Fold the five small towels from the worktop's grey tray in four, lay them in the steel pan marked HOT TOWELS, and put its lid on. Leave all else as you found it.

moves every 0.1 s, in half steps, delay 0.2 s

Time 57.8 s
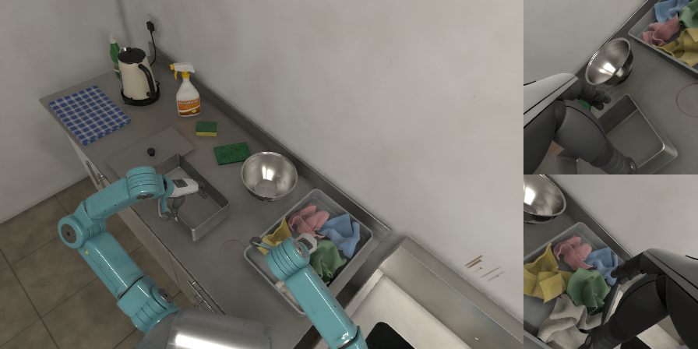C552 R543702335500600500570500571096t515488623i521606624m504606625e567679262 L464711377500600500430500429096t515512623i521394624m504394625e394711354

hold
B499504500
B495513500
B490526500
B485538500
B481548499
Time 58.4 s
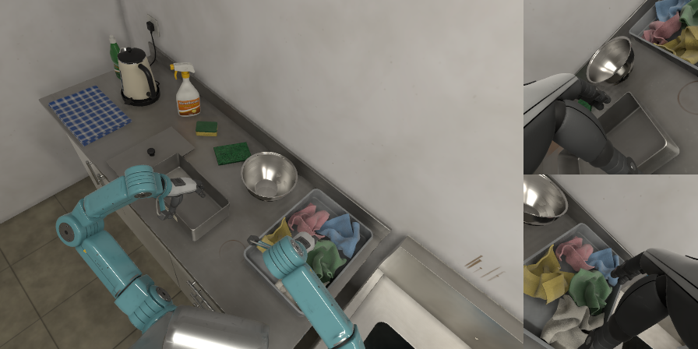C552 R540703337500600500570500571096t515488623i521606624m504606625e564679263 L461711378500600500430500429096t515512623i521394624m504394625e391711355

B479554499
B478556499
B479555500
B481551500
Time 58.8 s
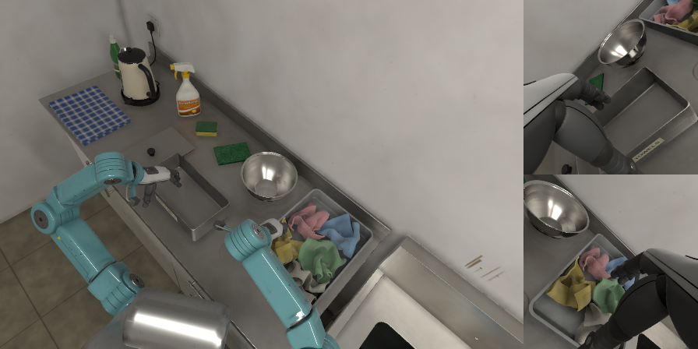C552 R518702346500600500570500571096t515488623i521606624m504606625e545679271 L439711387500600500430500429096t515512623i521394624m504394625e372711363

B483543499
B487533499
B491522500
hold
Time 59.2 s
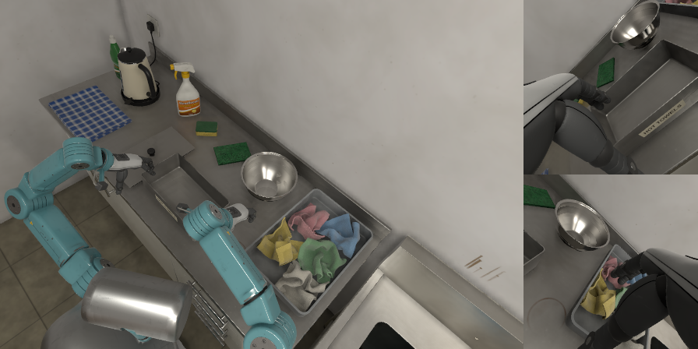C552 R497702355500600500570500571096t515488623i521606624m504606625e522679281 L418711397500600500430500429096t515512623i521394624m504394625e350711373

hold
hold
hold
hold
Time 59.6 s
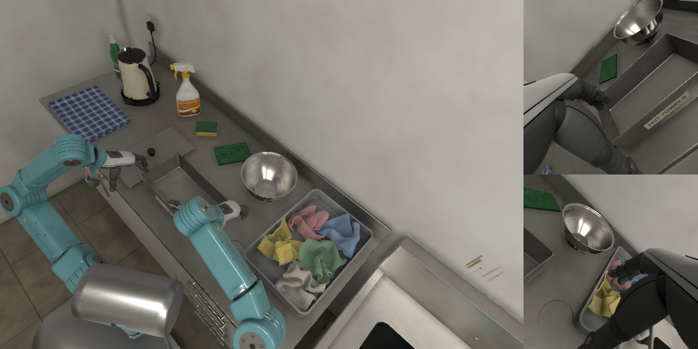C552 R493702356500600500570500571096t515488623i521606624m504606625e517679283 L414711398500600500430500429096t515512623i521394624m504394625e344711376

hold
hold
hold
hold
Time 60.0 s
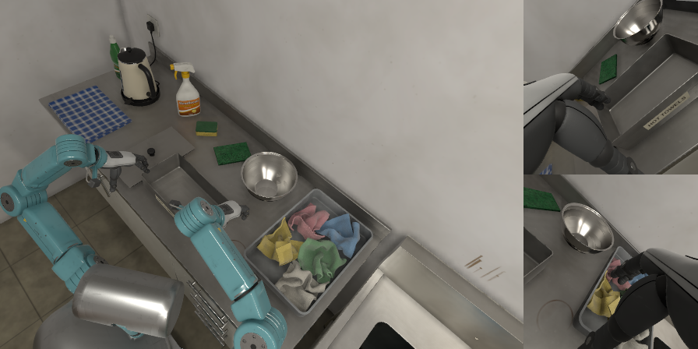C552 R494702356500600500570500571096t515488623i521606624m504606625e517679283 L415711398500600500430500429096t515512623i521394624m504394625e344711376

R500498500 L500498500
R498490499e501500506 L498490499e497490495
R497480497e502496510 L497480497e493476489
R497470497e501488508 L497470497e489462485
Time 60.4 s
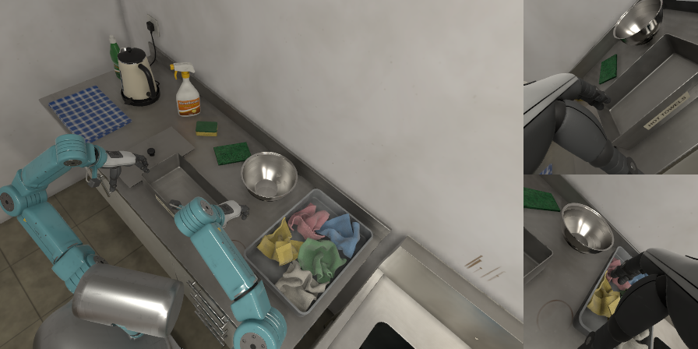C552 R494702356500600500570500571096t515488623i521606624m504606625e517679283 L415711398500600500430500429096t515512623i521394624m504394625e344711375

R497462497501500498500e496480505 L498464499501500498500e488452483
R498454499e492474504 L498456499e488444480
R498448499e488470505 L498446499e491434477
R498446499e487468503 L498444499e492432478
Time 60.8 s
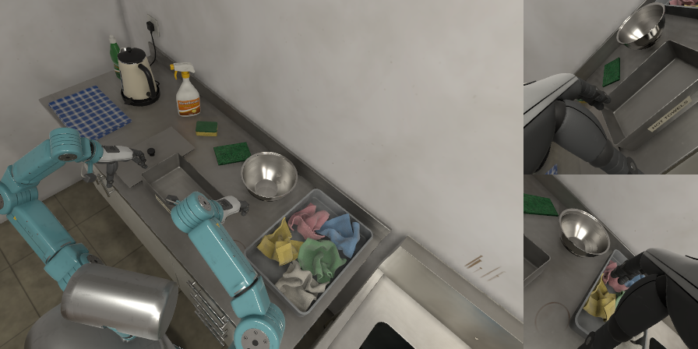C552 R493695356501600501570499571096t515488623i521606624m504606625e517677284 L414703397501600501430501429096t515512623i521394624m504394625e342703372

R500454500e489468501 L501454498e491440482
R500456500e488466498 L500456500e493442484
R500458500e490466497 L500460500e493446486
R500458500e491466498 L500460500e493446486
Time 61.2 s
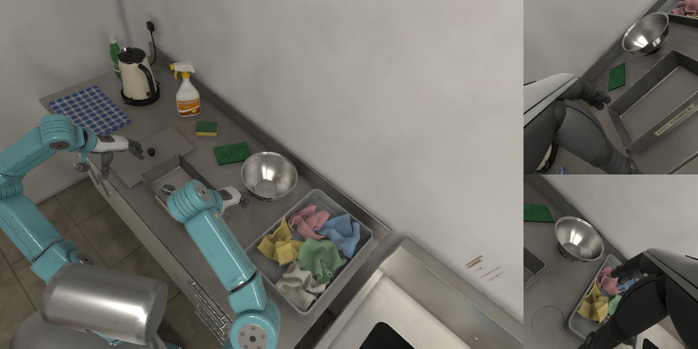C552 R493684355501600500570499571096t515488623i521606624m504606625e514670285 L414692397501600501430501429096t515512623i521394624m504394625e340689368

R500458500e491466498 L500458500e493444486
R502456501e488464498 L500454500e495442488
R500456500e488464498 L500454500e495444488
R500456500e488464498 L502456501e495444488
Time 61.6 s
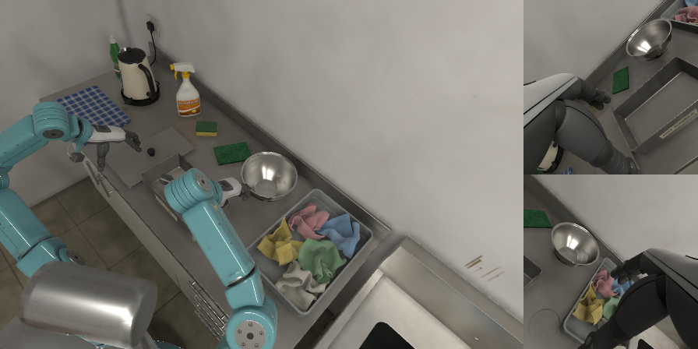C552 R493674355501600501570499571096t515488623i521606624m504606625e511662284 L414683397501600501430501429096t515512623i521394624m504394625e339677365

R502456501e488464498 L502456501e496444489
R502456501e488464498 L500456500e496446489
R502458501e490466500 L499458502e496448489
R500458500e490466500 L500460503e498448490
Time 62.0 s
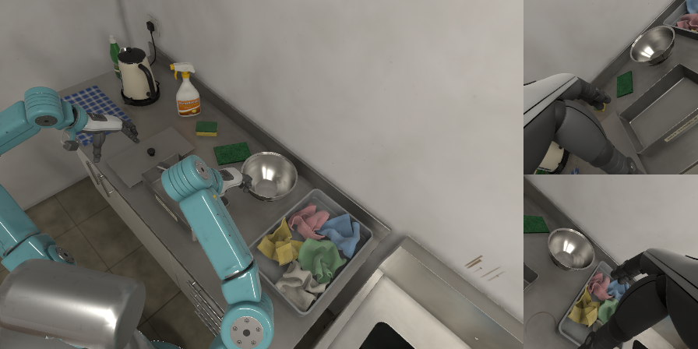C552 R493666356501600500570499571096t515488623i521606624m504606625e509654284 L414674397501600501430501429096t515512623i521394624m504394625e338665362

R500460500e490466500 L502460501e498450493
R502460501e490466500 L502458501e498450493
R502460501e489468501 L500458500e499448492
R502462501e490470502 L500462500e498452493
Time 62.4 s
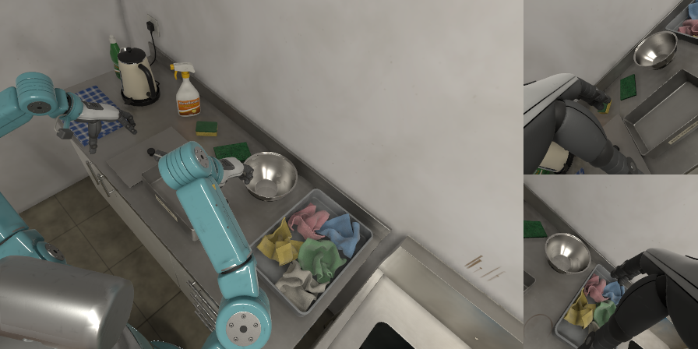C552 R493656356501600500570499571096t515488623i521606624m504606625e506647284 L414664397501600501430501429096t515512623i521394624m504394625e337654360

R502462501e490470502 L502462501500500500500e499452494
R500460503e489470504 L502460501e501450496
R500466503499500502500e493472505 L502464501e498454496
R502474501e499478504 L502474501e497462497
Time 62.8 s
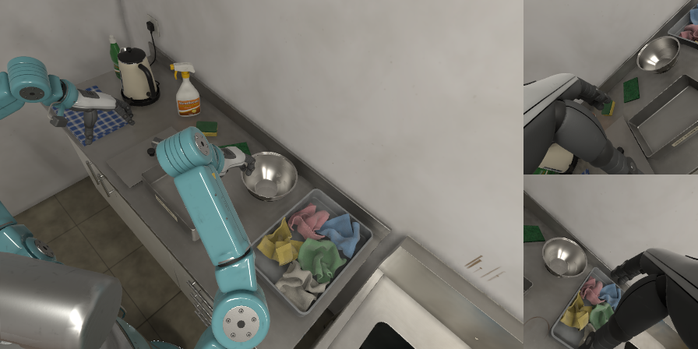C552 R494647356501600500570499571096t515488623i521606624m504606625e504640284 L414655398501600500430501429096t515512623i521394624m504394625e337643358

R502486501e501492506 L502486501e498476499
R502496501e499504507 L502496501499500502500e502490501
hold
hold
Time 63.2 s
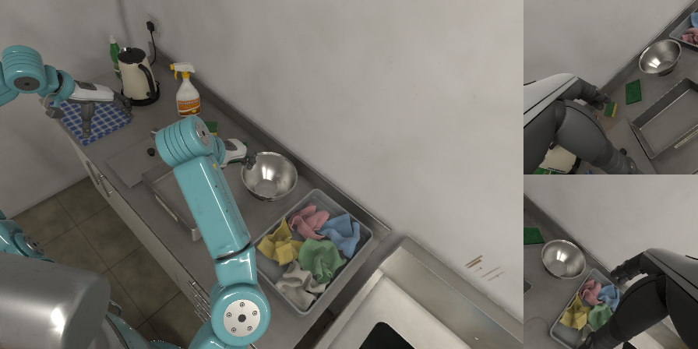C552 R494643356500600500570500571096t515488623i521606624m504606625e503636285 L415651398500600500430501429096t515512623i521394624m504394625e336635358

hold
hold
R508510491504498501500t500502501i500498501m500497500e527504486
R517524480507498504500t500508501i500492501m500492500e554514472
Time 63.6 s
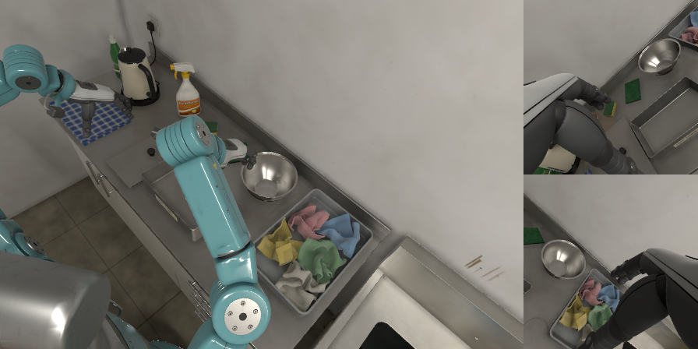C552 R494643356500600500570500571096t515488623i521606624m504606625e503637286 L415651398500600500430500429096t515512623i521394624m504394625e337635358

R527536470509498505500t500511501i500489501m500488500e570520459
R528542466511498506500t500512500i500487500m500488500e575518448
R531548463512496507500t500512500i500489500m500488500e578518435
R534554458514496509500t500512500i500489500m500488500e577522426
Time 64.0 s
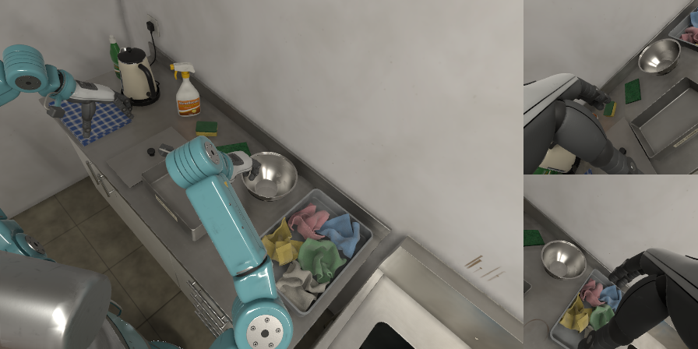C552 R497647353498600505569498572088t515495624i521598626m504599625e513639281 L415651398500600500430500429096t515512623i521394624m504394625e337635358

R540560452515496507500t500514500i500488500m500488500e575540425
R541562451516494508500t500513500i500489500m500488500
R542566449518494510500t500505500i500498500m500499500
R543568448518494510500t501517498i500490499m500494499
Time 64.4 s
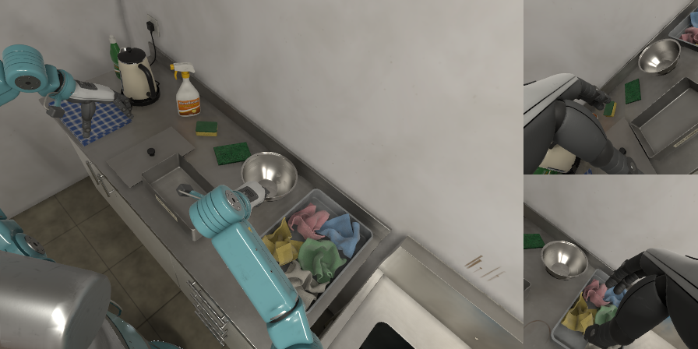C552 R504659344493599515568494573059t515510624i521583626m504584625e529645266 L415651398500600500430500429096t515512623i521394624m504394625e337635358

R543568445516494508500t500501500i500497500m500496500
R543570445516496508500t500506499i500494499m500496499
R543570448518496510500t499495500i500501500m500498500
R545570449518494510500t500497500
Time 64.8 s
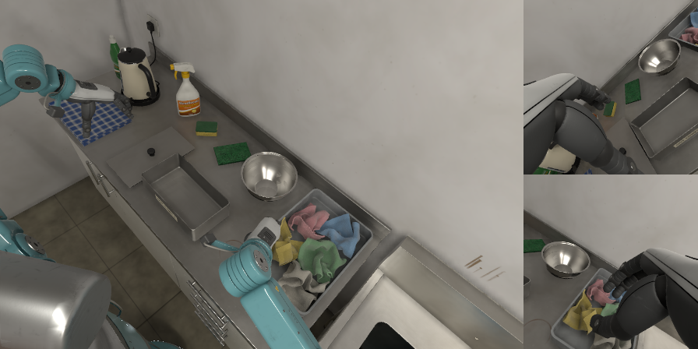C552 R514675332485594529565487575037t516522624i521574625m504576625e542661247 L415651398500600500430500429096t515512623i521394624m504394625e337635358

R545568449516494508500
R541564451516496508500
R538560454516496508500
R536558457515496507500
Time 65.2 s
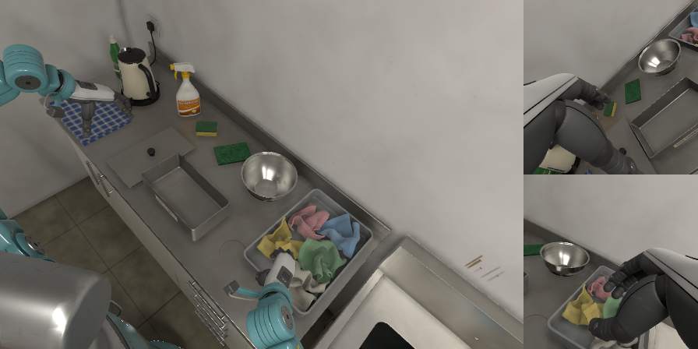C552 R523690322478589541563481575040t515519624i521574625m504575625e545677223 L415651398500600500430500429096t515512623i521394624m504394625e337635358

R533552460513496506500
R529546465512496507500
R524540471511496506500
R521532478507498504500
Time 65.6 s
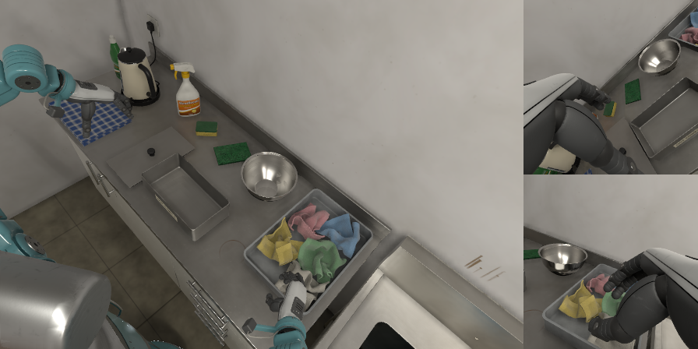C552 R530701313472582549562476575041t515519624i521575625m504575625e540682201 L415651398500600500430500429096t515512623i521394624m504394625e337635358

R513518487504500501500
R504506495
hold
hold
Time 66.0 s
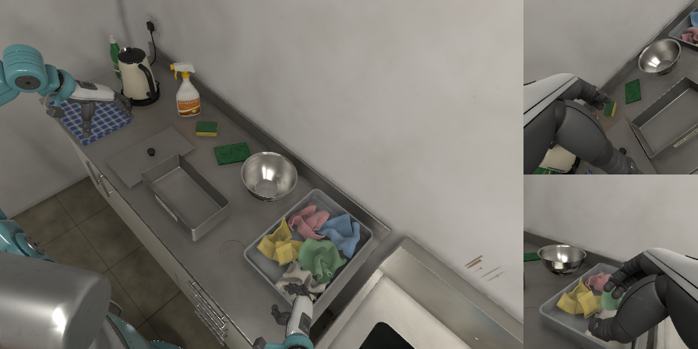C552 R534707309470579553562474574041t515519624i521575625m504575625e535681192 L415651398500600500430500429096t515512623i521394624m504394625e337635358

hold
L497502503
L491506508
L483514514500500497500e487518503
L475524521500502497500e481530505
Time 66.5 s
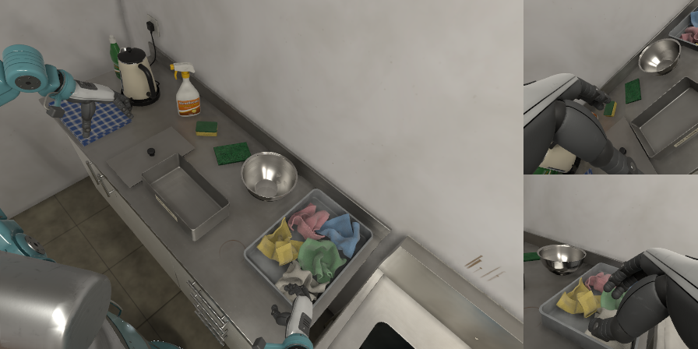C552 R533707309470579553562474574041t515519624i521575625m504575625e535681192 L414651398500600500430500429096t515512623i521394624m504394625e337635358

L471536525497504497500e480542509
L470548530497506497500e480552515
L473560532497508497500e482558516
L482570532497512497500e488570524
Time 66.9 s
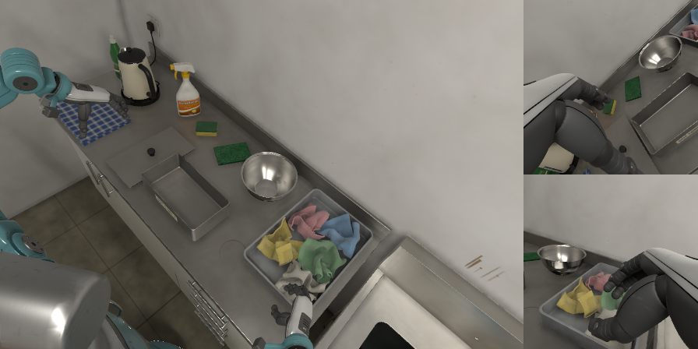C552 R533707309470579553562474574041t515519624i521575625m504575625e535681192 L409657403502600499428501430096t515512623i521394624m504394625e333641359

L494580526496518499500e494576526
L512588520497524500500e506580534
L534592512500532500500e518580538
L567576507509538495500
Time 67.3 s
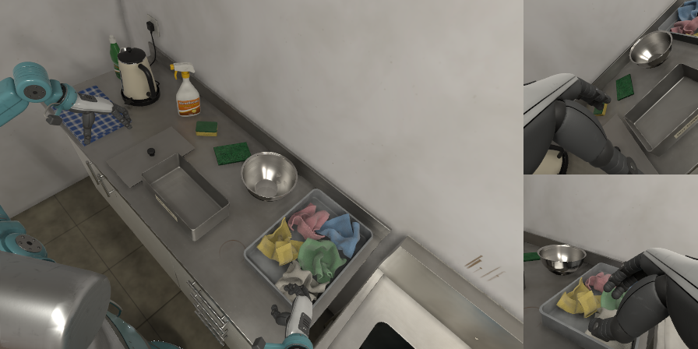C552 R533707309470579553562474574041t515519624i521575625m504575625e535681192 L406670409504600496422500437096t515512623i521394624m504394625e330656364

Re502502501 L605544502522542482500e542568543
L626538495521532478500e552558543
L628552484507514488500e574558548
L630568472497504497500e591560550
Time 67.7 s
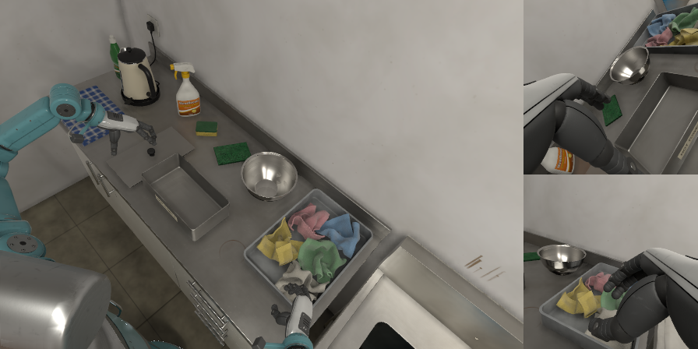C552 R533707309470579553562474574041t515519624i521575625m504575625e535681192 L424686411511599504408512463096t515512623i521394624m504394625e337673373

L634560461496502499500e601550545
L633548446500504500500e607540537
L630534434506504499500e609528528
L624522429510506498500e606518520
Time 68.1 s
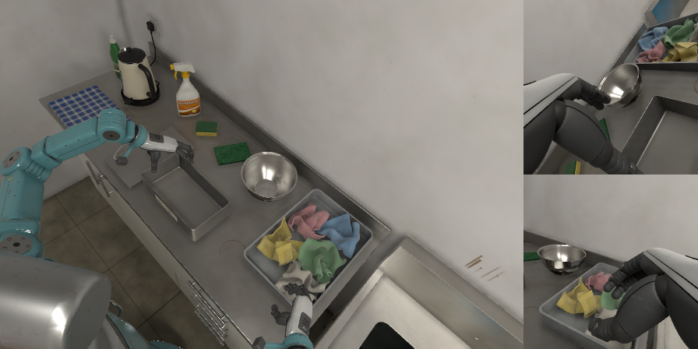C552 R533707309470579553562474574041t515519624i521575625m504575625e535681192 L448698405514599502406514467096t515512623i521394624m504394625e356685383

L615512424511506496500e603508513
L604504422512508495500e596502507
L589498423514508493500e585498501
L574496429512508492500e573496496
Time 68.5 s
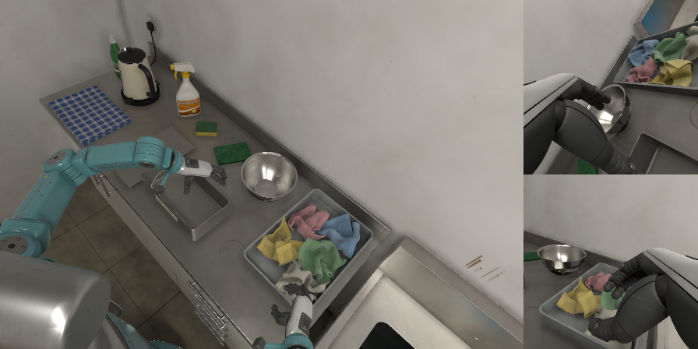C552 R533707309470579553562474574041t515519624i521575625m504575625e535681192 L478703388515599508405517473096t515512623i521394624m504394625e379689388

L560494438511506493500e562492494
L546494447508506494500e549492494
L533494460507504495500e538494495
L522496474505502497500e524496496
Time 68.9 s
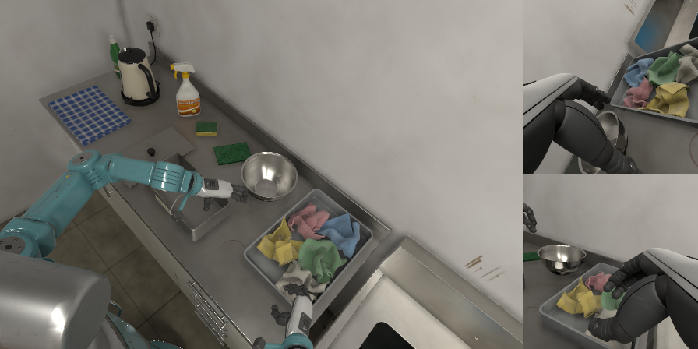C552 R533707309470579553562474574041t515519624i521575625m504575625e535681192 L493702374520597516405523480096t515512623i521394624m504394625e396688387

L510498488
hold
hold
hold
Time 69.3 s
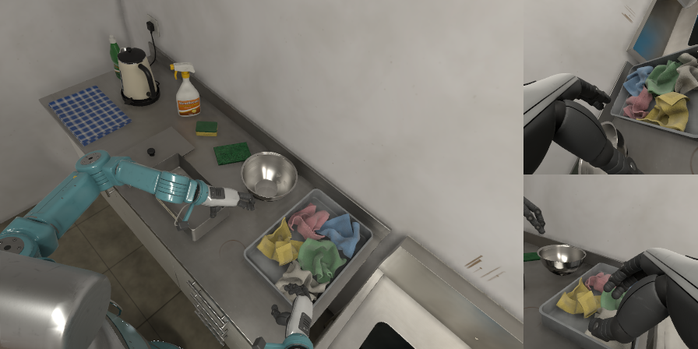C552 R533707309470579553562474574041t515519624i521575625m504575625e535681192 L497702369522596519405526482096t515512623i521394624m504394625e402687386

L507510498501504498500t500495501i500505501m500506500
L518518494503508497500t500489501i500511501m500511500
L525526492504512498500t500489501i500512501m500512500
L529530490505514497500t500487500i500512500m500512500
L533534486507514495500t500488500i500511500m500512500
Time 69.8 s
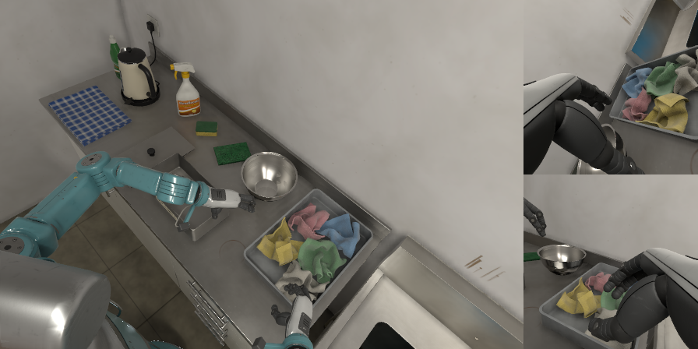C552 R533707309470579553562474574041t515519624i521575625m504575625e535681192 L499703369524595519405527485092t515507624i521400625m504399625e402688386

L536538485508516496500t500488500i500511500m500512500
L540540486508518496500t500487500i500511500m500512500
L543540486508518496500t500488500i500511500m500512500
L541544485508518496500t500490500i500511500m500511500
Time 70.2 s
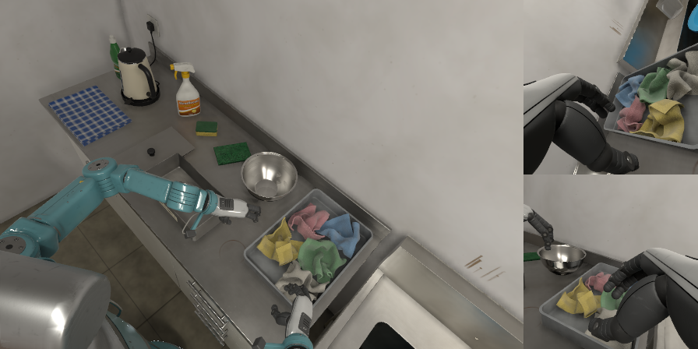C552 R533707309470579553562474574041t515519624i521575625m504575625e535681192 L505710366527594520404529495066t515494624i521413626m504412625e405693384

L542544483509520495500t500493500i500505500m500505500
L542544483508520494500t500498500i500504500m500504500
L543542486508518494500t500501500i500501500m500501500
L540542486508518496500t500496499i500506499m500503499
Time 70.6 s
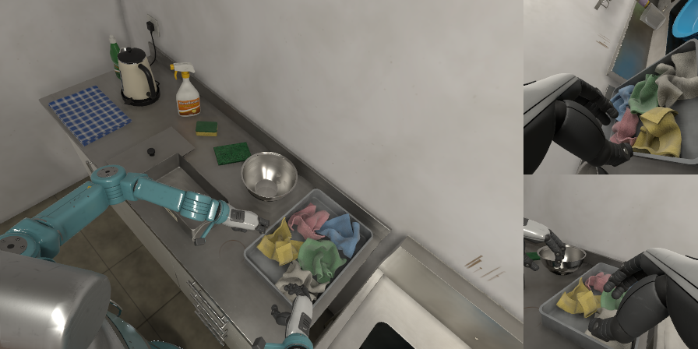C552 R533707309470579553562474574041t515519624i521575625m504575625e535681192 L515720363533592522406531512037t515480624i521427626m504427625e410697381

L537540487508516496500t500498500i500501500m500501500
L533536488507514495500t500495499i500503499m500502499
L532530490505514497500t500500501i500498500m500500501
L526526490504512498500t500501500
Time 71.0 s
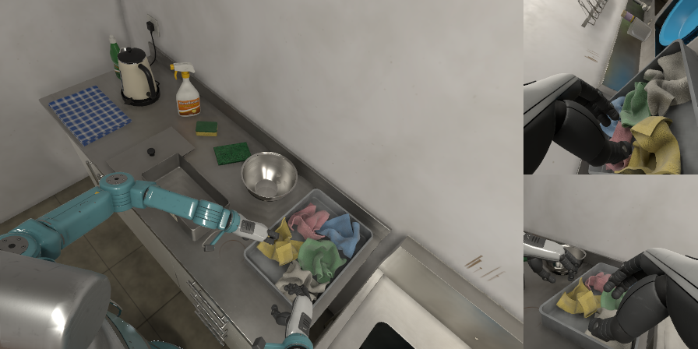C552 R533707309470579553562474574041t515519624i521575625m504575625e535681192 L524729360539589523409533526032t515477624i521431625m504429625e415700378

L521520494504510498500
L511512496
hold
hold
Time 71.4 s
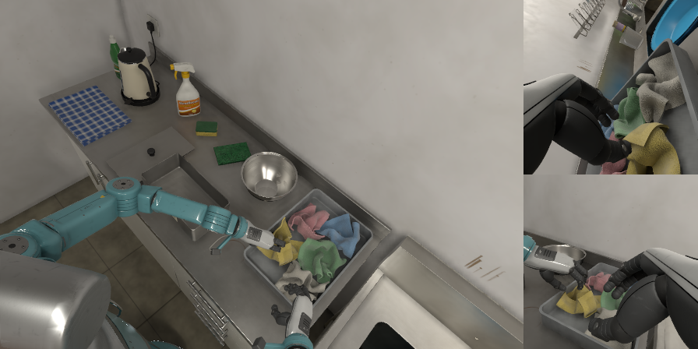C552 R533707309470579553562474574041t515519624i521575625m504575625e535681192 L530734358543588522413534535033t515477624i521429625m504429626e419701375

L502504501
L505510504
L511518506
L515524507
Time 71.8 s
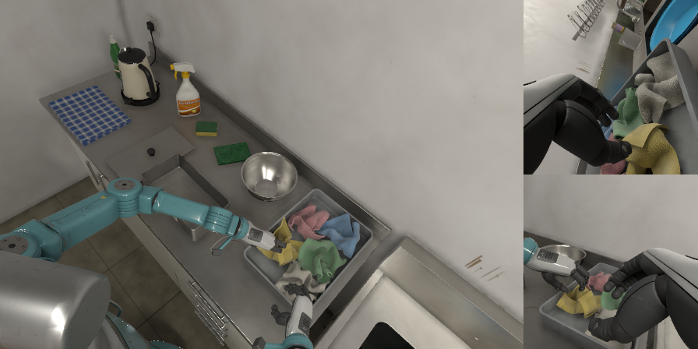C552 R533707309470579553562474574041t515519624i521575625m504575625e535681192 L531735358543587522413534536033t515478624i521429625m504429626e419702375

L516530508e512502492
L515532510e512502492
L515528510
L513524506
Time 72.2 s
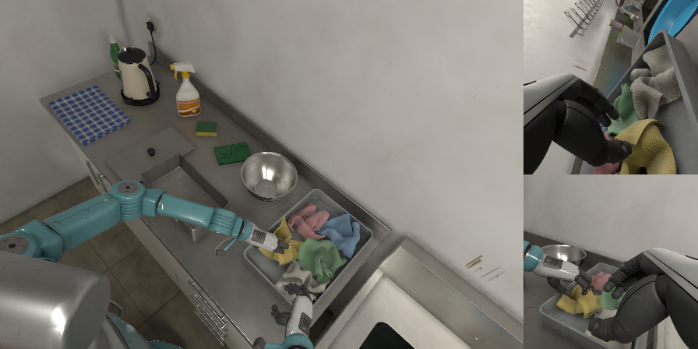C552 R533707309470579553562474574041t515519624i521575625m504575625e535681192 L534741359543587522413534536033t515478624i521429625m504429626e422702373

L511522506
L509520505
L509518505
L507516504
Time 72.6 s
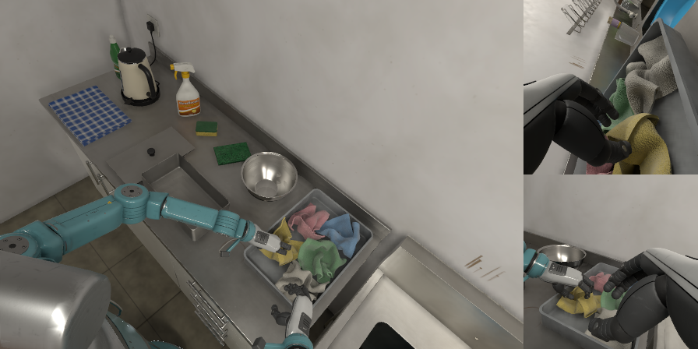C552 R533707309470579553562474574041t515519624i521575625m504575625e535681192 L537746361543587522413534536033t515478624i521429625m504429626e424703371

L506512502
L504508501
hold
hold
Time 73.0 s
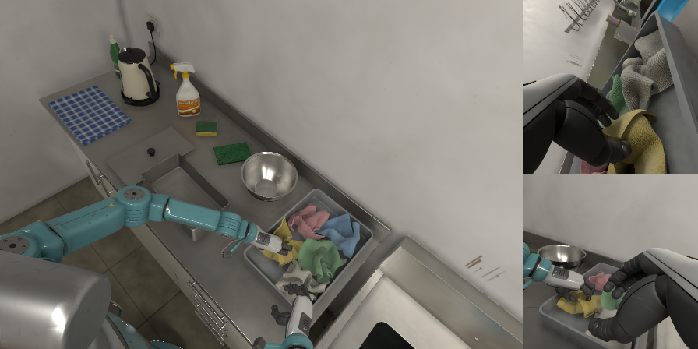C552 R533707309470579553562474574041t515519624i521575625m504575625e535681192 L538749362543587522413534536033t515478624i521429625m504429626e426704369

hold
Lt500495500i500504500m500506499
hold
Li500504500m500506499
Lt500496500i500504500m500505500
Li500504500m500504500
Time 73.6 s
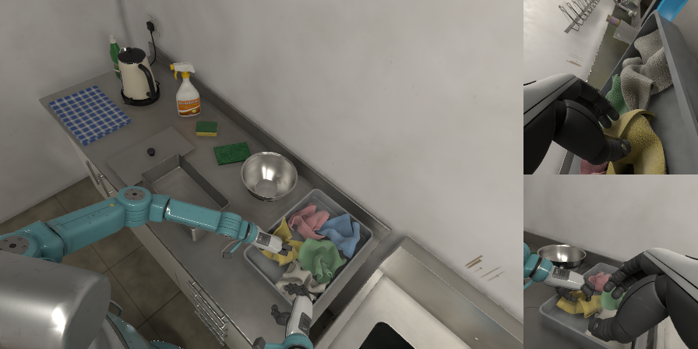C552 R533707309470579553562474574041t515519624i521575625m504575625e535681192 L538749362543587522413534536027t515475624i521432625m504433625e426704369

Lt500497500i500504500m500504500
Lt500496500i500504500m500505500
Li500504500
Lt500496500i500504500m500504500
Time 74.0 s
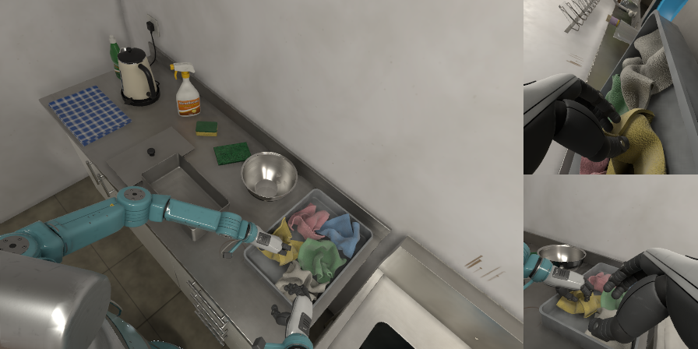C552 R533707309470579553562474574041t515519624i521575625m504575625e535681192 L538749362543587522413534536019t515471624i521436625m504438625e426704369

Lt500496500i500504500m500505500
Lt500496500i500504500
Lt500496500i500505500m500505500
Lt499496500i500505500m500505500
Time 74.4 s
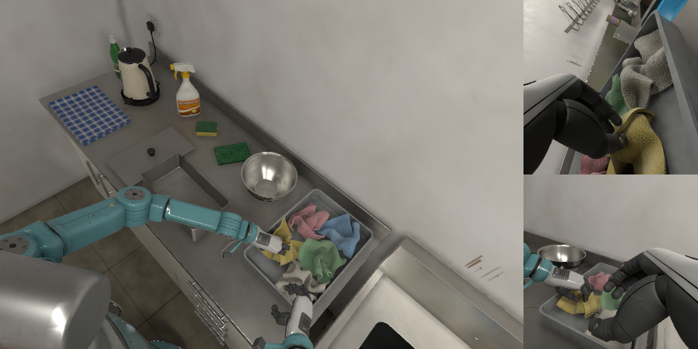C552 R533707309470579553562474574041t515519624i521575625m504575625e535681192 L538749362543587522413534536009t516467624i521441625m504444625e426704369

Lt499496500i500505500m500505500
Lt500496500i500505500m500505500
Lt500495500i500506499m500504500
Lt500494500i500507499
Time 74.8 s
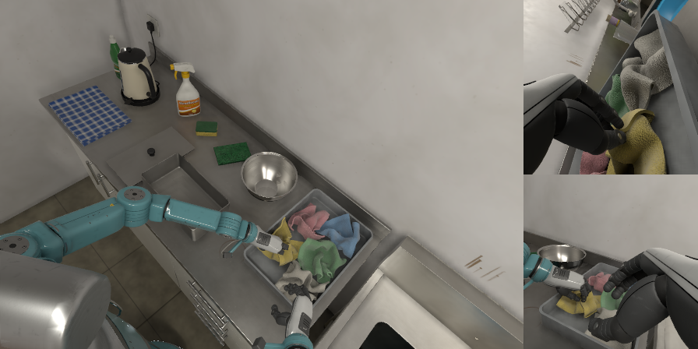C552 R533707309470579553562474574041t515519624i521575625m504575625e535681192 L538749362543587522413534536000t515463624i521446626m504450625e426704369

Lt500492499
Lt500493499i499504499
Lt502488496i499508497m500503498
Lt503481493i498512495m500506497
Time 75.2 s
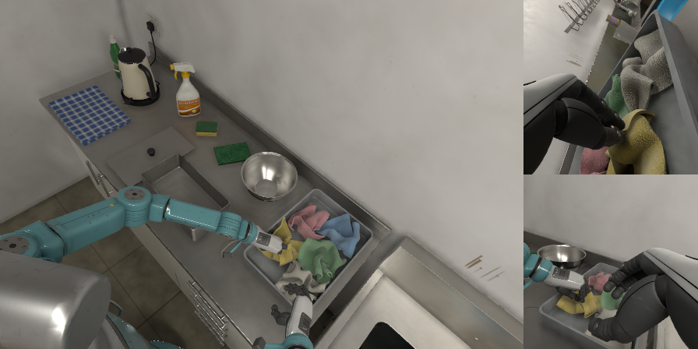C552 R533707309470579553562474574041t515519624i521575625m504575625e535681192 L538749362543587522413534536000t514462626i522449626m504453626e426704369

Lt504476490i498516493m501507496
hold
hold
hold
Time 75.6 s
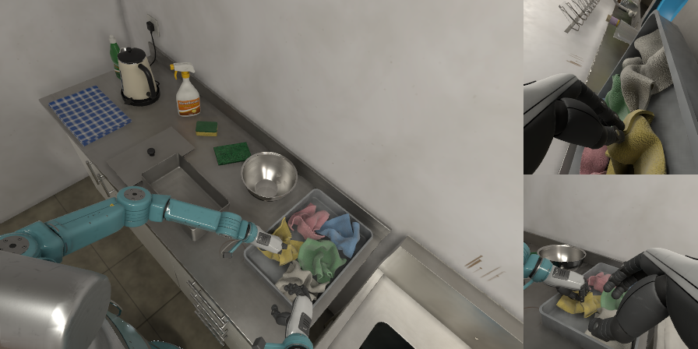C552 R533707309470579553562474574041t515519624i521575625m504575625e535681192 L538749362543587522413534536000t513460625i521449626m505455625e426704369

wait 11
L499496502
L497492500
L496488502
L494486501
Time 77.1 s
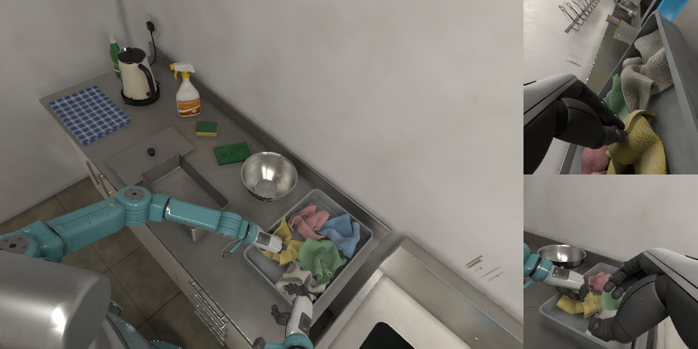C552 R533707309470579553562474574041t515519624i521575625m504575625e535681192 L538749362543587522413534536000t514460625i521449626m506454625e426704369

L496486499
L497490500
hold
L500498500
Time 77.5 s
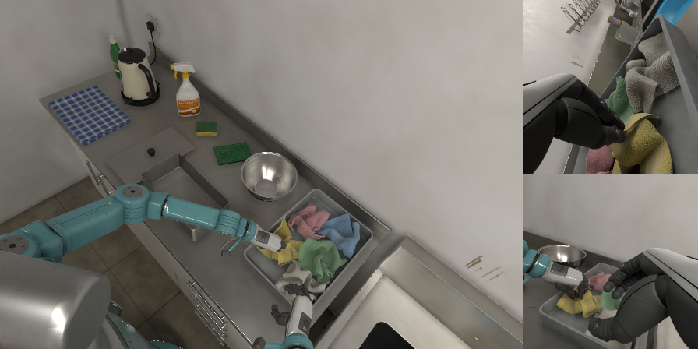C552 R533707309470579553562474574041t515519624i521575625m504575625e535681192 L537746362543587522413534536000t514460625i521449626m506454625e425703370

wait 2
L500496500
L499490502
L497482503499498502500
L497476503499496502500
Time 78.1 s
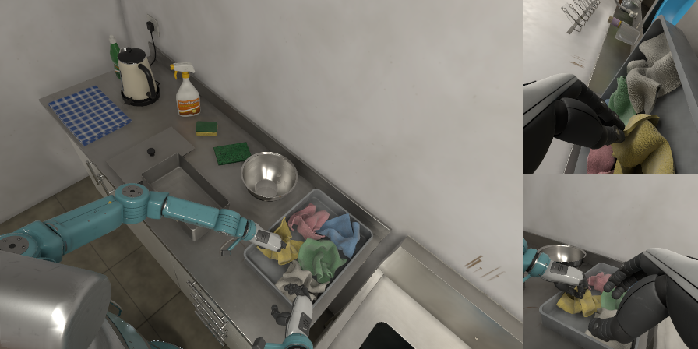C552 R533707309470579553562474574041t515519624i521575625m504575625e535681192 L537745362543587522413534536000t514460625i521449626m506454625e425703371

L499470502497496503500
L497466500497496503500
L496462502496494505500
L495460503496494505500
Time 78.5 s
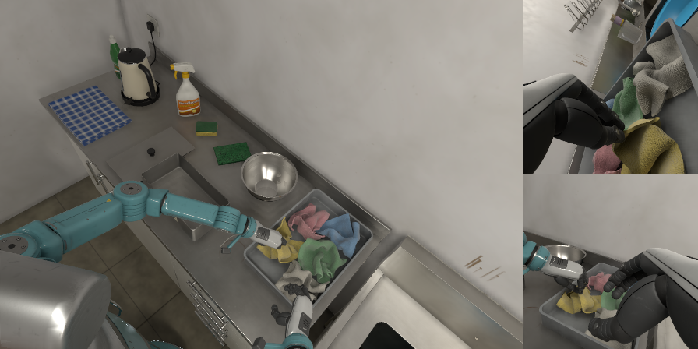C552 R533707309470579553562474574041t515519624i521575625m504575625e535681192 L537741362542588522412533534000t514460625i521449626m506454625e425701372

L496460505496494505500
L496460505496494505500
L495460503495492503500
L493456502495490503500
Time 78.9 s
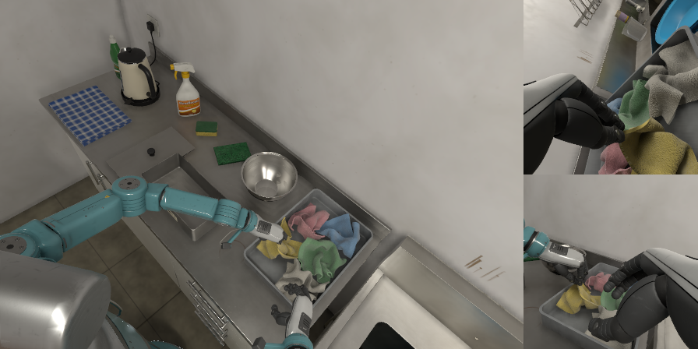C552 R533707309470579553562474574041t515519624i521575625m504575625e535681192 L535732363538590522410531529000t514460625i521449626m506454625e425697374

L493452502495490503500e501470508
L492448504495488506500
L490444502492486506500
L489442501492484506500
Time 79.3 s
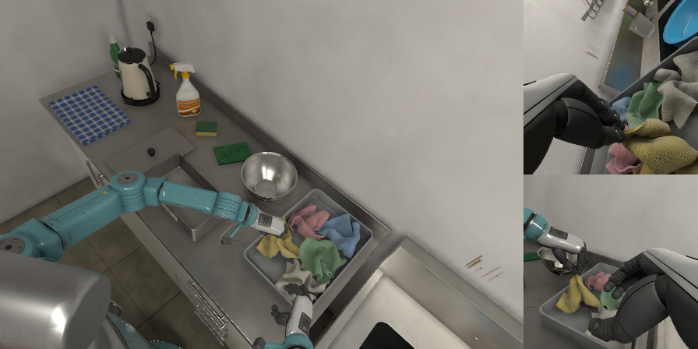C552 R533707309470579553562474574041t515519624i521575625m504575625e535681192 L534723364534592520407530522000t514460625i521449626m506454625e425692375

L486440501492484506500
L484442500491484505500
L484442500491482505500
L484444500491482505500
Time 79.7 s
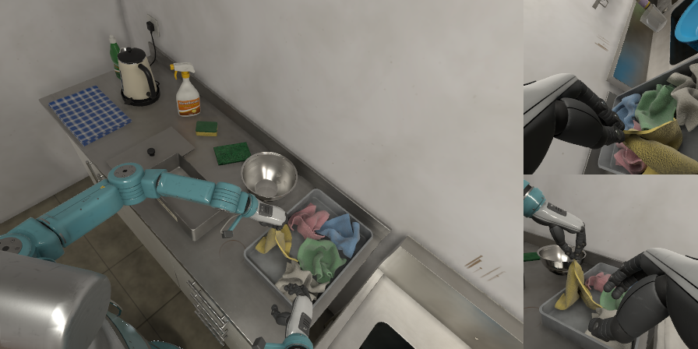C552 R533707309470579553562474574041t515519624i521575625m504575625e535681192 L531711364528594519404526510000t514460625i521449626m506454625e426685376

L484448500492482504500
L482452503492480504500
L480458502492480504500
L479464501490482502500e493472505
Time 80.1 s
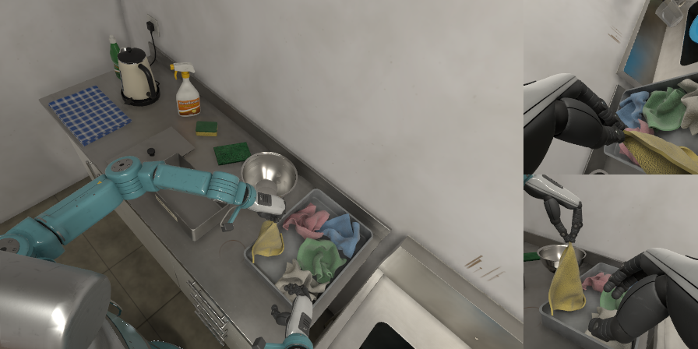C552 R533707309470579553562474574041t515519624i521575625m504575625e535681192 L528700364523596515403524497000t514460625i521449626m506454625e426679376

L475470502490480502500
L469474503490478500500
L463474501488476498500
L456476500487474497500
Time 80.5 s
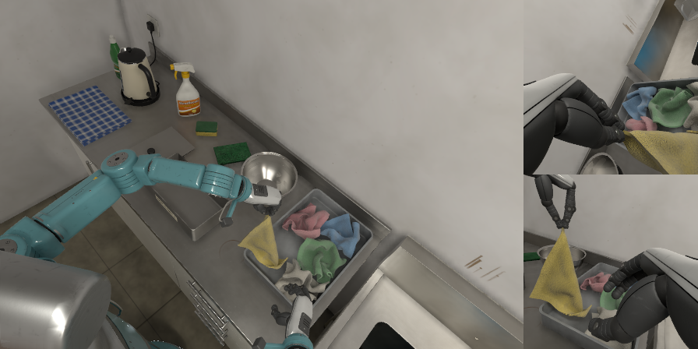C552 R533707309470579553562474574041t515519624i521575625m504575625e535681192 L523691364518598512404521479000t514460625i521449626m506454625e425673377

L450476500487472497500
L449478502485472496500
L449480502485474496500
L450482500487476494500
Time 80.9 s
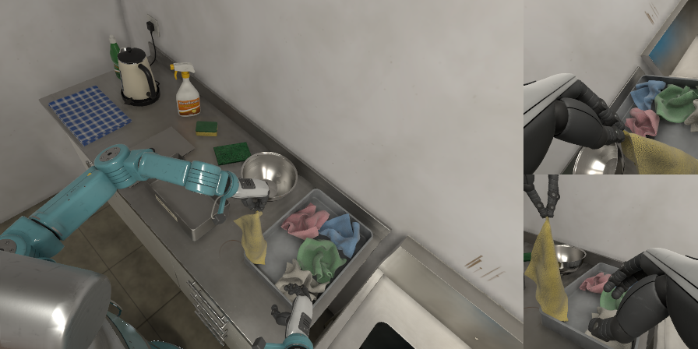C552 R533707309470579553562474574041t515519624i521575625m504575625e535681192 L513686364519598506411520460000t514459625i521449626m506454625e421672380

L456486500488478495500
L463488501490482497500
L473492498493486499500
L483494499496490499500
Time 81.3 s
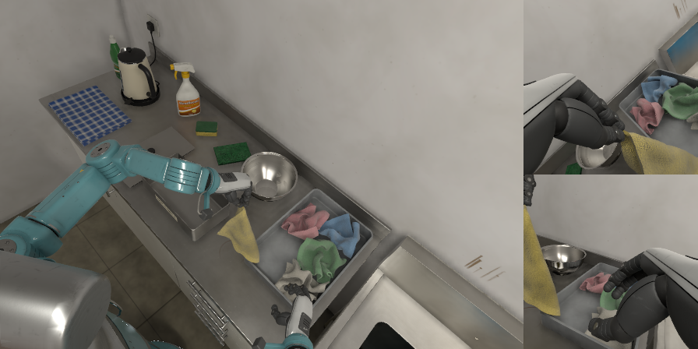C552 R533707309470579553562474574041t515519624i521575625m504575625e535681192 L503682364523597500420519442000t514459625i521449626m506454625e415671383

L493496499
L497500500
hold
hold
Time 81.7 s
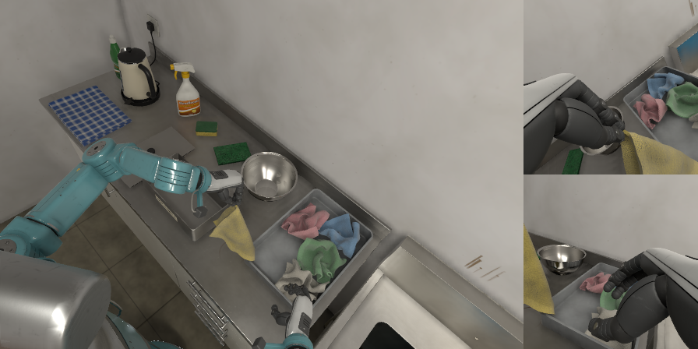C552 R533707309470579553562474574041t515519624i521575625m504575625e535681192 L499680364524597498425518436000t514459625i521449626m506454625e413671384

hold
hold
hold
hold
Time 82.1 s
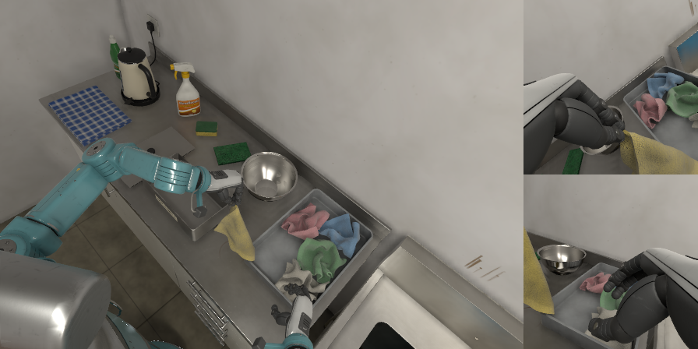C552 R533707309470579553562474574041t515519624i521575625m504575625e535681192 L499681364524597498425517436000t514459625i521449626m506454625e413671384

hold
hold
hold
hold
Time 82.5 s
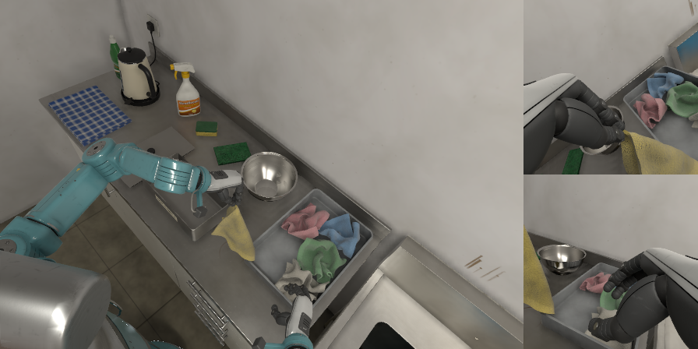C552 R533707309470579553562474574041t515519624i521575625m504575625e535681192 L499681364524597498425517436000t514459625i521449626m506454625e413671384

hold
hold
hold
hold
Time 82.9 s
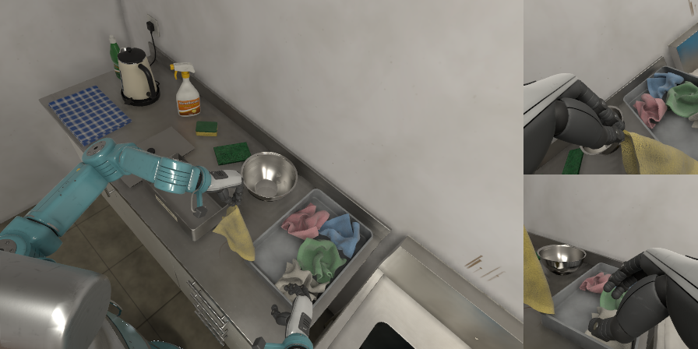C552 R533707309470579553562474574041t515519624i521575625m504575625e535681192 L499681364524597498425517436000t514459625i521449626m506454625e413671384

hold
hold
hold
hold
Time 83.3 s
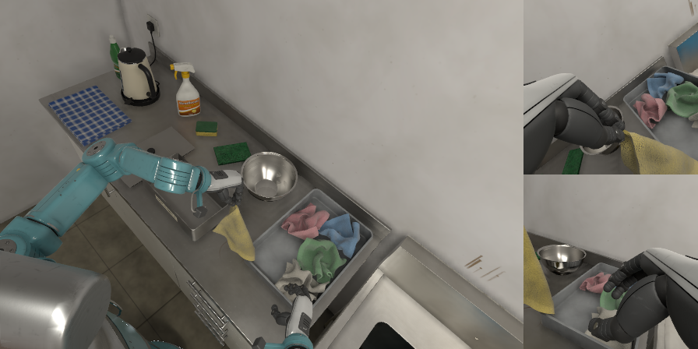C552 R533707309470579553562474574041t515519624i521575625m504575625e535681192 L499681364524597498425517436000t514459625i521449626m506454625e413671384

hold
hold
hold
hold
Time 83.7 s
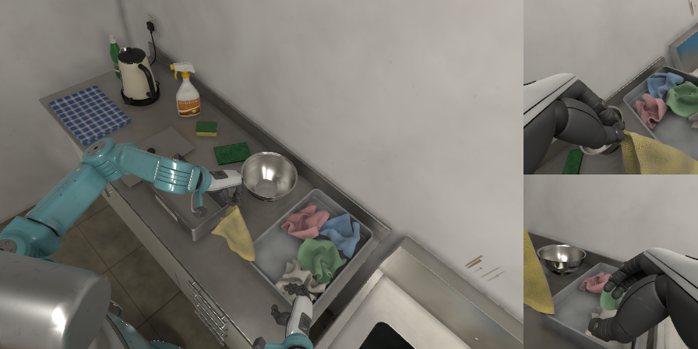C552 R533707309470579553562474574041t515519624i521575625m504575625e535681192 L499681364524597498425517436000t514459625i521449626m506454625e413671384

hold
hold
hold
hold
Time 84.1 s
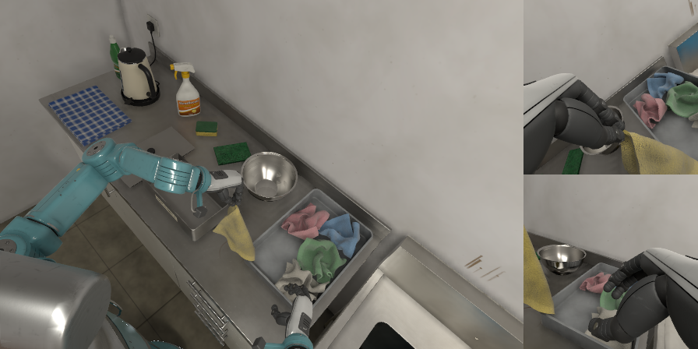C552 R533707309470579553562474574041t515519624i521575625m504575625e535681192 L499681364524597498425517436000t514459625i521449626m506454625e413671384

hold
hold
hold
hold
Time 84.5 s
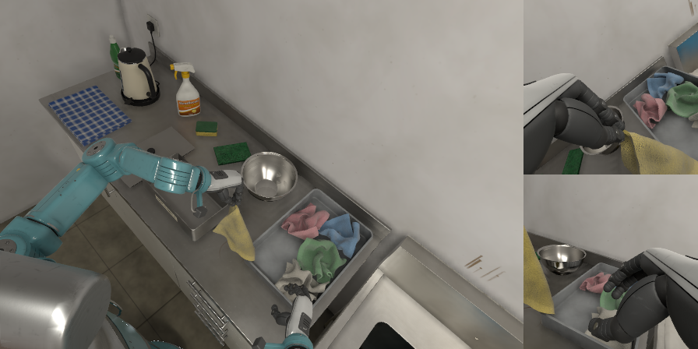C552 R533707309470579553562474574041t515519624i521575625m504575625e535681192 L499681364524597498425517436000t514459625i521449626m506454625e413671384

hold
hold
hold
hold
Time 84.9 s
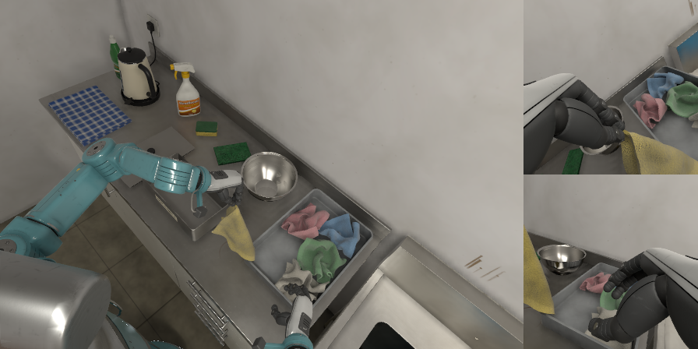C552 R533707309470579553562474574041t515519624i521575625m504575625e535681192 L499681364524597498425517436000t514459625i521449626m506454625e413671384

hold
hold
hold
hold
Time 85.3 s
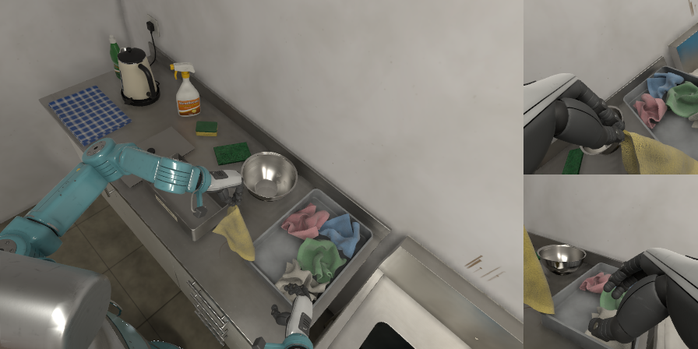C552 R533707309470579553562474574041t515519624i521575625m504575625e535681192 L499681364524597498425517436000t514459625i521449626m506454625e413671384

hold
hold
hold
hold
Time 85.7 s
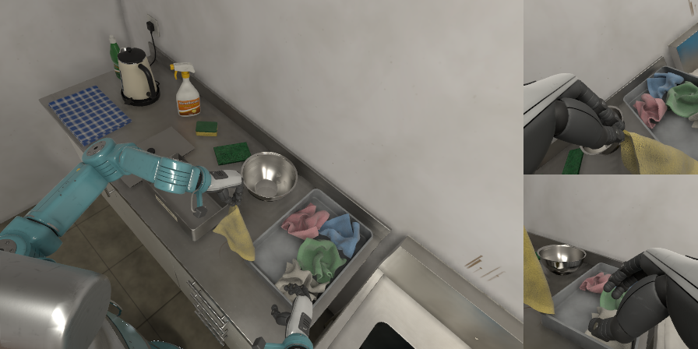C552 R533707309470579553562474574041t515519624i521575625m504575625e535681192 L499681364524597498425517436000t514459625i521449626m506454625e413671384

hold
hold
hold
hold
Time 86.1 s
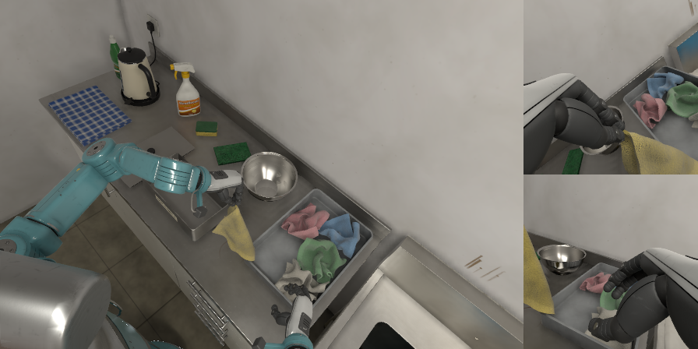C552 R533707309470579553562474574041t515519624i521575625m504575625e535681192 L499681364524597498425517436000t514459625i521449626m506454625e413671384

hold
R500500503502498501500t500504500i500496500m500496500 L498500499500506500500
R501502506500496503500i500498500m500499500 L495500496500514500500
R501502508500494503500t501517497i500490498m500495499 L492500494500522500500
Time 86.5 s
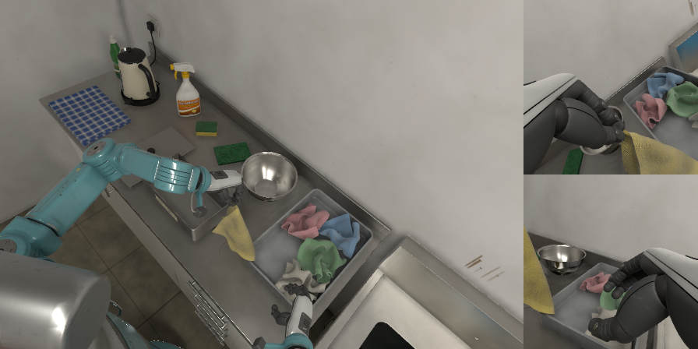C552 R533707309470579553562474574041t515519624i521575625m504575625e535681192 L499681364524597498425517436000t514459625i521449626m506454625e413671384

R501502508500494503500t500501500i500499500m500498500 L492500494498528499500
R501502508500492503500t500509498i500493499m500496499 L491500492498534499500
R501502511497492503500t499493502i500503501m500500501 L491500492500536500500
R500504513497492503500m500501501 L491500492500536500500
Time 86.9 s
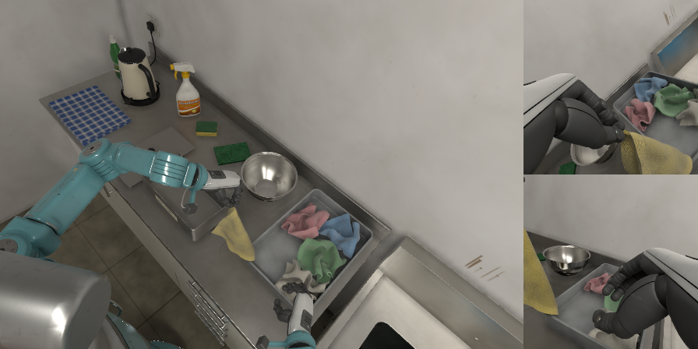C552 R533707310466578552559475576025t516529623i521568624m504571624e536682194 L498681363524597494416518448000t514459625i521449626m506454625e409673385

R503504513499492504500 L491500492500536500500
R501504511500490503500 L492500491500536500500e483506504
R500504513500492503500 L492502491500536500500
R500504513499492504500 L491502492499536502500
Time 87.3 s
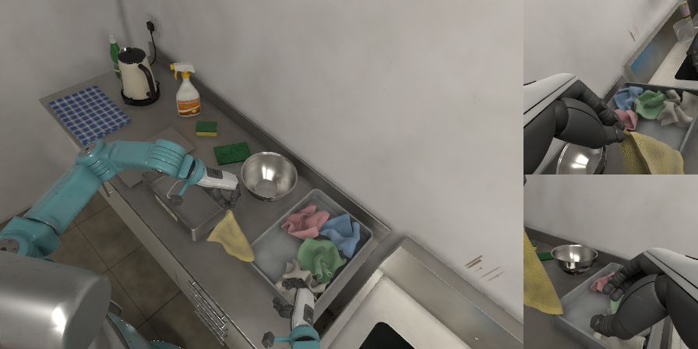C552 R533708313460578549554477581032t515523624i521570625m504571625e538683197 L495681360521597488405518475000t514459625i521449626m506454625e405676387

R500504513499492504500 L491502492499536502500
R501504511500492503500 L494502492498536499500
R500504513500492503500 L494502492498536499500
R500504513499492504500 L494502492500536500500
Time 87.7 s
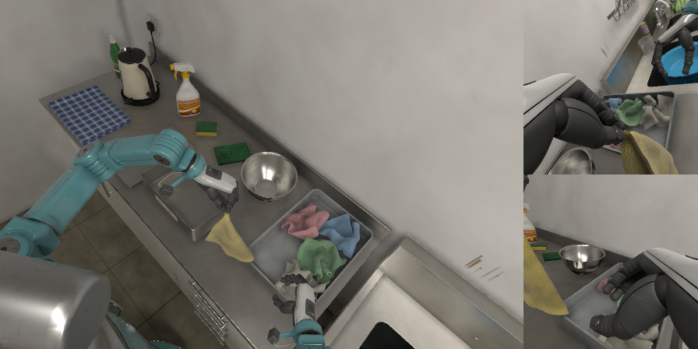C552 R533709316455577546550479584033t515523625i521570625m504571625e539685200 L493681358517597482402517501000t514459625i521449626m506454625e403678387

R500504513497492503500 L494502492502536501500
R500504513497492503500 L494502492500536500500
R497504513500492503500 L494502492500536500500
R498506514500492503500 L494502495500536500500
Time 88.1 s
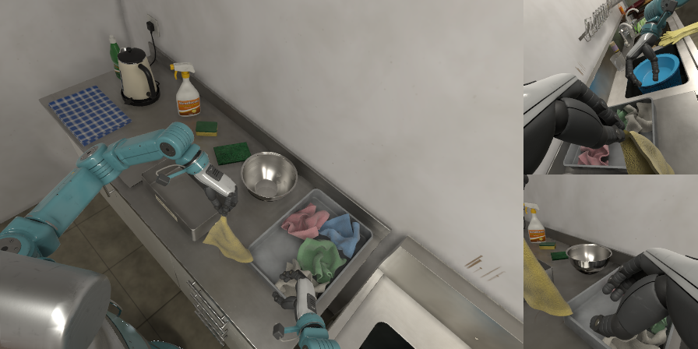C552 R533709318451576542545481587033t515523625i521570625m504571625e540686204 L492681357512597479405518527000t514459625i521449626m506454625e405680386

R498506514497492503500 L495502493500536500500
R500506513497492503500 L495502493500536500500
R498504514499492504500 L495502493502536501500
R497506513499492504500 L495502493502536501500
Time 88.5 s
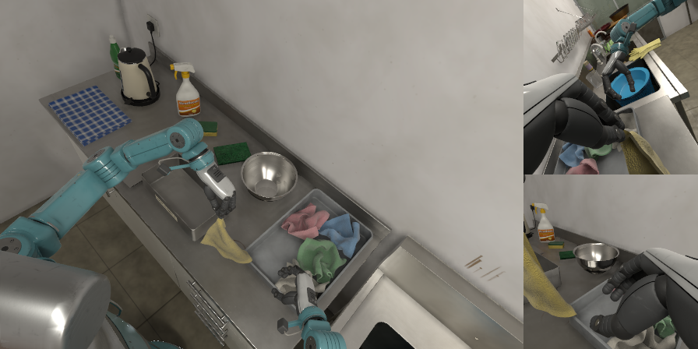C552 R532710321447575539541483590033t515523625i521570625m504571625e541688209 L490682355507597476415518549000t514459625i521449626m506455625e410681385

R497506513499492502500 L496502492500536500500
R498506514499492502500 L496502492500536500500
R497506516497492503500 L498502493500536500500
R497506516499494504500 L498504493500536500500
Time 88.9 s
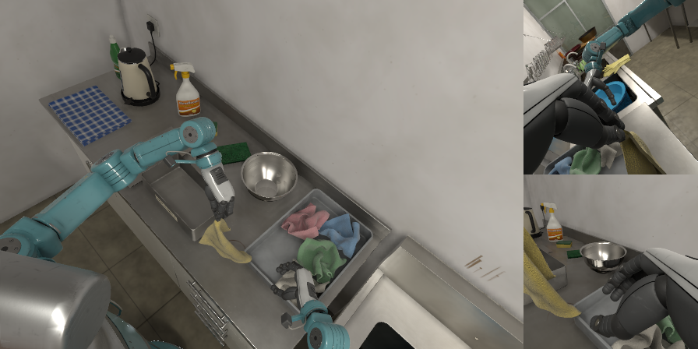C552 R532712323443574535535484592033t515523625i521570625m504571625e542690213 L489682354500597476431518570000t515459625i521449626m506455625e416680382

R497506516500494503500 L496504492502536501500
R496506515499492502500 L496504492502536501500e532480483
R496506515497492503500e504500524 L499502492500536500500e530474483
R496506517497492503500 L499504492500536500500e528472482
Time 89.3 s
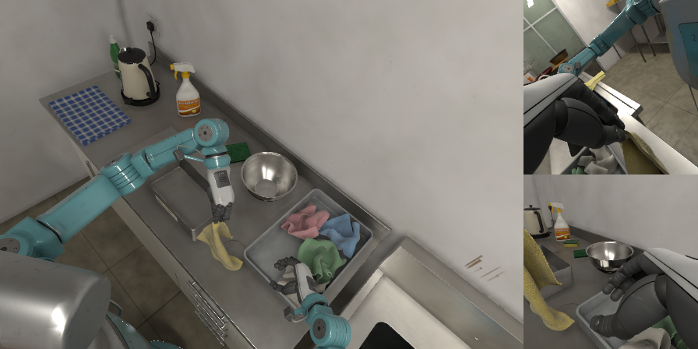C552 R531713327439573531531486594033t515523625i521570625m504571625e542692218 L488683352494597477452518586000t515459625i521449626m506455625e423678378

R496506517497492503500 L498504493502536501500e528470479
R494506516497492503500 L498504493500536500500e528468479
R496506515500494503500 L499504492500536500500e528468476
R497508516500494503500 L499506492500536500500t500496499i500502499m498496500e526462475
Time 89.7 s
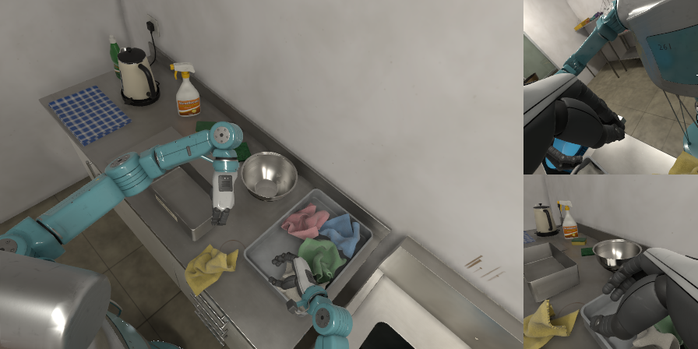C552 R530714330435572525524489596033t515523625i521570625m504571625e543693224 L487684350487597480480517596000t515457624i521451625m506455625e429672374

R496508517497492503500 L500506490502536501500e521444471
R494506516 L501504493502532501500t500494498i500504499m499497500e518434468
R494506513499494502500e498502512 L499502494500526500500t501490496i500507497m500500499e518434466
R497504510e499504517 L498502496500522500500t501494498i500505498m501500500e515444466
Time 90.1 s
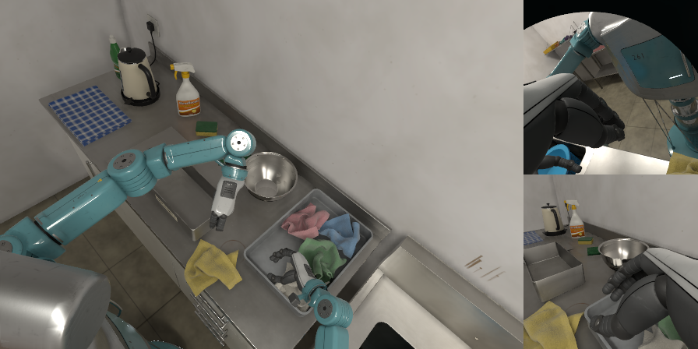C552 R529716334433571520519490598033t515523625i521570625m504571625e543694230 L487685348481597484506517598000t515457625i521449626m504452624e435663369

R496504507499496502500 L498504496500516500500t500498499i500502499m500499500e514454467
R499504504 L498504499500510500500i499503499
Li499503499
Lt500497499
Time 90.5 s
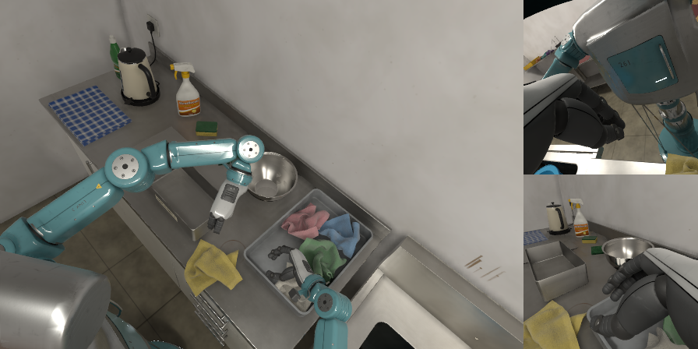C552 R528717335431570518517491598033t515523625i521570625m504571625e542695233 L487685348479597487520518596000t515457624i522448626m505451624e438651362

hold
L500500500i500503499
hold
L499500502500498500500t500498499i500502499
R498500499498504499500 L499500504500492500500t500505500i500495500m500493501
R498502499497508495500 L499500507500484500500t500516500i501484501m500486501
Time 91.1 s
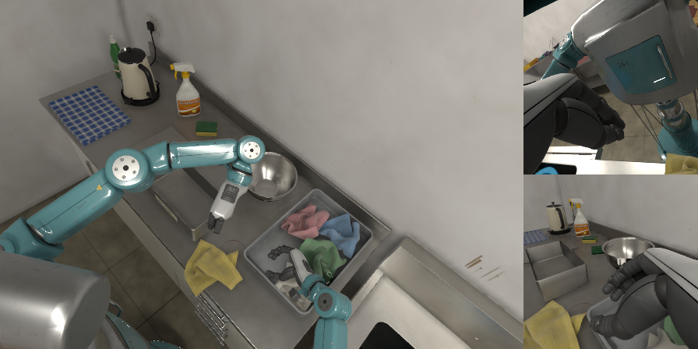C552 R528717336431570518517491598033t515523625i521570625m504571625e542695234 L487686348479597487521517596000t515457624i522448626m504451624e439651361

R497504497496512492500 L498502509500478500500t500521500i500482501m500483501
R496508499495516491500 L497504510503472500500i500485500m500484500e461502538
R494508498492518491500 L495506512503468500500t500509500e451506543
R494508498492518491500 L493508515500464500500i499497499m500495500e447506545
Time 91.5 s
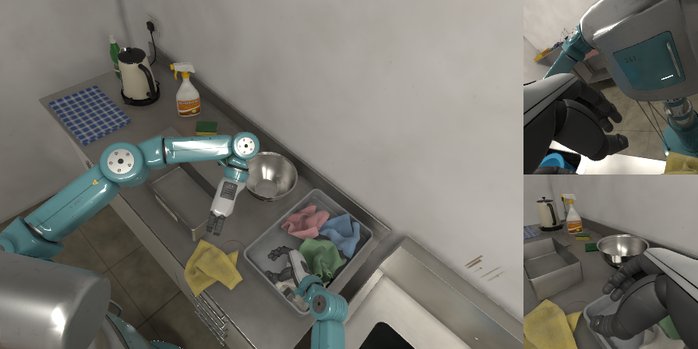C552 R528718335436574521523493597033t515523625i521570625m504571625e543694232 L487686349481597485509517598023t515473624i522433627m504436625e435650365

R494510498493518489500 L493508515500464500500e450508542
R493510499493518489500 L493506512502464501500t500499500i499500499e447514539
R491512498492518491500 L493508512503464500500e447512536
R490512500492518491500 L493510515501464498500e443514534
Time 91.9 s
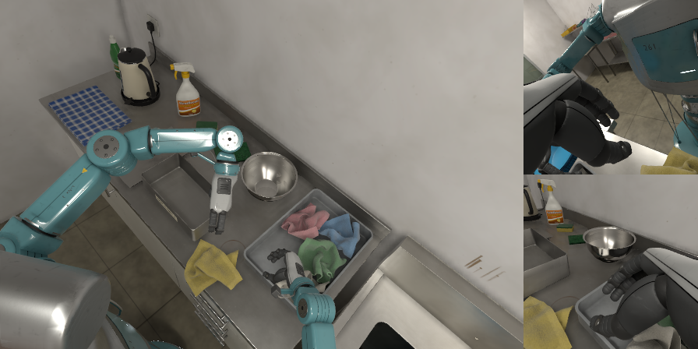C552 R527720335444579525536496593033t515523625i521570625m504571625e544691228 L485687352485597482483516597034t515478624i521429626m504429625e425651374

R492512501492518491500 L493510515500464500500e452518530
R492512501492518491500 L491510514500466500500e449522528
R490514500492518491500 L493510512500466500500e451522524
R490514500492518491500 L493510512500464500500e448520522
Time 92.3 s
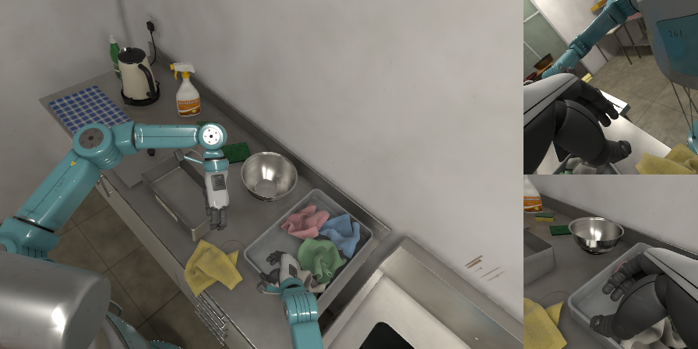C552 R525723335454584527548498588033t515523625i521570625m504571625e544689228 L484690355490597479458515589033t515477624i521429625m504429625e414655381

R490514500491520492500 L491514514500464500500e448518519
R492514501492520494500 L491512514500464500500
R492516501494518492500 L491514514500464500500
R489516501492518491500 L491512514500466500500
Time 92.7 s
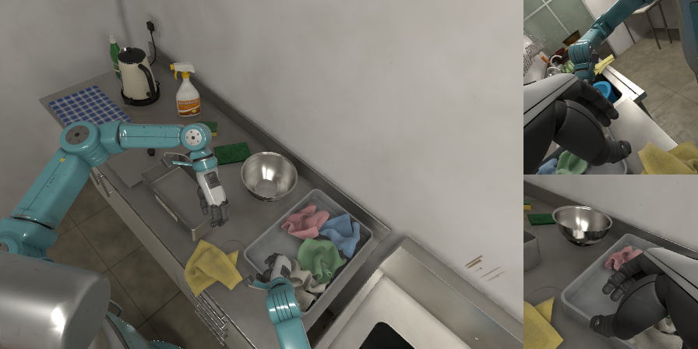C552 R524725335462588528558500581033t515523625i521570625m504571625e544689230 L483692357495597478438514577033t515477624i521429625m504429625e403659386

R489516501492518491500 L490512512500466500500
R489514501494518492500 L490514512500464500500
R492516501492518494500 L490514512500464500500e457490501
R489516501492518494500 L490514512500466500500e457484498
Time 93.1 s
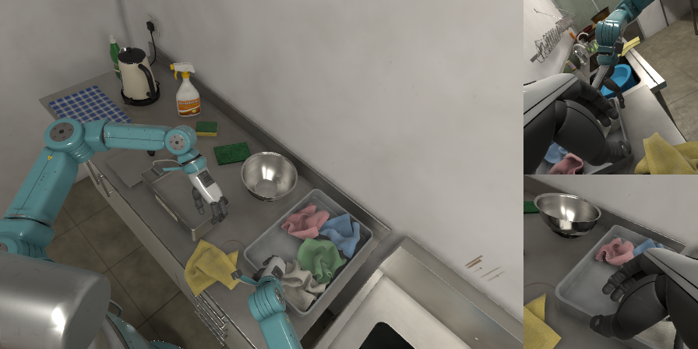C552 R522729335472592527570500572033t515523625i521570625m504571625e543690235 L481695360502597478418514556033t515477624i521429625m504429625e393659388

R487516503491518492500 L490514515500466500500e463488498
R487518503491520492500 L489516514500464500500
R487520503492520494500 L489518514499464502500
R487518503492518494500 L489518514499464502500
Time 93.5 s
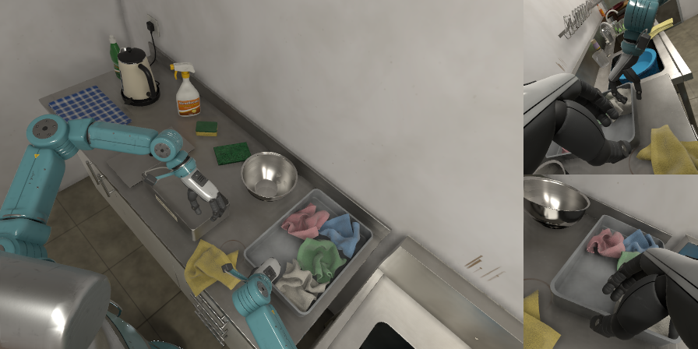C552 R520733336480595525579500561033t515523625i521570625m504571625e542692241 L479698363507597479407514533033t515477624i521429625m504429625e383657388

R487520503491518495500 L491518514497464503500
R486522504491518495500 L490520512497464503500
R485522506490518497500 L489520514496464502500
R485520506490518497500 L489520514495466503500e482484493
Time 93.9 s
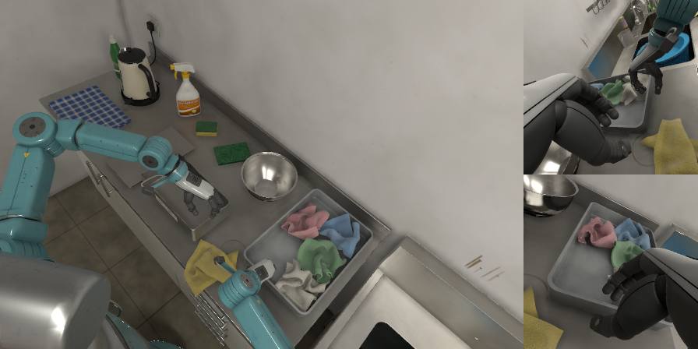C552 R518736336487597522586500551033t515523625i521570625m504571625e540694249 L477701366511597480401513510033t515477624i521429625m504429625e377655387

R485522506490518497500e481504544 L489522514493466502500e487484494
R485524506490518497500 L489524514495464503500
R485522506490518497500 L489524514495464503500
R482524506488518498500 L489524514493464505500
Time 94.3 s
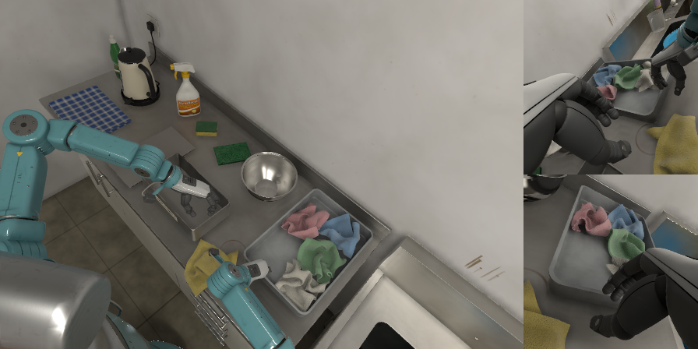C552 R515741337492598516592501539033t515523625i521570625m504571625e536696258 L475706369514597479402511484033t515477624i521429625m504429625e373652385

R482524506490518500500 L487524515492466504500
R482524506490518500500 L487526515493466502500
R484524507490518500500 L487526515493464502500
R484524507490518500500 L489526514492464504500
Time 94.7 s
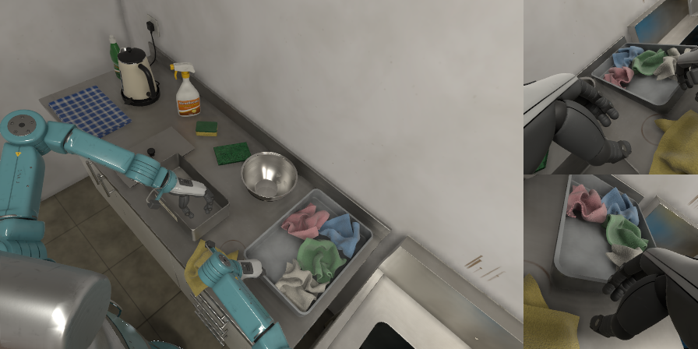C552 R511747338495599509597502524033t515523625i521570625m504571625e531699266 L472712372518596479411507456033t515477624i521429625m504429625e371652385

R484524507490518500500e473504532 L490524512492468504500
R486520507493514499500e477496531 L491522511495474503500
R491514505496510499500e484492523 L491518508496480502500
R493510502496508499500e490494515 L493512505497486500500
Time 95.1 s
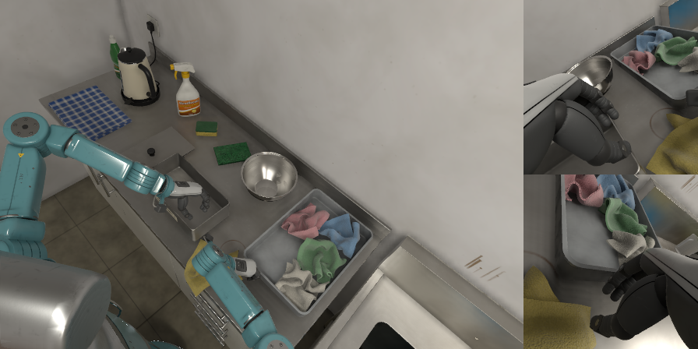C552 R508752339496600502599503511033t515523625i521570625m504571625e525701274 L470717375521595478424502435033t515477624i521429625m504429625e371655386

Re495496509 L497506503499492502500
hold
R500500500 L500498500500500500500
hold
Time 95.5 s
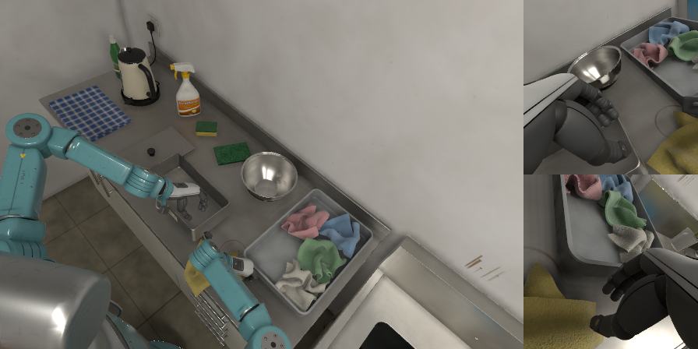C552 R506754340497600500600503506033t515523625i521570625m504571625e522700277 L469719376522595478430500429033t515477624i521429625m504429625e371656386

L500500500
R500502500
R500512500
R500520500
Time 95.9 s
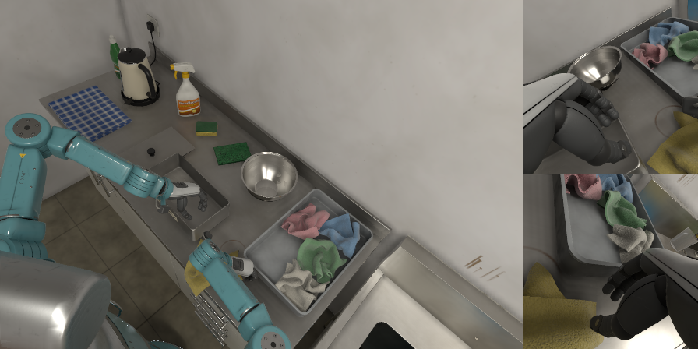C552 R506754340497600500600503506033t515523625i521570625m504571625e522700277 L469719376522595478430500429033t515477624i521429625m504429625e371656386

R500522500
R500520500
hold
hold
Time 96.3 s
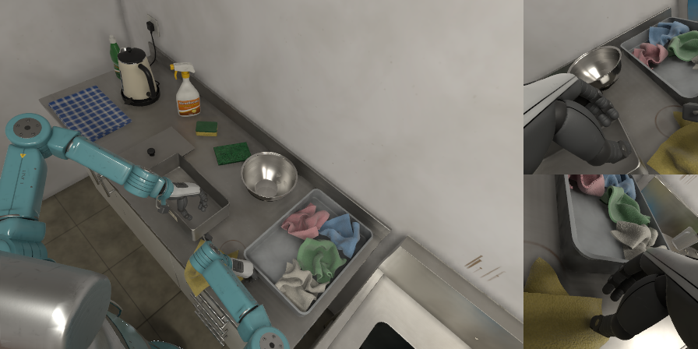C552 R506758340497600500600503506033t515523625i521570625m504571625e522702277 L469719376522595478430500429033t515477624i521429625m504429625e371656386

hold
R502502501
R502504501
hold
hold
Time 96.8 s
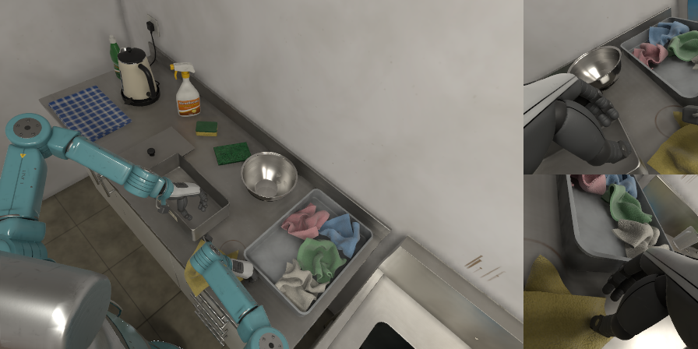C552 R506759340497600500600503506033t515523625i521570625m504571625e521703277 L469719376522595478430500429033t515477624i521429625m504429625e371656386

hold
R500502500
R500504500
hold
hold
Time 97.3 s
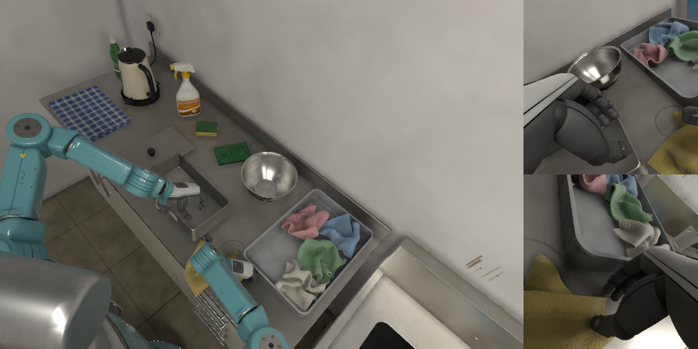C552 R506759340497600500600503506033t515523625i521570625m504571625e521703277 L469719376522595478430500429033t515477624i521429625m504429625e371656386

hold
R500502500
R500504500
hold
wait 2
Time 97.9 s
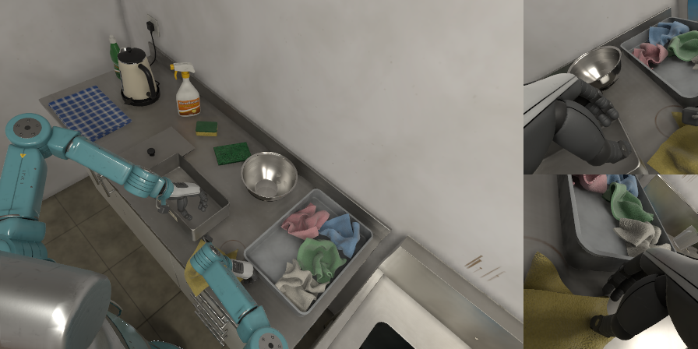C552 R506760340497600500600503506033t515523625i521570625m504571625e521703277 L469719376522595478430500429033t515477624i521429625m504429625e371656386

R501502498501500506500t500506500i500496500m500495500
R501504498500500510500
R500504500498500509500t500506500i500496500m500495500
R497502500t500506500i500496500m500495500
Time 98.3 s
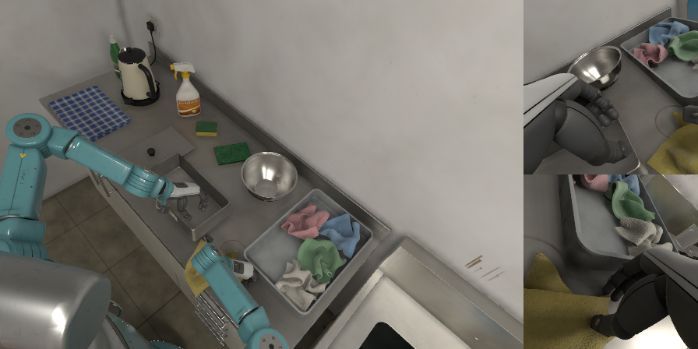C552 R506760340495600500600505506032t515523625i521570625m504570625e521703276 L469719376522595478430500429033t515477624i521429625m504429625e371656386

Rm500495500
R496502499t500505500i500496501m500495500
R496502499t500506500i500496501m500494500
R497502500t500506500i500495500m500494500
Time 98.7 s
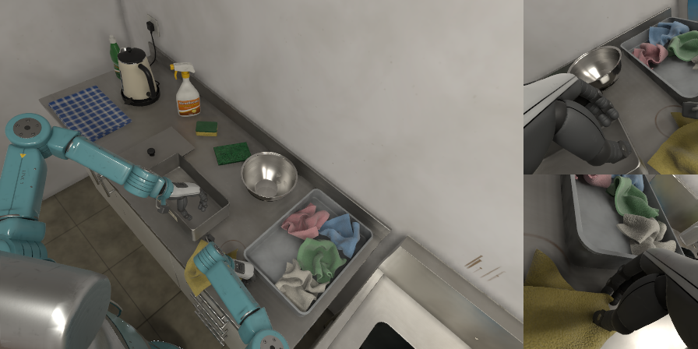C552 R506760340491600499599509506019t515530625i521565625m504563626e522703276 L469719376522595478430500429033t515477624i521429625m504429625e371656386

R497502500t500506500i500493500m500494500
R497502500t500507499i500493499m500494499
R497502500t500507499i500493499m500494499
R497502500t500507499i500493499m500494499
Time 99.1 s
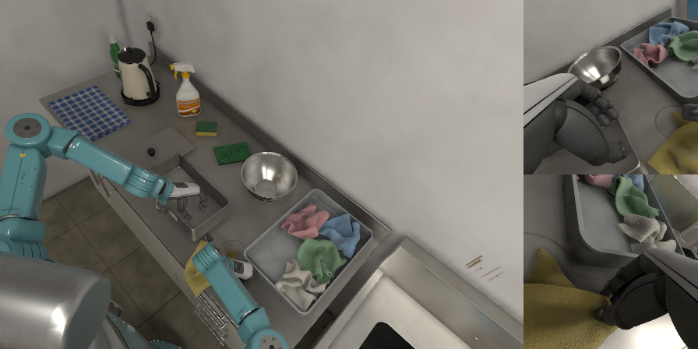C552 R505760340491600499599509506007t515536625i521558626m504556626e521704276 L469719376522595478430500429033t515477624i521429625m504429625e371656386

R497502500t500503500m500495500
R496502499t500501499i500494499m500494499
Ri500493498m500494499
Rt500506499i500495499m500498499
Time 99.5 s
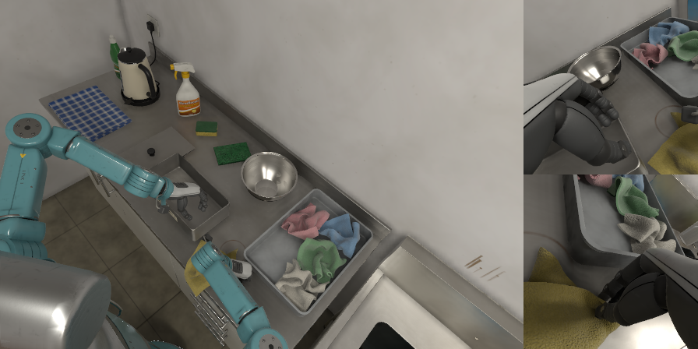C552 R504760340491600499599509506001t515537625i521554626m504552626e521704277 L469719376522595478430500429033t515477624i521429625m504429625e371656386

Rt502522493i498489496m501494497
Rt504537484i497480490m501490494
Rt506547474i496472484m501484491
hold
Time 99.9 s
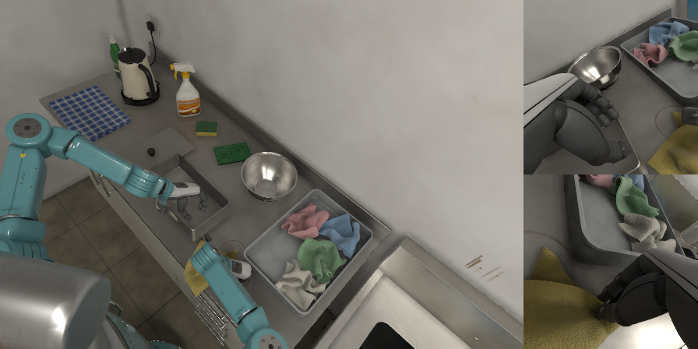C552 R504760340491600499599509506000t515537626i521552626m504550626e521704277 L469719376522595478430500429033t515477624i521429625m504429625e371656386

hold
R503500500503496500500i496471484 L501502498
R504496498507490498500 L503504497502498501500
R507490495510482498500 L507508495503498503500e518488500
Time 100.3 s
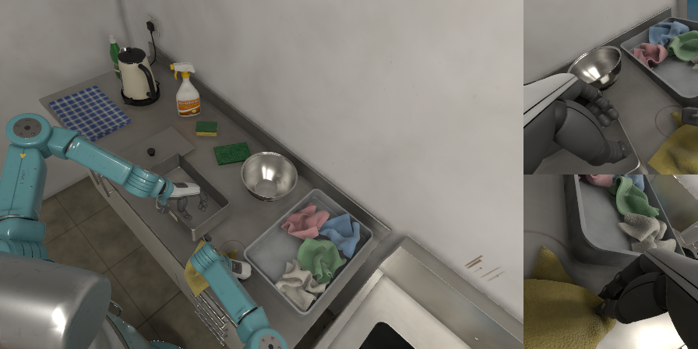C552 R504760340491600499599509507000t515541625i522552626m505547625e521704277 L469719376522595478430500429033t515477624i521429625m504429625e371656386

R508488491511476499500 L509512492505498504500e522490502
R510488491513474500500i496470483 L510514491503496505500
R510488491514474502500 L509520489505494507500
R510490491514472502500e535486454 L512522489506492505500
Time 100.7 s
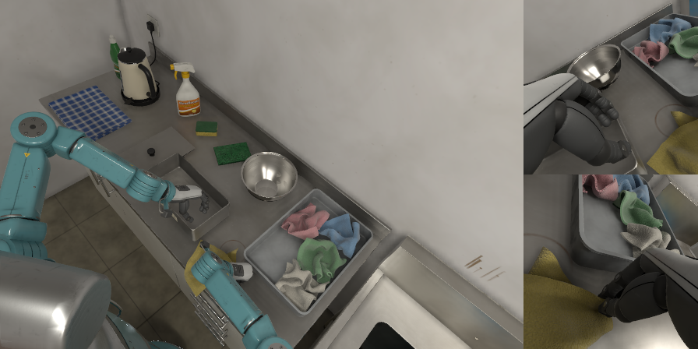C552 R505758338492600505597507521000t514544624i522552626m505544623e525703272 L470721375520596481431500428033t515477624i521429625m504429625e375655386

R512494489516472503500e535486451 L514524486505492507500
R515496489516472503500 L514526486505490509500
R515496489516472506500 L514530486505488509500
R513496490515474507500 L514532483505488509500
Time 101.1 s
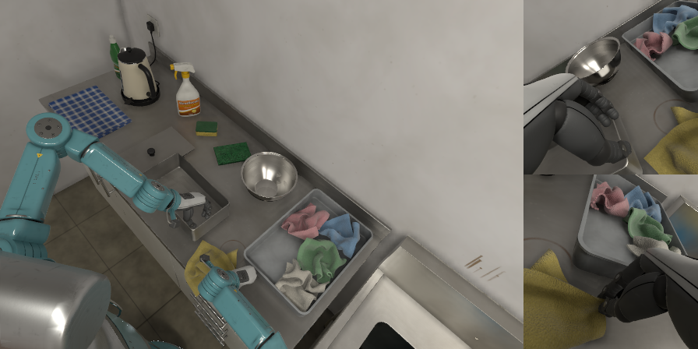C552 R507756337489598514591504541000t514544624i522552626m505544623e533700262 L472726373516598485435500424033t515477624i521429625m504429625e383655387

R512498489516476508500i496471484 L515534482505488509500
R513500487516476508500 L514534483505486512500e569502489
R515500489515478507500 L514536483505486512500e568502487
R513498490515480507500 L514536483504486511500
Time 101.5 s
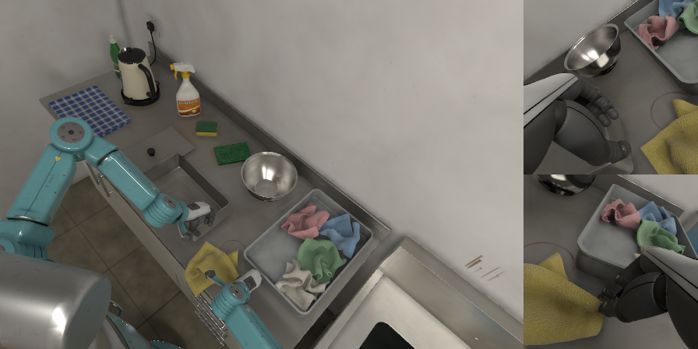C552 R510756335480595523581503558000t514544624i522551626m505544623e538699250 L475733369510599490443498418033t515477624i521429625m504429625e395656387

R513500490514482509500 L514536483502486510500
R512502492512484510500 L514532486502486510500
R511502493511486509500 L511530486502488510500
R509500495508490506500 L509522489504490508500
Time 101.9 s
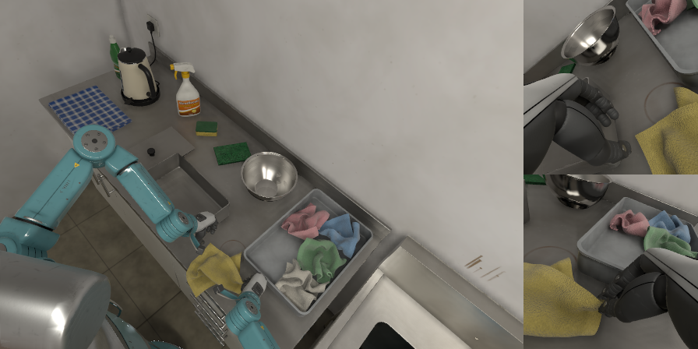C552 R512755333471591529572501570000t514544624i522550626m505544623e541698238 L478741366503600494452496412033t515477624i521429625m504429625e409658384

R507500495505492504500 L506516492502492507500
R501500498503496503500 L503508497500496503500
hold
L500500500
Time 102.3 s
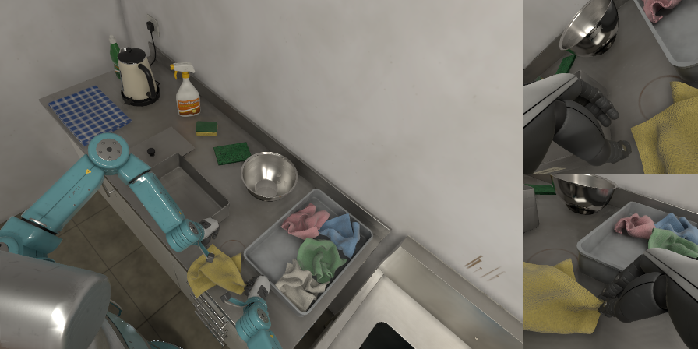C552 R514755332465589531566500575000t514544624i522550626m505544623e542698232 L480745364497600495459495409033t515477624i521429625m504429625e417661381

L500500500
hold
L502504501500494500500
L502508504500488500500
L503514505500482500500
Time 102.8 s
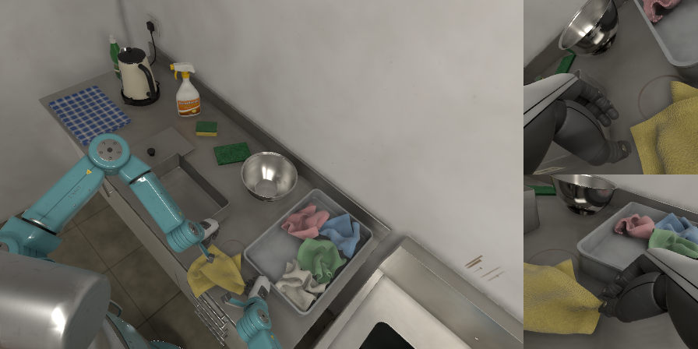C552 R514755332465588531566500575000t514544624i522550626m505544623e542698232 L480745364498600495459495409033t515477624i521429625m504429625e417662381

L505518504503478500500
L505522504503474500500e530516486
L505524507503472500500
L503528505500476500500
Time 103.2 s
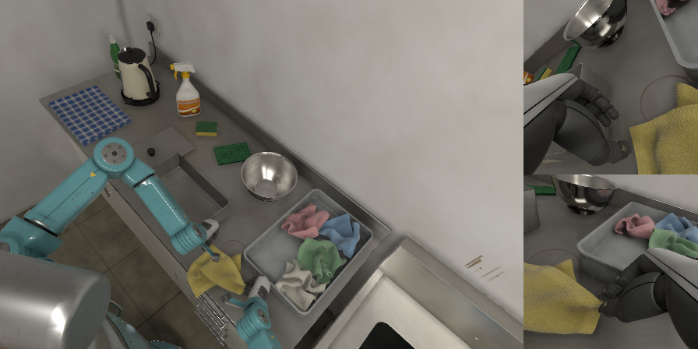C552 R514755332465588531566500575000t514544624i522550626m505544623e542698232 L480748365499600496470495405033t515477624i521429625m504429625e421664379

L503532503500482500500
L500530503
L502526501
L500522500
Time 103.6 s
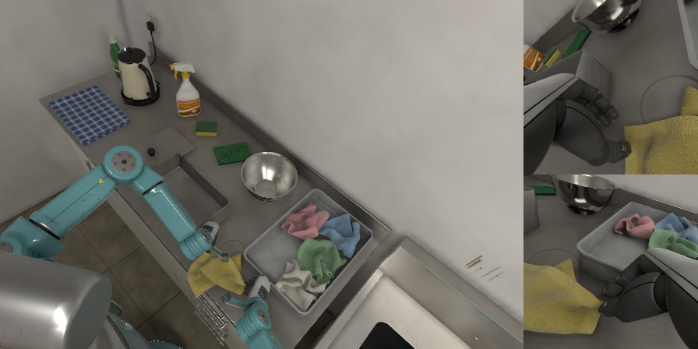C552 R514755332465588531566500575000t514544624i522550626m505544623e542698232 L481753366499600496486496401033t515477624i521429625m504429625e425669377

L500518500
L500514500
L500512500
hold
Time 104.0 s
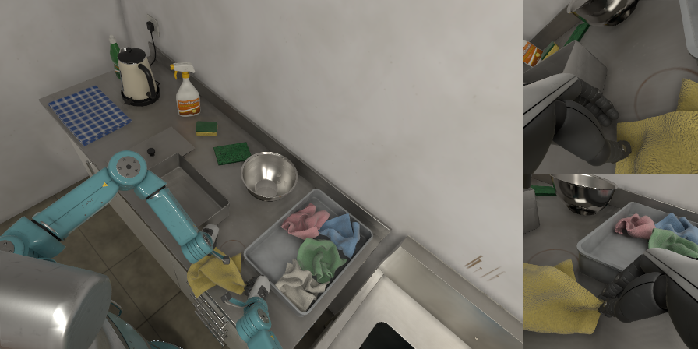C552 R514755332465588531566500575000t514544624i522550626m505544623e542698232 L481759366499600496488496401033t515477624i521429625m504429625e426673377

hold
hold
Lt500495500i500504500m500505500
L500500497t500489500i500510500m500511500
Lt500489500i500510500m500512500
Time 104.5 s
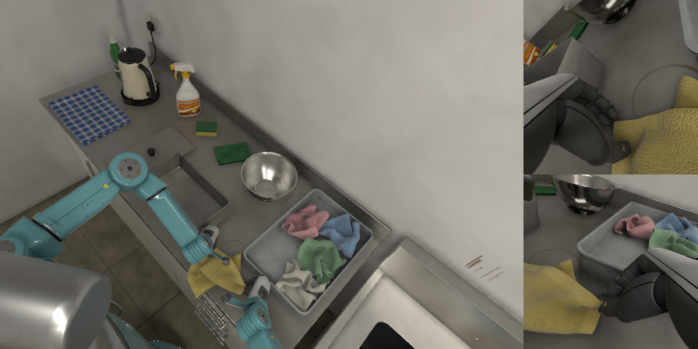C552 R514755332465588531566500575000t514544624i522550626m505544623e542698232 L481761366499600496488496401033t515477624i521429625m504429625e427674377

L500500497t500490500i500511500m500507500
L500500497t500497500i500504500m500505500
L501500496t500497500i500504500
Lt501495498i500503499m500503499
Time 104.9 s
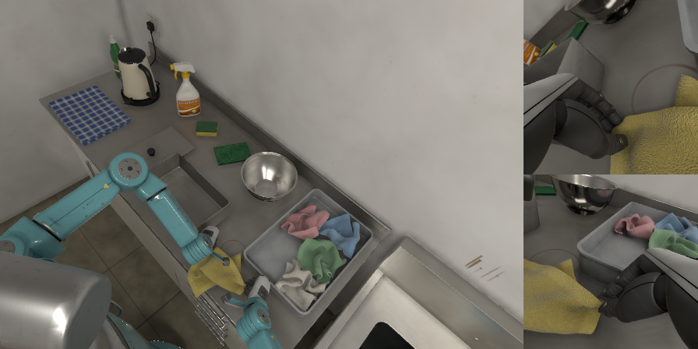C552 R514755332465588531566500575000t514544624i522550626m505544623e542698232 L481760365499600496488496401012t515467624i521439625m504440625e427674376

L500500497t502487496i500508497m500505498
L498500496t502482493i499511496m500507497
hold
L500500497t502486495
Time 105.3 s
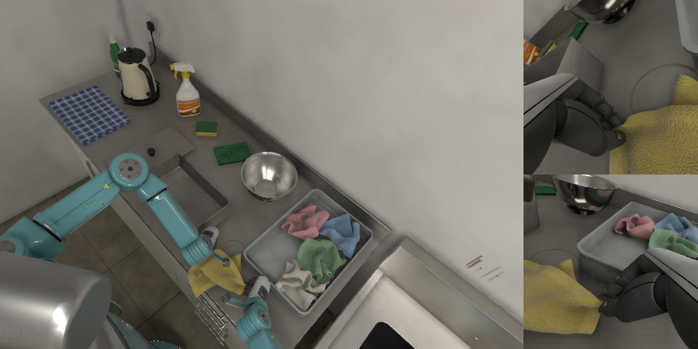C552 R514755332465588531566500575000t514544624i522550626m505544623e542698232 L481760365499600496488496401003t515462623i521444624m504444625e427674376

L500500497t502487495i500508497
Lt502489496i500507497m501504498
Lt501490497i500506498m501503499
Lt501492497i500505498m500503499
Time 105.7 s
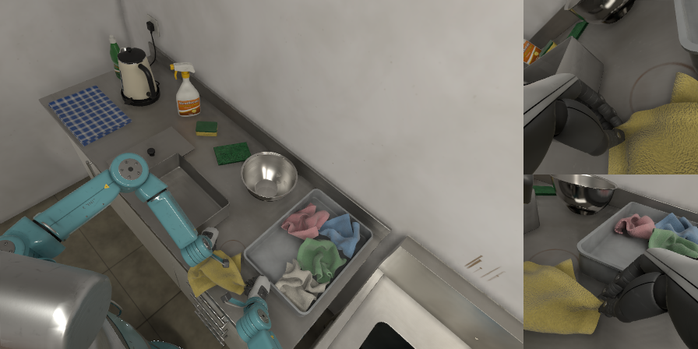C552 R514755332465588531566500575000t514544624i522550626m505544623e542698232 L481760364499600496488496401001t515461623i520444624m504445624e427674376

Lt501493498
Li500505499m500503499
Lt501494498i500504499
Lt501495499m500502499
Lt500495499i500503499
Lt500496499
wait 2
R500492500 L501490498500504497500
R500484500498502499500 L501478498501510496500e492478504
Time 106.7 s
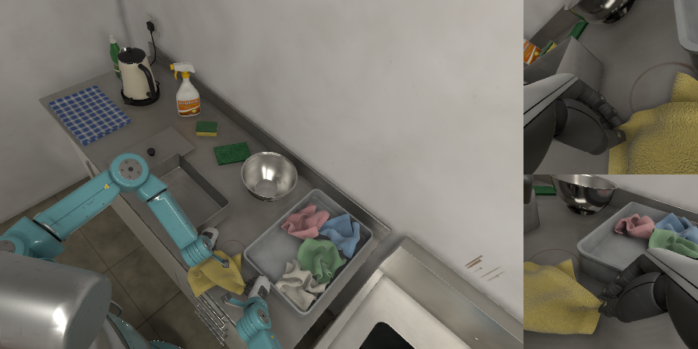C552 R514755332465588531566500575000t514544624i522550626m505544623e542698232 L481760364499600496488496401002t515461624i521444625m504445625e427674376

R500474500498504499500 L501466496501516493500e488468505
R498468499498504499500 L499458494502520491500i499503499
R498464496497504497500 L499450494500522490500t500497499
R498458496498504496500e506474505 L501444496499522489500
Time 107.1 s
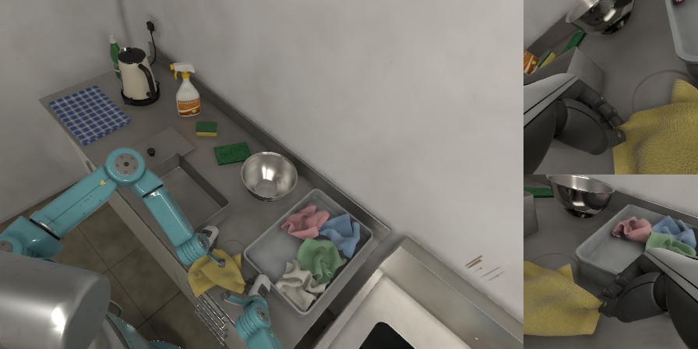C552 R514751332466589531568500574000t514544624i522550626m505544623e542696232 L481755363503600497480498402002t516461624i521444625m504445625e426670377

R497456495498504496500 L499444494499522489500
R498456496497502497500 L499446494499522489500
R498454496 L501446493498520490500
R498452496497500497500 L501444493496520492500m500502500e458464510
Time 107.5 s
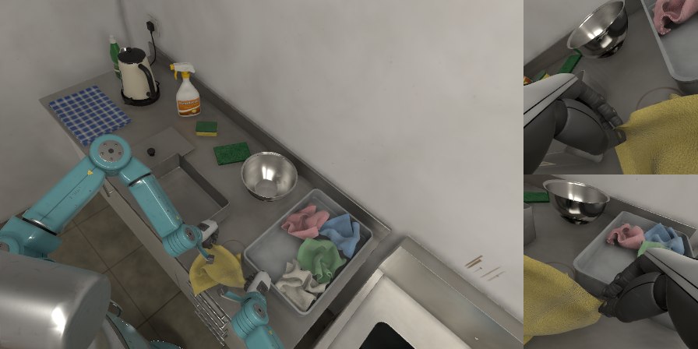C552 R513742331470590531570499571000t514544624i522550626m505544623e543691233 L482743362511599496464500407002t516462624i521444625m504445625e418662380

R497450495 L499444492494520492500e458466507
R495448493498500499500 L498446493495518491500e454470509
R498450490497500497500 L496446492495518491500e451476509
R498446490 L498444490495518491500e455474504
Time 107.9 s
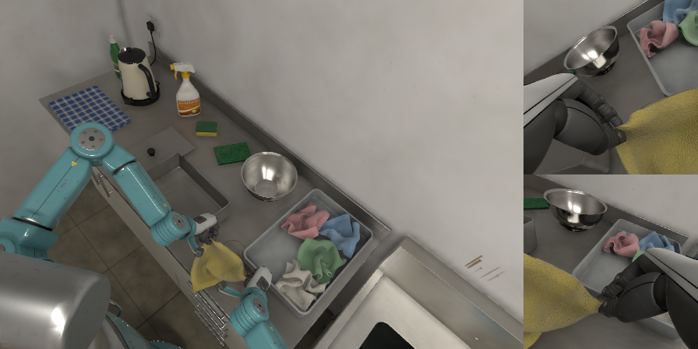C552 R513732330471591529570500571000t514544624i522550626m505544623e544686233 L482731360516598491450500413002t516462624i520444625m504445625e409655383

R498446490498500499500 L495448491492516491500
R497446487498500499500 L496448492492516491500
R497446487 L496448489492514491500
R497446487498500499500 L496450489492514491500
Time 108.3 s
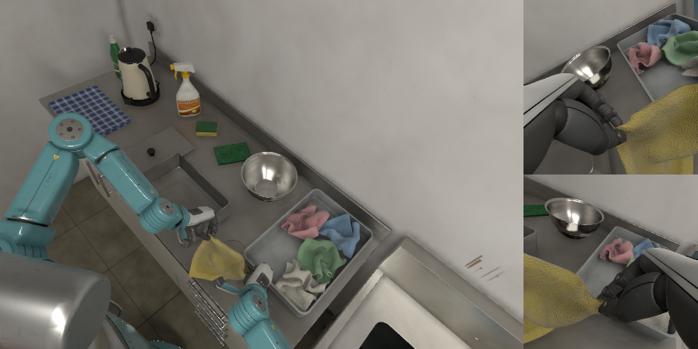C552 R512721327472592528570500571000t514544624i522550626m505544623e545680233 L481720358522596484440500420002t516462624i520444625m504445625e399650384

R497450487498500499500e500468497 L496454489494512492500
R498456490e498470499 L496460492494510495500
R498466493e499476494 L497470495494508495500
R498476493498500499500e500484497 L498478496495506496500
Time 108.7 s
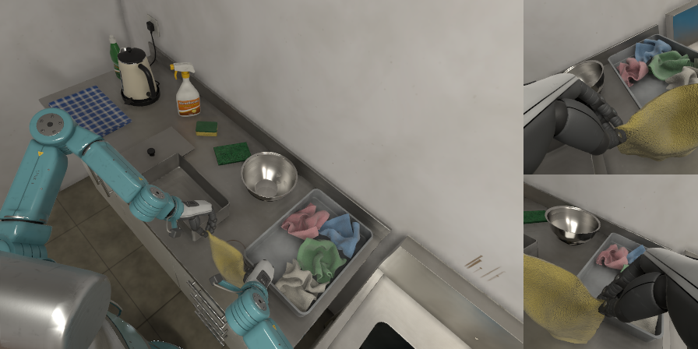C552 R512710325473593527570500571000t514544624i522550626m505544623e545673231 L480709355526594477432501426002t516462624i520444625m504446625e390648385

R498488496
hold
hold
hold
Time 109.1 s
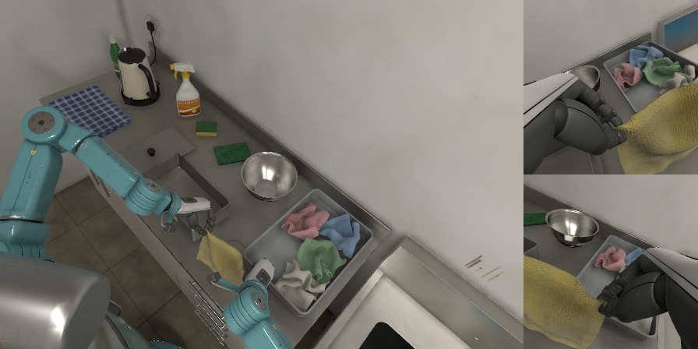C552 R511705323474593526570500571000t514544624i522550626m505544623e545670231 L480706354527593474430500429002t516462624i520444625m504446625e387647384

hold
hold
L500500500
hold
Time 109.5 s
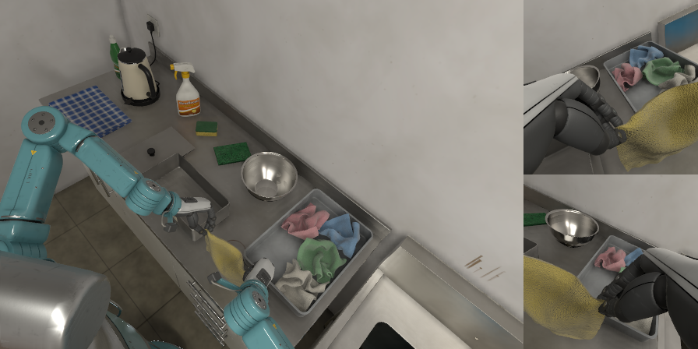C552 R511705324474593526570500571000t514544624i522550626m505544623e545670231 L480706355527593474430500429002t516462624i520444625m504446625e387647384

hold
hold
hold
hold
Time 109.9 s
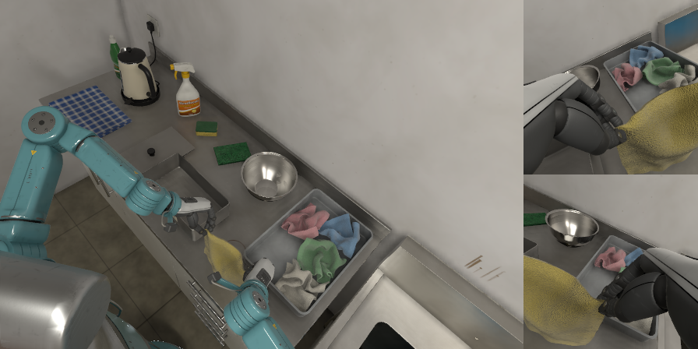C552 R511705324474593526570500571000t514544624i522550626m505544623e545670231 L480706355527593474430500429002t516462624i520444625m504446625e387647384

hold
hold
hold
hold
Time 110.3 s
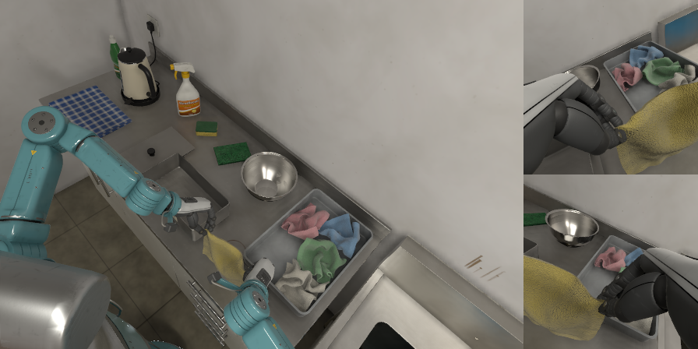C552 R511705324474593526570500571000t514544624i522550626m505544623e545670231 L480706355527593474430500429002t516462624i520444625m504446625e387647384

hold
hold
hold
hold
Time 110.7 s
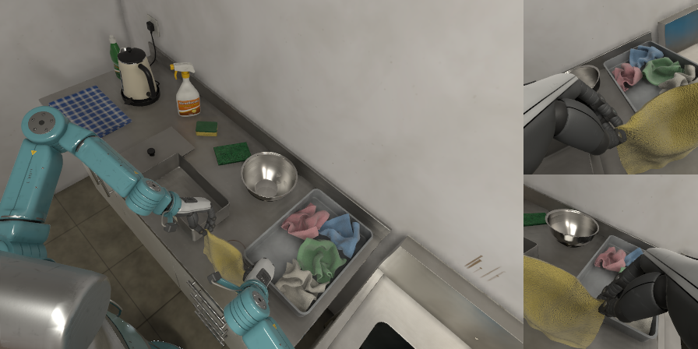C552 R511705324474593526570500571000t514544624i522550626m505544623e545670231 L480706355527593474430500429002t516462624i520444625m504446625e387647384

hold
hold
hold
hold
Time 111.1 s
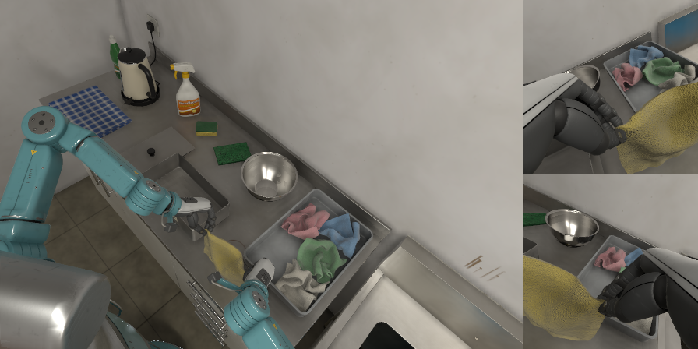C552 R511705324474593526570500571000t514544624i522550626m505544623e545670231 L480706355527593474430500429002t516462624i520444625m504446625e387647384

hold
hold
hold
hold
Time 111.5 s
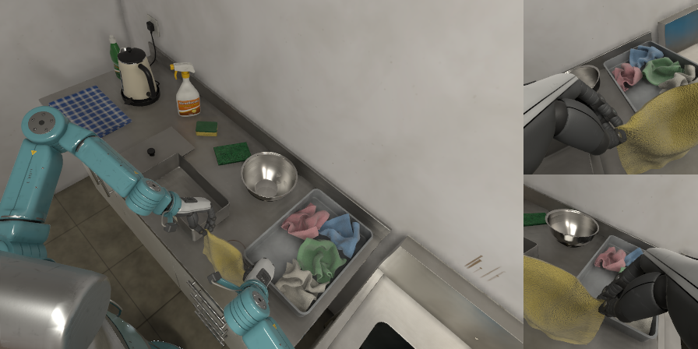C552 R511705324474593526570500571000t514544624i522550626m505544623e545670231 L480706355527593474430500429002t516462624i520444625m504446625e387647384

hold
hold
hold
hold
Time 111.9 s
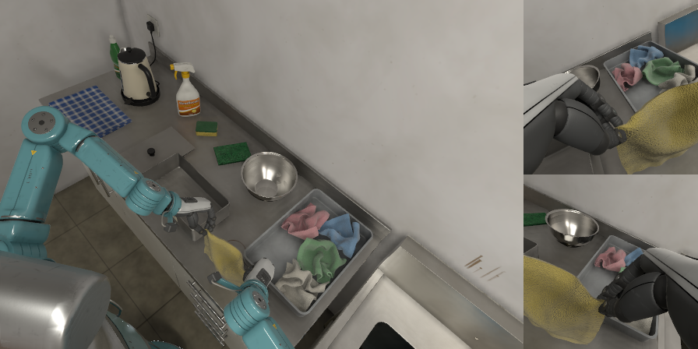C552 R511705324474593526570500571000t514544624i522550626m505544623e545670231 L480706355527593474430500429002t516462624i520444625m504446625e387647384

hold
hold
hold
hold
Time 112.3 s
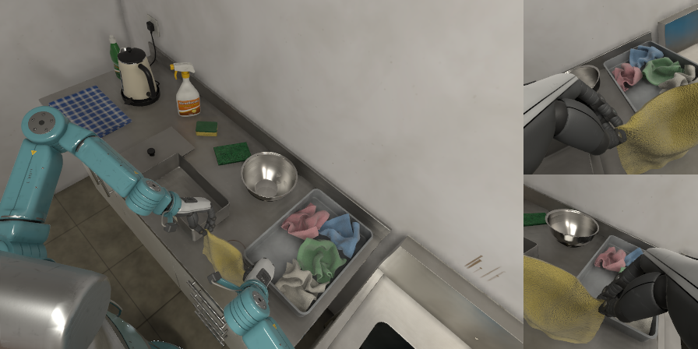C552 R511705324474593526570500571000t514544624i522550626m505544623e545670231 L480706355527593474430500429002t516462624i520444625m504446625e387647384

hold
R498500496 L495500496
R495500491499500502500 L492500494499500502500
R490502487497500503500 L488500490497500503500
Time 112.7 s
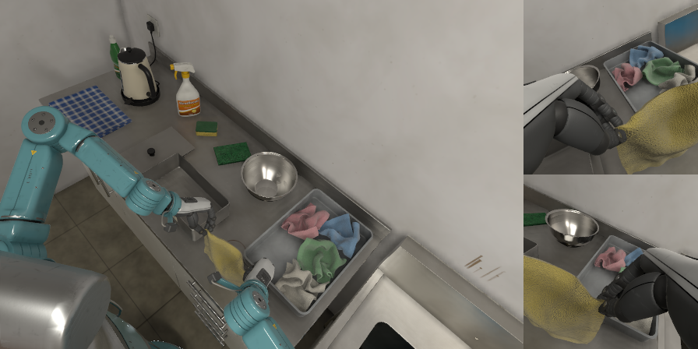C552 R511705324474593526570500571000t514544624i522550626m505544623e545670231 L480706354526593474430500429002t516462624i520444625m504446625e387647384

R487502484495500503500 L483502486496500505500
R484504482495500503500 L483504483496500505500
R481504482495500503500 L483506483498500506500e498488496
R481508482495500503500 L483508483498500506500
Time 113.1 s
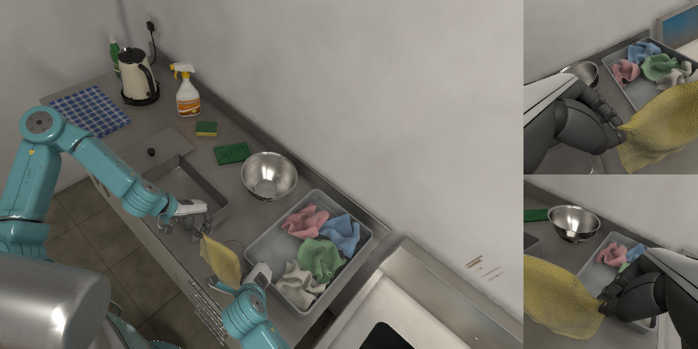C552 R509706320472593524570503571000t514544624i522550626m505544623e545670230 L477706352524593472430497429002t516462624i520444625m504446625e386647384

R484508484493500502500 L483508483498500506500
R487510487493500502500 L486510486498500506500
R489510488493500502500 L489510488498500506500
R491512490 L492512491
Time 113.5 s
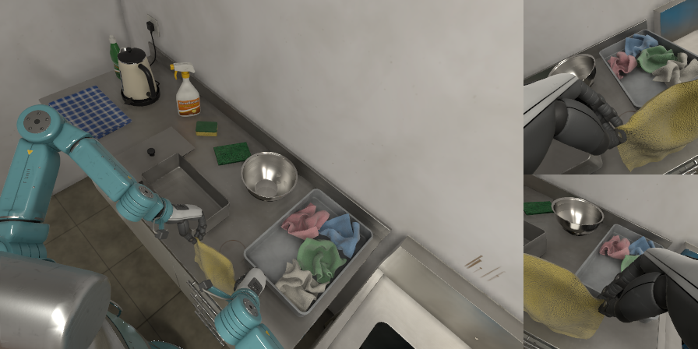C552 R506707317470593521570507571000t514544624i522550626m505544623e545670230 L474707349521593471430493429002t516462624i520444625m504446625e385645384

R494514495496498502500 L495514493499500504500
R500518503 L502518501
R508520509 L508520509
R514520511 L511520515
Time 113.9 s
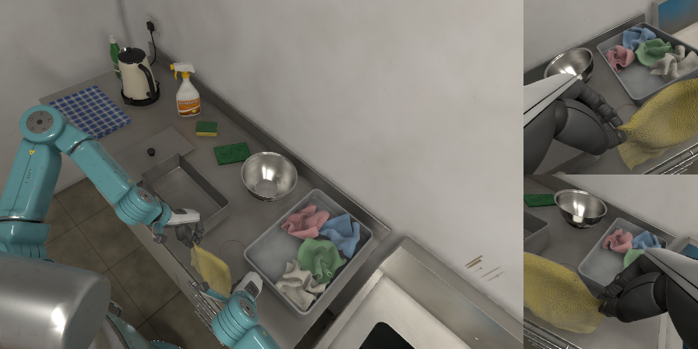C552 R504710315469593517570510571000t514544624i522551626m505544623e545670230 L472710346518594469430490429002t516462624i520444625m504446625e387646384

R517520514 L514518514
R516518516 L516518516
R514520517 L517520517
R516522518501502498500 L517524517500500497500
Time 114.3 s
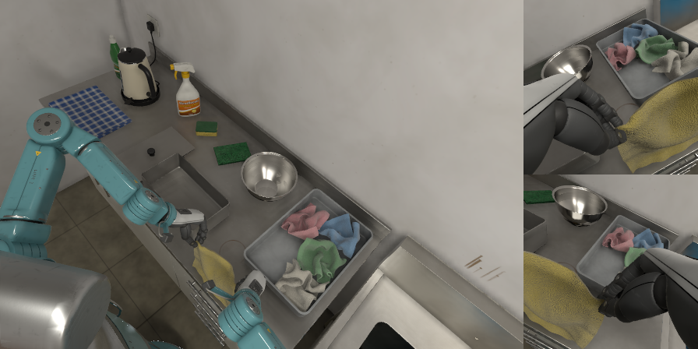C552 R506714317468593517569511571000t514544624i522551626m505544623e545673231 L474714349517594469431489429002t516462624i520444625m504446625e388648385

R519524518 L517524520
R519526518503500500500e500510500 L517526520
R519526518504500498500e500510500 L517526520503500497500
R519526518504500498500e499512504 L519526518
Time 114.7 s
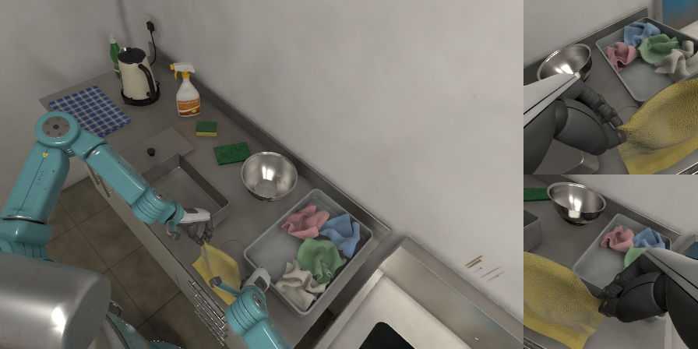C552 R510719321469594517570510571000t514544624i522551626m505544623e545676232 L478719353518593469430490429002t516462624i520444625m504446625e390652386

R519526518504500498500 L519526518501500496500
R519524521 L519524521501500496500
R519524518504500498500 L517524520501500496500e513512500
R519526518 L517526520503500497500
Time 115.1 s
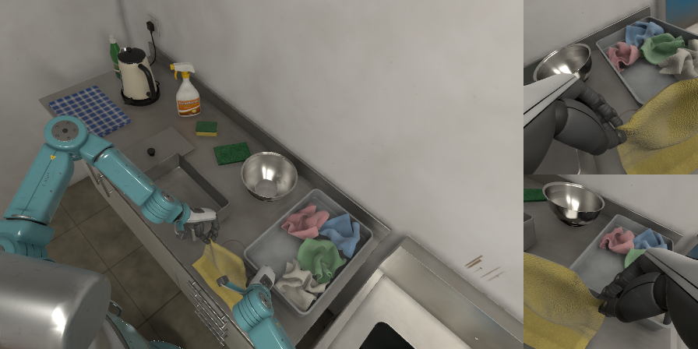C552 R514724325470593520570508571000t514544624i522550626m505544623e545678233 L482724357520593470430492429002t516462624i520444625m504446625e393656387

R519526518504502498500 L519526518504500495500
R519526518505502497500 L517526520502500494500
R517524520505500497500 L516524518502500494500
R517522517504500498500 L516522518
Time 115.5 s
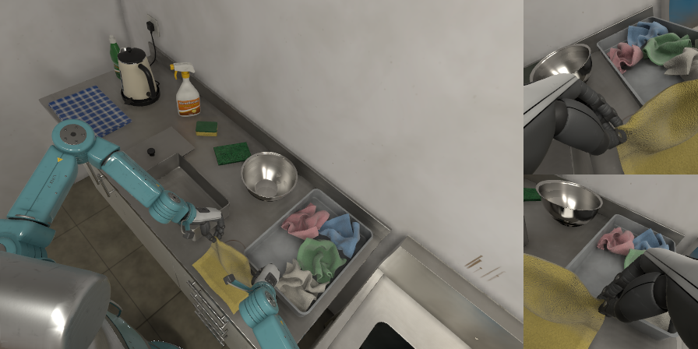C552 R518730330471593523570505571000t514544624i522550626m505544623e545681234 L486731362523593472430496429002t516462624i520444625m504446625e395659387

R516520516504500498500 L515520513503500497500
R511516512504500498500 L512516510503500497500
R506512508 L508512509503498497500
R505506504501500498500
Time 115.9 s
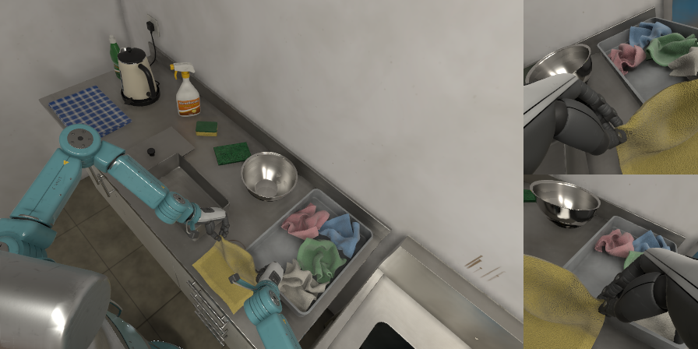C552 R522735334473593525570501571000t514544624i522550626m505544623e544685235 L490735365525593473430499429002t516462624i520444625m504446625e397663388

R502502501501500498500
R500500500
L500500500
hold
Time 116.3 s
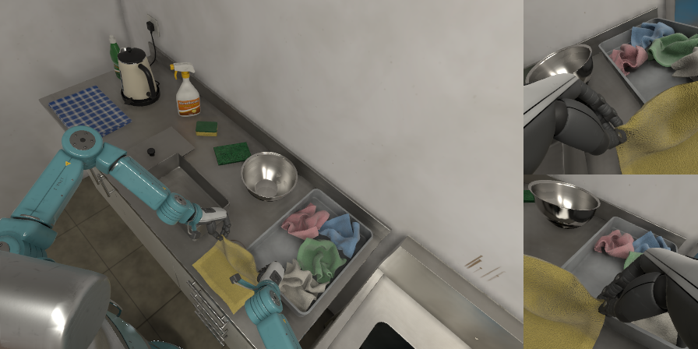C552 R523736334473593526570500571000t514544624i522550626m505544623e544686235 L491736366527593474430500428002t516462624i520444625m504446625e398665388

R497500495501500498500 L496502499501500498500
R492500491504500498500 L489502494503502497500
R487504484507500495500 L483506489505500494500
R483506480508500491500 L479508485509500492500
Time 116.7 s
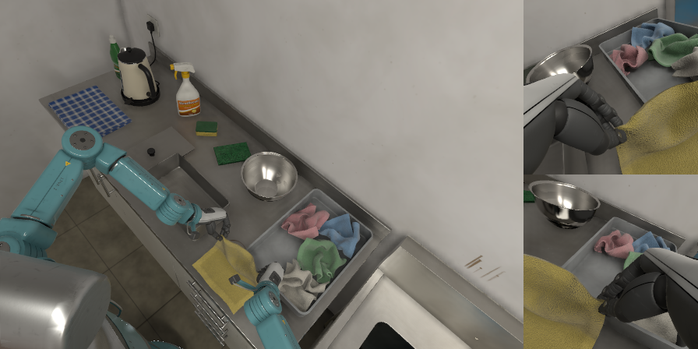C552 R522736334474593527570499571000t514544624i522550626m505544623e544686235 L490737366527593475430501428002t516462624i520444625m504446625e397665388

R478506476509500489500 L474510481510500491500
R476508475510500491500 L475510480510500491500t499496499e483520504
R476510475510500491500e498516480 L474512478509500489500e487522503
R476512475510500491500e497516482 L474514478510500491500
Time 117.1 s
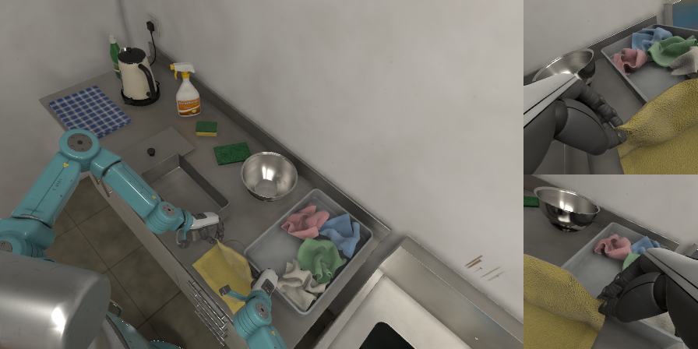C552 R518737330480592533570490571000t514544624i522550626m505544623e544689231 L485738363533592480430510429002t516462624i520444625m504446625e393670389

R475514477512500489500e494522482 L475516480512500489500
R475516477512500489500 L478518479512500489500
R478518476512500489500 L479520478512500489500
R479520478512500489500 L481520479512500489500
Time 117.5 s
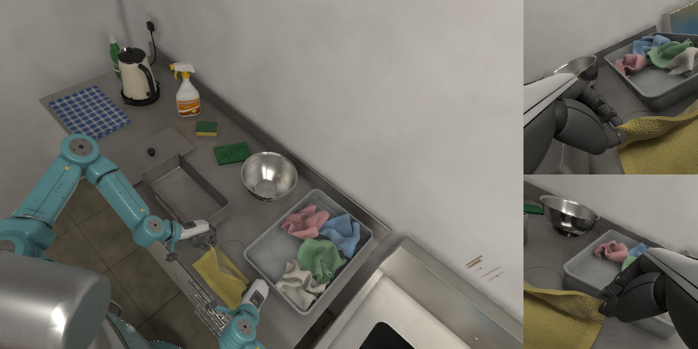C552 R513740325487591540568479570000t514544624i522550626m505544623e543693227 L480741358540591488432521430002t516462624i520444625m504445625e391675389

R481522479512500489500 L481520482510500491500
R481522482510500491500 L483522483509500489500
R483522483510500491500 L484522484510500491500
R484522484510500491500 L486520486510502491500
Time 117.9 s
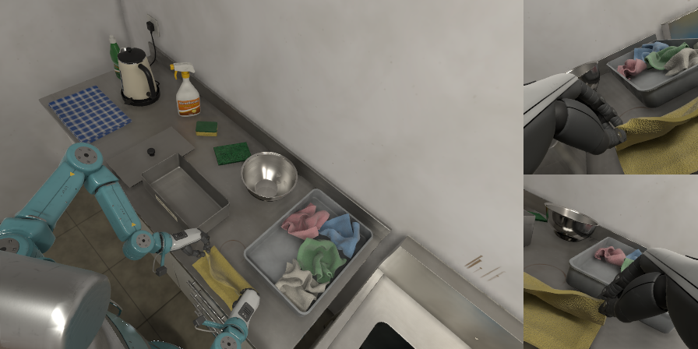C552 R509744320495588548566467567000t514544624i522550626m505544623e541699224 L477745355547588495434532432002t516461624i520444625m504445625e390683389

R486522486510500491500 L487520487510502491500
R487524487509500492500 L487522487508500491500
R489522488508500494500e491518495 L489522488506500492500
R491522490507500495500 L492520491505500494500
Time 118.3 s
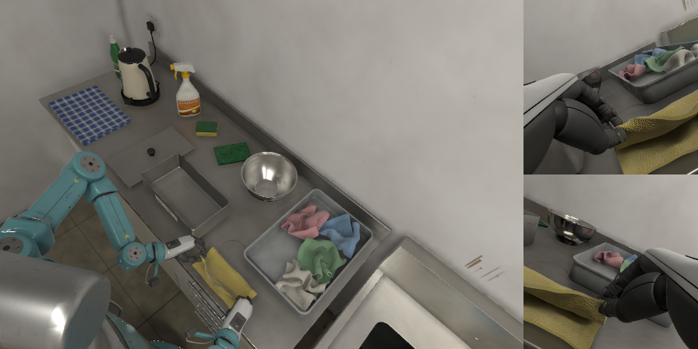C552 R507748318500585553564459565000t514544624i522550626m505544623e538705221 L474749352553585501436541435002t516461624i520444625m504445625e389691387

R491522492505500494500 L494520492507500495500e496530492
R492522494504500495500 L494518492505500497500e491532490
R494518495504498495500 L494516495504500495500e492524491
R494516495 L495516496
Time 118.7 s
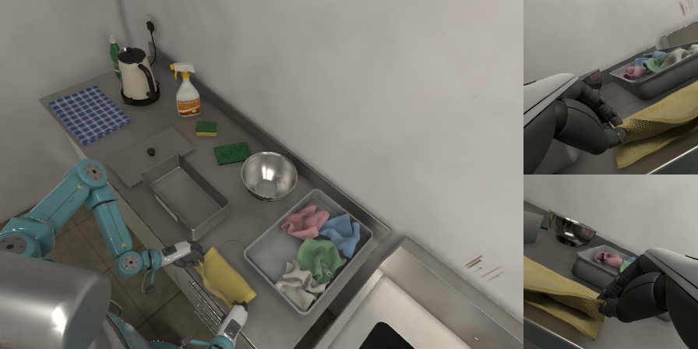C552 R505753316504582557562453563000t514544624i522550626m505544623e536710220 L472753350557582505438547437002t516461624i520444625m504445625e389697386

R495514496503500500500 L497514497501500498500
R497512497503500500500 L498510499501500498500
hold
L500502500
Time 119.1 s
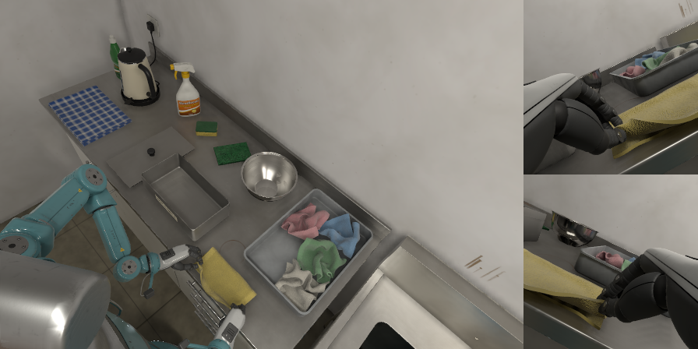C552 R503756315505580559561450562000t514544624i522550626m505544623e534712219 L471757349559580506439550438002t516461624i520444625m504445625e388701384

hold
hold
R505494504 L503496503
R509488508499500502500 L506490508499500502500
R514482514 L513482513497500503500
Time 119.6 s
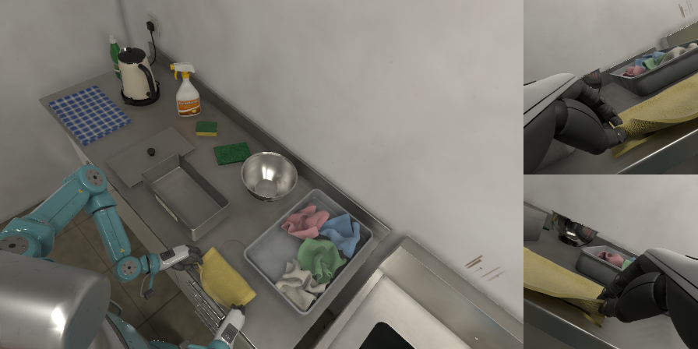C552 R503757315505580559561450562000t514544624i522550626m505544623e534712219 L471757349559580507439550438002t516461624i520444625m504445625e388702384

R516478518497500503500 L516478518497500503500
R519474521496500505500 L519476521497500503500
R522474524496500505500 L522476524496500505500
R524474525495500503500 L525476523493500505500e507466511
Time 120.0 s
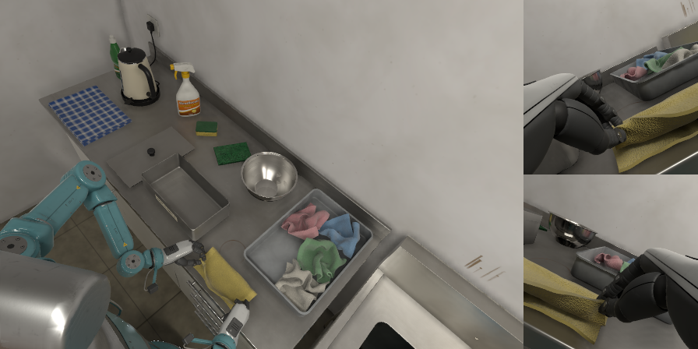C552 R506753318504581558562452563000t514544624i522550626m505544623e536710220 L474753352558581505438548437002t516461624i520444625m504445625e388699385

R525478526493500505500 L524478525492500506500e508464509
R527478527494500508500 L524480525494500508500
R527480527492500509500e516466518 L524480528494500508500
R525480526491500508500 L525480526492500509500
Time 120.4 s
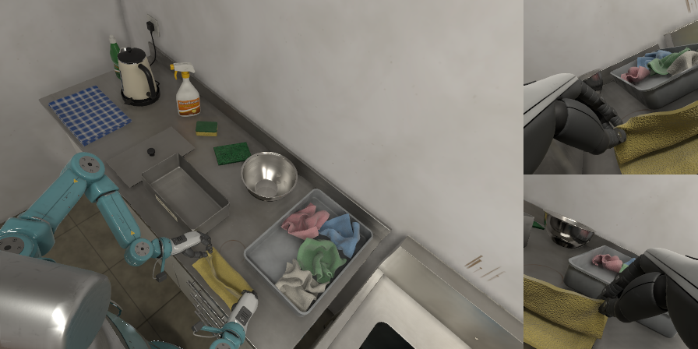C552 R511748322502584555563456564000t514544624i522550626m505544623e538705223 L478749356555584502437543436002t516461624i520444625m504445625e389692387

R524482525492500506500 L522484524491500508500
R509494508497500503500 L509496508497500503500
R491508490504500498500 L492510491504500495500
R481518479508500494500 L483516480506500492500
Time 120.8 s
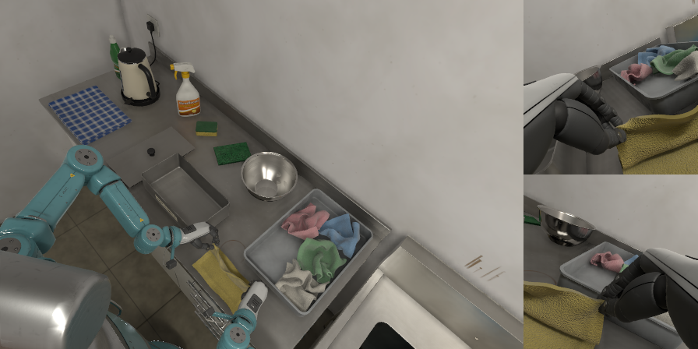C552 R516744328496587550565464567000t514544624i522550626m505544623e541699227 L484745362549587497434535433002t516462624i520444625m504445625e390686388

R481520479506500492500 L481518482506500492500e497524495
R481522482506500492500 L483520483508500494500e501522496
R483522483508500494500 L484520482508500494500
R484522484507500495500 L484520484505500494500
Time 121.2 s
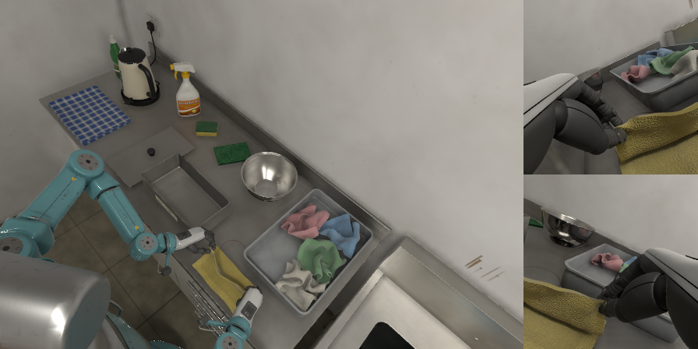C552 R513747324500585553564459565000t514544624i522550626m505544623e540702224 L480748359553584501436541435002t516462624i520444625m504445625e389690388

R486518486504500495500 L487518487504500495500
R487520487504500495500 L488520490504500495500
R489520488505500497500 L489518488504500495500
R491520490505500497500 L491518490505500497500
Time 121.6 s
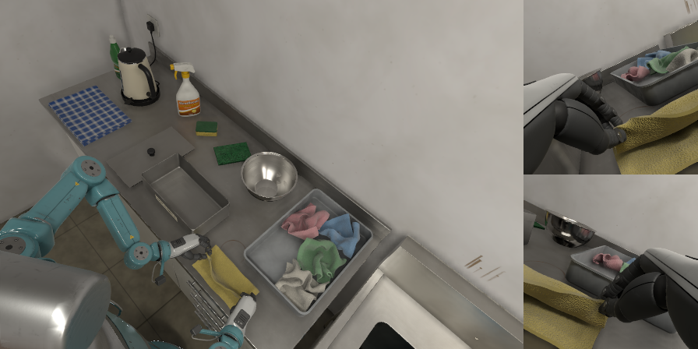C552 R510752321503582557562454563000t514544624i522550626m505544623e537707222 L478752356557582504438546437002t516461624i520444625m504445625e389695387

R491518492e494508501 L492516491
R494514495501500498500 L495512493501500498500
R495510496501500498500 L497510497501500498500
L498506499
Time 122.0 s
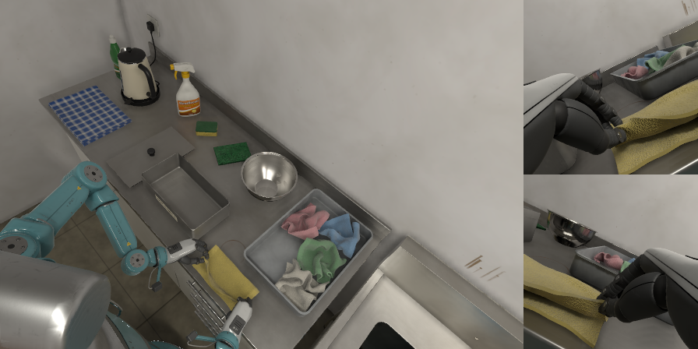C552 R508756319505581559561451562000t514544624i522550626m505544623e536710221 L476756354559581506439549438002t516461624i520444625m504445625e388699385

hold
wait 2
Rt506535480i497477487m500493495 L498500499t499498499i500502499m501500499
R498498496t503514492i499494496m499506500 L497498497t499504500i501496500m500494500
R497496495t501489500i500512500m499517502 L494496498t499511500i501490500m500488500
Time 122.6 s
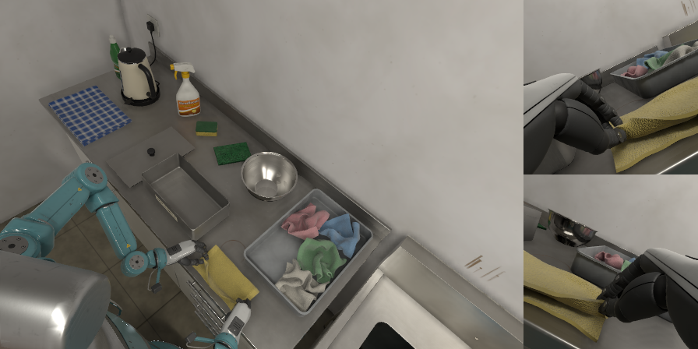C552 R507757319506580559561450562000t514544624i522550626m505544623e535711221 L475757353559580507439550438002t516461624i520444625m504445625e388700385

R497496495t501478502i500517501m499520503 L493496496t499513500i500488500m500487500
R498496493t502475502i498518499m500516502 L493496496
R496496492t501484501m500512501 L494496495t500506500e502496501
R496496492t500496499i499504499 L493496496m500499500e502496501
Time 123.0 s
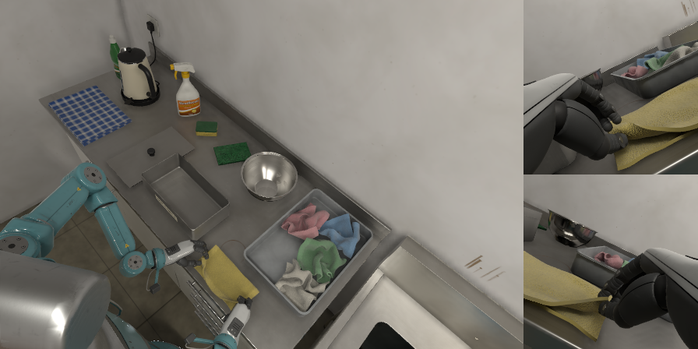C552 R507756318506580559561450562005t514538623i522560626m504557624e535711220 L474756353559580507439550438019t515470624i521436625m504435625e388700385

R498496490t500501500 L493496496
R497496487i501498501 L488496498
R497496485 L484496497
R497494482497502500500 L481494497500498503500
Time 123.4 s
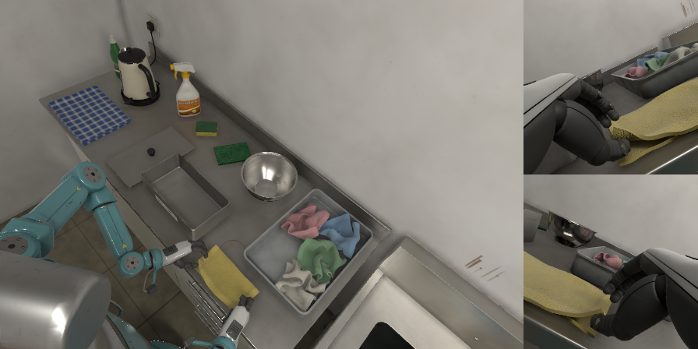C552 R506755316506580559561450562031t515524624i521570625m504569625e535711219 L473755352559580507439550438029t515475624i521431625m504431625e387700385

R498488480493502499500 L480488499499498507500
R503482481490504500500 L482482500500496510500
R506474487486506501500 L486474504500496513500
R507468495483506502500 L494468508497494516500e508466509
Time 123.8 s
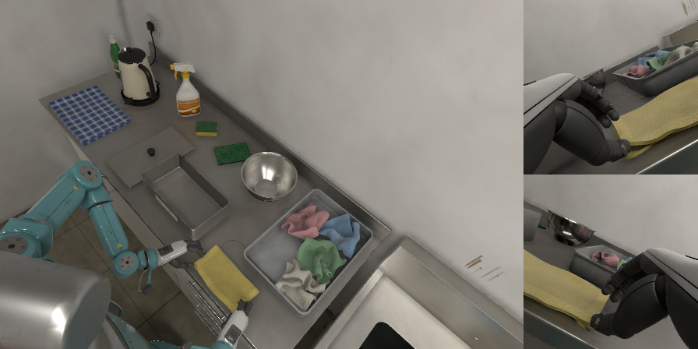C552 R506754312506582557561451562029t515524625i522569626m504569625e535709216 L469754352557582507438548438029t515475624i521431625m504431625e384699385

R507466501483504502500 L501466508499494517500
R506478502490502500500 L502478504
R503492500496502499500 L502492501
L499500502499500502500
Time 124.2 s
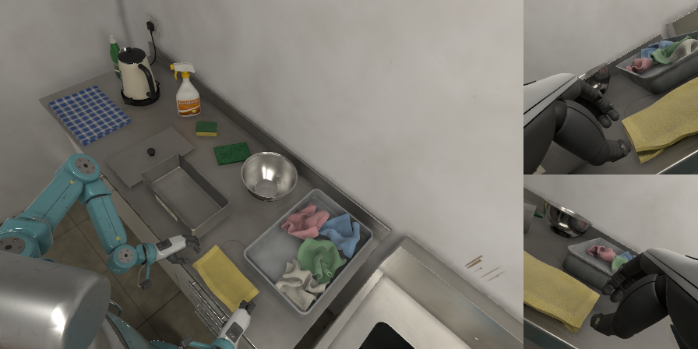C552 R507747310507588548564459565029t515524625i522569626m504569625e538706218 L467748353548588509436541435029t515475624i521431625m504431625e385693387

hold
L500500500
L501498498t500504500i500496500m500496500
R503500500500496500500 L506496499500504503500t500509500i500490500m500490500
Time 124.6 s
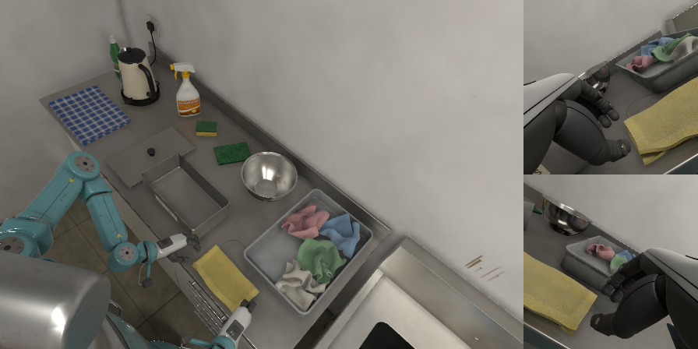C552 R507746310508588546564460565029t515524625i522569626m504569625e538705219 L467747353546589508435539435029t515475624i521431625m504431625e385692387

R504498498500494503500 L510494498499510507500t500514500i500485500m500485500
R510494498500490503500 L515492497500518510500t500512500
R511492496500488503500 L518490497500524513500
R514494496502486504500e506466468 L521488497500528516500
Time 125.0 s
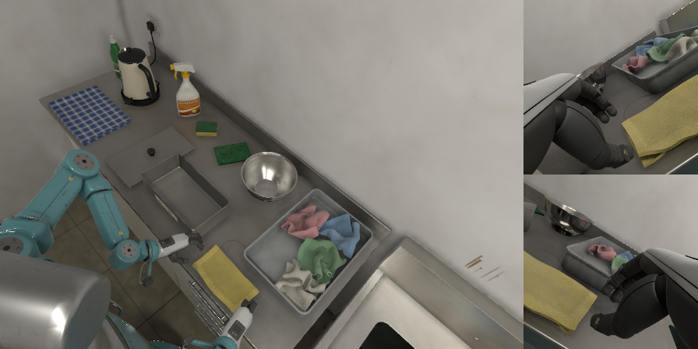C552 R508746310506588546563461567029t515524625i522569626m504569625e538704217 L468746353543590506431537438051t515485624i521420625m504420625e386690388

R514494496502486504500 L522488495500528516500
R514494496500486503500 L525490495500530516500e515448504
R511496496500486503500 L525492492501532514500
R511496496500486503500 L525494492504532511500
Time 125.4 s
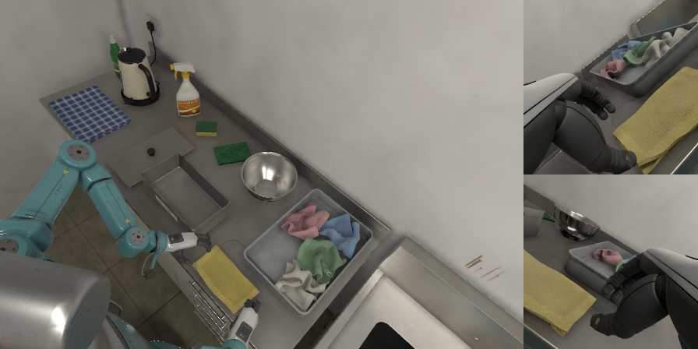C552 R511745309499588547557462573029t515524625i522569626m504569625e539697211 L472744351533594498416529454060t515490624i521416625m504416625e386681389

R510498498499488504500 L524498494505532509500
R510498498500490503500 L522500492505532509500
R510498498499490502500 L523502491506532508500
R508498496499490502500 L523502491506532508500
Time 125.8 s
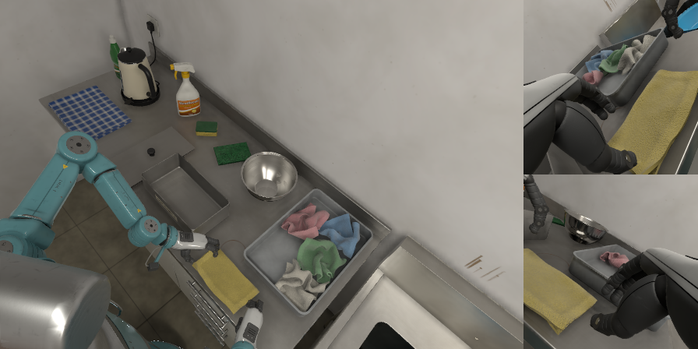C552 R513744309492588547550463578029t515524625i522569626m504569625e539693206 L477743350524597495405522476060t515491624i521416625m504416625e390673389

R507498498499490502500 L523504491505532507500e540460489
R507498498500490503500 L523504491505532507500e546456486
R507498498500490503500 L523504491505534507500
R507498498499490502500 L522506492505534507500
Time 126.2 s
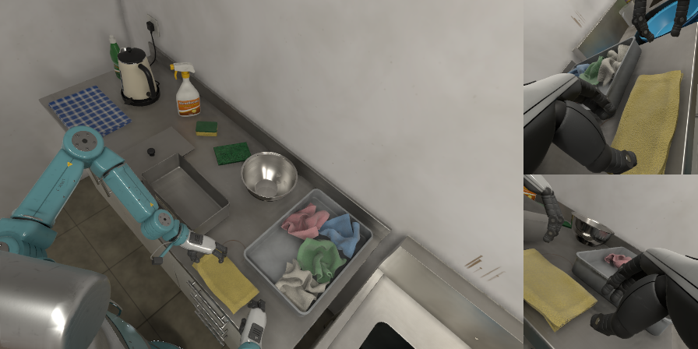C552 R514744308489588545545464582029t515524625i522569626m504569625e539690203 L481744348518598494402518497060t515491624i521416625m504416625e397665388

R506498499500492500500 L522506492505532507500
R507498498500492500500 L522506489505532507500
R508500499499492502500 L522506489506532505500
R507500498499492502500 L522508489506534505500
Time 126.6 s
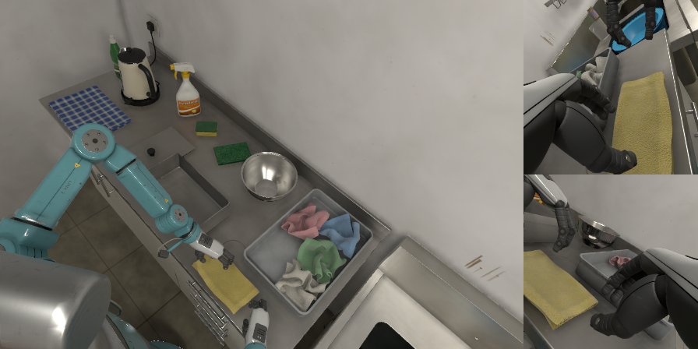C552 R515743308484588544539464585029t515524625i522569626m504569625e539688201 L486745346511599494404512525060t515491624i521416625m504416625e408656383

R506498499499492502500 L522510489503534505500
R507498498500492503500 L522510489503532505500
R506498499502494501500 L522512489505532504500e548496467
R504500498500496500500 L519518490505530504500e539512478
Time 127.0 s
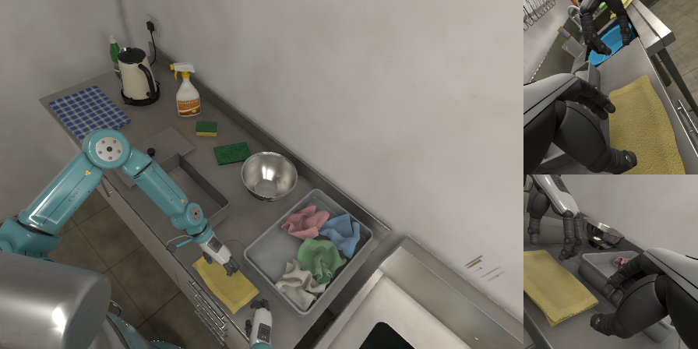C552 R516743307481588543535466587029t515524625i522569626m504569625e539686200 L490747344507600496412508546060t515491624i521416625m504416625e420649376

R503500500500496500500 L512526492505526504500e533524486
L508528494503518503500e522524492
L505526494502512501500e512528502
L504524495500506500500
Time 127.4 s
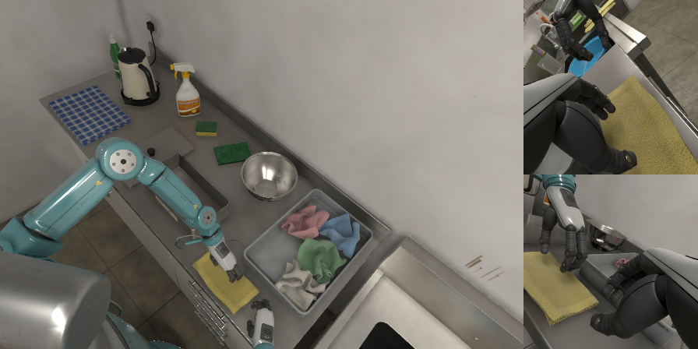C552 R517743307479588542532465588029t515524625i522569626m504569625e538685199 L494751342502600498425503566060t515491624i521416625m504416625e429651370

L503526497500504500500
L503524500
L500522500500502500500
L500518500
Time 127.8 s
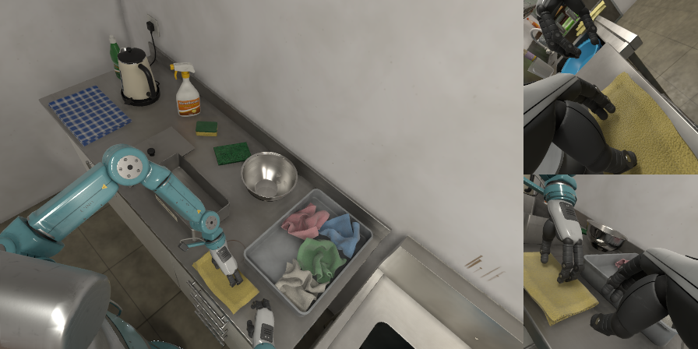C552 R517743307479588542532465588029t515524625i522569626m504569625e538685199 L495756341502600498428503569060t515491624i521416625m504416625e431656370

L500512500e498516506
Le496508505
hold
L500504500t500500501
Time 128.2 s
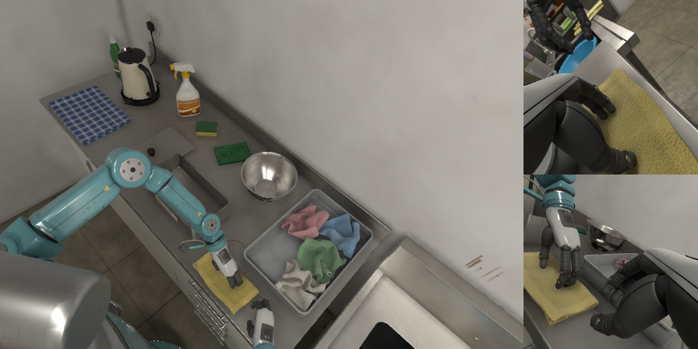C552 R517743307479588542532465588029t515524625i522569626m504569625e538685199 L495760341502600498429503570060t515491624i521416625m504416625e432660371

Li501500501
Lt500495501i500503501m500503501
Lt500495500i500505500m500505500
Lt500496500
Lt500496500i500504500m500505500
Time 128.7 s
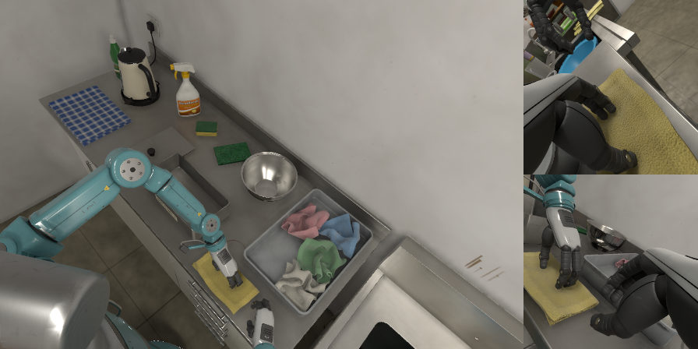C552 R517743307479588542531465588029t515524625i522569626m504569625e538684200 L495760341502600498429503570060t515491625i521416625m504416625e432660371

Lt500496500i500505500m500505500
Li500505500m500505500
Lt500496500i500505500m500505500
Lt500496500i500505500m500505500
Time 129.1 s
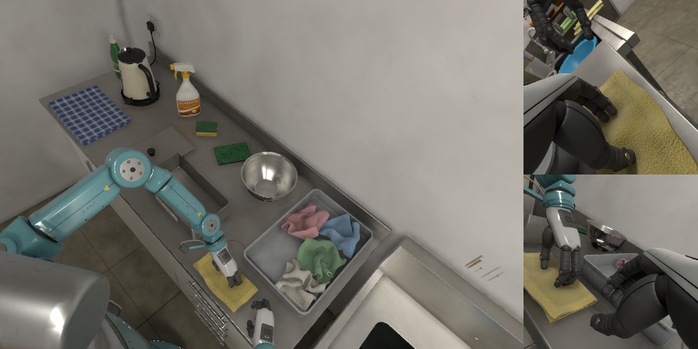C552 R517743307479588542531465588029t515524625i522569626m504569625e538684200 L495760341502600498429502570051t515487625i521421626m504422625e432660371

Lt500495500i500505500m500505500
Lt500495500i500505500m500505500
Lt500495500i500505500m500505500
Lt500495500i500505500m500505500
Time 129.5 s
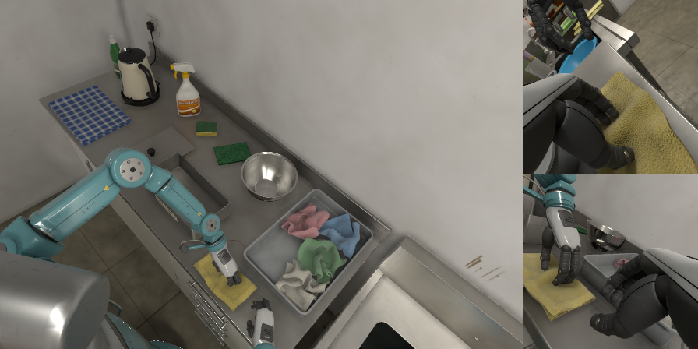C552 R517743307479588542532465588029t515524625i522569626m504569625e538684200 L495760341502600498429502570042t515485625i521427625m504428625e432660371

Lt501494500i500505500m500505500
Lt501494500i500506500m500505500
Lt501494500i500506500m500505500
Lt500494500i500506500m500505500
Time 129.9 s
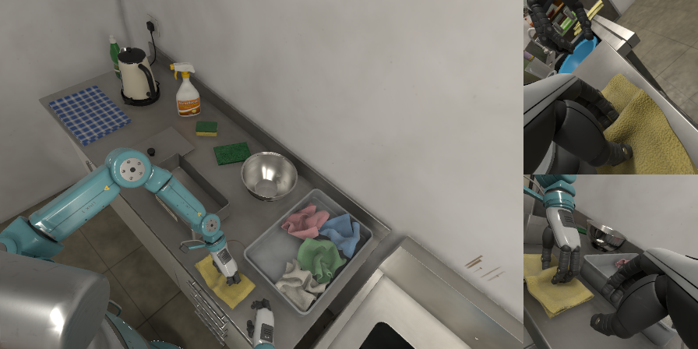C552 R517743307479588542532465588029t515524625i522569626m504569625e538684200 L495760341502600498429503570032t515480625i521433626m504433625e432660371

Lt500494500i500506500m500505500
Lt500493500i500506500m500505500
Lt500493499i500506499m500505500
Lt500493499i500507499m500505500
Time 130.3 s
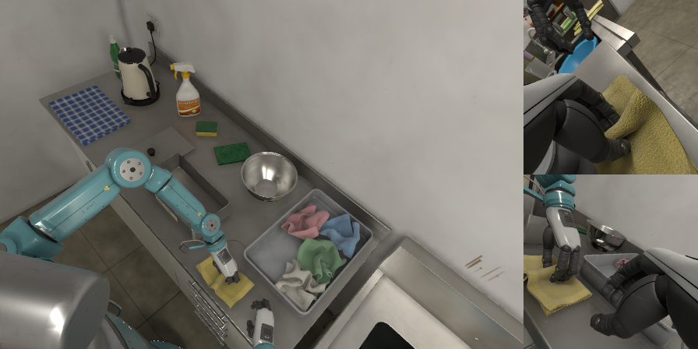C552 R517743307479588542532465588029t515524625i522569626m504569625e538684200 L495760341502600498429503570020t515475625i521439626m504439625e432660371

Lt500493499i500507499m500505500
Lt500498500i500506500m500505500
Li500506500m500506500
Li500507498m500506499
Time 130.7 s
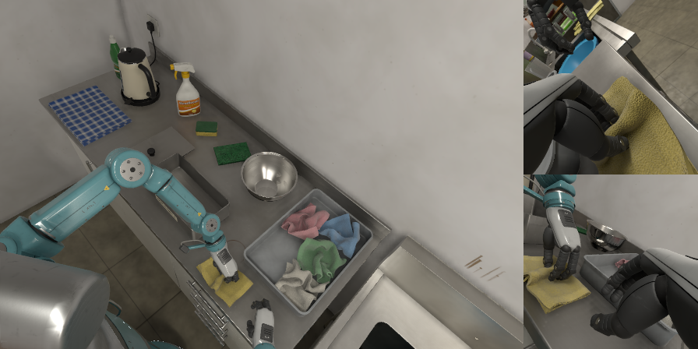C552 R517743307479588542532465588029t515524625i522569626m504569625e538684200 L495760341502600498429503570011t515471625i521445626m504444626e432660371

Li500507498m500507499
Lt501492498m500503498
Lt501486497i499506498m500503498
Lt502482495i499509496m501504497
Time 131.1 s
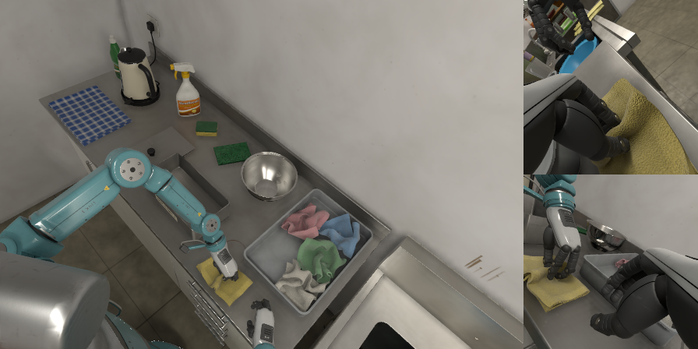C552 R517743307479588542532465588029t515524625i522569626m504569625e538684200 L495759341502600498429503570009t515474625i521450626m504449626e432660371

Lt502482495i499510496
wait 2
L500500500t501483496
L500494500
L497488500e493494505
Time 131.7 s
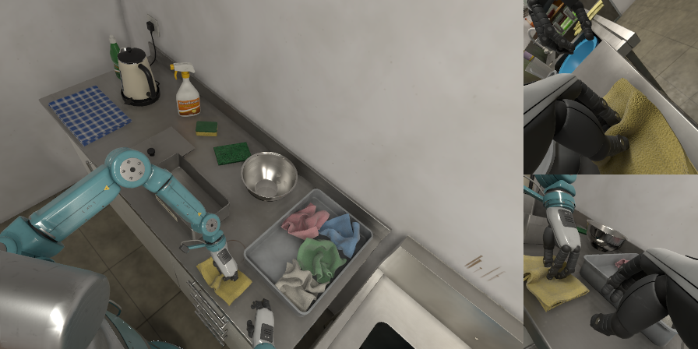C552 R517743307479588542532465588029t515524625i522569626m504569625e538684200 L495760341502600499429503570007t515471625i522450626m505448626e432660371

L497482500e489494507
L499478502
L502474501
L500476500
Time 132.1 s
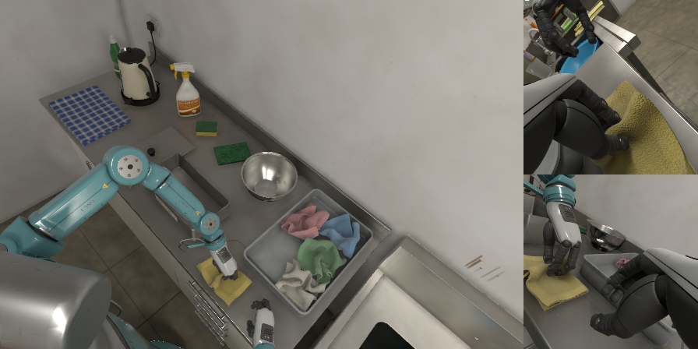C552 R517743307479588542532465588029t515524625i522569626m504569625e538685199 L495757341502600498429503570007t515470625i522449626m505448626e430659372

L499474502e492482501
L499472502e486482504
L499468502e485484506
L501462506e486482504
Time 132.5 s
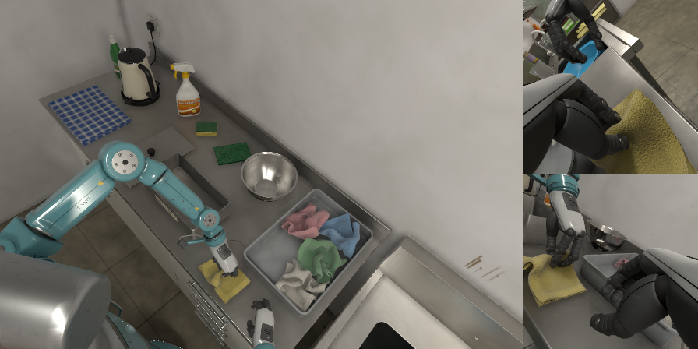C552 R517743307479588542532465588029t515524625i522569626m504569625e538685199 L495752341502600498429502570007t515470625i522449626m505448626e429655372

L499462507500500503500e487476500
L501460511e490474497
L500462513502500501500e486474498
L501464511502500501500
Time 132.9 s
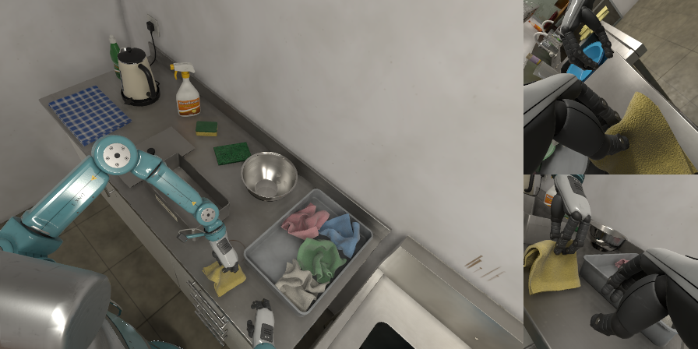C552 R517743307479588542532465588029t515524625i522569626m504569625e538685199 L495744342501600499428502570007t515470625i522449626m505448626e426650372

L501468508
L501476508
L502482507502500501500
L500490503
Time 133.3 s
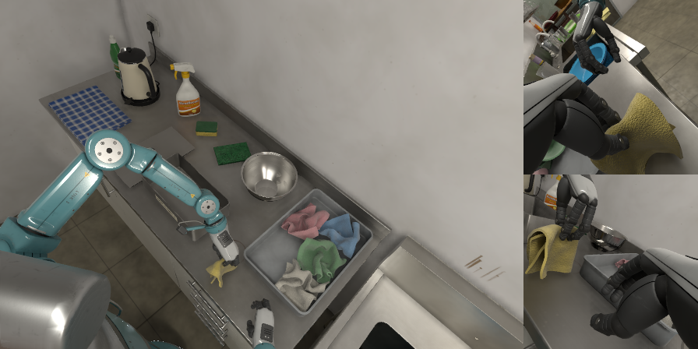C552 R517743307479588542532465588029t515524625i522569626m504569625e538685199 L495736345500600499429501570007t515470625i522449626m505448626e424645372

hold
hold
hold
L498488506
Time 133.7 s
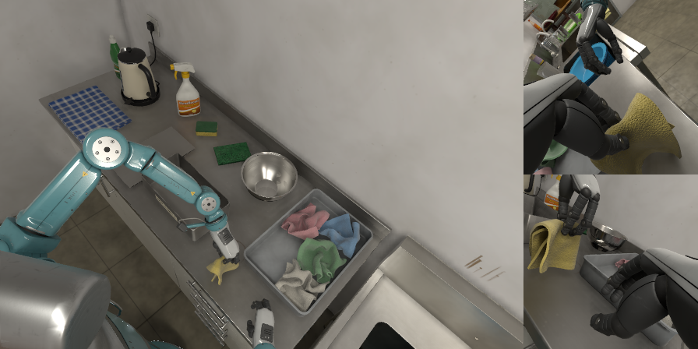C552 R517743307479588542532465588029t515524625i522569626m504569625e538685199 L495734345500600500429500570007t515470625i522449626m505448626e423643371

L497472513502500501500
L492456522503500503500e479478501
L490446528503500503500e470482509
L485440537503500505500e464484512
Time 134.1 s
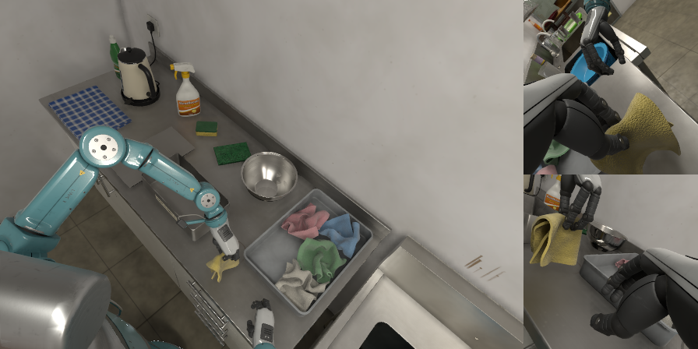C552 R517743307479588542532465588029t515524625i522569626m504569625e538685199 L494731347500600501429499570007t515470625i522449626m505448626e422641371

L480442546505500507500e464486512
L474454556506500508500e463496516
L470468564508500509500m500506497e464508522
L466480573509500510500e464518525
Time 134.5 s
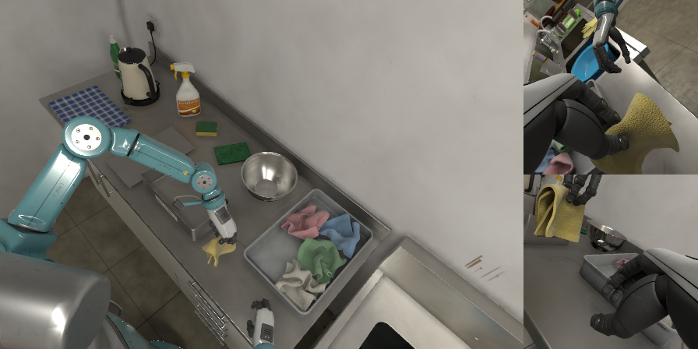C552 R517743307479588542532465588029t515524625i522569626m504569625e538685199 L491718356496600504429494570007t515470625i522449626m505448626e415638373

L460488576511500512500e464526527
L457494576511500512500e466534529
L458494579511500512500e469526521
L455496577511500512500e473522517
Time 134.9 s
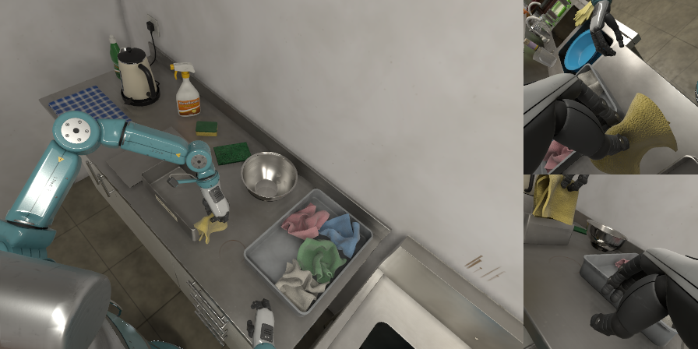C552 R517743307479588542532465588029t515524625i522569626m504569625e538685199 L482714372488599511429484569007t515471625i522450626m504448626e407641378

L454498574511500512500e474516512
L451500571511500512500
L451500568511502512500e478510508
L450502563509500510500e478516511
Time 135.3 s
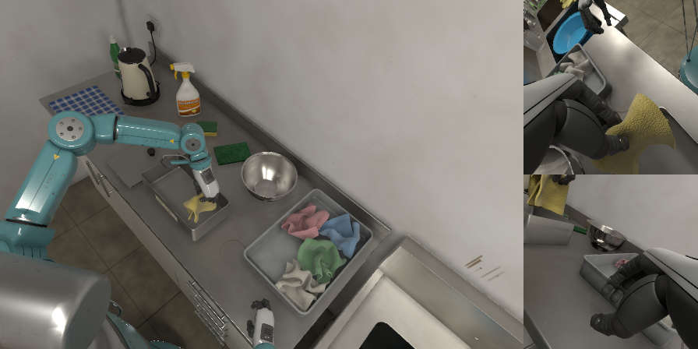C552 R517743307479588542532465588029t515524625i522569626m504569625e538685199 L474713387481597518431474567007t515471625i522450626m504448626e400647382

L450506560509500510500
L450510557511500509500
L450512557511500509500
L450516557509500510500e482520509
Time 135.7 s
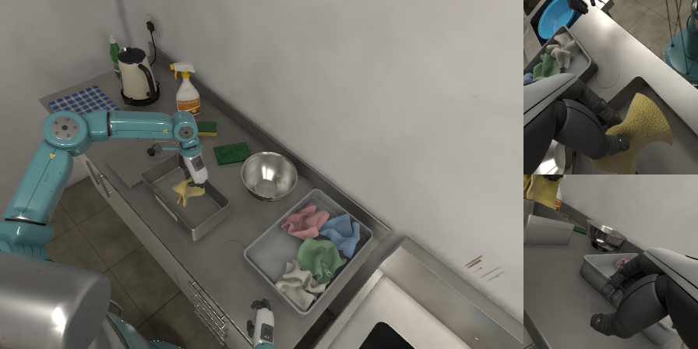C552 R517743307479588542532465588029t515524625i522569626m504569625e538685199 L461714403474593525434463565007t515471625i522450625m504448626e396649384

L450520557508500509500e480524509
L451524556508500509500
L452526554509500508500
L457532545508500506500
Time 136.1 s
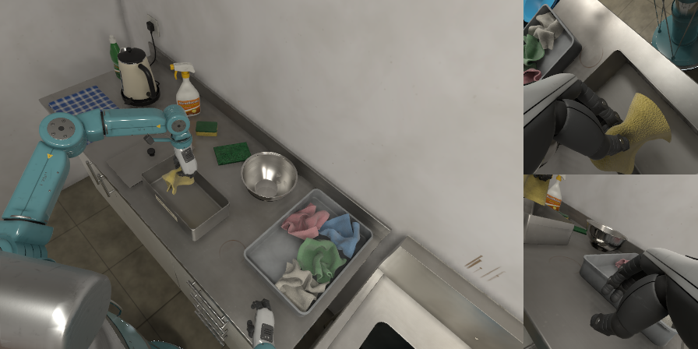C552 R517743307479588542532465588029t515524625i522569626m504569625e538685199 L450717415468589531436455563007t515471625i522450625m504449625e391653386

L464534537506500505500
L473536530505500504500e489528507
L478538523502500504500e494534508
L481542520502500504500e498526506
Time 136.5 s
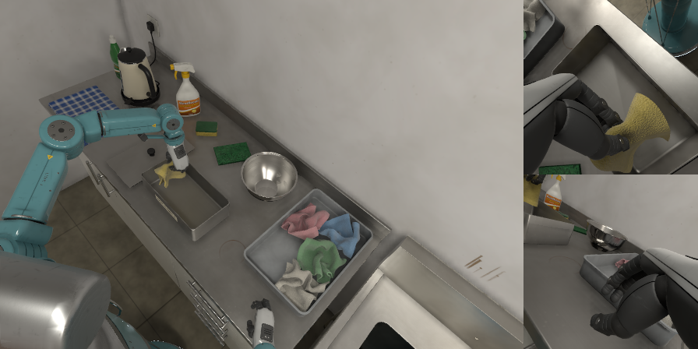C552 R517743307479588542532465588029t515524625i522569626m504569625e538685199 L442723424464587535438450560007t515471625i522451625m504449625e389656387

L484544516503502503500
L488542511
L494538508
L496530505
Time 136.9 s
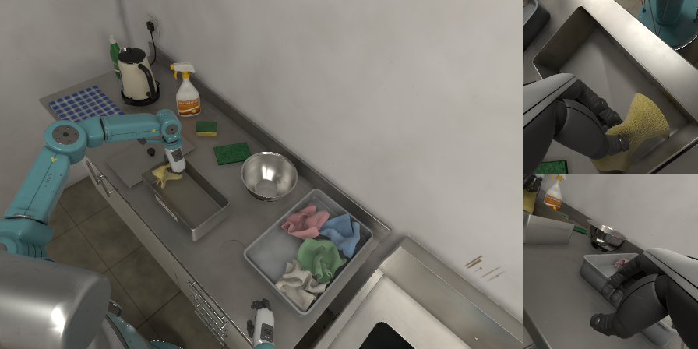C552 R517743307479588542531465588029t515524625i522569626m504569625e538685200 L438732428462585537440448560007t515471625i522451625m504449625e388662388

L499522502
L500512500
hold
hold
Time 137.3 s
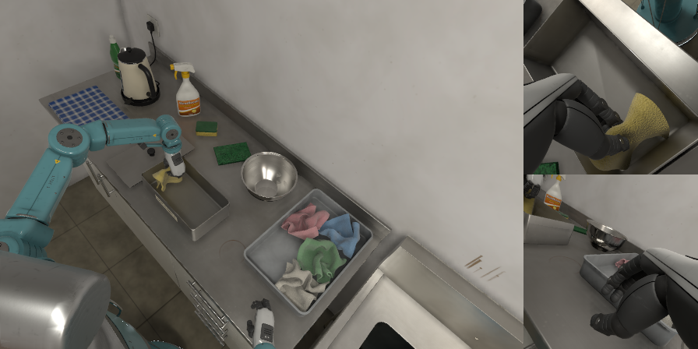C552 R517743307479588542532465588029t515524625i522569626m504569625e538685200 L437739430462585537440447560007t515471625i522451625m504449625e388665389

hold
L500504500502500501500
L500508500
L501514498503500503500
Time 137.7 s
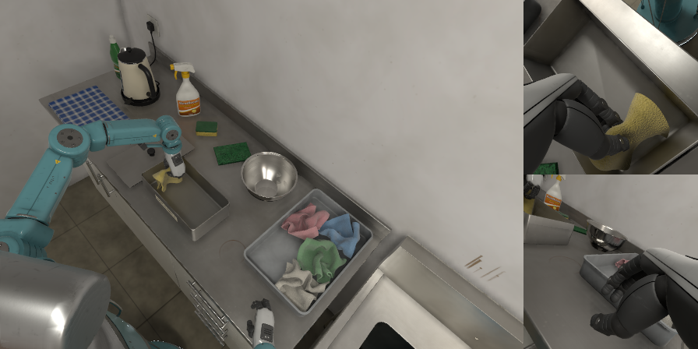C552 R517743307479588542532465588029t515524625i522569626m504569625e538685200 L437739430462585537440447560007t515471625i522451625m504449625e389666389

L501518498505500504500
L501520498506500505500
L503520497506500508500
L508518491506500508500
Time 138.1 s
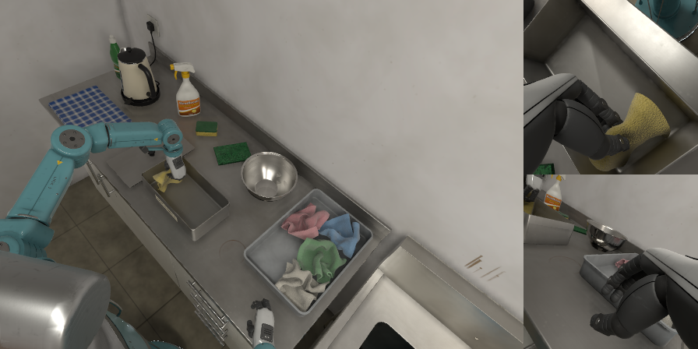C552 R517743307479588542532465588029t515524625i522569626m504569625e538685200 L437743429460583539441444558007t515471625i522451625m504449625e389667389

L512516489508500506500
L514512486506500505500e510510500
L516510484506500505500
L514512486505500507500
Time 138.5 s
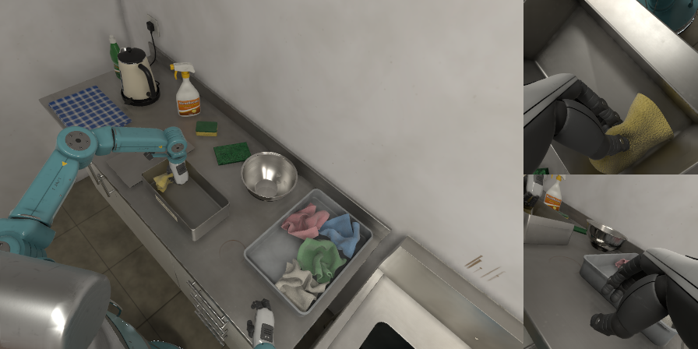C552 R517743307479588542532465588029t515524625i522569626m504569625e538685200 L439746428456579543444438555007t515471625i522451625m504449625e392667389

L516510487505500507500
L514512486506500505500
L514514486506500505500
L513514487506500505500
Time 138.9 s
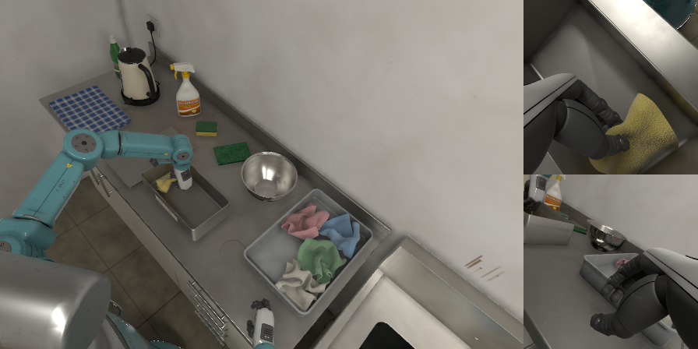C552 R517743307479588542532465588029t515524625i522569626m504569625e538685199 L441748425453576546446435553007t515471625i522451625m504449625e396669388

L513514487506500505500
L513516487505500507500
L512518489505500507500
L509518492506500505500e513516497
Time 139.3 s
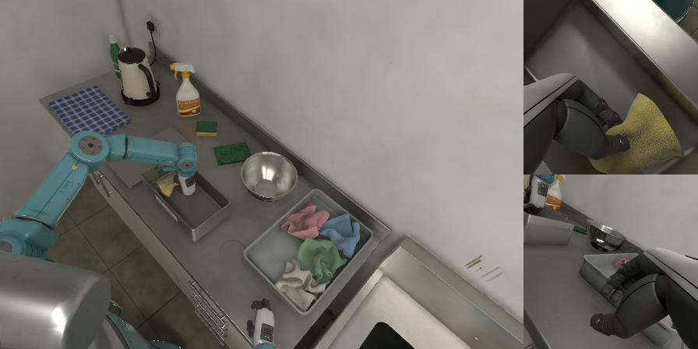C552 R517743307479588542532465588029t515524625i522569626m504569625e538685199 L445751422450571549449430550007t515472625i522451625m504449625e399669388

L508514494505500504500e508520499
L505512494
L504508495502500501500
L503504497502500501500
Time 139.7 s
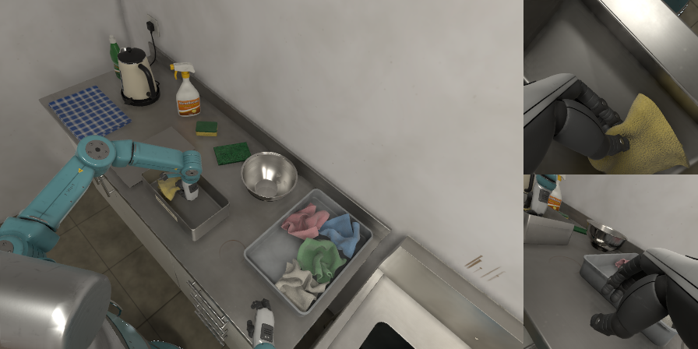C552 R517743307479588542532465588029t515524625i522569626m504569625e538685199 L446754420448568551452427548007t515472625i522451625m504449625e403672387

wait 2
L500500500
L501498498t501488497i499501499m500498500
L503496497t501499499i500485502m500487501
L503496497t500507499i500478500m500479500
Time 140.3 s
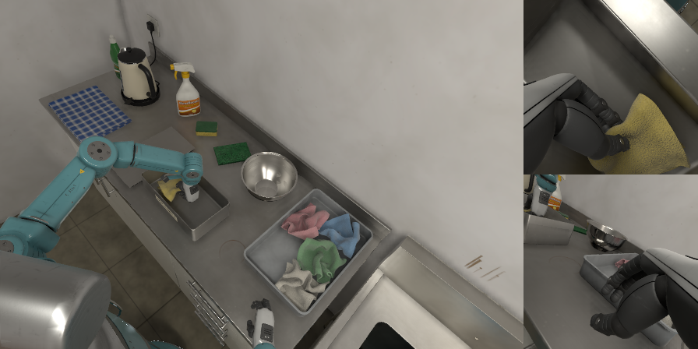C552 R517743307479588542532465588029t515524625i522569626m504569625e538685199 L447755420447567552452426547007t515472625i522451625m504449625e404673387

L505496497t500509499i499479500m500481499
L508498494t500509499i499486498
L509498492t500504500i499494499m500496500
L510498491i500499499
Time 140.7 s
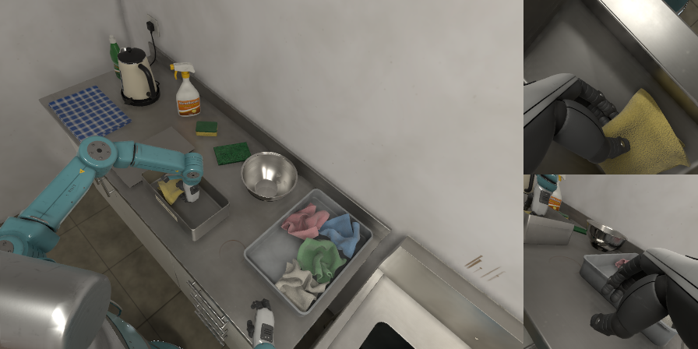C552 R517743307479588542532465588029t515524625i522569626m504569625e538685199 L447755419447567552452426547029t515476624i522432626m504431625e404673387

L512496489i500501500
L514496486
L517496483
L518496481
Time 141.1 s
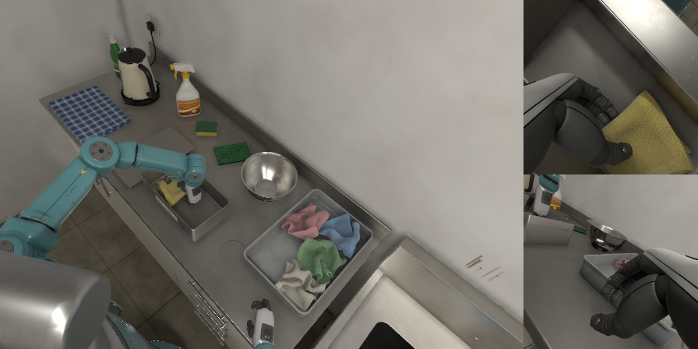C552 R517743307479588542532465588029t515524625i522569626m504569625e538685199 L450754417447567552452426547038t515480624i521427625m504427625e406672386

L517490483495500496500
L516482484492500491500
L512470489487500487500
L509458492484500484500
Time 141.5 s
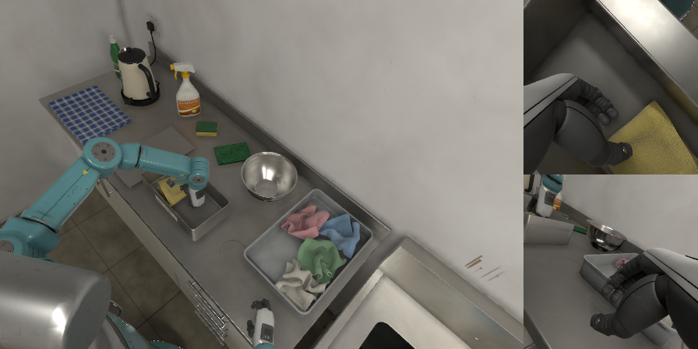C552 R517743307479588542532465588029t515524625i522569626m504569625e538685199 L453753413448568551451427548038t515480624i521427625m504427625e408672386

L507446495481500482500
L505436497479500478500
L507430495476496475500
L508430491478492476500
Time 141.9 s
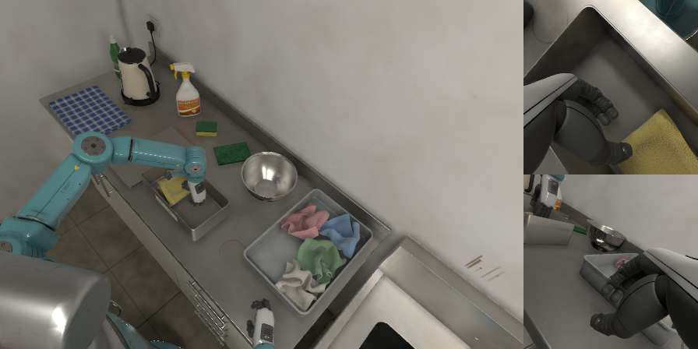C552 R517743307479588542532465588029t515524625i522569626m504569625e538685199 L456745411456579543444438555038t515480624i521427625m504427625e402668387

L513438487481488479500
L517452486483488483500
L513472490491492490500
hold
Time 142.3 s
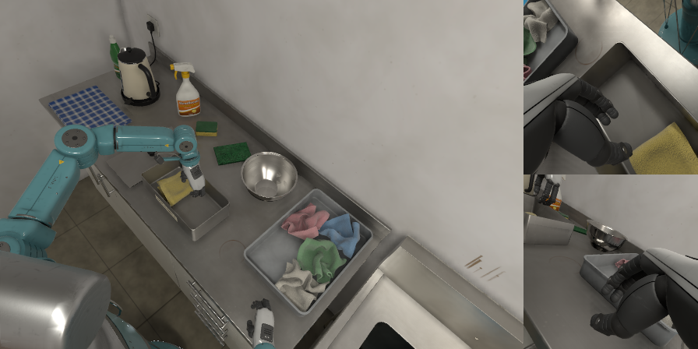C552 R517743307479588542532465588029t515524625i522569626m504569625e538685199 L458732409468590530433456560038t515480624i521427625m504427625e393665388

hold
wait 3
L500502500
hold
hold
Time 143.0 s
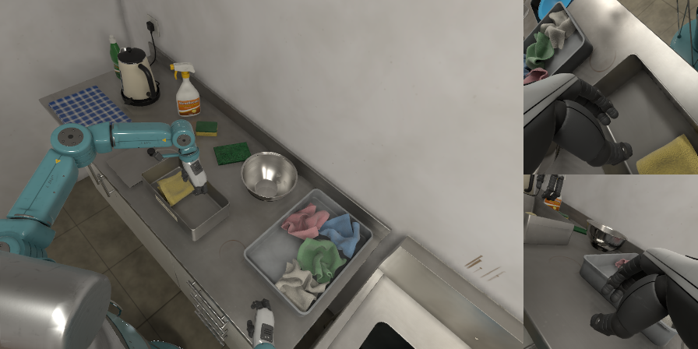C552 R517743307479588542532465588029t515524625i522569626m504569625e538685199 L460727407473593523428464559038t515480624i521427625m504427625e392665388

hold
R503496505497498500500t500498500i500503500m500503500 L505496494496494499500t500498500
R507492514494496498500 L510490488493488499500t501494499i500502500m500502500
R511488522493494496500t500498500m500502500 L516486484490482500500t500498500i500499500m500501500
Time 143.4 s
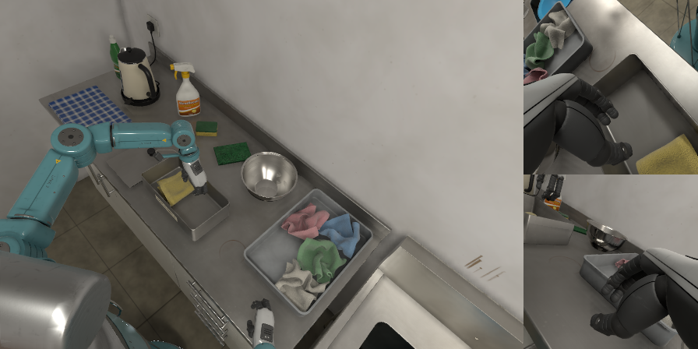C552 R517743307479588542531466588029t515524625i522569626m504569625e538685199 L460727407472593523428464559038t515480624i521427625m504427625e392665388

R514486527491490495500 L518482481487476497500t500495499i500503500m500502500
R516484531491488495500 L521480478485472496500t500502500i500501500
R519484534489488494500 L520480475485470496500
R519486537489488494500e515438560 L522480474484470494500
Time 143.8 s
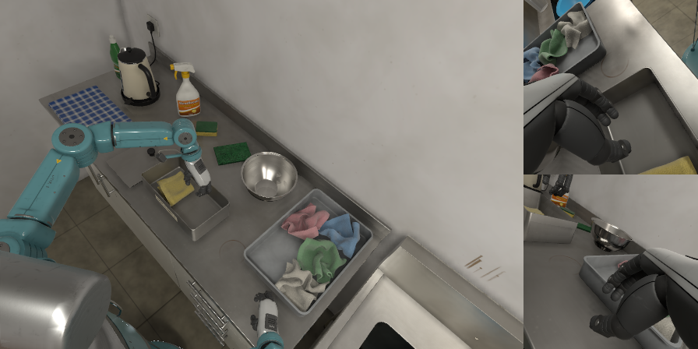C552 R520740312479591536525470592034t515522625i522572626m504572626e541680205 L464724403471595511419470550032t515475624i521429625m504428625e393664388

R521488538489488494500e511434569 L522482474483470496500
R522490536489488494500 L520484475484470494500
R522492536491488492500 L520484475484472494500
R519494531491488492500 L515486479485476493500
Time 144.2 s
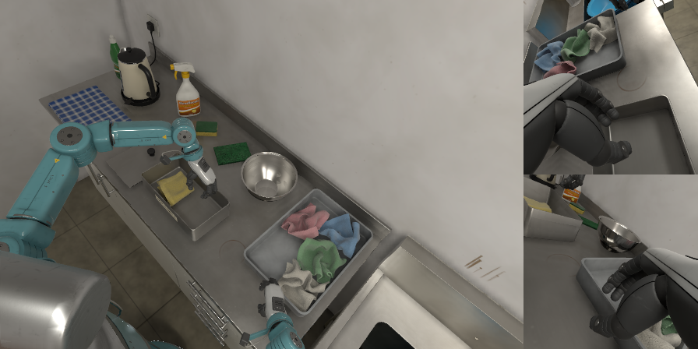C552 R524738319480594527515476596034t515522625i522572626m504572626e544668218 L468720396474596493409477534034t515478624i521429625m504429625e393663388

R515498526492490494500 L511490483488480493500
R513500521494492495500e484454557 L510492485489484494500
R518500528496494492500e491486542 L510492485491484495500
R521500528496492492500e515558492 L511492483491484495500
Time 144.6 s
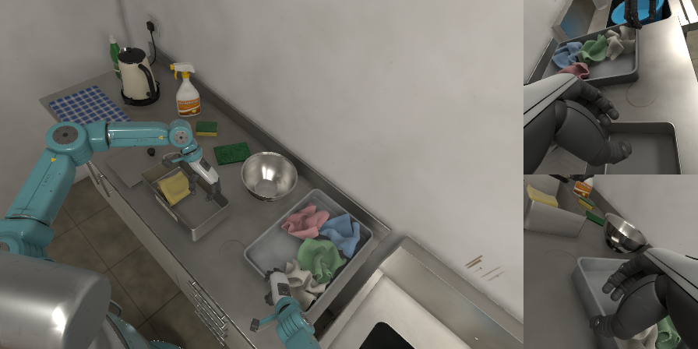C552 R528737325482597519506482598034t515522625i522572626m504572626e543654233 L472718392481596480403485520034t515478624i521429625m504429625e390663388

R516502524494488495500e521578481 L510494485489482494500
R523502522494486495500 L513492482488480493500
R526504537492484491500 L512492479485478490500
R529508547492482488500 L514490477483476489500e479488501
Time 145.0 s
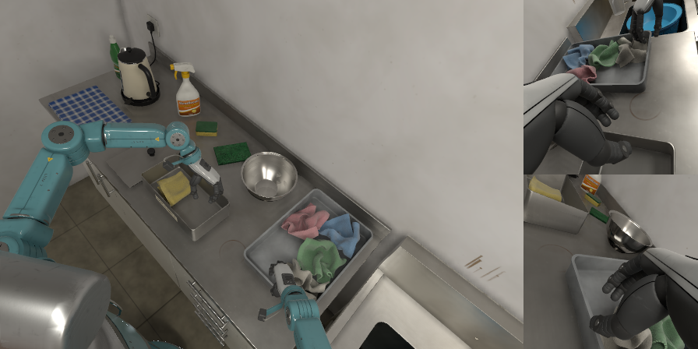C552 R532737331486598514499485599034t515522625i522572626m504572626e544660236 L474716388488595470401490508034t515478624i521429625m504429625e388663389

R532510550492480488500 L513490475483474489500e479464493
R534512547493478486500 L513490472482474487500e483446489
R534514544495480488500 L512492473482472487500e487446487
R530518543495482488500 L512494476483472489500e490452487
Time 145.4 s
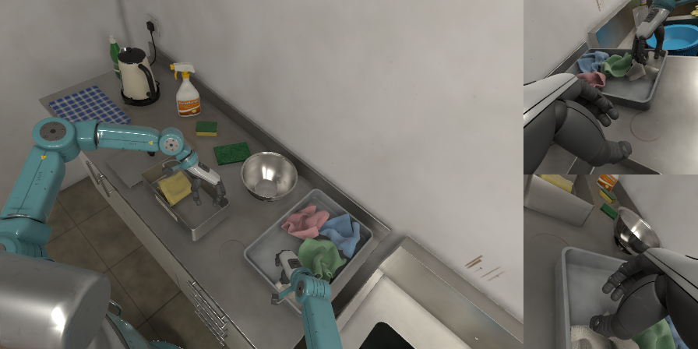C552 R539739340492599507484492598034t515522625i522572626m504572626e544669244 L478714382501591458400497491034t515478624i521429625m504429625e384660388

R526518537495484488500 L510496475483472489500e492462488
R523520529495486491500 L508498475485472487500e492466488
R519522521496488492500 L508500475486472486500e491472490
R514526517496490492500 L506500477487472487500
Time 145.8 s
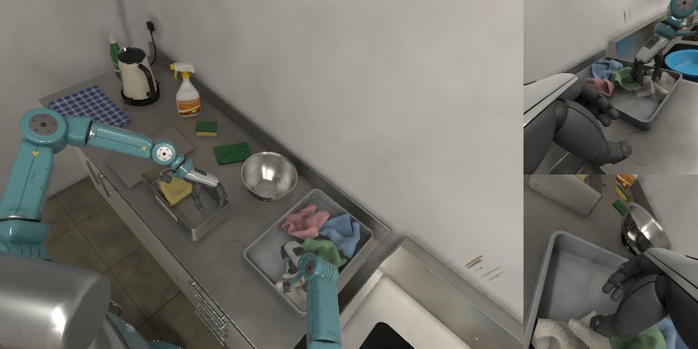C552 R545742348500600502471498596034t515522625i522572626m504572626e540675257 L481712376519584449405503470034t515478624i521429625m504429625e382650386

R513530513496494492500 L505502478488474490500
R509528510498496493500 L503502481491478492500
R505524507 L502502486492482494500
R503516503500498497500 L500500490497488495500
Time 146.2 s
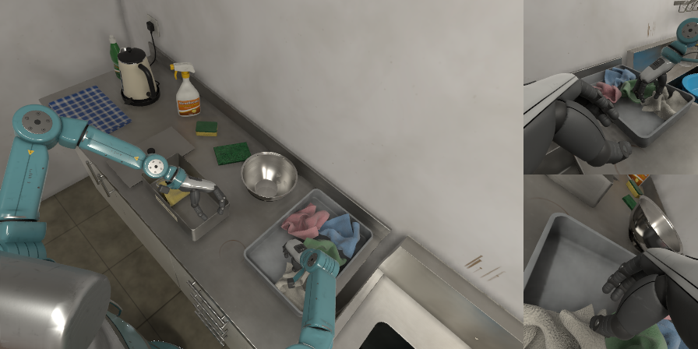C552 R548747351504600499465502594034t515522625i522572626m504572626e536680265 L482712372535577447412508453034t515478624i521429625m504429625e380645384

R502508501
hold
hold
hold
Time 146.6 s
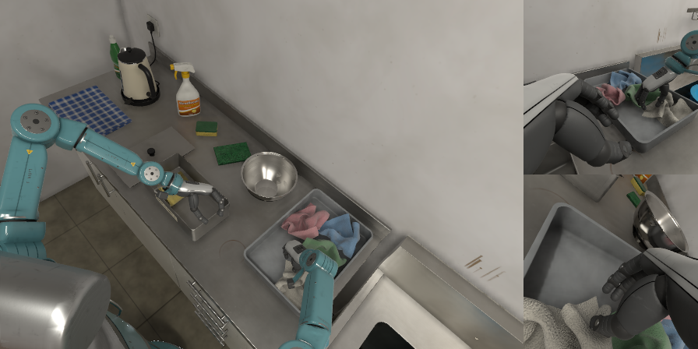C552 R549751352506600499463504593034t515522625i522572626m504572626e535683267 L483712369542574448417509445034t515478624i521429625m504429625e379644383

hold
hold
L503498500
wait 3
R500506503500500503500
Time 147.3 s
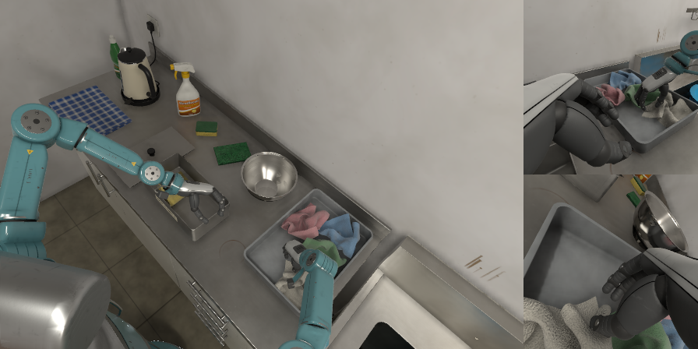C552 R549751352506600499463504593034t515522625i522572626m504572626e535683267 L483712369542574448417509445034t515478624i521429625m504429625e380644383

R499512504
R496518507501500506500
R495522509501500506500
R498524506
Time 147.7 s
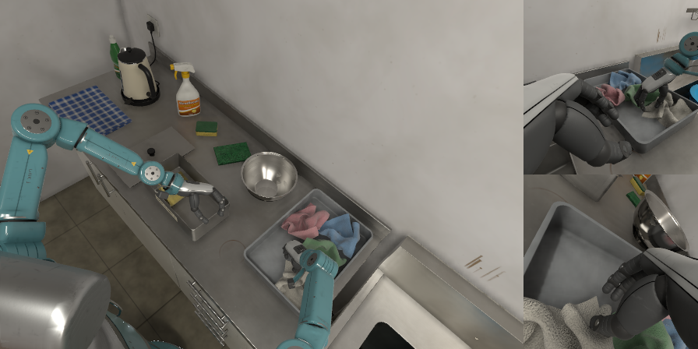C552 R549752352505600499463503593034t515522625i522572626m504572626e534684268 L483712369542574448417509445034t515478624i521429625m504429625e380644383

R499522502
R500516500
R500514500
R500512500
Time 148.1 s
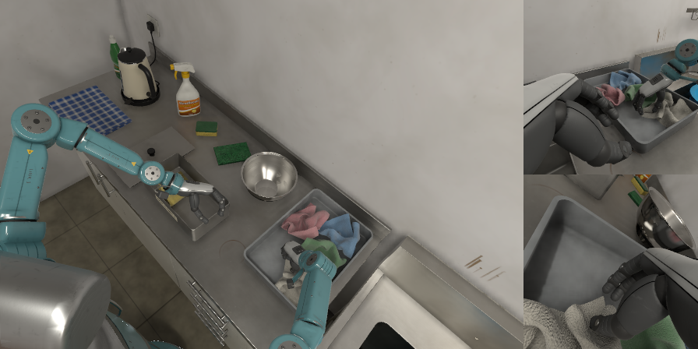C552 R548757354503600499463502593034t515522625i522572626m504572626e532688271 L483712369542574448417509445034t515478624i521429625m504429625e380644383

R500510500
hold
hold
Rt500504500i500496500m500497500
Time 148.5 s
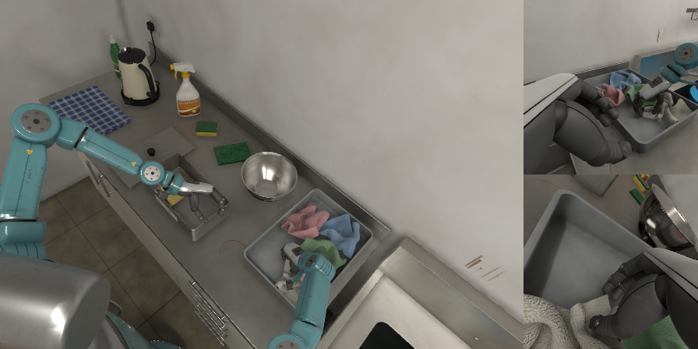C552 R549759354503600499463502593034t515522625i522572626m504572626e531690271 L483712369542574448417509445034t515478624i521429625m504429625e380644383

R501504498t500509500i500490500m500491500
R503504497502500501500t500513500i500487500m500488500
Rt500513500i500491500m500488500
R500506497t500508498i499494498m500497499
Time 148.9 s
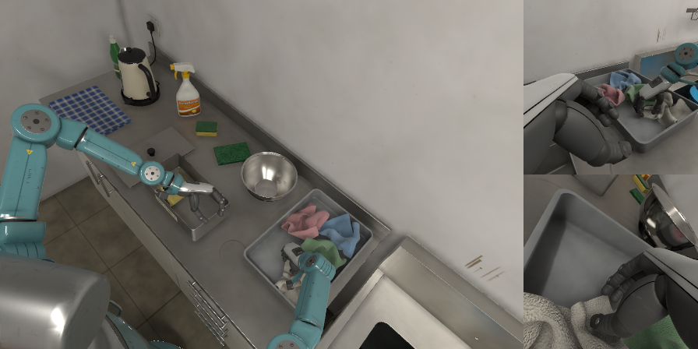C552 R549759353503600499463502593025t515526625i522566626m504566626e531690271 L483712369542574448417509445034t515478624i521429625m504429625e380644383

R500506497t501514495i499490496m500495497
R501506496t502519493i499486495m500494497
Rt502516495
R501502496t501509497i500493498
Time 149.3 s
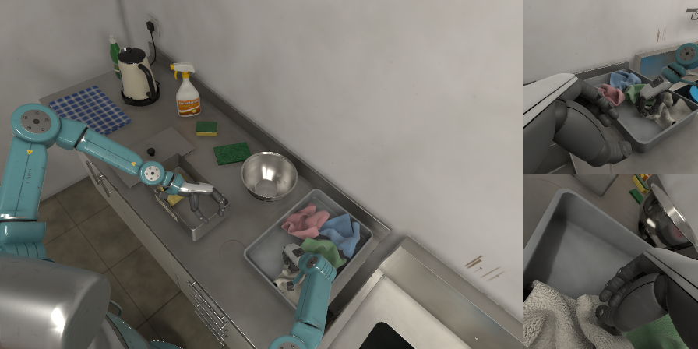C552 R549759353502600499463502593006t515537623i521557624m504559625e531690270 L483712369542574448417509445034t515478624i521429625m504429625e380644383

hold
R503502497
Rt501505498i499494498
Rt501503499i499495498m500499500
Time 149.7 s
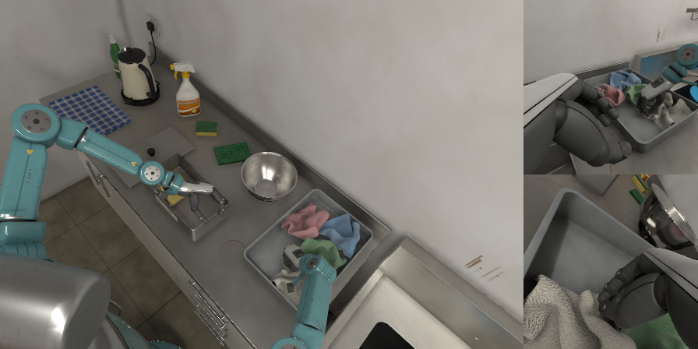C552 R549759352502600499463501593000t515545621i522553624m504554623e532690269 L483712369542574448417509445034t515478624i521429625m504429625e380644383

Rt501502500i499496499m500500501
Rt501501500i499497499
Rt501500500
R501502498t500499501i500498500
R501500498
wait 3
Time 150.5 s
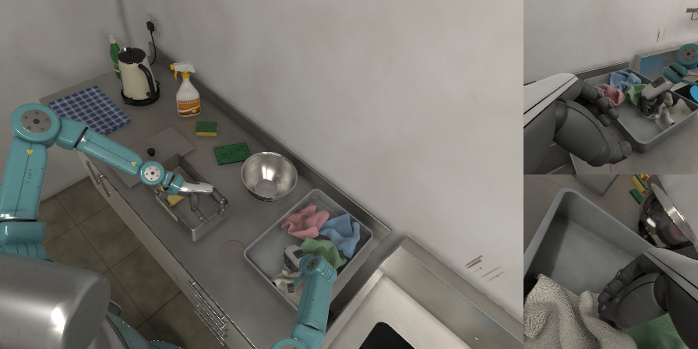C552 R549759352502600500463501593000t515543623i521553625m504554624e532690269 L483712369542574448417509445034t515478624i521429625m504429625e380644383

hold
R500494500t501499500i500499499m500501500
R500488500t500492501i500506500m500507501
R499484504494500501500t500485501i500514500m500513501
R496484507492500501500t500484501i500516501m500514501
R494486513490500500500t500488501
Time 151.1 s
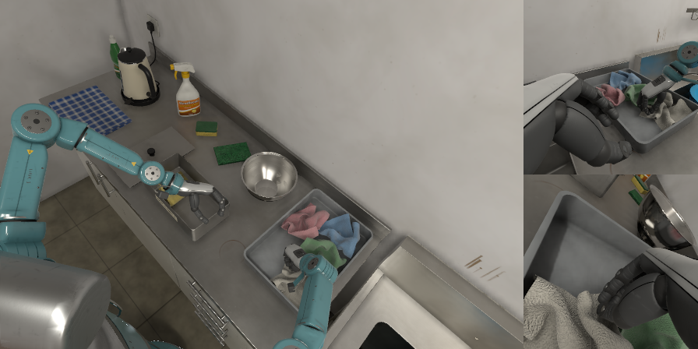C552 R549758352502600499463501593000t515541623i521554624m504556624e533689269 L483712369542574448417509445034t515478624i521429625m504429625e380644383

R495492512491500498500
R495496512493500496500
R497498510
R495498509498500499500
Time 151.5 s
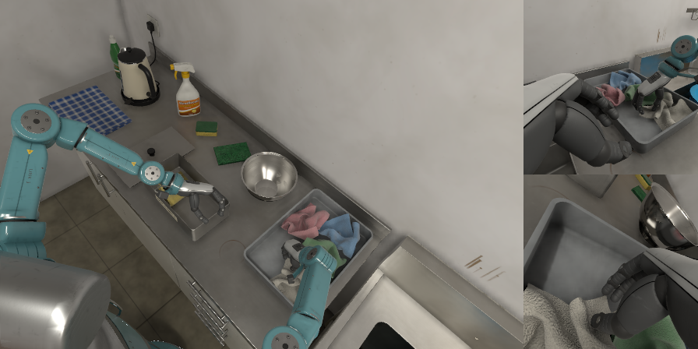C552 R548755354503600492463508593030t515525624i521569625m504570625e529687274 L483712369542574448417509445034t515478624i521429625m504429625e380644383

R498500506
hold
hold
hold
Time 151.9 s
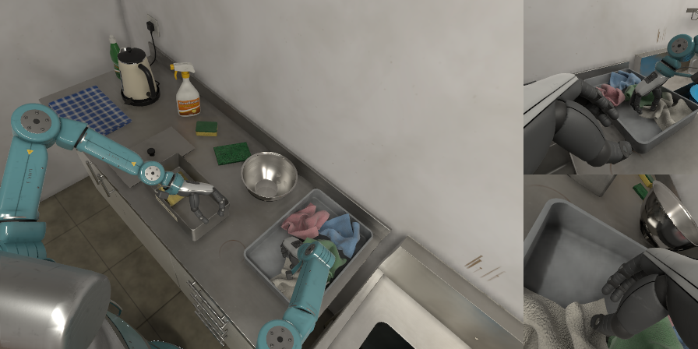C552 R548755355504600491464510593031t515524625i521569625m504570625e527687277 L483712369542574448417509445034t515478624i521429625m504429625e380644383

R502504504503512500500
R502508507508524499500e526490475
R502512507508520499500
R500516503506512499500
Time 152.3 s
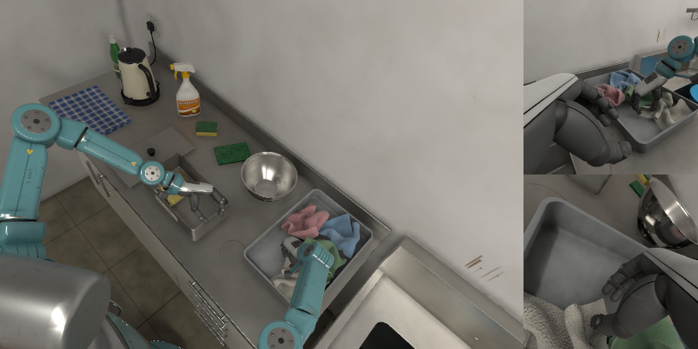C552 R548756356503600492469509595031t515524625i521569625m504570625e527687277 L483712369542574448417509445034t515478624i521429625m504429625e380644383

R499518502
R500516500
R500510500
hold
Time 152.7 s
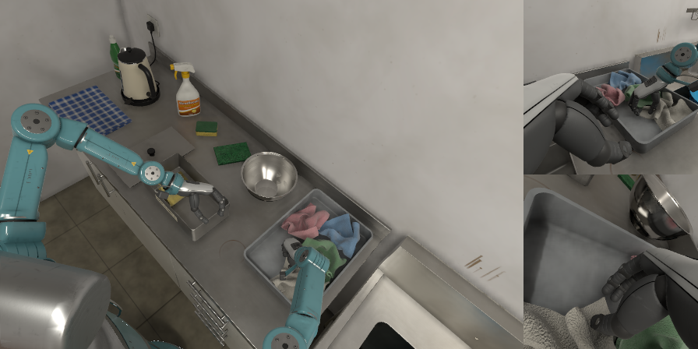C552 R548758357503600495477505597031t515524625i521569625m504570625e530687274 L483712369542574448417509445034t515478624i521429625m504429625e380644383

hold
R501502498t500507500i500494500m500494500
Rt500513500i500489500m500489500
R503502497t500510500m500491500
R501504496t501509498i500495499m500497499 L500500500
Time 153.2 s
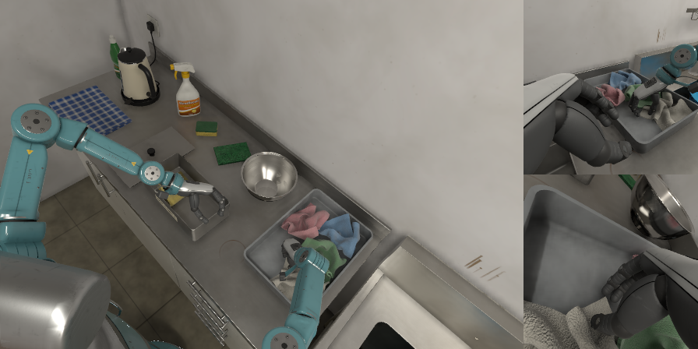C552 R548759357503600495477505597029t515524625i521569626m504569625e529688274 L483712369542574448417509445034t515478624i521429625m504429625e380644383

R501504496t502515495i499491497m501495498
R501504496t502520493i499489496m501493497
hold
R503502497t501509497m500497499
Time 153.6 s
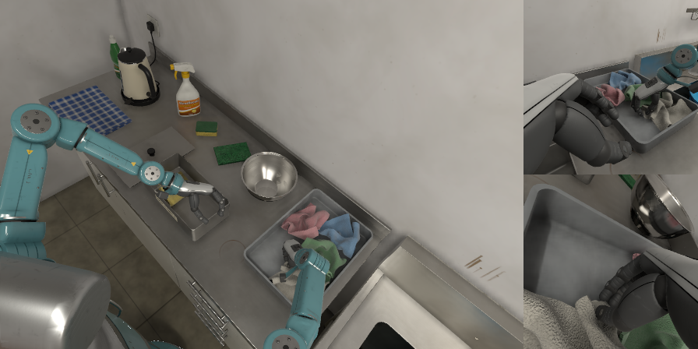C552 R548759356503600495477505597007t515537623i521558625m504560625e530688273 L483712369542574448417509445034t515478624i521429625m504429625e380644383

R503502497m500498499
R501502496t501508497i500493497m500497499
Rt501507497
R501502498i500494498
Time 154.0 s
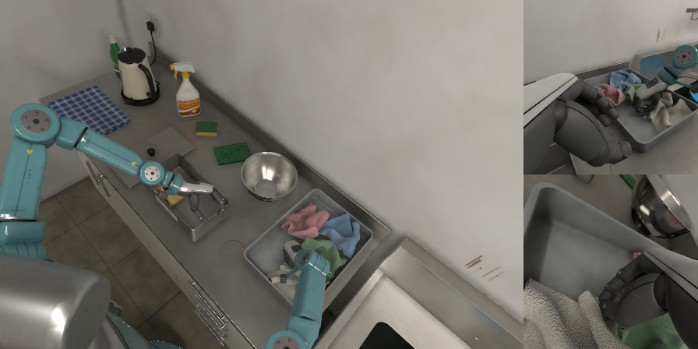C552 R549760356503600495477505597000t516546621i521554624m505556624e530688272 L483712369542574448417509445034t515478624i521429625m504429625e380644383

Rt501505498
Rt501504499i499495499m500498500
Rt501502499i499496498m500499500
Rt500501500i499497499
R500500500t501500500
Rt500499501i500498500m500500501
Ri500499500m500501501
Rt500499501
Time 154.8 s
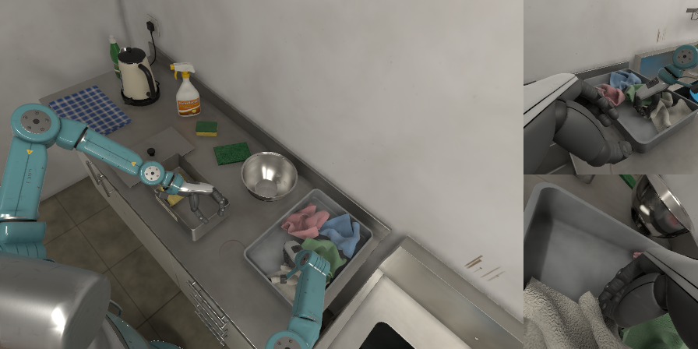C552 R549760355503600495477505597000t515545621i521554624m504555624e531688272 L483712369542574448417509445034t515478624i521429625m504429625e380644383

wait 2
R501496498
R500490500
R499484502t501500500
R497482503
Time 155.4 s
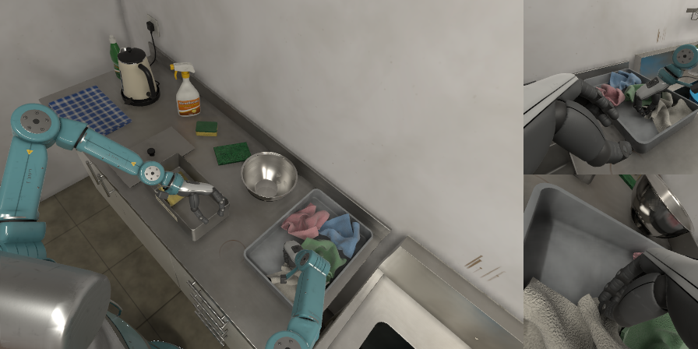C552 R549759355503600495476505597000t515544623i521554624m504555625e531687272 L483712369542574448417509445034t515478624i521429625m504429625e380644383

R497484503
R497486503
R499490502
Rt500497502i500500501m500499501
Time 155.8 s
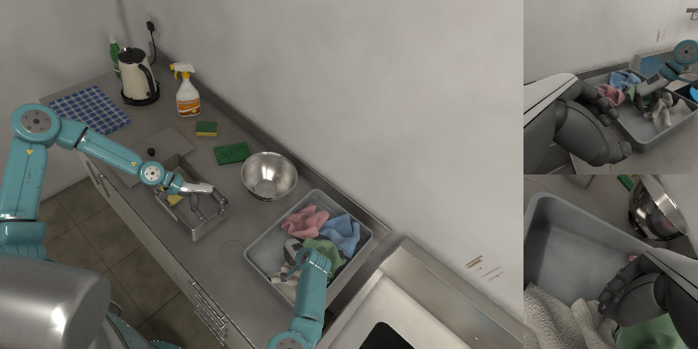C552 R548756355503600495476505597000t515543623i521554624m504556625e532685271 L483712369542574448417509445034t515478624i521429625m504429625e380644383

Rt500500502i500498501m500496501
Ri500497500
Rt500495500i500503500m500503500
Rt500489500i500510500m500510500
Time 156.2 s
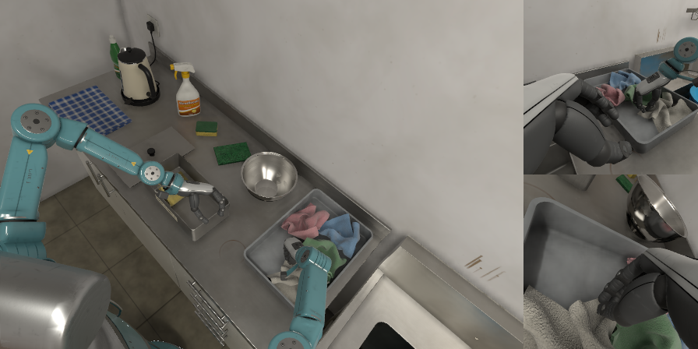C552 R548755356503600495477505597000t515542624i521555625m504555625e532684271 L483712369542574448417509445034t515478624i521429625m504429625e380644383

R500500503t500484500i500515500m500515500
R499500504t500484500i500515500m500515500
R496500505
R497498503
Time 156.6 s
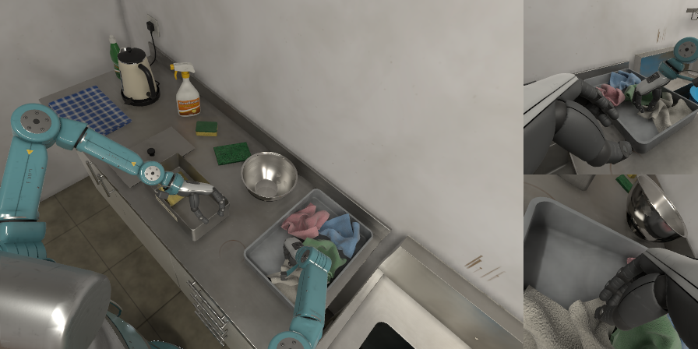C552 R548755356503600495477505597014t515533625i521562625m504561626e532685271 L483712369542574448417509445034t515478624i521429625m504429625e380644383

R499498504
hold
R497500503
R499500504
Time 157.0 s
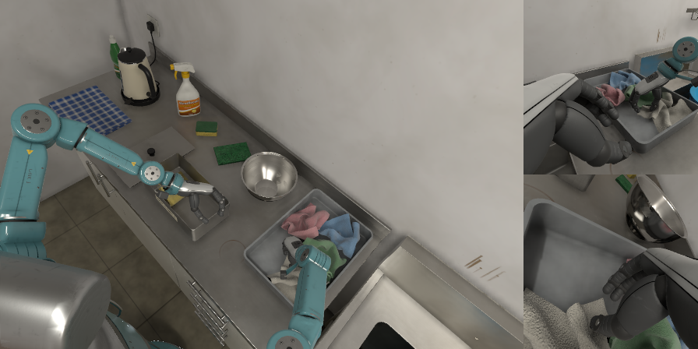C552 R548754356503600495477505597034t515523625i521571625m504571625e531685272 L483712369542574448417509445034t515478624i521429625m504429625e380644383

hold
hold
hold
R503510503502500501500
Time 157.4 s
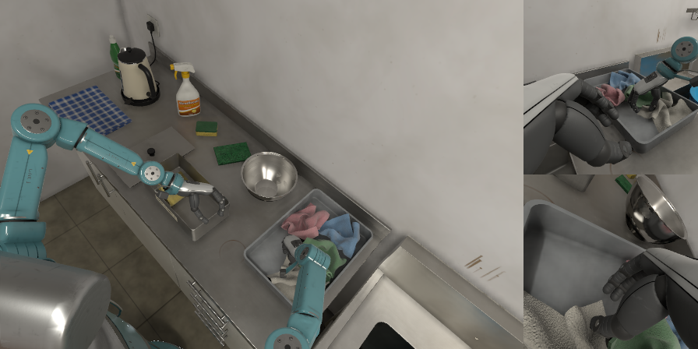C552 R548754357503600495477505597034t515522625i521572625m504571626e531685273 L483712369542574448417509445034t515478624i521429625m504429625e380644383

R507520504503500503500
R506522502
R504518501
R503516500501500498500
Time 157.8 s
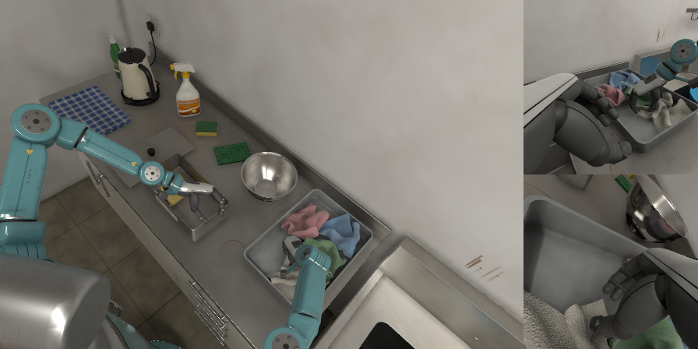C552 R548756358503600496476505597034t515522625i521572625m504571626e529687274 L483712369542574448417509445034t515478624i521429625m504429625e380644383

R500516500
hold
hold
Rt501501500
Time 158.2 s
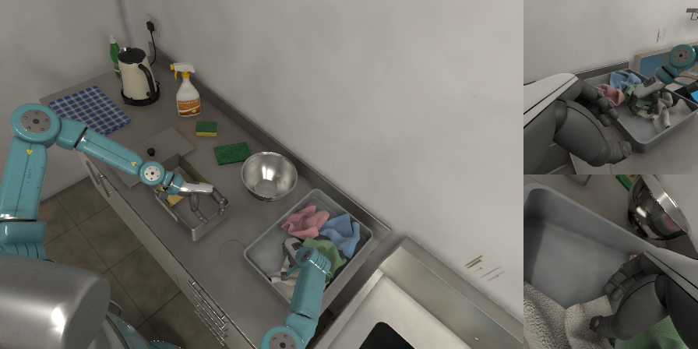C552 R549759358503600497477503597035t515522624i521572625m504571626e528690275 L483712369542574448417509445034t515478624i521429625m504429625e380644383

hold
Rt500504500i500497500m500497500
Rt500509500i500492500m500491500
R500508497t500512500i500488500m500488500
R501510496t500513500i500488500m500489500
Rt500500499i500494500m500494500
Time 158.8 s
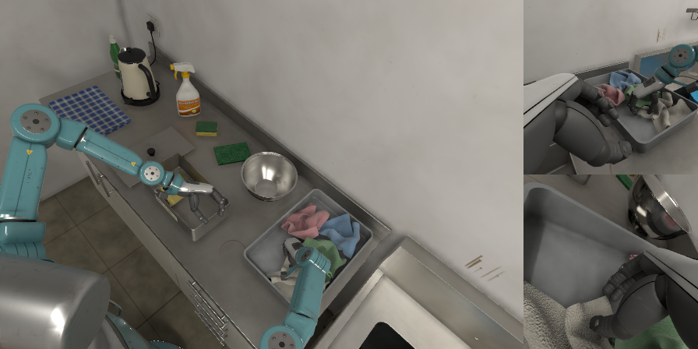C552 R549759358503600497477504597033t515522625i521570625m504570626e528690275 L483712369542574448417509445034t515478624i521429625m504429625e380644383

R500510497t501504499i500497499m500498499
R500510497t501511497i500494498m500496498
R501510496t502519495i500490496m500494497
Rt502519494i500489496m500494498
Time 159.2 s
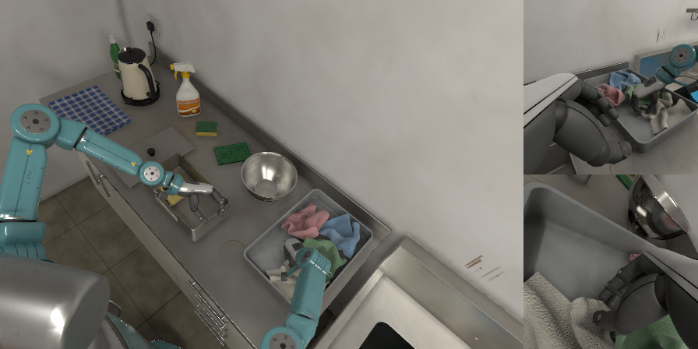C552 R549759358503600497477504597014t515529624i521558625m504558626e529689274 L483712369542574448417509445034t515478624i521429625m504429625e380644383

R500508497
R500508497
R500508497m500497499
Rt502513496m500496499
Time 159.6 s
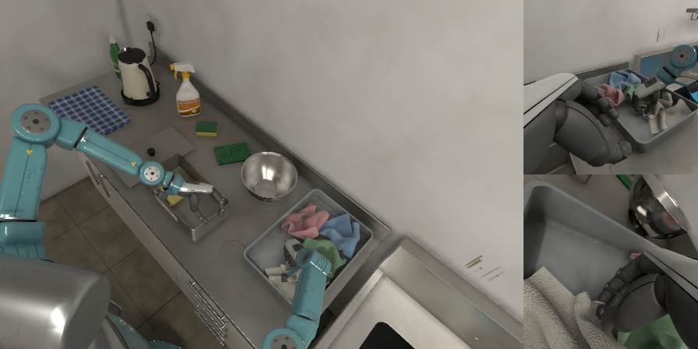C552 R549760357503600497477503597001t515538623i521554624m504554624e529690274 L483712369542574448417509445034t515478624i521429625m504429625e380644383

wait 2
R500506497t501510497i499493498
Rt501508498i499494499m500497499
Rt501506498i499495498m500498499
Rt501505499i499495499
Rm500498500
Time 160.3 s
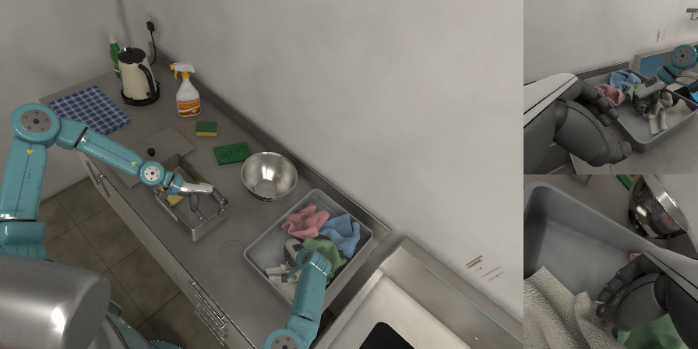C552 R549759357503600497476503597001t515538623i521555625m504554624e529689273 L483712369542574448417509445034t515478624i521429625m504429625e380644383

Rt501504499i500496499
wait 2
R500502497t500504499
R500498497
R498490499
R496482499t500504499e509480495
R496476499e511474493
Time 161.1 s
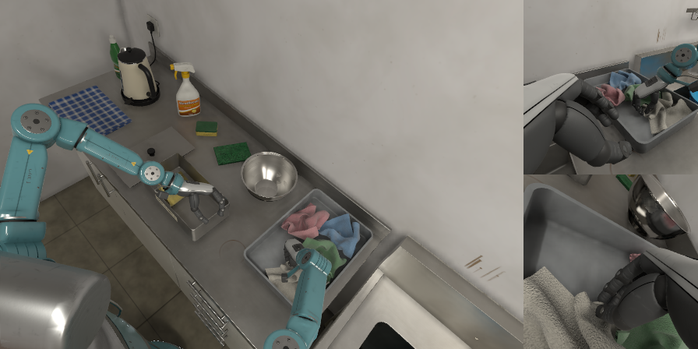C552 R549759357503600497476503597001t515538624i521554625m504554625e530689273 L483712369542574448417509445034t515478624i521429625m504429625e380644383

R497472500
R496464499
R493456499499500502500
R490450500497500500500
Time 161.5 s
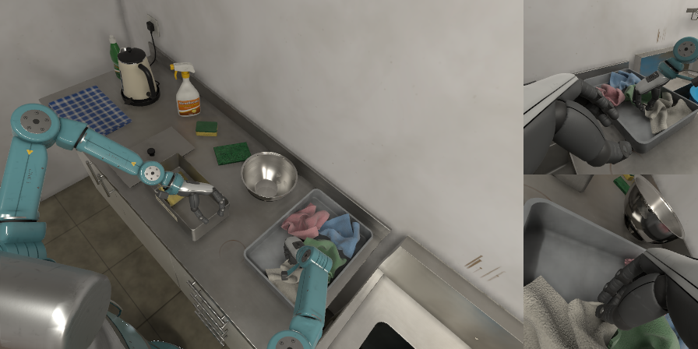C552 R548753357503600497477503597001t515538624i521554625m504554625e532684272 L483712369542574448417509445034t515478624i521429625m504429625e380644383

R487448497497500500500
R485446496496500502500
R487446494494500501500
R487446494494500501500e501456496
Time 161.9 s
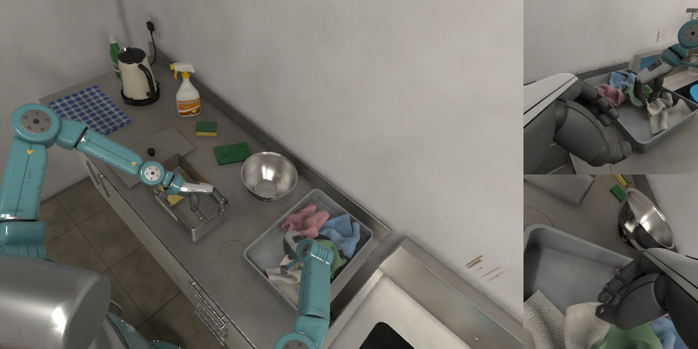C552 R546744356503600496476505597001t515538624i521554625m504554625e534677269 L483712369542574448417509445034t515478624i521429625m504429625e380644383

R487448494494500501500
R487446494
R486446491497500500500
R489442491496500499500
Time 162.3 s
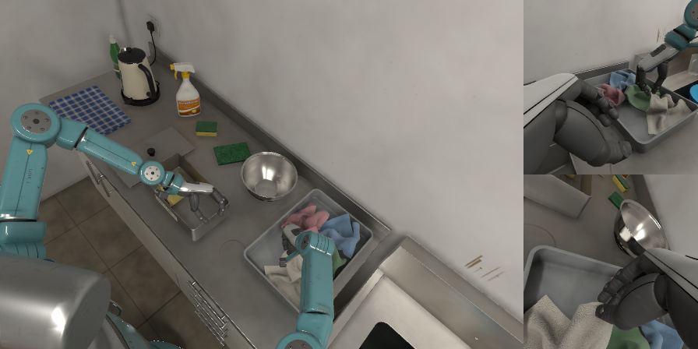C552 R543731355502600492476509597001t515538624i521554625m504554625e534669268 L483712369542574448417509445034t515478624i521429625m504429625e380644383

R489440491494500501500
R488438490
R489436488497502500500e495454488
R491434490496502499500
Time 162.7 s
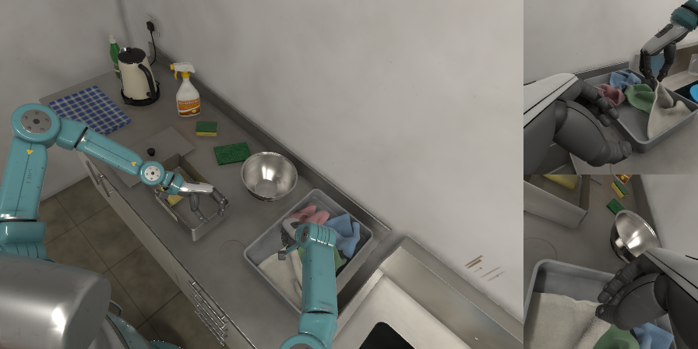C552 R541720353503599489477511597001t515537624i521554625m504554625e535661266 L483712369542574448417509445034t515478624i521429625m504429625e380644383

R488434490496502499500
R488436490497502500500
R491436490497504500500
R489436488496504499500
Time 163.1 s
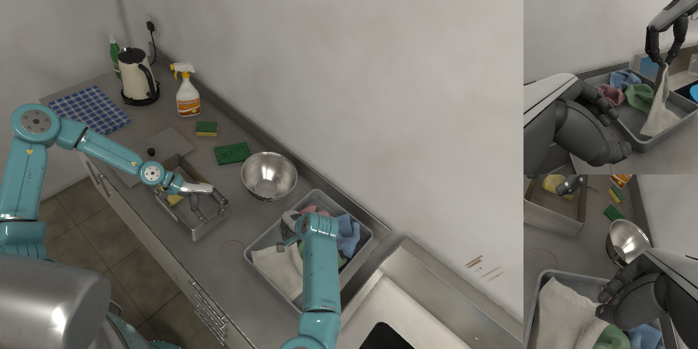C552 R538706351503599487478514597001t515537624i521554625m504554625e533653264 L483712369542574448417509445034t515478624i521429625m504429625e380644383

R488436490
R489440491497502500500e485466496
R491448492497502500500
R494458492498502499500
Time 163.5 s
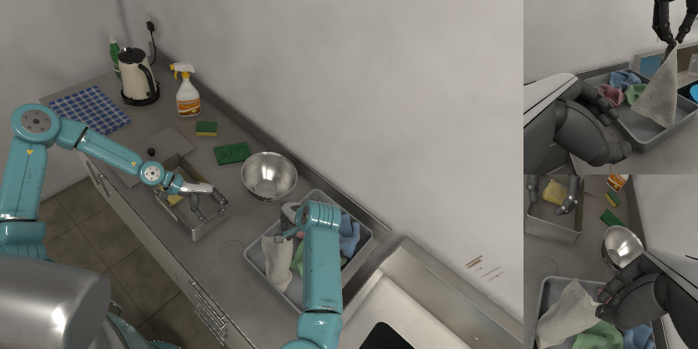C552 R536693348503599485480516597002t515537624i521554625m504554625e532646262 L483712369542574448417509445034t515478624i521429625m504429625e380644383

R495470496498502499500
R498484499
hold
hold
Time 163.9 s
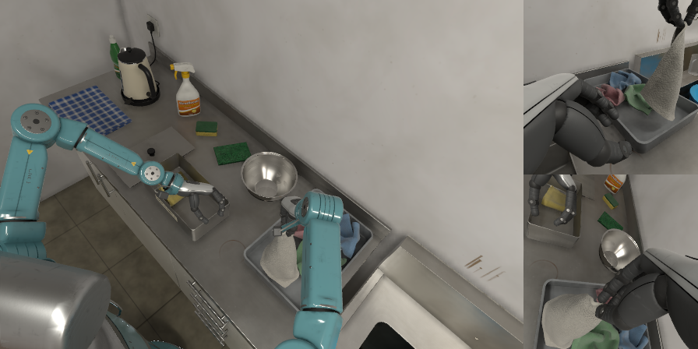C552 R535683347503599483482517597002t515537624i521554625m504554625e529641262 L483712369542574448417509445034t515478624i521429625m504429625e380644383

hold
hold
hold
hold
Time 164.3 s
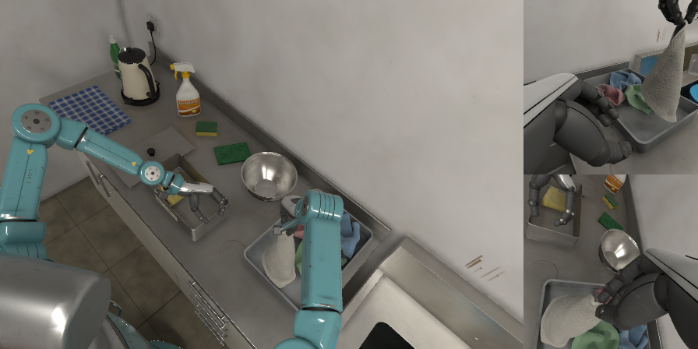C552 R535683347503598483482517597002t515537624i521554625m504554625e529641262 L483712369542574448417509445034t515478624i521429625m504429625e380644383

hold
hold
hold
hold
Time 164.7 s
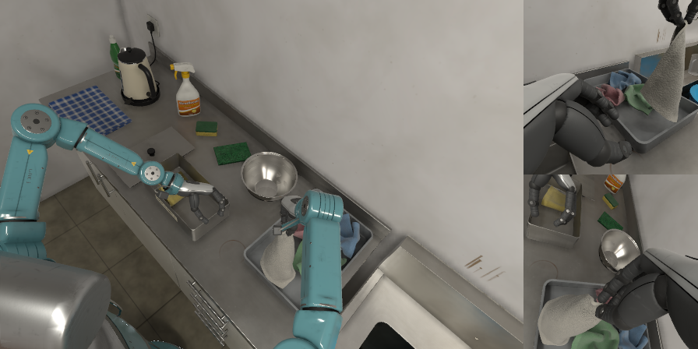C552 R535683347503598483482517597002t515537624i521554625m504554625e529641262 L483712369542574448417509445034t515478624i521429625m504429625e380644383

hold
hold
hold
hold
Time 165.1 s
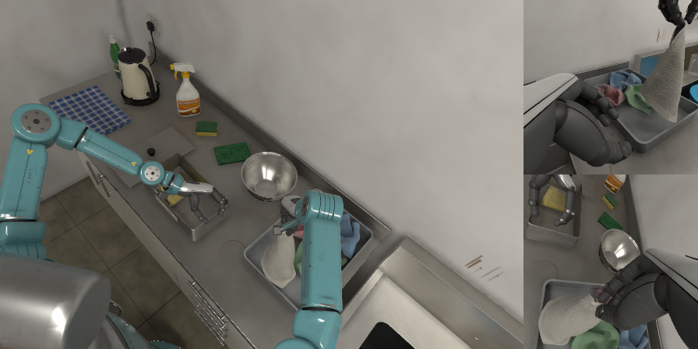C552 R535683347503598483482517597002t515537624i521554625m504554625e529641262 L483712369542574448417509445034t515478624i521429625m504429625e380644383

hold
hold
hold
hold
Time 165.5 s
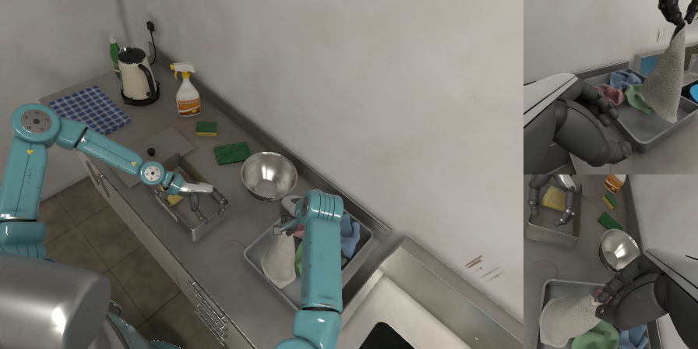C552 R535683347503598483482517597002t515537624i521554625m504554625e529641262 L483712369542574448417509445034t515478624i521429625m504429625e380644383

hold
hold
hold
hold
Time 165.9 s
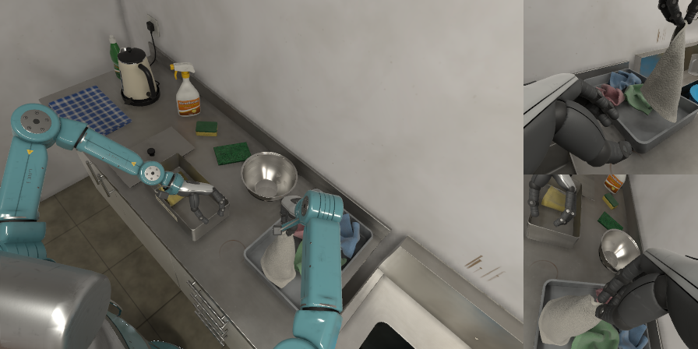C552 R535683347503598483482517597002t515537624i521554625m504554625e529641262 L483712369542574448417509445034t515478624i521429625m504429625e380644383

hold
hold
hold
hold
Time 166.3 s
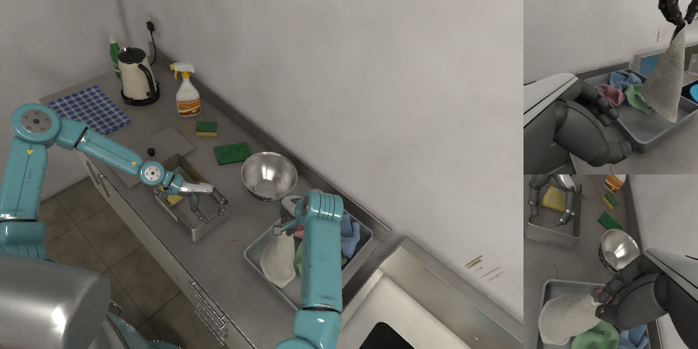C552 R535683347503598483482517597002t515537624i521554625m504554625e529641262 L483712369542574448417509445034t515478624i521429625m504429625e380644383

hold
hold
hold
hold
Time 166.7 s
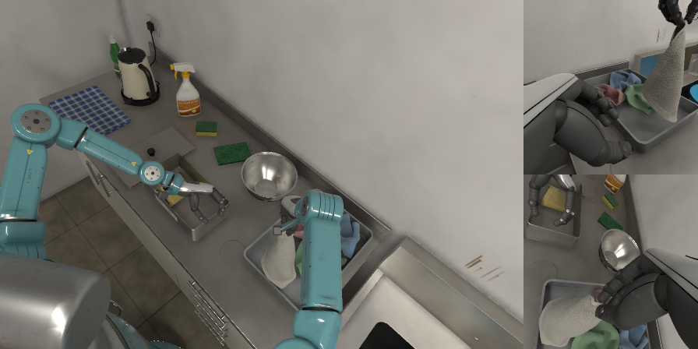C552 R535683347503598483482517597002t515537624i521554625m504554625e529641262 L483712369542574448417509445034t515478624i521429625m504429625e380644383

hold
hold
hold
hold
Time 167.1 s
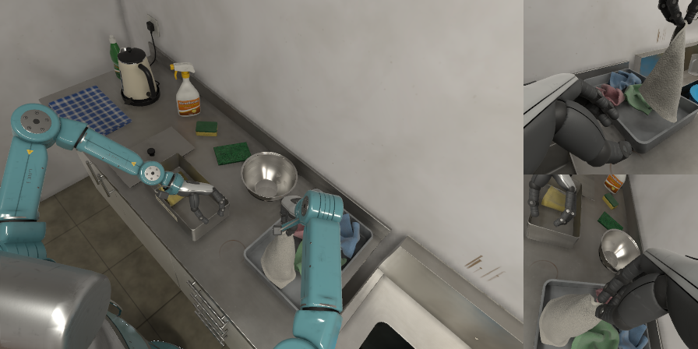C552 R535683347503598483482517597002t515537624i521554625m504554625e529641262 L483712369542574448417509445034t515478624i521429625m504429625e380644383

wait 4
R500500497500496500500
R498500496500492500500
R497500495500486500500
R497500495500482500500
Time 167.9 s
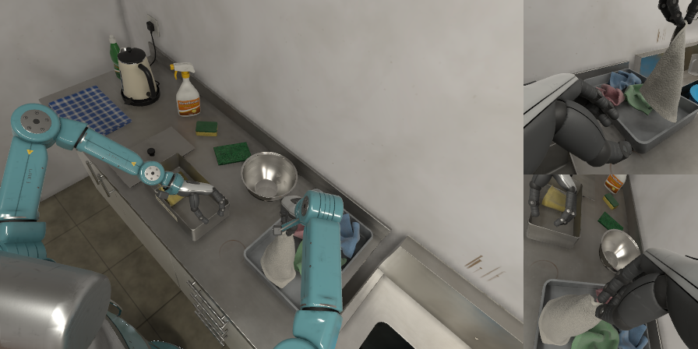C552 R535683347503598483482517597002t515537624i521554625m504554625e529641262 L483712369542574448417509445034t515478624i521429625m504429625e380644383

R495500493500480500500
R496500492500480500500t500504499
R496500492500478500500
R496500492500478500500
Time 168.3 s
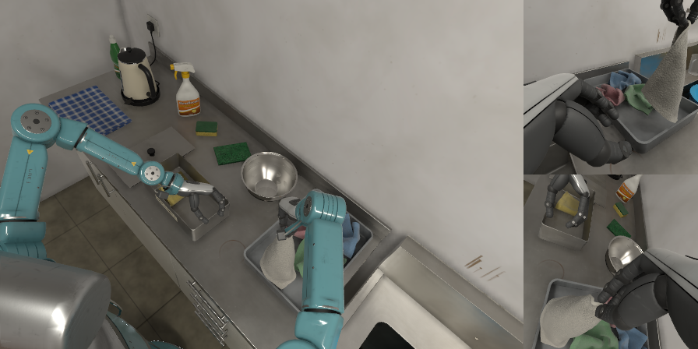C552 R534683345506598484469517594002t515537624i521554625m504554625e530642262 L483712369542574448417509445034t515478624i521429625m504429625e380644383

R496500492500478500500
R496500492499478502500
R496500492499478502500
R494500492500478500500e497498503
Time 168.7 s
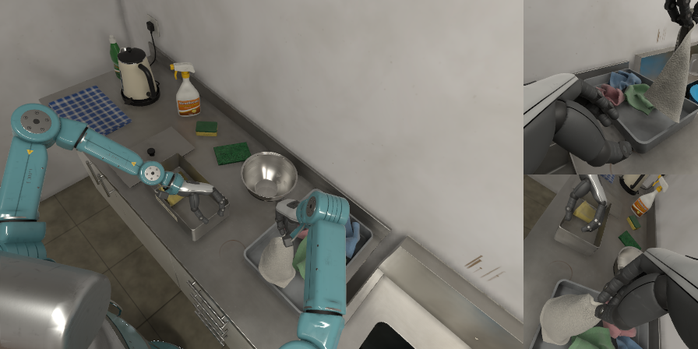C552 R533683344508599485456517588002t516537624i521554625m504554625e531644262 L483712369542574448417509445034t515478624i521429625m504429625e380644383

R494500492500478500500
R495500493500478500500
R496500492500478500500
R496500492500478500500
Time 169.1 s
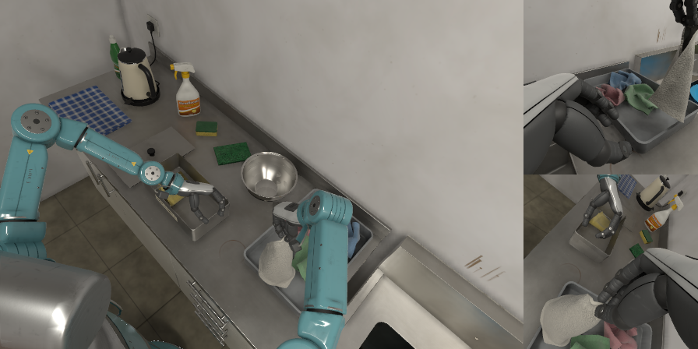C552 R532683342510599486442517580002t516537624i521554625m504553625e530644263 L483712369542574448417509445034t515478624i521429625m504429625e380644383

R496500492500480500500
R495500493500482500500
R497500495500486500500
R498500496500490500500
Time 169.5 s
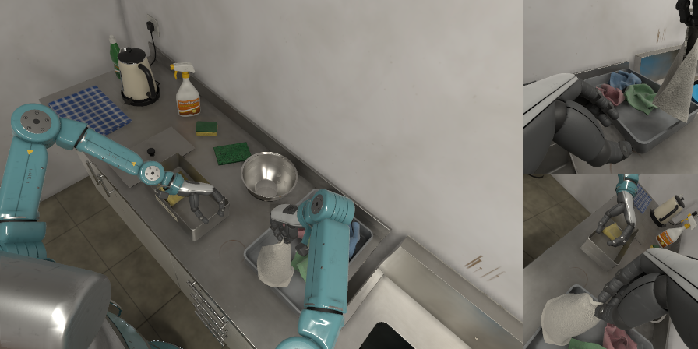C552 R532683340512599488430517570001t516537624i521554625m504553625e530646265 L483712369542574448417509445034t515478624i521429625m504429625e380644383

hold
hold
hold
hold
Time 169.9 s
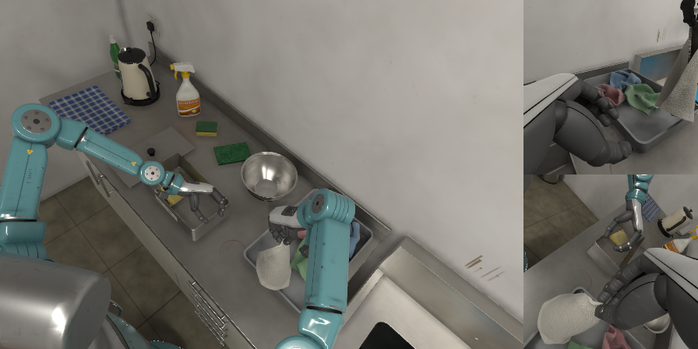C552 R531683339513599489424517563001t516537624i521554625m504553625e530646265 L483712369542574448417509445034t515478624i521429625m504429625e380644383

L506498502501500498500
L516492508504498495500
L527488515506498492500
L537484518509496489500
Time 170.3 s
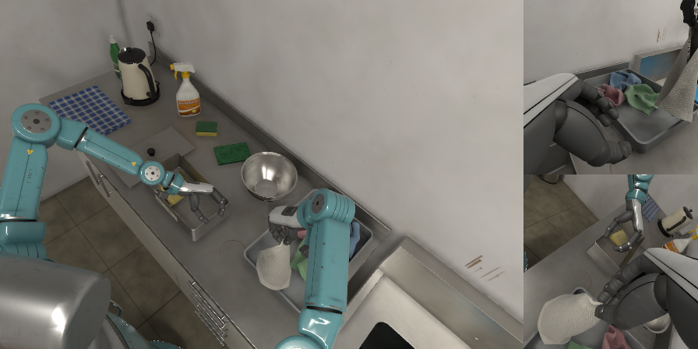C552 R531683339513599489424517563001t516537624i521554625m504553625e530646265 L483712370543574448417510445034t515478624i521429625m504429625e380644383

L546478523513494487500e522512505
L555474528516494487500e526514506
L561470533516492487500e533520507
L566468536517488486500e536522507
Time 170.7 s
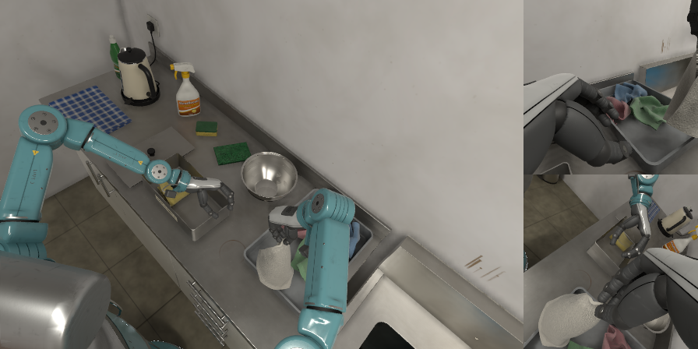C552 R531683339513599489424517563001t516537624i521554625m504553625e530647265 L490709373548574453419517444034t515478624i521429625m504429625e384646384

L566470539519486487500e539526506
L568472541516484490500e545532506
L566478542515482494500e545540506
L561486540511482499500e546544504
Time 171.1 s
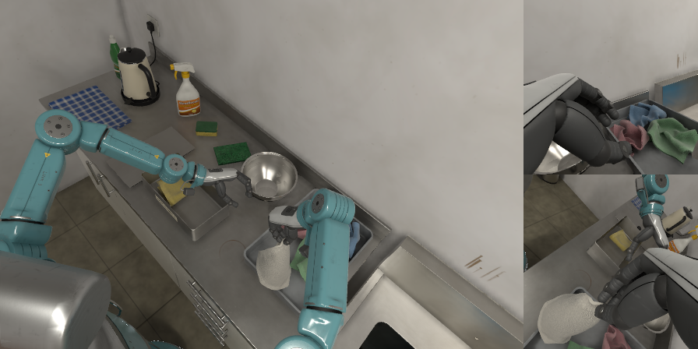C552 R531683339513599489424517563001t516537624i521554625m504553625e530646265 L506702382559574468426534441034t515478624i521429625m504429625e392650385

L553496539506482505500e544546503
Re500498500 L546510533501484511500e544550500
L538522523497488516500e547552497
L529536511491494521500e541556495
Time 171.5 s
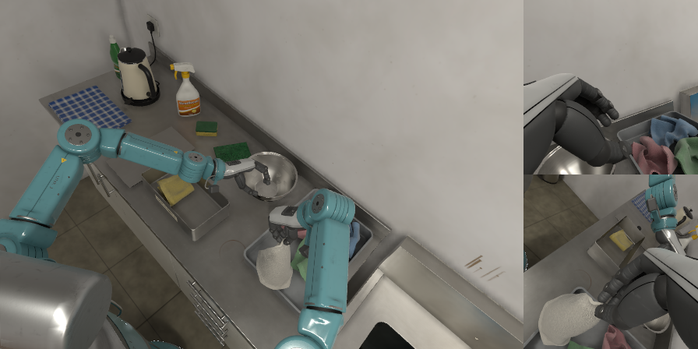C552 R531683339513599489424517563001t516537624i521554625m504553625e530647265 L519698391563576482435539435034t515478624i521429625m504429625e401658386

L521544499484500523500e535556492
L513550487480508525500e535556490
L506550477480516525500e536552488
L501548467478524521500e529550487
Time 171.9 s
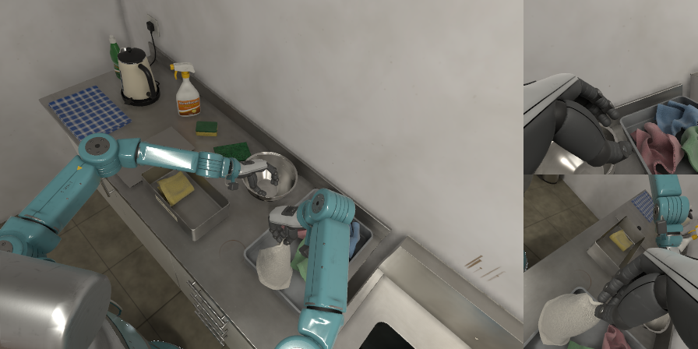C552 R531683339513599489424517563001t516537624i521554625m504553625e530646265 L525704394554582481434527430034t515478624i521429625m504429625e411669385

L498542459477530515500e524546486
L495534456477534509500e523542485
L491528454478534505500e520538485
L490522455477534499500
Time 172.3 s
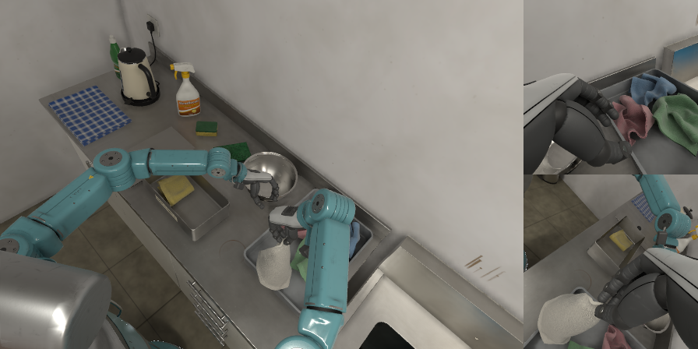C552 R531683339513599489424517563001t516537624i521554625m504553625e530646265 L525716386534584458421501439034t515478624i521429625m504429625e417680382

L490514458478534495500
L489508463482530490500
L491502470483526489500
L492500475486522489500
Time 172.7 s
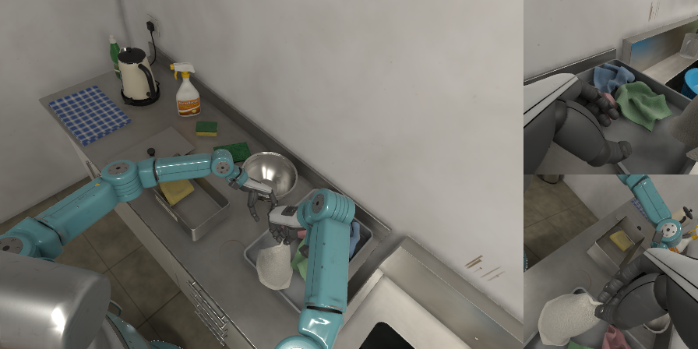C552 R531683339513599489424517563001t516537624i521554625m504553625e530646265 L523720376520575437408493462034t515478624i521429625m504429625e421688379

L494500479489518488500
L494500485492512491500
L496500492494508495500
L500498497497504497500
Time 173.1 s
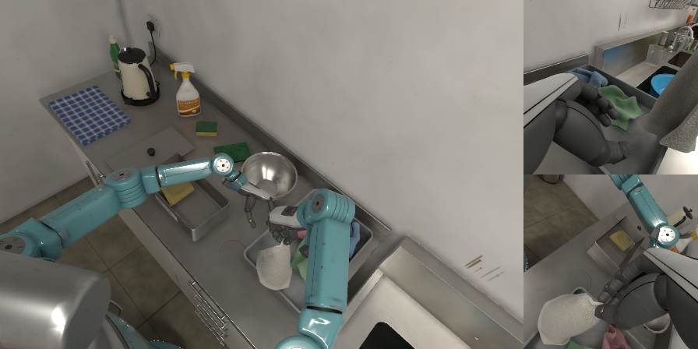C552 R531683339513599489424517563001t516537624i521554625m504553625e530646265 L521720370515567427402498478034t515478624i521429625m504429625e422693376

hold
L500500500
hold
hold
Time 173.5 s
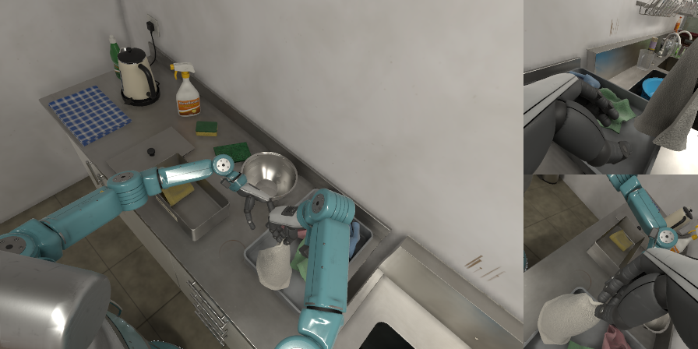C552 R531683339513599489424517563001t516537624i521554625m504553625e530646265 L520720369514564425402500482034t515478624i521429625m504429625e423694376

hold
L501500493497502500500t500498500i500501500m500502500
L501500483496504502500m500501500
L502500473493508502500t500494499i500503499m500502499
L502500466492510504500t500501500i500499500m499500500
L505502460492510504500t500497500i500502500m500502500
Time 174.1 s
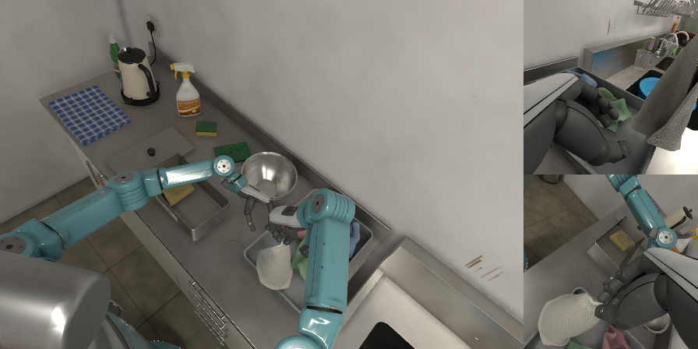C552 R531683339513599489424517563001t516537624i521554625m504553625e530646265 L520720366512563423401499484031t515476624i521430625m504430625e423694375

L505502457492508504500t500501501i500499501m500500501
L503500459493506502500t500499500
L502500463496504502500t500494499i500503499m500502499
L502504466t500501500i500501500m500500499
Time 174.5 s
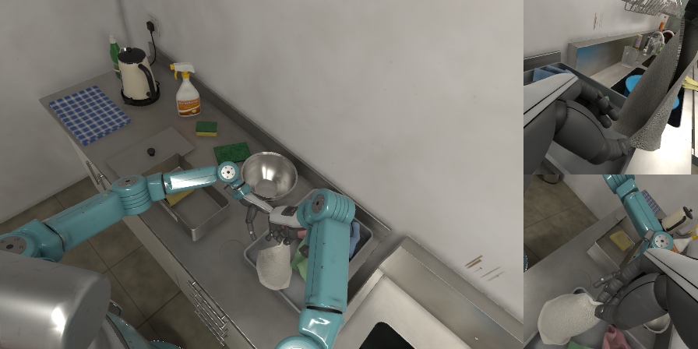C552 R531683339513599489424517563001t516537624i521554625m504553625e530646265 L521720357505558419401495491029t515475624i521431625m504431625e426695373

L501510470m500499500e492506504
L500516474m500499501
L499518476
L501518477
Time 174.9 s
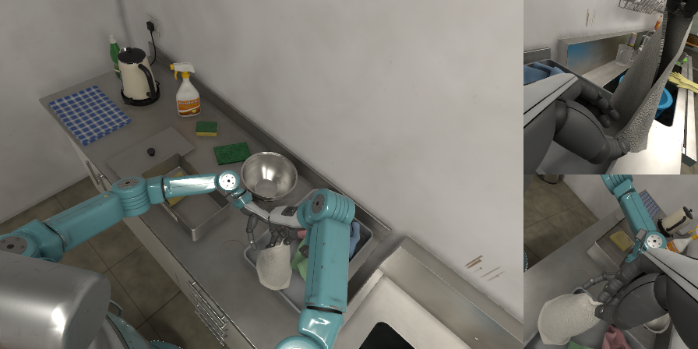C552 R531683339513599489424517563001t516537624i521554625m504553625e530646265 L521721351504558418400495492027t515474624i521432625m504431625e425697373

L501518483
L502516488
L501512493
L501506496
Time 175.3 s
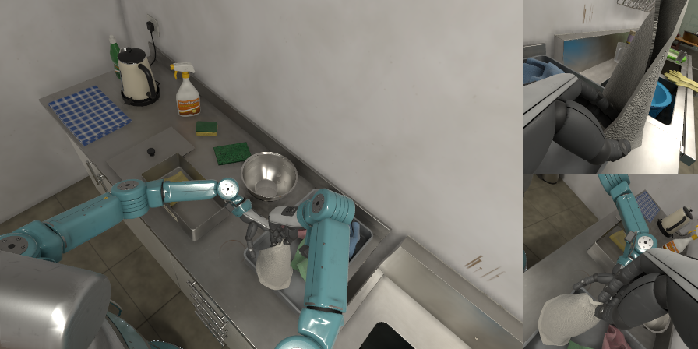C552 R531683339513599489424517563001t516537624i521554625m504553625e530646265 L521725346504557418400495492029t515475624i521431625m504431626e424700373

hold
hold
hold
Lt500495500i500505500m500506500
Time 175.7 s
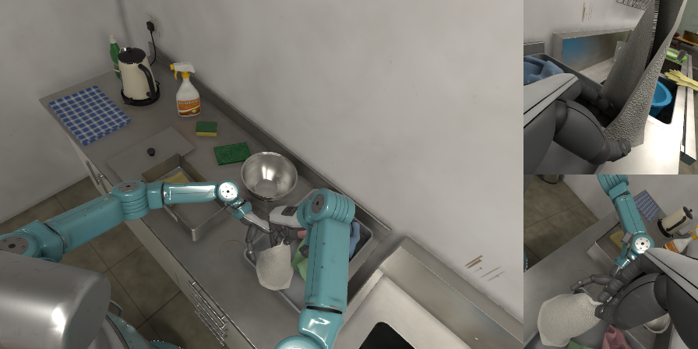C552 R531683339513599489424517563001t516537624i521554625m504553625e530646265 L521726345504557418400495492029t515475624i521431625m504431626e424701372

hold
Li500505500m500506500
Lt500496500i500505500m500506500
Lt500497500i500505500m500506500
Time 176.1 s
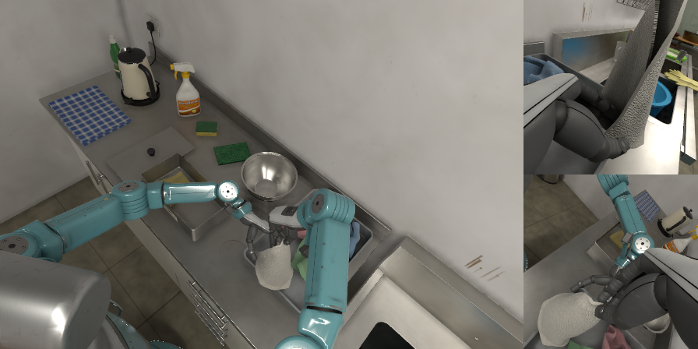C552 R531683339513599489424517563001t516537624i521554625m504553625e530646265 L521726345504557418400495492022t515472624i521435625m504435626e424701372

Lt500497500i500505500m500506499
Lt500496500i500505500m500506499
Lt500496500i500505500m500506500
Lt500496500i500505500
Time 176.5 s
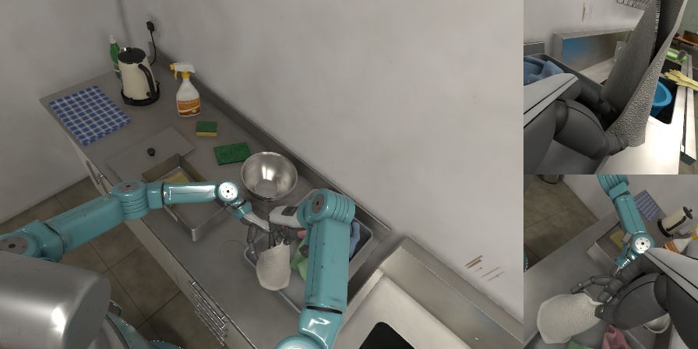C552 R531683339513599489424517563001t516537624i521554625m504553625e530646265 L521726345504557418400495492012t515469624i521440625m504442626e424700372

Lt500496500i500506500m500505500
Lt500496500i500506500m500506500
Lt500496500i500506499
Lt500494500i500506499
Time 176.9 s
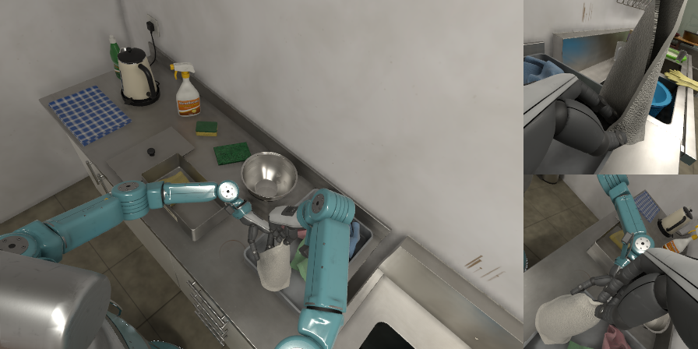C552 R531683339513599489424517563001t516537624i521554625m504553625e530646265 L521726345504557418400495492001t516464624i521447626m504449626e424700372

Lt500496499i500504499m500502499
Lt500493498i499506498m500504498
Lt500490497i499508498m501505498
hold
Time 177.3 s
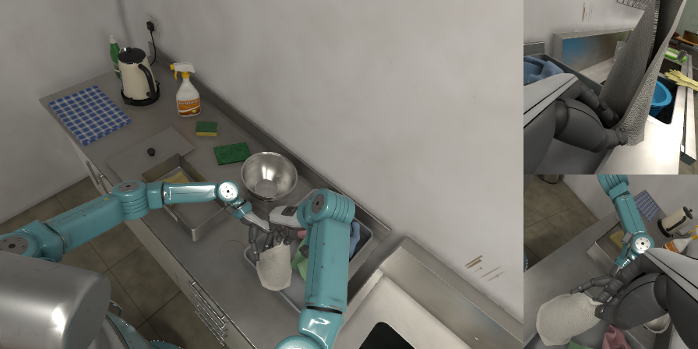C552 R531683339513599489424517563001t516537624i521554625m504553625e530646265 L521726345504557418400495492000t516464625i521449626m504451626e424700372

hold
R498496499499506502500 L495494503502498501500
R497492497497512503500 L489486507504496501500i499507498
R497486497497518503500 L484476510506494499500
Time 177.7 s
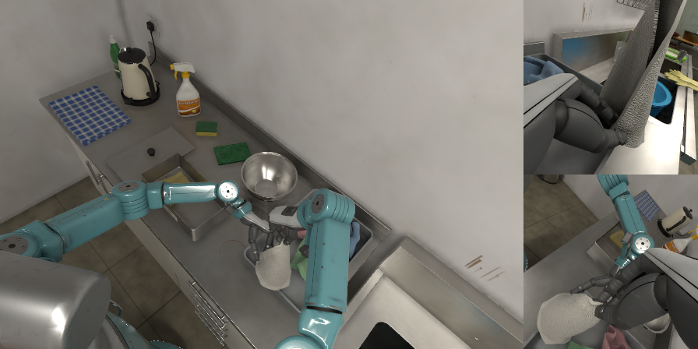C552 R531683339513599489424517563001t516537624i521554625m504553625e530646265 L521726345504557418400495492000t516464625i521449626m505451627e424700372

R495484496496524505500 L481472513507494501500
R495484493498528506500 L479466513510492500500
R495484493496530507500e502484478 L476464514510490500500
R495486493496530507500e502484478 L476466514510490500500
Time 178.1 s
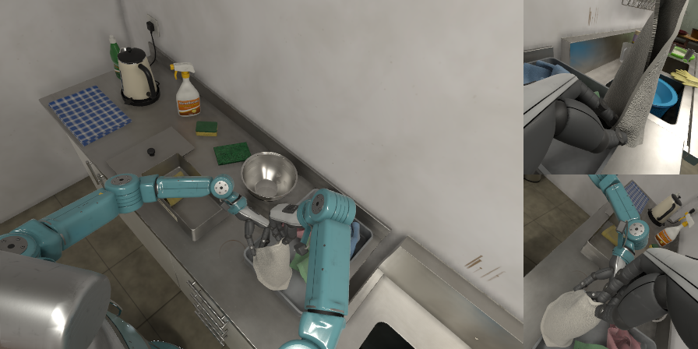C552 R530680339508599485434516573001t516537624i521554625m504553625e531645263 L518721348507561421401495487000t516464625i521450626m505452627e420698376

R494488495496530507500e504488477 L476466514510490503500
R495490493498532506500e506488474 L476466514510490503500
R496492492499532507500e506486474 L477468512509490502500
R496492492499530507500 L475472511509490502500
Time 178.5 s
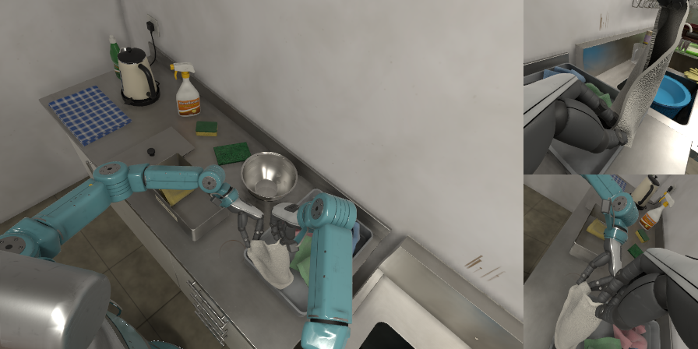C552 R528677337499598482451515586001t515537624i521554625m504553625e532642259 L513714351512568427402495479000t516464625i521450626m505451627e412693382

R494494492499530507500 L475472511510490503500e472464515
R494496492501530506500 L477472512510490503500
R495498491502532507500 L477474509510490503500
R495498491502532507500 L477478509509488505500
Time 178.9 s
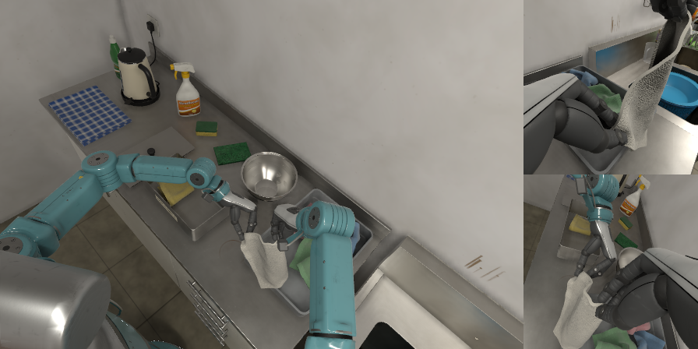C552 R527676336491598482469514594001t515537624i521554625m504553625e533639253 L508709353516572433404495472000t516464625i521450626m505451627e406686385

R495500491502530507500 L478478508509488505500
R494502492503530505500 L478480508509488505500
R494504492505530507500 L480482509509488505500
R494506492505530507500 L481482507508488506500
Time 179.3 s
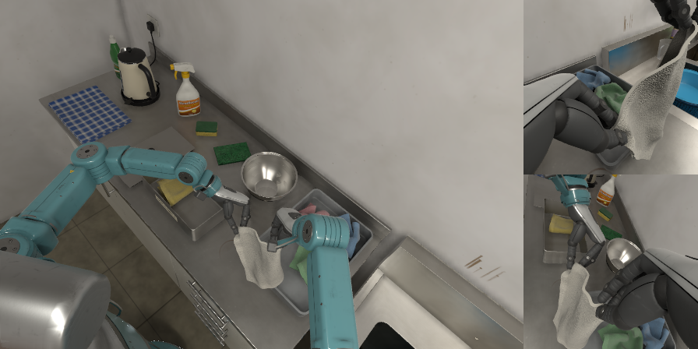C552 R526676334482598488494511599001t515537624i521554625m504553625e534637246 L503703356520578440408495462000t515464625i521450626m505451627e401680387

R494508495505532507500e494484469 L481482507508486506500
R494510495505532507500 L479484506509486505500
R492510494506530505500 L479484506509486505500
R494512495505530504500 L482484506508486506500
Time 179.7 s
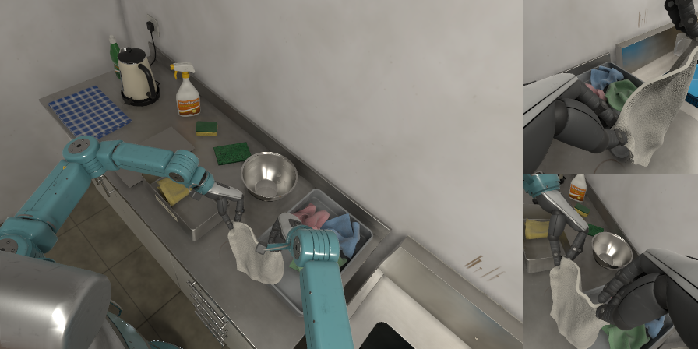C552 R524677333475597496517508598001t514537624i521554625m504553625e534635239 L499700358522582447412494453000t515464625i521450626m505451627e397675388

R494514495503530505500 L482486506508486506500
R491516495505530507500 L481486505509488505500
R491516495505532507500 L479486503508486506500e490472500
R489518494505532507500 L479486503509486508500
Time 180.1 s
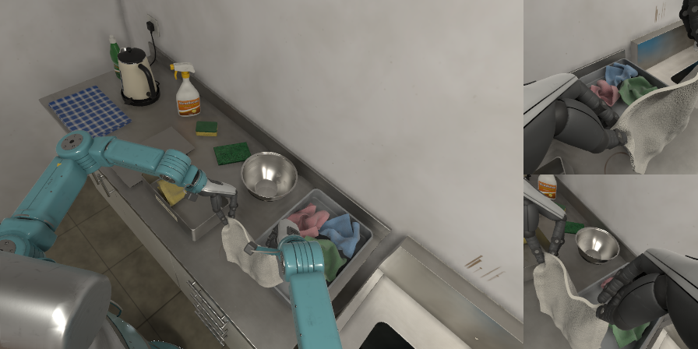C552 R522680332472596506538506592001t514537624i521554625m504553625e532632234 L495697360524586455418494444000t515464625i521450626m505451627e395671389

R488522493505530507500e495490488 L477486502511486506500
R488526490505530507500e502500488 L476486501509486505500
R485532487505530507500e505506491 L474486497508486506500
R480540483503524505500e512518495 L472490490508488506500m500505497
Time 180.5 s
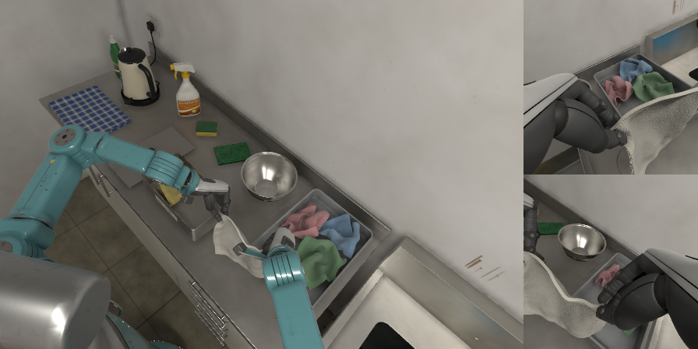C552 R520684331470594516557505582001t514537624i521554625m504553625e530629231 L490694360525590464424494435000t515464625i521450626m505451627e393666389

R475546480500518503500e514520496 L469498484508492506500
R475548474499510502500e509514495 L468516479505496507500
R473546473e505508494 L469534474
R476540472497500500500 L474540475499500504500
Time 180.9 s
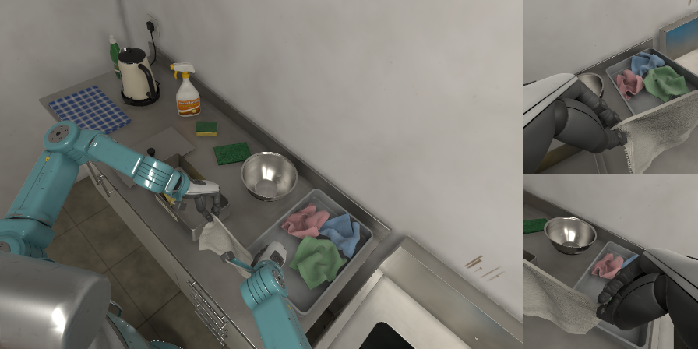C552 R515693327470593522570505572001t514538624i521554625m504553625e532632230 L484693358523593471430495429000t515464625i521450626m504451627e391662388

R481534476 L478538479
R486526483497500500500 L483532483
R489518488 L489522488
R494510492 L494512492
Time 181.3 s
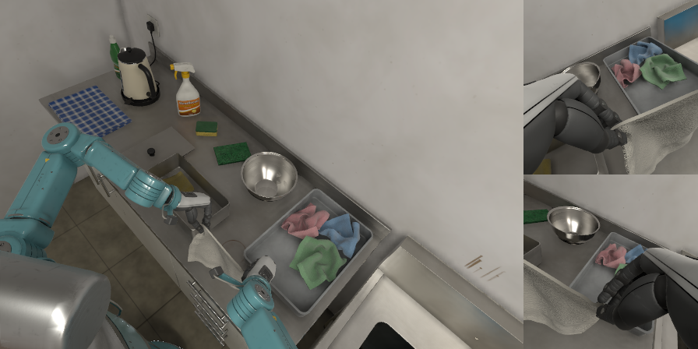C552 R510701322470593521570506571000t514538624i521554625m504552625e534634228 L478701354521593471430493429000t515464625i521450626m504451627e389665389

hold
hold
hold
hold
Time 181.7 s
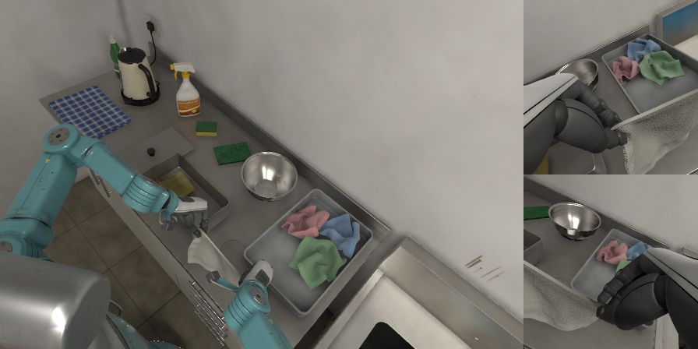C552 R509703320470593521570506571000t514538624i521554625m504552625e534634228 L477703352521593471430493429000t515464625i521450626m504451627e388666389

hold
hold
hold
hold
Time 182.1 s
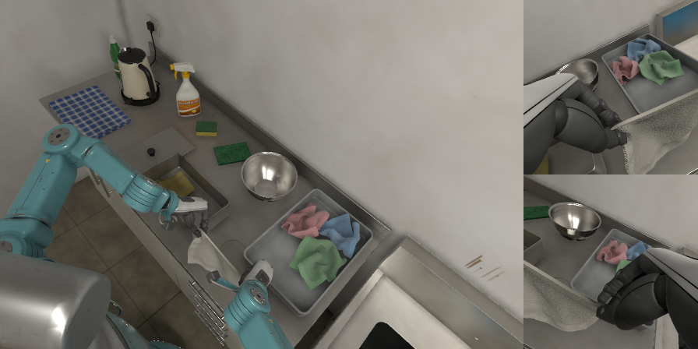C552 R509703320470593521570507571000t514538624i521554625m504552625e534634228 L477703352521593471430493429000t515464625i521450626m504451627e388666389

hold
hold
hold
hold
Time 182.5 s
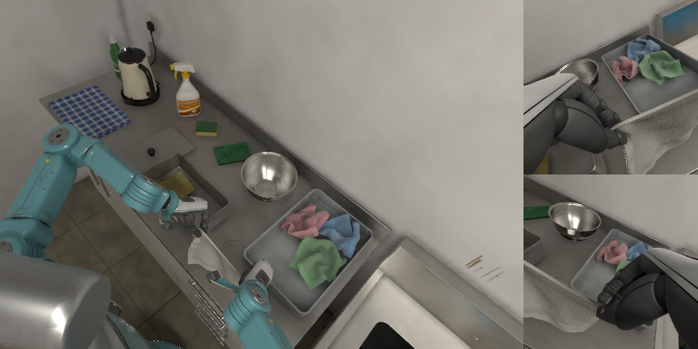C552 R509703320470593521570507571000t514538624i521554625m504552625e534634228 L477703352521593471430493429000t515464625i521450626m504451627e388666389

hold
hold
hold
hold
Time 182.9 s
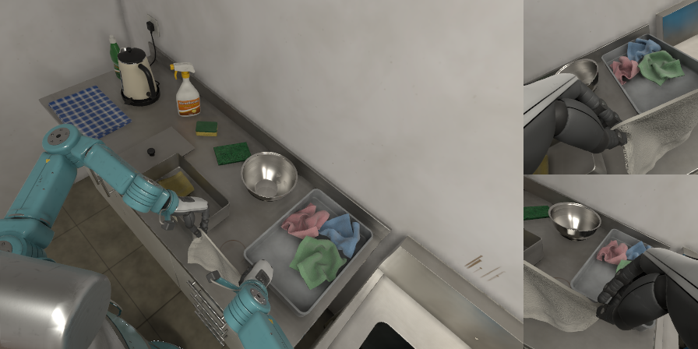C552 R509703320470593521570507571000t514538624i521554625m504552625e534634228 L477703352521593471430493429000t515464625i521450626m504451627e388666389

hold
hold
hold
hold
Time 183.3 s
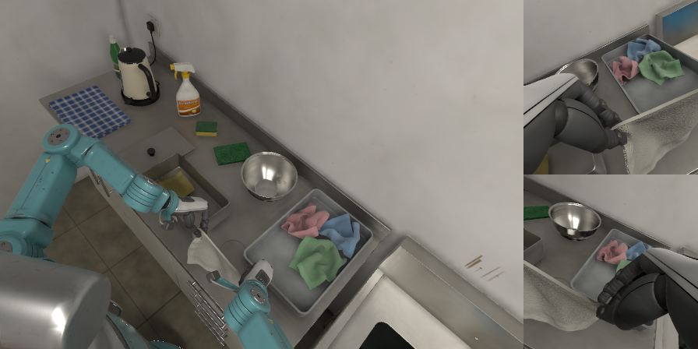C552 R509703320470593521570507571000t514538624i521554625m504552625e534634228 L477703352521593471430493429000t515464625i521450626m504451627e388666389

hold
hold
hold
hold
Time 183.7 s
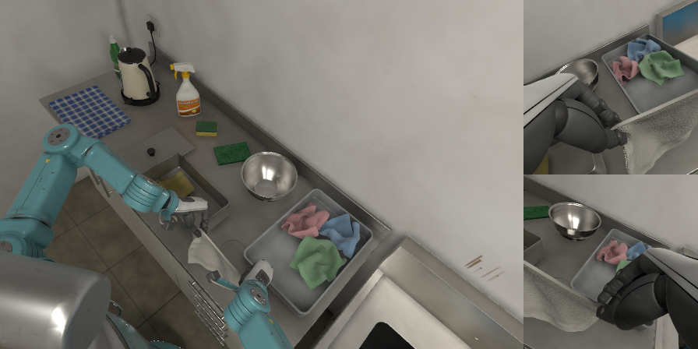C552 R509703320470593521570507571000t514538624i521554625m504552625e534634228 L477703352521593471430493429000t515464625i521450626m504451627e388666389

hold
hold
hold
hold
hold
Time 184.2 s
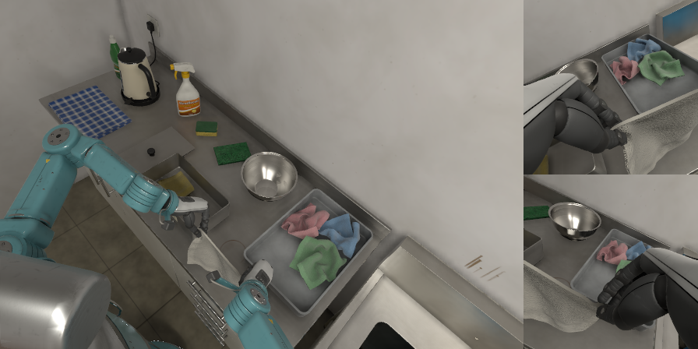C552 R509703320470593521570507571000t514538624i521554625m504552625e534634228 L477703352521593471430493429000t515464625i521450626m504451627e388666389

hold
hold
hold
hold
hold
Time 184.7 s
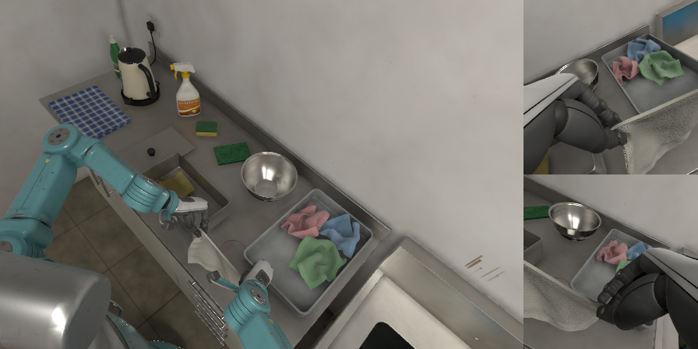C552 R509703320470593521570507571000t514538624i521554625m504552625e534634228 L477703352521593471430493429000t515464625i521450626m504451627e388666389

hold
R495502496499504502500 L500502500500504500500
R492502494499508502500 L502502501499508502500
R488504490496510502500 L502504501499510502500
R483506486495512503500 L500506500500512503500
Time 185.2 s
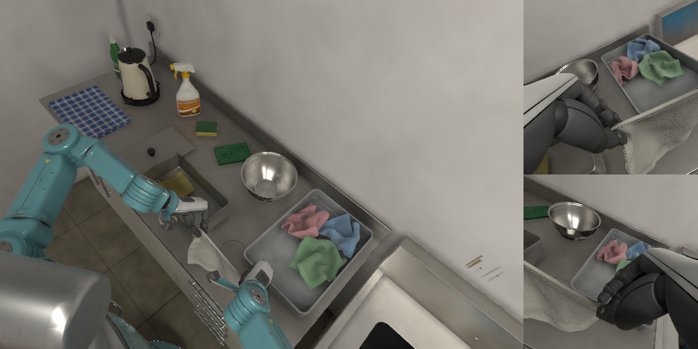C552 R509703320470593521571507570000t514538624i521554625m504552625e534634228 L477703352521593470429493429000t515464625i521450626m504451627e388666389

R482506485495514503500 L501508498500514503500
R481508482495514503500 L501510498500516500500
R483510483495514503500 L500514497500514500500
R484514484496512502500e493488512 L500516497500512503500
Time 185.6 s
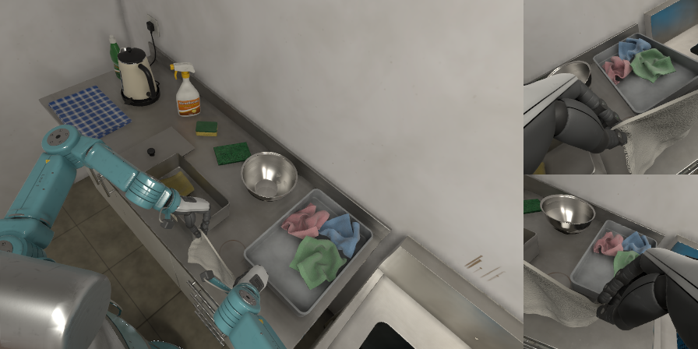C552 R506704317470593521576511564000t514538624i521554625m504552625e533633230 L477704352516593468424492436000t515464625i521450626m504451627e388667389

R488514490497510503500 L500516497500510503500
R491516492497506503500 L500518497500506500500
R494516495 L500518500500504500500
R497516497499502502500 L500518500
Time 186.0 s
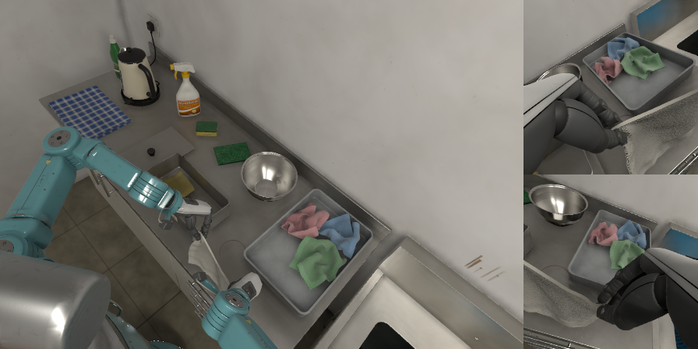C552 R503707314470593521582514556000t513538624i521553625m504552625e532631232 L477707351512594467418491444000t515464625i521450626m504451627e387669389

R503516503500498500500 L500518500500498500500
R508516506501494498500 L500516503500494500500
R513512513503490497500 L502514504500490500500
R517510517503488497500e514522499 L503510505501488498500
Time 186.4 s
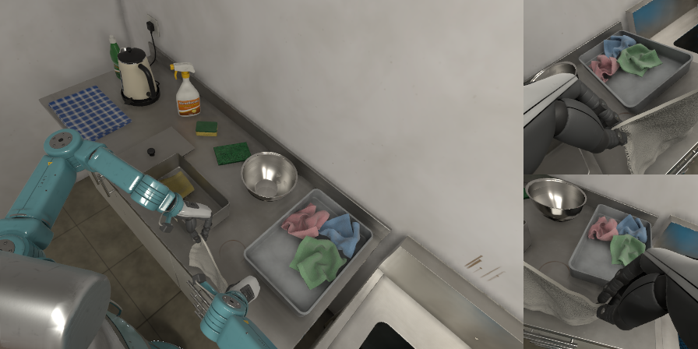C552 R502710314469593520582515555000t513538624i521553625m504552625e533632234 L477711351512594467417491445000t515464625i521450626m504451627e387671389

R520508519503488497500e517526496 L503508505500488500500
R522510518503490497500e515528497 L505510507500488500500
R520512517504492495500 L506512508500490500500
R519514518503492497500 L506514508500492500500
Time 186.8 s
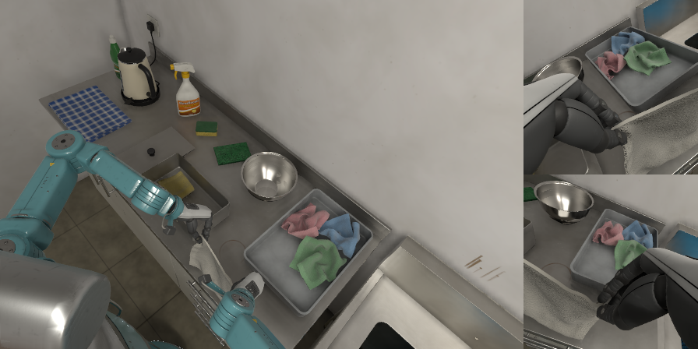C552 R505712317469593519578513562000t514538624i521554625m504552625e535637234 L478714352515594468422491438000t515464625i521450626m504451627e387672389

R519518521504492498500 L509518510500492500500
R517524520504494498500e515530507 L511524512500494497500
R519526518503494500500e517538504 L513526513500494497500
R519524518503496500500e513534506 L513526516
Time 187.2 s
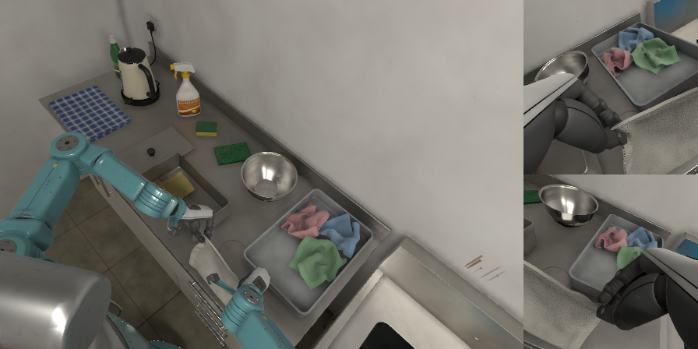C552 R509715321470593519574510567000t514538624i521554625m504552625e537641235 L479717354517594469426491433000t515464625i521450626m504451627e389674389

R519526518503496500500 L514526514500496497500
R519526518504496498500 L513526516500496497500e504508498
R519526518 L513526516500496497500
R517526517504500498500 L516526516503498497500
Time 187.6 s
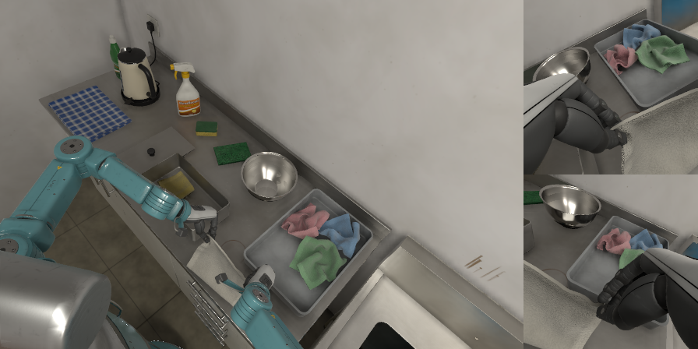C552 R513720324470593520572508569000t514538624i521554625m504552625e540648236 L482722357519593470428492431000t515464625i521450626m504451627e390678389

R517526517504500498500 L516526516503500497500
R519524518504498498500 L516526516503500497500
R519524518504498498500 L514526517502498494500
R517526517505500497500 L516526518502498494500
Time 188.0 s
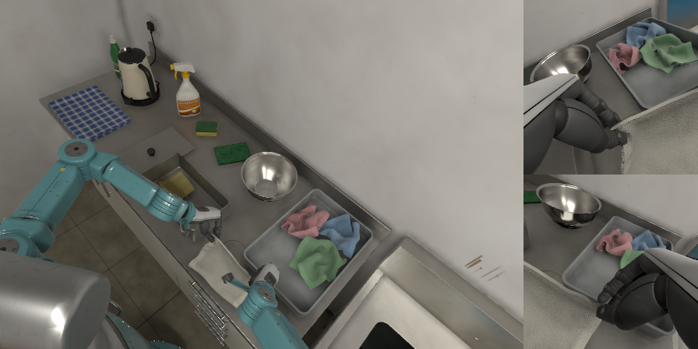C552 R517727329471593522571505571000t514538624i521554625m504552625e542652239 L486728361522593471429494429000t515464625i521450626m504451627e391680389

R514524517 L516524516504498495500
R514520514504500498500 L514522514504500495500
R511516512504500498500 L511516512
R508512506 L506512508501500498500
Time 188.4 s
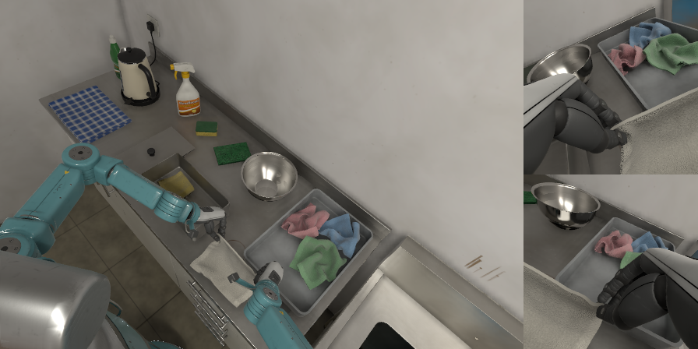C552 R521732333472593525570502571000t514538624i521554625m504552625e542657241 L489734364525593473430498429000t515464625i521450626m504451627e392684388

R505506504501500498500
R502502501 L502502501
hold
hold
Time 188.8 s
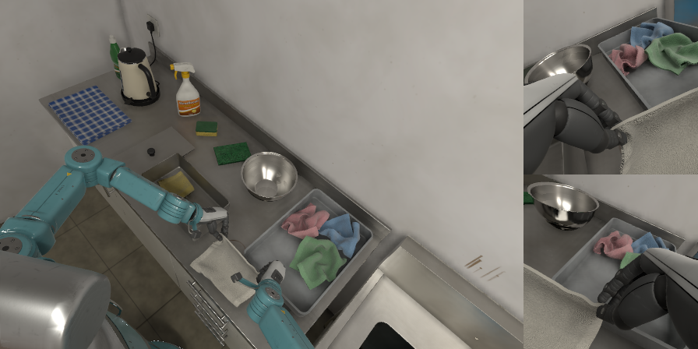C552 R523735335473593526570500571000t514538624i521554625m504552625e543660242 L491736366526593474430500429000t515464625i521450626m504451627e392686388

R495504496503500497500 L495502496503500497500
R489508491505500494500 L489506491505498494500
R485512487509498492500 L483512486510498491500
R480514486512498489500e506526489 L480514483512498489500
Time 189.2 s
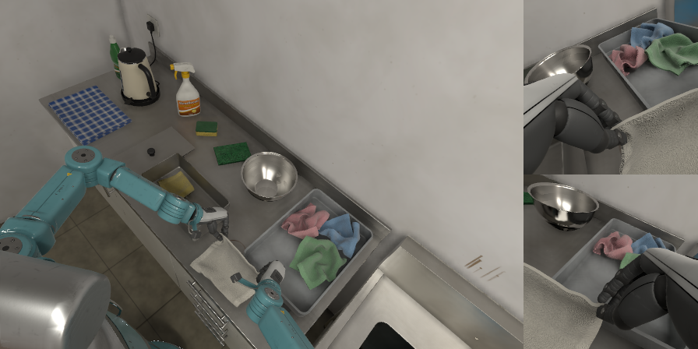C552 R523735335474593527570499571000t514538624i521554625m504552625e543660242 L491736366527593474430500429000t515464625i521450626m504451627e392686388

R479518485514498486500 L477518481513498487500
R477520484514498486500 L474520481514498486500e481524495
R477520484516498487500 L475520480514498486500
R477524484516498487500 L477520481514498486500
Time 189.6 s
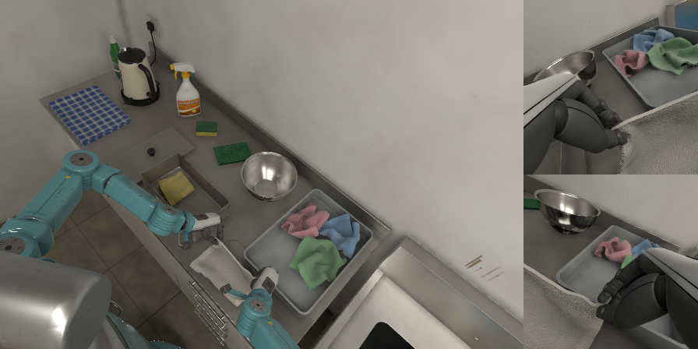C552 R519738332481592534569487572000t514538624i521554625m504552625e544667240 L487739363535592482432512428000t515464625i521450626m504451627e388691388

R479526485514498486500 L478522482516500487500
R480526486513498487500 L478522482515500489500
R483526486513498487500 L480524483513498487500
R483526486512498489500 L482524485513498487500
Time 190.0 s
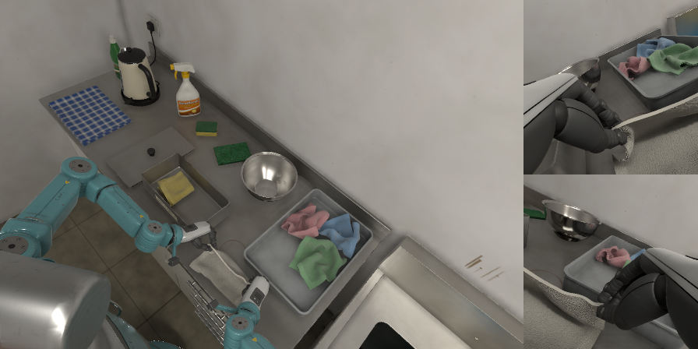C552 R515743329490589544566473570000t514538624i521554625m504552625e545677238 L482744359545589493434527430000t515464625i521450626m504451627e384697386

R485526487510498491500e496534502 L483524486510498491500
R488524490510498491500 L486524489509498492500
R489524491510500491500 L488522490509500492500
R489524491509500492500e492540494 L489522488509500492500
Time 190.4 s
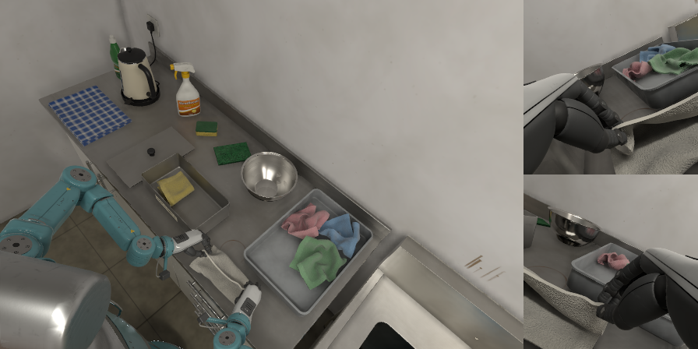C552 R511748326497586552562461568000t514538624i521554625m504552625e544685238 L478749356552586502438539432000t515464625i521450626m504451627e381704383

R491522492507498495500e492538488 L489522491508498494500
R494520492507498495500e493532486 L492520491505498494500
R495520493e494526492 L494518492504500495500
R495516496503500497500 L497514495
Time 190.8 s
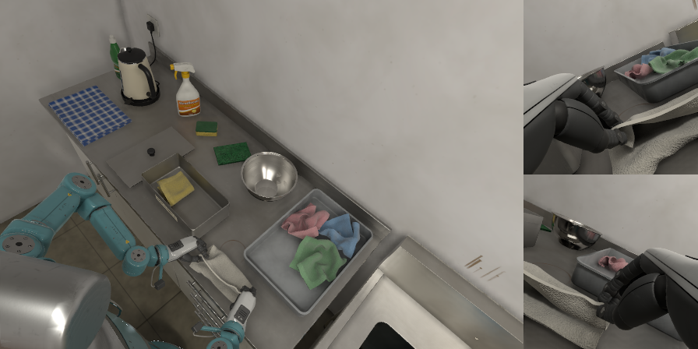C552 R509753325501582557559453566000t514538624i521554625m504552625e543693237 L476753355557582508441547434000t515464625i521450626m504451627e379709381

R497512497 L497512497501500498500
R497508497501500498500 L498508499501500498500
R498506499
hold
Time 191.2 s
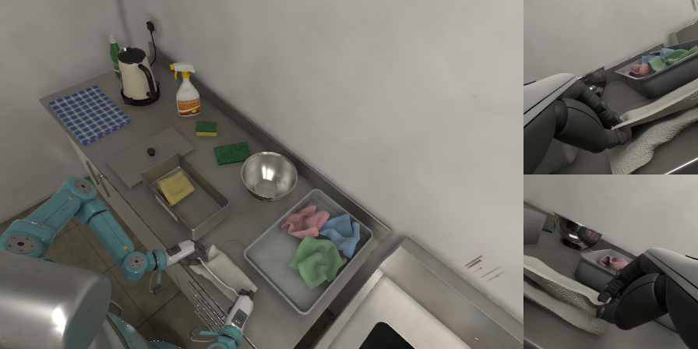C552 R508756324503581559558450565000t514538624i521554625m504552625e542697236 L475756353558581509442549435000t515464625i521450626m504451627e379712379

hold
hold
R498498499t501502499i499498499m500501500 L498500499t500492498i499505499m500502498
R498498496t501495500i500505500m500507501 L497498497t500500499i500496500m500493499
R497496495t501489501i500512501m500514501 L495496496t500509499i500484501m500485500
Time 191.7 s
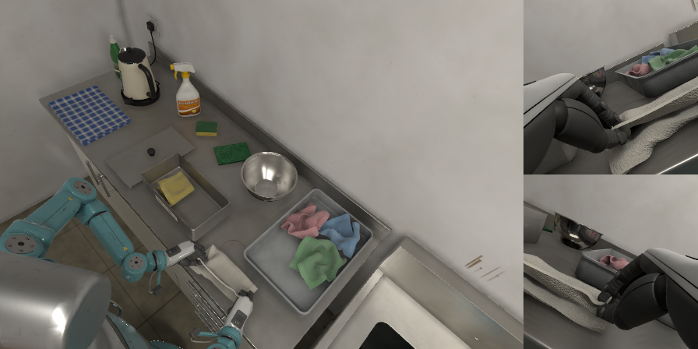C552 R508757323503580559557450565000t514538624i521554625m504552625e541698236 L475757353559580509442550435000t515464625i521450626m504451627e379712379

R497496495t501487501i500514501m500515501 L493496496t500511499i500482501m500484500
R498496493i500510500 L493496496t500511499i500484499m500485499
R498496493m500505500 L493496496t500506500i500492498m500492499
R496496492 L493496496i500497499e500494503
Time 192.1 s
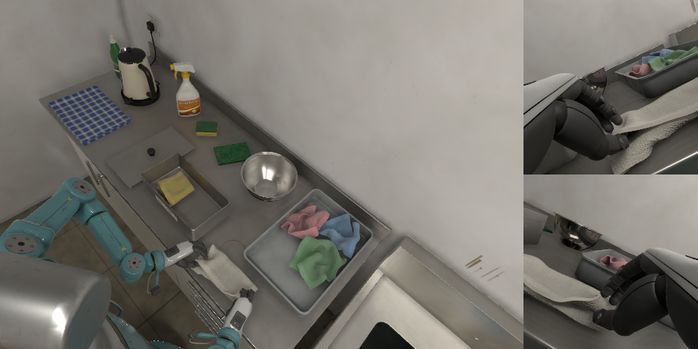C552 R508756322503580559557450565023t515528624i521566626m504566626e541698235 L474756353559580509442550435020t515472624i521436627m504437626e378712379

R496496492 L490498497
R497496487 L487496497
R497496485 L485496496
R498494480497502500500 L481492497500498503500
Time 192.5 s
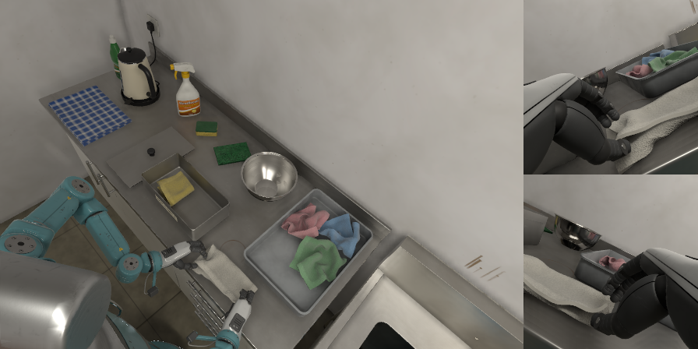C552 R507755321503580559557450565029t515525624i521569625m504569625e542698234 L472755352559580509442550435029t515476624i521431625m504431625e377712379

R499490479494502501500 L480488499499498507500
R503482481490504500500e504492477 L483482502500496510500
R504474485487504500500e503488481 L488476505500494513500
R507468495483506502500e507476498 L495468509499494517500
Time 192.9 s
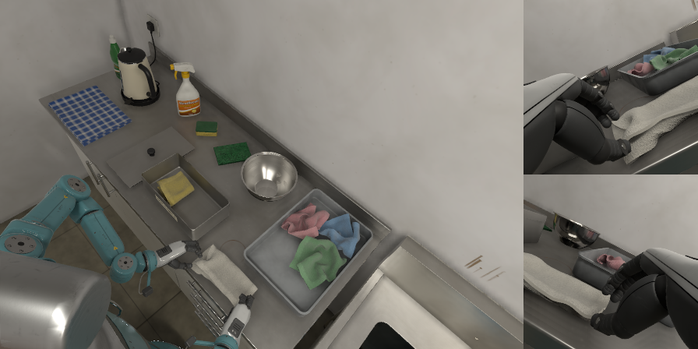C552 R507754317503582558558451565029t515525624i521569625m504569625e542697231 L468754351557582510442548434030t515476624i521431625m504431625e375711380

R509466502483506502500e508468512 L501466508497496519500
R505478504 L502478504500498513500
R500492500496500499500 L499492502
L500498500
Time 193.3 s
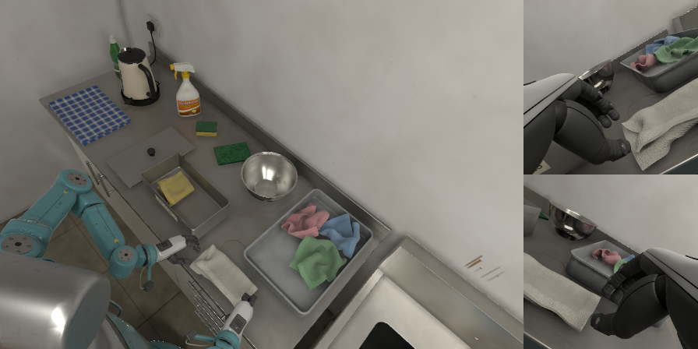C552 R508747315505588548561460568029t515525624i521569625m504569625e543692230 L467747353546588511439540432030t515476624i521431625m504431625e377706382

R500500500
hold
hold
R503498497502498501500 L504498498500504503500t500505500i500495500m500495500
R507498495502496501500 L508494499498512506500t500510500i500490500m500489500
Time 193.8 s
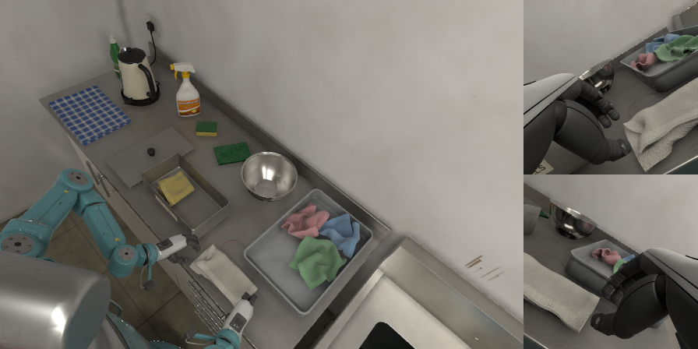C552 R508747315505588547561460569029t515525624i521569625m504569625e543691230 L466747353545589511439540432030t515476624i521431625m504431625e378706382

R509498495500492503500 L516490500497518510500t500515500i500486500m500485500
R511496493500490503500 L518488500496522515500i500489500
R512496492500488503500 L523486498497528516500
R512496489500488503500 L524486496497530516500
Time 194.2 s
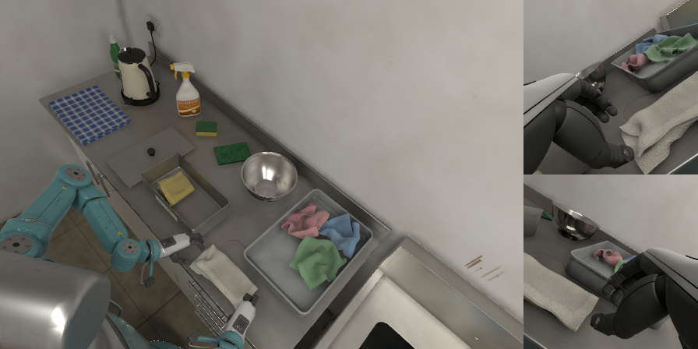C552 R509746314503588547559461570029t515525624i521569625m504569625e544690227 L468746353542591507432536436047t515484625i521422626m504421625e378703384

R513496490500488503500 L524488496497530516500e514454514
R512496492500488503500 L525492495498532514500
R511496493500488503500 L525494495503534513500
R509496492499488502500 L524498494504534511500
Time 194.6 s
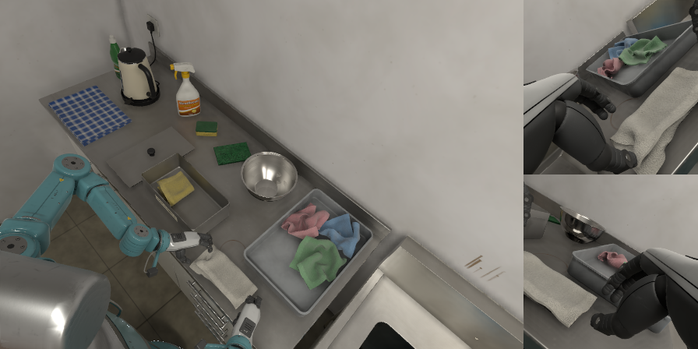C552 R512745312496588547553462576029t515525624i521569625m504569625e544686218 L473743352529596497415525454060t515491624i521416626m504415625e380694387

R508496494499490502500 L524500494505532509500
R508496494500492503500 L524500494505532509500
R508496494500492503500 L524502494506534508500
R507496495499490502500 L524504494505534507500
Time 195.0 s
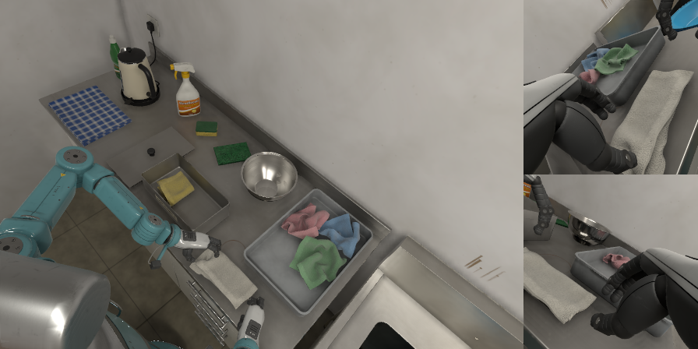C552 R513744310491588546547463580029t515525624i521569625m504569625e543683213 L478743350520598494404519478060t515491624i521416626m504415625e384687388

R507498495499490502500 L522504492505534507500e534464502
R507498495500492503500 L522504492505534507500e538458501
R507498495500492503500 L524506494505534507500
R505498497499492502500 L522506492506534505500
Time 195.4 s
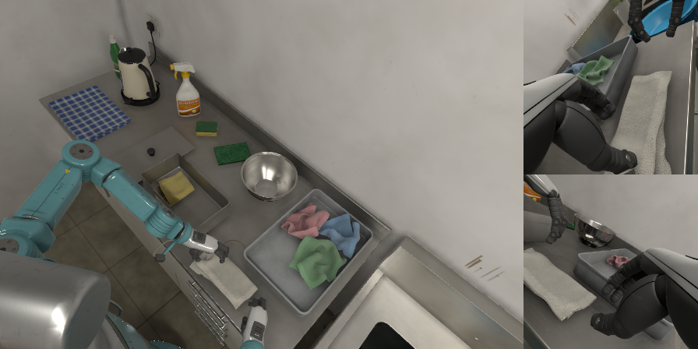C552 R515744309487588545543464583029t515525624i521569625m504569625e542681208 L482743349514599494401514500060t515491624i521416626m504415625e391681389

R505498497499492502500 L522508492506534505500
R505498497499492502500 L522508492505536507500
R507498495499492502500 L522508492505536507500
R507498495500494500500 L521508494506534505500
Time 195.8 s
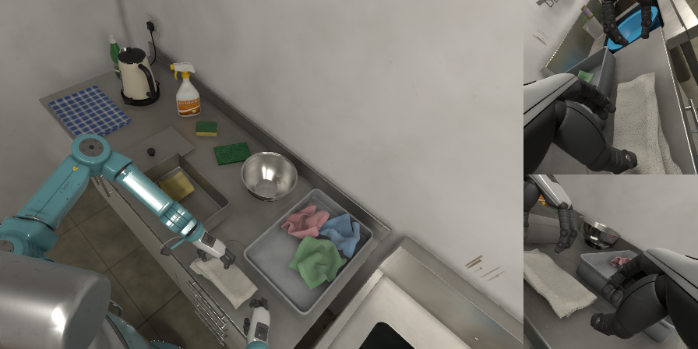C552 R516743308483588544538465585029t515525624i521569625m504569625e541680206 L487745347508600495404509525060t515491624i521416626m504415625e400672388

R505498497500494500500 L522512492505534504500
R504498498499494502500 L520514491505534504500
R504500498499494502500 L517520488503532503500
L515524489503530503500
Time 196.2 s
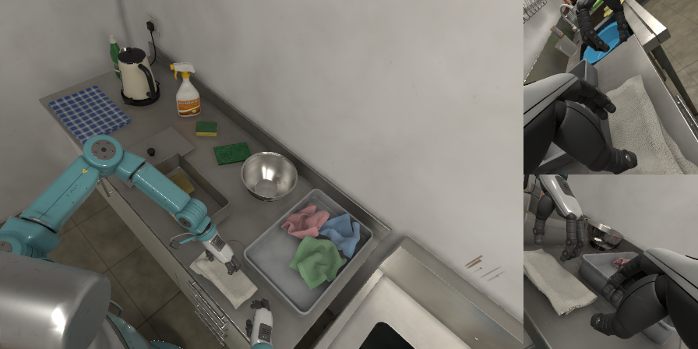C552 R517743307480588543533465588029t515525624i521569625m504569625e541678204 L492747345503600498415504552060t515491624i521416626m504415625e410669385

R501500498500498500500 L509526492502522501500e520532491
L505526497500514500500e514524493
L503528497500508500500
L503528497500504500500
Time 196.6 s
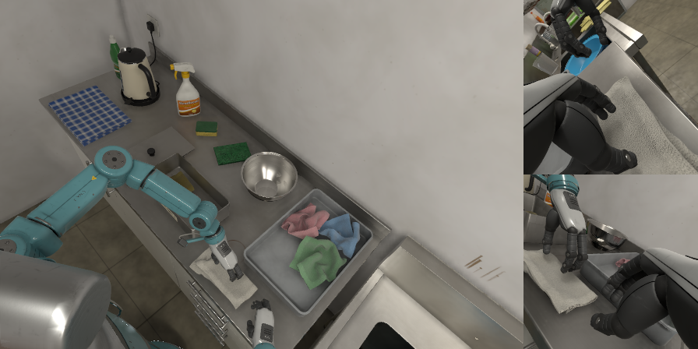C552 R517743307479588542531466589029t515525624i521569625m504569625e541678203 L495752343501600499425502566060t515491624i521416626m504415625e415677383

L501524498501502498500
L500522500500502497500
L500518500
L500514500
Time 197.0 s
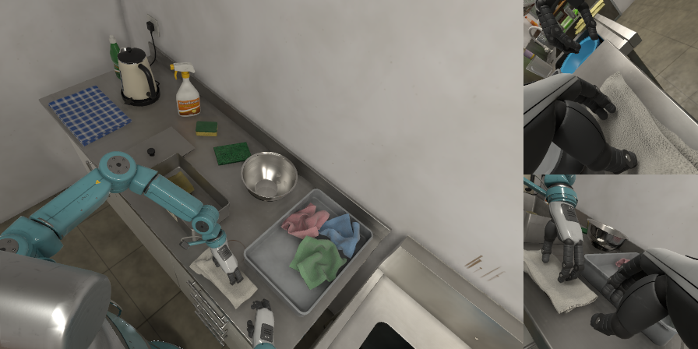C552 R517743307479588542531466589029t515525624i521569625m504569625e541678203 L495757343501600499428502569060t515491624i521416626m504415625e416682382

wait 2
Lt500499500
hold
Lt500495500i500502500m500503500
Lt500494500i500505500m500505500
hold
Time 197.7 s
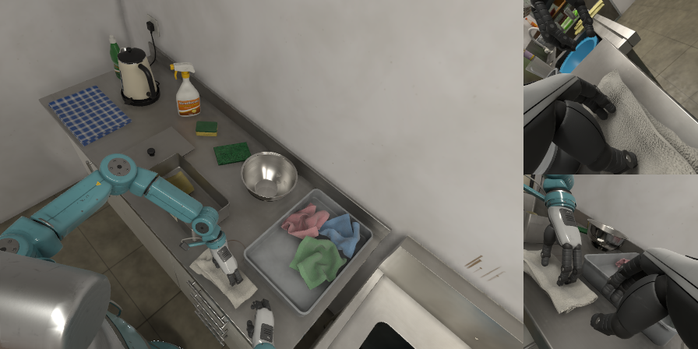C552 R517743307479588542531466589029t515525624i521569625m504569625e541678203 L495760343502600498428503570061t515491624i521416626m504416625e416684382

L499504502t500495500i500505500m500505500
Lt500496500i500505500m500505500
Lt500496500i500505500m500505500
Lt500496500i500505500m500505500
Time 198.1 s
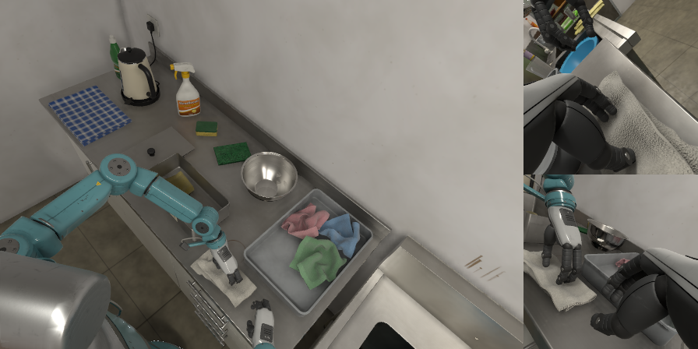C552 R517743307479588542531466589029t515525624i521569625m504569625e541678203 L495760343502600498429503570051t515487624i521420626m504421625e416684382

Lt500496500i500505500m500505500
Lt500496500i500506500m500505500
Lt500496500i500506500m500505500
Lt500495500i500506500m500505500
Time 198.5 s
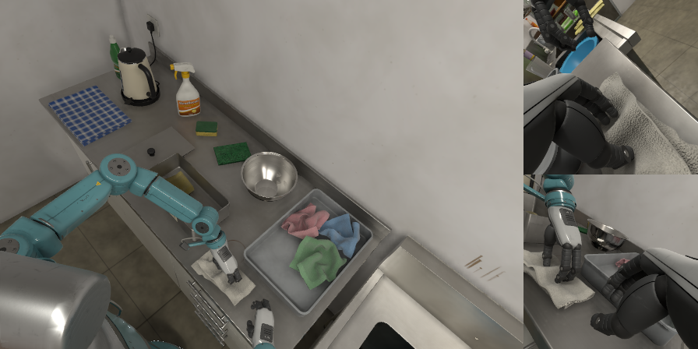C552 R517743307479588542531466589029t515525624i521569625m504569625e541678203 L495760343502600498429503570042t515484624i521426626m504427625e416684382

Lt500495500i500506500m500505500
Lt500495500i500506500m500505500
Lt500495500i500506500m500505500
Lt500495500i500506500m500505500
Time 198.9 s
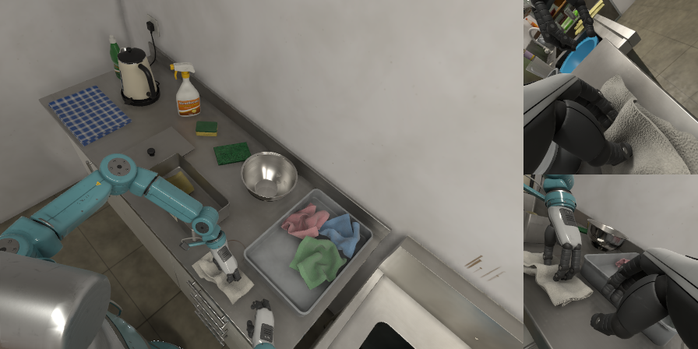C552 R517743307479588542531466589029t515525624i521569625m504569625e541678203 L495760343502600498428503570032t515480624i521432626m504433625e416684382

Lt500495500i500507500m500505500
Lt500494500i500507500m500505500
Lt500494499i500507499m500505500
Lt500494500i500507499m500505500
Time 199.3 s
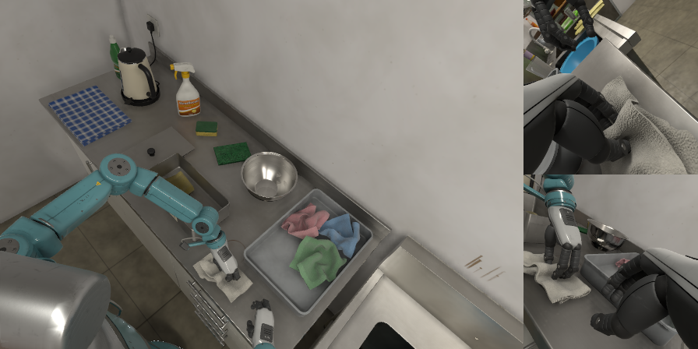C552 R517743307479588542531466589029t515525624i521569625m504569625e541678203 L495759343502600498428503570023t515476625i521438626m504438625e416684382

Lt500494500i500507499m500505500
Lm500505500
Li500506499m500505500
Lt500497499i500507499m500505500
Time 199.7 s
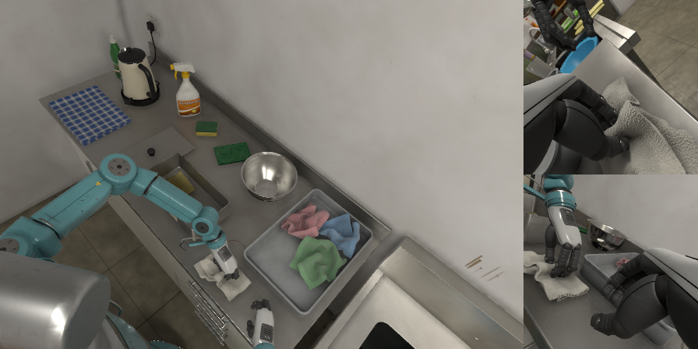C552 R517743307479588542531466589029t515525624i521569625m504569625e541678203 L495759343502600498428503570012t515472625i521445626m504444625e416684382

Li500504499m500506499
Li499501499m500506499
Lt500494499i499503499m500502499
Lt501489498i499506498m500502498
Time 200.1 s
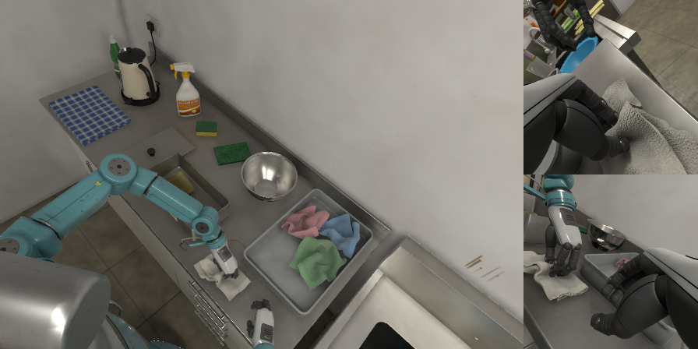C552 R517743307479588542531466589029t515525624i521569625m504569625e541678203 L495759343502600498428503570010t515473625i522448626m504448626e416684382

Lt501485497i499510497m500503498
Lt502483495i499511496m500505497
hold
Lt502483496
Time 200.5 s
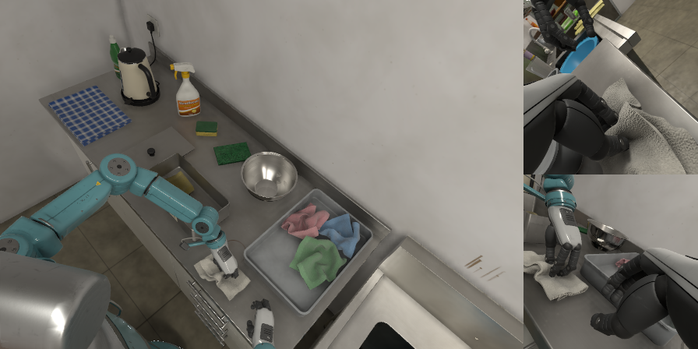C552 R517743307479588542531466589029t515525624i521569625m504569625e541678203 L495759343502600498429503570008t515471625i521448626m504448626e416684382

Lm501505498
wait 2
Lt501492497i500501499m500497499
L500504500t501506499i500481502m500485500
Lt500515499i500474500m500473500
Lt500517500i499476499m500476500
Lt500516500i499478497m501480499
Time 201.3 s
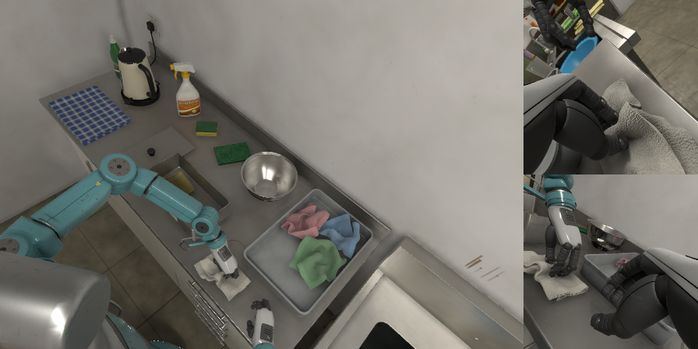C552 R517743307479588542531466589029t515525624i521569625m504569625e541678203 L495759343502600499428503570011t515471624i522445626m504443625e416684382

Lt501512500i499484497m501487499
Lt501508499i500489497m501491499
hold
Lt500498500i500499501m500496500
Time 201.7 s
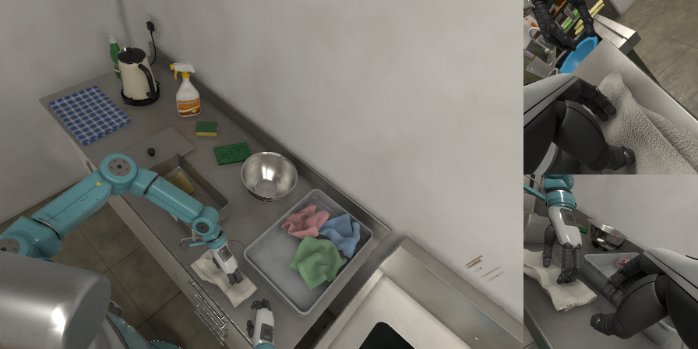C552 R517743307479588542531466589029t515525624i521569625m504569625e541678203 L495760343502600498428503570056t515488624i521417624m504417625e416684382

Lt500488500i500508502m499503501
Lt501480499i500514502m499506501
Lt501478497i500516500m500508500
Lt501483497i500512499m500507499
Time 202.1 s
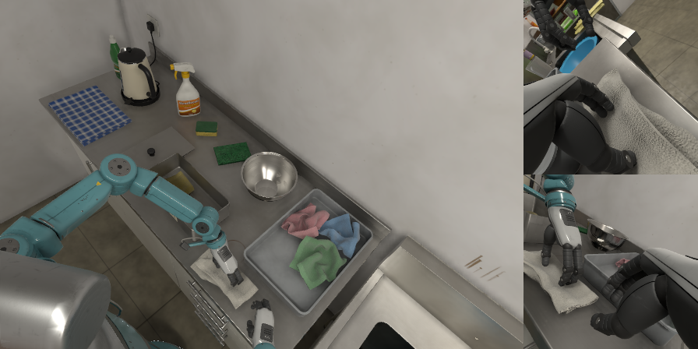C552 R517743307479588542531466589029t515525624i521569625m504569625e541678203 L495760343502600499428503570063t515490624i521412623m505412624e416684382

Lt500493499i500507500m500506500
Lt500500501i500502500
Lt500503502
Lt500503501m500502500
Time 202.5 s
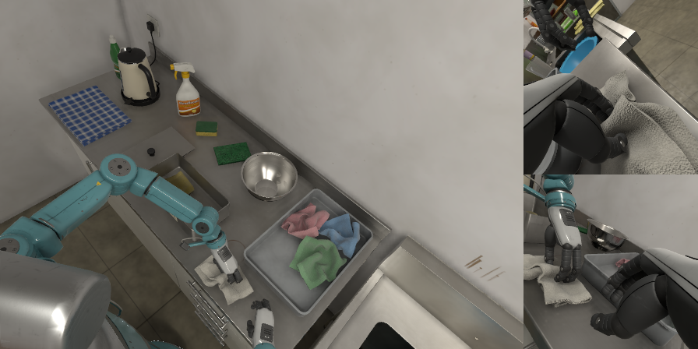C552 R517743307479588542531466589029t515525624i521569625m504569625e541678203 L495760343502600498428503570028t516468621i521428624m504421624e416684382

Lt500503501
Lt500503501i500499501
Lt499503501
hold
L500494500t500498500i500502500m500502500
L500486500t500499500
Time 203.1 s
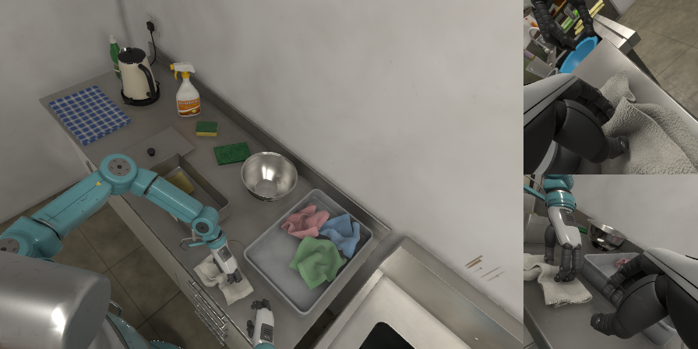C552 R517743307479588542531466589029t515525624i521569625m504569625e541678203 L495760343502600498428503570030t516471623i521428625m504424625e416684382

L500474500i500501500
L499464502t500501500
L493458502497492500500e488466508
L486458507493480499500t500507501i501499500m500502501e473458514
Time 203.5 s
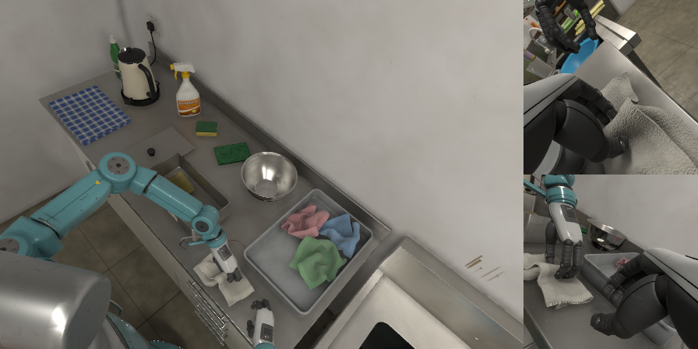C552 R517743307479588542531466589029t515525624i521569625m504569625e541678203 L495757343502600498428503570027t515471624i521430625m504426625e416682382

L481466510491472498500
L479476513491468498500
L477482512491466498500
L477486512491464498500e471462507
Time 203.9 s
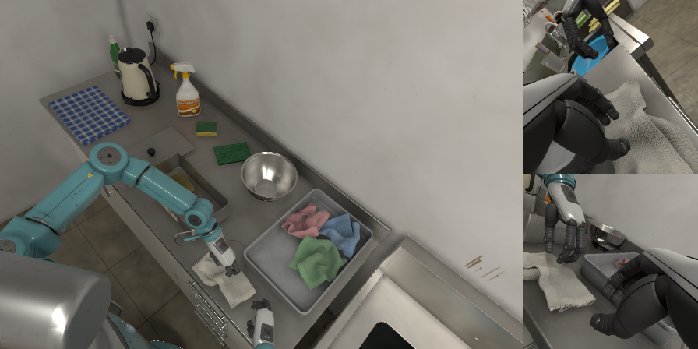C552 R517743307479588542531466589029t515525624i521569625m504569625e541678203 L493748344503600495420506560032t515475624i521429625m504428625e411674385

L475490511491464498500e468476507
L475492511488466498500
L475492511488466498500
L477494509490466497500
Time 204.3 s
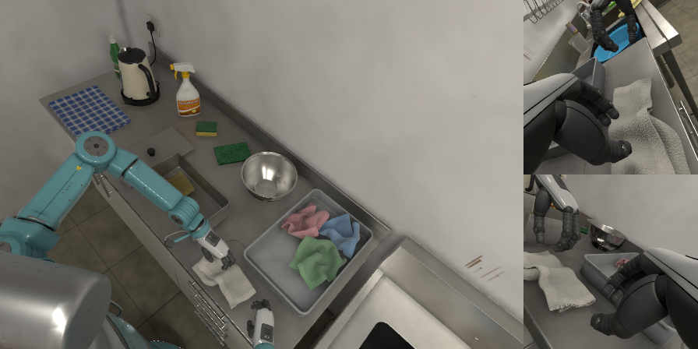C552 R517743307479588542531466589029t515525624i521569625m504569625e541678203 L488745347507599490408510538034t515477624i521429625m504428626e404667387

L477494509493464496500
L475494511493464496500
L477496512494466495500
L477500509494466495500
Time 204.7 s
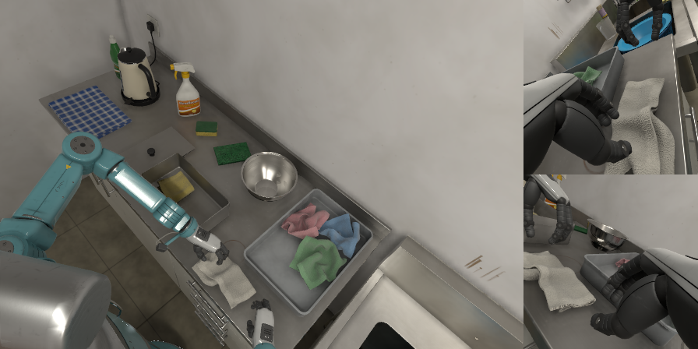C552 R517743307479588542531466589029t515525624i521569625m504569625e541678203 L483744348512598485402514516034t515477624i521429625m504428626e392674389

L478502508494464495500
L478502508495464493500
L476502506496466492500
L475502505499466492500
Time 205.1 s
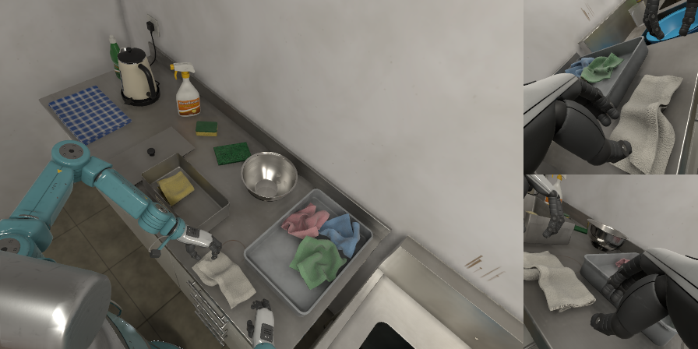C552 R517743307479588542531466589029t515525624i521569625m504569625e541678203 L479743350519597485402517489034t515477624i521429625m504428626e382683389

L475504505500466490500e479528491
L478506505500466490500
L479508503500466490500
L479508503503466490500
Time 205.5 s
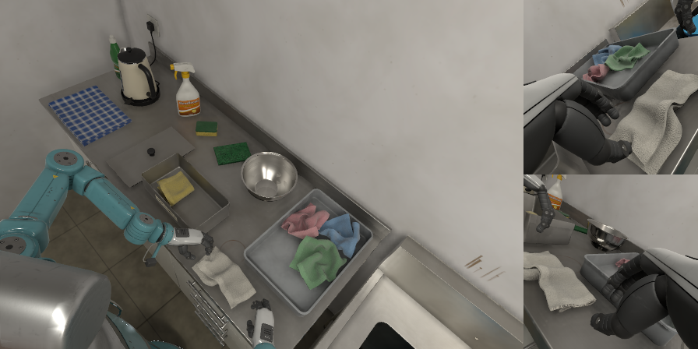C552 R517743307479588542531466589029t515525624i521569625m504569625e541678203 L473743352529595490411523461034t515477624i521429625m504428626e376691387

L480508502503470490500
L482510500502472491500
L486508501502478494500
L490506502502484494500
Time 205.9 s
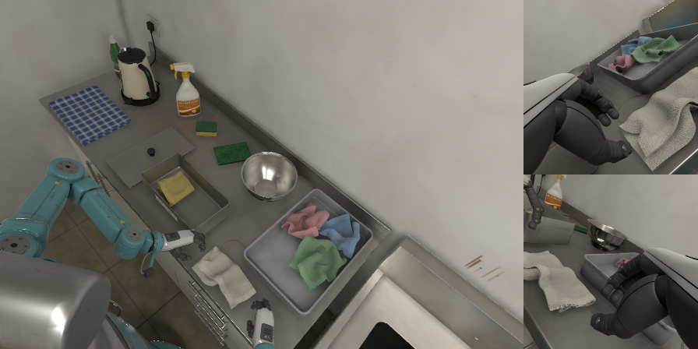C552 R517743307479588542531466589029t515525624i521569625m504569625e541678204 L469745354538592499425530441034t515477624i521429625m504428626e375698385

L494504501503492497500
hold
hold
hold
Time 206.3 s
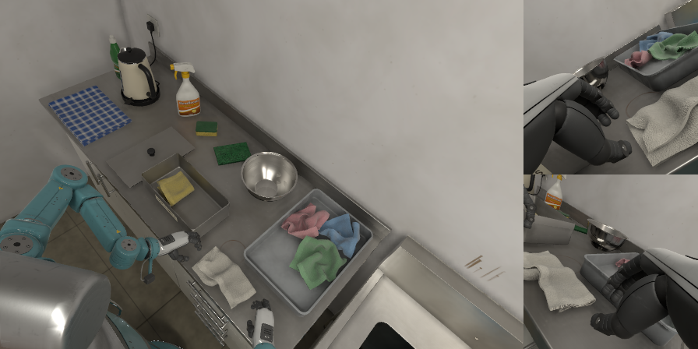C552 R517743307479588542531466589029t515525624i521569625m504569625e541677204 L467746354542591505434534433034t515477624i521429625m504428626e375703383

R496500502501502498500t500502500m500499500 L500500500501506498500t500496500i500504500m500505500
R492500504503504497500t500506499i500497499m500498499 L503500500504512498500
R485502506501506496500t500502500i500499500m500498500e505504512 L503502500505520497500t500496500i500504500
R484502507502508494500t500504499i500498500m500498500e506506518 L503502500507526495500t500495499m500501499
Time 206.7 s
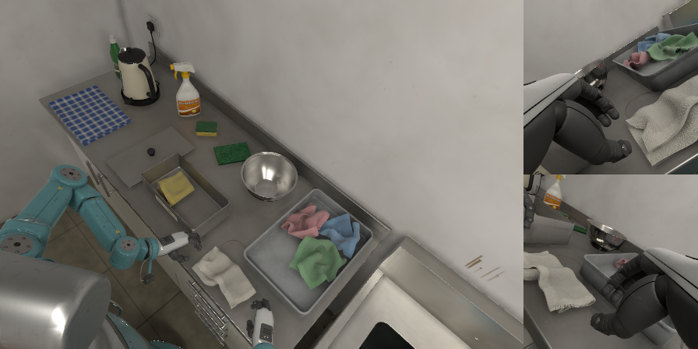C552 R517743307479588542532465588029t515525624i521569625m504569625e541678204 L467746354542591505433535434033t515477624i521429625m504429626e375703383

R480502509504508493500t501509498i500495499m500497499 L503500500507530495500t500499500m500501500
R480504509505510491500t499500500i500501500m500499500 L506500499508532494500
R480504509504510493500t500496501i500501501 L506502499508534494500e475476502
R478504511504510493500i500502501m500501501 L504502498509534495500
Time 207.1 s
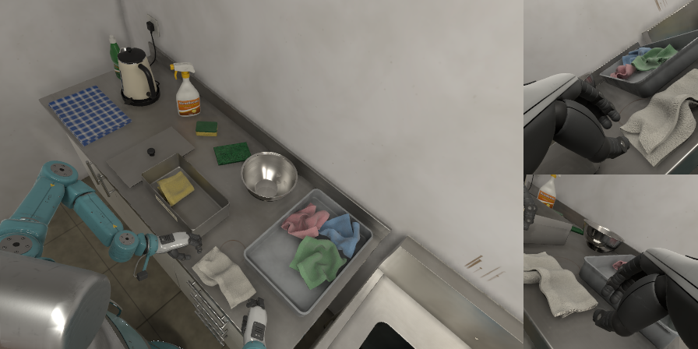C552 R513743309486588545535462585017t516533623i521565624m504566625e542680207 L468746354546589501423541451024t515472624i521433625m504433625e369699384

R478504511505510491500 L506502499509532495500
R480506509505510491500t500499500 L506504499508532494500
R478508511504510493500 L506502499508534494500
R478508511502510491500 L506504499507534495500
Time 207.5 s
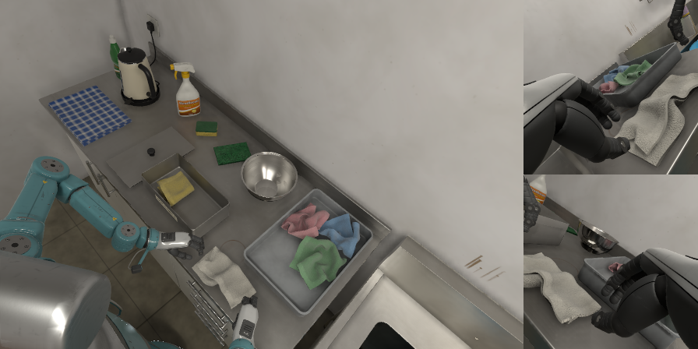C552 R510744311494587548539457582024t515527624i521567625m504566625e543684213 L469747353549587496416546472024t515473624i521433625m504434626e364695384

R478510511502508491500e500524547 L506504499507532495500
R480510509505508491500e497526547 L506504499508532494500
R481512510505510491500e494534545 L507506498509534495500
R480514512504510493500e491538545 L507510498509534495500
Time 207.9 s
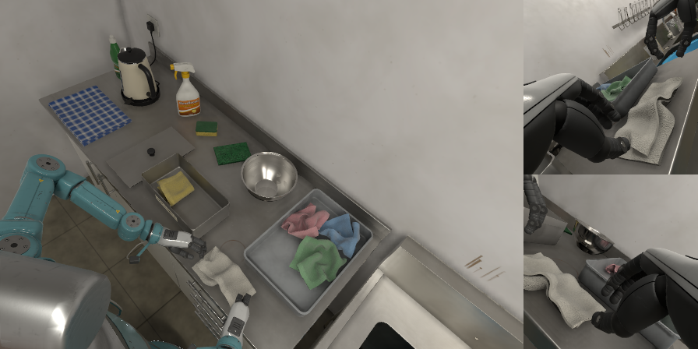C552 R505746314504586551541452578024t515527624i521567625m504566626e543690222 L470748353551585488414551499024t515473624i521433625m504434626e363693384

R479516513504510493500 L508510499508532494500
R478522511504510493500 L507514498507532495500
R482528509504508493500 L508520496507526495500
R489534507 L509524495505518497500
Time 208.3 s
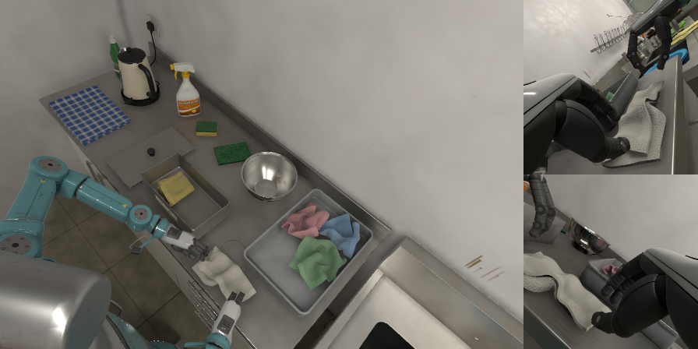C552 R501749316512584552544448573024t515527624i521567625m504566626e542698232 L472749352551584482418554520024t515473624i521433625m504434626e364695384

R496532505500502497500 L508524496
R500526503e494510511 L504522498
R502520504 L504520498
R503514505 L504516498
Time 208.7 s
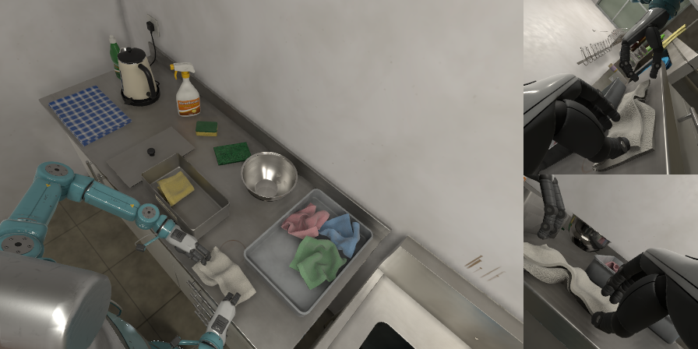C552 R499756317517583553545446571024t515527624i521567625m504566626e538705237 L474754351550584478423554533024t515473624i521433625m504434626e367700383

R505508509 L508510496
R508502512 L512504495
R510500513 L512500495
R508500512 L512500495
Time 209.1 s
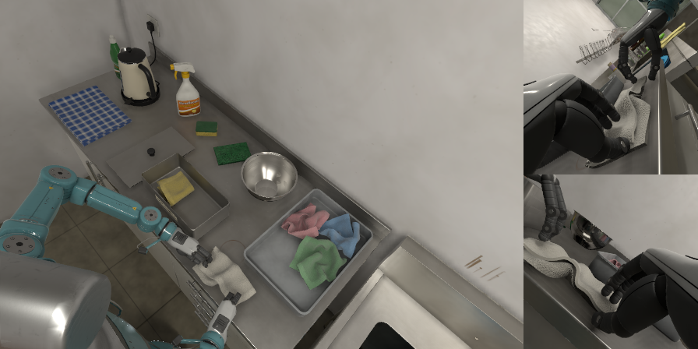C552 R500758319517583553545446571024t515527624i521567625m504566626e538706238 L475757351550584478423555533024t515473624i521433625m504434626e368703382

R507500511 L512500495
R507500511 L511500496
R505500509 L507500498
R502500507 L504500498
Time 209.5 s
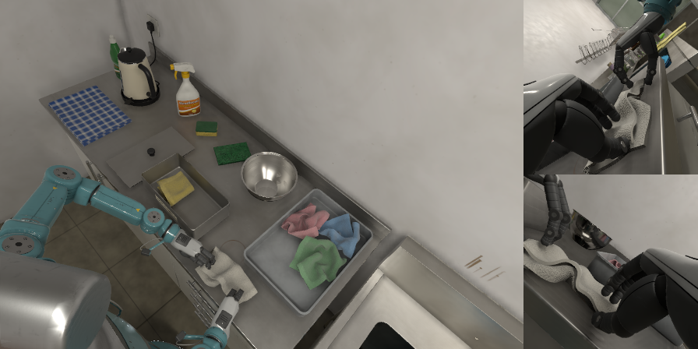C552 R502758321517583553545446571024t515527624i521567625m504566626e538705239 L477757350550584478423554533024t515473624i521433625m504434626e371703383

R502500504
hold
hold
hold
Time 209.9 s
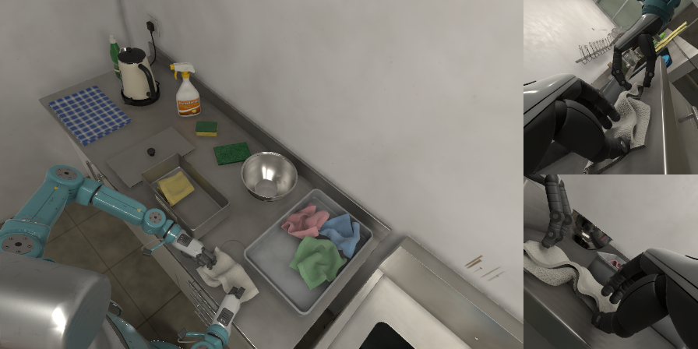C552 R502758323517583553545446571024t515527624i521567625m504566626e538705240 L478757349550584479423554533024t515473624i521433625m504434626e372703383

R497500495t500496500i500503500m500504500 L496500502t500506500i500494500m500494500
R494498492 L492498504t500511500i500489500m500488500
R490496487e500500500 L488494505t500516500i500484500m500484500
R492494485t500499500m500501500e505494494 L485490506502502501500t500516500i500487500m500487500
R503482484498494506500e512476476 L489478504504506508500t500515499
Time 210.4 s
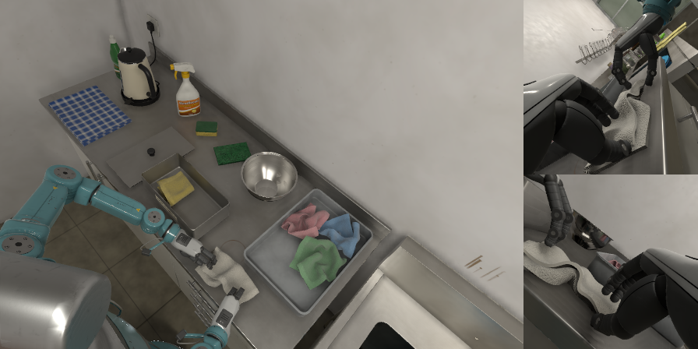C552 R502758322517583553545446571030t515524624i521569625m504570626e538705239 L477757350550584478423554533038t515479624i521426625m504426626e371703383

R515468482495488512500e524450455 L496468502506510515500t500512499
R528462479493484515500 L503464503509514520500t500505500
R533462476490480518500 L506468499512518523500t500498500
R539464472492478519500 L514472499514518524500t500495501
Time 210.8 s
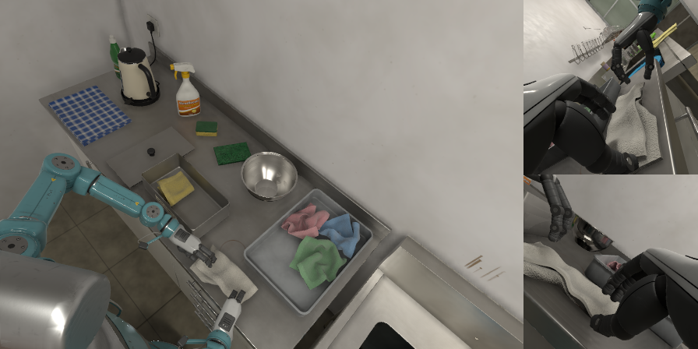C552 R502754319512585552544448574031t515524624i521570625m504570626e541700234 L475753350545587479422549538063t515494624i522416625m504416626e373693386

R544466469492478519500 L523476498514518524500
R546472470493480518500 L529482496515516523500e579426495
R544478472494482516500 L531488494513514519500t500499500e574444489
R536486478494484513500 L526492493511512515500e564456486
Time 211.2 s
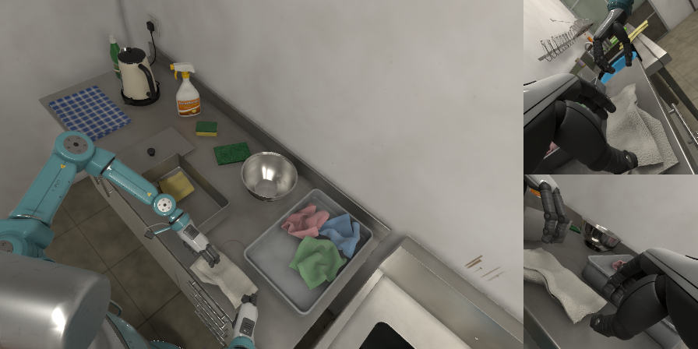C552 R509747312493588547538459583031t515524624i521570625m504570626e543685216 L477747350527595483421532552061t515492624i522416625m504416626e388673389

R526488485496488507500 L522494495508508509500
R514494493499494504500e494496482 L513498497503504505500
hold
R500500500
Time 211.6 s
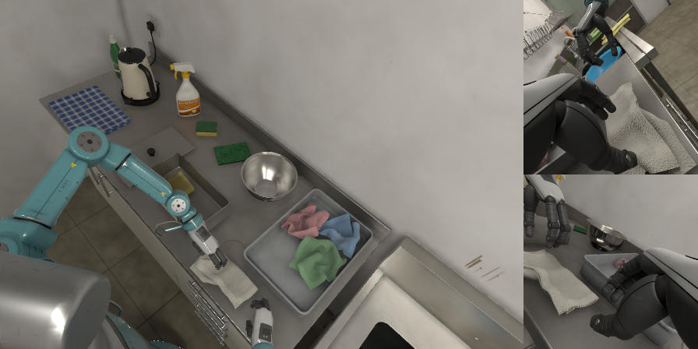C552 R517743307479588542531465588031t515524624i521570625m504570626e541677204 L483745349514598489423518561060t515491625i522416625m504416626e401663387

hold
L501500498
L509504495503502503500
L520510491505504504500
L531514487506506508500
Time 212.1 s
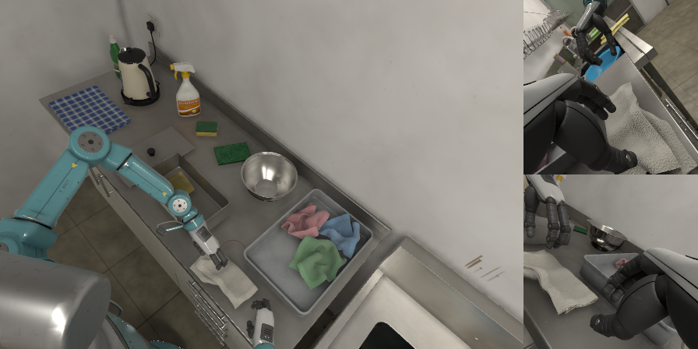C552 R517743307479588542531465588031t515524624i521570625m504570626e541678203 L483745349513598489423517561060t515491625i522416625m504416626e402663387

L540518484508508509500
L545524483509510510500
L544528482509510510500
L530528486506506508500
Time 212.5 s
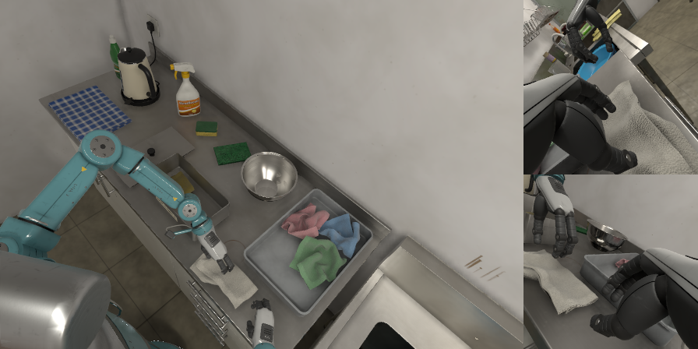C552 R517743307479588542531465588031t515524624i521570625m504570626e541678203 L489748347508599493425511565060t515491625i522416625m504416626e412662383

L512526492503504503500
L503524497502502501500
L501522498
L503520497
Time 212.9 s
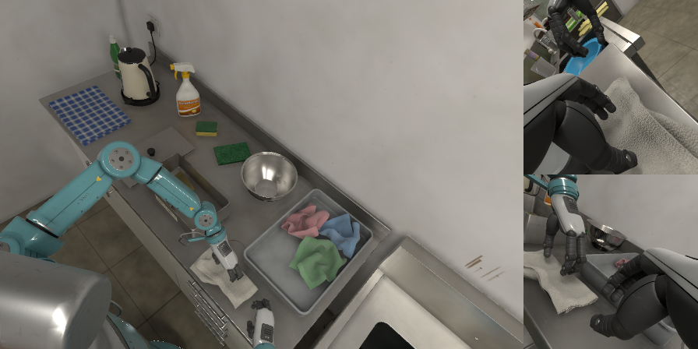C552 R517743307479588542531465588031t515524624i521570625m504570626e541678203 L495753344502600497428503569060t515491625i522416625m504416626e423665378

L501520498501502498500
L500514500
L500510500500500500500
hold
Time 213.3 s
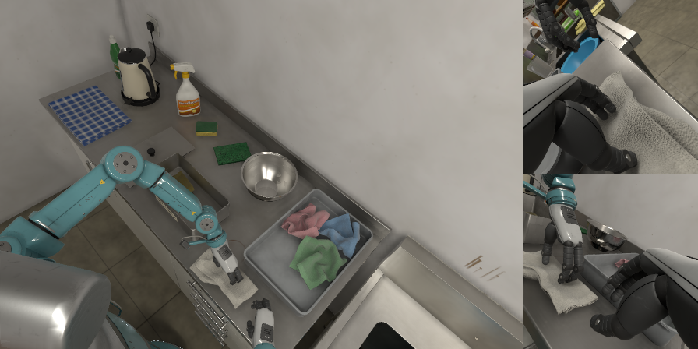C552 R517743307479588542531465588031t515524624i521570625m504570626e541678203 L495758343502600498428503570060t515491625i522416625m504416626e424668378

hold
L500504500i499500500
hold
Lt500497500i500503500m500503500
Lt500495500i500505500m500505500
Li500505500m500505500
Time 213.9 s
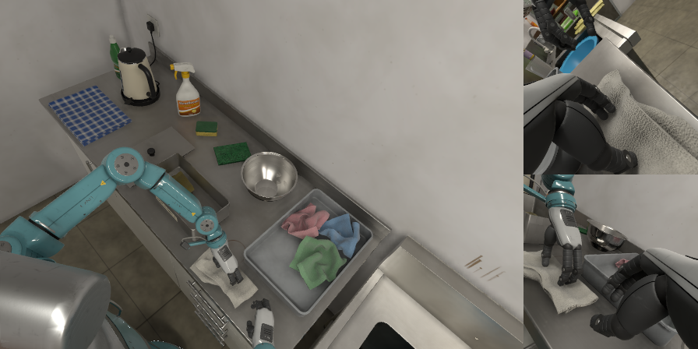C552 R517743307479588542531465588031t515524624i521570625m504570626e541678203 L495760343502600498429503570060t515491624i521416625m504416625e425669377

Lt500495500i500505500m500505500
Lt500496500i500505500m500505500
Lt500496500i500505500m500505500
Lt500496500i500505500m500505500
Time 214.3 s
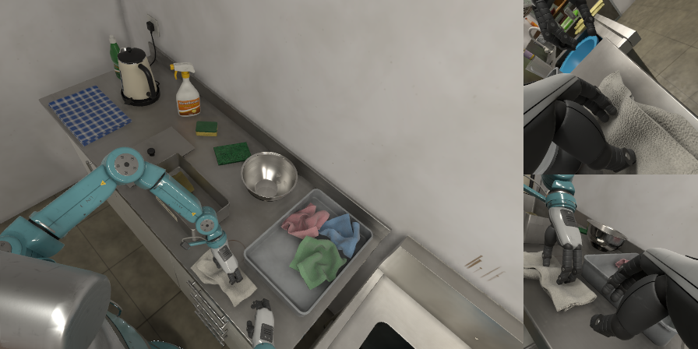C552 R517743307479588542531465588031t515524624i521570625m504570626e541678203 L496760343502600498429503570051t515487624i521421625m504421625e425669377

Lt500496500i500505500m500505500
Lt500495500i500505500m500505500
Li500505500m500505500
Lt500495500i500504500m500505500
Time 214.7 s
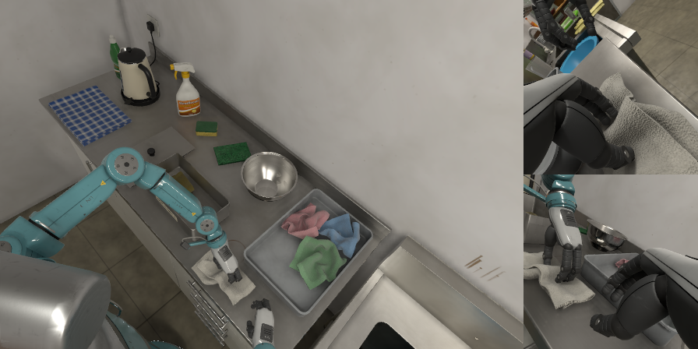C552 R517743307479588542531465588031t515524624i521570625m504570626e541678203 L496760343502600498429503570043t515485624i521426625m504426625e425669377

Lt500495500i500504500m500505500
Lt500495500i500505500m500505500
Lt500495500m500505500
Lt500495500i500505500m500505500
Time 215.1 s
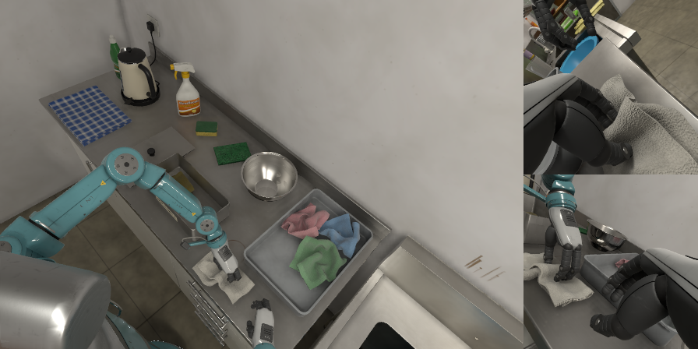C552 R517743307479588542531465588031t515524624i521570625m504570626e541678203 L496760343502600498429503570032t515480625i521431625m504433625e425669377

Lt500494500i500505500m500505500
Lt500494500i500505500m500505500
Lt500494500i500505500m500505500
Lt500494500i500505500m500505500
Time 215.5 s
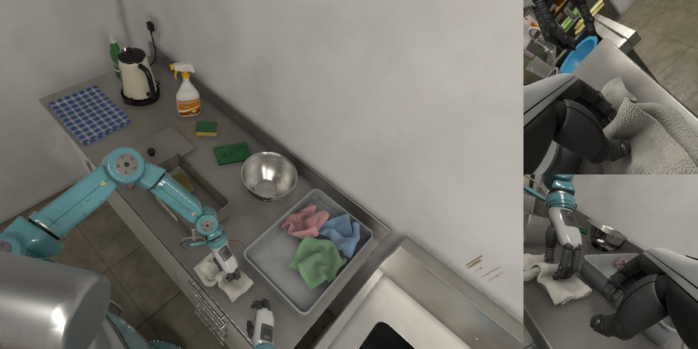C552 R517743307479588542531465588031t515524624i521570625m504570626e541678203 L496760343502600498429503570022t515475625i521437625m504439625e425669377

Lt500494500i500505500m500505500
Lt500493500i500506500m500505500
Lt500493500i500506500m500505500
Li500507499m500506499
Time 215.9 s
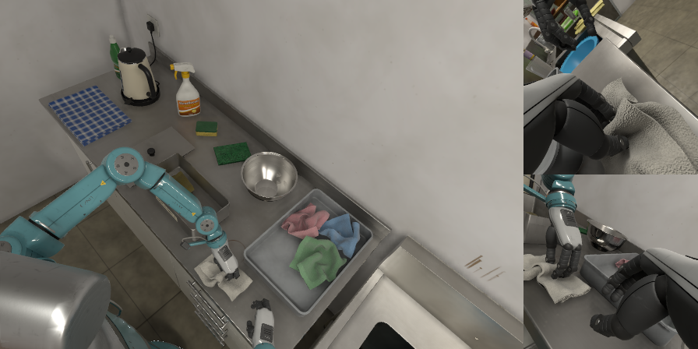C552 R517743307479588542531465588031t515524624i521570625m504570626e541678203 L496760343502600498429503570012t515470625i521442626m504444626e425669377

Lt501496499i500508499m500507499
Li500508498m500503499
Lt501489497i499505498m500503498
Lt501483496i499507497m500504497
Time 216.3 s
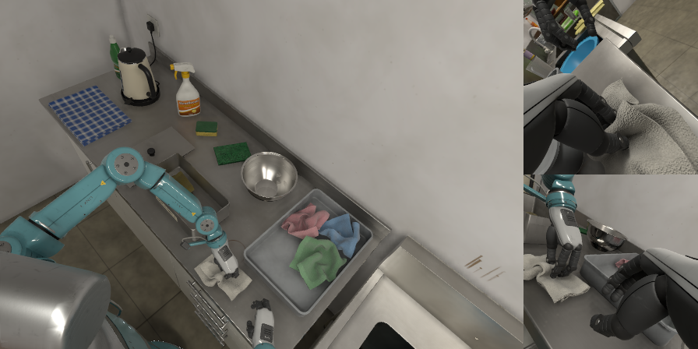C552 R517743307479588542531465588031t515524624i521570625m504570626e541678203 L496759343502600498429503570009t515470626i522445626m504447627e425669377

Lt502479494i499509496m500505497
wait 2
L499500502
L500494503t502481495
L502488504
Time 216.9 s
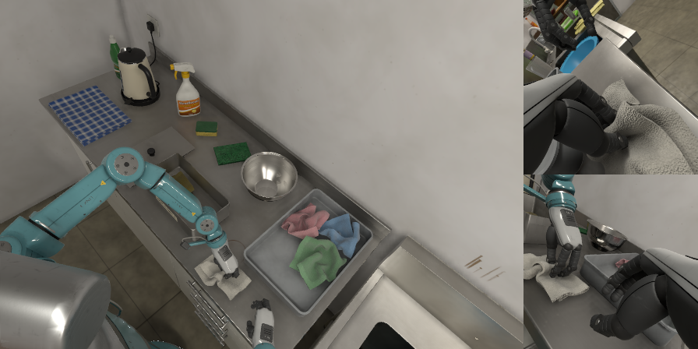C552 R517743307479588542531465588031t515524624i521570625m504570626e541678203 L496760343502600498429503570006t514468625i522447626m503447626e425669377

L505482504
L503478503
L502474504
L502474504m501507497
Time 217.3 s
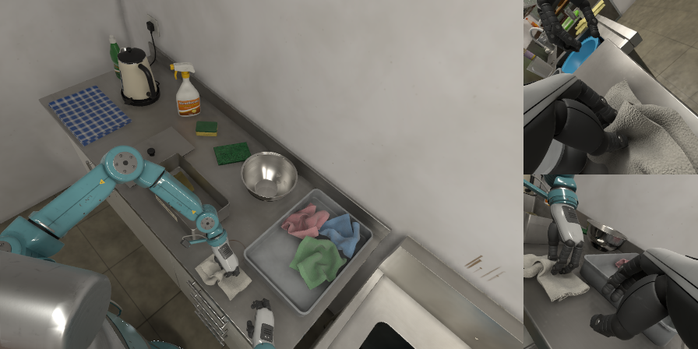C552 R517743307479588542531465588031t515524624i521570625m504570626e541678203 L496757344502600498429503570006t514468626i522447626m503446626e424667378

L502474504
L502472504
L503466505
L502462507502500501500
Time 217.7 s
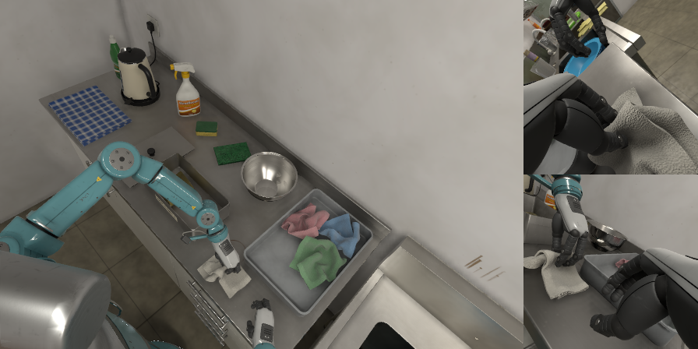C552 R517743307479588542531465588031t515524624i521570625m504570626e541678203 L496752345502600498429503570006t514468626i522447626m504446626e423663378

L501460506
L500458503
L502458504502500501500
L500462503
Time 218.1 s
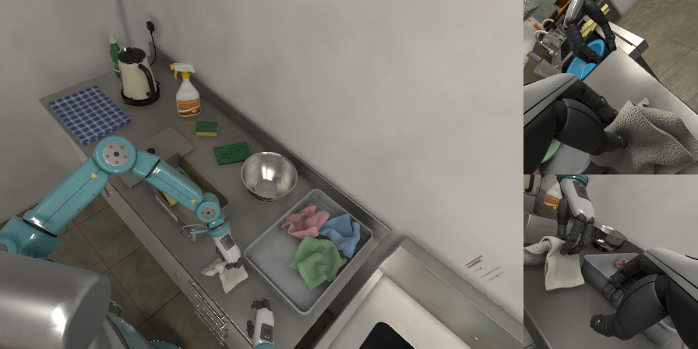C552 R517743307479588542531465588031t515524624i521570625m504570626e541678203 L497745346501600499429502570006t515468626i522447626m504446626e422658377

L500466503
L500472503500500503500
L500480503
hold
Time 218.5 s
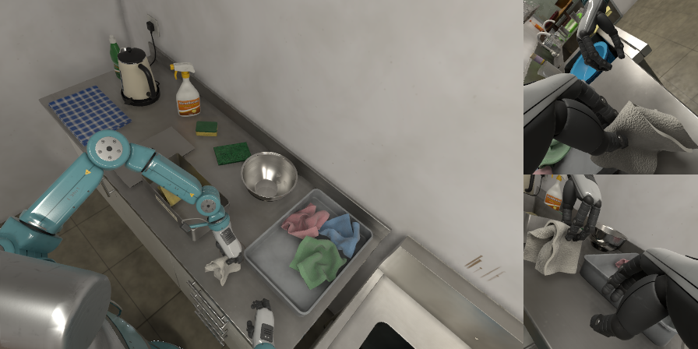C552 R517743307479588542531465588031t515524624i521570625m504570626e541678203 L497736347501600500429501570006t515468626i522447626m504446626e420652376

L500498500
hold
hold
hold
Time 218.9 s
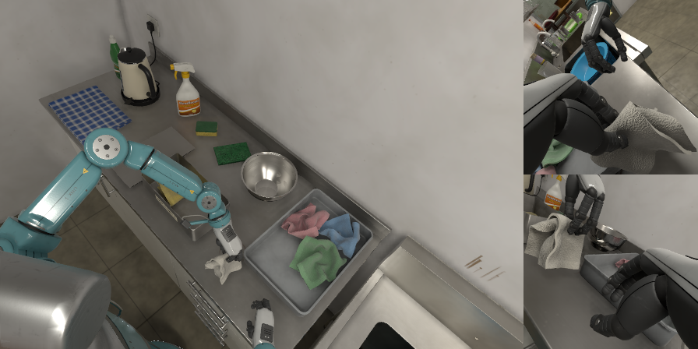C552 R517743307479588542531465588031t515524624i521570625m504570626e541678203 L497733347500600500429500570006t515468626i522447626m504446626e420650376

hold
hold
hold
hold
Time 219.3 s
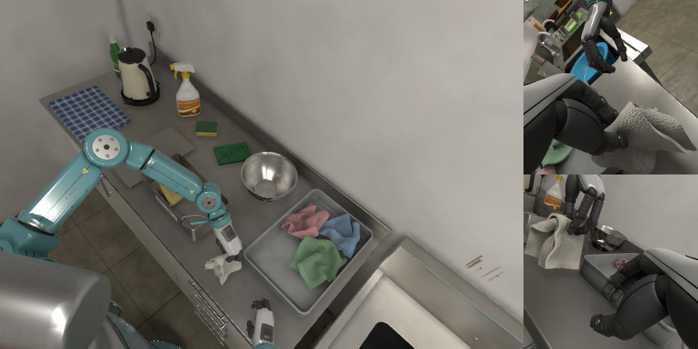C552 R517743307479588542531465588031t515524624i521570625m504570626e541678203 L497733347500600500429500570006t515468626i522447626m504446626e420650376

hold
hold
hold
hold
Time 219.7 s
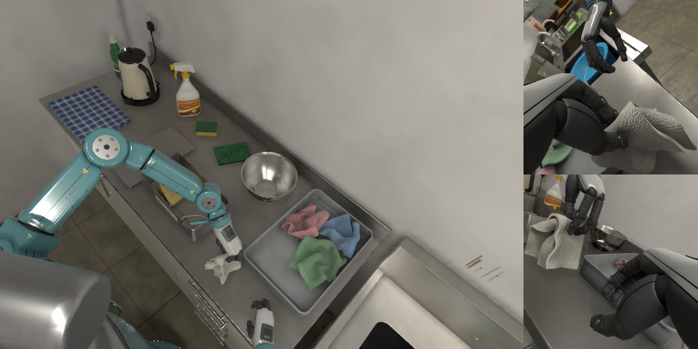C552 R517743307479588542531465588031t515524624i521570625m504570626e541678203 L497733347500600500429500570006t515468626i522447626m504446626e420650376

hold
hold
hold
hold
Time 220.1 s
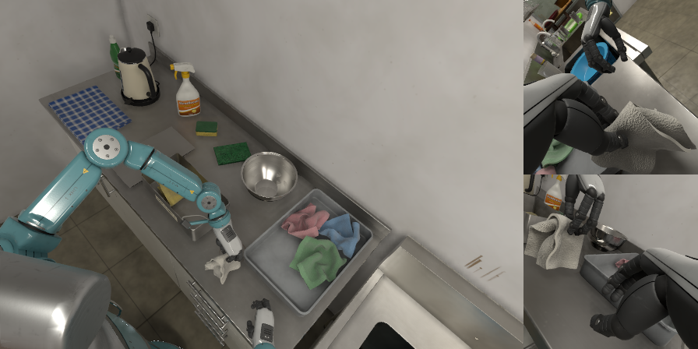C552 R517743307479588542531465588031t515524624i521570625m504570626e541678203 L497733347500600500429500570006t515468626i522447626m504446626e420650376

hold
hold
hold
hold
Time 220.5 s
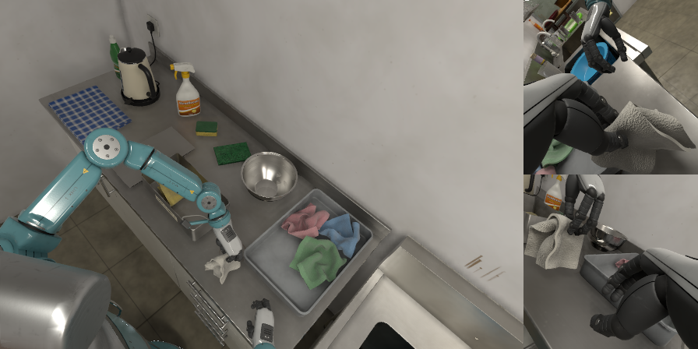C552 R517743307479588542531465588031t515524624i521570625m504570626e541678203 L497733347500600500429500570006t515468626i522447626m504446626e420650376

hold
hold
hold
hold
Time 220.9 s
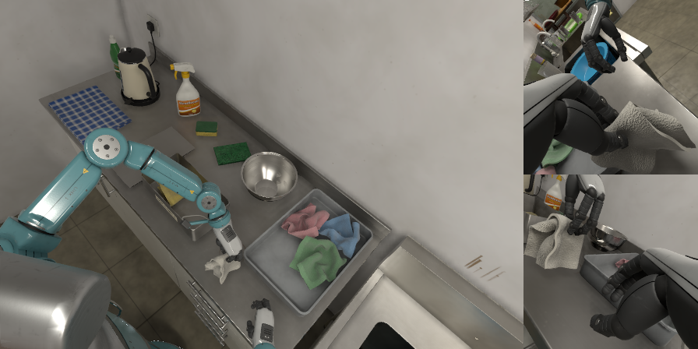C552 R517743307479588542531465588031t515524624i521570625m504570626e541678203 L497733347500600500429500570006t515468626i522447626m504446626e420650376

hold
hold
hold
hold
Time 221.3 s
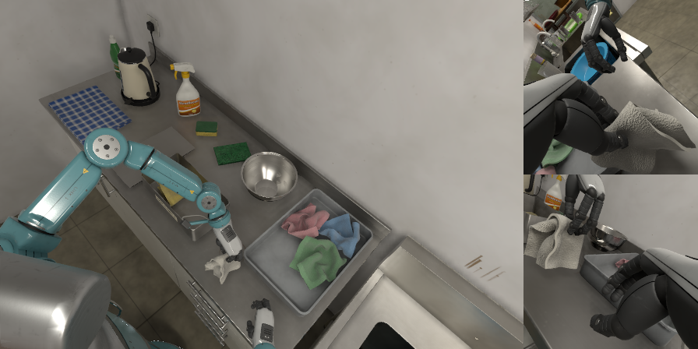C552 R517743307479588542531465588031t515524624i521570625m504570626e541678203 L497733347500600500429500570006t515468626i522447626m504446626e420650376

hold
hold
R504494501499500504500m500499500 L499496502498496496500
R510488503500500510500t500505499i500496499m500497499 L497494503496490492500
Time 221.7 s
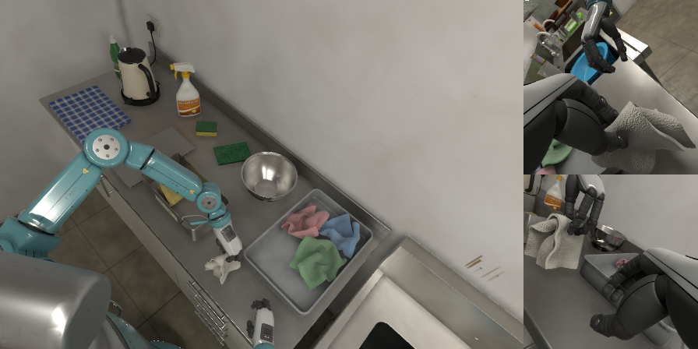C552 R517743307479588542531465588031t515524624i521570625m504570626e541678203 L497733347500600500429500570006t515468626i522447626m504446626e420650376

R516482506501500514500t500502500i500498500m500497500 L495492503493486489500
R519480508502502520500t500504500i500498500m500498500 L493488505492482485500
R522474511504502524500t501509498i500494499m500497499 L495484506490478484500
R524472512502502525500t500501500i500499500m500499500 L495484506490476484500
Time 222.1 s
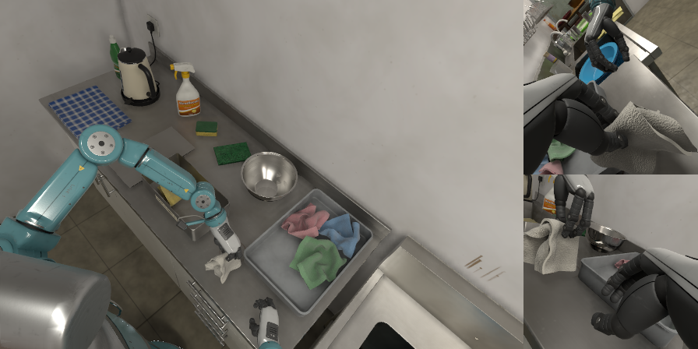C552 R519740308471586542534468588026t515526624i521567625m504568625e541676203 L496732347506600496424507564006t514468626i522447626m504446626e417650378

R524472512502502525500t500505499i500496499m500497499 L495482506489474485500
R523472514504502527500t499496502i500503501m500501501 L495480506489474485500
R521472512505502528500t499497501 L496478507492472488500
R521474512505502528500 L499478504493470489500
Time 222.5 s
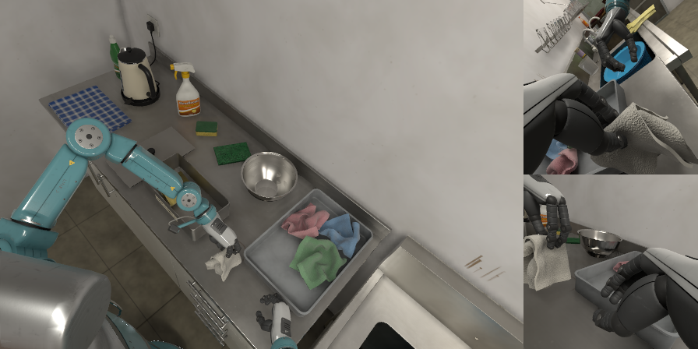C552 R524734311457578545541473587019t516531623i521564625m504565625e541673203 L496728349519598491415521548006t513467626i522447626m504446627e409649381

R520474514508502528500t500498500 L500474503496470492500
R518476515508502528500 L500474500498470496500
R518478515507502529500 L502472501498468499500
R517480517507502529500 L503470503497468500500
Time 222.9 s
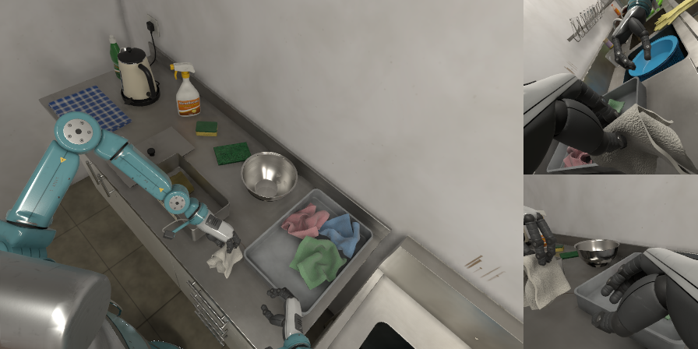C552 R527728313444567548547477586024t515527624i521567626m504567626e541672205 L496723349527596491409528530006t513467626i522447626m504445627e406642379

R514480517508502528500 L505468504499468502500
R512480517508502528500 L505468504497468503500e517446449
R509482518510504529500 L505466504497468503500e511452452
R507482519511504527500 L506464505498470506500e508456452
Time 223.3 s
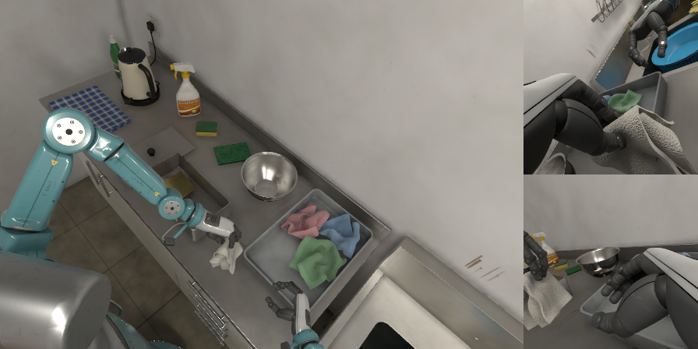C552 R530722317430549553552484584025t515527624i521567626m504567626e542674208 L496716350529596497404529505006t512467625i522447626m504445627e409629370

R507484519510504526500 L507464504498470506500e509456448
R505484519510502526500 L507464504495468506500e510458444
R503486521510502526500 L509462505495468506500e509460440
R503488521510504526500 L511462506496470507500e509464440
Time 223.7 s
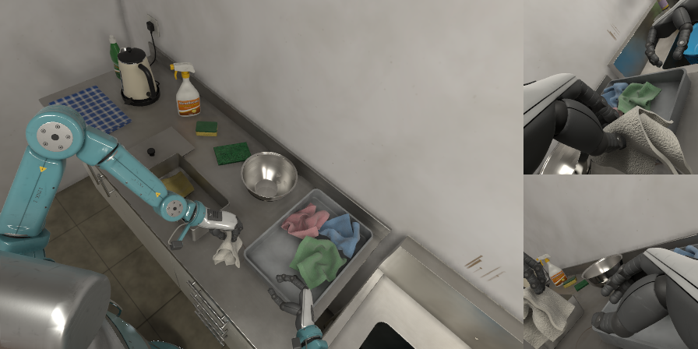C552 R532718321424532557557488582025t515527624i521567626m504567626e543677211 L497710351526597501404525485006t512467625i522447626m504445627e411620359

R501488521511504525500 L509462505495470509500e509470440
R498488522511504525500 L509460505494470511500e507474441
R495490522511504525500 L511460506492470509500e508478447
R498492522509504523500 L512460505492470509500e504488467
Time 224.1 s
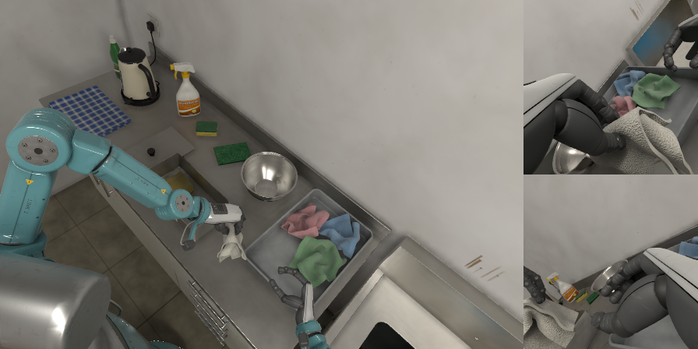C552 R532714326421511561560494580025t515527624i521567626m504567626e544681215 L499701353519598503410518460006t511467625i522447626m504445627e413612347

R496492520509504520500 L512464505494472511500e499500502
R495494519509502518500 L507470504494476511500e498510524
R496496515508502515500 L505476504494482508500e498510527
R497498510505502509500 L503482503495486506500e502510520
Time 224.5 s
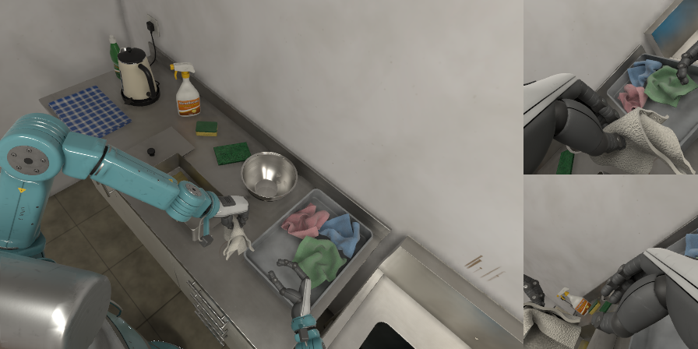C552 R531712330422495562563498578025t515527624i521567626m504567626e544686219 L501693354512599502418511444006t511467625i522448626m504445627e413610340

R499498504503502505500
L500498500
hold
hold
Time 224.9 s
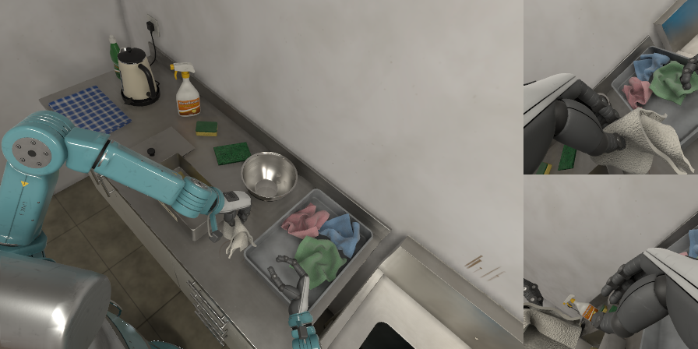C552 R531711333424486563564500577025t515527624i521567626m504567626e543689221 L502689354508600499424505435006t511468625i522448626m504445627e413611344

hold
hold
hold
hold
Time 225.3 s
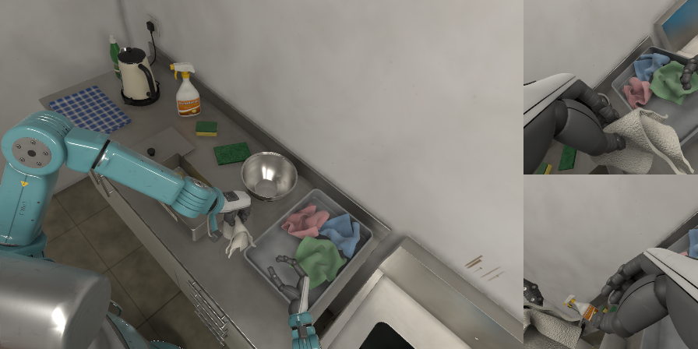C552 R531711333424486563564500577025t515527624i521567626m504567626e543689221 L502689354508600499424506435006t511468625i522448626m504445627e413611344

hold
hold
R493498505
R484496510499502502500
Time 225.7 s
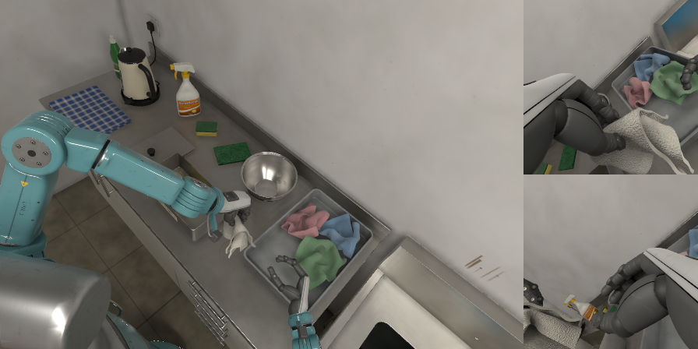C552 R531711333424486563564500577025t515527624i521567626m504567626e543689221 L502689354508600500424506435006t511468625i522448626m504445627e413611344

R476494516500504503500
R473494520503504503500
R470494524503502503500
R468492526503502503500
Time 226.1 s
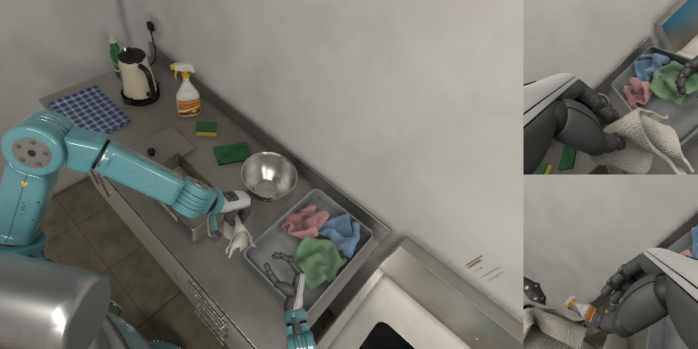C552 R527710335425485564565500576025t515527624i521567626m504567626e543690221 L502689354508600500424506435006t511468625i522448626m504445627e413611344

R471492523502502501500
R475494518
R478494518
R480496517
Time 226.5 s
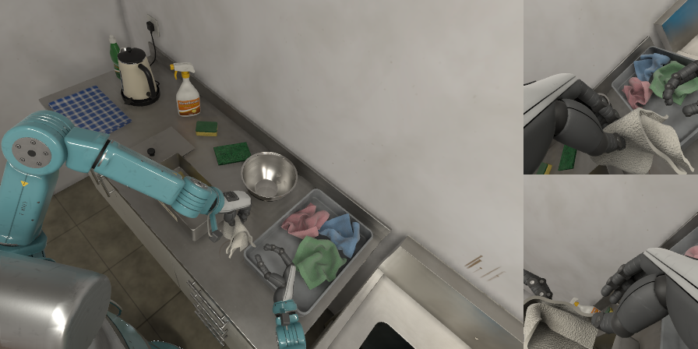C552 R521708340426483565566500575025t515527624i521567626m504567626e542695224 L502689354508600500424506435006t511467625i522448626m504445627e413611344

R482496516
R480496515
R480496515
R484496513
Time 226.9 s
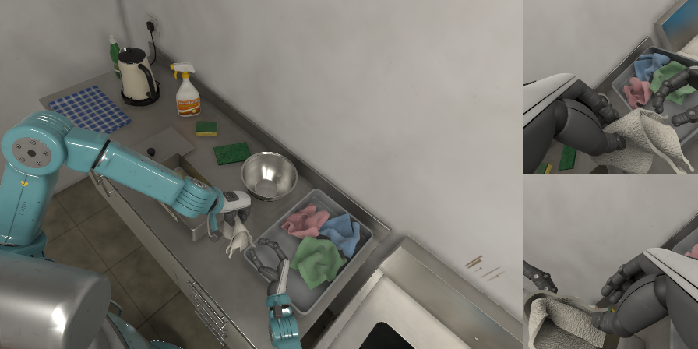C552 R517707344426483565566500575025t515527624i521567626m504567626e542697227 L502689354508600500424506435006t511467625i522448626m504445627e413611344

R488498511
R492498509
hold
hold
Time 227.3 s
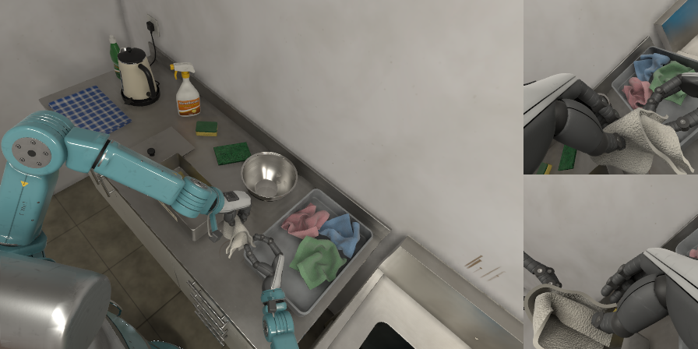C552 R513707347426483565566500575025t515527624i521567626m504567626e541700229 L502689354508600500424506435006t511467625i522448626m504445627e413611344

R500500500
hold
Rt500503500i500497500m500496500
R498500499t500505500i500494500m500494500
R497500497t500505500
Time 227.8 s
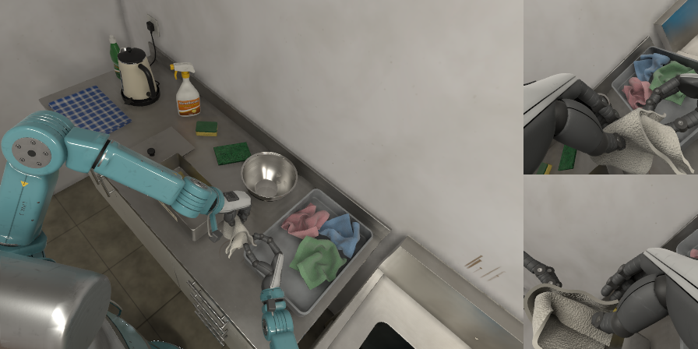C552 R513707347426483565566500575025t515527624i521567626m504567626e541700229 L502689354508600500424506435006t511467625i522448626m504445627e413611344

Rt500505500i500494500m500494500
Rt500504500i500494500m500494500
Rt500504500i500494500m500494500
Rt500504500i500494500m500494500
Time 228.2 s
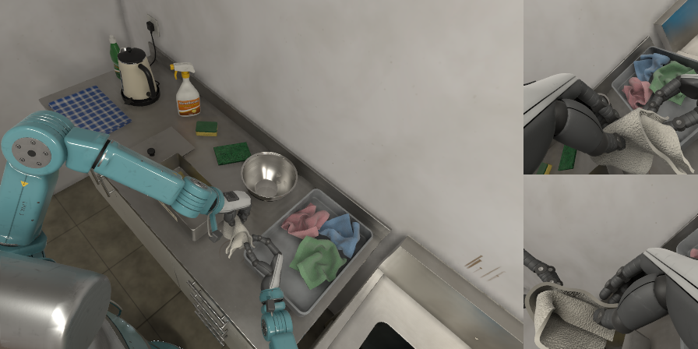C552 R513707347426483565566500575014t515532624i521561626m504561626e541700229 L502689354508600500424506435006t511467625i522448626m504445627e413611344

Rt500505500i500494500m500494500
Rt500505500i500494499m500494499
Rt500505500i500493499m500493500
Rt500507499i500494498m500495499
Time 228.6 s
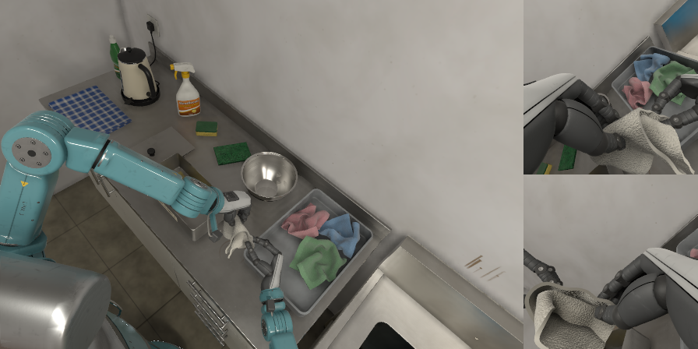C552 R513707347426483565566500575001t515537625i521554626m504553626e541700229 L502689354508600500424506435006t511467625i522448626m504445627e413611344

Rt500506499i499496499m500498499
Rt500510497i499494498m501497498
Rt501511497i499493498m501496498
hold
hold
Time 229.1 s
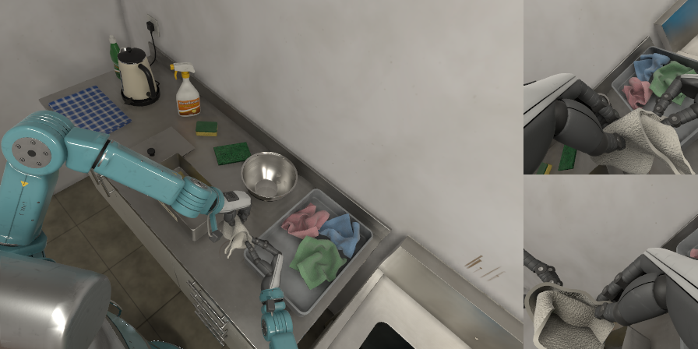C552 R513707347426483565566500575000t515537626i522552626m504550626e541700229 L502689354508600500424506435006t511467625i522448626m504445627e413611344

hold
Rm500496498
Lt505483495i498508497m500506497
Lt505492497i499499499m500499498
Lt505504499i499487500m500488499
Ri499494498 Lt505510499i500480500m501486499
Lt504512499i500483499m501485499
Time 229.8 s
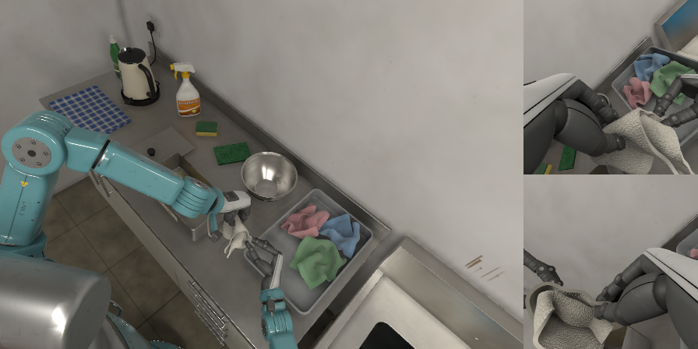C552 R513707347426483565566500575000t515537626i522551626m504549626e541700229 L502689354508600500424506435008t511467625i521446626m503443626e413611344

Lm500491500
Lt500503500i500497500m500496500
Li500500501
Lm500501500
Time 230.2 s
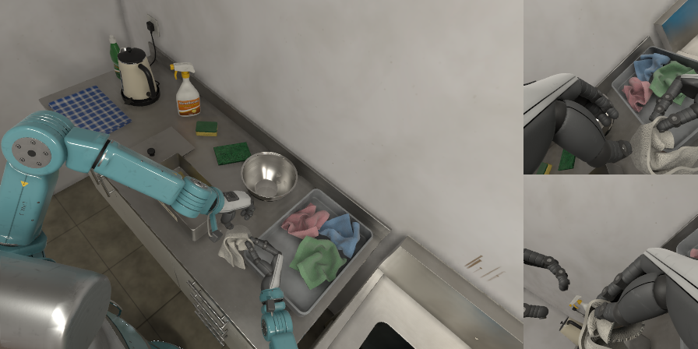C552 R513707347426483565566500575000t515537626i522551626m504549626e541700229 L502689354508600499424506435036t516478624i521427625m504428625e413611344

Li500501500
L500498500e498506514
Le498510522
R500500500 L502498501
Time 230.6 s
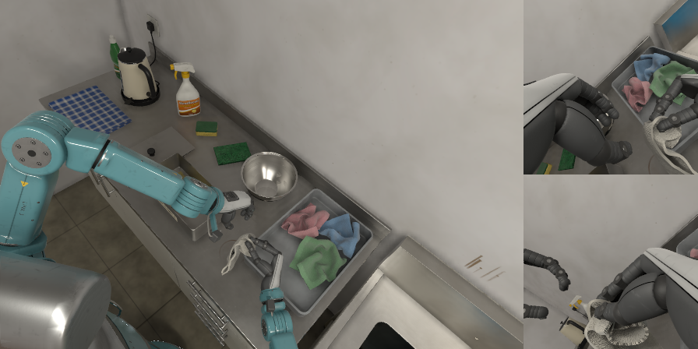C552 R513707347426483565566500575000t515537626i522551626m504549626e541700229 L502689354508600500424506435035t515478624i521428626m504428625e413611344

L500498500e498508514
Le497508516
L500498500
L500498500e500506513
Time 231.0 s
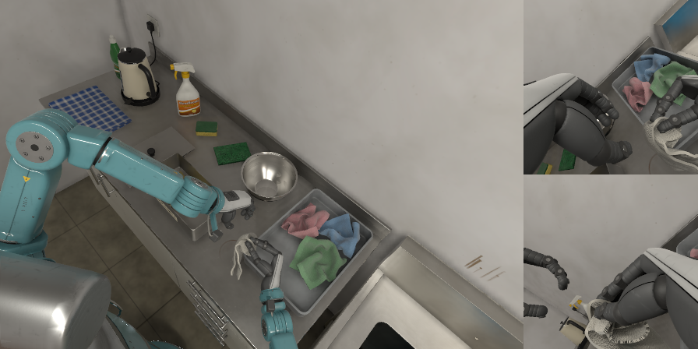C552 R513707347426483565566500575000t515537626i522551626m504549626e541700229 L502689354508600500424506435035t515478624i521428625m504429625e413613348

hold
hold
hold
hold
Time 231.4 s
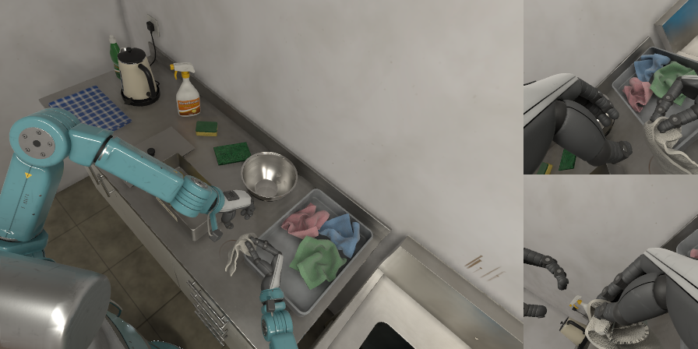C552 R513706347426483565566500575000t515537626i522551626m504549626e541700229 L502688354508600499424505435035t515478624i521428625m504429625e412614351

hold
Re494516495
Re488532490
Re485538490
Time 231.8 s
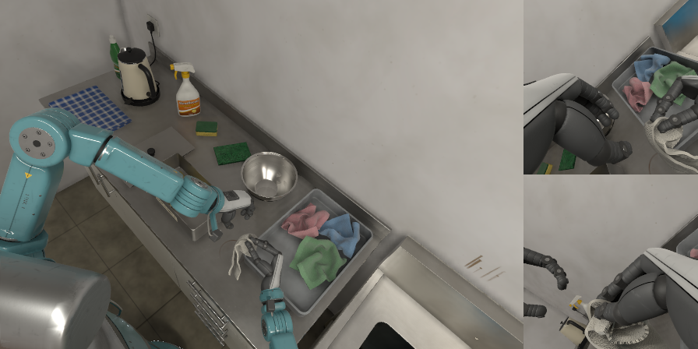C552 R513707347426483565566500575000t515537626i522551626m504549626e541700229 L502688354508600499424506435035t515478624i521428625m504429625e412614351

Re484534492
Re485530493
Re487526494
R500500500498502499500 L500500500
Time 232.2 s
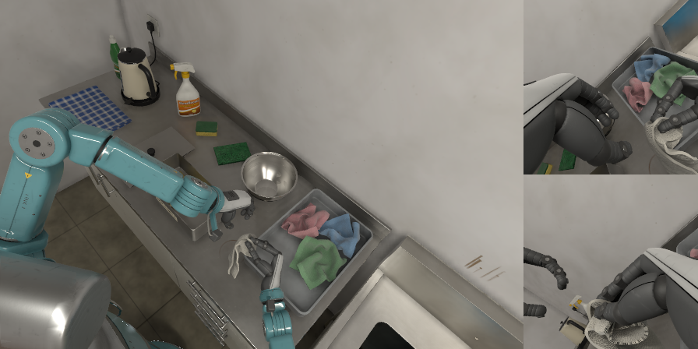C552 R513707347426483565566500575000t515537626i522551626m504549626e538707227 L502688354508600500424506435035t515478624i521428625m504429625e412614351

R501496498498504493500 L499496502
R501492498496504486500 L496494505498500499500e491508521
R501490496495506481500 L495494506497502497500e486512530
R503490497494508476500 L492494509495502496500e483512527
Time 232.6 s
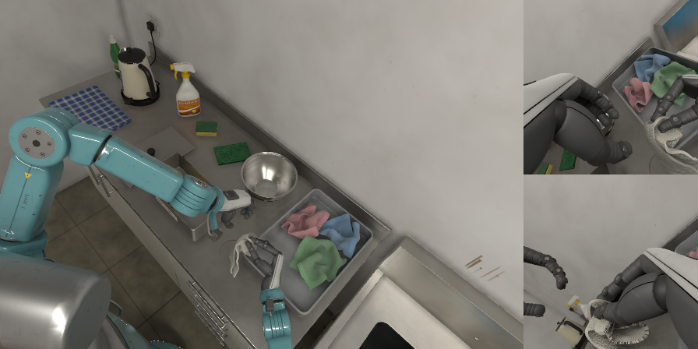C552 R513706347427486567567498574000t515537626i522551626m504549626e536711226 L502688354508600499424506435035t515478624i521428625m504429625e412614351

R501490496492510472500 L491494508495502496500e481512526
R502486494491510470500 L491492508495502496500e480512527
R504486495491510470500 L491494508495502496500e480514527
R504486495490510471500e500500497 L490496509495504496500e480514527
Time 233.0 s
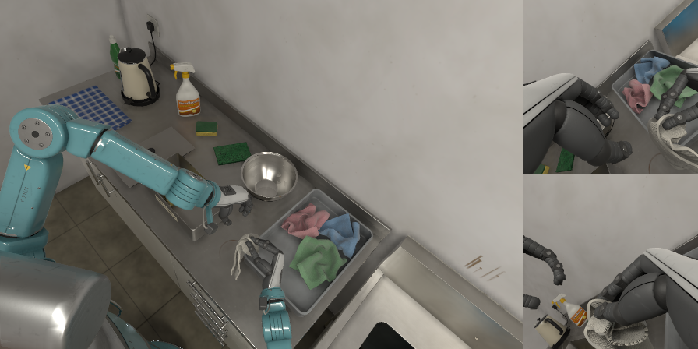C552 R513705346429501571570491570000t515537626i522551626m504549626e534714224 L501687356510599497423506436035t515478624i521428625m504429625e408617357

R503486497490510471500 L490496509494504498500e480516527
R504482495490508471500 L491494511494504495500e479518529
R505484494487508471500 L490496509494504495500e479520529
R505484494486506470500 L488498511494504495500e475518526
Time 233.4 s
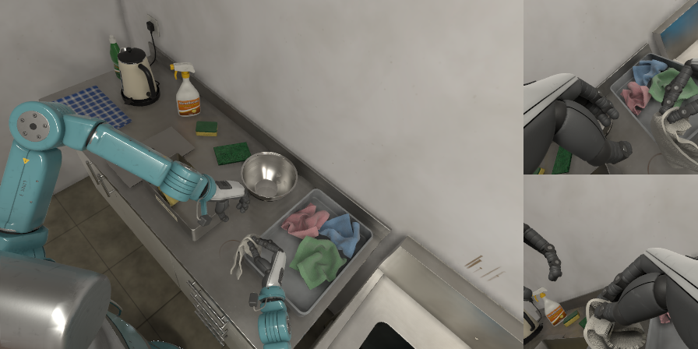C552 R515702345438523575572479566000t515537626i522551626m504549626e533714223 L498685358513599492422505438035t515478624i521428625m504429625e404620363

R504482495485506472500 L487498513494504495500
R504480495482504475500 L489498514492504494500
R505480494479502475500 L486498514491504495500
R508480494477502478500 L486500514491506495500
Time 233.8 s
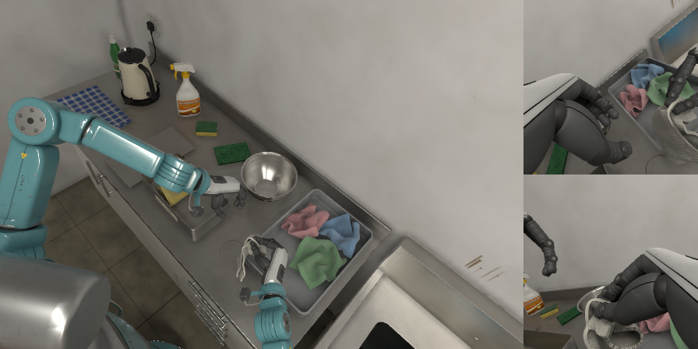C552 R516699344449543574570471565000t515537626i522551626m504548626e536709224 L496684360517598487420506440035t515478624i521428625m504429625e399624368

R509478495474498481500 L486502514492506494500
R511476496473494483500 L486504517492506494500
R513476497474492481500 L485506518489506494500
R513476497474488481500 L485508518489506494500
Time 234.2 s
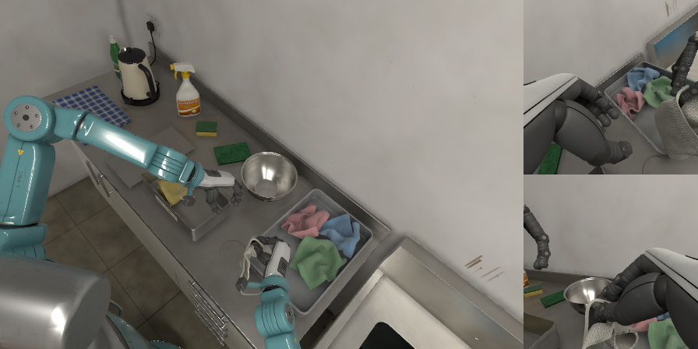C552 R518696342457561566566472569000t515537626i522551626m504548626e541699227 L493684362520596481418506443035t515478624i521428625m504429625e393627373

R514476499474484484500 L486510520491504495500
R514476499476482485500 L486510520491504495500
R515478497477482484500 L487510518492506494500
R514478499477480484500 L489510517492506494500
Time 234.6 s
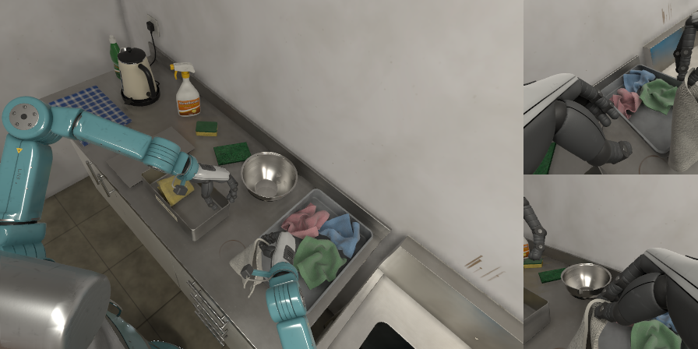C552 R521691341461579547555479581000t515537626i522551626m504548626e544687232 L490686367523593473416505446035t515478624i521428625m504429625e387633377

R513480500479480485500 L490512515491506495500
R513482500480478486500 L492512516491506495500
R513484500480478486500 L492514516493506496500
R513484500482476485500 L493514512493506496500
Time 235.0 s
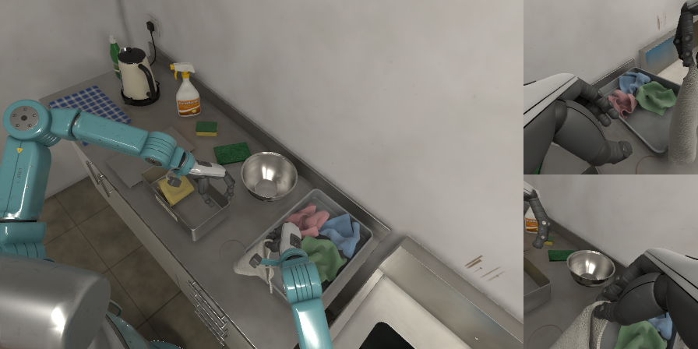C552 R524687340465590528540488591000t515537626i522551626m504548626e545679238 L488688370526590466414505449035t515478624i521428625m504429625e382639381

R510486500482474485500 L495512509491506495500
R509488502484474484500 L498514509491506495500
R507492504486474486500 L501514508493506496500
R506496502486474486500 L501512506493504496500
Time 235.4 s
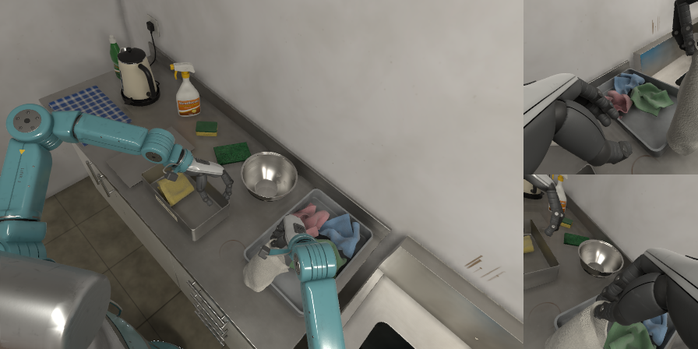C552 R527684339472595509522497598000t516537626i522551626m504548626e544673246 L487691372527587459412505453035t515478624i521428625m504429625e380645384

R506498502489474485500 L502512504493504496500
R503498503489472485500 L502512504493506496500
R503496503490470487500 L503514503494506498500
R503496503490470487500 L503514503494504498500
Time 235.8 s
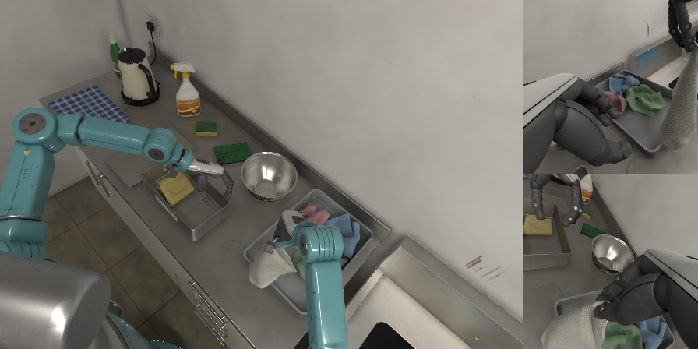C552 R529684339480598497505504600000t516537626i522551626m504548626e541669253 L487693373527585454411505456035t515478624i521428625m504429625e379650386

R504498501492470488500 L502512504494504498500
R502498501492470488500 L502512504494504498500
R502500501493470489500e488480521 L503512503494504498500
R502500501493470489500 L503512503494504498500
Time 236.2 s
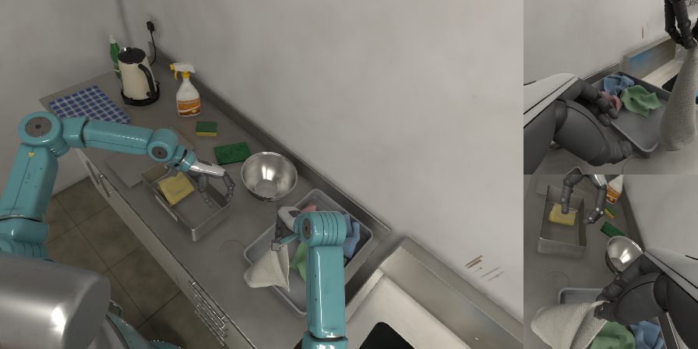C552 R530683339493599486481513597000t516537626i522551626m504548626e539665259 L487696374527582449409505459035t515478624i521428625m504429625e380655387

R502498501495468491500 L502512501494504498500
R502500501496468492500t500512497 L500514503494504498500
R500498500496468492500 L502512504496504499500
R500498500496470492500e487486518 L503512503496504499500
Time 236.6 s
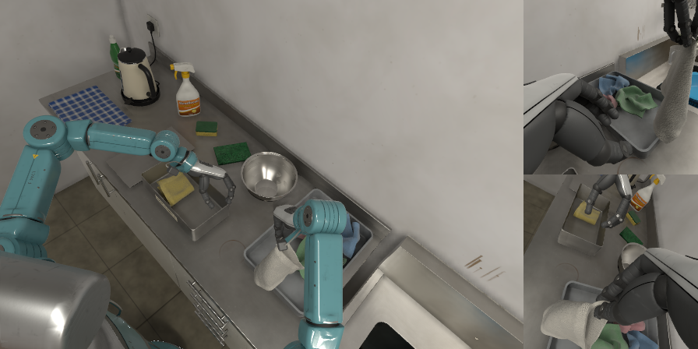C552 R530683339503598481463519591000t516537626i522551626m504548626e536662264 L488698374527579445408504462035t515478624i521428625m504429625e380658388

R500498500498472493500i499493498 L502510501496504499500
R500500500498476496500 L502510501
R499500502498482499500 L502508501497502500500
R500500500498488499500
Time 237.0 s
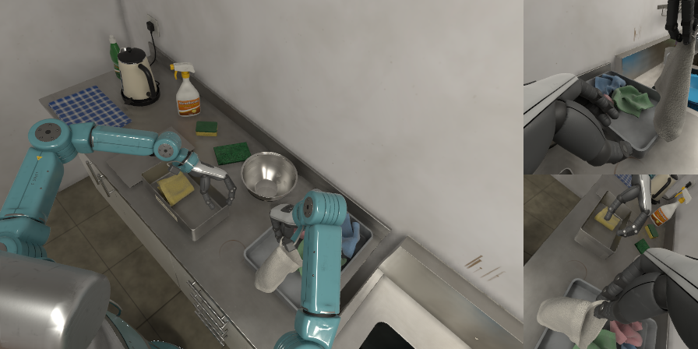C552 R531683339513597481444523580000t516537626i522551626m504548626e533660268 L488701375526577442407504464035t515478624i521428625m504429625e381662388

hold
R500500500
hold
hold
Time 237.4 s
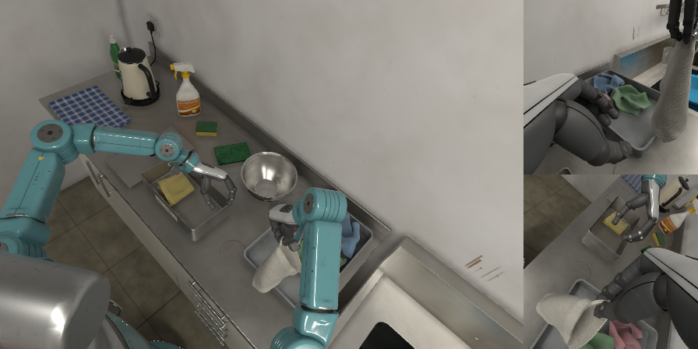C552 R531683339516597481437524574000t516538626i522551626m504548626e532660270 L488702375525576440406503465035t515478624i521428625m504429625e382663389

hold
hold
hold
hold
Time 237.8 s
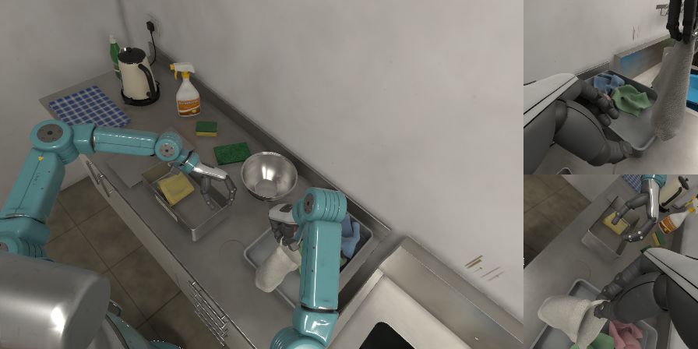C552 R531683339516597481437524574000t516538626i522551626m504548626e532660270 L488702375525576441406503465035t515478624i521428625m504429625e382663389

hold
hold
hold
hold
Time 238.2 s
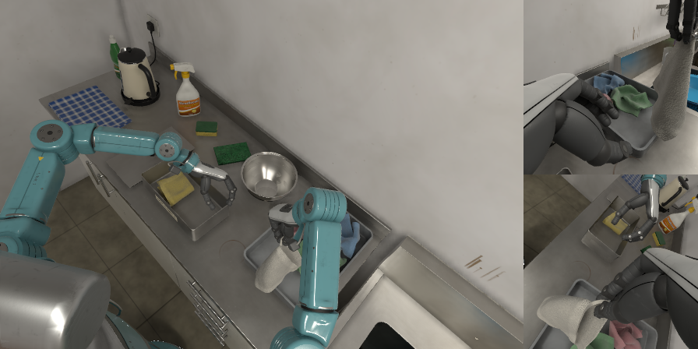C552 R531683339516597481437524574000t516538626i522551626m504548626e532660270 L488702375525576441406503465035t515478624i521428625m504429625e382663389

hold
hold
hold
hold
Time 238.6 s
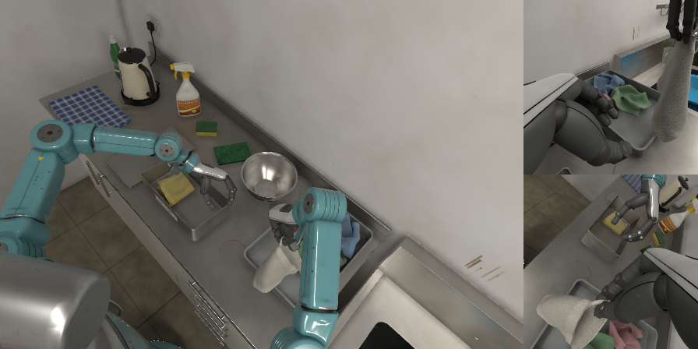C552 R531683339516597481437524574000t516538626i522551626m504548626e532660270 L488702375525576441406503465035t515478624i521428625m504429625e382663389

hold
hold
hold
hold
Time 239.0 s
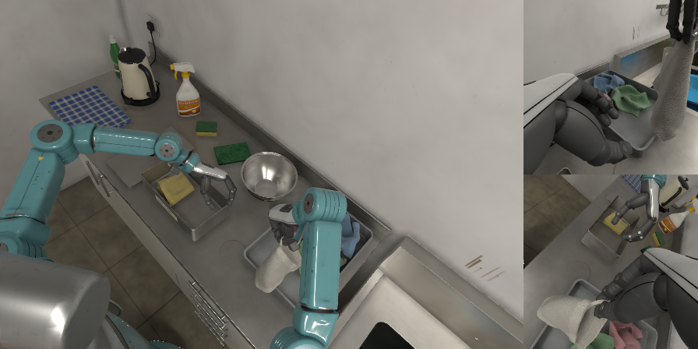C552 R531683339516597481437524574000t516538626i522551626m504548626e532660270 L488702375525576441406503465035t515478624i521428625m504429625e382663389

hold
hold
hold
hold
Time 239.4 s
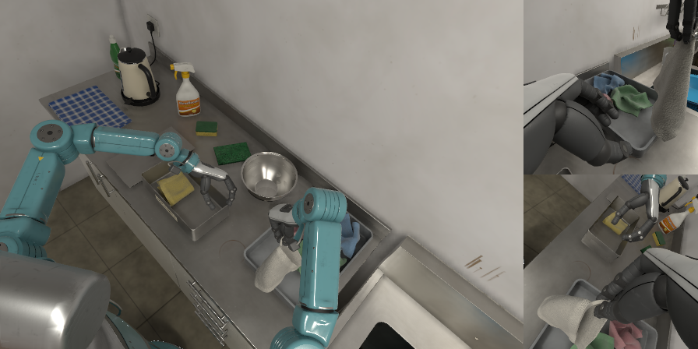C552 R531683339516597481437524574000t516538626i522551626m504548626e532660270 L488702375525576441406503465035t515478624i521428625m504429625e382663389

hold
hold
hold
R498500499500494500500 L503502500500502500500t500498500i500503500m500503500
R497500497500488500500 L507504498t500495500i500505500m500505500
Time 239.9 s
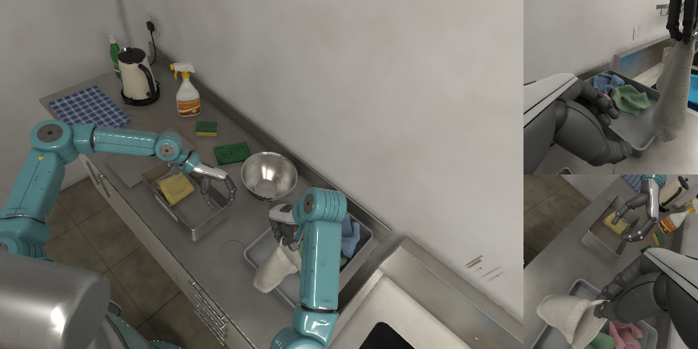C552 R531683339516597481437524574000t516538626i522551626m504548626e532660270 L488702375525576441406503465035t515478624i521428625m504429625e382663389

R494502498500484500500 L511508496497504500500t500499500i500501500m500501500
R493502496500480500500 L512508495497504500500t500495499i500503499m500502499
R491502495500476500500 L514508496497504500500t500499500i500501500m500501500
R491502495500474500500 L517508496496506499500t500496499i500504499
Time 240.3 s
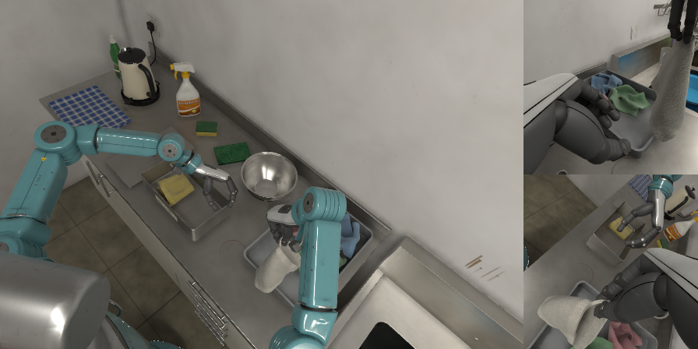C552 R530683339517597483431524568000t516538626i522552626m504548626e532660270 L490703374524576439406503467029t515475624i521431625m504432625e383664389

R489502494500474500500 L517510496496506499500t500490498i500507499m500504499
R491502495500474500500 L517510496497506500500t501484495i500511497m500506498
R491502495500474500500 L517508496497506500500t500501501i500498501m500501500e524504499
R491502495500474500500 L517510496496506499500t499508502m500498501
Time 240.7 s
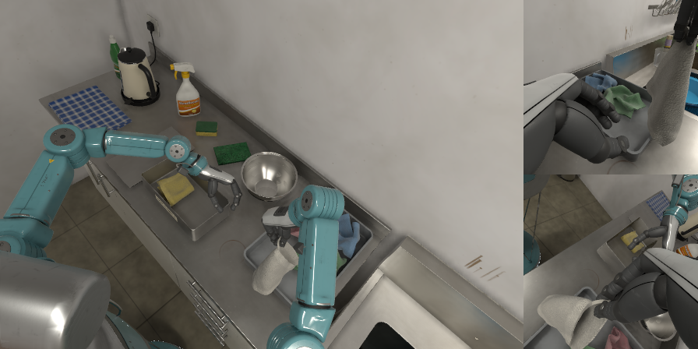C552 R528683338520597487419524554000t516538626i522552626m504548626e531660272 L493705373522574436404502471018t516468623i521437624m504434625e388667389

R491502495500474500500 L517510496496506499500
R491500495500474500500e495494506 L517510496497506500500
R491502495499474502500e494490501 L515508494497504500500m500499500
R492502494500474500500e497484500 L516508493496504499500
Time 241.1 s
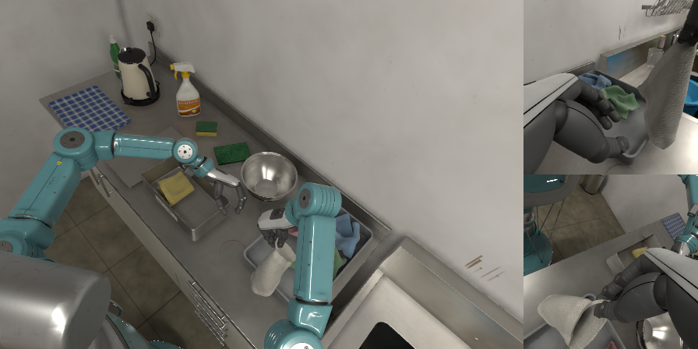C552 R527684337522597491411524539000t516538626i522552626m504548626e530661273 L496706372519572434403502475022t515471624i521434625m504434625e392669389

R492500494500474500500e496490499 L517510496496506499500
R492500494500474500500e497490503 L517510496497506500500
R491502495500474500500e495490503 L517508496497506500500
R491502495500474500500e494486501 L517510496497506500500
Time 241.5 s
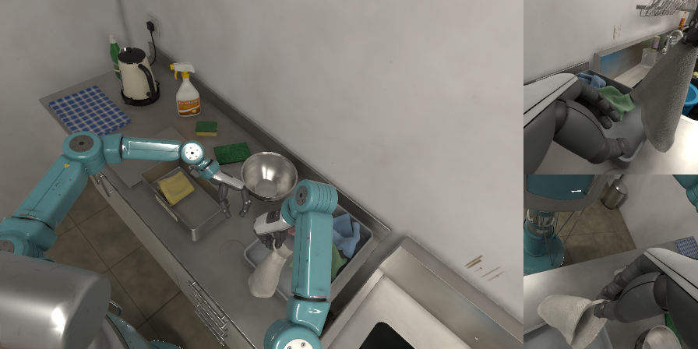C552 R525684336523597496405524519000t517538626i522552626m504548626e529658274 L500708371516570431402501479025t515473624i521434625m504433625e397671388

R491502495500474500500e494482501 L517510496496506499500
R491502495500474500500e494484501 L517508496496506499500
R491500495500474500500e493484502 L518508494497504500500
R492502494499474502500e493486499 L518510494497504500500
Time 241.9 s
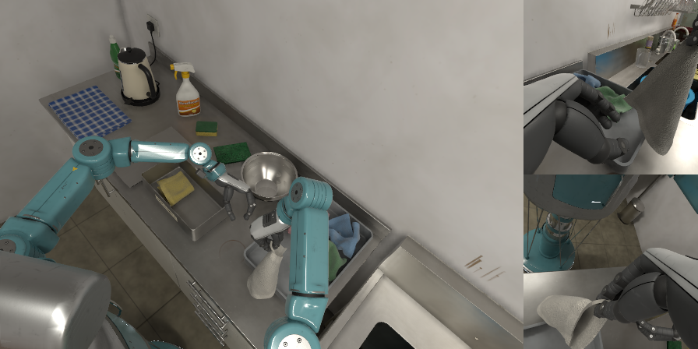C552 R523685335524597500403524502000t517538626i522552626m504548626e528656274 L503710370513569429401501483025t515473624i521434625m504433625e403674387

R492502494500474500500e493486502 L517510496496506499500e523522491
R491502495500474500500e495492503 L517510496496506499500e526524490
R491502495498474499500e493490505 L517510496497506500500e527518489
R491502495500474500500e493488505 L517508496497506500500
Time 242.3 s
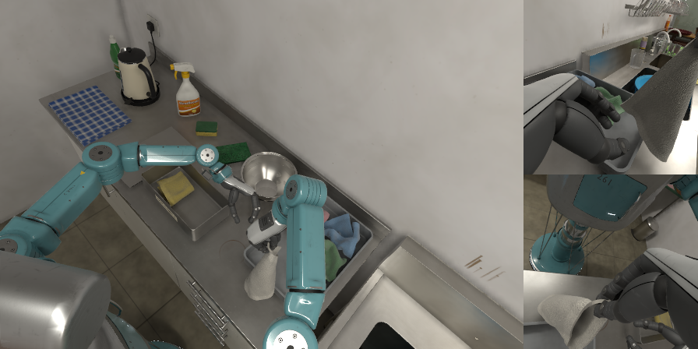C552 R521685334524597505405524481000t517538626i522552626m504548626e527652274 L507712368510566426401501488025t515473624i521434625m504433625e408677385

R492502494500474500500e495490503 L517508496497506500500
R492502494500474500500e494488501 L517510496497506500500
R492500494500474500500e493488502 L518510494497504500500e528520485
R491500495500474500500e494492501 L518510494496504499500
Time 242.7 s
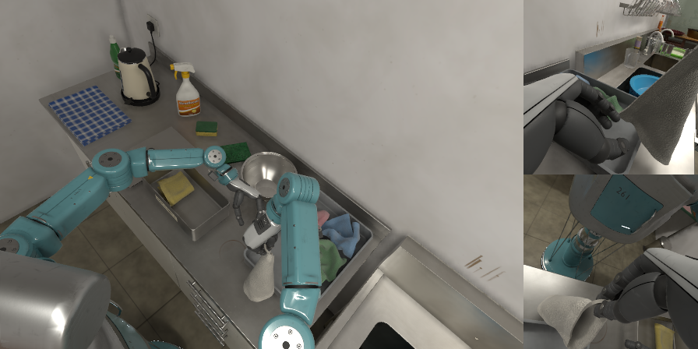C552 R519685333522597509410524463000t517538626i522552626m504548626e525650275 L511714367506565424400500492025t515473624i521434625m504433625e414680383

R493502496500476500500 L514510496496506499500
R493502496500478500500 L513506497497506500500
R495502496500482500500 L511506496
R497500497500488500500e497494500 L508504496497502500500
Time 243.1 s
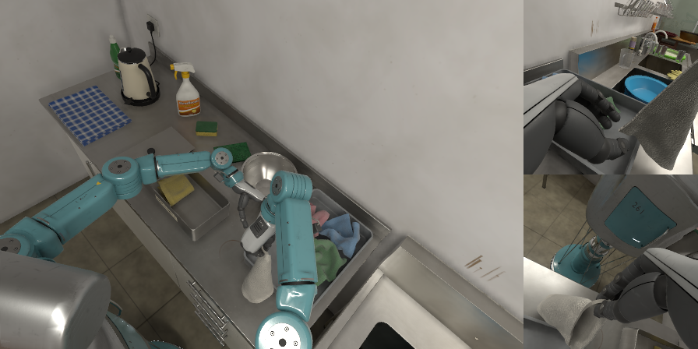C552 R518686333520597513418524449000t517538626i522552626m504547626e524649275 L514716366504562422400500495025t515473624i521433625m504433625e421684379

hold
L501500498500500500500
L500500500
hold
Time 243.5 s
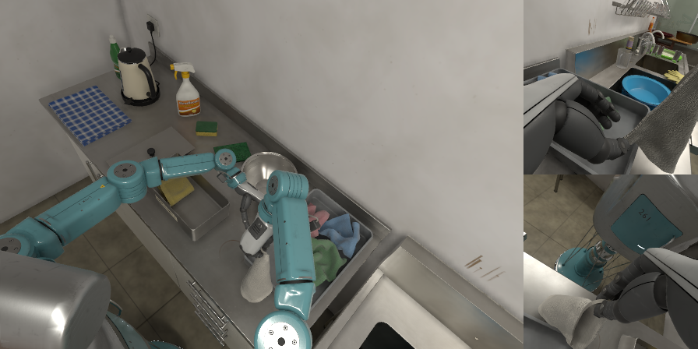C552 R517686332519597515423524441000t517538626i522552626m504547626e524648275 L515717366502561421400500498025t515473624i521433625m504433625e425685377

hold
hold
hold
hold
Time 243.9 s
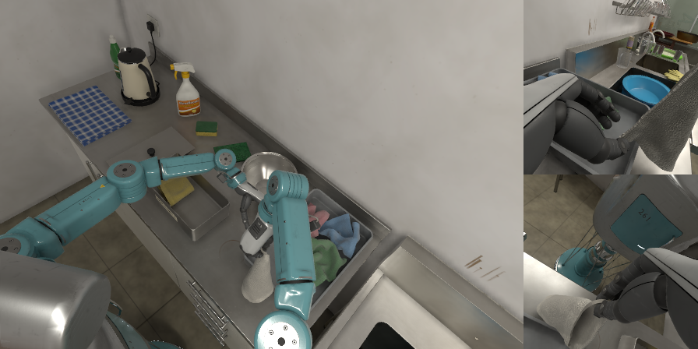C552 R517686332519597515423524441000t517538626i522552626m504547626e524648275 L515717366502562421400500497025t515473624i521433625m504433625e425684377

hold
hold
hold
hold
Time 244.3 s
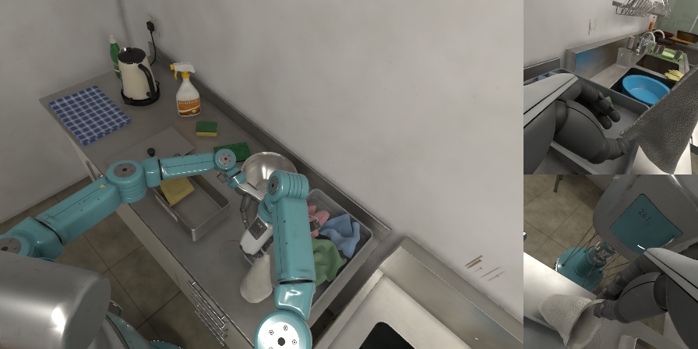C552 R517686332519597515423524441000t517538626i522552626m504547626e524648275 L515717366502562421400500497025t515473624i521433625m504433625e424684377

L505504497
L514506493500498500500
L521510487500496500500
L527514483500496500500
L527518480500496500500
L522520479
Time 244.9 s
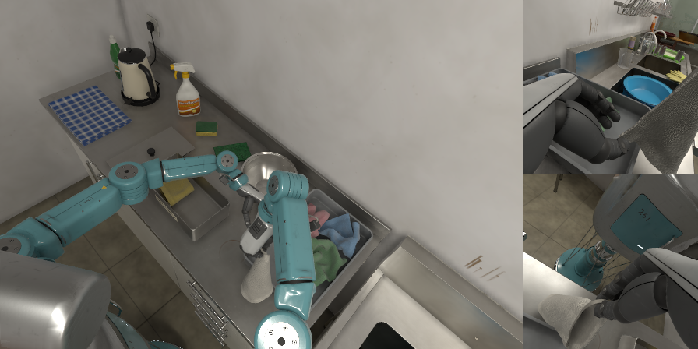C552 R517686332519597515423524441000t517538626i522552626m504547626e524648275 L518718364503561421400500496025t515473624i521433625m504433625e426685376

L514520480
L509518479
L505516478
L498516477
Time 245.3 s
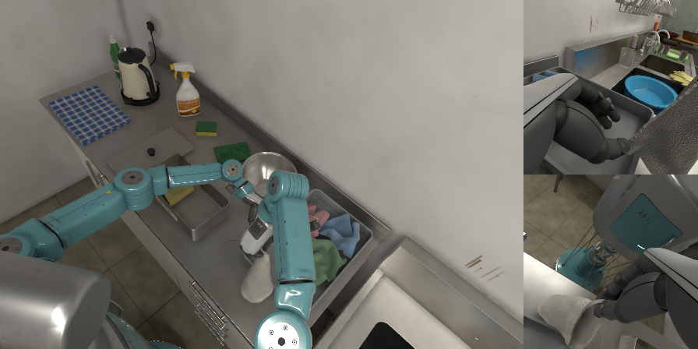C552 R517686332519597515423524441000t517538626i522552626m504547626e524648275 L522722360504561421400500494025t515473624i521433625m504433625e430687373

L493516481
L491512482
L492508488
L494506492
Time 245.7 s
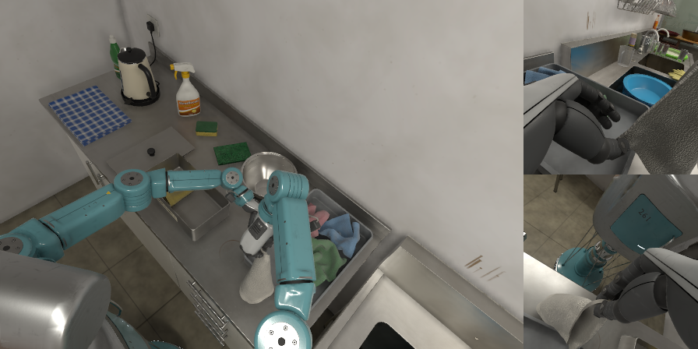C552 R517686332519597515423524441000t517538626i522552626m504547626e524648275 L522725355505561421400500494025t515473624i521433625m504433625e428690374

L497504495
hold
hold
Lt500499500i500501500
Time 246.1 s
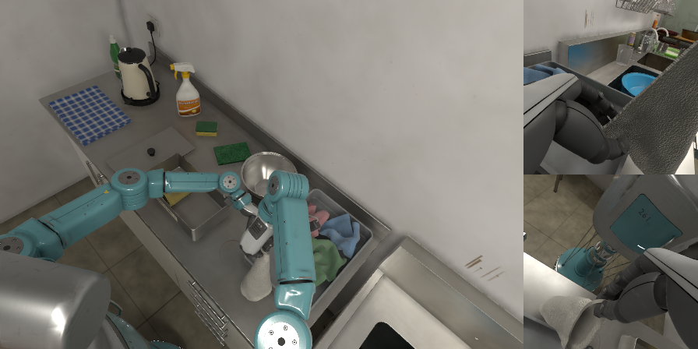C552 R517686332519597515423524441000t517538626i522552626m504547626e524648275 L521727353505561421400500494025t515473624i521433625m504433625e426691375

Lt500495500i500505500m500504500
hold
Li500505500m500504500
Lt500496500i500506500m500505500
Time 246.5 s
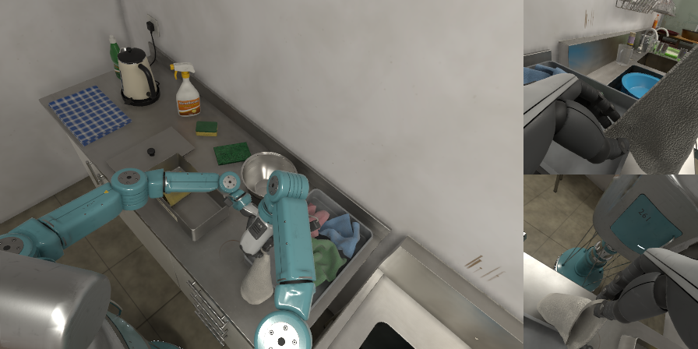C552 R517686332519597515423524441000t517538626i522552626m504547626e524648275 L521727353505561421400500494023t515472624i521435626m504434625e426691375

Li500505500
Lt500497500i500506500m500505500
Lt500496500i500506500m500505500
Li500506500m500505500
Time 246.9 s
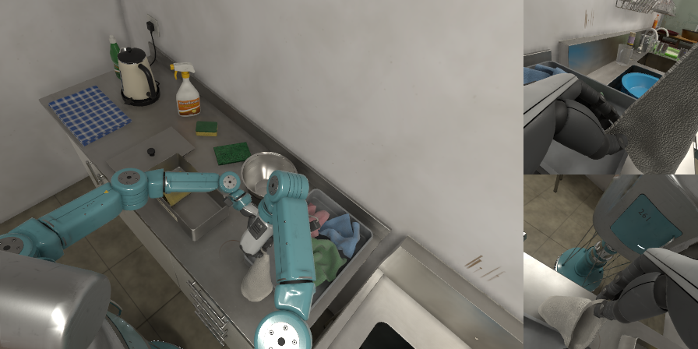C552 R517686332519597515423524441000t517538626i522552626m504547626e524648275 L521727353505561421400500494013t515468624i521441626m504439625e426691375

Lt500496500i500506499m500505500
Lt500496500i500507498m500505500
Lt500495500m500505500
Lt500496500m500505500
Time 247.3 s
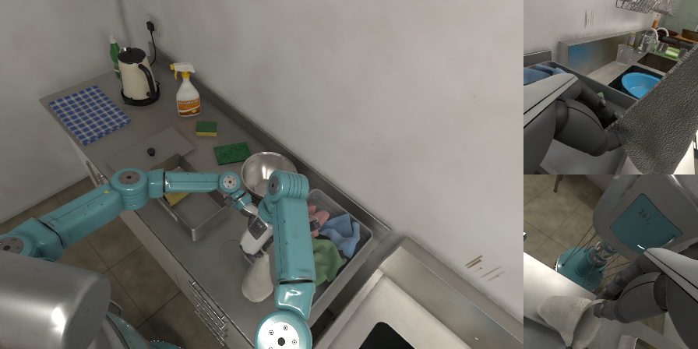C552 R517686332519597515423524441000t517538626i522552626m504547626e524648275 L521727353505561421400500494003t515464624i521447626m504445625e426691375

Lt500498499i499501499m500506499
Lt501492498i499505499m500503499
Lt501489497i499506498m500503498
hold
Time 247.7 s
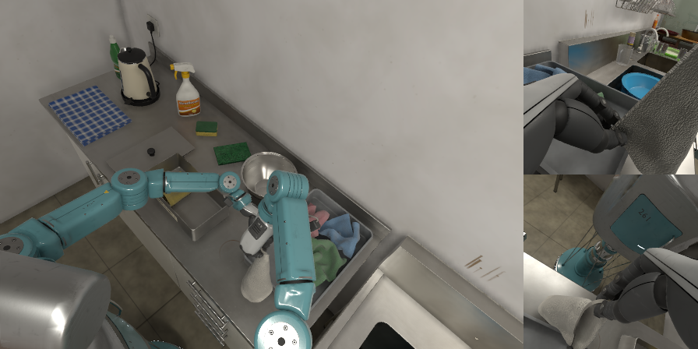C552 R517686332519597515423524441000t517538626i522552626m504547626e524648275 L521727353505561421400500494001t515465626i522448626m504449626e426691375

hold
hold
hold
hold
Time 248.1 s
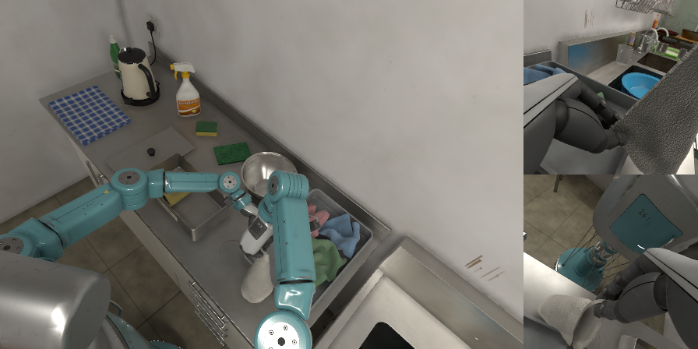C552 R517686332519597515423524441000t517538626i522552626m504547626e524648275 L521727353505561421400500494000t514464625i521449626m504449626e426691375

hold
hold
hold
hold
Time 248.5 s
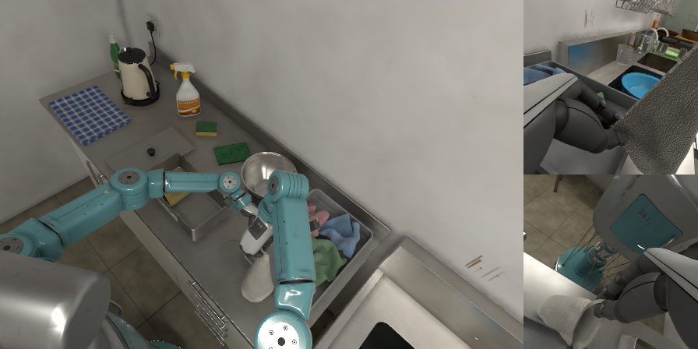C552 R517686332519597515423524441000t517538626i522552626m504547626e524648275 L521727353505561421400500494000t514464625i521449626m504449626e426691375

hold
hold
R501496498500504500500 L493492502503496500500
R500490497500512500500 L486482504504492501500
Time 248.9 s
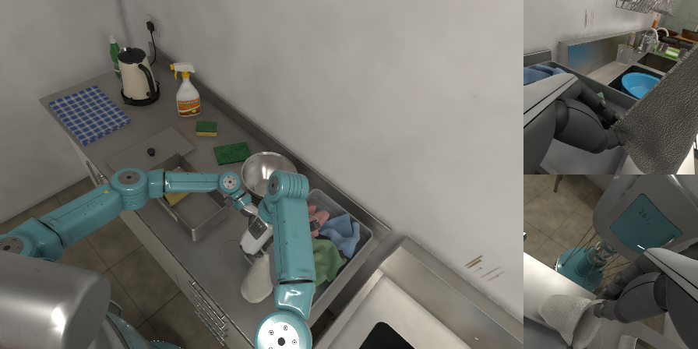C552 R517686332519597515423524441000t517538626i522552626m504547626e524648275 L521727353505561421400500494000t514464625i521449626m504449626e426691375

R501486496500520500500 L478472508507490504500e462464531
R502484494499524502500 L474462510509488505500
R504484495499528502500 L468456510511484506500
R504484495500530503500 L461454509513482506500
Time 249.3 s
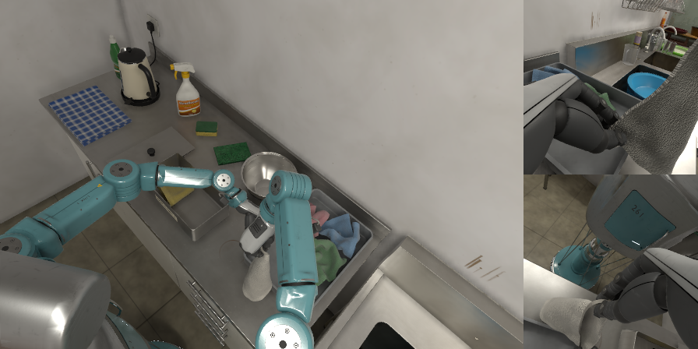C552 R517684332520597513418524448000t517538626i522552626m504547626e525647274 L519723354508564424401499489000t514464625i521449626m504449626e420687379

R502488494500530503500e510490482 L458454510513480506500
R501492493500528503500e510490485 L457454508514478509500
R501496496499524504500e509498486 L458454507514476509500
R500500497499520507500 L458456507515476510500
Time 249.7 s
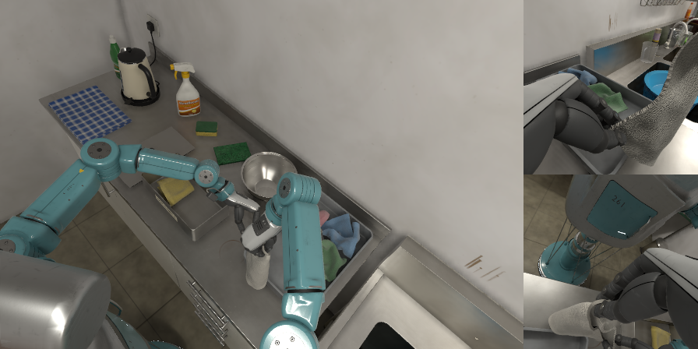C552 R518681330521598508408522469000t517538626i522552626m504548626e526646271 L510713357515572433404496474000t514464625i521448626m504449626e408673385

R500504497504516514500 L458458507515476510500e463398485
R501510496510514519500 L458462507517476511500e467402478
R502514494512512523500 L462464505515476510500
R501516496515510526500 L465468505514476511500e474434475
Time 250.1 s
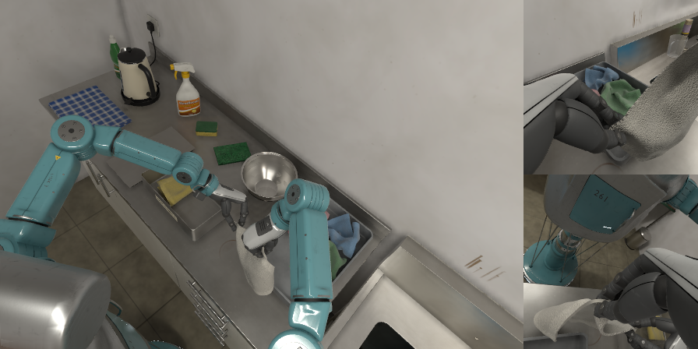C552 R517681329516599506403517481000t517538626i522552626m504548626e529647268 L502705359521579443409494459000t514464625i521448626m504449626e399653385

R503520497517508527500 L466472506512476510500e477454481
R503522497518508525500 L469474503514478509500e478462482
R501524496518506525500 L469474500514480509500
R501528493518506525500m500497498 L467478496511482509500e482472485
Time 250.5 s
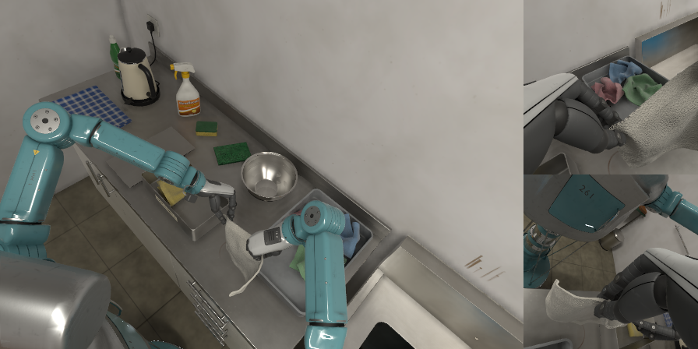C552 R517685329497598518400498491000t516538626i522552626m504548626e536653260 L494698361524587458420494441000t514464625i522448626m504449626e393639380

R498534490515506523500 L462482489511484509500e478484492
R492542488513504519500 L458488481509488508500
R481542479i498492497e515526460 L459504471505492507500
R473538470 L461520465502498504500
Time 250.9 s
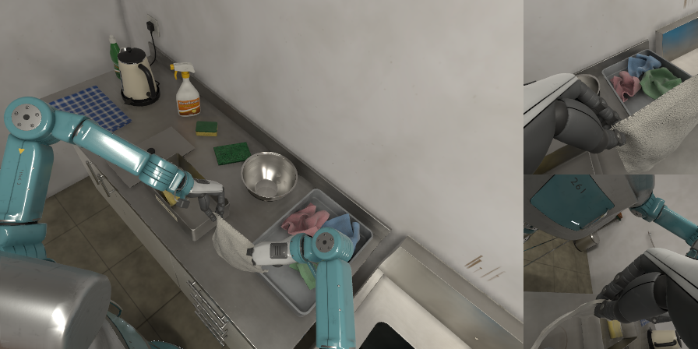C552 R517690328483594528401484494000t516538626i522552626m504548626e541662252 L487694360524591467428495431000t513464625i522448626m504449626e388633377

R470532464 L466530469500500503500i499507498
R473528467 L472532474499500504500
R479520475498500499500 L480528481
R484514482 L486520486
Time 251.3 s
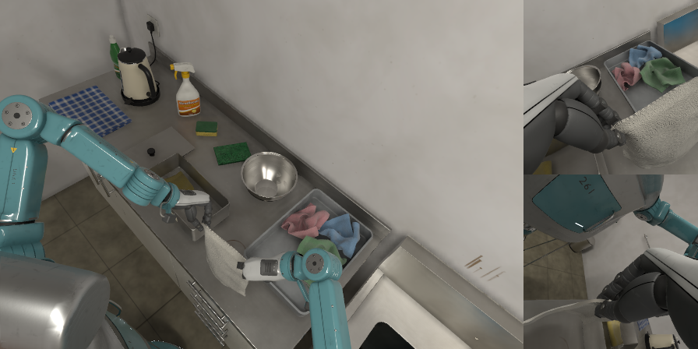C552 R510699322479592532402480494000t516539626i521553626m503549626e544667243 L478698353522593471430494429000t514464625i522448626m504449626e385631377

R492508488 L491510492
R498502496
R503500500498500499500
hold
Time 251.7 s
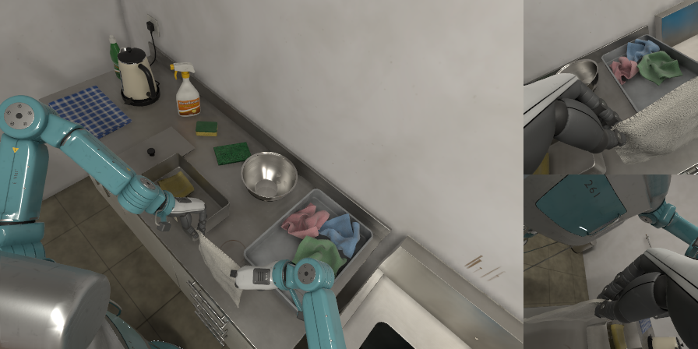C552 R507702318479592532402480494000t516539626i521553626m503549626e545669239 L475702350521593470430493429000t514464625i521448626m504449626e385632377

hold
R500500500498500499500
hold
hold
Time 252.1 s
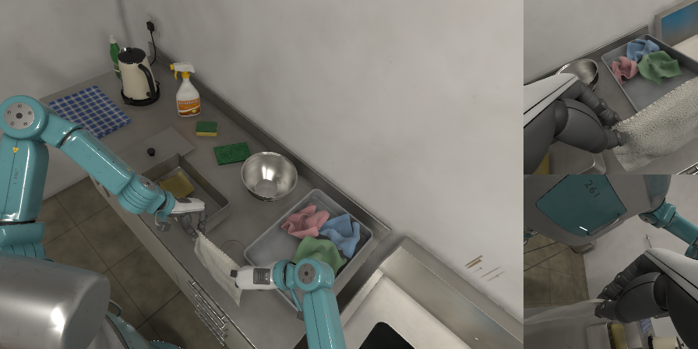C552 R507702318479593532402480494000t516539626i521553626m503549626e545669239 L475702350521593470430493429000t514464625i521448626m504449626e385632377

hold
hold
hold
hold
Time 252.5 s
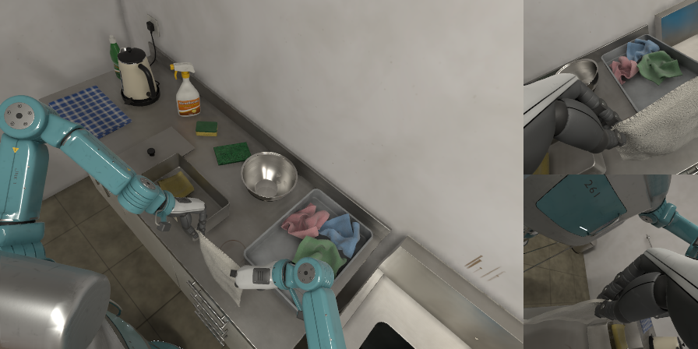C552 R507702319480593531402480494000t516539626i521553626m503549626e545669239 L475702350521593470430493429000t514464625i521448626m504449626e385632377

hold
hold
hold
hold
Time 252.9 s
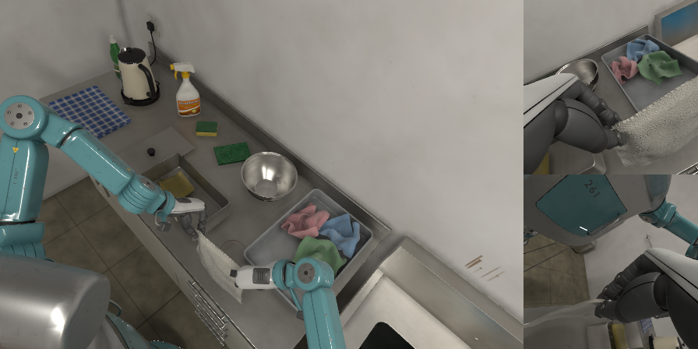C552 R507702319480593531402480494000t516539626i521553626m503549626e545669239 L475702350521593470430493429000t514464625i521448626m504449626e385632377

hold
hold
hold
hold
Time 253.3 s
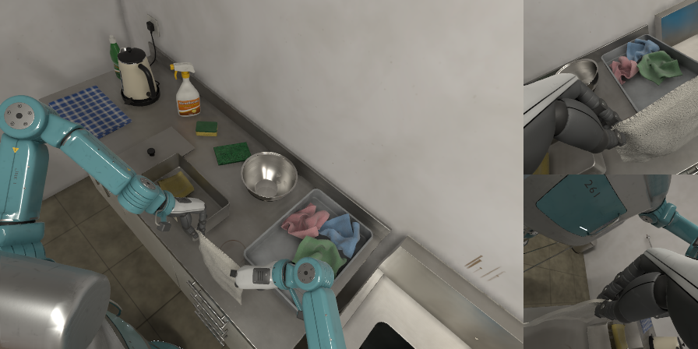C552 R507702319480593531402480494000t516539626i521553626m503549626e545669239 L475702350521593470430493429000t514464625i521448626m504449626e385632377

hold
hold
hold
hold
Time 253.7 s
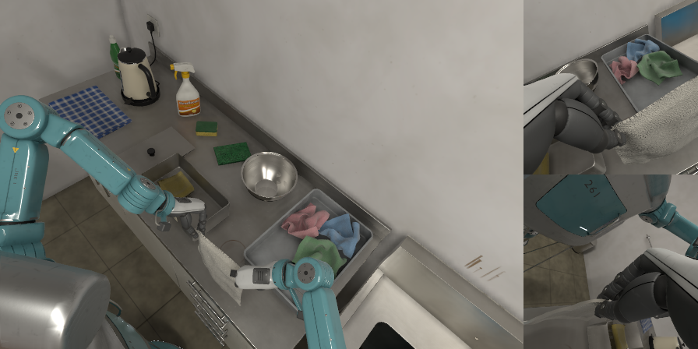C552 R507702319480593531402480494000t516539626i521553626m503549626e545669239 L475702350521593470430493429000t514464625i521448626m504449626e385632377

hold
hold
hold
hold
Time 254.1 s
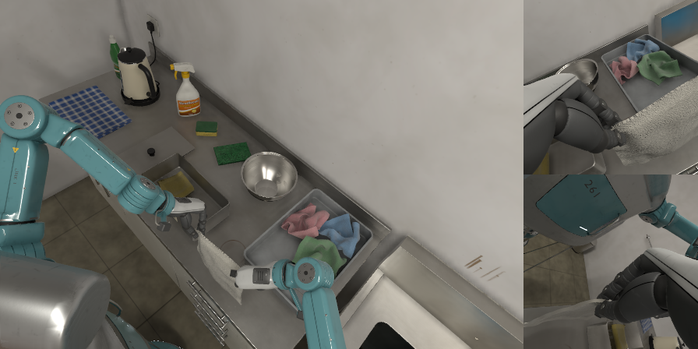C552 R507702319480593531402480494000t516539626i521553626m503549626e545669239 L475702350521593470430493429000t514464625i521448626m504449626e385632377

hold
hold
hold
hold
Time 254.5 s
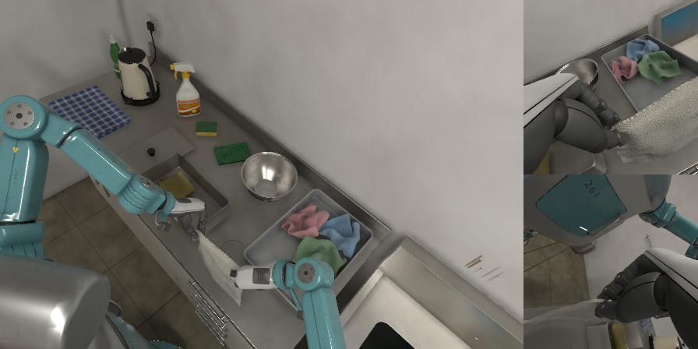C552 R507702319480593531402480494000t516539626i521553626m503549626e545669239 L475702350521593470430493429000t514464625i521448626m504449626e385632377

hold
hold
R498500496 L497502497499500502500
R495502493497500500500 L494504495497500503500
R491506490494500501500 L491506490498502506500
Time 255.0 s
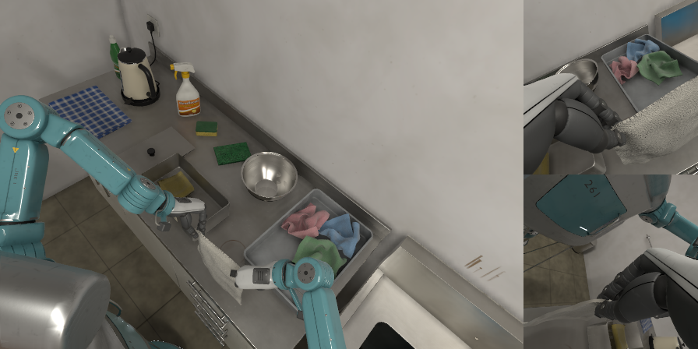C552 R507702319480593531402480494000t516539626i521553626m503549626e545669239 L475702350521593470430493429000t514464625i521448626m504449626e385632377

R487510487494500501500 L487508487496502507500
R486510486494500501500 L486510486495500509500
R484512484493500502500 L487512484495500509500
R486514486493500502500e501496493 L487514484495500509500
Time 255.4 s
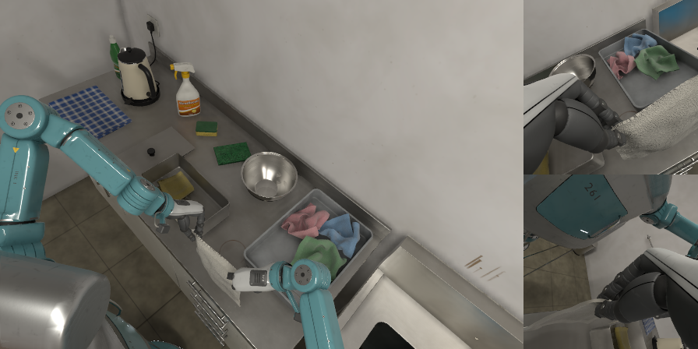C552 R505703317479593529402480495000t516539626i521553626m503549626e545669238 L473703348517593468430489429000t514464625i521449626m504449626e385632377

R487514484493500502500 L486516486494500508500e504496495
R489514488495500503500 L489516488494500508500e504498498
R492516491493500505500 L492516491495500506500e506504502
R495516493493500505500 L494516495496500505500e507508504
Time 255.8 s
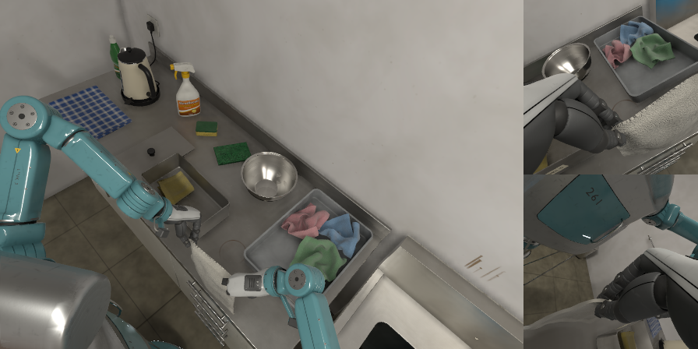C552 R502705314478594525402479496000t516539626i521553626m503549626e545669237 L471706345512593465431483430000t514464625i521449626m504449626e386632377

R497516497496500505500 L497516497496500505500t502489497e503504505
R502516501 L502514501
R506516505500500500500 L506514505
R511512509501500498500 L509514510501500498500
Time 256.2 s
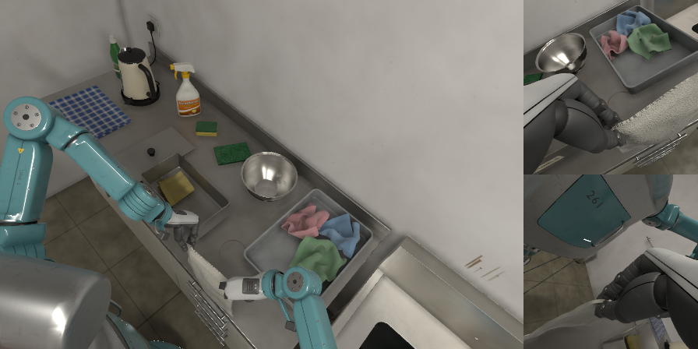C552 R500709312475594521403475497000t516539626i521553626m503549626e545671237 L469710343508592462432477430000t513464625i521449626m504449626e388633377

R516510516503500497500 L514510517503500497500
R517508520504500495500 L517508520504500495500
R520510519504500495500 L517510520504500495500e507518511
R522510521505500497500 L519510521505500494500e504530517
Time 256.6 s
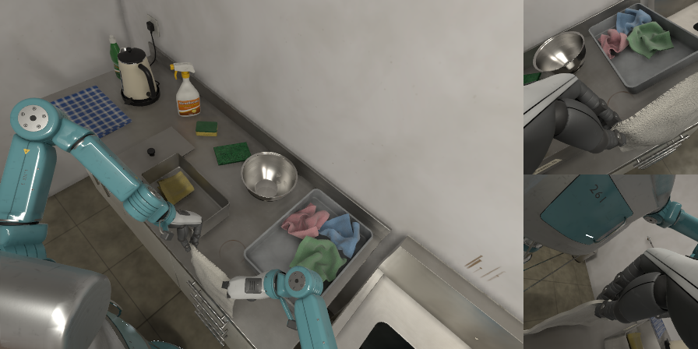C552 R503712314475594522403475496000t516539626i521553626m503549626e545673238 L471712345508592462432478430000t513464625i521449626m504449626e390634378

R522512521505500497500 L521510525504500493500
R523512522505500497500 L521512525505500491500
R523514522505500497500 L521514522505500491500
R522518521505500497500 L521518522504500493500
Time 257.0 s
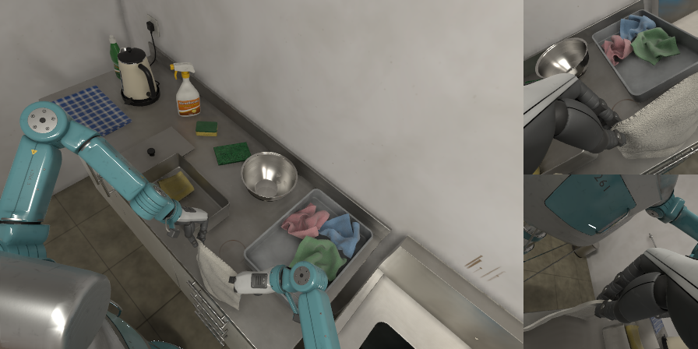C552 R507714319478594525403478495000t516539626i521553626m503549626e544674241 L475714350512593465431483430000t513464625i521449626m504449626e391639381

R520522519505500497500 L519522521504500495500
R517524520504500498500 L519524521504500495500
R519526518504500498500 L519526518502500494500
R519528518504502498500e497506513 L516528518502500494500
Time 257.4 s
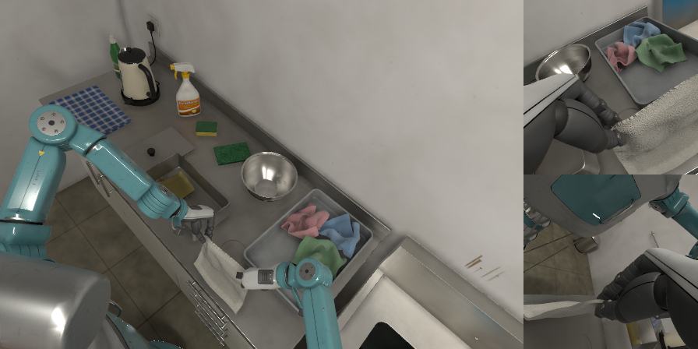C552 R512718323479594529402480494000t516539626i521553626m503549626e544676244 L480718355517593468430488429000t513464625i521449626m504449626e393643382

R517528517504502498500 L514528517
R517526517504500498500 L516526518503498497500
R518526515503500497500 L517526517504498495500e515520504
R517526517503500497500 L517526517504500495500e512518505
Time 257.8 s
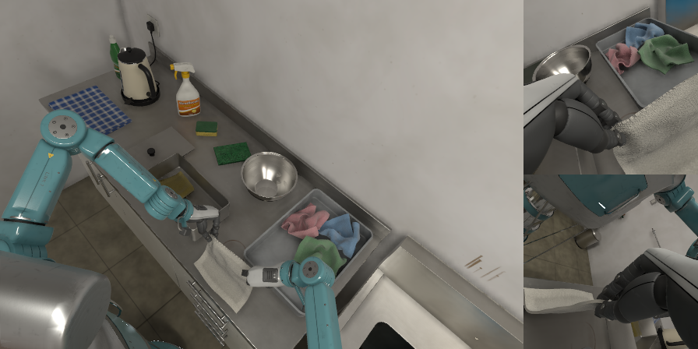C552 R516723327480593532402481494000t516539626i521553626m503549626e543678248 L484724359520593469430492429000t514464625i521449626m504449626e396648384

R516528516 L514526517504500495500e509518505
R516526516503500500500 L514526517502500494500
R516526516 L514528514502500494500
R514524514503500500500 L513524513
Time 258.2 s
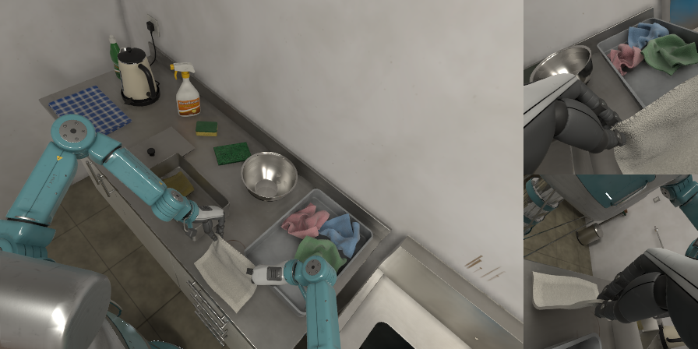C552 R519729331481592533402482494000t516539626i521553626m503549626e542681251 L487729362522593471430495429000t514464625i521449626m504449626e399652385

R511522512 L511522512503500497500
R511518509501500498500 L509516510
R508514506501500498500 L505512507501500498500
L502506504
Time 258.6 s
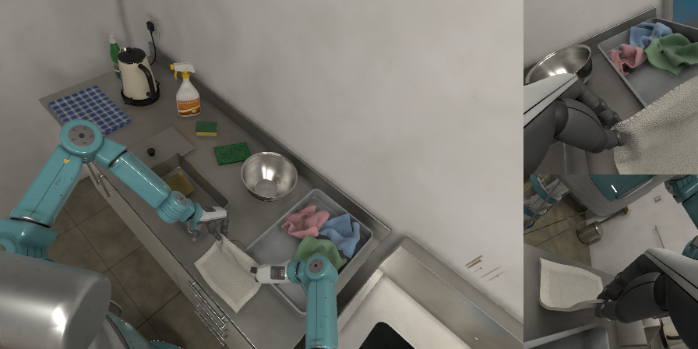C552 R522734334481592535402482493000t516539626i521553626m503549626e540684255 L491735366526593473430499429000t514464625i521449626m504449626e400658386

hold
hold
hold
hold
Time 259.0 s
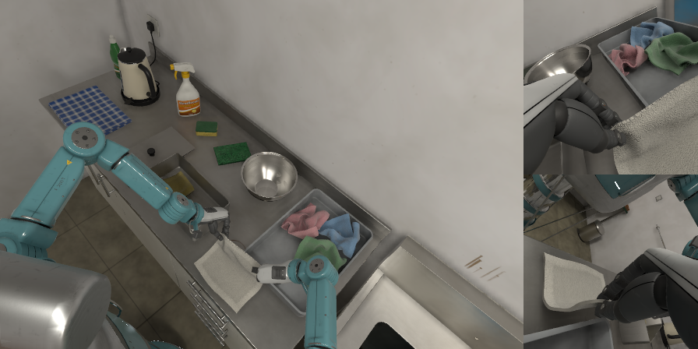C552 R523736335482592535402483493000t516539626i521553626m503549626e540685256 L492737366526593474430500429000t514464625i521449626m504449626e401659386

L499500502
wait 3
R495502496 L493502496503500497500
R489504491501500498500 L486504491506500492500
R484508484503500497500 L482506485509500489500
R480510481503500497500 L480508481512500489500
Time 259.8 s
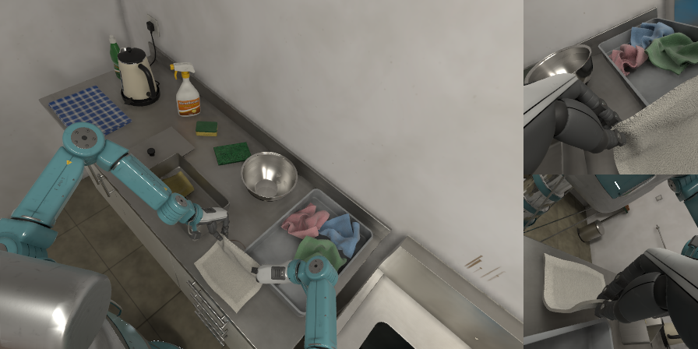C552 R523736335482592535402483493000t516539626i521553626m503549626e540685256 L491737366527593474430501429000t514464625i521449626m504449626e400660386

R477514478504500495500e511498465 L475512480514500486500e485532503
R475516477507500495500e511496462 L472516477516500484500
R474518478508500494500 L472518477514500486500
R475520480509500492500 L475520480514500486500
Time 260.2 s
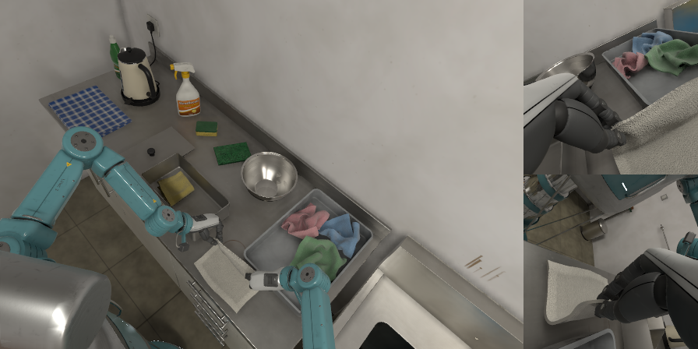C552 R519738331484591537401486493000t516539626i521553626m503549626e542686250 L487739363535592482430513429000t514464625i521448626m504448626e397666388

R478524479512500489500 L477522481513502487500
R478526479513502487500 L478524482513502487500
R480526481513500487500 L481526482513500487500
R481526482513500487500 L480526483512500489500e487560494
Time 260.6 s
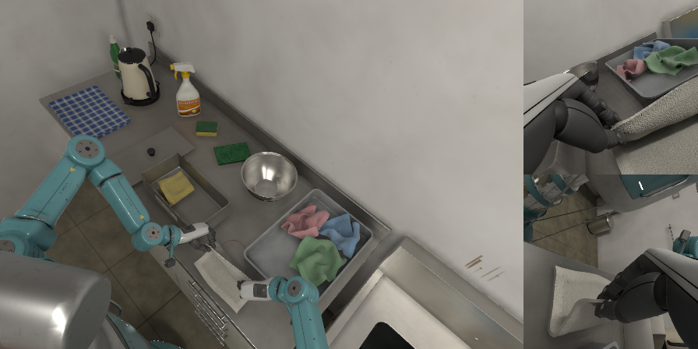C552 R513743327491589545400494492000t516539626i521553626m503549626e543686242 L481743358545589493432529432000t514463625i522448626m504448626e394675389

R483526483512500489500 L482526485509500489500
R483524486509500489500 L485524487509500489500
R487524487508500491500 L486524489509500492500
R489524488509500492500 L489524488508500494500e494538492
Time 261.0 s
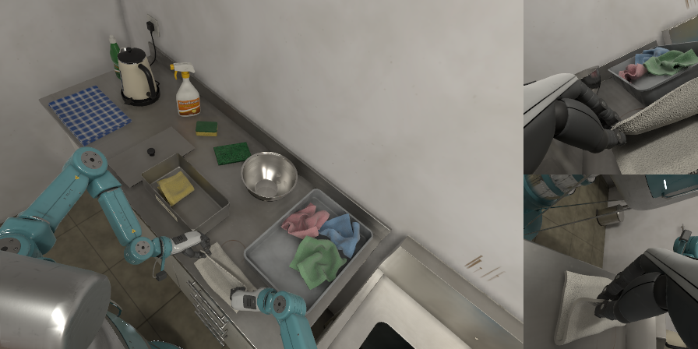C552 R509748323499585553400504492000t516539626i521553626m503549626e544688236 L478749355553585500436540435000t514463625i522448626m504448626e392687388

R489522488508500494500 L491522490506500492500e489540491
R491520490505500494500 L491520492505500494500e486536491
R494518492504500495500 L492518494504500495500
R495514493 L492516494503502497500
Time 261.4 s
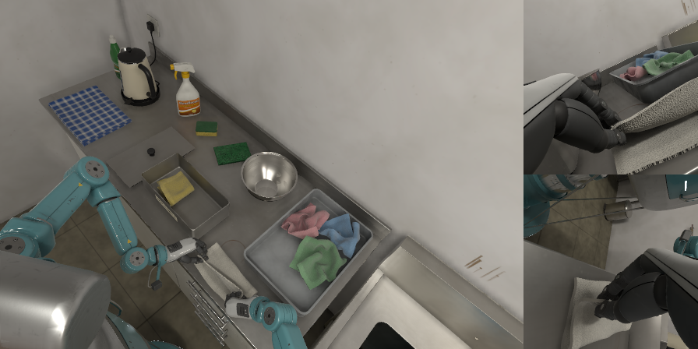C552 R507753321504582558401510493000t516539626i521552626m503549626e544689232 L476753353557582505438547437000t514463625i522448626m503448626e391695386

R497512495501500498500 L494512495
R497510497 L496510499501500498500
R498506499
L500502500
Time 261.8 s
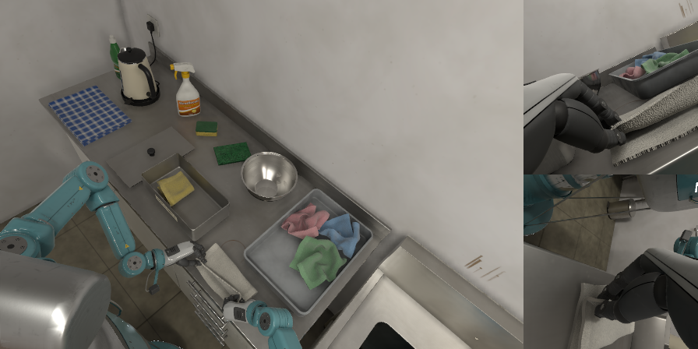C552 R506756320506581559401512493000t516539626i521552626m503549626e544690231 L474756352559581505438549438000t514463625i522448626m503448626e389699385

hold
hold
R500498497 L498498499
R498498496t500504498i500497499m501502500 L497498497t502496498i499502499m501499499
R497496495t499494499i500508500m500512500 L494496498t501505499i500491500m500490499
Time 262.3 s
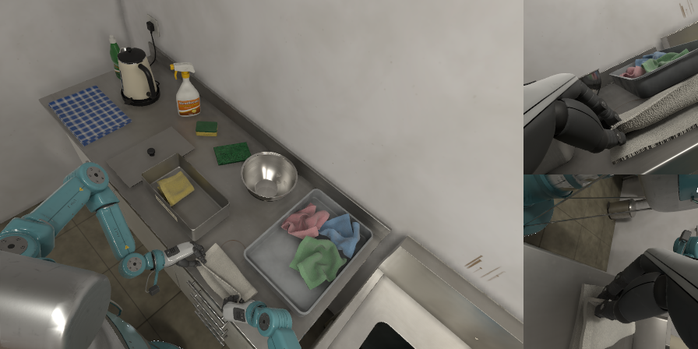C552 R506757320506581559401512493000t516539626i521552626m503549626e544691231 L474757352559580506439550439000t514463625i522448626m503448626e390700385

R495496496t499487499i500515500m500521501 L493496496t501511500i500486500m500483500
R495496496t499486499i499519500m500518500 L493496496t501513500i500480500m500485499
R494496495t500490499i500512499m501510499 L493496496t500509500i500489499m500491500
R495496493i500504499 L493496496
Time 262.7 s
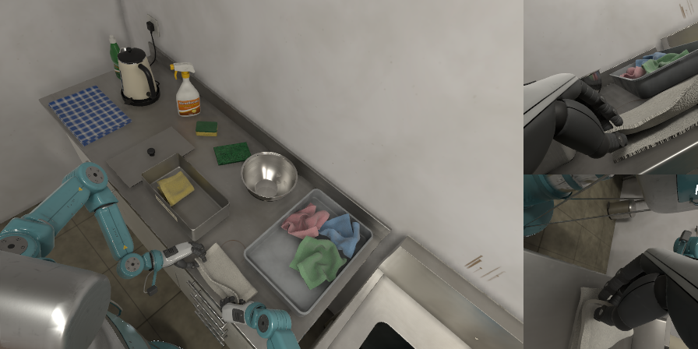C552 R505756319506581559401512493016t515531625i521562626m503563626e544690230 L473756351559580506439550438017t515469625i521439626m504436626e389700385

R494496492 L491496495
R495496491 L488496495e481508497
R493496489 L485494496e476508498
R492492488497502500500e502486494 L481492497500498503500e480502499
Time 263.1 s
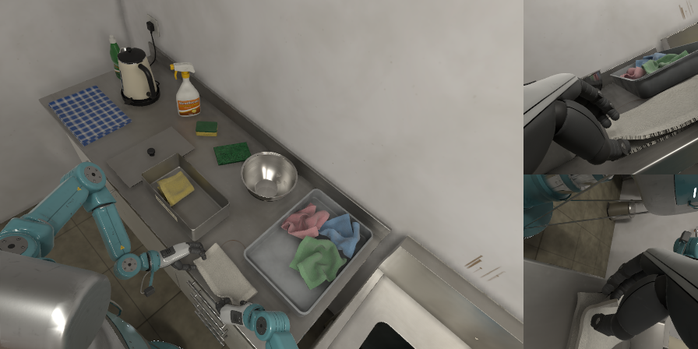C552 R504755318506581559401512493029t515525624i521569625m504569625e544690229 L472755350559580506439550439029t515475624i521431625m504431625e388700385

R492488488494502501500 L480488499499498507500
R493482489490504500500 L482482503498496512500
R498476490486504501500 L488476505500494513500
R513468487483506502500 L495470506500494516500
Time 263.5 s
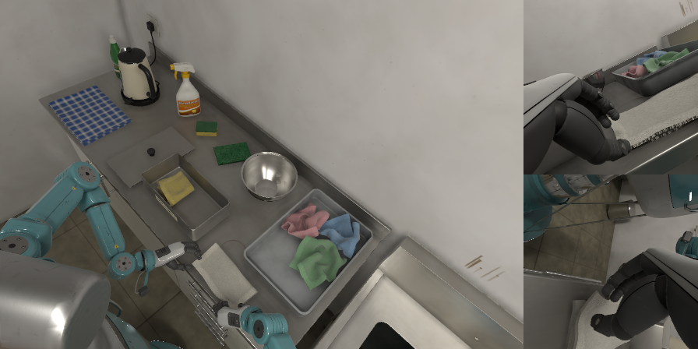C552 R502753315506582557401512494030t515524624i521569625m505569625e544687228 L467753350556582506438547438029t515475624i521431625m504431626e383700385

R526466485483506502500 L499466507499494517500
R520476488 L501476506500498513500
R507492495496500499500
hold
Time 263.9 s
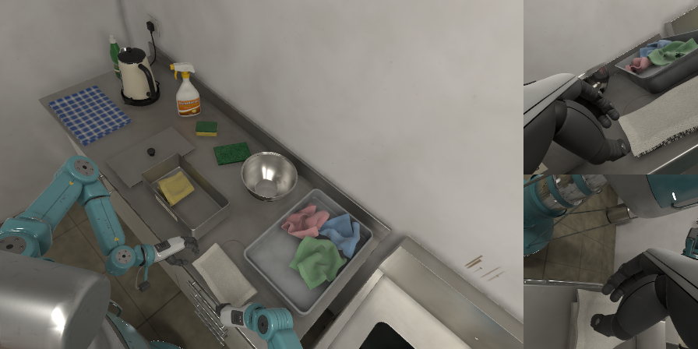C552 R505748312508588548401511497030t515524624i521569625m505569625e545683228 L466748351548588508436541435029t515475624i521431625m504431626e384695386

hold
hold
hold
R502500501
hold
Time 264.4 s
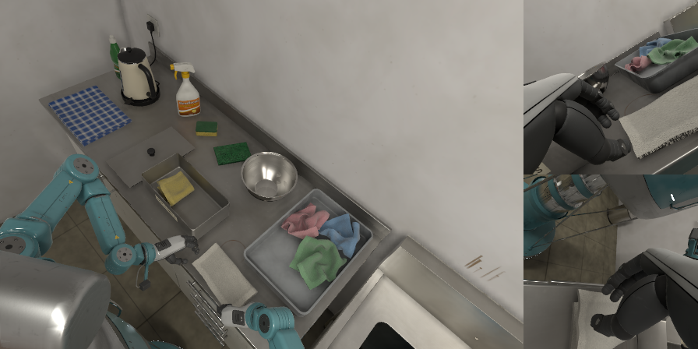C552 R506747311508589546401511496030t515524624i521569625m505569625e545682228 L466747352546589508435540435029t515475624i521431625m504431626e384694387

hold
R501500498
hold
hold
Le495510496
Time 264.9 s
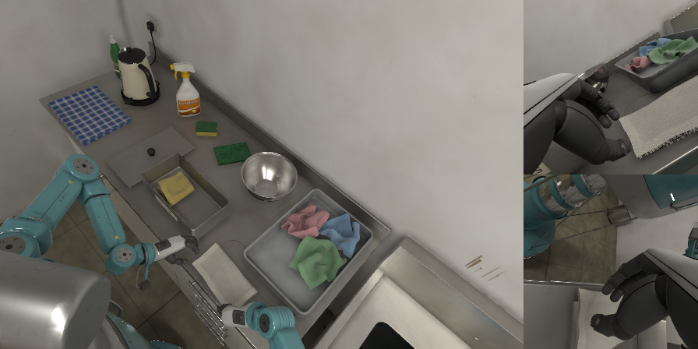C552 R506747311508588546401511496030t515524624i521569625m505569625e545682228 L466747352546589508435540435029t515475624i521431625m504431626e384694387

Le478530489
L500500500e466542485
Le464546481
Le464546478
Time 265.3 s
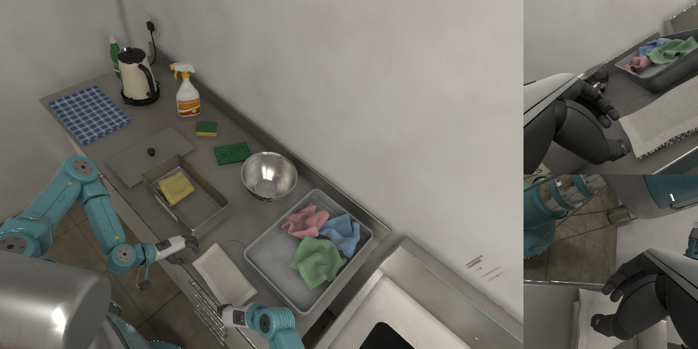C552 R506747311508589546401511496030t515524624i521569625m505569625e545682228 L466747351546589508435539435029t515475624i521431625m504431626e382697386

Le466546475
Le468544473
Le470544470
Le472542469
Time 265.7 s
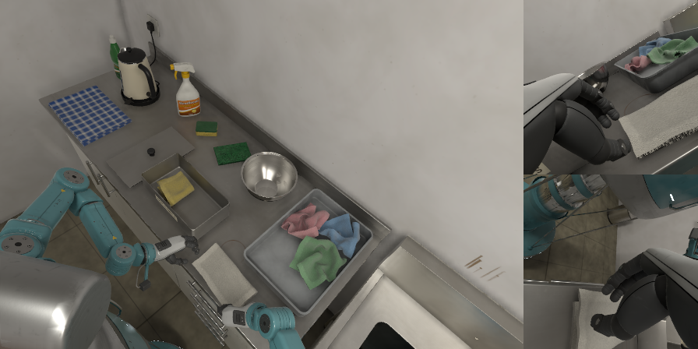C552 R506747311508588546401511496030t515524624i521569625m505569625e545682227 L466747351545589508435539435029t515475624i521431625m504431626e374706382

Le474542465
L501500498e475542464
Le478542461
Rt500498500i500502500m500503500 Lt500501500i500499500m500499500e479542459
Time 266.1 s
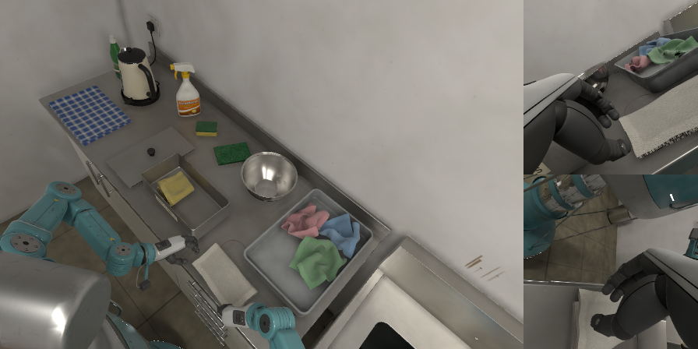C552 R506747311508588546401511496030t515524624i521569625m505569625e545682227 L466747352545589508435539435029t515475624i521431625m504431626e368715375

R506496499499506502500t500497500i500503500 L503498500499502502500t500507500i500493500m500493500
R513490497496512502500 L507494501498506506500t500512500i500488500m500487500
R522484495492518504500 L512490502497512510500t500514500i500486500m500486500
R531480494491524505500e501480483 L516488503496514515500i500491500
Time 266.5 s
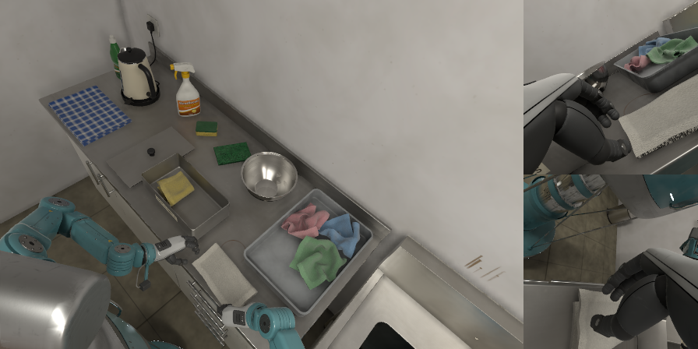C552 R507746311509589545401511498033t515523624i521571625m505571625e545682227 L466747351545589508434539435032t515477624i521429625m504429626e364723368

R536478494489528507500 L520486501496518517500
R539476494486530507500 L521486499495522519500
R541474495486532507500 L521488499495522519500
R541474498489534507500 L521488499496522517500
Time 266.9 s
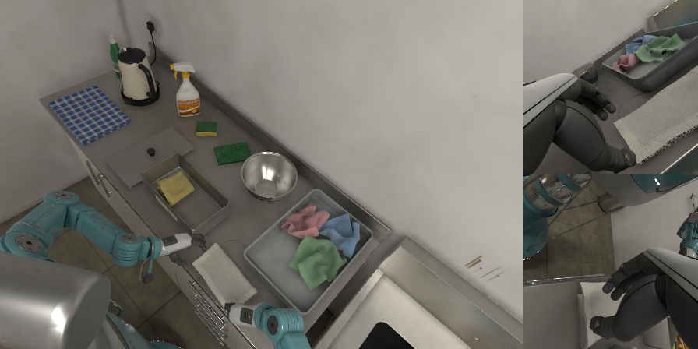C552 R512743310512591539401508511035t515522624i521572625m505572625e545679224 L468745352538592502426532440058t515490624i521416625m504416626e369719373

R540474502491534508500 L521490499498524514500
R539474504491532508500 L523494498500526513500
R539476506492532506500 L522496495501528511500
R538476508493534505500 L522498495502528510500
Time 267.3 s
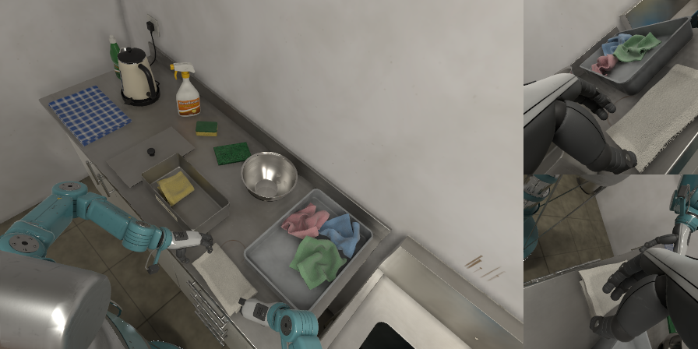C552 R520738309515595528406505534035t515522624i521572625m505572625e545676221 L472742351525597494414519453060t515491624i521416625m504416626e376713378

R536476509495534506500e499482494 L522500495504530508500
R537478512496534507500e500482497 L522502492506532508500
R535478514496534507500 L522504492506534505500
R534480515498532506500 L522504492506534505500
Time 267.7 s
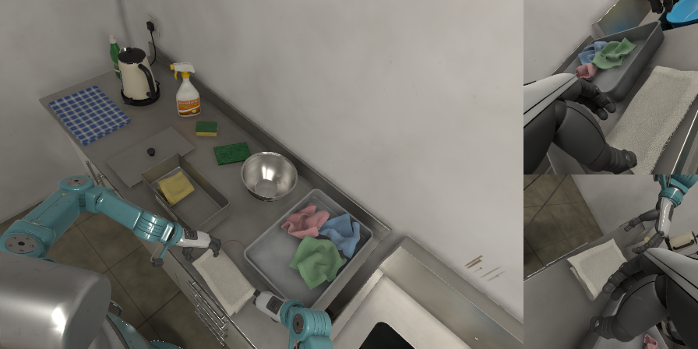C552 R530732310515597517419502558035t515522624i521572625m505572625e545673220 L477742350514599492404512475060t515491624i521416625m504416626e382710381

R533480517498530506500 L522504492506534505500
R534482515498530506500 L520506491505534504500
R533482514499530507500 L520506491503534505500
R531482516499528507500 L520506491505534504500
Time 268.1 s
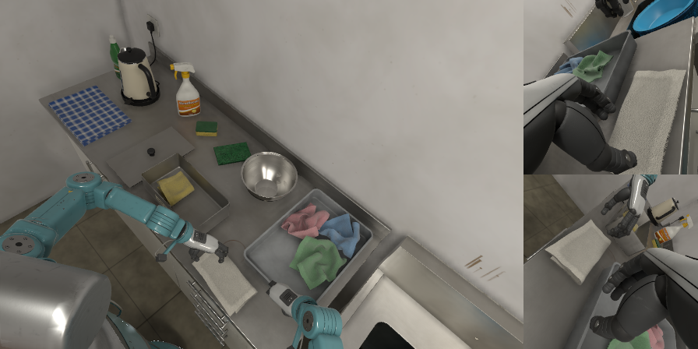C552 R537727313514598512435500576035t515522624i521572625m505572625e545671220 L482743348508599494400508501060t515491624i521416625m504416626e388707382

R533482517499528507500 L520508491505536504500
R533482517501530506500 L519510490505536504500
R534482518501530506500e500484510 L520508491506534502500
R533482520499530507500 L519510490506534502500
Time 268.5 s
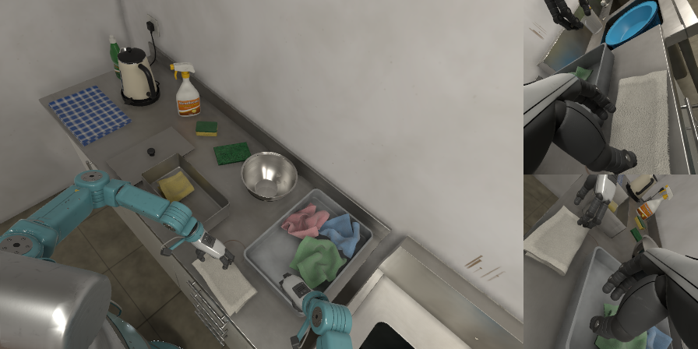C552 R544724316510599508453498588035t515522624i521572625m505572625e545669222 L486744346503600495404504527060t515491624i521416625m504416626e395705382

R535482521499530507500 L519510490505534504500
R536482522501532506500 L519512490503536503500
R539480525501532506500 L518514491503534503500
R539480525502532507500 L515518492504530501500
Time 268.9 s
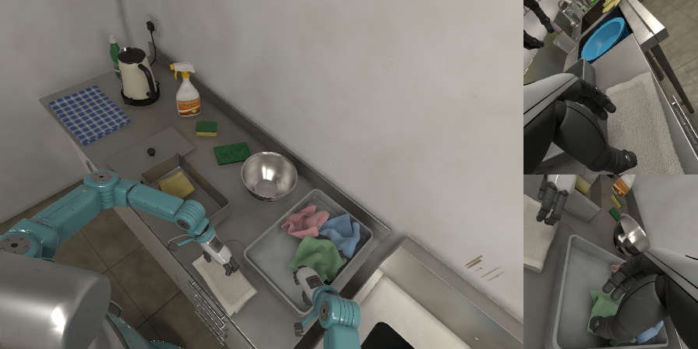C552 R551720320507600506474496597035t515522624i521572625m505572625e545666224 L490746344500600499414501550060t515491624i521416625m504416626e403703381

R535482524502530504500 L512518492503522500500
R530484520502524504500 L507518495500514500500
R524488518500518503500 L503520497500510500500
R521490515502516501500e498488514 L503522497500508500500
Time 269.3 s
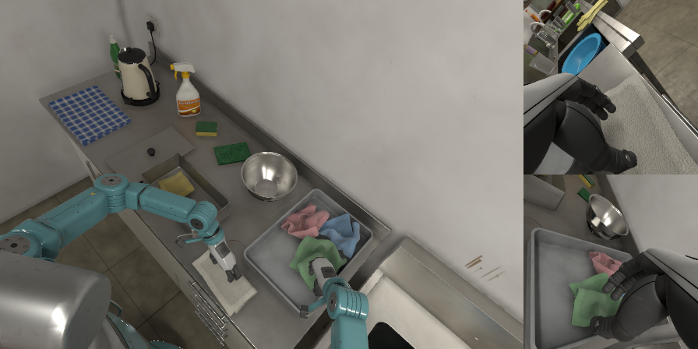C552 R559716325503600505498495600035t515522624i521572625m505572625e545664229 L493750342499600501427499568060t515491624i521416625m504416626e409704379

R520490514502514501500e497486513 L503522497498506499500
R518490515503512503500 L501524498497504497500
R517492514502510501500 L501526498497502497500
R514494511502510501500 L501522498497502497500
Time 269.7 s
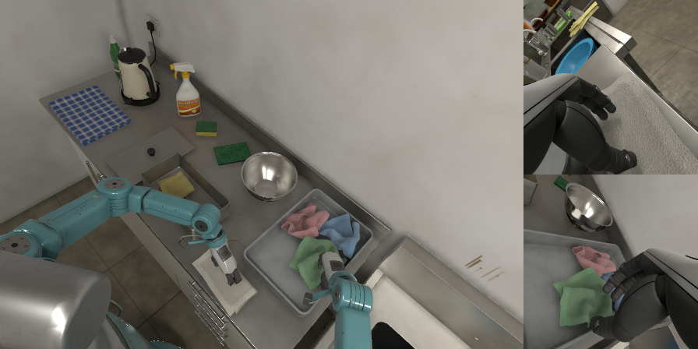C552 R564713329502600506510494599035t515522624i521572625m505572625e544662232 L494754342499600501431499572060t515491624i521416625m504416626e411706377

R511496509 L500518500
R508498506500504500500 L500514500
R505498504500502500500 L500508500500500497500
R502500501
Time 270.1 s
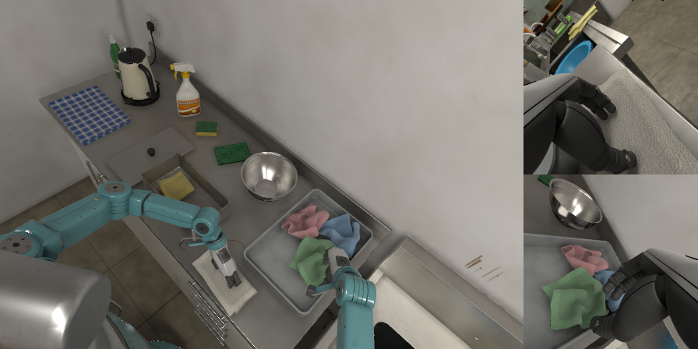C552 R567712331501600507517493598035t515522624i521572625m505572625e544661235 L494759341501600498432502574060t515491624i521416625m504416626e410709376

L499504502500500500500
hold
Lt500497500i500502500m501502500
Lt500494500i500505500m500505500
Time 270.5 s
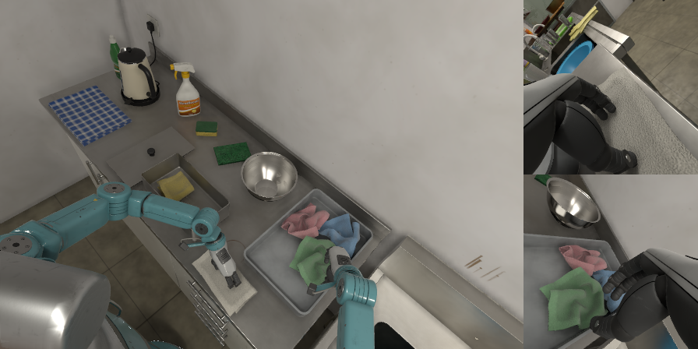C552 R567712332501600507518493598035t515522624i521572625m505572625e544661236 L494760341502600498432503574060t515491624i521416625m504416625e410709376

hold
Lt500495500i500505500m500505500
Lt500496500i500505500m500505500
Lt500496500i500505500m500505500
Lt500496500i500505500m500505500
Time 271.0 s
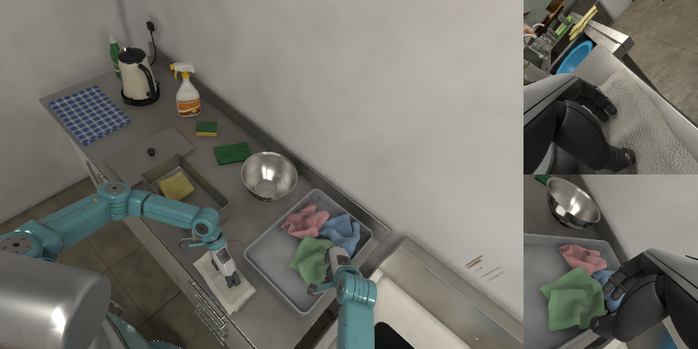C552 R567712332501600507518493598035t515522624i521572625m505572625e544661236 L494760341502600498432502574052t515487624i521420625m504420625e410709376

Lt500496500i500505500m500505500
Lt500496500i500505500m500505500
Lt500496500i500505500m500505500
Lt500495500i500505500m500505500
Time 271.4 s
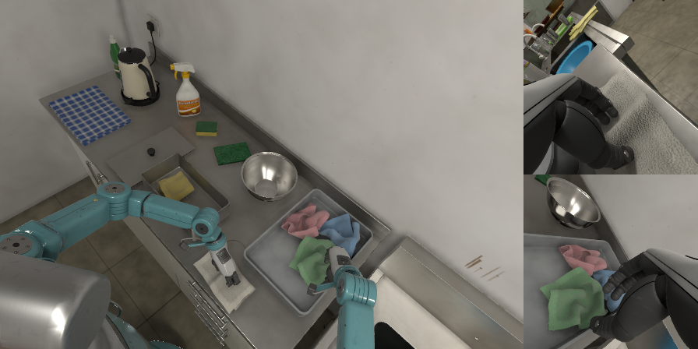C552 R567712332501600507518493598035t515522624i521572625m505572625e544661236 L494760341502600498432503574044t515484624i521425625m504425625e410709376

Li500505500m500505500
Lt500495500i500505500m500505500
Lt500495500i500505500m500505500
Lt500495500i500505500m500505500
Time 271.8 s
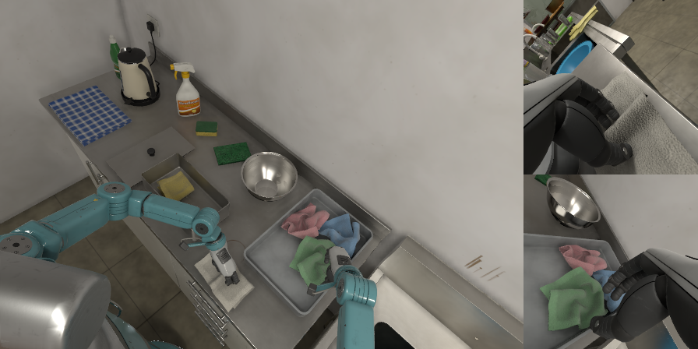C552 R568712332501600507518493598035t515522624i521572625m505572625e544661236 L494760341502600498432503574033t515480624i521432625m504432625e410709376

Lt500495500i500505500m500505500
Lt500495500i500505500m500505500
Lt501494500i500505500m500505500
Lt501494500i500505500m500505500
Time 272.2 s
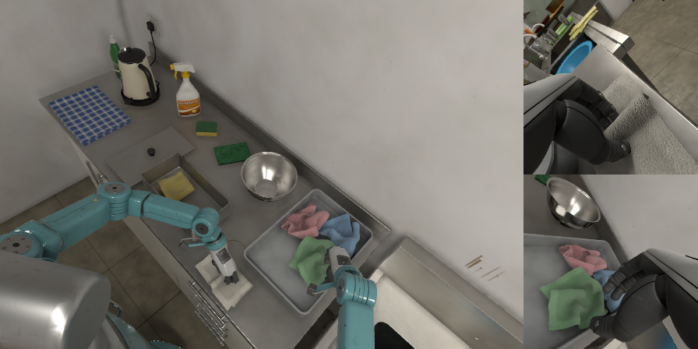C552 R567712332501600507518493598035t515522624i521572625m505572625e544661236 L494760341502600498432503574023t515476625i521437625m504438625e410709376

Lt500494500i500506500m500505500
Lt500494500i500506500m500505500
Lt500493500i500506500m500505500
Lt500492499i500507499m500506500
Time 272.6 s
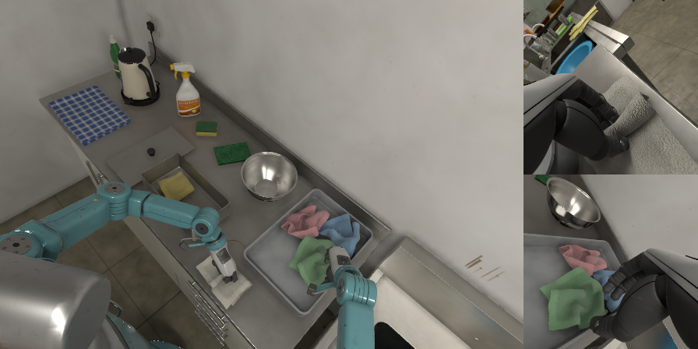C552 R567712332501600507518493598035t515522624i521572625m505572625e544661236 L494759341502600498432503574013t515471625i521443626m504443625e410709376

Lt500497499i500508498m500506499
Li499504499m500507499
Lt501491498i499505498m500503498
Lt501485497i499507498m501503498
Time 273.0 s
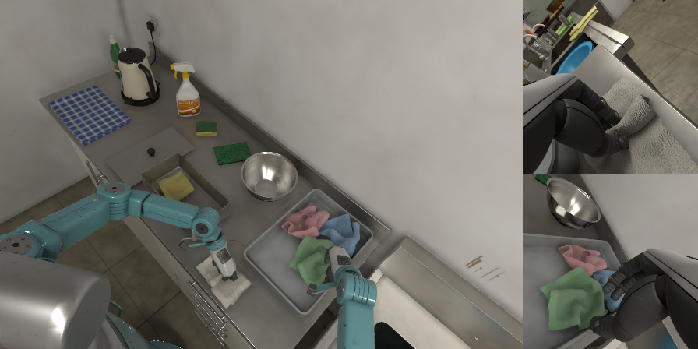C552 R567712331501600507518493598035t515522624i521572625m505572625e544661236 L494759341502600498432503574009t515470626i522446627m504446627e410709376

Lt502480495i499510496m501504497
Lt502480495
hold
hold
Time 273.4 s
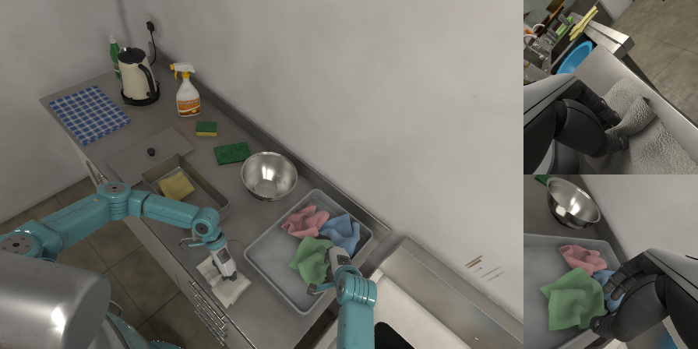C552 R567712332501600507518493598035t515522624i521572625m505572625e544661236 L494759341502600498432503574007t515470626i521448626m504447626e410709376

L499502502
L500496500
L500488500i499511496
L499482502
L499476502
L499474502
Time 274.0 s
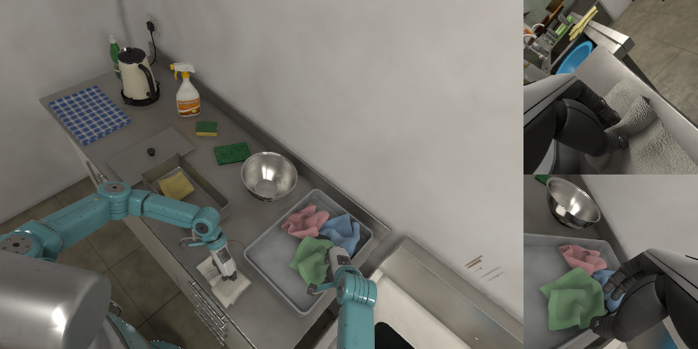C552 R568712332501600507518493598035t515522624i521572625m505572625e544661236 L494758341502600498432502574006t515469626i522447626m504447626e410709376

L499474502e501482508
L499474502
L499470502
L500466503
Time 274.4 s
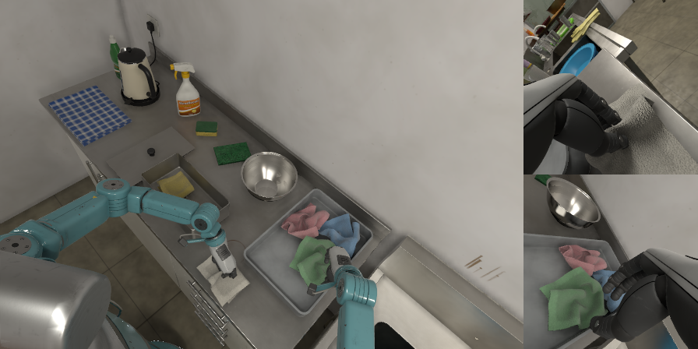C552 R568712332501600507518493598035t515522624i521572625m505572625e544661236 L494753342502600498432502574006t515469626i522448626m504447626e410706378

L501460506500498500500
L501458508500496503500
L502458510502496501500
L504460511502496501500
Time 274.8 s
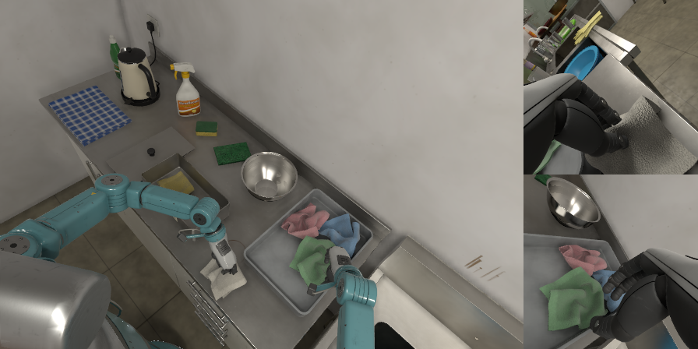C552 R568712332501600507518493598035t515522624i521572625m505572625e544661236 L494746342502600498432502573006t515469626i522448626m504447626e410703379

L503464513502496501500m500507497
L504466511
L504474508502498501500
L501482506
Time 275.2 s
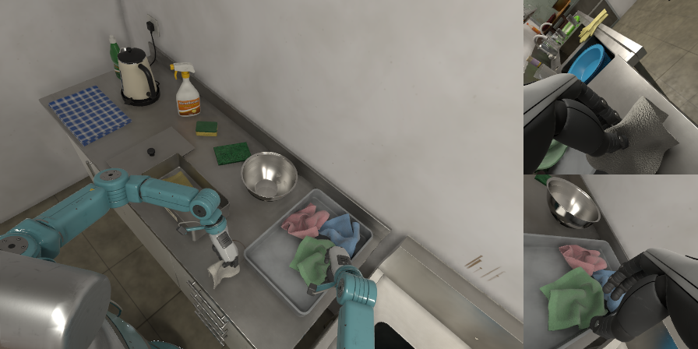C552 R568712332501600507518493598035t515522624i521572625m505572625e544661236 L494738344501600499430501571006t515469626i522448626m504447626e411698381

L500492503i498511496
hold
hold
hold
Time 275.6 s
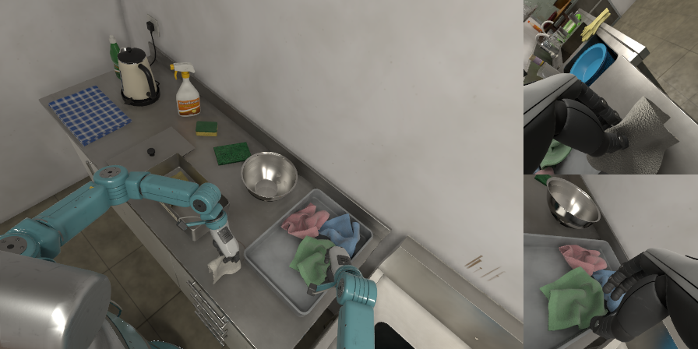C552 R568712332501600507518493598035t515522624i521572625m505572625e544661236 L495733346500600500429500570006t515469626i522448626m504447626e411696381

L500500500500498500500i499511496
hold
Lt502481494
hold
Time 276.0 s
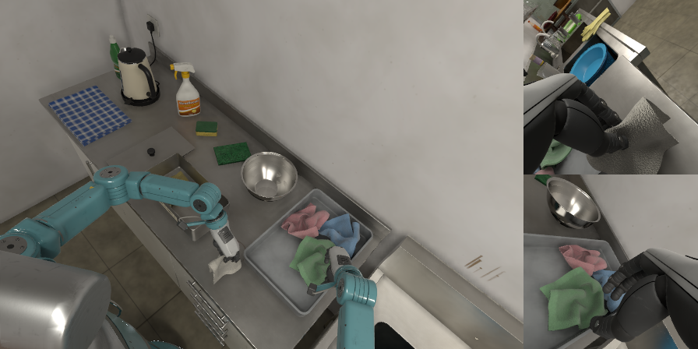C552 R568712332501600507518493598035t515522624i521572625m505572625e544661236 L495733346500600500429500570006t514469626i521448626m504447626e411696381

hold
hold
hold
hold
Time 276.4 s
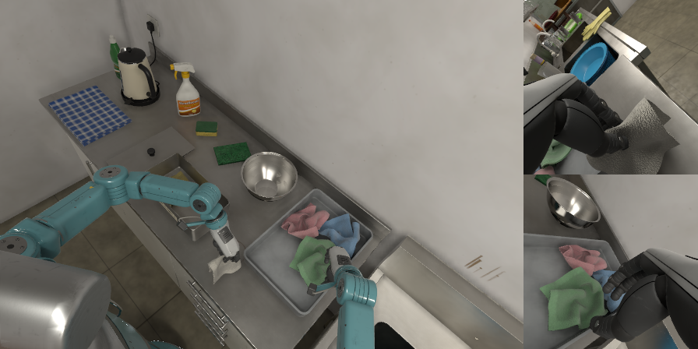C552 R568712332501600507518493598035t515522624i521572625m505572625e544661236 L495733346500600500428500570006t514470626i522449626m504448626e411696381

hold
hold
hold
hold
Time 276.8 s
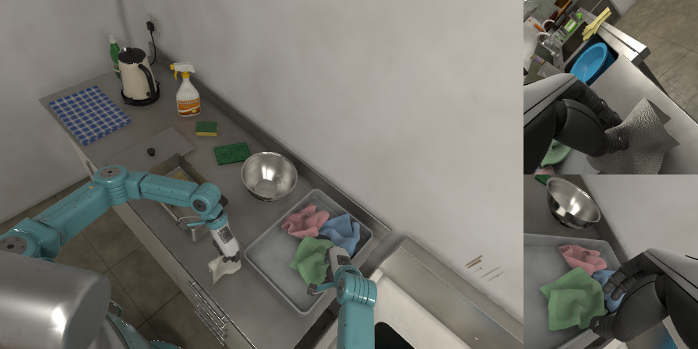C552 R568712332501600507518493598035t515522624i521572625m505572625e544661236 L495733346500600500428500570006t514470626i522449626m504448626e411696381

hold
hold
hold
hold
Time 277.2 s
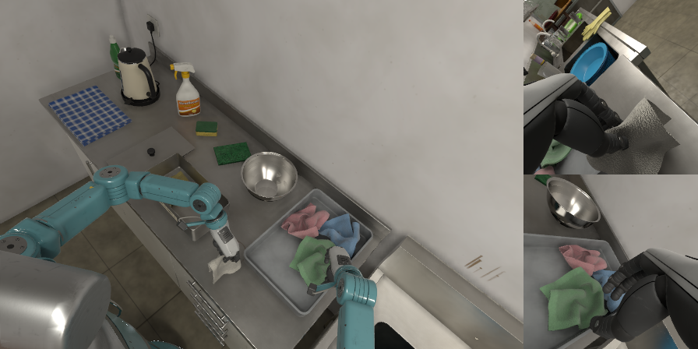C552 R568712332501600507518493598035t515522624i521572625m505572625e544661236 L495733346500600500428500570006t514470626i522449626m504448626e411696381

hold
hold
hold
hold
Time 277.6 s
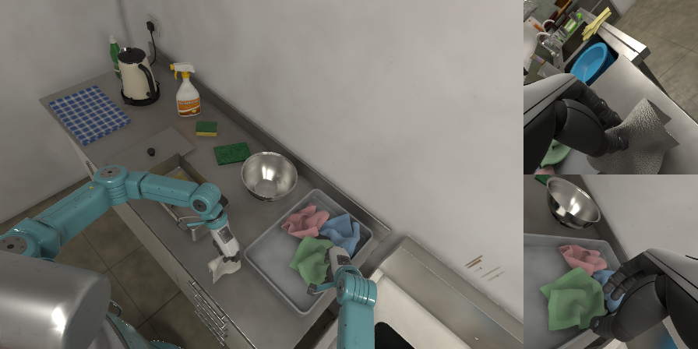C552 R568712332501600507518493598035t515522624i521572625m505572625e544661236 L495733346500600500428500570006t514470626i522449626m504448626e411696381

L498486506
L495472512502500501500
L492456519503500503500
L490448525503500505500
L486442535503500505500
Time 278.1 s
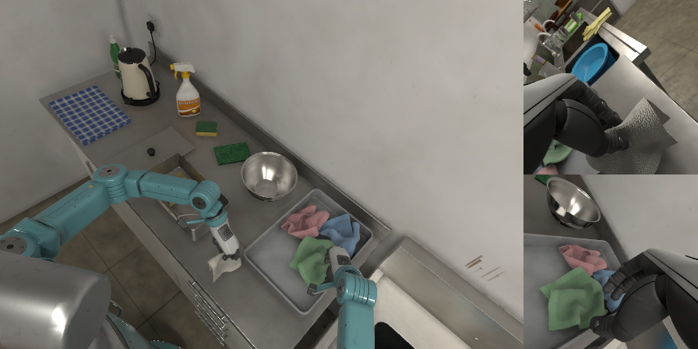C552 R568712332501600507518493598035t515522624i521572625m505572625e544661236 L495731347500600500428500570006t514470626i522449626m504448626e411695382

L483444543505502507500e494460511
L475452552506500508500e487458513
L471464559508500509500
L468474567508500509500
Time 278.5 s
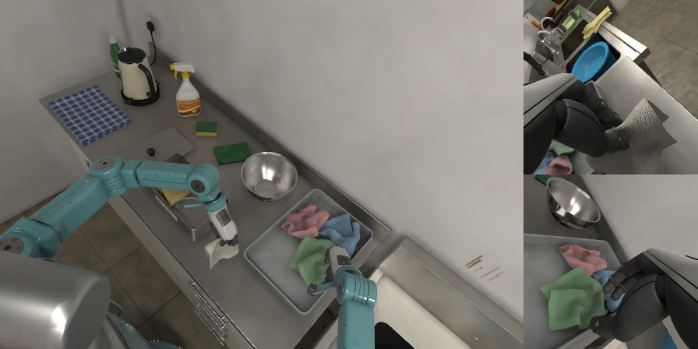C552 R568712332501600507518493598035t515522624i521572625m505572625e544661236 L492720353497600503429496570006t514470626i522449626m504448626e410687384

L464482572511500509500
L460488573512500510500
L459492575511500512500
L457494574511500512500
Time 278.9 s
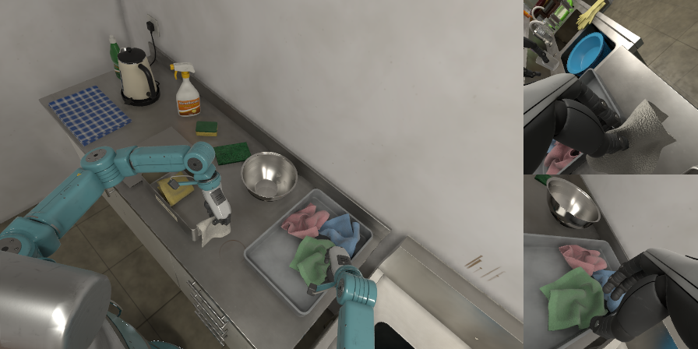C552 R568712332501600507518493598035t515522624i521572625m505572625e544661236 L484712369490599510429486569006t514470626i522450626m504448626e406681386

L456494572511500512500
L454496571511500512500
L454500568509500510500e475482505
L452502564509500510500
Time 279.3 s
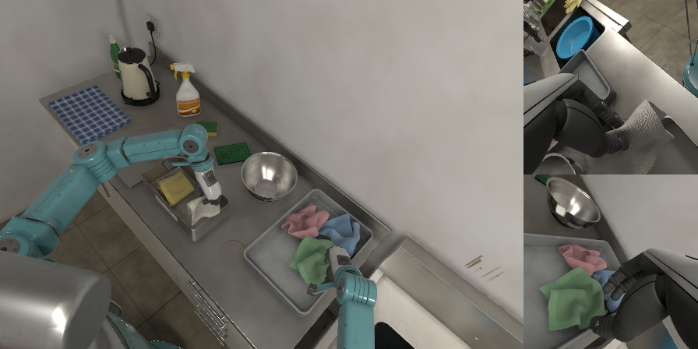C552 R568712332501600507518493598035t515522624i521572625m505572625e544661236 L475711385482597517431475568006t514470626i522450626m504448626e402678387

L451504558509500510500
L453508557511500509500
L452510554511500509500
L451512556508500509500
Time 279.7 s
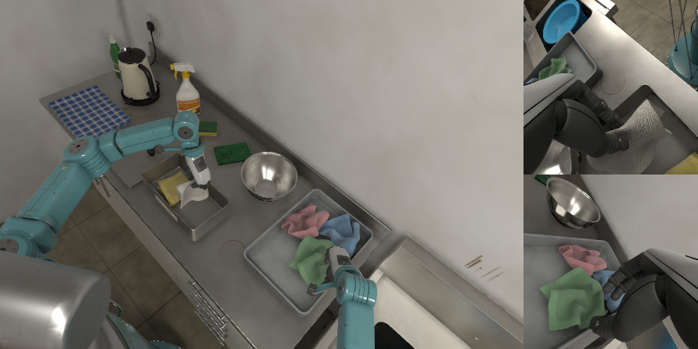C552 R568712332501600507518493598035t515522624i521572625m505572625e544661236 L464711399475594524433466566006t514470626i522450626m504449626e397676388

L452516554508500509500
L452520554509500508500
L454522553509500508500
L454526550508500509500
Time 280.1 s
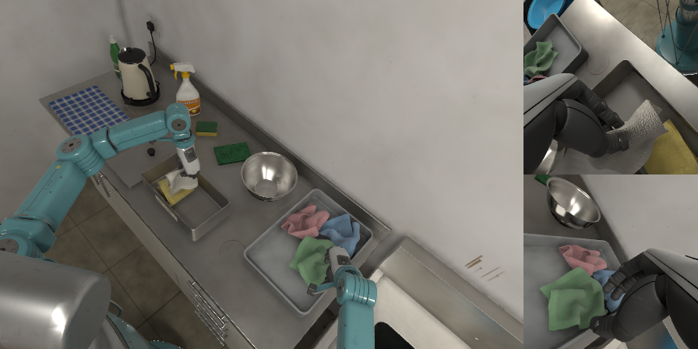C552 R568712332501600507518493598035t515522624i521572625m505572625e544661236 L455713410470591529435459564006t514470626i522450626m504449626e392676389

L457532545506500508500
L465534536506500505500
L474534528505500504500
L481536520
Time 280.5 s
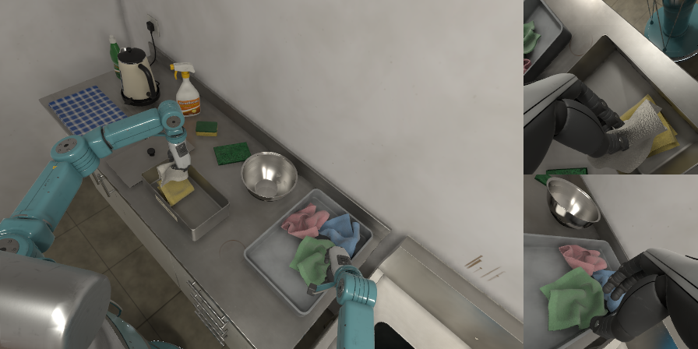C552 R568712332501600507518493598035t515522624i521572625m505572625e544661236 L445718421465587534438451561006t514470626i522450626m504449626e388677389

L483540517503500503500e490508500
L487538513
L490534509
L495530506502500501500
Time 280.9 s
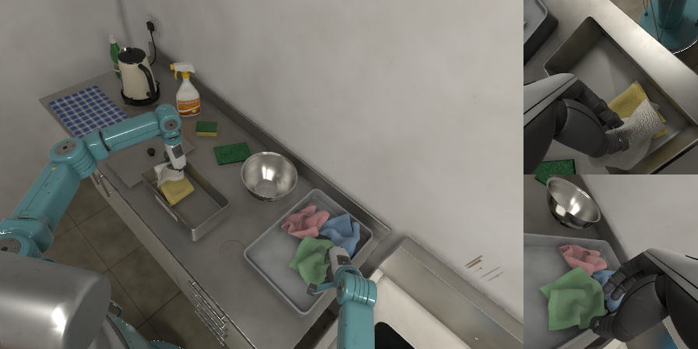C552 R568712332501600507518493598035t515522624i521572625m505572625e544661236 L439727427463585536439448560006t514470626i522450626m504449625e386680389

L497522503
hold
L500504500
L500500500
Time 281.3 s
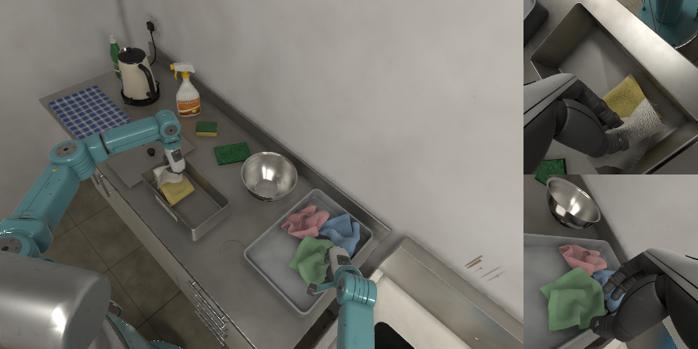C552 R568712332501600507518493598035t515522624i521572625m505572625e544661236 L438733429462585537439447559006t514470626i522450625m504449625e385682389

L500500500
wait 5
L500504500
L499508502
L499514502502500501500
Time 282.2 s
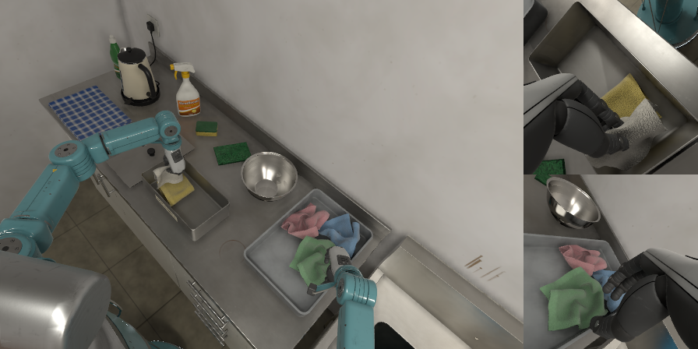C552 R568712332501600507518493598035t515522624i521572625m505572625e544661236 L437734429462585537439447559006t514470626i522450625m504449625e385682389

L499516502503500503500
L500520500503500505500
L501520498503500505500
L503520497506500505500
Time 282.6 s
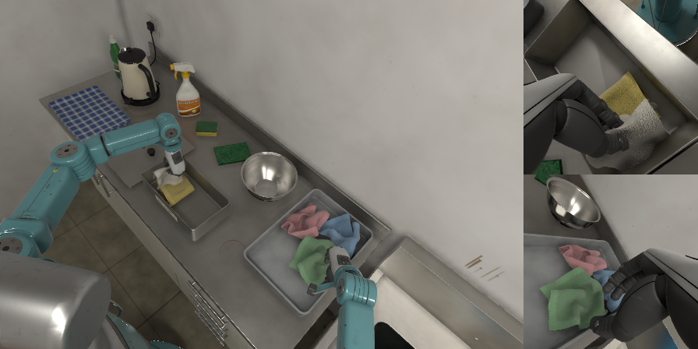C552 R568712332501600507518493598035t515522624i521572625m505572625e544661236 L437736429462584538440446559006t514470626i522450625m504449625e385683389

L505520494508500506500
L510516491508500506500
L513512487506502505500
L514510486505502507500
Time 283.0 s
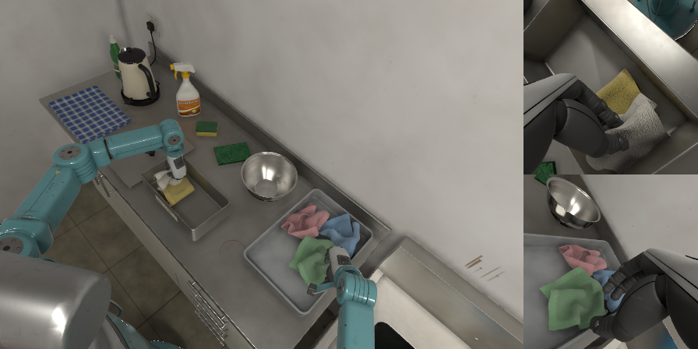C552 R568712332501600507518493598035t515522624i521572625m505572625e544661236 L438741429458581541442441556006t514471626i522450625m504449625e386685389

L514510486505500507500
L514510486506500505500
L513512487506500505500
L513512487505500507500
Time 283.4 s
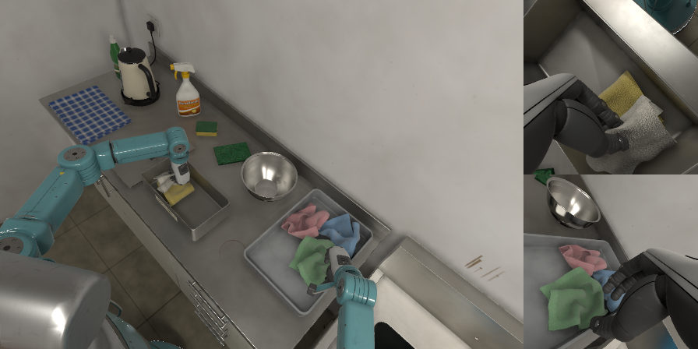C552 R568712332501600507518493598035t515522624i521572625m505572625e544661236 L440743426455577545445436554006t514471626i522450625m504449625e389686388

L514512486505500507500
L513514487506500505500
L513516487506500505500
L512516489506500505500
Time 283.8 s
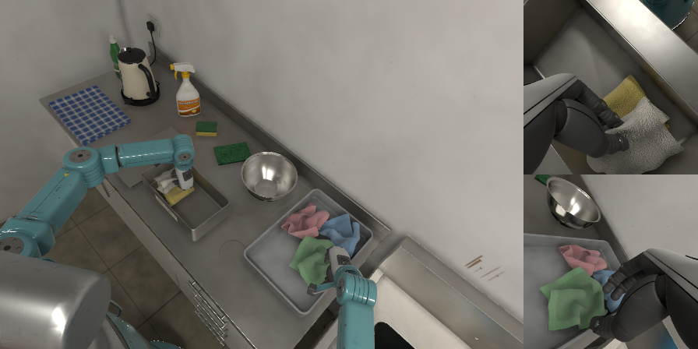C552 R568712332501600507518493598035t515522624i521572625m505572625e544661236 L443745424451573548448432551006t514471626i522450625m504449625e392687388

L510516491505500507500
L509514492503500505500
L506514492503500503500
L505512494503500503500
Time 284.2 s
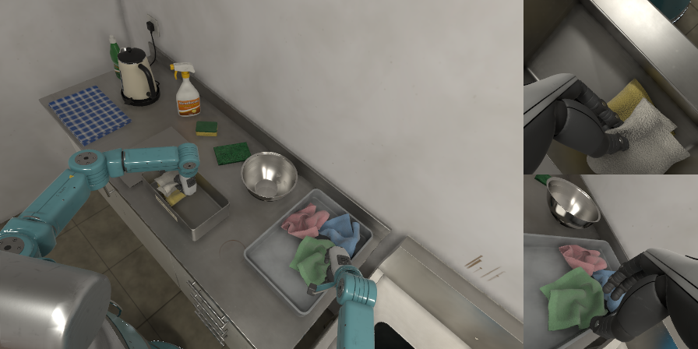C552 R568712332501600507518493598035t515522624i521572625m505572625e544661236 L445748421449570551450428549006t514471626i522450625m504449625e395689387

L504508495
L503504497
hold
hold
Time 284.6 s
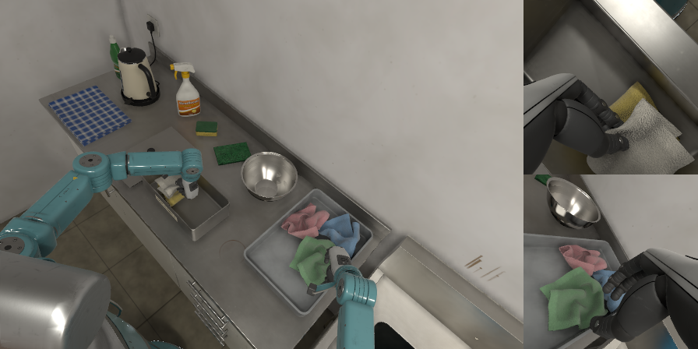C552 R568712332501600507518493598035t515522624i521572625m505572625e544661236 L447751420447567552452426547006t514471626i522450625m504449625e397690387

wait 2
L504502498502500501500
L508504494
L510504491502500501500
L509504489502500501500
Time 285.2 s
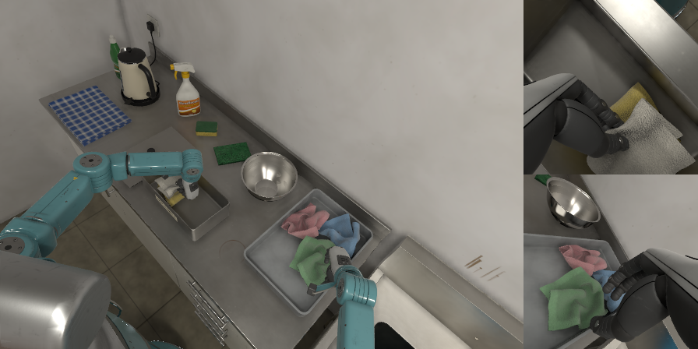C552 R568712332501600507518493598035t515522624i521572625m505572625e544661236 L447751420447567552452426547006t514471626i522450625m504449625e397690387

L506502492502500501500e508494499
hold
hold
hold
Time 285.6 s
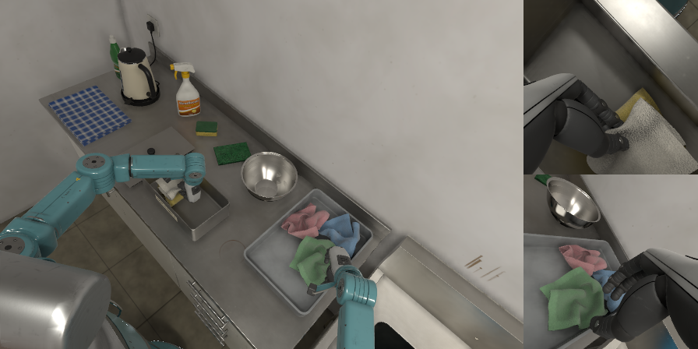C552 R568712332501600507518493598035t515522624i521572625m505572625e544661236 L449752418446566553453425546006t514471626i522450625m504449625e399690386

Lt502481495i499507497m500503498
L501498498t501491497i499496500m500494500
L503496497t501504498i500483501m500483500
L505496497t501509499i499479501
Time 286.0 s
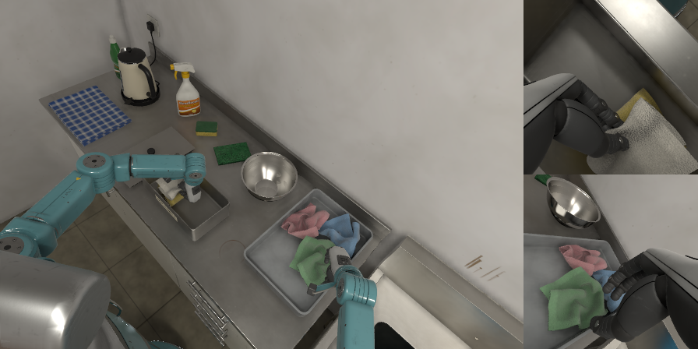C552 R568712332501600507518493598035t515522624i521572625m505572625e544661236 L449752418446566553453425546006t514470626i522450626m504448625e399690386

L505496497t501512499i499480498m500482499
L507496495t500508500i500489499m500490500
L508496491t500503500i500496499m500495500
L510498491
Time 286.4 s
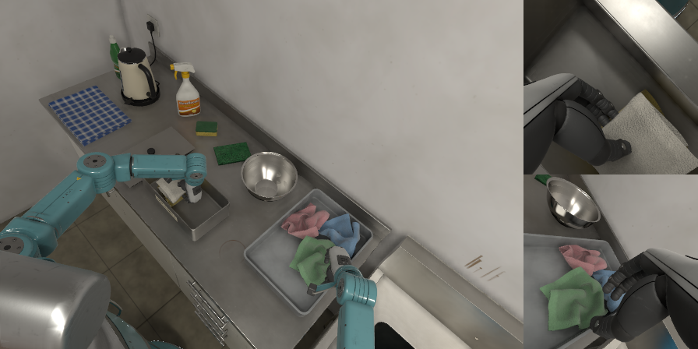C552 R568712332501600507518493598035t515522624i521572625m505572625e544661236 L450751417446566553453425546035t515478624i521428626m504429625e400689386

L512498489i500501500
L514498486
L517496483
L520494483
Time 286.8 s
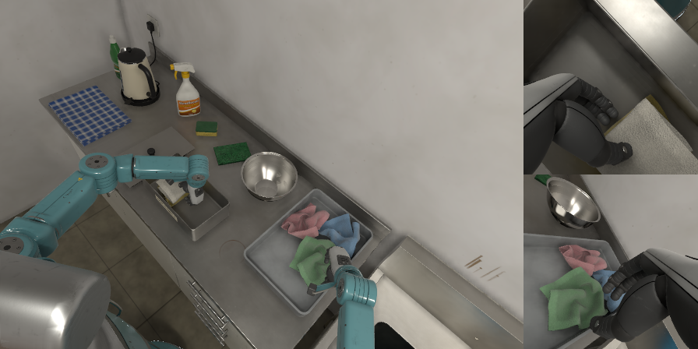C552 R568712332501600507518493598035t515522624i521572625m505572625e544661236 L452751415446566553453425546038t515480624i521426625m504427625e401689386

L518490484495500496500
L516482484491500492500
L510470488487500487500
L509458492486500483500
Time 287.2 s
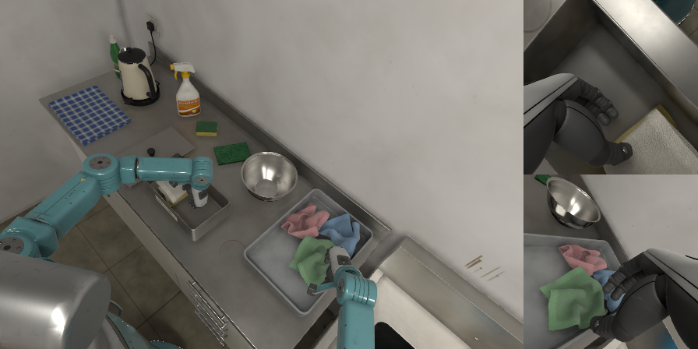C552 R568712332501600507518493598035t515522624i521572625m505572625e544661236 L456749411447567552452426547038t515480624i521427625m504427625e404689385

L507446495483500480500
L504438495478500479500
L505432494477496478500
L510430491478492476500
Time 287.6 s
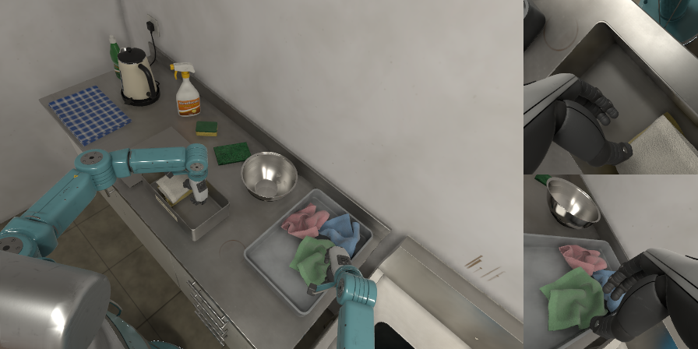C552 R568712332501600507518493598035t515522624i521572625m505572625e544661236 L458739409457580543443439556038t515480624i521427625m504427625e400687387

L515438489479488478500
L517450486484488482500
L510472491491492490500e495488503
L504490495497496497500
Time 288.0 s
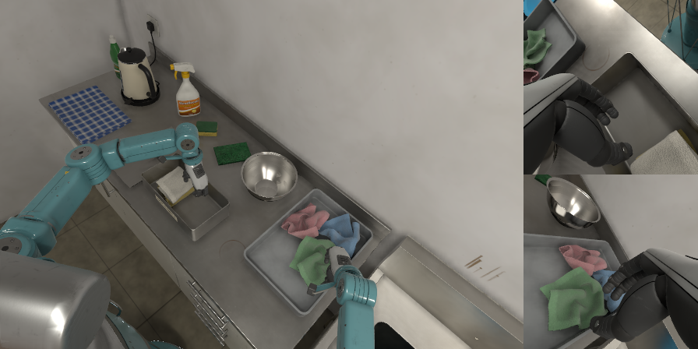C552 R567712332501600507518493598035t515522624i521572625m505572625e544661236 L461727406468590529433457560038t515480624i521427625m504427625e396683388

L500500500
hold
hold
hold
R499500502i500499500 L510492491497496497500t500498500i500501500
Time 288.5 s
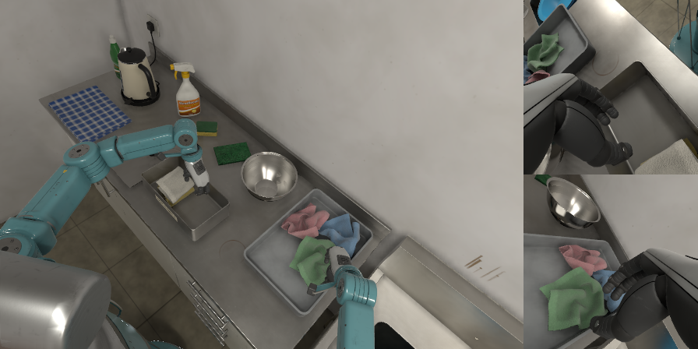C552 R568712332501600507518493598035t515522624i521572625m505572625e544661236 L462724405471593524428462559038t515480624i521427625m504427625e395681388

R500500503 L524482481495490493500t501492499i500505500m500502500
R499500504 L537472471493484489500t500497500i500501500m500501500
R499500504 L545464465492478485500t500491498i500505499m500504499
R501498506503500500500 L553460458492476485500t499503500i500499500m500501500
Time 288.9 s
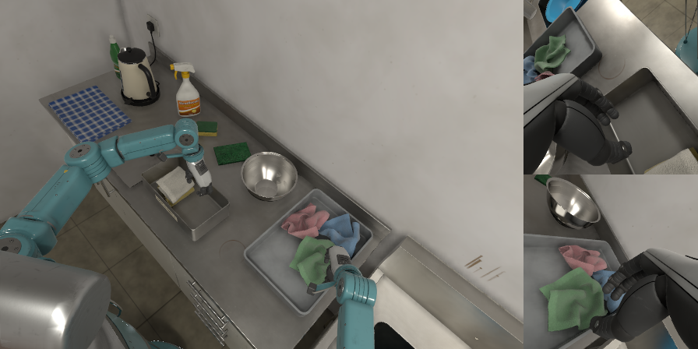C552 R568712332501600507518493598035t515522624i521571625m505572625e544661236 L465721402473594520424466556033t516476624i521429625m504427625e396681388

R501498506 L558460455490474484500
R501500506 L561462455491472482500t500505501
R498500506 L563464456493472484500
R498498506 L563468456494470485500e525488495
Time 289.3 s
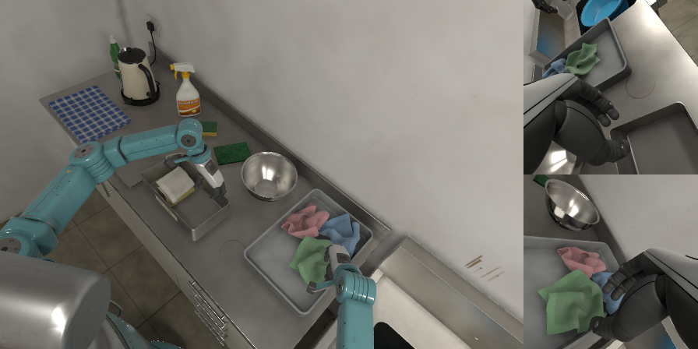C552 R567711333501600508518492598035t515522624i521571625m505572625e544662236 L477713392481598509412479543032t515476624i521429625m504429625e399680388

R499498507501498498500 L567472454496470486500e526486493
R501498506 L567474454496470486500
R499500504 L568478455497470487500
R499498507502500501500 L567478457499468486500
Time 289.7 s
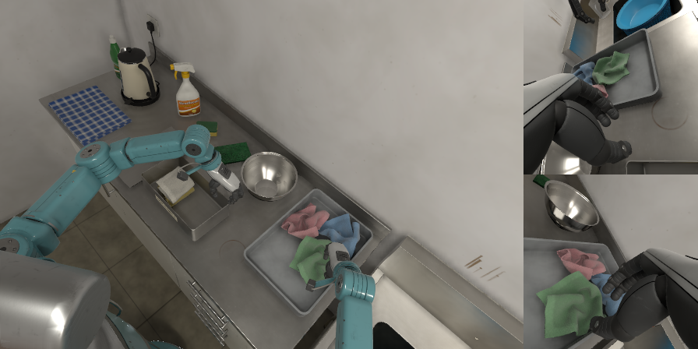C552 R567711334502600508517491598035t515522624i521571625m505572625e544661238 L490707384489599503404489526034t515478624i521429625m504429625e405678386

R499498507 L569480458499468486500
R499498504 L569482461499468489500
R499498504501500498500 L569484461500468490500
R501500506 L572486461502468488500
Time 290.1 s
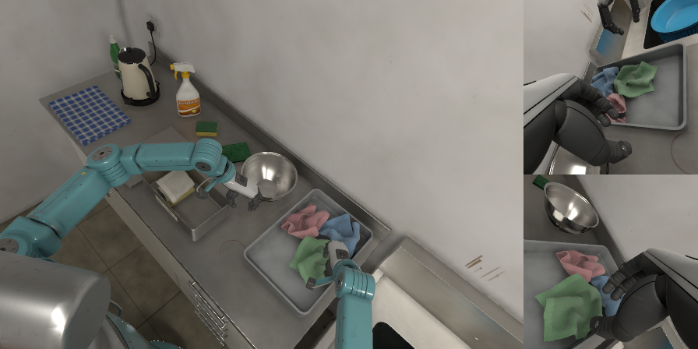C552 R567711336501600509517491598035t515522624i521571625m505572625e544662239 L507702373499600500400499500034t515478624i521429625m504429625e414676383

R501500506 L570488462502470488500
R501498506 L565490468502472491500
R499498504502498501500 L557492472504474493500e548484464
L545496477502478494500e538484469
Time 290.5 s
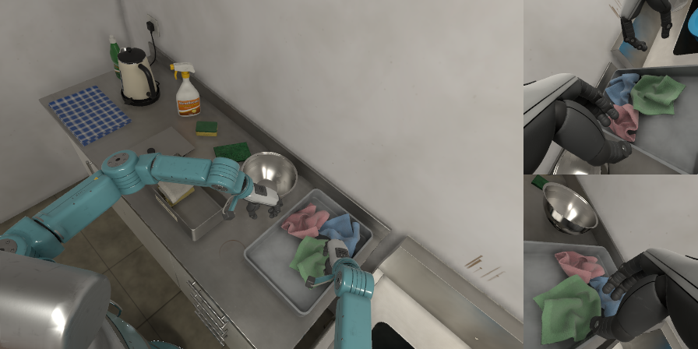C552 R567711337502600510517490598035t515522624i521571625m505572625e544662239 L520699366506600501402506480034t515478624i521429625m504429625e426674377

L533498486501484496500
L516498493
L505500497501498498500
hold
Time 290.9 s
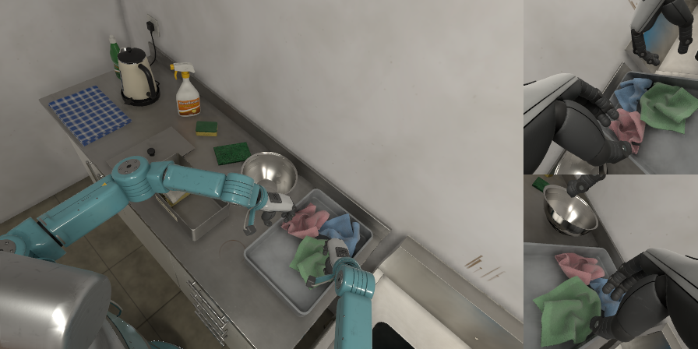C552 R567710337501599510516490598035t515522624i521571625m505572625e544662240 L531698361509600503407510464034t515478624i521429625m504429625e435671370

hold
L500502500
R502508501e503520500 L499510502e502518501
R500522503e508548499 L500522503e508542499
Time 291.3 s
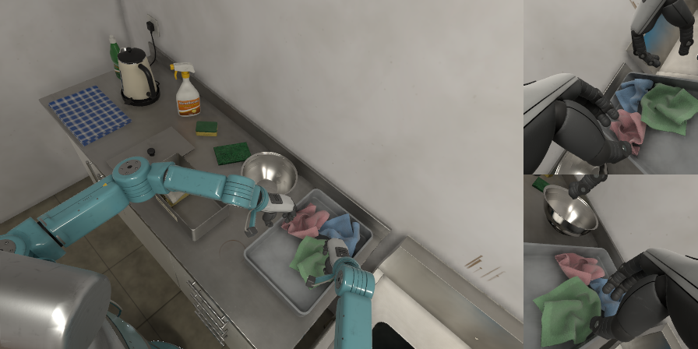C552 R567710337501599510516490598035t515522624i521571625m505572625e544662240 L531698360510599504408511464034t515478624i521429625m504429625e435671369

R502536501e511572499 L502536501e511562499
R502546501e511578499 L503546500e510568500
R502550501e510576500 L502548501500500500500e509566502
R500542500e508564499 L499540502e510558503
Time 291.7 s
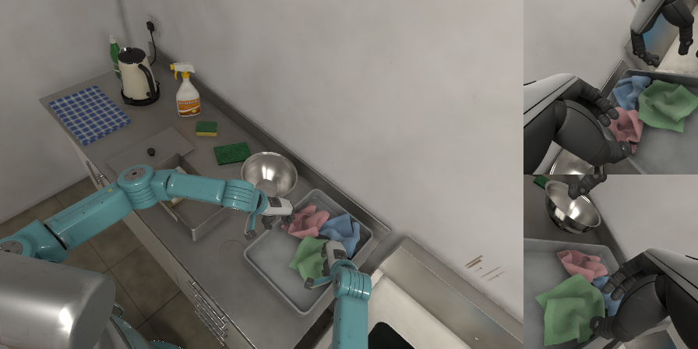C552 R567716338501599510516490598035t515522624i521571625m505572625e545671240 L531704361510599504407510464034t515478624i521429625m504429625e436679370

R500536500e508556499 L500538500e510554503
R500534500e509554502 L501536498e510550503
R500538500e509556502 L500538500e509552505
R500538500e509556502 L500538500499500502500e509552505
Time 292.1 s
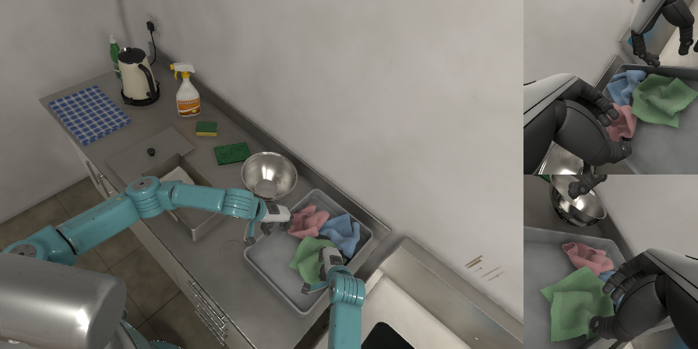C552 R567724338501599510516490598035t515522624i521571625m505572625e547685240 L531712361510599504407510464034t515478624i521429625m504429625e438692370

R500540500e509558502 L500540500e512554505
R500540500e509560502 L500540500e511556506
R500542500e507562504 L500542500e511560506
R500542500e507560504 L500540500e511556506
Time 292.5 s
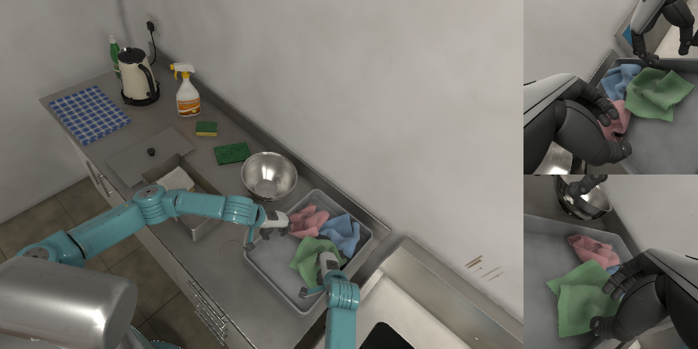C552 R567734338501599510516490598035t515522624i521571625m505572625e549698240 L531721361509600503407510463034t515478624i521429625m504429625e440703371

R500538500e507558504 L500538500e512556505
R500538500e509560505 L500538500e512556505
R500538500e509564505 L500538500e513560503
R498532499e508564506 L500532497501500498500e516558503
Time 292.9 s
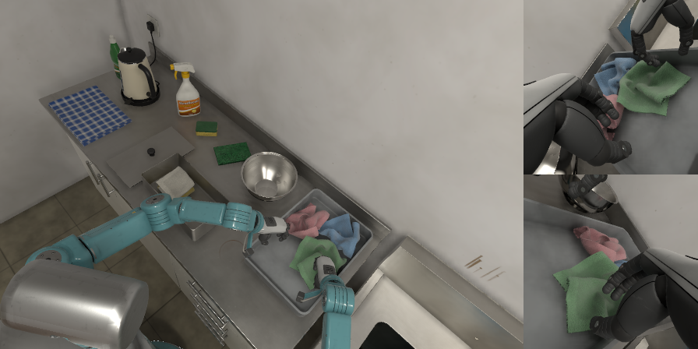C552 R567743338501599510516489598035t515522624i521571625m505572625e550711240 L531730361509600503407510463034t515478624i521429625m504429625e442716372

R498518499e506554508 L500520497e516546500
R498504499e502532507 L498504499e511526496
Re499512504
L498500499
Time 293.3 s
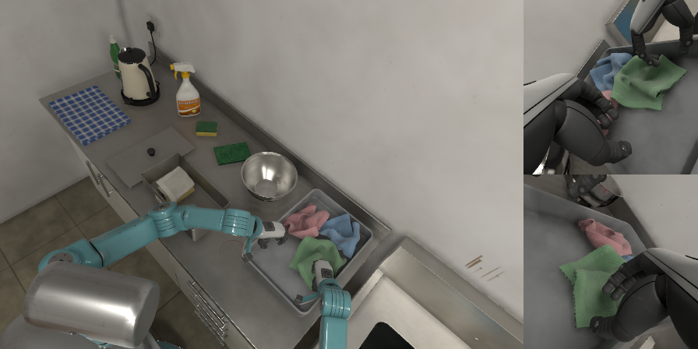C552 R567748338501599510516489598035t515522624i521571625m505572625e552724241 L531736361510599504408511463034t515478624i521429625m504429625e445728373

hold
hold
R500508500
R500514500
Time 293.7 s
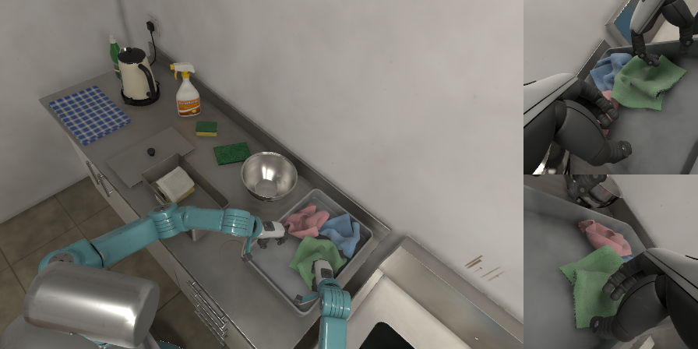C552 R567748338501599511516489598035t515522624i521571625m505572625e552725242 L531735361510599504408511463034t515478624i521429625m504429625e446729372

R500522500
R500528500
R500530500
R500532500
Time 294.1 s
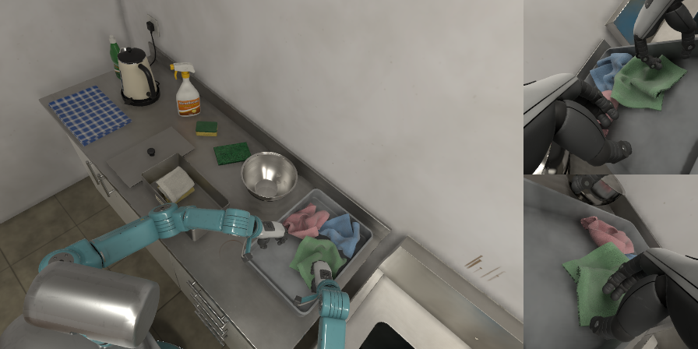C552 R567751338501599510516490598035t515522624i521571625m505572625e552726241 L531735361510599504408510463034t515478624i521429625m504429625e446729373

R500530500
R500528500
R500522500500502497500
R500516500
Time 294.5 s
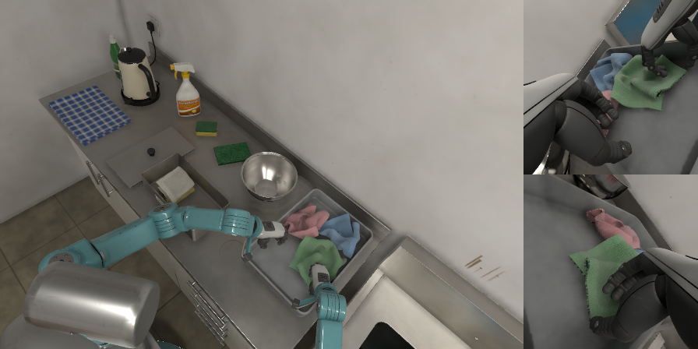C552 R567757338501599510516490598035t515522624i521571625m505572625e551729240 L531735361510599504408510463034t515478624i521429625m504429625e446729373

R500512500500500500500
R500512500
Rt500504500i500497500m500499500
Rt501508499i500494499m500497499
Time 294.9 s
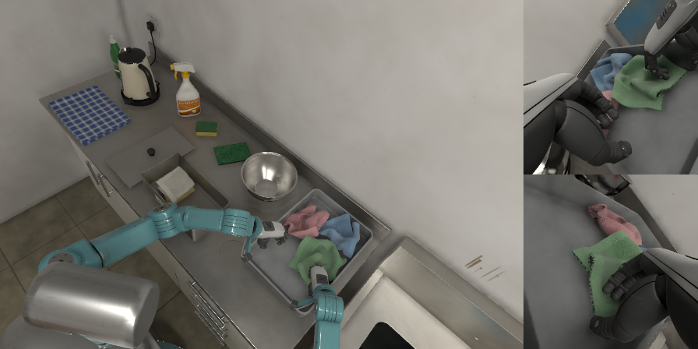C552 R567760338502599511517489598035t515522624i521571625m505572625e551731240 L531735361510599504408511463034t515478624i521429625m504429625e446729373

Rt501511498i499492498m500496499
Rt501509499
Rt500505500i500498500
Rt501508499i500495500m500496500
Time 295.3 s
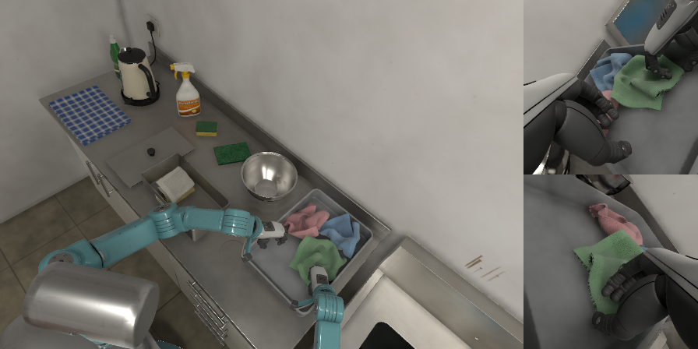C552 R567760337502599510517490598023t516529623i521565624m505569624e551731240 L531735361510599504408510463034t515478624i521429625m504429625e446729372

R500508503t501511497i500493498m500495499
Rt501511497i500492498m500494499
R500506503t500508498i500493498m500495499 L500500500
R500504503
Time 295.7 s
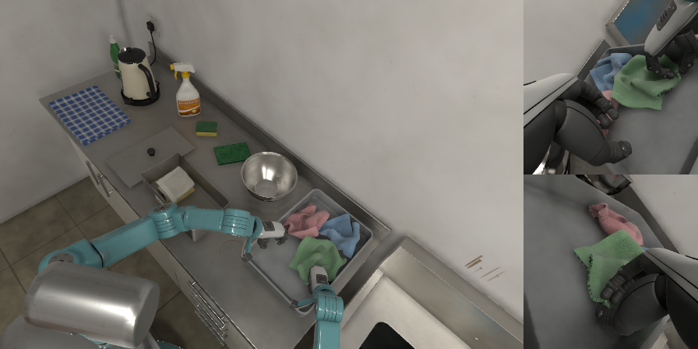C552 R567761338502599511517489598008t517539621i521559623m505565624e551731240 L531735361510599504408510463034t515478624i521429625m504429625e446729373

Rt500505499i500495499m500497500
R500506503t500506498i500494499m500497500
Rm500497500
R500506503t500507498i499493498m500497500
R500506503t500508497m500497500
Rt500509497
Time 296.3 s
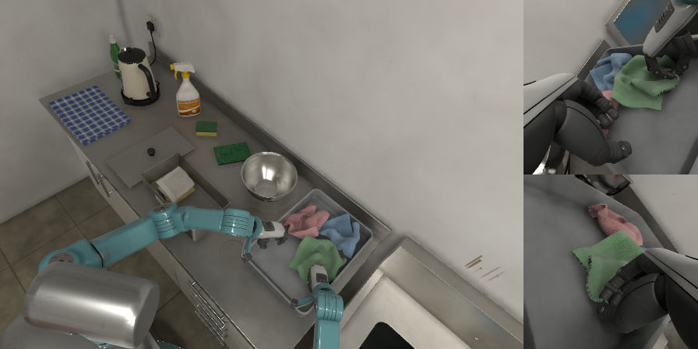C552 R567761339502599511517489598002t517540621i521556623m505559623e551731241 L531735361510599504408511463034t515478624i521429625m504429625e446729373

Ri500492498m500498500
hold
Rt501510497m500498500
Rt500509498
R500506500t500506498i500495498m500499500
Rt500504499i500495499
Rt500503499i500496499m500499500
Rt499502500m500500501
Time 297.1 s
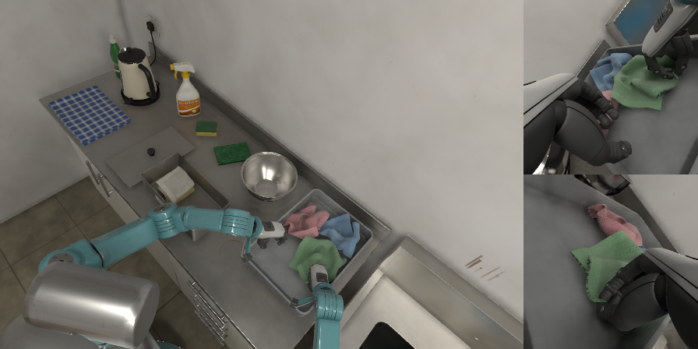C552 R567760339502599511517489598001t516540622i521556624m505557624e551731241 L531735361510599504408510463034t515478624i521429625m504429625e446729373

R500506500t499502500i500497500
Rt499502500
hold
Rm500499500
hold
R500504500
R500500500
R500494500
R500488500
R500482500
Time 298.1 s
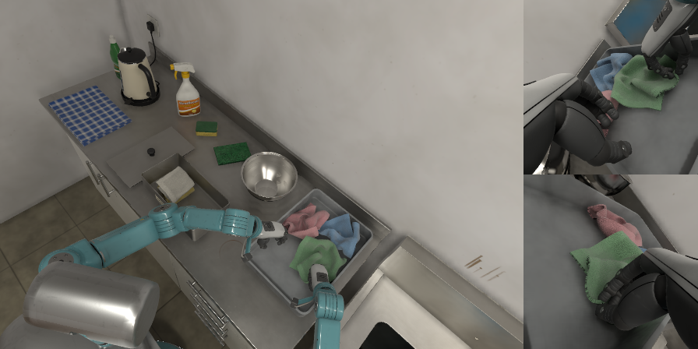C552 R567760339502599511517489598002t516538624i521555625m505556624e551731241 L531735361510599504408510463034t515478624i521429625m504429625e446729373

R500478500
R503474497502502501500
R505470494500504503500
R512470489501508506500
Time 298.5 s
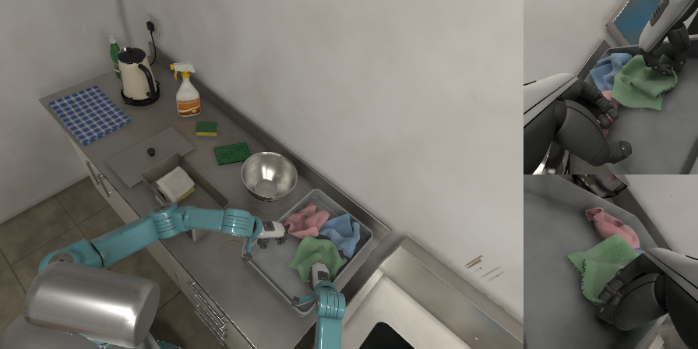C552 R567757339502599510517489598002t516538624i521555625m505556624e551729242 L531735361510599504408510463034t515478624i521429625m504429625e446729373

R516470487501510506500
R517474486501510506500
R516478487501510506500
R512482489501508506500
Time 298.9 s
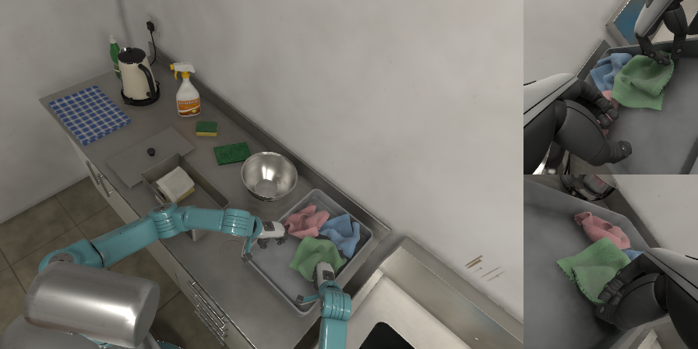C552 R569750337500599511522489597002t516538623i521555625m505556624e552727241 L531735361510599504408510463034t515478624i521429625m504429625e446729373

R509486492502506504500
hold
hold
R500500500
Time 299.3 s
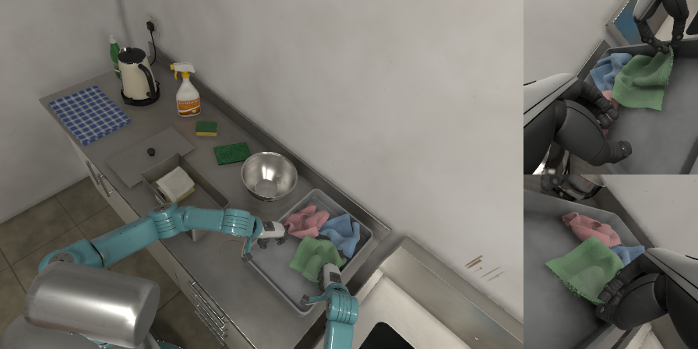C552 R572746335496599512528490595002t515538623i521555625m505556624e552725240 L531735361510599504408510463034t515478624i521429625m504429625e446729373

hold
L501500498
L511506496500502500500
L524512494
L539522491502504501500
L550528487502506501500e521492478
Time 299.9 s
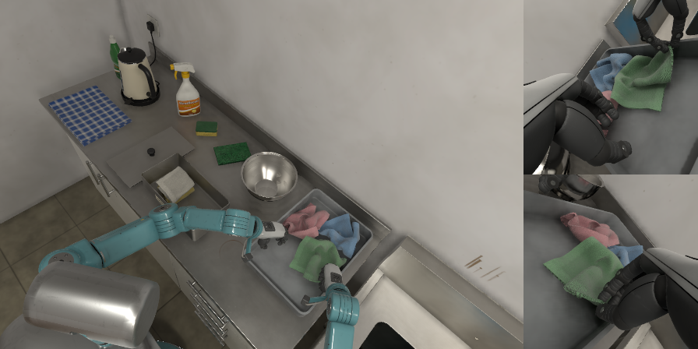C552 R572746335496599512528489595002t515538623i521555625m505556624e552725240 L531736360510599504407510464034t515478624i521429625m504429625e446729372

L555536483500506500500e520482483
L557544485e517476483
L550546487500502497500e518476484
L543548486e516482484
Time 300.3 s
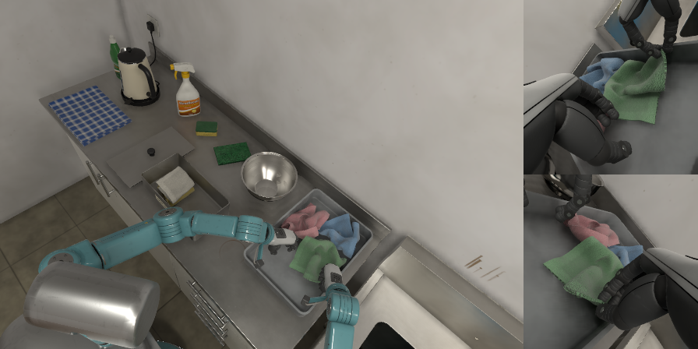C552 R572746335496599512528489595002t515538623i521555625m505556624e552725240 L542742357509600504406510467034t515478624i521429625m504429625e451726368

L535550490500502500500e514490483
L528546492e511494483
L516540493e506500489
L508530496e501502496
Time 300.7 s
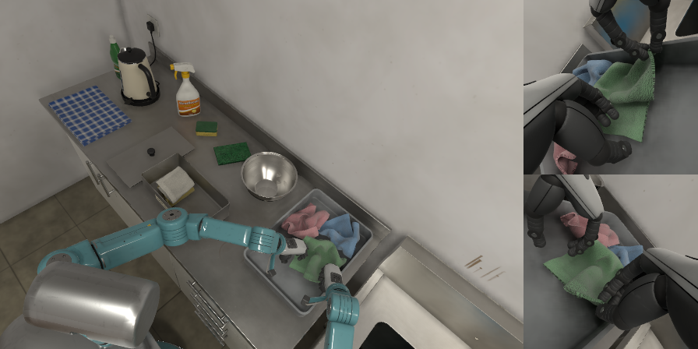C552 R572746335496599512529489595002t515538623i521555625m505556624e552725240 L550751355509599504406510468034t515478624i521429625m504429625e454722364

L503522500e499502502
L500516500e497500503
L500512500e497496503
L500512500e497496503
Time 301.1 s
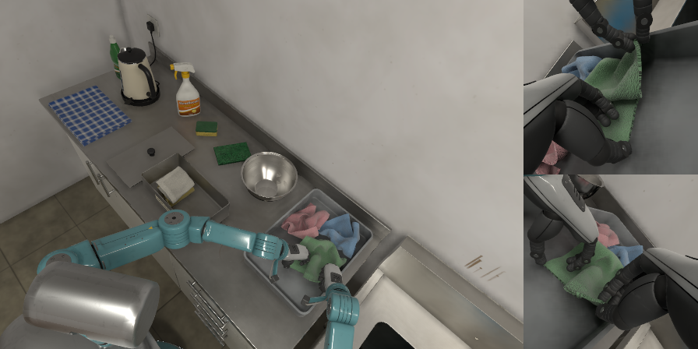C552 R572746335496599512528489595002t515538623i521555625m505556624e552725240 L554759354509600504406510469034t515478624i521429625m504429625e455722362

Le497500503
hold
hold
L502512501t501499500i500502500m500502500
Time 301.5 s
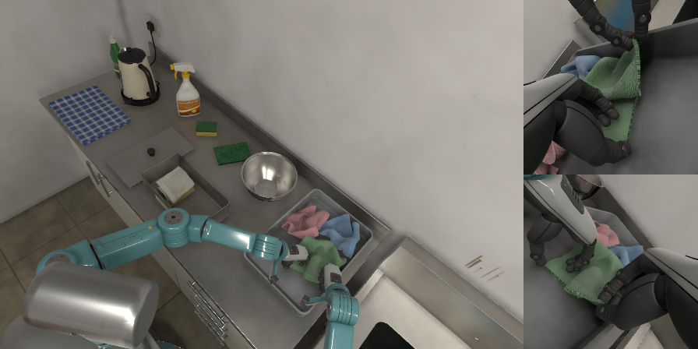C552 R572746334496599512528489595002t515538623i521555625m505556624e552725240 L553759354509599503405510469033t515477624i521429625m504429625e455721363

L503512503t500493500i500507500m500507500e499498502
Lt500489500i500512500m500512500e499494502
L503512503i500512500m500512500
L505512504t501489500i500505500m500505500e500494500
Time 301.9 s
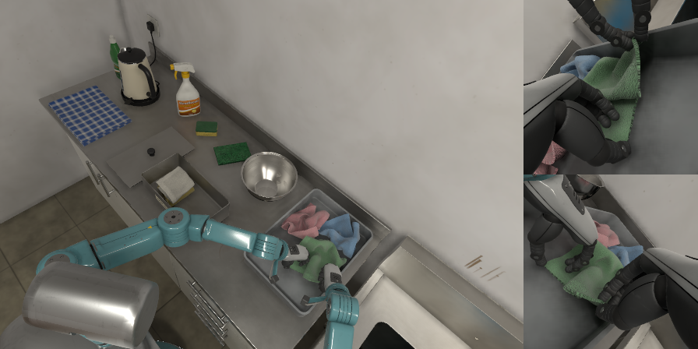C552 R572746334497599512528489595002t515538623i521555625m505556624e552725240 L554759354509600503405510469028t515476624i521433625m504433625e455720363

Lt501497500i500504500m500504500e502492501
L503512503t500497500
L503512503t500498499i500503499e500496500
L503512503t501491498i500507498m500503499e501496498
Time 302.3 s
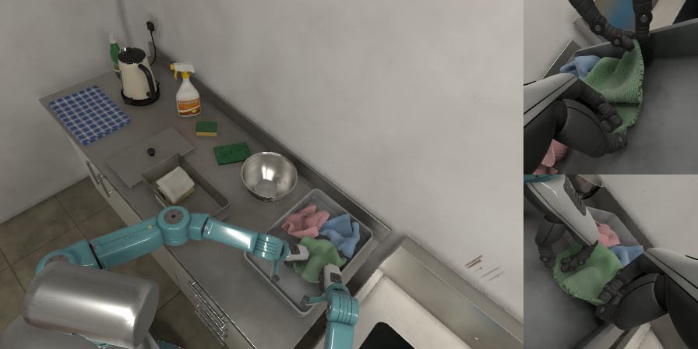C552 R572746334496599512528489595002t515538623i521555625m505556624e552725240 L554760354509600503405510469010t515466624i521441625m504441625e456718363

L503512503t502485495i499511496m500505498
Lt502484495i499511496m500505498
hold
Lt502487496i500508497
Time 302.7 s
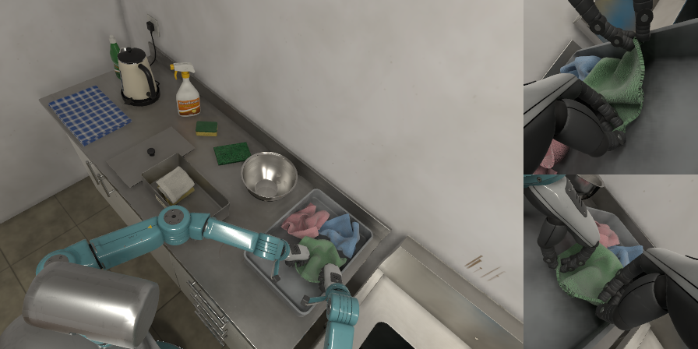C552 R572746334496599512528489595002t515538623i521555625m505556624e552725240 L555760354510599504405510469002t515463623i521446625m504445624e456716362

Lt502489497i500507498
Lt501492497i500506498m501503499
Lt501493498i499505498
L502508501t501494498
Lt501494499i499504499m500502500
Lt501495499i500503499
L499508502
hold
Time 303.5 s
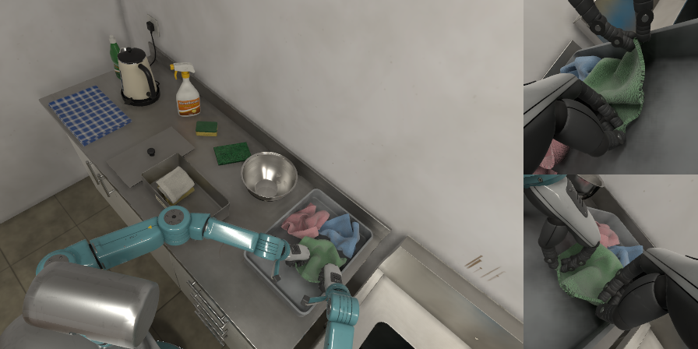C552 R572746334496599512528489595002t515538623i521555625m505556624e552725240 L555760354510599504406510469003t515463624i521446625m504445625e456716362

hold
L499504502
R503498500 L499500502t500496499
R503496500 L500492500
R501494498 L500482500
R500492497 L500476500
R501490498 L499474502498498499500
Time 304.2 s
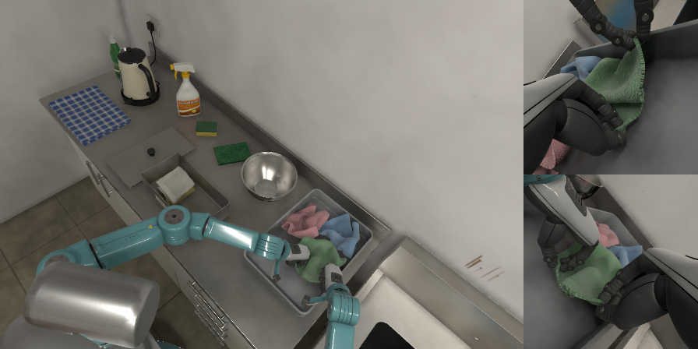C552 R572745334496599512529489595002t515538623i521555625m505556624e552725240 L555759354509599504406510469003t515463624i521445625m504445625e456716362

R500486497500506503500 L493464502497494497500e495474509
R499482494501512506500 L486454504494490498500e490460515
R498478490501518508500 L479452506488484498500e486462520
R499476489500522510500 L472456508486478498500
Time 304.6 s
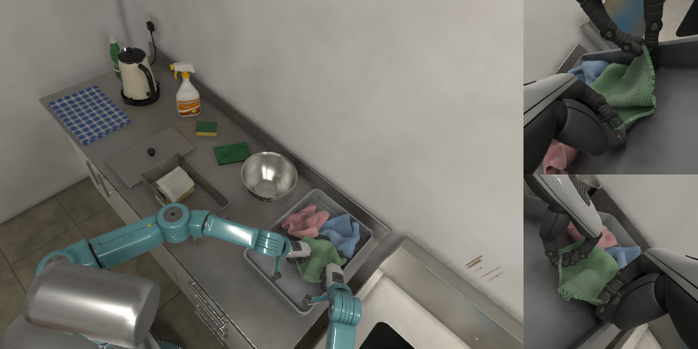C552 R572743334496599512530490595002t515538623i521555625m505556624e552724240 L554753355510599503406510467003t515463624i521445625m504445625e456712363

R496476489500526513500 L470458509484476497500
R495476488501526514500 L468456510483474496500
R495478488501528514500 L465460510481474497500
R495478488500528513500e502482491 L467462509483474499500
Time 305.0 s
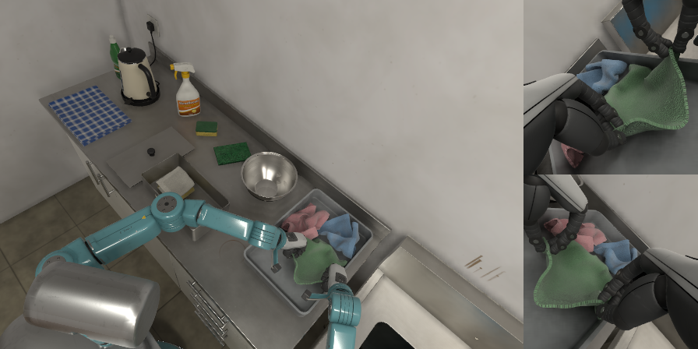C552 R572739332492599513543492590002t515539623i521555625m505556624e553722239 L550744356512599496411509455003t515463624i521445625m504445625e452706368

R495480491500526513500 L470466509484476497500
R496482489501522511500 L472468508487478497500
R496486492501518508500 L478478508488482498500
R499490494499512507500 L486484504493488499500
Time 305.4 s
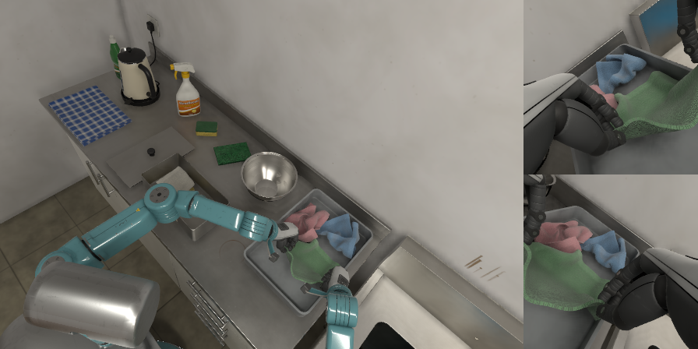C552 R570733329484597517563497578002t515539623i521555625m505556624e553719237 L542735357517597485423503436003t514463624i521446625m504445625e447703373

R500494497499506504500 L493492502497494500500
hold
hold
L500500500
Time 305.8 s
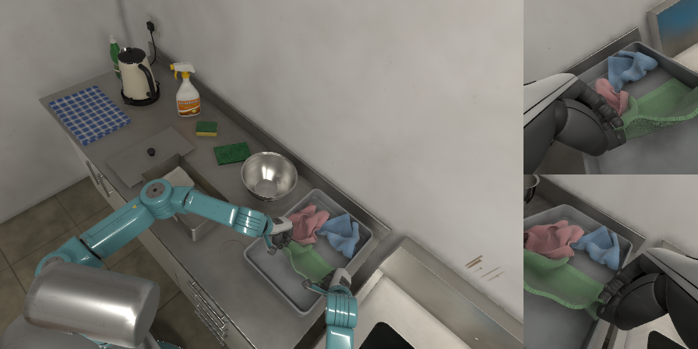C552 R570731328480596519570500571002t514539623i521555625m505556624e553718237 L539731358519596481430500429003t514463624i521446625m504445625e445701375

hold
R499492502e497500503 L498492499e500500497
R498480499501500498500e495496506 L498480499e501502493
R497466497e489484507 L498466499e503498487
R498456499e488474508 L498456499e503490481
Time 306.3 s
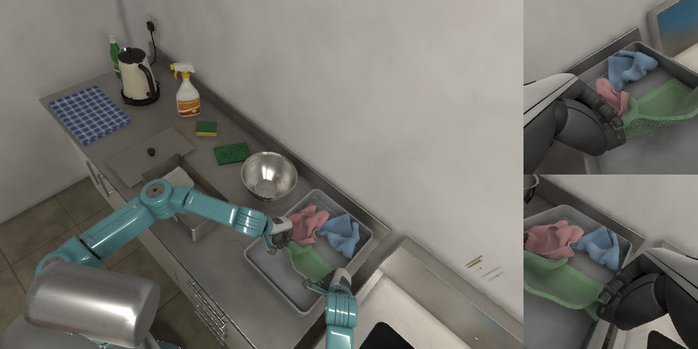C552 R570731328480596519570500571002t514539623i521555625m505556624e553718237 L539731358519596481430500429003t514463624i521446625m504445625e445701375

R500446500e489466514 L498446499e502480478
R498452499e488468511 L500452500e501478480
R500458500e489468507 L500460500501500498500e500476482
R500464500e489466504 L501464498e498474483
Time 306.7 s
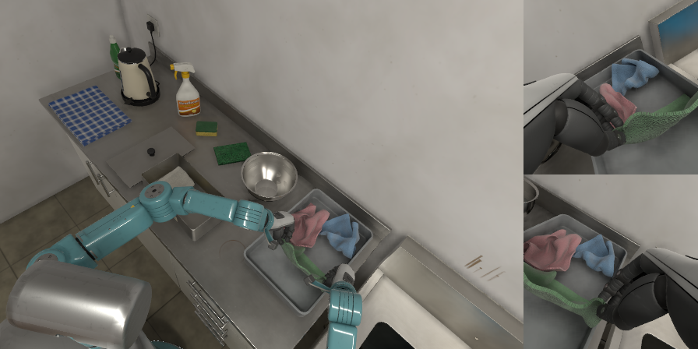C552 R569721328481596519570499571002t514539623i521555625m505556624e551713240 L538720358519596481430500429003t514463624i521446625m504445625e446699371

R500462500e489466504 L500462500e498470483
R500460500e489466504 L500460500e500470482
R502464501e489464504 L500462500e500470482
R500460500e489462504 L500462500e500468482
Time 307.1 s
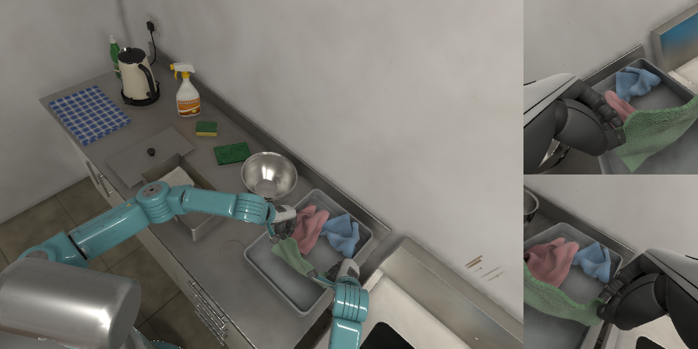C552 R569713328481596519570500571002t514539623i521555625m505556624e548705241 L539713358520596482430501429003t514463624i521446625m504445625e445693367

R500458500e489462507 L502458501e501466480
R499460502e489464507 L500462500e501468480
R502460501e489464507 L500460500e501466480
R502460501e488464508 L502460501e502468478
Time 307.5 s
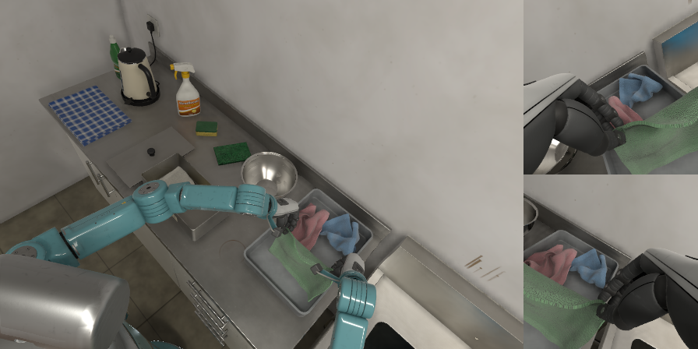C552 R569703328481596519570499571002t514539623i521555625m505556624e546697242 L539703358520596482430501429003t514463624i521446625m504445625e445686363

R502466501e489466507 L502464501e504470477
R502476501e489474504 L502476501499500502500e501478480
Re492490506 Le503494484
hold
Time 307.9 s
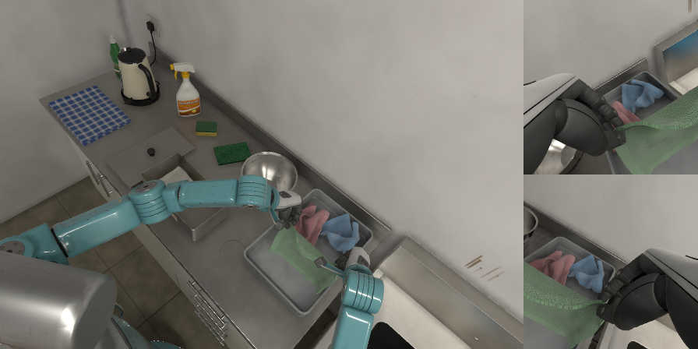C552 R569696328481596519570500571002t514539623i521555625m505556624e543689244 L539695358520596482430501429003t514463624i521446625m504445625e446679359

hold
hold
hold
hold
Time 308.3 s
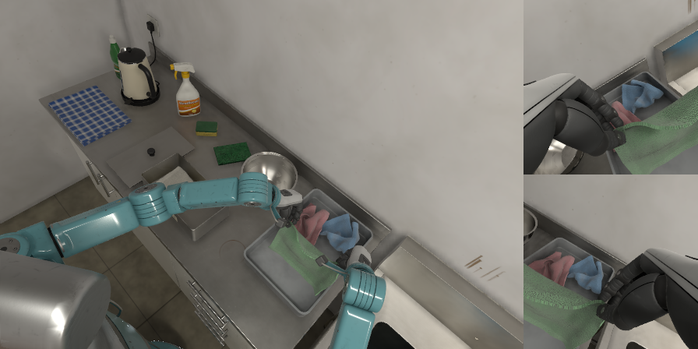C552 R570694328481596519570500571002t514539623i521555625m505556624e542688244 L539694358519596481429500429003t514463624i521446625m504445625e446679357

hold
hold
hold
hold
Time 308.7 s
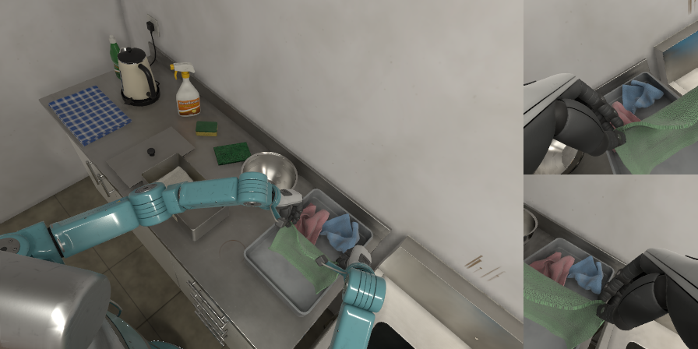C552 R570694328481596519570500571002t514539623i521555625m505556624e542688244 L539693358519596481430500429003t514463624i521446625m504445625e446679357

hold
hold
hold
hold
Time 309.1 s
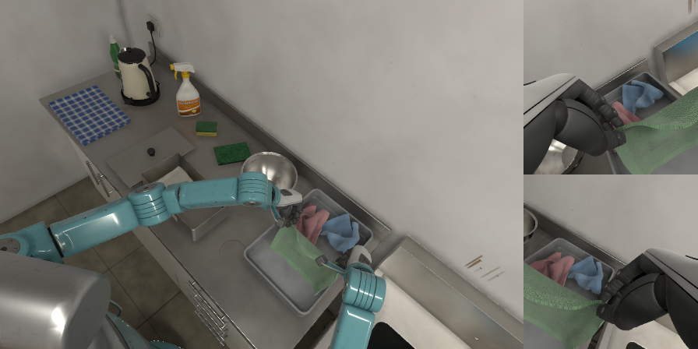C552 R570694328481596519570500571002t514539623i521555625m505556624e542688244 L539693358519596481430500429003t514463624i521446625m504445625e446679357

hold
hold
hold
hold
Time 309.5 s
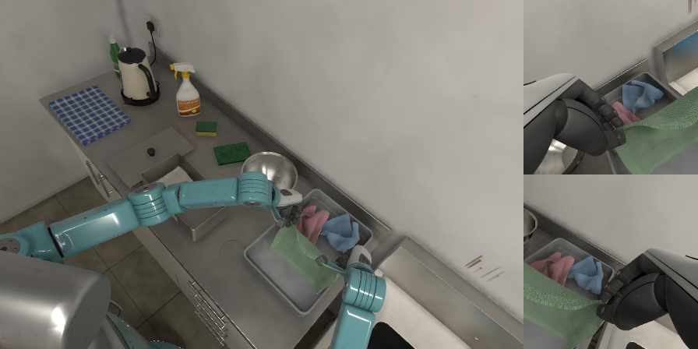C552 R570694328481596519570500571002t514539623i521555625m505556624e542688244 L539693358519596481430500429003t514463624i521446625m504445625e446679357

hold
hold
hold
hold
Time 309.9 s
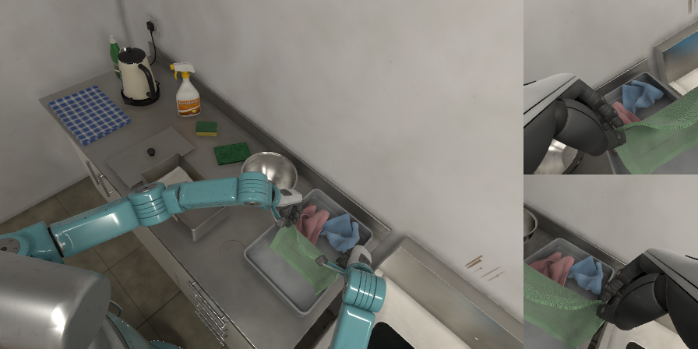C552 R570694328481596519570500571002t514539623i521555625m505556624e542688244 L539693358519596481430500429003t514463624i521446625m504445625e446679357

hold
hold
hold
hold
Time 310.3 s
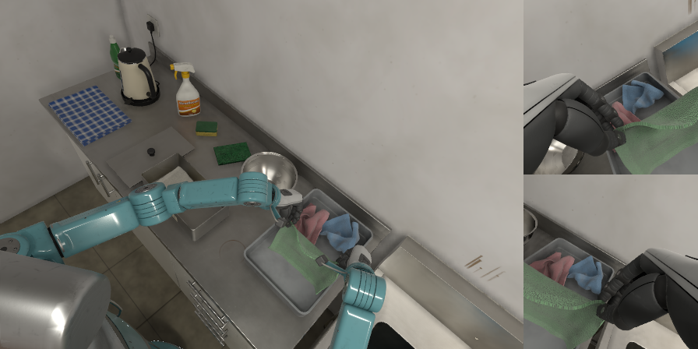C552 R570694328481596519570500571002t514539623i521555625m505556624e542688244 L539693358519596481430500429003t514463624i521446625m504445625e446679357

hold
R498500499499500502500 L497500500
R488498498 L488498498
R477496496500500503500 L476496498497498500500e482502524
R463494495 L461494496e475504534
R451492493500500503500 L449494496497500500500
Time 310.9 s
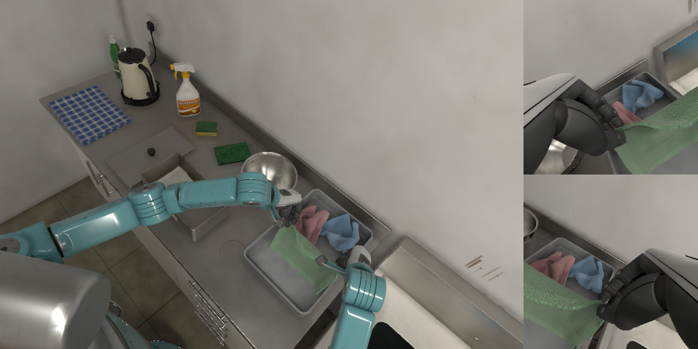C552 R569693328480596519570500571002t514539623i521555625m505556624e542688245 L538693358519596481430500429003t514463624i521446625m504445625e446679358

R445492491499500504500 L441494493496500499500
R441496490499500504500 L437496495494500501500e460516539
R438496490499500504500 L437496495e453498544
R438496490501500506500 L435498493496500502500e449488546
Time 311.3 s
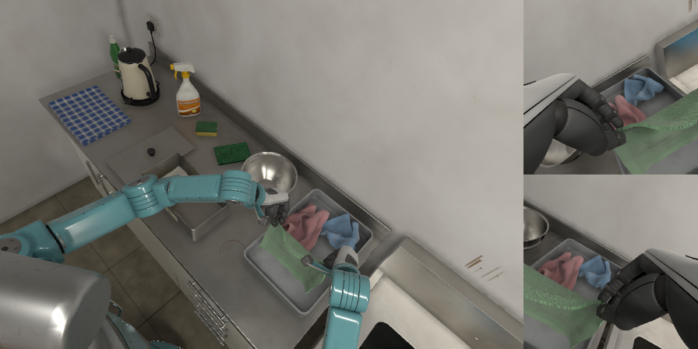C552 R559692327478596519570502571002t514539623i521555625m505556624e542690243 L528692357520596479430499428003t514463624i521446625m504445625e439682365

R438498490498500506500 L434498492495500503500e452496539
R440500491498500506500 L435500493495500503500e461506528
R442500491 L441500493496500502500e462512523
R445502491499498504500e500498500 L444502492496500502500
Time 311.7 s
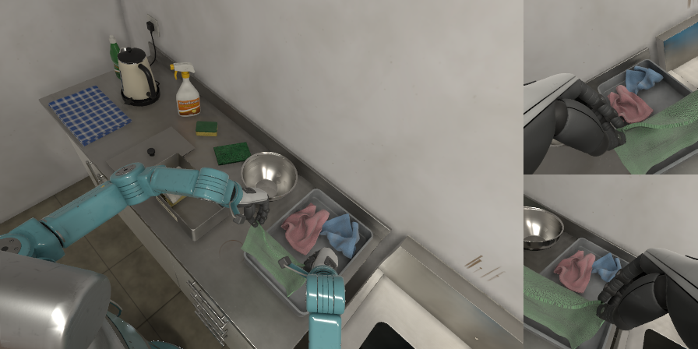C552 R547691325476595519570504571002t514539623i521555625m505556624e542692242 L516691356520595477430497428003t514463624i521446625m504445625e429682374

R447506492496498505500e504490495 L445504494496500502500
R450506492497500503500e503490497 L447506495495500503500
R450508492497500503500e504492495 L450510495e462502518
R450512492499500504500e502490494 L448512493497500503500e457494521
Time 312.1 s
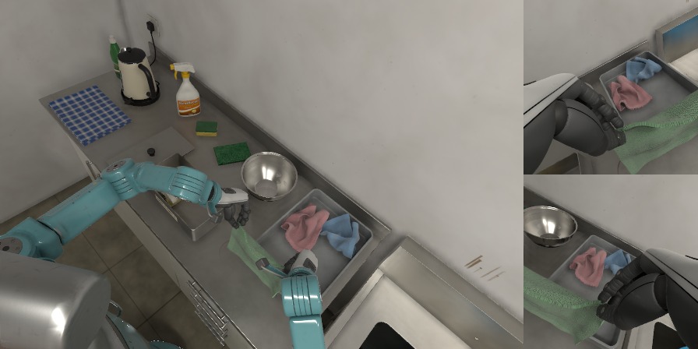C552 R533692323473595517570507571002t514539623i521555625m505556624e542692242 L501692354519595474430494428003t514463624i521446625m504445625e421685379

R450514492498500506500e503494497 L448514493497500503500e455498520
R452516492e501492498 L450516495495500503500e453498519
R454520493497500503500e503490497 L451520493e452494517
R454522493497500503500e500496503 L453520494496502505500e454500514
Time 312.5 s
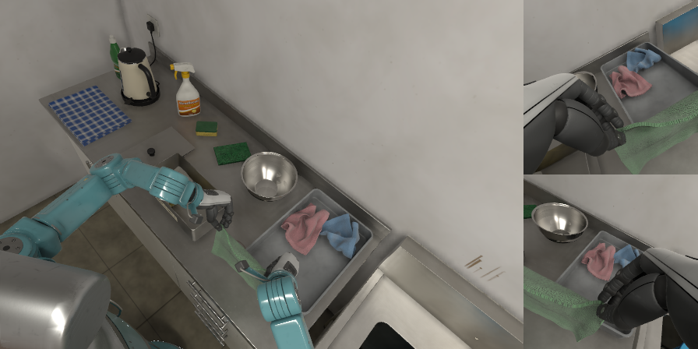C552 R522694321470594516570510571002t514539623i521555625m505556624e543690241 L490694353518594472431492428003t514463624i521446625m504445625e412685383

R457522493496500505500 L455520494e460508511
R461520494 L463520495497500503500
R470516496497498503500 L471516497496500502500
R480512496 L480512496
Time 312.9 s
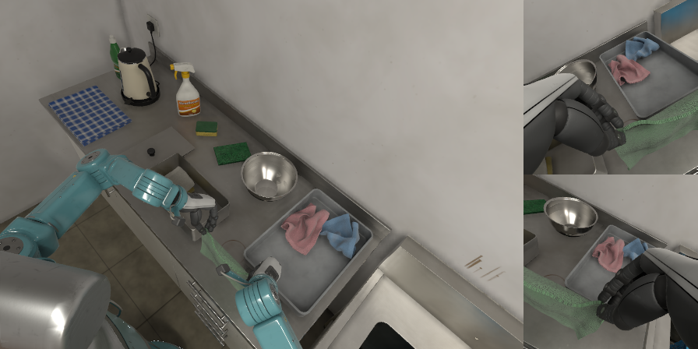C552 R514698320469594515570512571002t514539623i521555625m505556624e543690242 L481698352515594469431488429003t514463624i521446625m504445625e402685386

R491506498499500502500 L490508497499500502500
hold
L500500500
hold
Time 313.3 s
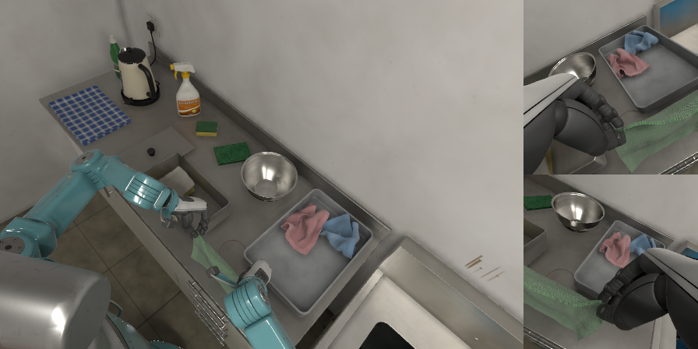C552 R508701319467593513569514571002t514539623i521555625m505556624e542691243 L475701351515593468431486429003t514463624i521446625m504445625e398687387

hold
hold
hold
hold
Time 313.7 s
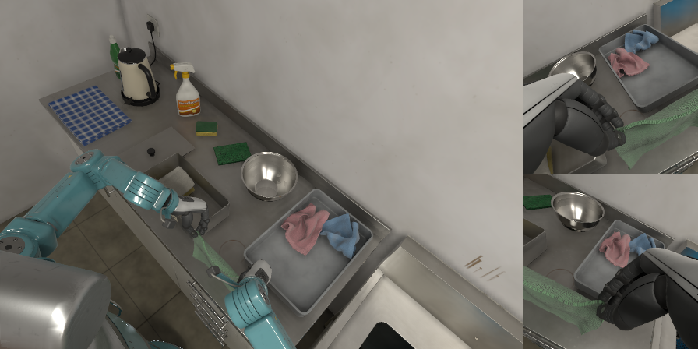C552 R508701319467593513569515571002t514539623i521555625m505556624e542691243 L475702351514594468431486429003t514463624i521446625m504445625e398687387

hold
hold
hold
hold
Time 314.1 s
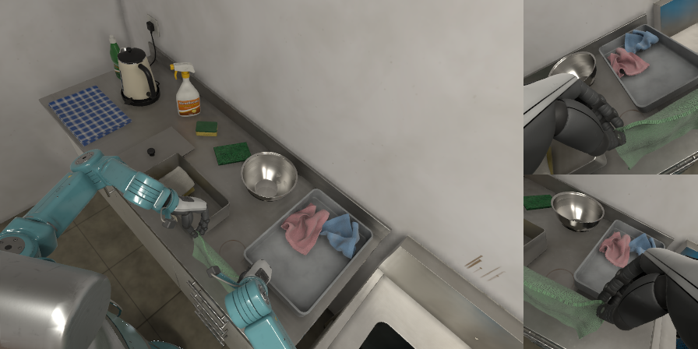C552 R508701319467593513569515571002t514539623i521555625m505556624e542691243 L475701351514594468431486429003t514463624i521446625m504445625e398687387

hold
hold
hold
hold
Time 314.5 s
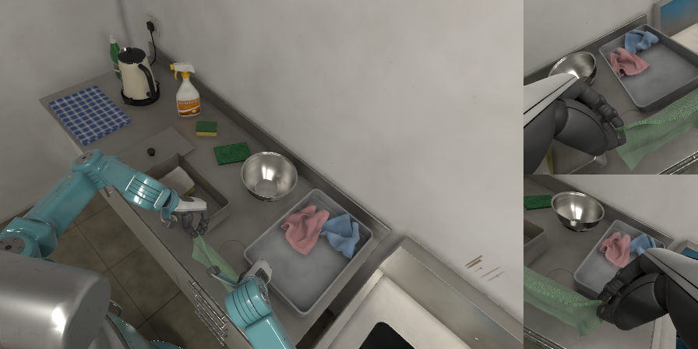C552 R508701319467593513569515571002t514539623i521555625m505556624e542691243 L475701351514594468431486429003t514463624i521446625m504445625e398687387

hold
hold
hold
hold
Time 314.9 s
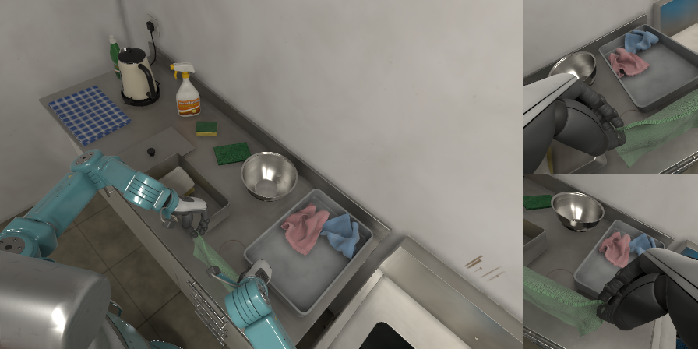C552 R508701319467593513569515571002t514539623i521555625m505556624e542691243 L475701351514594468431486429003t514463624i521446625m504445625e398687387

hold
hold
R495502496e502494494 L497502497
R492504494e504488493 L492504494499500502500
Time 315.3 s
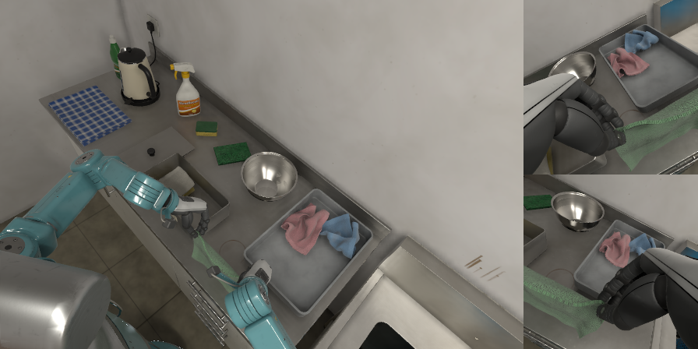C552 R508701319467593513569515571002t514539623i521555625m505556624e542691243 L475701351514594468431486429003t514463624i521446625m504445625e398687387

R491506490499500502500e505488488 L489506491497500503500
R489508485497500503500e503490490 L486508489497500503500
R486510483496500505500e502496491 L486510486497500503500
R486512483495500503500 L484512484496500505500
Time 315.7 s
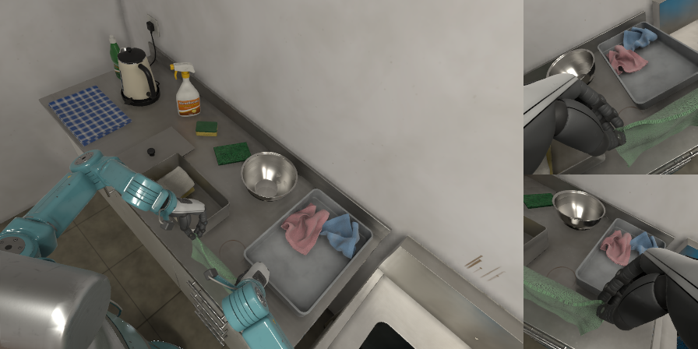C552 R506702317466593513569515570002t514539623i521555625m505556624e543689241 L473702349513593467431484429003t514463624i521446625m504445625e398688387

R487514484493500505500 L485514487495500506500
R489516488495500506500 L486516489493500505500
R492516491496500505500 L491516492495500503500
R494516495496500505500 L497516495496500505500
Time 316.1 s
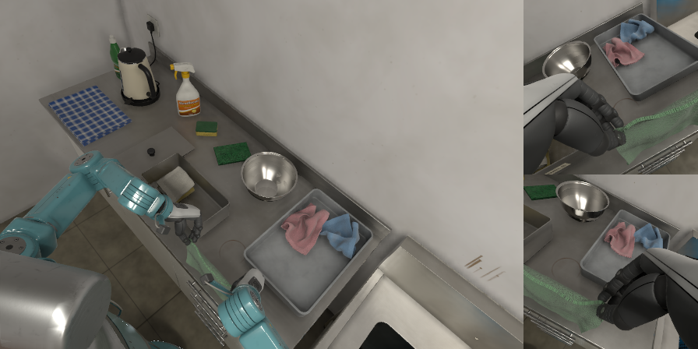C552 R503705313463592509569521570002t514539623i521555625m505556624e543690240 L470705346510593464432480430003t514463624i521446625m504445625e397689387

R498516499 L498516499
R502516501499500502500 L500516500497500503500
R508514506 L506514508500500500500
R514512514500500497500 L514512514503500497500
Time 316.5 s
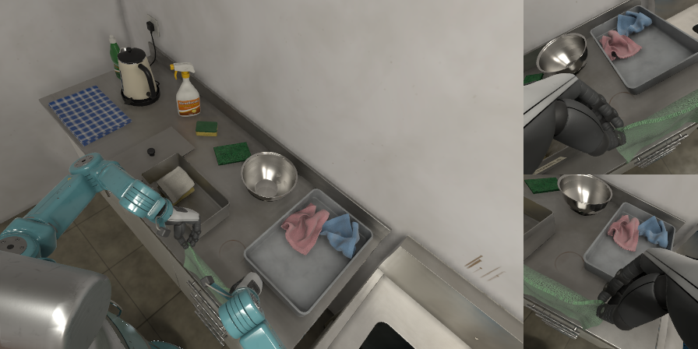C552 R502708312461592507568524569002t514539623i521555625m505556624e543692239 L469708345508592462432477430003t514464624i521446625m504445625e396691387

R517510517503500497500 L516510518503500497500
R517510520504500495500 L517508520504500495500
R519510521507500495500 L519510521505500494500
R521510522508500496500 L522512521505500494500
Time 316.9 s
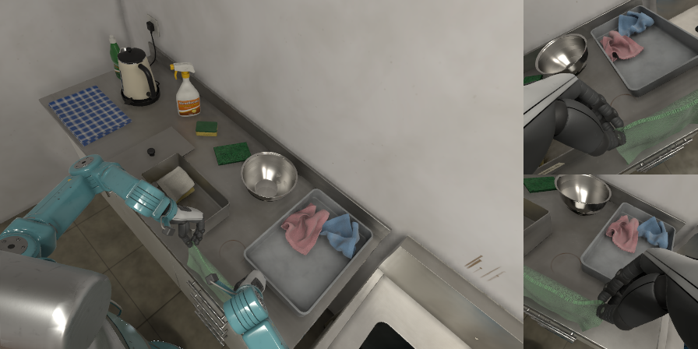C552 R505711315462592508568522570002t514539623i521555625m505556624e543693238 L472711348509592462432478430003t514464624i521446625m504445625e396693386

R523512522508500496500 L521512522505500494500
R523514522508502494500 L523512522505498491500
R522516521507502495500 L521516522505498491500
R519520521508500496500 L519520521504500493500
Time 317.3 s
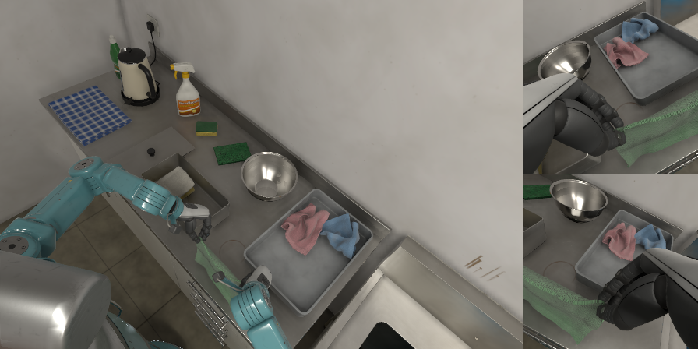C552 R510714320465593513569516571002t514539623i521555625m505556624e542695238 L477714353513593466431484429003t514463624i521446625m504445625e395694386

R520524519e492524494 L519524521502500494500
R519526518505500497500 L519528518504500495500
R517528517505500497500 L517528517504500495500
R516530516505500497500 L516528516502500494500
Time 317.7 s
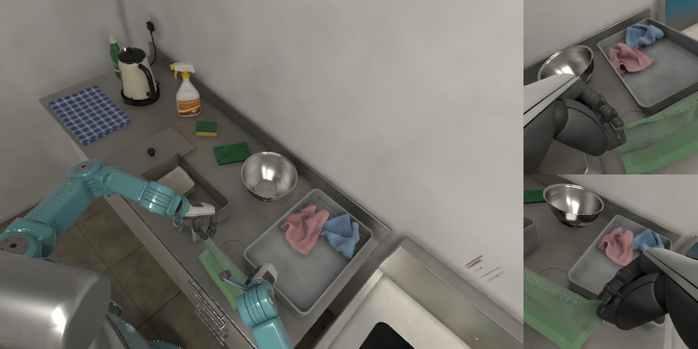C552 R514717324467593517570512571002t514539623i521555625m505556624e541698237 L481717357518593468431489429003t514463624i521446625m504445625e393697385

R517528517 L516528518502500494500
R517528517504500498500 L516528518504500495500
R516526516505500497500 L516528516504498495500
R514528514505500497500 L514526514
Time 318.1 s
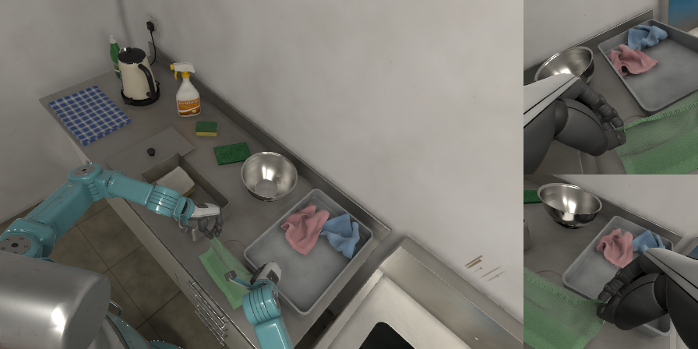C552 R518724328469593520570508571002t514539623i521555625m505556624e540702236 L485724361521593470430493429003t514463624i521446625m504445625e392700384

R514528514505500497500 L514528514503500497500
R514528514505502497500 L516528516502500494500
R514524514 L513526513502500494500
R511522512504500498500 L511522512504500495500
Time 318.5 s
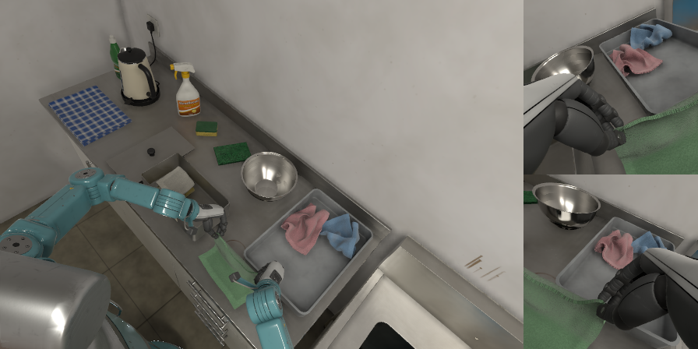C552 R521730332471593524570504572001t515539623i521555625m505556624e539705235 L488730364524593472430497428003t514463624i521446625m504445625e392703383

R508520509 L508518509
R506514505 L506514505501500498500
R503506503501500498500 L503506503
R502502501
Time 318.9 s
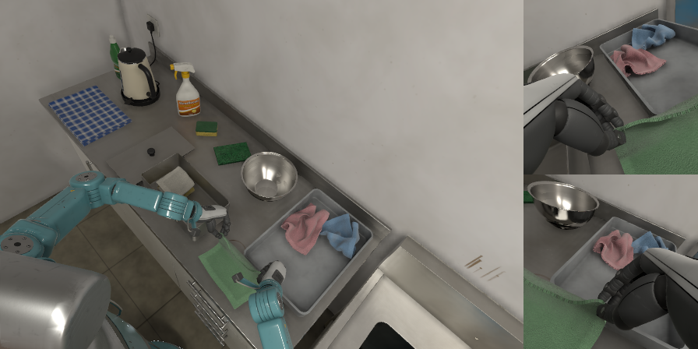C552 R524735334472593526570501571001t515539623i521555625m505556624e537707235 L490735367526593474430500428003t514463624i521446625m504445625e391706382

hold
hold
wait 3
R494502495503502497500 L496504499503502497500
R489506491507502495500 L491506495506502492500
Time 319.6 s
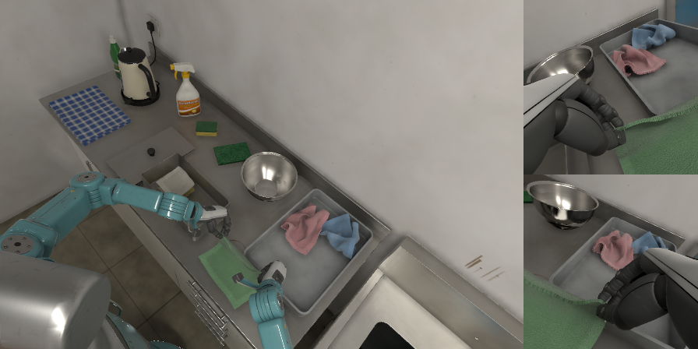C552 R524735335473593526570500571001t515539623i521555625m505556624e537708235 L491735367527593474430500428003t514463624i521446625m504445625e391706382

R482510485510504491500 L486510489509504489500
R478512482512504489500 L483514486512504489500
R475516480513506487500 L482518485513504487500e467510496
R474520478513506485500 L482520485514506486500
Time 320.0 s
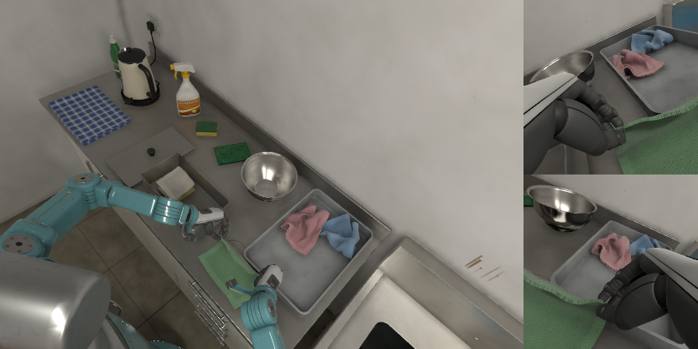C552 R521737332478592532571493570001t515539623i521555625m505556624e536710232 L489737366532592478429508430002t515463624i521446625m504445625e388708382

R473522480513506485500 L480520486514506486500
R474522481514504486500 L482522487513506485500
R477522481514504486500e481524476 L485524487513506485500
R478524482511504486500e481524479 L485524487511504486500t501496499
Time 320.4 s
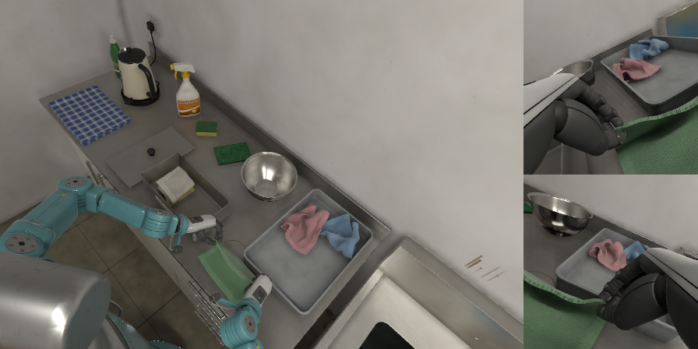C552 R516741328490590541573478565001t515539623i521555625m505556624e533716226 L485741363540590486428522434002t515463624i521445625m504445625e380711380

R480526483510504488500e478526482 L485524487510504488500
R480526486510504488500e476526482 L485526490510504488500
R483526486510504488500e476524482 L488526490510504488500
R485524487509504489500 L489524491509504489500
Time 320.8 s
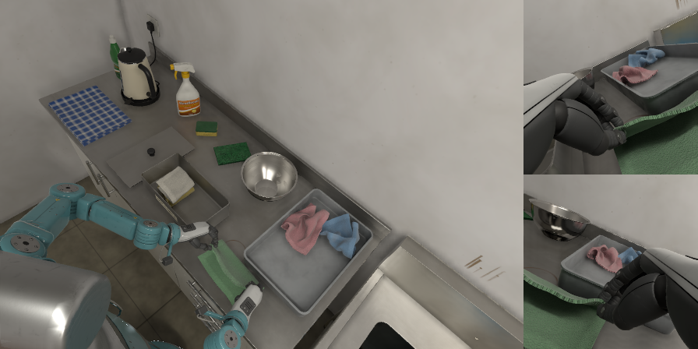C552 R512746325500587549572466561001t515539623i521555625m505556624e529721222 L482746361549587492429535439002t515463624i521445625m504445625e373715377

R488524490508504491500 L491524492508502491500
R488524490508502491500 L492524494508502491500
R489522491506502492500 L492524494506502492500
R491520492505502494500 L492520494505502494500
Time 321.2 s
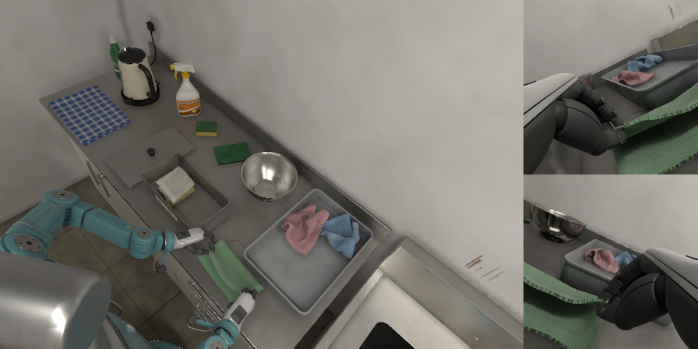C552 R509751323508583555570456556001t515539623i521555625m505556624e524726218 L480751359556583496430544444002t515463624i521445625m504445625e368719373

R492518494504502495500 L495518493504502495500
R495518493 L497516495
R495512496501500498500 L497512497501500498500
R497508497501500498500 L498510499501500498500
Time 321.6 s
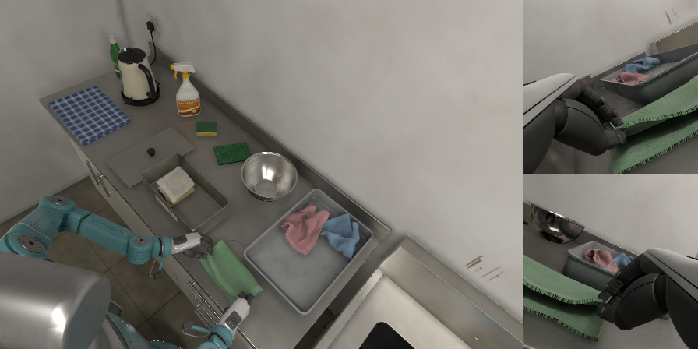C552 R508755321512581557569451554001t515539623i521555625m505556624e520729216 L479755358559581498431549446002t515463624i521445625m504446625e365722369

hold
R500502500
hold
hold
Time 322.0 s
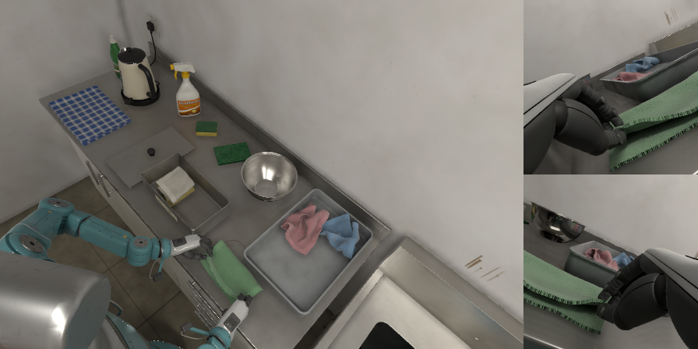C552 R507756321513580558569451553001t515539623i521555625m505556624e519730215 L479757357560580499432550447002t515463624i521445625m504446625e364723368

R500498500 L498494499
R500496497t501498500i500501499m500503500 L497490497t500500499i500499500m500497500
R497494495t501491501i500508500m500509501 L495488496t500507500i500492500m500491500
R496494492t500486501i500513500m500512501 L494490498t500512500i500487500m500487500
R498494493m500510501 L494494498t500512500i500487500m500489500
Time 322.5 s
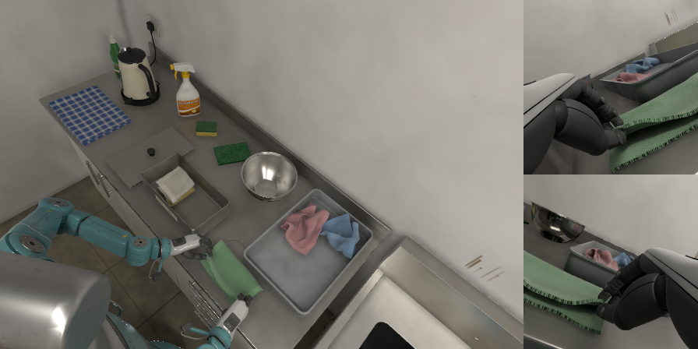C552 R507756321513580558569451553002t515539623i521556625m505556624e519730215 L478756357560580499432550447003t515463624i521445625m504445625e364723368

R497494495 L493496496t500507500i500492500m500493500
R496496492t500497500 L493496496
R496498489 L490496497
R497498487 L487496497
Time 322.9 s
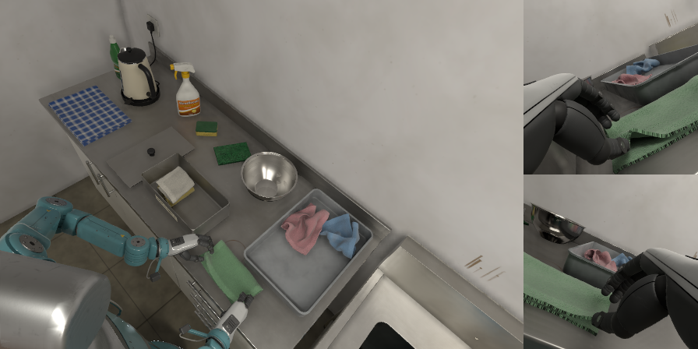C552 R506755319513580558569451553027t515526624i521568625m504568626e519729214 L477754356560580499432550447027t515474624i521432625m504432625e363722368

R497496485 L485496496
R497492482497502500500 L481494497500500503500
R499488479493504499500e508490496 L480492499499498507500
R503482484490504500500 L483484502500496510500
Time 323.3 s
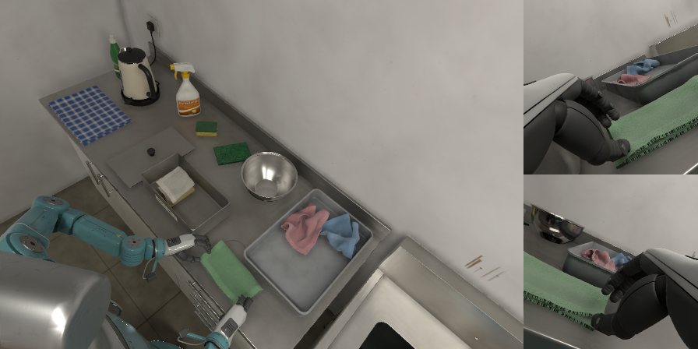C552 R505754316513580558569451553028t515525624i521569625m504568626e519729211 L474753356560580499432550447029t515475624i521431625m504431625e360721368

R505476488487504500500 L488478505500496513500
R507472495483506502500 L494474508499494517500
R508468499483506502500 L499472507499494517500e525480526
R504480501489502501500 L502482504498498512500
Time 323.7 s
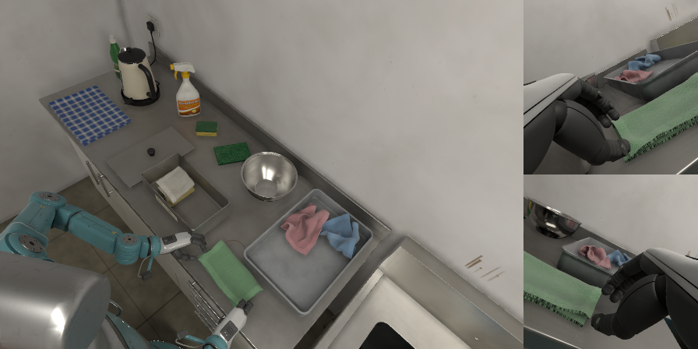C552 R506751312514584552570454555028t515525624i521569625m504568626e521727212 L471750356554584500430545445029t515475624i521431625m504431625e359718370

R502492501
hold
hold
R511492506496498502500t500497500i500502500m500503500 L503496497499502504500t500504500i500496500m500496500
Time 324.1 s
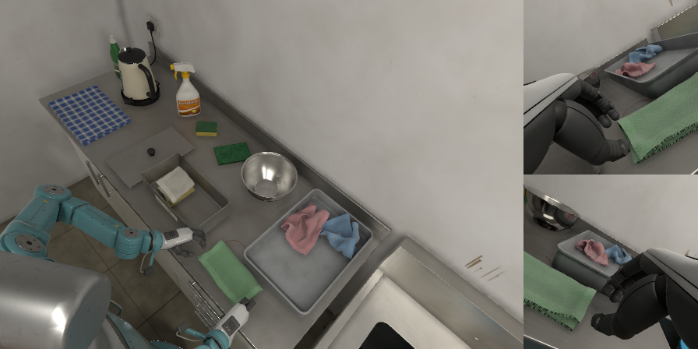C552 R507746312515588544572460557028t515525624i521569625m504568626e522727216 L470747357547589500427538443029t515475624i521431625m504431625e363715374

R525480513492496504500i500503500 L506492492500506510500t500510500i500491500m500490500
R539470519486492504500t500497500m500503500 L512488489499512517500t500515500i500486500m500486500
R548464524482488506500 L514484486498516522500i500488500m500488500
R555458528481486507500 L516482484498518524500
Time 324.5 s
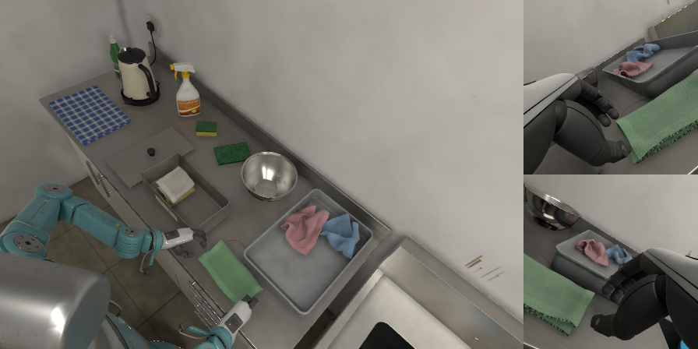C552 R508745313514589543572461558031t515524624i521570625m504570626e524725217 L470746357545589499426537444032t515477624i521429625m504429625e365714375

R558454530481486507500e545442527 L517484483498522524500
R557450532485486506500e539444528 L518488481501524521500
R556450533486484504500e531450526 L521490481502528520500
R547454531489482501500e523458522 L521494484504530517500
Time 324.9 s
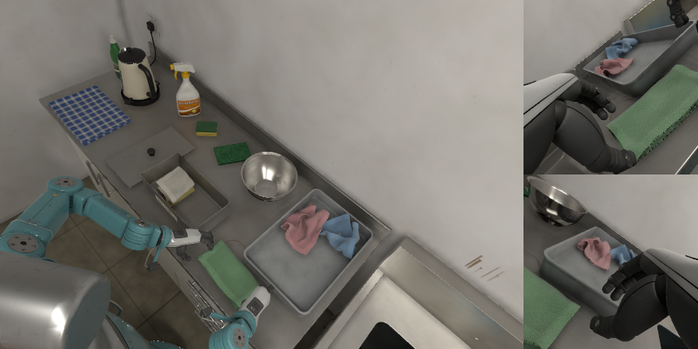C552 R520736319505595530567474570035t515522624i521572625m504572626e533715223 L473743353527596493413521455059t515490624i521416625m504416625e374710380

R542460527493484499500 L524498486505532512500
R538466523496484499500 L525502489505532507500
R532468521496486499500 L525504492503532505500
R529470519496486499500 L524504494505534507500
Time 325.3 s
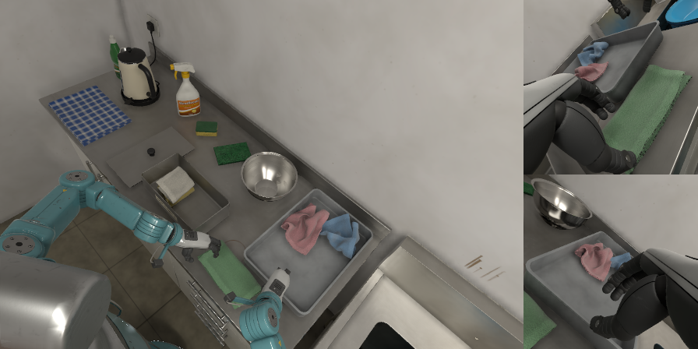C552 R531726325501597522558481579035t515522624i521572625m504572626e539705228 L477742349513599492404511476060t515490624i521416625m504416625e383706383

R527472517497488497500 L524504494506534505500
R526476516497488497500 L525506495505534504500
R524476515496488499500 L527506496505534504500
R523476516496488499500 L525506498505534504500
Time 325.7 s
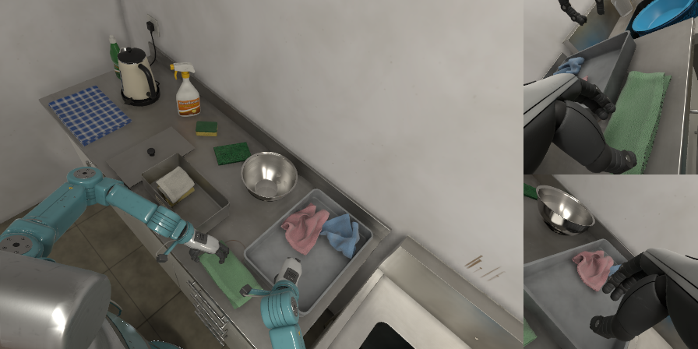C552 R537720329500598519549483585035t515522624i521572625m504572626e541700231 L482742347507600493400507501060t515490624i521416625m504416625e389703384

R523478516498488499500 L525506498505534504500
R521478515498486499500 L525508498503534503500e534484500
R523478514498486499500 L525510498504534501500
R523478516498488499500 L524508499504534501500
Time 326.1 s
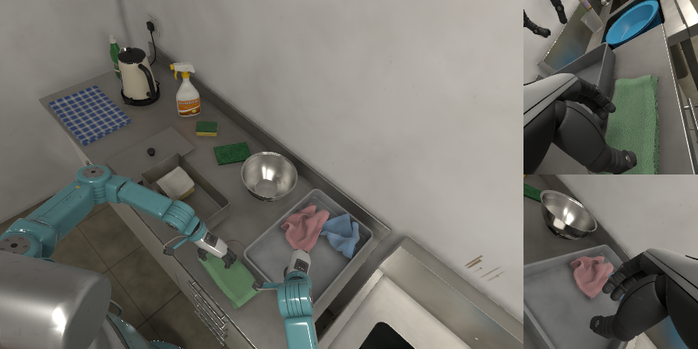C552 R542715332499599517541485590035t515522624i521572625m504572626e542697234 L488744347503600495403504526060t515490624i521416625m504416625e397701384

R523478516498488499500 L524510499505534504500
R524476518497486497500 L524512499503534503500
R525476520497484497500 L523514498504534501500
R530472527497480497500 L521516499504532501500
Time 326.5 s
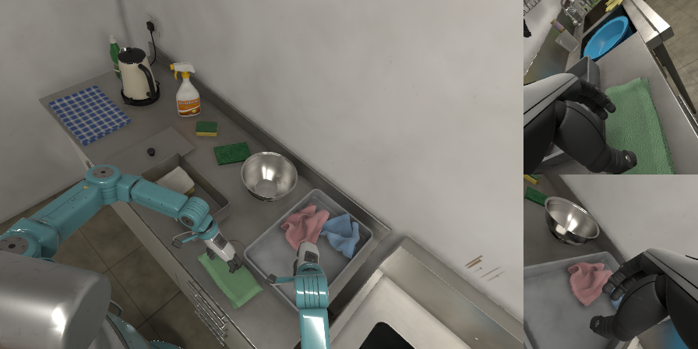C552 R547710335498599515532486594035t515522624i521572625m504572626e542693238 L493746347500600498413501549060t515490624i521416625m504416625e405699382

R533472530497478497500 L520518498503528500500
R528476526497482497500 L513518497502518501500
R520484519500486497500 L505514497500510500500
R516488518500490497500 L501514498500506500500
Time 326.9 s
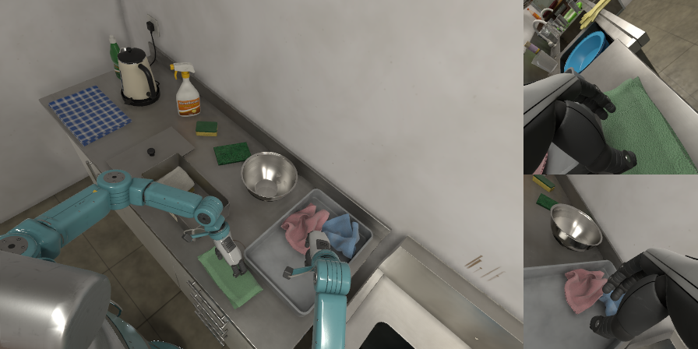C552 R553704341498599512518488598035t515522624i521572625m504572626e542689246 L497749346499600500427499568060t515490624i521416625m504416625e413700379

R516488518498490499500 L501514498501504498500
R516488518498490499500 L501516498500504500500
R516488518500490497500 L501516498498504499500
R516488518500490497500 L501518498498504499500
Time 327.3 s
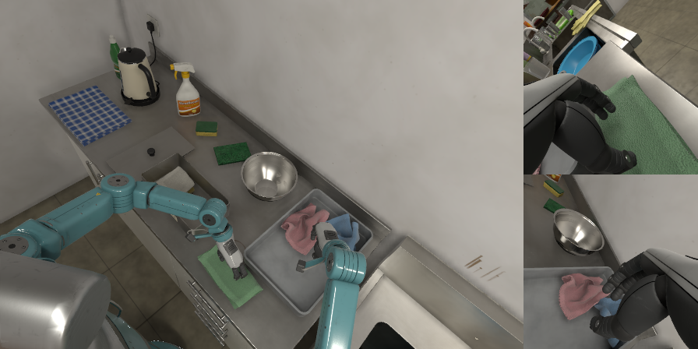C552 R557701345498599511509489599035t515522624i521572625m504572626e541685253 L498752346499600501431499572060t515490624i521416625m504416625e414701378

R513490519500488497500 L500520500498502499500
R513492519500488497500 L500520500497502497500
R512492517498490499500 L500518500
R507494514500494500500 L500514500500500497500
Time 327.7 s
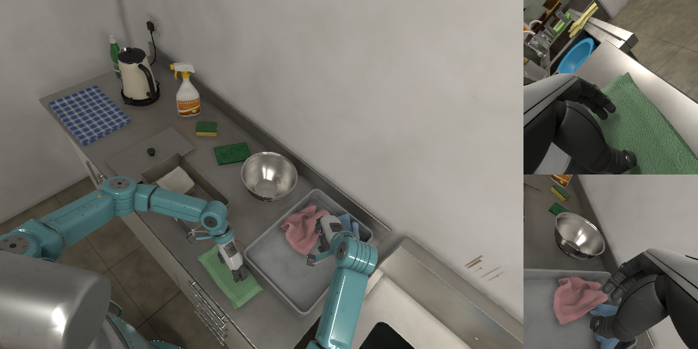C552 R561699349499599510500490599035t515522624i521572625m504572626e539681259 L499756345499600500433500574060t515490624i521416625m504415625e415704377

R505496509501496498500 L500512500498500499500
hold
hold
Lt500500501
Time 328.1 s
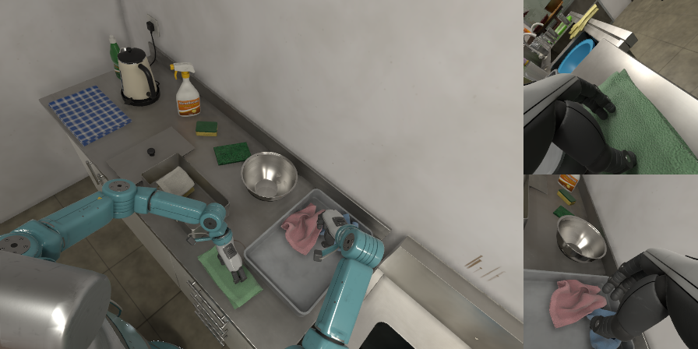C552 R562698352499599510495490599035t515522624i521572625m504572626e537678264 L499759345501600498433502574060t515490624i521416625m504415625e414706376

hold
Lt500495500i500503500m500503500
Li500506500m500505500
hold
Lt500496500i500505500m500505500
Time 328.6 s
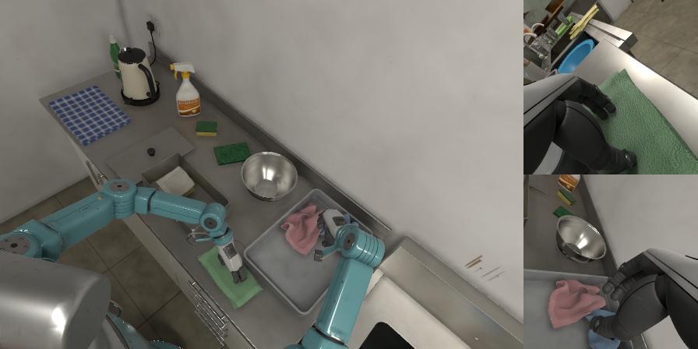C552 R563698352499599510494490599035t515522624i521572625m504572626e537677264 L499759345501600498433502574057t515489624i521417625m504417625e414706376

Lt500496500i500505500m500505500
R502500501 Lt500496500i500505500
Lt500496500i500505500m500505500
Lt500496500i500504500m500504500
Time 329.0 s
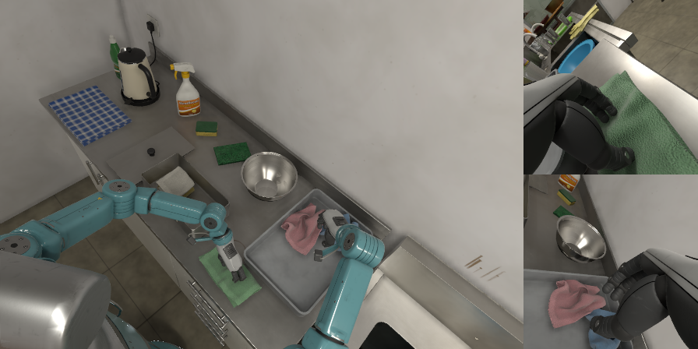C552 R563698352499599510494490599035t515522624i521572625m504572626e537678264 L499759345501600498433502574047t515485624i521423625m504423625e414706376

Lt500496500i500504500m500504500
Lt500496500i500504500m500504500
Lt500496500i500504500m500504500
Lt500496500i500504500m500504500
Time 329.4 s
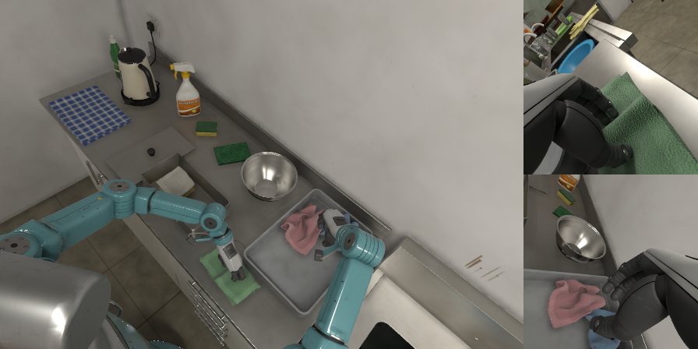C552 R563698352499599510494490599035t515522624i521572625m504572626e537677264 L499759345501600498433502575039t515482624i521428625m504428625e414706376

Lt500496500i500504500m500504500
Lt500496500i500504500m500504500
Lt500496500i500504500m500504500
Lt500496500i500504500m500504500
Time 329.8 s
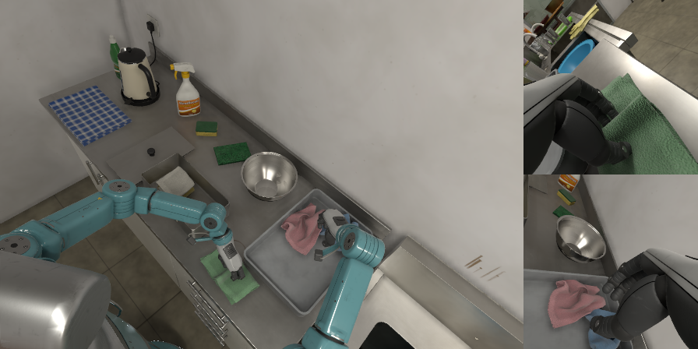C552 R563698352499599510494490599035t515522624i521572625m504572626e537677264 L499759345501600498433502574031t515478624i521432625m504432625e414706376

Lt500495500i500504500m500504500
Lt500495500i500504500m500504500
Lt500495500i500504500m500504500
Lt500495500i500505500m500504500
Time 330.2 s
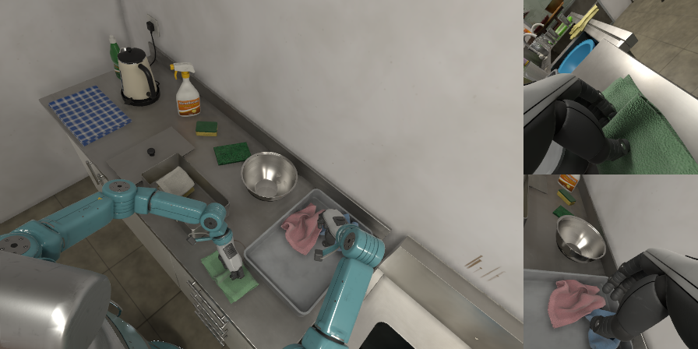C552 R563698352499599510494490599035t515522624i521572625m504572626e537677264 L499759345501600498433502575022t515474624i521437625m504437625e414706376

Lt500495500i500505500m500504500
Lt500495500i500505500m500504500
Lt500494500i500506500m500504500
Lt500493499i500506499m500505500
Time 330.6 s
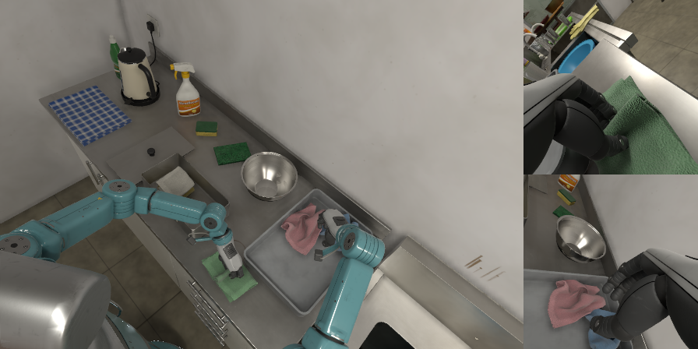C552 R563698352499599510494490599035t515522624i521572625m504572626e537677264 L499759345501600498433502574013t515470625i521441626m504441625e414706376

Lt500494499i500507499m500505500
Lt500497499i500507499m500506500
Li499503499m500506499
Lm500507499
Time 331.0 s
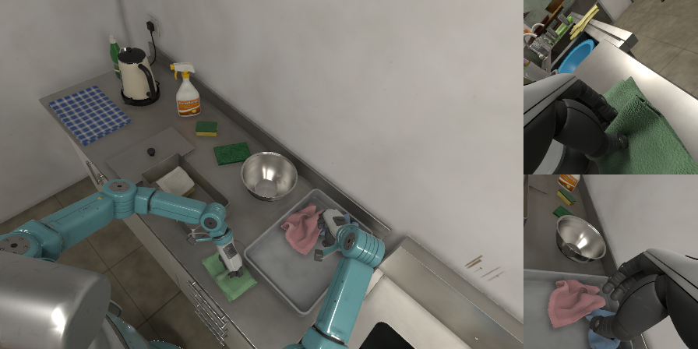C552 R563698352499599510494490599035t515522624i521572625m504572626e537677264 L499759345501600498433502574010t515469625i522444626m504444626e414706376

Lm500507499
Lt501491498i500506498m500502498
Lt501486496i500509497m500503497
Lt502482495i499512496m500504497
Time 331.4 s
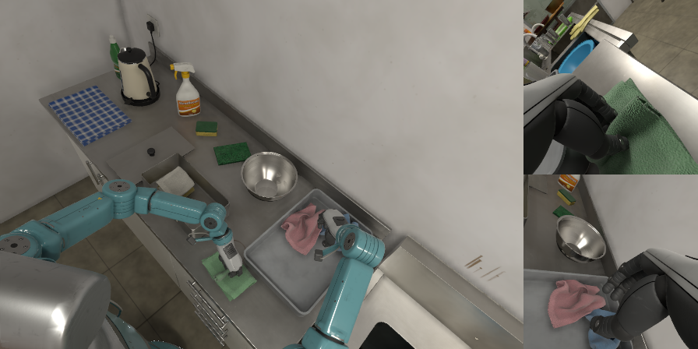C552 R563698352499599510494490599035t515522624i521572625m504572626e537677264 L499759345501600498433503575009t514471625i521445626m504449627e414706376

hold
hold
L500498500
L500494500
L499486502
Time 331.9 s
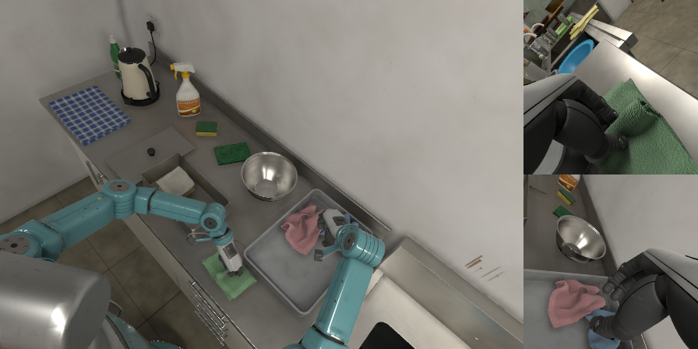C552 R563698352499599510494490599035t515522624i521572625m504572626e537677264 L499759345501600498433502575007t514470625i521447626m503448626e414706376

L499480502
L499476502
L500476500
L500474500e498482509
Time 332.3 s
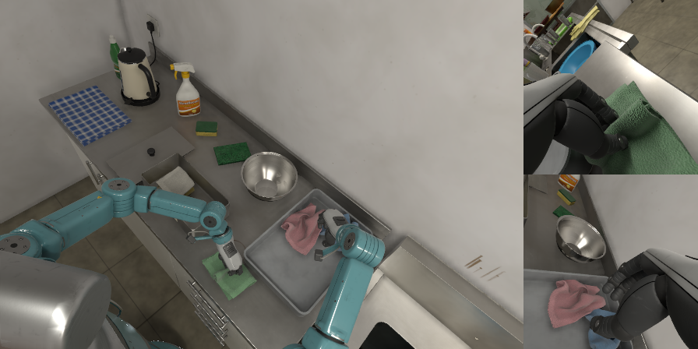C552 R563698352499599510494490599035t515522624i521572625m504572626e537677264 L499757345501600498433502575007t514469625i521447626m503448626e414704376

L499472502
L499470502
L500466503
L501460506500498500500
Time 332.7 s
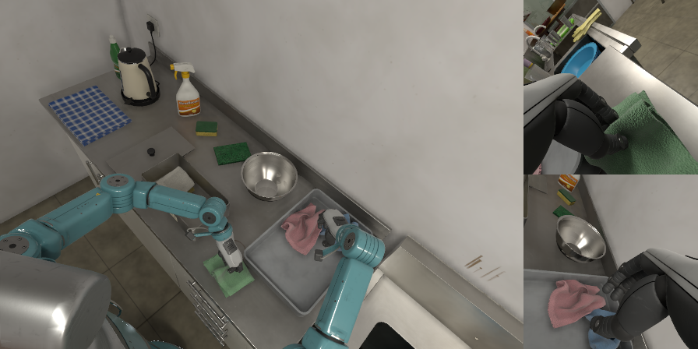C552 R563698352499599510494490599035t515522624i521572625m504572626e537677264 L498751346501600498433502575007t514469625i521447626m503448626e414701378

L502458510500496500500
L503458513502494501500
L503460513502494501500
L504462511502494501500
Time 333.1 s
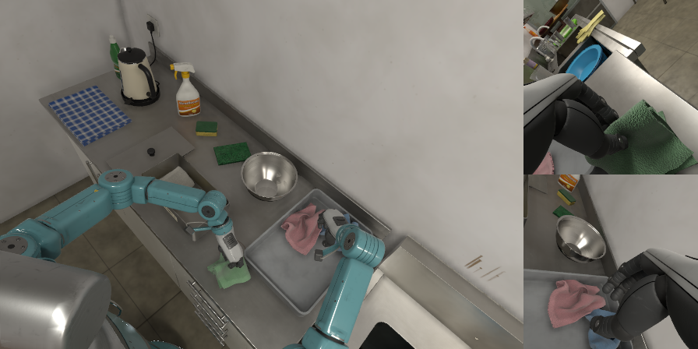C552 R563698352499599510494490599035t515522624i521572625m504572626e537677264 L498744346501600498433502574007t514469625i521447626m503448626e414698379

L502468510
L502474507502496501500
L501482506
L500490503
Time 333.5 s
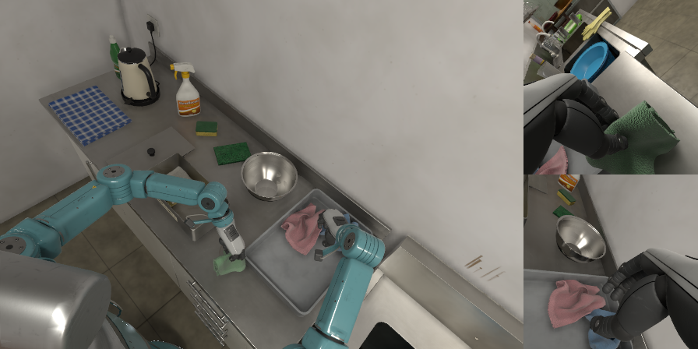C552 R563698352499599510494490599035t515522624i521572625m504572626e537677264 L499736349500600499430501571007t514469625i521447626m503448626e414693381

hold
hold
hold
hold
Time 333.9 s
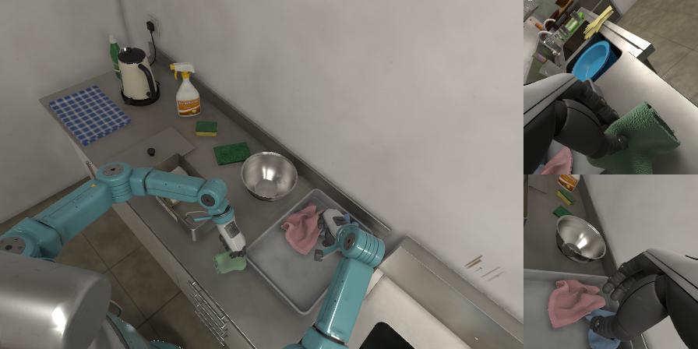C552 R563698352499599510494490599035t515522624i521572625m504572626e537677264 L499732350500600500429500570007t514469625i521447626m503448626e414692381

hold
hold
hold
hold
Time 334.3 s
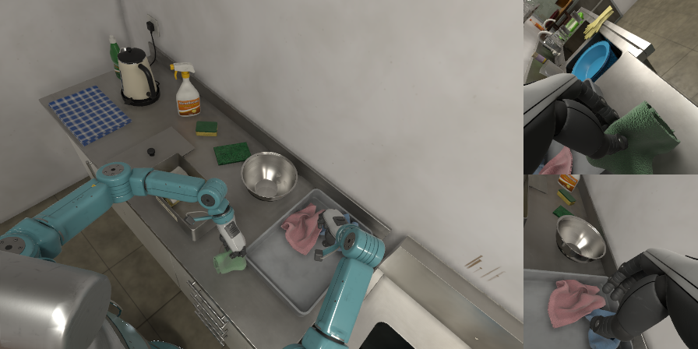C552 R563698352499599510494490599035t515522624i521572625m504572626e537677264 L499732350500600500429500570007t514469625i521447626m503448626e414692381

hold
hold
L497486503
L495470509502500501500
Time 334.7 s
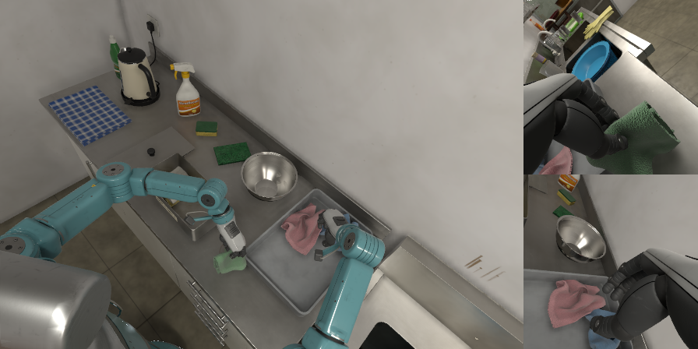C552 R563698352499599510494490599035t515522624i521572625m504572626e537677264 L499733350500600500429500570007t514469625i521447626m503448626e414692381

L490454515e495468509
L485444521502500504500
L479438529503500505500
L474440538505500507500
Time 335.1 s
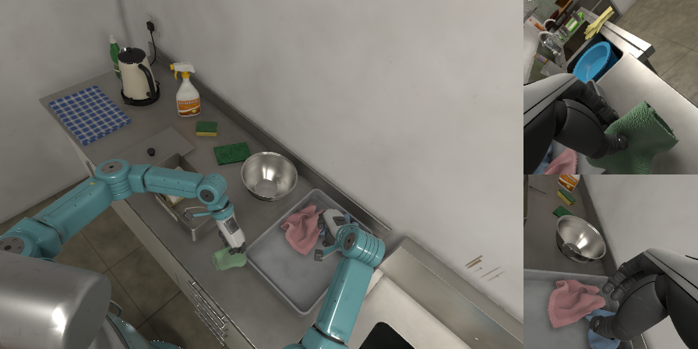C552 R563698352499599510494490599035t515522624i521572625m504572626e537677264 L498727352499600500429499570007t514469625i521447626m503448626e414689382

L466450550508500506500
L461460559509500508500
L458470566509500510500
L456476572509500510500
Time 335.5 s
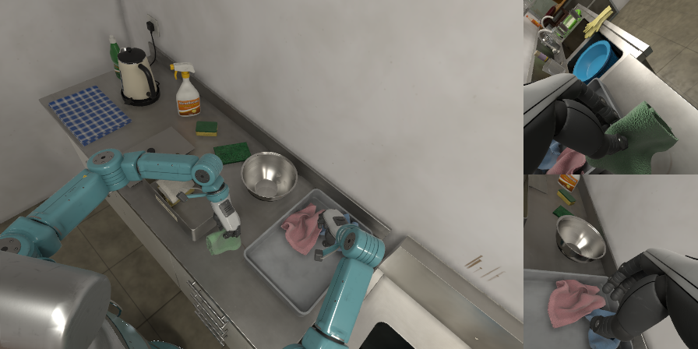C552 R563698352499599510494490599035t515522624i521572625m504572626e537677264 L493716358496600503429495570007t514470625i521447626m503448626e411681384

L454484574509500510500
L452488574511498512500e472476508
L453496570511500512500
L455502567511500512500
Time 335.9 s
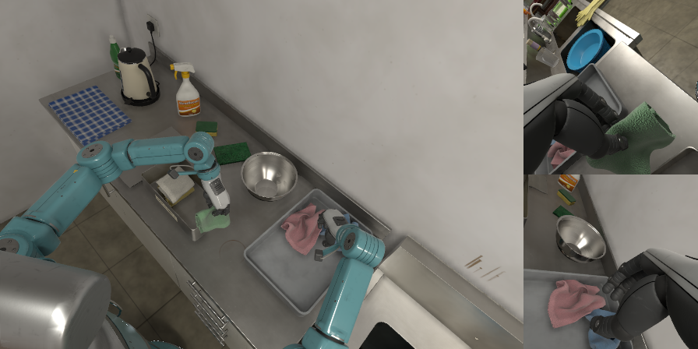C552 R563698352499599510494490599035t515522624i521572625m504572626e537677264 L483709375489599511430484569007t514470625i521448626m503448626e405677386

L455510564509500510500
L455516561509500510500
L456524560511500512500
L460530555511500512500
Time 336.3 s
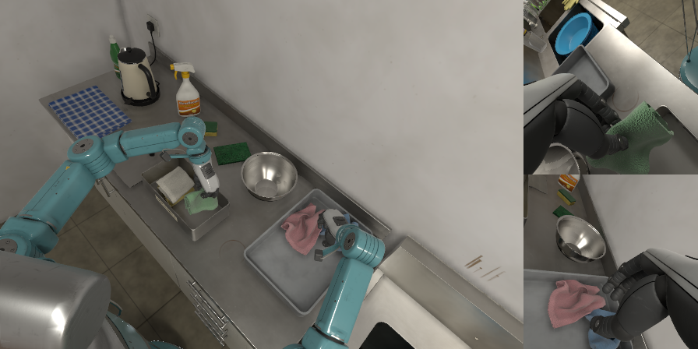C552 R563698352499599510494490599035t515522624i521572625m504572626e537677264 L472709390481596518431474568007t514470625i521448626m503448626e400674388

L466538544509500508500
L473546532508500506500
L482548522508500506500e489510501
L487546515506500505500
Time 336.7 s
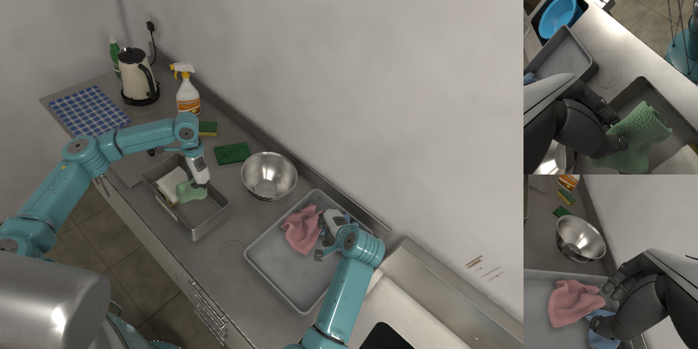C552 R563698352499599510494490599035t515522624i521572625m504572626e537677264 L464716402474593525433464565007t514470625i521448625m503448626e396676389

L492546509
L494548508502500504500
L495546506
L499540502502500501500
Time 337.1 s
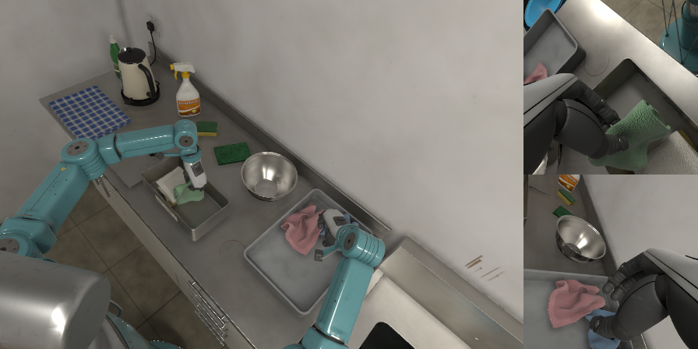C552 R563698352499599510494490599035t515522624i521572625m504572626e537677264 L460726406471591528435459564007t514470625i521448625m503448626e394679389

L500532500
L500522500
L500512500
hold
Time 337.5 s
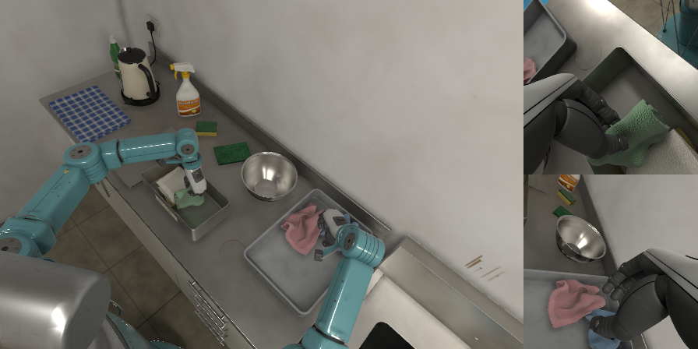C552 R563698352499599510494490599035t515522624i521572625m504572626e537677264 L460734407470591529435458564007t514470625i521448625m503448626e394683388

hold
hold
hold
hold
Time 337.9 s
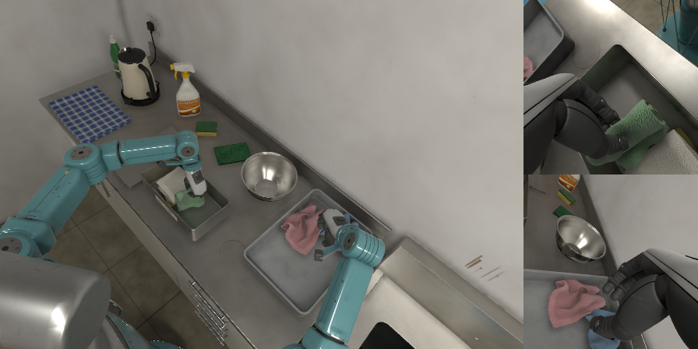C552 R563698352499599510494490599035t515522624i521572625m504572626e537677264 L460736407470591529435458564007t514470625i521448625m503448625e394683388

hold
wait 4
L501502498
L503506497502500501500
L505512494503500503500
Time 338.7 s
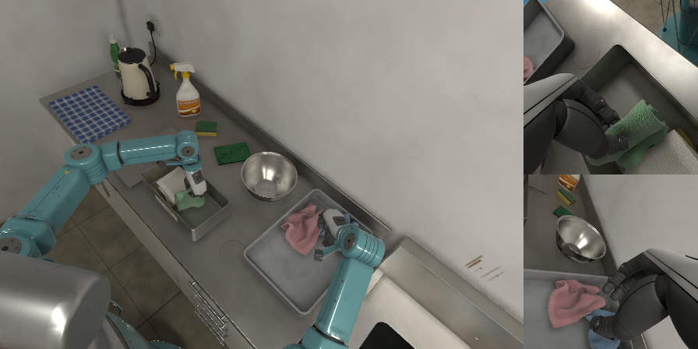C552 R563698352499599510494490599035t515522624i521572625m504572626e537677264 L460736407470591529435458564007t514470625i521448625m503448625e394683388

L507516495503500503500
L507518495503500503500
L505520494505500504500
L504520495505500504500
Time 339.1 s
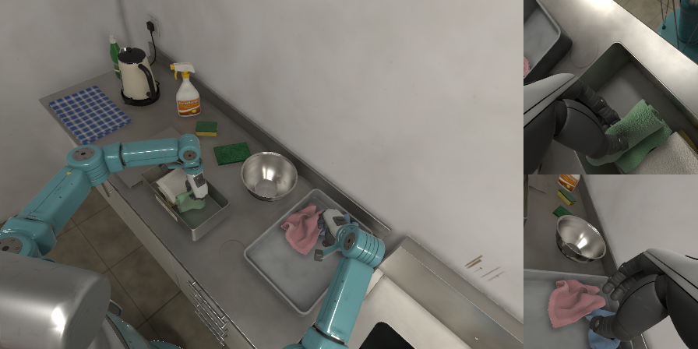C552 R563698352499599510494490599035t515522624i521572625m504572626e537677264 L461739406469590531436456563007t514470625i521448625m503448625e395684388

L503522497505500504500
L504520495502500504500
L507520495502500504500
L509516492503500503500
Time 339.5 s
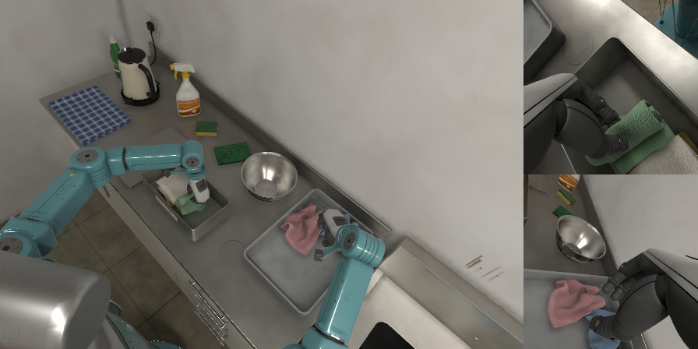C552 R563698352499599510494490599035t515522624i521572625m504572626e537677264 L461743405466588533437452561007t514470625i521448625m503449625e397686387

L512514489
L512514489
L512514489
L509514489498500499500
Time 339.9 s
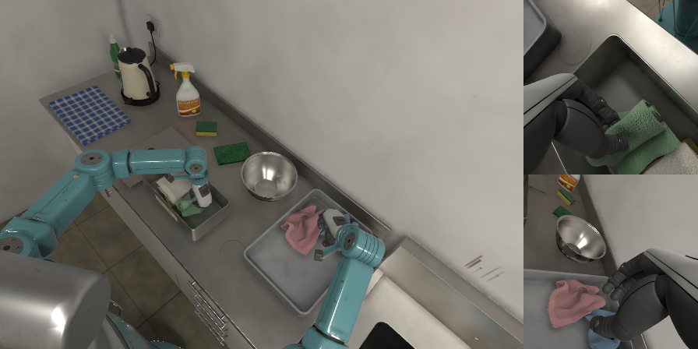C552 R563698352499599510494490599035t515522624i521572625m504572626e537677264 L464746403465587534438451561007t514470625i521448625m503449625e399687387

L508516491495500496500e503502500
L509516492495500493500
L509514492495500493500
L506514492494500492500
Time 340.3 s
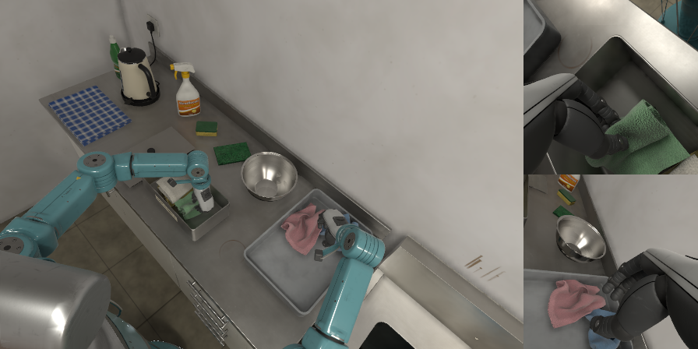C552 R563698352499599510494490599035t515522624i521572625m504572626e537677264 L466750401466588533437453562007t514470625i521448625m503448625e401689386

L507514495494500492500
L505512497494500495500
L503508497495500496500
hold
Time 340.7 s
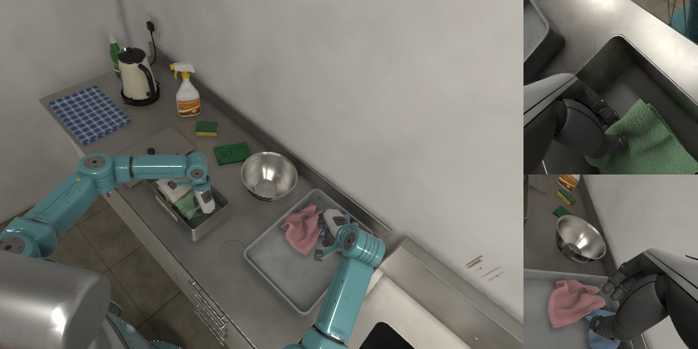C552 R563698352499599510494490599035t515522624i521572625m504572626e537677264 L467752399471591529435458564007t514470625i521448625m503448626e400691386

hold
hold
L500500500498500499500t502484496i500507498m501503498
L500498500497500497500t502493497i500498499m501495499
L500498500492500494500t501502499i500487500m501486500
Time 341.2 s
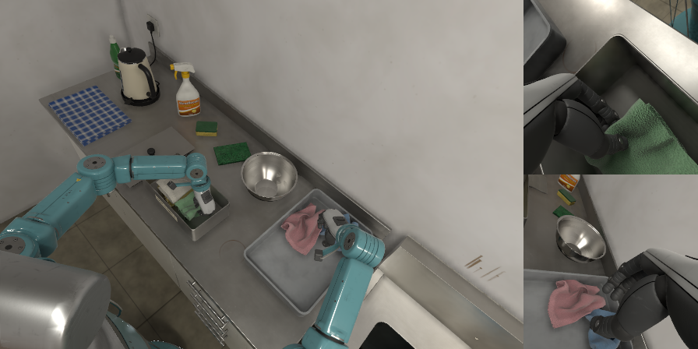C552 R563698352499599510494490599035t515522624i521572625m504572626e537677264 L468754399472592527434461564007t514470625i521448626m503448626e400691386

L500498500491500490500t501506499i500482500m500485499
L500498500489500488500t501507500i500485499m500486500
L501498498487500487500i500492499m500494500
L501496498486500486500t500502500i500499499
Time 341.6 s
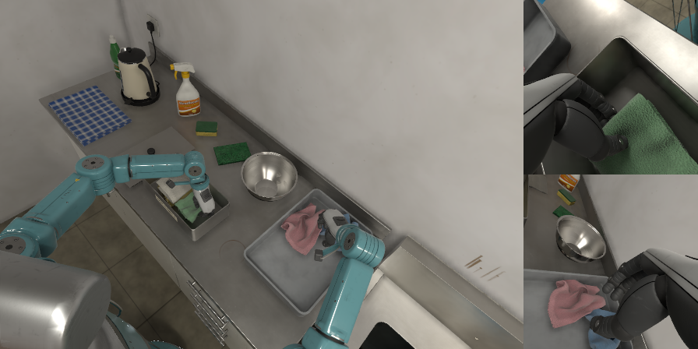C552 R563698352499599510494490599035t515522624i521572625m504572626e537677264 L468753399476594523433467566019t515471624i521437626m504437625e398692386

L501496498484500484500i500501500
L503496497483500483500
L503496497480500481500
L504494498481500479500t500497500m500501500
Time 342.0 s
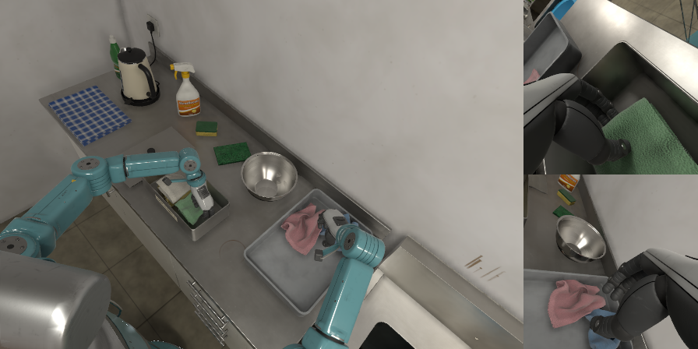C552 R563698352499599510494490599035t515522624i521572625m504572626e537677264 L468753398486598513430481569030t515476624i521430625m504431625e395694386

L504494498481500479500t500492499i500502500m500502500
L504492495480500481500t501489498i500505499m500503499
L504490495480500481500m500503499
L503484497483500483500t500497499
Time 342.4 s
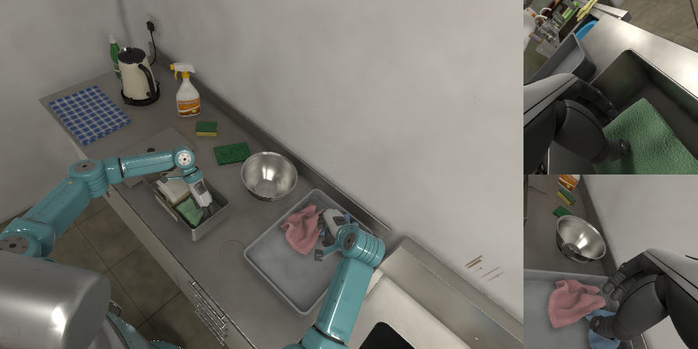C552 R563698352499599510494490599035t515522624i521572625m504572626e537677264 L470751397501600499429502570027t515473624i521431625m504431625e392697385

L503476497486500486500t500501500i500500501m500501500
L503468497492500491500t499503501i500498501
L503460497495498496500t499503501
L504448498e491474508
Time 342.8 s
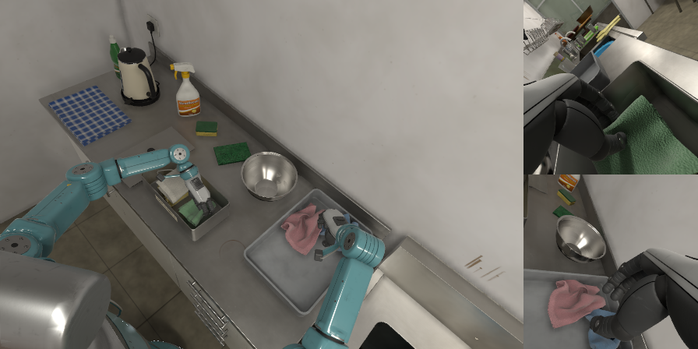C552 R563698352499599510494490599035t515522624i521572625m504572626e537677264 L471748396514598486430520569017t516467623i521435624m504434624e390700385

L504440495498496499500t500507501i500498500m500497501
L506434492500492500500i500498500
L509434492503488503500
L513442487505484504500
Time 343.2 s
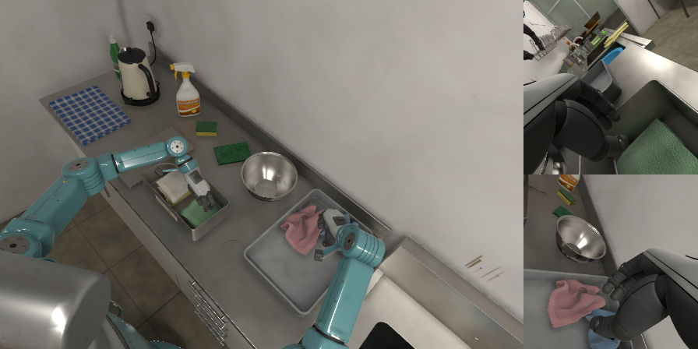C552 R563698352499599510494490599035t515522624i521572625m504572626e537677264 L472737395516597484429523567022t515470624i521433625m504434625e388695386

L516454484502484504500
L509474489500490503500
L503492497500496500500
hold
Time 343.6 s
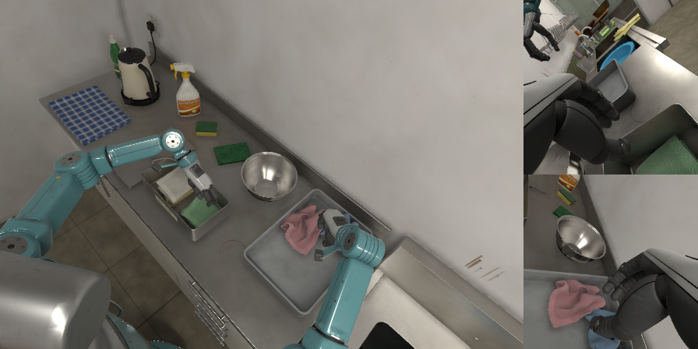C552 R563698352499599510494490599035t515522624i521572625m504572626e537677264 L474725392515598488422519560028t515475624i521431625m504431625e386691388

hold
R500500503 L511486493500494500500t500503500i500497500m500497500
R501498506500498500500 L521470484502486501500
R501498508 L535454474502478501500
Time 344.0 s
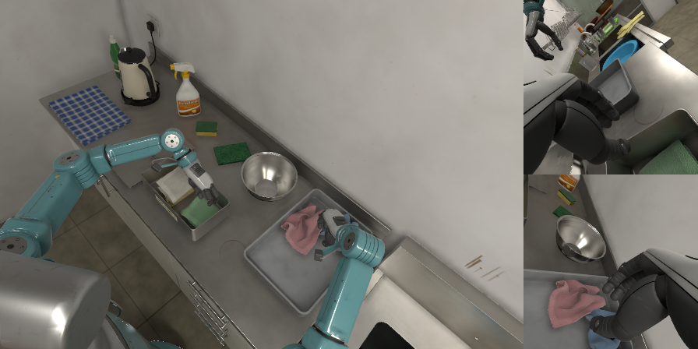C552 R563698352499599510494490599035t515522624i521572625m504572626e537677264 L475724392515598488421519558029t515475624i521431625m504431625e385690388

R500496510500498500500 L546444470502472501500e513468506
R501496511500498500500 L558438468502470501500e527460505
R502496510500496500500 L565436466500468503500
R502496510 L571440465500464503500
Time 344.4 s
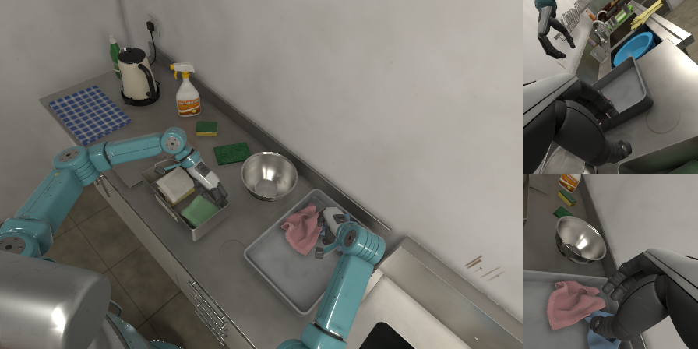C552 R563697354499599510493490599035t515522624i521572625m504572626e535676267 L481715387516598492413518546034t515478624i521429625m504429625e387686389

R502496510500498500500 L575446466500464503500
R502496510500498500500 L578450469500464503500
R501498508500496500500 L583454472500464503500
R499496507 L587458476500466503500
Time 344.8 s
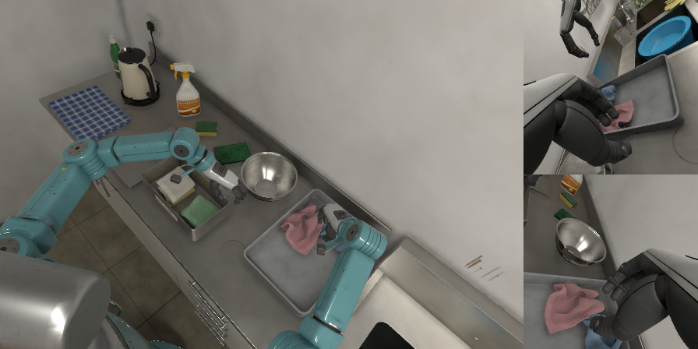C552 R563696356498599510491490599035t515522624i521572625m504572626e533673270 L494704381515599496405516526034t515478624i521428625m504429625e398677388

R502496507500498500500 L589462480500468503500
R503498505500498500500 L585468485500470503500e584458458
R502498504500498500500 L577476489500472503500e574462455
R500496503 L562484491502478501500
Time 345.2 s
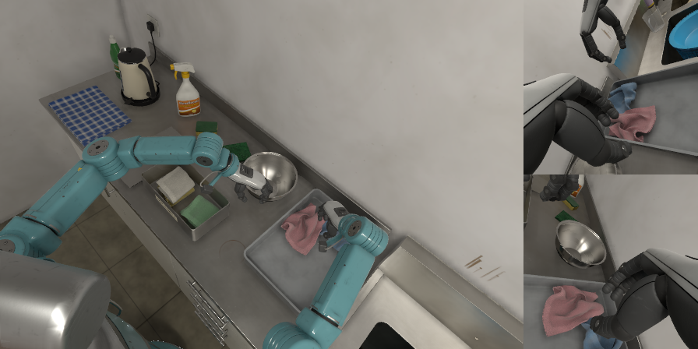C552 R563696357498599510489490599035t515522624i521572625m504572626e531670274 L514693375513599499401513498034t515478624i521428625m504429625e416669382

R499496502500498500500 L545490496502486501500
L524494499
L507498501500498500500
hold
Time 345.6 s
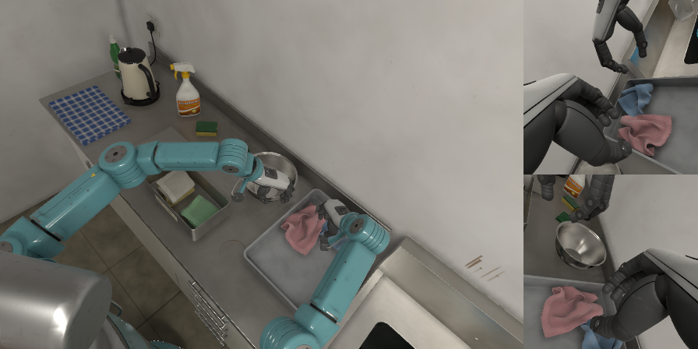C552 R564695358498599510487490599035t515522624i521572625m504572626e529668275 L528689373510599502402510483034t515478624i521428625m504429625e429663373

hold
R500502500 L500502500
R502508501 L500508500e504514501
R502518501e504522501 L500518500e505534504
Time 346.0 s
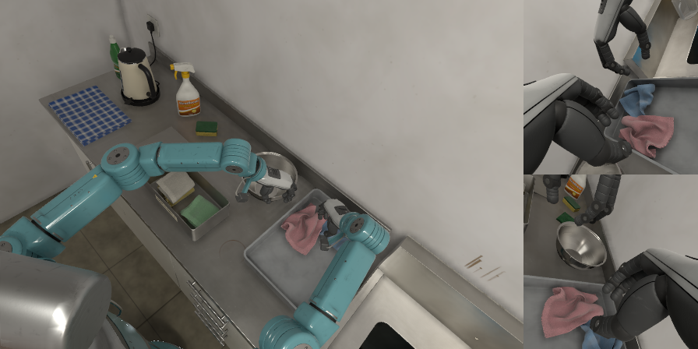C552 R564695358498599510487490599035t515522624i521572625m504572626e529668276 L529689373510599502402510482034t515478624i521428625m504429625e430662373

R500530503e510544500 L502530501e508550506
R502542501e514562499 L502542501e509562508
R502546501e514564499 L502548501e508566509
R500546500e513562497 L500546500e506562508
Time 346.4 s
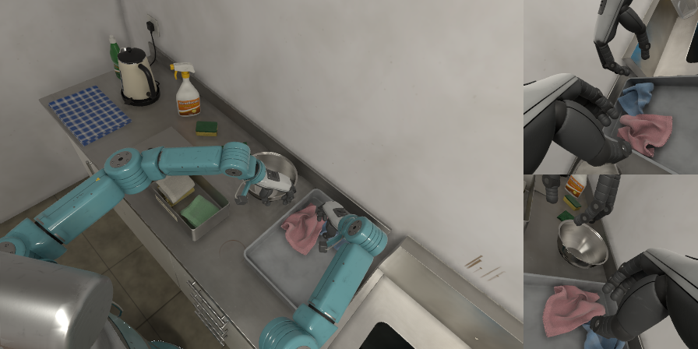C552 R563699358498599510487490599035t515522624i521572625m504572626e530673276 L529693373510599502402510482034t515478624i521428625m504429625e431669373

R500540500e511554499 L500538500e506550508
R500538500e513550500 L500536500e506546508
R500532500e512546502 L502534501499500502500e506544508
R500532500e512546502 L502534501e506544508
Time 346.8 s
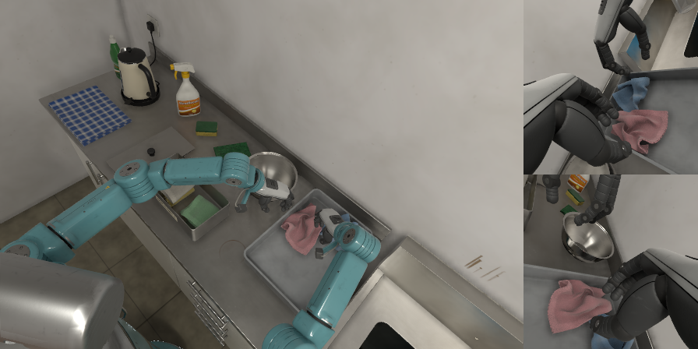C552 R564708358498599510487490599035t515522624i521572625m504572626e533686275 L529701373510599502402511482034t515478624i521428625m504429625e433682375

R500536500e512548502 L500534500e505546509
R500534500e512548502 L500534500e505544509
R500534500e512546502 L500534500e505544509
R500532500e512544502 L500532500e505544509
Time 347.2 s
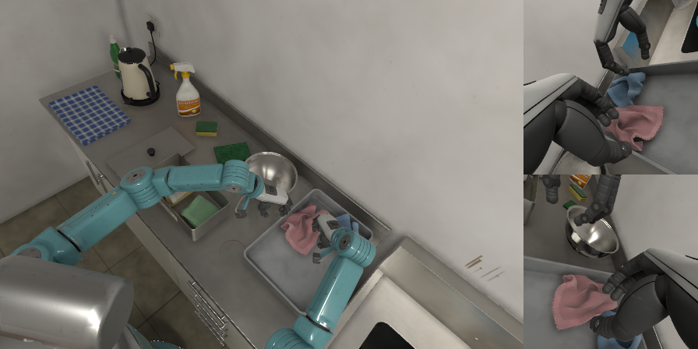C552 R564716359498599510487490599035t515522624i521572625m504572626e535697275 L529710373510600501402510482034t515478624i521428625m504429625e434691377

R500534500e510546503 L500534500e507546511
R500536500e510548503 L500536500e507546511
R500534500499500502500e510546503 L500534500e507544511
R500536500e513548503 L500536500e507548511
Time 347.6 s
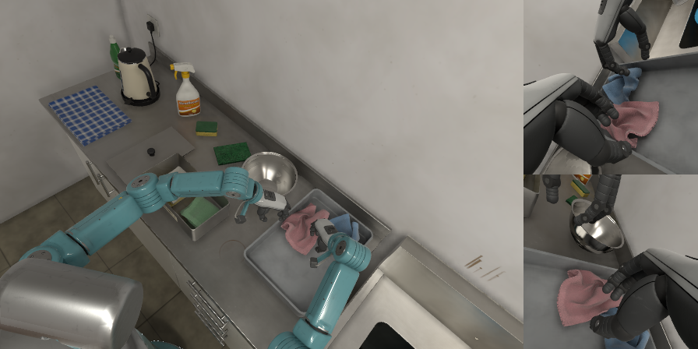C552 R564723359498599510487490599035t515522624i521572625m504572626e538707275 L529717373510599501402510482034t515478624i521428625m504429625e435701379

R500538500e513554503 L500538500e509552510
R500540500e513558503 L500540500e509554510
R500540500e513558503 L500540500e509554510
R500542500e513558503 L500542500e509556510
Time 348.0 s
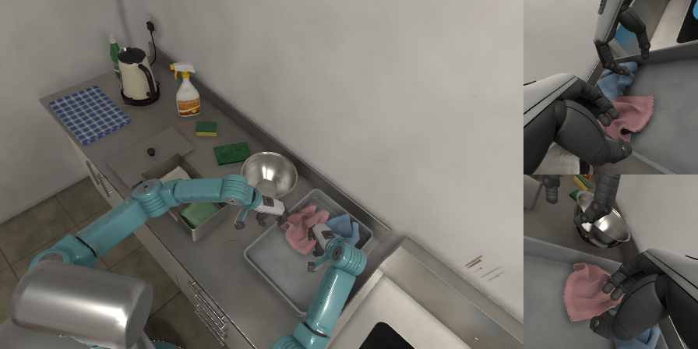C552 R564730359497600509487490599035t515522624i521572625m504572626e540718276 L529724373510600501402510482034t515478624i521428625m504429625e437711381

R500540500e513558503 L500540500e511556509
R498538499e513558503 L500538497e512556510
R498532499501500498500e513556506 L500532497e514554509
R498524499e512546507 L498524499e515548507
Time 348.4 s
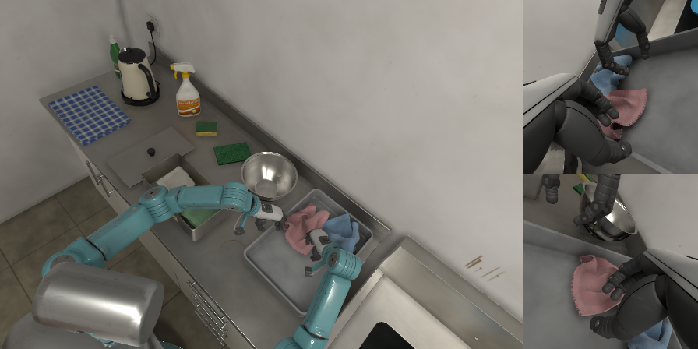C552 R564740359497600509487490599035t515522624i521572625m504572626e543731276 L529734373510600501402510482034t515478624i521428625m504429625e439723383

Re508528506 L498512499501500498500e512532502
L498502499e506514499
R498498499
R498502499
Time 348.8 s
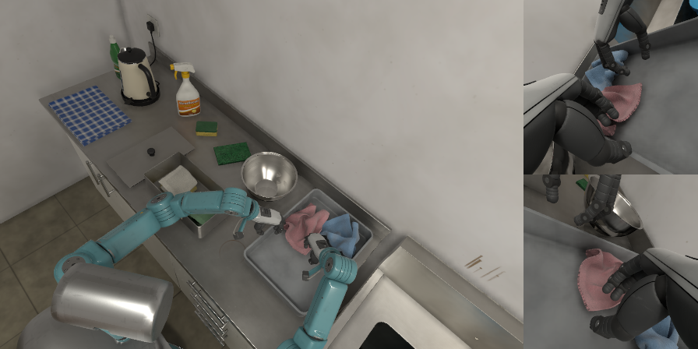C552 R564745358498599510487490599035t515522624i521572625m504572626e546740278 L529739373510599502402510482034t515478624i521428625m504429625e442733385

hold
hold
hold
Le492482509
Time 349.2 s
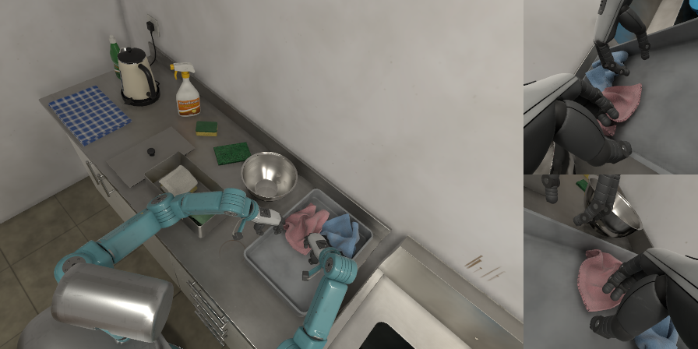C552 R564745358498599510487490599035t515522624i521572625m504572626e545740278 L529739373511599502402511482034t515478624i521428625m504429625e442734385

Le481460520
Le474446522
L500500500e475442518
Le476440514
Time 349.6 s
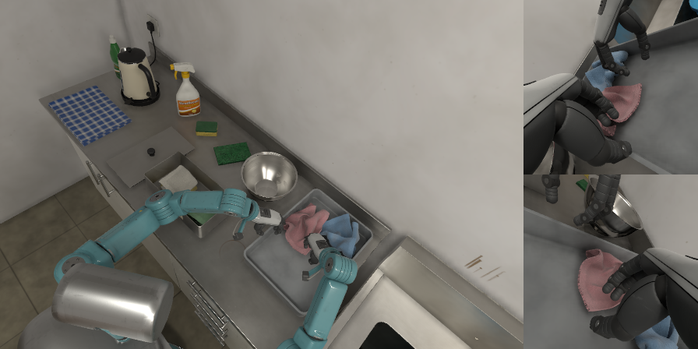C552 R564745358498599510487490599035t515522624i521572625m504572626e546740278 L529739373511599502402511482034t515478624i521428625m504429625e440730387

Le480440509
Le481440505
Le482440500
Le483440496
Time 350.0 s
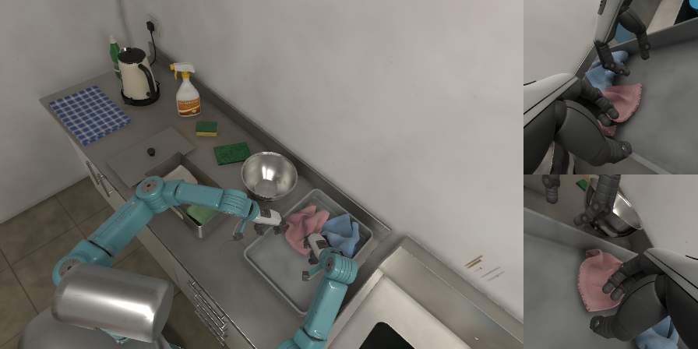C552 R564745358498599510487490599035t515522624i521572625m504572626e546740278 L529739373510599502402511482034t515478624i521428625m504429625e435717390

Le488438490
Le489446488
hold
hold
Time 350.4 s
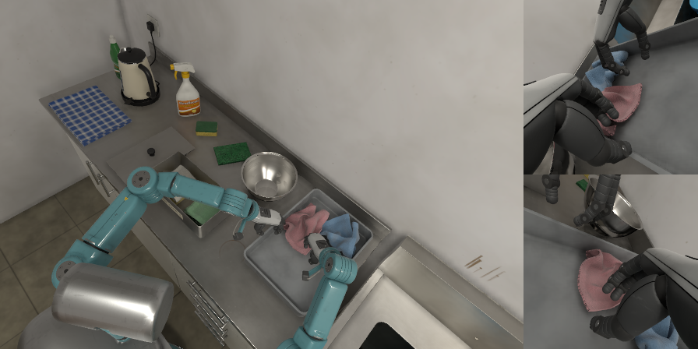C552 R564745358498599510487490599035t515522624i521572625m504572626e546740278 L529739373510599502402511482034t515478624i521428625m504429625e431704389

hold
hold
L500500500
Re506494492
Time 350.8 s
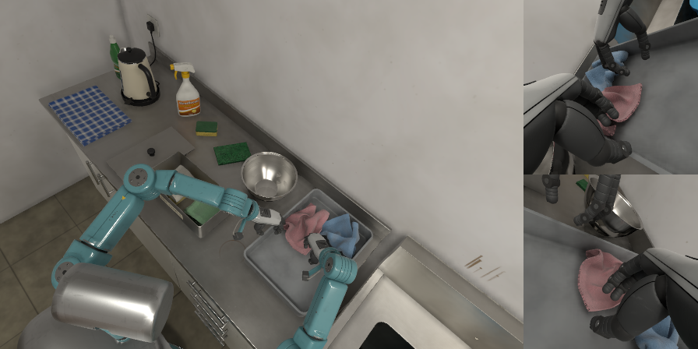C552 R564745358498599510487490599035t515522624i521572625m504572626e545740278 L529739373510599502402511482034t515478624i521428625m504429625e430700388

Re517482480
Re521472471
Re520468470
Re519466471
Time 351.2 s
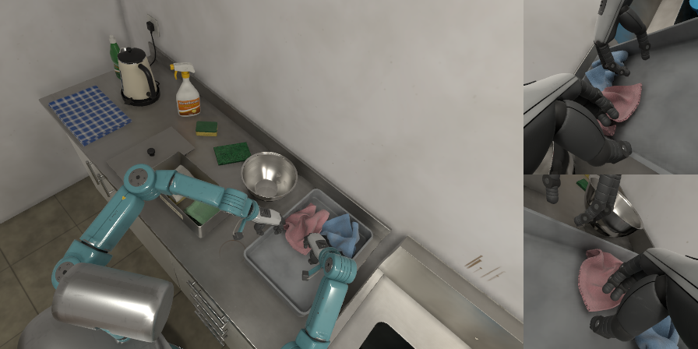C552 R564745358498599510487490599035t515522624i521572625m504572626e547739276 L529739373511599502402511482034t515478624i521428625m504429625e430701388

Re517464473
R500500500500500500500e513462475
Re511460478
Re509460479
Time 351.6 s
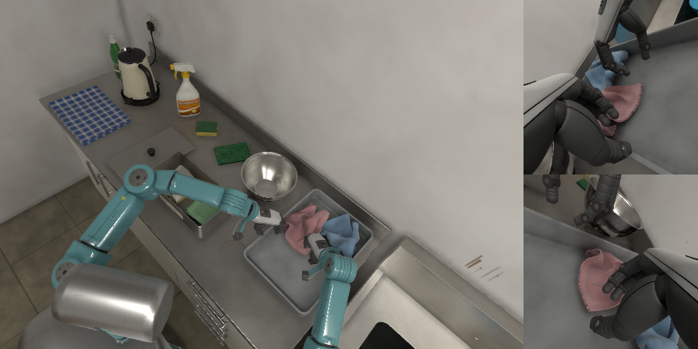C552 R564745358498600510487490599035t515522624i521572625m504572626e551731269 L529739373511599502402511482034t515478624i521428625m504429625e430701388

Re507462482
Re504466485
hold
R500500500
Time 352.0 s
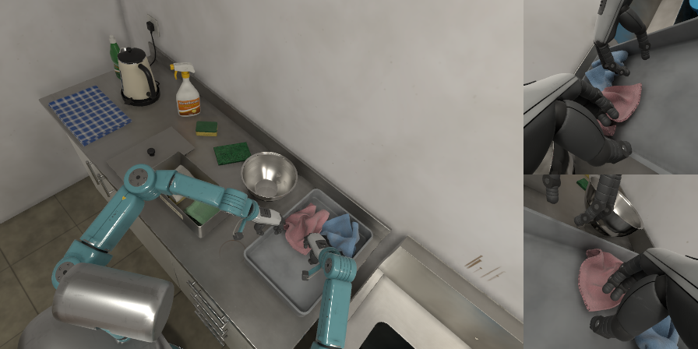C552 R564745358498600510487490599035t515522624i521572625m504572626e553723265 L529739373510599502402511482034t515478624i521428625m504429625e430701388

hold
hold
hold
R501508506
R500518513500498500500
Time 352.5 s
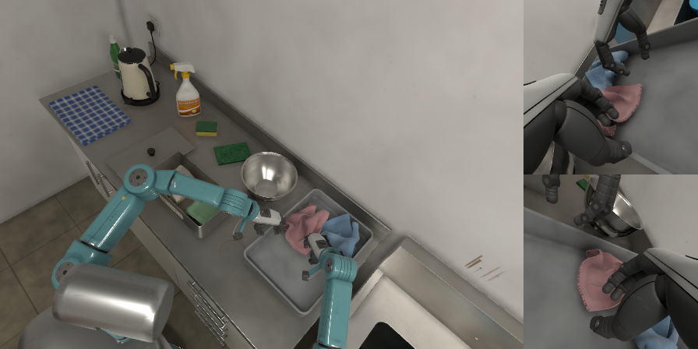C552 R564745358498599510487490599035t515522624i521572625m504572626e553720264 L529739373511599502402511482034t515478624i521428625m504429625e430701388

R499528520500496500500
R500532526500494500500
R500538528501494498500
R500540528501494498500
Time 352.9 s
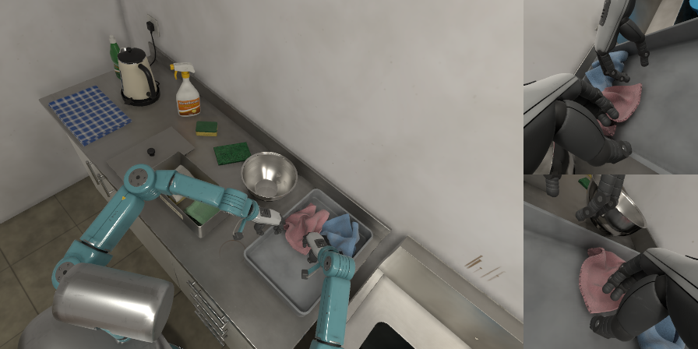C552 R564749361498600510485490598035t515522624i521572625m504572626e552722266 L529739373511599502402511482034t515478624i521428625m504429625e430701388

R500536518
R501530508
R500520503
R500516500
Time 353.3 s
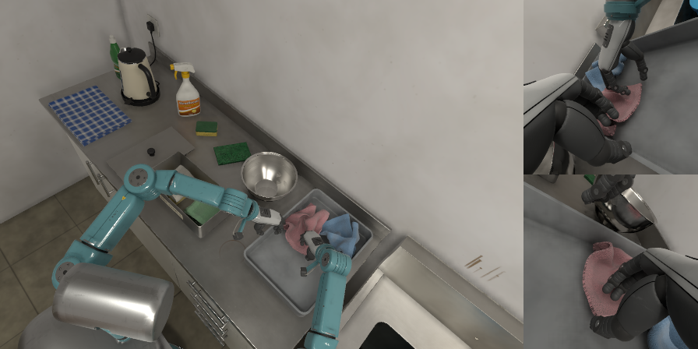C552 R564757366498599510482490598035t515522624i521572625m504572626e550726272 L529739373511599502402511482034t515478624i521428625m504429625e430701388

R500510500
R500508500
hold
hold
Rt501505501i500494500m500494500
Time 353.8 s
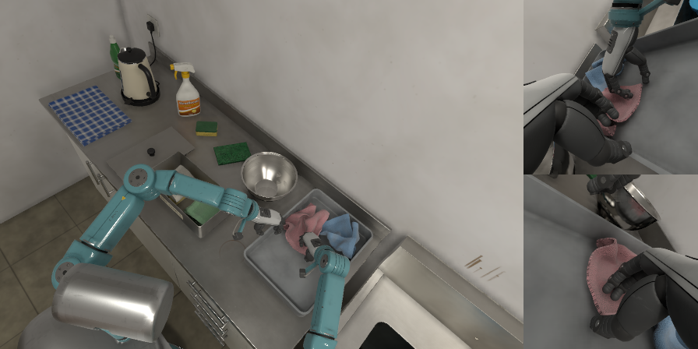C552 R564760366498599510482490598034t515522624i521572625m504572626e550728272 L529739373511599502402511482034t515478624i521428625m504429625e430701388

R500508503t501511501i500489500m500488500
Rt501512500i500488500m500487500
R499510504t500508500i500494500m500498500
Rt501509497i499494498m500497498
R500508503t501515496i499491497m500495498
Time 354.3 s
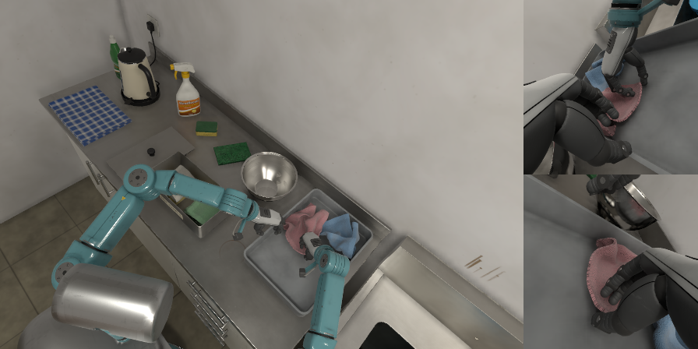C552 R563760366498599510482490598018t515529625i522563626m504562626e550728272 L529739373511599502402511482034t515478624i521428625m504429625e430701388

R502508504t502518494i499489496m500492498
R502504504
R500504503i500492497m500496499
Rt501512495i500491497
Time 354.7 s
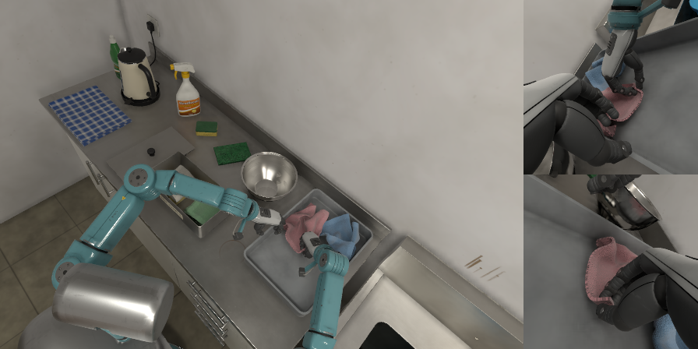C552 R563760367498599510482490598003t516539623i521556624m504558624e550728273 L529739373511599502402511482034t515478624i521428625m504429625e430701388

hold
Rm500498499
hold
Ri499491497
Rt501510497i499492498
R500502500t500507498i499494498m500499500
Rt500506499i499495499m500500501
Rt500505499
Rt500504499i500496499
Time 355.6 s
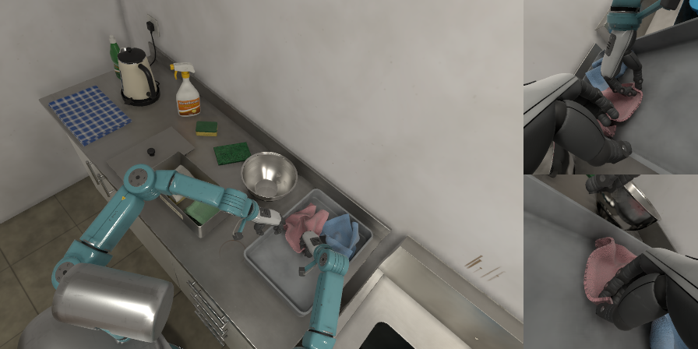C552 R563760368498599510482489598001t516539623i521556625m504554624e550728273 L529739373511599502402511482034t515478624i521428625m504429625e430701388

hold
Rt500504499
Rt500503499
hold
R500502500i500497499
R500498500
R500494497
R499488494t500503499
R502484491
R503482484i499497499
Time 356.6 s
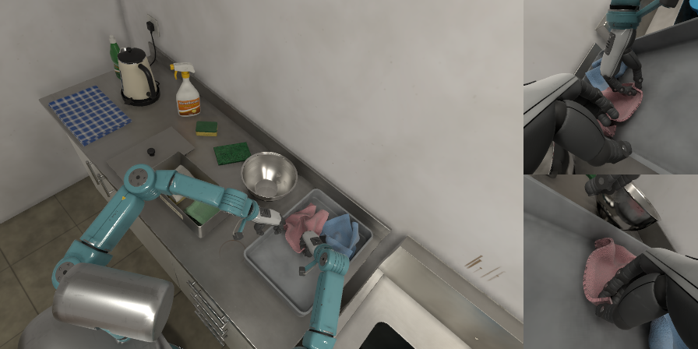C552 R563759367498599510482490598001t516539624i522555625m504554624e550728273 L529739373511599502402511482034t515478624i521428625m504429625e430701388

R505484475500502500500e512488473
R505486465500506503500
R506488458499510504500
R506492455499512504500
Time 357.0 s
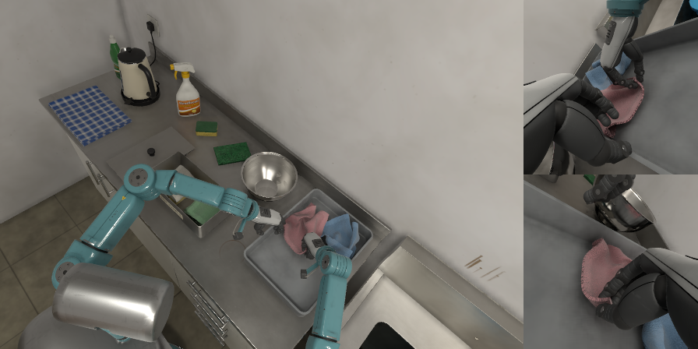C552 R564756363499599510483490598001t515539623i521556625m504554624e551726270 L529739373511599502402511482034t515478624i521428625m504429625e430701388

R504494454500514503500
R504494454500514503500
R506492455499514504500
R507492454499514504500
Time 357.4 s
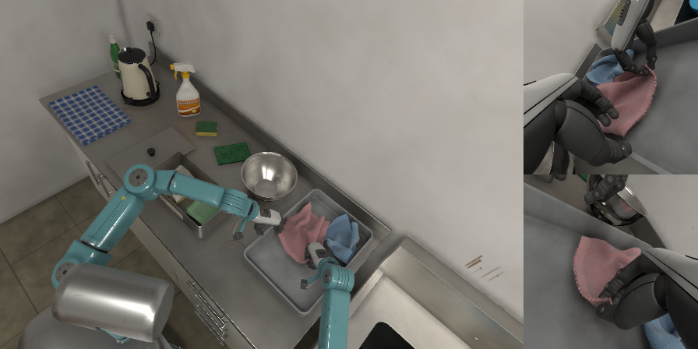C552 R565754354497599511493489599001t515539623i521555625m504554624e555726259 L529739373511599502402511482034t515478624i521428625m504429625e430701388

R507492454499514504500
R506494455500516503500
R506494455499516502500
R505494457499516502500
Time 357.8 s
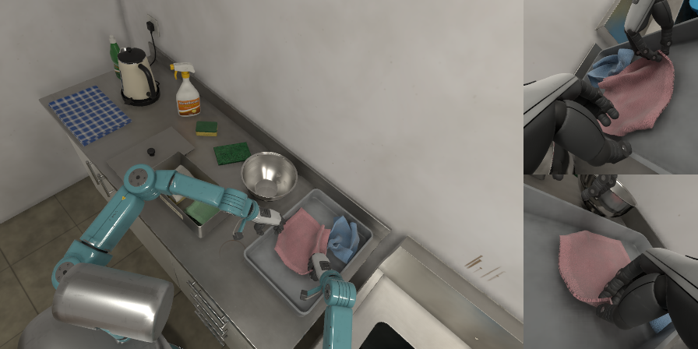C552 R566752344495599511504489599001t515539623i521555625m504554624e556725248 L529739373511599502402511482034t515478624i521428625m504429625e430701388

R505494463500514503500e499490457
R503496471500512503500
R501496480499508502500
R500498490499504502500
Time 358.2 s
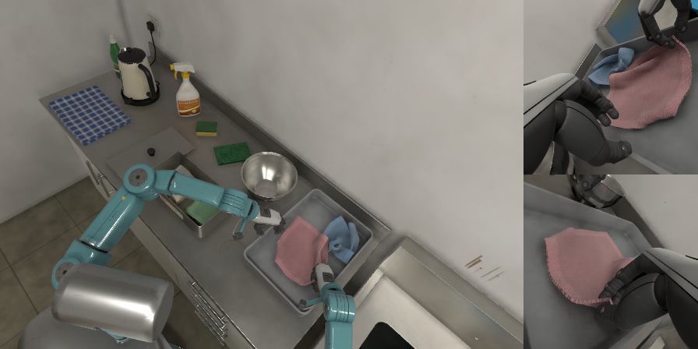C552 R567751335495599512515489598001t515539623i521555625m504554624e557724238 L529739373511599502402511482034t515478624i521428625m504429625e430701388

R503500497
hold
hold
R499488502
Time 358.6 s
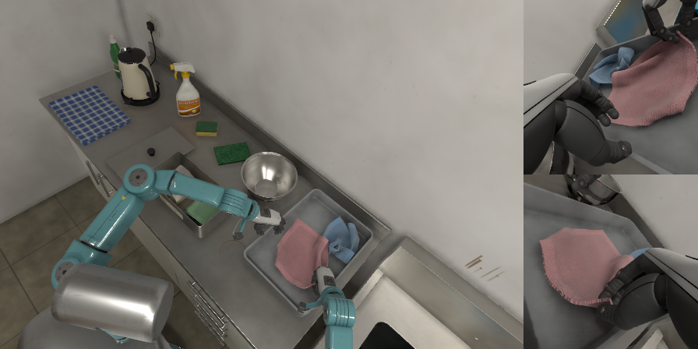C552 R567751333495599511518490598001t515539623i521555625m504554624e557724235 L529739373511599502402511482034t515478624i521428625m504429625e430701388

R499474504500502500500
R498460509500504503500
R497452510499506504500
R495444512499506504500
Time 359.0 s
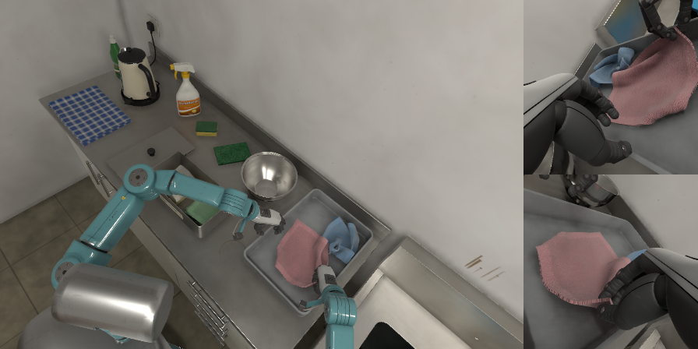C552 R567748334495599511519490598001t515539623i521555625m504554624e557723236 L529739373511599502402511482034t515478624i521428625m504429625e430701388

R494440511499506502500
R491438511499506502500
R490438512500506503500
R490440512500508503500
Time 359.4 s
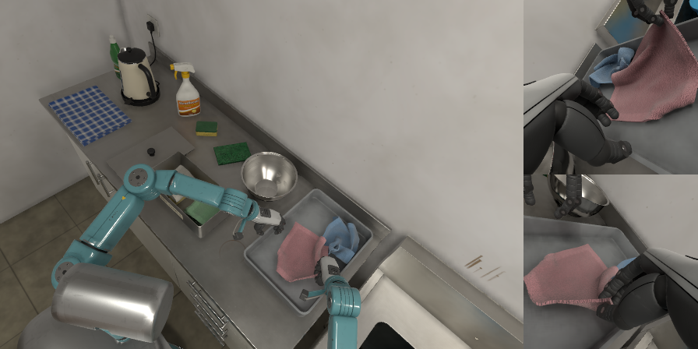C552 R566735336493599511524491597001t515539623i521555625m504554624e556718241 L529739373511599502402511482034t515478624i521428625m504429625e430701388

R488440511500506503500e494464526
R487438513499506502500e490458525
R487440513499506502500
R487444513500506503500
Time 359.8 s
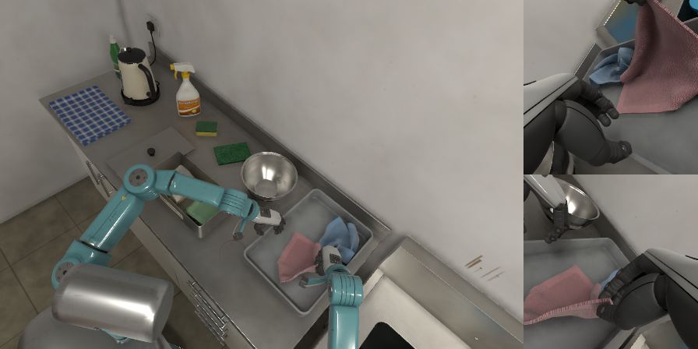C552 R564723339491599511528492596001t514539623i521555625m504554624e555711246 L529739373511599502402511482034t515478624i521428625m504429625e430701388

R488456511500506503500
R491464511
R492472506500502500500
R496484505
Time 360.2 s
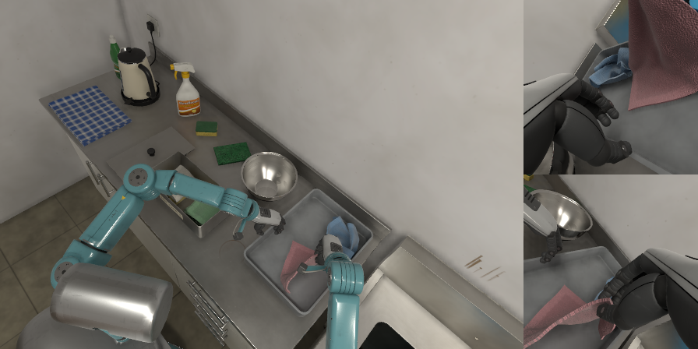C552 R561711342490599511532493594001t514539623i521555625m504554624e553704252 L529739373510599502402511482034t515478624i521428625m504429625e430700388

hold
hold
hold
hold
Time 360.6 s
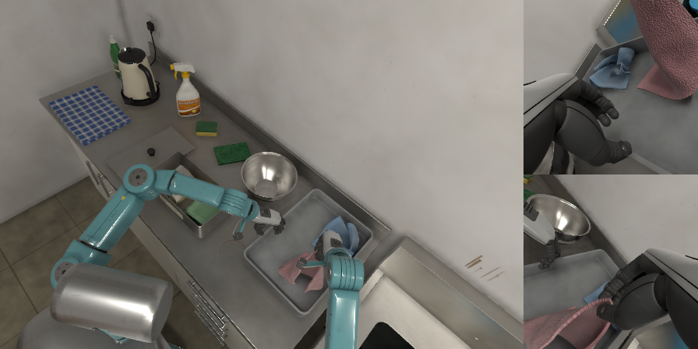C552 R560708342490599511533493594001t514539623i521555625m504554624e552702254 L529739373511599502402511482034t515478624i521428625m504429625e430700388

hold
hold
hold
hold
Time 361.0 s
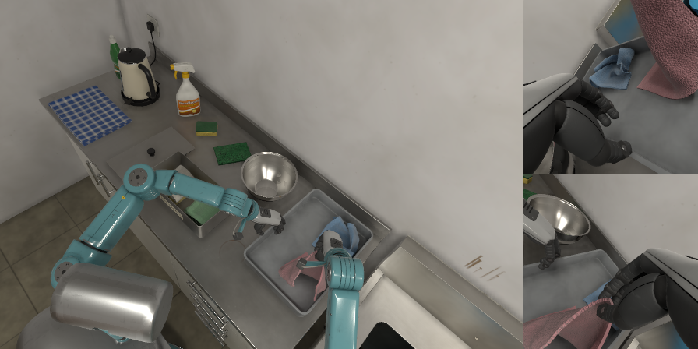C552 R560708342490599511533493594001t514539623i521555625m504554624e552702254 L529739373511599502402511482034t515478624i521428625m504429625e430700388

hold
hold
hold
hold
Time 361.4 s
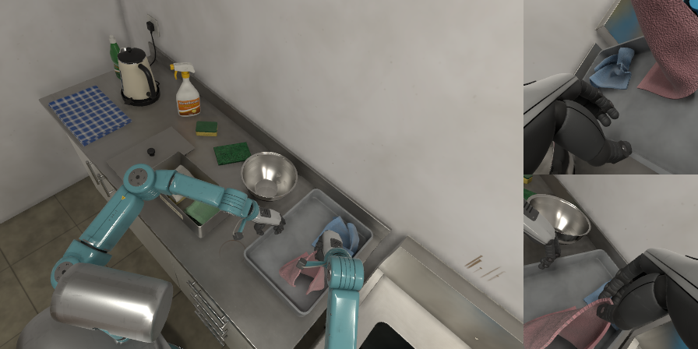C552 R560708342490599511533493594001t514539623i521555625m504554624e552702254 L529739373511599502402511482034t515478624i521428625m504429625e430700388

hold
hold
hold
hold
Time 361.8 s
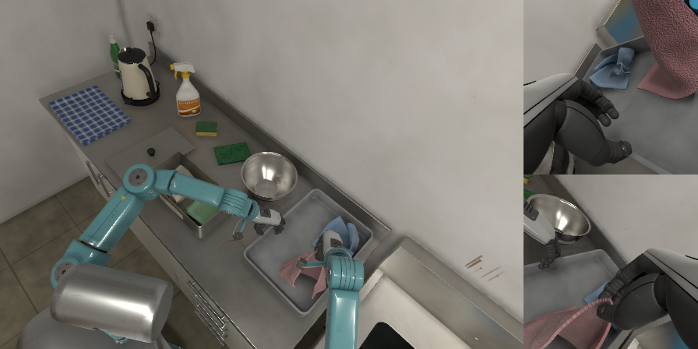C552 R560708342490599511533493594001t514539623i521555625m504554624e552702254 L529739373511599502402511482034t515478624i521428625m504429625e430700388

hold
hold
hold
hold
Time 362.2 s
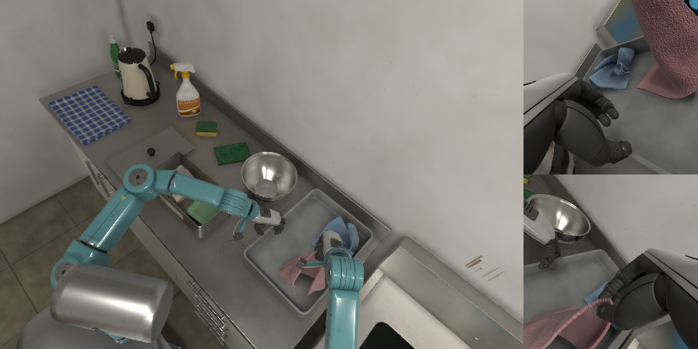C552 R560708342490599511533493594001t514539623i521555625m504554624e552702254 L529739373511599502402511482034t515478624i521428625m504429625e430700388

hold
hold
hold
hold
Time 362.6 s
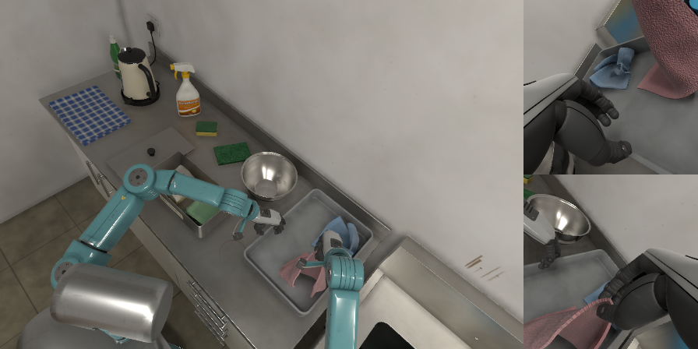C552 R560708342490599511533493594001t514539623i521555625m504554624e552702254 L529739373511599502402511482034t515478624i521428625m504429625e430700388

hold
hold
R498498499 L500498500
R498492499 L500492500e500510503
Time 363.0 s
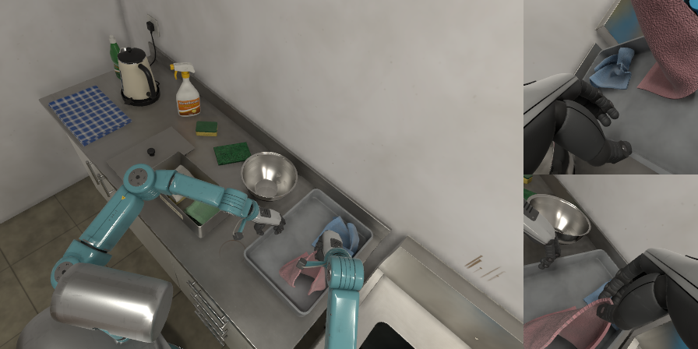C552 R560708342490599511533493594001t514539623i521555625m504554624e552702254 L529739373511599502402511482034t515478624i521428625m504429625e430700388

R498480499e495494509 L498480499e504510501
R498468499e493488512 L498470499e503502497
R497458497e490480515 L498458499501500498500e504494493
R498452496e487474515 L498452499e503492490
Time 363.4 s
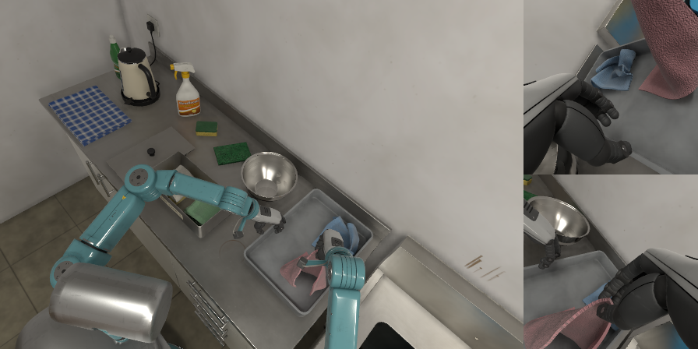C552 R560705342490599511533493594001t514539623i521555625m504554624e552701255 L529736373511599502402511482034t515478624i521428625m504429625e430702388

R498452499e484466513 L498452499e503482487
R500458500e485464508 L500458500e502476486
R500462500e486466507 L500462500e502476486
R502462501e486464504 L500460500e502474486
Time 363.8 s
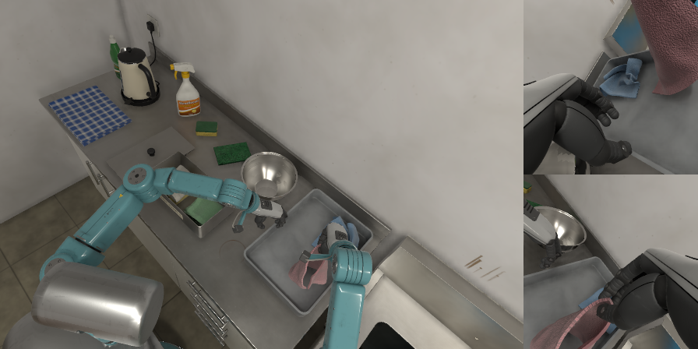C552 R560696341490599511533493594001t514539623i521555625m504554624e549695258 L529727373511599502402511482034t515478624i521428625m504429625e431699386

R499460502501500498500e486462504 L500460500e502474486
R500460500e486462504 L500462500e502472486
R500458500e485460506 L500458500e502470486
R502462501e486462507 L500460500e502472486
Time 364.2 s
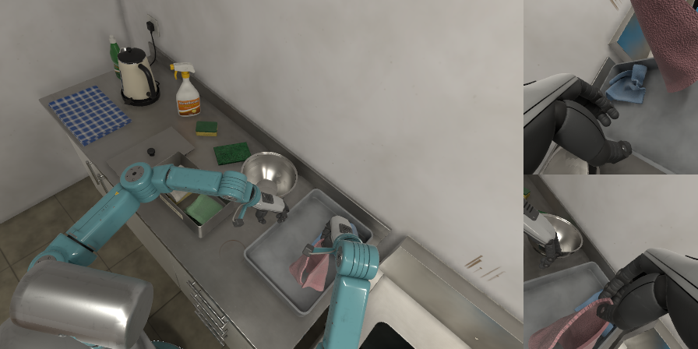C552 R560686342490599512533492594001t514539623i521555625m504554624e546687259 L528717372511599502402511482034t515478624i521428625m504429625e431693383

R500460500e484460507 L500460500e503472484
R500458500e484458507 L500458500e503468484
R500458500e485456506 L500460500e503466484
R502458501e484456507 L502458501e503466484
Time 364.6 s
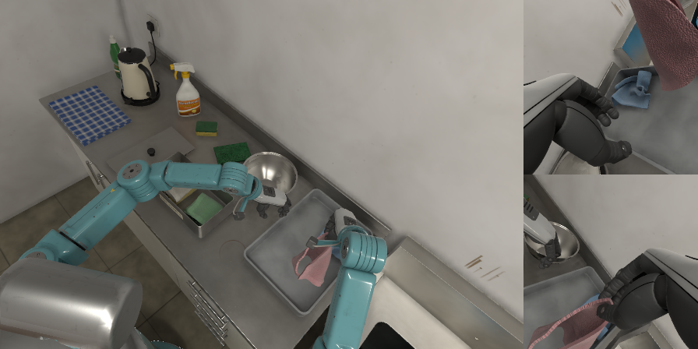C552 R560677342490599512533492594001t514539623i521555625m504554624e543679260 L528708373511599502402511482034t515478624i521428625m504429625e432687380

R502460501e484458507 L502458501e503468484
R502458501e484456507 L500458500e504468483
R499456502e482454509 L500458500e504468483
R500458500e484454510 L502458501e504468483
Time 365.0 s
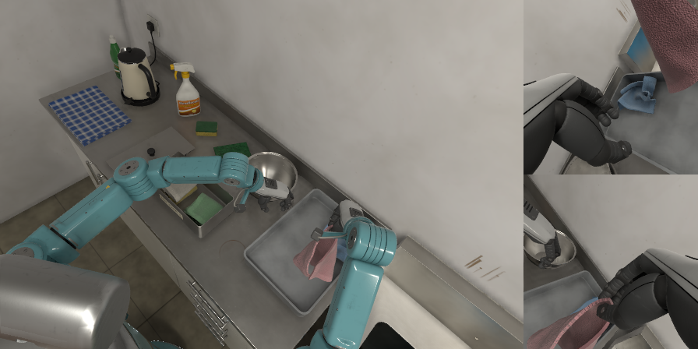C552 R560669342490599512533492594001t514539623i521555625m504554624e539670262 L529700373511599502402511482034t515478624i521428625m504429625e432680376

R502462501499500502500e485458508 L502464501e506470484
R503472503e488466505 L502470501499500502500e503474484
R502482501e492480506 L502482501e506488487
R502492501e495496509 Le508504491
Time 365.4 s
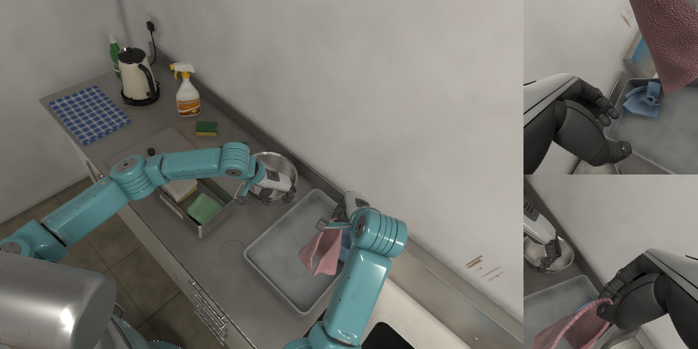C552 R560660342489599511533493594001t514539623i521555625m504554624e536660263 L529690373511599502402511482034t515478624i521428625m504429625e433673373

hold
hold
hold
hold
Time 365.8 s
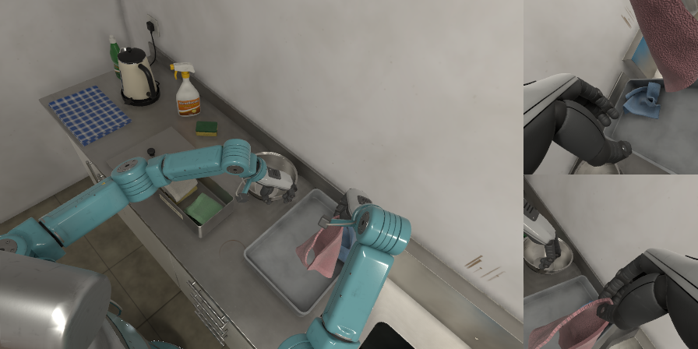C552 R561658342489599511533493594001t514539623i521555625m504554624e535658265 L529689373510599501402510482034t515478624i521428625m504429625e434673371

hold
hold
hold
hold
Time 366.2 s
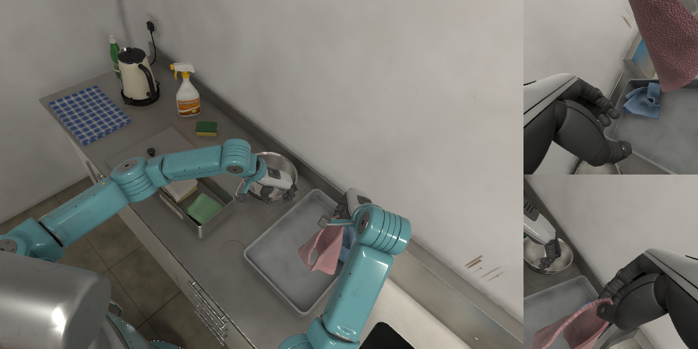C552 R560658342489599511533493594001t514539623i521555625m504554624e535658265 L529689373510599501402510482034t515478624i521428625m504429625e434672371

hold
hold
hold
hold
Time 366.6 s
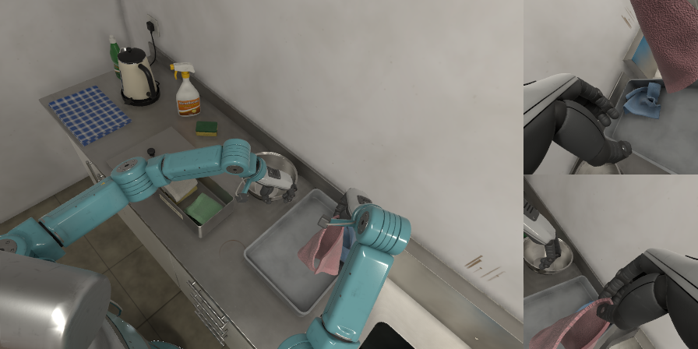C552 R560658342489599511533493594001t514539623i521555625m504554624e535658265 L529689373510599502402510482034t515478624i521428625m504429625e434672371

hold
hold
hold
hold
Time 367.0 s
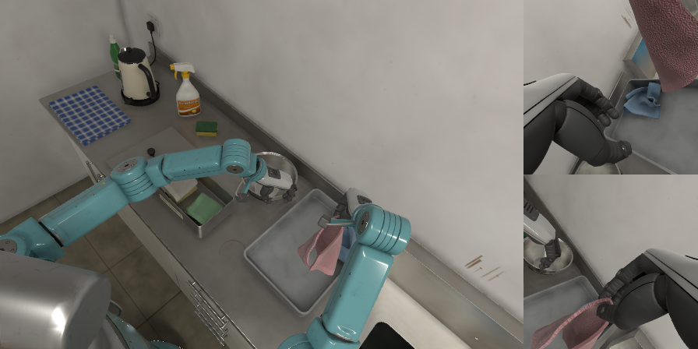C552 R560658342489599511533493594001t514539623i521555625m504554624e535658265 L529689373510599502402511482034t515478624i521428625m504429625e434672371

hold
hold
hold
hold
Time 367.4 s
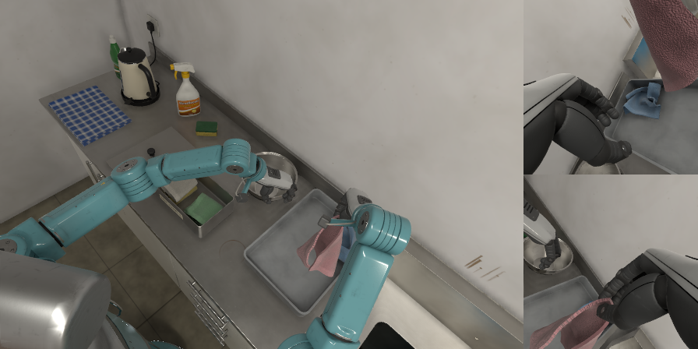C552 R560658342489599511533493594001t514539623i521555625m504554624e535658265 L529689373510599502402510482034t515478624i521428625m504429625e434672371

hold
hold
hold
hold
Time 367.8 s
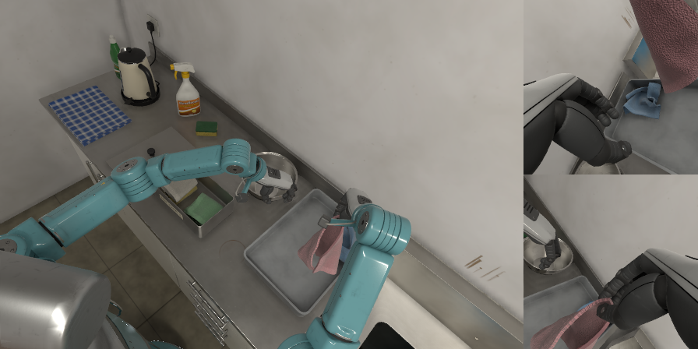C552 R560658342489599511533493594001t514539623i521555625m504554624e535658265 L529689373510599502402510482034t515478624i521428625m504429625e434672371

hold
hold
hold
hold
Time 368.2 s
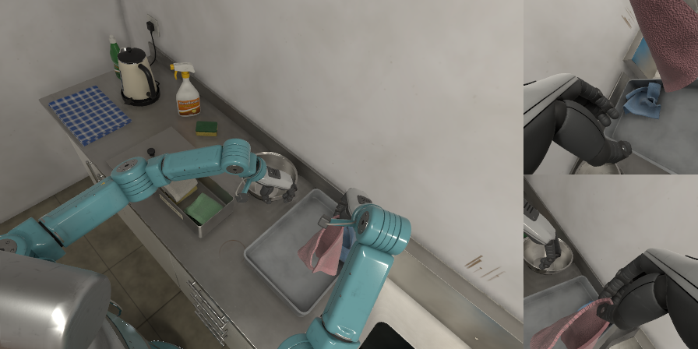C552 R560658342489599511533493594001t514539623i521555625m504554624e535658265 L529689373510599502402510482034t515478624i521428625m504429625e434672371

hold
hold
hold
hold
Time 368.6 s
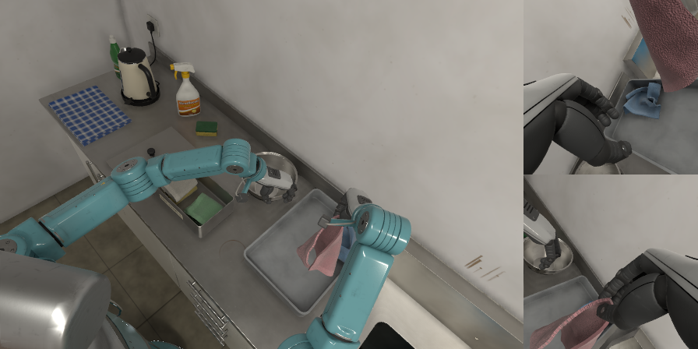C552 R560658342489599511533493594001t514539623i521555625m504554624e535658265 L529689373510599502402511482034t515478624i521428625m504429625e434672371

hold
hold
hold
hold
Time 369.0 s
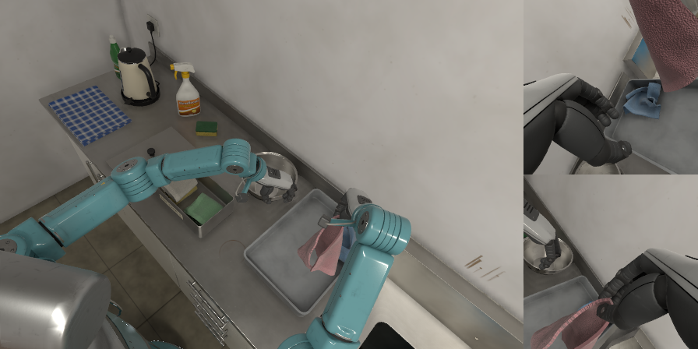C552 R560658342489599511533493594001t514539623i521555625m504554624e535658265 L529689373510599502402510482034t515478624i521428625m504429625e434672371

hold
hold
hold
hold
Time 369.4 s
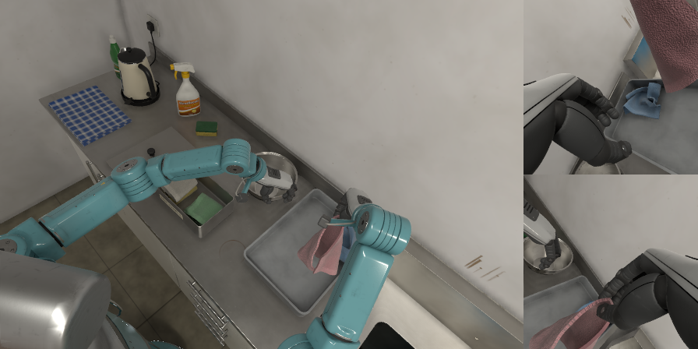C552 R560658342489599511533493594001t514539623i521555625m504554624e535658265 L529689373510599502402511482034t515478624i521428625m504429625e434672371

hold
hold
hold
hold
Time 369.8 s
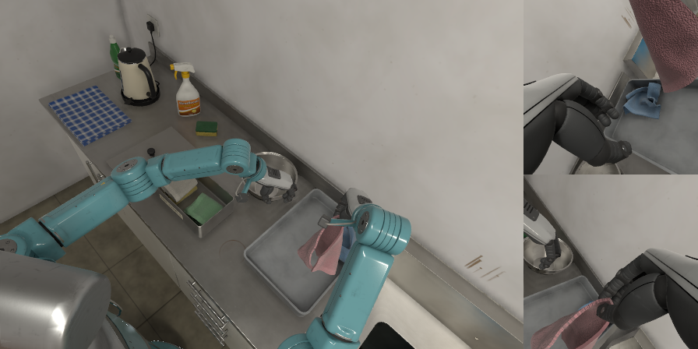C552 R560658342489599511533493594001t514539623i521555625m504554624e535658265 L529689373510599502402511482034t515478624i521428625m504429625e434672371

hold
hold
hold
hold
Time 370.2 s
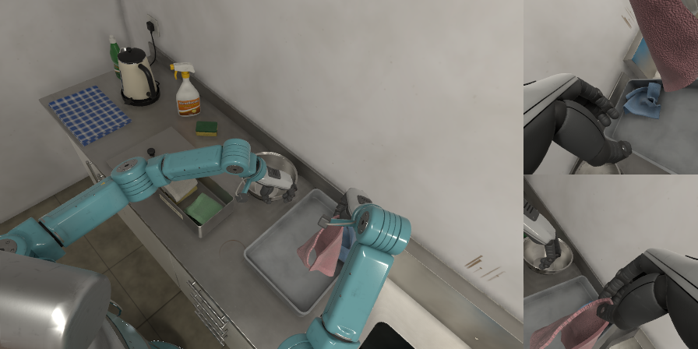C552 R560658342489599511533493594001t514539623i521555625m504554624e535658265 L529689373510599502402510482034t515478624i521428625m504429625e434672371

R496502499497506500500 L494502501498498499500
R490506497494512501500 L487506500496496499500
R485508493492518501500 L479510501493494499500
R484510492490522502500 L474512500490494500500
R479512491489526504500 L470514501488492498500
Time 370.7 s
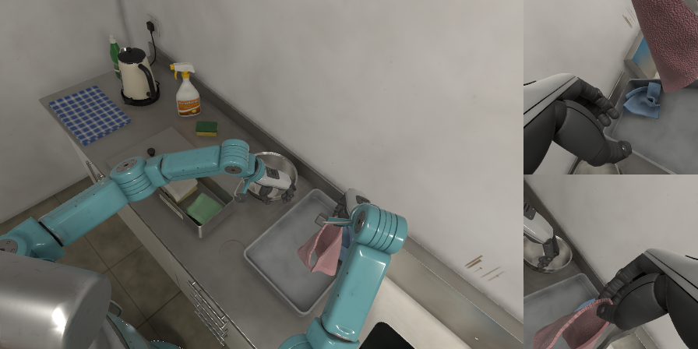C552 R559659342489599510537495593001t514539623i521555625m504554624e535659265 L528689373511599500403511480034t515478624i521428625m504429625e433673372

R478514489488528505500 L472514500487492497500
R478514489488528505500 L472514500486492498500
R478512489488528505500 L472514500486490498500
R478512489489530504500 L470516499487490497500
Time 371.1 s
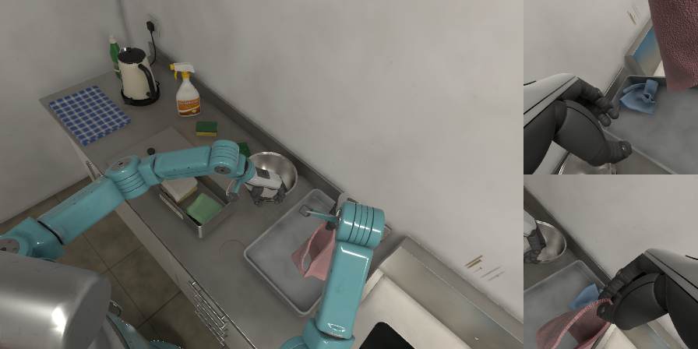C552 R555661340488599504553503584001t514539623i521555625m504554624e535660264 L522692373513599493404510474034t515478624i521428625m504429625e427678376

R476512488489530504500e499494502 L471516497487492497500
R476514488489530504500e500488497 L471518497485492496500
R479514488491530505500e501484493 L474518497484490497500
R478514489492530506500 L475516495487490497500
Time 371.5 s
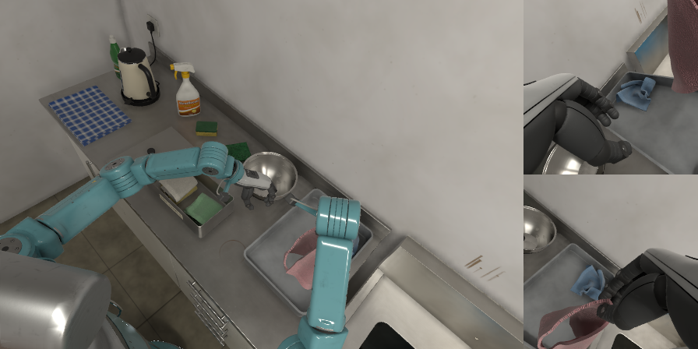C552 R550664337485599499570511570001t514539623i521555625m504554624e535660265 L516695372515598484406509467034t515478624i521428625m504429625e421683379

R477514486492530506500e499484494 L477518494487490497500e485512506
R476516488492528506500e499482492 L477520494485490496500e472532508
R477514486492530506500e498482496 L477518494487490494500
R477514486493530505500e498488496 L479520491487490494500
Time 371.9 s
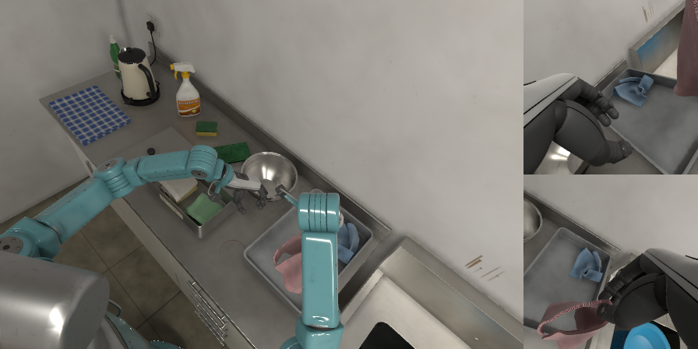C552 R545667334481598496583519552001t514539623i521555625m504554624e535658264 L511699371519595475409508459034t515478624i521428625m504429625e414688381

R477512486495530506500e498484496 L479516491487490494500
R479514485495530506500e499482489 L481522489485490496500
R479514485495530506500e499478486 L482520490487490494500
R479516485495532506500e497476487 L482520490487490494500
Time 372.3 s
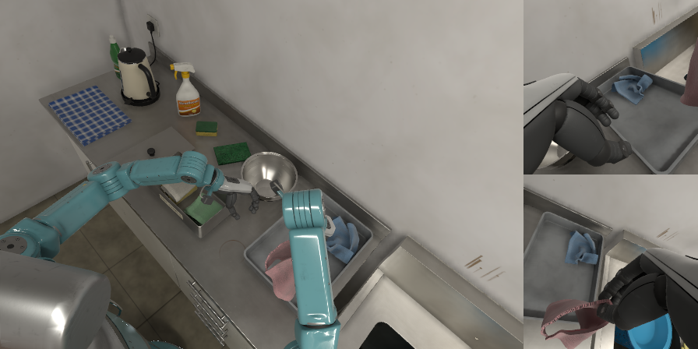C552 R540670332476597496592524531001t514539623i521555625m504554624e535654263 L506703369525591468413507451034t515478624i521428625m504429625e408695383

R477514484496532507500e498480490 L479520491487488494500
R476514485498530506500e498482490 L481520489485488493500
R479514485498530506500e498482490 L483520489485490493500
R479514485498532506500e498484490 L483520489487490494500
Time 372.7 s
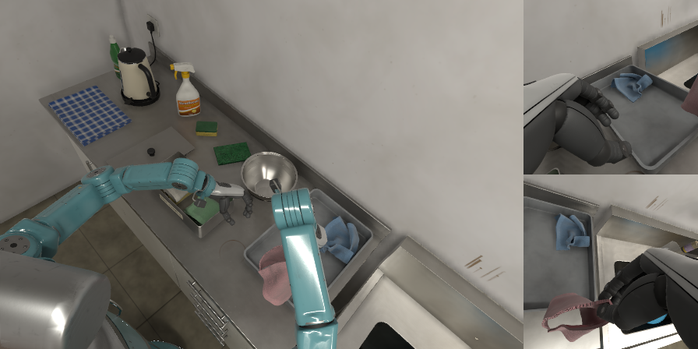C552 R536673329472596499595528511001t514539623i521555625m504554624e534650260 L503706367531587462417506445034t515478624i521428625m504429625e402700383

R479514485498532506500e498486490 L483522489487488494500
R479514485499530507500e499490492 L483524489485488493500
R479514485501530506500e500492490 L483522489486490491500
R479514485499528504500e499488489 L485522490488490493500
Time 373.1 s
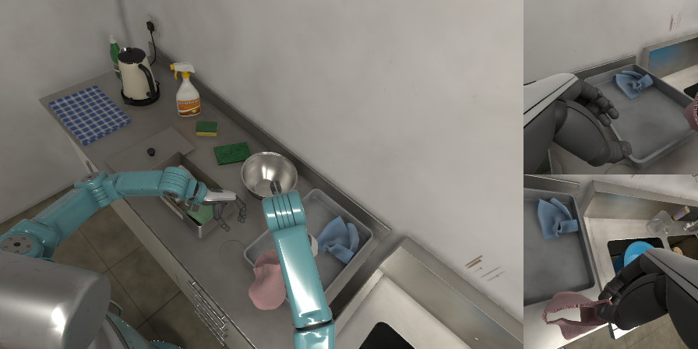C552 R530677325468594505593533486001t514539623i521555625m504554624e534646258 L499711364540580455423503436034t515478624i521428625m504429625e395706382

R482512487499526504500e496480486 L486518491489490494500
R486508489502520504500e497482487 L491514492491492495500
R491506492500514503500e498488490 L494510495493494496500
R495504496 L497506497
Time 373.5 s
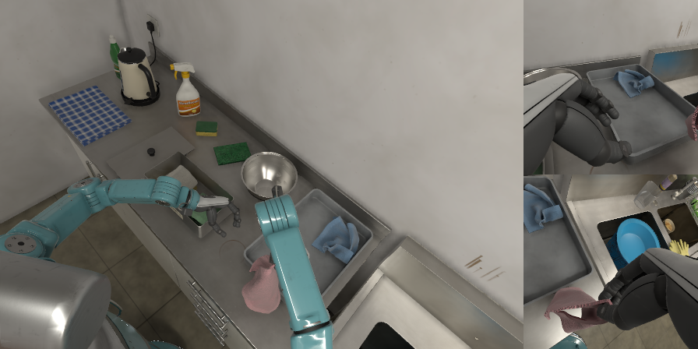C552 R526679323466593512588536469001t514539623i521555625m504554624e534643256 L496715362547574452428501431034t515478624i521428625m504429625e389711379

R497500500500502500500
hold
hold
hold
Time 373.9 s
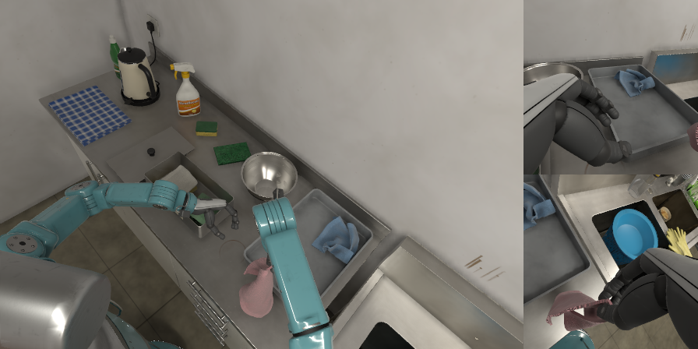C552 R524680322466593515584537461001t514539623i521555625m504554624e533642255 L495717361551571451430500428034t515478624i521428625m504429625e387713379

hold
hold
hold
hold
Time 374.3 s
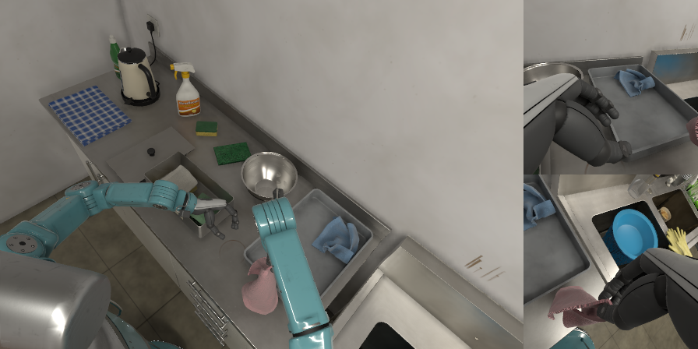C552 R524680322466593515584537461001t514539623i521555625m504554624e533642255 L495717361550571451430500428034t515478624i521428625m504429625e387713379

hold
hold
hold
hold
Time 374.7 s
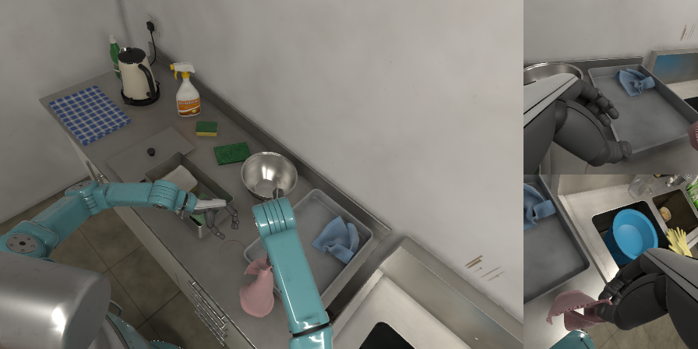C552 R524680322466593515584537461001t514539623i521555625m504554624e533642255 L495717361550571451430500428034t515478624i521428625m504429625e387713379

hold
hold
hold
hold
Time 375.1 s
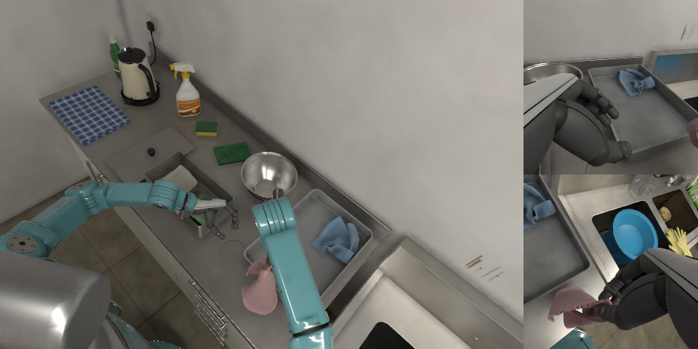C552 R524680322466593515584537461001t514539623i521555625m504554624e533642255 L495717361550571451430500428034t515478624i521428625m504429625e387713379

hold
hold
hold
hold
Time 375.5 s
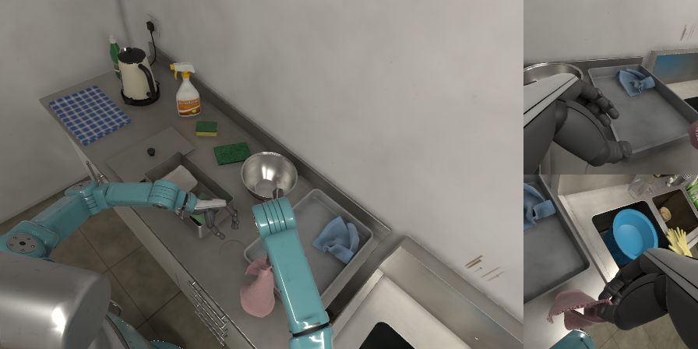C552 R524680322466593515584537461001t514539623i521555625m504554624e533642255 L495717361550571451430500428034t515478624i521428625m504429625e387713379

hold
hold
hold
hold
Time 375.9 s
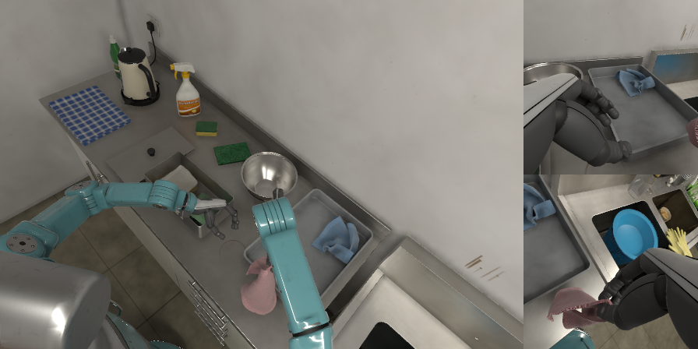C552 R524680322466593515584537461001t514539623i521555625m504554624e533642255 L495717361550571451430500428034t515478624i521428625m504429625e387713379

hold
hold
hold
hold
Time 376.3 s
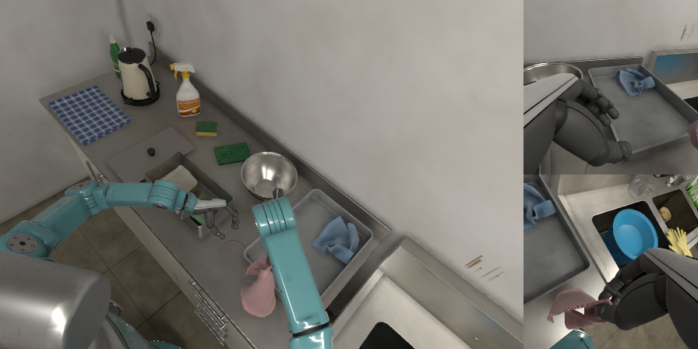C552 R524680322466593515584537461001t514539623i521555625m504554624e533642255 L495717361550571451430500428034t515478624i521428625m504429625e387713379

hold
hold
hold
hold
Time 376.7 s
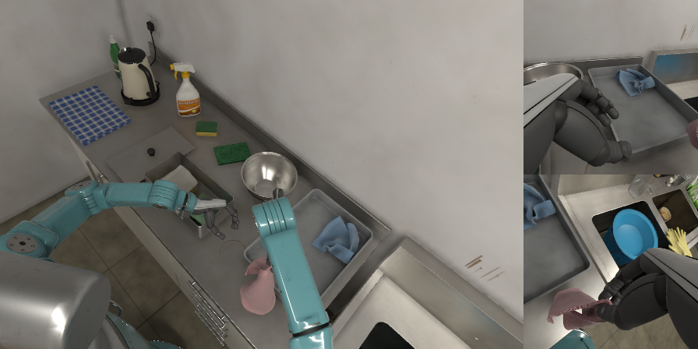C552 R524680322466593515584537461001t514539623i521555625m504554624e533642255 L495717361550571451430500428034t515478624i521428625m504429625e387713379

hold
hold
hold
hold
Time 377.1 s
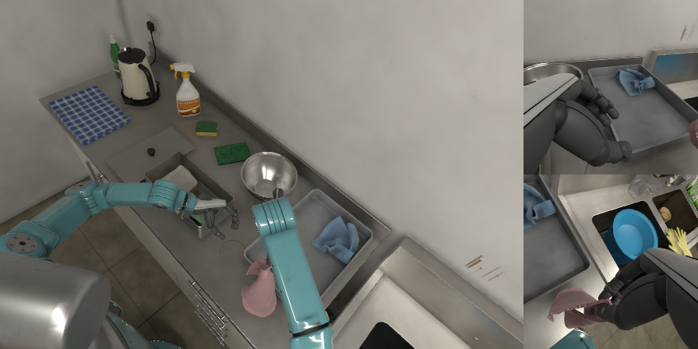C552 R524680322466593515584537461001t514539623i521555625m504554624e533642255 L495717361550571451430500428034t515478624i521428625m504429625e387713379

hold
hold
R500500500500504500500 L502500494500498500500
R500500500500510500500e496490499 L507498488498496499500
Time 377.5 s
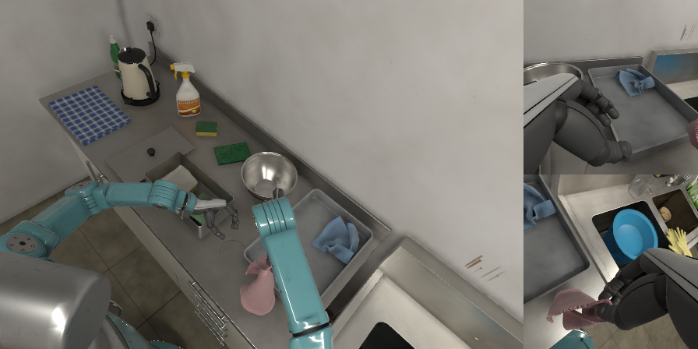C552 R524680322466593515584537461001t514539623i521555625m504554624e533642255 L495717361550571451430500428034t515478624i521428625m504429625e387713379

R500500500500514500500e491480495 L511498481498492496500
R500500497500518500500e487474497 L513500475498490496500
R500500497500520500500e485474496 L516500472497488497500
R500500500500522500500e484474497 L517496470497488497500
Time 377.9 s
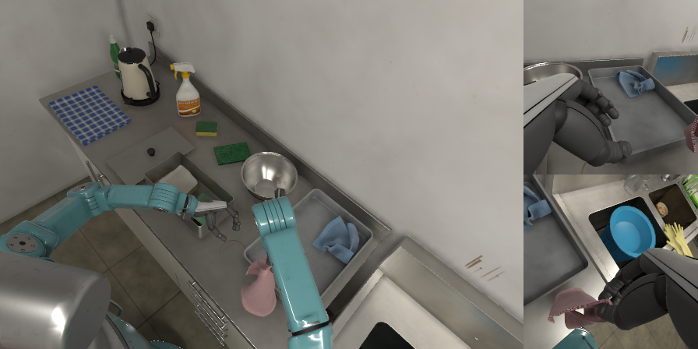C552 R524680322467593517582537456001t514539623i521555625m504554624e532640254 L497716359553570452432500426034t515478624i521428625m504429625e389714377

R500500500500524500500e484474497 L517496470497488495500
R498498499500522500500e486476498 L517498470497488495500
R498500499500520500500e486480501 L516500472498488496500
R498500499500518500500 L515500476497490497500
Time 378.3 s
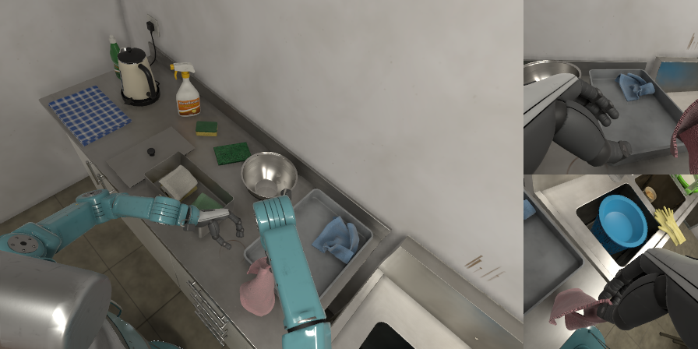C552 R524680322470593522575537445001t514539623i521555625m504554624e529634254 L500716353558568455438500421034t515478624i521428625m504429625e395719374

R500500500500516500500e490488500 L513500482497492497500
R500498500500512500500 L509498486
L504498493500498500500
hold
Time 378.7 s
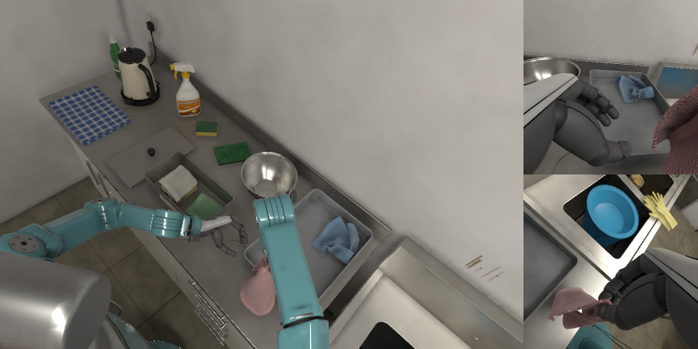C552 R524680322474593526565537434001t514539623i521555625m504554624e527631254 L504716347564565458445500416034t515478624i521428625m504429625e400722370

L500500500
hold
hold
hold
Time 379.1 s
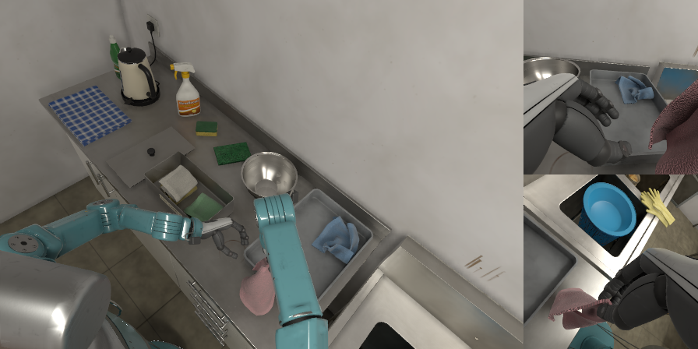C552 R524680322474593527564537433001t514539623i521555625m504554624e526630254 L504715346564565459446500416034t515478624i521428625m504429625e401722370

hold
hold
hold
hold
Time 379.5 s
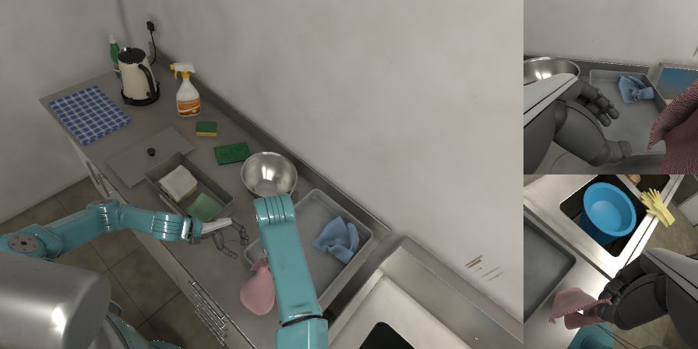C552 R524680322474593527564537433001t514539623i521555625m504554624e526630254 L504715346564565459446500416034t515478624i521428625m504429625e401722370

hold
L504502495500496500500t500497500i500502500m500503500
L507504488500490500500i500501500m500501500
L512506479500486500500t501491498i500505499m500503499
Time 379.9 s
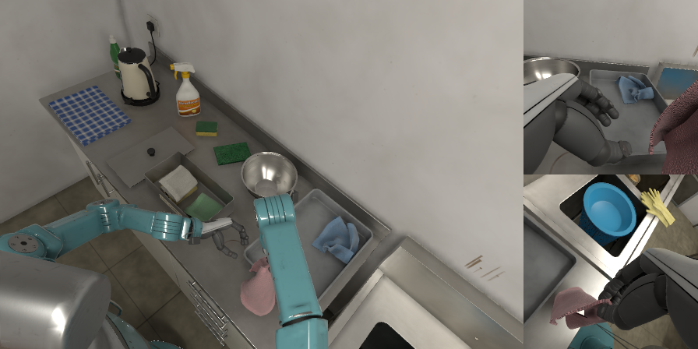C552 R524680322474593527564537433001t514539623i521555625m504554624e526630254 L504715346564565459446500416034t515478624i521428625m504429625e401722370

L516506474501484498500t499500500i500499500m500501500
L520508473501484498500t500495499i500503499m500503499
L523510472500484500500t499503501i500500501m500501500
L522510477500488500500t500498500i500502500
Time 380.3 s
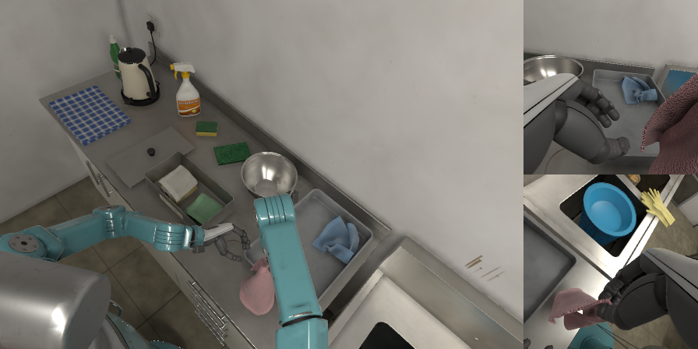C552 R524680322474593527564537433001t514539623i521555625m504554624e526630254 L506716344567565464453500412026t516473623i521431625m504431625e406725366

L519510480500492500500t501492498i500505499m500503499
R500500500 L517510486500494500500t500502500i500500501m500499500e520500488
L516510487t500504501i500499501
L519508490500498500500m500498501
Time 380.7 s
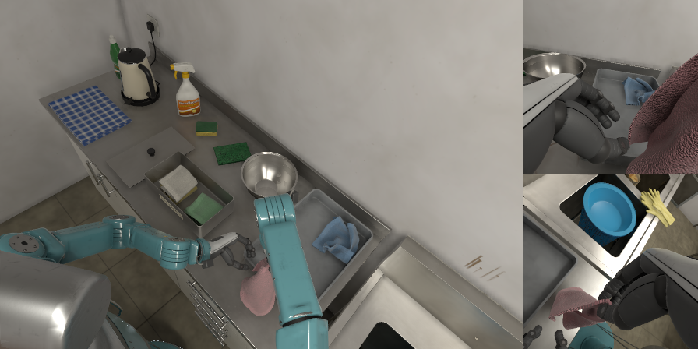C552 R524680321474593527564537433001t514539623i521555625m504554624e526630254 L511718338571564471462500407023t515471624i521433625m504433625e413727359

L520508491
L518506494500498500500
L515506497
L513506500
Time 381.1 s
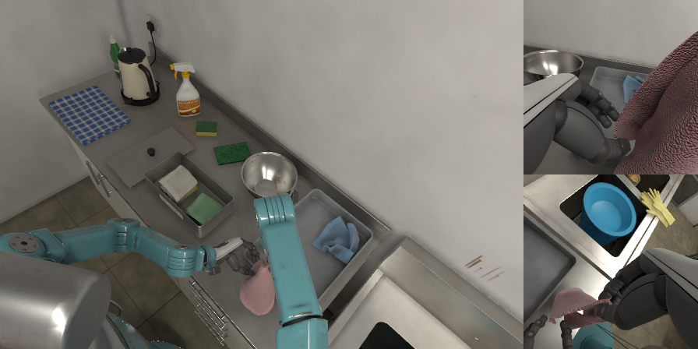C552 R524680321474593527564537433001t514539623i521555625m504554624e526630254 L515720336571564473464500407027t515474624i521432626m504432625e417727357

L510504500
hold
hold
hold
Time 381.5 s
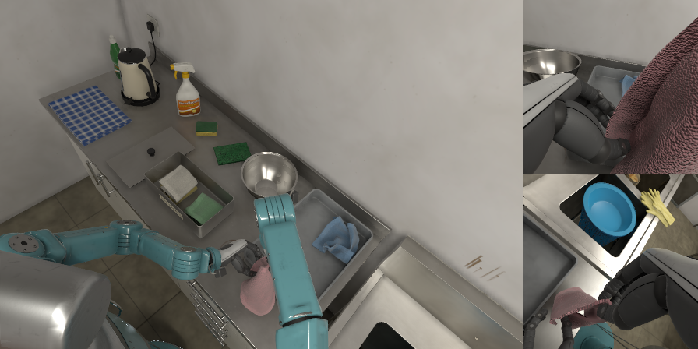C552 R524680322474593527564537433001t514539623i521555625m504554624e526630254 L518722335572565473465500406028t515475624i521432626m504432625e419727356

hold
hold
hold
hold
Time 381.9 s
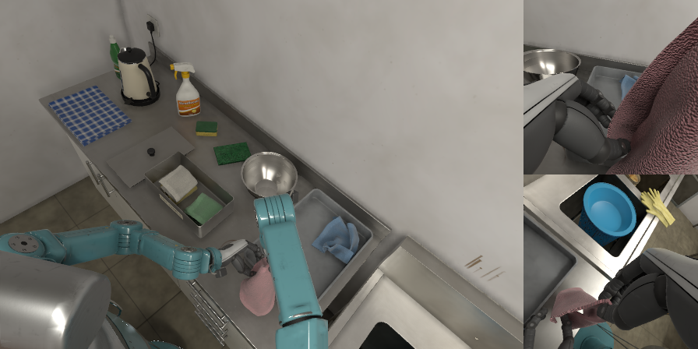C552 R524680322474593527564537433001t514539623i521555625m504554624e526630254 L518722335572564473465500406028t515475624i521432626m504432625e419727356

hold
hold
hold
hold
hold
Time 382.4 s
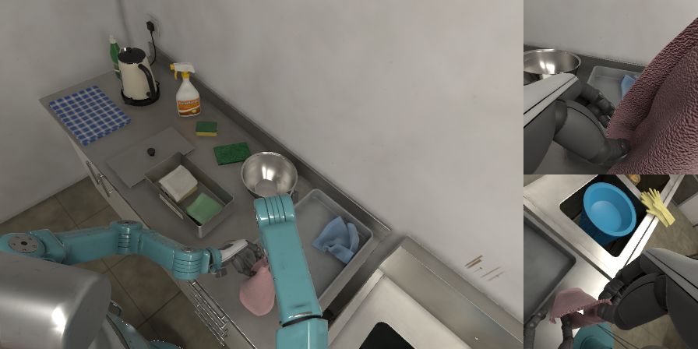C552 R524680321474593527564537433001t514539623i521555625m504554624e526630254 L518722335572564473465500406028t515475624i521432626m504432625e419727356

hold
Lt500498500i500502500
Lt500494500i500506500m500505500
Li500506500
Lt500495500i500507500m500505500
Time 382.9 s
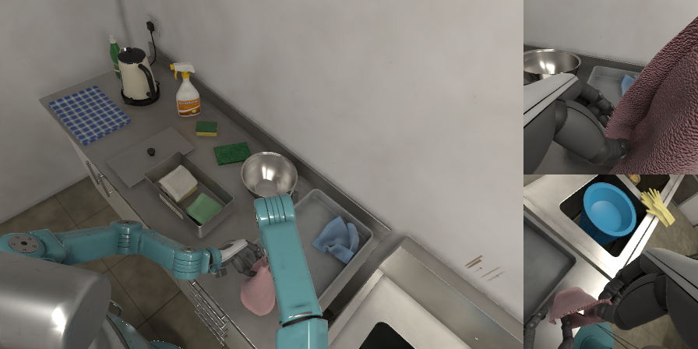C552 R524680321474593527564537433001t514539623i521555625m504554624e526630254 L518722336572564473465500406026t515474624i521433626m504432625e419727356

Lt500496500i500507500m500505500
Lt500496500i500507500m500505500
Lt500495500i500507499m500505500
Lt500495500i500507499m500505500
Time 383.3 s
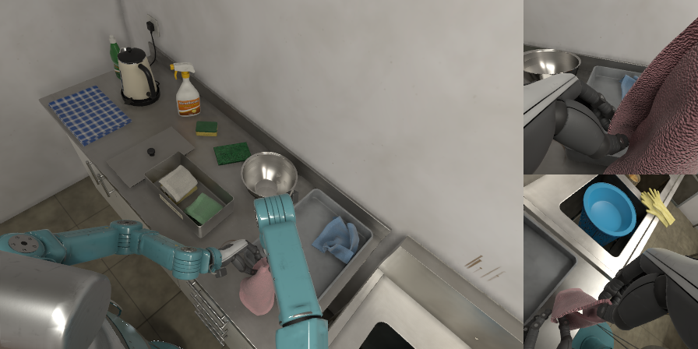C552 R524680321474593527564537433001t514539623i521555625m504554624e526630254 L518722336572564473465500406013t515468625i521441626m504438625e419727356

Lt500495500i500506499m500505500
Lt500495500i500505500m500505500
Lt500494500i500506499m500505500
Lt500493500m500505500
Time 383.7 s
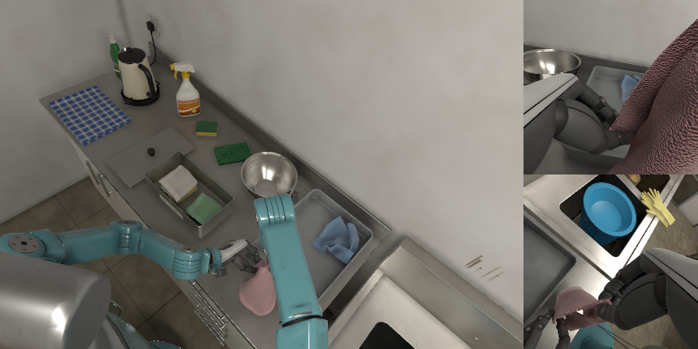C552 R524680321474593527564537433001t514539623i521555625m504554624e526630254 L518722336572564473465500406003t516464625i522447626m504444625e419727356

Lt500493499i499504499m500506500
Lt500496498i499503499m500506499
Lt501491497i499507498m500502499
Lt501487496i499509497m500502498
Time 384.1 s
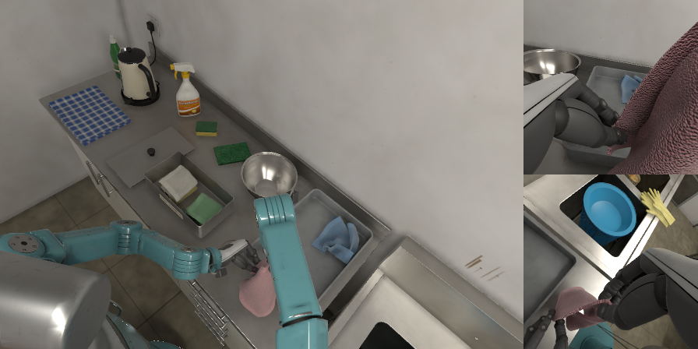C552 R524680321474593527564537433001t514539623i521555625m504554624e526630254 L518722335572564473465500406000t515463626i522448626m504449626e419727356

hold
hold
hold
R499502502501494498500 L492498504
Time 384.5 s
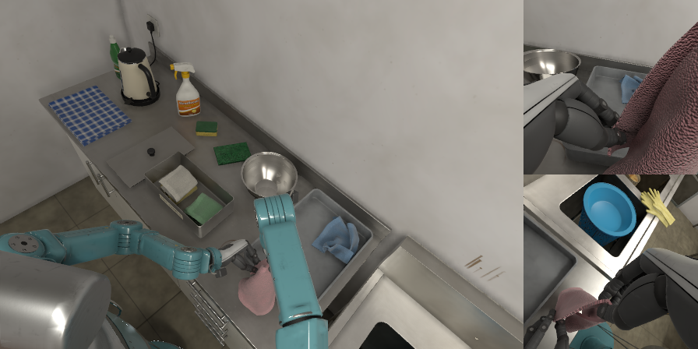C552 R524680322474593527564537433001t514539623i521555625m504554624e526630254 L518722335572564473465500406000t514463626i522449626m504450626e419727356

R497502500500488497500 L485496508499504502500
R494502501499484494500 L477492512500506503500
R490502502501478493500e495492496 L470488514502508504500
R490504502501474493500e497492495 L465488517501508506500
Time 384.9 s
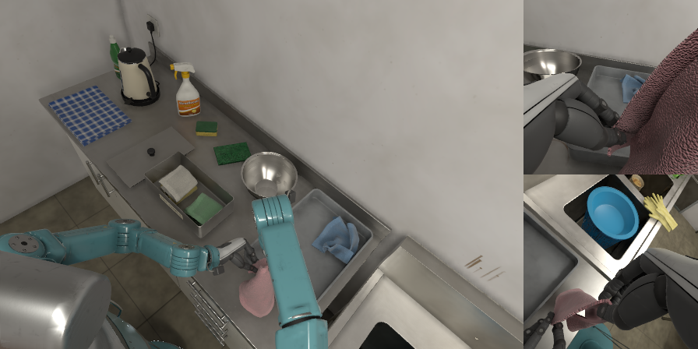C552 R524681321474593525568536436001t514539623i521555625m504554624e526630254 L516721337571565472463499407000t514463626i522449626m504450626e417727357

R489506501501474493500 L463488519499508507500
R489506501502472494500 L465488517499510507500
R490506500502472494500 L468486517501510506500e474484531
R490508500504472493500 L466484516502510507500
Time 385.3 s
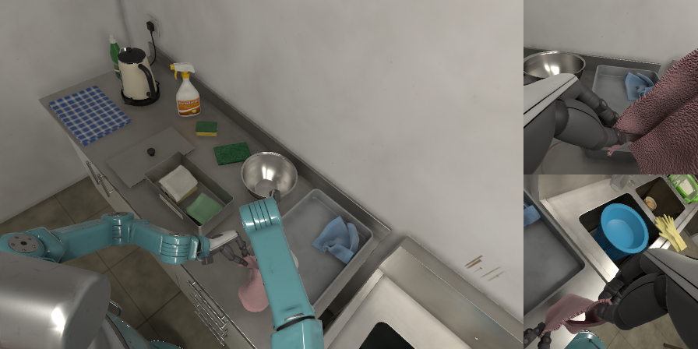C552 R522682322475594521581533451001t514539623i521555625m504554624e526629253 L508719340566568468458498409000t514463626i522449626m504450626e412725362

R489508501505472494500 L466484516501508508500
R489508501504472495500 L467486514501508508500
R490510500504472495500 L470486514502510507500
R488510498507472495500 L470486514502510510500
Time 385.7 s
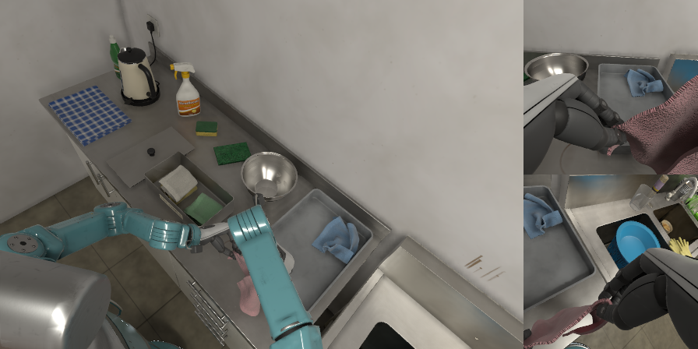C552 R519683322475595519591530470001t515539623i521555625m504554624e527630251 L501715343560571464452497412000t514463626i522449626m504450626e407722368

R488510498507472495500 L469484513504510511500
R488512498507472495500 L470482511504510511500
R488514498507472495500e507502482 L471482513504508511500
R488514498507472495500 L473484511504508511500
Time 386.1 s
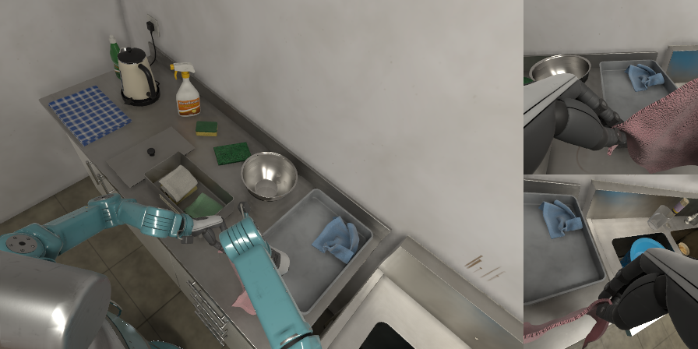C552 R517685322475595517595527488001t515539623i521555625m504554624e529631247 L495713346554575462447495416000t514463626i522449626m504450626e403718372

R488514495507474495500 L474484510504510511500
R488516495505474497500 L475484508503510513500
R490516497505472497500 L478484508504508514500
R488516498505472497500 L479486506505508512500
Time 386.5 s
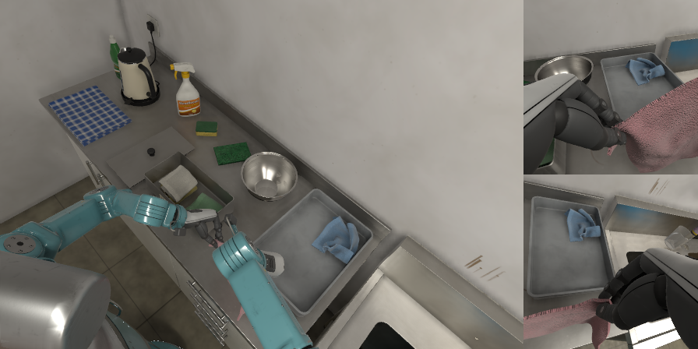C552 R515688321475595517597524509001t515539623i521555625m504554624e531632243 L488709348545580461442494419000t514463626i522449626m504450626e401714376

R488516498507472498500 L481486505507508511500
R488518498507472498500 L479486503505508512500e499470517
R490518497507472498500 L482486503505508512500e496464520
R490520497507472498500 L483488504505508512500e496464517
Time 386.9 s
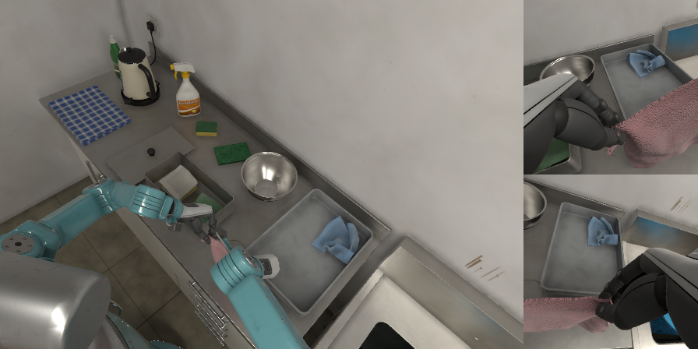C552 R512692320474595516592520533001t516539623i521555625m504554624e534636240 L483706350534586462437491423000t514463626i522449626m504450626e402709379

R490520497507472501500 L485488503505508512500e497466516
R493520496507472501500 L483488502507508511500e498466514
R493522496507472501500 L486490501507508511500e500468513
R493520496507474501500 L489490501505506509500e498468512
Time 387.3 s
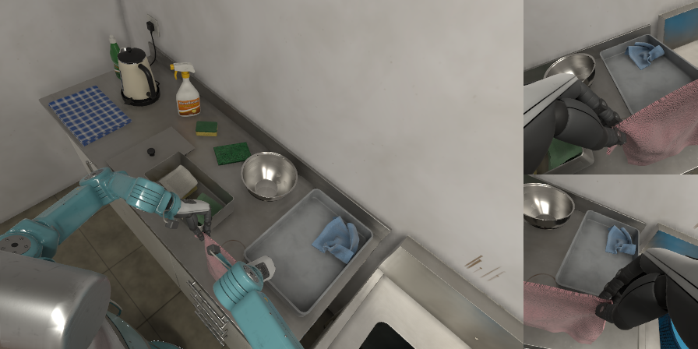C552 R509696320471595515584517552001t516539624i521555625m504554624e537640236 L479704350524590464433488426000t514463626i522449626m504450626e401701382

R493518496506478502500 L490492500505504509500e501470508
R494514498504482501500 L493494499504504508500e502474507
R496512499503486500500 L496496499502504507500
hold
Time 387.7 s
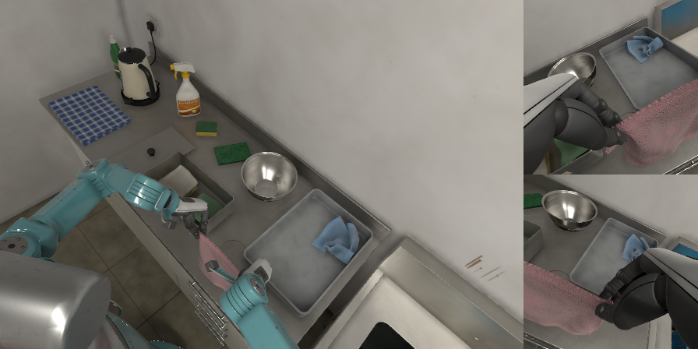C552 R508700319468594514573515567001t516539624i521555625m504554624e540645231 L476702350516593467431487429000t515463626i522449626m504450626e401694385

Le499492502
hold
L499498502
hold
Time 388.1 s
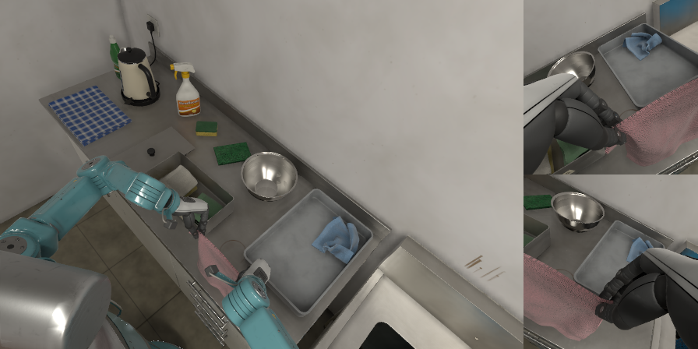C552 R507702319468594513569514571001t516539624i521555625m504554624e540647230 L476702350513594468431486429000t515463626i522449626m504450626e401692385

hold
hold
hold
hold
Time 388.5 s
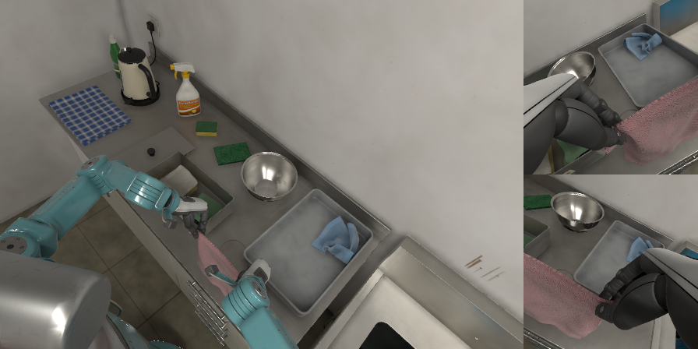C552 R507702319468594513570514570001t516539624i521555625m504554624e540647230 L476702350514594468431486429000t515463626i522449626m504450626e401691386

hold
hold
hold
hold
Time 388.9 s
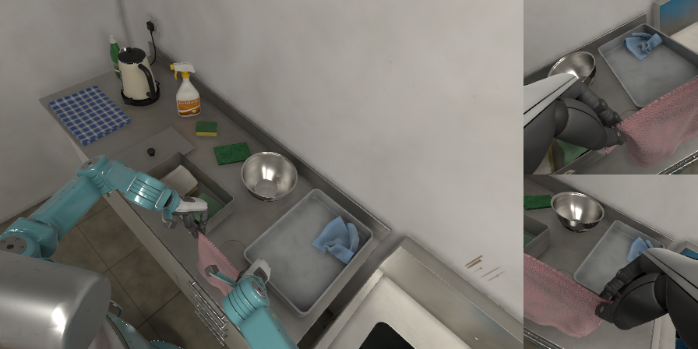C552 R507702319468594513570514570001t516539624i521555625m504554624e540647230 L476702350514594468431486429000t515463626i522449626m504450626e401691386

hold
hold
hold
hold
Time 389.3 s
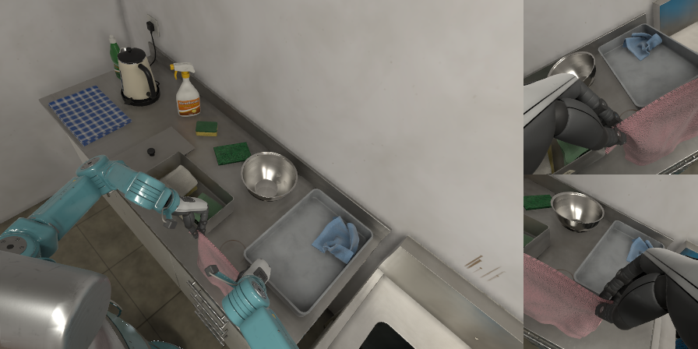C552 R507702319468594513570514570001t516539624i521555625m504554624e540647230 L476702350514594468431486429000t515463626i522449626m504450626e401691386

hold
hold
hold
hold
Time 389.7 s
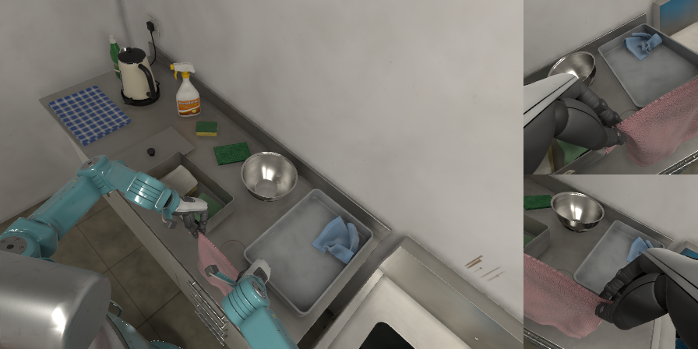C552 R507702319468594513570514570001t516539624i521555625m504554624e540647230 L476702350514594468431486429000t515463626i522449626m504450626e401691386

hold
hold
hold
hold
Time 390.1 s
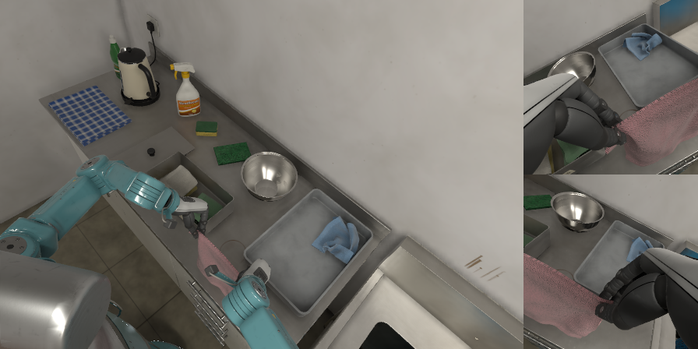C552 R507702319468594513570514570001t516539624i521555625m504554624e540647230 L476702350514594468431486429000t515463626i522449626m504450626e401691386

hold
hold
hold
hold
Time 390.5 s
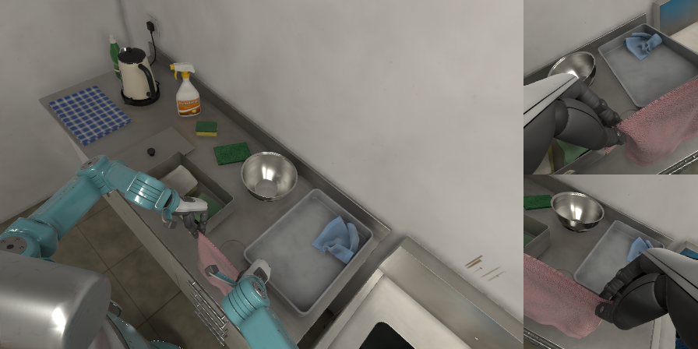C552 R507702319468594513570514570001t516539624i521555625m504554624e540647230 L476702350514594468431486429000t515463626i522449626m504450626e401691386

R497502497 L498502499503500503500
R497504495500500503500 L497502495503502505500e503484503
R495506493499500504500 L495504491504502508500e505474504
R494506492499500504500 L494506492507502511500e507474504
R492508491499500504500 L492506491508502512500e514476502
R491508490499500504500 L493506489507502514500e516474500
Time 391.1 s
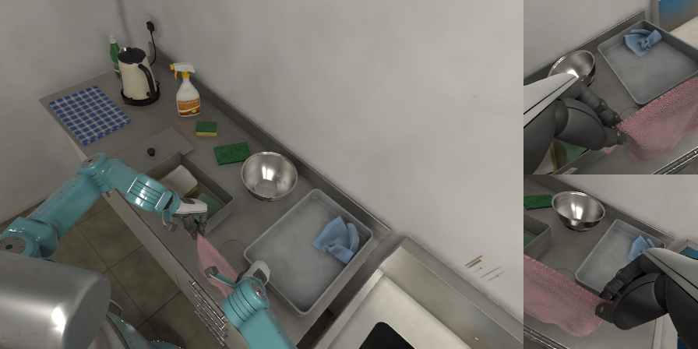C552 R507702318466593513569515570001t516539624i521555625m504554624e541648230 L475702349510595470431485430000t515463626i522449626m504450626e402689386

R491508490499500504500 L495506488507502514500e517474498
R491506490499500504500 L493506489507502514500e517474498
R492508491499500504500 L493508489507504514500e517476498
R492506494499500504500 L495506491505504512500e514478499
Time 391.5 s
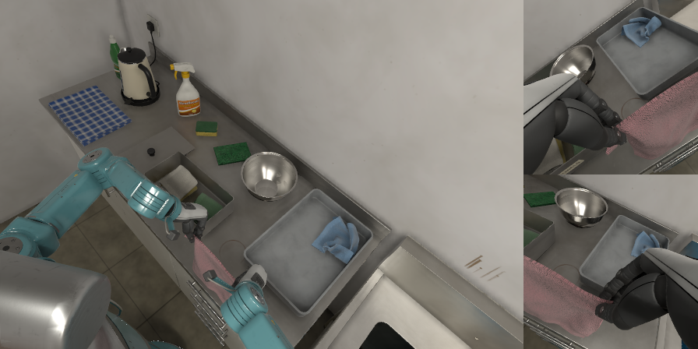C552 R505704317464592513569518570001t516539624i521555625m504554624e541649229 L473703348502597474431483430000t514463626i522449626m504450626e405683386

R494504495499500504500 L495504493505502509500e510478498
R495502496 L495502496503500505500e503482500
R497502497 L497502497e500490500
L500500500502500501500
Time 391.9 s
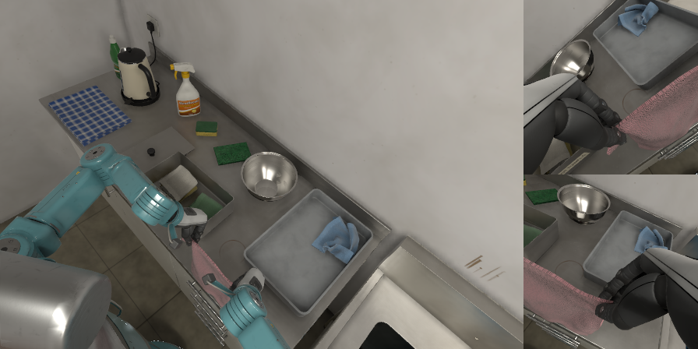C552 R503705315460591512568521570001t516539624i521555625m504554624e541650228 L471705346492598480431480430000t514463626i522450626m504450626e408678385

L500500500
hold
hold
hold
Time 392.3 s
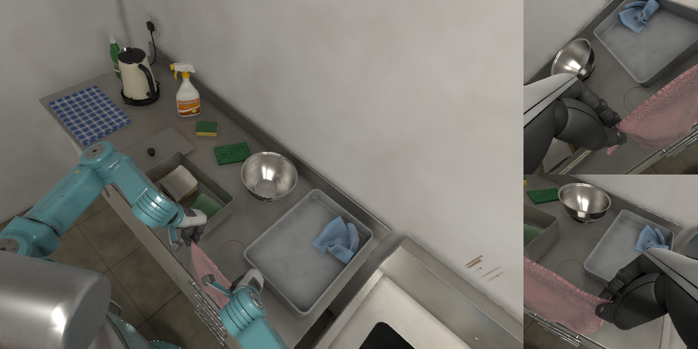C552 R502705314460591512568521570001t516539624i521555625m504554624e541650228 L471705345490598481432479430000t514463626i522450626m504450626e409677385

hold
hold
hold
R498506499 L500504500
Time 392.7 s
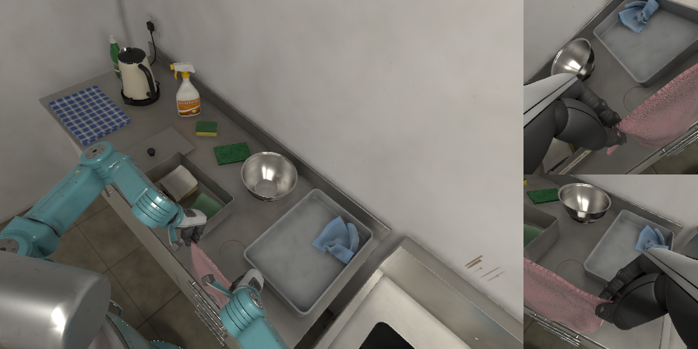C552 R502705314460591512568521570001t516539624i521555625m504554624e541650228 L471705345490598481432479430000t514463626i522450626m504450626e409677385

R498510499 L498506499e492490504
R498514499 L498510496e492486504
R498516496499502502500 L498512496497500500500e493490502
R497518495497502503500 L497514497496500502500e493494502
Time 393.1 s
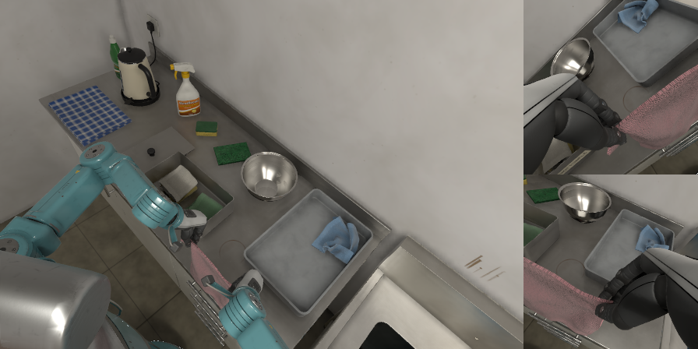C552 R502706314460591512568521570001t516539624i521555625m504554624e541650228 L471706345490598481432479430000t514463626i522450626m504450626e408676386

R497516497496500505500 L498514499496500505500e496494502
R503514503 L502514501e496494502
R508514506500500500500 L506514508500500500500e493494502
R513514513503500497500 L511512515503500497500e493498502
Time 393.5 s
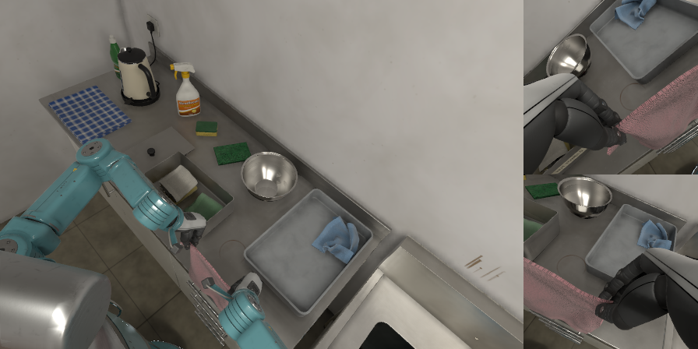C552 R501710314458590511568523569001t516539624i521555625m504554624e542652228 L470709344489597479432477430000t514463626i522450626m504450626e407674386

R516510518503500497500 L516512518503500497500
R519510521505500497500 L520510519504500495500
R520510519505500497500 L522510521505500494500
R522512521507500495500 L521512522504500493500
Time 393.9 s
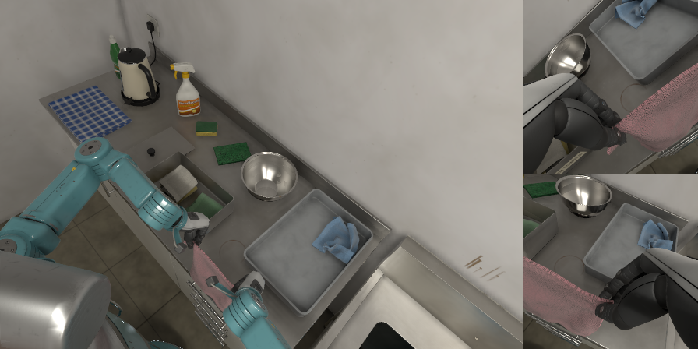C552 R503712316459591511568522569001t516539624i521555625m504554624e542653230 L472711346489597480432478430000t514463626i522450626m504450626e406674386

R525512523509500495500e501506506 L521512525505500491500
R524514525509500495500 L522514524505500491500
R523516522508502496500 L521518522504500493500
R520524519505502497500 L521524522505500494500
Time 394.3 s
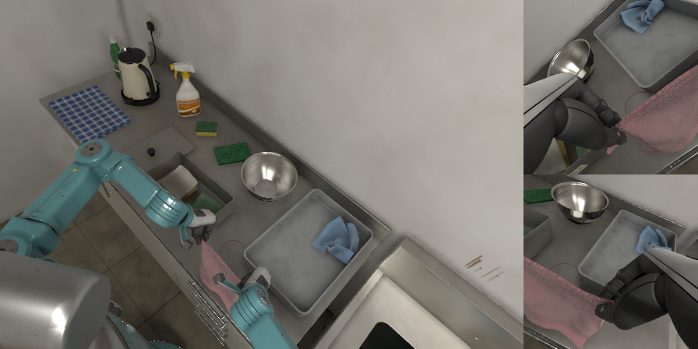C552 R509715321462591516569516571001t516539624i521555625m504554624e543655231 L477714352494598483431484430000t514463626i522450626m504450626e405676387

R520526519505500497500 L520526519505500494500
R519528518505500497500 L519528518502500494500
R517530517505500497500 L517530517502500494500
R514530517505500497500 L514530517504498495500
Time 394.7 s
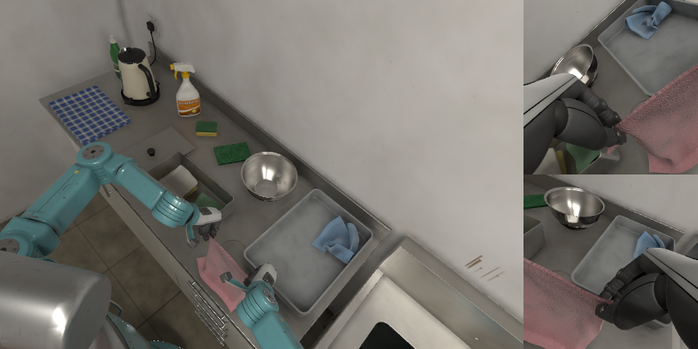C552 R514720326465591520570511571001t516539624i521555625m504554624e544659233 L482719357499599486430490429000t514463626i522449626m504449626e405679387

R517530517505500497500 L514530517504498495500
R517530517505500497500 L517530517502500494500
R516530516505500497500 L516530516502500494500
R516528516505500497500 L514528517504500495500
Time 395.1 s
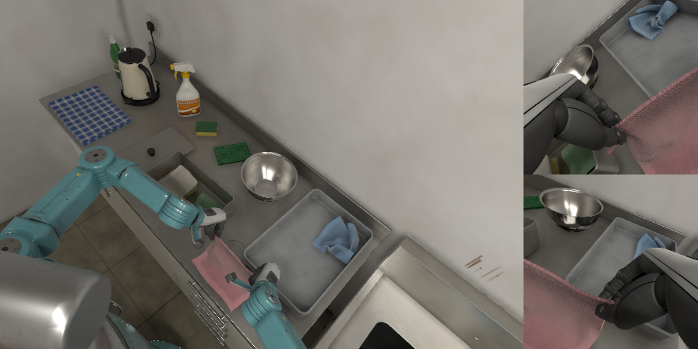C552 R517726330467591524570507571001t516539624i521555625m504554624e544663235 L486725360503599488430493429000t514463626i522449626m504449626e404683386

R516528516504502498500e500514513 L513528516504500495500
R514526514504500498500 L514526514
R511524512504500498500 L511524512501500496500
R509520508504500498500 L509520508
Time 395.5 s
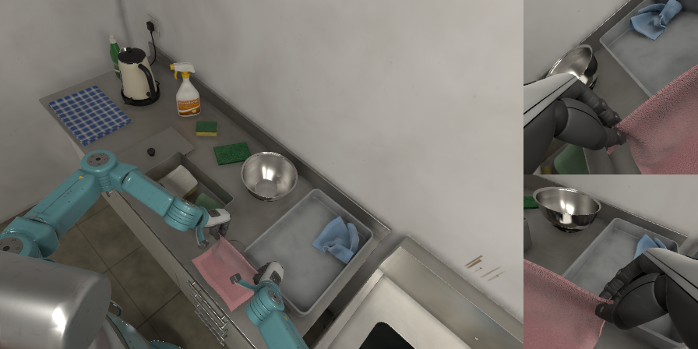C552 R520731333468591527570503571001t516539624i521555625m504554624e545667237 L489731364506599490430497429000t514463626i522449626m504449626e404687386

R506514505 L505514507503500497500
R503506503501500498500 L503508503
R502502501 L502502501
hold
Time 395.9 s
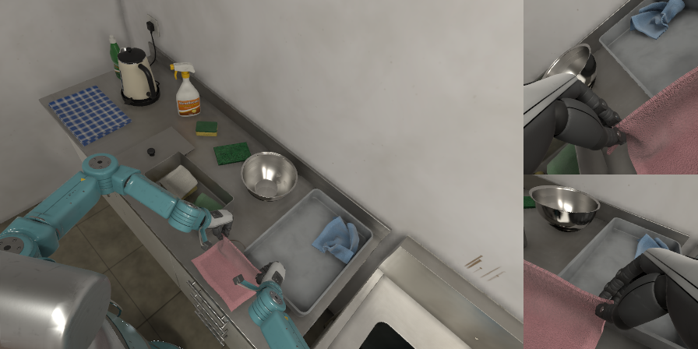C552 R523736335469591529570501571001t516539623i521555625m504554624e545671238 L491735366508599491430499429000t514463626i522449626m504449626e404689385

hold
hold
R494502495501500496500 L493502496501500496500
R486504491505502491500 L486504491503500490500
R479506485507502488500 L479508488504502485500
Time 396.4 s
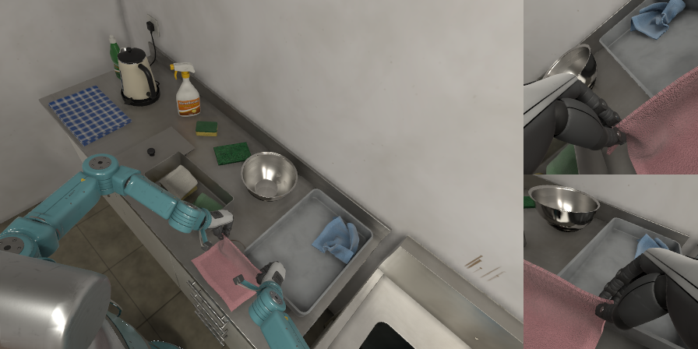C552 R523737335470591529570500571001t516539623i521555625m504554624e545671238 L492736366509599492430500429000t514463626i522449626m504449626e404690385

R476508482508502484500 L476512485505502481500
R473512480510502482500 L473516483508502481500
R470514480511500483500 L470518480509502479500
R471518481513500485500e497534500 L471520481513502482500
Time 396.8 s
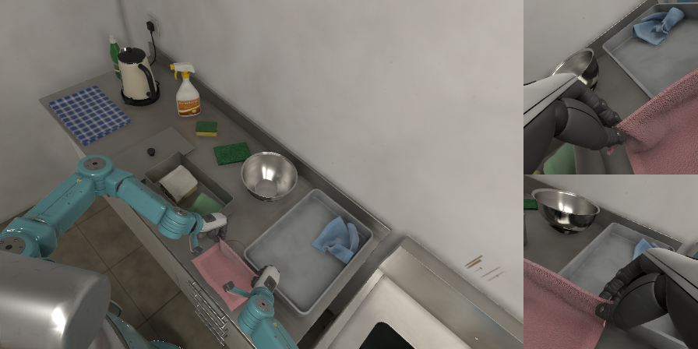C552 R520738333477591533570492571001t516539623i521555625m504554624e545675237 L489737364517598494430508429000t515462626i522449626m504449626e398693386

R473520483514502486500e497534503 L473522483513500485500
R476522482514502486500 L477522484511500486500
R477524484513500487500 L479524485512500489500
R479526485510500488500 L479526485512502489500
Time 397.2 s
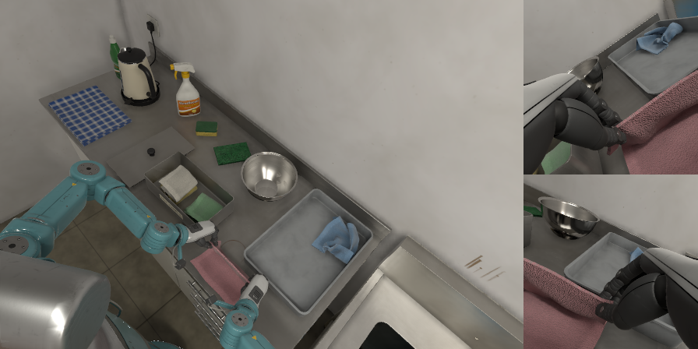C552 R514742329490590542569476568001t516539623i521555625m504554624e545682237 L483741360532595503431525432000t515462626i522449626m504449626e390699385

R480526486510500488500 L480526486512502489500
R482526487510500491500 L482524487510500491500
R485524487510500491500 L486524489510500491500
R487524487509500492500 L488524490508500491500
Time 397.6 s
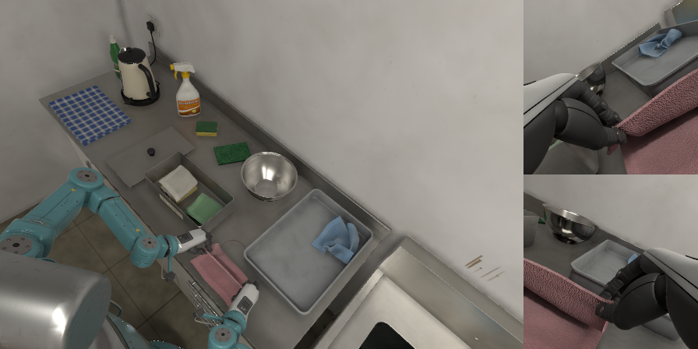C552 R510747326498586550566463565001t516539623i521556625m504554624e543691237 L478747357540591510433537435000t515462626i522449626m504449626e386705383

R488524490508500491500e491526505 L488524490508500491500
R489524491506500492500e492522506 L489522491506500492500
R491522492505500494500 L492522491505502494500
R494518492 L494518492505502497500e498508496
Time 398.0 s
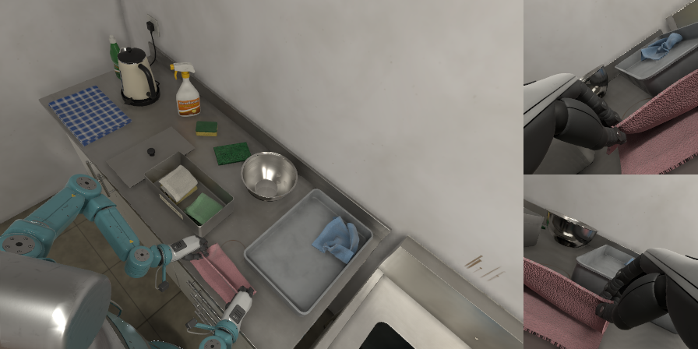C552 R507751324503583555564456563001t516539623i521556625m504554624e541698237 L476751356545588516436544437000t515462626i522449626m504449626e383710380

R495514493504500498500 L494516495
R495512496 L497512497501500498500
R497510497 L497510497
hold
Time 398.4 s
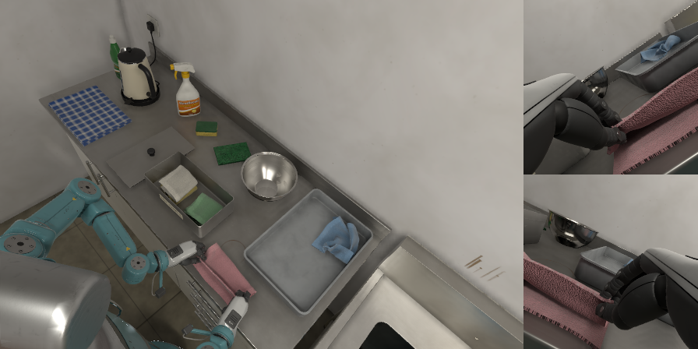C552 R505755322506581558562451561001t516539623i521556625m504554624e540702237 L474755354549585519437549440000t515462626i522449626m504449626e382713379

hold
hold
R500500497t499501500i500499500m500501501 L498498499t501490497i499505498m500501499
R498498496t499495501i500504500m500507501 L497494497t501499499i499496500m500493500
R497498495t499488501i500511500m500512501 L495492496t501509499i499486501m500486500
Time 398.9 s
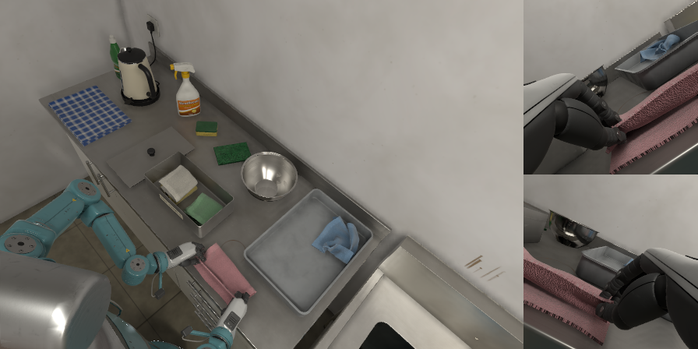C552 R505757322506580559562450561001t516539623i521556625m504554624e539703237 L474757354549585519438550440000t515462626i522449626m504449626e382713379

R497496495t499486501i500512500m500513500 L495492496t501512499i499482500m500485500
R497496495 L494494498t501513499i499486498m500488500
R495496493 L493496496t500507500i500491499m500493500
R496496492i500502500 L491498495t500503500
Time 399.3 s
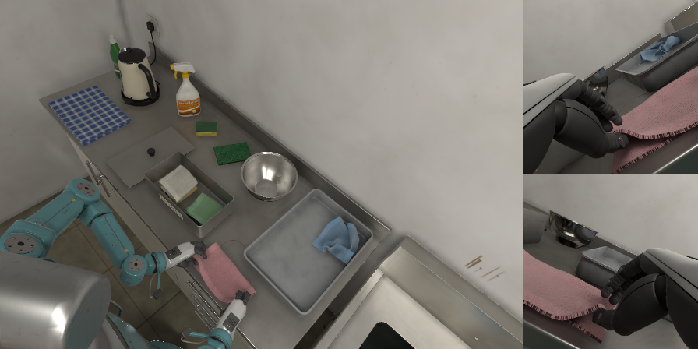C552 R504756321507580559562450561023t515528624i521566625m504567625e539703237 L473755353549585519438550440019t515471625i521437626m504436625e382713379

R496496489 L490498497
R497496487 L487496497
R497496485 L484496497
R497492482498502499500 L481494497500498503500
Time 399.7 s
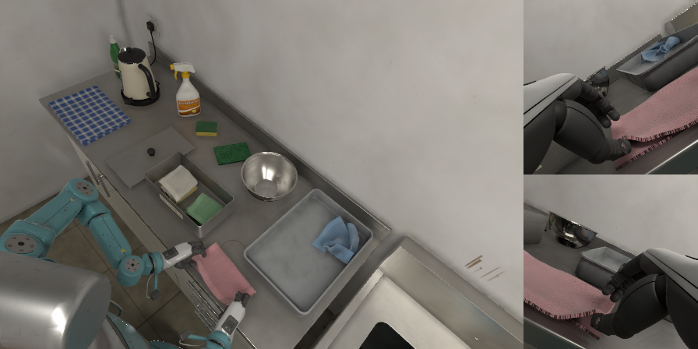C552 R503755319506580559562450561029t515525625i521569625m504569625e540703235 L471754352549585519438550440029t515476625i521431626m504431626e380713379

R499488479493504499500e505488497 L480490499501496506500
R501482483489504501500 L483482502500496510500
R505476488486504501500 L488476505498496514500
R508470494484506500500 L495472506499494517500e521480512
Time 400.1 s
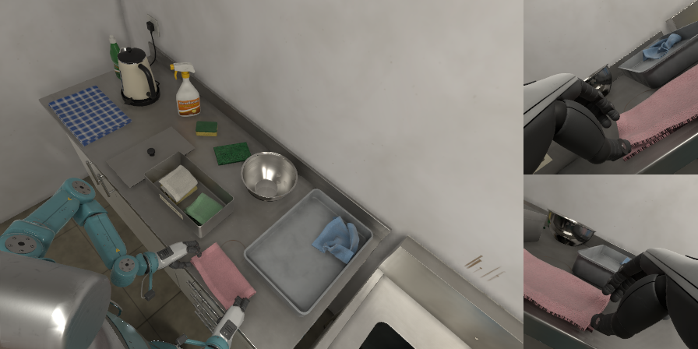C552 R503753315508582556563452561029t515525625i521569625m504569625e540702234 L467753352546586520437548439030t515476625i521431626m504431626e378713379

R510466500483506499500 L501470508499494517500e528480513
R506476502 L502480504e519486508
R502492501494500501500 Le507496504
L500498500
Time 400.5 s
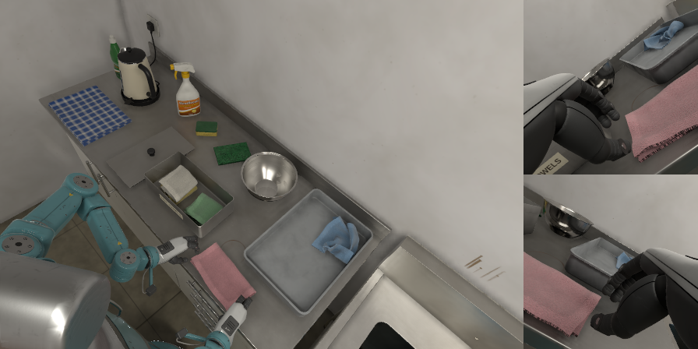C552 R505748313509587548565459563029t515525625i521569625m504569625e542696235 L465747353536591521435541436030t515476625i521431626m504431626e381709381

hold
R502498501t500498500i500502500m500502500 Lt500501500i500499500m500499500
R511492506497500500500 L506498499499504504500t500507500i500493500m500493500
R522484511493498502500t500498500i500502500m500502500 L511494499496510507500t500512500i500488500m500488500
R538474516487498503500 L516488500493516512500t500514500i500486500m500486500
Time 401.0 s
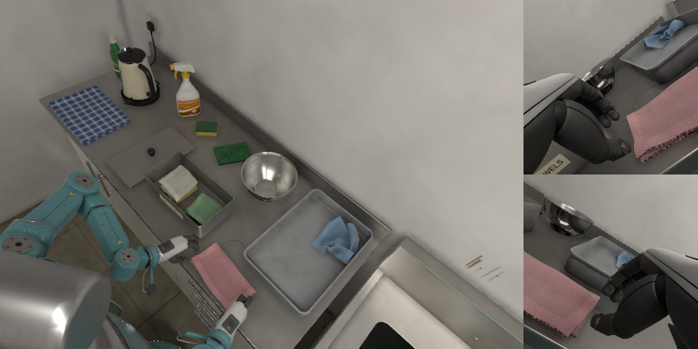C552 R505746313509589545566460564030t515524625i521569625m504569625e542695235 L466746353535591521434540436030t515476625i521431626m504431626e382708381

R549466520483496504500e511438483 L520484501491520514500
R553462523481496505500e510430488 L524484499490524515500
R555462525481494505500e507432488 L525484498489528517500
R550462524483494504500 L525486495490530515500
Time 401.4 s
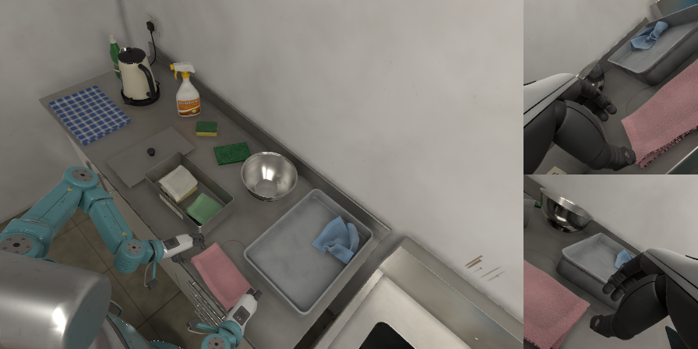C552 R512742316507592538565467568034t515523625i521571625m504571625e544686233 L468744353529595513425531442057t515489625i521417626m504417626e383703384

R545464521486494501500 L525488495494530513500
R537470518489494501500 L524494494498530512500
R528476516492494501500 L524498494500532510500
R523480514494494501500 L522502492501534508500
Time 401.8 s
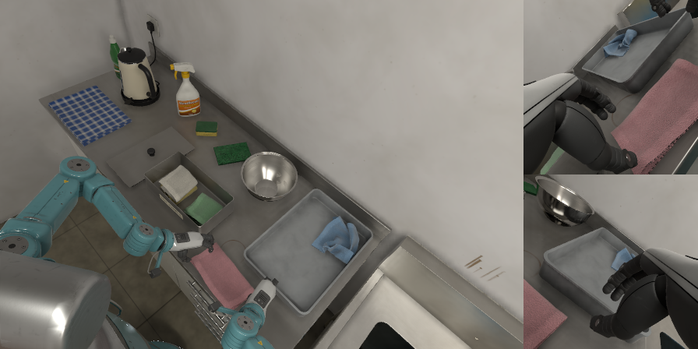C552 R523734321503597526563478575034t515523625i521571625m504571625e545674231 L473742352520598502411519458060t515491625i521416626m504415626e384695387

R519482511496494499500 L520504491502534507500
R518484510496496499500 L520504491502534507500
R516486508497496500500 L519504493502534507500e520474504
R514488509497494500500 L518504494503534505500e522472502
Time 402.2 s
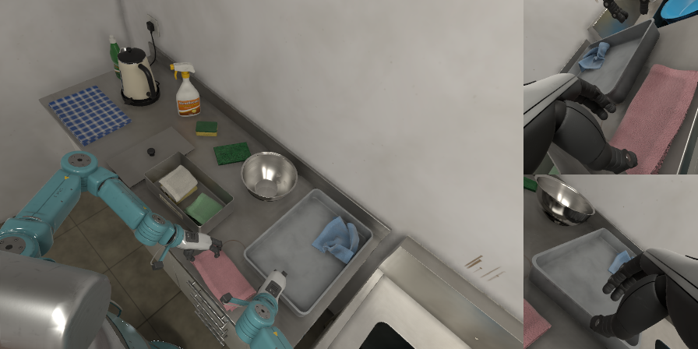C552 R528729324502598521559482579034t515523625i521571625m504571625e545669230 L478742350513599499403513481060t515491625i521416626m504415626e387691388

R512488507498494499500 L519504493503534505500
R509488508498494499500 L519504493503532505500
R512488507497496500500 L518506491503534505500
R512488507497496500500 L516506493502534504500
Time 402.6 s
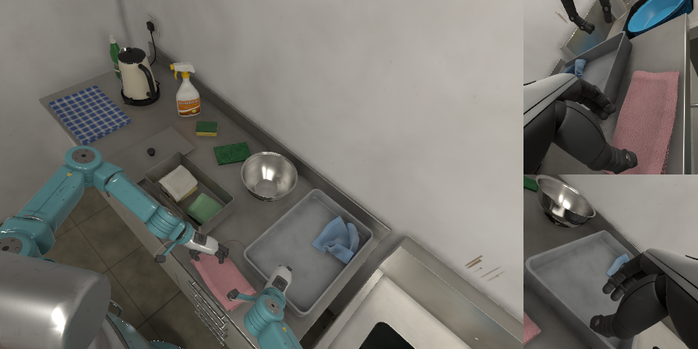C552 R531726325501598519556484581034t515523625i521571625m504571625e545667230 L482743348508600498401508506060t515491625i521416626m504415626e392685388

R511488506497494500500 L516508493502534504500
R511490506498494499500 L516508493503534505500
R511490506498494499500 L516508493503534505500
R511490506497494500500 L518508491502534504500
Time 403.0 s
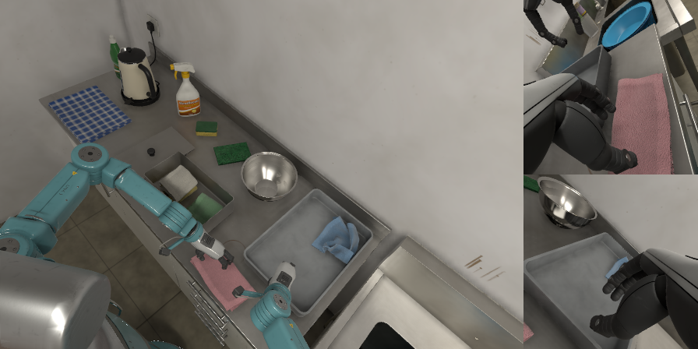C552 R533724327500599517553485584034t515523625i521571625m504571625e545665230 L486744346504600499405505531060t515491625i521416626m504415626e398682388

R512490507497492500500e499484502 L515512492502534504500
R514490509498492499500 L515514492502534504500
R517488511498490499500 L516514490503534503500
R523486514497488497500 L515518492502530501500
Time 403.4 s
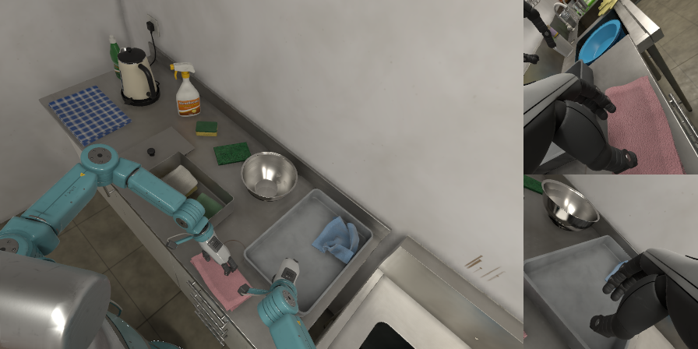C552 R536722328500599515549487586034t515523625i521571625m504571625e544663230 L489746345501600500416500554060t515491625i521416626m504415626e405681386

R527484515495486496500 L511524493500526500500
R523488514495486496500 L507526495500518500500e518516491
R519492511497488497500 L504528495498510499500
R518492510498490496500 L503526497498506499500
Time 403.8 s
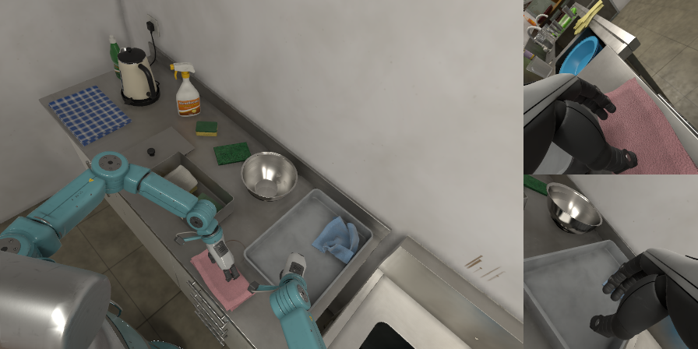C552 R540719331500599513541488591034t515523625i521571625m504571625e544660232 L492750343499600501430499571060t515491625i521416626m504415626e411685383

R518492510498492496500 L501526498498504499500
R515494510498492496500 L501524498497504497500
R512496507500492497500 L500522500
R510498503498494499500 L500516500500502497500
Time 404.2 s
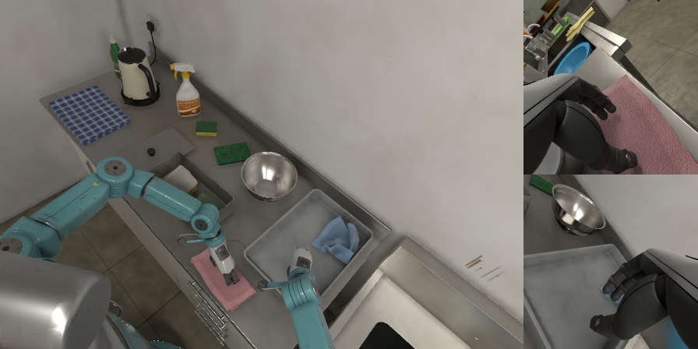C552 R544717333502599511534489593034t515523625i521571625m504571625e544659233 L493755342500600500434500575060t515491625i521416626m504415626e413689382

R509498502 L500512500500500497500
hold
hold
R499502502500498500500
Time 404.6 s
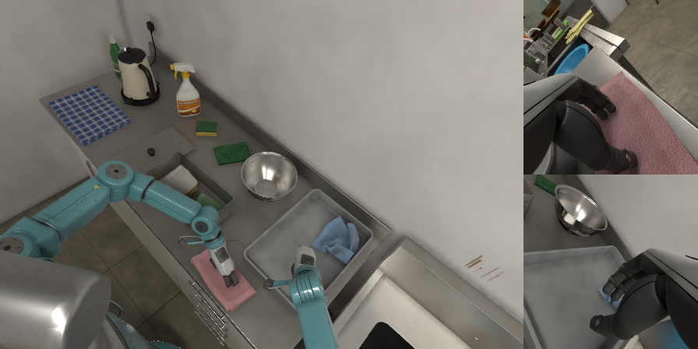C552 R547716334503599510529490595034t515523625i521571625m504571625e544659234 L493759342502600499435502576060t515491625i521416626m504415626e413692382

Li500500499
R500500500 Lt500500499
Lt500497500i500502500m501503500
Lt500495500i500506500m500505500
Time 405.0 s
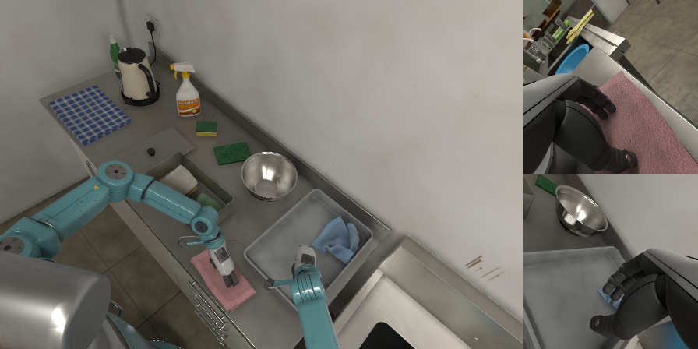C552 R547717334503599510528490595034t515523625i521571625m504571625e544659234 L493759342502600498435503576060t515491625i521416625m504415625e412692382

Lt500494500m500505500
Li500505500m500505500
Lt500496500i500505500m500505500
Lt500496500i500505500m500505500
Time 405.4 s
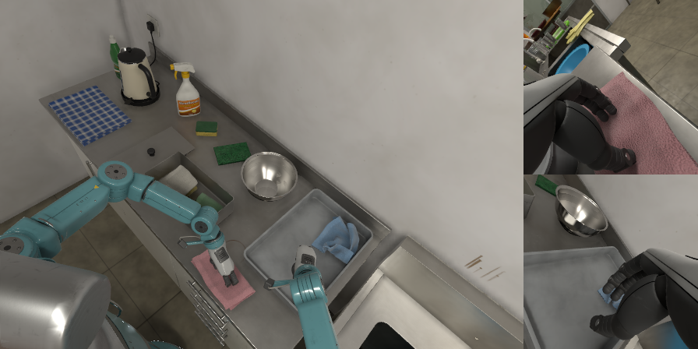C552 R547716334503599510528490595034t515523625i521571625m504571625e544659234 L493759342502600498435503576052t515487624i521420625m504420625e412692382

Lt500496500i500505500m500505500
Lt500496500i500505500m500505500
Lt500496500i500505500m500505500
Lt500496500i500505500m500505500
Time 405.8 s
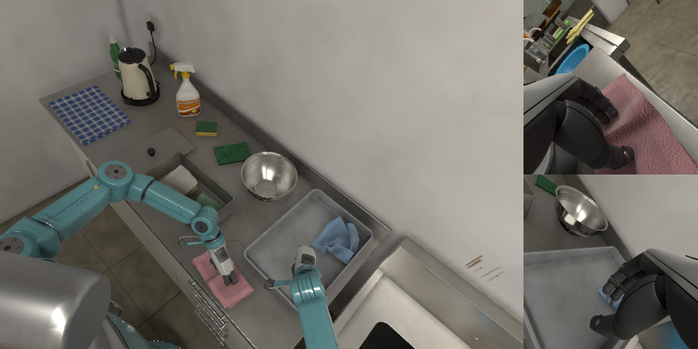C552 R547716334503599510528490595034t515523625i521571625m504571625e544659234 L493759342502600498435503576044t515484624i521426625m504425625e412692382

Lt500495500i500505500m500505500
Lt500495500i500505500m500505500
Lt500495500i500505500m500505500
Lt500495500i500505500m500505500
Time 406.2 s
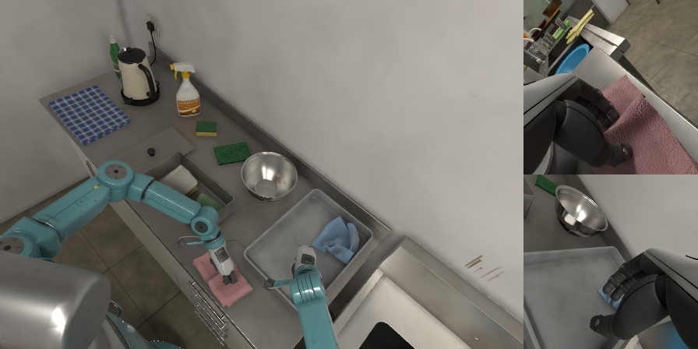C552 R547716334503599510528490595034t515523625i521571625m504571625e544659234 L493759342502600498435503576035t515481624i521431625m504430625e412692382

Lt500495500i500505500m500505500
Lt500495500i500505500m500505500
Lt500495500i500505500m500505500
Lt500494500i500505500m500505500
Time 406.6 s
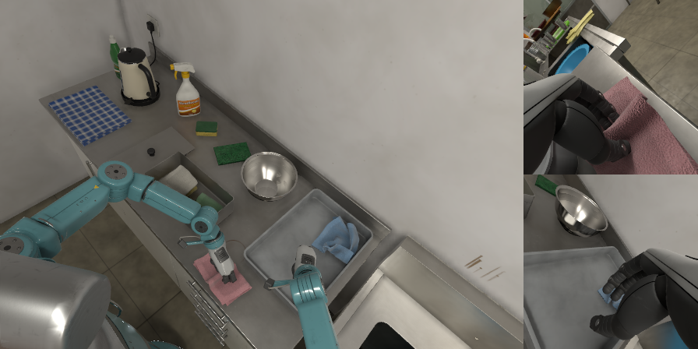C552 R547716334503599510528490595034t515523625i521571625m504571625e544659234 L493759342502600498435503576023t515476625i521437625m504437625e412692382

Lt500494500i500505500m500505500
Lt500494500i500505500m500505500
Lt500494500i500506500m500506500
Lt500493500i500506500m500506500
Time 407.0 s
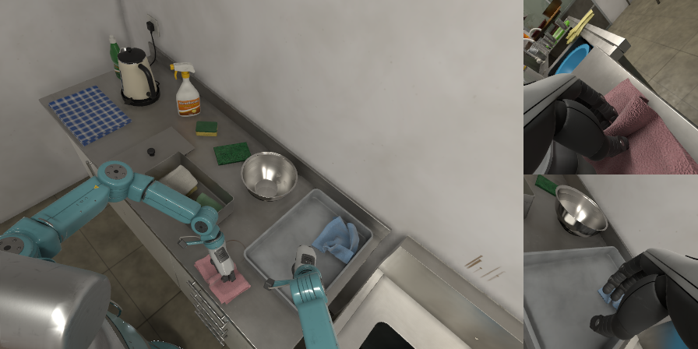C552 R547716334503599510528490595034t515523625i521571625m504571625e544659234 L493759342502600498435503576013t515471625i521443626m504442626e412692382

Lt500497499i500507499m500506499
Li500508498m500507499
Lt501493498i500505498m500503498
Lt501487497i499506498m500503498
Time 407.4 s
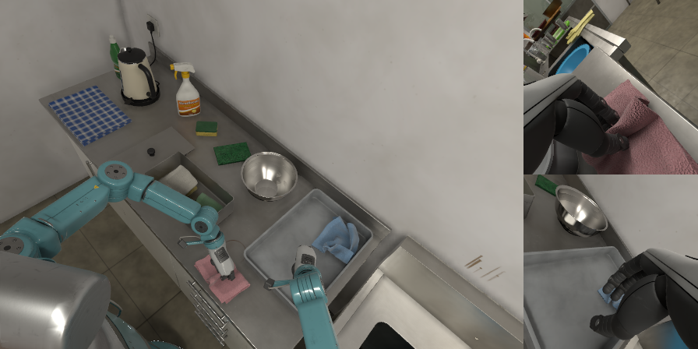C552 R547716334503599510528490595034t515523625i521571625m504571625e544659234 L493759342502600498435503576009t515470626i521446627m504446627e412692382

Lt501482496i499508497m501503498
Lt502480495i498510496m501505497
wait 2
L500500500
L500494500t502482495
L500486500
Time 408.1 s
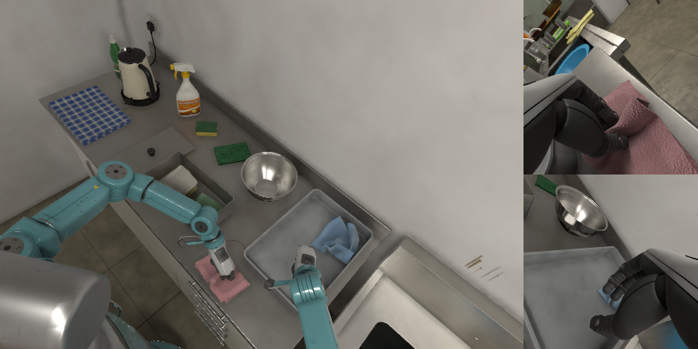C552 R547716334503599510528490595034t515523625i521571625m504571625e544659234 L493759342502600498435503576007t514469625i520448626m504447626e412692382

L499480502
L499476502
L499474502
L500474500
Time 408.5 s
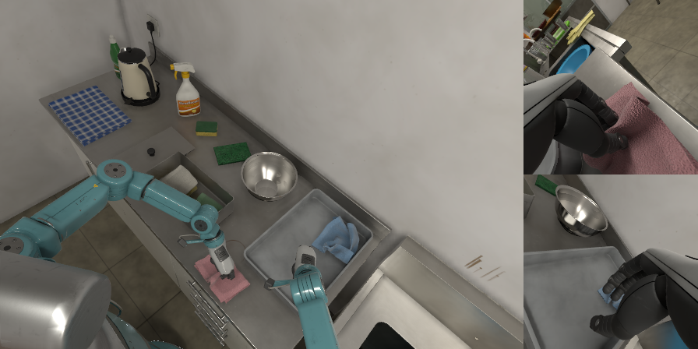C552 R547717334503599510528490595034t515523625i521571625m504571625e544659234 L493757342502600499435502576007t514469625i520447626m504447626e412691382

L499474502e499480504
L499470502
L499464504
L501462506499496502500
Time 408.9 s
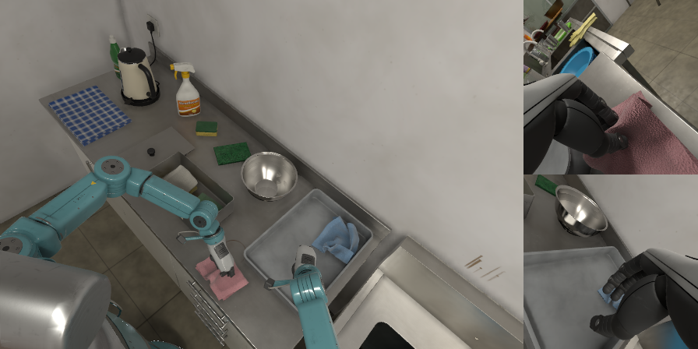C552 R547716334503599510528490595034t515523625i521571625m504571625e544659234 L492751342502600498435503576007t514469625i520447626m504447626e411688383

L502460510500494503500
L502460510502494501500
L504458511502494501500
L504462511502494501500
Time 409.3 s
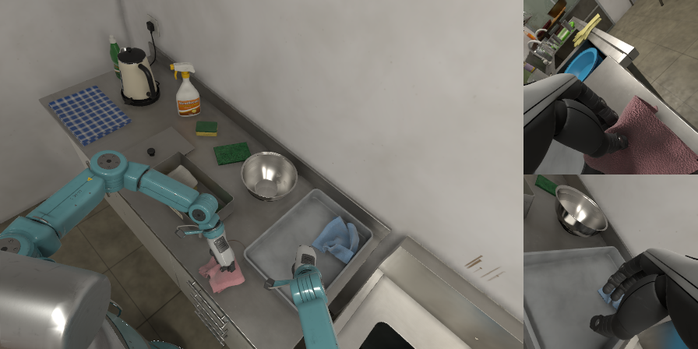C552 R547716334503599510528490595034t515523625i521571625m504571625e544659234 L492744343502600498434502575007t514469625i520447626m504447626e411683384

L503466513502494501500e497474503
L501476508502494501500e499478502
L501482506e496486502
L500490503
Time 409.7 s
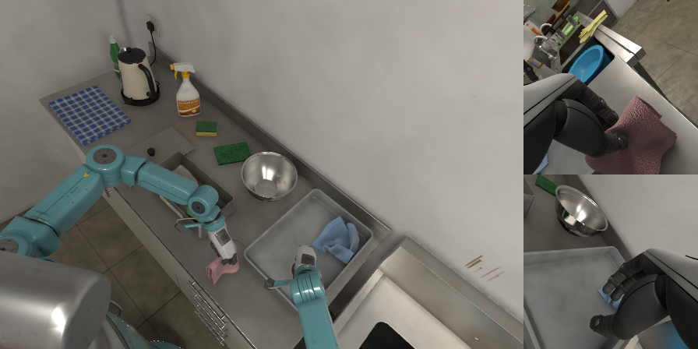C552 R547717334503599510528490595034t515523625i521571625m504571625e544659234 L493735346501600500430501571007t514469625i520447626m504447626e410678385

L502496501
hold
hold
hold
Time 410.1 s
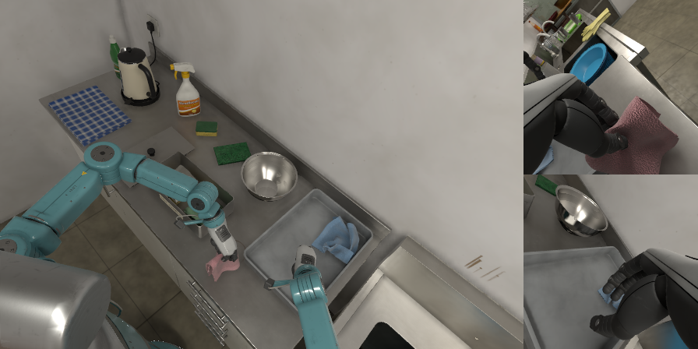C552 R547717334503599510528490595034t515523625i521571625m504571625e544659234 L493733347500600500429500570007t514469625i520447626m504447626e410676385

hold
hold
hold
hold
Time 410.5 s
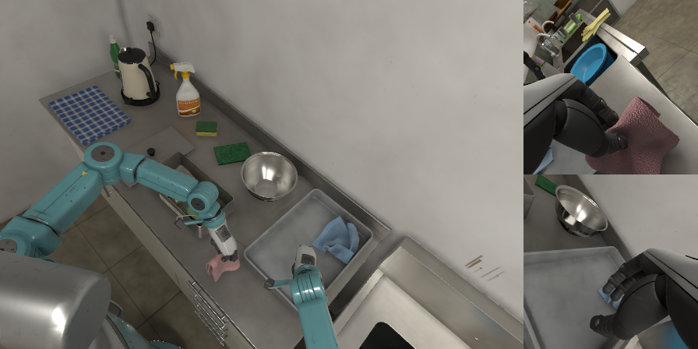C552 R547716334503599510528490595034t515523625i521571625m504571625e544659234 L493733347500600500429500570007t514469625i520447626m504447626e410676385

hold
hold
hold
hold
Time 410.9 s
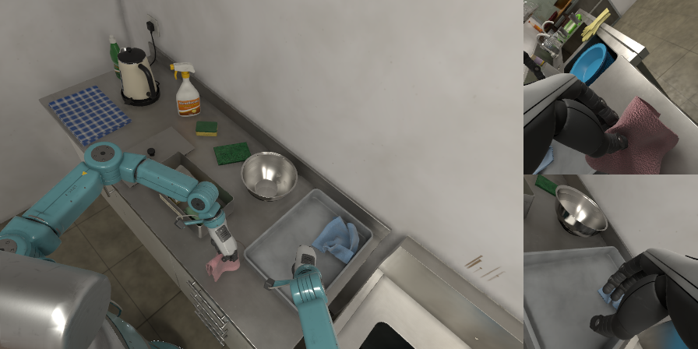C552 R547716334503599510528490595034t515523625i521571625m504571625e544659234 L493733347500600500429500570007t514469625i520447626m504447626e410676385

hold
hold
hold
hold
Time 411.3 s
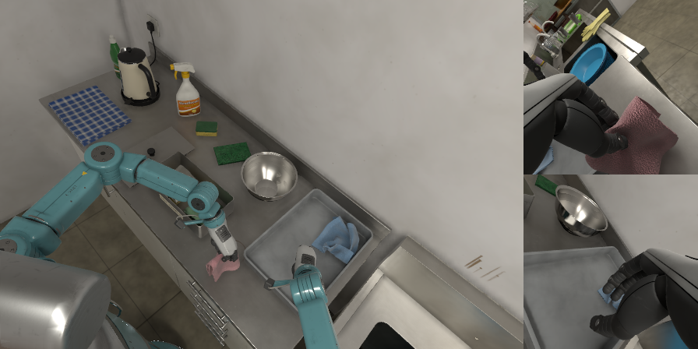C552 R547716334503599510528490595034t515523625i521571625m504571625e544659234 L493733347500600500429500570007t514469625i520447626m504447626e410676385

hold
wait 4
L499486504
L498470512502500501500
L496456523503500503500
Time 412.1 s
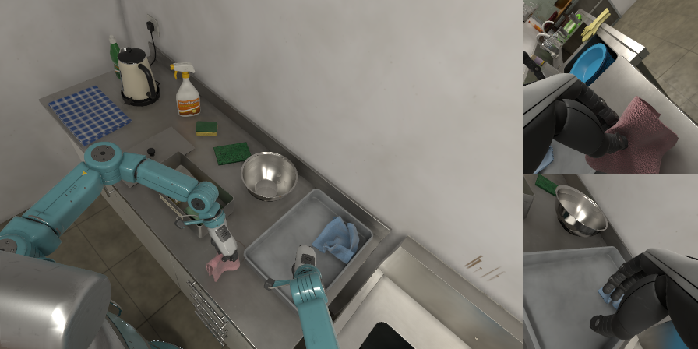C552 R547716334503599510528490595034t515523625i521571625m504571625e544659234 L493733347500600500429500570007t514469625i520447626m504447626e410676385

L493446530505498504500
L491440539505498507500
L487442547505500507500e492464501
L483452558506500508500
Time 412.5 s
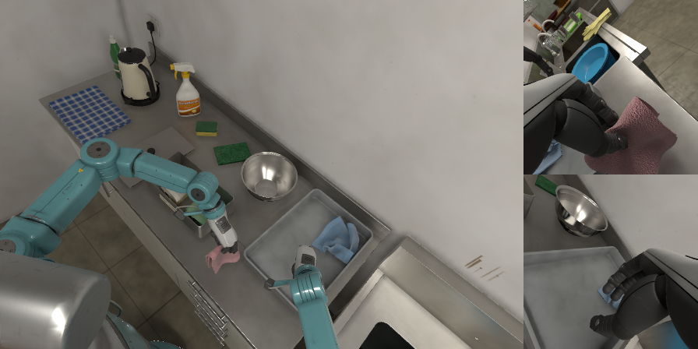C552 R547717334503599510528490595034t515523625i521571625m504571625e544659234 L492724351499600502429498570007t514469625i520448626m504447626e408672385

L479462569508500509500
L476472576509498510500
L475482580511496512500
L474486585513496513500
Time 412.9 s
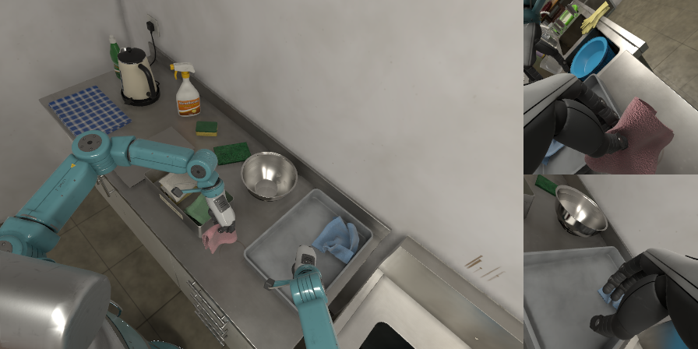C552 R547716334503599510528490595034t515523625i521571625m504571625e544659234 L489714364493600507429490570007t514469625i520448626m504447626e406666386

L472488584513496513500e494482498
L466490581511496512500e493482499
Re499492502 L460494579511496512500e489486501
L454498571511498512500
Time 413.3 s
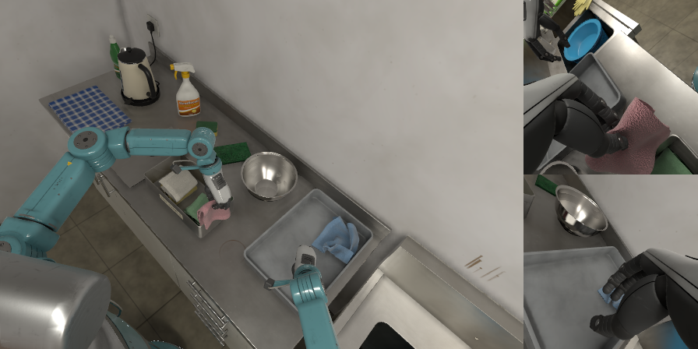C552 R547717334503599510528490595034t515523625i521571625m504571625e544659234 L483710382484598514428479566007t514469625i520448626m504447625e405663386

L449500564511500512500m500505498
L447504560511500512500
L447508557511500512500
L448510556509500510500
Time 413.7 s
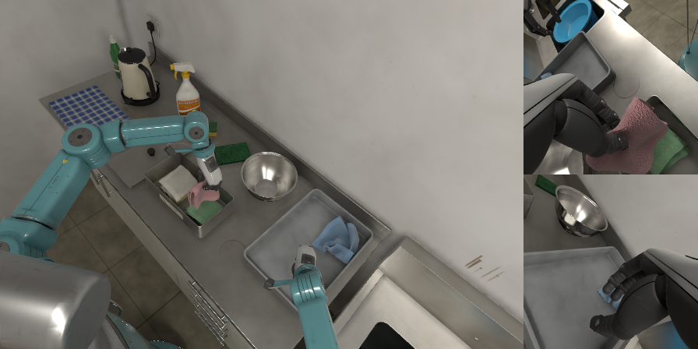C552 R547716334503599510528490595034t515523625i521571625m504571625e543658234 L473709397476595521429468563007t514469626i520448626m504447625e402662386

L447514555509500510500e476500504
L447516555508500509500e479498503
L447518555508500509500
L448522553508500509500
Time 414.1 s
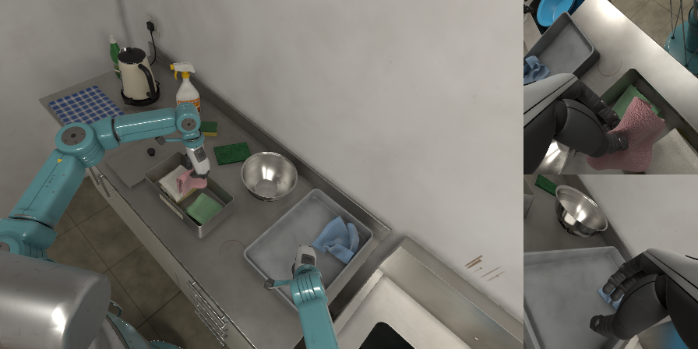C552 R547716334503599510528490595034t515523625i521571625m504571625e544658234 L463711408470592527432460561007t514470626i520448626m504448625e397662387

L448526550508500509500
L457528542508500506500
L468530533505500504500
L474534525503500503500
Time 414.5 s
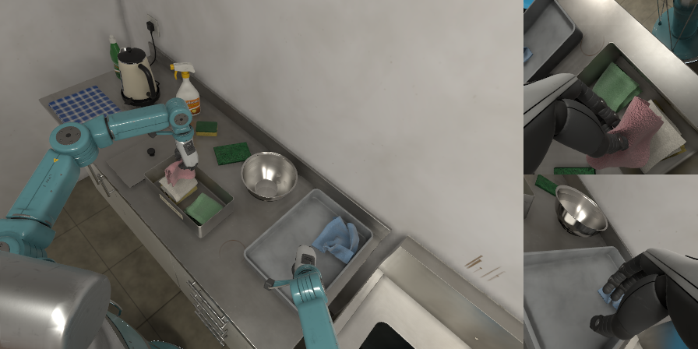C552 R547717334503599510528490595034t515523625i521571625m504571625e544658234 L450716422464587533435451558006t514470626i520449626m504448625e393664388

L476536522503500503500
L480536517503500503500
L487536513
L491530508502500501500
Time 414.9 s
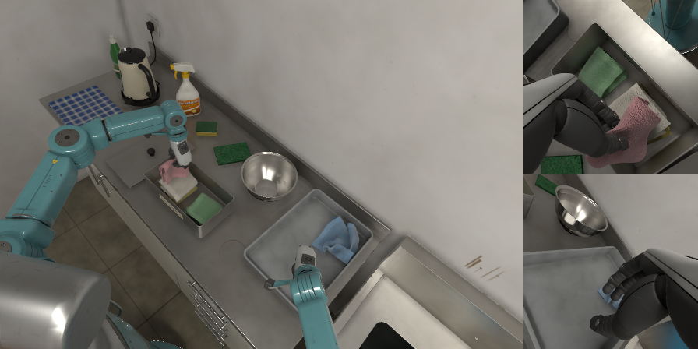C552 R547717334503599510528490595034t515523625i521571625m504571625e543658234 L443723428462585535436448557006t514470626i520449626m504448625e390667389

L493520505
L499510502
L500504500e504492501
Le503490500
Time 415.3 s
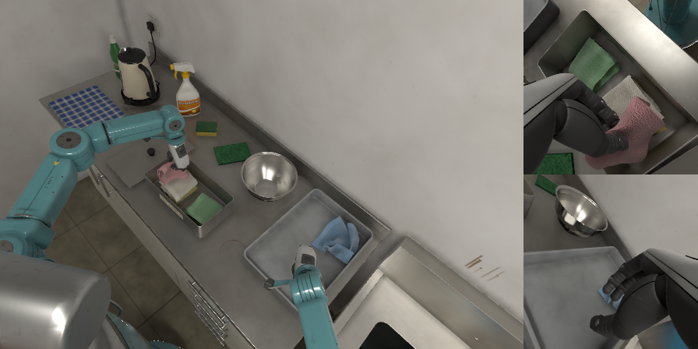C552 R547717334503599510528490595034t515523625i521571625m504571625e543658234 L441729430461585536437447557006t514470626i520449626m504448625e389670389

hold
hold
hold
hold
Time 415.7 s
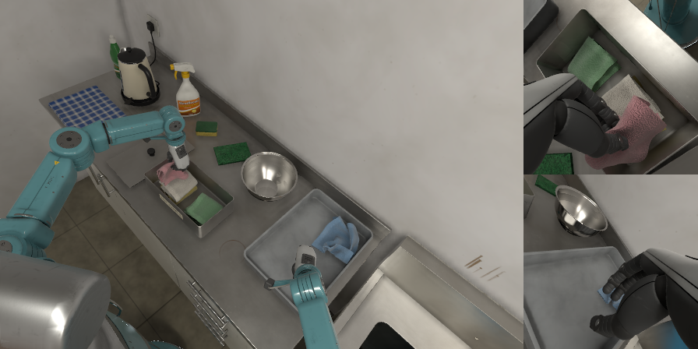C552 R547716334503599510528490595034t515523625i521571625m504571625e543658235 L441730430461585536437447556006t514470626i520449626m504448625e390669389

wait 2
L500504500
L500508500
L499514502500500503500
L499518502502500504500
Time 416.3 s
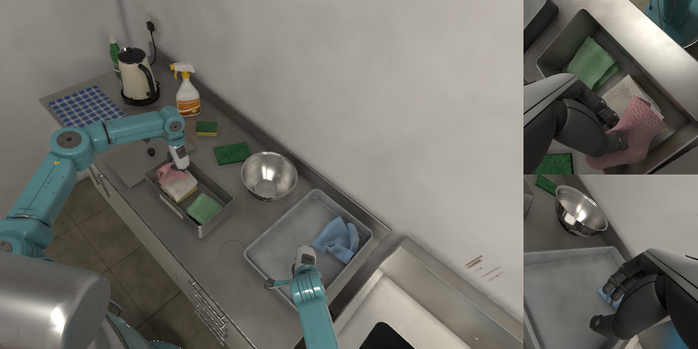C552 R547716334503599510528490595034t515523625i521571625m504571625e543658235 L441730430461585536437447556006t514470626i520449626m504448625e390669389

L500520500505500504500
L501522498506500505500
L504522495505500507500
L509520492506500508500
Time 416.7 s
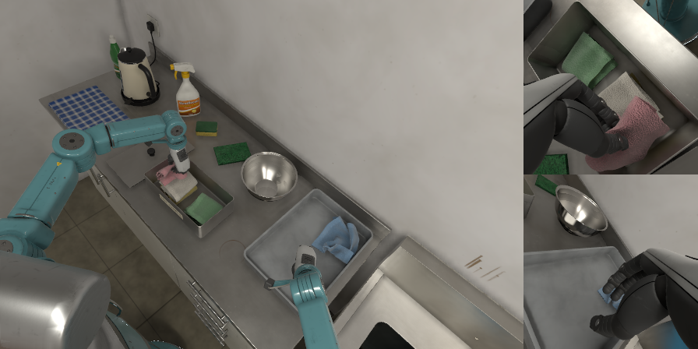C552 R547717334503599510528490595034t515523625i521571625m504571625e543658235 L441734430459583537438444555006t514470626i520449626m504448625e390671389

L512514489508500506500
L516510487508500506500
L516510487505500507500
L516512487505500507500
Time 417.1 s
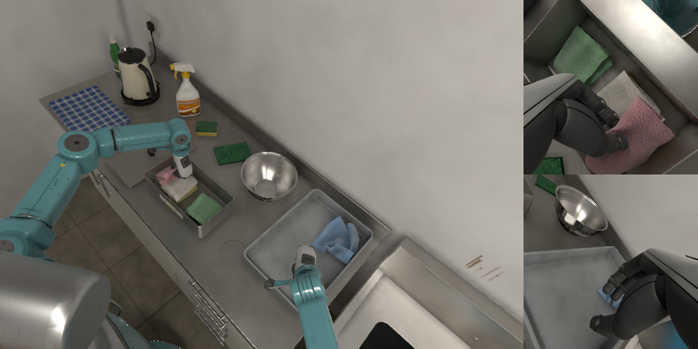C552 R547717334503599510528490595034t515523625i521571625m504571625e543658235 L442738429455579541441439553006t514470626i520449626m504448625e392672389

L513512487505500507500
L514512486506500505500
L514514486506500505500
L516514487505500507500
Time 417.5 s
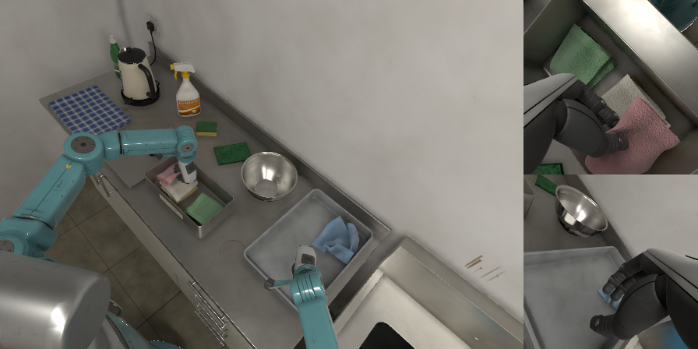C552 R547717334503599510528490595034t515523625i521571625m504571625e543658235 L446740426451575544444434550006t514470626i520449626m504448625e396672388

L516514487505500507500
L513514487505500507500
L513516487506500505500
L512516489506500505500
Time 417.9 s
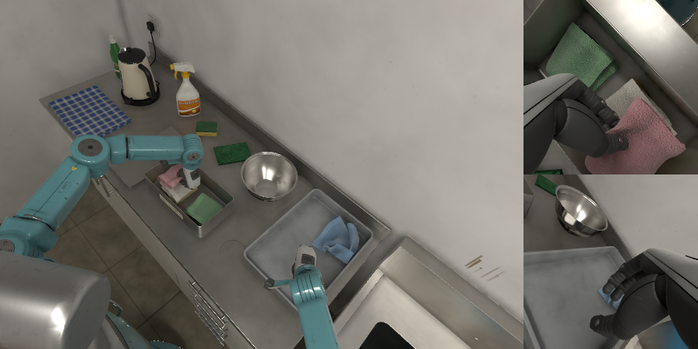C552 R547717334503599510528490595034t515523625i521571625m504571625e543658235 L449743423448571547447430547006t514470626i520449626m504448625e400673388

L512516492503500505500
L509516492502500504500
L508512494503500503500
L504508495503500503500
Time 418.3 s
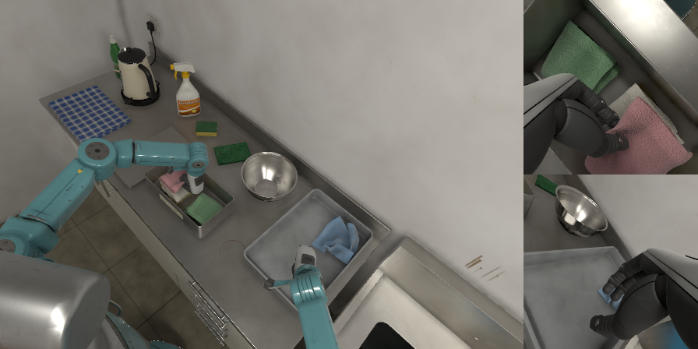C552 R547716334503599510528490595034t515523625i521571625m504571625e543658235 L451746421445567549450426545007t514470626i520448626m504448625e404675387

L501504498
hold
hold
L501500498
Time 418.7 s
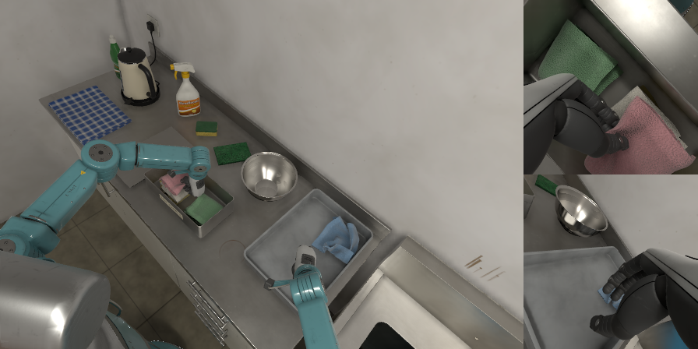C552 R547716334503599510528490595034t515523625i521571625m504571625e543658235 L452747420444566550451425544007t514470626i520448626m504448625e406676386

L504498498t502488496i500502498m500499499
L505498497t501499498i501490500m500489500
L507498495t501507499i501483500m500485500
L508498494t500510500i501482500m500483500
L508498494t500510500i500485499
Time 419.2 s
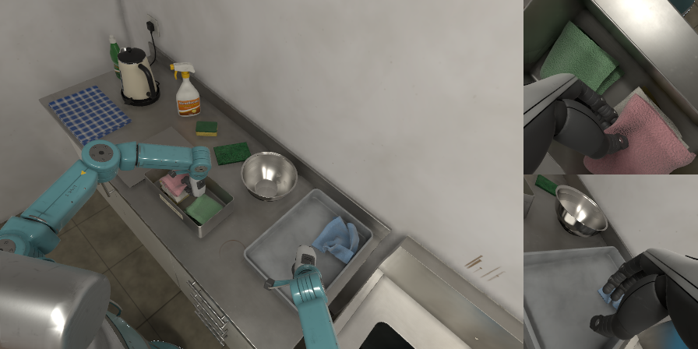C552 R547716334503599510528490595034t515523625i521571625m504571625e543658235 L452747420444566550451425544009t515469625i521445626m504444625e406676386

L508498494t500507500i500494500m500494500
L509498492t500501500i500499500m500499500
L512498489t500499500i500502500
L514496486
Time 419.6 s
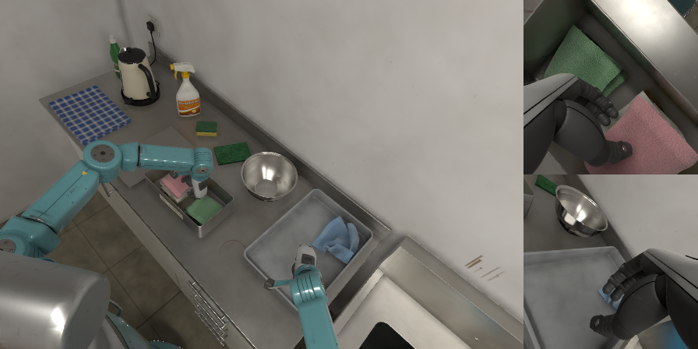C552 R547716334503599510528490595034t515523625i521571625m504571625e543658235 L454747418444566550451425544038t515480624i521426625m504428625e408676386

L518496484e512492495
L520494483e515490494
L518490484495500496500
L517482486492500491500
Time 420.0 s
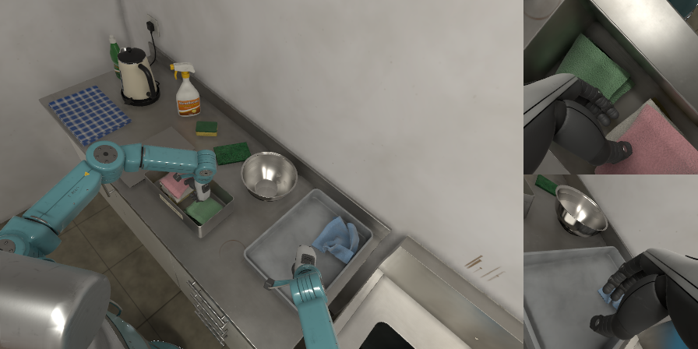C552 R547717334503599510528490595034t515523625i521571625m504571625e543658235 L458746415444566550451425544035t515478625i521428625m504428625e410675385

L513470487489500485500
L513458487486500483500
L515446489483498480500
L518440484479496478500
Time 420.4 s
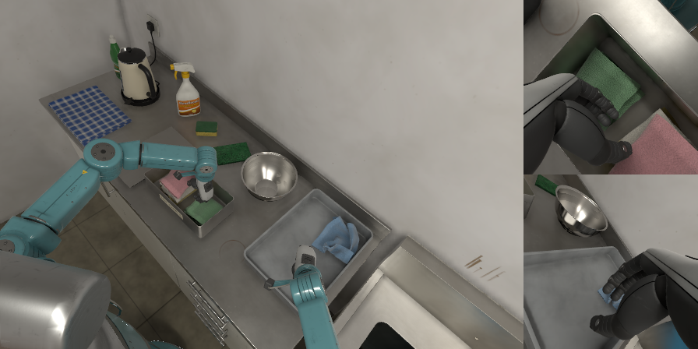C552 R547716334503599510528490595034t515523625i521571625m504571625e543658235 L461742412448572547447430548035t515478624i521428625m504428625e409673385

L526438478479492475500
L536440470479488475500
L546450460481484476500e496482499
L554460454482480478500
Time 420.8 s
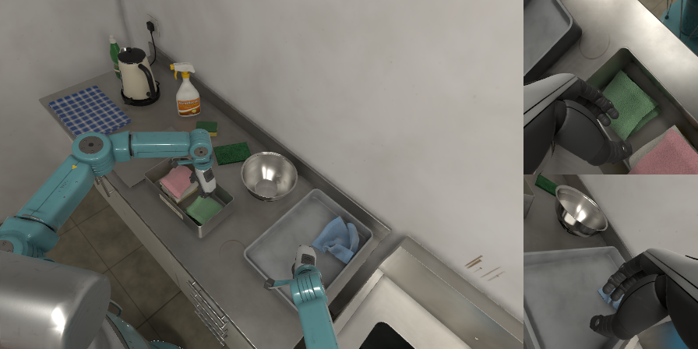C552 R547716334503599510528490595034t515523625i521571625m504571625e543658234 L465730408460585535435447554035t515478625i521428625m504428625e404670387

L559470450484478476500
L556478451485478477500
L547488459488482480500
L535494467492486485500
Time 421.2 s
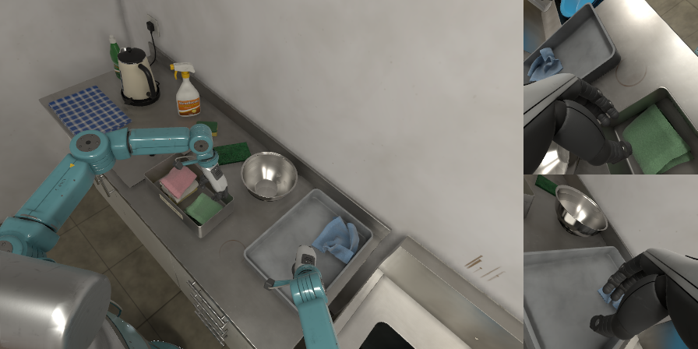C552 R547717334503599510528490595034t515523625i521571625m504571625e543658234 L477722398472594518420467550035t515478625i521428625m504428625e404667386

L520496483496492492500
hold
hold
hold
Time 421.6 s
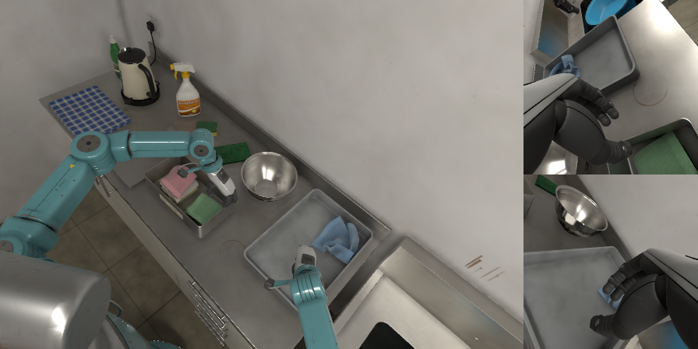C552 R547716334503599510528490595034t515523625i521571625m504571625e543658234 L485720391481598509412479543035t515478625i521428625m504428625e404668386

B501497499
B505488497
B510475494
B515463491
B519454488
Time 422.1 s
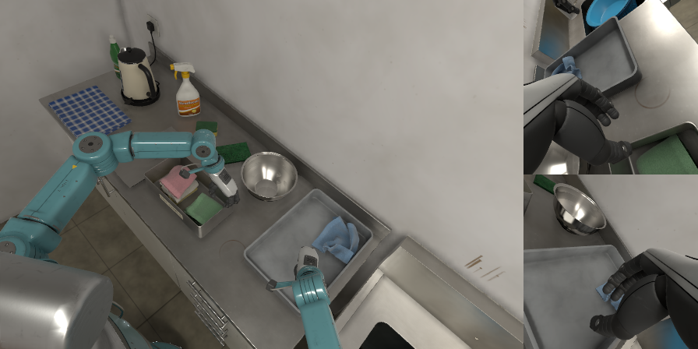C552 R550716332503599510529490595034t515523625i521571625m504571625e545658233 L488720389482598509412480543035t515478625i521428625m504428625e407668386

B522448486
B522445485
B522445486
B521448487
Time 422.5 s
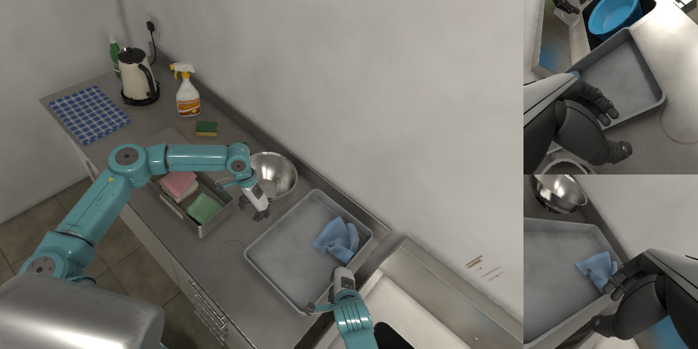C552 R574716318503599510532490594034t515523625i521571625m504571625e563658221 L515720377482598510414479547035t515478625i521428625m504428625e430668378

B519455488
B515464490
B510475493
L496500502 B505487497
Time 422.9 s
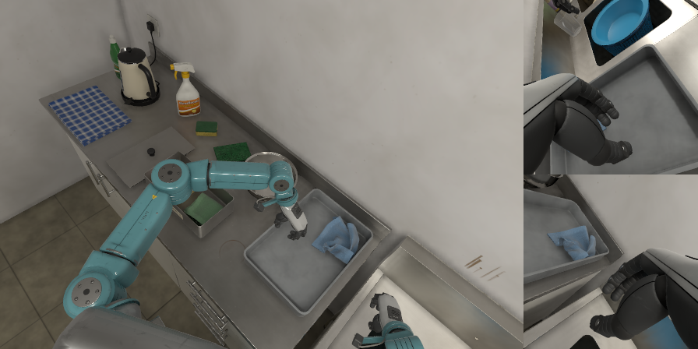C552 R599717302503599510536490593034t515523625i521571625m504571625e584658205 L542720364482598511416479550035t515478625i521428625m504428625e458668368

hold
hold
hold
hold
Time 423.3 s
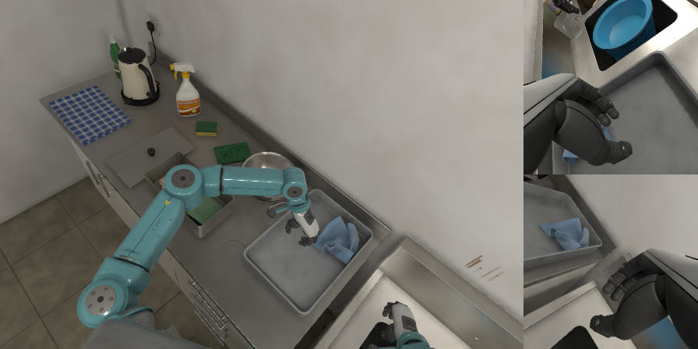C552 R603717299504599510537490592034t515523625i521571625m504571625e591658200 L547720361482598511416479551035t515478625i521428625m504428625e467668364

hold
hold
hold
R496502505 L505504507500494497500
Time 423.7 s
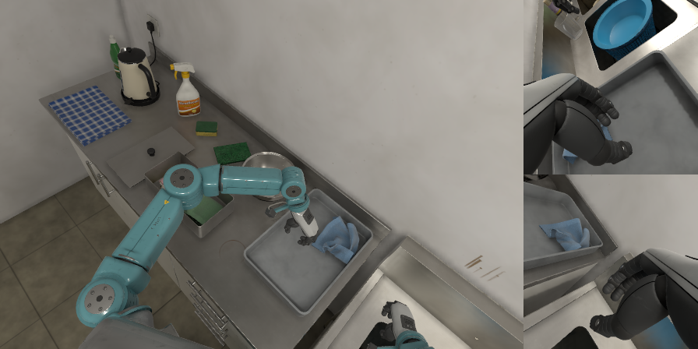C552 R603717299504599510537490592034t515523625i521571625m504571625e591658200 L547720361482598511416479551035t515478625i521428625m504428625e466669364

R492504509500498500500 L513508513497488495500
R487506515500496500500 L519516521495482491500
R482508522500496500500 L525522523495476488500
R480510525500496500500 L530526527496472486500
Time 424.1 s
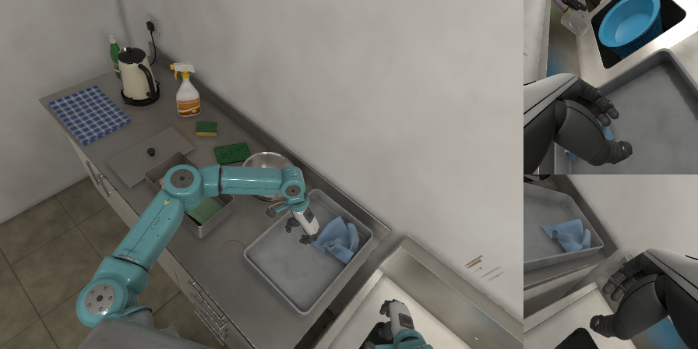C552 R602717300504599510536490593034t515523625i521571625m504571625e591658201 L549721363484598509413482546035t515478625i521428625m504428625e466669364

R475510526500494500500 L534530528494470485500
R473512530500494500500 L538538526496470483500
R470514533500494500500 L539542525496470483500
R468516533500492500500 L539546525497472485500
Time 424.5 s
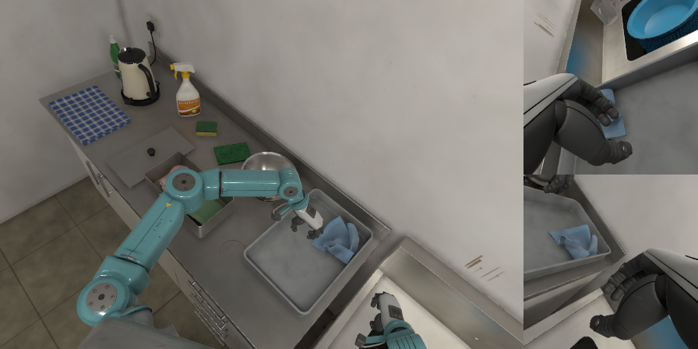C552 R597719306503599510532490594034t515523625i521571625m504571625e591659206 L556727368493600502404493527035t515478625i521428625m504428625e466674365

R465518533500492500500e496500536 L541550523499472486500
R468518533501492498500 L540552515499476489500e523522488
R469516531501492498500 L539550509500478490500
R471516528502494501500 L536546507500482490500
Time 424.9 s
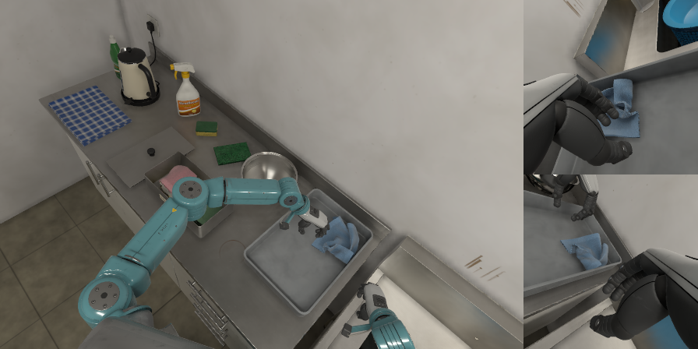C552 R590723313503599510527490596034t515523625i521571625m504571625e590660213 L565737373504600499400504507035t515478625i521428625m504428625e469680363

R475514524500496500500 L530544504501486493500
R480512517500496500500 L524534502501490496500
R487508513500496500500 L516526500503494497500
R495504506 L508512499
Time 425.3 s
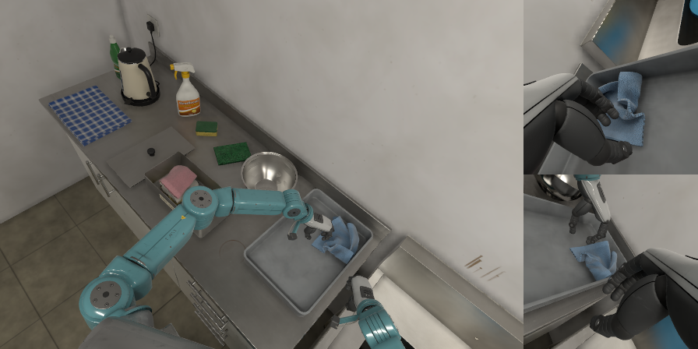C552 R585726319503599510523490597034t515523625i521571625m504571625e589662220 L572747374509600500401509495035t515478625i521428625m504428625e475685360

L503504500
hold
R500500500
hold
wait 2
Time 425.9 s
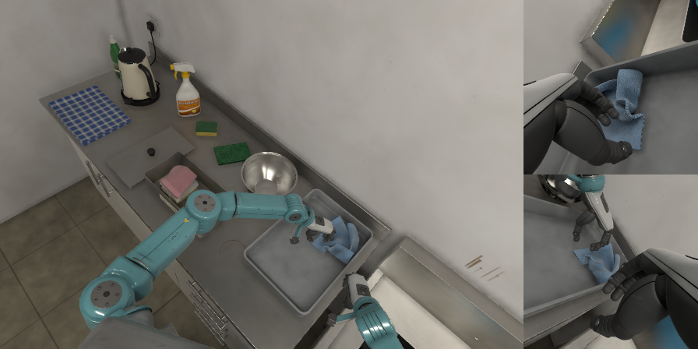C552 R583727320502599510522490597034t515523625i521571625m504571625e589662222 L574749374510599501401510493035t515478625i521428625m504428625e477687358

R497500500
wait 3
L504524501500484500500
L507546504500474500500
L507546501500480500500
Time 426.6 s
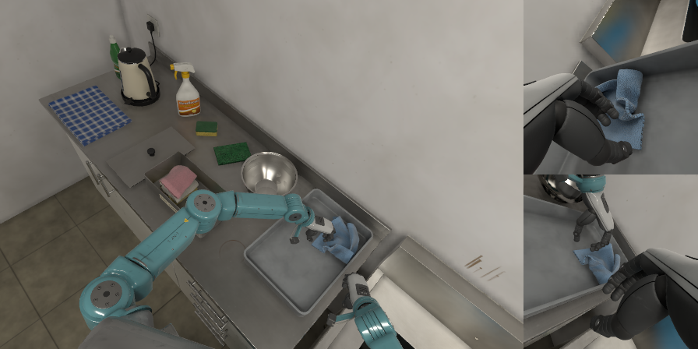C552 R583727320503599510522490597034t515523625i521571625m504571625e589662222 L574749374510599501401510493035t515478625i521428625m504428625e477687358

L504534501500490500500
R500498500 L502524501
L500520500
hold
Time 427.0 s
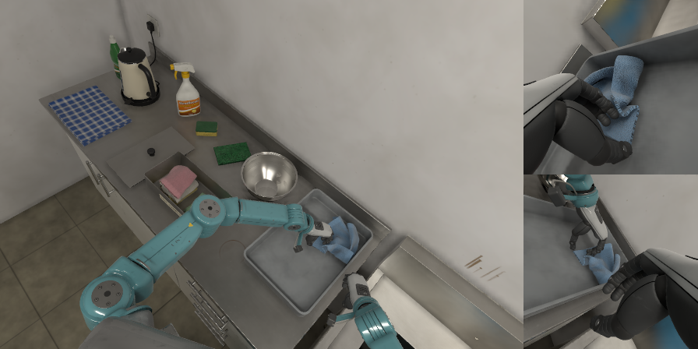C552 R583727320502599510522490597034t515523625i521571625m504571625e589662222 L575758375510599502403510479035t515478625i521428625m504428625e480690356

L500510500500500500500
hold
Lt500499500
Lt500497500i500502500m500503500
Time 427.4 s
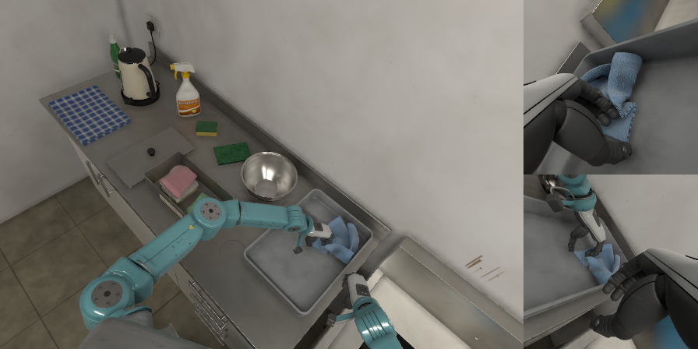C552 R583726320503599510522489597034t515523625i521571625m504571625e589662222 L576759375510599502403511479035t515479624i521429625m504428625e480691355

Lt500492500i500508500m500508500
L502510501t500488500i500511500m500512500
Lt500488500i500512500m500512500
L503510500t500489500i500505500m500505500
L503508500t500496500i500505500m500504500
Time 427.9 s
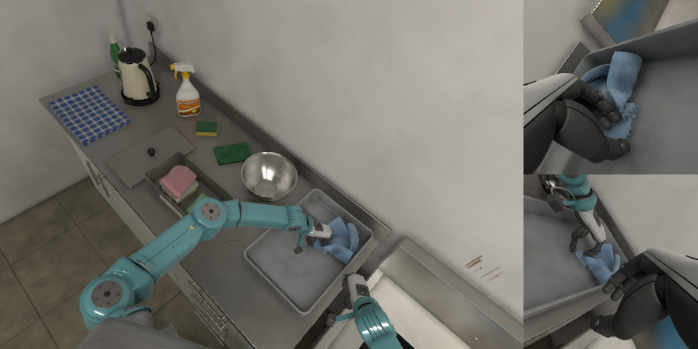C552 R583726320503599510522490597034t515523625i521571625m504571625e589662222 L576759375510599502403510479020t515472625i521437625m504437626e481691355

L503508500t500497500i500501500m500501500
L504508501t501493498i500506499m500504499
Lt502486495i499510497m500506498
L503508500t502484494i499511496m500507497
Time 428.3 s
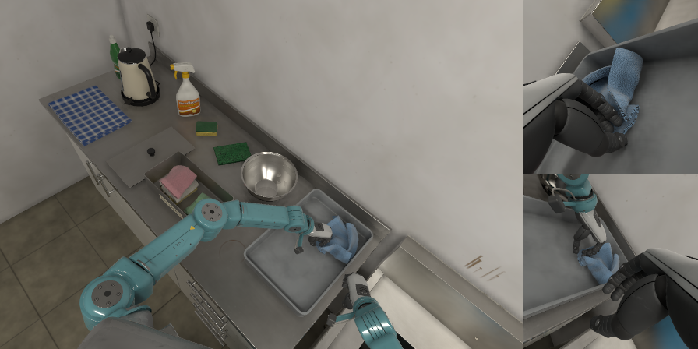C552 R583726320503599510522490597034t515523625i521571625m504571625e589662222 L576759375510599502403511479009t515466625i521442625m504442625e481692354

Lt501489496i499507497m500505498
L500506500t501494498i500504498m500502499
Lt501498499i500502499
Lt501499500
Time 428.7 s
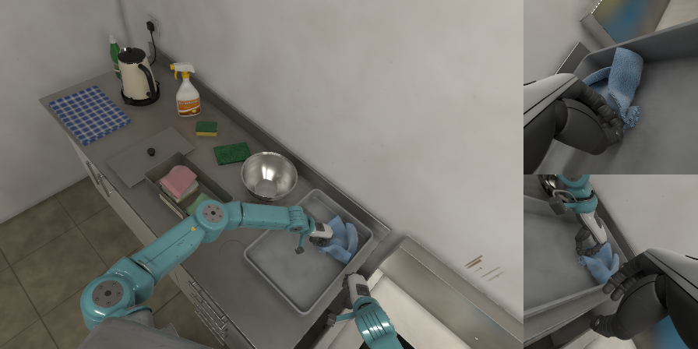C552 R583726320503599510522490597034t515523625i521571625m504571625e589662222 L577760375511599502403511479000t515457622i520448624m504447624e482692354

Lt501500500i500501500m500500501
hold
Lt501500500m500499501
L497504500
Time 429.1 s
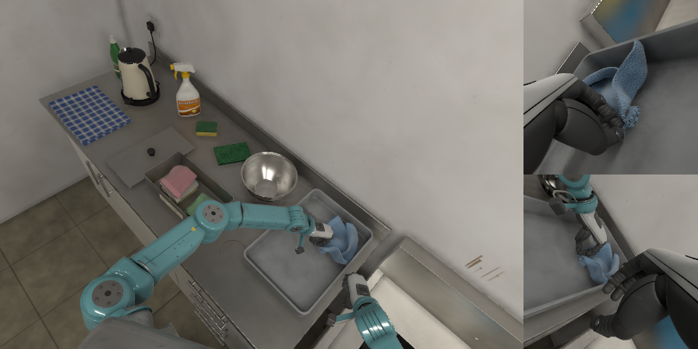C552 R583726320503599510522490597034t515523625i521571625m504571625e589662222 L577760375511599502403511479000t515458622i521448624m504447624e482692354

hold
Lt500500501i500501500
hold
Li500501500
hold
Lm500501500
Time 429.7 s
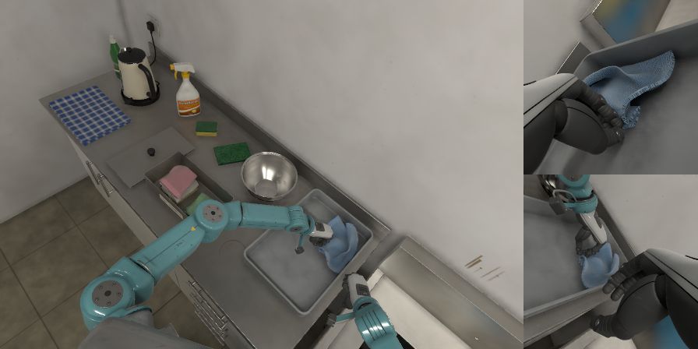C552 R583726320503599510522490597034t515523625i521571625m504571625e589662222 L577760375511599502403511479000t515458623i521447624m504447624e482692354

hold
L500500500t500505501i500496501m500496501
L499492502t500513501i500488501m500487501
L497484500t500518501i500482501m500484501e496480507
L496476499t500516501m500485501
L494472498t500509500i500491500
L491474498t500504500m500496500
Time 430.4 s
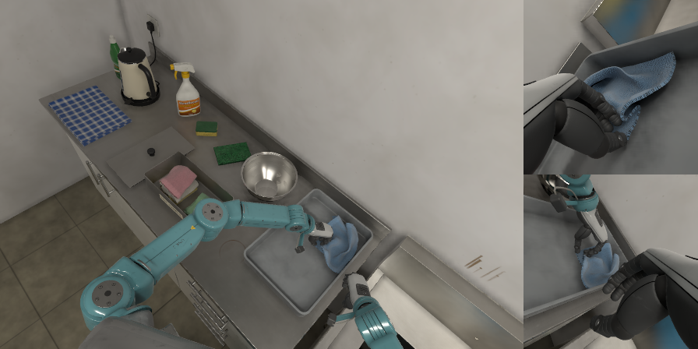C552 R583727320502599510522490597034t515523625i521571625m504571625e589662222 L577758375510599502403510479016t515469624i521438625m504437625e481690355

L491478498
L491484498
L496492499
hold
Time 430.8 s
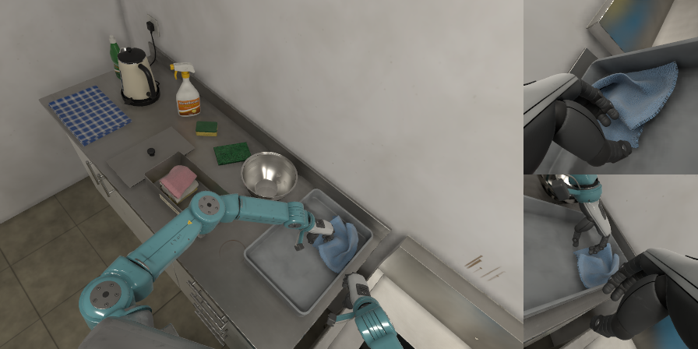C552 R583727320502599510522490597034t515523625i521571625m504571625e589662222 L575753374510599502403511479034t515478624i521429625m504428625e479686357

hold
hold
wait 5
R501504514500502500500 L497498500
R503508528498506499500 L496496502500502500500
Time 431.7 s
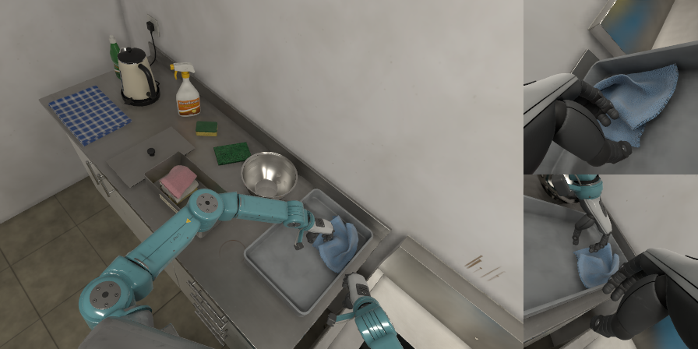C552 R583727320502599510522490597034t515523625i521571625m504571625e589662222 L575752374510599502403511479034t515478624i521429625m504428625e478685358

R501512543500508497500 L496494505
R502514554501510496500 L493492505498504499500
R504518561499512494500 L492490504497504500500
R504524563498514496500 L491492505497504500500
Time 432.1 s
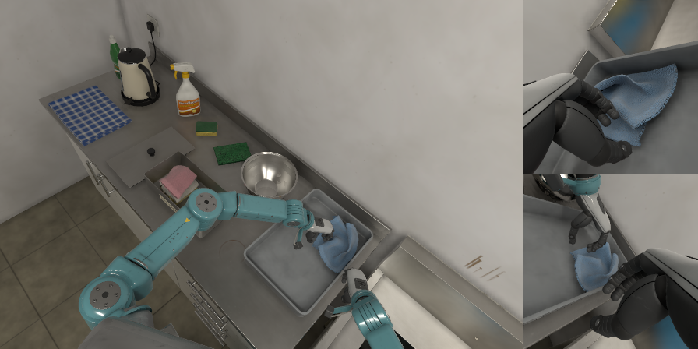C552 R584728325504599510525490596034t515523625i521571625m504571625e587664227 L574751375510599502403510480034t515478624i521429625m504428625e477685358

R506530562499514494500e464520569 L492490506498506499500
R506534559498514493500 L489490507498508499500
R506534552498514493500 L489490507497506500500
R507538542499514494500 L489492507497506500500
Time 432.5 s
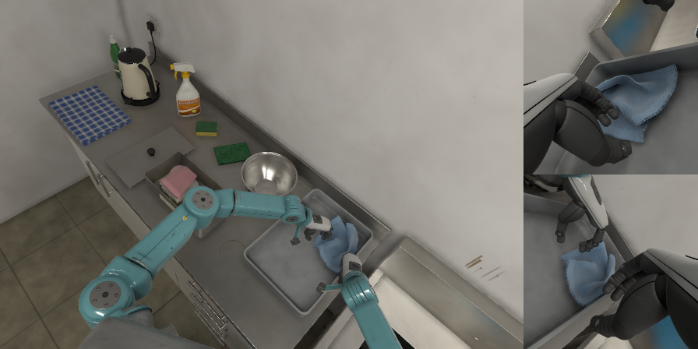C552 R585733338508599508534490594034t515523625i521571625m504571625e581668242 L572749376511599500402511483034t515478624i521429625m504428625e475685360

R508540535499512494500 L489492507497506500500
R504540529499510494500 L489492507497506500500
R504538524499508494500 L491494505497506500500
R503536518498506496500e472540524 L492494504498506499500
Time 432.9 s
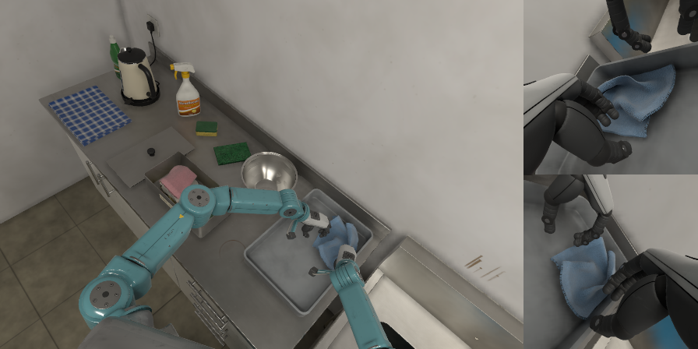C552 R586741348512599505542490590034t515523625i521571625m504571625e572675253 L570747377511599498401511488034t515478624i521429625m504428625e473685361

R504530511500506497500e480538515 L493496505498504499500
R503522505e488528508 L495496503497504500500
R503510503
R499504502500500500500
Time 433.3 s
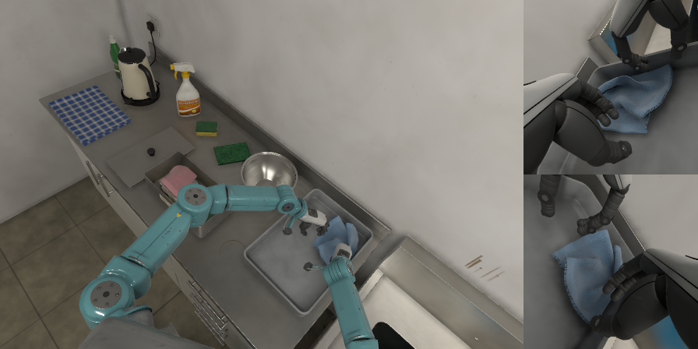C552 R587749352515599503547490588034t515523625i521571625m504571625e566683258 L568746378511599496401511492034t515478624i521429625m504428625e471686362

hold
hold
R501508498503500497500
R501516496505500497500
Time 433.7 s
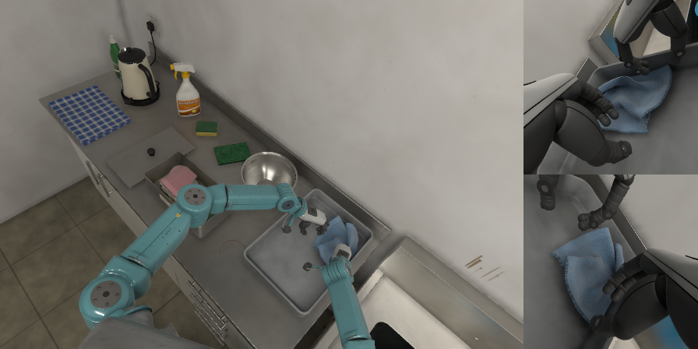C552 R587750352515599504547489587034t515523625i521571625m504571625e565684259 L568745378511599495401511493034t515478624i521429625m504428625e471686361

R502524494509500495500e513526485
R501526496511500493500
R501526496508500496500
R498520499
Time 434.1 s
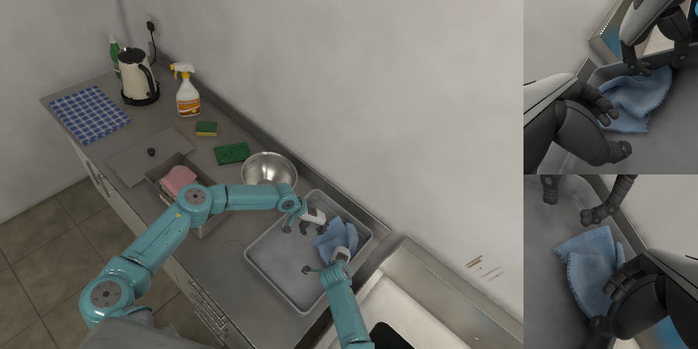C552 R588753352518598507547485587034t515523625i521571625m504571625e567687257 L568745378511599495401511493034t515478624i521429625m504428625e471686361

R500518500
R502514501
R502510501e496518499
R500506500e497518497
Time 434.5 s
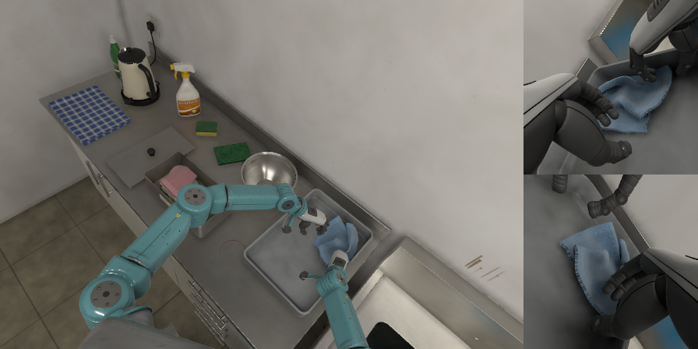C552 R588757351519597511547481586034t515523625i521571625m504571625e567691256 L568745378511599495401511493034t515478624i521429625m504428625e471686361

R501504498
hold
Rt500499500
hold
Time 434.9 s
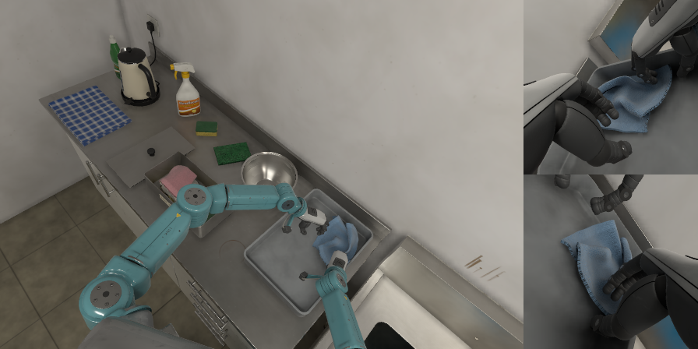C552 R588759351519598511547481586033t515523625i521571625m504571625e566693256 L568745378511599495401511493034t515478624i521429625m504428625e471686361

Rt500503500i500497500m500498500
R502504501t500509500i500492500m500492500
R503504503t500512500i500488500m500488500
R502504504t500508500i500492500m500492500e494514501
R502504504t501504499i500497499m500499499e496516499
R503502503t501510497i500493498m500497499e496512502
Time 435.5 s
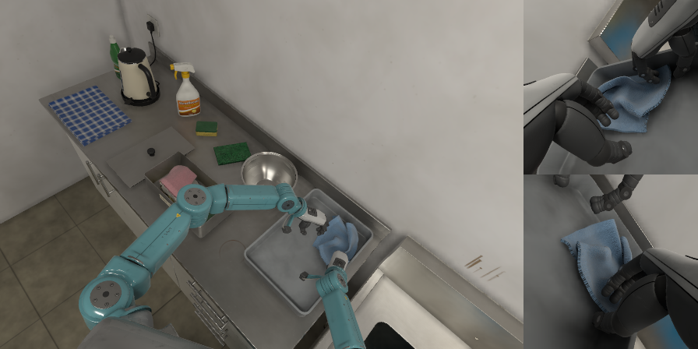C552 R588759351519598511547481586020t515530624i521565626m504565625e566694256 L568745378511599495401511493034t515478624i521429625m504428625e471686361

R503502503t502516494i500489496m500495498e494510501
R502502504t502516495e494510501
R503502503t501508497i499495498e495508503
R503502503t500502500i499498500m500500501
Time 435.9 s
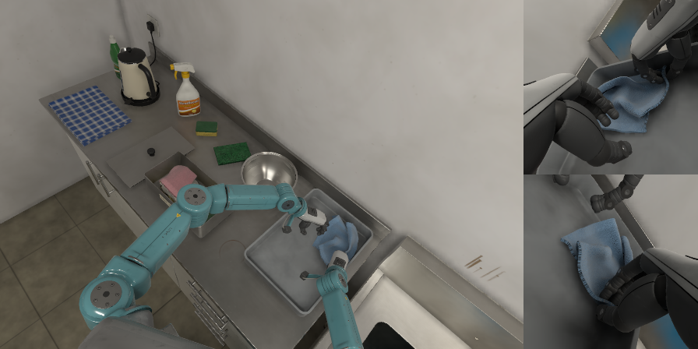C552 R589760352519598511547481586002t516540622i521556624m504559624e565696256 L568745378511599495401511493034t515478624i521429625m504428625e471686361

R503500503t500501500i500499500m500501501
Ri500498500
Rm500499500
Rm500499500
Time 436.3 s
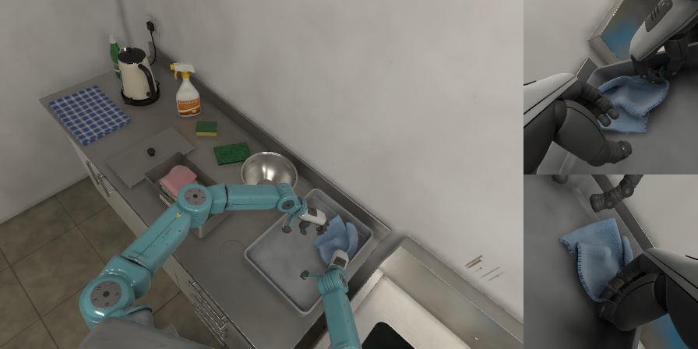C552 R589760353519597511547481586001t515541622i521557624m504558624e564697256 L568745378511599495401511493034t515478624i521429625m504428625e471686361

Rt500501500
hold
Rt500500501i500499500
Rt500499500m500501500
hold
Rm500500501
Rt500501500m500499500
R500500500
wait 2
R500496500
R500490500
R500484500
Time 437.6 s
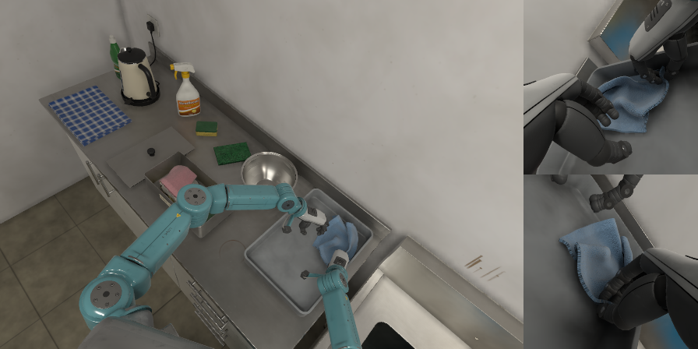C552 R589760353519597511547481586002t515540623i521556625m504557625e564697256 L568745378511599495401511493034t515478624i521429625m504428625e471686361

R497480500
R498476499
R498472496
R498466493501496506500
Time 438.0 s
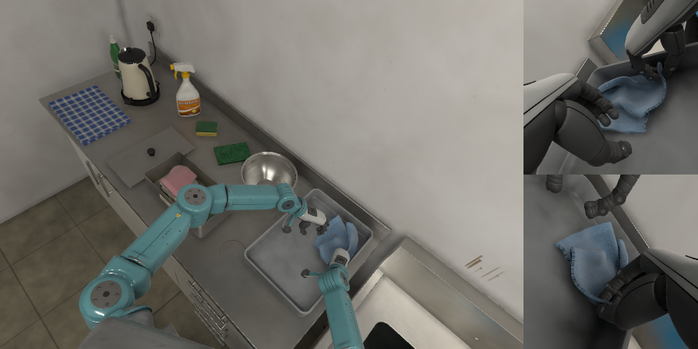C552 R589756353520597511547481586002t515540623i521556625m504557625e565696256 L568745378511599495401511493034t515478624i521429625m504428625e471686361

R499464489498492512500
R500462484498492514500
R501464480500492516500
R506470474500492516500
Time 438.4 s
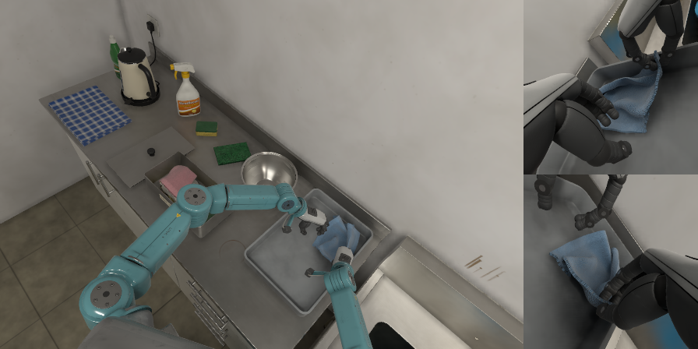C552 R588750351515598511545483588002t515539623i521556625m504557625e570692253 L568745378511599495401511493034t515478624i521429625m504428625e471686361

R513474472500494516500
R516480472501496514500
R515486473503498513500
R512492479501498508500
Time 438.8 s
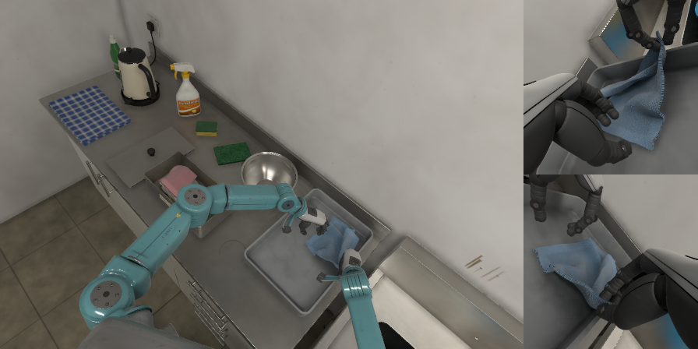C552 R590743345502599512542488590002t515539623i521556625m504557625e576690246 L568745378511599495401511493034t515478624i521429625m504428625e471686361

R510496485501498506500
R505498491
hold
hold
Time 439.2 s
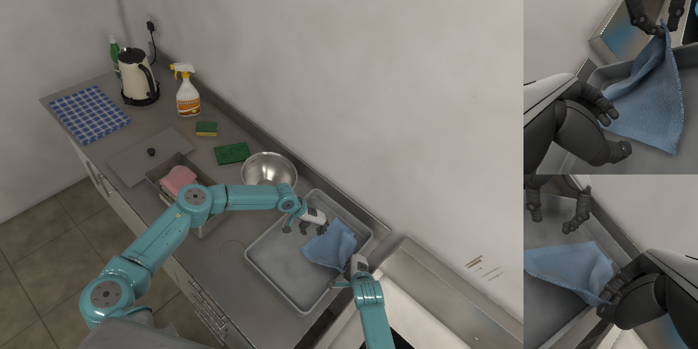C552 R592741341497599513541489591002t515539623i521556625m504557625e580689241 L568745378511599495401511493034t515478624i521429625m504428625e471686361

hold
L496506489503502500500
L492512478506506499500
L488522467507510501500
L488530461507512501500
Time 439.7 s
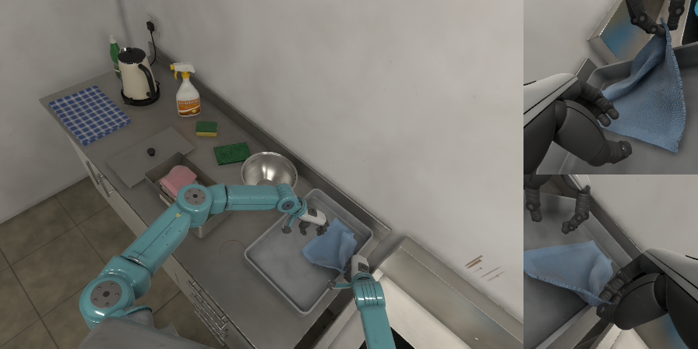C552 R592741341497599513541490591002t515539623i521556625m504557625e580689240 L568746377511599496401511493034t515478624i521429625m504428625e470686362

L488538461
L491542467500504500500e497508500
L495540478500502500500
L499532489
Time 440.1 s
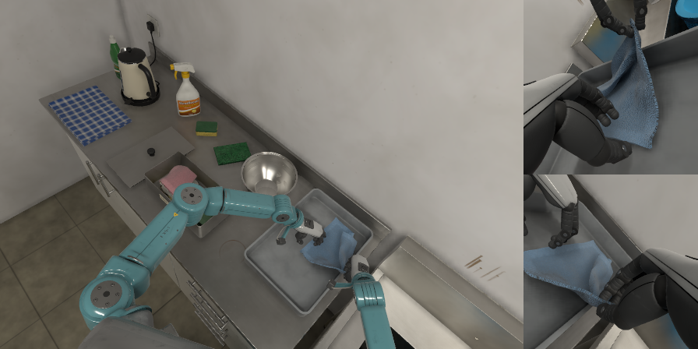C552 R592741341497599513541490591002t515539623i521556625m504557625e580689240 L565752370511599500401511500034t515478624i521429625m504428625e468687363

L498524496
L498516499
L500510500
L500510500
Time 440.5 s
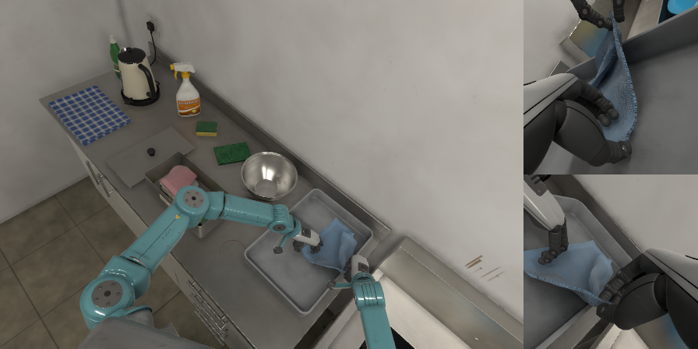C552 R592741341497599513541490591002t515539623i521556625m504557625e580689240 L564759367511599500401511501034t515478624i521429625m504428625e468689362

hold
hold
L500512500t500494500i500506500m500506500
L502512501t500488500i500511500m500511500
L503512500i500512500m500512500
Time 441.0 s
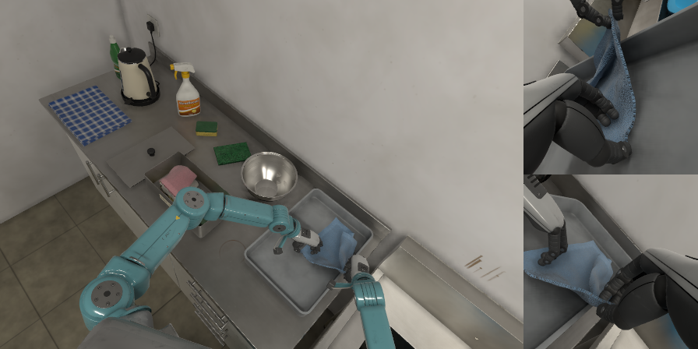C552 R592741341497599513541489591002t515539623i521556625m504557625e580689240 L564759367511599500401511501035t515478624i521429625m504428625e468690362

Lt500488500i500506500m500506500
L503510500t500496500i500506500m500506500
L503510500t500496500
L503510500i500503499m500502499
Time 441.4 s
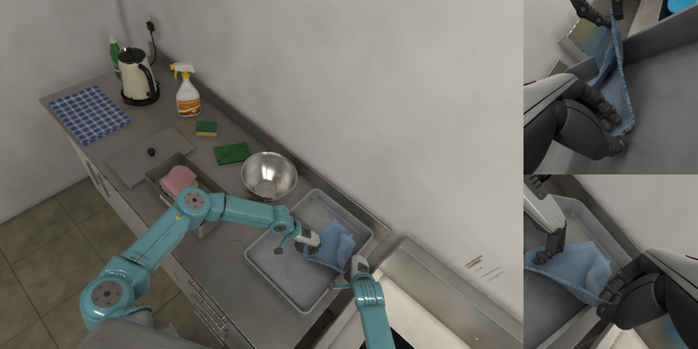C552 R592741341497599513541489591002t515539623i521556625m504557625e580689240 L565759367510599500401510501016t515470624i521439626m504439626e469690362

L503510500t501490497i500507497m500504498
Lt502483494i499511496m500506497
L502510501
L502508501t502487495
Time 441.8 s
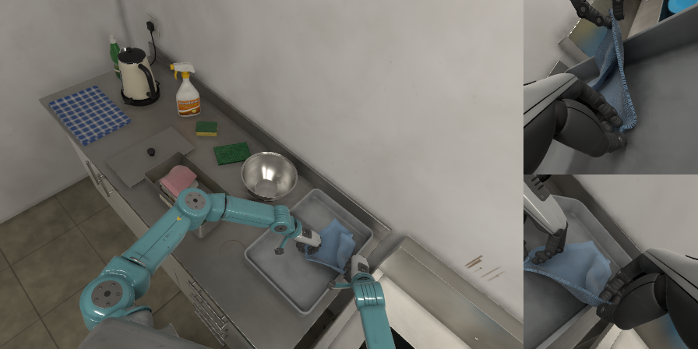C552 R592741341497599513541489591002t515539623i521556625m504557625e580689240 L566760367511599500401511501006t515465624i521444625m504443625e469690361

Lt502488496
Lt502489496i500507497m501503499
Lt502490497i500506498m501502500
Lt501493498i500504499
L499506502t501494498i500503499m500501500
Lt501495499
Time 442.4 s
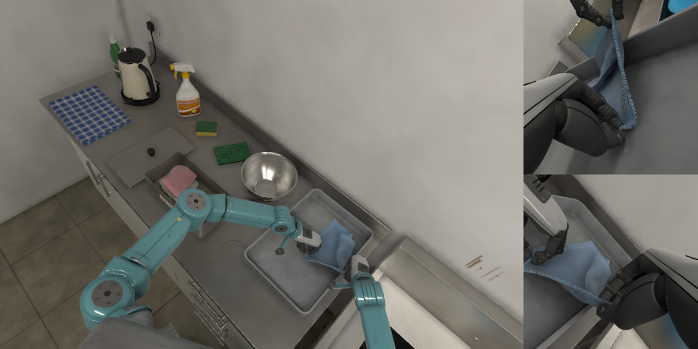C552 R592741341497599513541489591002t515539623i521556625m504557625e580689240 L566760367511599500401511501001t515462623i521446624m504445624e470691361

hold
Lt501496499i499502499
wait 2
L500502500
R502498501 L500496500
R502496501 L500490500
R500494500 L501482498t500497499
R498492499e503490500 L501478498
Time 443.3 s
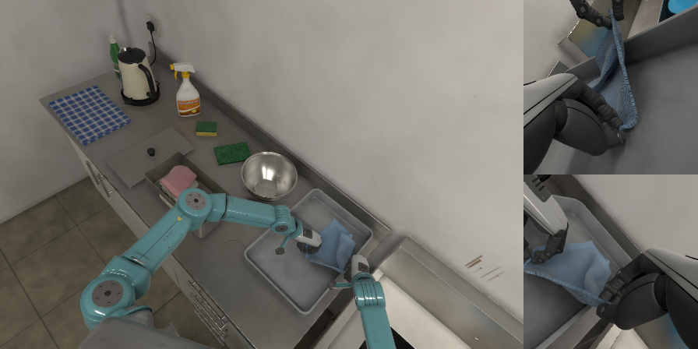C552 R592741341497599513541490591002t515539623i521556625m504557625e580689240 L566759367511599500401511501002t515462624i521446625m504445624e470690361

R500492500e503488500 L501474498
R500488500500502503500 L500466500497494500500
R500482497500506503500 L497456500496488499500
R499478494502510504500 L496454499493480499500
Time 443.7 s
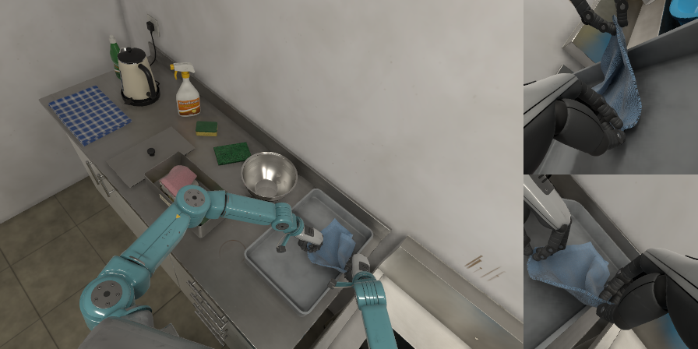C552 R592739341497599513541490590002t515539623i521556625m504557625e581688240 L566754366511599500401511501001t515462624i520446624m504445624e469688362

R499476492502512507500 L494454498493474499500
R499478492502514507500 L494458498490470500500e488462508
R500480490501514506500 L494460498488468498500
R499480492501514506500 L493464496488466498500
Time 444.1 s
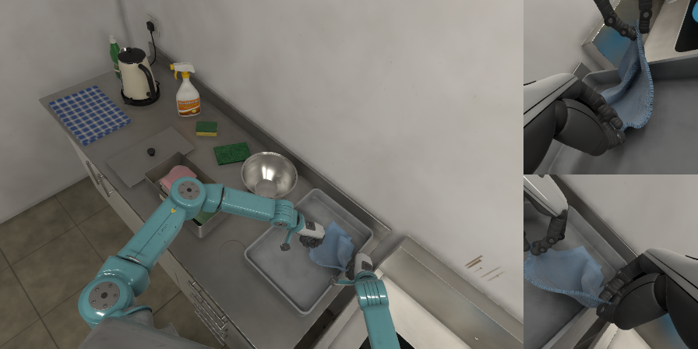C552 R592734340494599514548490587002t515539623i521556625m504557625e582686239 L565744366512599497402511484001t515462624i520446624m504445625e466682364

R499480492501514508500 L491468498490466500500
R499482492501514508500 L491470498490468500500
R499482492502512507500 L494468498488468498500
R499482492501512506500 L494468498488468498500
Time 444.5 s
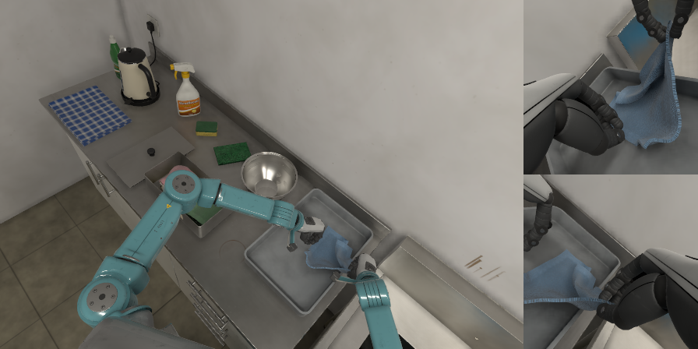C552 R591730338490598516558493581002t515539623i521556625m504557625e583684237 L564737366514599492409510460000t515460623i520447624m504446624e464676366

R499482492501514506500 L491472498490468500500t500500501i501501501m500503501
R498484493502514507500 L491474498490470500500
R498486493501512506500 L494478498490474500500t500499501i501502501m500503501
R499488494499508504500 L497482497493480499500t500497500
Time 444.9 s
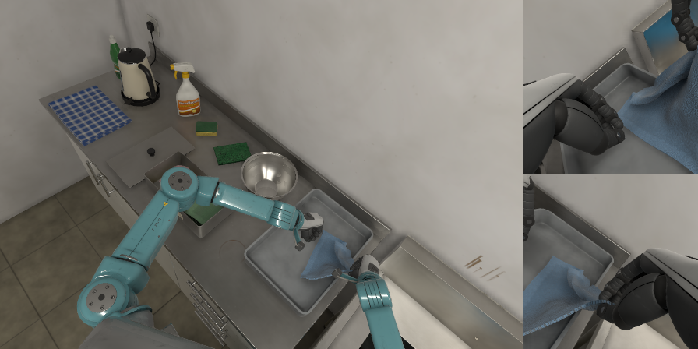C552 R591726336487598518566494575002t515539623i521556625m504557625e584683236 L562730365517598488421507439000t515460623i521447625m504447625e462674366

R501492496500506503500 L497486500496486499500t500498500i500501500m499500500
Lt501497499i499503499m500502499
Lt501495499i499504499
hold
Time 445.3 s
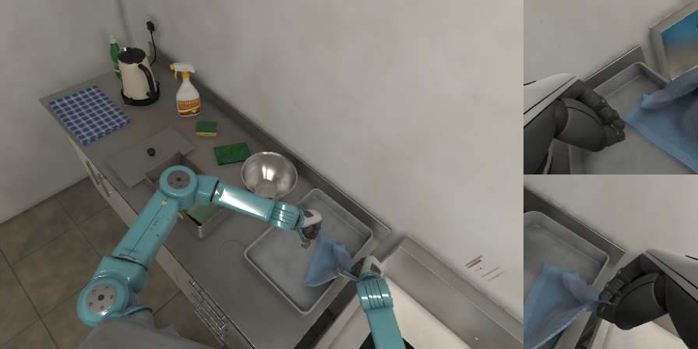C552 R591724335486597520570496571002t515539623i521556625m504557625e584682235 L561727365520597486430504429000t515459624i522448626m504449625e462673366

R500500500 L500500500t500497499i500503499
hold
Lt501497499i500503499
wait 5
L498504490502502501500t500498499i499502499m500499500
L495506478504506501500t500506500i500494500m500491501
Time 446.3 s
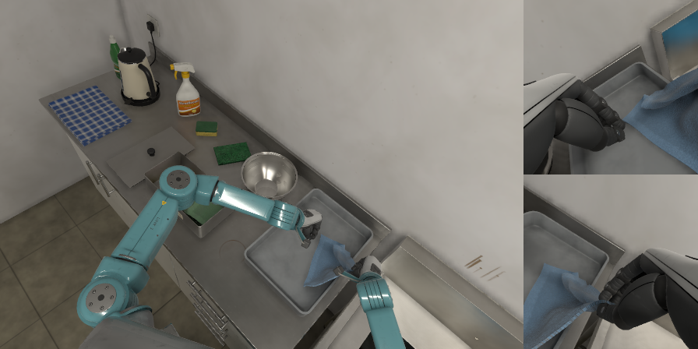C552 R591724335486597519570496571002t515539623i521556625m504557625e584682235 L561727365520597486430504429000t515459624i521449626m504450625e462673366

L492512465506510502500t500515500i501484501m500483501
L490516458509514502500t500518500i500482501m500481500
L490522453509514502500i500485500m500486500
L488524451510514503500
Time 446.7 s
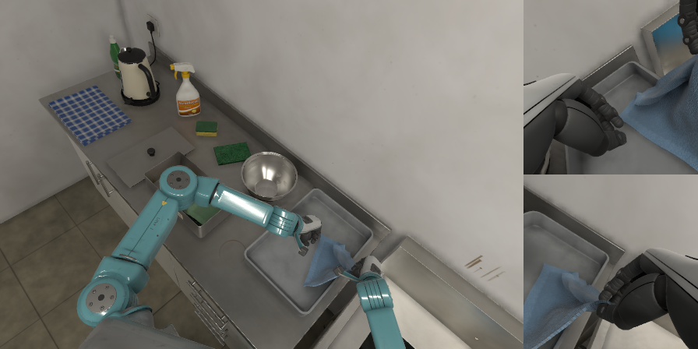C552 R591724335486597519570496571002t515539623i521556625m504557625e584682235 L560729359518598488426505433013t515467624i522440626m504439626e462673366

L490528450510514503500
L491532451510514503500
L491536454509512502500
L490536458509512502500e515508494
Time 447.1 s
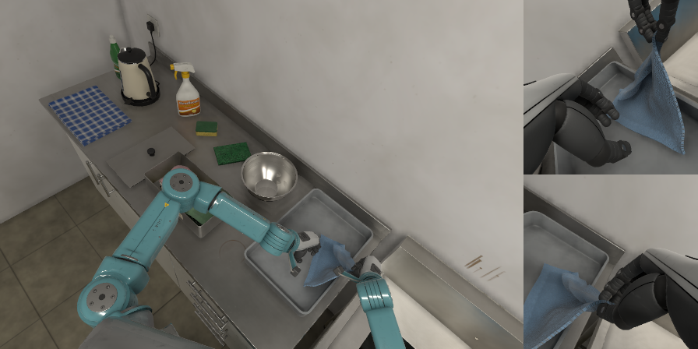C552 R591724335486597519570496571002t515539623i521556625m504557625e584682235 L558734349515599494419509442033t515478624i521429626m504429625e463675366

L489536463509510502500e515510494
L493534468507508501500
L495530475504506501500
L497520485504504501500
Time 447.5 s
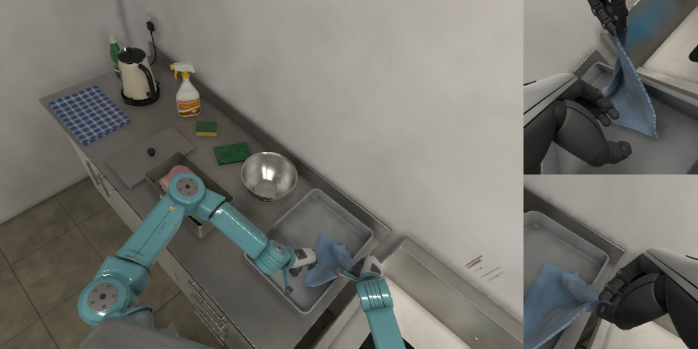C552 R591724335486597519570496571002t515539623i521556625m504557625e584682235 L556742341514599499415512449034t515478624i521429626m504429625e466678365

L498510493
hold
L500500500
hold
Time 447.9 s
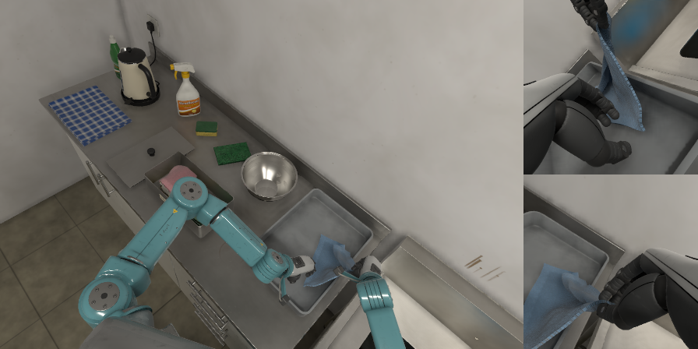C552 R591724335486597519570496571002t515539623i521556625m504557625e584682235 L555745338513599502413512452034t515478624i521429626m504429625e467681364

L500500500500498500500
L503502500500494500500
L507504498503488500500
L513506497504482501500
L517510498504476501500
L518514497506472499500
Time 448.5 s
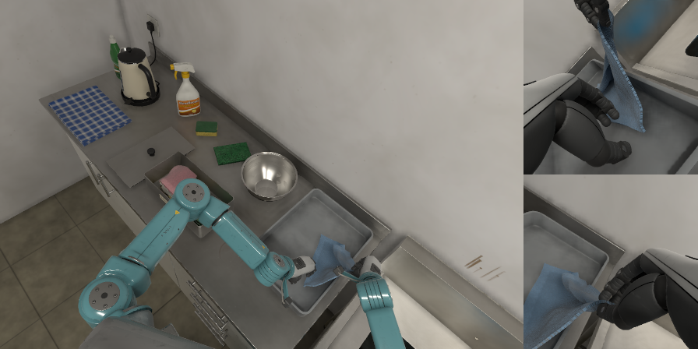C552 R591724335486597519570496571002t515539623i521556625m504557625e584682235 L556746338513599504417513446034t515478624i521429626m504429625e469682363

L518516497506470499500
L519520495506470499500e552516465
L521524497506470499500
L518528494507472498500
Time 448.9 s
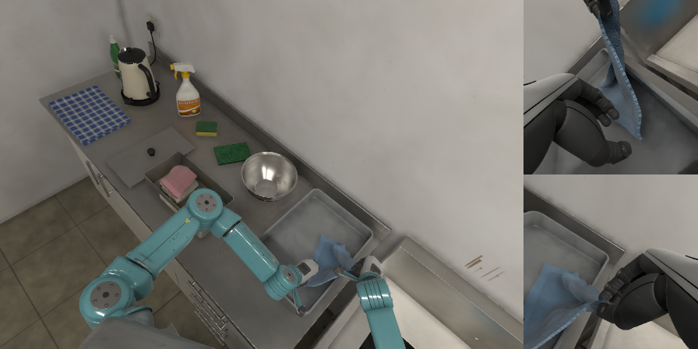C552 R591724335486597519570496571002t515539623i521556625m504557625e584682235 L559749338512599509428515433034t515478624i521429626m504429625e477686358

L515528494504476498500
L512526495504484498500
L508524496503490500500
L505522497
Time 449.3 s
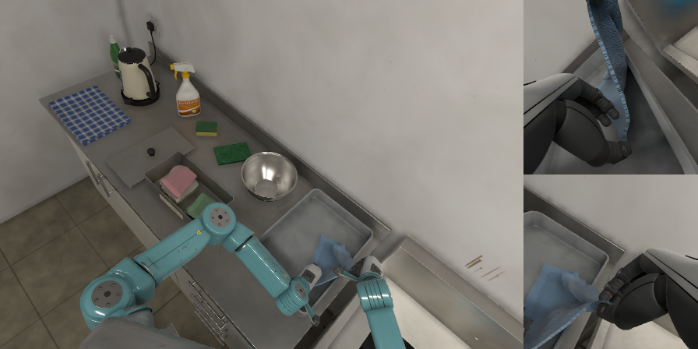C552 R591724335486597519570496571002t515539623i521556625m504557625e584682235 L563755337510598515444518419034t515478624i521429626m504429625e486690351

L503516500
L500510500
L500506500
L500506500
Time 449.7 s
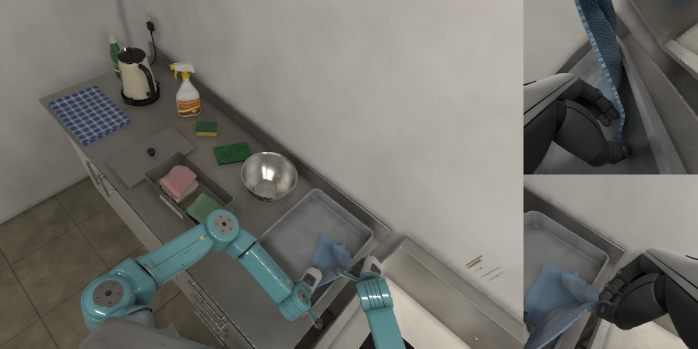C552 R591724335486597519570496571002t515539623i521556625m504557625e584682235 L564759337510598516447519417034t515478624i521429626m504429625e489694348

hold
Lt501501501
hold
L500506500500498500500
L501506498500490500500
L504506498500482500500
L505506497501476498500
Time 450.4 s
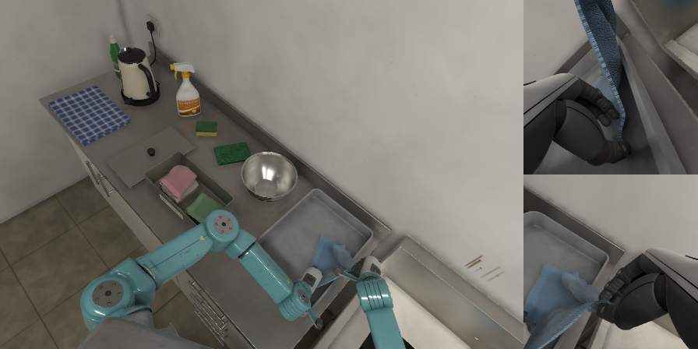C552 R591724335486597519570496571002t515539623i521556625m504557625e584682235 L565759336510598516447519417034t514477624i521429626m504429625e489694348

L507504495501476498500t503502501e526506472
L507504495500476500500
L507504498500478500500
L504504498500486500500t504503500
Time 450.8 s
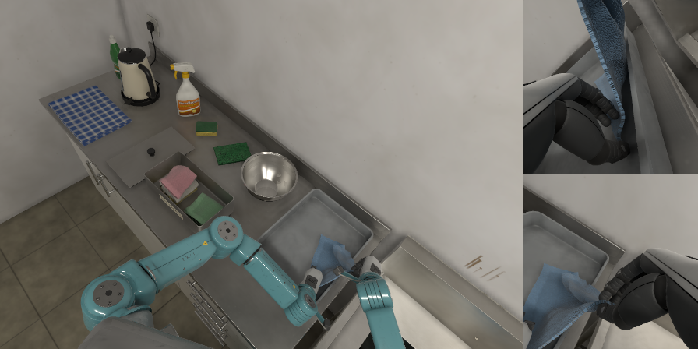C552 R591724335486597519570496571002t515539623i521556625m504557625e584682235 L565759336508598517460519410033t513477624i521429626m504429625e493695343

hold
hold
hold
Lt501498500i500504500m500503500
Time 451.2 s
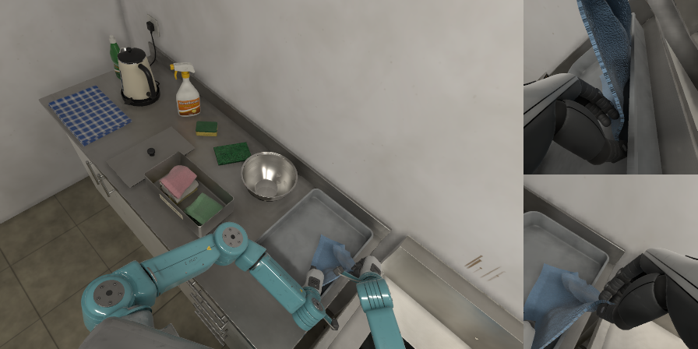C552 R591724335486597519570496571002t515539623i521556625m504557625e584682235 L566759336506598518470519406034t516478624i521429626m504429625e495696340

L502506501t499492500i500510500m500509500
Lt499488500i500513500m500512500
L501506506t499489500i500507500m500508500
Lt500496500i500505500m500506500
L499504504t500496500
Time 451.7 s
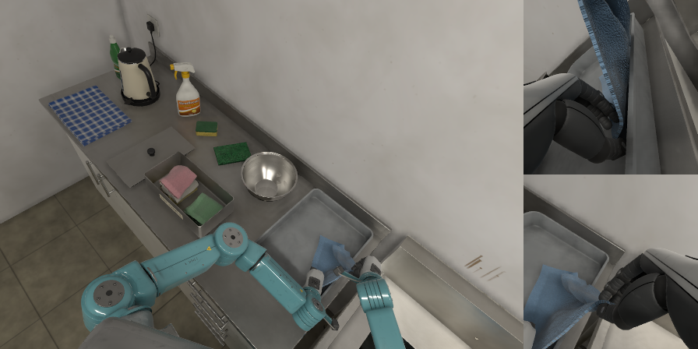C552 R591724335486597519570496571002t515539623i521556625m504557625e584682235 L566759336506598518470519406020t516472624i521437626m504436626e495696340

L500504503t500496498i499506498m500503499
L501506506t501488496i499511496m500505498
Lt501487495i499512496m500505497
L500502503t501491498i500507498m500504499
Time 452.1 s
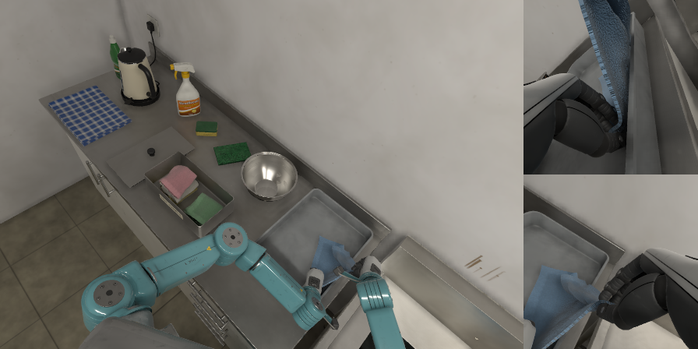C552 R591724335486597519570496571002t515539623i521556625m504557625e584682235 L566759336506598518470519406009t515466624i521441626m504442626e495696340

Lt501493498
Lt501494498i500505498m500500501
Lt500496499i499505499
Lt500498500i499504499
Lt500499500i499503499m500499500
Lt500498500i500503499
Li500504499m500501500
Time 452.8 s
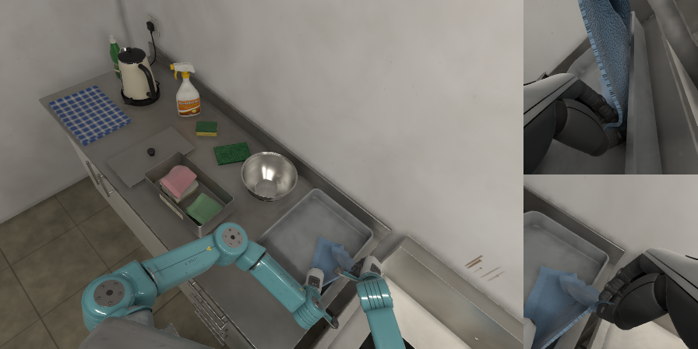C552 R591724335486597519570496571002t515539623i521556625m504557625e584682235 L567760337506598518470519406000t516461623i521446625m504446624e495697340

Lm500501500
hold
Lt500497499
L500502500
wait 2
R500498500 L497496503500502500500
R498494499 L494490508498506499500
R497490500500502500500 L491482514497510497500
R496488499 L490476515495512496500
R494488498 L489472514494514498500
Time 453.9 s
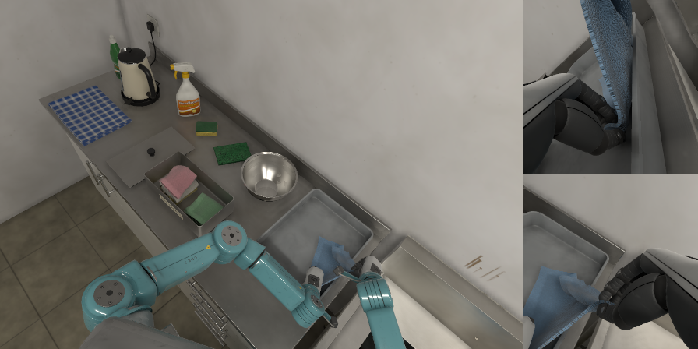C552 R591724335486597519570496571002t515539623i521556625m504557625e584682235 L566759338507598517468519407000t515461624i521446625m504446624e494696342

R497486495 L489470514494514498500
R497484495 L489470514494512498500
R494484495500502500500 L487468515494512498500e468472533
R494482495 L484460516493514496500e463468535
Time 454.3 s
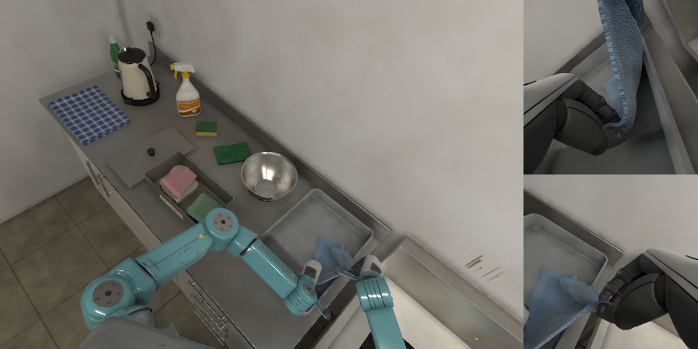C552 R590721335486597520571496570002t515539623i521556625m504557625e585681234 L564753341510599513460516410000t515461624i521446625m504446624e488692349

R495478493499502502500 L483454517493516496500e457470537
R494476492 L482452519493516496500e452472536
R492474491500502503500 L481450520493514496500e452470533
R493472489 L479448519491514495500
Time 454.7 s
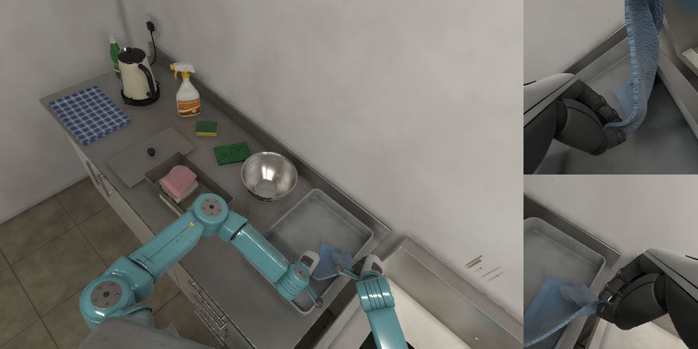C552 R589718334486597520572496570002t515539623i521556625m504557625e585679234 L561746343513599508452513413000t515461624i521446625m504446624e480686356

R493472486499502502500 L480446517491514495500
R492472488497502503500 L482446516493514496500
R492472488 L484446513491512498500
R492472485500502503500 L487444510491512498500
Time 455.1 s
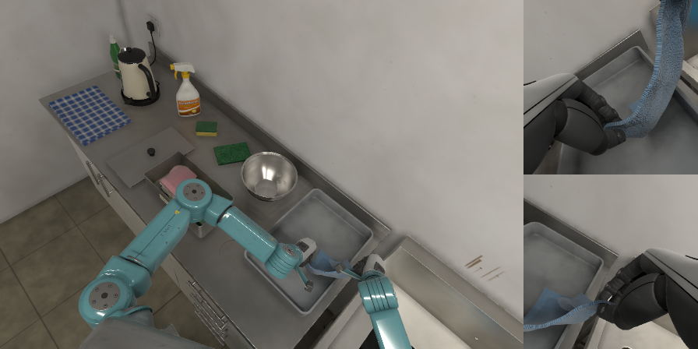C552 R587711331485597520573498569002t515539623i521556625m504557625e586676232 L557734347517598499442510419000t515461624i521446625m504446624e470680363

R491474482500502503500 L489442507491512498500e467468512
R491474480497502503500 L493440502491512498500
R489476478497502503500 L497440497490512500500
R489478473499502504500 L499438494490512500500
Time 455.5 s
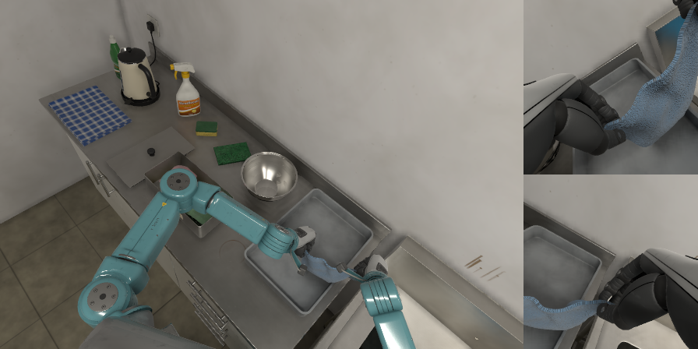C552 R585705328483597519574499568002t515539623i521556625m504557625e587673230 L554721349519598492435506424000t515461624i521446625m504446624e462675366

R490480468499504504500 L501438493492512501500
R491478464499504504500e509484471 L499438489490512502500
R489478460499502504500 L497440487490510502500
R486480454499502504500 L498446483490508502500
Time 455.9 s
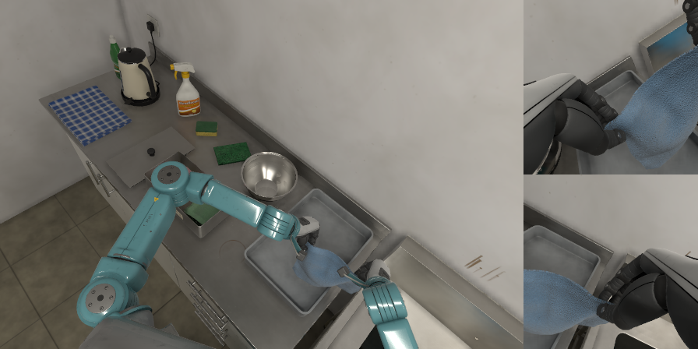C552 R583701323481596519575502566002t515539623i521556625m504557625e588671227 L553710348518597484429502429000t516462624i521446625m504446624e459669367

R482482449499502507500 L496456476490506502500
R482484446499502507500 L493468471492504501500i500504499
R481486448498500506500 L487480466492502501500e496484499
R480490449498500506500 L480490458493500502500
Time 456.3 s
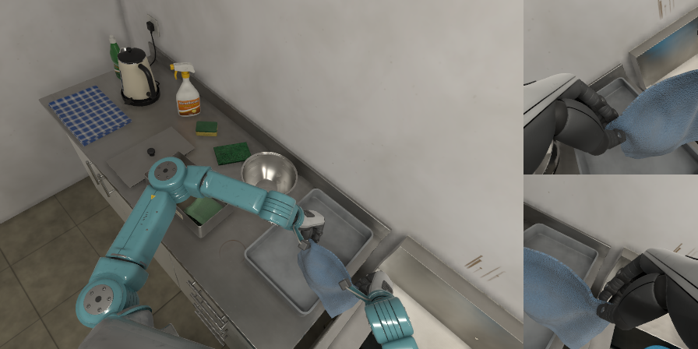C552 R580696313478596519576505565002t515539623i521556625m504557625e590669219 L552697344515596475424495435000t516462624i521446625m504446624e459665366

R479492454 L476492454495500503500
R480496458499500504500 L477496455496500502500m500501500
R484498463499500504500 L481496461497500500500
R489498473499500504500 L484498469497500500500
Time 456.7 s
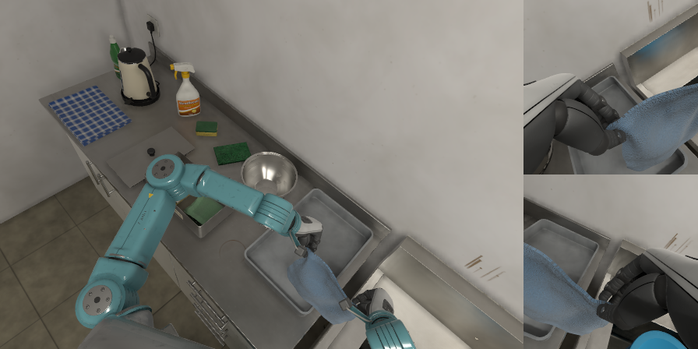C552 R575694302474595519576508564002t515539623i521556625m504557625e592669210 L548693335514595471424491436000t515462624i521447626m504446624e458662366

R493498481 L488500477
R495500491 L495500488
R497500497499500502500
R500500500
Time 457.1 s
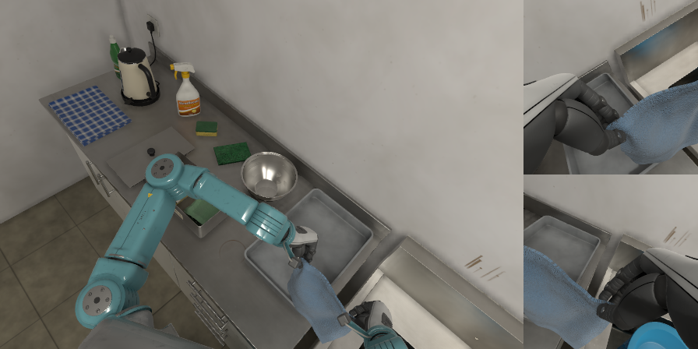C552 R572693295472594519576510564002t515539623i521556625m504557625e592669205 L545693328514594469424490436000t515462624i521447626m504447624e458661366

hold
hold
hold
hold
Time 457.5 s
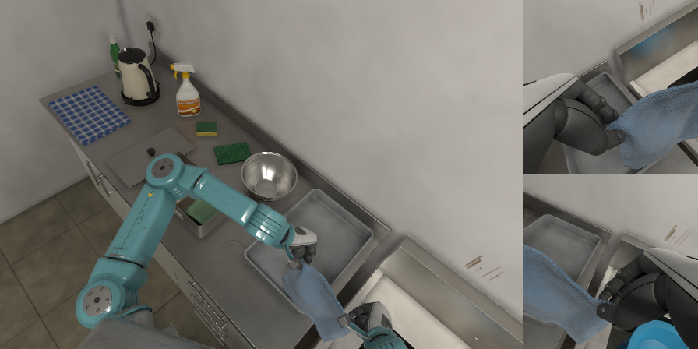C552 R572693295471594518576511564002t515539623i521556625m504557625e592669205 L545693328514594469424490436000t515462624i521447626m504447624e459661366

hold
hold
hold
hold
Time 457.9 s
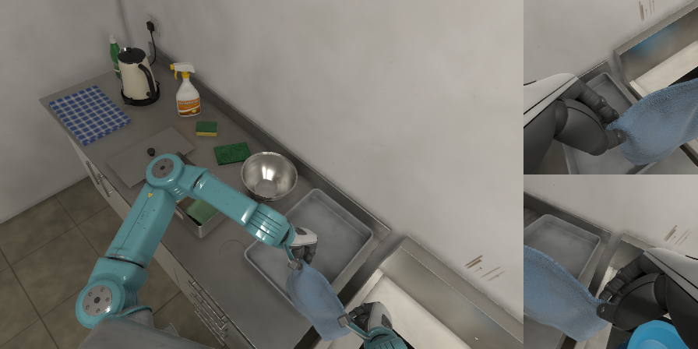C552 R572693295471594518576511564002t515539623i521556625m504557625e592669205 L545693328514594469424490436000t515462624i521447626m504447624e459661366

hold
hold
hold
hold
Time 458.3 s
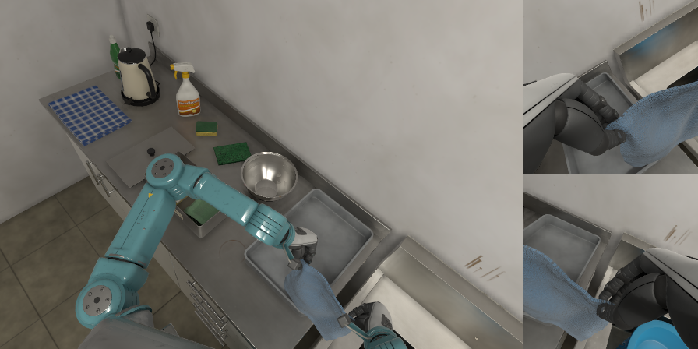C552 R572693295471594518576511564002t515539623i521556625m504557625e592669205 L545693328514594469424490436000t515462624i521447626m504447624e459661366

hold
hold
hold
hold
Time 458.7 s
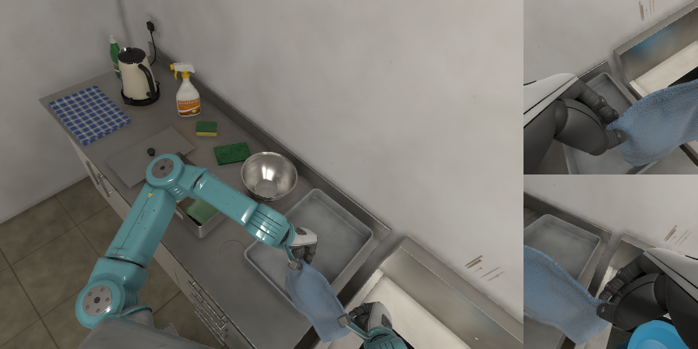C552 R572693295471594518576511564002t515539623i521556625m504557625e592669205 L545693328514594469424490436000t515462624i521447626m504447624e459661366

hold
hold
hold
hold
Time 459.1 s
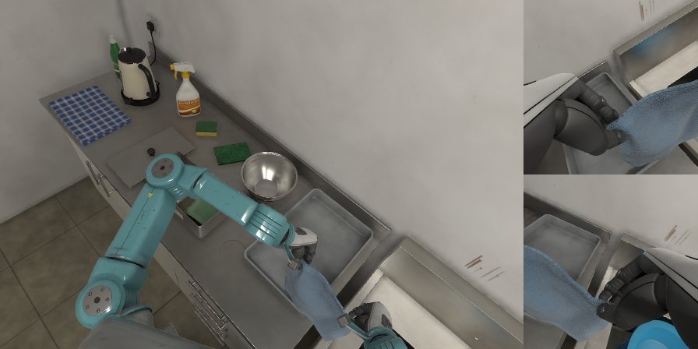C552 R572693295471594518576511564002t515539623i521556625m504557625e592669205 L545693328514594469424490436000t515462624i521447626m504447624e459661366

hold
hold
hold
hold
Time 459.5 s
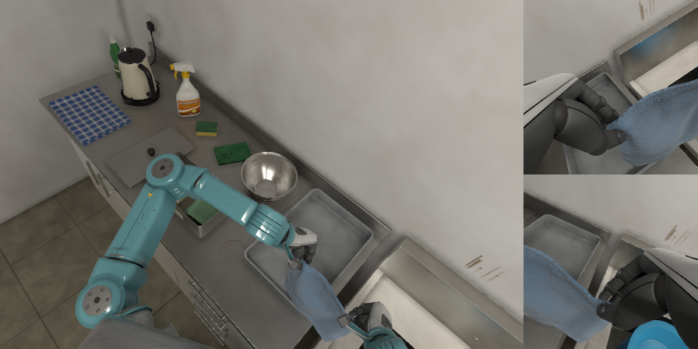C552 R572693295471594518576511564002t515539623i521556625m504557625e592669205 L545693328514594469424490436000t515462624i521447626m504447624e459661366

hold
hold
hold
hold
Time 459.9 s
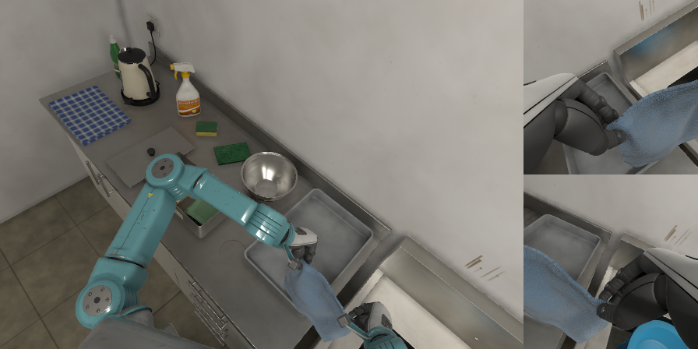C552 R572693295471594518576511564002t515539623i521556625m504557625e592669205 L545693328514594469424490436000t515462624i521447626m504447624e459661366

hold
B500501500
B497507502
B492518505
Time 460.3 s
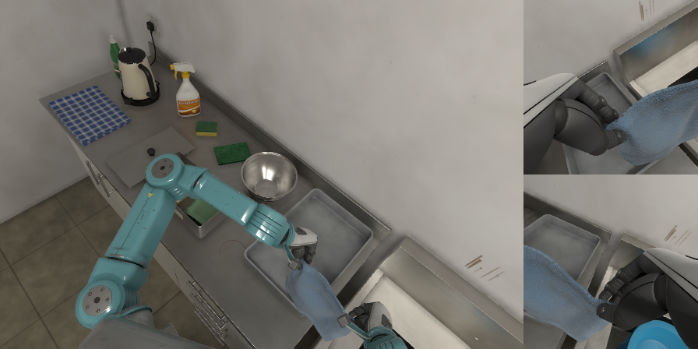C552 R572693295471594518576511564002t515539623i521556625m504557625e592669205 L545693328514594469424490436000t515462624i521447626m504447624e459661366

B487530508
B482541510
B479549512
B477554514
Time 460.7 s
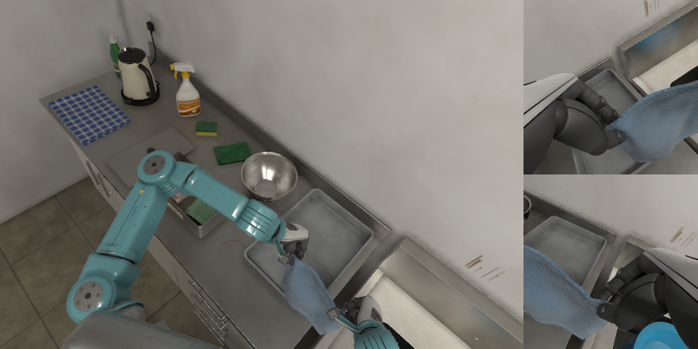C552 R565693300471594518575511565002t515539623i521556625m504557625e586669210 L537693332514594469425490435000t515462624i521447626m504447624e450661369

B476555514
B476554514
B478549513
B482541511
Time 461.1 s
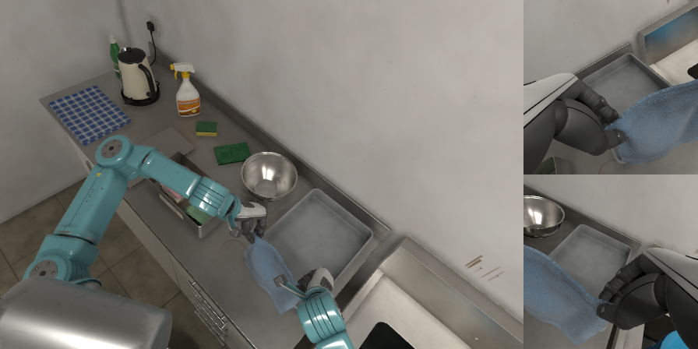C552 R539693315470594517573511568002t515539623i521556625m504557625e564669226 L510693346515594470427490432000t515462624i521447626m504447624e422661379

B486531508
B491520505
hold
hold
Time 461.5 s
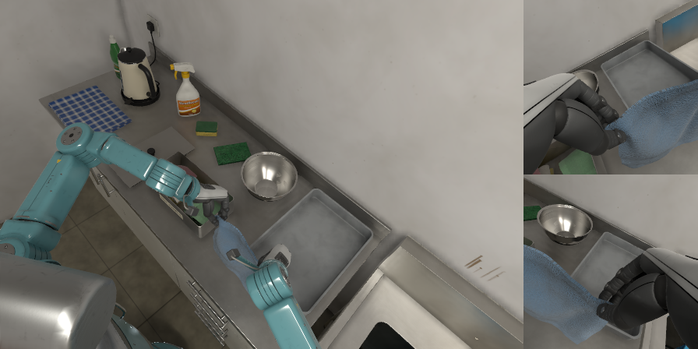C552 R519693326470594516570511570002t515539623i521556625m504557625e546669238 L489693356516594470430490430000t515462624i521447626m504447624e399661387

hold
hold
hold
hold
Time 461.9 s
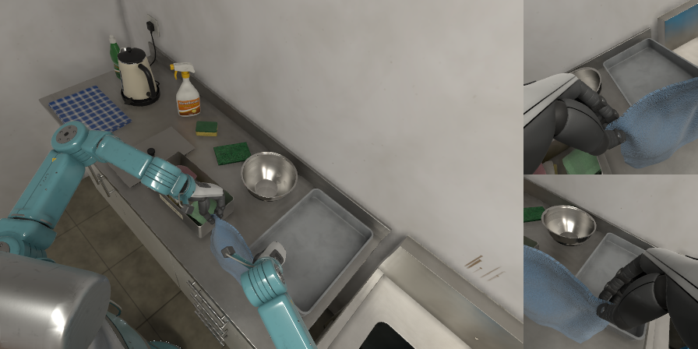C552 R516693327470594516570511571002t515539623i521556625m504557625e544669239 L486693357516594470430490429000t515462624i521447626m504447624e396661387

hold
hold
hold
hold
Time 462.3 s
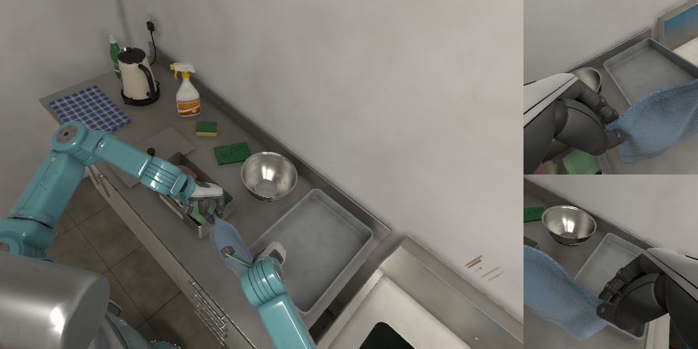C552 R516693327470594516570511571002t515539623i521556625m504557625e544669239 L486693357516594470430490429000t515462624i521447626m504447624e396661387

hold
hold
hold
hold
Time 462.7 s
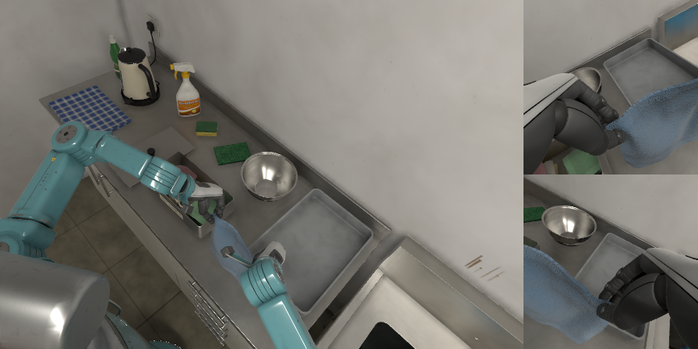C552 R516693327470594516570511571002t515539623i521556625m504557625e544669239 L486693357516594470430490429000t515462624i521447626m504447624e396661387

hold
hold
hold
hold
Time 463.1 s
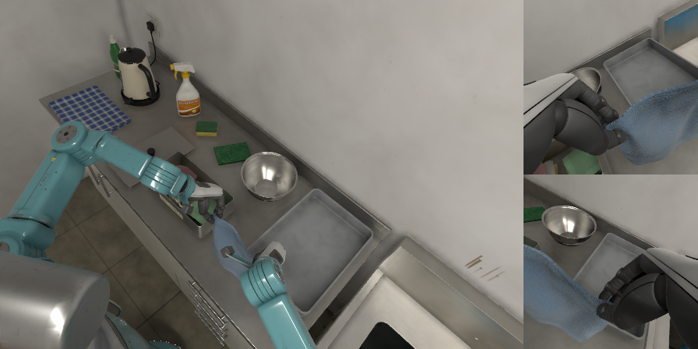C552 R516693327470594516570511571002t515539623i521556625m504557625e544669239 L486693357516594470430490429000t515462624i521447626m504447624e396661387

hold
hold
hold
hold
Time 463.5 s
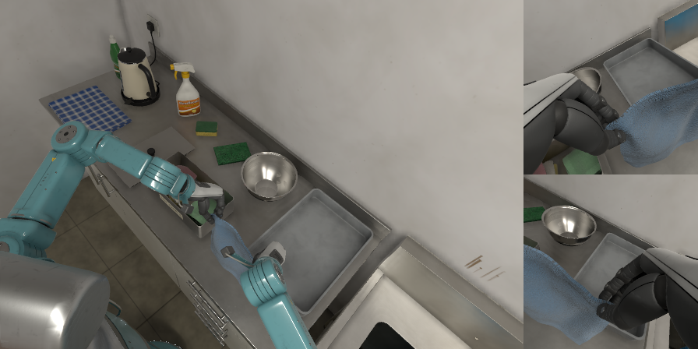C552 R516693327470594516570511571002t515539623i521556625m504557625e544669239 L486693357516594470430490429000t515462624i521447626m504447624e396661387

hold
hold
hold
hold
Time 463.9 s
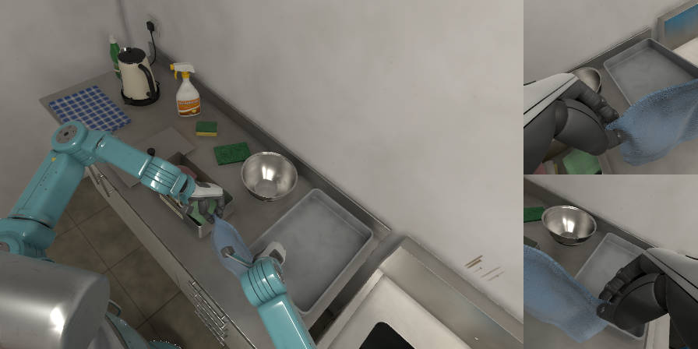C552 R516693327470594516570511571002t515539623i521556625m504557625e544669239 L486693357516594470430490429000t515462624i521447626m504447624e396661387

hold
hold
hold
hold
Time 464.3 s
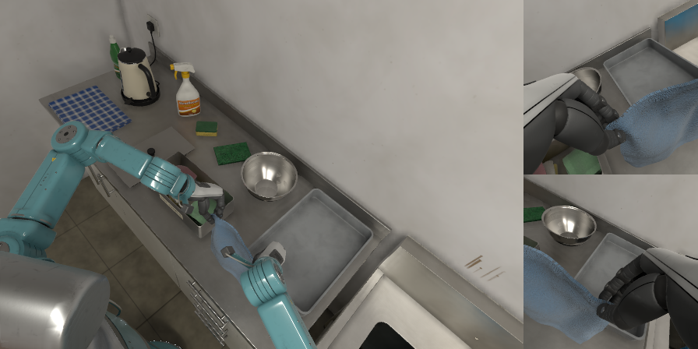C552 R516693327470594516570511571002t515539623i521556625m504557625e544669239 L486693357516594470430490429000t515462624i521447626m504447624e396661387

hold
hold
R495504496 L495504496500500503500
R492510491499500502500 L491510492502500504500
R486516486497500503500 L486514486502502507500
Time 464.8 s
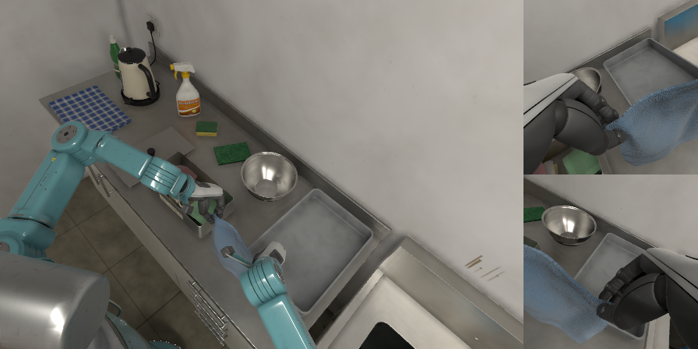C552 R516693327470594516570511571002t515539623i521556625m504557625e544669239 L486693357516594470430490429000t515462624i521447626m504447624e396661387

R483518483499500504500 L483518483504502511500
R480520481499500504500 L480520481505502512500
R479522478498500506500 L479522478504502511500
R478524479496500505500 L478522476504502511500
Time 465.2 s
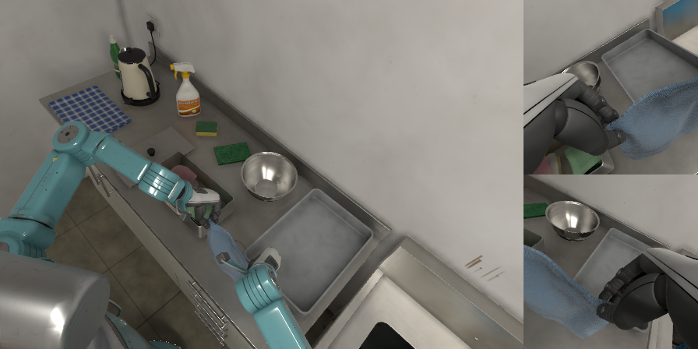C552 R513696325468594515570513571002t515539623i521556625m504557625e544670238 L483696355511595472430487430000t515462624i521447626m504447624e397661387

R478524479496500505500 L478524479505502512500
R478522479496500505500 L478522479504502514500
R479522478498500506500 L478522479504502514500
R481522479 L480520481504502511500
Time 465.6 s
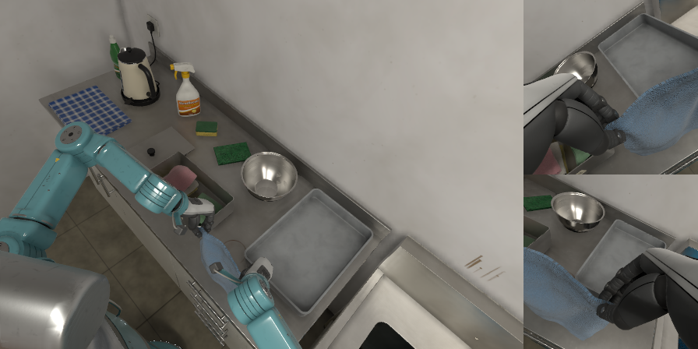C552 R508701320465593513569516570002t515539623i521556625m504557625e545673236 L478701350503597475430484430000t515462624i521447626m504447624e399661387

R481520482497500503500 L481518482504502508500
R485516487497500503500 L486516486502502507500
R489510491 L491512492502500507500
R497504495499500502500 L495506496
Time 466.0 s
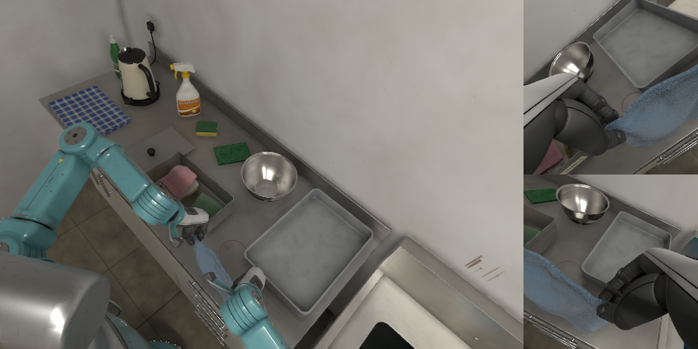C552 R503706315462592511569520570002t515539623i521556625m504557625e545675233 L473706346494597479431480431000t515462624i521447626m504447624e402661386

R500502497
R500500500
hold
hold
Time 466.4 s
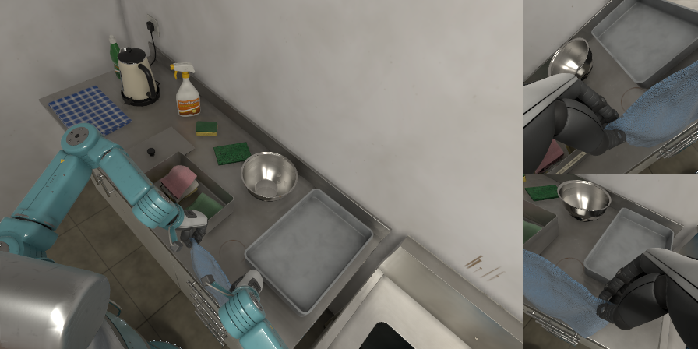C552 R502707314461591511569521570002t515539623i521556625m504557625e545676233 L472707345492597479431479430000t515462624i521447626m504447624e403661386

hold
hold
hold
hold
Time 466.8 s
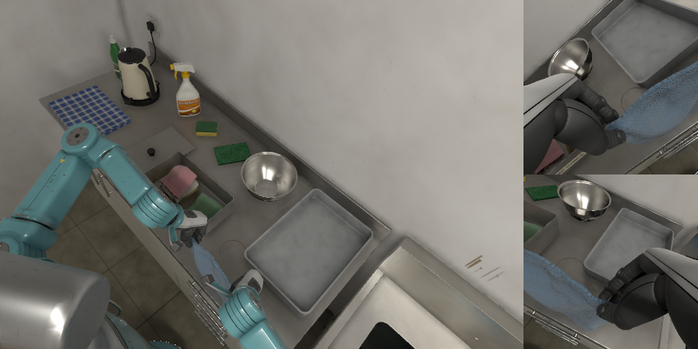C552 R502707314461591511569521570002t515539623i521556625m504557625e545676233 L472707345492597479431479430000t515462624i521447626m504447624e403661386

hold
hold
hold
hold
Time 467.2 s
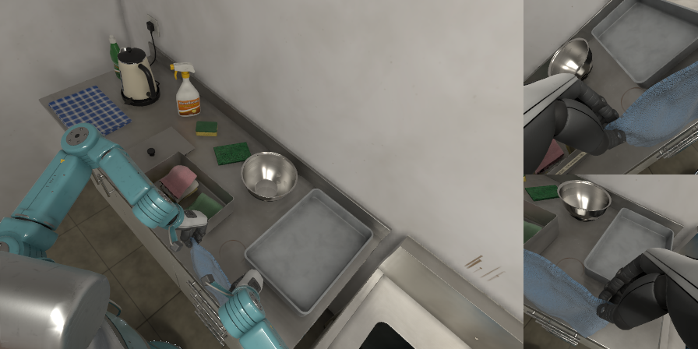C552 R502707314461591511569521570002t515539623i521556625m504557625e545676233 L472707345492597479431479430000t515462624i521447626m504447624e403661386

hold
hold
hold
hold
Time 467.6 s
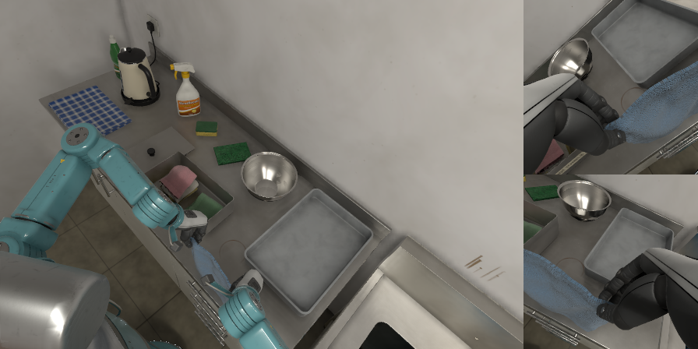C552 R502707314461591511569521570002t515539623i521556625m504557625e545676233 L472707345492597479431479430000t515462624i521447626m504447624e403661386

hold
hold
hold
hold
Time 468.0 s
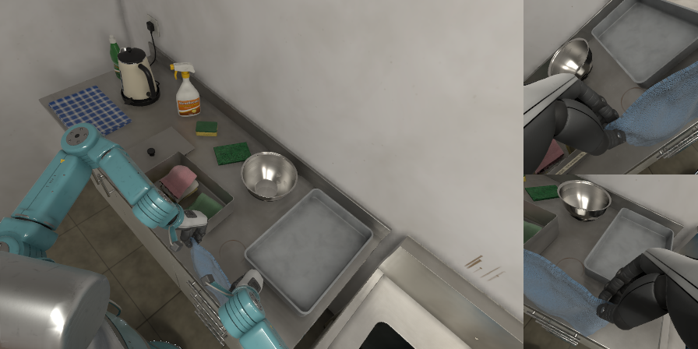C552 R502707314461591511569521570002t515539623i521556625m504557625e545676233 L472707345492597479431479430000t515462624i521447626m504447624e403661386

hold
hold
hold
hold
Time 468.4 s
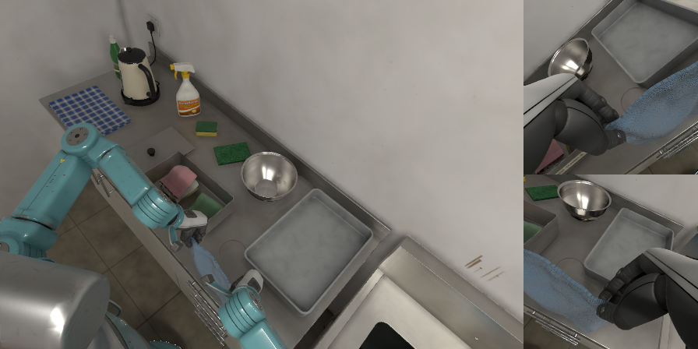C552 R502707314461591511569521570002t515539623i521556625m504557625e545676233 L472707345492597479431479430000t515462624i521447626m504447624e403661386

hold
hold
hold
hold
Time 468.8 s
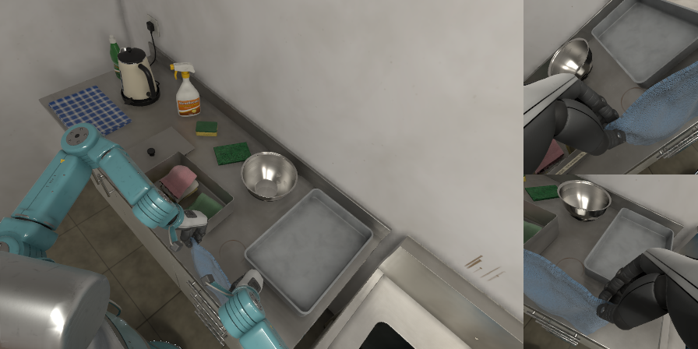C552 R502707314461591511569521570002t515539623i521556625m504557625e545676233 L472707345492597479431479430000t515462624i521447626m504447624e403661386

hold
hold
hold
hold
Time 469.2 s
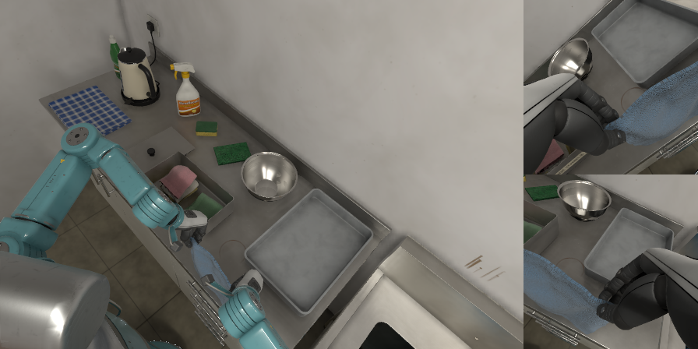C552 R502707314461591511569521570002t515539623i521556625m504557625e545676233 L472707345492597479431479430000t515462624i521447626m504447624e403661386

hold
R497500497 L495502496
R494502492 L492504494
R492504491 L491506492
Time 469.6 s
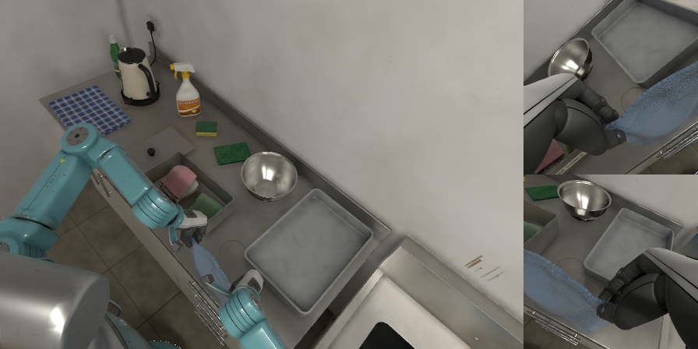C552 R502707314461591511569521570002t515539623i521556625m504557625e545676233 L472707345492597479431479430000t515462624i521447626m504447624e403661386

R492506491 L491508492
R495510493497500503500 L492512494497500503500
R497514495 L495514496496500505500
R500516500497500503500 L501514498
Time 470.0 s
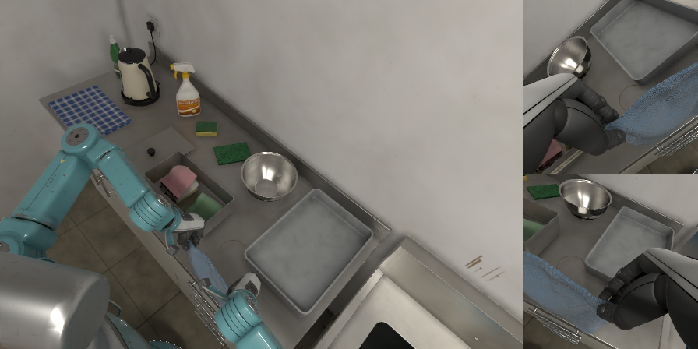C552 R501708312461591511569521570002t515539623i521556625m504557625e545676232 L470708343492597479431479430000t515462624i521447626m504447624e403661386

R503516503 L505516504e500500500
R508514509500500500500 L509514510e500502500
R514510514503500497500 L514510514501500498500
R517508520e500500503 L517508517503500497500
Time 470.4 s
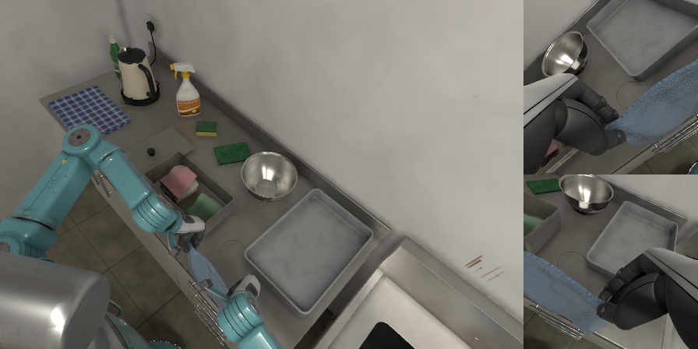C552 R501711312459591509568523569002t515539623i521556625m504557625e545678232 L470712343490597478432477431000t515462624i521447626m504447624e403662386

R519510518505500497500 L519508518504500495500
R520510519507502495500 L519510521505500494500
R522510521507502495500 L521512522505500491500
R522512524508500496500 L522512524505500491500
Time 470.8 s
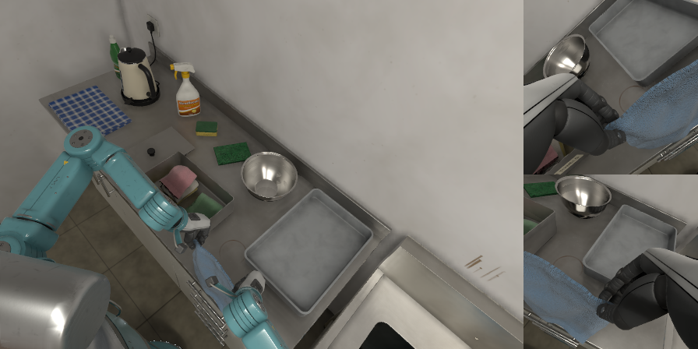C552 R505713316461591512569520570002t515539623i521556625m504557625e545679232 L474713347492598480431480430000t515462624i521447626m504447624e403664386

R521514522509500495500 L521514522505500491500
R520518519507500495500 L519516521504500493500
R520520519505500497500 L519520521502500494500
R520524519505500497500 L519524521504500495500
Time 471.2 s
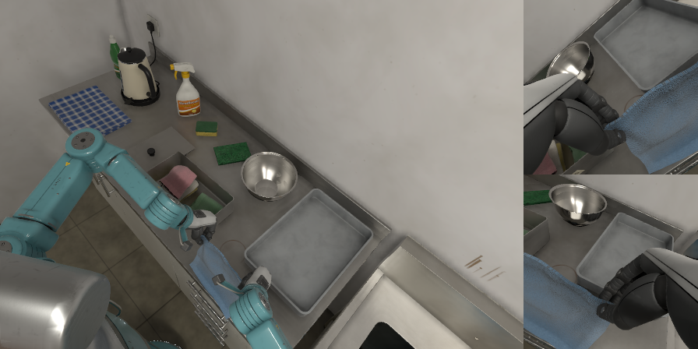C552 R510716321465592517570514571002t515539623i521556625m504557625e545681232 L478716352498599483430486430000t515462624i521447626m504447624e403666387

R519526518505500497500 L519528518504500495500
R517528517505502497500 L518528515504500495500
R516528516505502497500 L516528516504500495500
R516528516505500497500 L514526517502500494500
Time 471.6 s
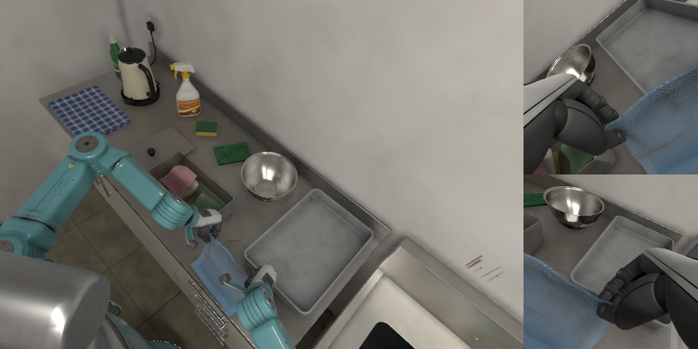C552 R514721325467592521570510571002t515539623i521556625m504557625e544684232 L483722356501599485430490429000t515462624i521447626m504447624e403670387

R516528516504500498500 L514528517502500494500
R516526516504500498500 L516528516e504510498
R516526516505500497500 L514528514504498495500
R516528516505500497500 L514526514
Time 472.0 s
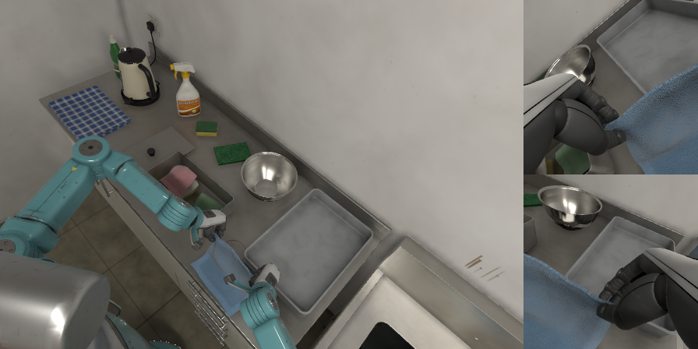C552 R517727329468592524570506571002t515539623i521556625m504557625e544688232 L486728360505599487429494429000t515462624i521447626m504447624e403674387

R514528514504500498500 L514528514502500494500
R513524513504500498500 L514526514
R509524510504500498500 L511522512503500497500
R509518508504500498500 L508516509503500497500
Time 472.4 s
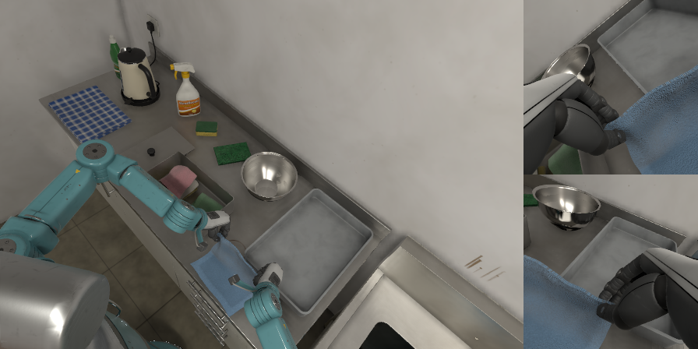C552 R521733332470592527570502571002t515539623i521556625m504557625e543691232 L489734363508599489430498429000t515462624i521447626m504447624e404677387

R508512506e500500503 L506512505
L503508503501500498500
R502502501
R500500500
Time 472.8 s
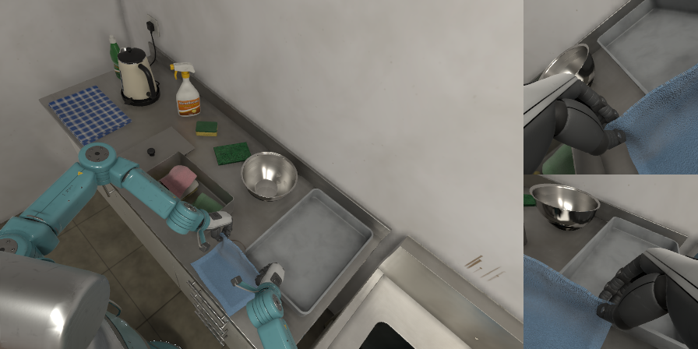C552 R522736334471591528570500571002t515539623i521556625m504557625e542693233 L491737365510599490430500429000t515462624i521447626m504447624e404679387

hold
hold
R494502495503502497500 L494500498501502496500
R486504491504502493500 L489502494502502491500
R480506486506504489500 L483506489505502488500
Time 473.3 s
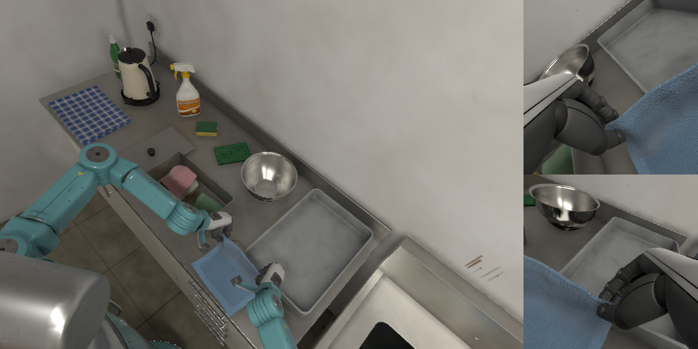C552 R522736334471591529570500571002t515539623i521556625m504557625e543693233 L491737365510599491430501429000t515462624i521447626m504447624e404680386

R477508484507504488500 L479508488506504487500
R473512480509504486500 L479510485507506485500
R471514479510504485500 L477512484507506482500e469518503
R471514479513504485500 L477514484510504482500t500496499e472518503
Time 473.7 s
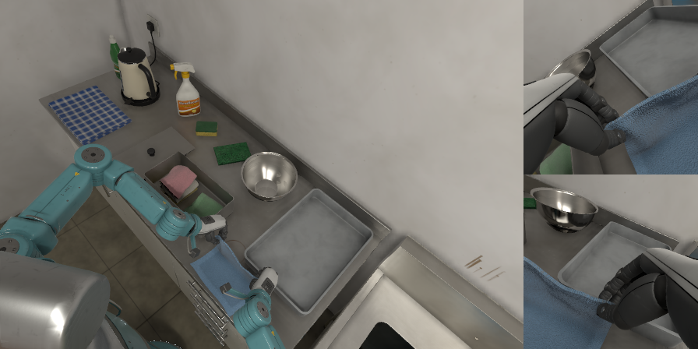C552 R518738331479592534572491569002t515539623i521556625m504557625e542696231 L488738363519598494428510431000t515462624i521447626m504447624e400682387

R471516481511504486500 L477516484510504485500
R474520481510504488500 L480518486510504488500
R477520484510504488500 L480520486510504488500i499504498
R477522484510504488500 L480522486510504488500
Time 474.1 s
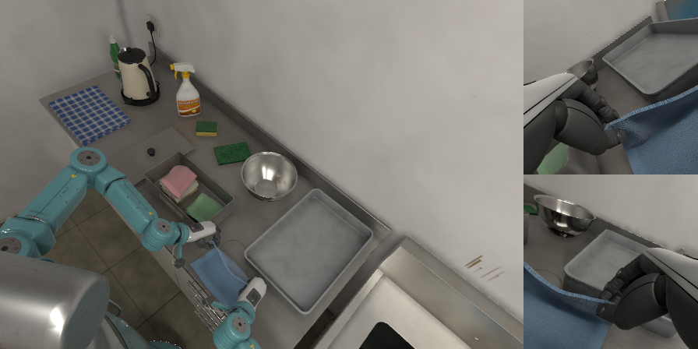C552 R513741327489591541572479566002t515540623i521556625m504557625e540702229 L484741360530596499428522434000t515461624i521447626m504447624e394687388

R476524485510504488500 L482522487510504488500
R479522485510504488500e487528497 L483524489509504489500
R482522485509504489500 L485524490509502489500
R483524486508502491500 L488522490509502489500
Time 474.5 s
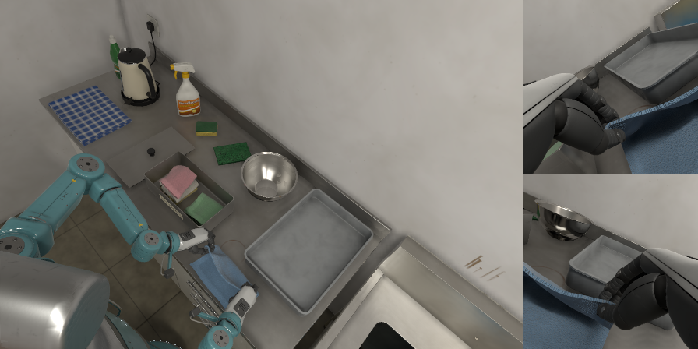C552 R509745324499588548571467562002t515540623i521556625m504557625e536709228 L480745357538592505428533439000t515461624i521446625m504447624e390693387

R483524489508502491500 L488522490508502491500
R488522490508502491500 L488522490506502492500
R488522490506502492500 L489522491506502492500
R489520491505502494500 L491520492506502492500e497514495
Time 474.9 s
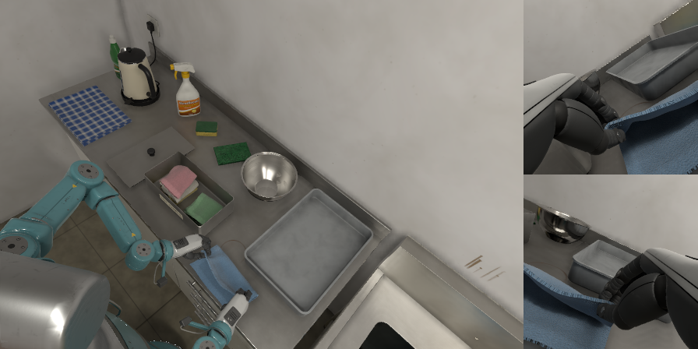C552 R505750321507584554570457557002t515540623i521556625m504557625e533715227 L477750355546588510430543442000t515461624i521446625m504447624e387699385

R489520491504502495500 L492520494505502494500
R492518491504502495500 L495518493
R495514493 L495516493501502498500
R495512496501500498500 L497512497
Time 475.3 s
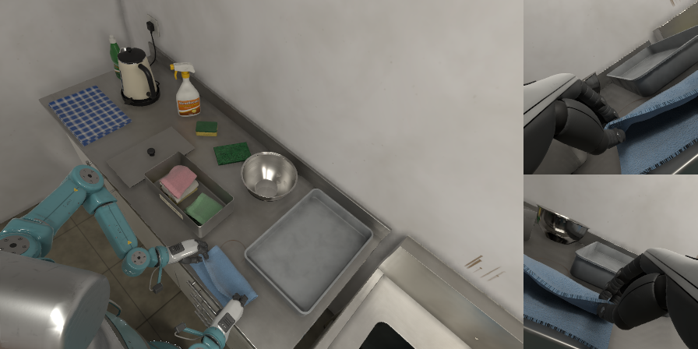C552 R503755319512581557568452554002t515540623i521556625m504557625e530719225 L476755354550585513432549445000t515461624i521446625m504447624e386703384

R497508497 L498508499501500498500
R498504499 L498504499
hold
hold
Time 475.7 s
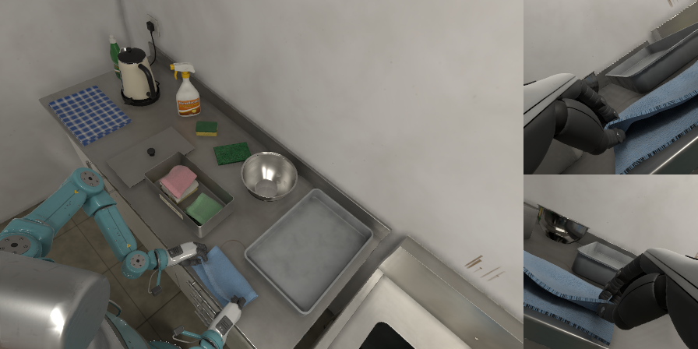C552 R502757319513580558568450554002t515540623i521556625m504557625e529721225 L475757353551585514432550446000t515461624i521446625m504447624e385705383

R498500499t501500500 L498498499
R495498496t501497500i500502500m500503500 L497496497t500501500i500500499m500497501
R495496493t500490501i500508501m500508501 L495496496t500509501i500492500m500490501
R498494493t500486501i500512501m500511501 L493494496t500514501i500486500m500485501
R498494493 L493494496t500513500i500486500
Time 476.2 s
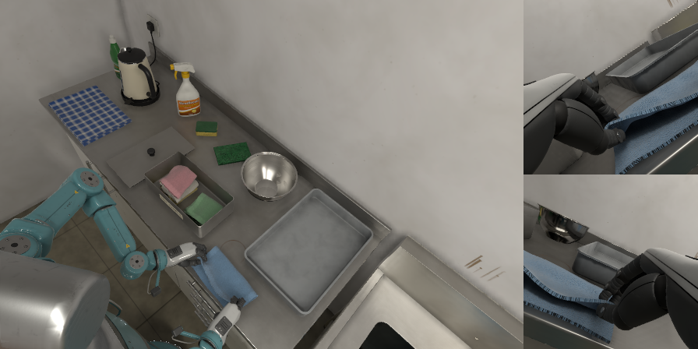C552 R501756318513580558568450554005t515538623i521557625m504558625e529721224 L474756352551585514432550446001t515461624i521445625m504445625e385705383

R497494495i500506500m500505500 L493496496t500508500
R498496493 L493498496i500497500
R499498492 L491498498
R497498487e504494495 L488496498
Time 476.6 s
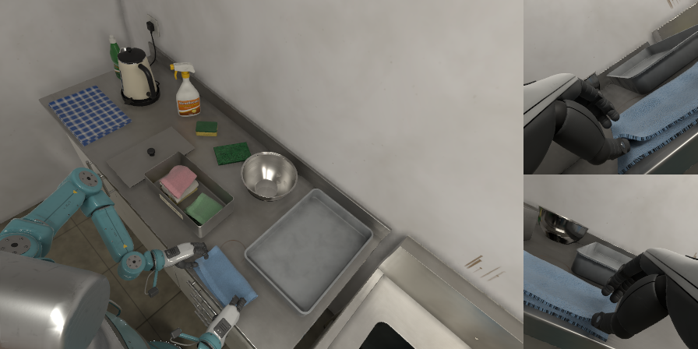C552 R501755317513581558568450554027t515526624i521568626m504568625e529721223 L473755352551585514432550446027t515474624i521432625m504432626e384705383

R497494485 L484496497
R501490480497502500500 L480492499500500503500
R502490478493502499500 L479488503499498507500
R505484481490504500500 L482484506500496510500
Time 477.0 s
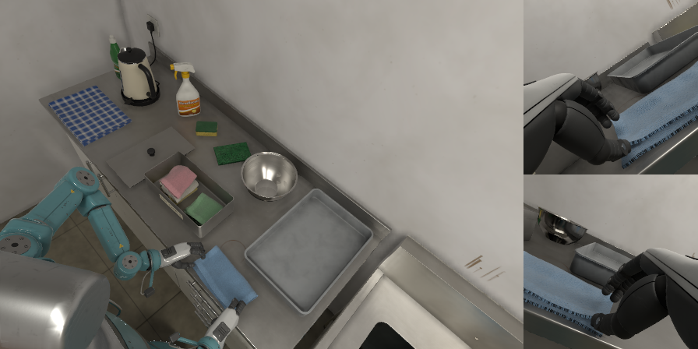C552 R500754314513581558568450554029t515525624i521569626m504569625e529720222 L470754351551585514432550446029t515476624i521431625m504431626e382704383

R510478485487506500500 L485478508500494513500
R512470495483506502500 L493470512499494517500e513468513
R512466502483504502500 L500466513499494517500
R506478502489502501500 L502478507501498511500
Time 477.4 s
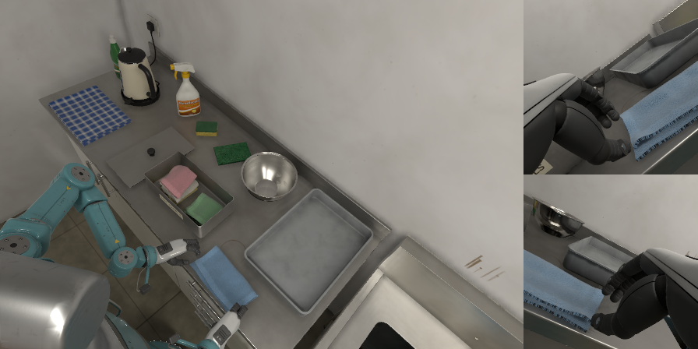C552 R502751310515585550570455556029t515525624i521569626m504569625e530718221 L466751353544589515430544444029t515476624i521431625m504431626e380702384

R503492500 L502492501501500506500
hold
hold
R510496503497500500500t500497500i500502500m500502500 L506496499497504503500t500502500i500497500m500497500
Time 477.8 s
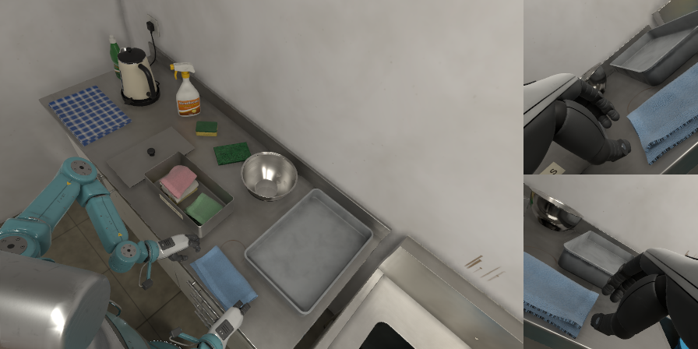C552 R503747310515588544571459557029t515525624i521569626m504569625e532716224 L466747354537592515428539443029t515476624i521431625m504431626e382697386

R522490505493498502500i500503500m500503500 L511492499496510507500t500508500i500492500m500492500
R533484507490494502500 L518488497494514513500t500513500i500487500m500486500
R542482509489492504500i500501500m500501500e527450486 L524484496492518516500t500513500i500487500m500487500
R548478508488494505500e526444485 L528482495490524518500
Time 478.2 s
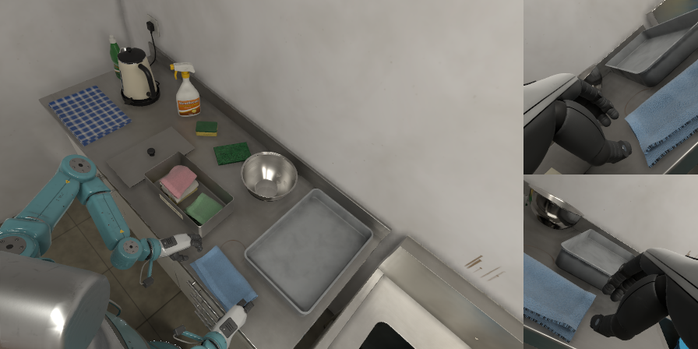C552 R505746310514589542571461559032t515523624i521570626m504570625e533714223 L467746354535593513425536445034t515478624i521429625m504429626e383695387

R547476506488494505500 L529482493493526518500
R541474500489492504500 L529486490496528517500
R535474495489492504500 L527494489498532514500
R529474493490494502500 L527498489501534511500
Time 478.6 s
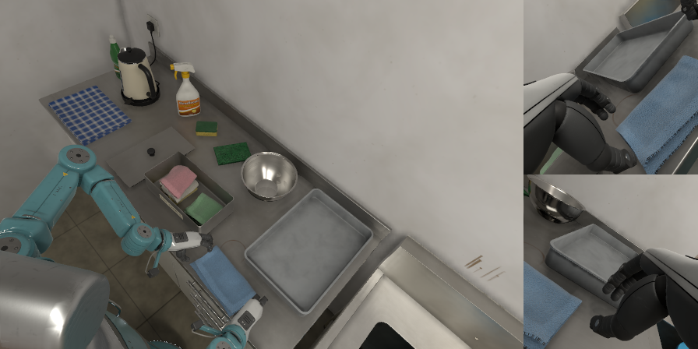C552 R516741311508594534569470566034t515522624i521571626m504572625e538703220 L473742352522597502412521458059t515490624i521416625m504416626e386686388

R524476494492496504500 L525500489501532508500e526466500
R519478493493496502500 L523502488501532508500e526468500
R518480491493496502500 L523502488504534508500
R518482491495496503500 L520504488502534507500
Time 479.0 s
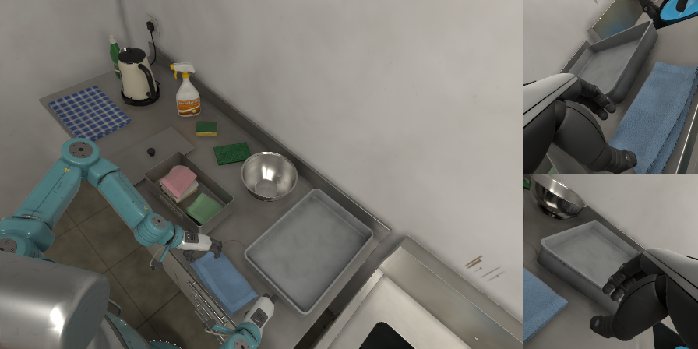C552 R521736310505596528566476571034t515522624i521571626m504572625e541696216 L478742349514599498403513481060t515491624i521416625m504416626e391679389

R516482493496496502500 L520504488502534507500
R515482492496496502500 L520506488503534505500
R515482492496498502500 L522506489503534505500
R514482493496498502500 L519506490503534505500
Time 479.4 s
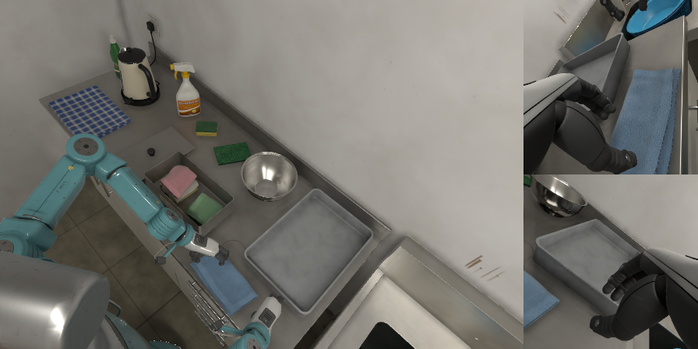C552 R525732308502597524564480574034t515522624i521571626m504572625e541691212 L482743346508600498401508507060t515491624i521416625m504416626e397673388

R514482493496496502500 L517506488502534504500e545452483
R514482493494496501500 L517508488502534504500e548452480
R514482493 L519508490503534505500e544472482
R514482493496498502500 L519510490503534505500e533502488
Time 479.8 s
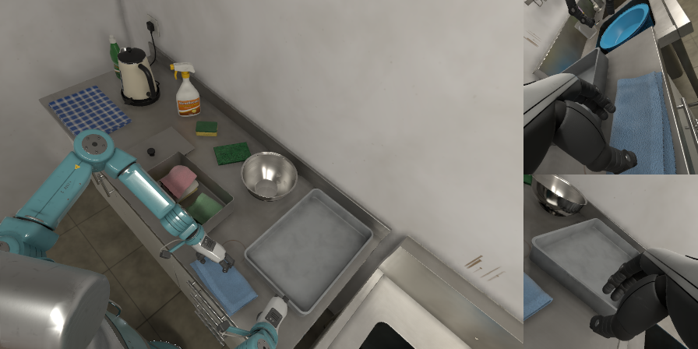C552 R527728306501598521563483576034t515522624i521571626m504572625e541687209 L486744344504600498404505529060t515491624i521416625m504416626e405665386

R512480492496496502500 L519510490502534504500
R513478490496496502500 L517512488502534504500
R515478489496496502500 L516516487503534503500
R517474488494496501500 L513520487502532501500
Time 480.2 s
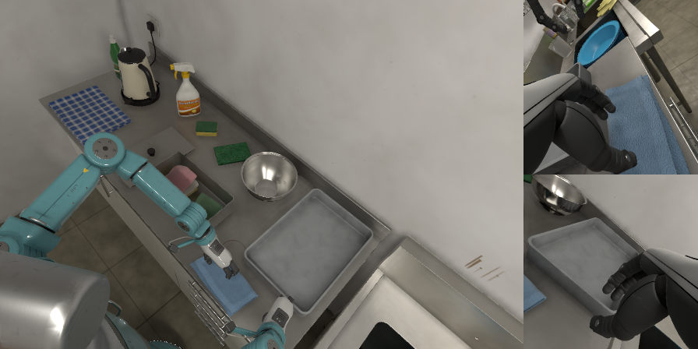C552 R530724304499598518561486578034t515522624i521571626m504572625e541684207 L490747342500600500416500554060t515491624i521416625m504416626e413664383

R516472487494496501500 L512524489500528500500
R513476487494496501500 L508526494500520500500
R510482491496496502500 L504528495498512499500
R508486494 L503528497498508499500
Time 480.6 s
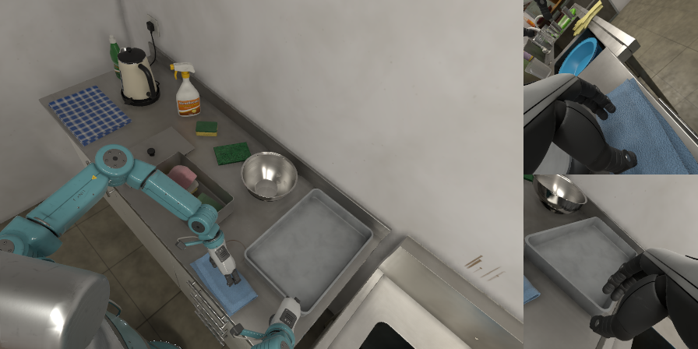C552 R533719302498599515559489580034t515522624i521571626m504572625e540681204 L493750340499600501428499570060t515491624i521416625m504416626e417674382

R507488495497498500500 L501526498498504499500
R505490494497498500500 L500524500497502497500e501516498
R504492495497498500500 L500522500498502496500
R504494498 L500518500
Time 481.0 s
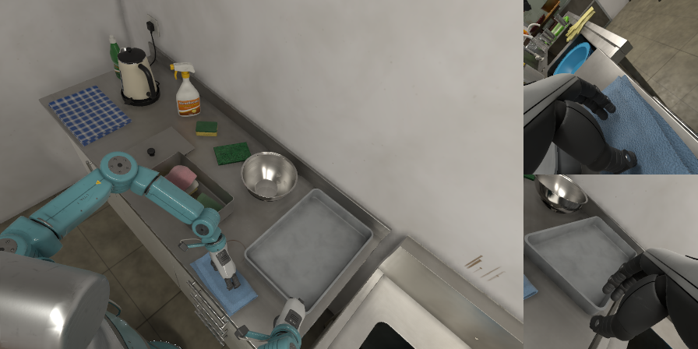C552 R535715300497599512557492581034t515522624i521571626m504572625e540679203 L494757339500600499433500575060t515491624i521416625m504416626e418681381

R504494498 L500512500498500499500
R501498498 L500506500
hold
hold
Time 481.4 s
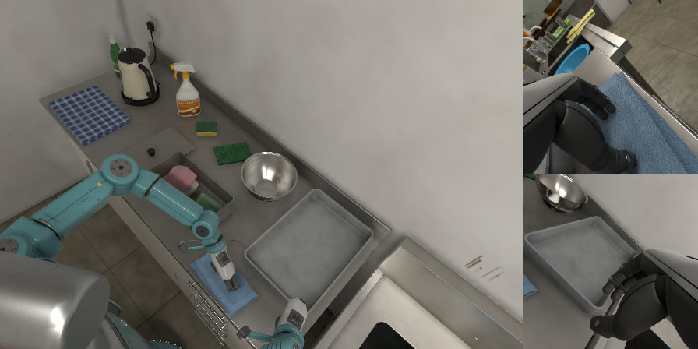C552 R536714299497599511557493582034t515522624i521571626m504572625e540678203 L494760339502600498434503575060t515491624i521416625m504416626e418683381

hold
Lt500496500i500503500m500503500
Lt500494500i500505500m500505500
Li500505500m500505500
Lt500495500i500505500m500505500
Lt500496500i500505500m500505500
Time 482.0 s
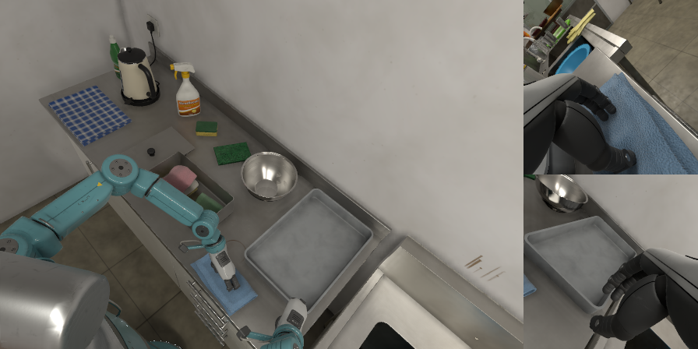C552 R536714299497599511557493582034t515522624i521571626m504572625e540678203 L494760339502600498434503575056t515489624i521418625m504418626e418683381

Lt500496500i500505500m500505500
Lt500496500i500505500m500505500
Lt500496500i500505500m500505500
Lt500496500i500505500m500505500
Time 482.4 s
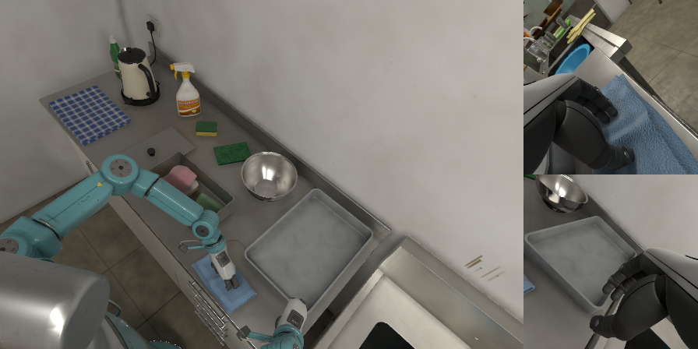C552 R536714299497599511557493582034t515522624i521571626m504572625e540678203 L494760339502600498434503575046t515485624i521424625m504424625e418683381

Lt500496500i500505500m500505500
Lt500495500i500505500m500505500
Li500505500m500505500
Lt500495500i500505500m500505500
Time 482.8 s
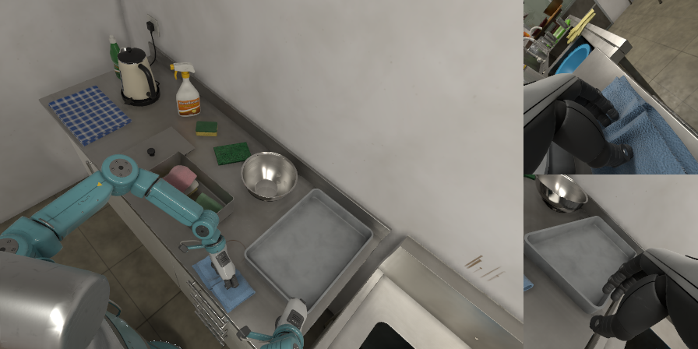C552 R536714299497599511557493582034t515522624i521571626m504572625e540678203 L494760339502600498434503575037t515482624i521430625m504430625e418683381

Lt500495500i500505500m500505500
Lt500495500i500505500m500505500
Lt501495500i500505500m500505500
Lt501494500i500505500m500505500
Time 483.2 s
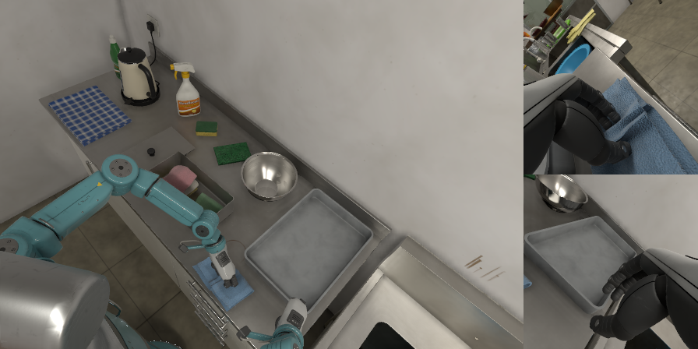C552 R536714299497599511557493582034t515522624i521571626m504572625e540678203 L494760339502600498434503575027t515477624i521435625m504436625e418683381

Lt500494500i500506500m500506500
Lt500494500i500506500m500506500
Lt500494500i500506500m500506500
Lt500493499i500507499m500506499
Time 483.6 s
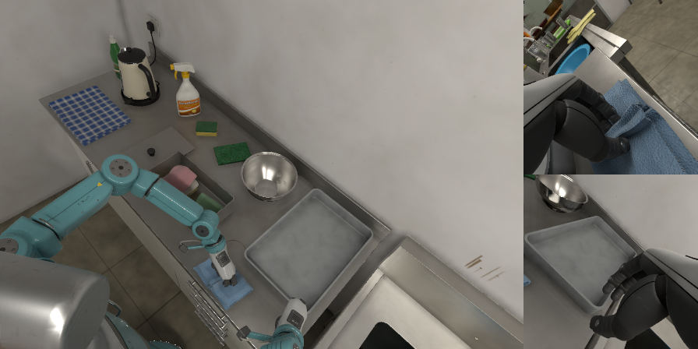C552 R536714299497599511557493582034t515522624i521571626m504572625e540678203 L494759339502600498434503575017t515473625i521441626m504441626e418683381

Lt500497499i500508499m500507499
Li500508499m500507499
Li500503499m500507499
Lt501495499i500504499m500503499
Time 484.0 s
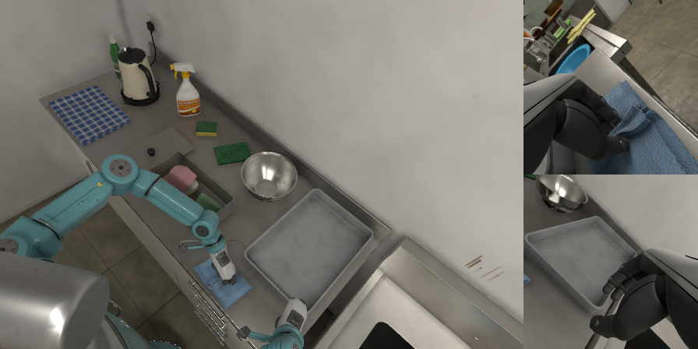C552 R536714299497599511557493582034t515522624i521571626m504572625e540678203 L494759339502600498434503575012t515472625i521445627m504446626e418683381

Lt501489498i499506498m501503498
Lt502484497i499508497m501504497
Lt502482496i499510496m501506497
hold
Li499510496
hold
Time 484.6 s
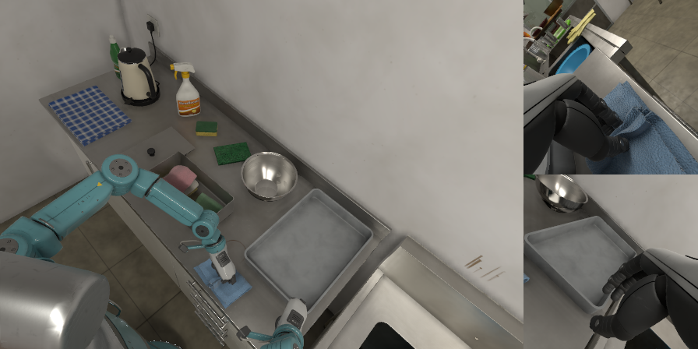C552 R536714299497599511557493582034t515522624i521571626m504572625e540678203 L494759339502600498434503575008t514472625i521449626m505448626e418683381

hold
L499500502
L499496502
L499488502t502483495
L499480502
L500476500t502483496
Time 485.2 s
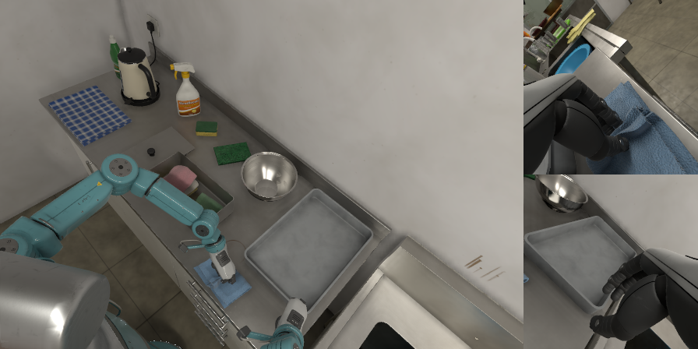C552 R536714299497599511557493582034t515522624i521571626m504572625e540678203 L494759339501600498434502575008t514472625i521449626m505448626e417683381

L500476500
L499474502
L499472502i499511496
L499470502m500507497
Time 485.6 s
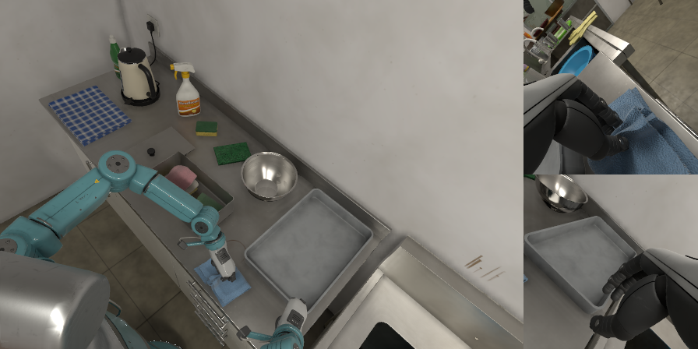C552 R536714299497599511557493582034t515522624i521571626m504572625e540678203 L494754339502600498434502575008t514471625i521449626m505448626e417680382

L499466504
L501462506500498500500t502483495e495470503
L502458507502496501500t502482495m500507497
L502458510502496501500
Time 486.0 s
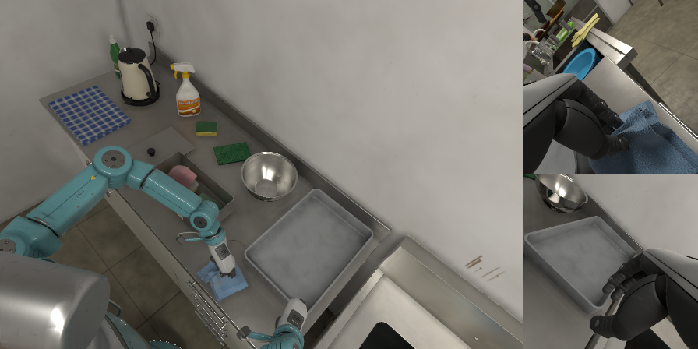C552 R536714299497599511557493582034t515522624i521571626m504572625e540678203 L493748340502600498434502575007t514471625i522450626m504448626e415677383

L503460513502496501500
L503464513500494503500i498511496
L504466511500494503500
L504474508502496501500
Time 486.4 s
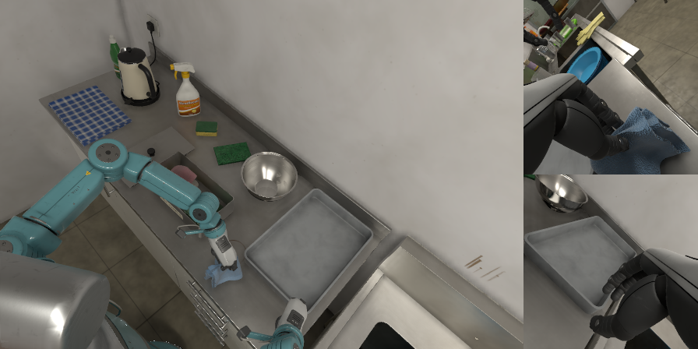C552 R536714299497599511557493582034t515522624i521571626m504572625e540678203 L494738342501600499431501573007t514471625i522450626m504449626e414671383

L501482506
L500490503500498500500
hold
hold
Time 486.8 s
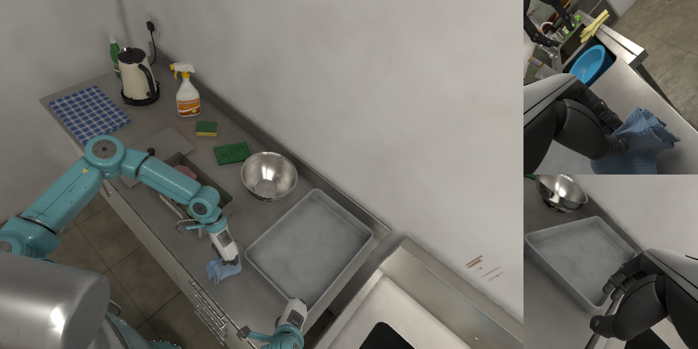C552 R536714299497599511557493582034t515522624i521571626m504572625e540678203 L494733344500600500429500571007t513471625i521450626m504449626e413667383

hold
L499488504
L497472510502500501500
L495456519503500503500e489474501
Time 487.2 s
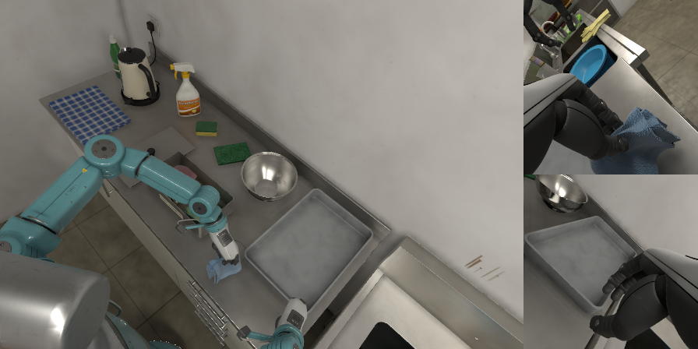C552 R536714299497599511557493582034t515522624i521571626m504572625e540678203 L494733344500600500429500570007t513471625i521450626m504449626e413667383

L492446525503500503500e490468500
L489440535505500504500e483470502
L489440545503500505500e482472503
L487450557505500507500
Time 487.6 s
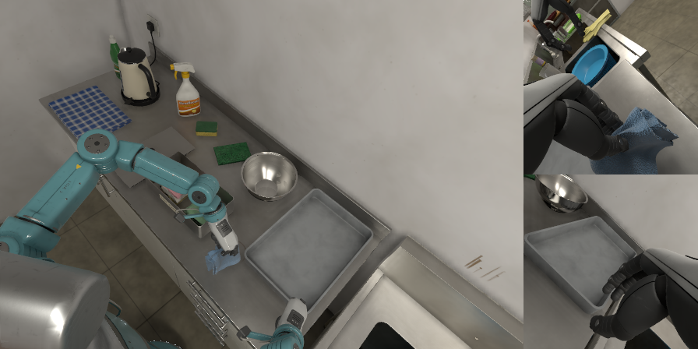C552 R536714299497599511557493582034t515522624i521571626m504572625e540678203 L493723348498600502429498570007t513472625i521450626m504449626e411662383

L485458565506500508500
L484468575508498509500
L485474581509496510500
L484480582509494510500e497488497
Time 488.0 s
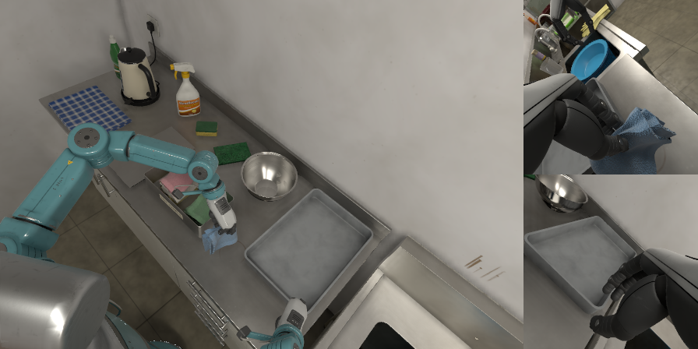C552 R536714299497599511557493582034t515522624i521571626m504572625e540678203 L490712361493600506429491570007t513472625i521450625m504449626e408658384

L482486581509494510500e500490497
L476490579511496509500e496492499
L466496576512498510500e492492501
L458502569511500512500e486494501
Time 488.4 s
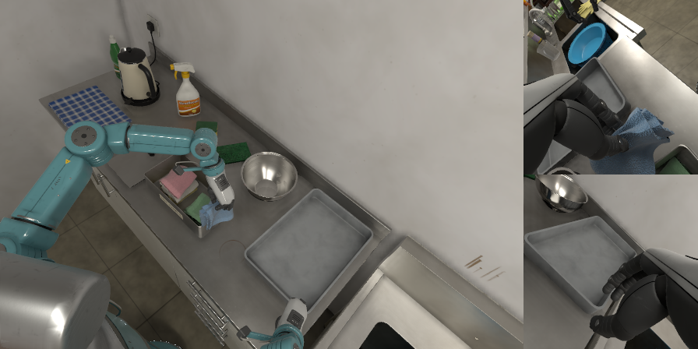C552 R536714299497599511557493582034t515522624i521571626m504572625e540678203 L486708379486598512427482566007t513472625i521450625m504450626e407656384

L456508562509500510500
L454514558509500510500
L454520555509500510500
L458526551509500510500
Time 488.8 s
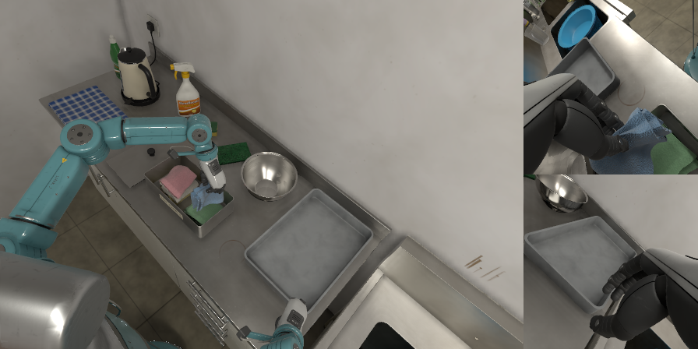C552 R536714299497599511557493582034t515522624i521571626m504572625e540678203 L477709394479596519429472564006t513472625i521451625m504450626e404655384

L463534545509500510500
L472540531508500509500
L482544519506500508500e497508500
L491546511
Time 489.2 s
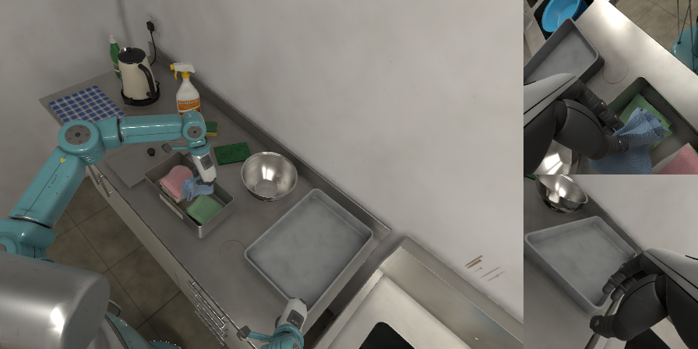C552 R536714299497599511557493582034t515522624i521571626m504572625e540678203 L468715404472593525431463562006t513472625i521451625m504450626e401658386

L495546506503500503500
L496544505503500503500
L497540503
L499532502502500501500
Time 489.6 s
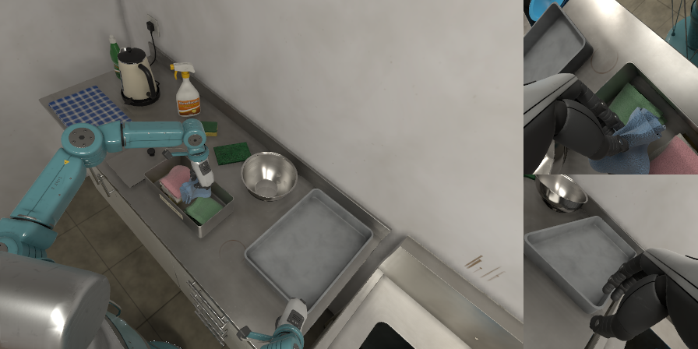C552 R536714299497599511557493582034t515522624i521571626m504572625e540678203 L466725407469591527433459561006t513472625i521451625m504450626e401661386

L500522500
hold
L500502500
hold
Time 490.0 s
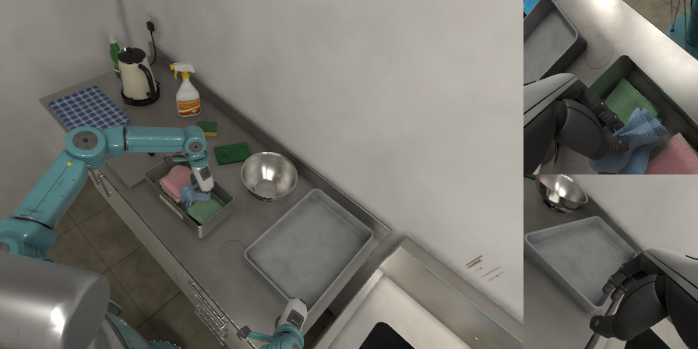C552 R536714299497599511557493582034t515522624i521571626m504572625e540678203 L465731407469591528433458561006t513472625i521451625m504450626e401664387

hold
L501504498
L503508497502500501500
L505514497503500503500
L505518497503500503500
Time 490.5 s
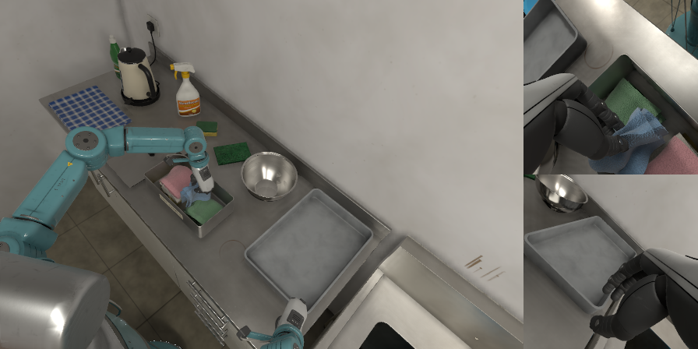C552 R536714299497599511557493582034t515522624i521571626m504572625e540678203 L465731407469591528433458561006t513472625i521451625m504450626e401665387

L505520497503500503500
L505522497503500505500
L504522498503500505500
L504522498505500504500e515504497
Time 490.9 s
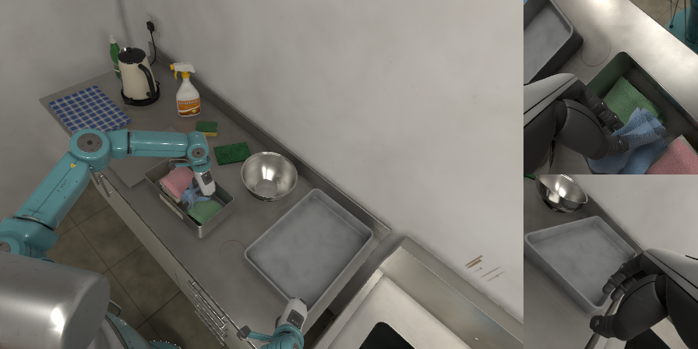C552 R536714299497599511557493582034t515522624i521571626m504572625e540678203 L466736406467589530434455560006t513472625i521451625m504450626e403666387

L505522497505500504500e517500496
L509520492
L510518491503500503500
L512516489
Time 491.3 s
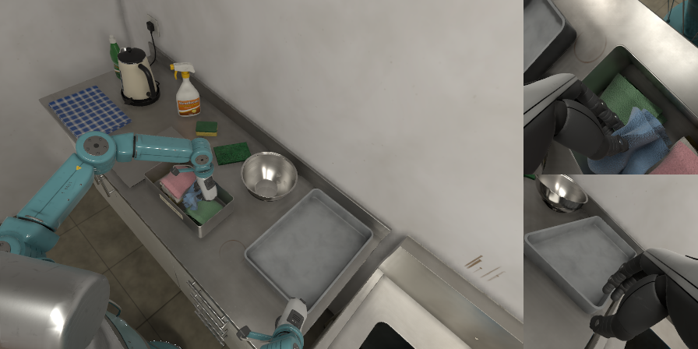C552 R536714299497599511557493582034t515522624i521571626m504572625e540678203 L467740406464587533435452559006t513472625i521451625m504450626e406667386

L512516489500500500500
L510518491497500497500
L509518492494500495500
L508518494494500492500
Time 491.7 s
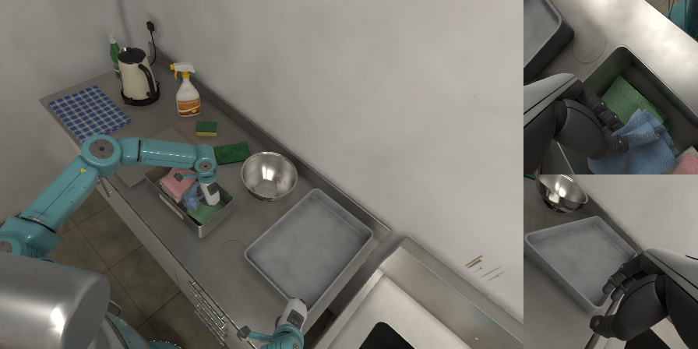C552 R536714299497599511557493582034t515522624i521571626m504572625e540678203 L470743404463587533436450558006t513472625i521451625m504450626e409669385

L507516495492500491500
L505514497492500491500
L501514498494500492500
L501510498495500493500
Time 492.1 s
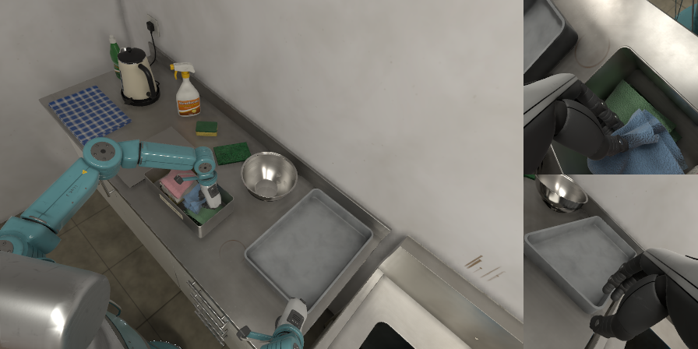C552 R536714299497599511557493582034t515522624i521571626m504572625e540678203 L472748402468591528433458561006t513472625i521451625m504450626e409672385

L501506498497500495500
hold
hold
hold
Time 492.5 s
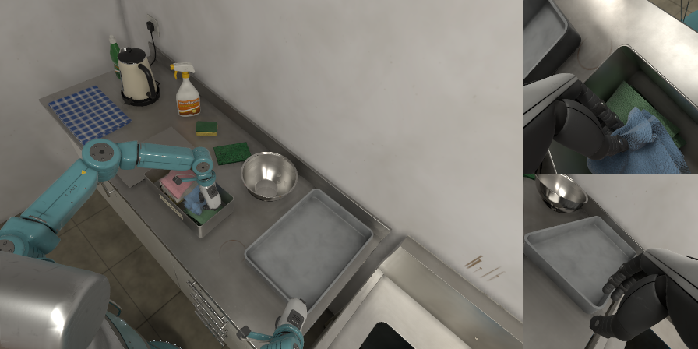C552 R536714299497599511557493582034t515522624i521571626m504572625e540678203 L472750401472593525431463562006t513471625i521451625m504450626e407674386

L500500500492500494500
L501500498486500486500
L503502497481500479500
L504502495479500478500
L505500497479500478500
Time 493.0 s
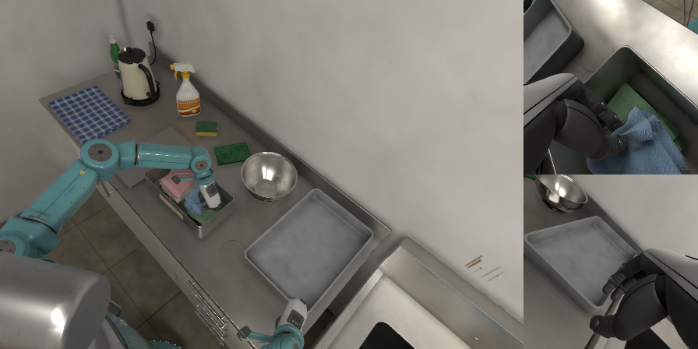C552 R536714299497599511557493582034t515522624i521571626m504572625e540678203 L473750401477595521430469564006t513471625i521450625m504450626e405676386

L504500498481500479500
L501502498489500485500
Le496498502
L501500498
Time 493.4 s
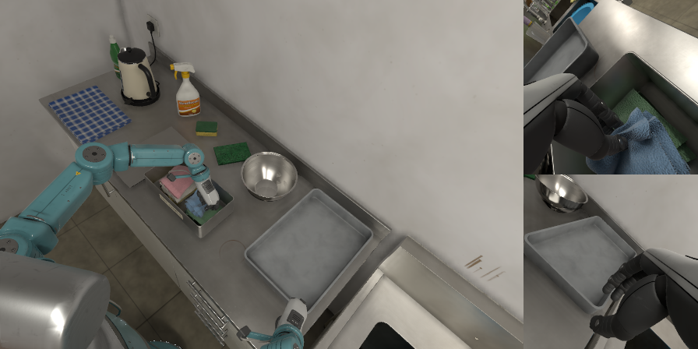C552 R536714299497599511557493582034t515522624i521571626m504572625e540678203 L474750400493600506426490567006t513470625i521450626m504449627e400681387

hold
hold
L500500500495500496500t503487497i500505498m500502498
L500498500489500491500t502496499i501493501m500492499
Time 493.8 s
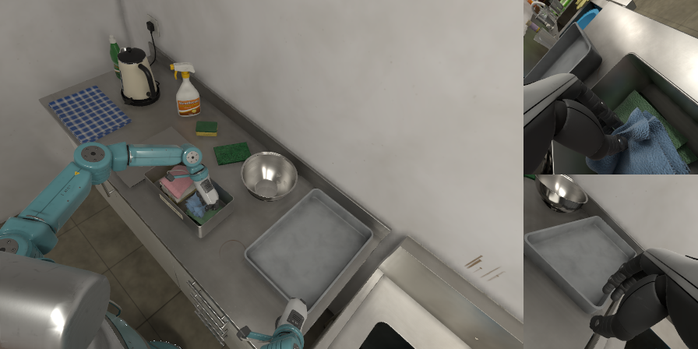C552 R536714299497599511557493582034t515522624i521571626m504572625e540678203 L474750400495600505426493567006t513470625i521450626m504449627e399681388

L500498500487500487500t502503499i500489499m500483500
L500496500489500488500t501505500i500483500m501485499
L499496502491500490500t501506500i499485498m501488499
L500494500491500490500t501505500i500490499m500496499
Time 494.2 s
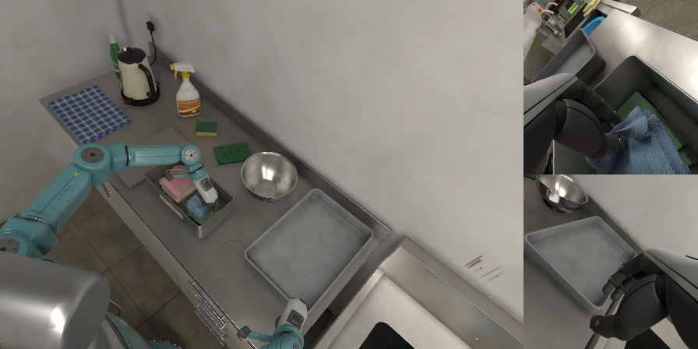C552 R536714299497599511557493582034t515522624i521571626m504572625e540678203 L474750399499600500426499567009t514469625i522445627m503444626e398683388

L500494500491500490500i500499500
L501490498491500490500t500501500m500501500
L501490498491500490500t500499500
L500488500491498490500
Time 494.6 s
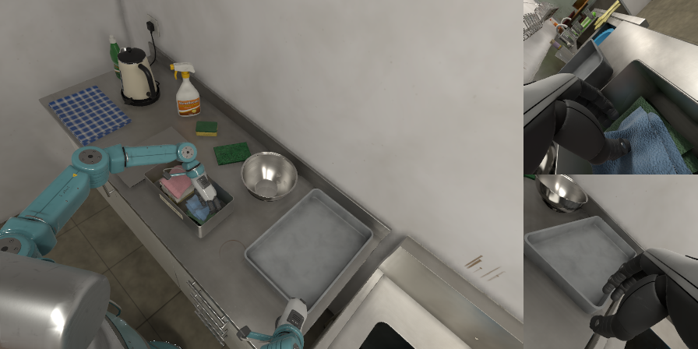C552 R536714299497599511557493582034t515522624i521571626m504572625e540678203 L475748399509599492427512567030t516475624i521429625m504431625e396686388

L500482500494500492500
L501476498495500496500
L503468497497500497500
L501462498
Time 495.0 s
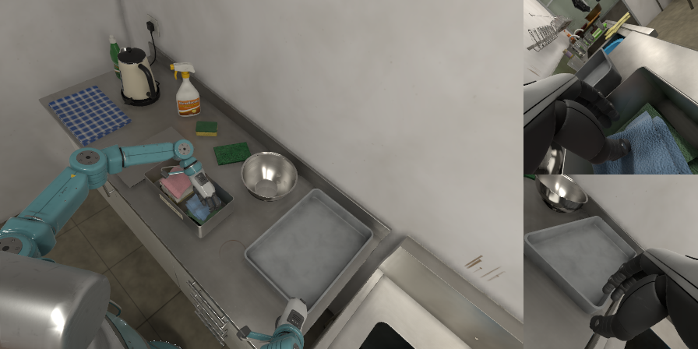C552 R536714299497599511557493582034t515522624i521571626m504572625e540678203 L475746399515598486427521565028t516475624i521432626m504432625e395687388

L501450498502498501500
L501440498503496503500e488460505
L499432502505492504500
L499432502505488507500
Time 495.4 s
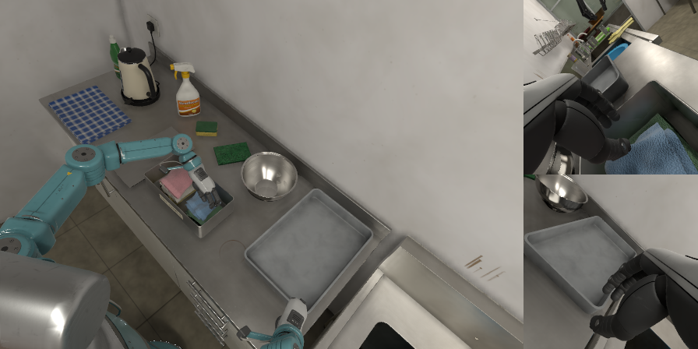C552 R536714299497599511557493582034t515522624i521571626m504572625e540678203 L476737398516598485427522565028t516474624i521432626m504432625e393684388

L497436503505484509500
L499440502505484507500
L499454502503486505500
L500470500502488504500
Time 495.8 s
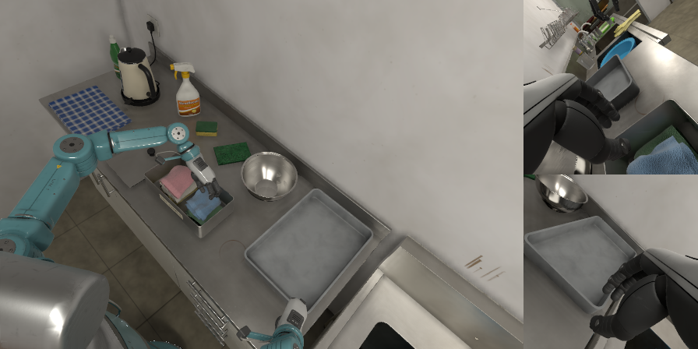C552 R536714299497599511557493582034t515522624i521571626m504572625e540678202 L475724399514598489422517561028t516474624i521432626m504432625e389674389

L500486500
L500494500502498501500
hold
hold
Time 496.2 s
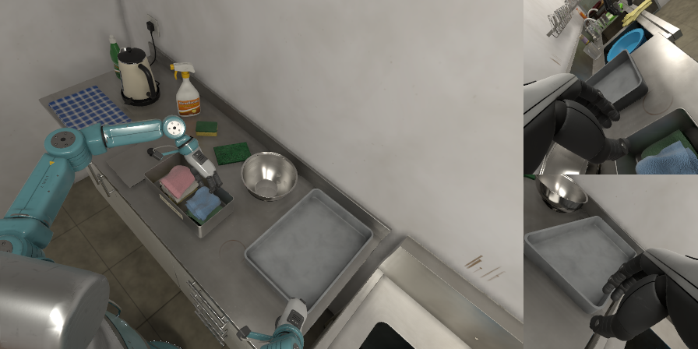C552 R536714299497599511557493582034t515522624i521571626m504572625e540678203 L475715399511599493416513553028t516474624i521432626m504432625e387670389

L490498509t499502500i500498500m500498500e493494499
L475496521502500501500t499508500i500492500m500492500e489492501
L462492533502498504500t500512500i500488500m500488500e480494499
L453492541503496505500t500510500e477492499
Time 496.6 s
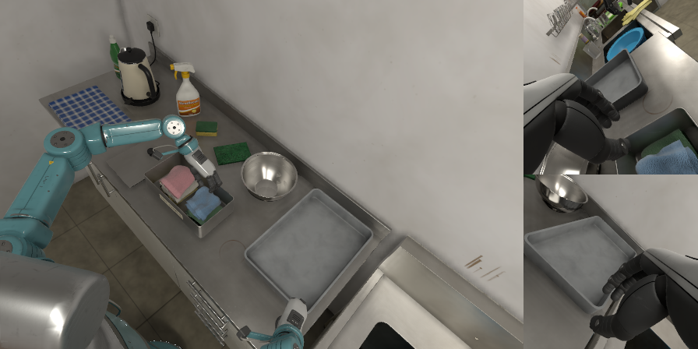C552 R536714299497599511557493582034t515522624i521571626m504572625e540678203 L475715399510599494416512553028t516474624i521432626m504432625e386669389

L446492549503494505500
L442494554503494505500
L438496555504492508500
L440498554504492508500
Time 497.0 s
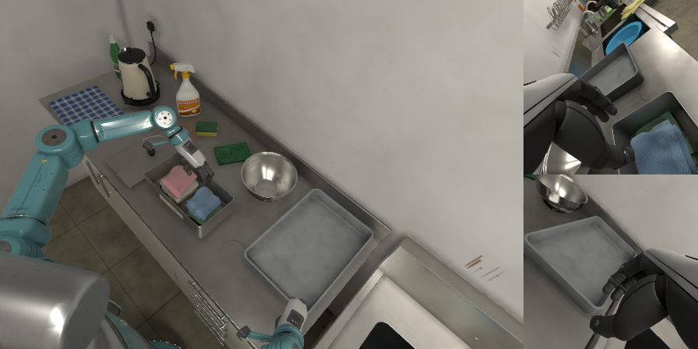C552 R536714299497599511557493582034t515522624i521571626m504572625e540678202 L466714407508600496415509551050t515485624i521421626m504420625e381668389

L441498555505490507500
L441500555502490507500
L438500555502488507500e490492500
L440504554504488508500
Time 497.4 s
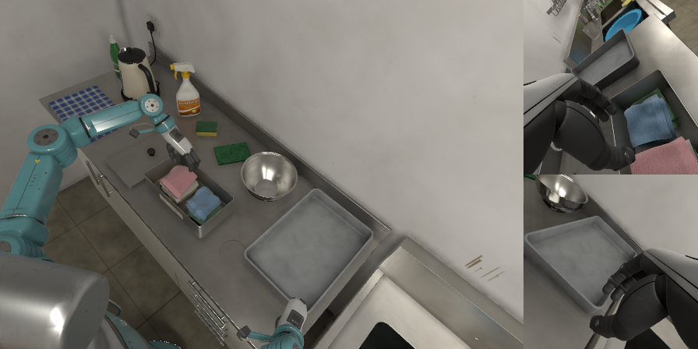C552 R536714299497599511557493582034t515522624i521571626m504572625e540678202 L452713420503600499411503545052t515486624i521420626m504420625e377668389

L442508554504486508500
L442512554502484507500
L441516555502484507500
L442520554504482508500
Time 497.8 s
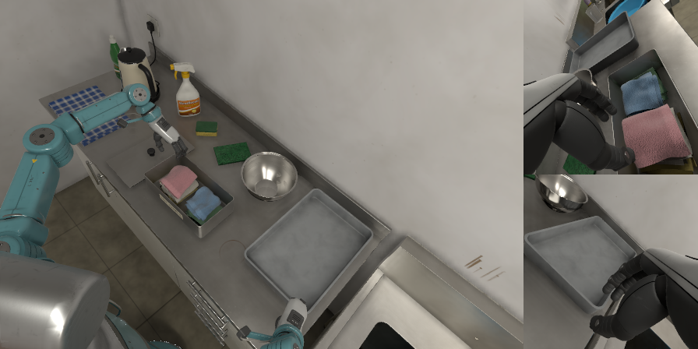C552 R536714299497599511557493582034t515522624i521571626m504572625e540678203 L439714432497600501407497537052t515486624i521420626m504420625e375668389

L448522547504482508500
L454520543503484505500
L465516533502486504500
L475512524502490504500
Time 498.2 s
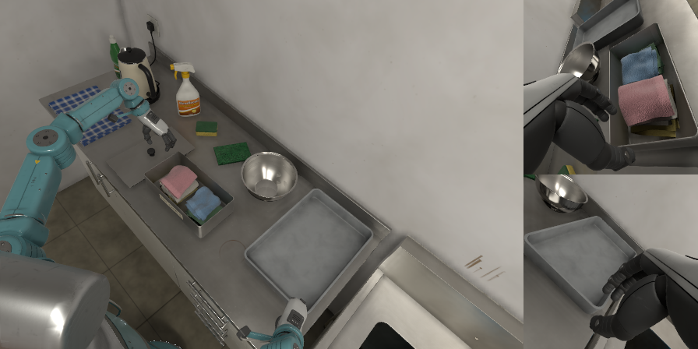C552 R536714299497599511557493582034t515522624i521571626m504572625e540678203 L427717442493600501404493526052t515486624i521420626m504420625e377669389

L489506514
L496502505
hold
hold
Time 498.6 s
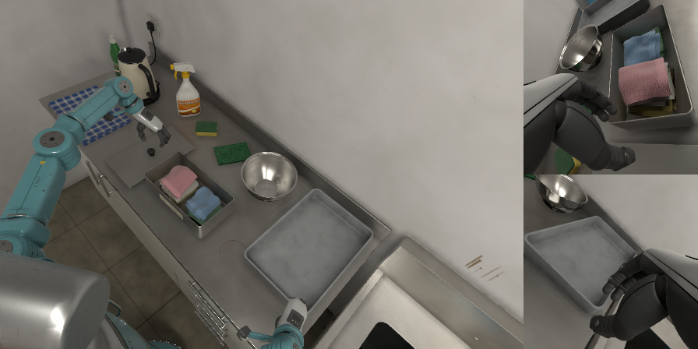C552 R536714299497599511557493582034t515522624i521571626m504572625e540678203 L421720449490599502402490517052t515486624i521420626m504420625e380671389

R493502512501494498500
R482504524503486497500
R474508538504480498500
R468510548507476498500e510506535
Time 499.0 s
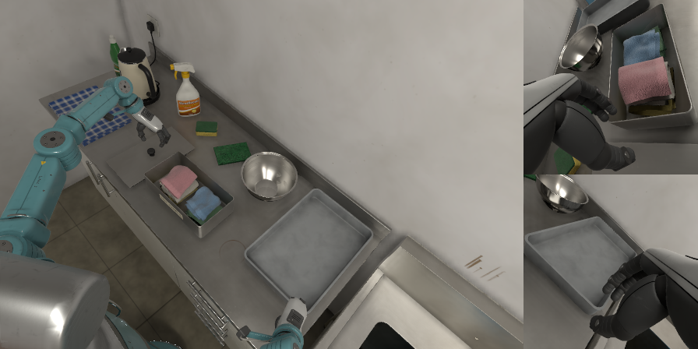C552 R536714299497599511557493582034t515522624i521571626m504572625e540679203 L420720449490599502402490517052t515486624i521420626m504420625e380671389

R462512555508472496500
R461512559509470495500
R460514561508468496500
R459512562509468495500
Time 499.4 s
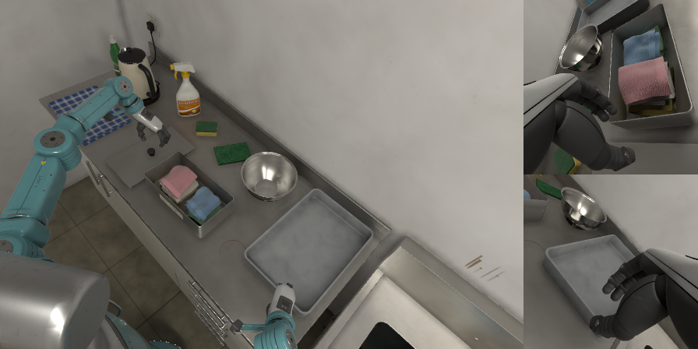C552 R529716310497599515540487591034t515522624i521571626m504572625e542680211 L420720449490599502402490517052t515486624i521420626m504420625e380671389

R457512561509468495500
R459512559508468496500
R460512561508468496500
R460514561509468495500e499510554
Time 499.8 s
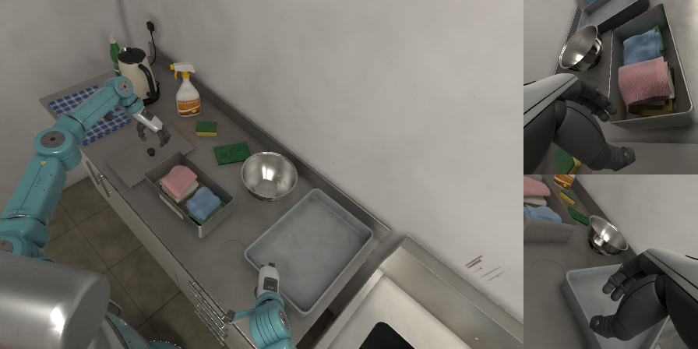C552 R521719322497598520520481596034t515522624i521571626m504572625e544684222 L420720449490599502402490517052t515486624i521420626m504420625e380671389

R460514561511470496500e497508554
R460510561510470498500
R461510556508472496500
R466510550508474496500
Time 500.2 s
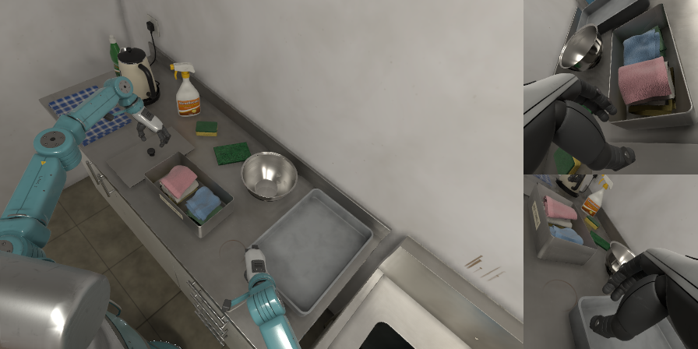C552 R511722337494597525494474596034t515522624i521571626m504572625e544687234 L420720449490599502402490517052t515486624i521420626m504420625e380671389

R475508539505480497500
R483506527504486498500
R491502514503492500500
hold
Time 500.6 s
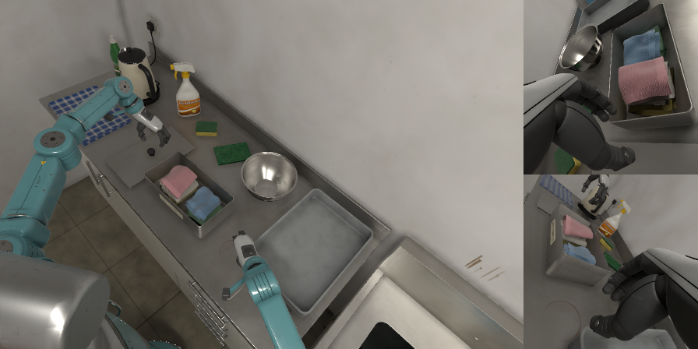C552 R504724347491595529475470592034t515522624i521571626m504572625e542689245 L420720449490599502402490517052t515486624i521420626m504420625e380671389

hold
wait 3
R501502498
hold
hold
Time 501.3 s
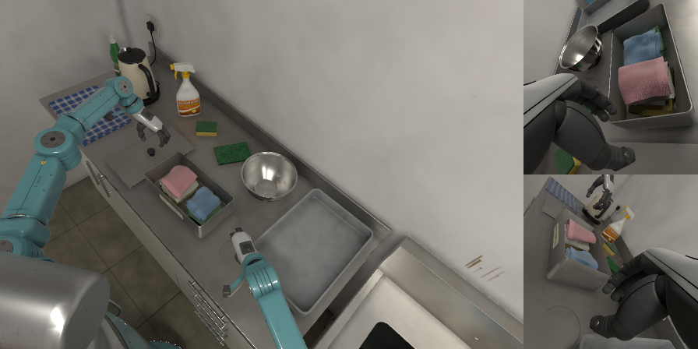C552 R503724349491595530472469591034t515522624i521571626m504572625e541689246 L420720449490599502402490517052t515486624i521420626m504420625e380671389

hold
L515498489501502506500t500493500i500505500m500505500
L529494477501508511500e495484496
L545490465504514517500i500505500m500505500e500474497
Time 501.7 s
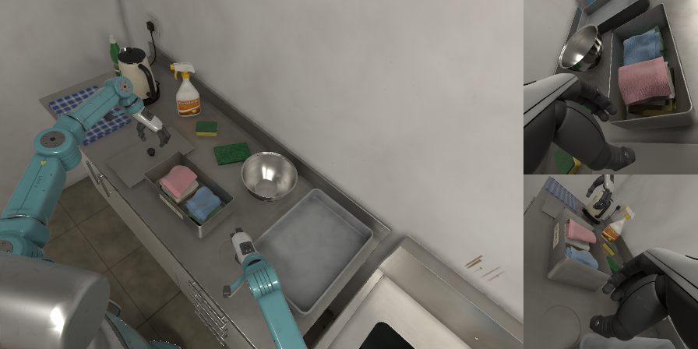C552 R503724349491595530472469591034t515522624i521571626m504572625e542689246 L420720449490599502402490517052t515486624i521420626m504420625e380671389

L555490455506518521500t500499500m500501500
L561492452506518524500t500496499i500505499m500502499
L562496450507518526500t500499500i500503500m500502500
L561498452510520529500t500496500i500504500m500502500
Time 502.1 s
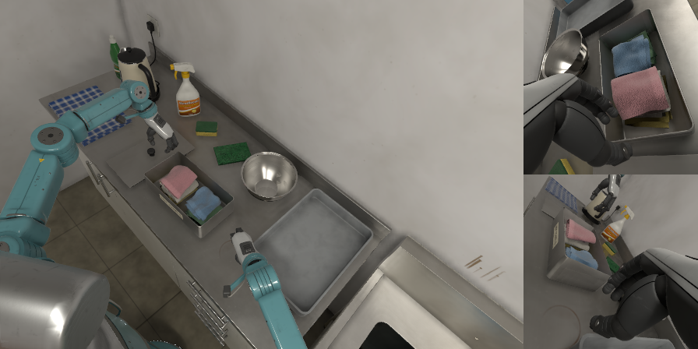C552 R503724349491595530472469591034t515522624i521571626m504572625e542689246 L430719441477597507407475527040t515480624i521425626m504425625e380666389

L557502454510520529500t501490499i500507499m500504500
L553504458511516527500t500499500i500501500m500501500
L549510463513514529500t500503500i500497500e557482490
L545518465515514528500
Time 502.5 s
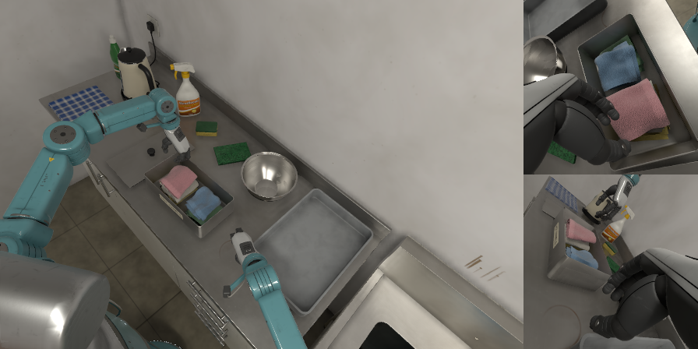C552 R503724349491595529472469591034t515522624i521571626m504572625e542689246 L442718431459589519419455537029t516473624i521432625m504428625e389663389

L544526466515516528500
L540534468515514528500
L537540471517512530500
L530546476518510528500
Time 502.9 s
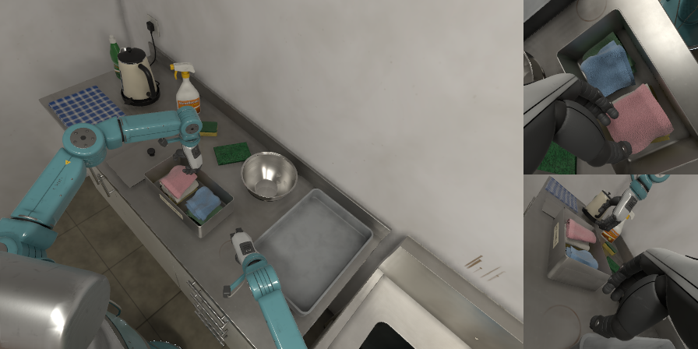C552 R503724349491595529472469591034t515522624i521571626m504572625e542689246 L450721425445578532433437538035t515478624i521427625m504428625e401661386

L524550484518510525500
L512546492513506519500
L505542497508504515500
L501538498507502511500
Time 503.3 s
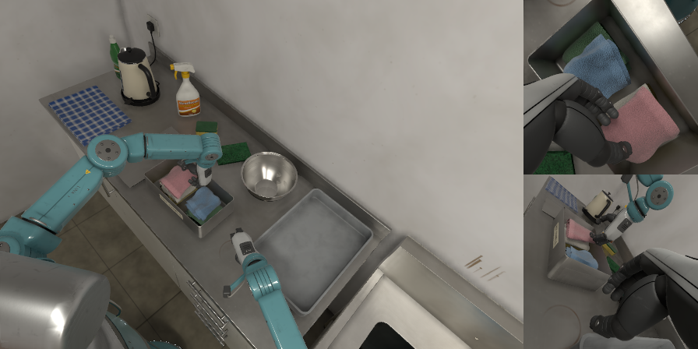C552 R503724349491595529472469591034t515522624i521571626m504572625e542689246 L456731420433558547452419533036t515478624i521427625m504427625e415665382

L501538498508502509500
L499532502505502507500e518516491
L499528502502502504500
L496516505502500501500
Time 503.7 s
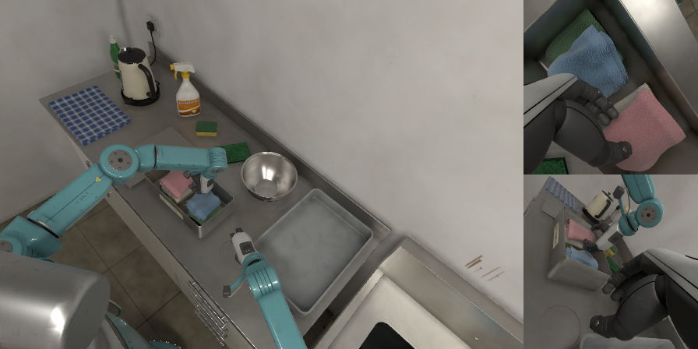C552 R503724349491595529472469591034t515522624i521571626m504572625e542689246 L457739420429550550460413529036t515478624i521427625m504427625e421671380

L492510506
L492504506
L493502505
hold
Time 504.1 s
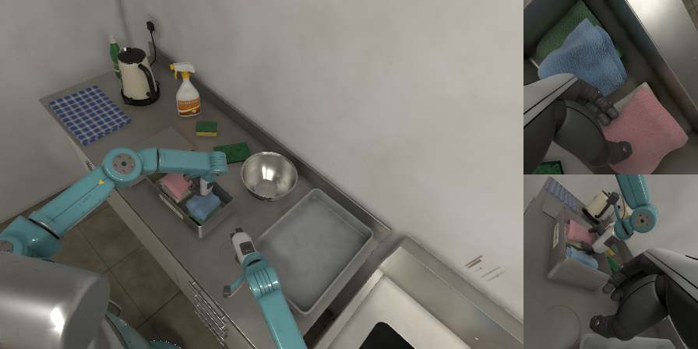C552 R503724349491595530472469591034t515522624i521571626m504572625e542689246 L455742421429548551461412528036t515478624i521427625m504427625e422673379

hold
L500500500
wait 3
L501500498497500497500
L505500497495500493500
L508498496493500489500
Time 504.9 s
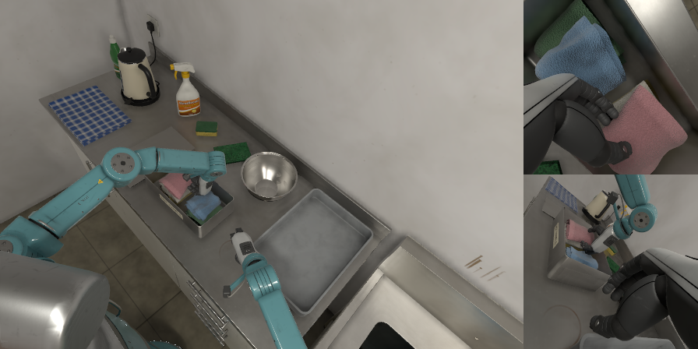C552 R503724349491595530472469591034t515522624i521571626m504572625e542689246 L455743421429549551461413529036t515478624i521427625m504427625e421673379

L508500496490500487500
L504506498492500488500
L500514500495500491500
L497516500495500493500
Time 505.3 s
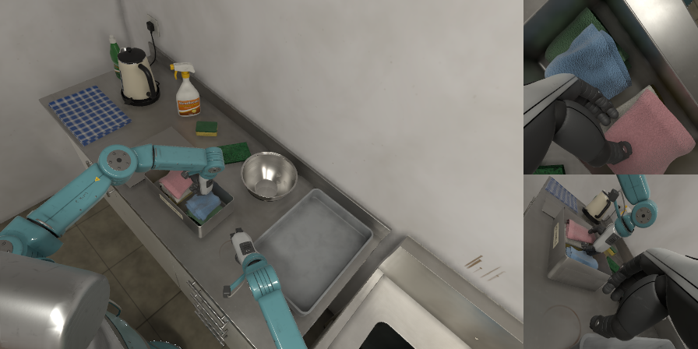C552 R503724349491595530472469591034t515522624i521571626m504572625e542689246 L457743421433557548454418533036t515478624i521427625m504427625e419672381

L495514503495500496500
L493508505
L492504506
L494502508
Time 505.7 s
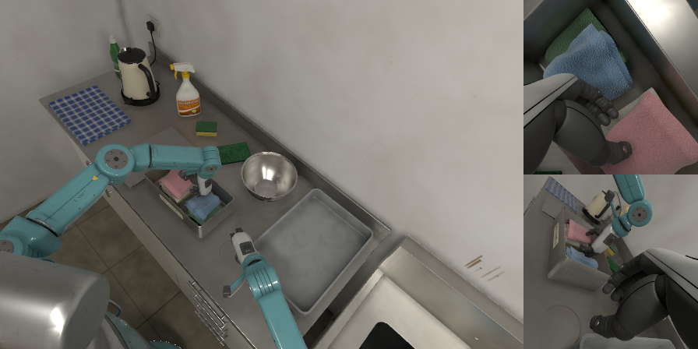C552 R503724349491595530472469591034t515522624i521571626m504572625e542689246 L456746421436561546450421536036t515478624i521427625m504427625e417673382

L495500506
hold
hold
hold
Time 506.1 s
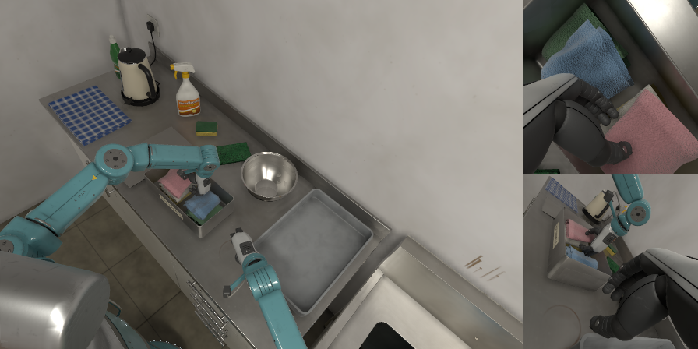C552 R503724349491595530472469591034t515522624i521571626m504572625e542689246 L455746422436561546450421536036t515478624i521427625m504427625e416674382

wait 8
L497494503
L493488505
L491488508
L491492511
L495496506
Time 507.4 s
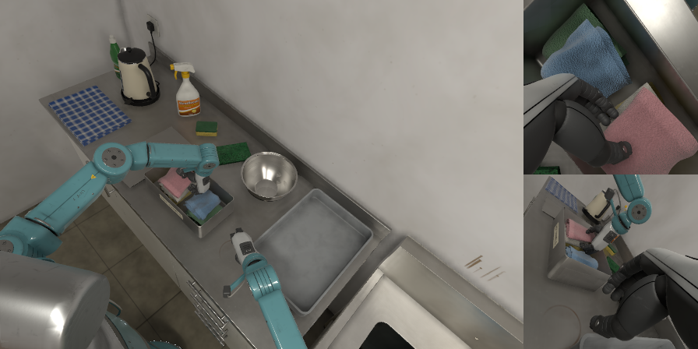C552 R503724349491595530472469591034t515522624i521571626m504572625e542689246 L454745423436561546450421536036t515478624i521427625m504427625e415673383

hold
L500500500
hold
Lt500499500i500502500m500501500
Lt500493500i500507500m500507500
Lt500489500i500512500m500511500
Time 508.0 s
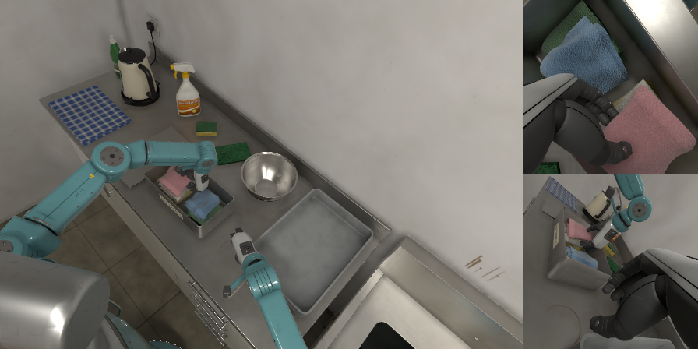C552 R503724349491595530472469591034t515522624i521571626m504572625e542689246 L453744424436561546450421536036t515478624i521427625m504427625e414673383

L499502502t500489500i500511500m500511500
Lt500497499i500504499m500501499
Lt501490497i500507497m500503498
Lt501483495i499511496m500505498
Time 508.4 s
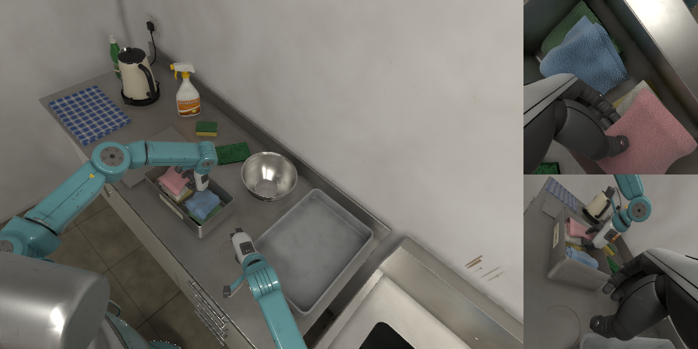C552 R503724349491595530472469591034t515522624i521571626m504572625e542689246 L453744424436561546450421536016t515469624i521438626m504438625e414673383

Li499511497
Lt501488496
L502502501t501488495m500504499
Lt501487495i500509497
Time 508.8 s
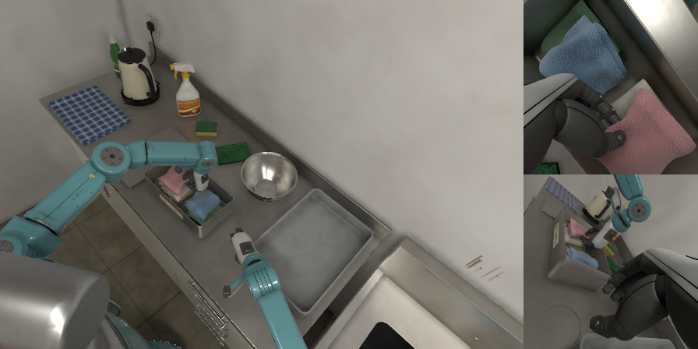C552 R503724349491595530472469591034t515522624i521571626m504572625e542689246 L453744424436561546450421536007t516463623i520442624m504440624e414673383

hold
L499502502
Lt501487496m500504499
Lt501488496
hold
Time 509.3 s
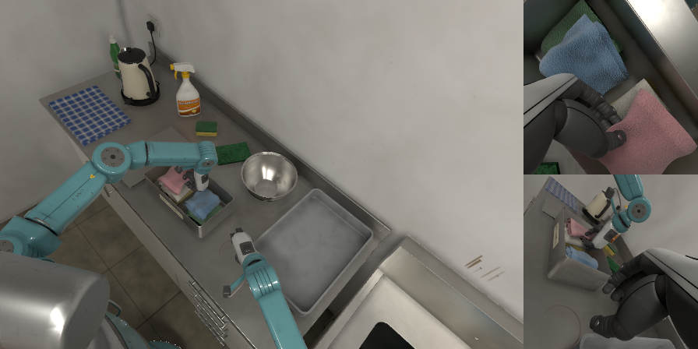C552 R503724349491595530472469591034t515522624i521571626m504572625e542689246 L453745424436561546450421536006t516463623i521443624m504441624e414673383

Lt500490497i500507498m500503499
Lt500491497i500506498
hold
Lt500491497i499506498
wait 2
L500494500498500499500
L500488500500502497500
L499484502498502496500
L495480503
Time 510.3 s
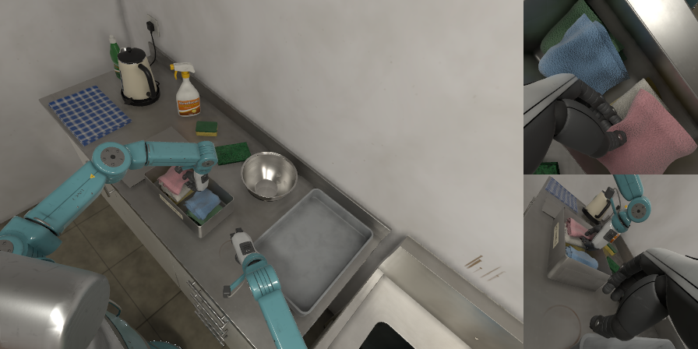C552 R503724349491595530472469591034t515522624i521571626m504572625e542689246 L453745424436561546450421536006t516464623i521443625m504442624e414673383

L493472505495502496500e485476503
L493462505495504493500
L492454506495502493500
L489450507495502493500
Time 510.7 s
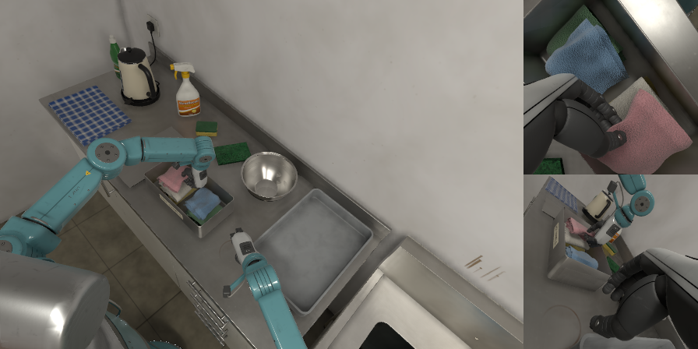C552 R503724349491595530472469591034t515522624i521571626m504572625e542689246 L452741425438563546449423538006t516464623i521443625m504442624e411670384

L487448510495502493500
L485450511494502495500
L484450513495502496500
L480452515497502495500
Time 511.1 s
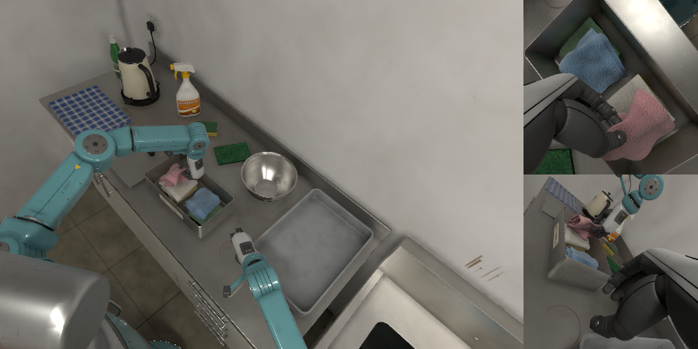C552 R503724349490595530472469591034t515522624i521571626m504572625e542689246 L450731426442568545446427542006t516463623i521443625m504442624e406664386

L475452521497504495500
L470456524497506497500
L466458529497506497500
L463464532497504497500e478484498
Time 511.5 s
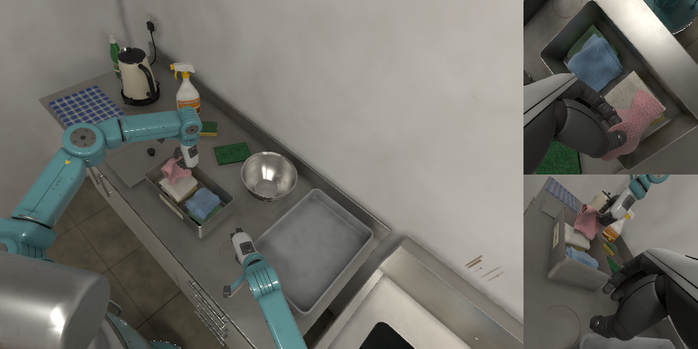C552 R503724349490595530472469591034t515522624i521571626m504572625e542689246 L446719430447573544444431546006t516463623i521443625m504442624e401660386

L458474535498504499500
L457484537
L458494535
L461502535
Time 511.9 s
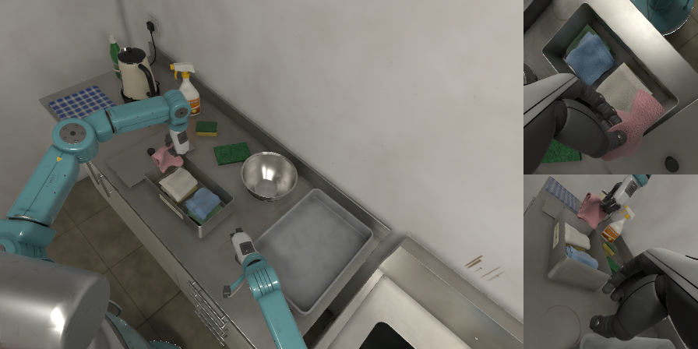C552 R503724349490595530472469591034t515522624i521571626m504572625e542689246 L438712437450574544444433549006t516463623i521443625m504442624e396657387

L461510535
L462516533
L470524527
L480530517
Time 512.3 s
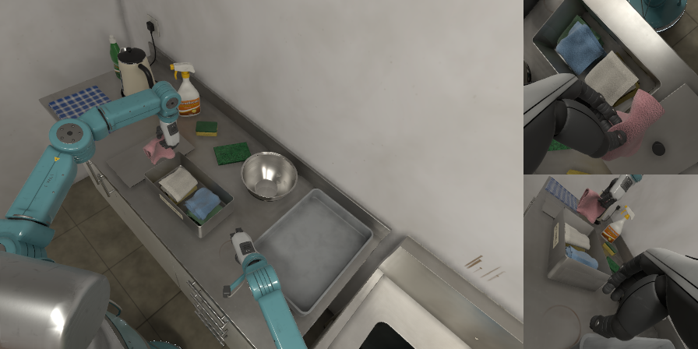C552 R503724349491595530472469591034t515522624i521571626m504572625e542689246 L430711443450574544445433549006t516463623i521443625m504442624e394659387

L490534509502502501500
L496532505
L499524502502500501500
L499516502
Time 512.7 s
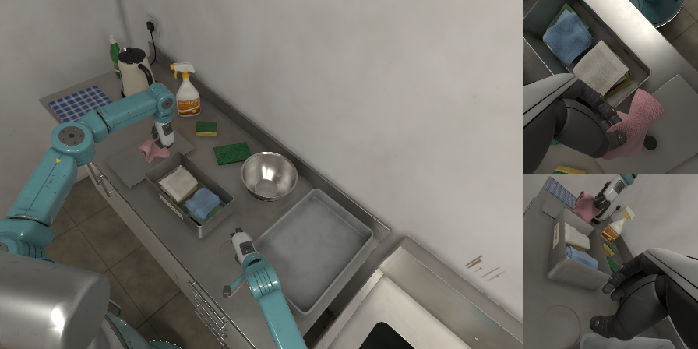C552 R503724349491595530472469591034t515522624i521571626m504572625e542689246 L425718449450574545445433549006t516463623i521443625m504442624e393663388

L500510500
hold
hold
hold
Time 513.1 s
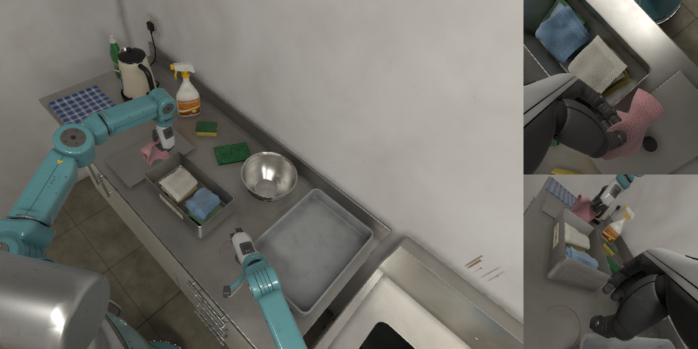C552 R503724349491595530472469591034t515522624i521571626m504572625e542689246 L424722449449573545445432549006t516463623i521443625m504442624e393665388

hold
hold
hold
hold
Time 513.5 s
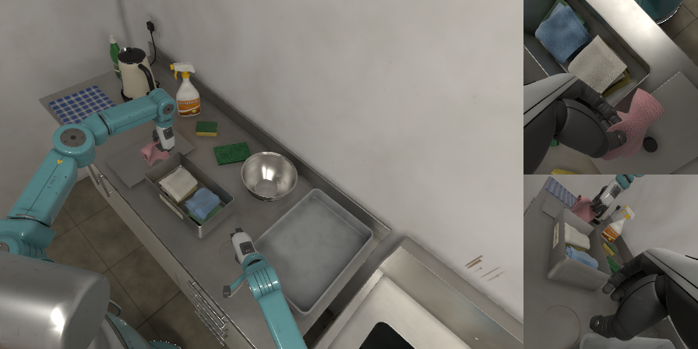C552 R503724349491595530472469591034t515522624i521571626m504572625e542689246 L424722449449573545445432549006t516463623i521443625m504442624e393665388

hold
hold
hold
hold
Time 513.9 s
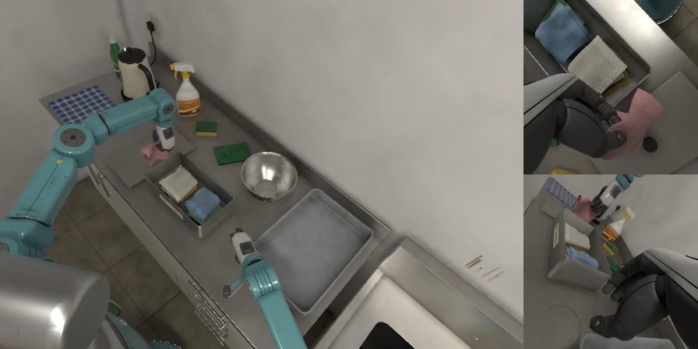C552 R503724349491595530472469591034t515522624i521571626m504572625e542689246 L424722449449573545445432549006t516463623i521443625m504442624e393665388

L504504498502500501500
L508510494503500503500e503494500
L515516489503500505500
L519516487503500505500
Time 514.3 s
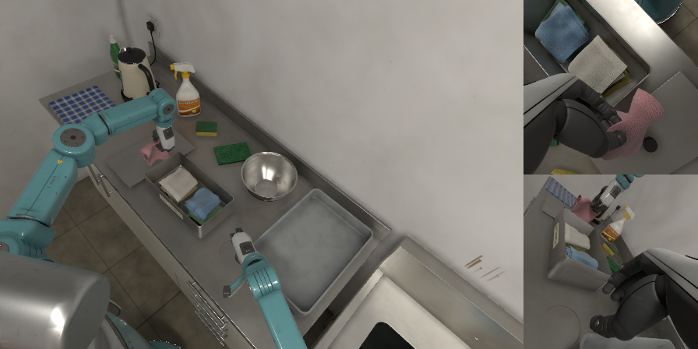C552 R503724349491595530472469591034t515522624i521571626m504572625e542689246 L424722449449573545445432549006t516463623i521443625m504442624e393665388

L521520484505500507500
L522522482508500506500
L522522479508500506500
L522520479506500508500
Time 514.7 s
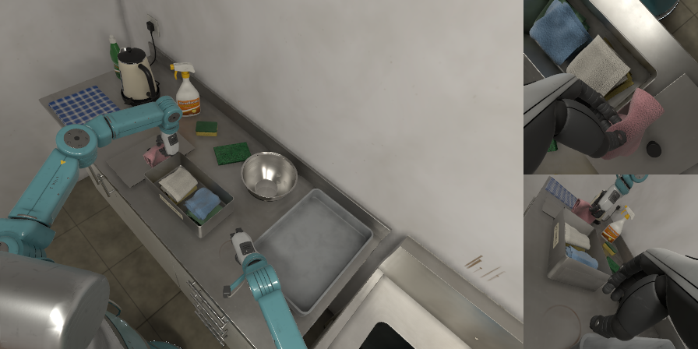C552 R503724349491595529472469591034t515522624i521571626m504572625e541689246 L428726446446569548448428546006t516463623i521443625m504442624e395665388

L524518481506500508500
L525518479506500508500
L525518479508500509500
L525516479508500509500
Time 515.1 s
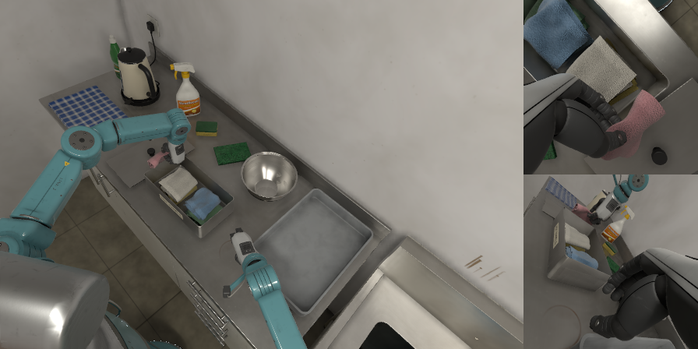C552 R503724349491595529472469591034t515522624i521571626m504572625e541689246 L433730442442564551453423542006t516464623i521443624m504442624e397666388

L525516479506500508500
L524516478506500505500
L522516479506500505500e525500495
L522516479503500505500
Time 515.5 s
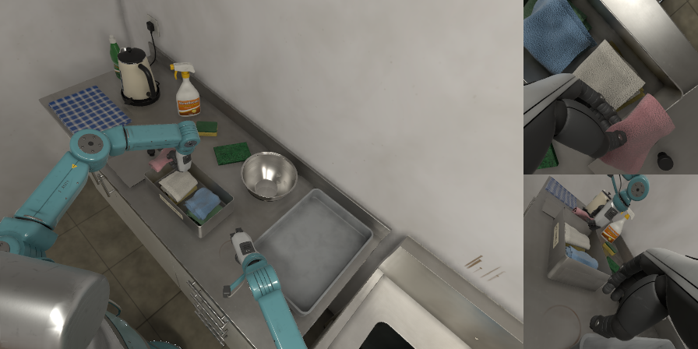C552 R503724349491595529472469591034t515522624i521571626m504572625e541689246 L438733437438557554458418538006t516464623i521443624m504442624e403667387

L524514481503500505500
L522514479505500504500
L521514481503500503500
L521516481502500501500
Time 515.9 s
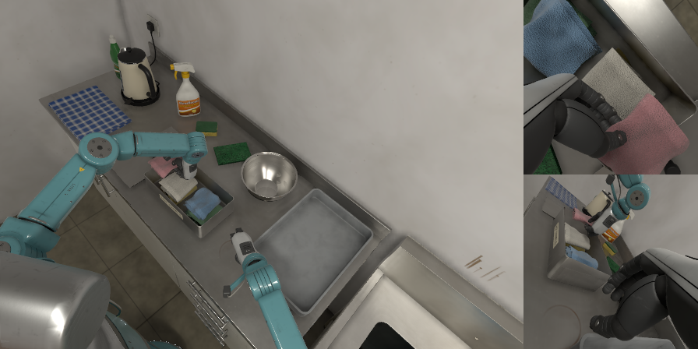C552 R503724349491595529472469591034t515522624i521571626m504572625e542689246 L442736434436553556461415535006t516464623i521443624m504442624e408668385

L521514481502500501500
L520512483m500502500
L518510484
L518512484
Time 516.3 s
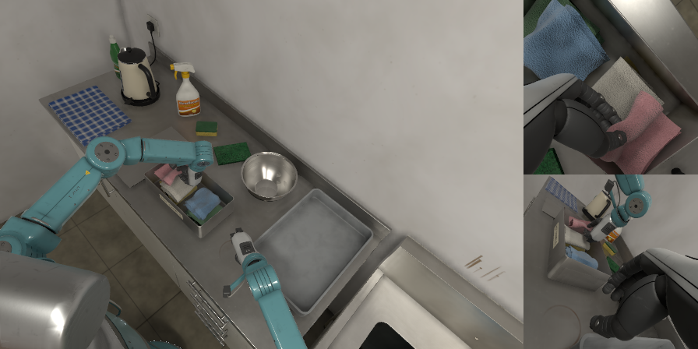C552 R503724349491595530472469591034t515522624i521571626m504572625e542689246 L447739429436550557462414533006t516464623i521443624m504442624e412670384

L518512484
L517512486
L516510487
L513510487
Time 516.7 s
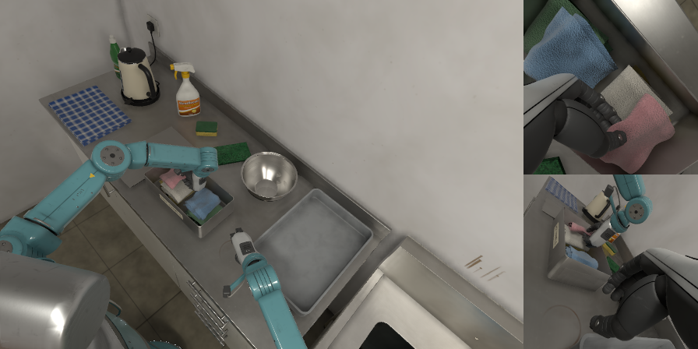C552 R503724349491595530472469591034t515522624i521571626m504572625e542689246 L451742426435550557462413533006t516464623i521443624m504442625e415671383

L512510489498500499500
L510510491
L508506494498500499500
L507504495
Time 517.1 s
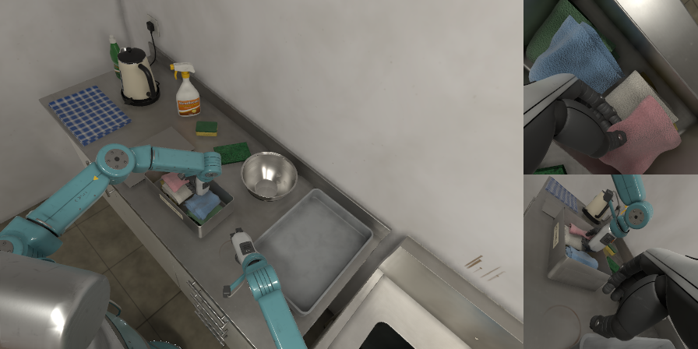C552 R503724349491595529472469591034t515522624i521571626m504572625e542689246 L454744423435550558462414533006t516464623i521443624m504442625e417673382

hold
hold
hold
hold
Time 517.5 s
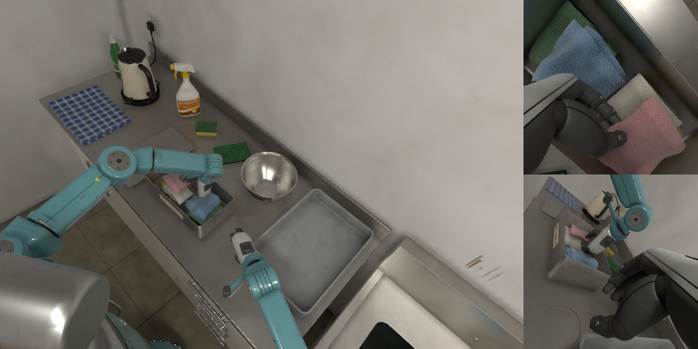C552 R503724349491595530472469591034t515522624i521571626m504572625e542689246 L455745422436551557462414534006t516464623i521443624m504442625e418674381

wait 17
L500496500495500496500
L500492500492500491500e488484505
L497488500490500487500e475482511
L497488497487500484500
L501492493487500487500
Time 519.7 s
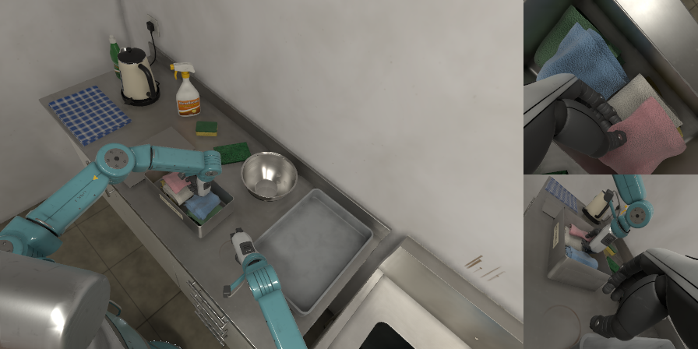C552 R503724349490595530472469591034t515522624i521571626m504572625e542689246 L456745422437555555459416537006t516464623i521443625m504442625e417672382

L505496488492498491500
L506498484495498496500
L504500485497498497500
L503500490
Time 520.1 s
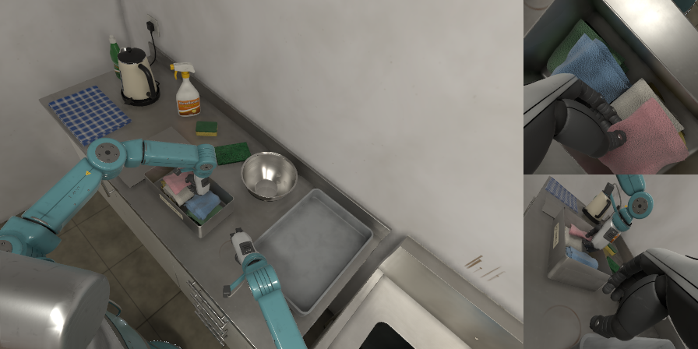C552 R503724349490595529472469591034t515522624i521571626m504572625e542689246 L456743420443565550451424543006t516463623i521443625m504442625e412671384

L504500493
hold
hold
hold
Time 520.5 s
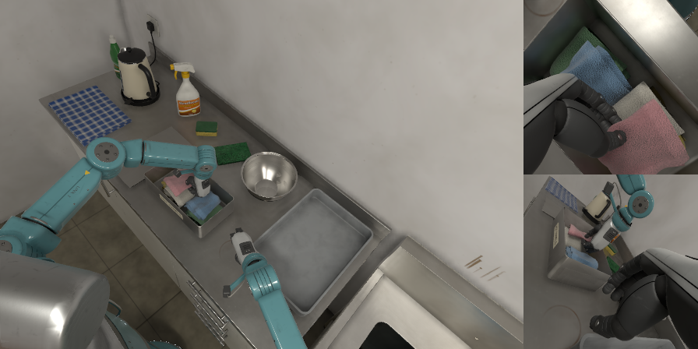C552 R503724349491595529472469591034t515522624i521571626m504572625e542689246 L457743418443566549450425543006t516463623i521443625m504442625e412670384

L500498500498500499500t500492498
L501494498497500497500t500496499i500503499m500500499
L503494497497500497500t499504500i500495500m500495500
L504494495498500496500t499510501i500490501m500491500
L506496492498500496500t499511501i500490501m500491501
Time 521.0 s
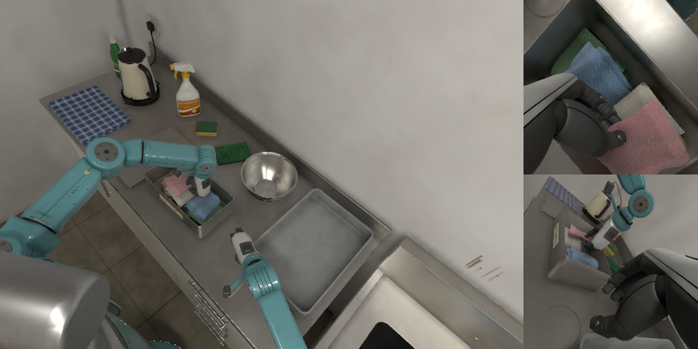C552 R503724349491595530472469591034t515522624i521571626m504572625e542689246 L457743417444567549450426544006t516463623i521443625m504441625e411670384

L509496492497500497500t500509501i500493500
L512498489495500496500t500504500m500498500
L514498486495500496500
L514496486497500495500
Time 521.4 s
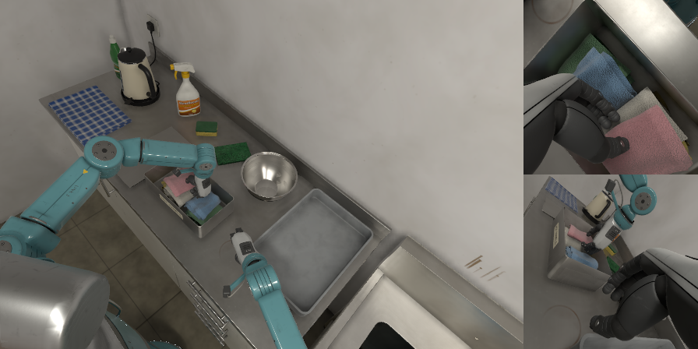C552 R503724349491595530472469591034t515522624i521571626m504572625e542689246 L458742416445569547448428545026t515474624i521432626m504432626e411670384

L516492484495500493500
L514486486492498491500
L512478489491500490500
L508468491487500487500
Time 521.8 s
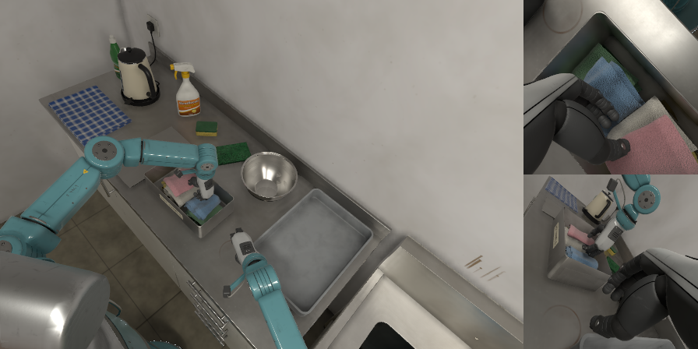C552 R503724349491595530472469591034t515522624i521571626m504572625e542689246 L462741413448573545445431548028t515475624i521431625m504432625e411669384

L505462494486500483500e475484508
L501456498484500482500e468480507
L499454502483500480500
L499462502486500483500
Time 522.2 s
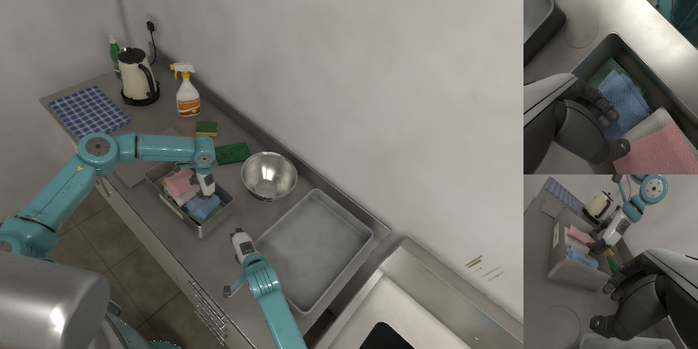C552 R503724349490595530472469591034t515522624i521571626m504572625e542689246 L464736410454580539440440552028t515475624i521431625m504432625e407667385

L499472502489500488500
L500486500
L500496500498500499500
L500500500
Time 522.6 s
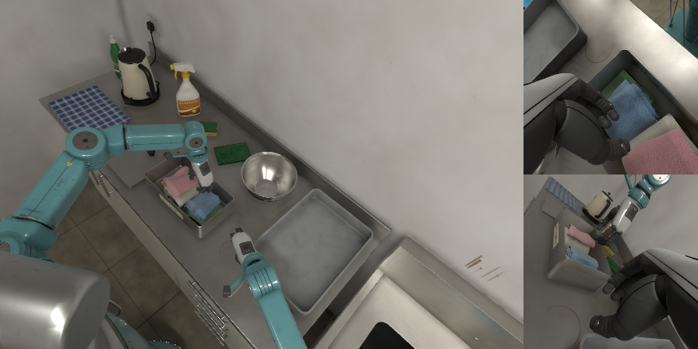C552 R503724349491595530472469591034t515522624i521571626m504572625e542689246 L464727410466589529433455559028t515475624i521431625m504432625e401665387

hold
L500500500500498500500t500504500i500497500m500496500
L502500501500492497500t500509500i500491500m500491500
L503498503498486496500t500512500i500489500m500488500
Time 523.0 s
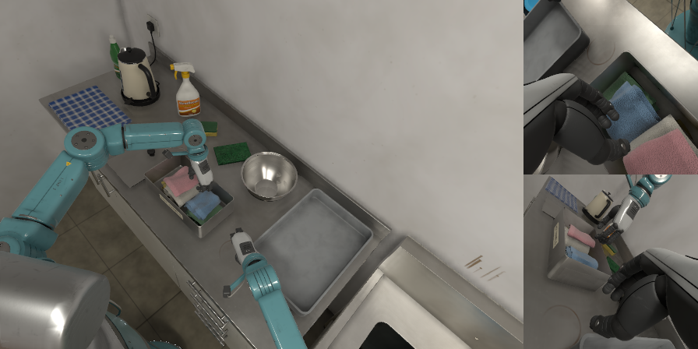C552 R503724349491595530472469591034t515522624i521571626m504572625e542689246 L464727410467590529432456559028t515475624i521431625m504432625e401665387

L503496503498478496500
L505496504497472495500t500505500
L505496504498468493500
L505496504498466493500
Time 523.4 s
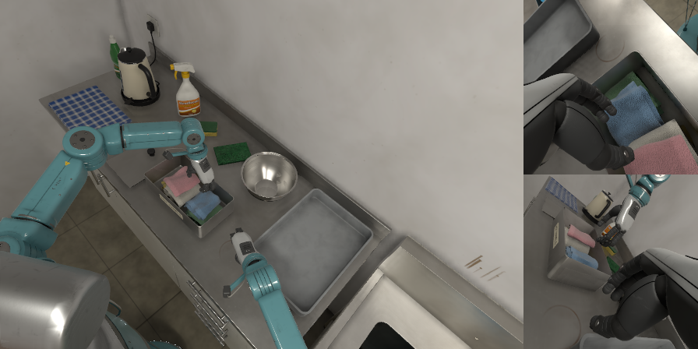C552 R503724349491595530472469591034t515522624i521571626m504572625e542689246 L465726410466591524426458552049t515485624i521421625m504421625e400665387

L506494502498464493500
L506494505496464492500e486490501
L506494505496464492500
L506494505499464492500
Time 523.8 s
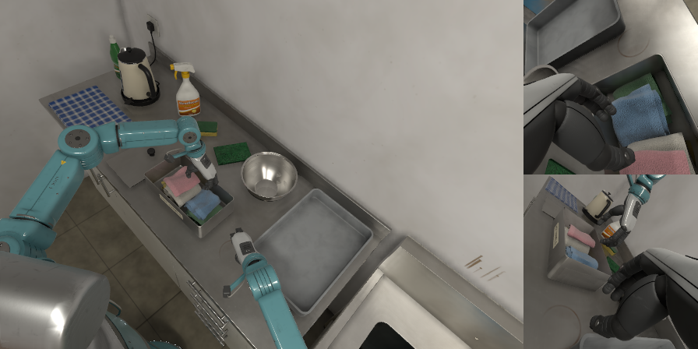C552 R503724349491595530472469591034t515522624i521571626m504572625e542689246 L466725411466593513412464530052t515487624i521420625m504419625e397665388

L505496504499466492500
L505496504498466493500
L506496505499464494500
L506496505499464494500
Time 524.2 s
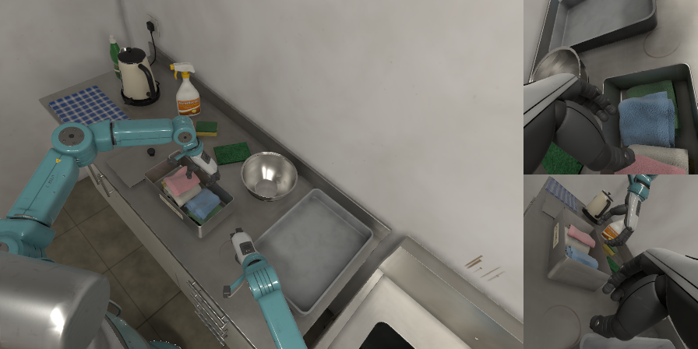C552 R503724349491595530472469591034t515522624i521571626m504572625e542689246 L467724411470595503405470506052t515487624i521420625m504419625e394663388

L506496505501464493500
L506498502501464493500e490486500
L506498502501464496500
L506496505501464496500
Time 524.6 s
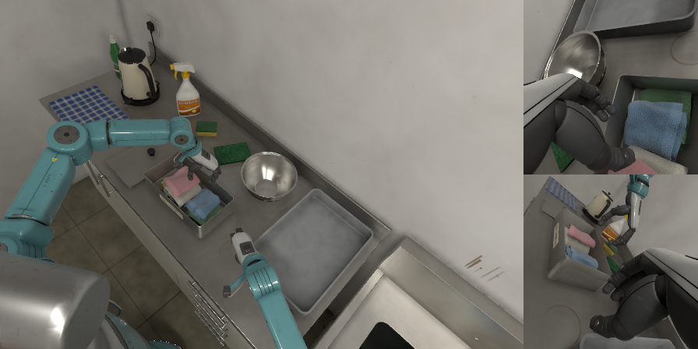C552 R503724349490595529472469591034t515522624i521571626m504572625e542689246 L469723412475597495405474480052t515487624i521420625m504419625e391662388

L506500505501464496500
L506500505502464494500
L505500504504464495500
L505498504503464497500e507480495
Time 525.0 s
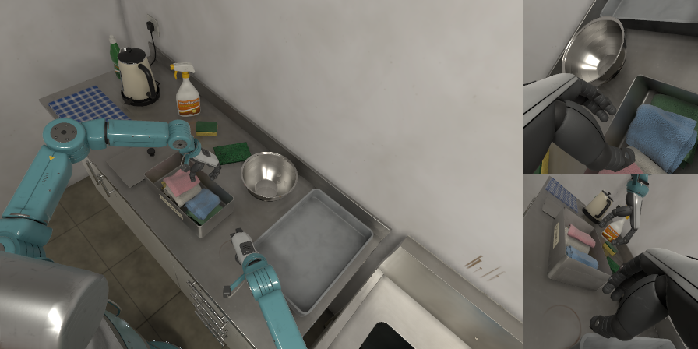C552 R503724349490595529472469591034t515522624i521571626m504572625e541689246 L470723413480597489413477456052t515487624i521420625m504419625e390660388

L507498504503464497500
L507498504504462498500
L506500502504462498500
L506502502504464495500
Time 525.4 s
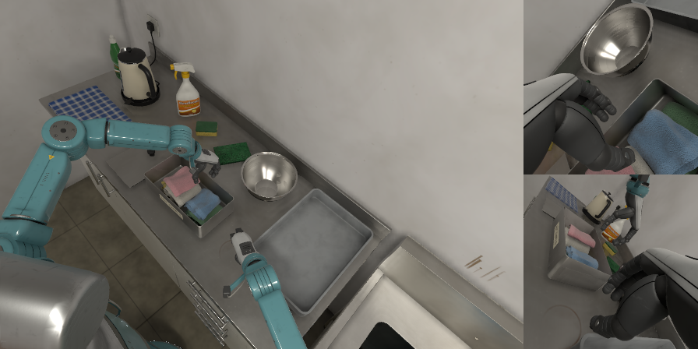C552 R503724349490595530472469591034t515522624i521571626m504572625e541689246 L472723413486598487428481434052t515487624i521420625m504419625e391656387

L507502504504464498500
L507500504504464498500
L507498504504464498500
L507500504504464498500
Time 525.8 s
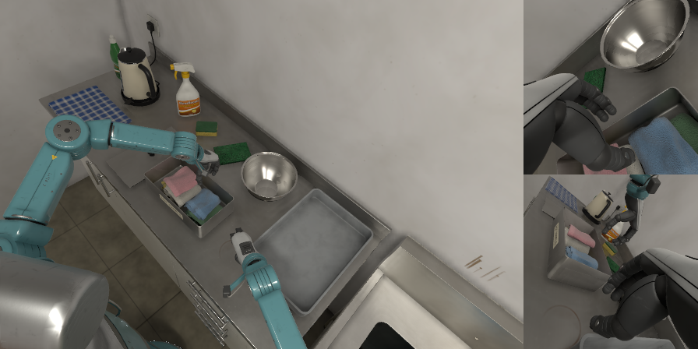C552 R503724349491595530472469591034t515522624i521571626m504572625e541689246 L473723414491599486448484416052t515487624i521420625m504419625e394655386

L506500505504464498500
L507502504504464498500e529490490
L507502504504464498500
L507500504506464499500
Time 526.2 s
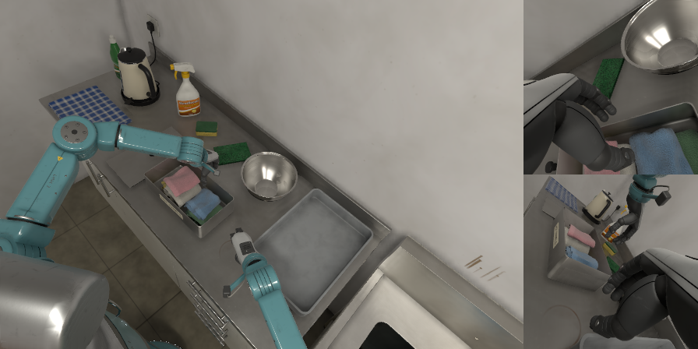C552 R503724349491595529472469591034t515522624i521571626m504572625e541689246 L475723415496599488472487405052t515487624i521420625m504419625e399654385

L507502504504464501500
L507502504504464501500
L509502502503464500500e535520495
L509502502504464501500
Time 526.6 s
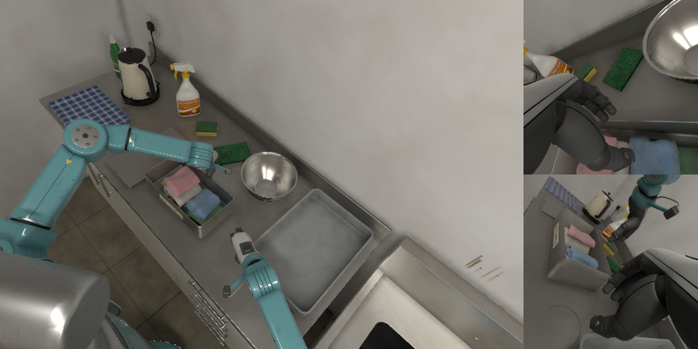C552 R503724349491595530472469591034t515522624i521571626m504572625e542689246 L477724416500600490499490400052t515487624i521420625m504419625e406653383

L506504505504464501500
L509502505506464499500
L510502503504464501500
L510504503506464502500
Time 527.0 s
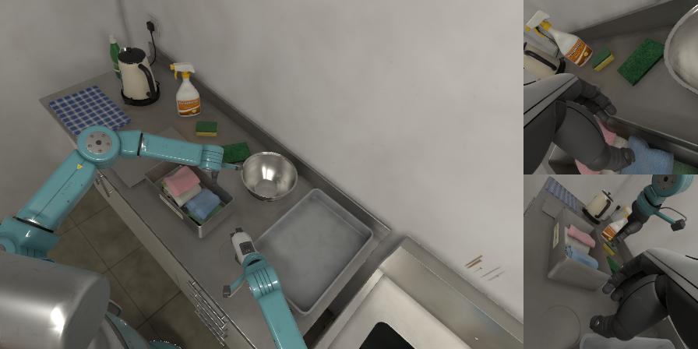C552 R503724349491595529472469591034t515522624i521571626m504572625e542689246 L478724417502600493526493404052t515487624i521420625m504419625e413656381

L509504505505464504500
L509504505505464504500
L507504504504468501500
L507504504504472501500
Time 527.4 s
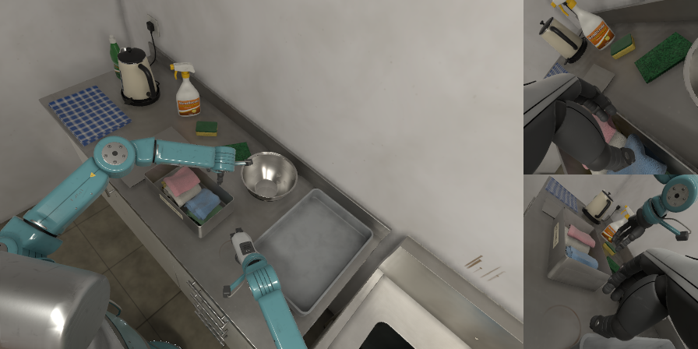C552 R503724349491595529472469591034t515522624i521571626m504572625e542689246 L480725418501600497551497414052t515487624i521420625m504419625e423660377

L505502504503476503500
L504502501503484503500
L503502500502492501500
hold
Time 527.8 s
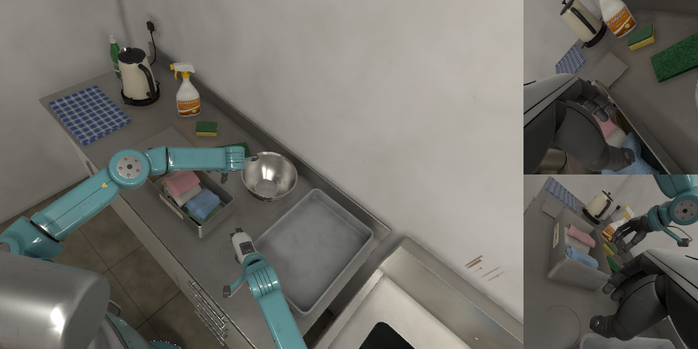C552 R503724349491595529472469591034t515522624i521571626m504572625e542689246 L482725419500600500567499426052t515487624i521420625m504419625e431665372

hold
hold
L485500511500504500500t500504500i500496500m500496500
L469500521500508500500
L451500534500510500500
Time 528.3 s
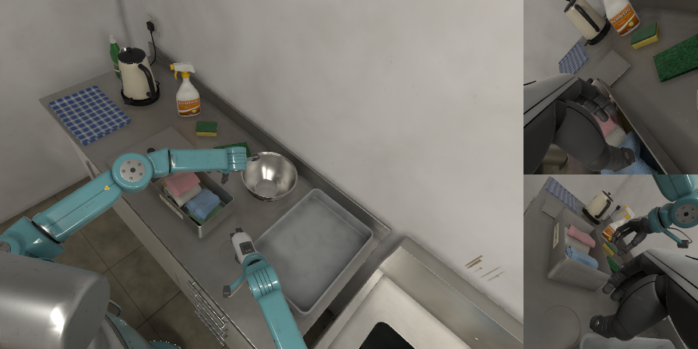C552 R503724349491595530472469591034t515522624i521571626m504572625e542689246 L482726419500600500568500427052t515487624i521420625m504419625e433666371

L437500541500514500500
L429500548500516500500
L424500551500518500500
L423500553500518500500
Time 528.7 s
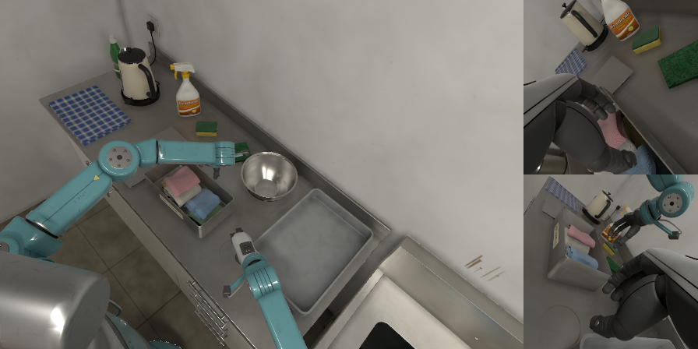C552 R503724349490595530472469591034t515522624i521571626m504572625e542689246 L472726425500600500563500422059t515490624i521416625m504416625e422663378

L421500551500518500500
L421500551500518500500
L423502553500518500500e424494513
L424502551500518500500e424504513
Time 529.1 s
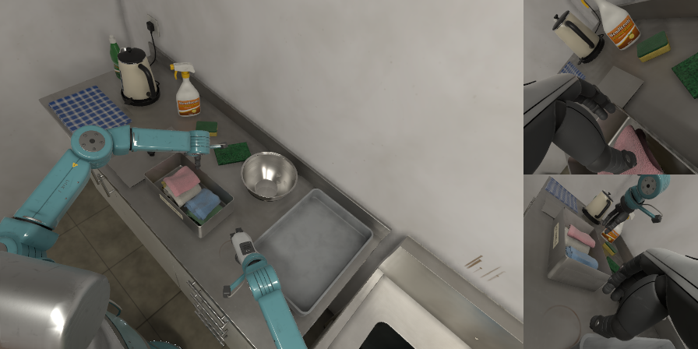C552 R503724349490595530472469591034t515522624i521571626m504572625e542689246 L456726436500600500552500414060t515491624i521416625m504415625e404660386

L422502550500516500500e424514510
L419504550500516500500
L421502551500518500500
L421502551500518500500
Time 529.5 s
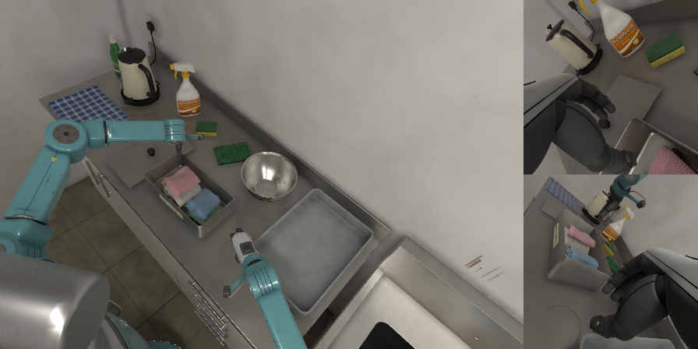C552 R503724349490595530472469591034t515522624i521571626m504572625e542689246 L440726447500600500540500408060t515491624i521416625m504415625e387661388

L422508550500516500500
L429526545500516500500
L438544540500514500500
L450558532500510500500
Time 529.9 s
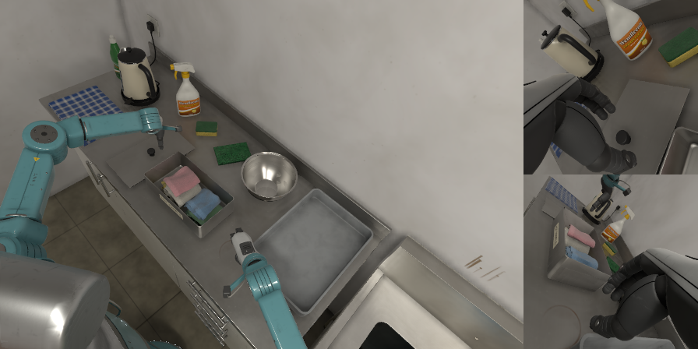C552 R503724349490595530472469591034t515522624i521571626m504572625e542689246 L423727458500600500528500404060t515491624i521416625m504415625e374664388

L462560523500508500500e494522501
L474550515e500516500
L483536512501504498500e500512500
L491520505
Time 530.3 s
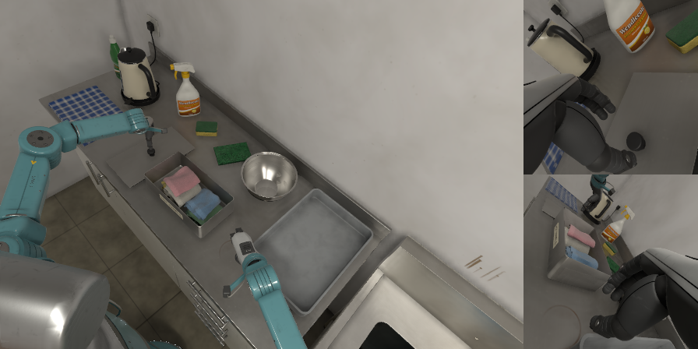C552 R503724349491595530472469591034t515522624i521571626m504572625e542689246 L412736465500600500520500402060t515491624i521416625m504415625e370670388

hold
hold
L500500500
L500504500
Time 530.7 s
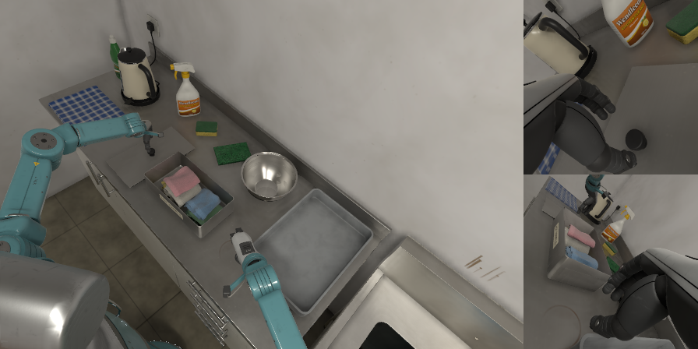C552 R503724349491595530472469591034t515522624i521571626m504572625e541689246 L409743467501600500518500402060t515491624i521416625m504415625e370672388

L499520502
L499538502
L500546503
L502548501
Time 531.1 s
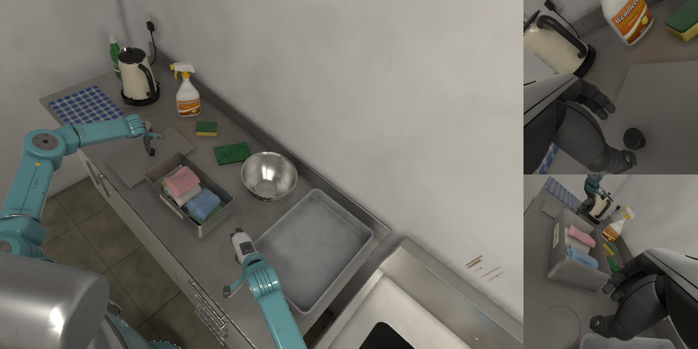C552 R503724349491595530472469591034t515522624i521571626m504572625e541689246 L409746467501600500518500402060t515491624i521416625m504415625e370672388

L499548502
L499544502
L499528502
hold
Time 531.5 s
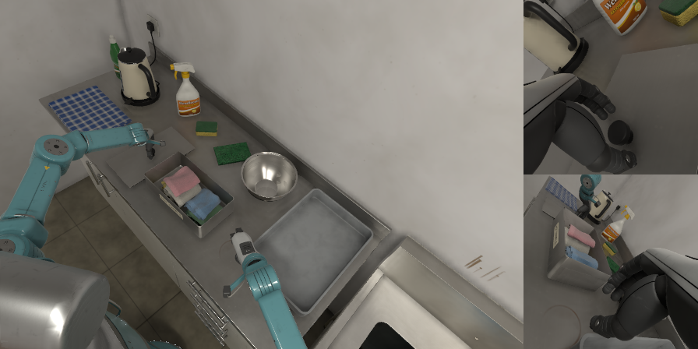C552 R503724349491595530472469591034t515522624i521571626m504572625e542689246 L409756468501600500518500402060t515491624i521416625m504415625e373677389

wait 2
Lt500496500i500503500m500503500
Lt500493500i500506500m500505500
hold
Lt500495500i500505500m500505500
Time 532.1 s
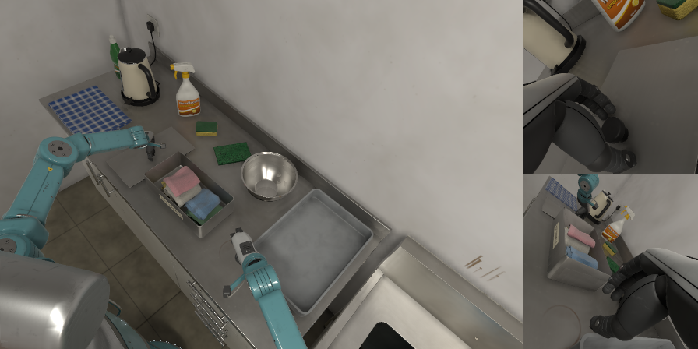C552 R503724349491595530472469591034t515522624i521571626m504572625e542689246 L409758468501600500518500402057t515489624i521417625m504417625e375679389

Lt500496500i500504500m500505500
Li500504500m500505500
Lt500497500i500504500m500505500
Lt500497500i500504500m500505500
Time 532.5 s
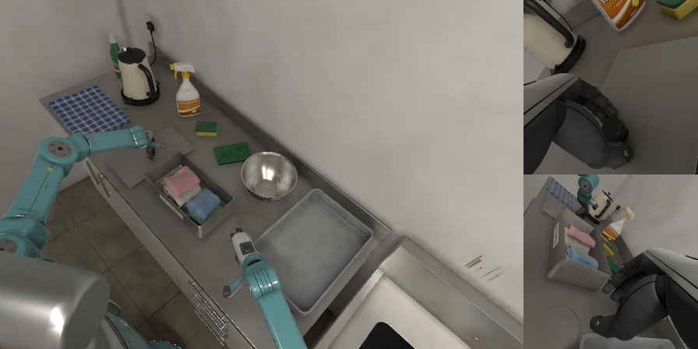C552 R503724349491595530472469591034t515522624i521571626m504572625e541689246 L409758468501600500518500402044t515483624i521424625m504423625e375679389

Lt500496500i500504500m500505500
Li500504500m500505500
Lt500496500i500504500m500505500
Lt500496500i500503500m500505500
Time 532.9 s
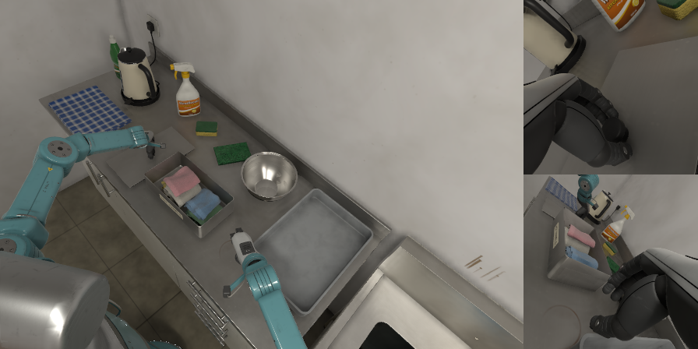C552 R503724349491595530472469591034t515522624i521571626m504572625e541689246 L409758468501600500518500402035t515479624i521429625m504429625e375679389

Lt500496500i500504500m500505500
Lt500496500m500505500
Lt500501500i500503500m500505500
Li500504500m500505500
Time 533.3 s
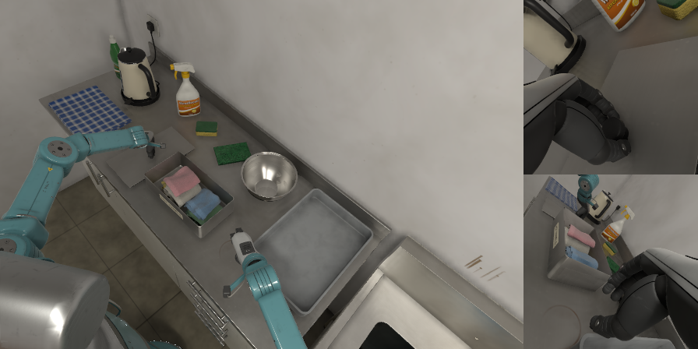C552 R503724349491595530472469591034t515522624i521571626m504572625e541689246 L409758468501600500518500402026t515476624i521433625m504435625e375679389

Lm500505500
Li500504500m500505500
Li500504500m500505500
Li500499500m500505500
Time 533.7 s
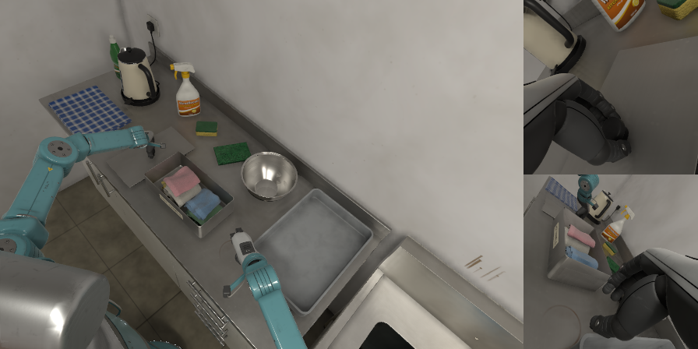C552 R503724349491595530472469591034t515522624i521571626m504572625e542689246 L409758468501600500518500402023t515477624i521437625m504441625e375679389

Lt501488498i500505498m500503498
Lt502478495i500511496m501504497
Li500510497m501504497
Lt501479494i499512496m501507497
Lt501479493i499513495m500508496
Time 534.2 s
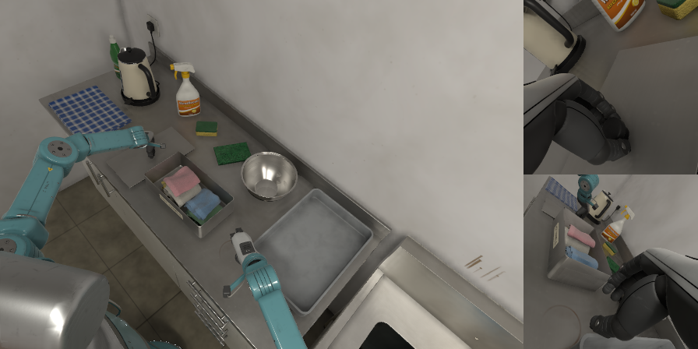C552 R503724349491595530472469591034t515522624i521571626m504572625e541689246 L409758468501600500518500402018t515474624i521439625m504443625e375679389

Lt501478493i499515495m500510496
hold
Lm501509496
hold
hold
L501496498
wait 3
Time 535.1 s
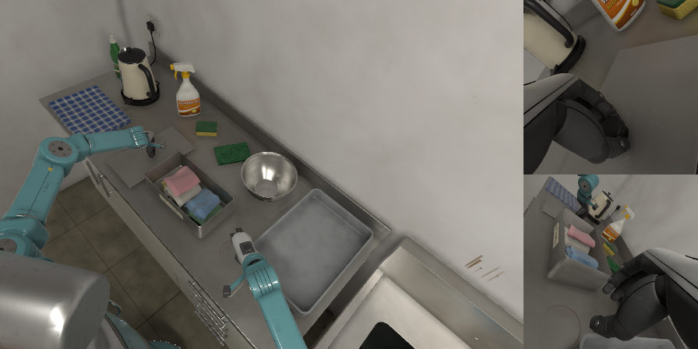C552 R503724349491595529472469591034t515522624i521571626m504572625e542689246 L409758468501600500518500402016t515472624i521439625m504444625e375679389

L500486500
L500472500
L500456500
L500444500t502476492i499516494
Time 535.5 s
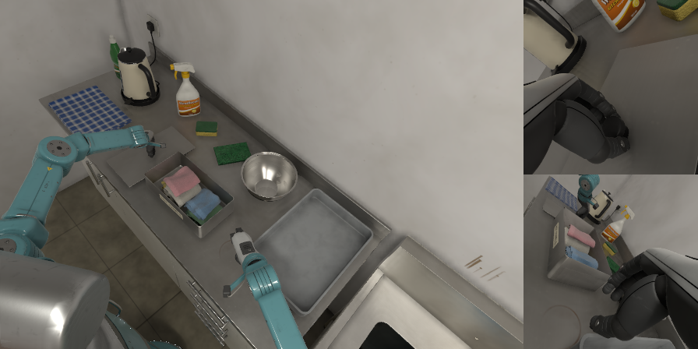C552 R503724349491595529472469591034t515522624i521571626m504572625e541689246 L409758468500600500518500402016t515472624i521439625m504444625e374679389

L500436500t502473490i499518493m500510495
L500434500t503470489i499520492m500511495
L501434498t503469488i499521491m501512494
L501434498
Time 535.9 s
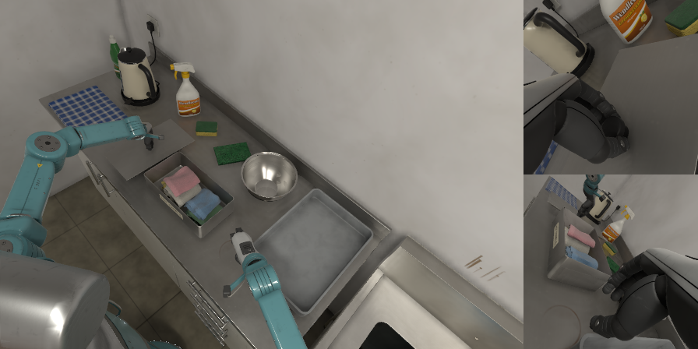C552 R503724349491595529472469591034t515522624i521571626m504572625e541689246 L409747468501600500518500402015t515472624i521439625m504444625e370674388

L500438500m501510495
L500444500
L500456500
L500470500
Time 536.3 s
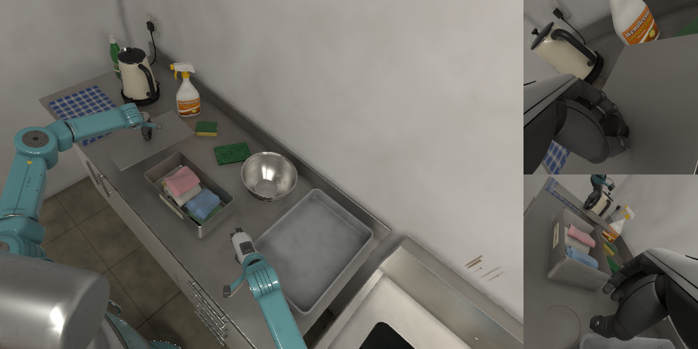C552 R503724349490595529472469591034t515522624i521571626m504572625e541689246 L409733468501600500518500402014t515471624i524440625m505445625e367670388

L500484500
L500492500
hold
hold
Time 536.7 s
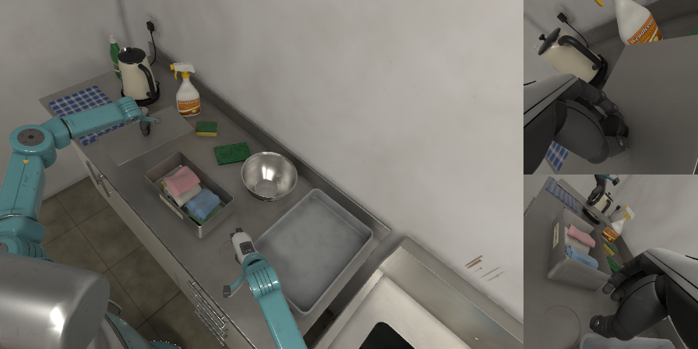C552 R503724349491595529472469591034t515522624i521571626m504572625e541689246 L409727468501600500518500402014t515471624i524440625m503445625e366668387

Lt505470488i496522490
hold
hold
L501500498
Lt510474489i488521490m501505497
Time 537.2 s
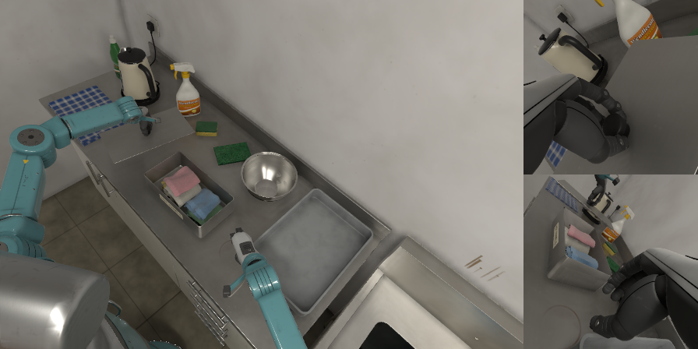C552 R503724349491595529472469591034t515522624i521571626m504572625e542689246 L409727468501600500518500402009t514470623i531442624m504449623e366668387

hold
Lt511474489i489523488
Li491526489m501503499
L503496497500502500500
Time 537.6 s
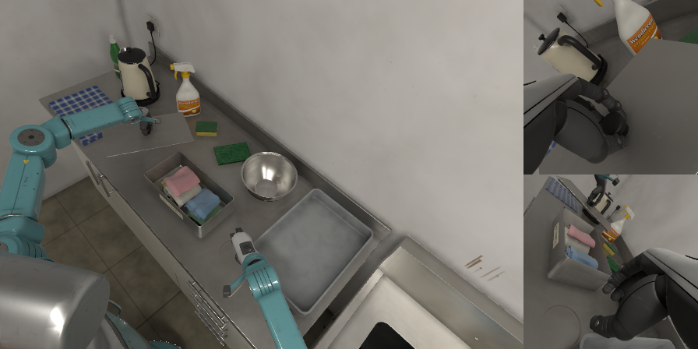C552 R503724349491595529472469591034t515522624i521571626m504572625e542689246 L409727468501600500518500402007t513467622i530440624m504450623e366668387

L508496491500506500500t501475490i496527490m500499501
L513498485500510500500
L518498478500516500500
L523498472500518500500t500474490i496527489
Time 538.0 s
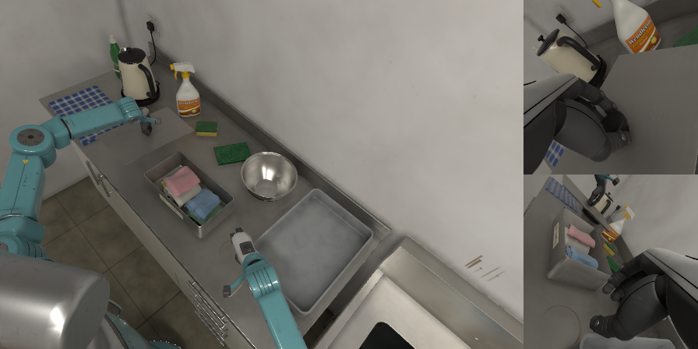C552 R503724349491595529472469591034t515522624i521571626m504572625e542689246 L410727467500600500516500401009t521468623i524436625m504453622e366668387

L526498469498520499500
L527498468500522497500
L527496468500522497500t497475489i501526490m501498500
L528496466500522497500
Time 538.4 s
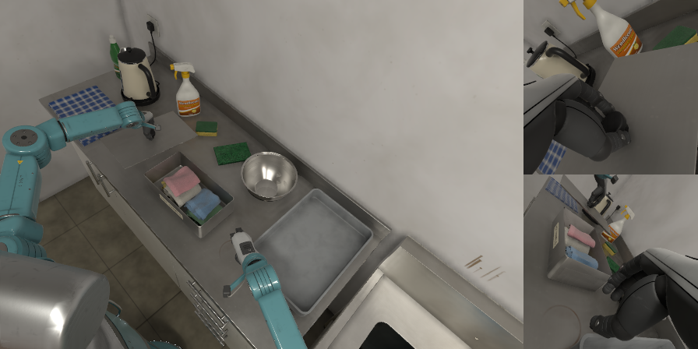C552 R503724349491595529472469591034t515522624i521571626m504572625e541689246 L414727462501600500503500400008t522467623i518435625m504453622e362668386

L528496466498522499500t494475489i503525491m501498501
L528498466500522500500
L530498467500522500500t493475489m500498501e493492499
L528500466498520499500
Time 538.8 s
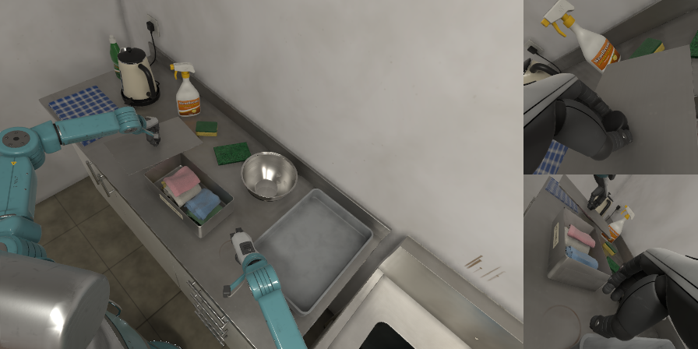C552 R503724349490595529472469591034t515522624i521571626m504572625e541689246 L420727454502600499487499401009t523467623i516435625m504452622e359668385

L528498466498520499500t493475490i502526490
L529498465500522497500
L531498466500522497500t494476490m501501500
L531498466498522499500i499527489m501504498
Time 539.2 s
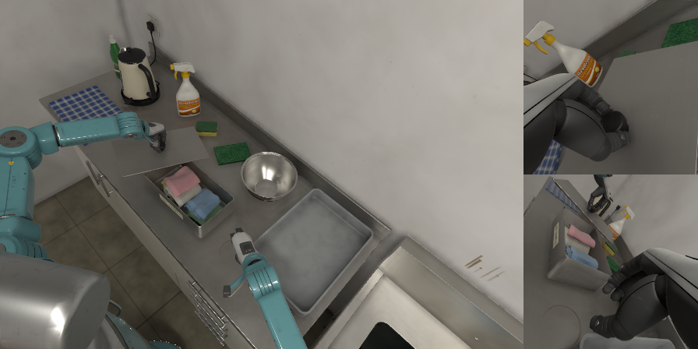C552 R503724349490595529472469591034t515522624i521571626m504572625e542689246 L426727447502600499471499404010t520467623i519434626m504450623e357668384

L532498464498522499500
L532496464500522500500
L531496463500520500500
L533498463498520499500t503476490i496527488
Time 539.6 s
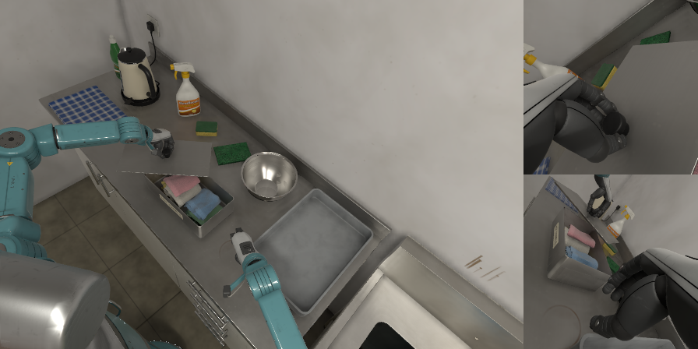C552 R503724349491595529472469591034t515522624i521571626m504572625e542689246 L433727440503600498456499410011t513467623i524436626m504447624e357668384

L535500461498522499500
L535498461500522497500
L535498461501522498500i501526489m501502499e507492504
L535500461500520500500
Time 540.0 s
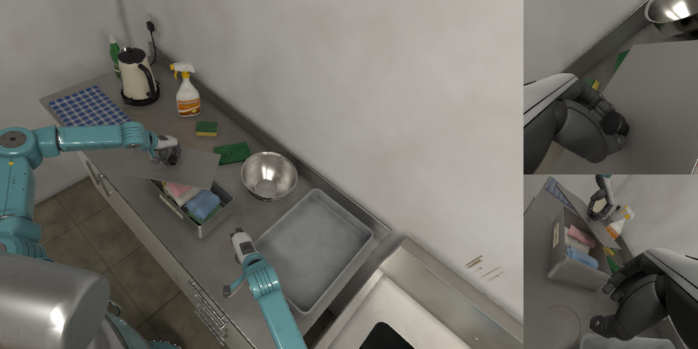C552 R503724349491595529472469591034t515522624i521571626m504572625e542689246 L440727432503600497442499418010t514467623i519436625m504449624e358668385

L532500464500518500500t499475490m501500500
L528504469498516499500
L526508472500514500500
L523512472500512500500
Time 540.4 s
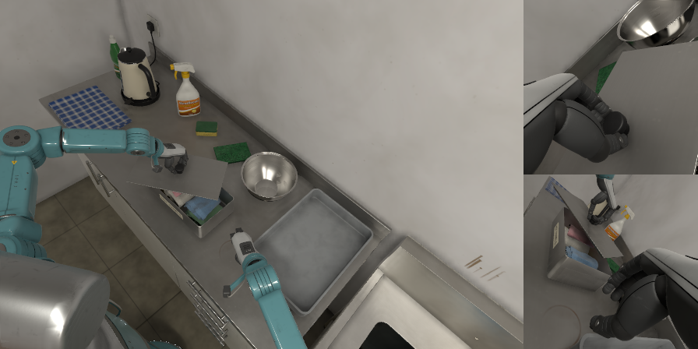C552 R503724349491595529472469591034t515522624i521571626m504572625e542689246 L447728424503600497431500428010t516468623i517436625m504450623e360667385

L520514475500512500500
L517510483500510500500t498475490m500500501
L513506487500506500500
L508504491
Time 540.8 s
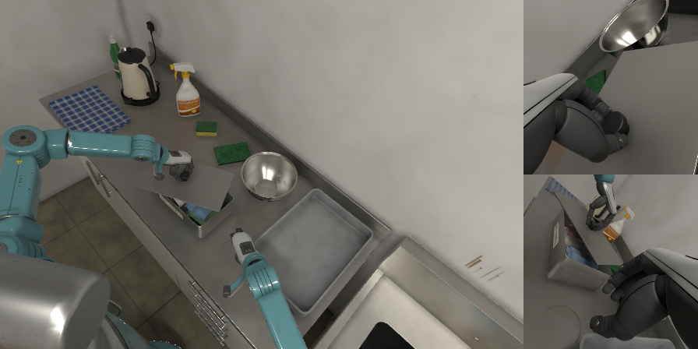C552 R503724349491595529472469591034t515522624i521571626m504572625e542689246 L452730418503600497425500434010t516468623i517436625m505450623e363668386

L504502495498502499500
L501498498t497475490i503526489
L500496500500500500500
hold
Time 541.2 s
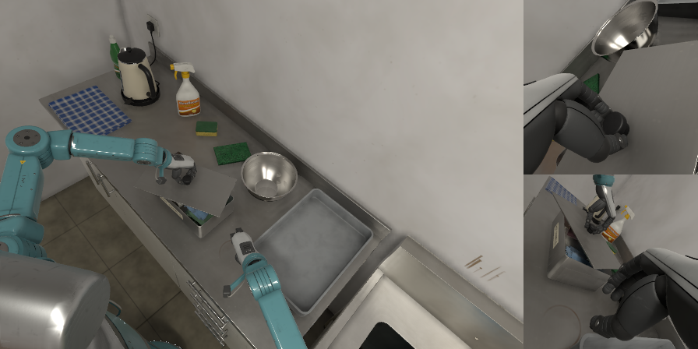C552 R503724349491595529472469591034t515522624i521571626m504572625e542689246 L454732416502600496422500437010t516468623i517436625m504450624e364668387

hold
Lt508477491i495526487m500503498
L500498500500502500500t510477491i495525488
L500498500500504500500t511477492
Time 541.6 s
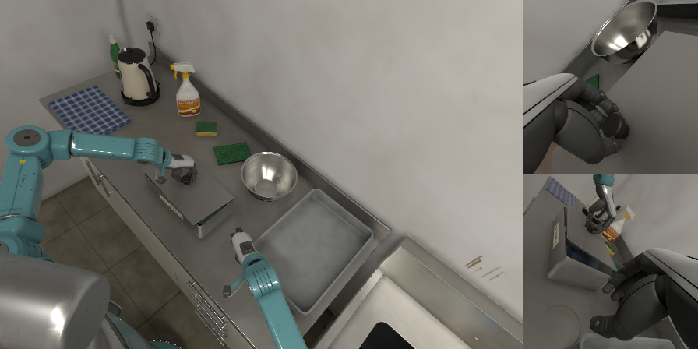C552 R503724349491595529472469591034t515522624i521571626m504572625e542689246 L454732416502600496422500438008t506467622i525439625m504448625e364668387

L500498500500504500500t512476491i495524489
L499498502501506498500
L499500502500508497500t512475490m500502499
L500500500498510499500
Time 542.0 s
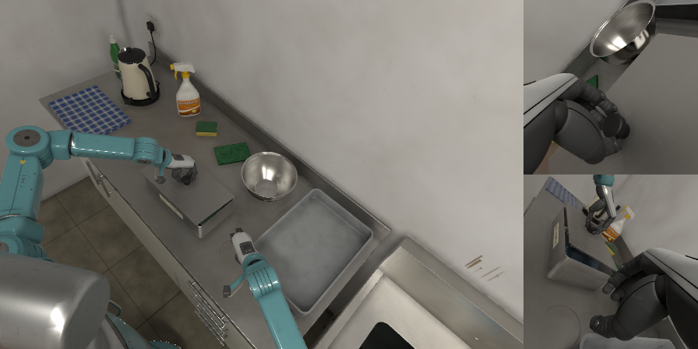C552 R503724349491595529472469591034t515522624i521571626m504572625e542689246 L454732416502600496421500439008t507467622i524439625m504448624e364668387

L500500500500510500500t513475490i495525488
L502500501500512500500
L502500501498512499500
L500500500500514497500t512475490i495526487e500496500
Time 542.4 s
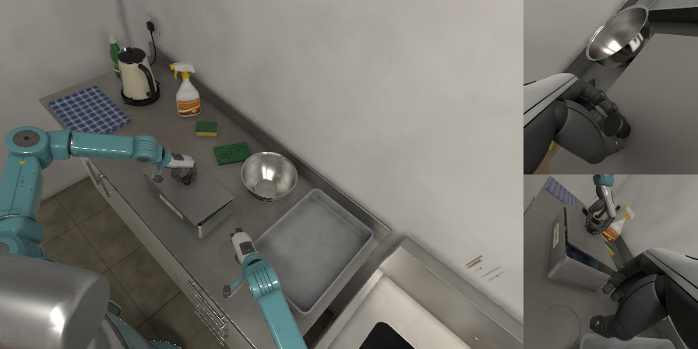C552 R503724349491595529472469591034t515522624i521571626m504572625e542689246 L454732416503600496417500444009t509467622i524439625m504448624e364669387

L500500500501514498500
L499498502500514500500t512474490m501500500
L502498501498514499500i499526488
L502500501500514497500
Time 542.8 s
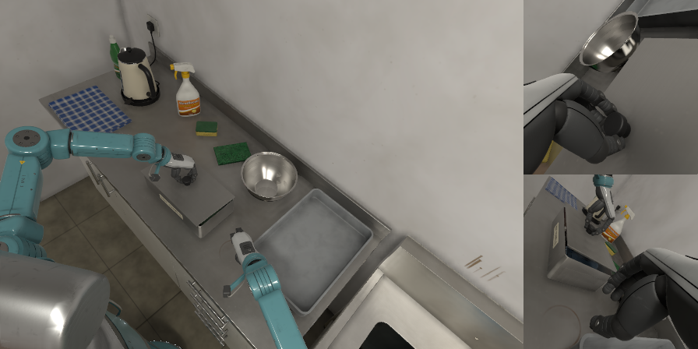C552 R503724349491595530472469591034t515522624i521571626m504572625e542689246 L454733417504600496412501453010t513468623i521438625m504449624e364669387

L500500500500512497500t504473489i501526489m500499501
L500500500498512499500
L502500501500512500500
L502500501500510500500t502473489
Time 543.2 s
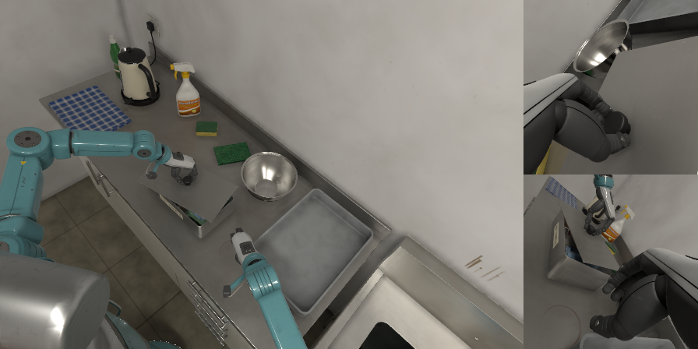C552 R503724349491595529472469591034t515522624i521571626m504572625e542689246 L455733417504600495407502462011t519469623i518437625m505449624e364670387

L500500500500508500500
L498498499498506499500
L500498500498506499500
L500498500500504500500
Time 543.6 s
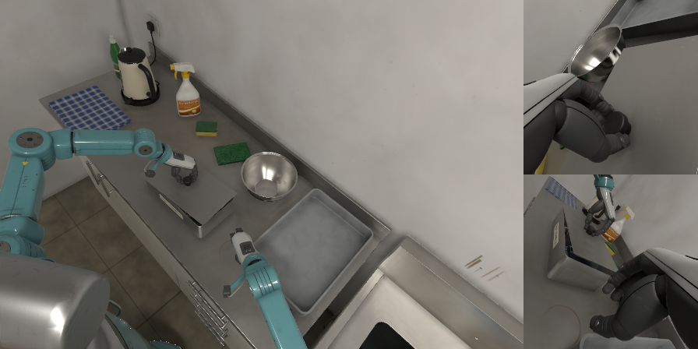C552 R503724349491595529472469591034t515522624i521571626m504572625e542689246 L455734417504600495405502470011t518469623i520437625m505448624e365671387

L500498500
Lt502474490i500526488
hold
hold
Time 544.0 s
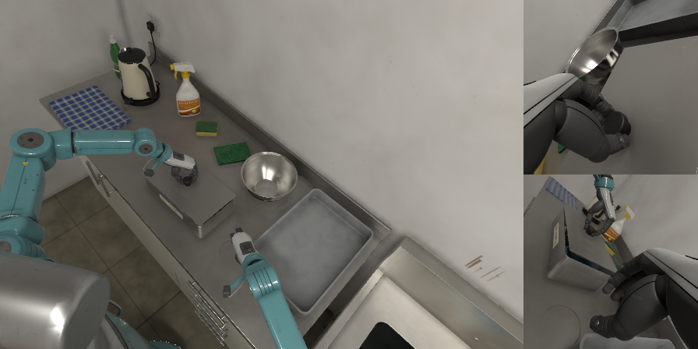C552 R503724349491595529472469591034t515522624i521571626m504572625e542689246 L455734417504600494404502473011t517469623i520437625m505448624e365671387

L500498500500502500500
L500500500
L500502500502502501500
L502504501
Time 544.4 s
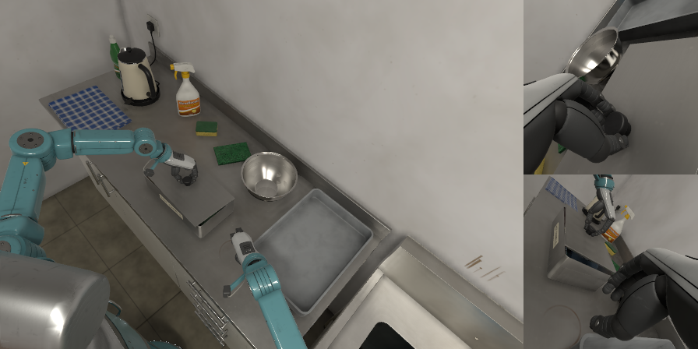C552 R503724349491595529472469591034t515522624i521571626m504572625e542689246 L455734417504600495404502473011t516469623i521438625m505448625e365671387

L502504501503500503500
L502504501
L502502501503502500500
hold
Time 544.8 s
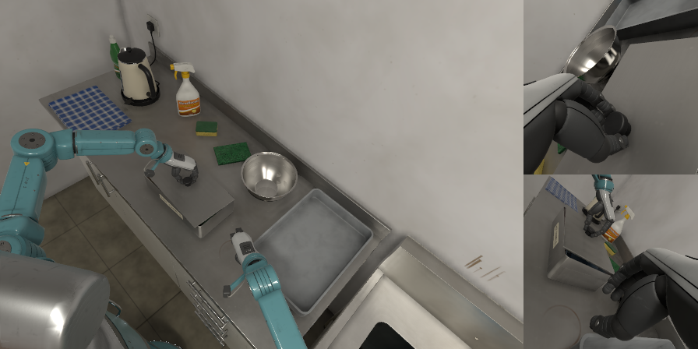C552 R503724349491595529472469591034t515522624i521571626m504572625e542689246 L455735417503600496404502474011t516469623i521438625m505448625e366671387

hold
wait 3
L500498500500498500500
hold
L501500498500496500500
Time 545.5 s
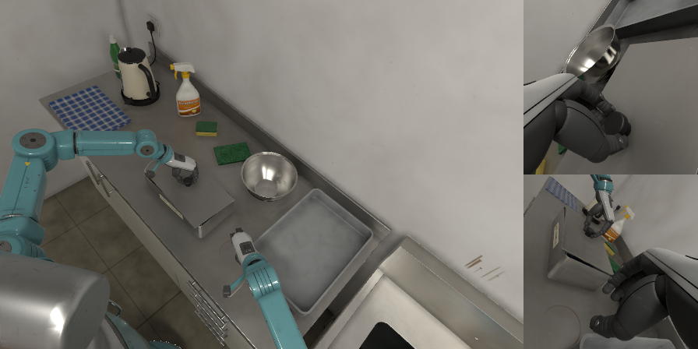C552 R503724349491595529472469591034t515522624i521571626m504572625e542689246 L455736418503600497403502475011t516469623i521438625m505448625e366671387

hold
L500498500499496502500i499527487
L500500500499496502500
L500500500500496500500
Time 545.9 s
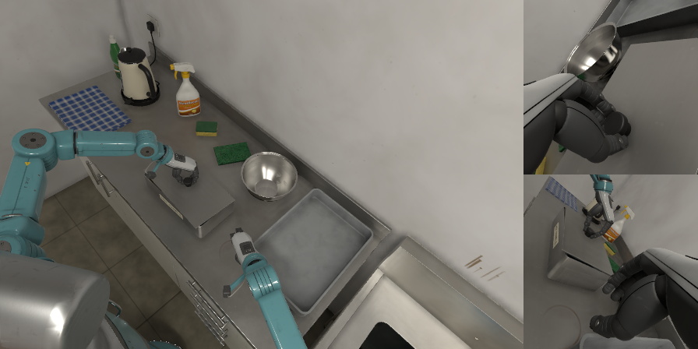C552 R503724349491595529472469591034t515522624i521571626m504572625e542689246 L455736418502600497404502473011t515469623i521438625m505448624e366671387

L498500499500496500500
L498500499500496500500
L500502500
L500502500500498500500
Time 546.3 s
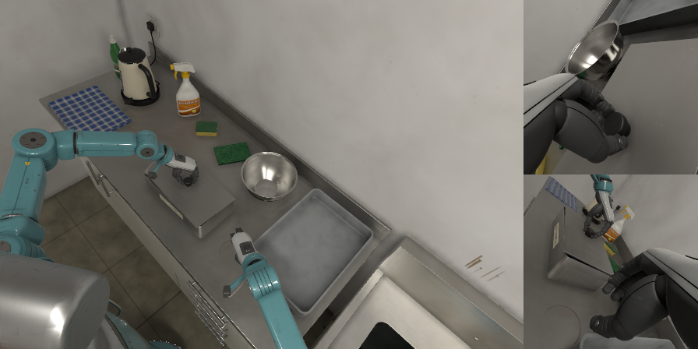C552 R503724349491595530472469591034t515522624i521571626m504572625e542689246 L455736418502600497405501470011t515469623i520438625m505449624e366671387

Lm500499501
hold
hold
L500500500500498500500
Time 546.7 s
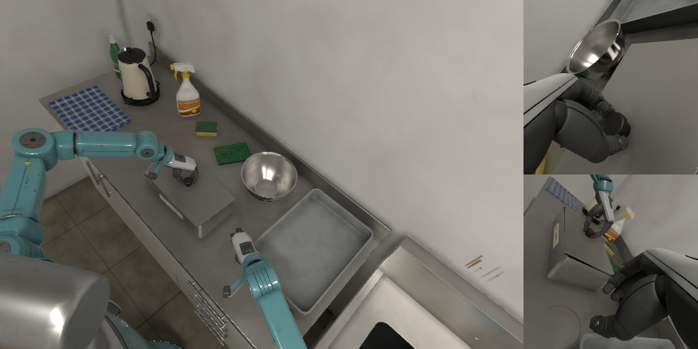C552 R503724349491595530472469591034t515522624i521571626m504572625e542689246 L455736418502600497405501468011t515469623i520438625m505449624e366671387

hold
L500498500500498500500
L498498499500496500500
L498498499500496500500
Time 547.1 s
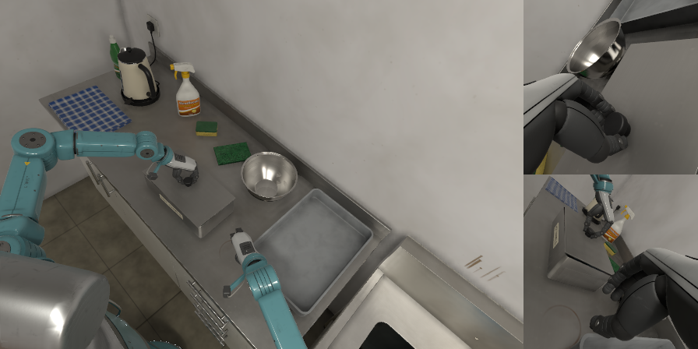C552 R503724349491595530472469591034t515522624i521571626m504572625e542689246 L455736418502600497405501468011t515469623i520438625m505449624e366671387

L500500500500496500500
L502498501500496500500
L500496500500496500500
L500496500
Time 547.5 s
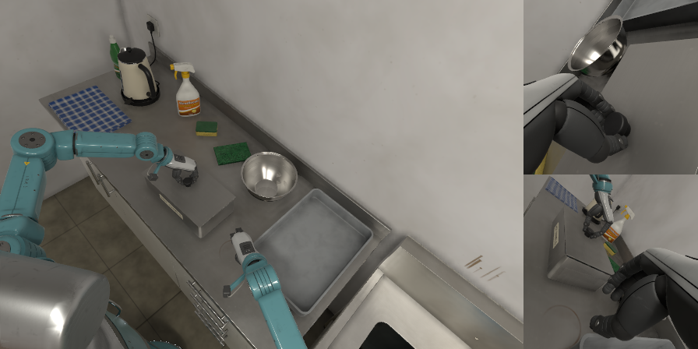C552 R503724349491595529472469591034t515522624i521571626m504572625e542689246 L455737418502600497406501465011t515469623i520438625m505449624e366671387

L500498500500498500500
L500498500500498500500
L500500500
hold
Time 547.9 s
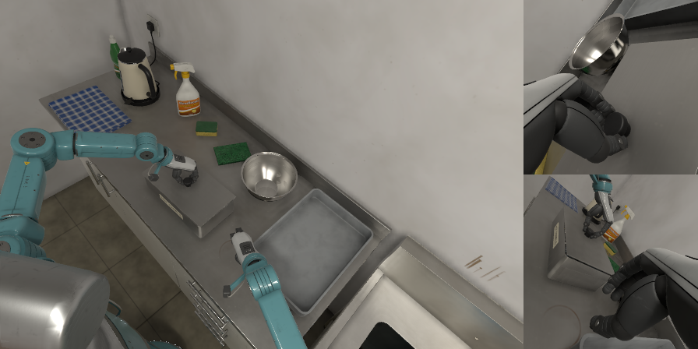C552 R503724349491595529472469591034t515522624i521571626m504572625e542689246 L455737418502600497407501463011t515469623i520438625m505449624e366671387

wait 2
L501498498
hold
L503500497500502500500
Lm500498501
L501502498
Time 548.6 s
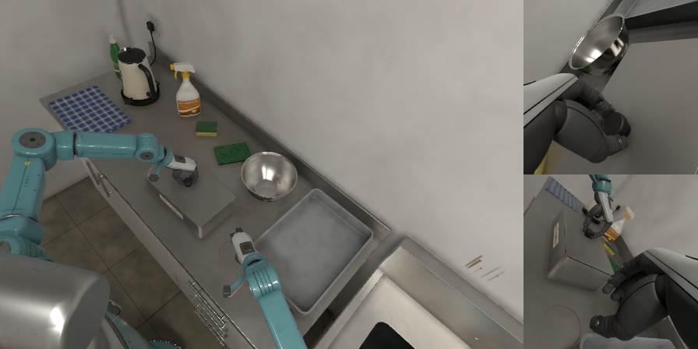C552 R503724349491595529472469591034t515522624i521571626m504572625e542689246 L455737418502600497407501463011t514469623i520438625m505449624e366671387

L501502498
L500504500
L498504499
L498504499
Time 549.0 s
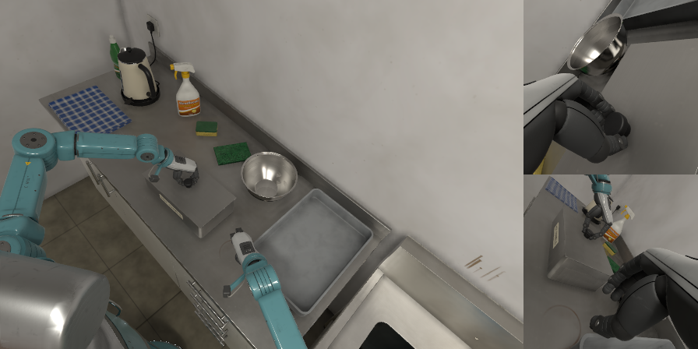C552 R503724349491595529472469591034t515522624i521571626m504572625e542689246 L455738417502600497407501464011t515469623i520438625m505449624e366671387

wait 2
L500506500t503486496i500514495m500499501
L500504500t501500500i500501500m500501500
L500502500t500501500i500499500m500499500
Lt500502500i500498500m500498500
L498500499t500502500i500498500m500496500
Lt500502500i500497500m500496500e500494500
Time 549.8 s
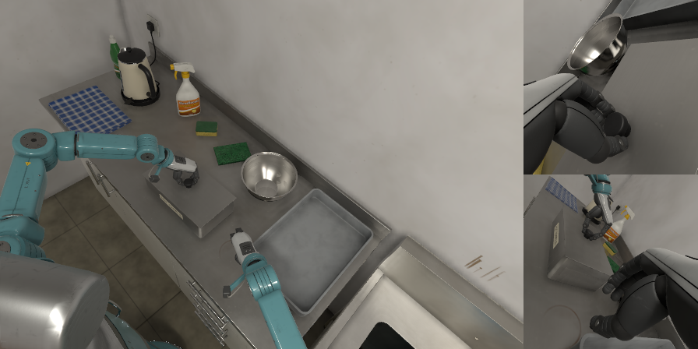C552 R503724349491595530472469591034t515522624i521571626m504572625e541689246 L455738417502600497407501464013t514471624i520437625m505449625e366671387

L500500500t501508500i500491500m500485500
Lt501516500i500483500m500477500
Lt501519500i500476499m500476500
L500498500t500512501i500477499m500483501
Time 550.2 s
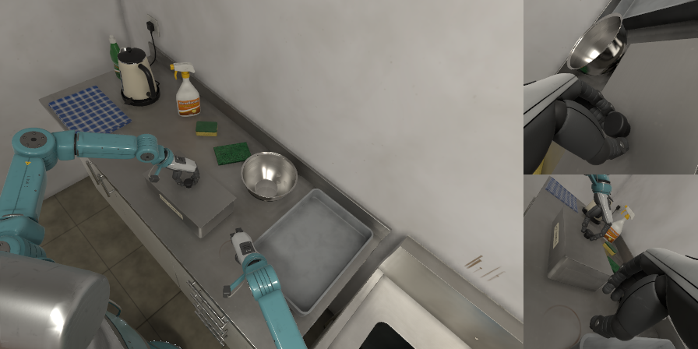C552 R503724349491595530472469591034t515522624i521571626m504572625e542689246 L455738417502600497407501464021t514473623i520433625m505443624e366670387

Lt500505501i501489500
Li501503501m500496501
Lt500499500i500509501
Li500509501
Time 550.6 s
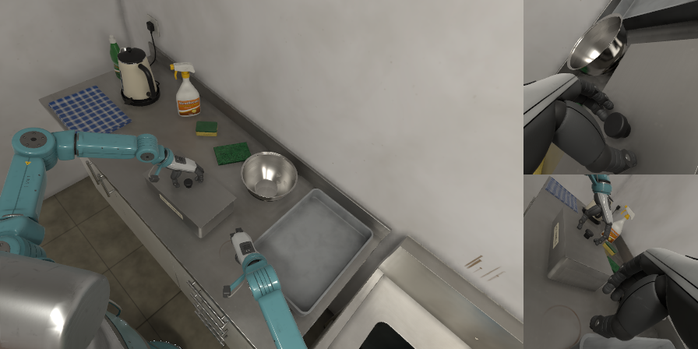C552 R503724349491595530472469591034t515522624i521571626m504572625e542689246 L455738417502600497407501464063t515490624i521407624m504418625e366670387

Li500505500
Li500502500
hold
hold
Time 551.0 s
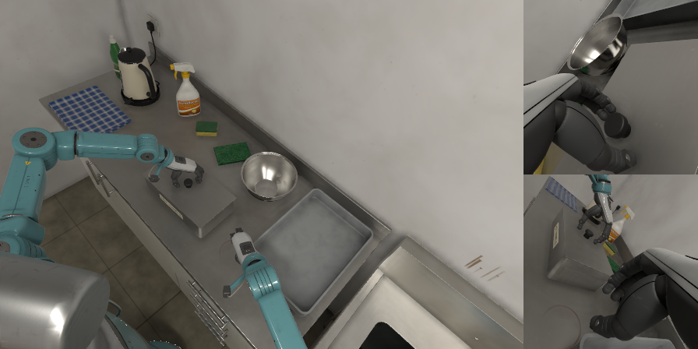C552 R503724349491595530472469591034t515522624i521571626m504572625e542689246 L455738417502600497407501464057t515489624i521417626m504417626e366670387

R500498497t500494500i500505500m500505500 L500490500t500506500i500494500m500494500
R502496494t500489500i500511500m500511500 L500478500t500511500i500489500m500489500
R505494488t500484500i500516500m500516500 L500468500t500512500i500488500m500488500
R503492484t500485500i500515500m500515500 L498460499
R504490480 L497454500
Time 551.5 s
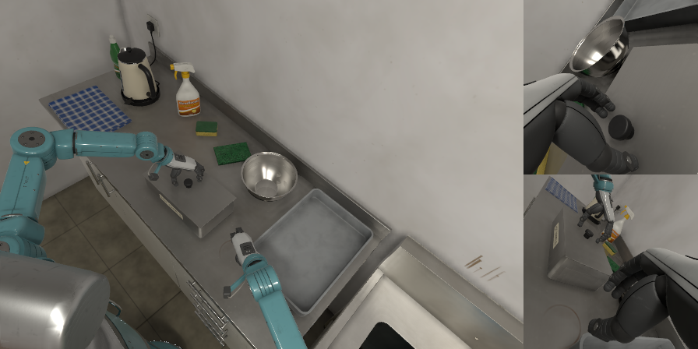C552 R503724349491595529472469591043t515518624i521576626m504576625e542689245 L455735417502600497407501464067t515494624i521412626m504412626e366670387

R506488477 L496450499
R507484472 L487442497
R510482466e503494481 L474438491e471480489
R508482465e508484462 L457442485
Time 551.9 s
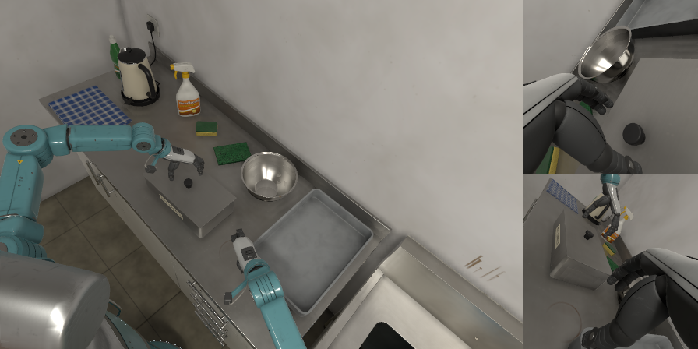C552 R504722344491595530472469591072t515504624i521590626m504591625e543688241 L455726417502600498407501464083t515502624i521404626m504404626e364667387

R508484465 L444450482
R510482469 L437456482
R509486471 L434462479
R509488474 L437466482
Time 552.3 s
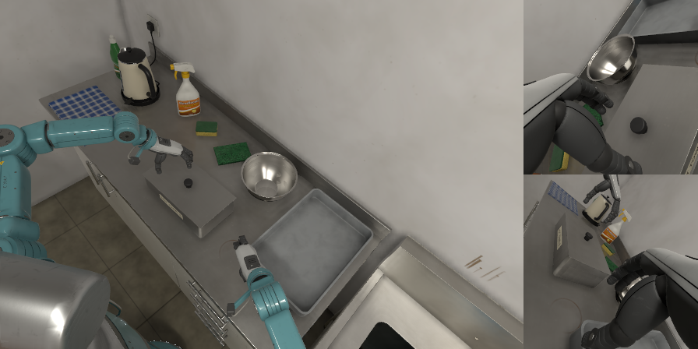C552 R507718336491595530472469591073t515503624i521591626m504591625e544685234 L445712414502600498407501464083t515502624i521404626m504404626e355665383

R506488477 L444470482
R505490481 L455478486
R505494488 L469486490
R502496494 L484494494
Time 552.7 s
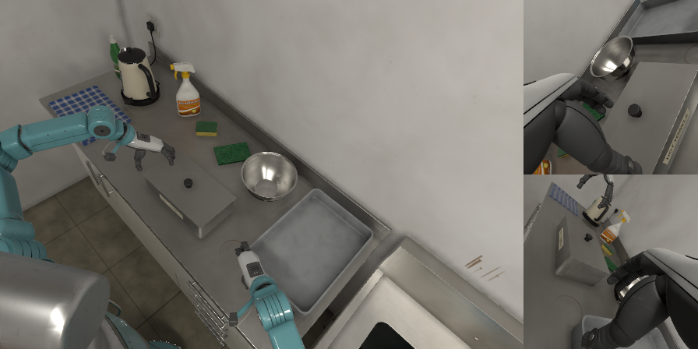C552 R508715331491595530472469591073t515503624i521591626m504591625e544683228 L432705410502600498407501464083t515502624i521404626m504404626e343668377

L496498499
hold
hold
hold
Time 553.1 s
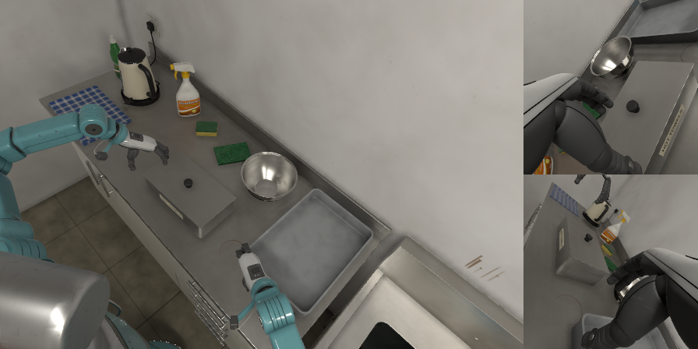C552 R509714330491595530472469591073t515503624i521591626m504591625e544683226 L429704409502600498407501464083t515502624i521404626m504404626e340670375

hold
hold
hold
hold
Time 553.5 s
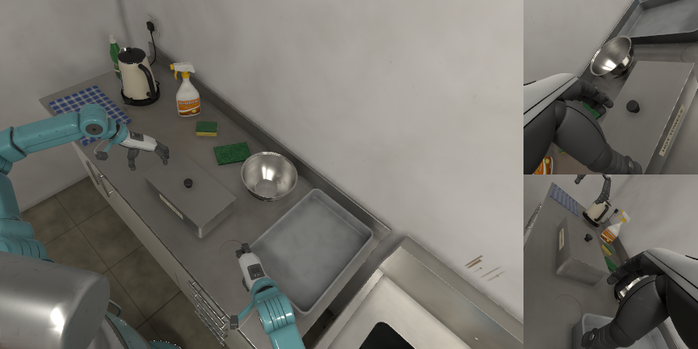C552 R509714330491595530472469591073t515503624i521591626m504591625e544683226 L429704409502600497407501464083t515502624i521404626m504404626e340669375

hold
hold
hold
hold
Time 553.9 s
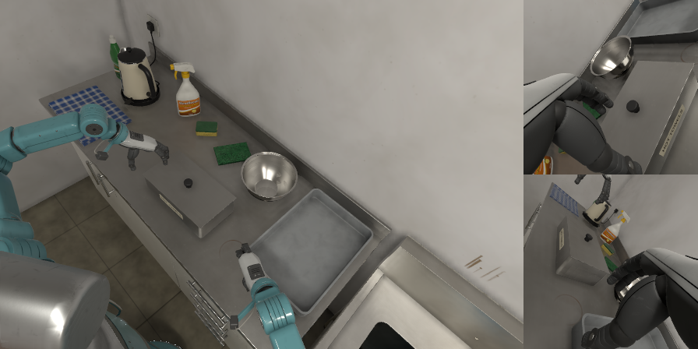C552 R509714330491595530472469591073t515503624i521591626m504591625e544683226 L429704409502600497407501464083t515502624i521404626m504404626e340669375

done
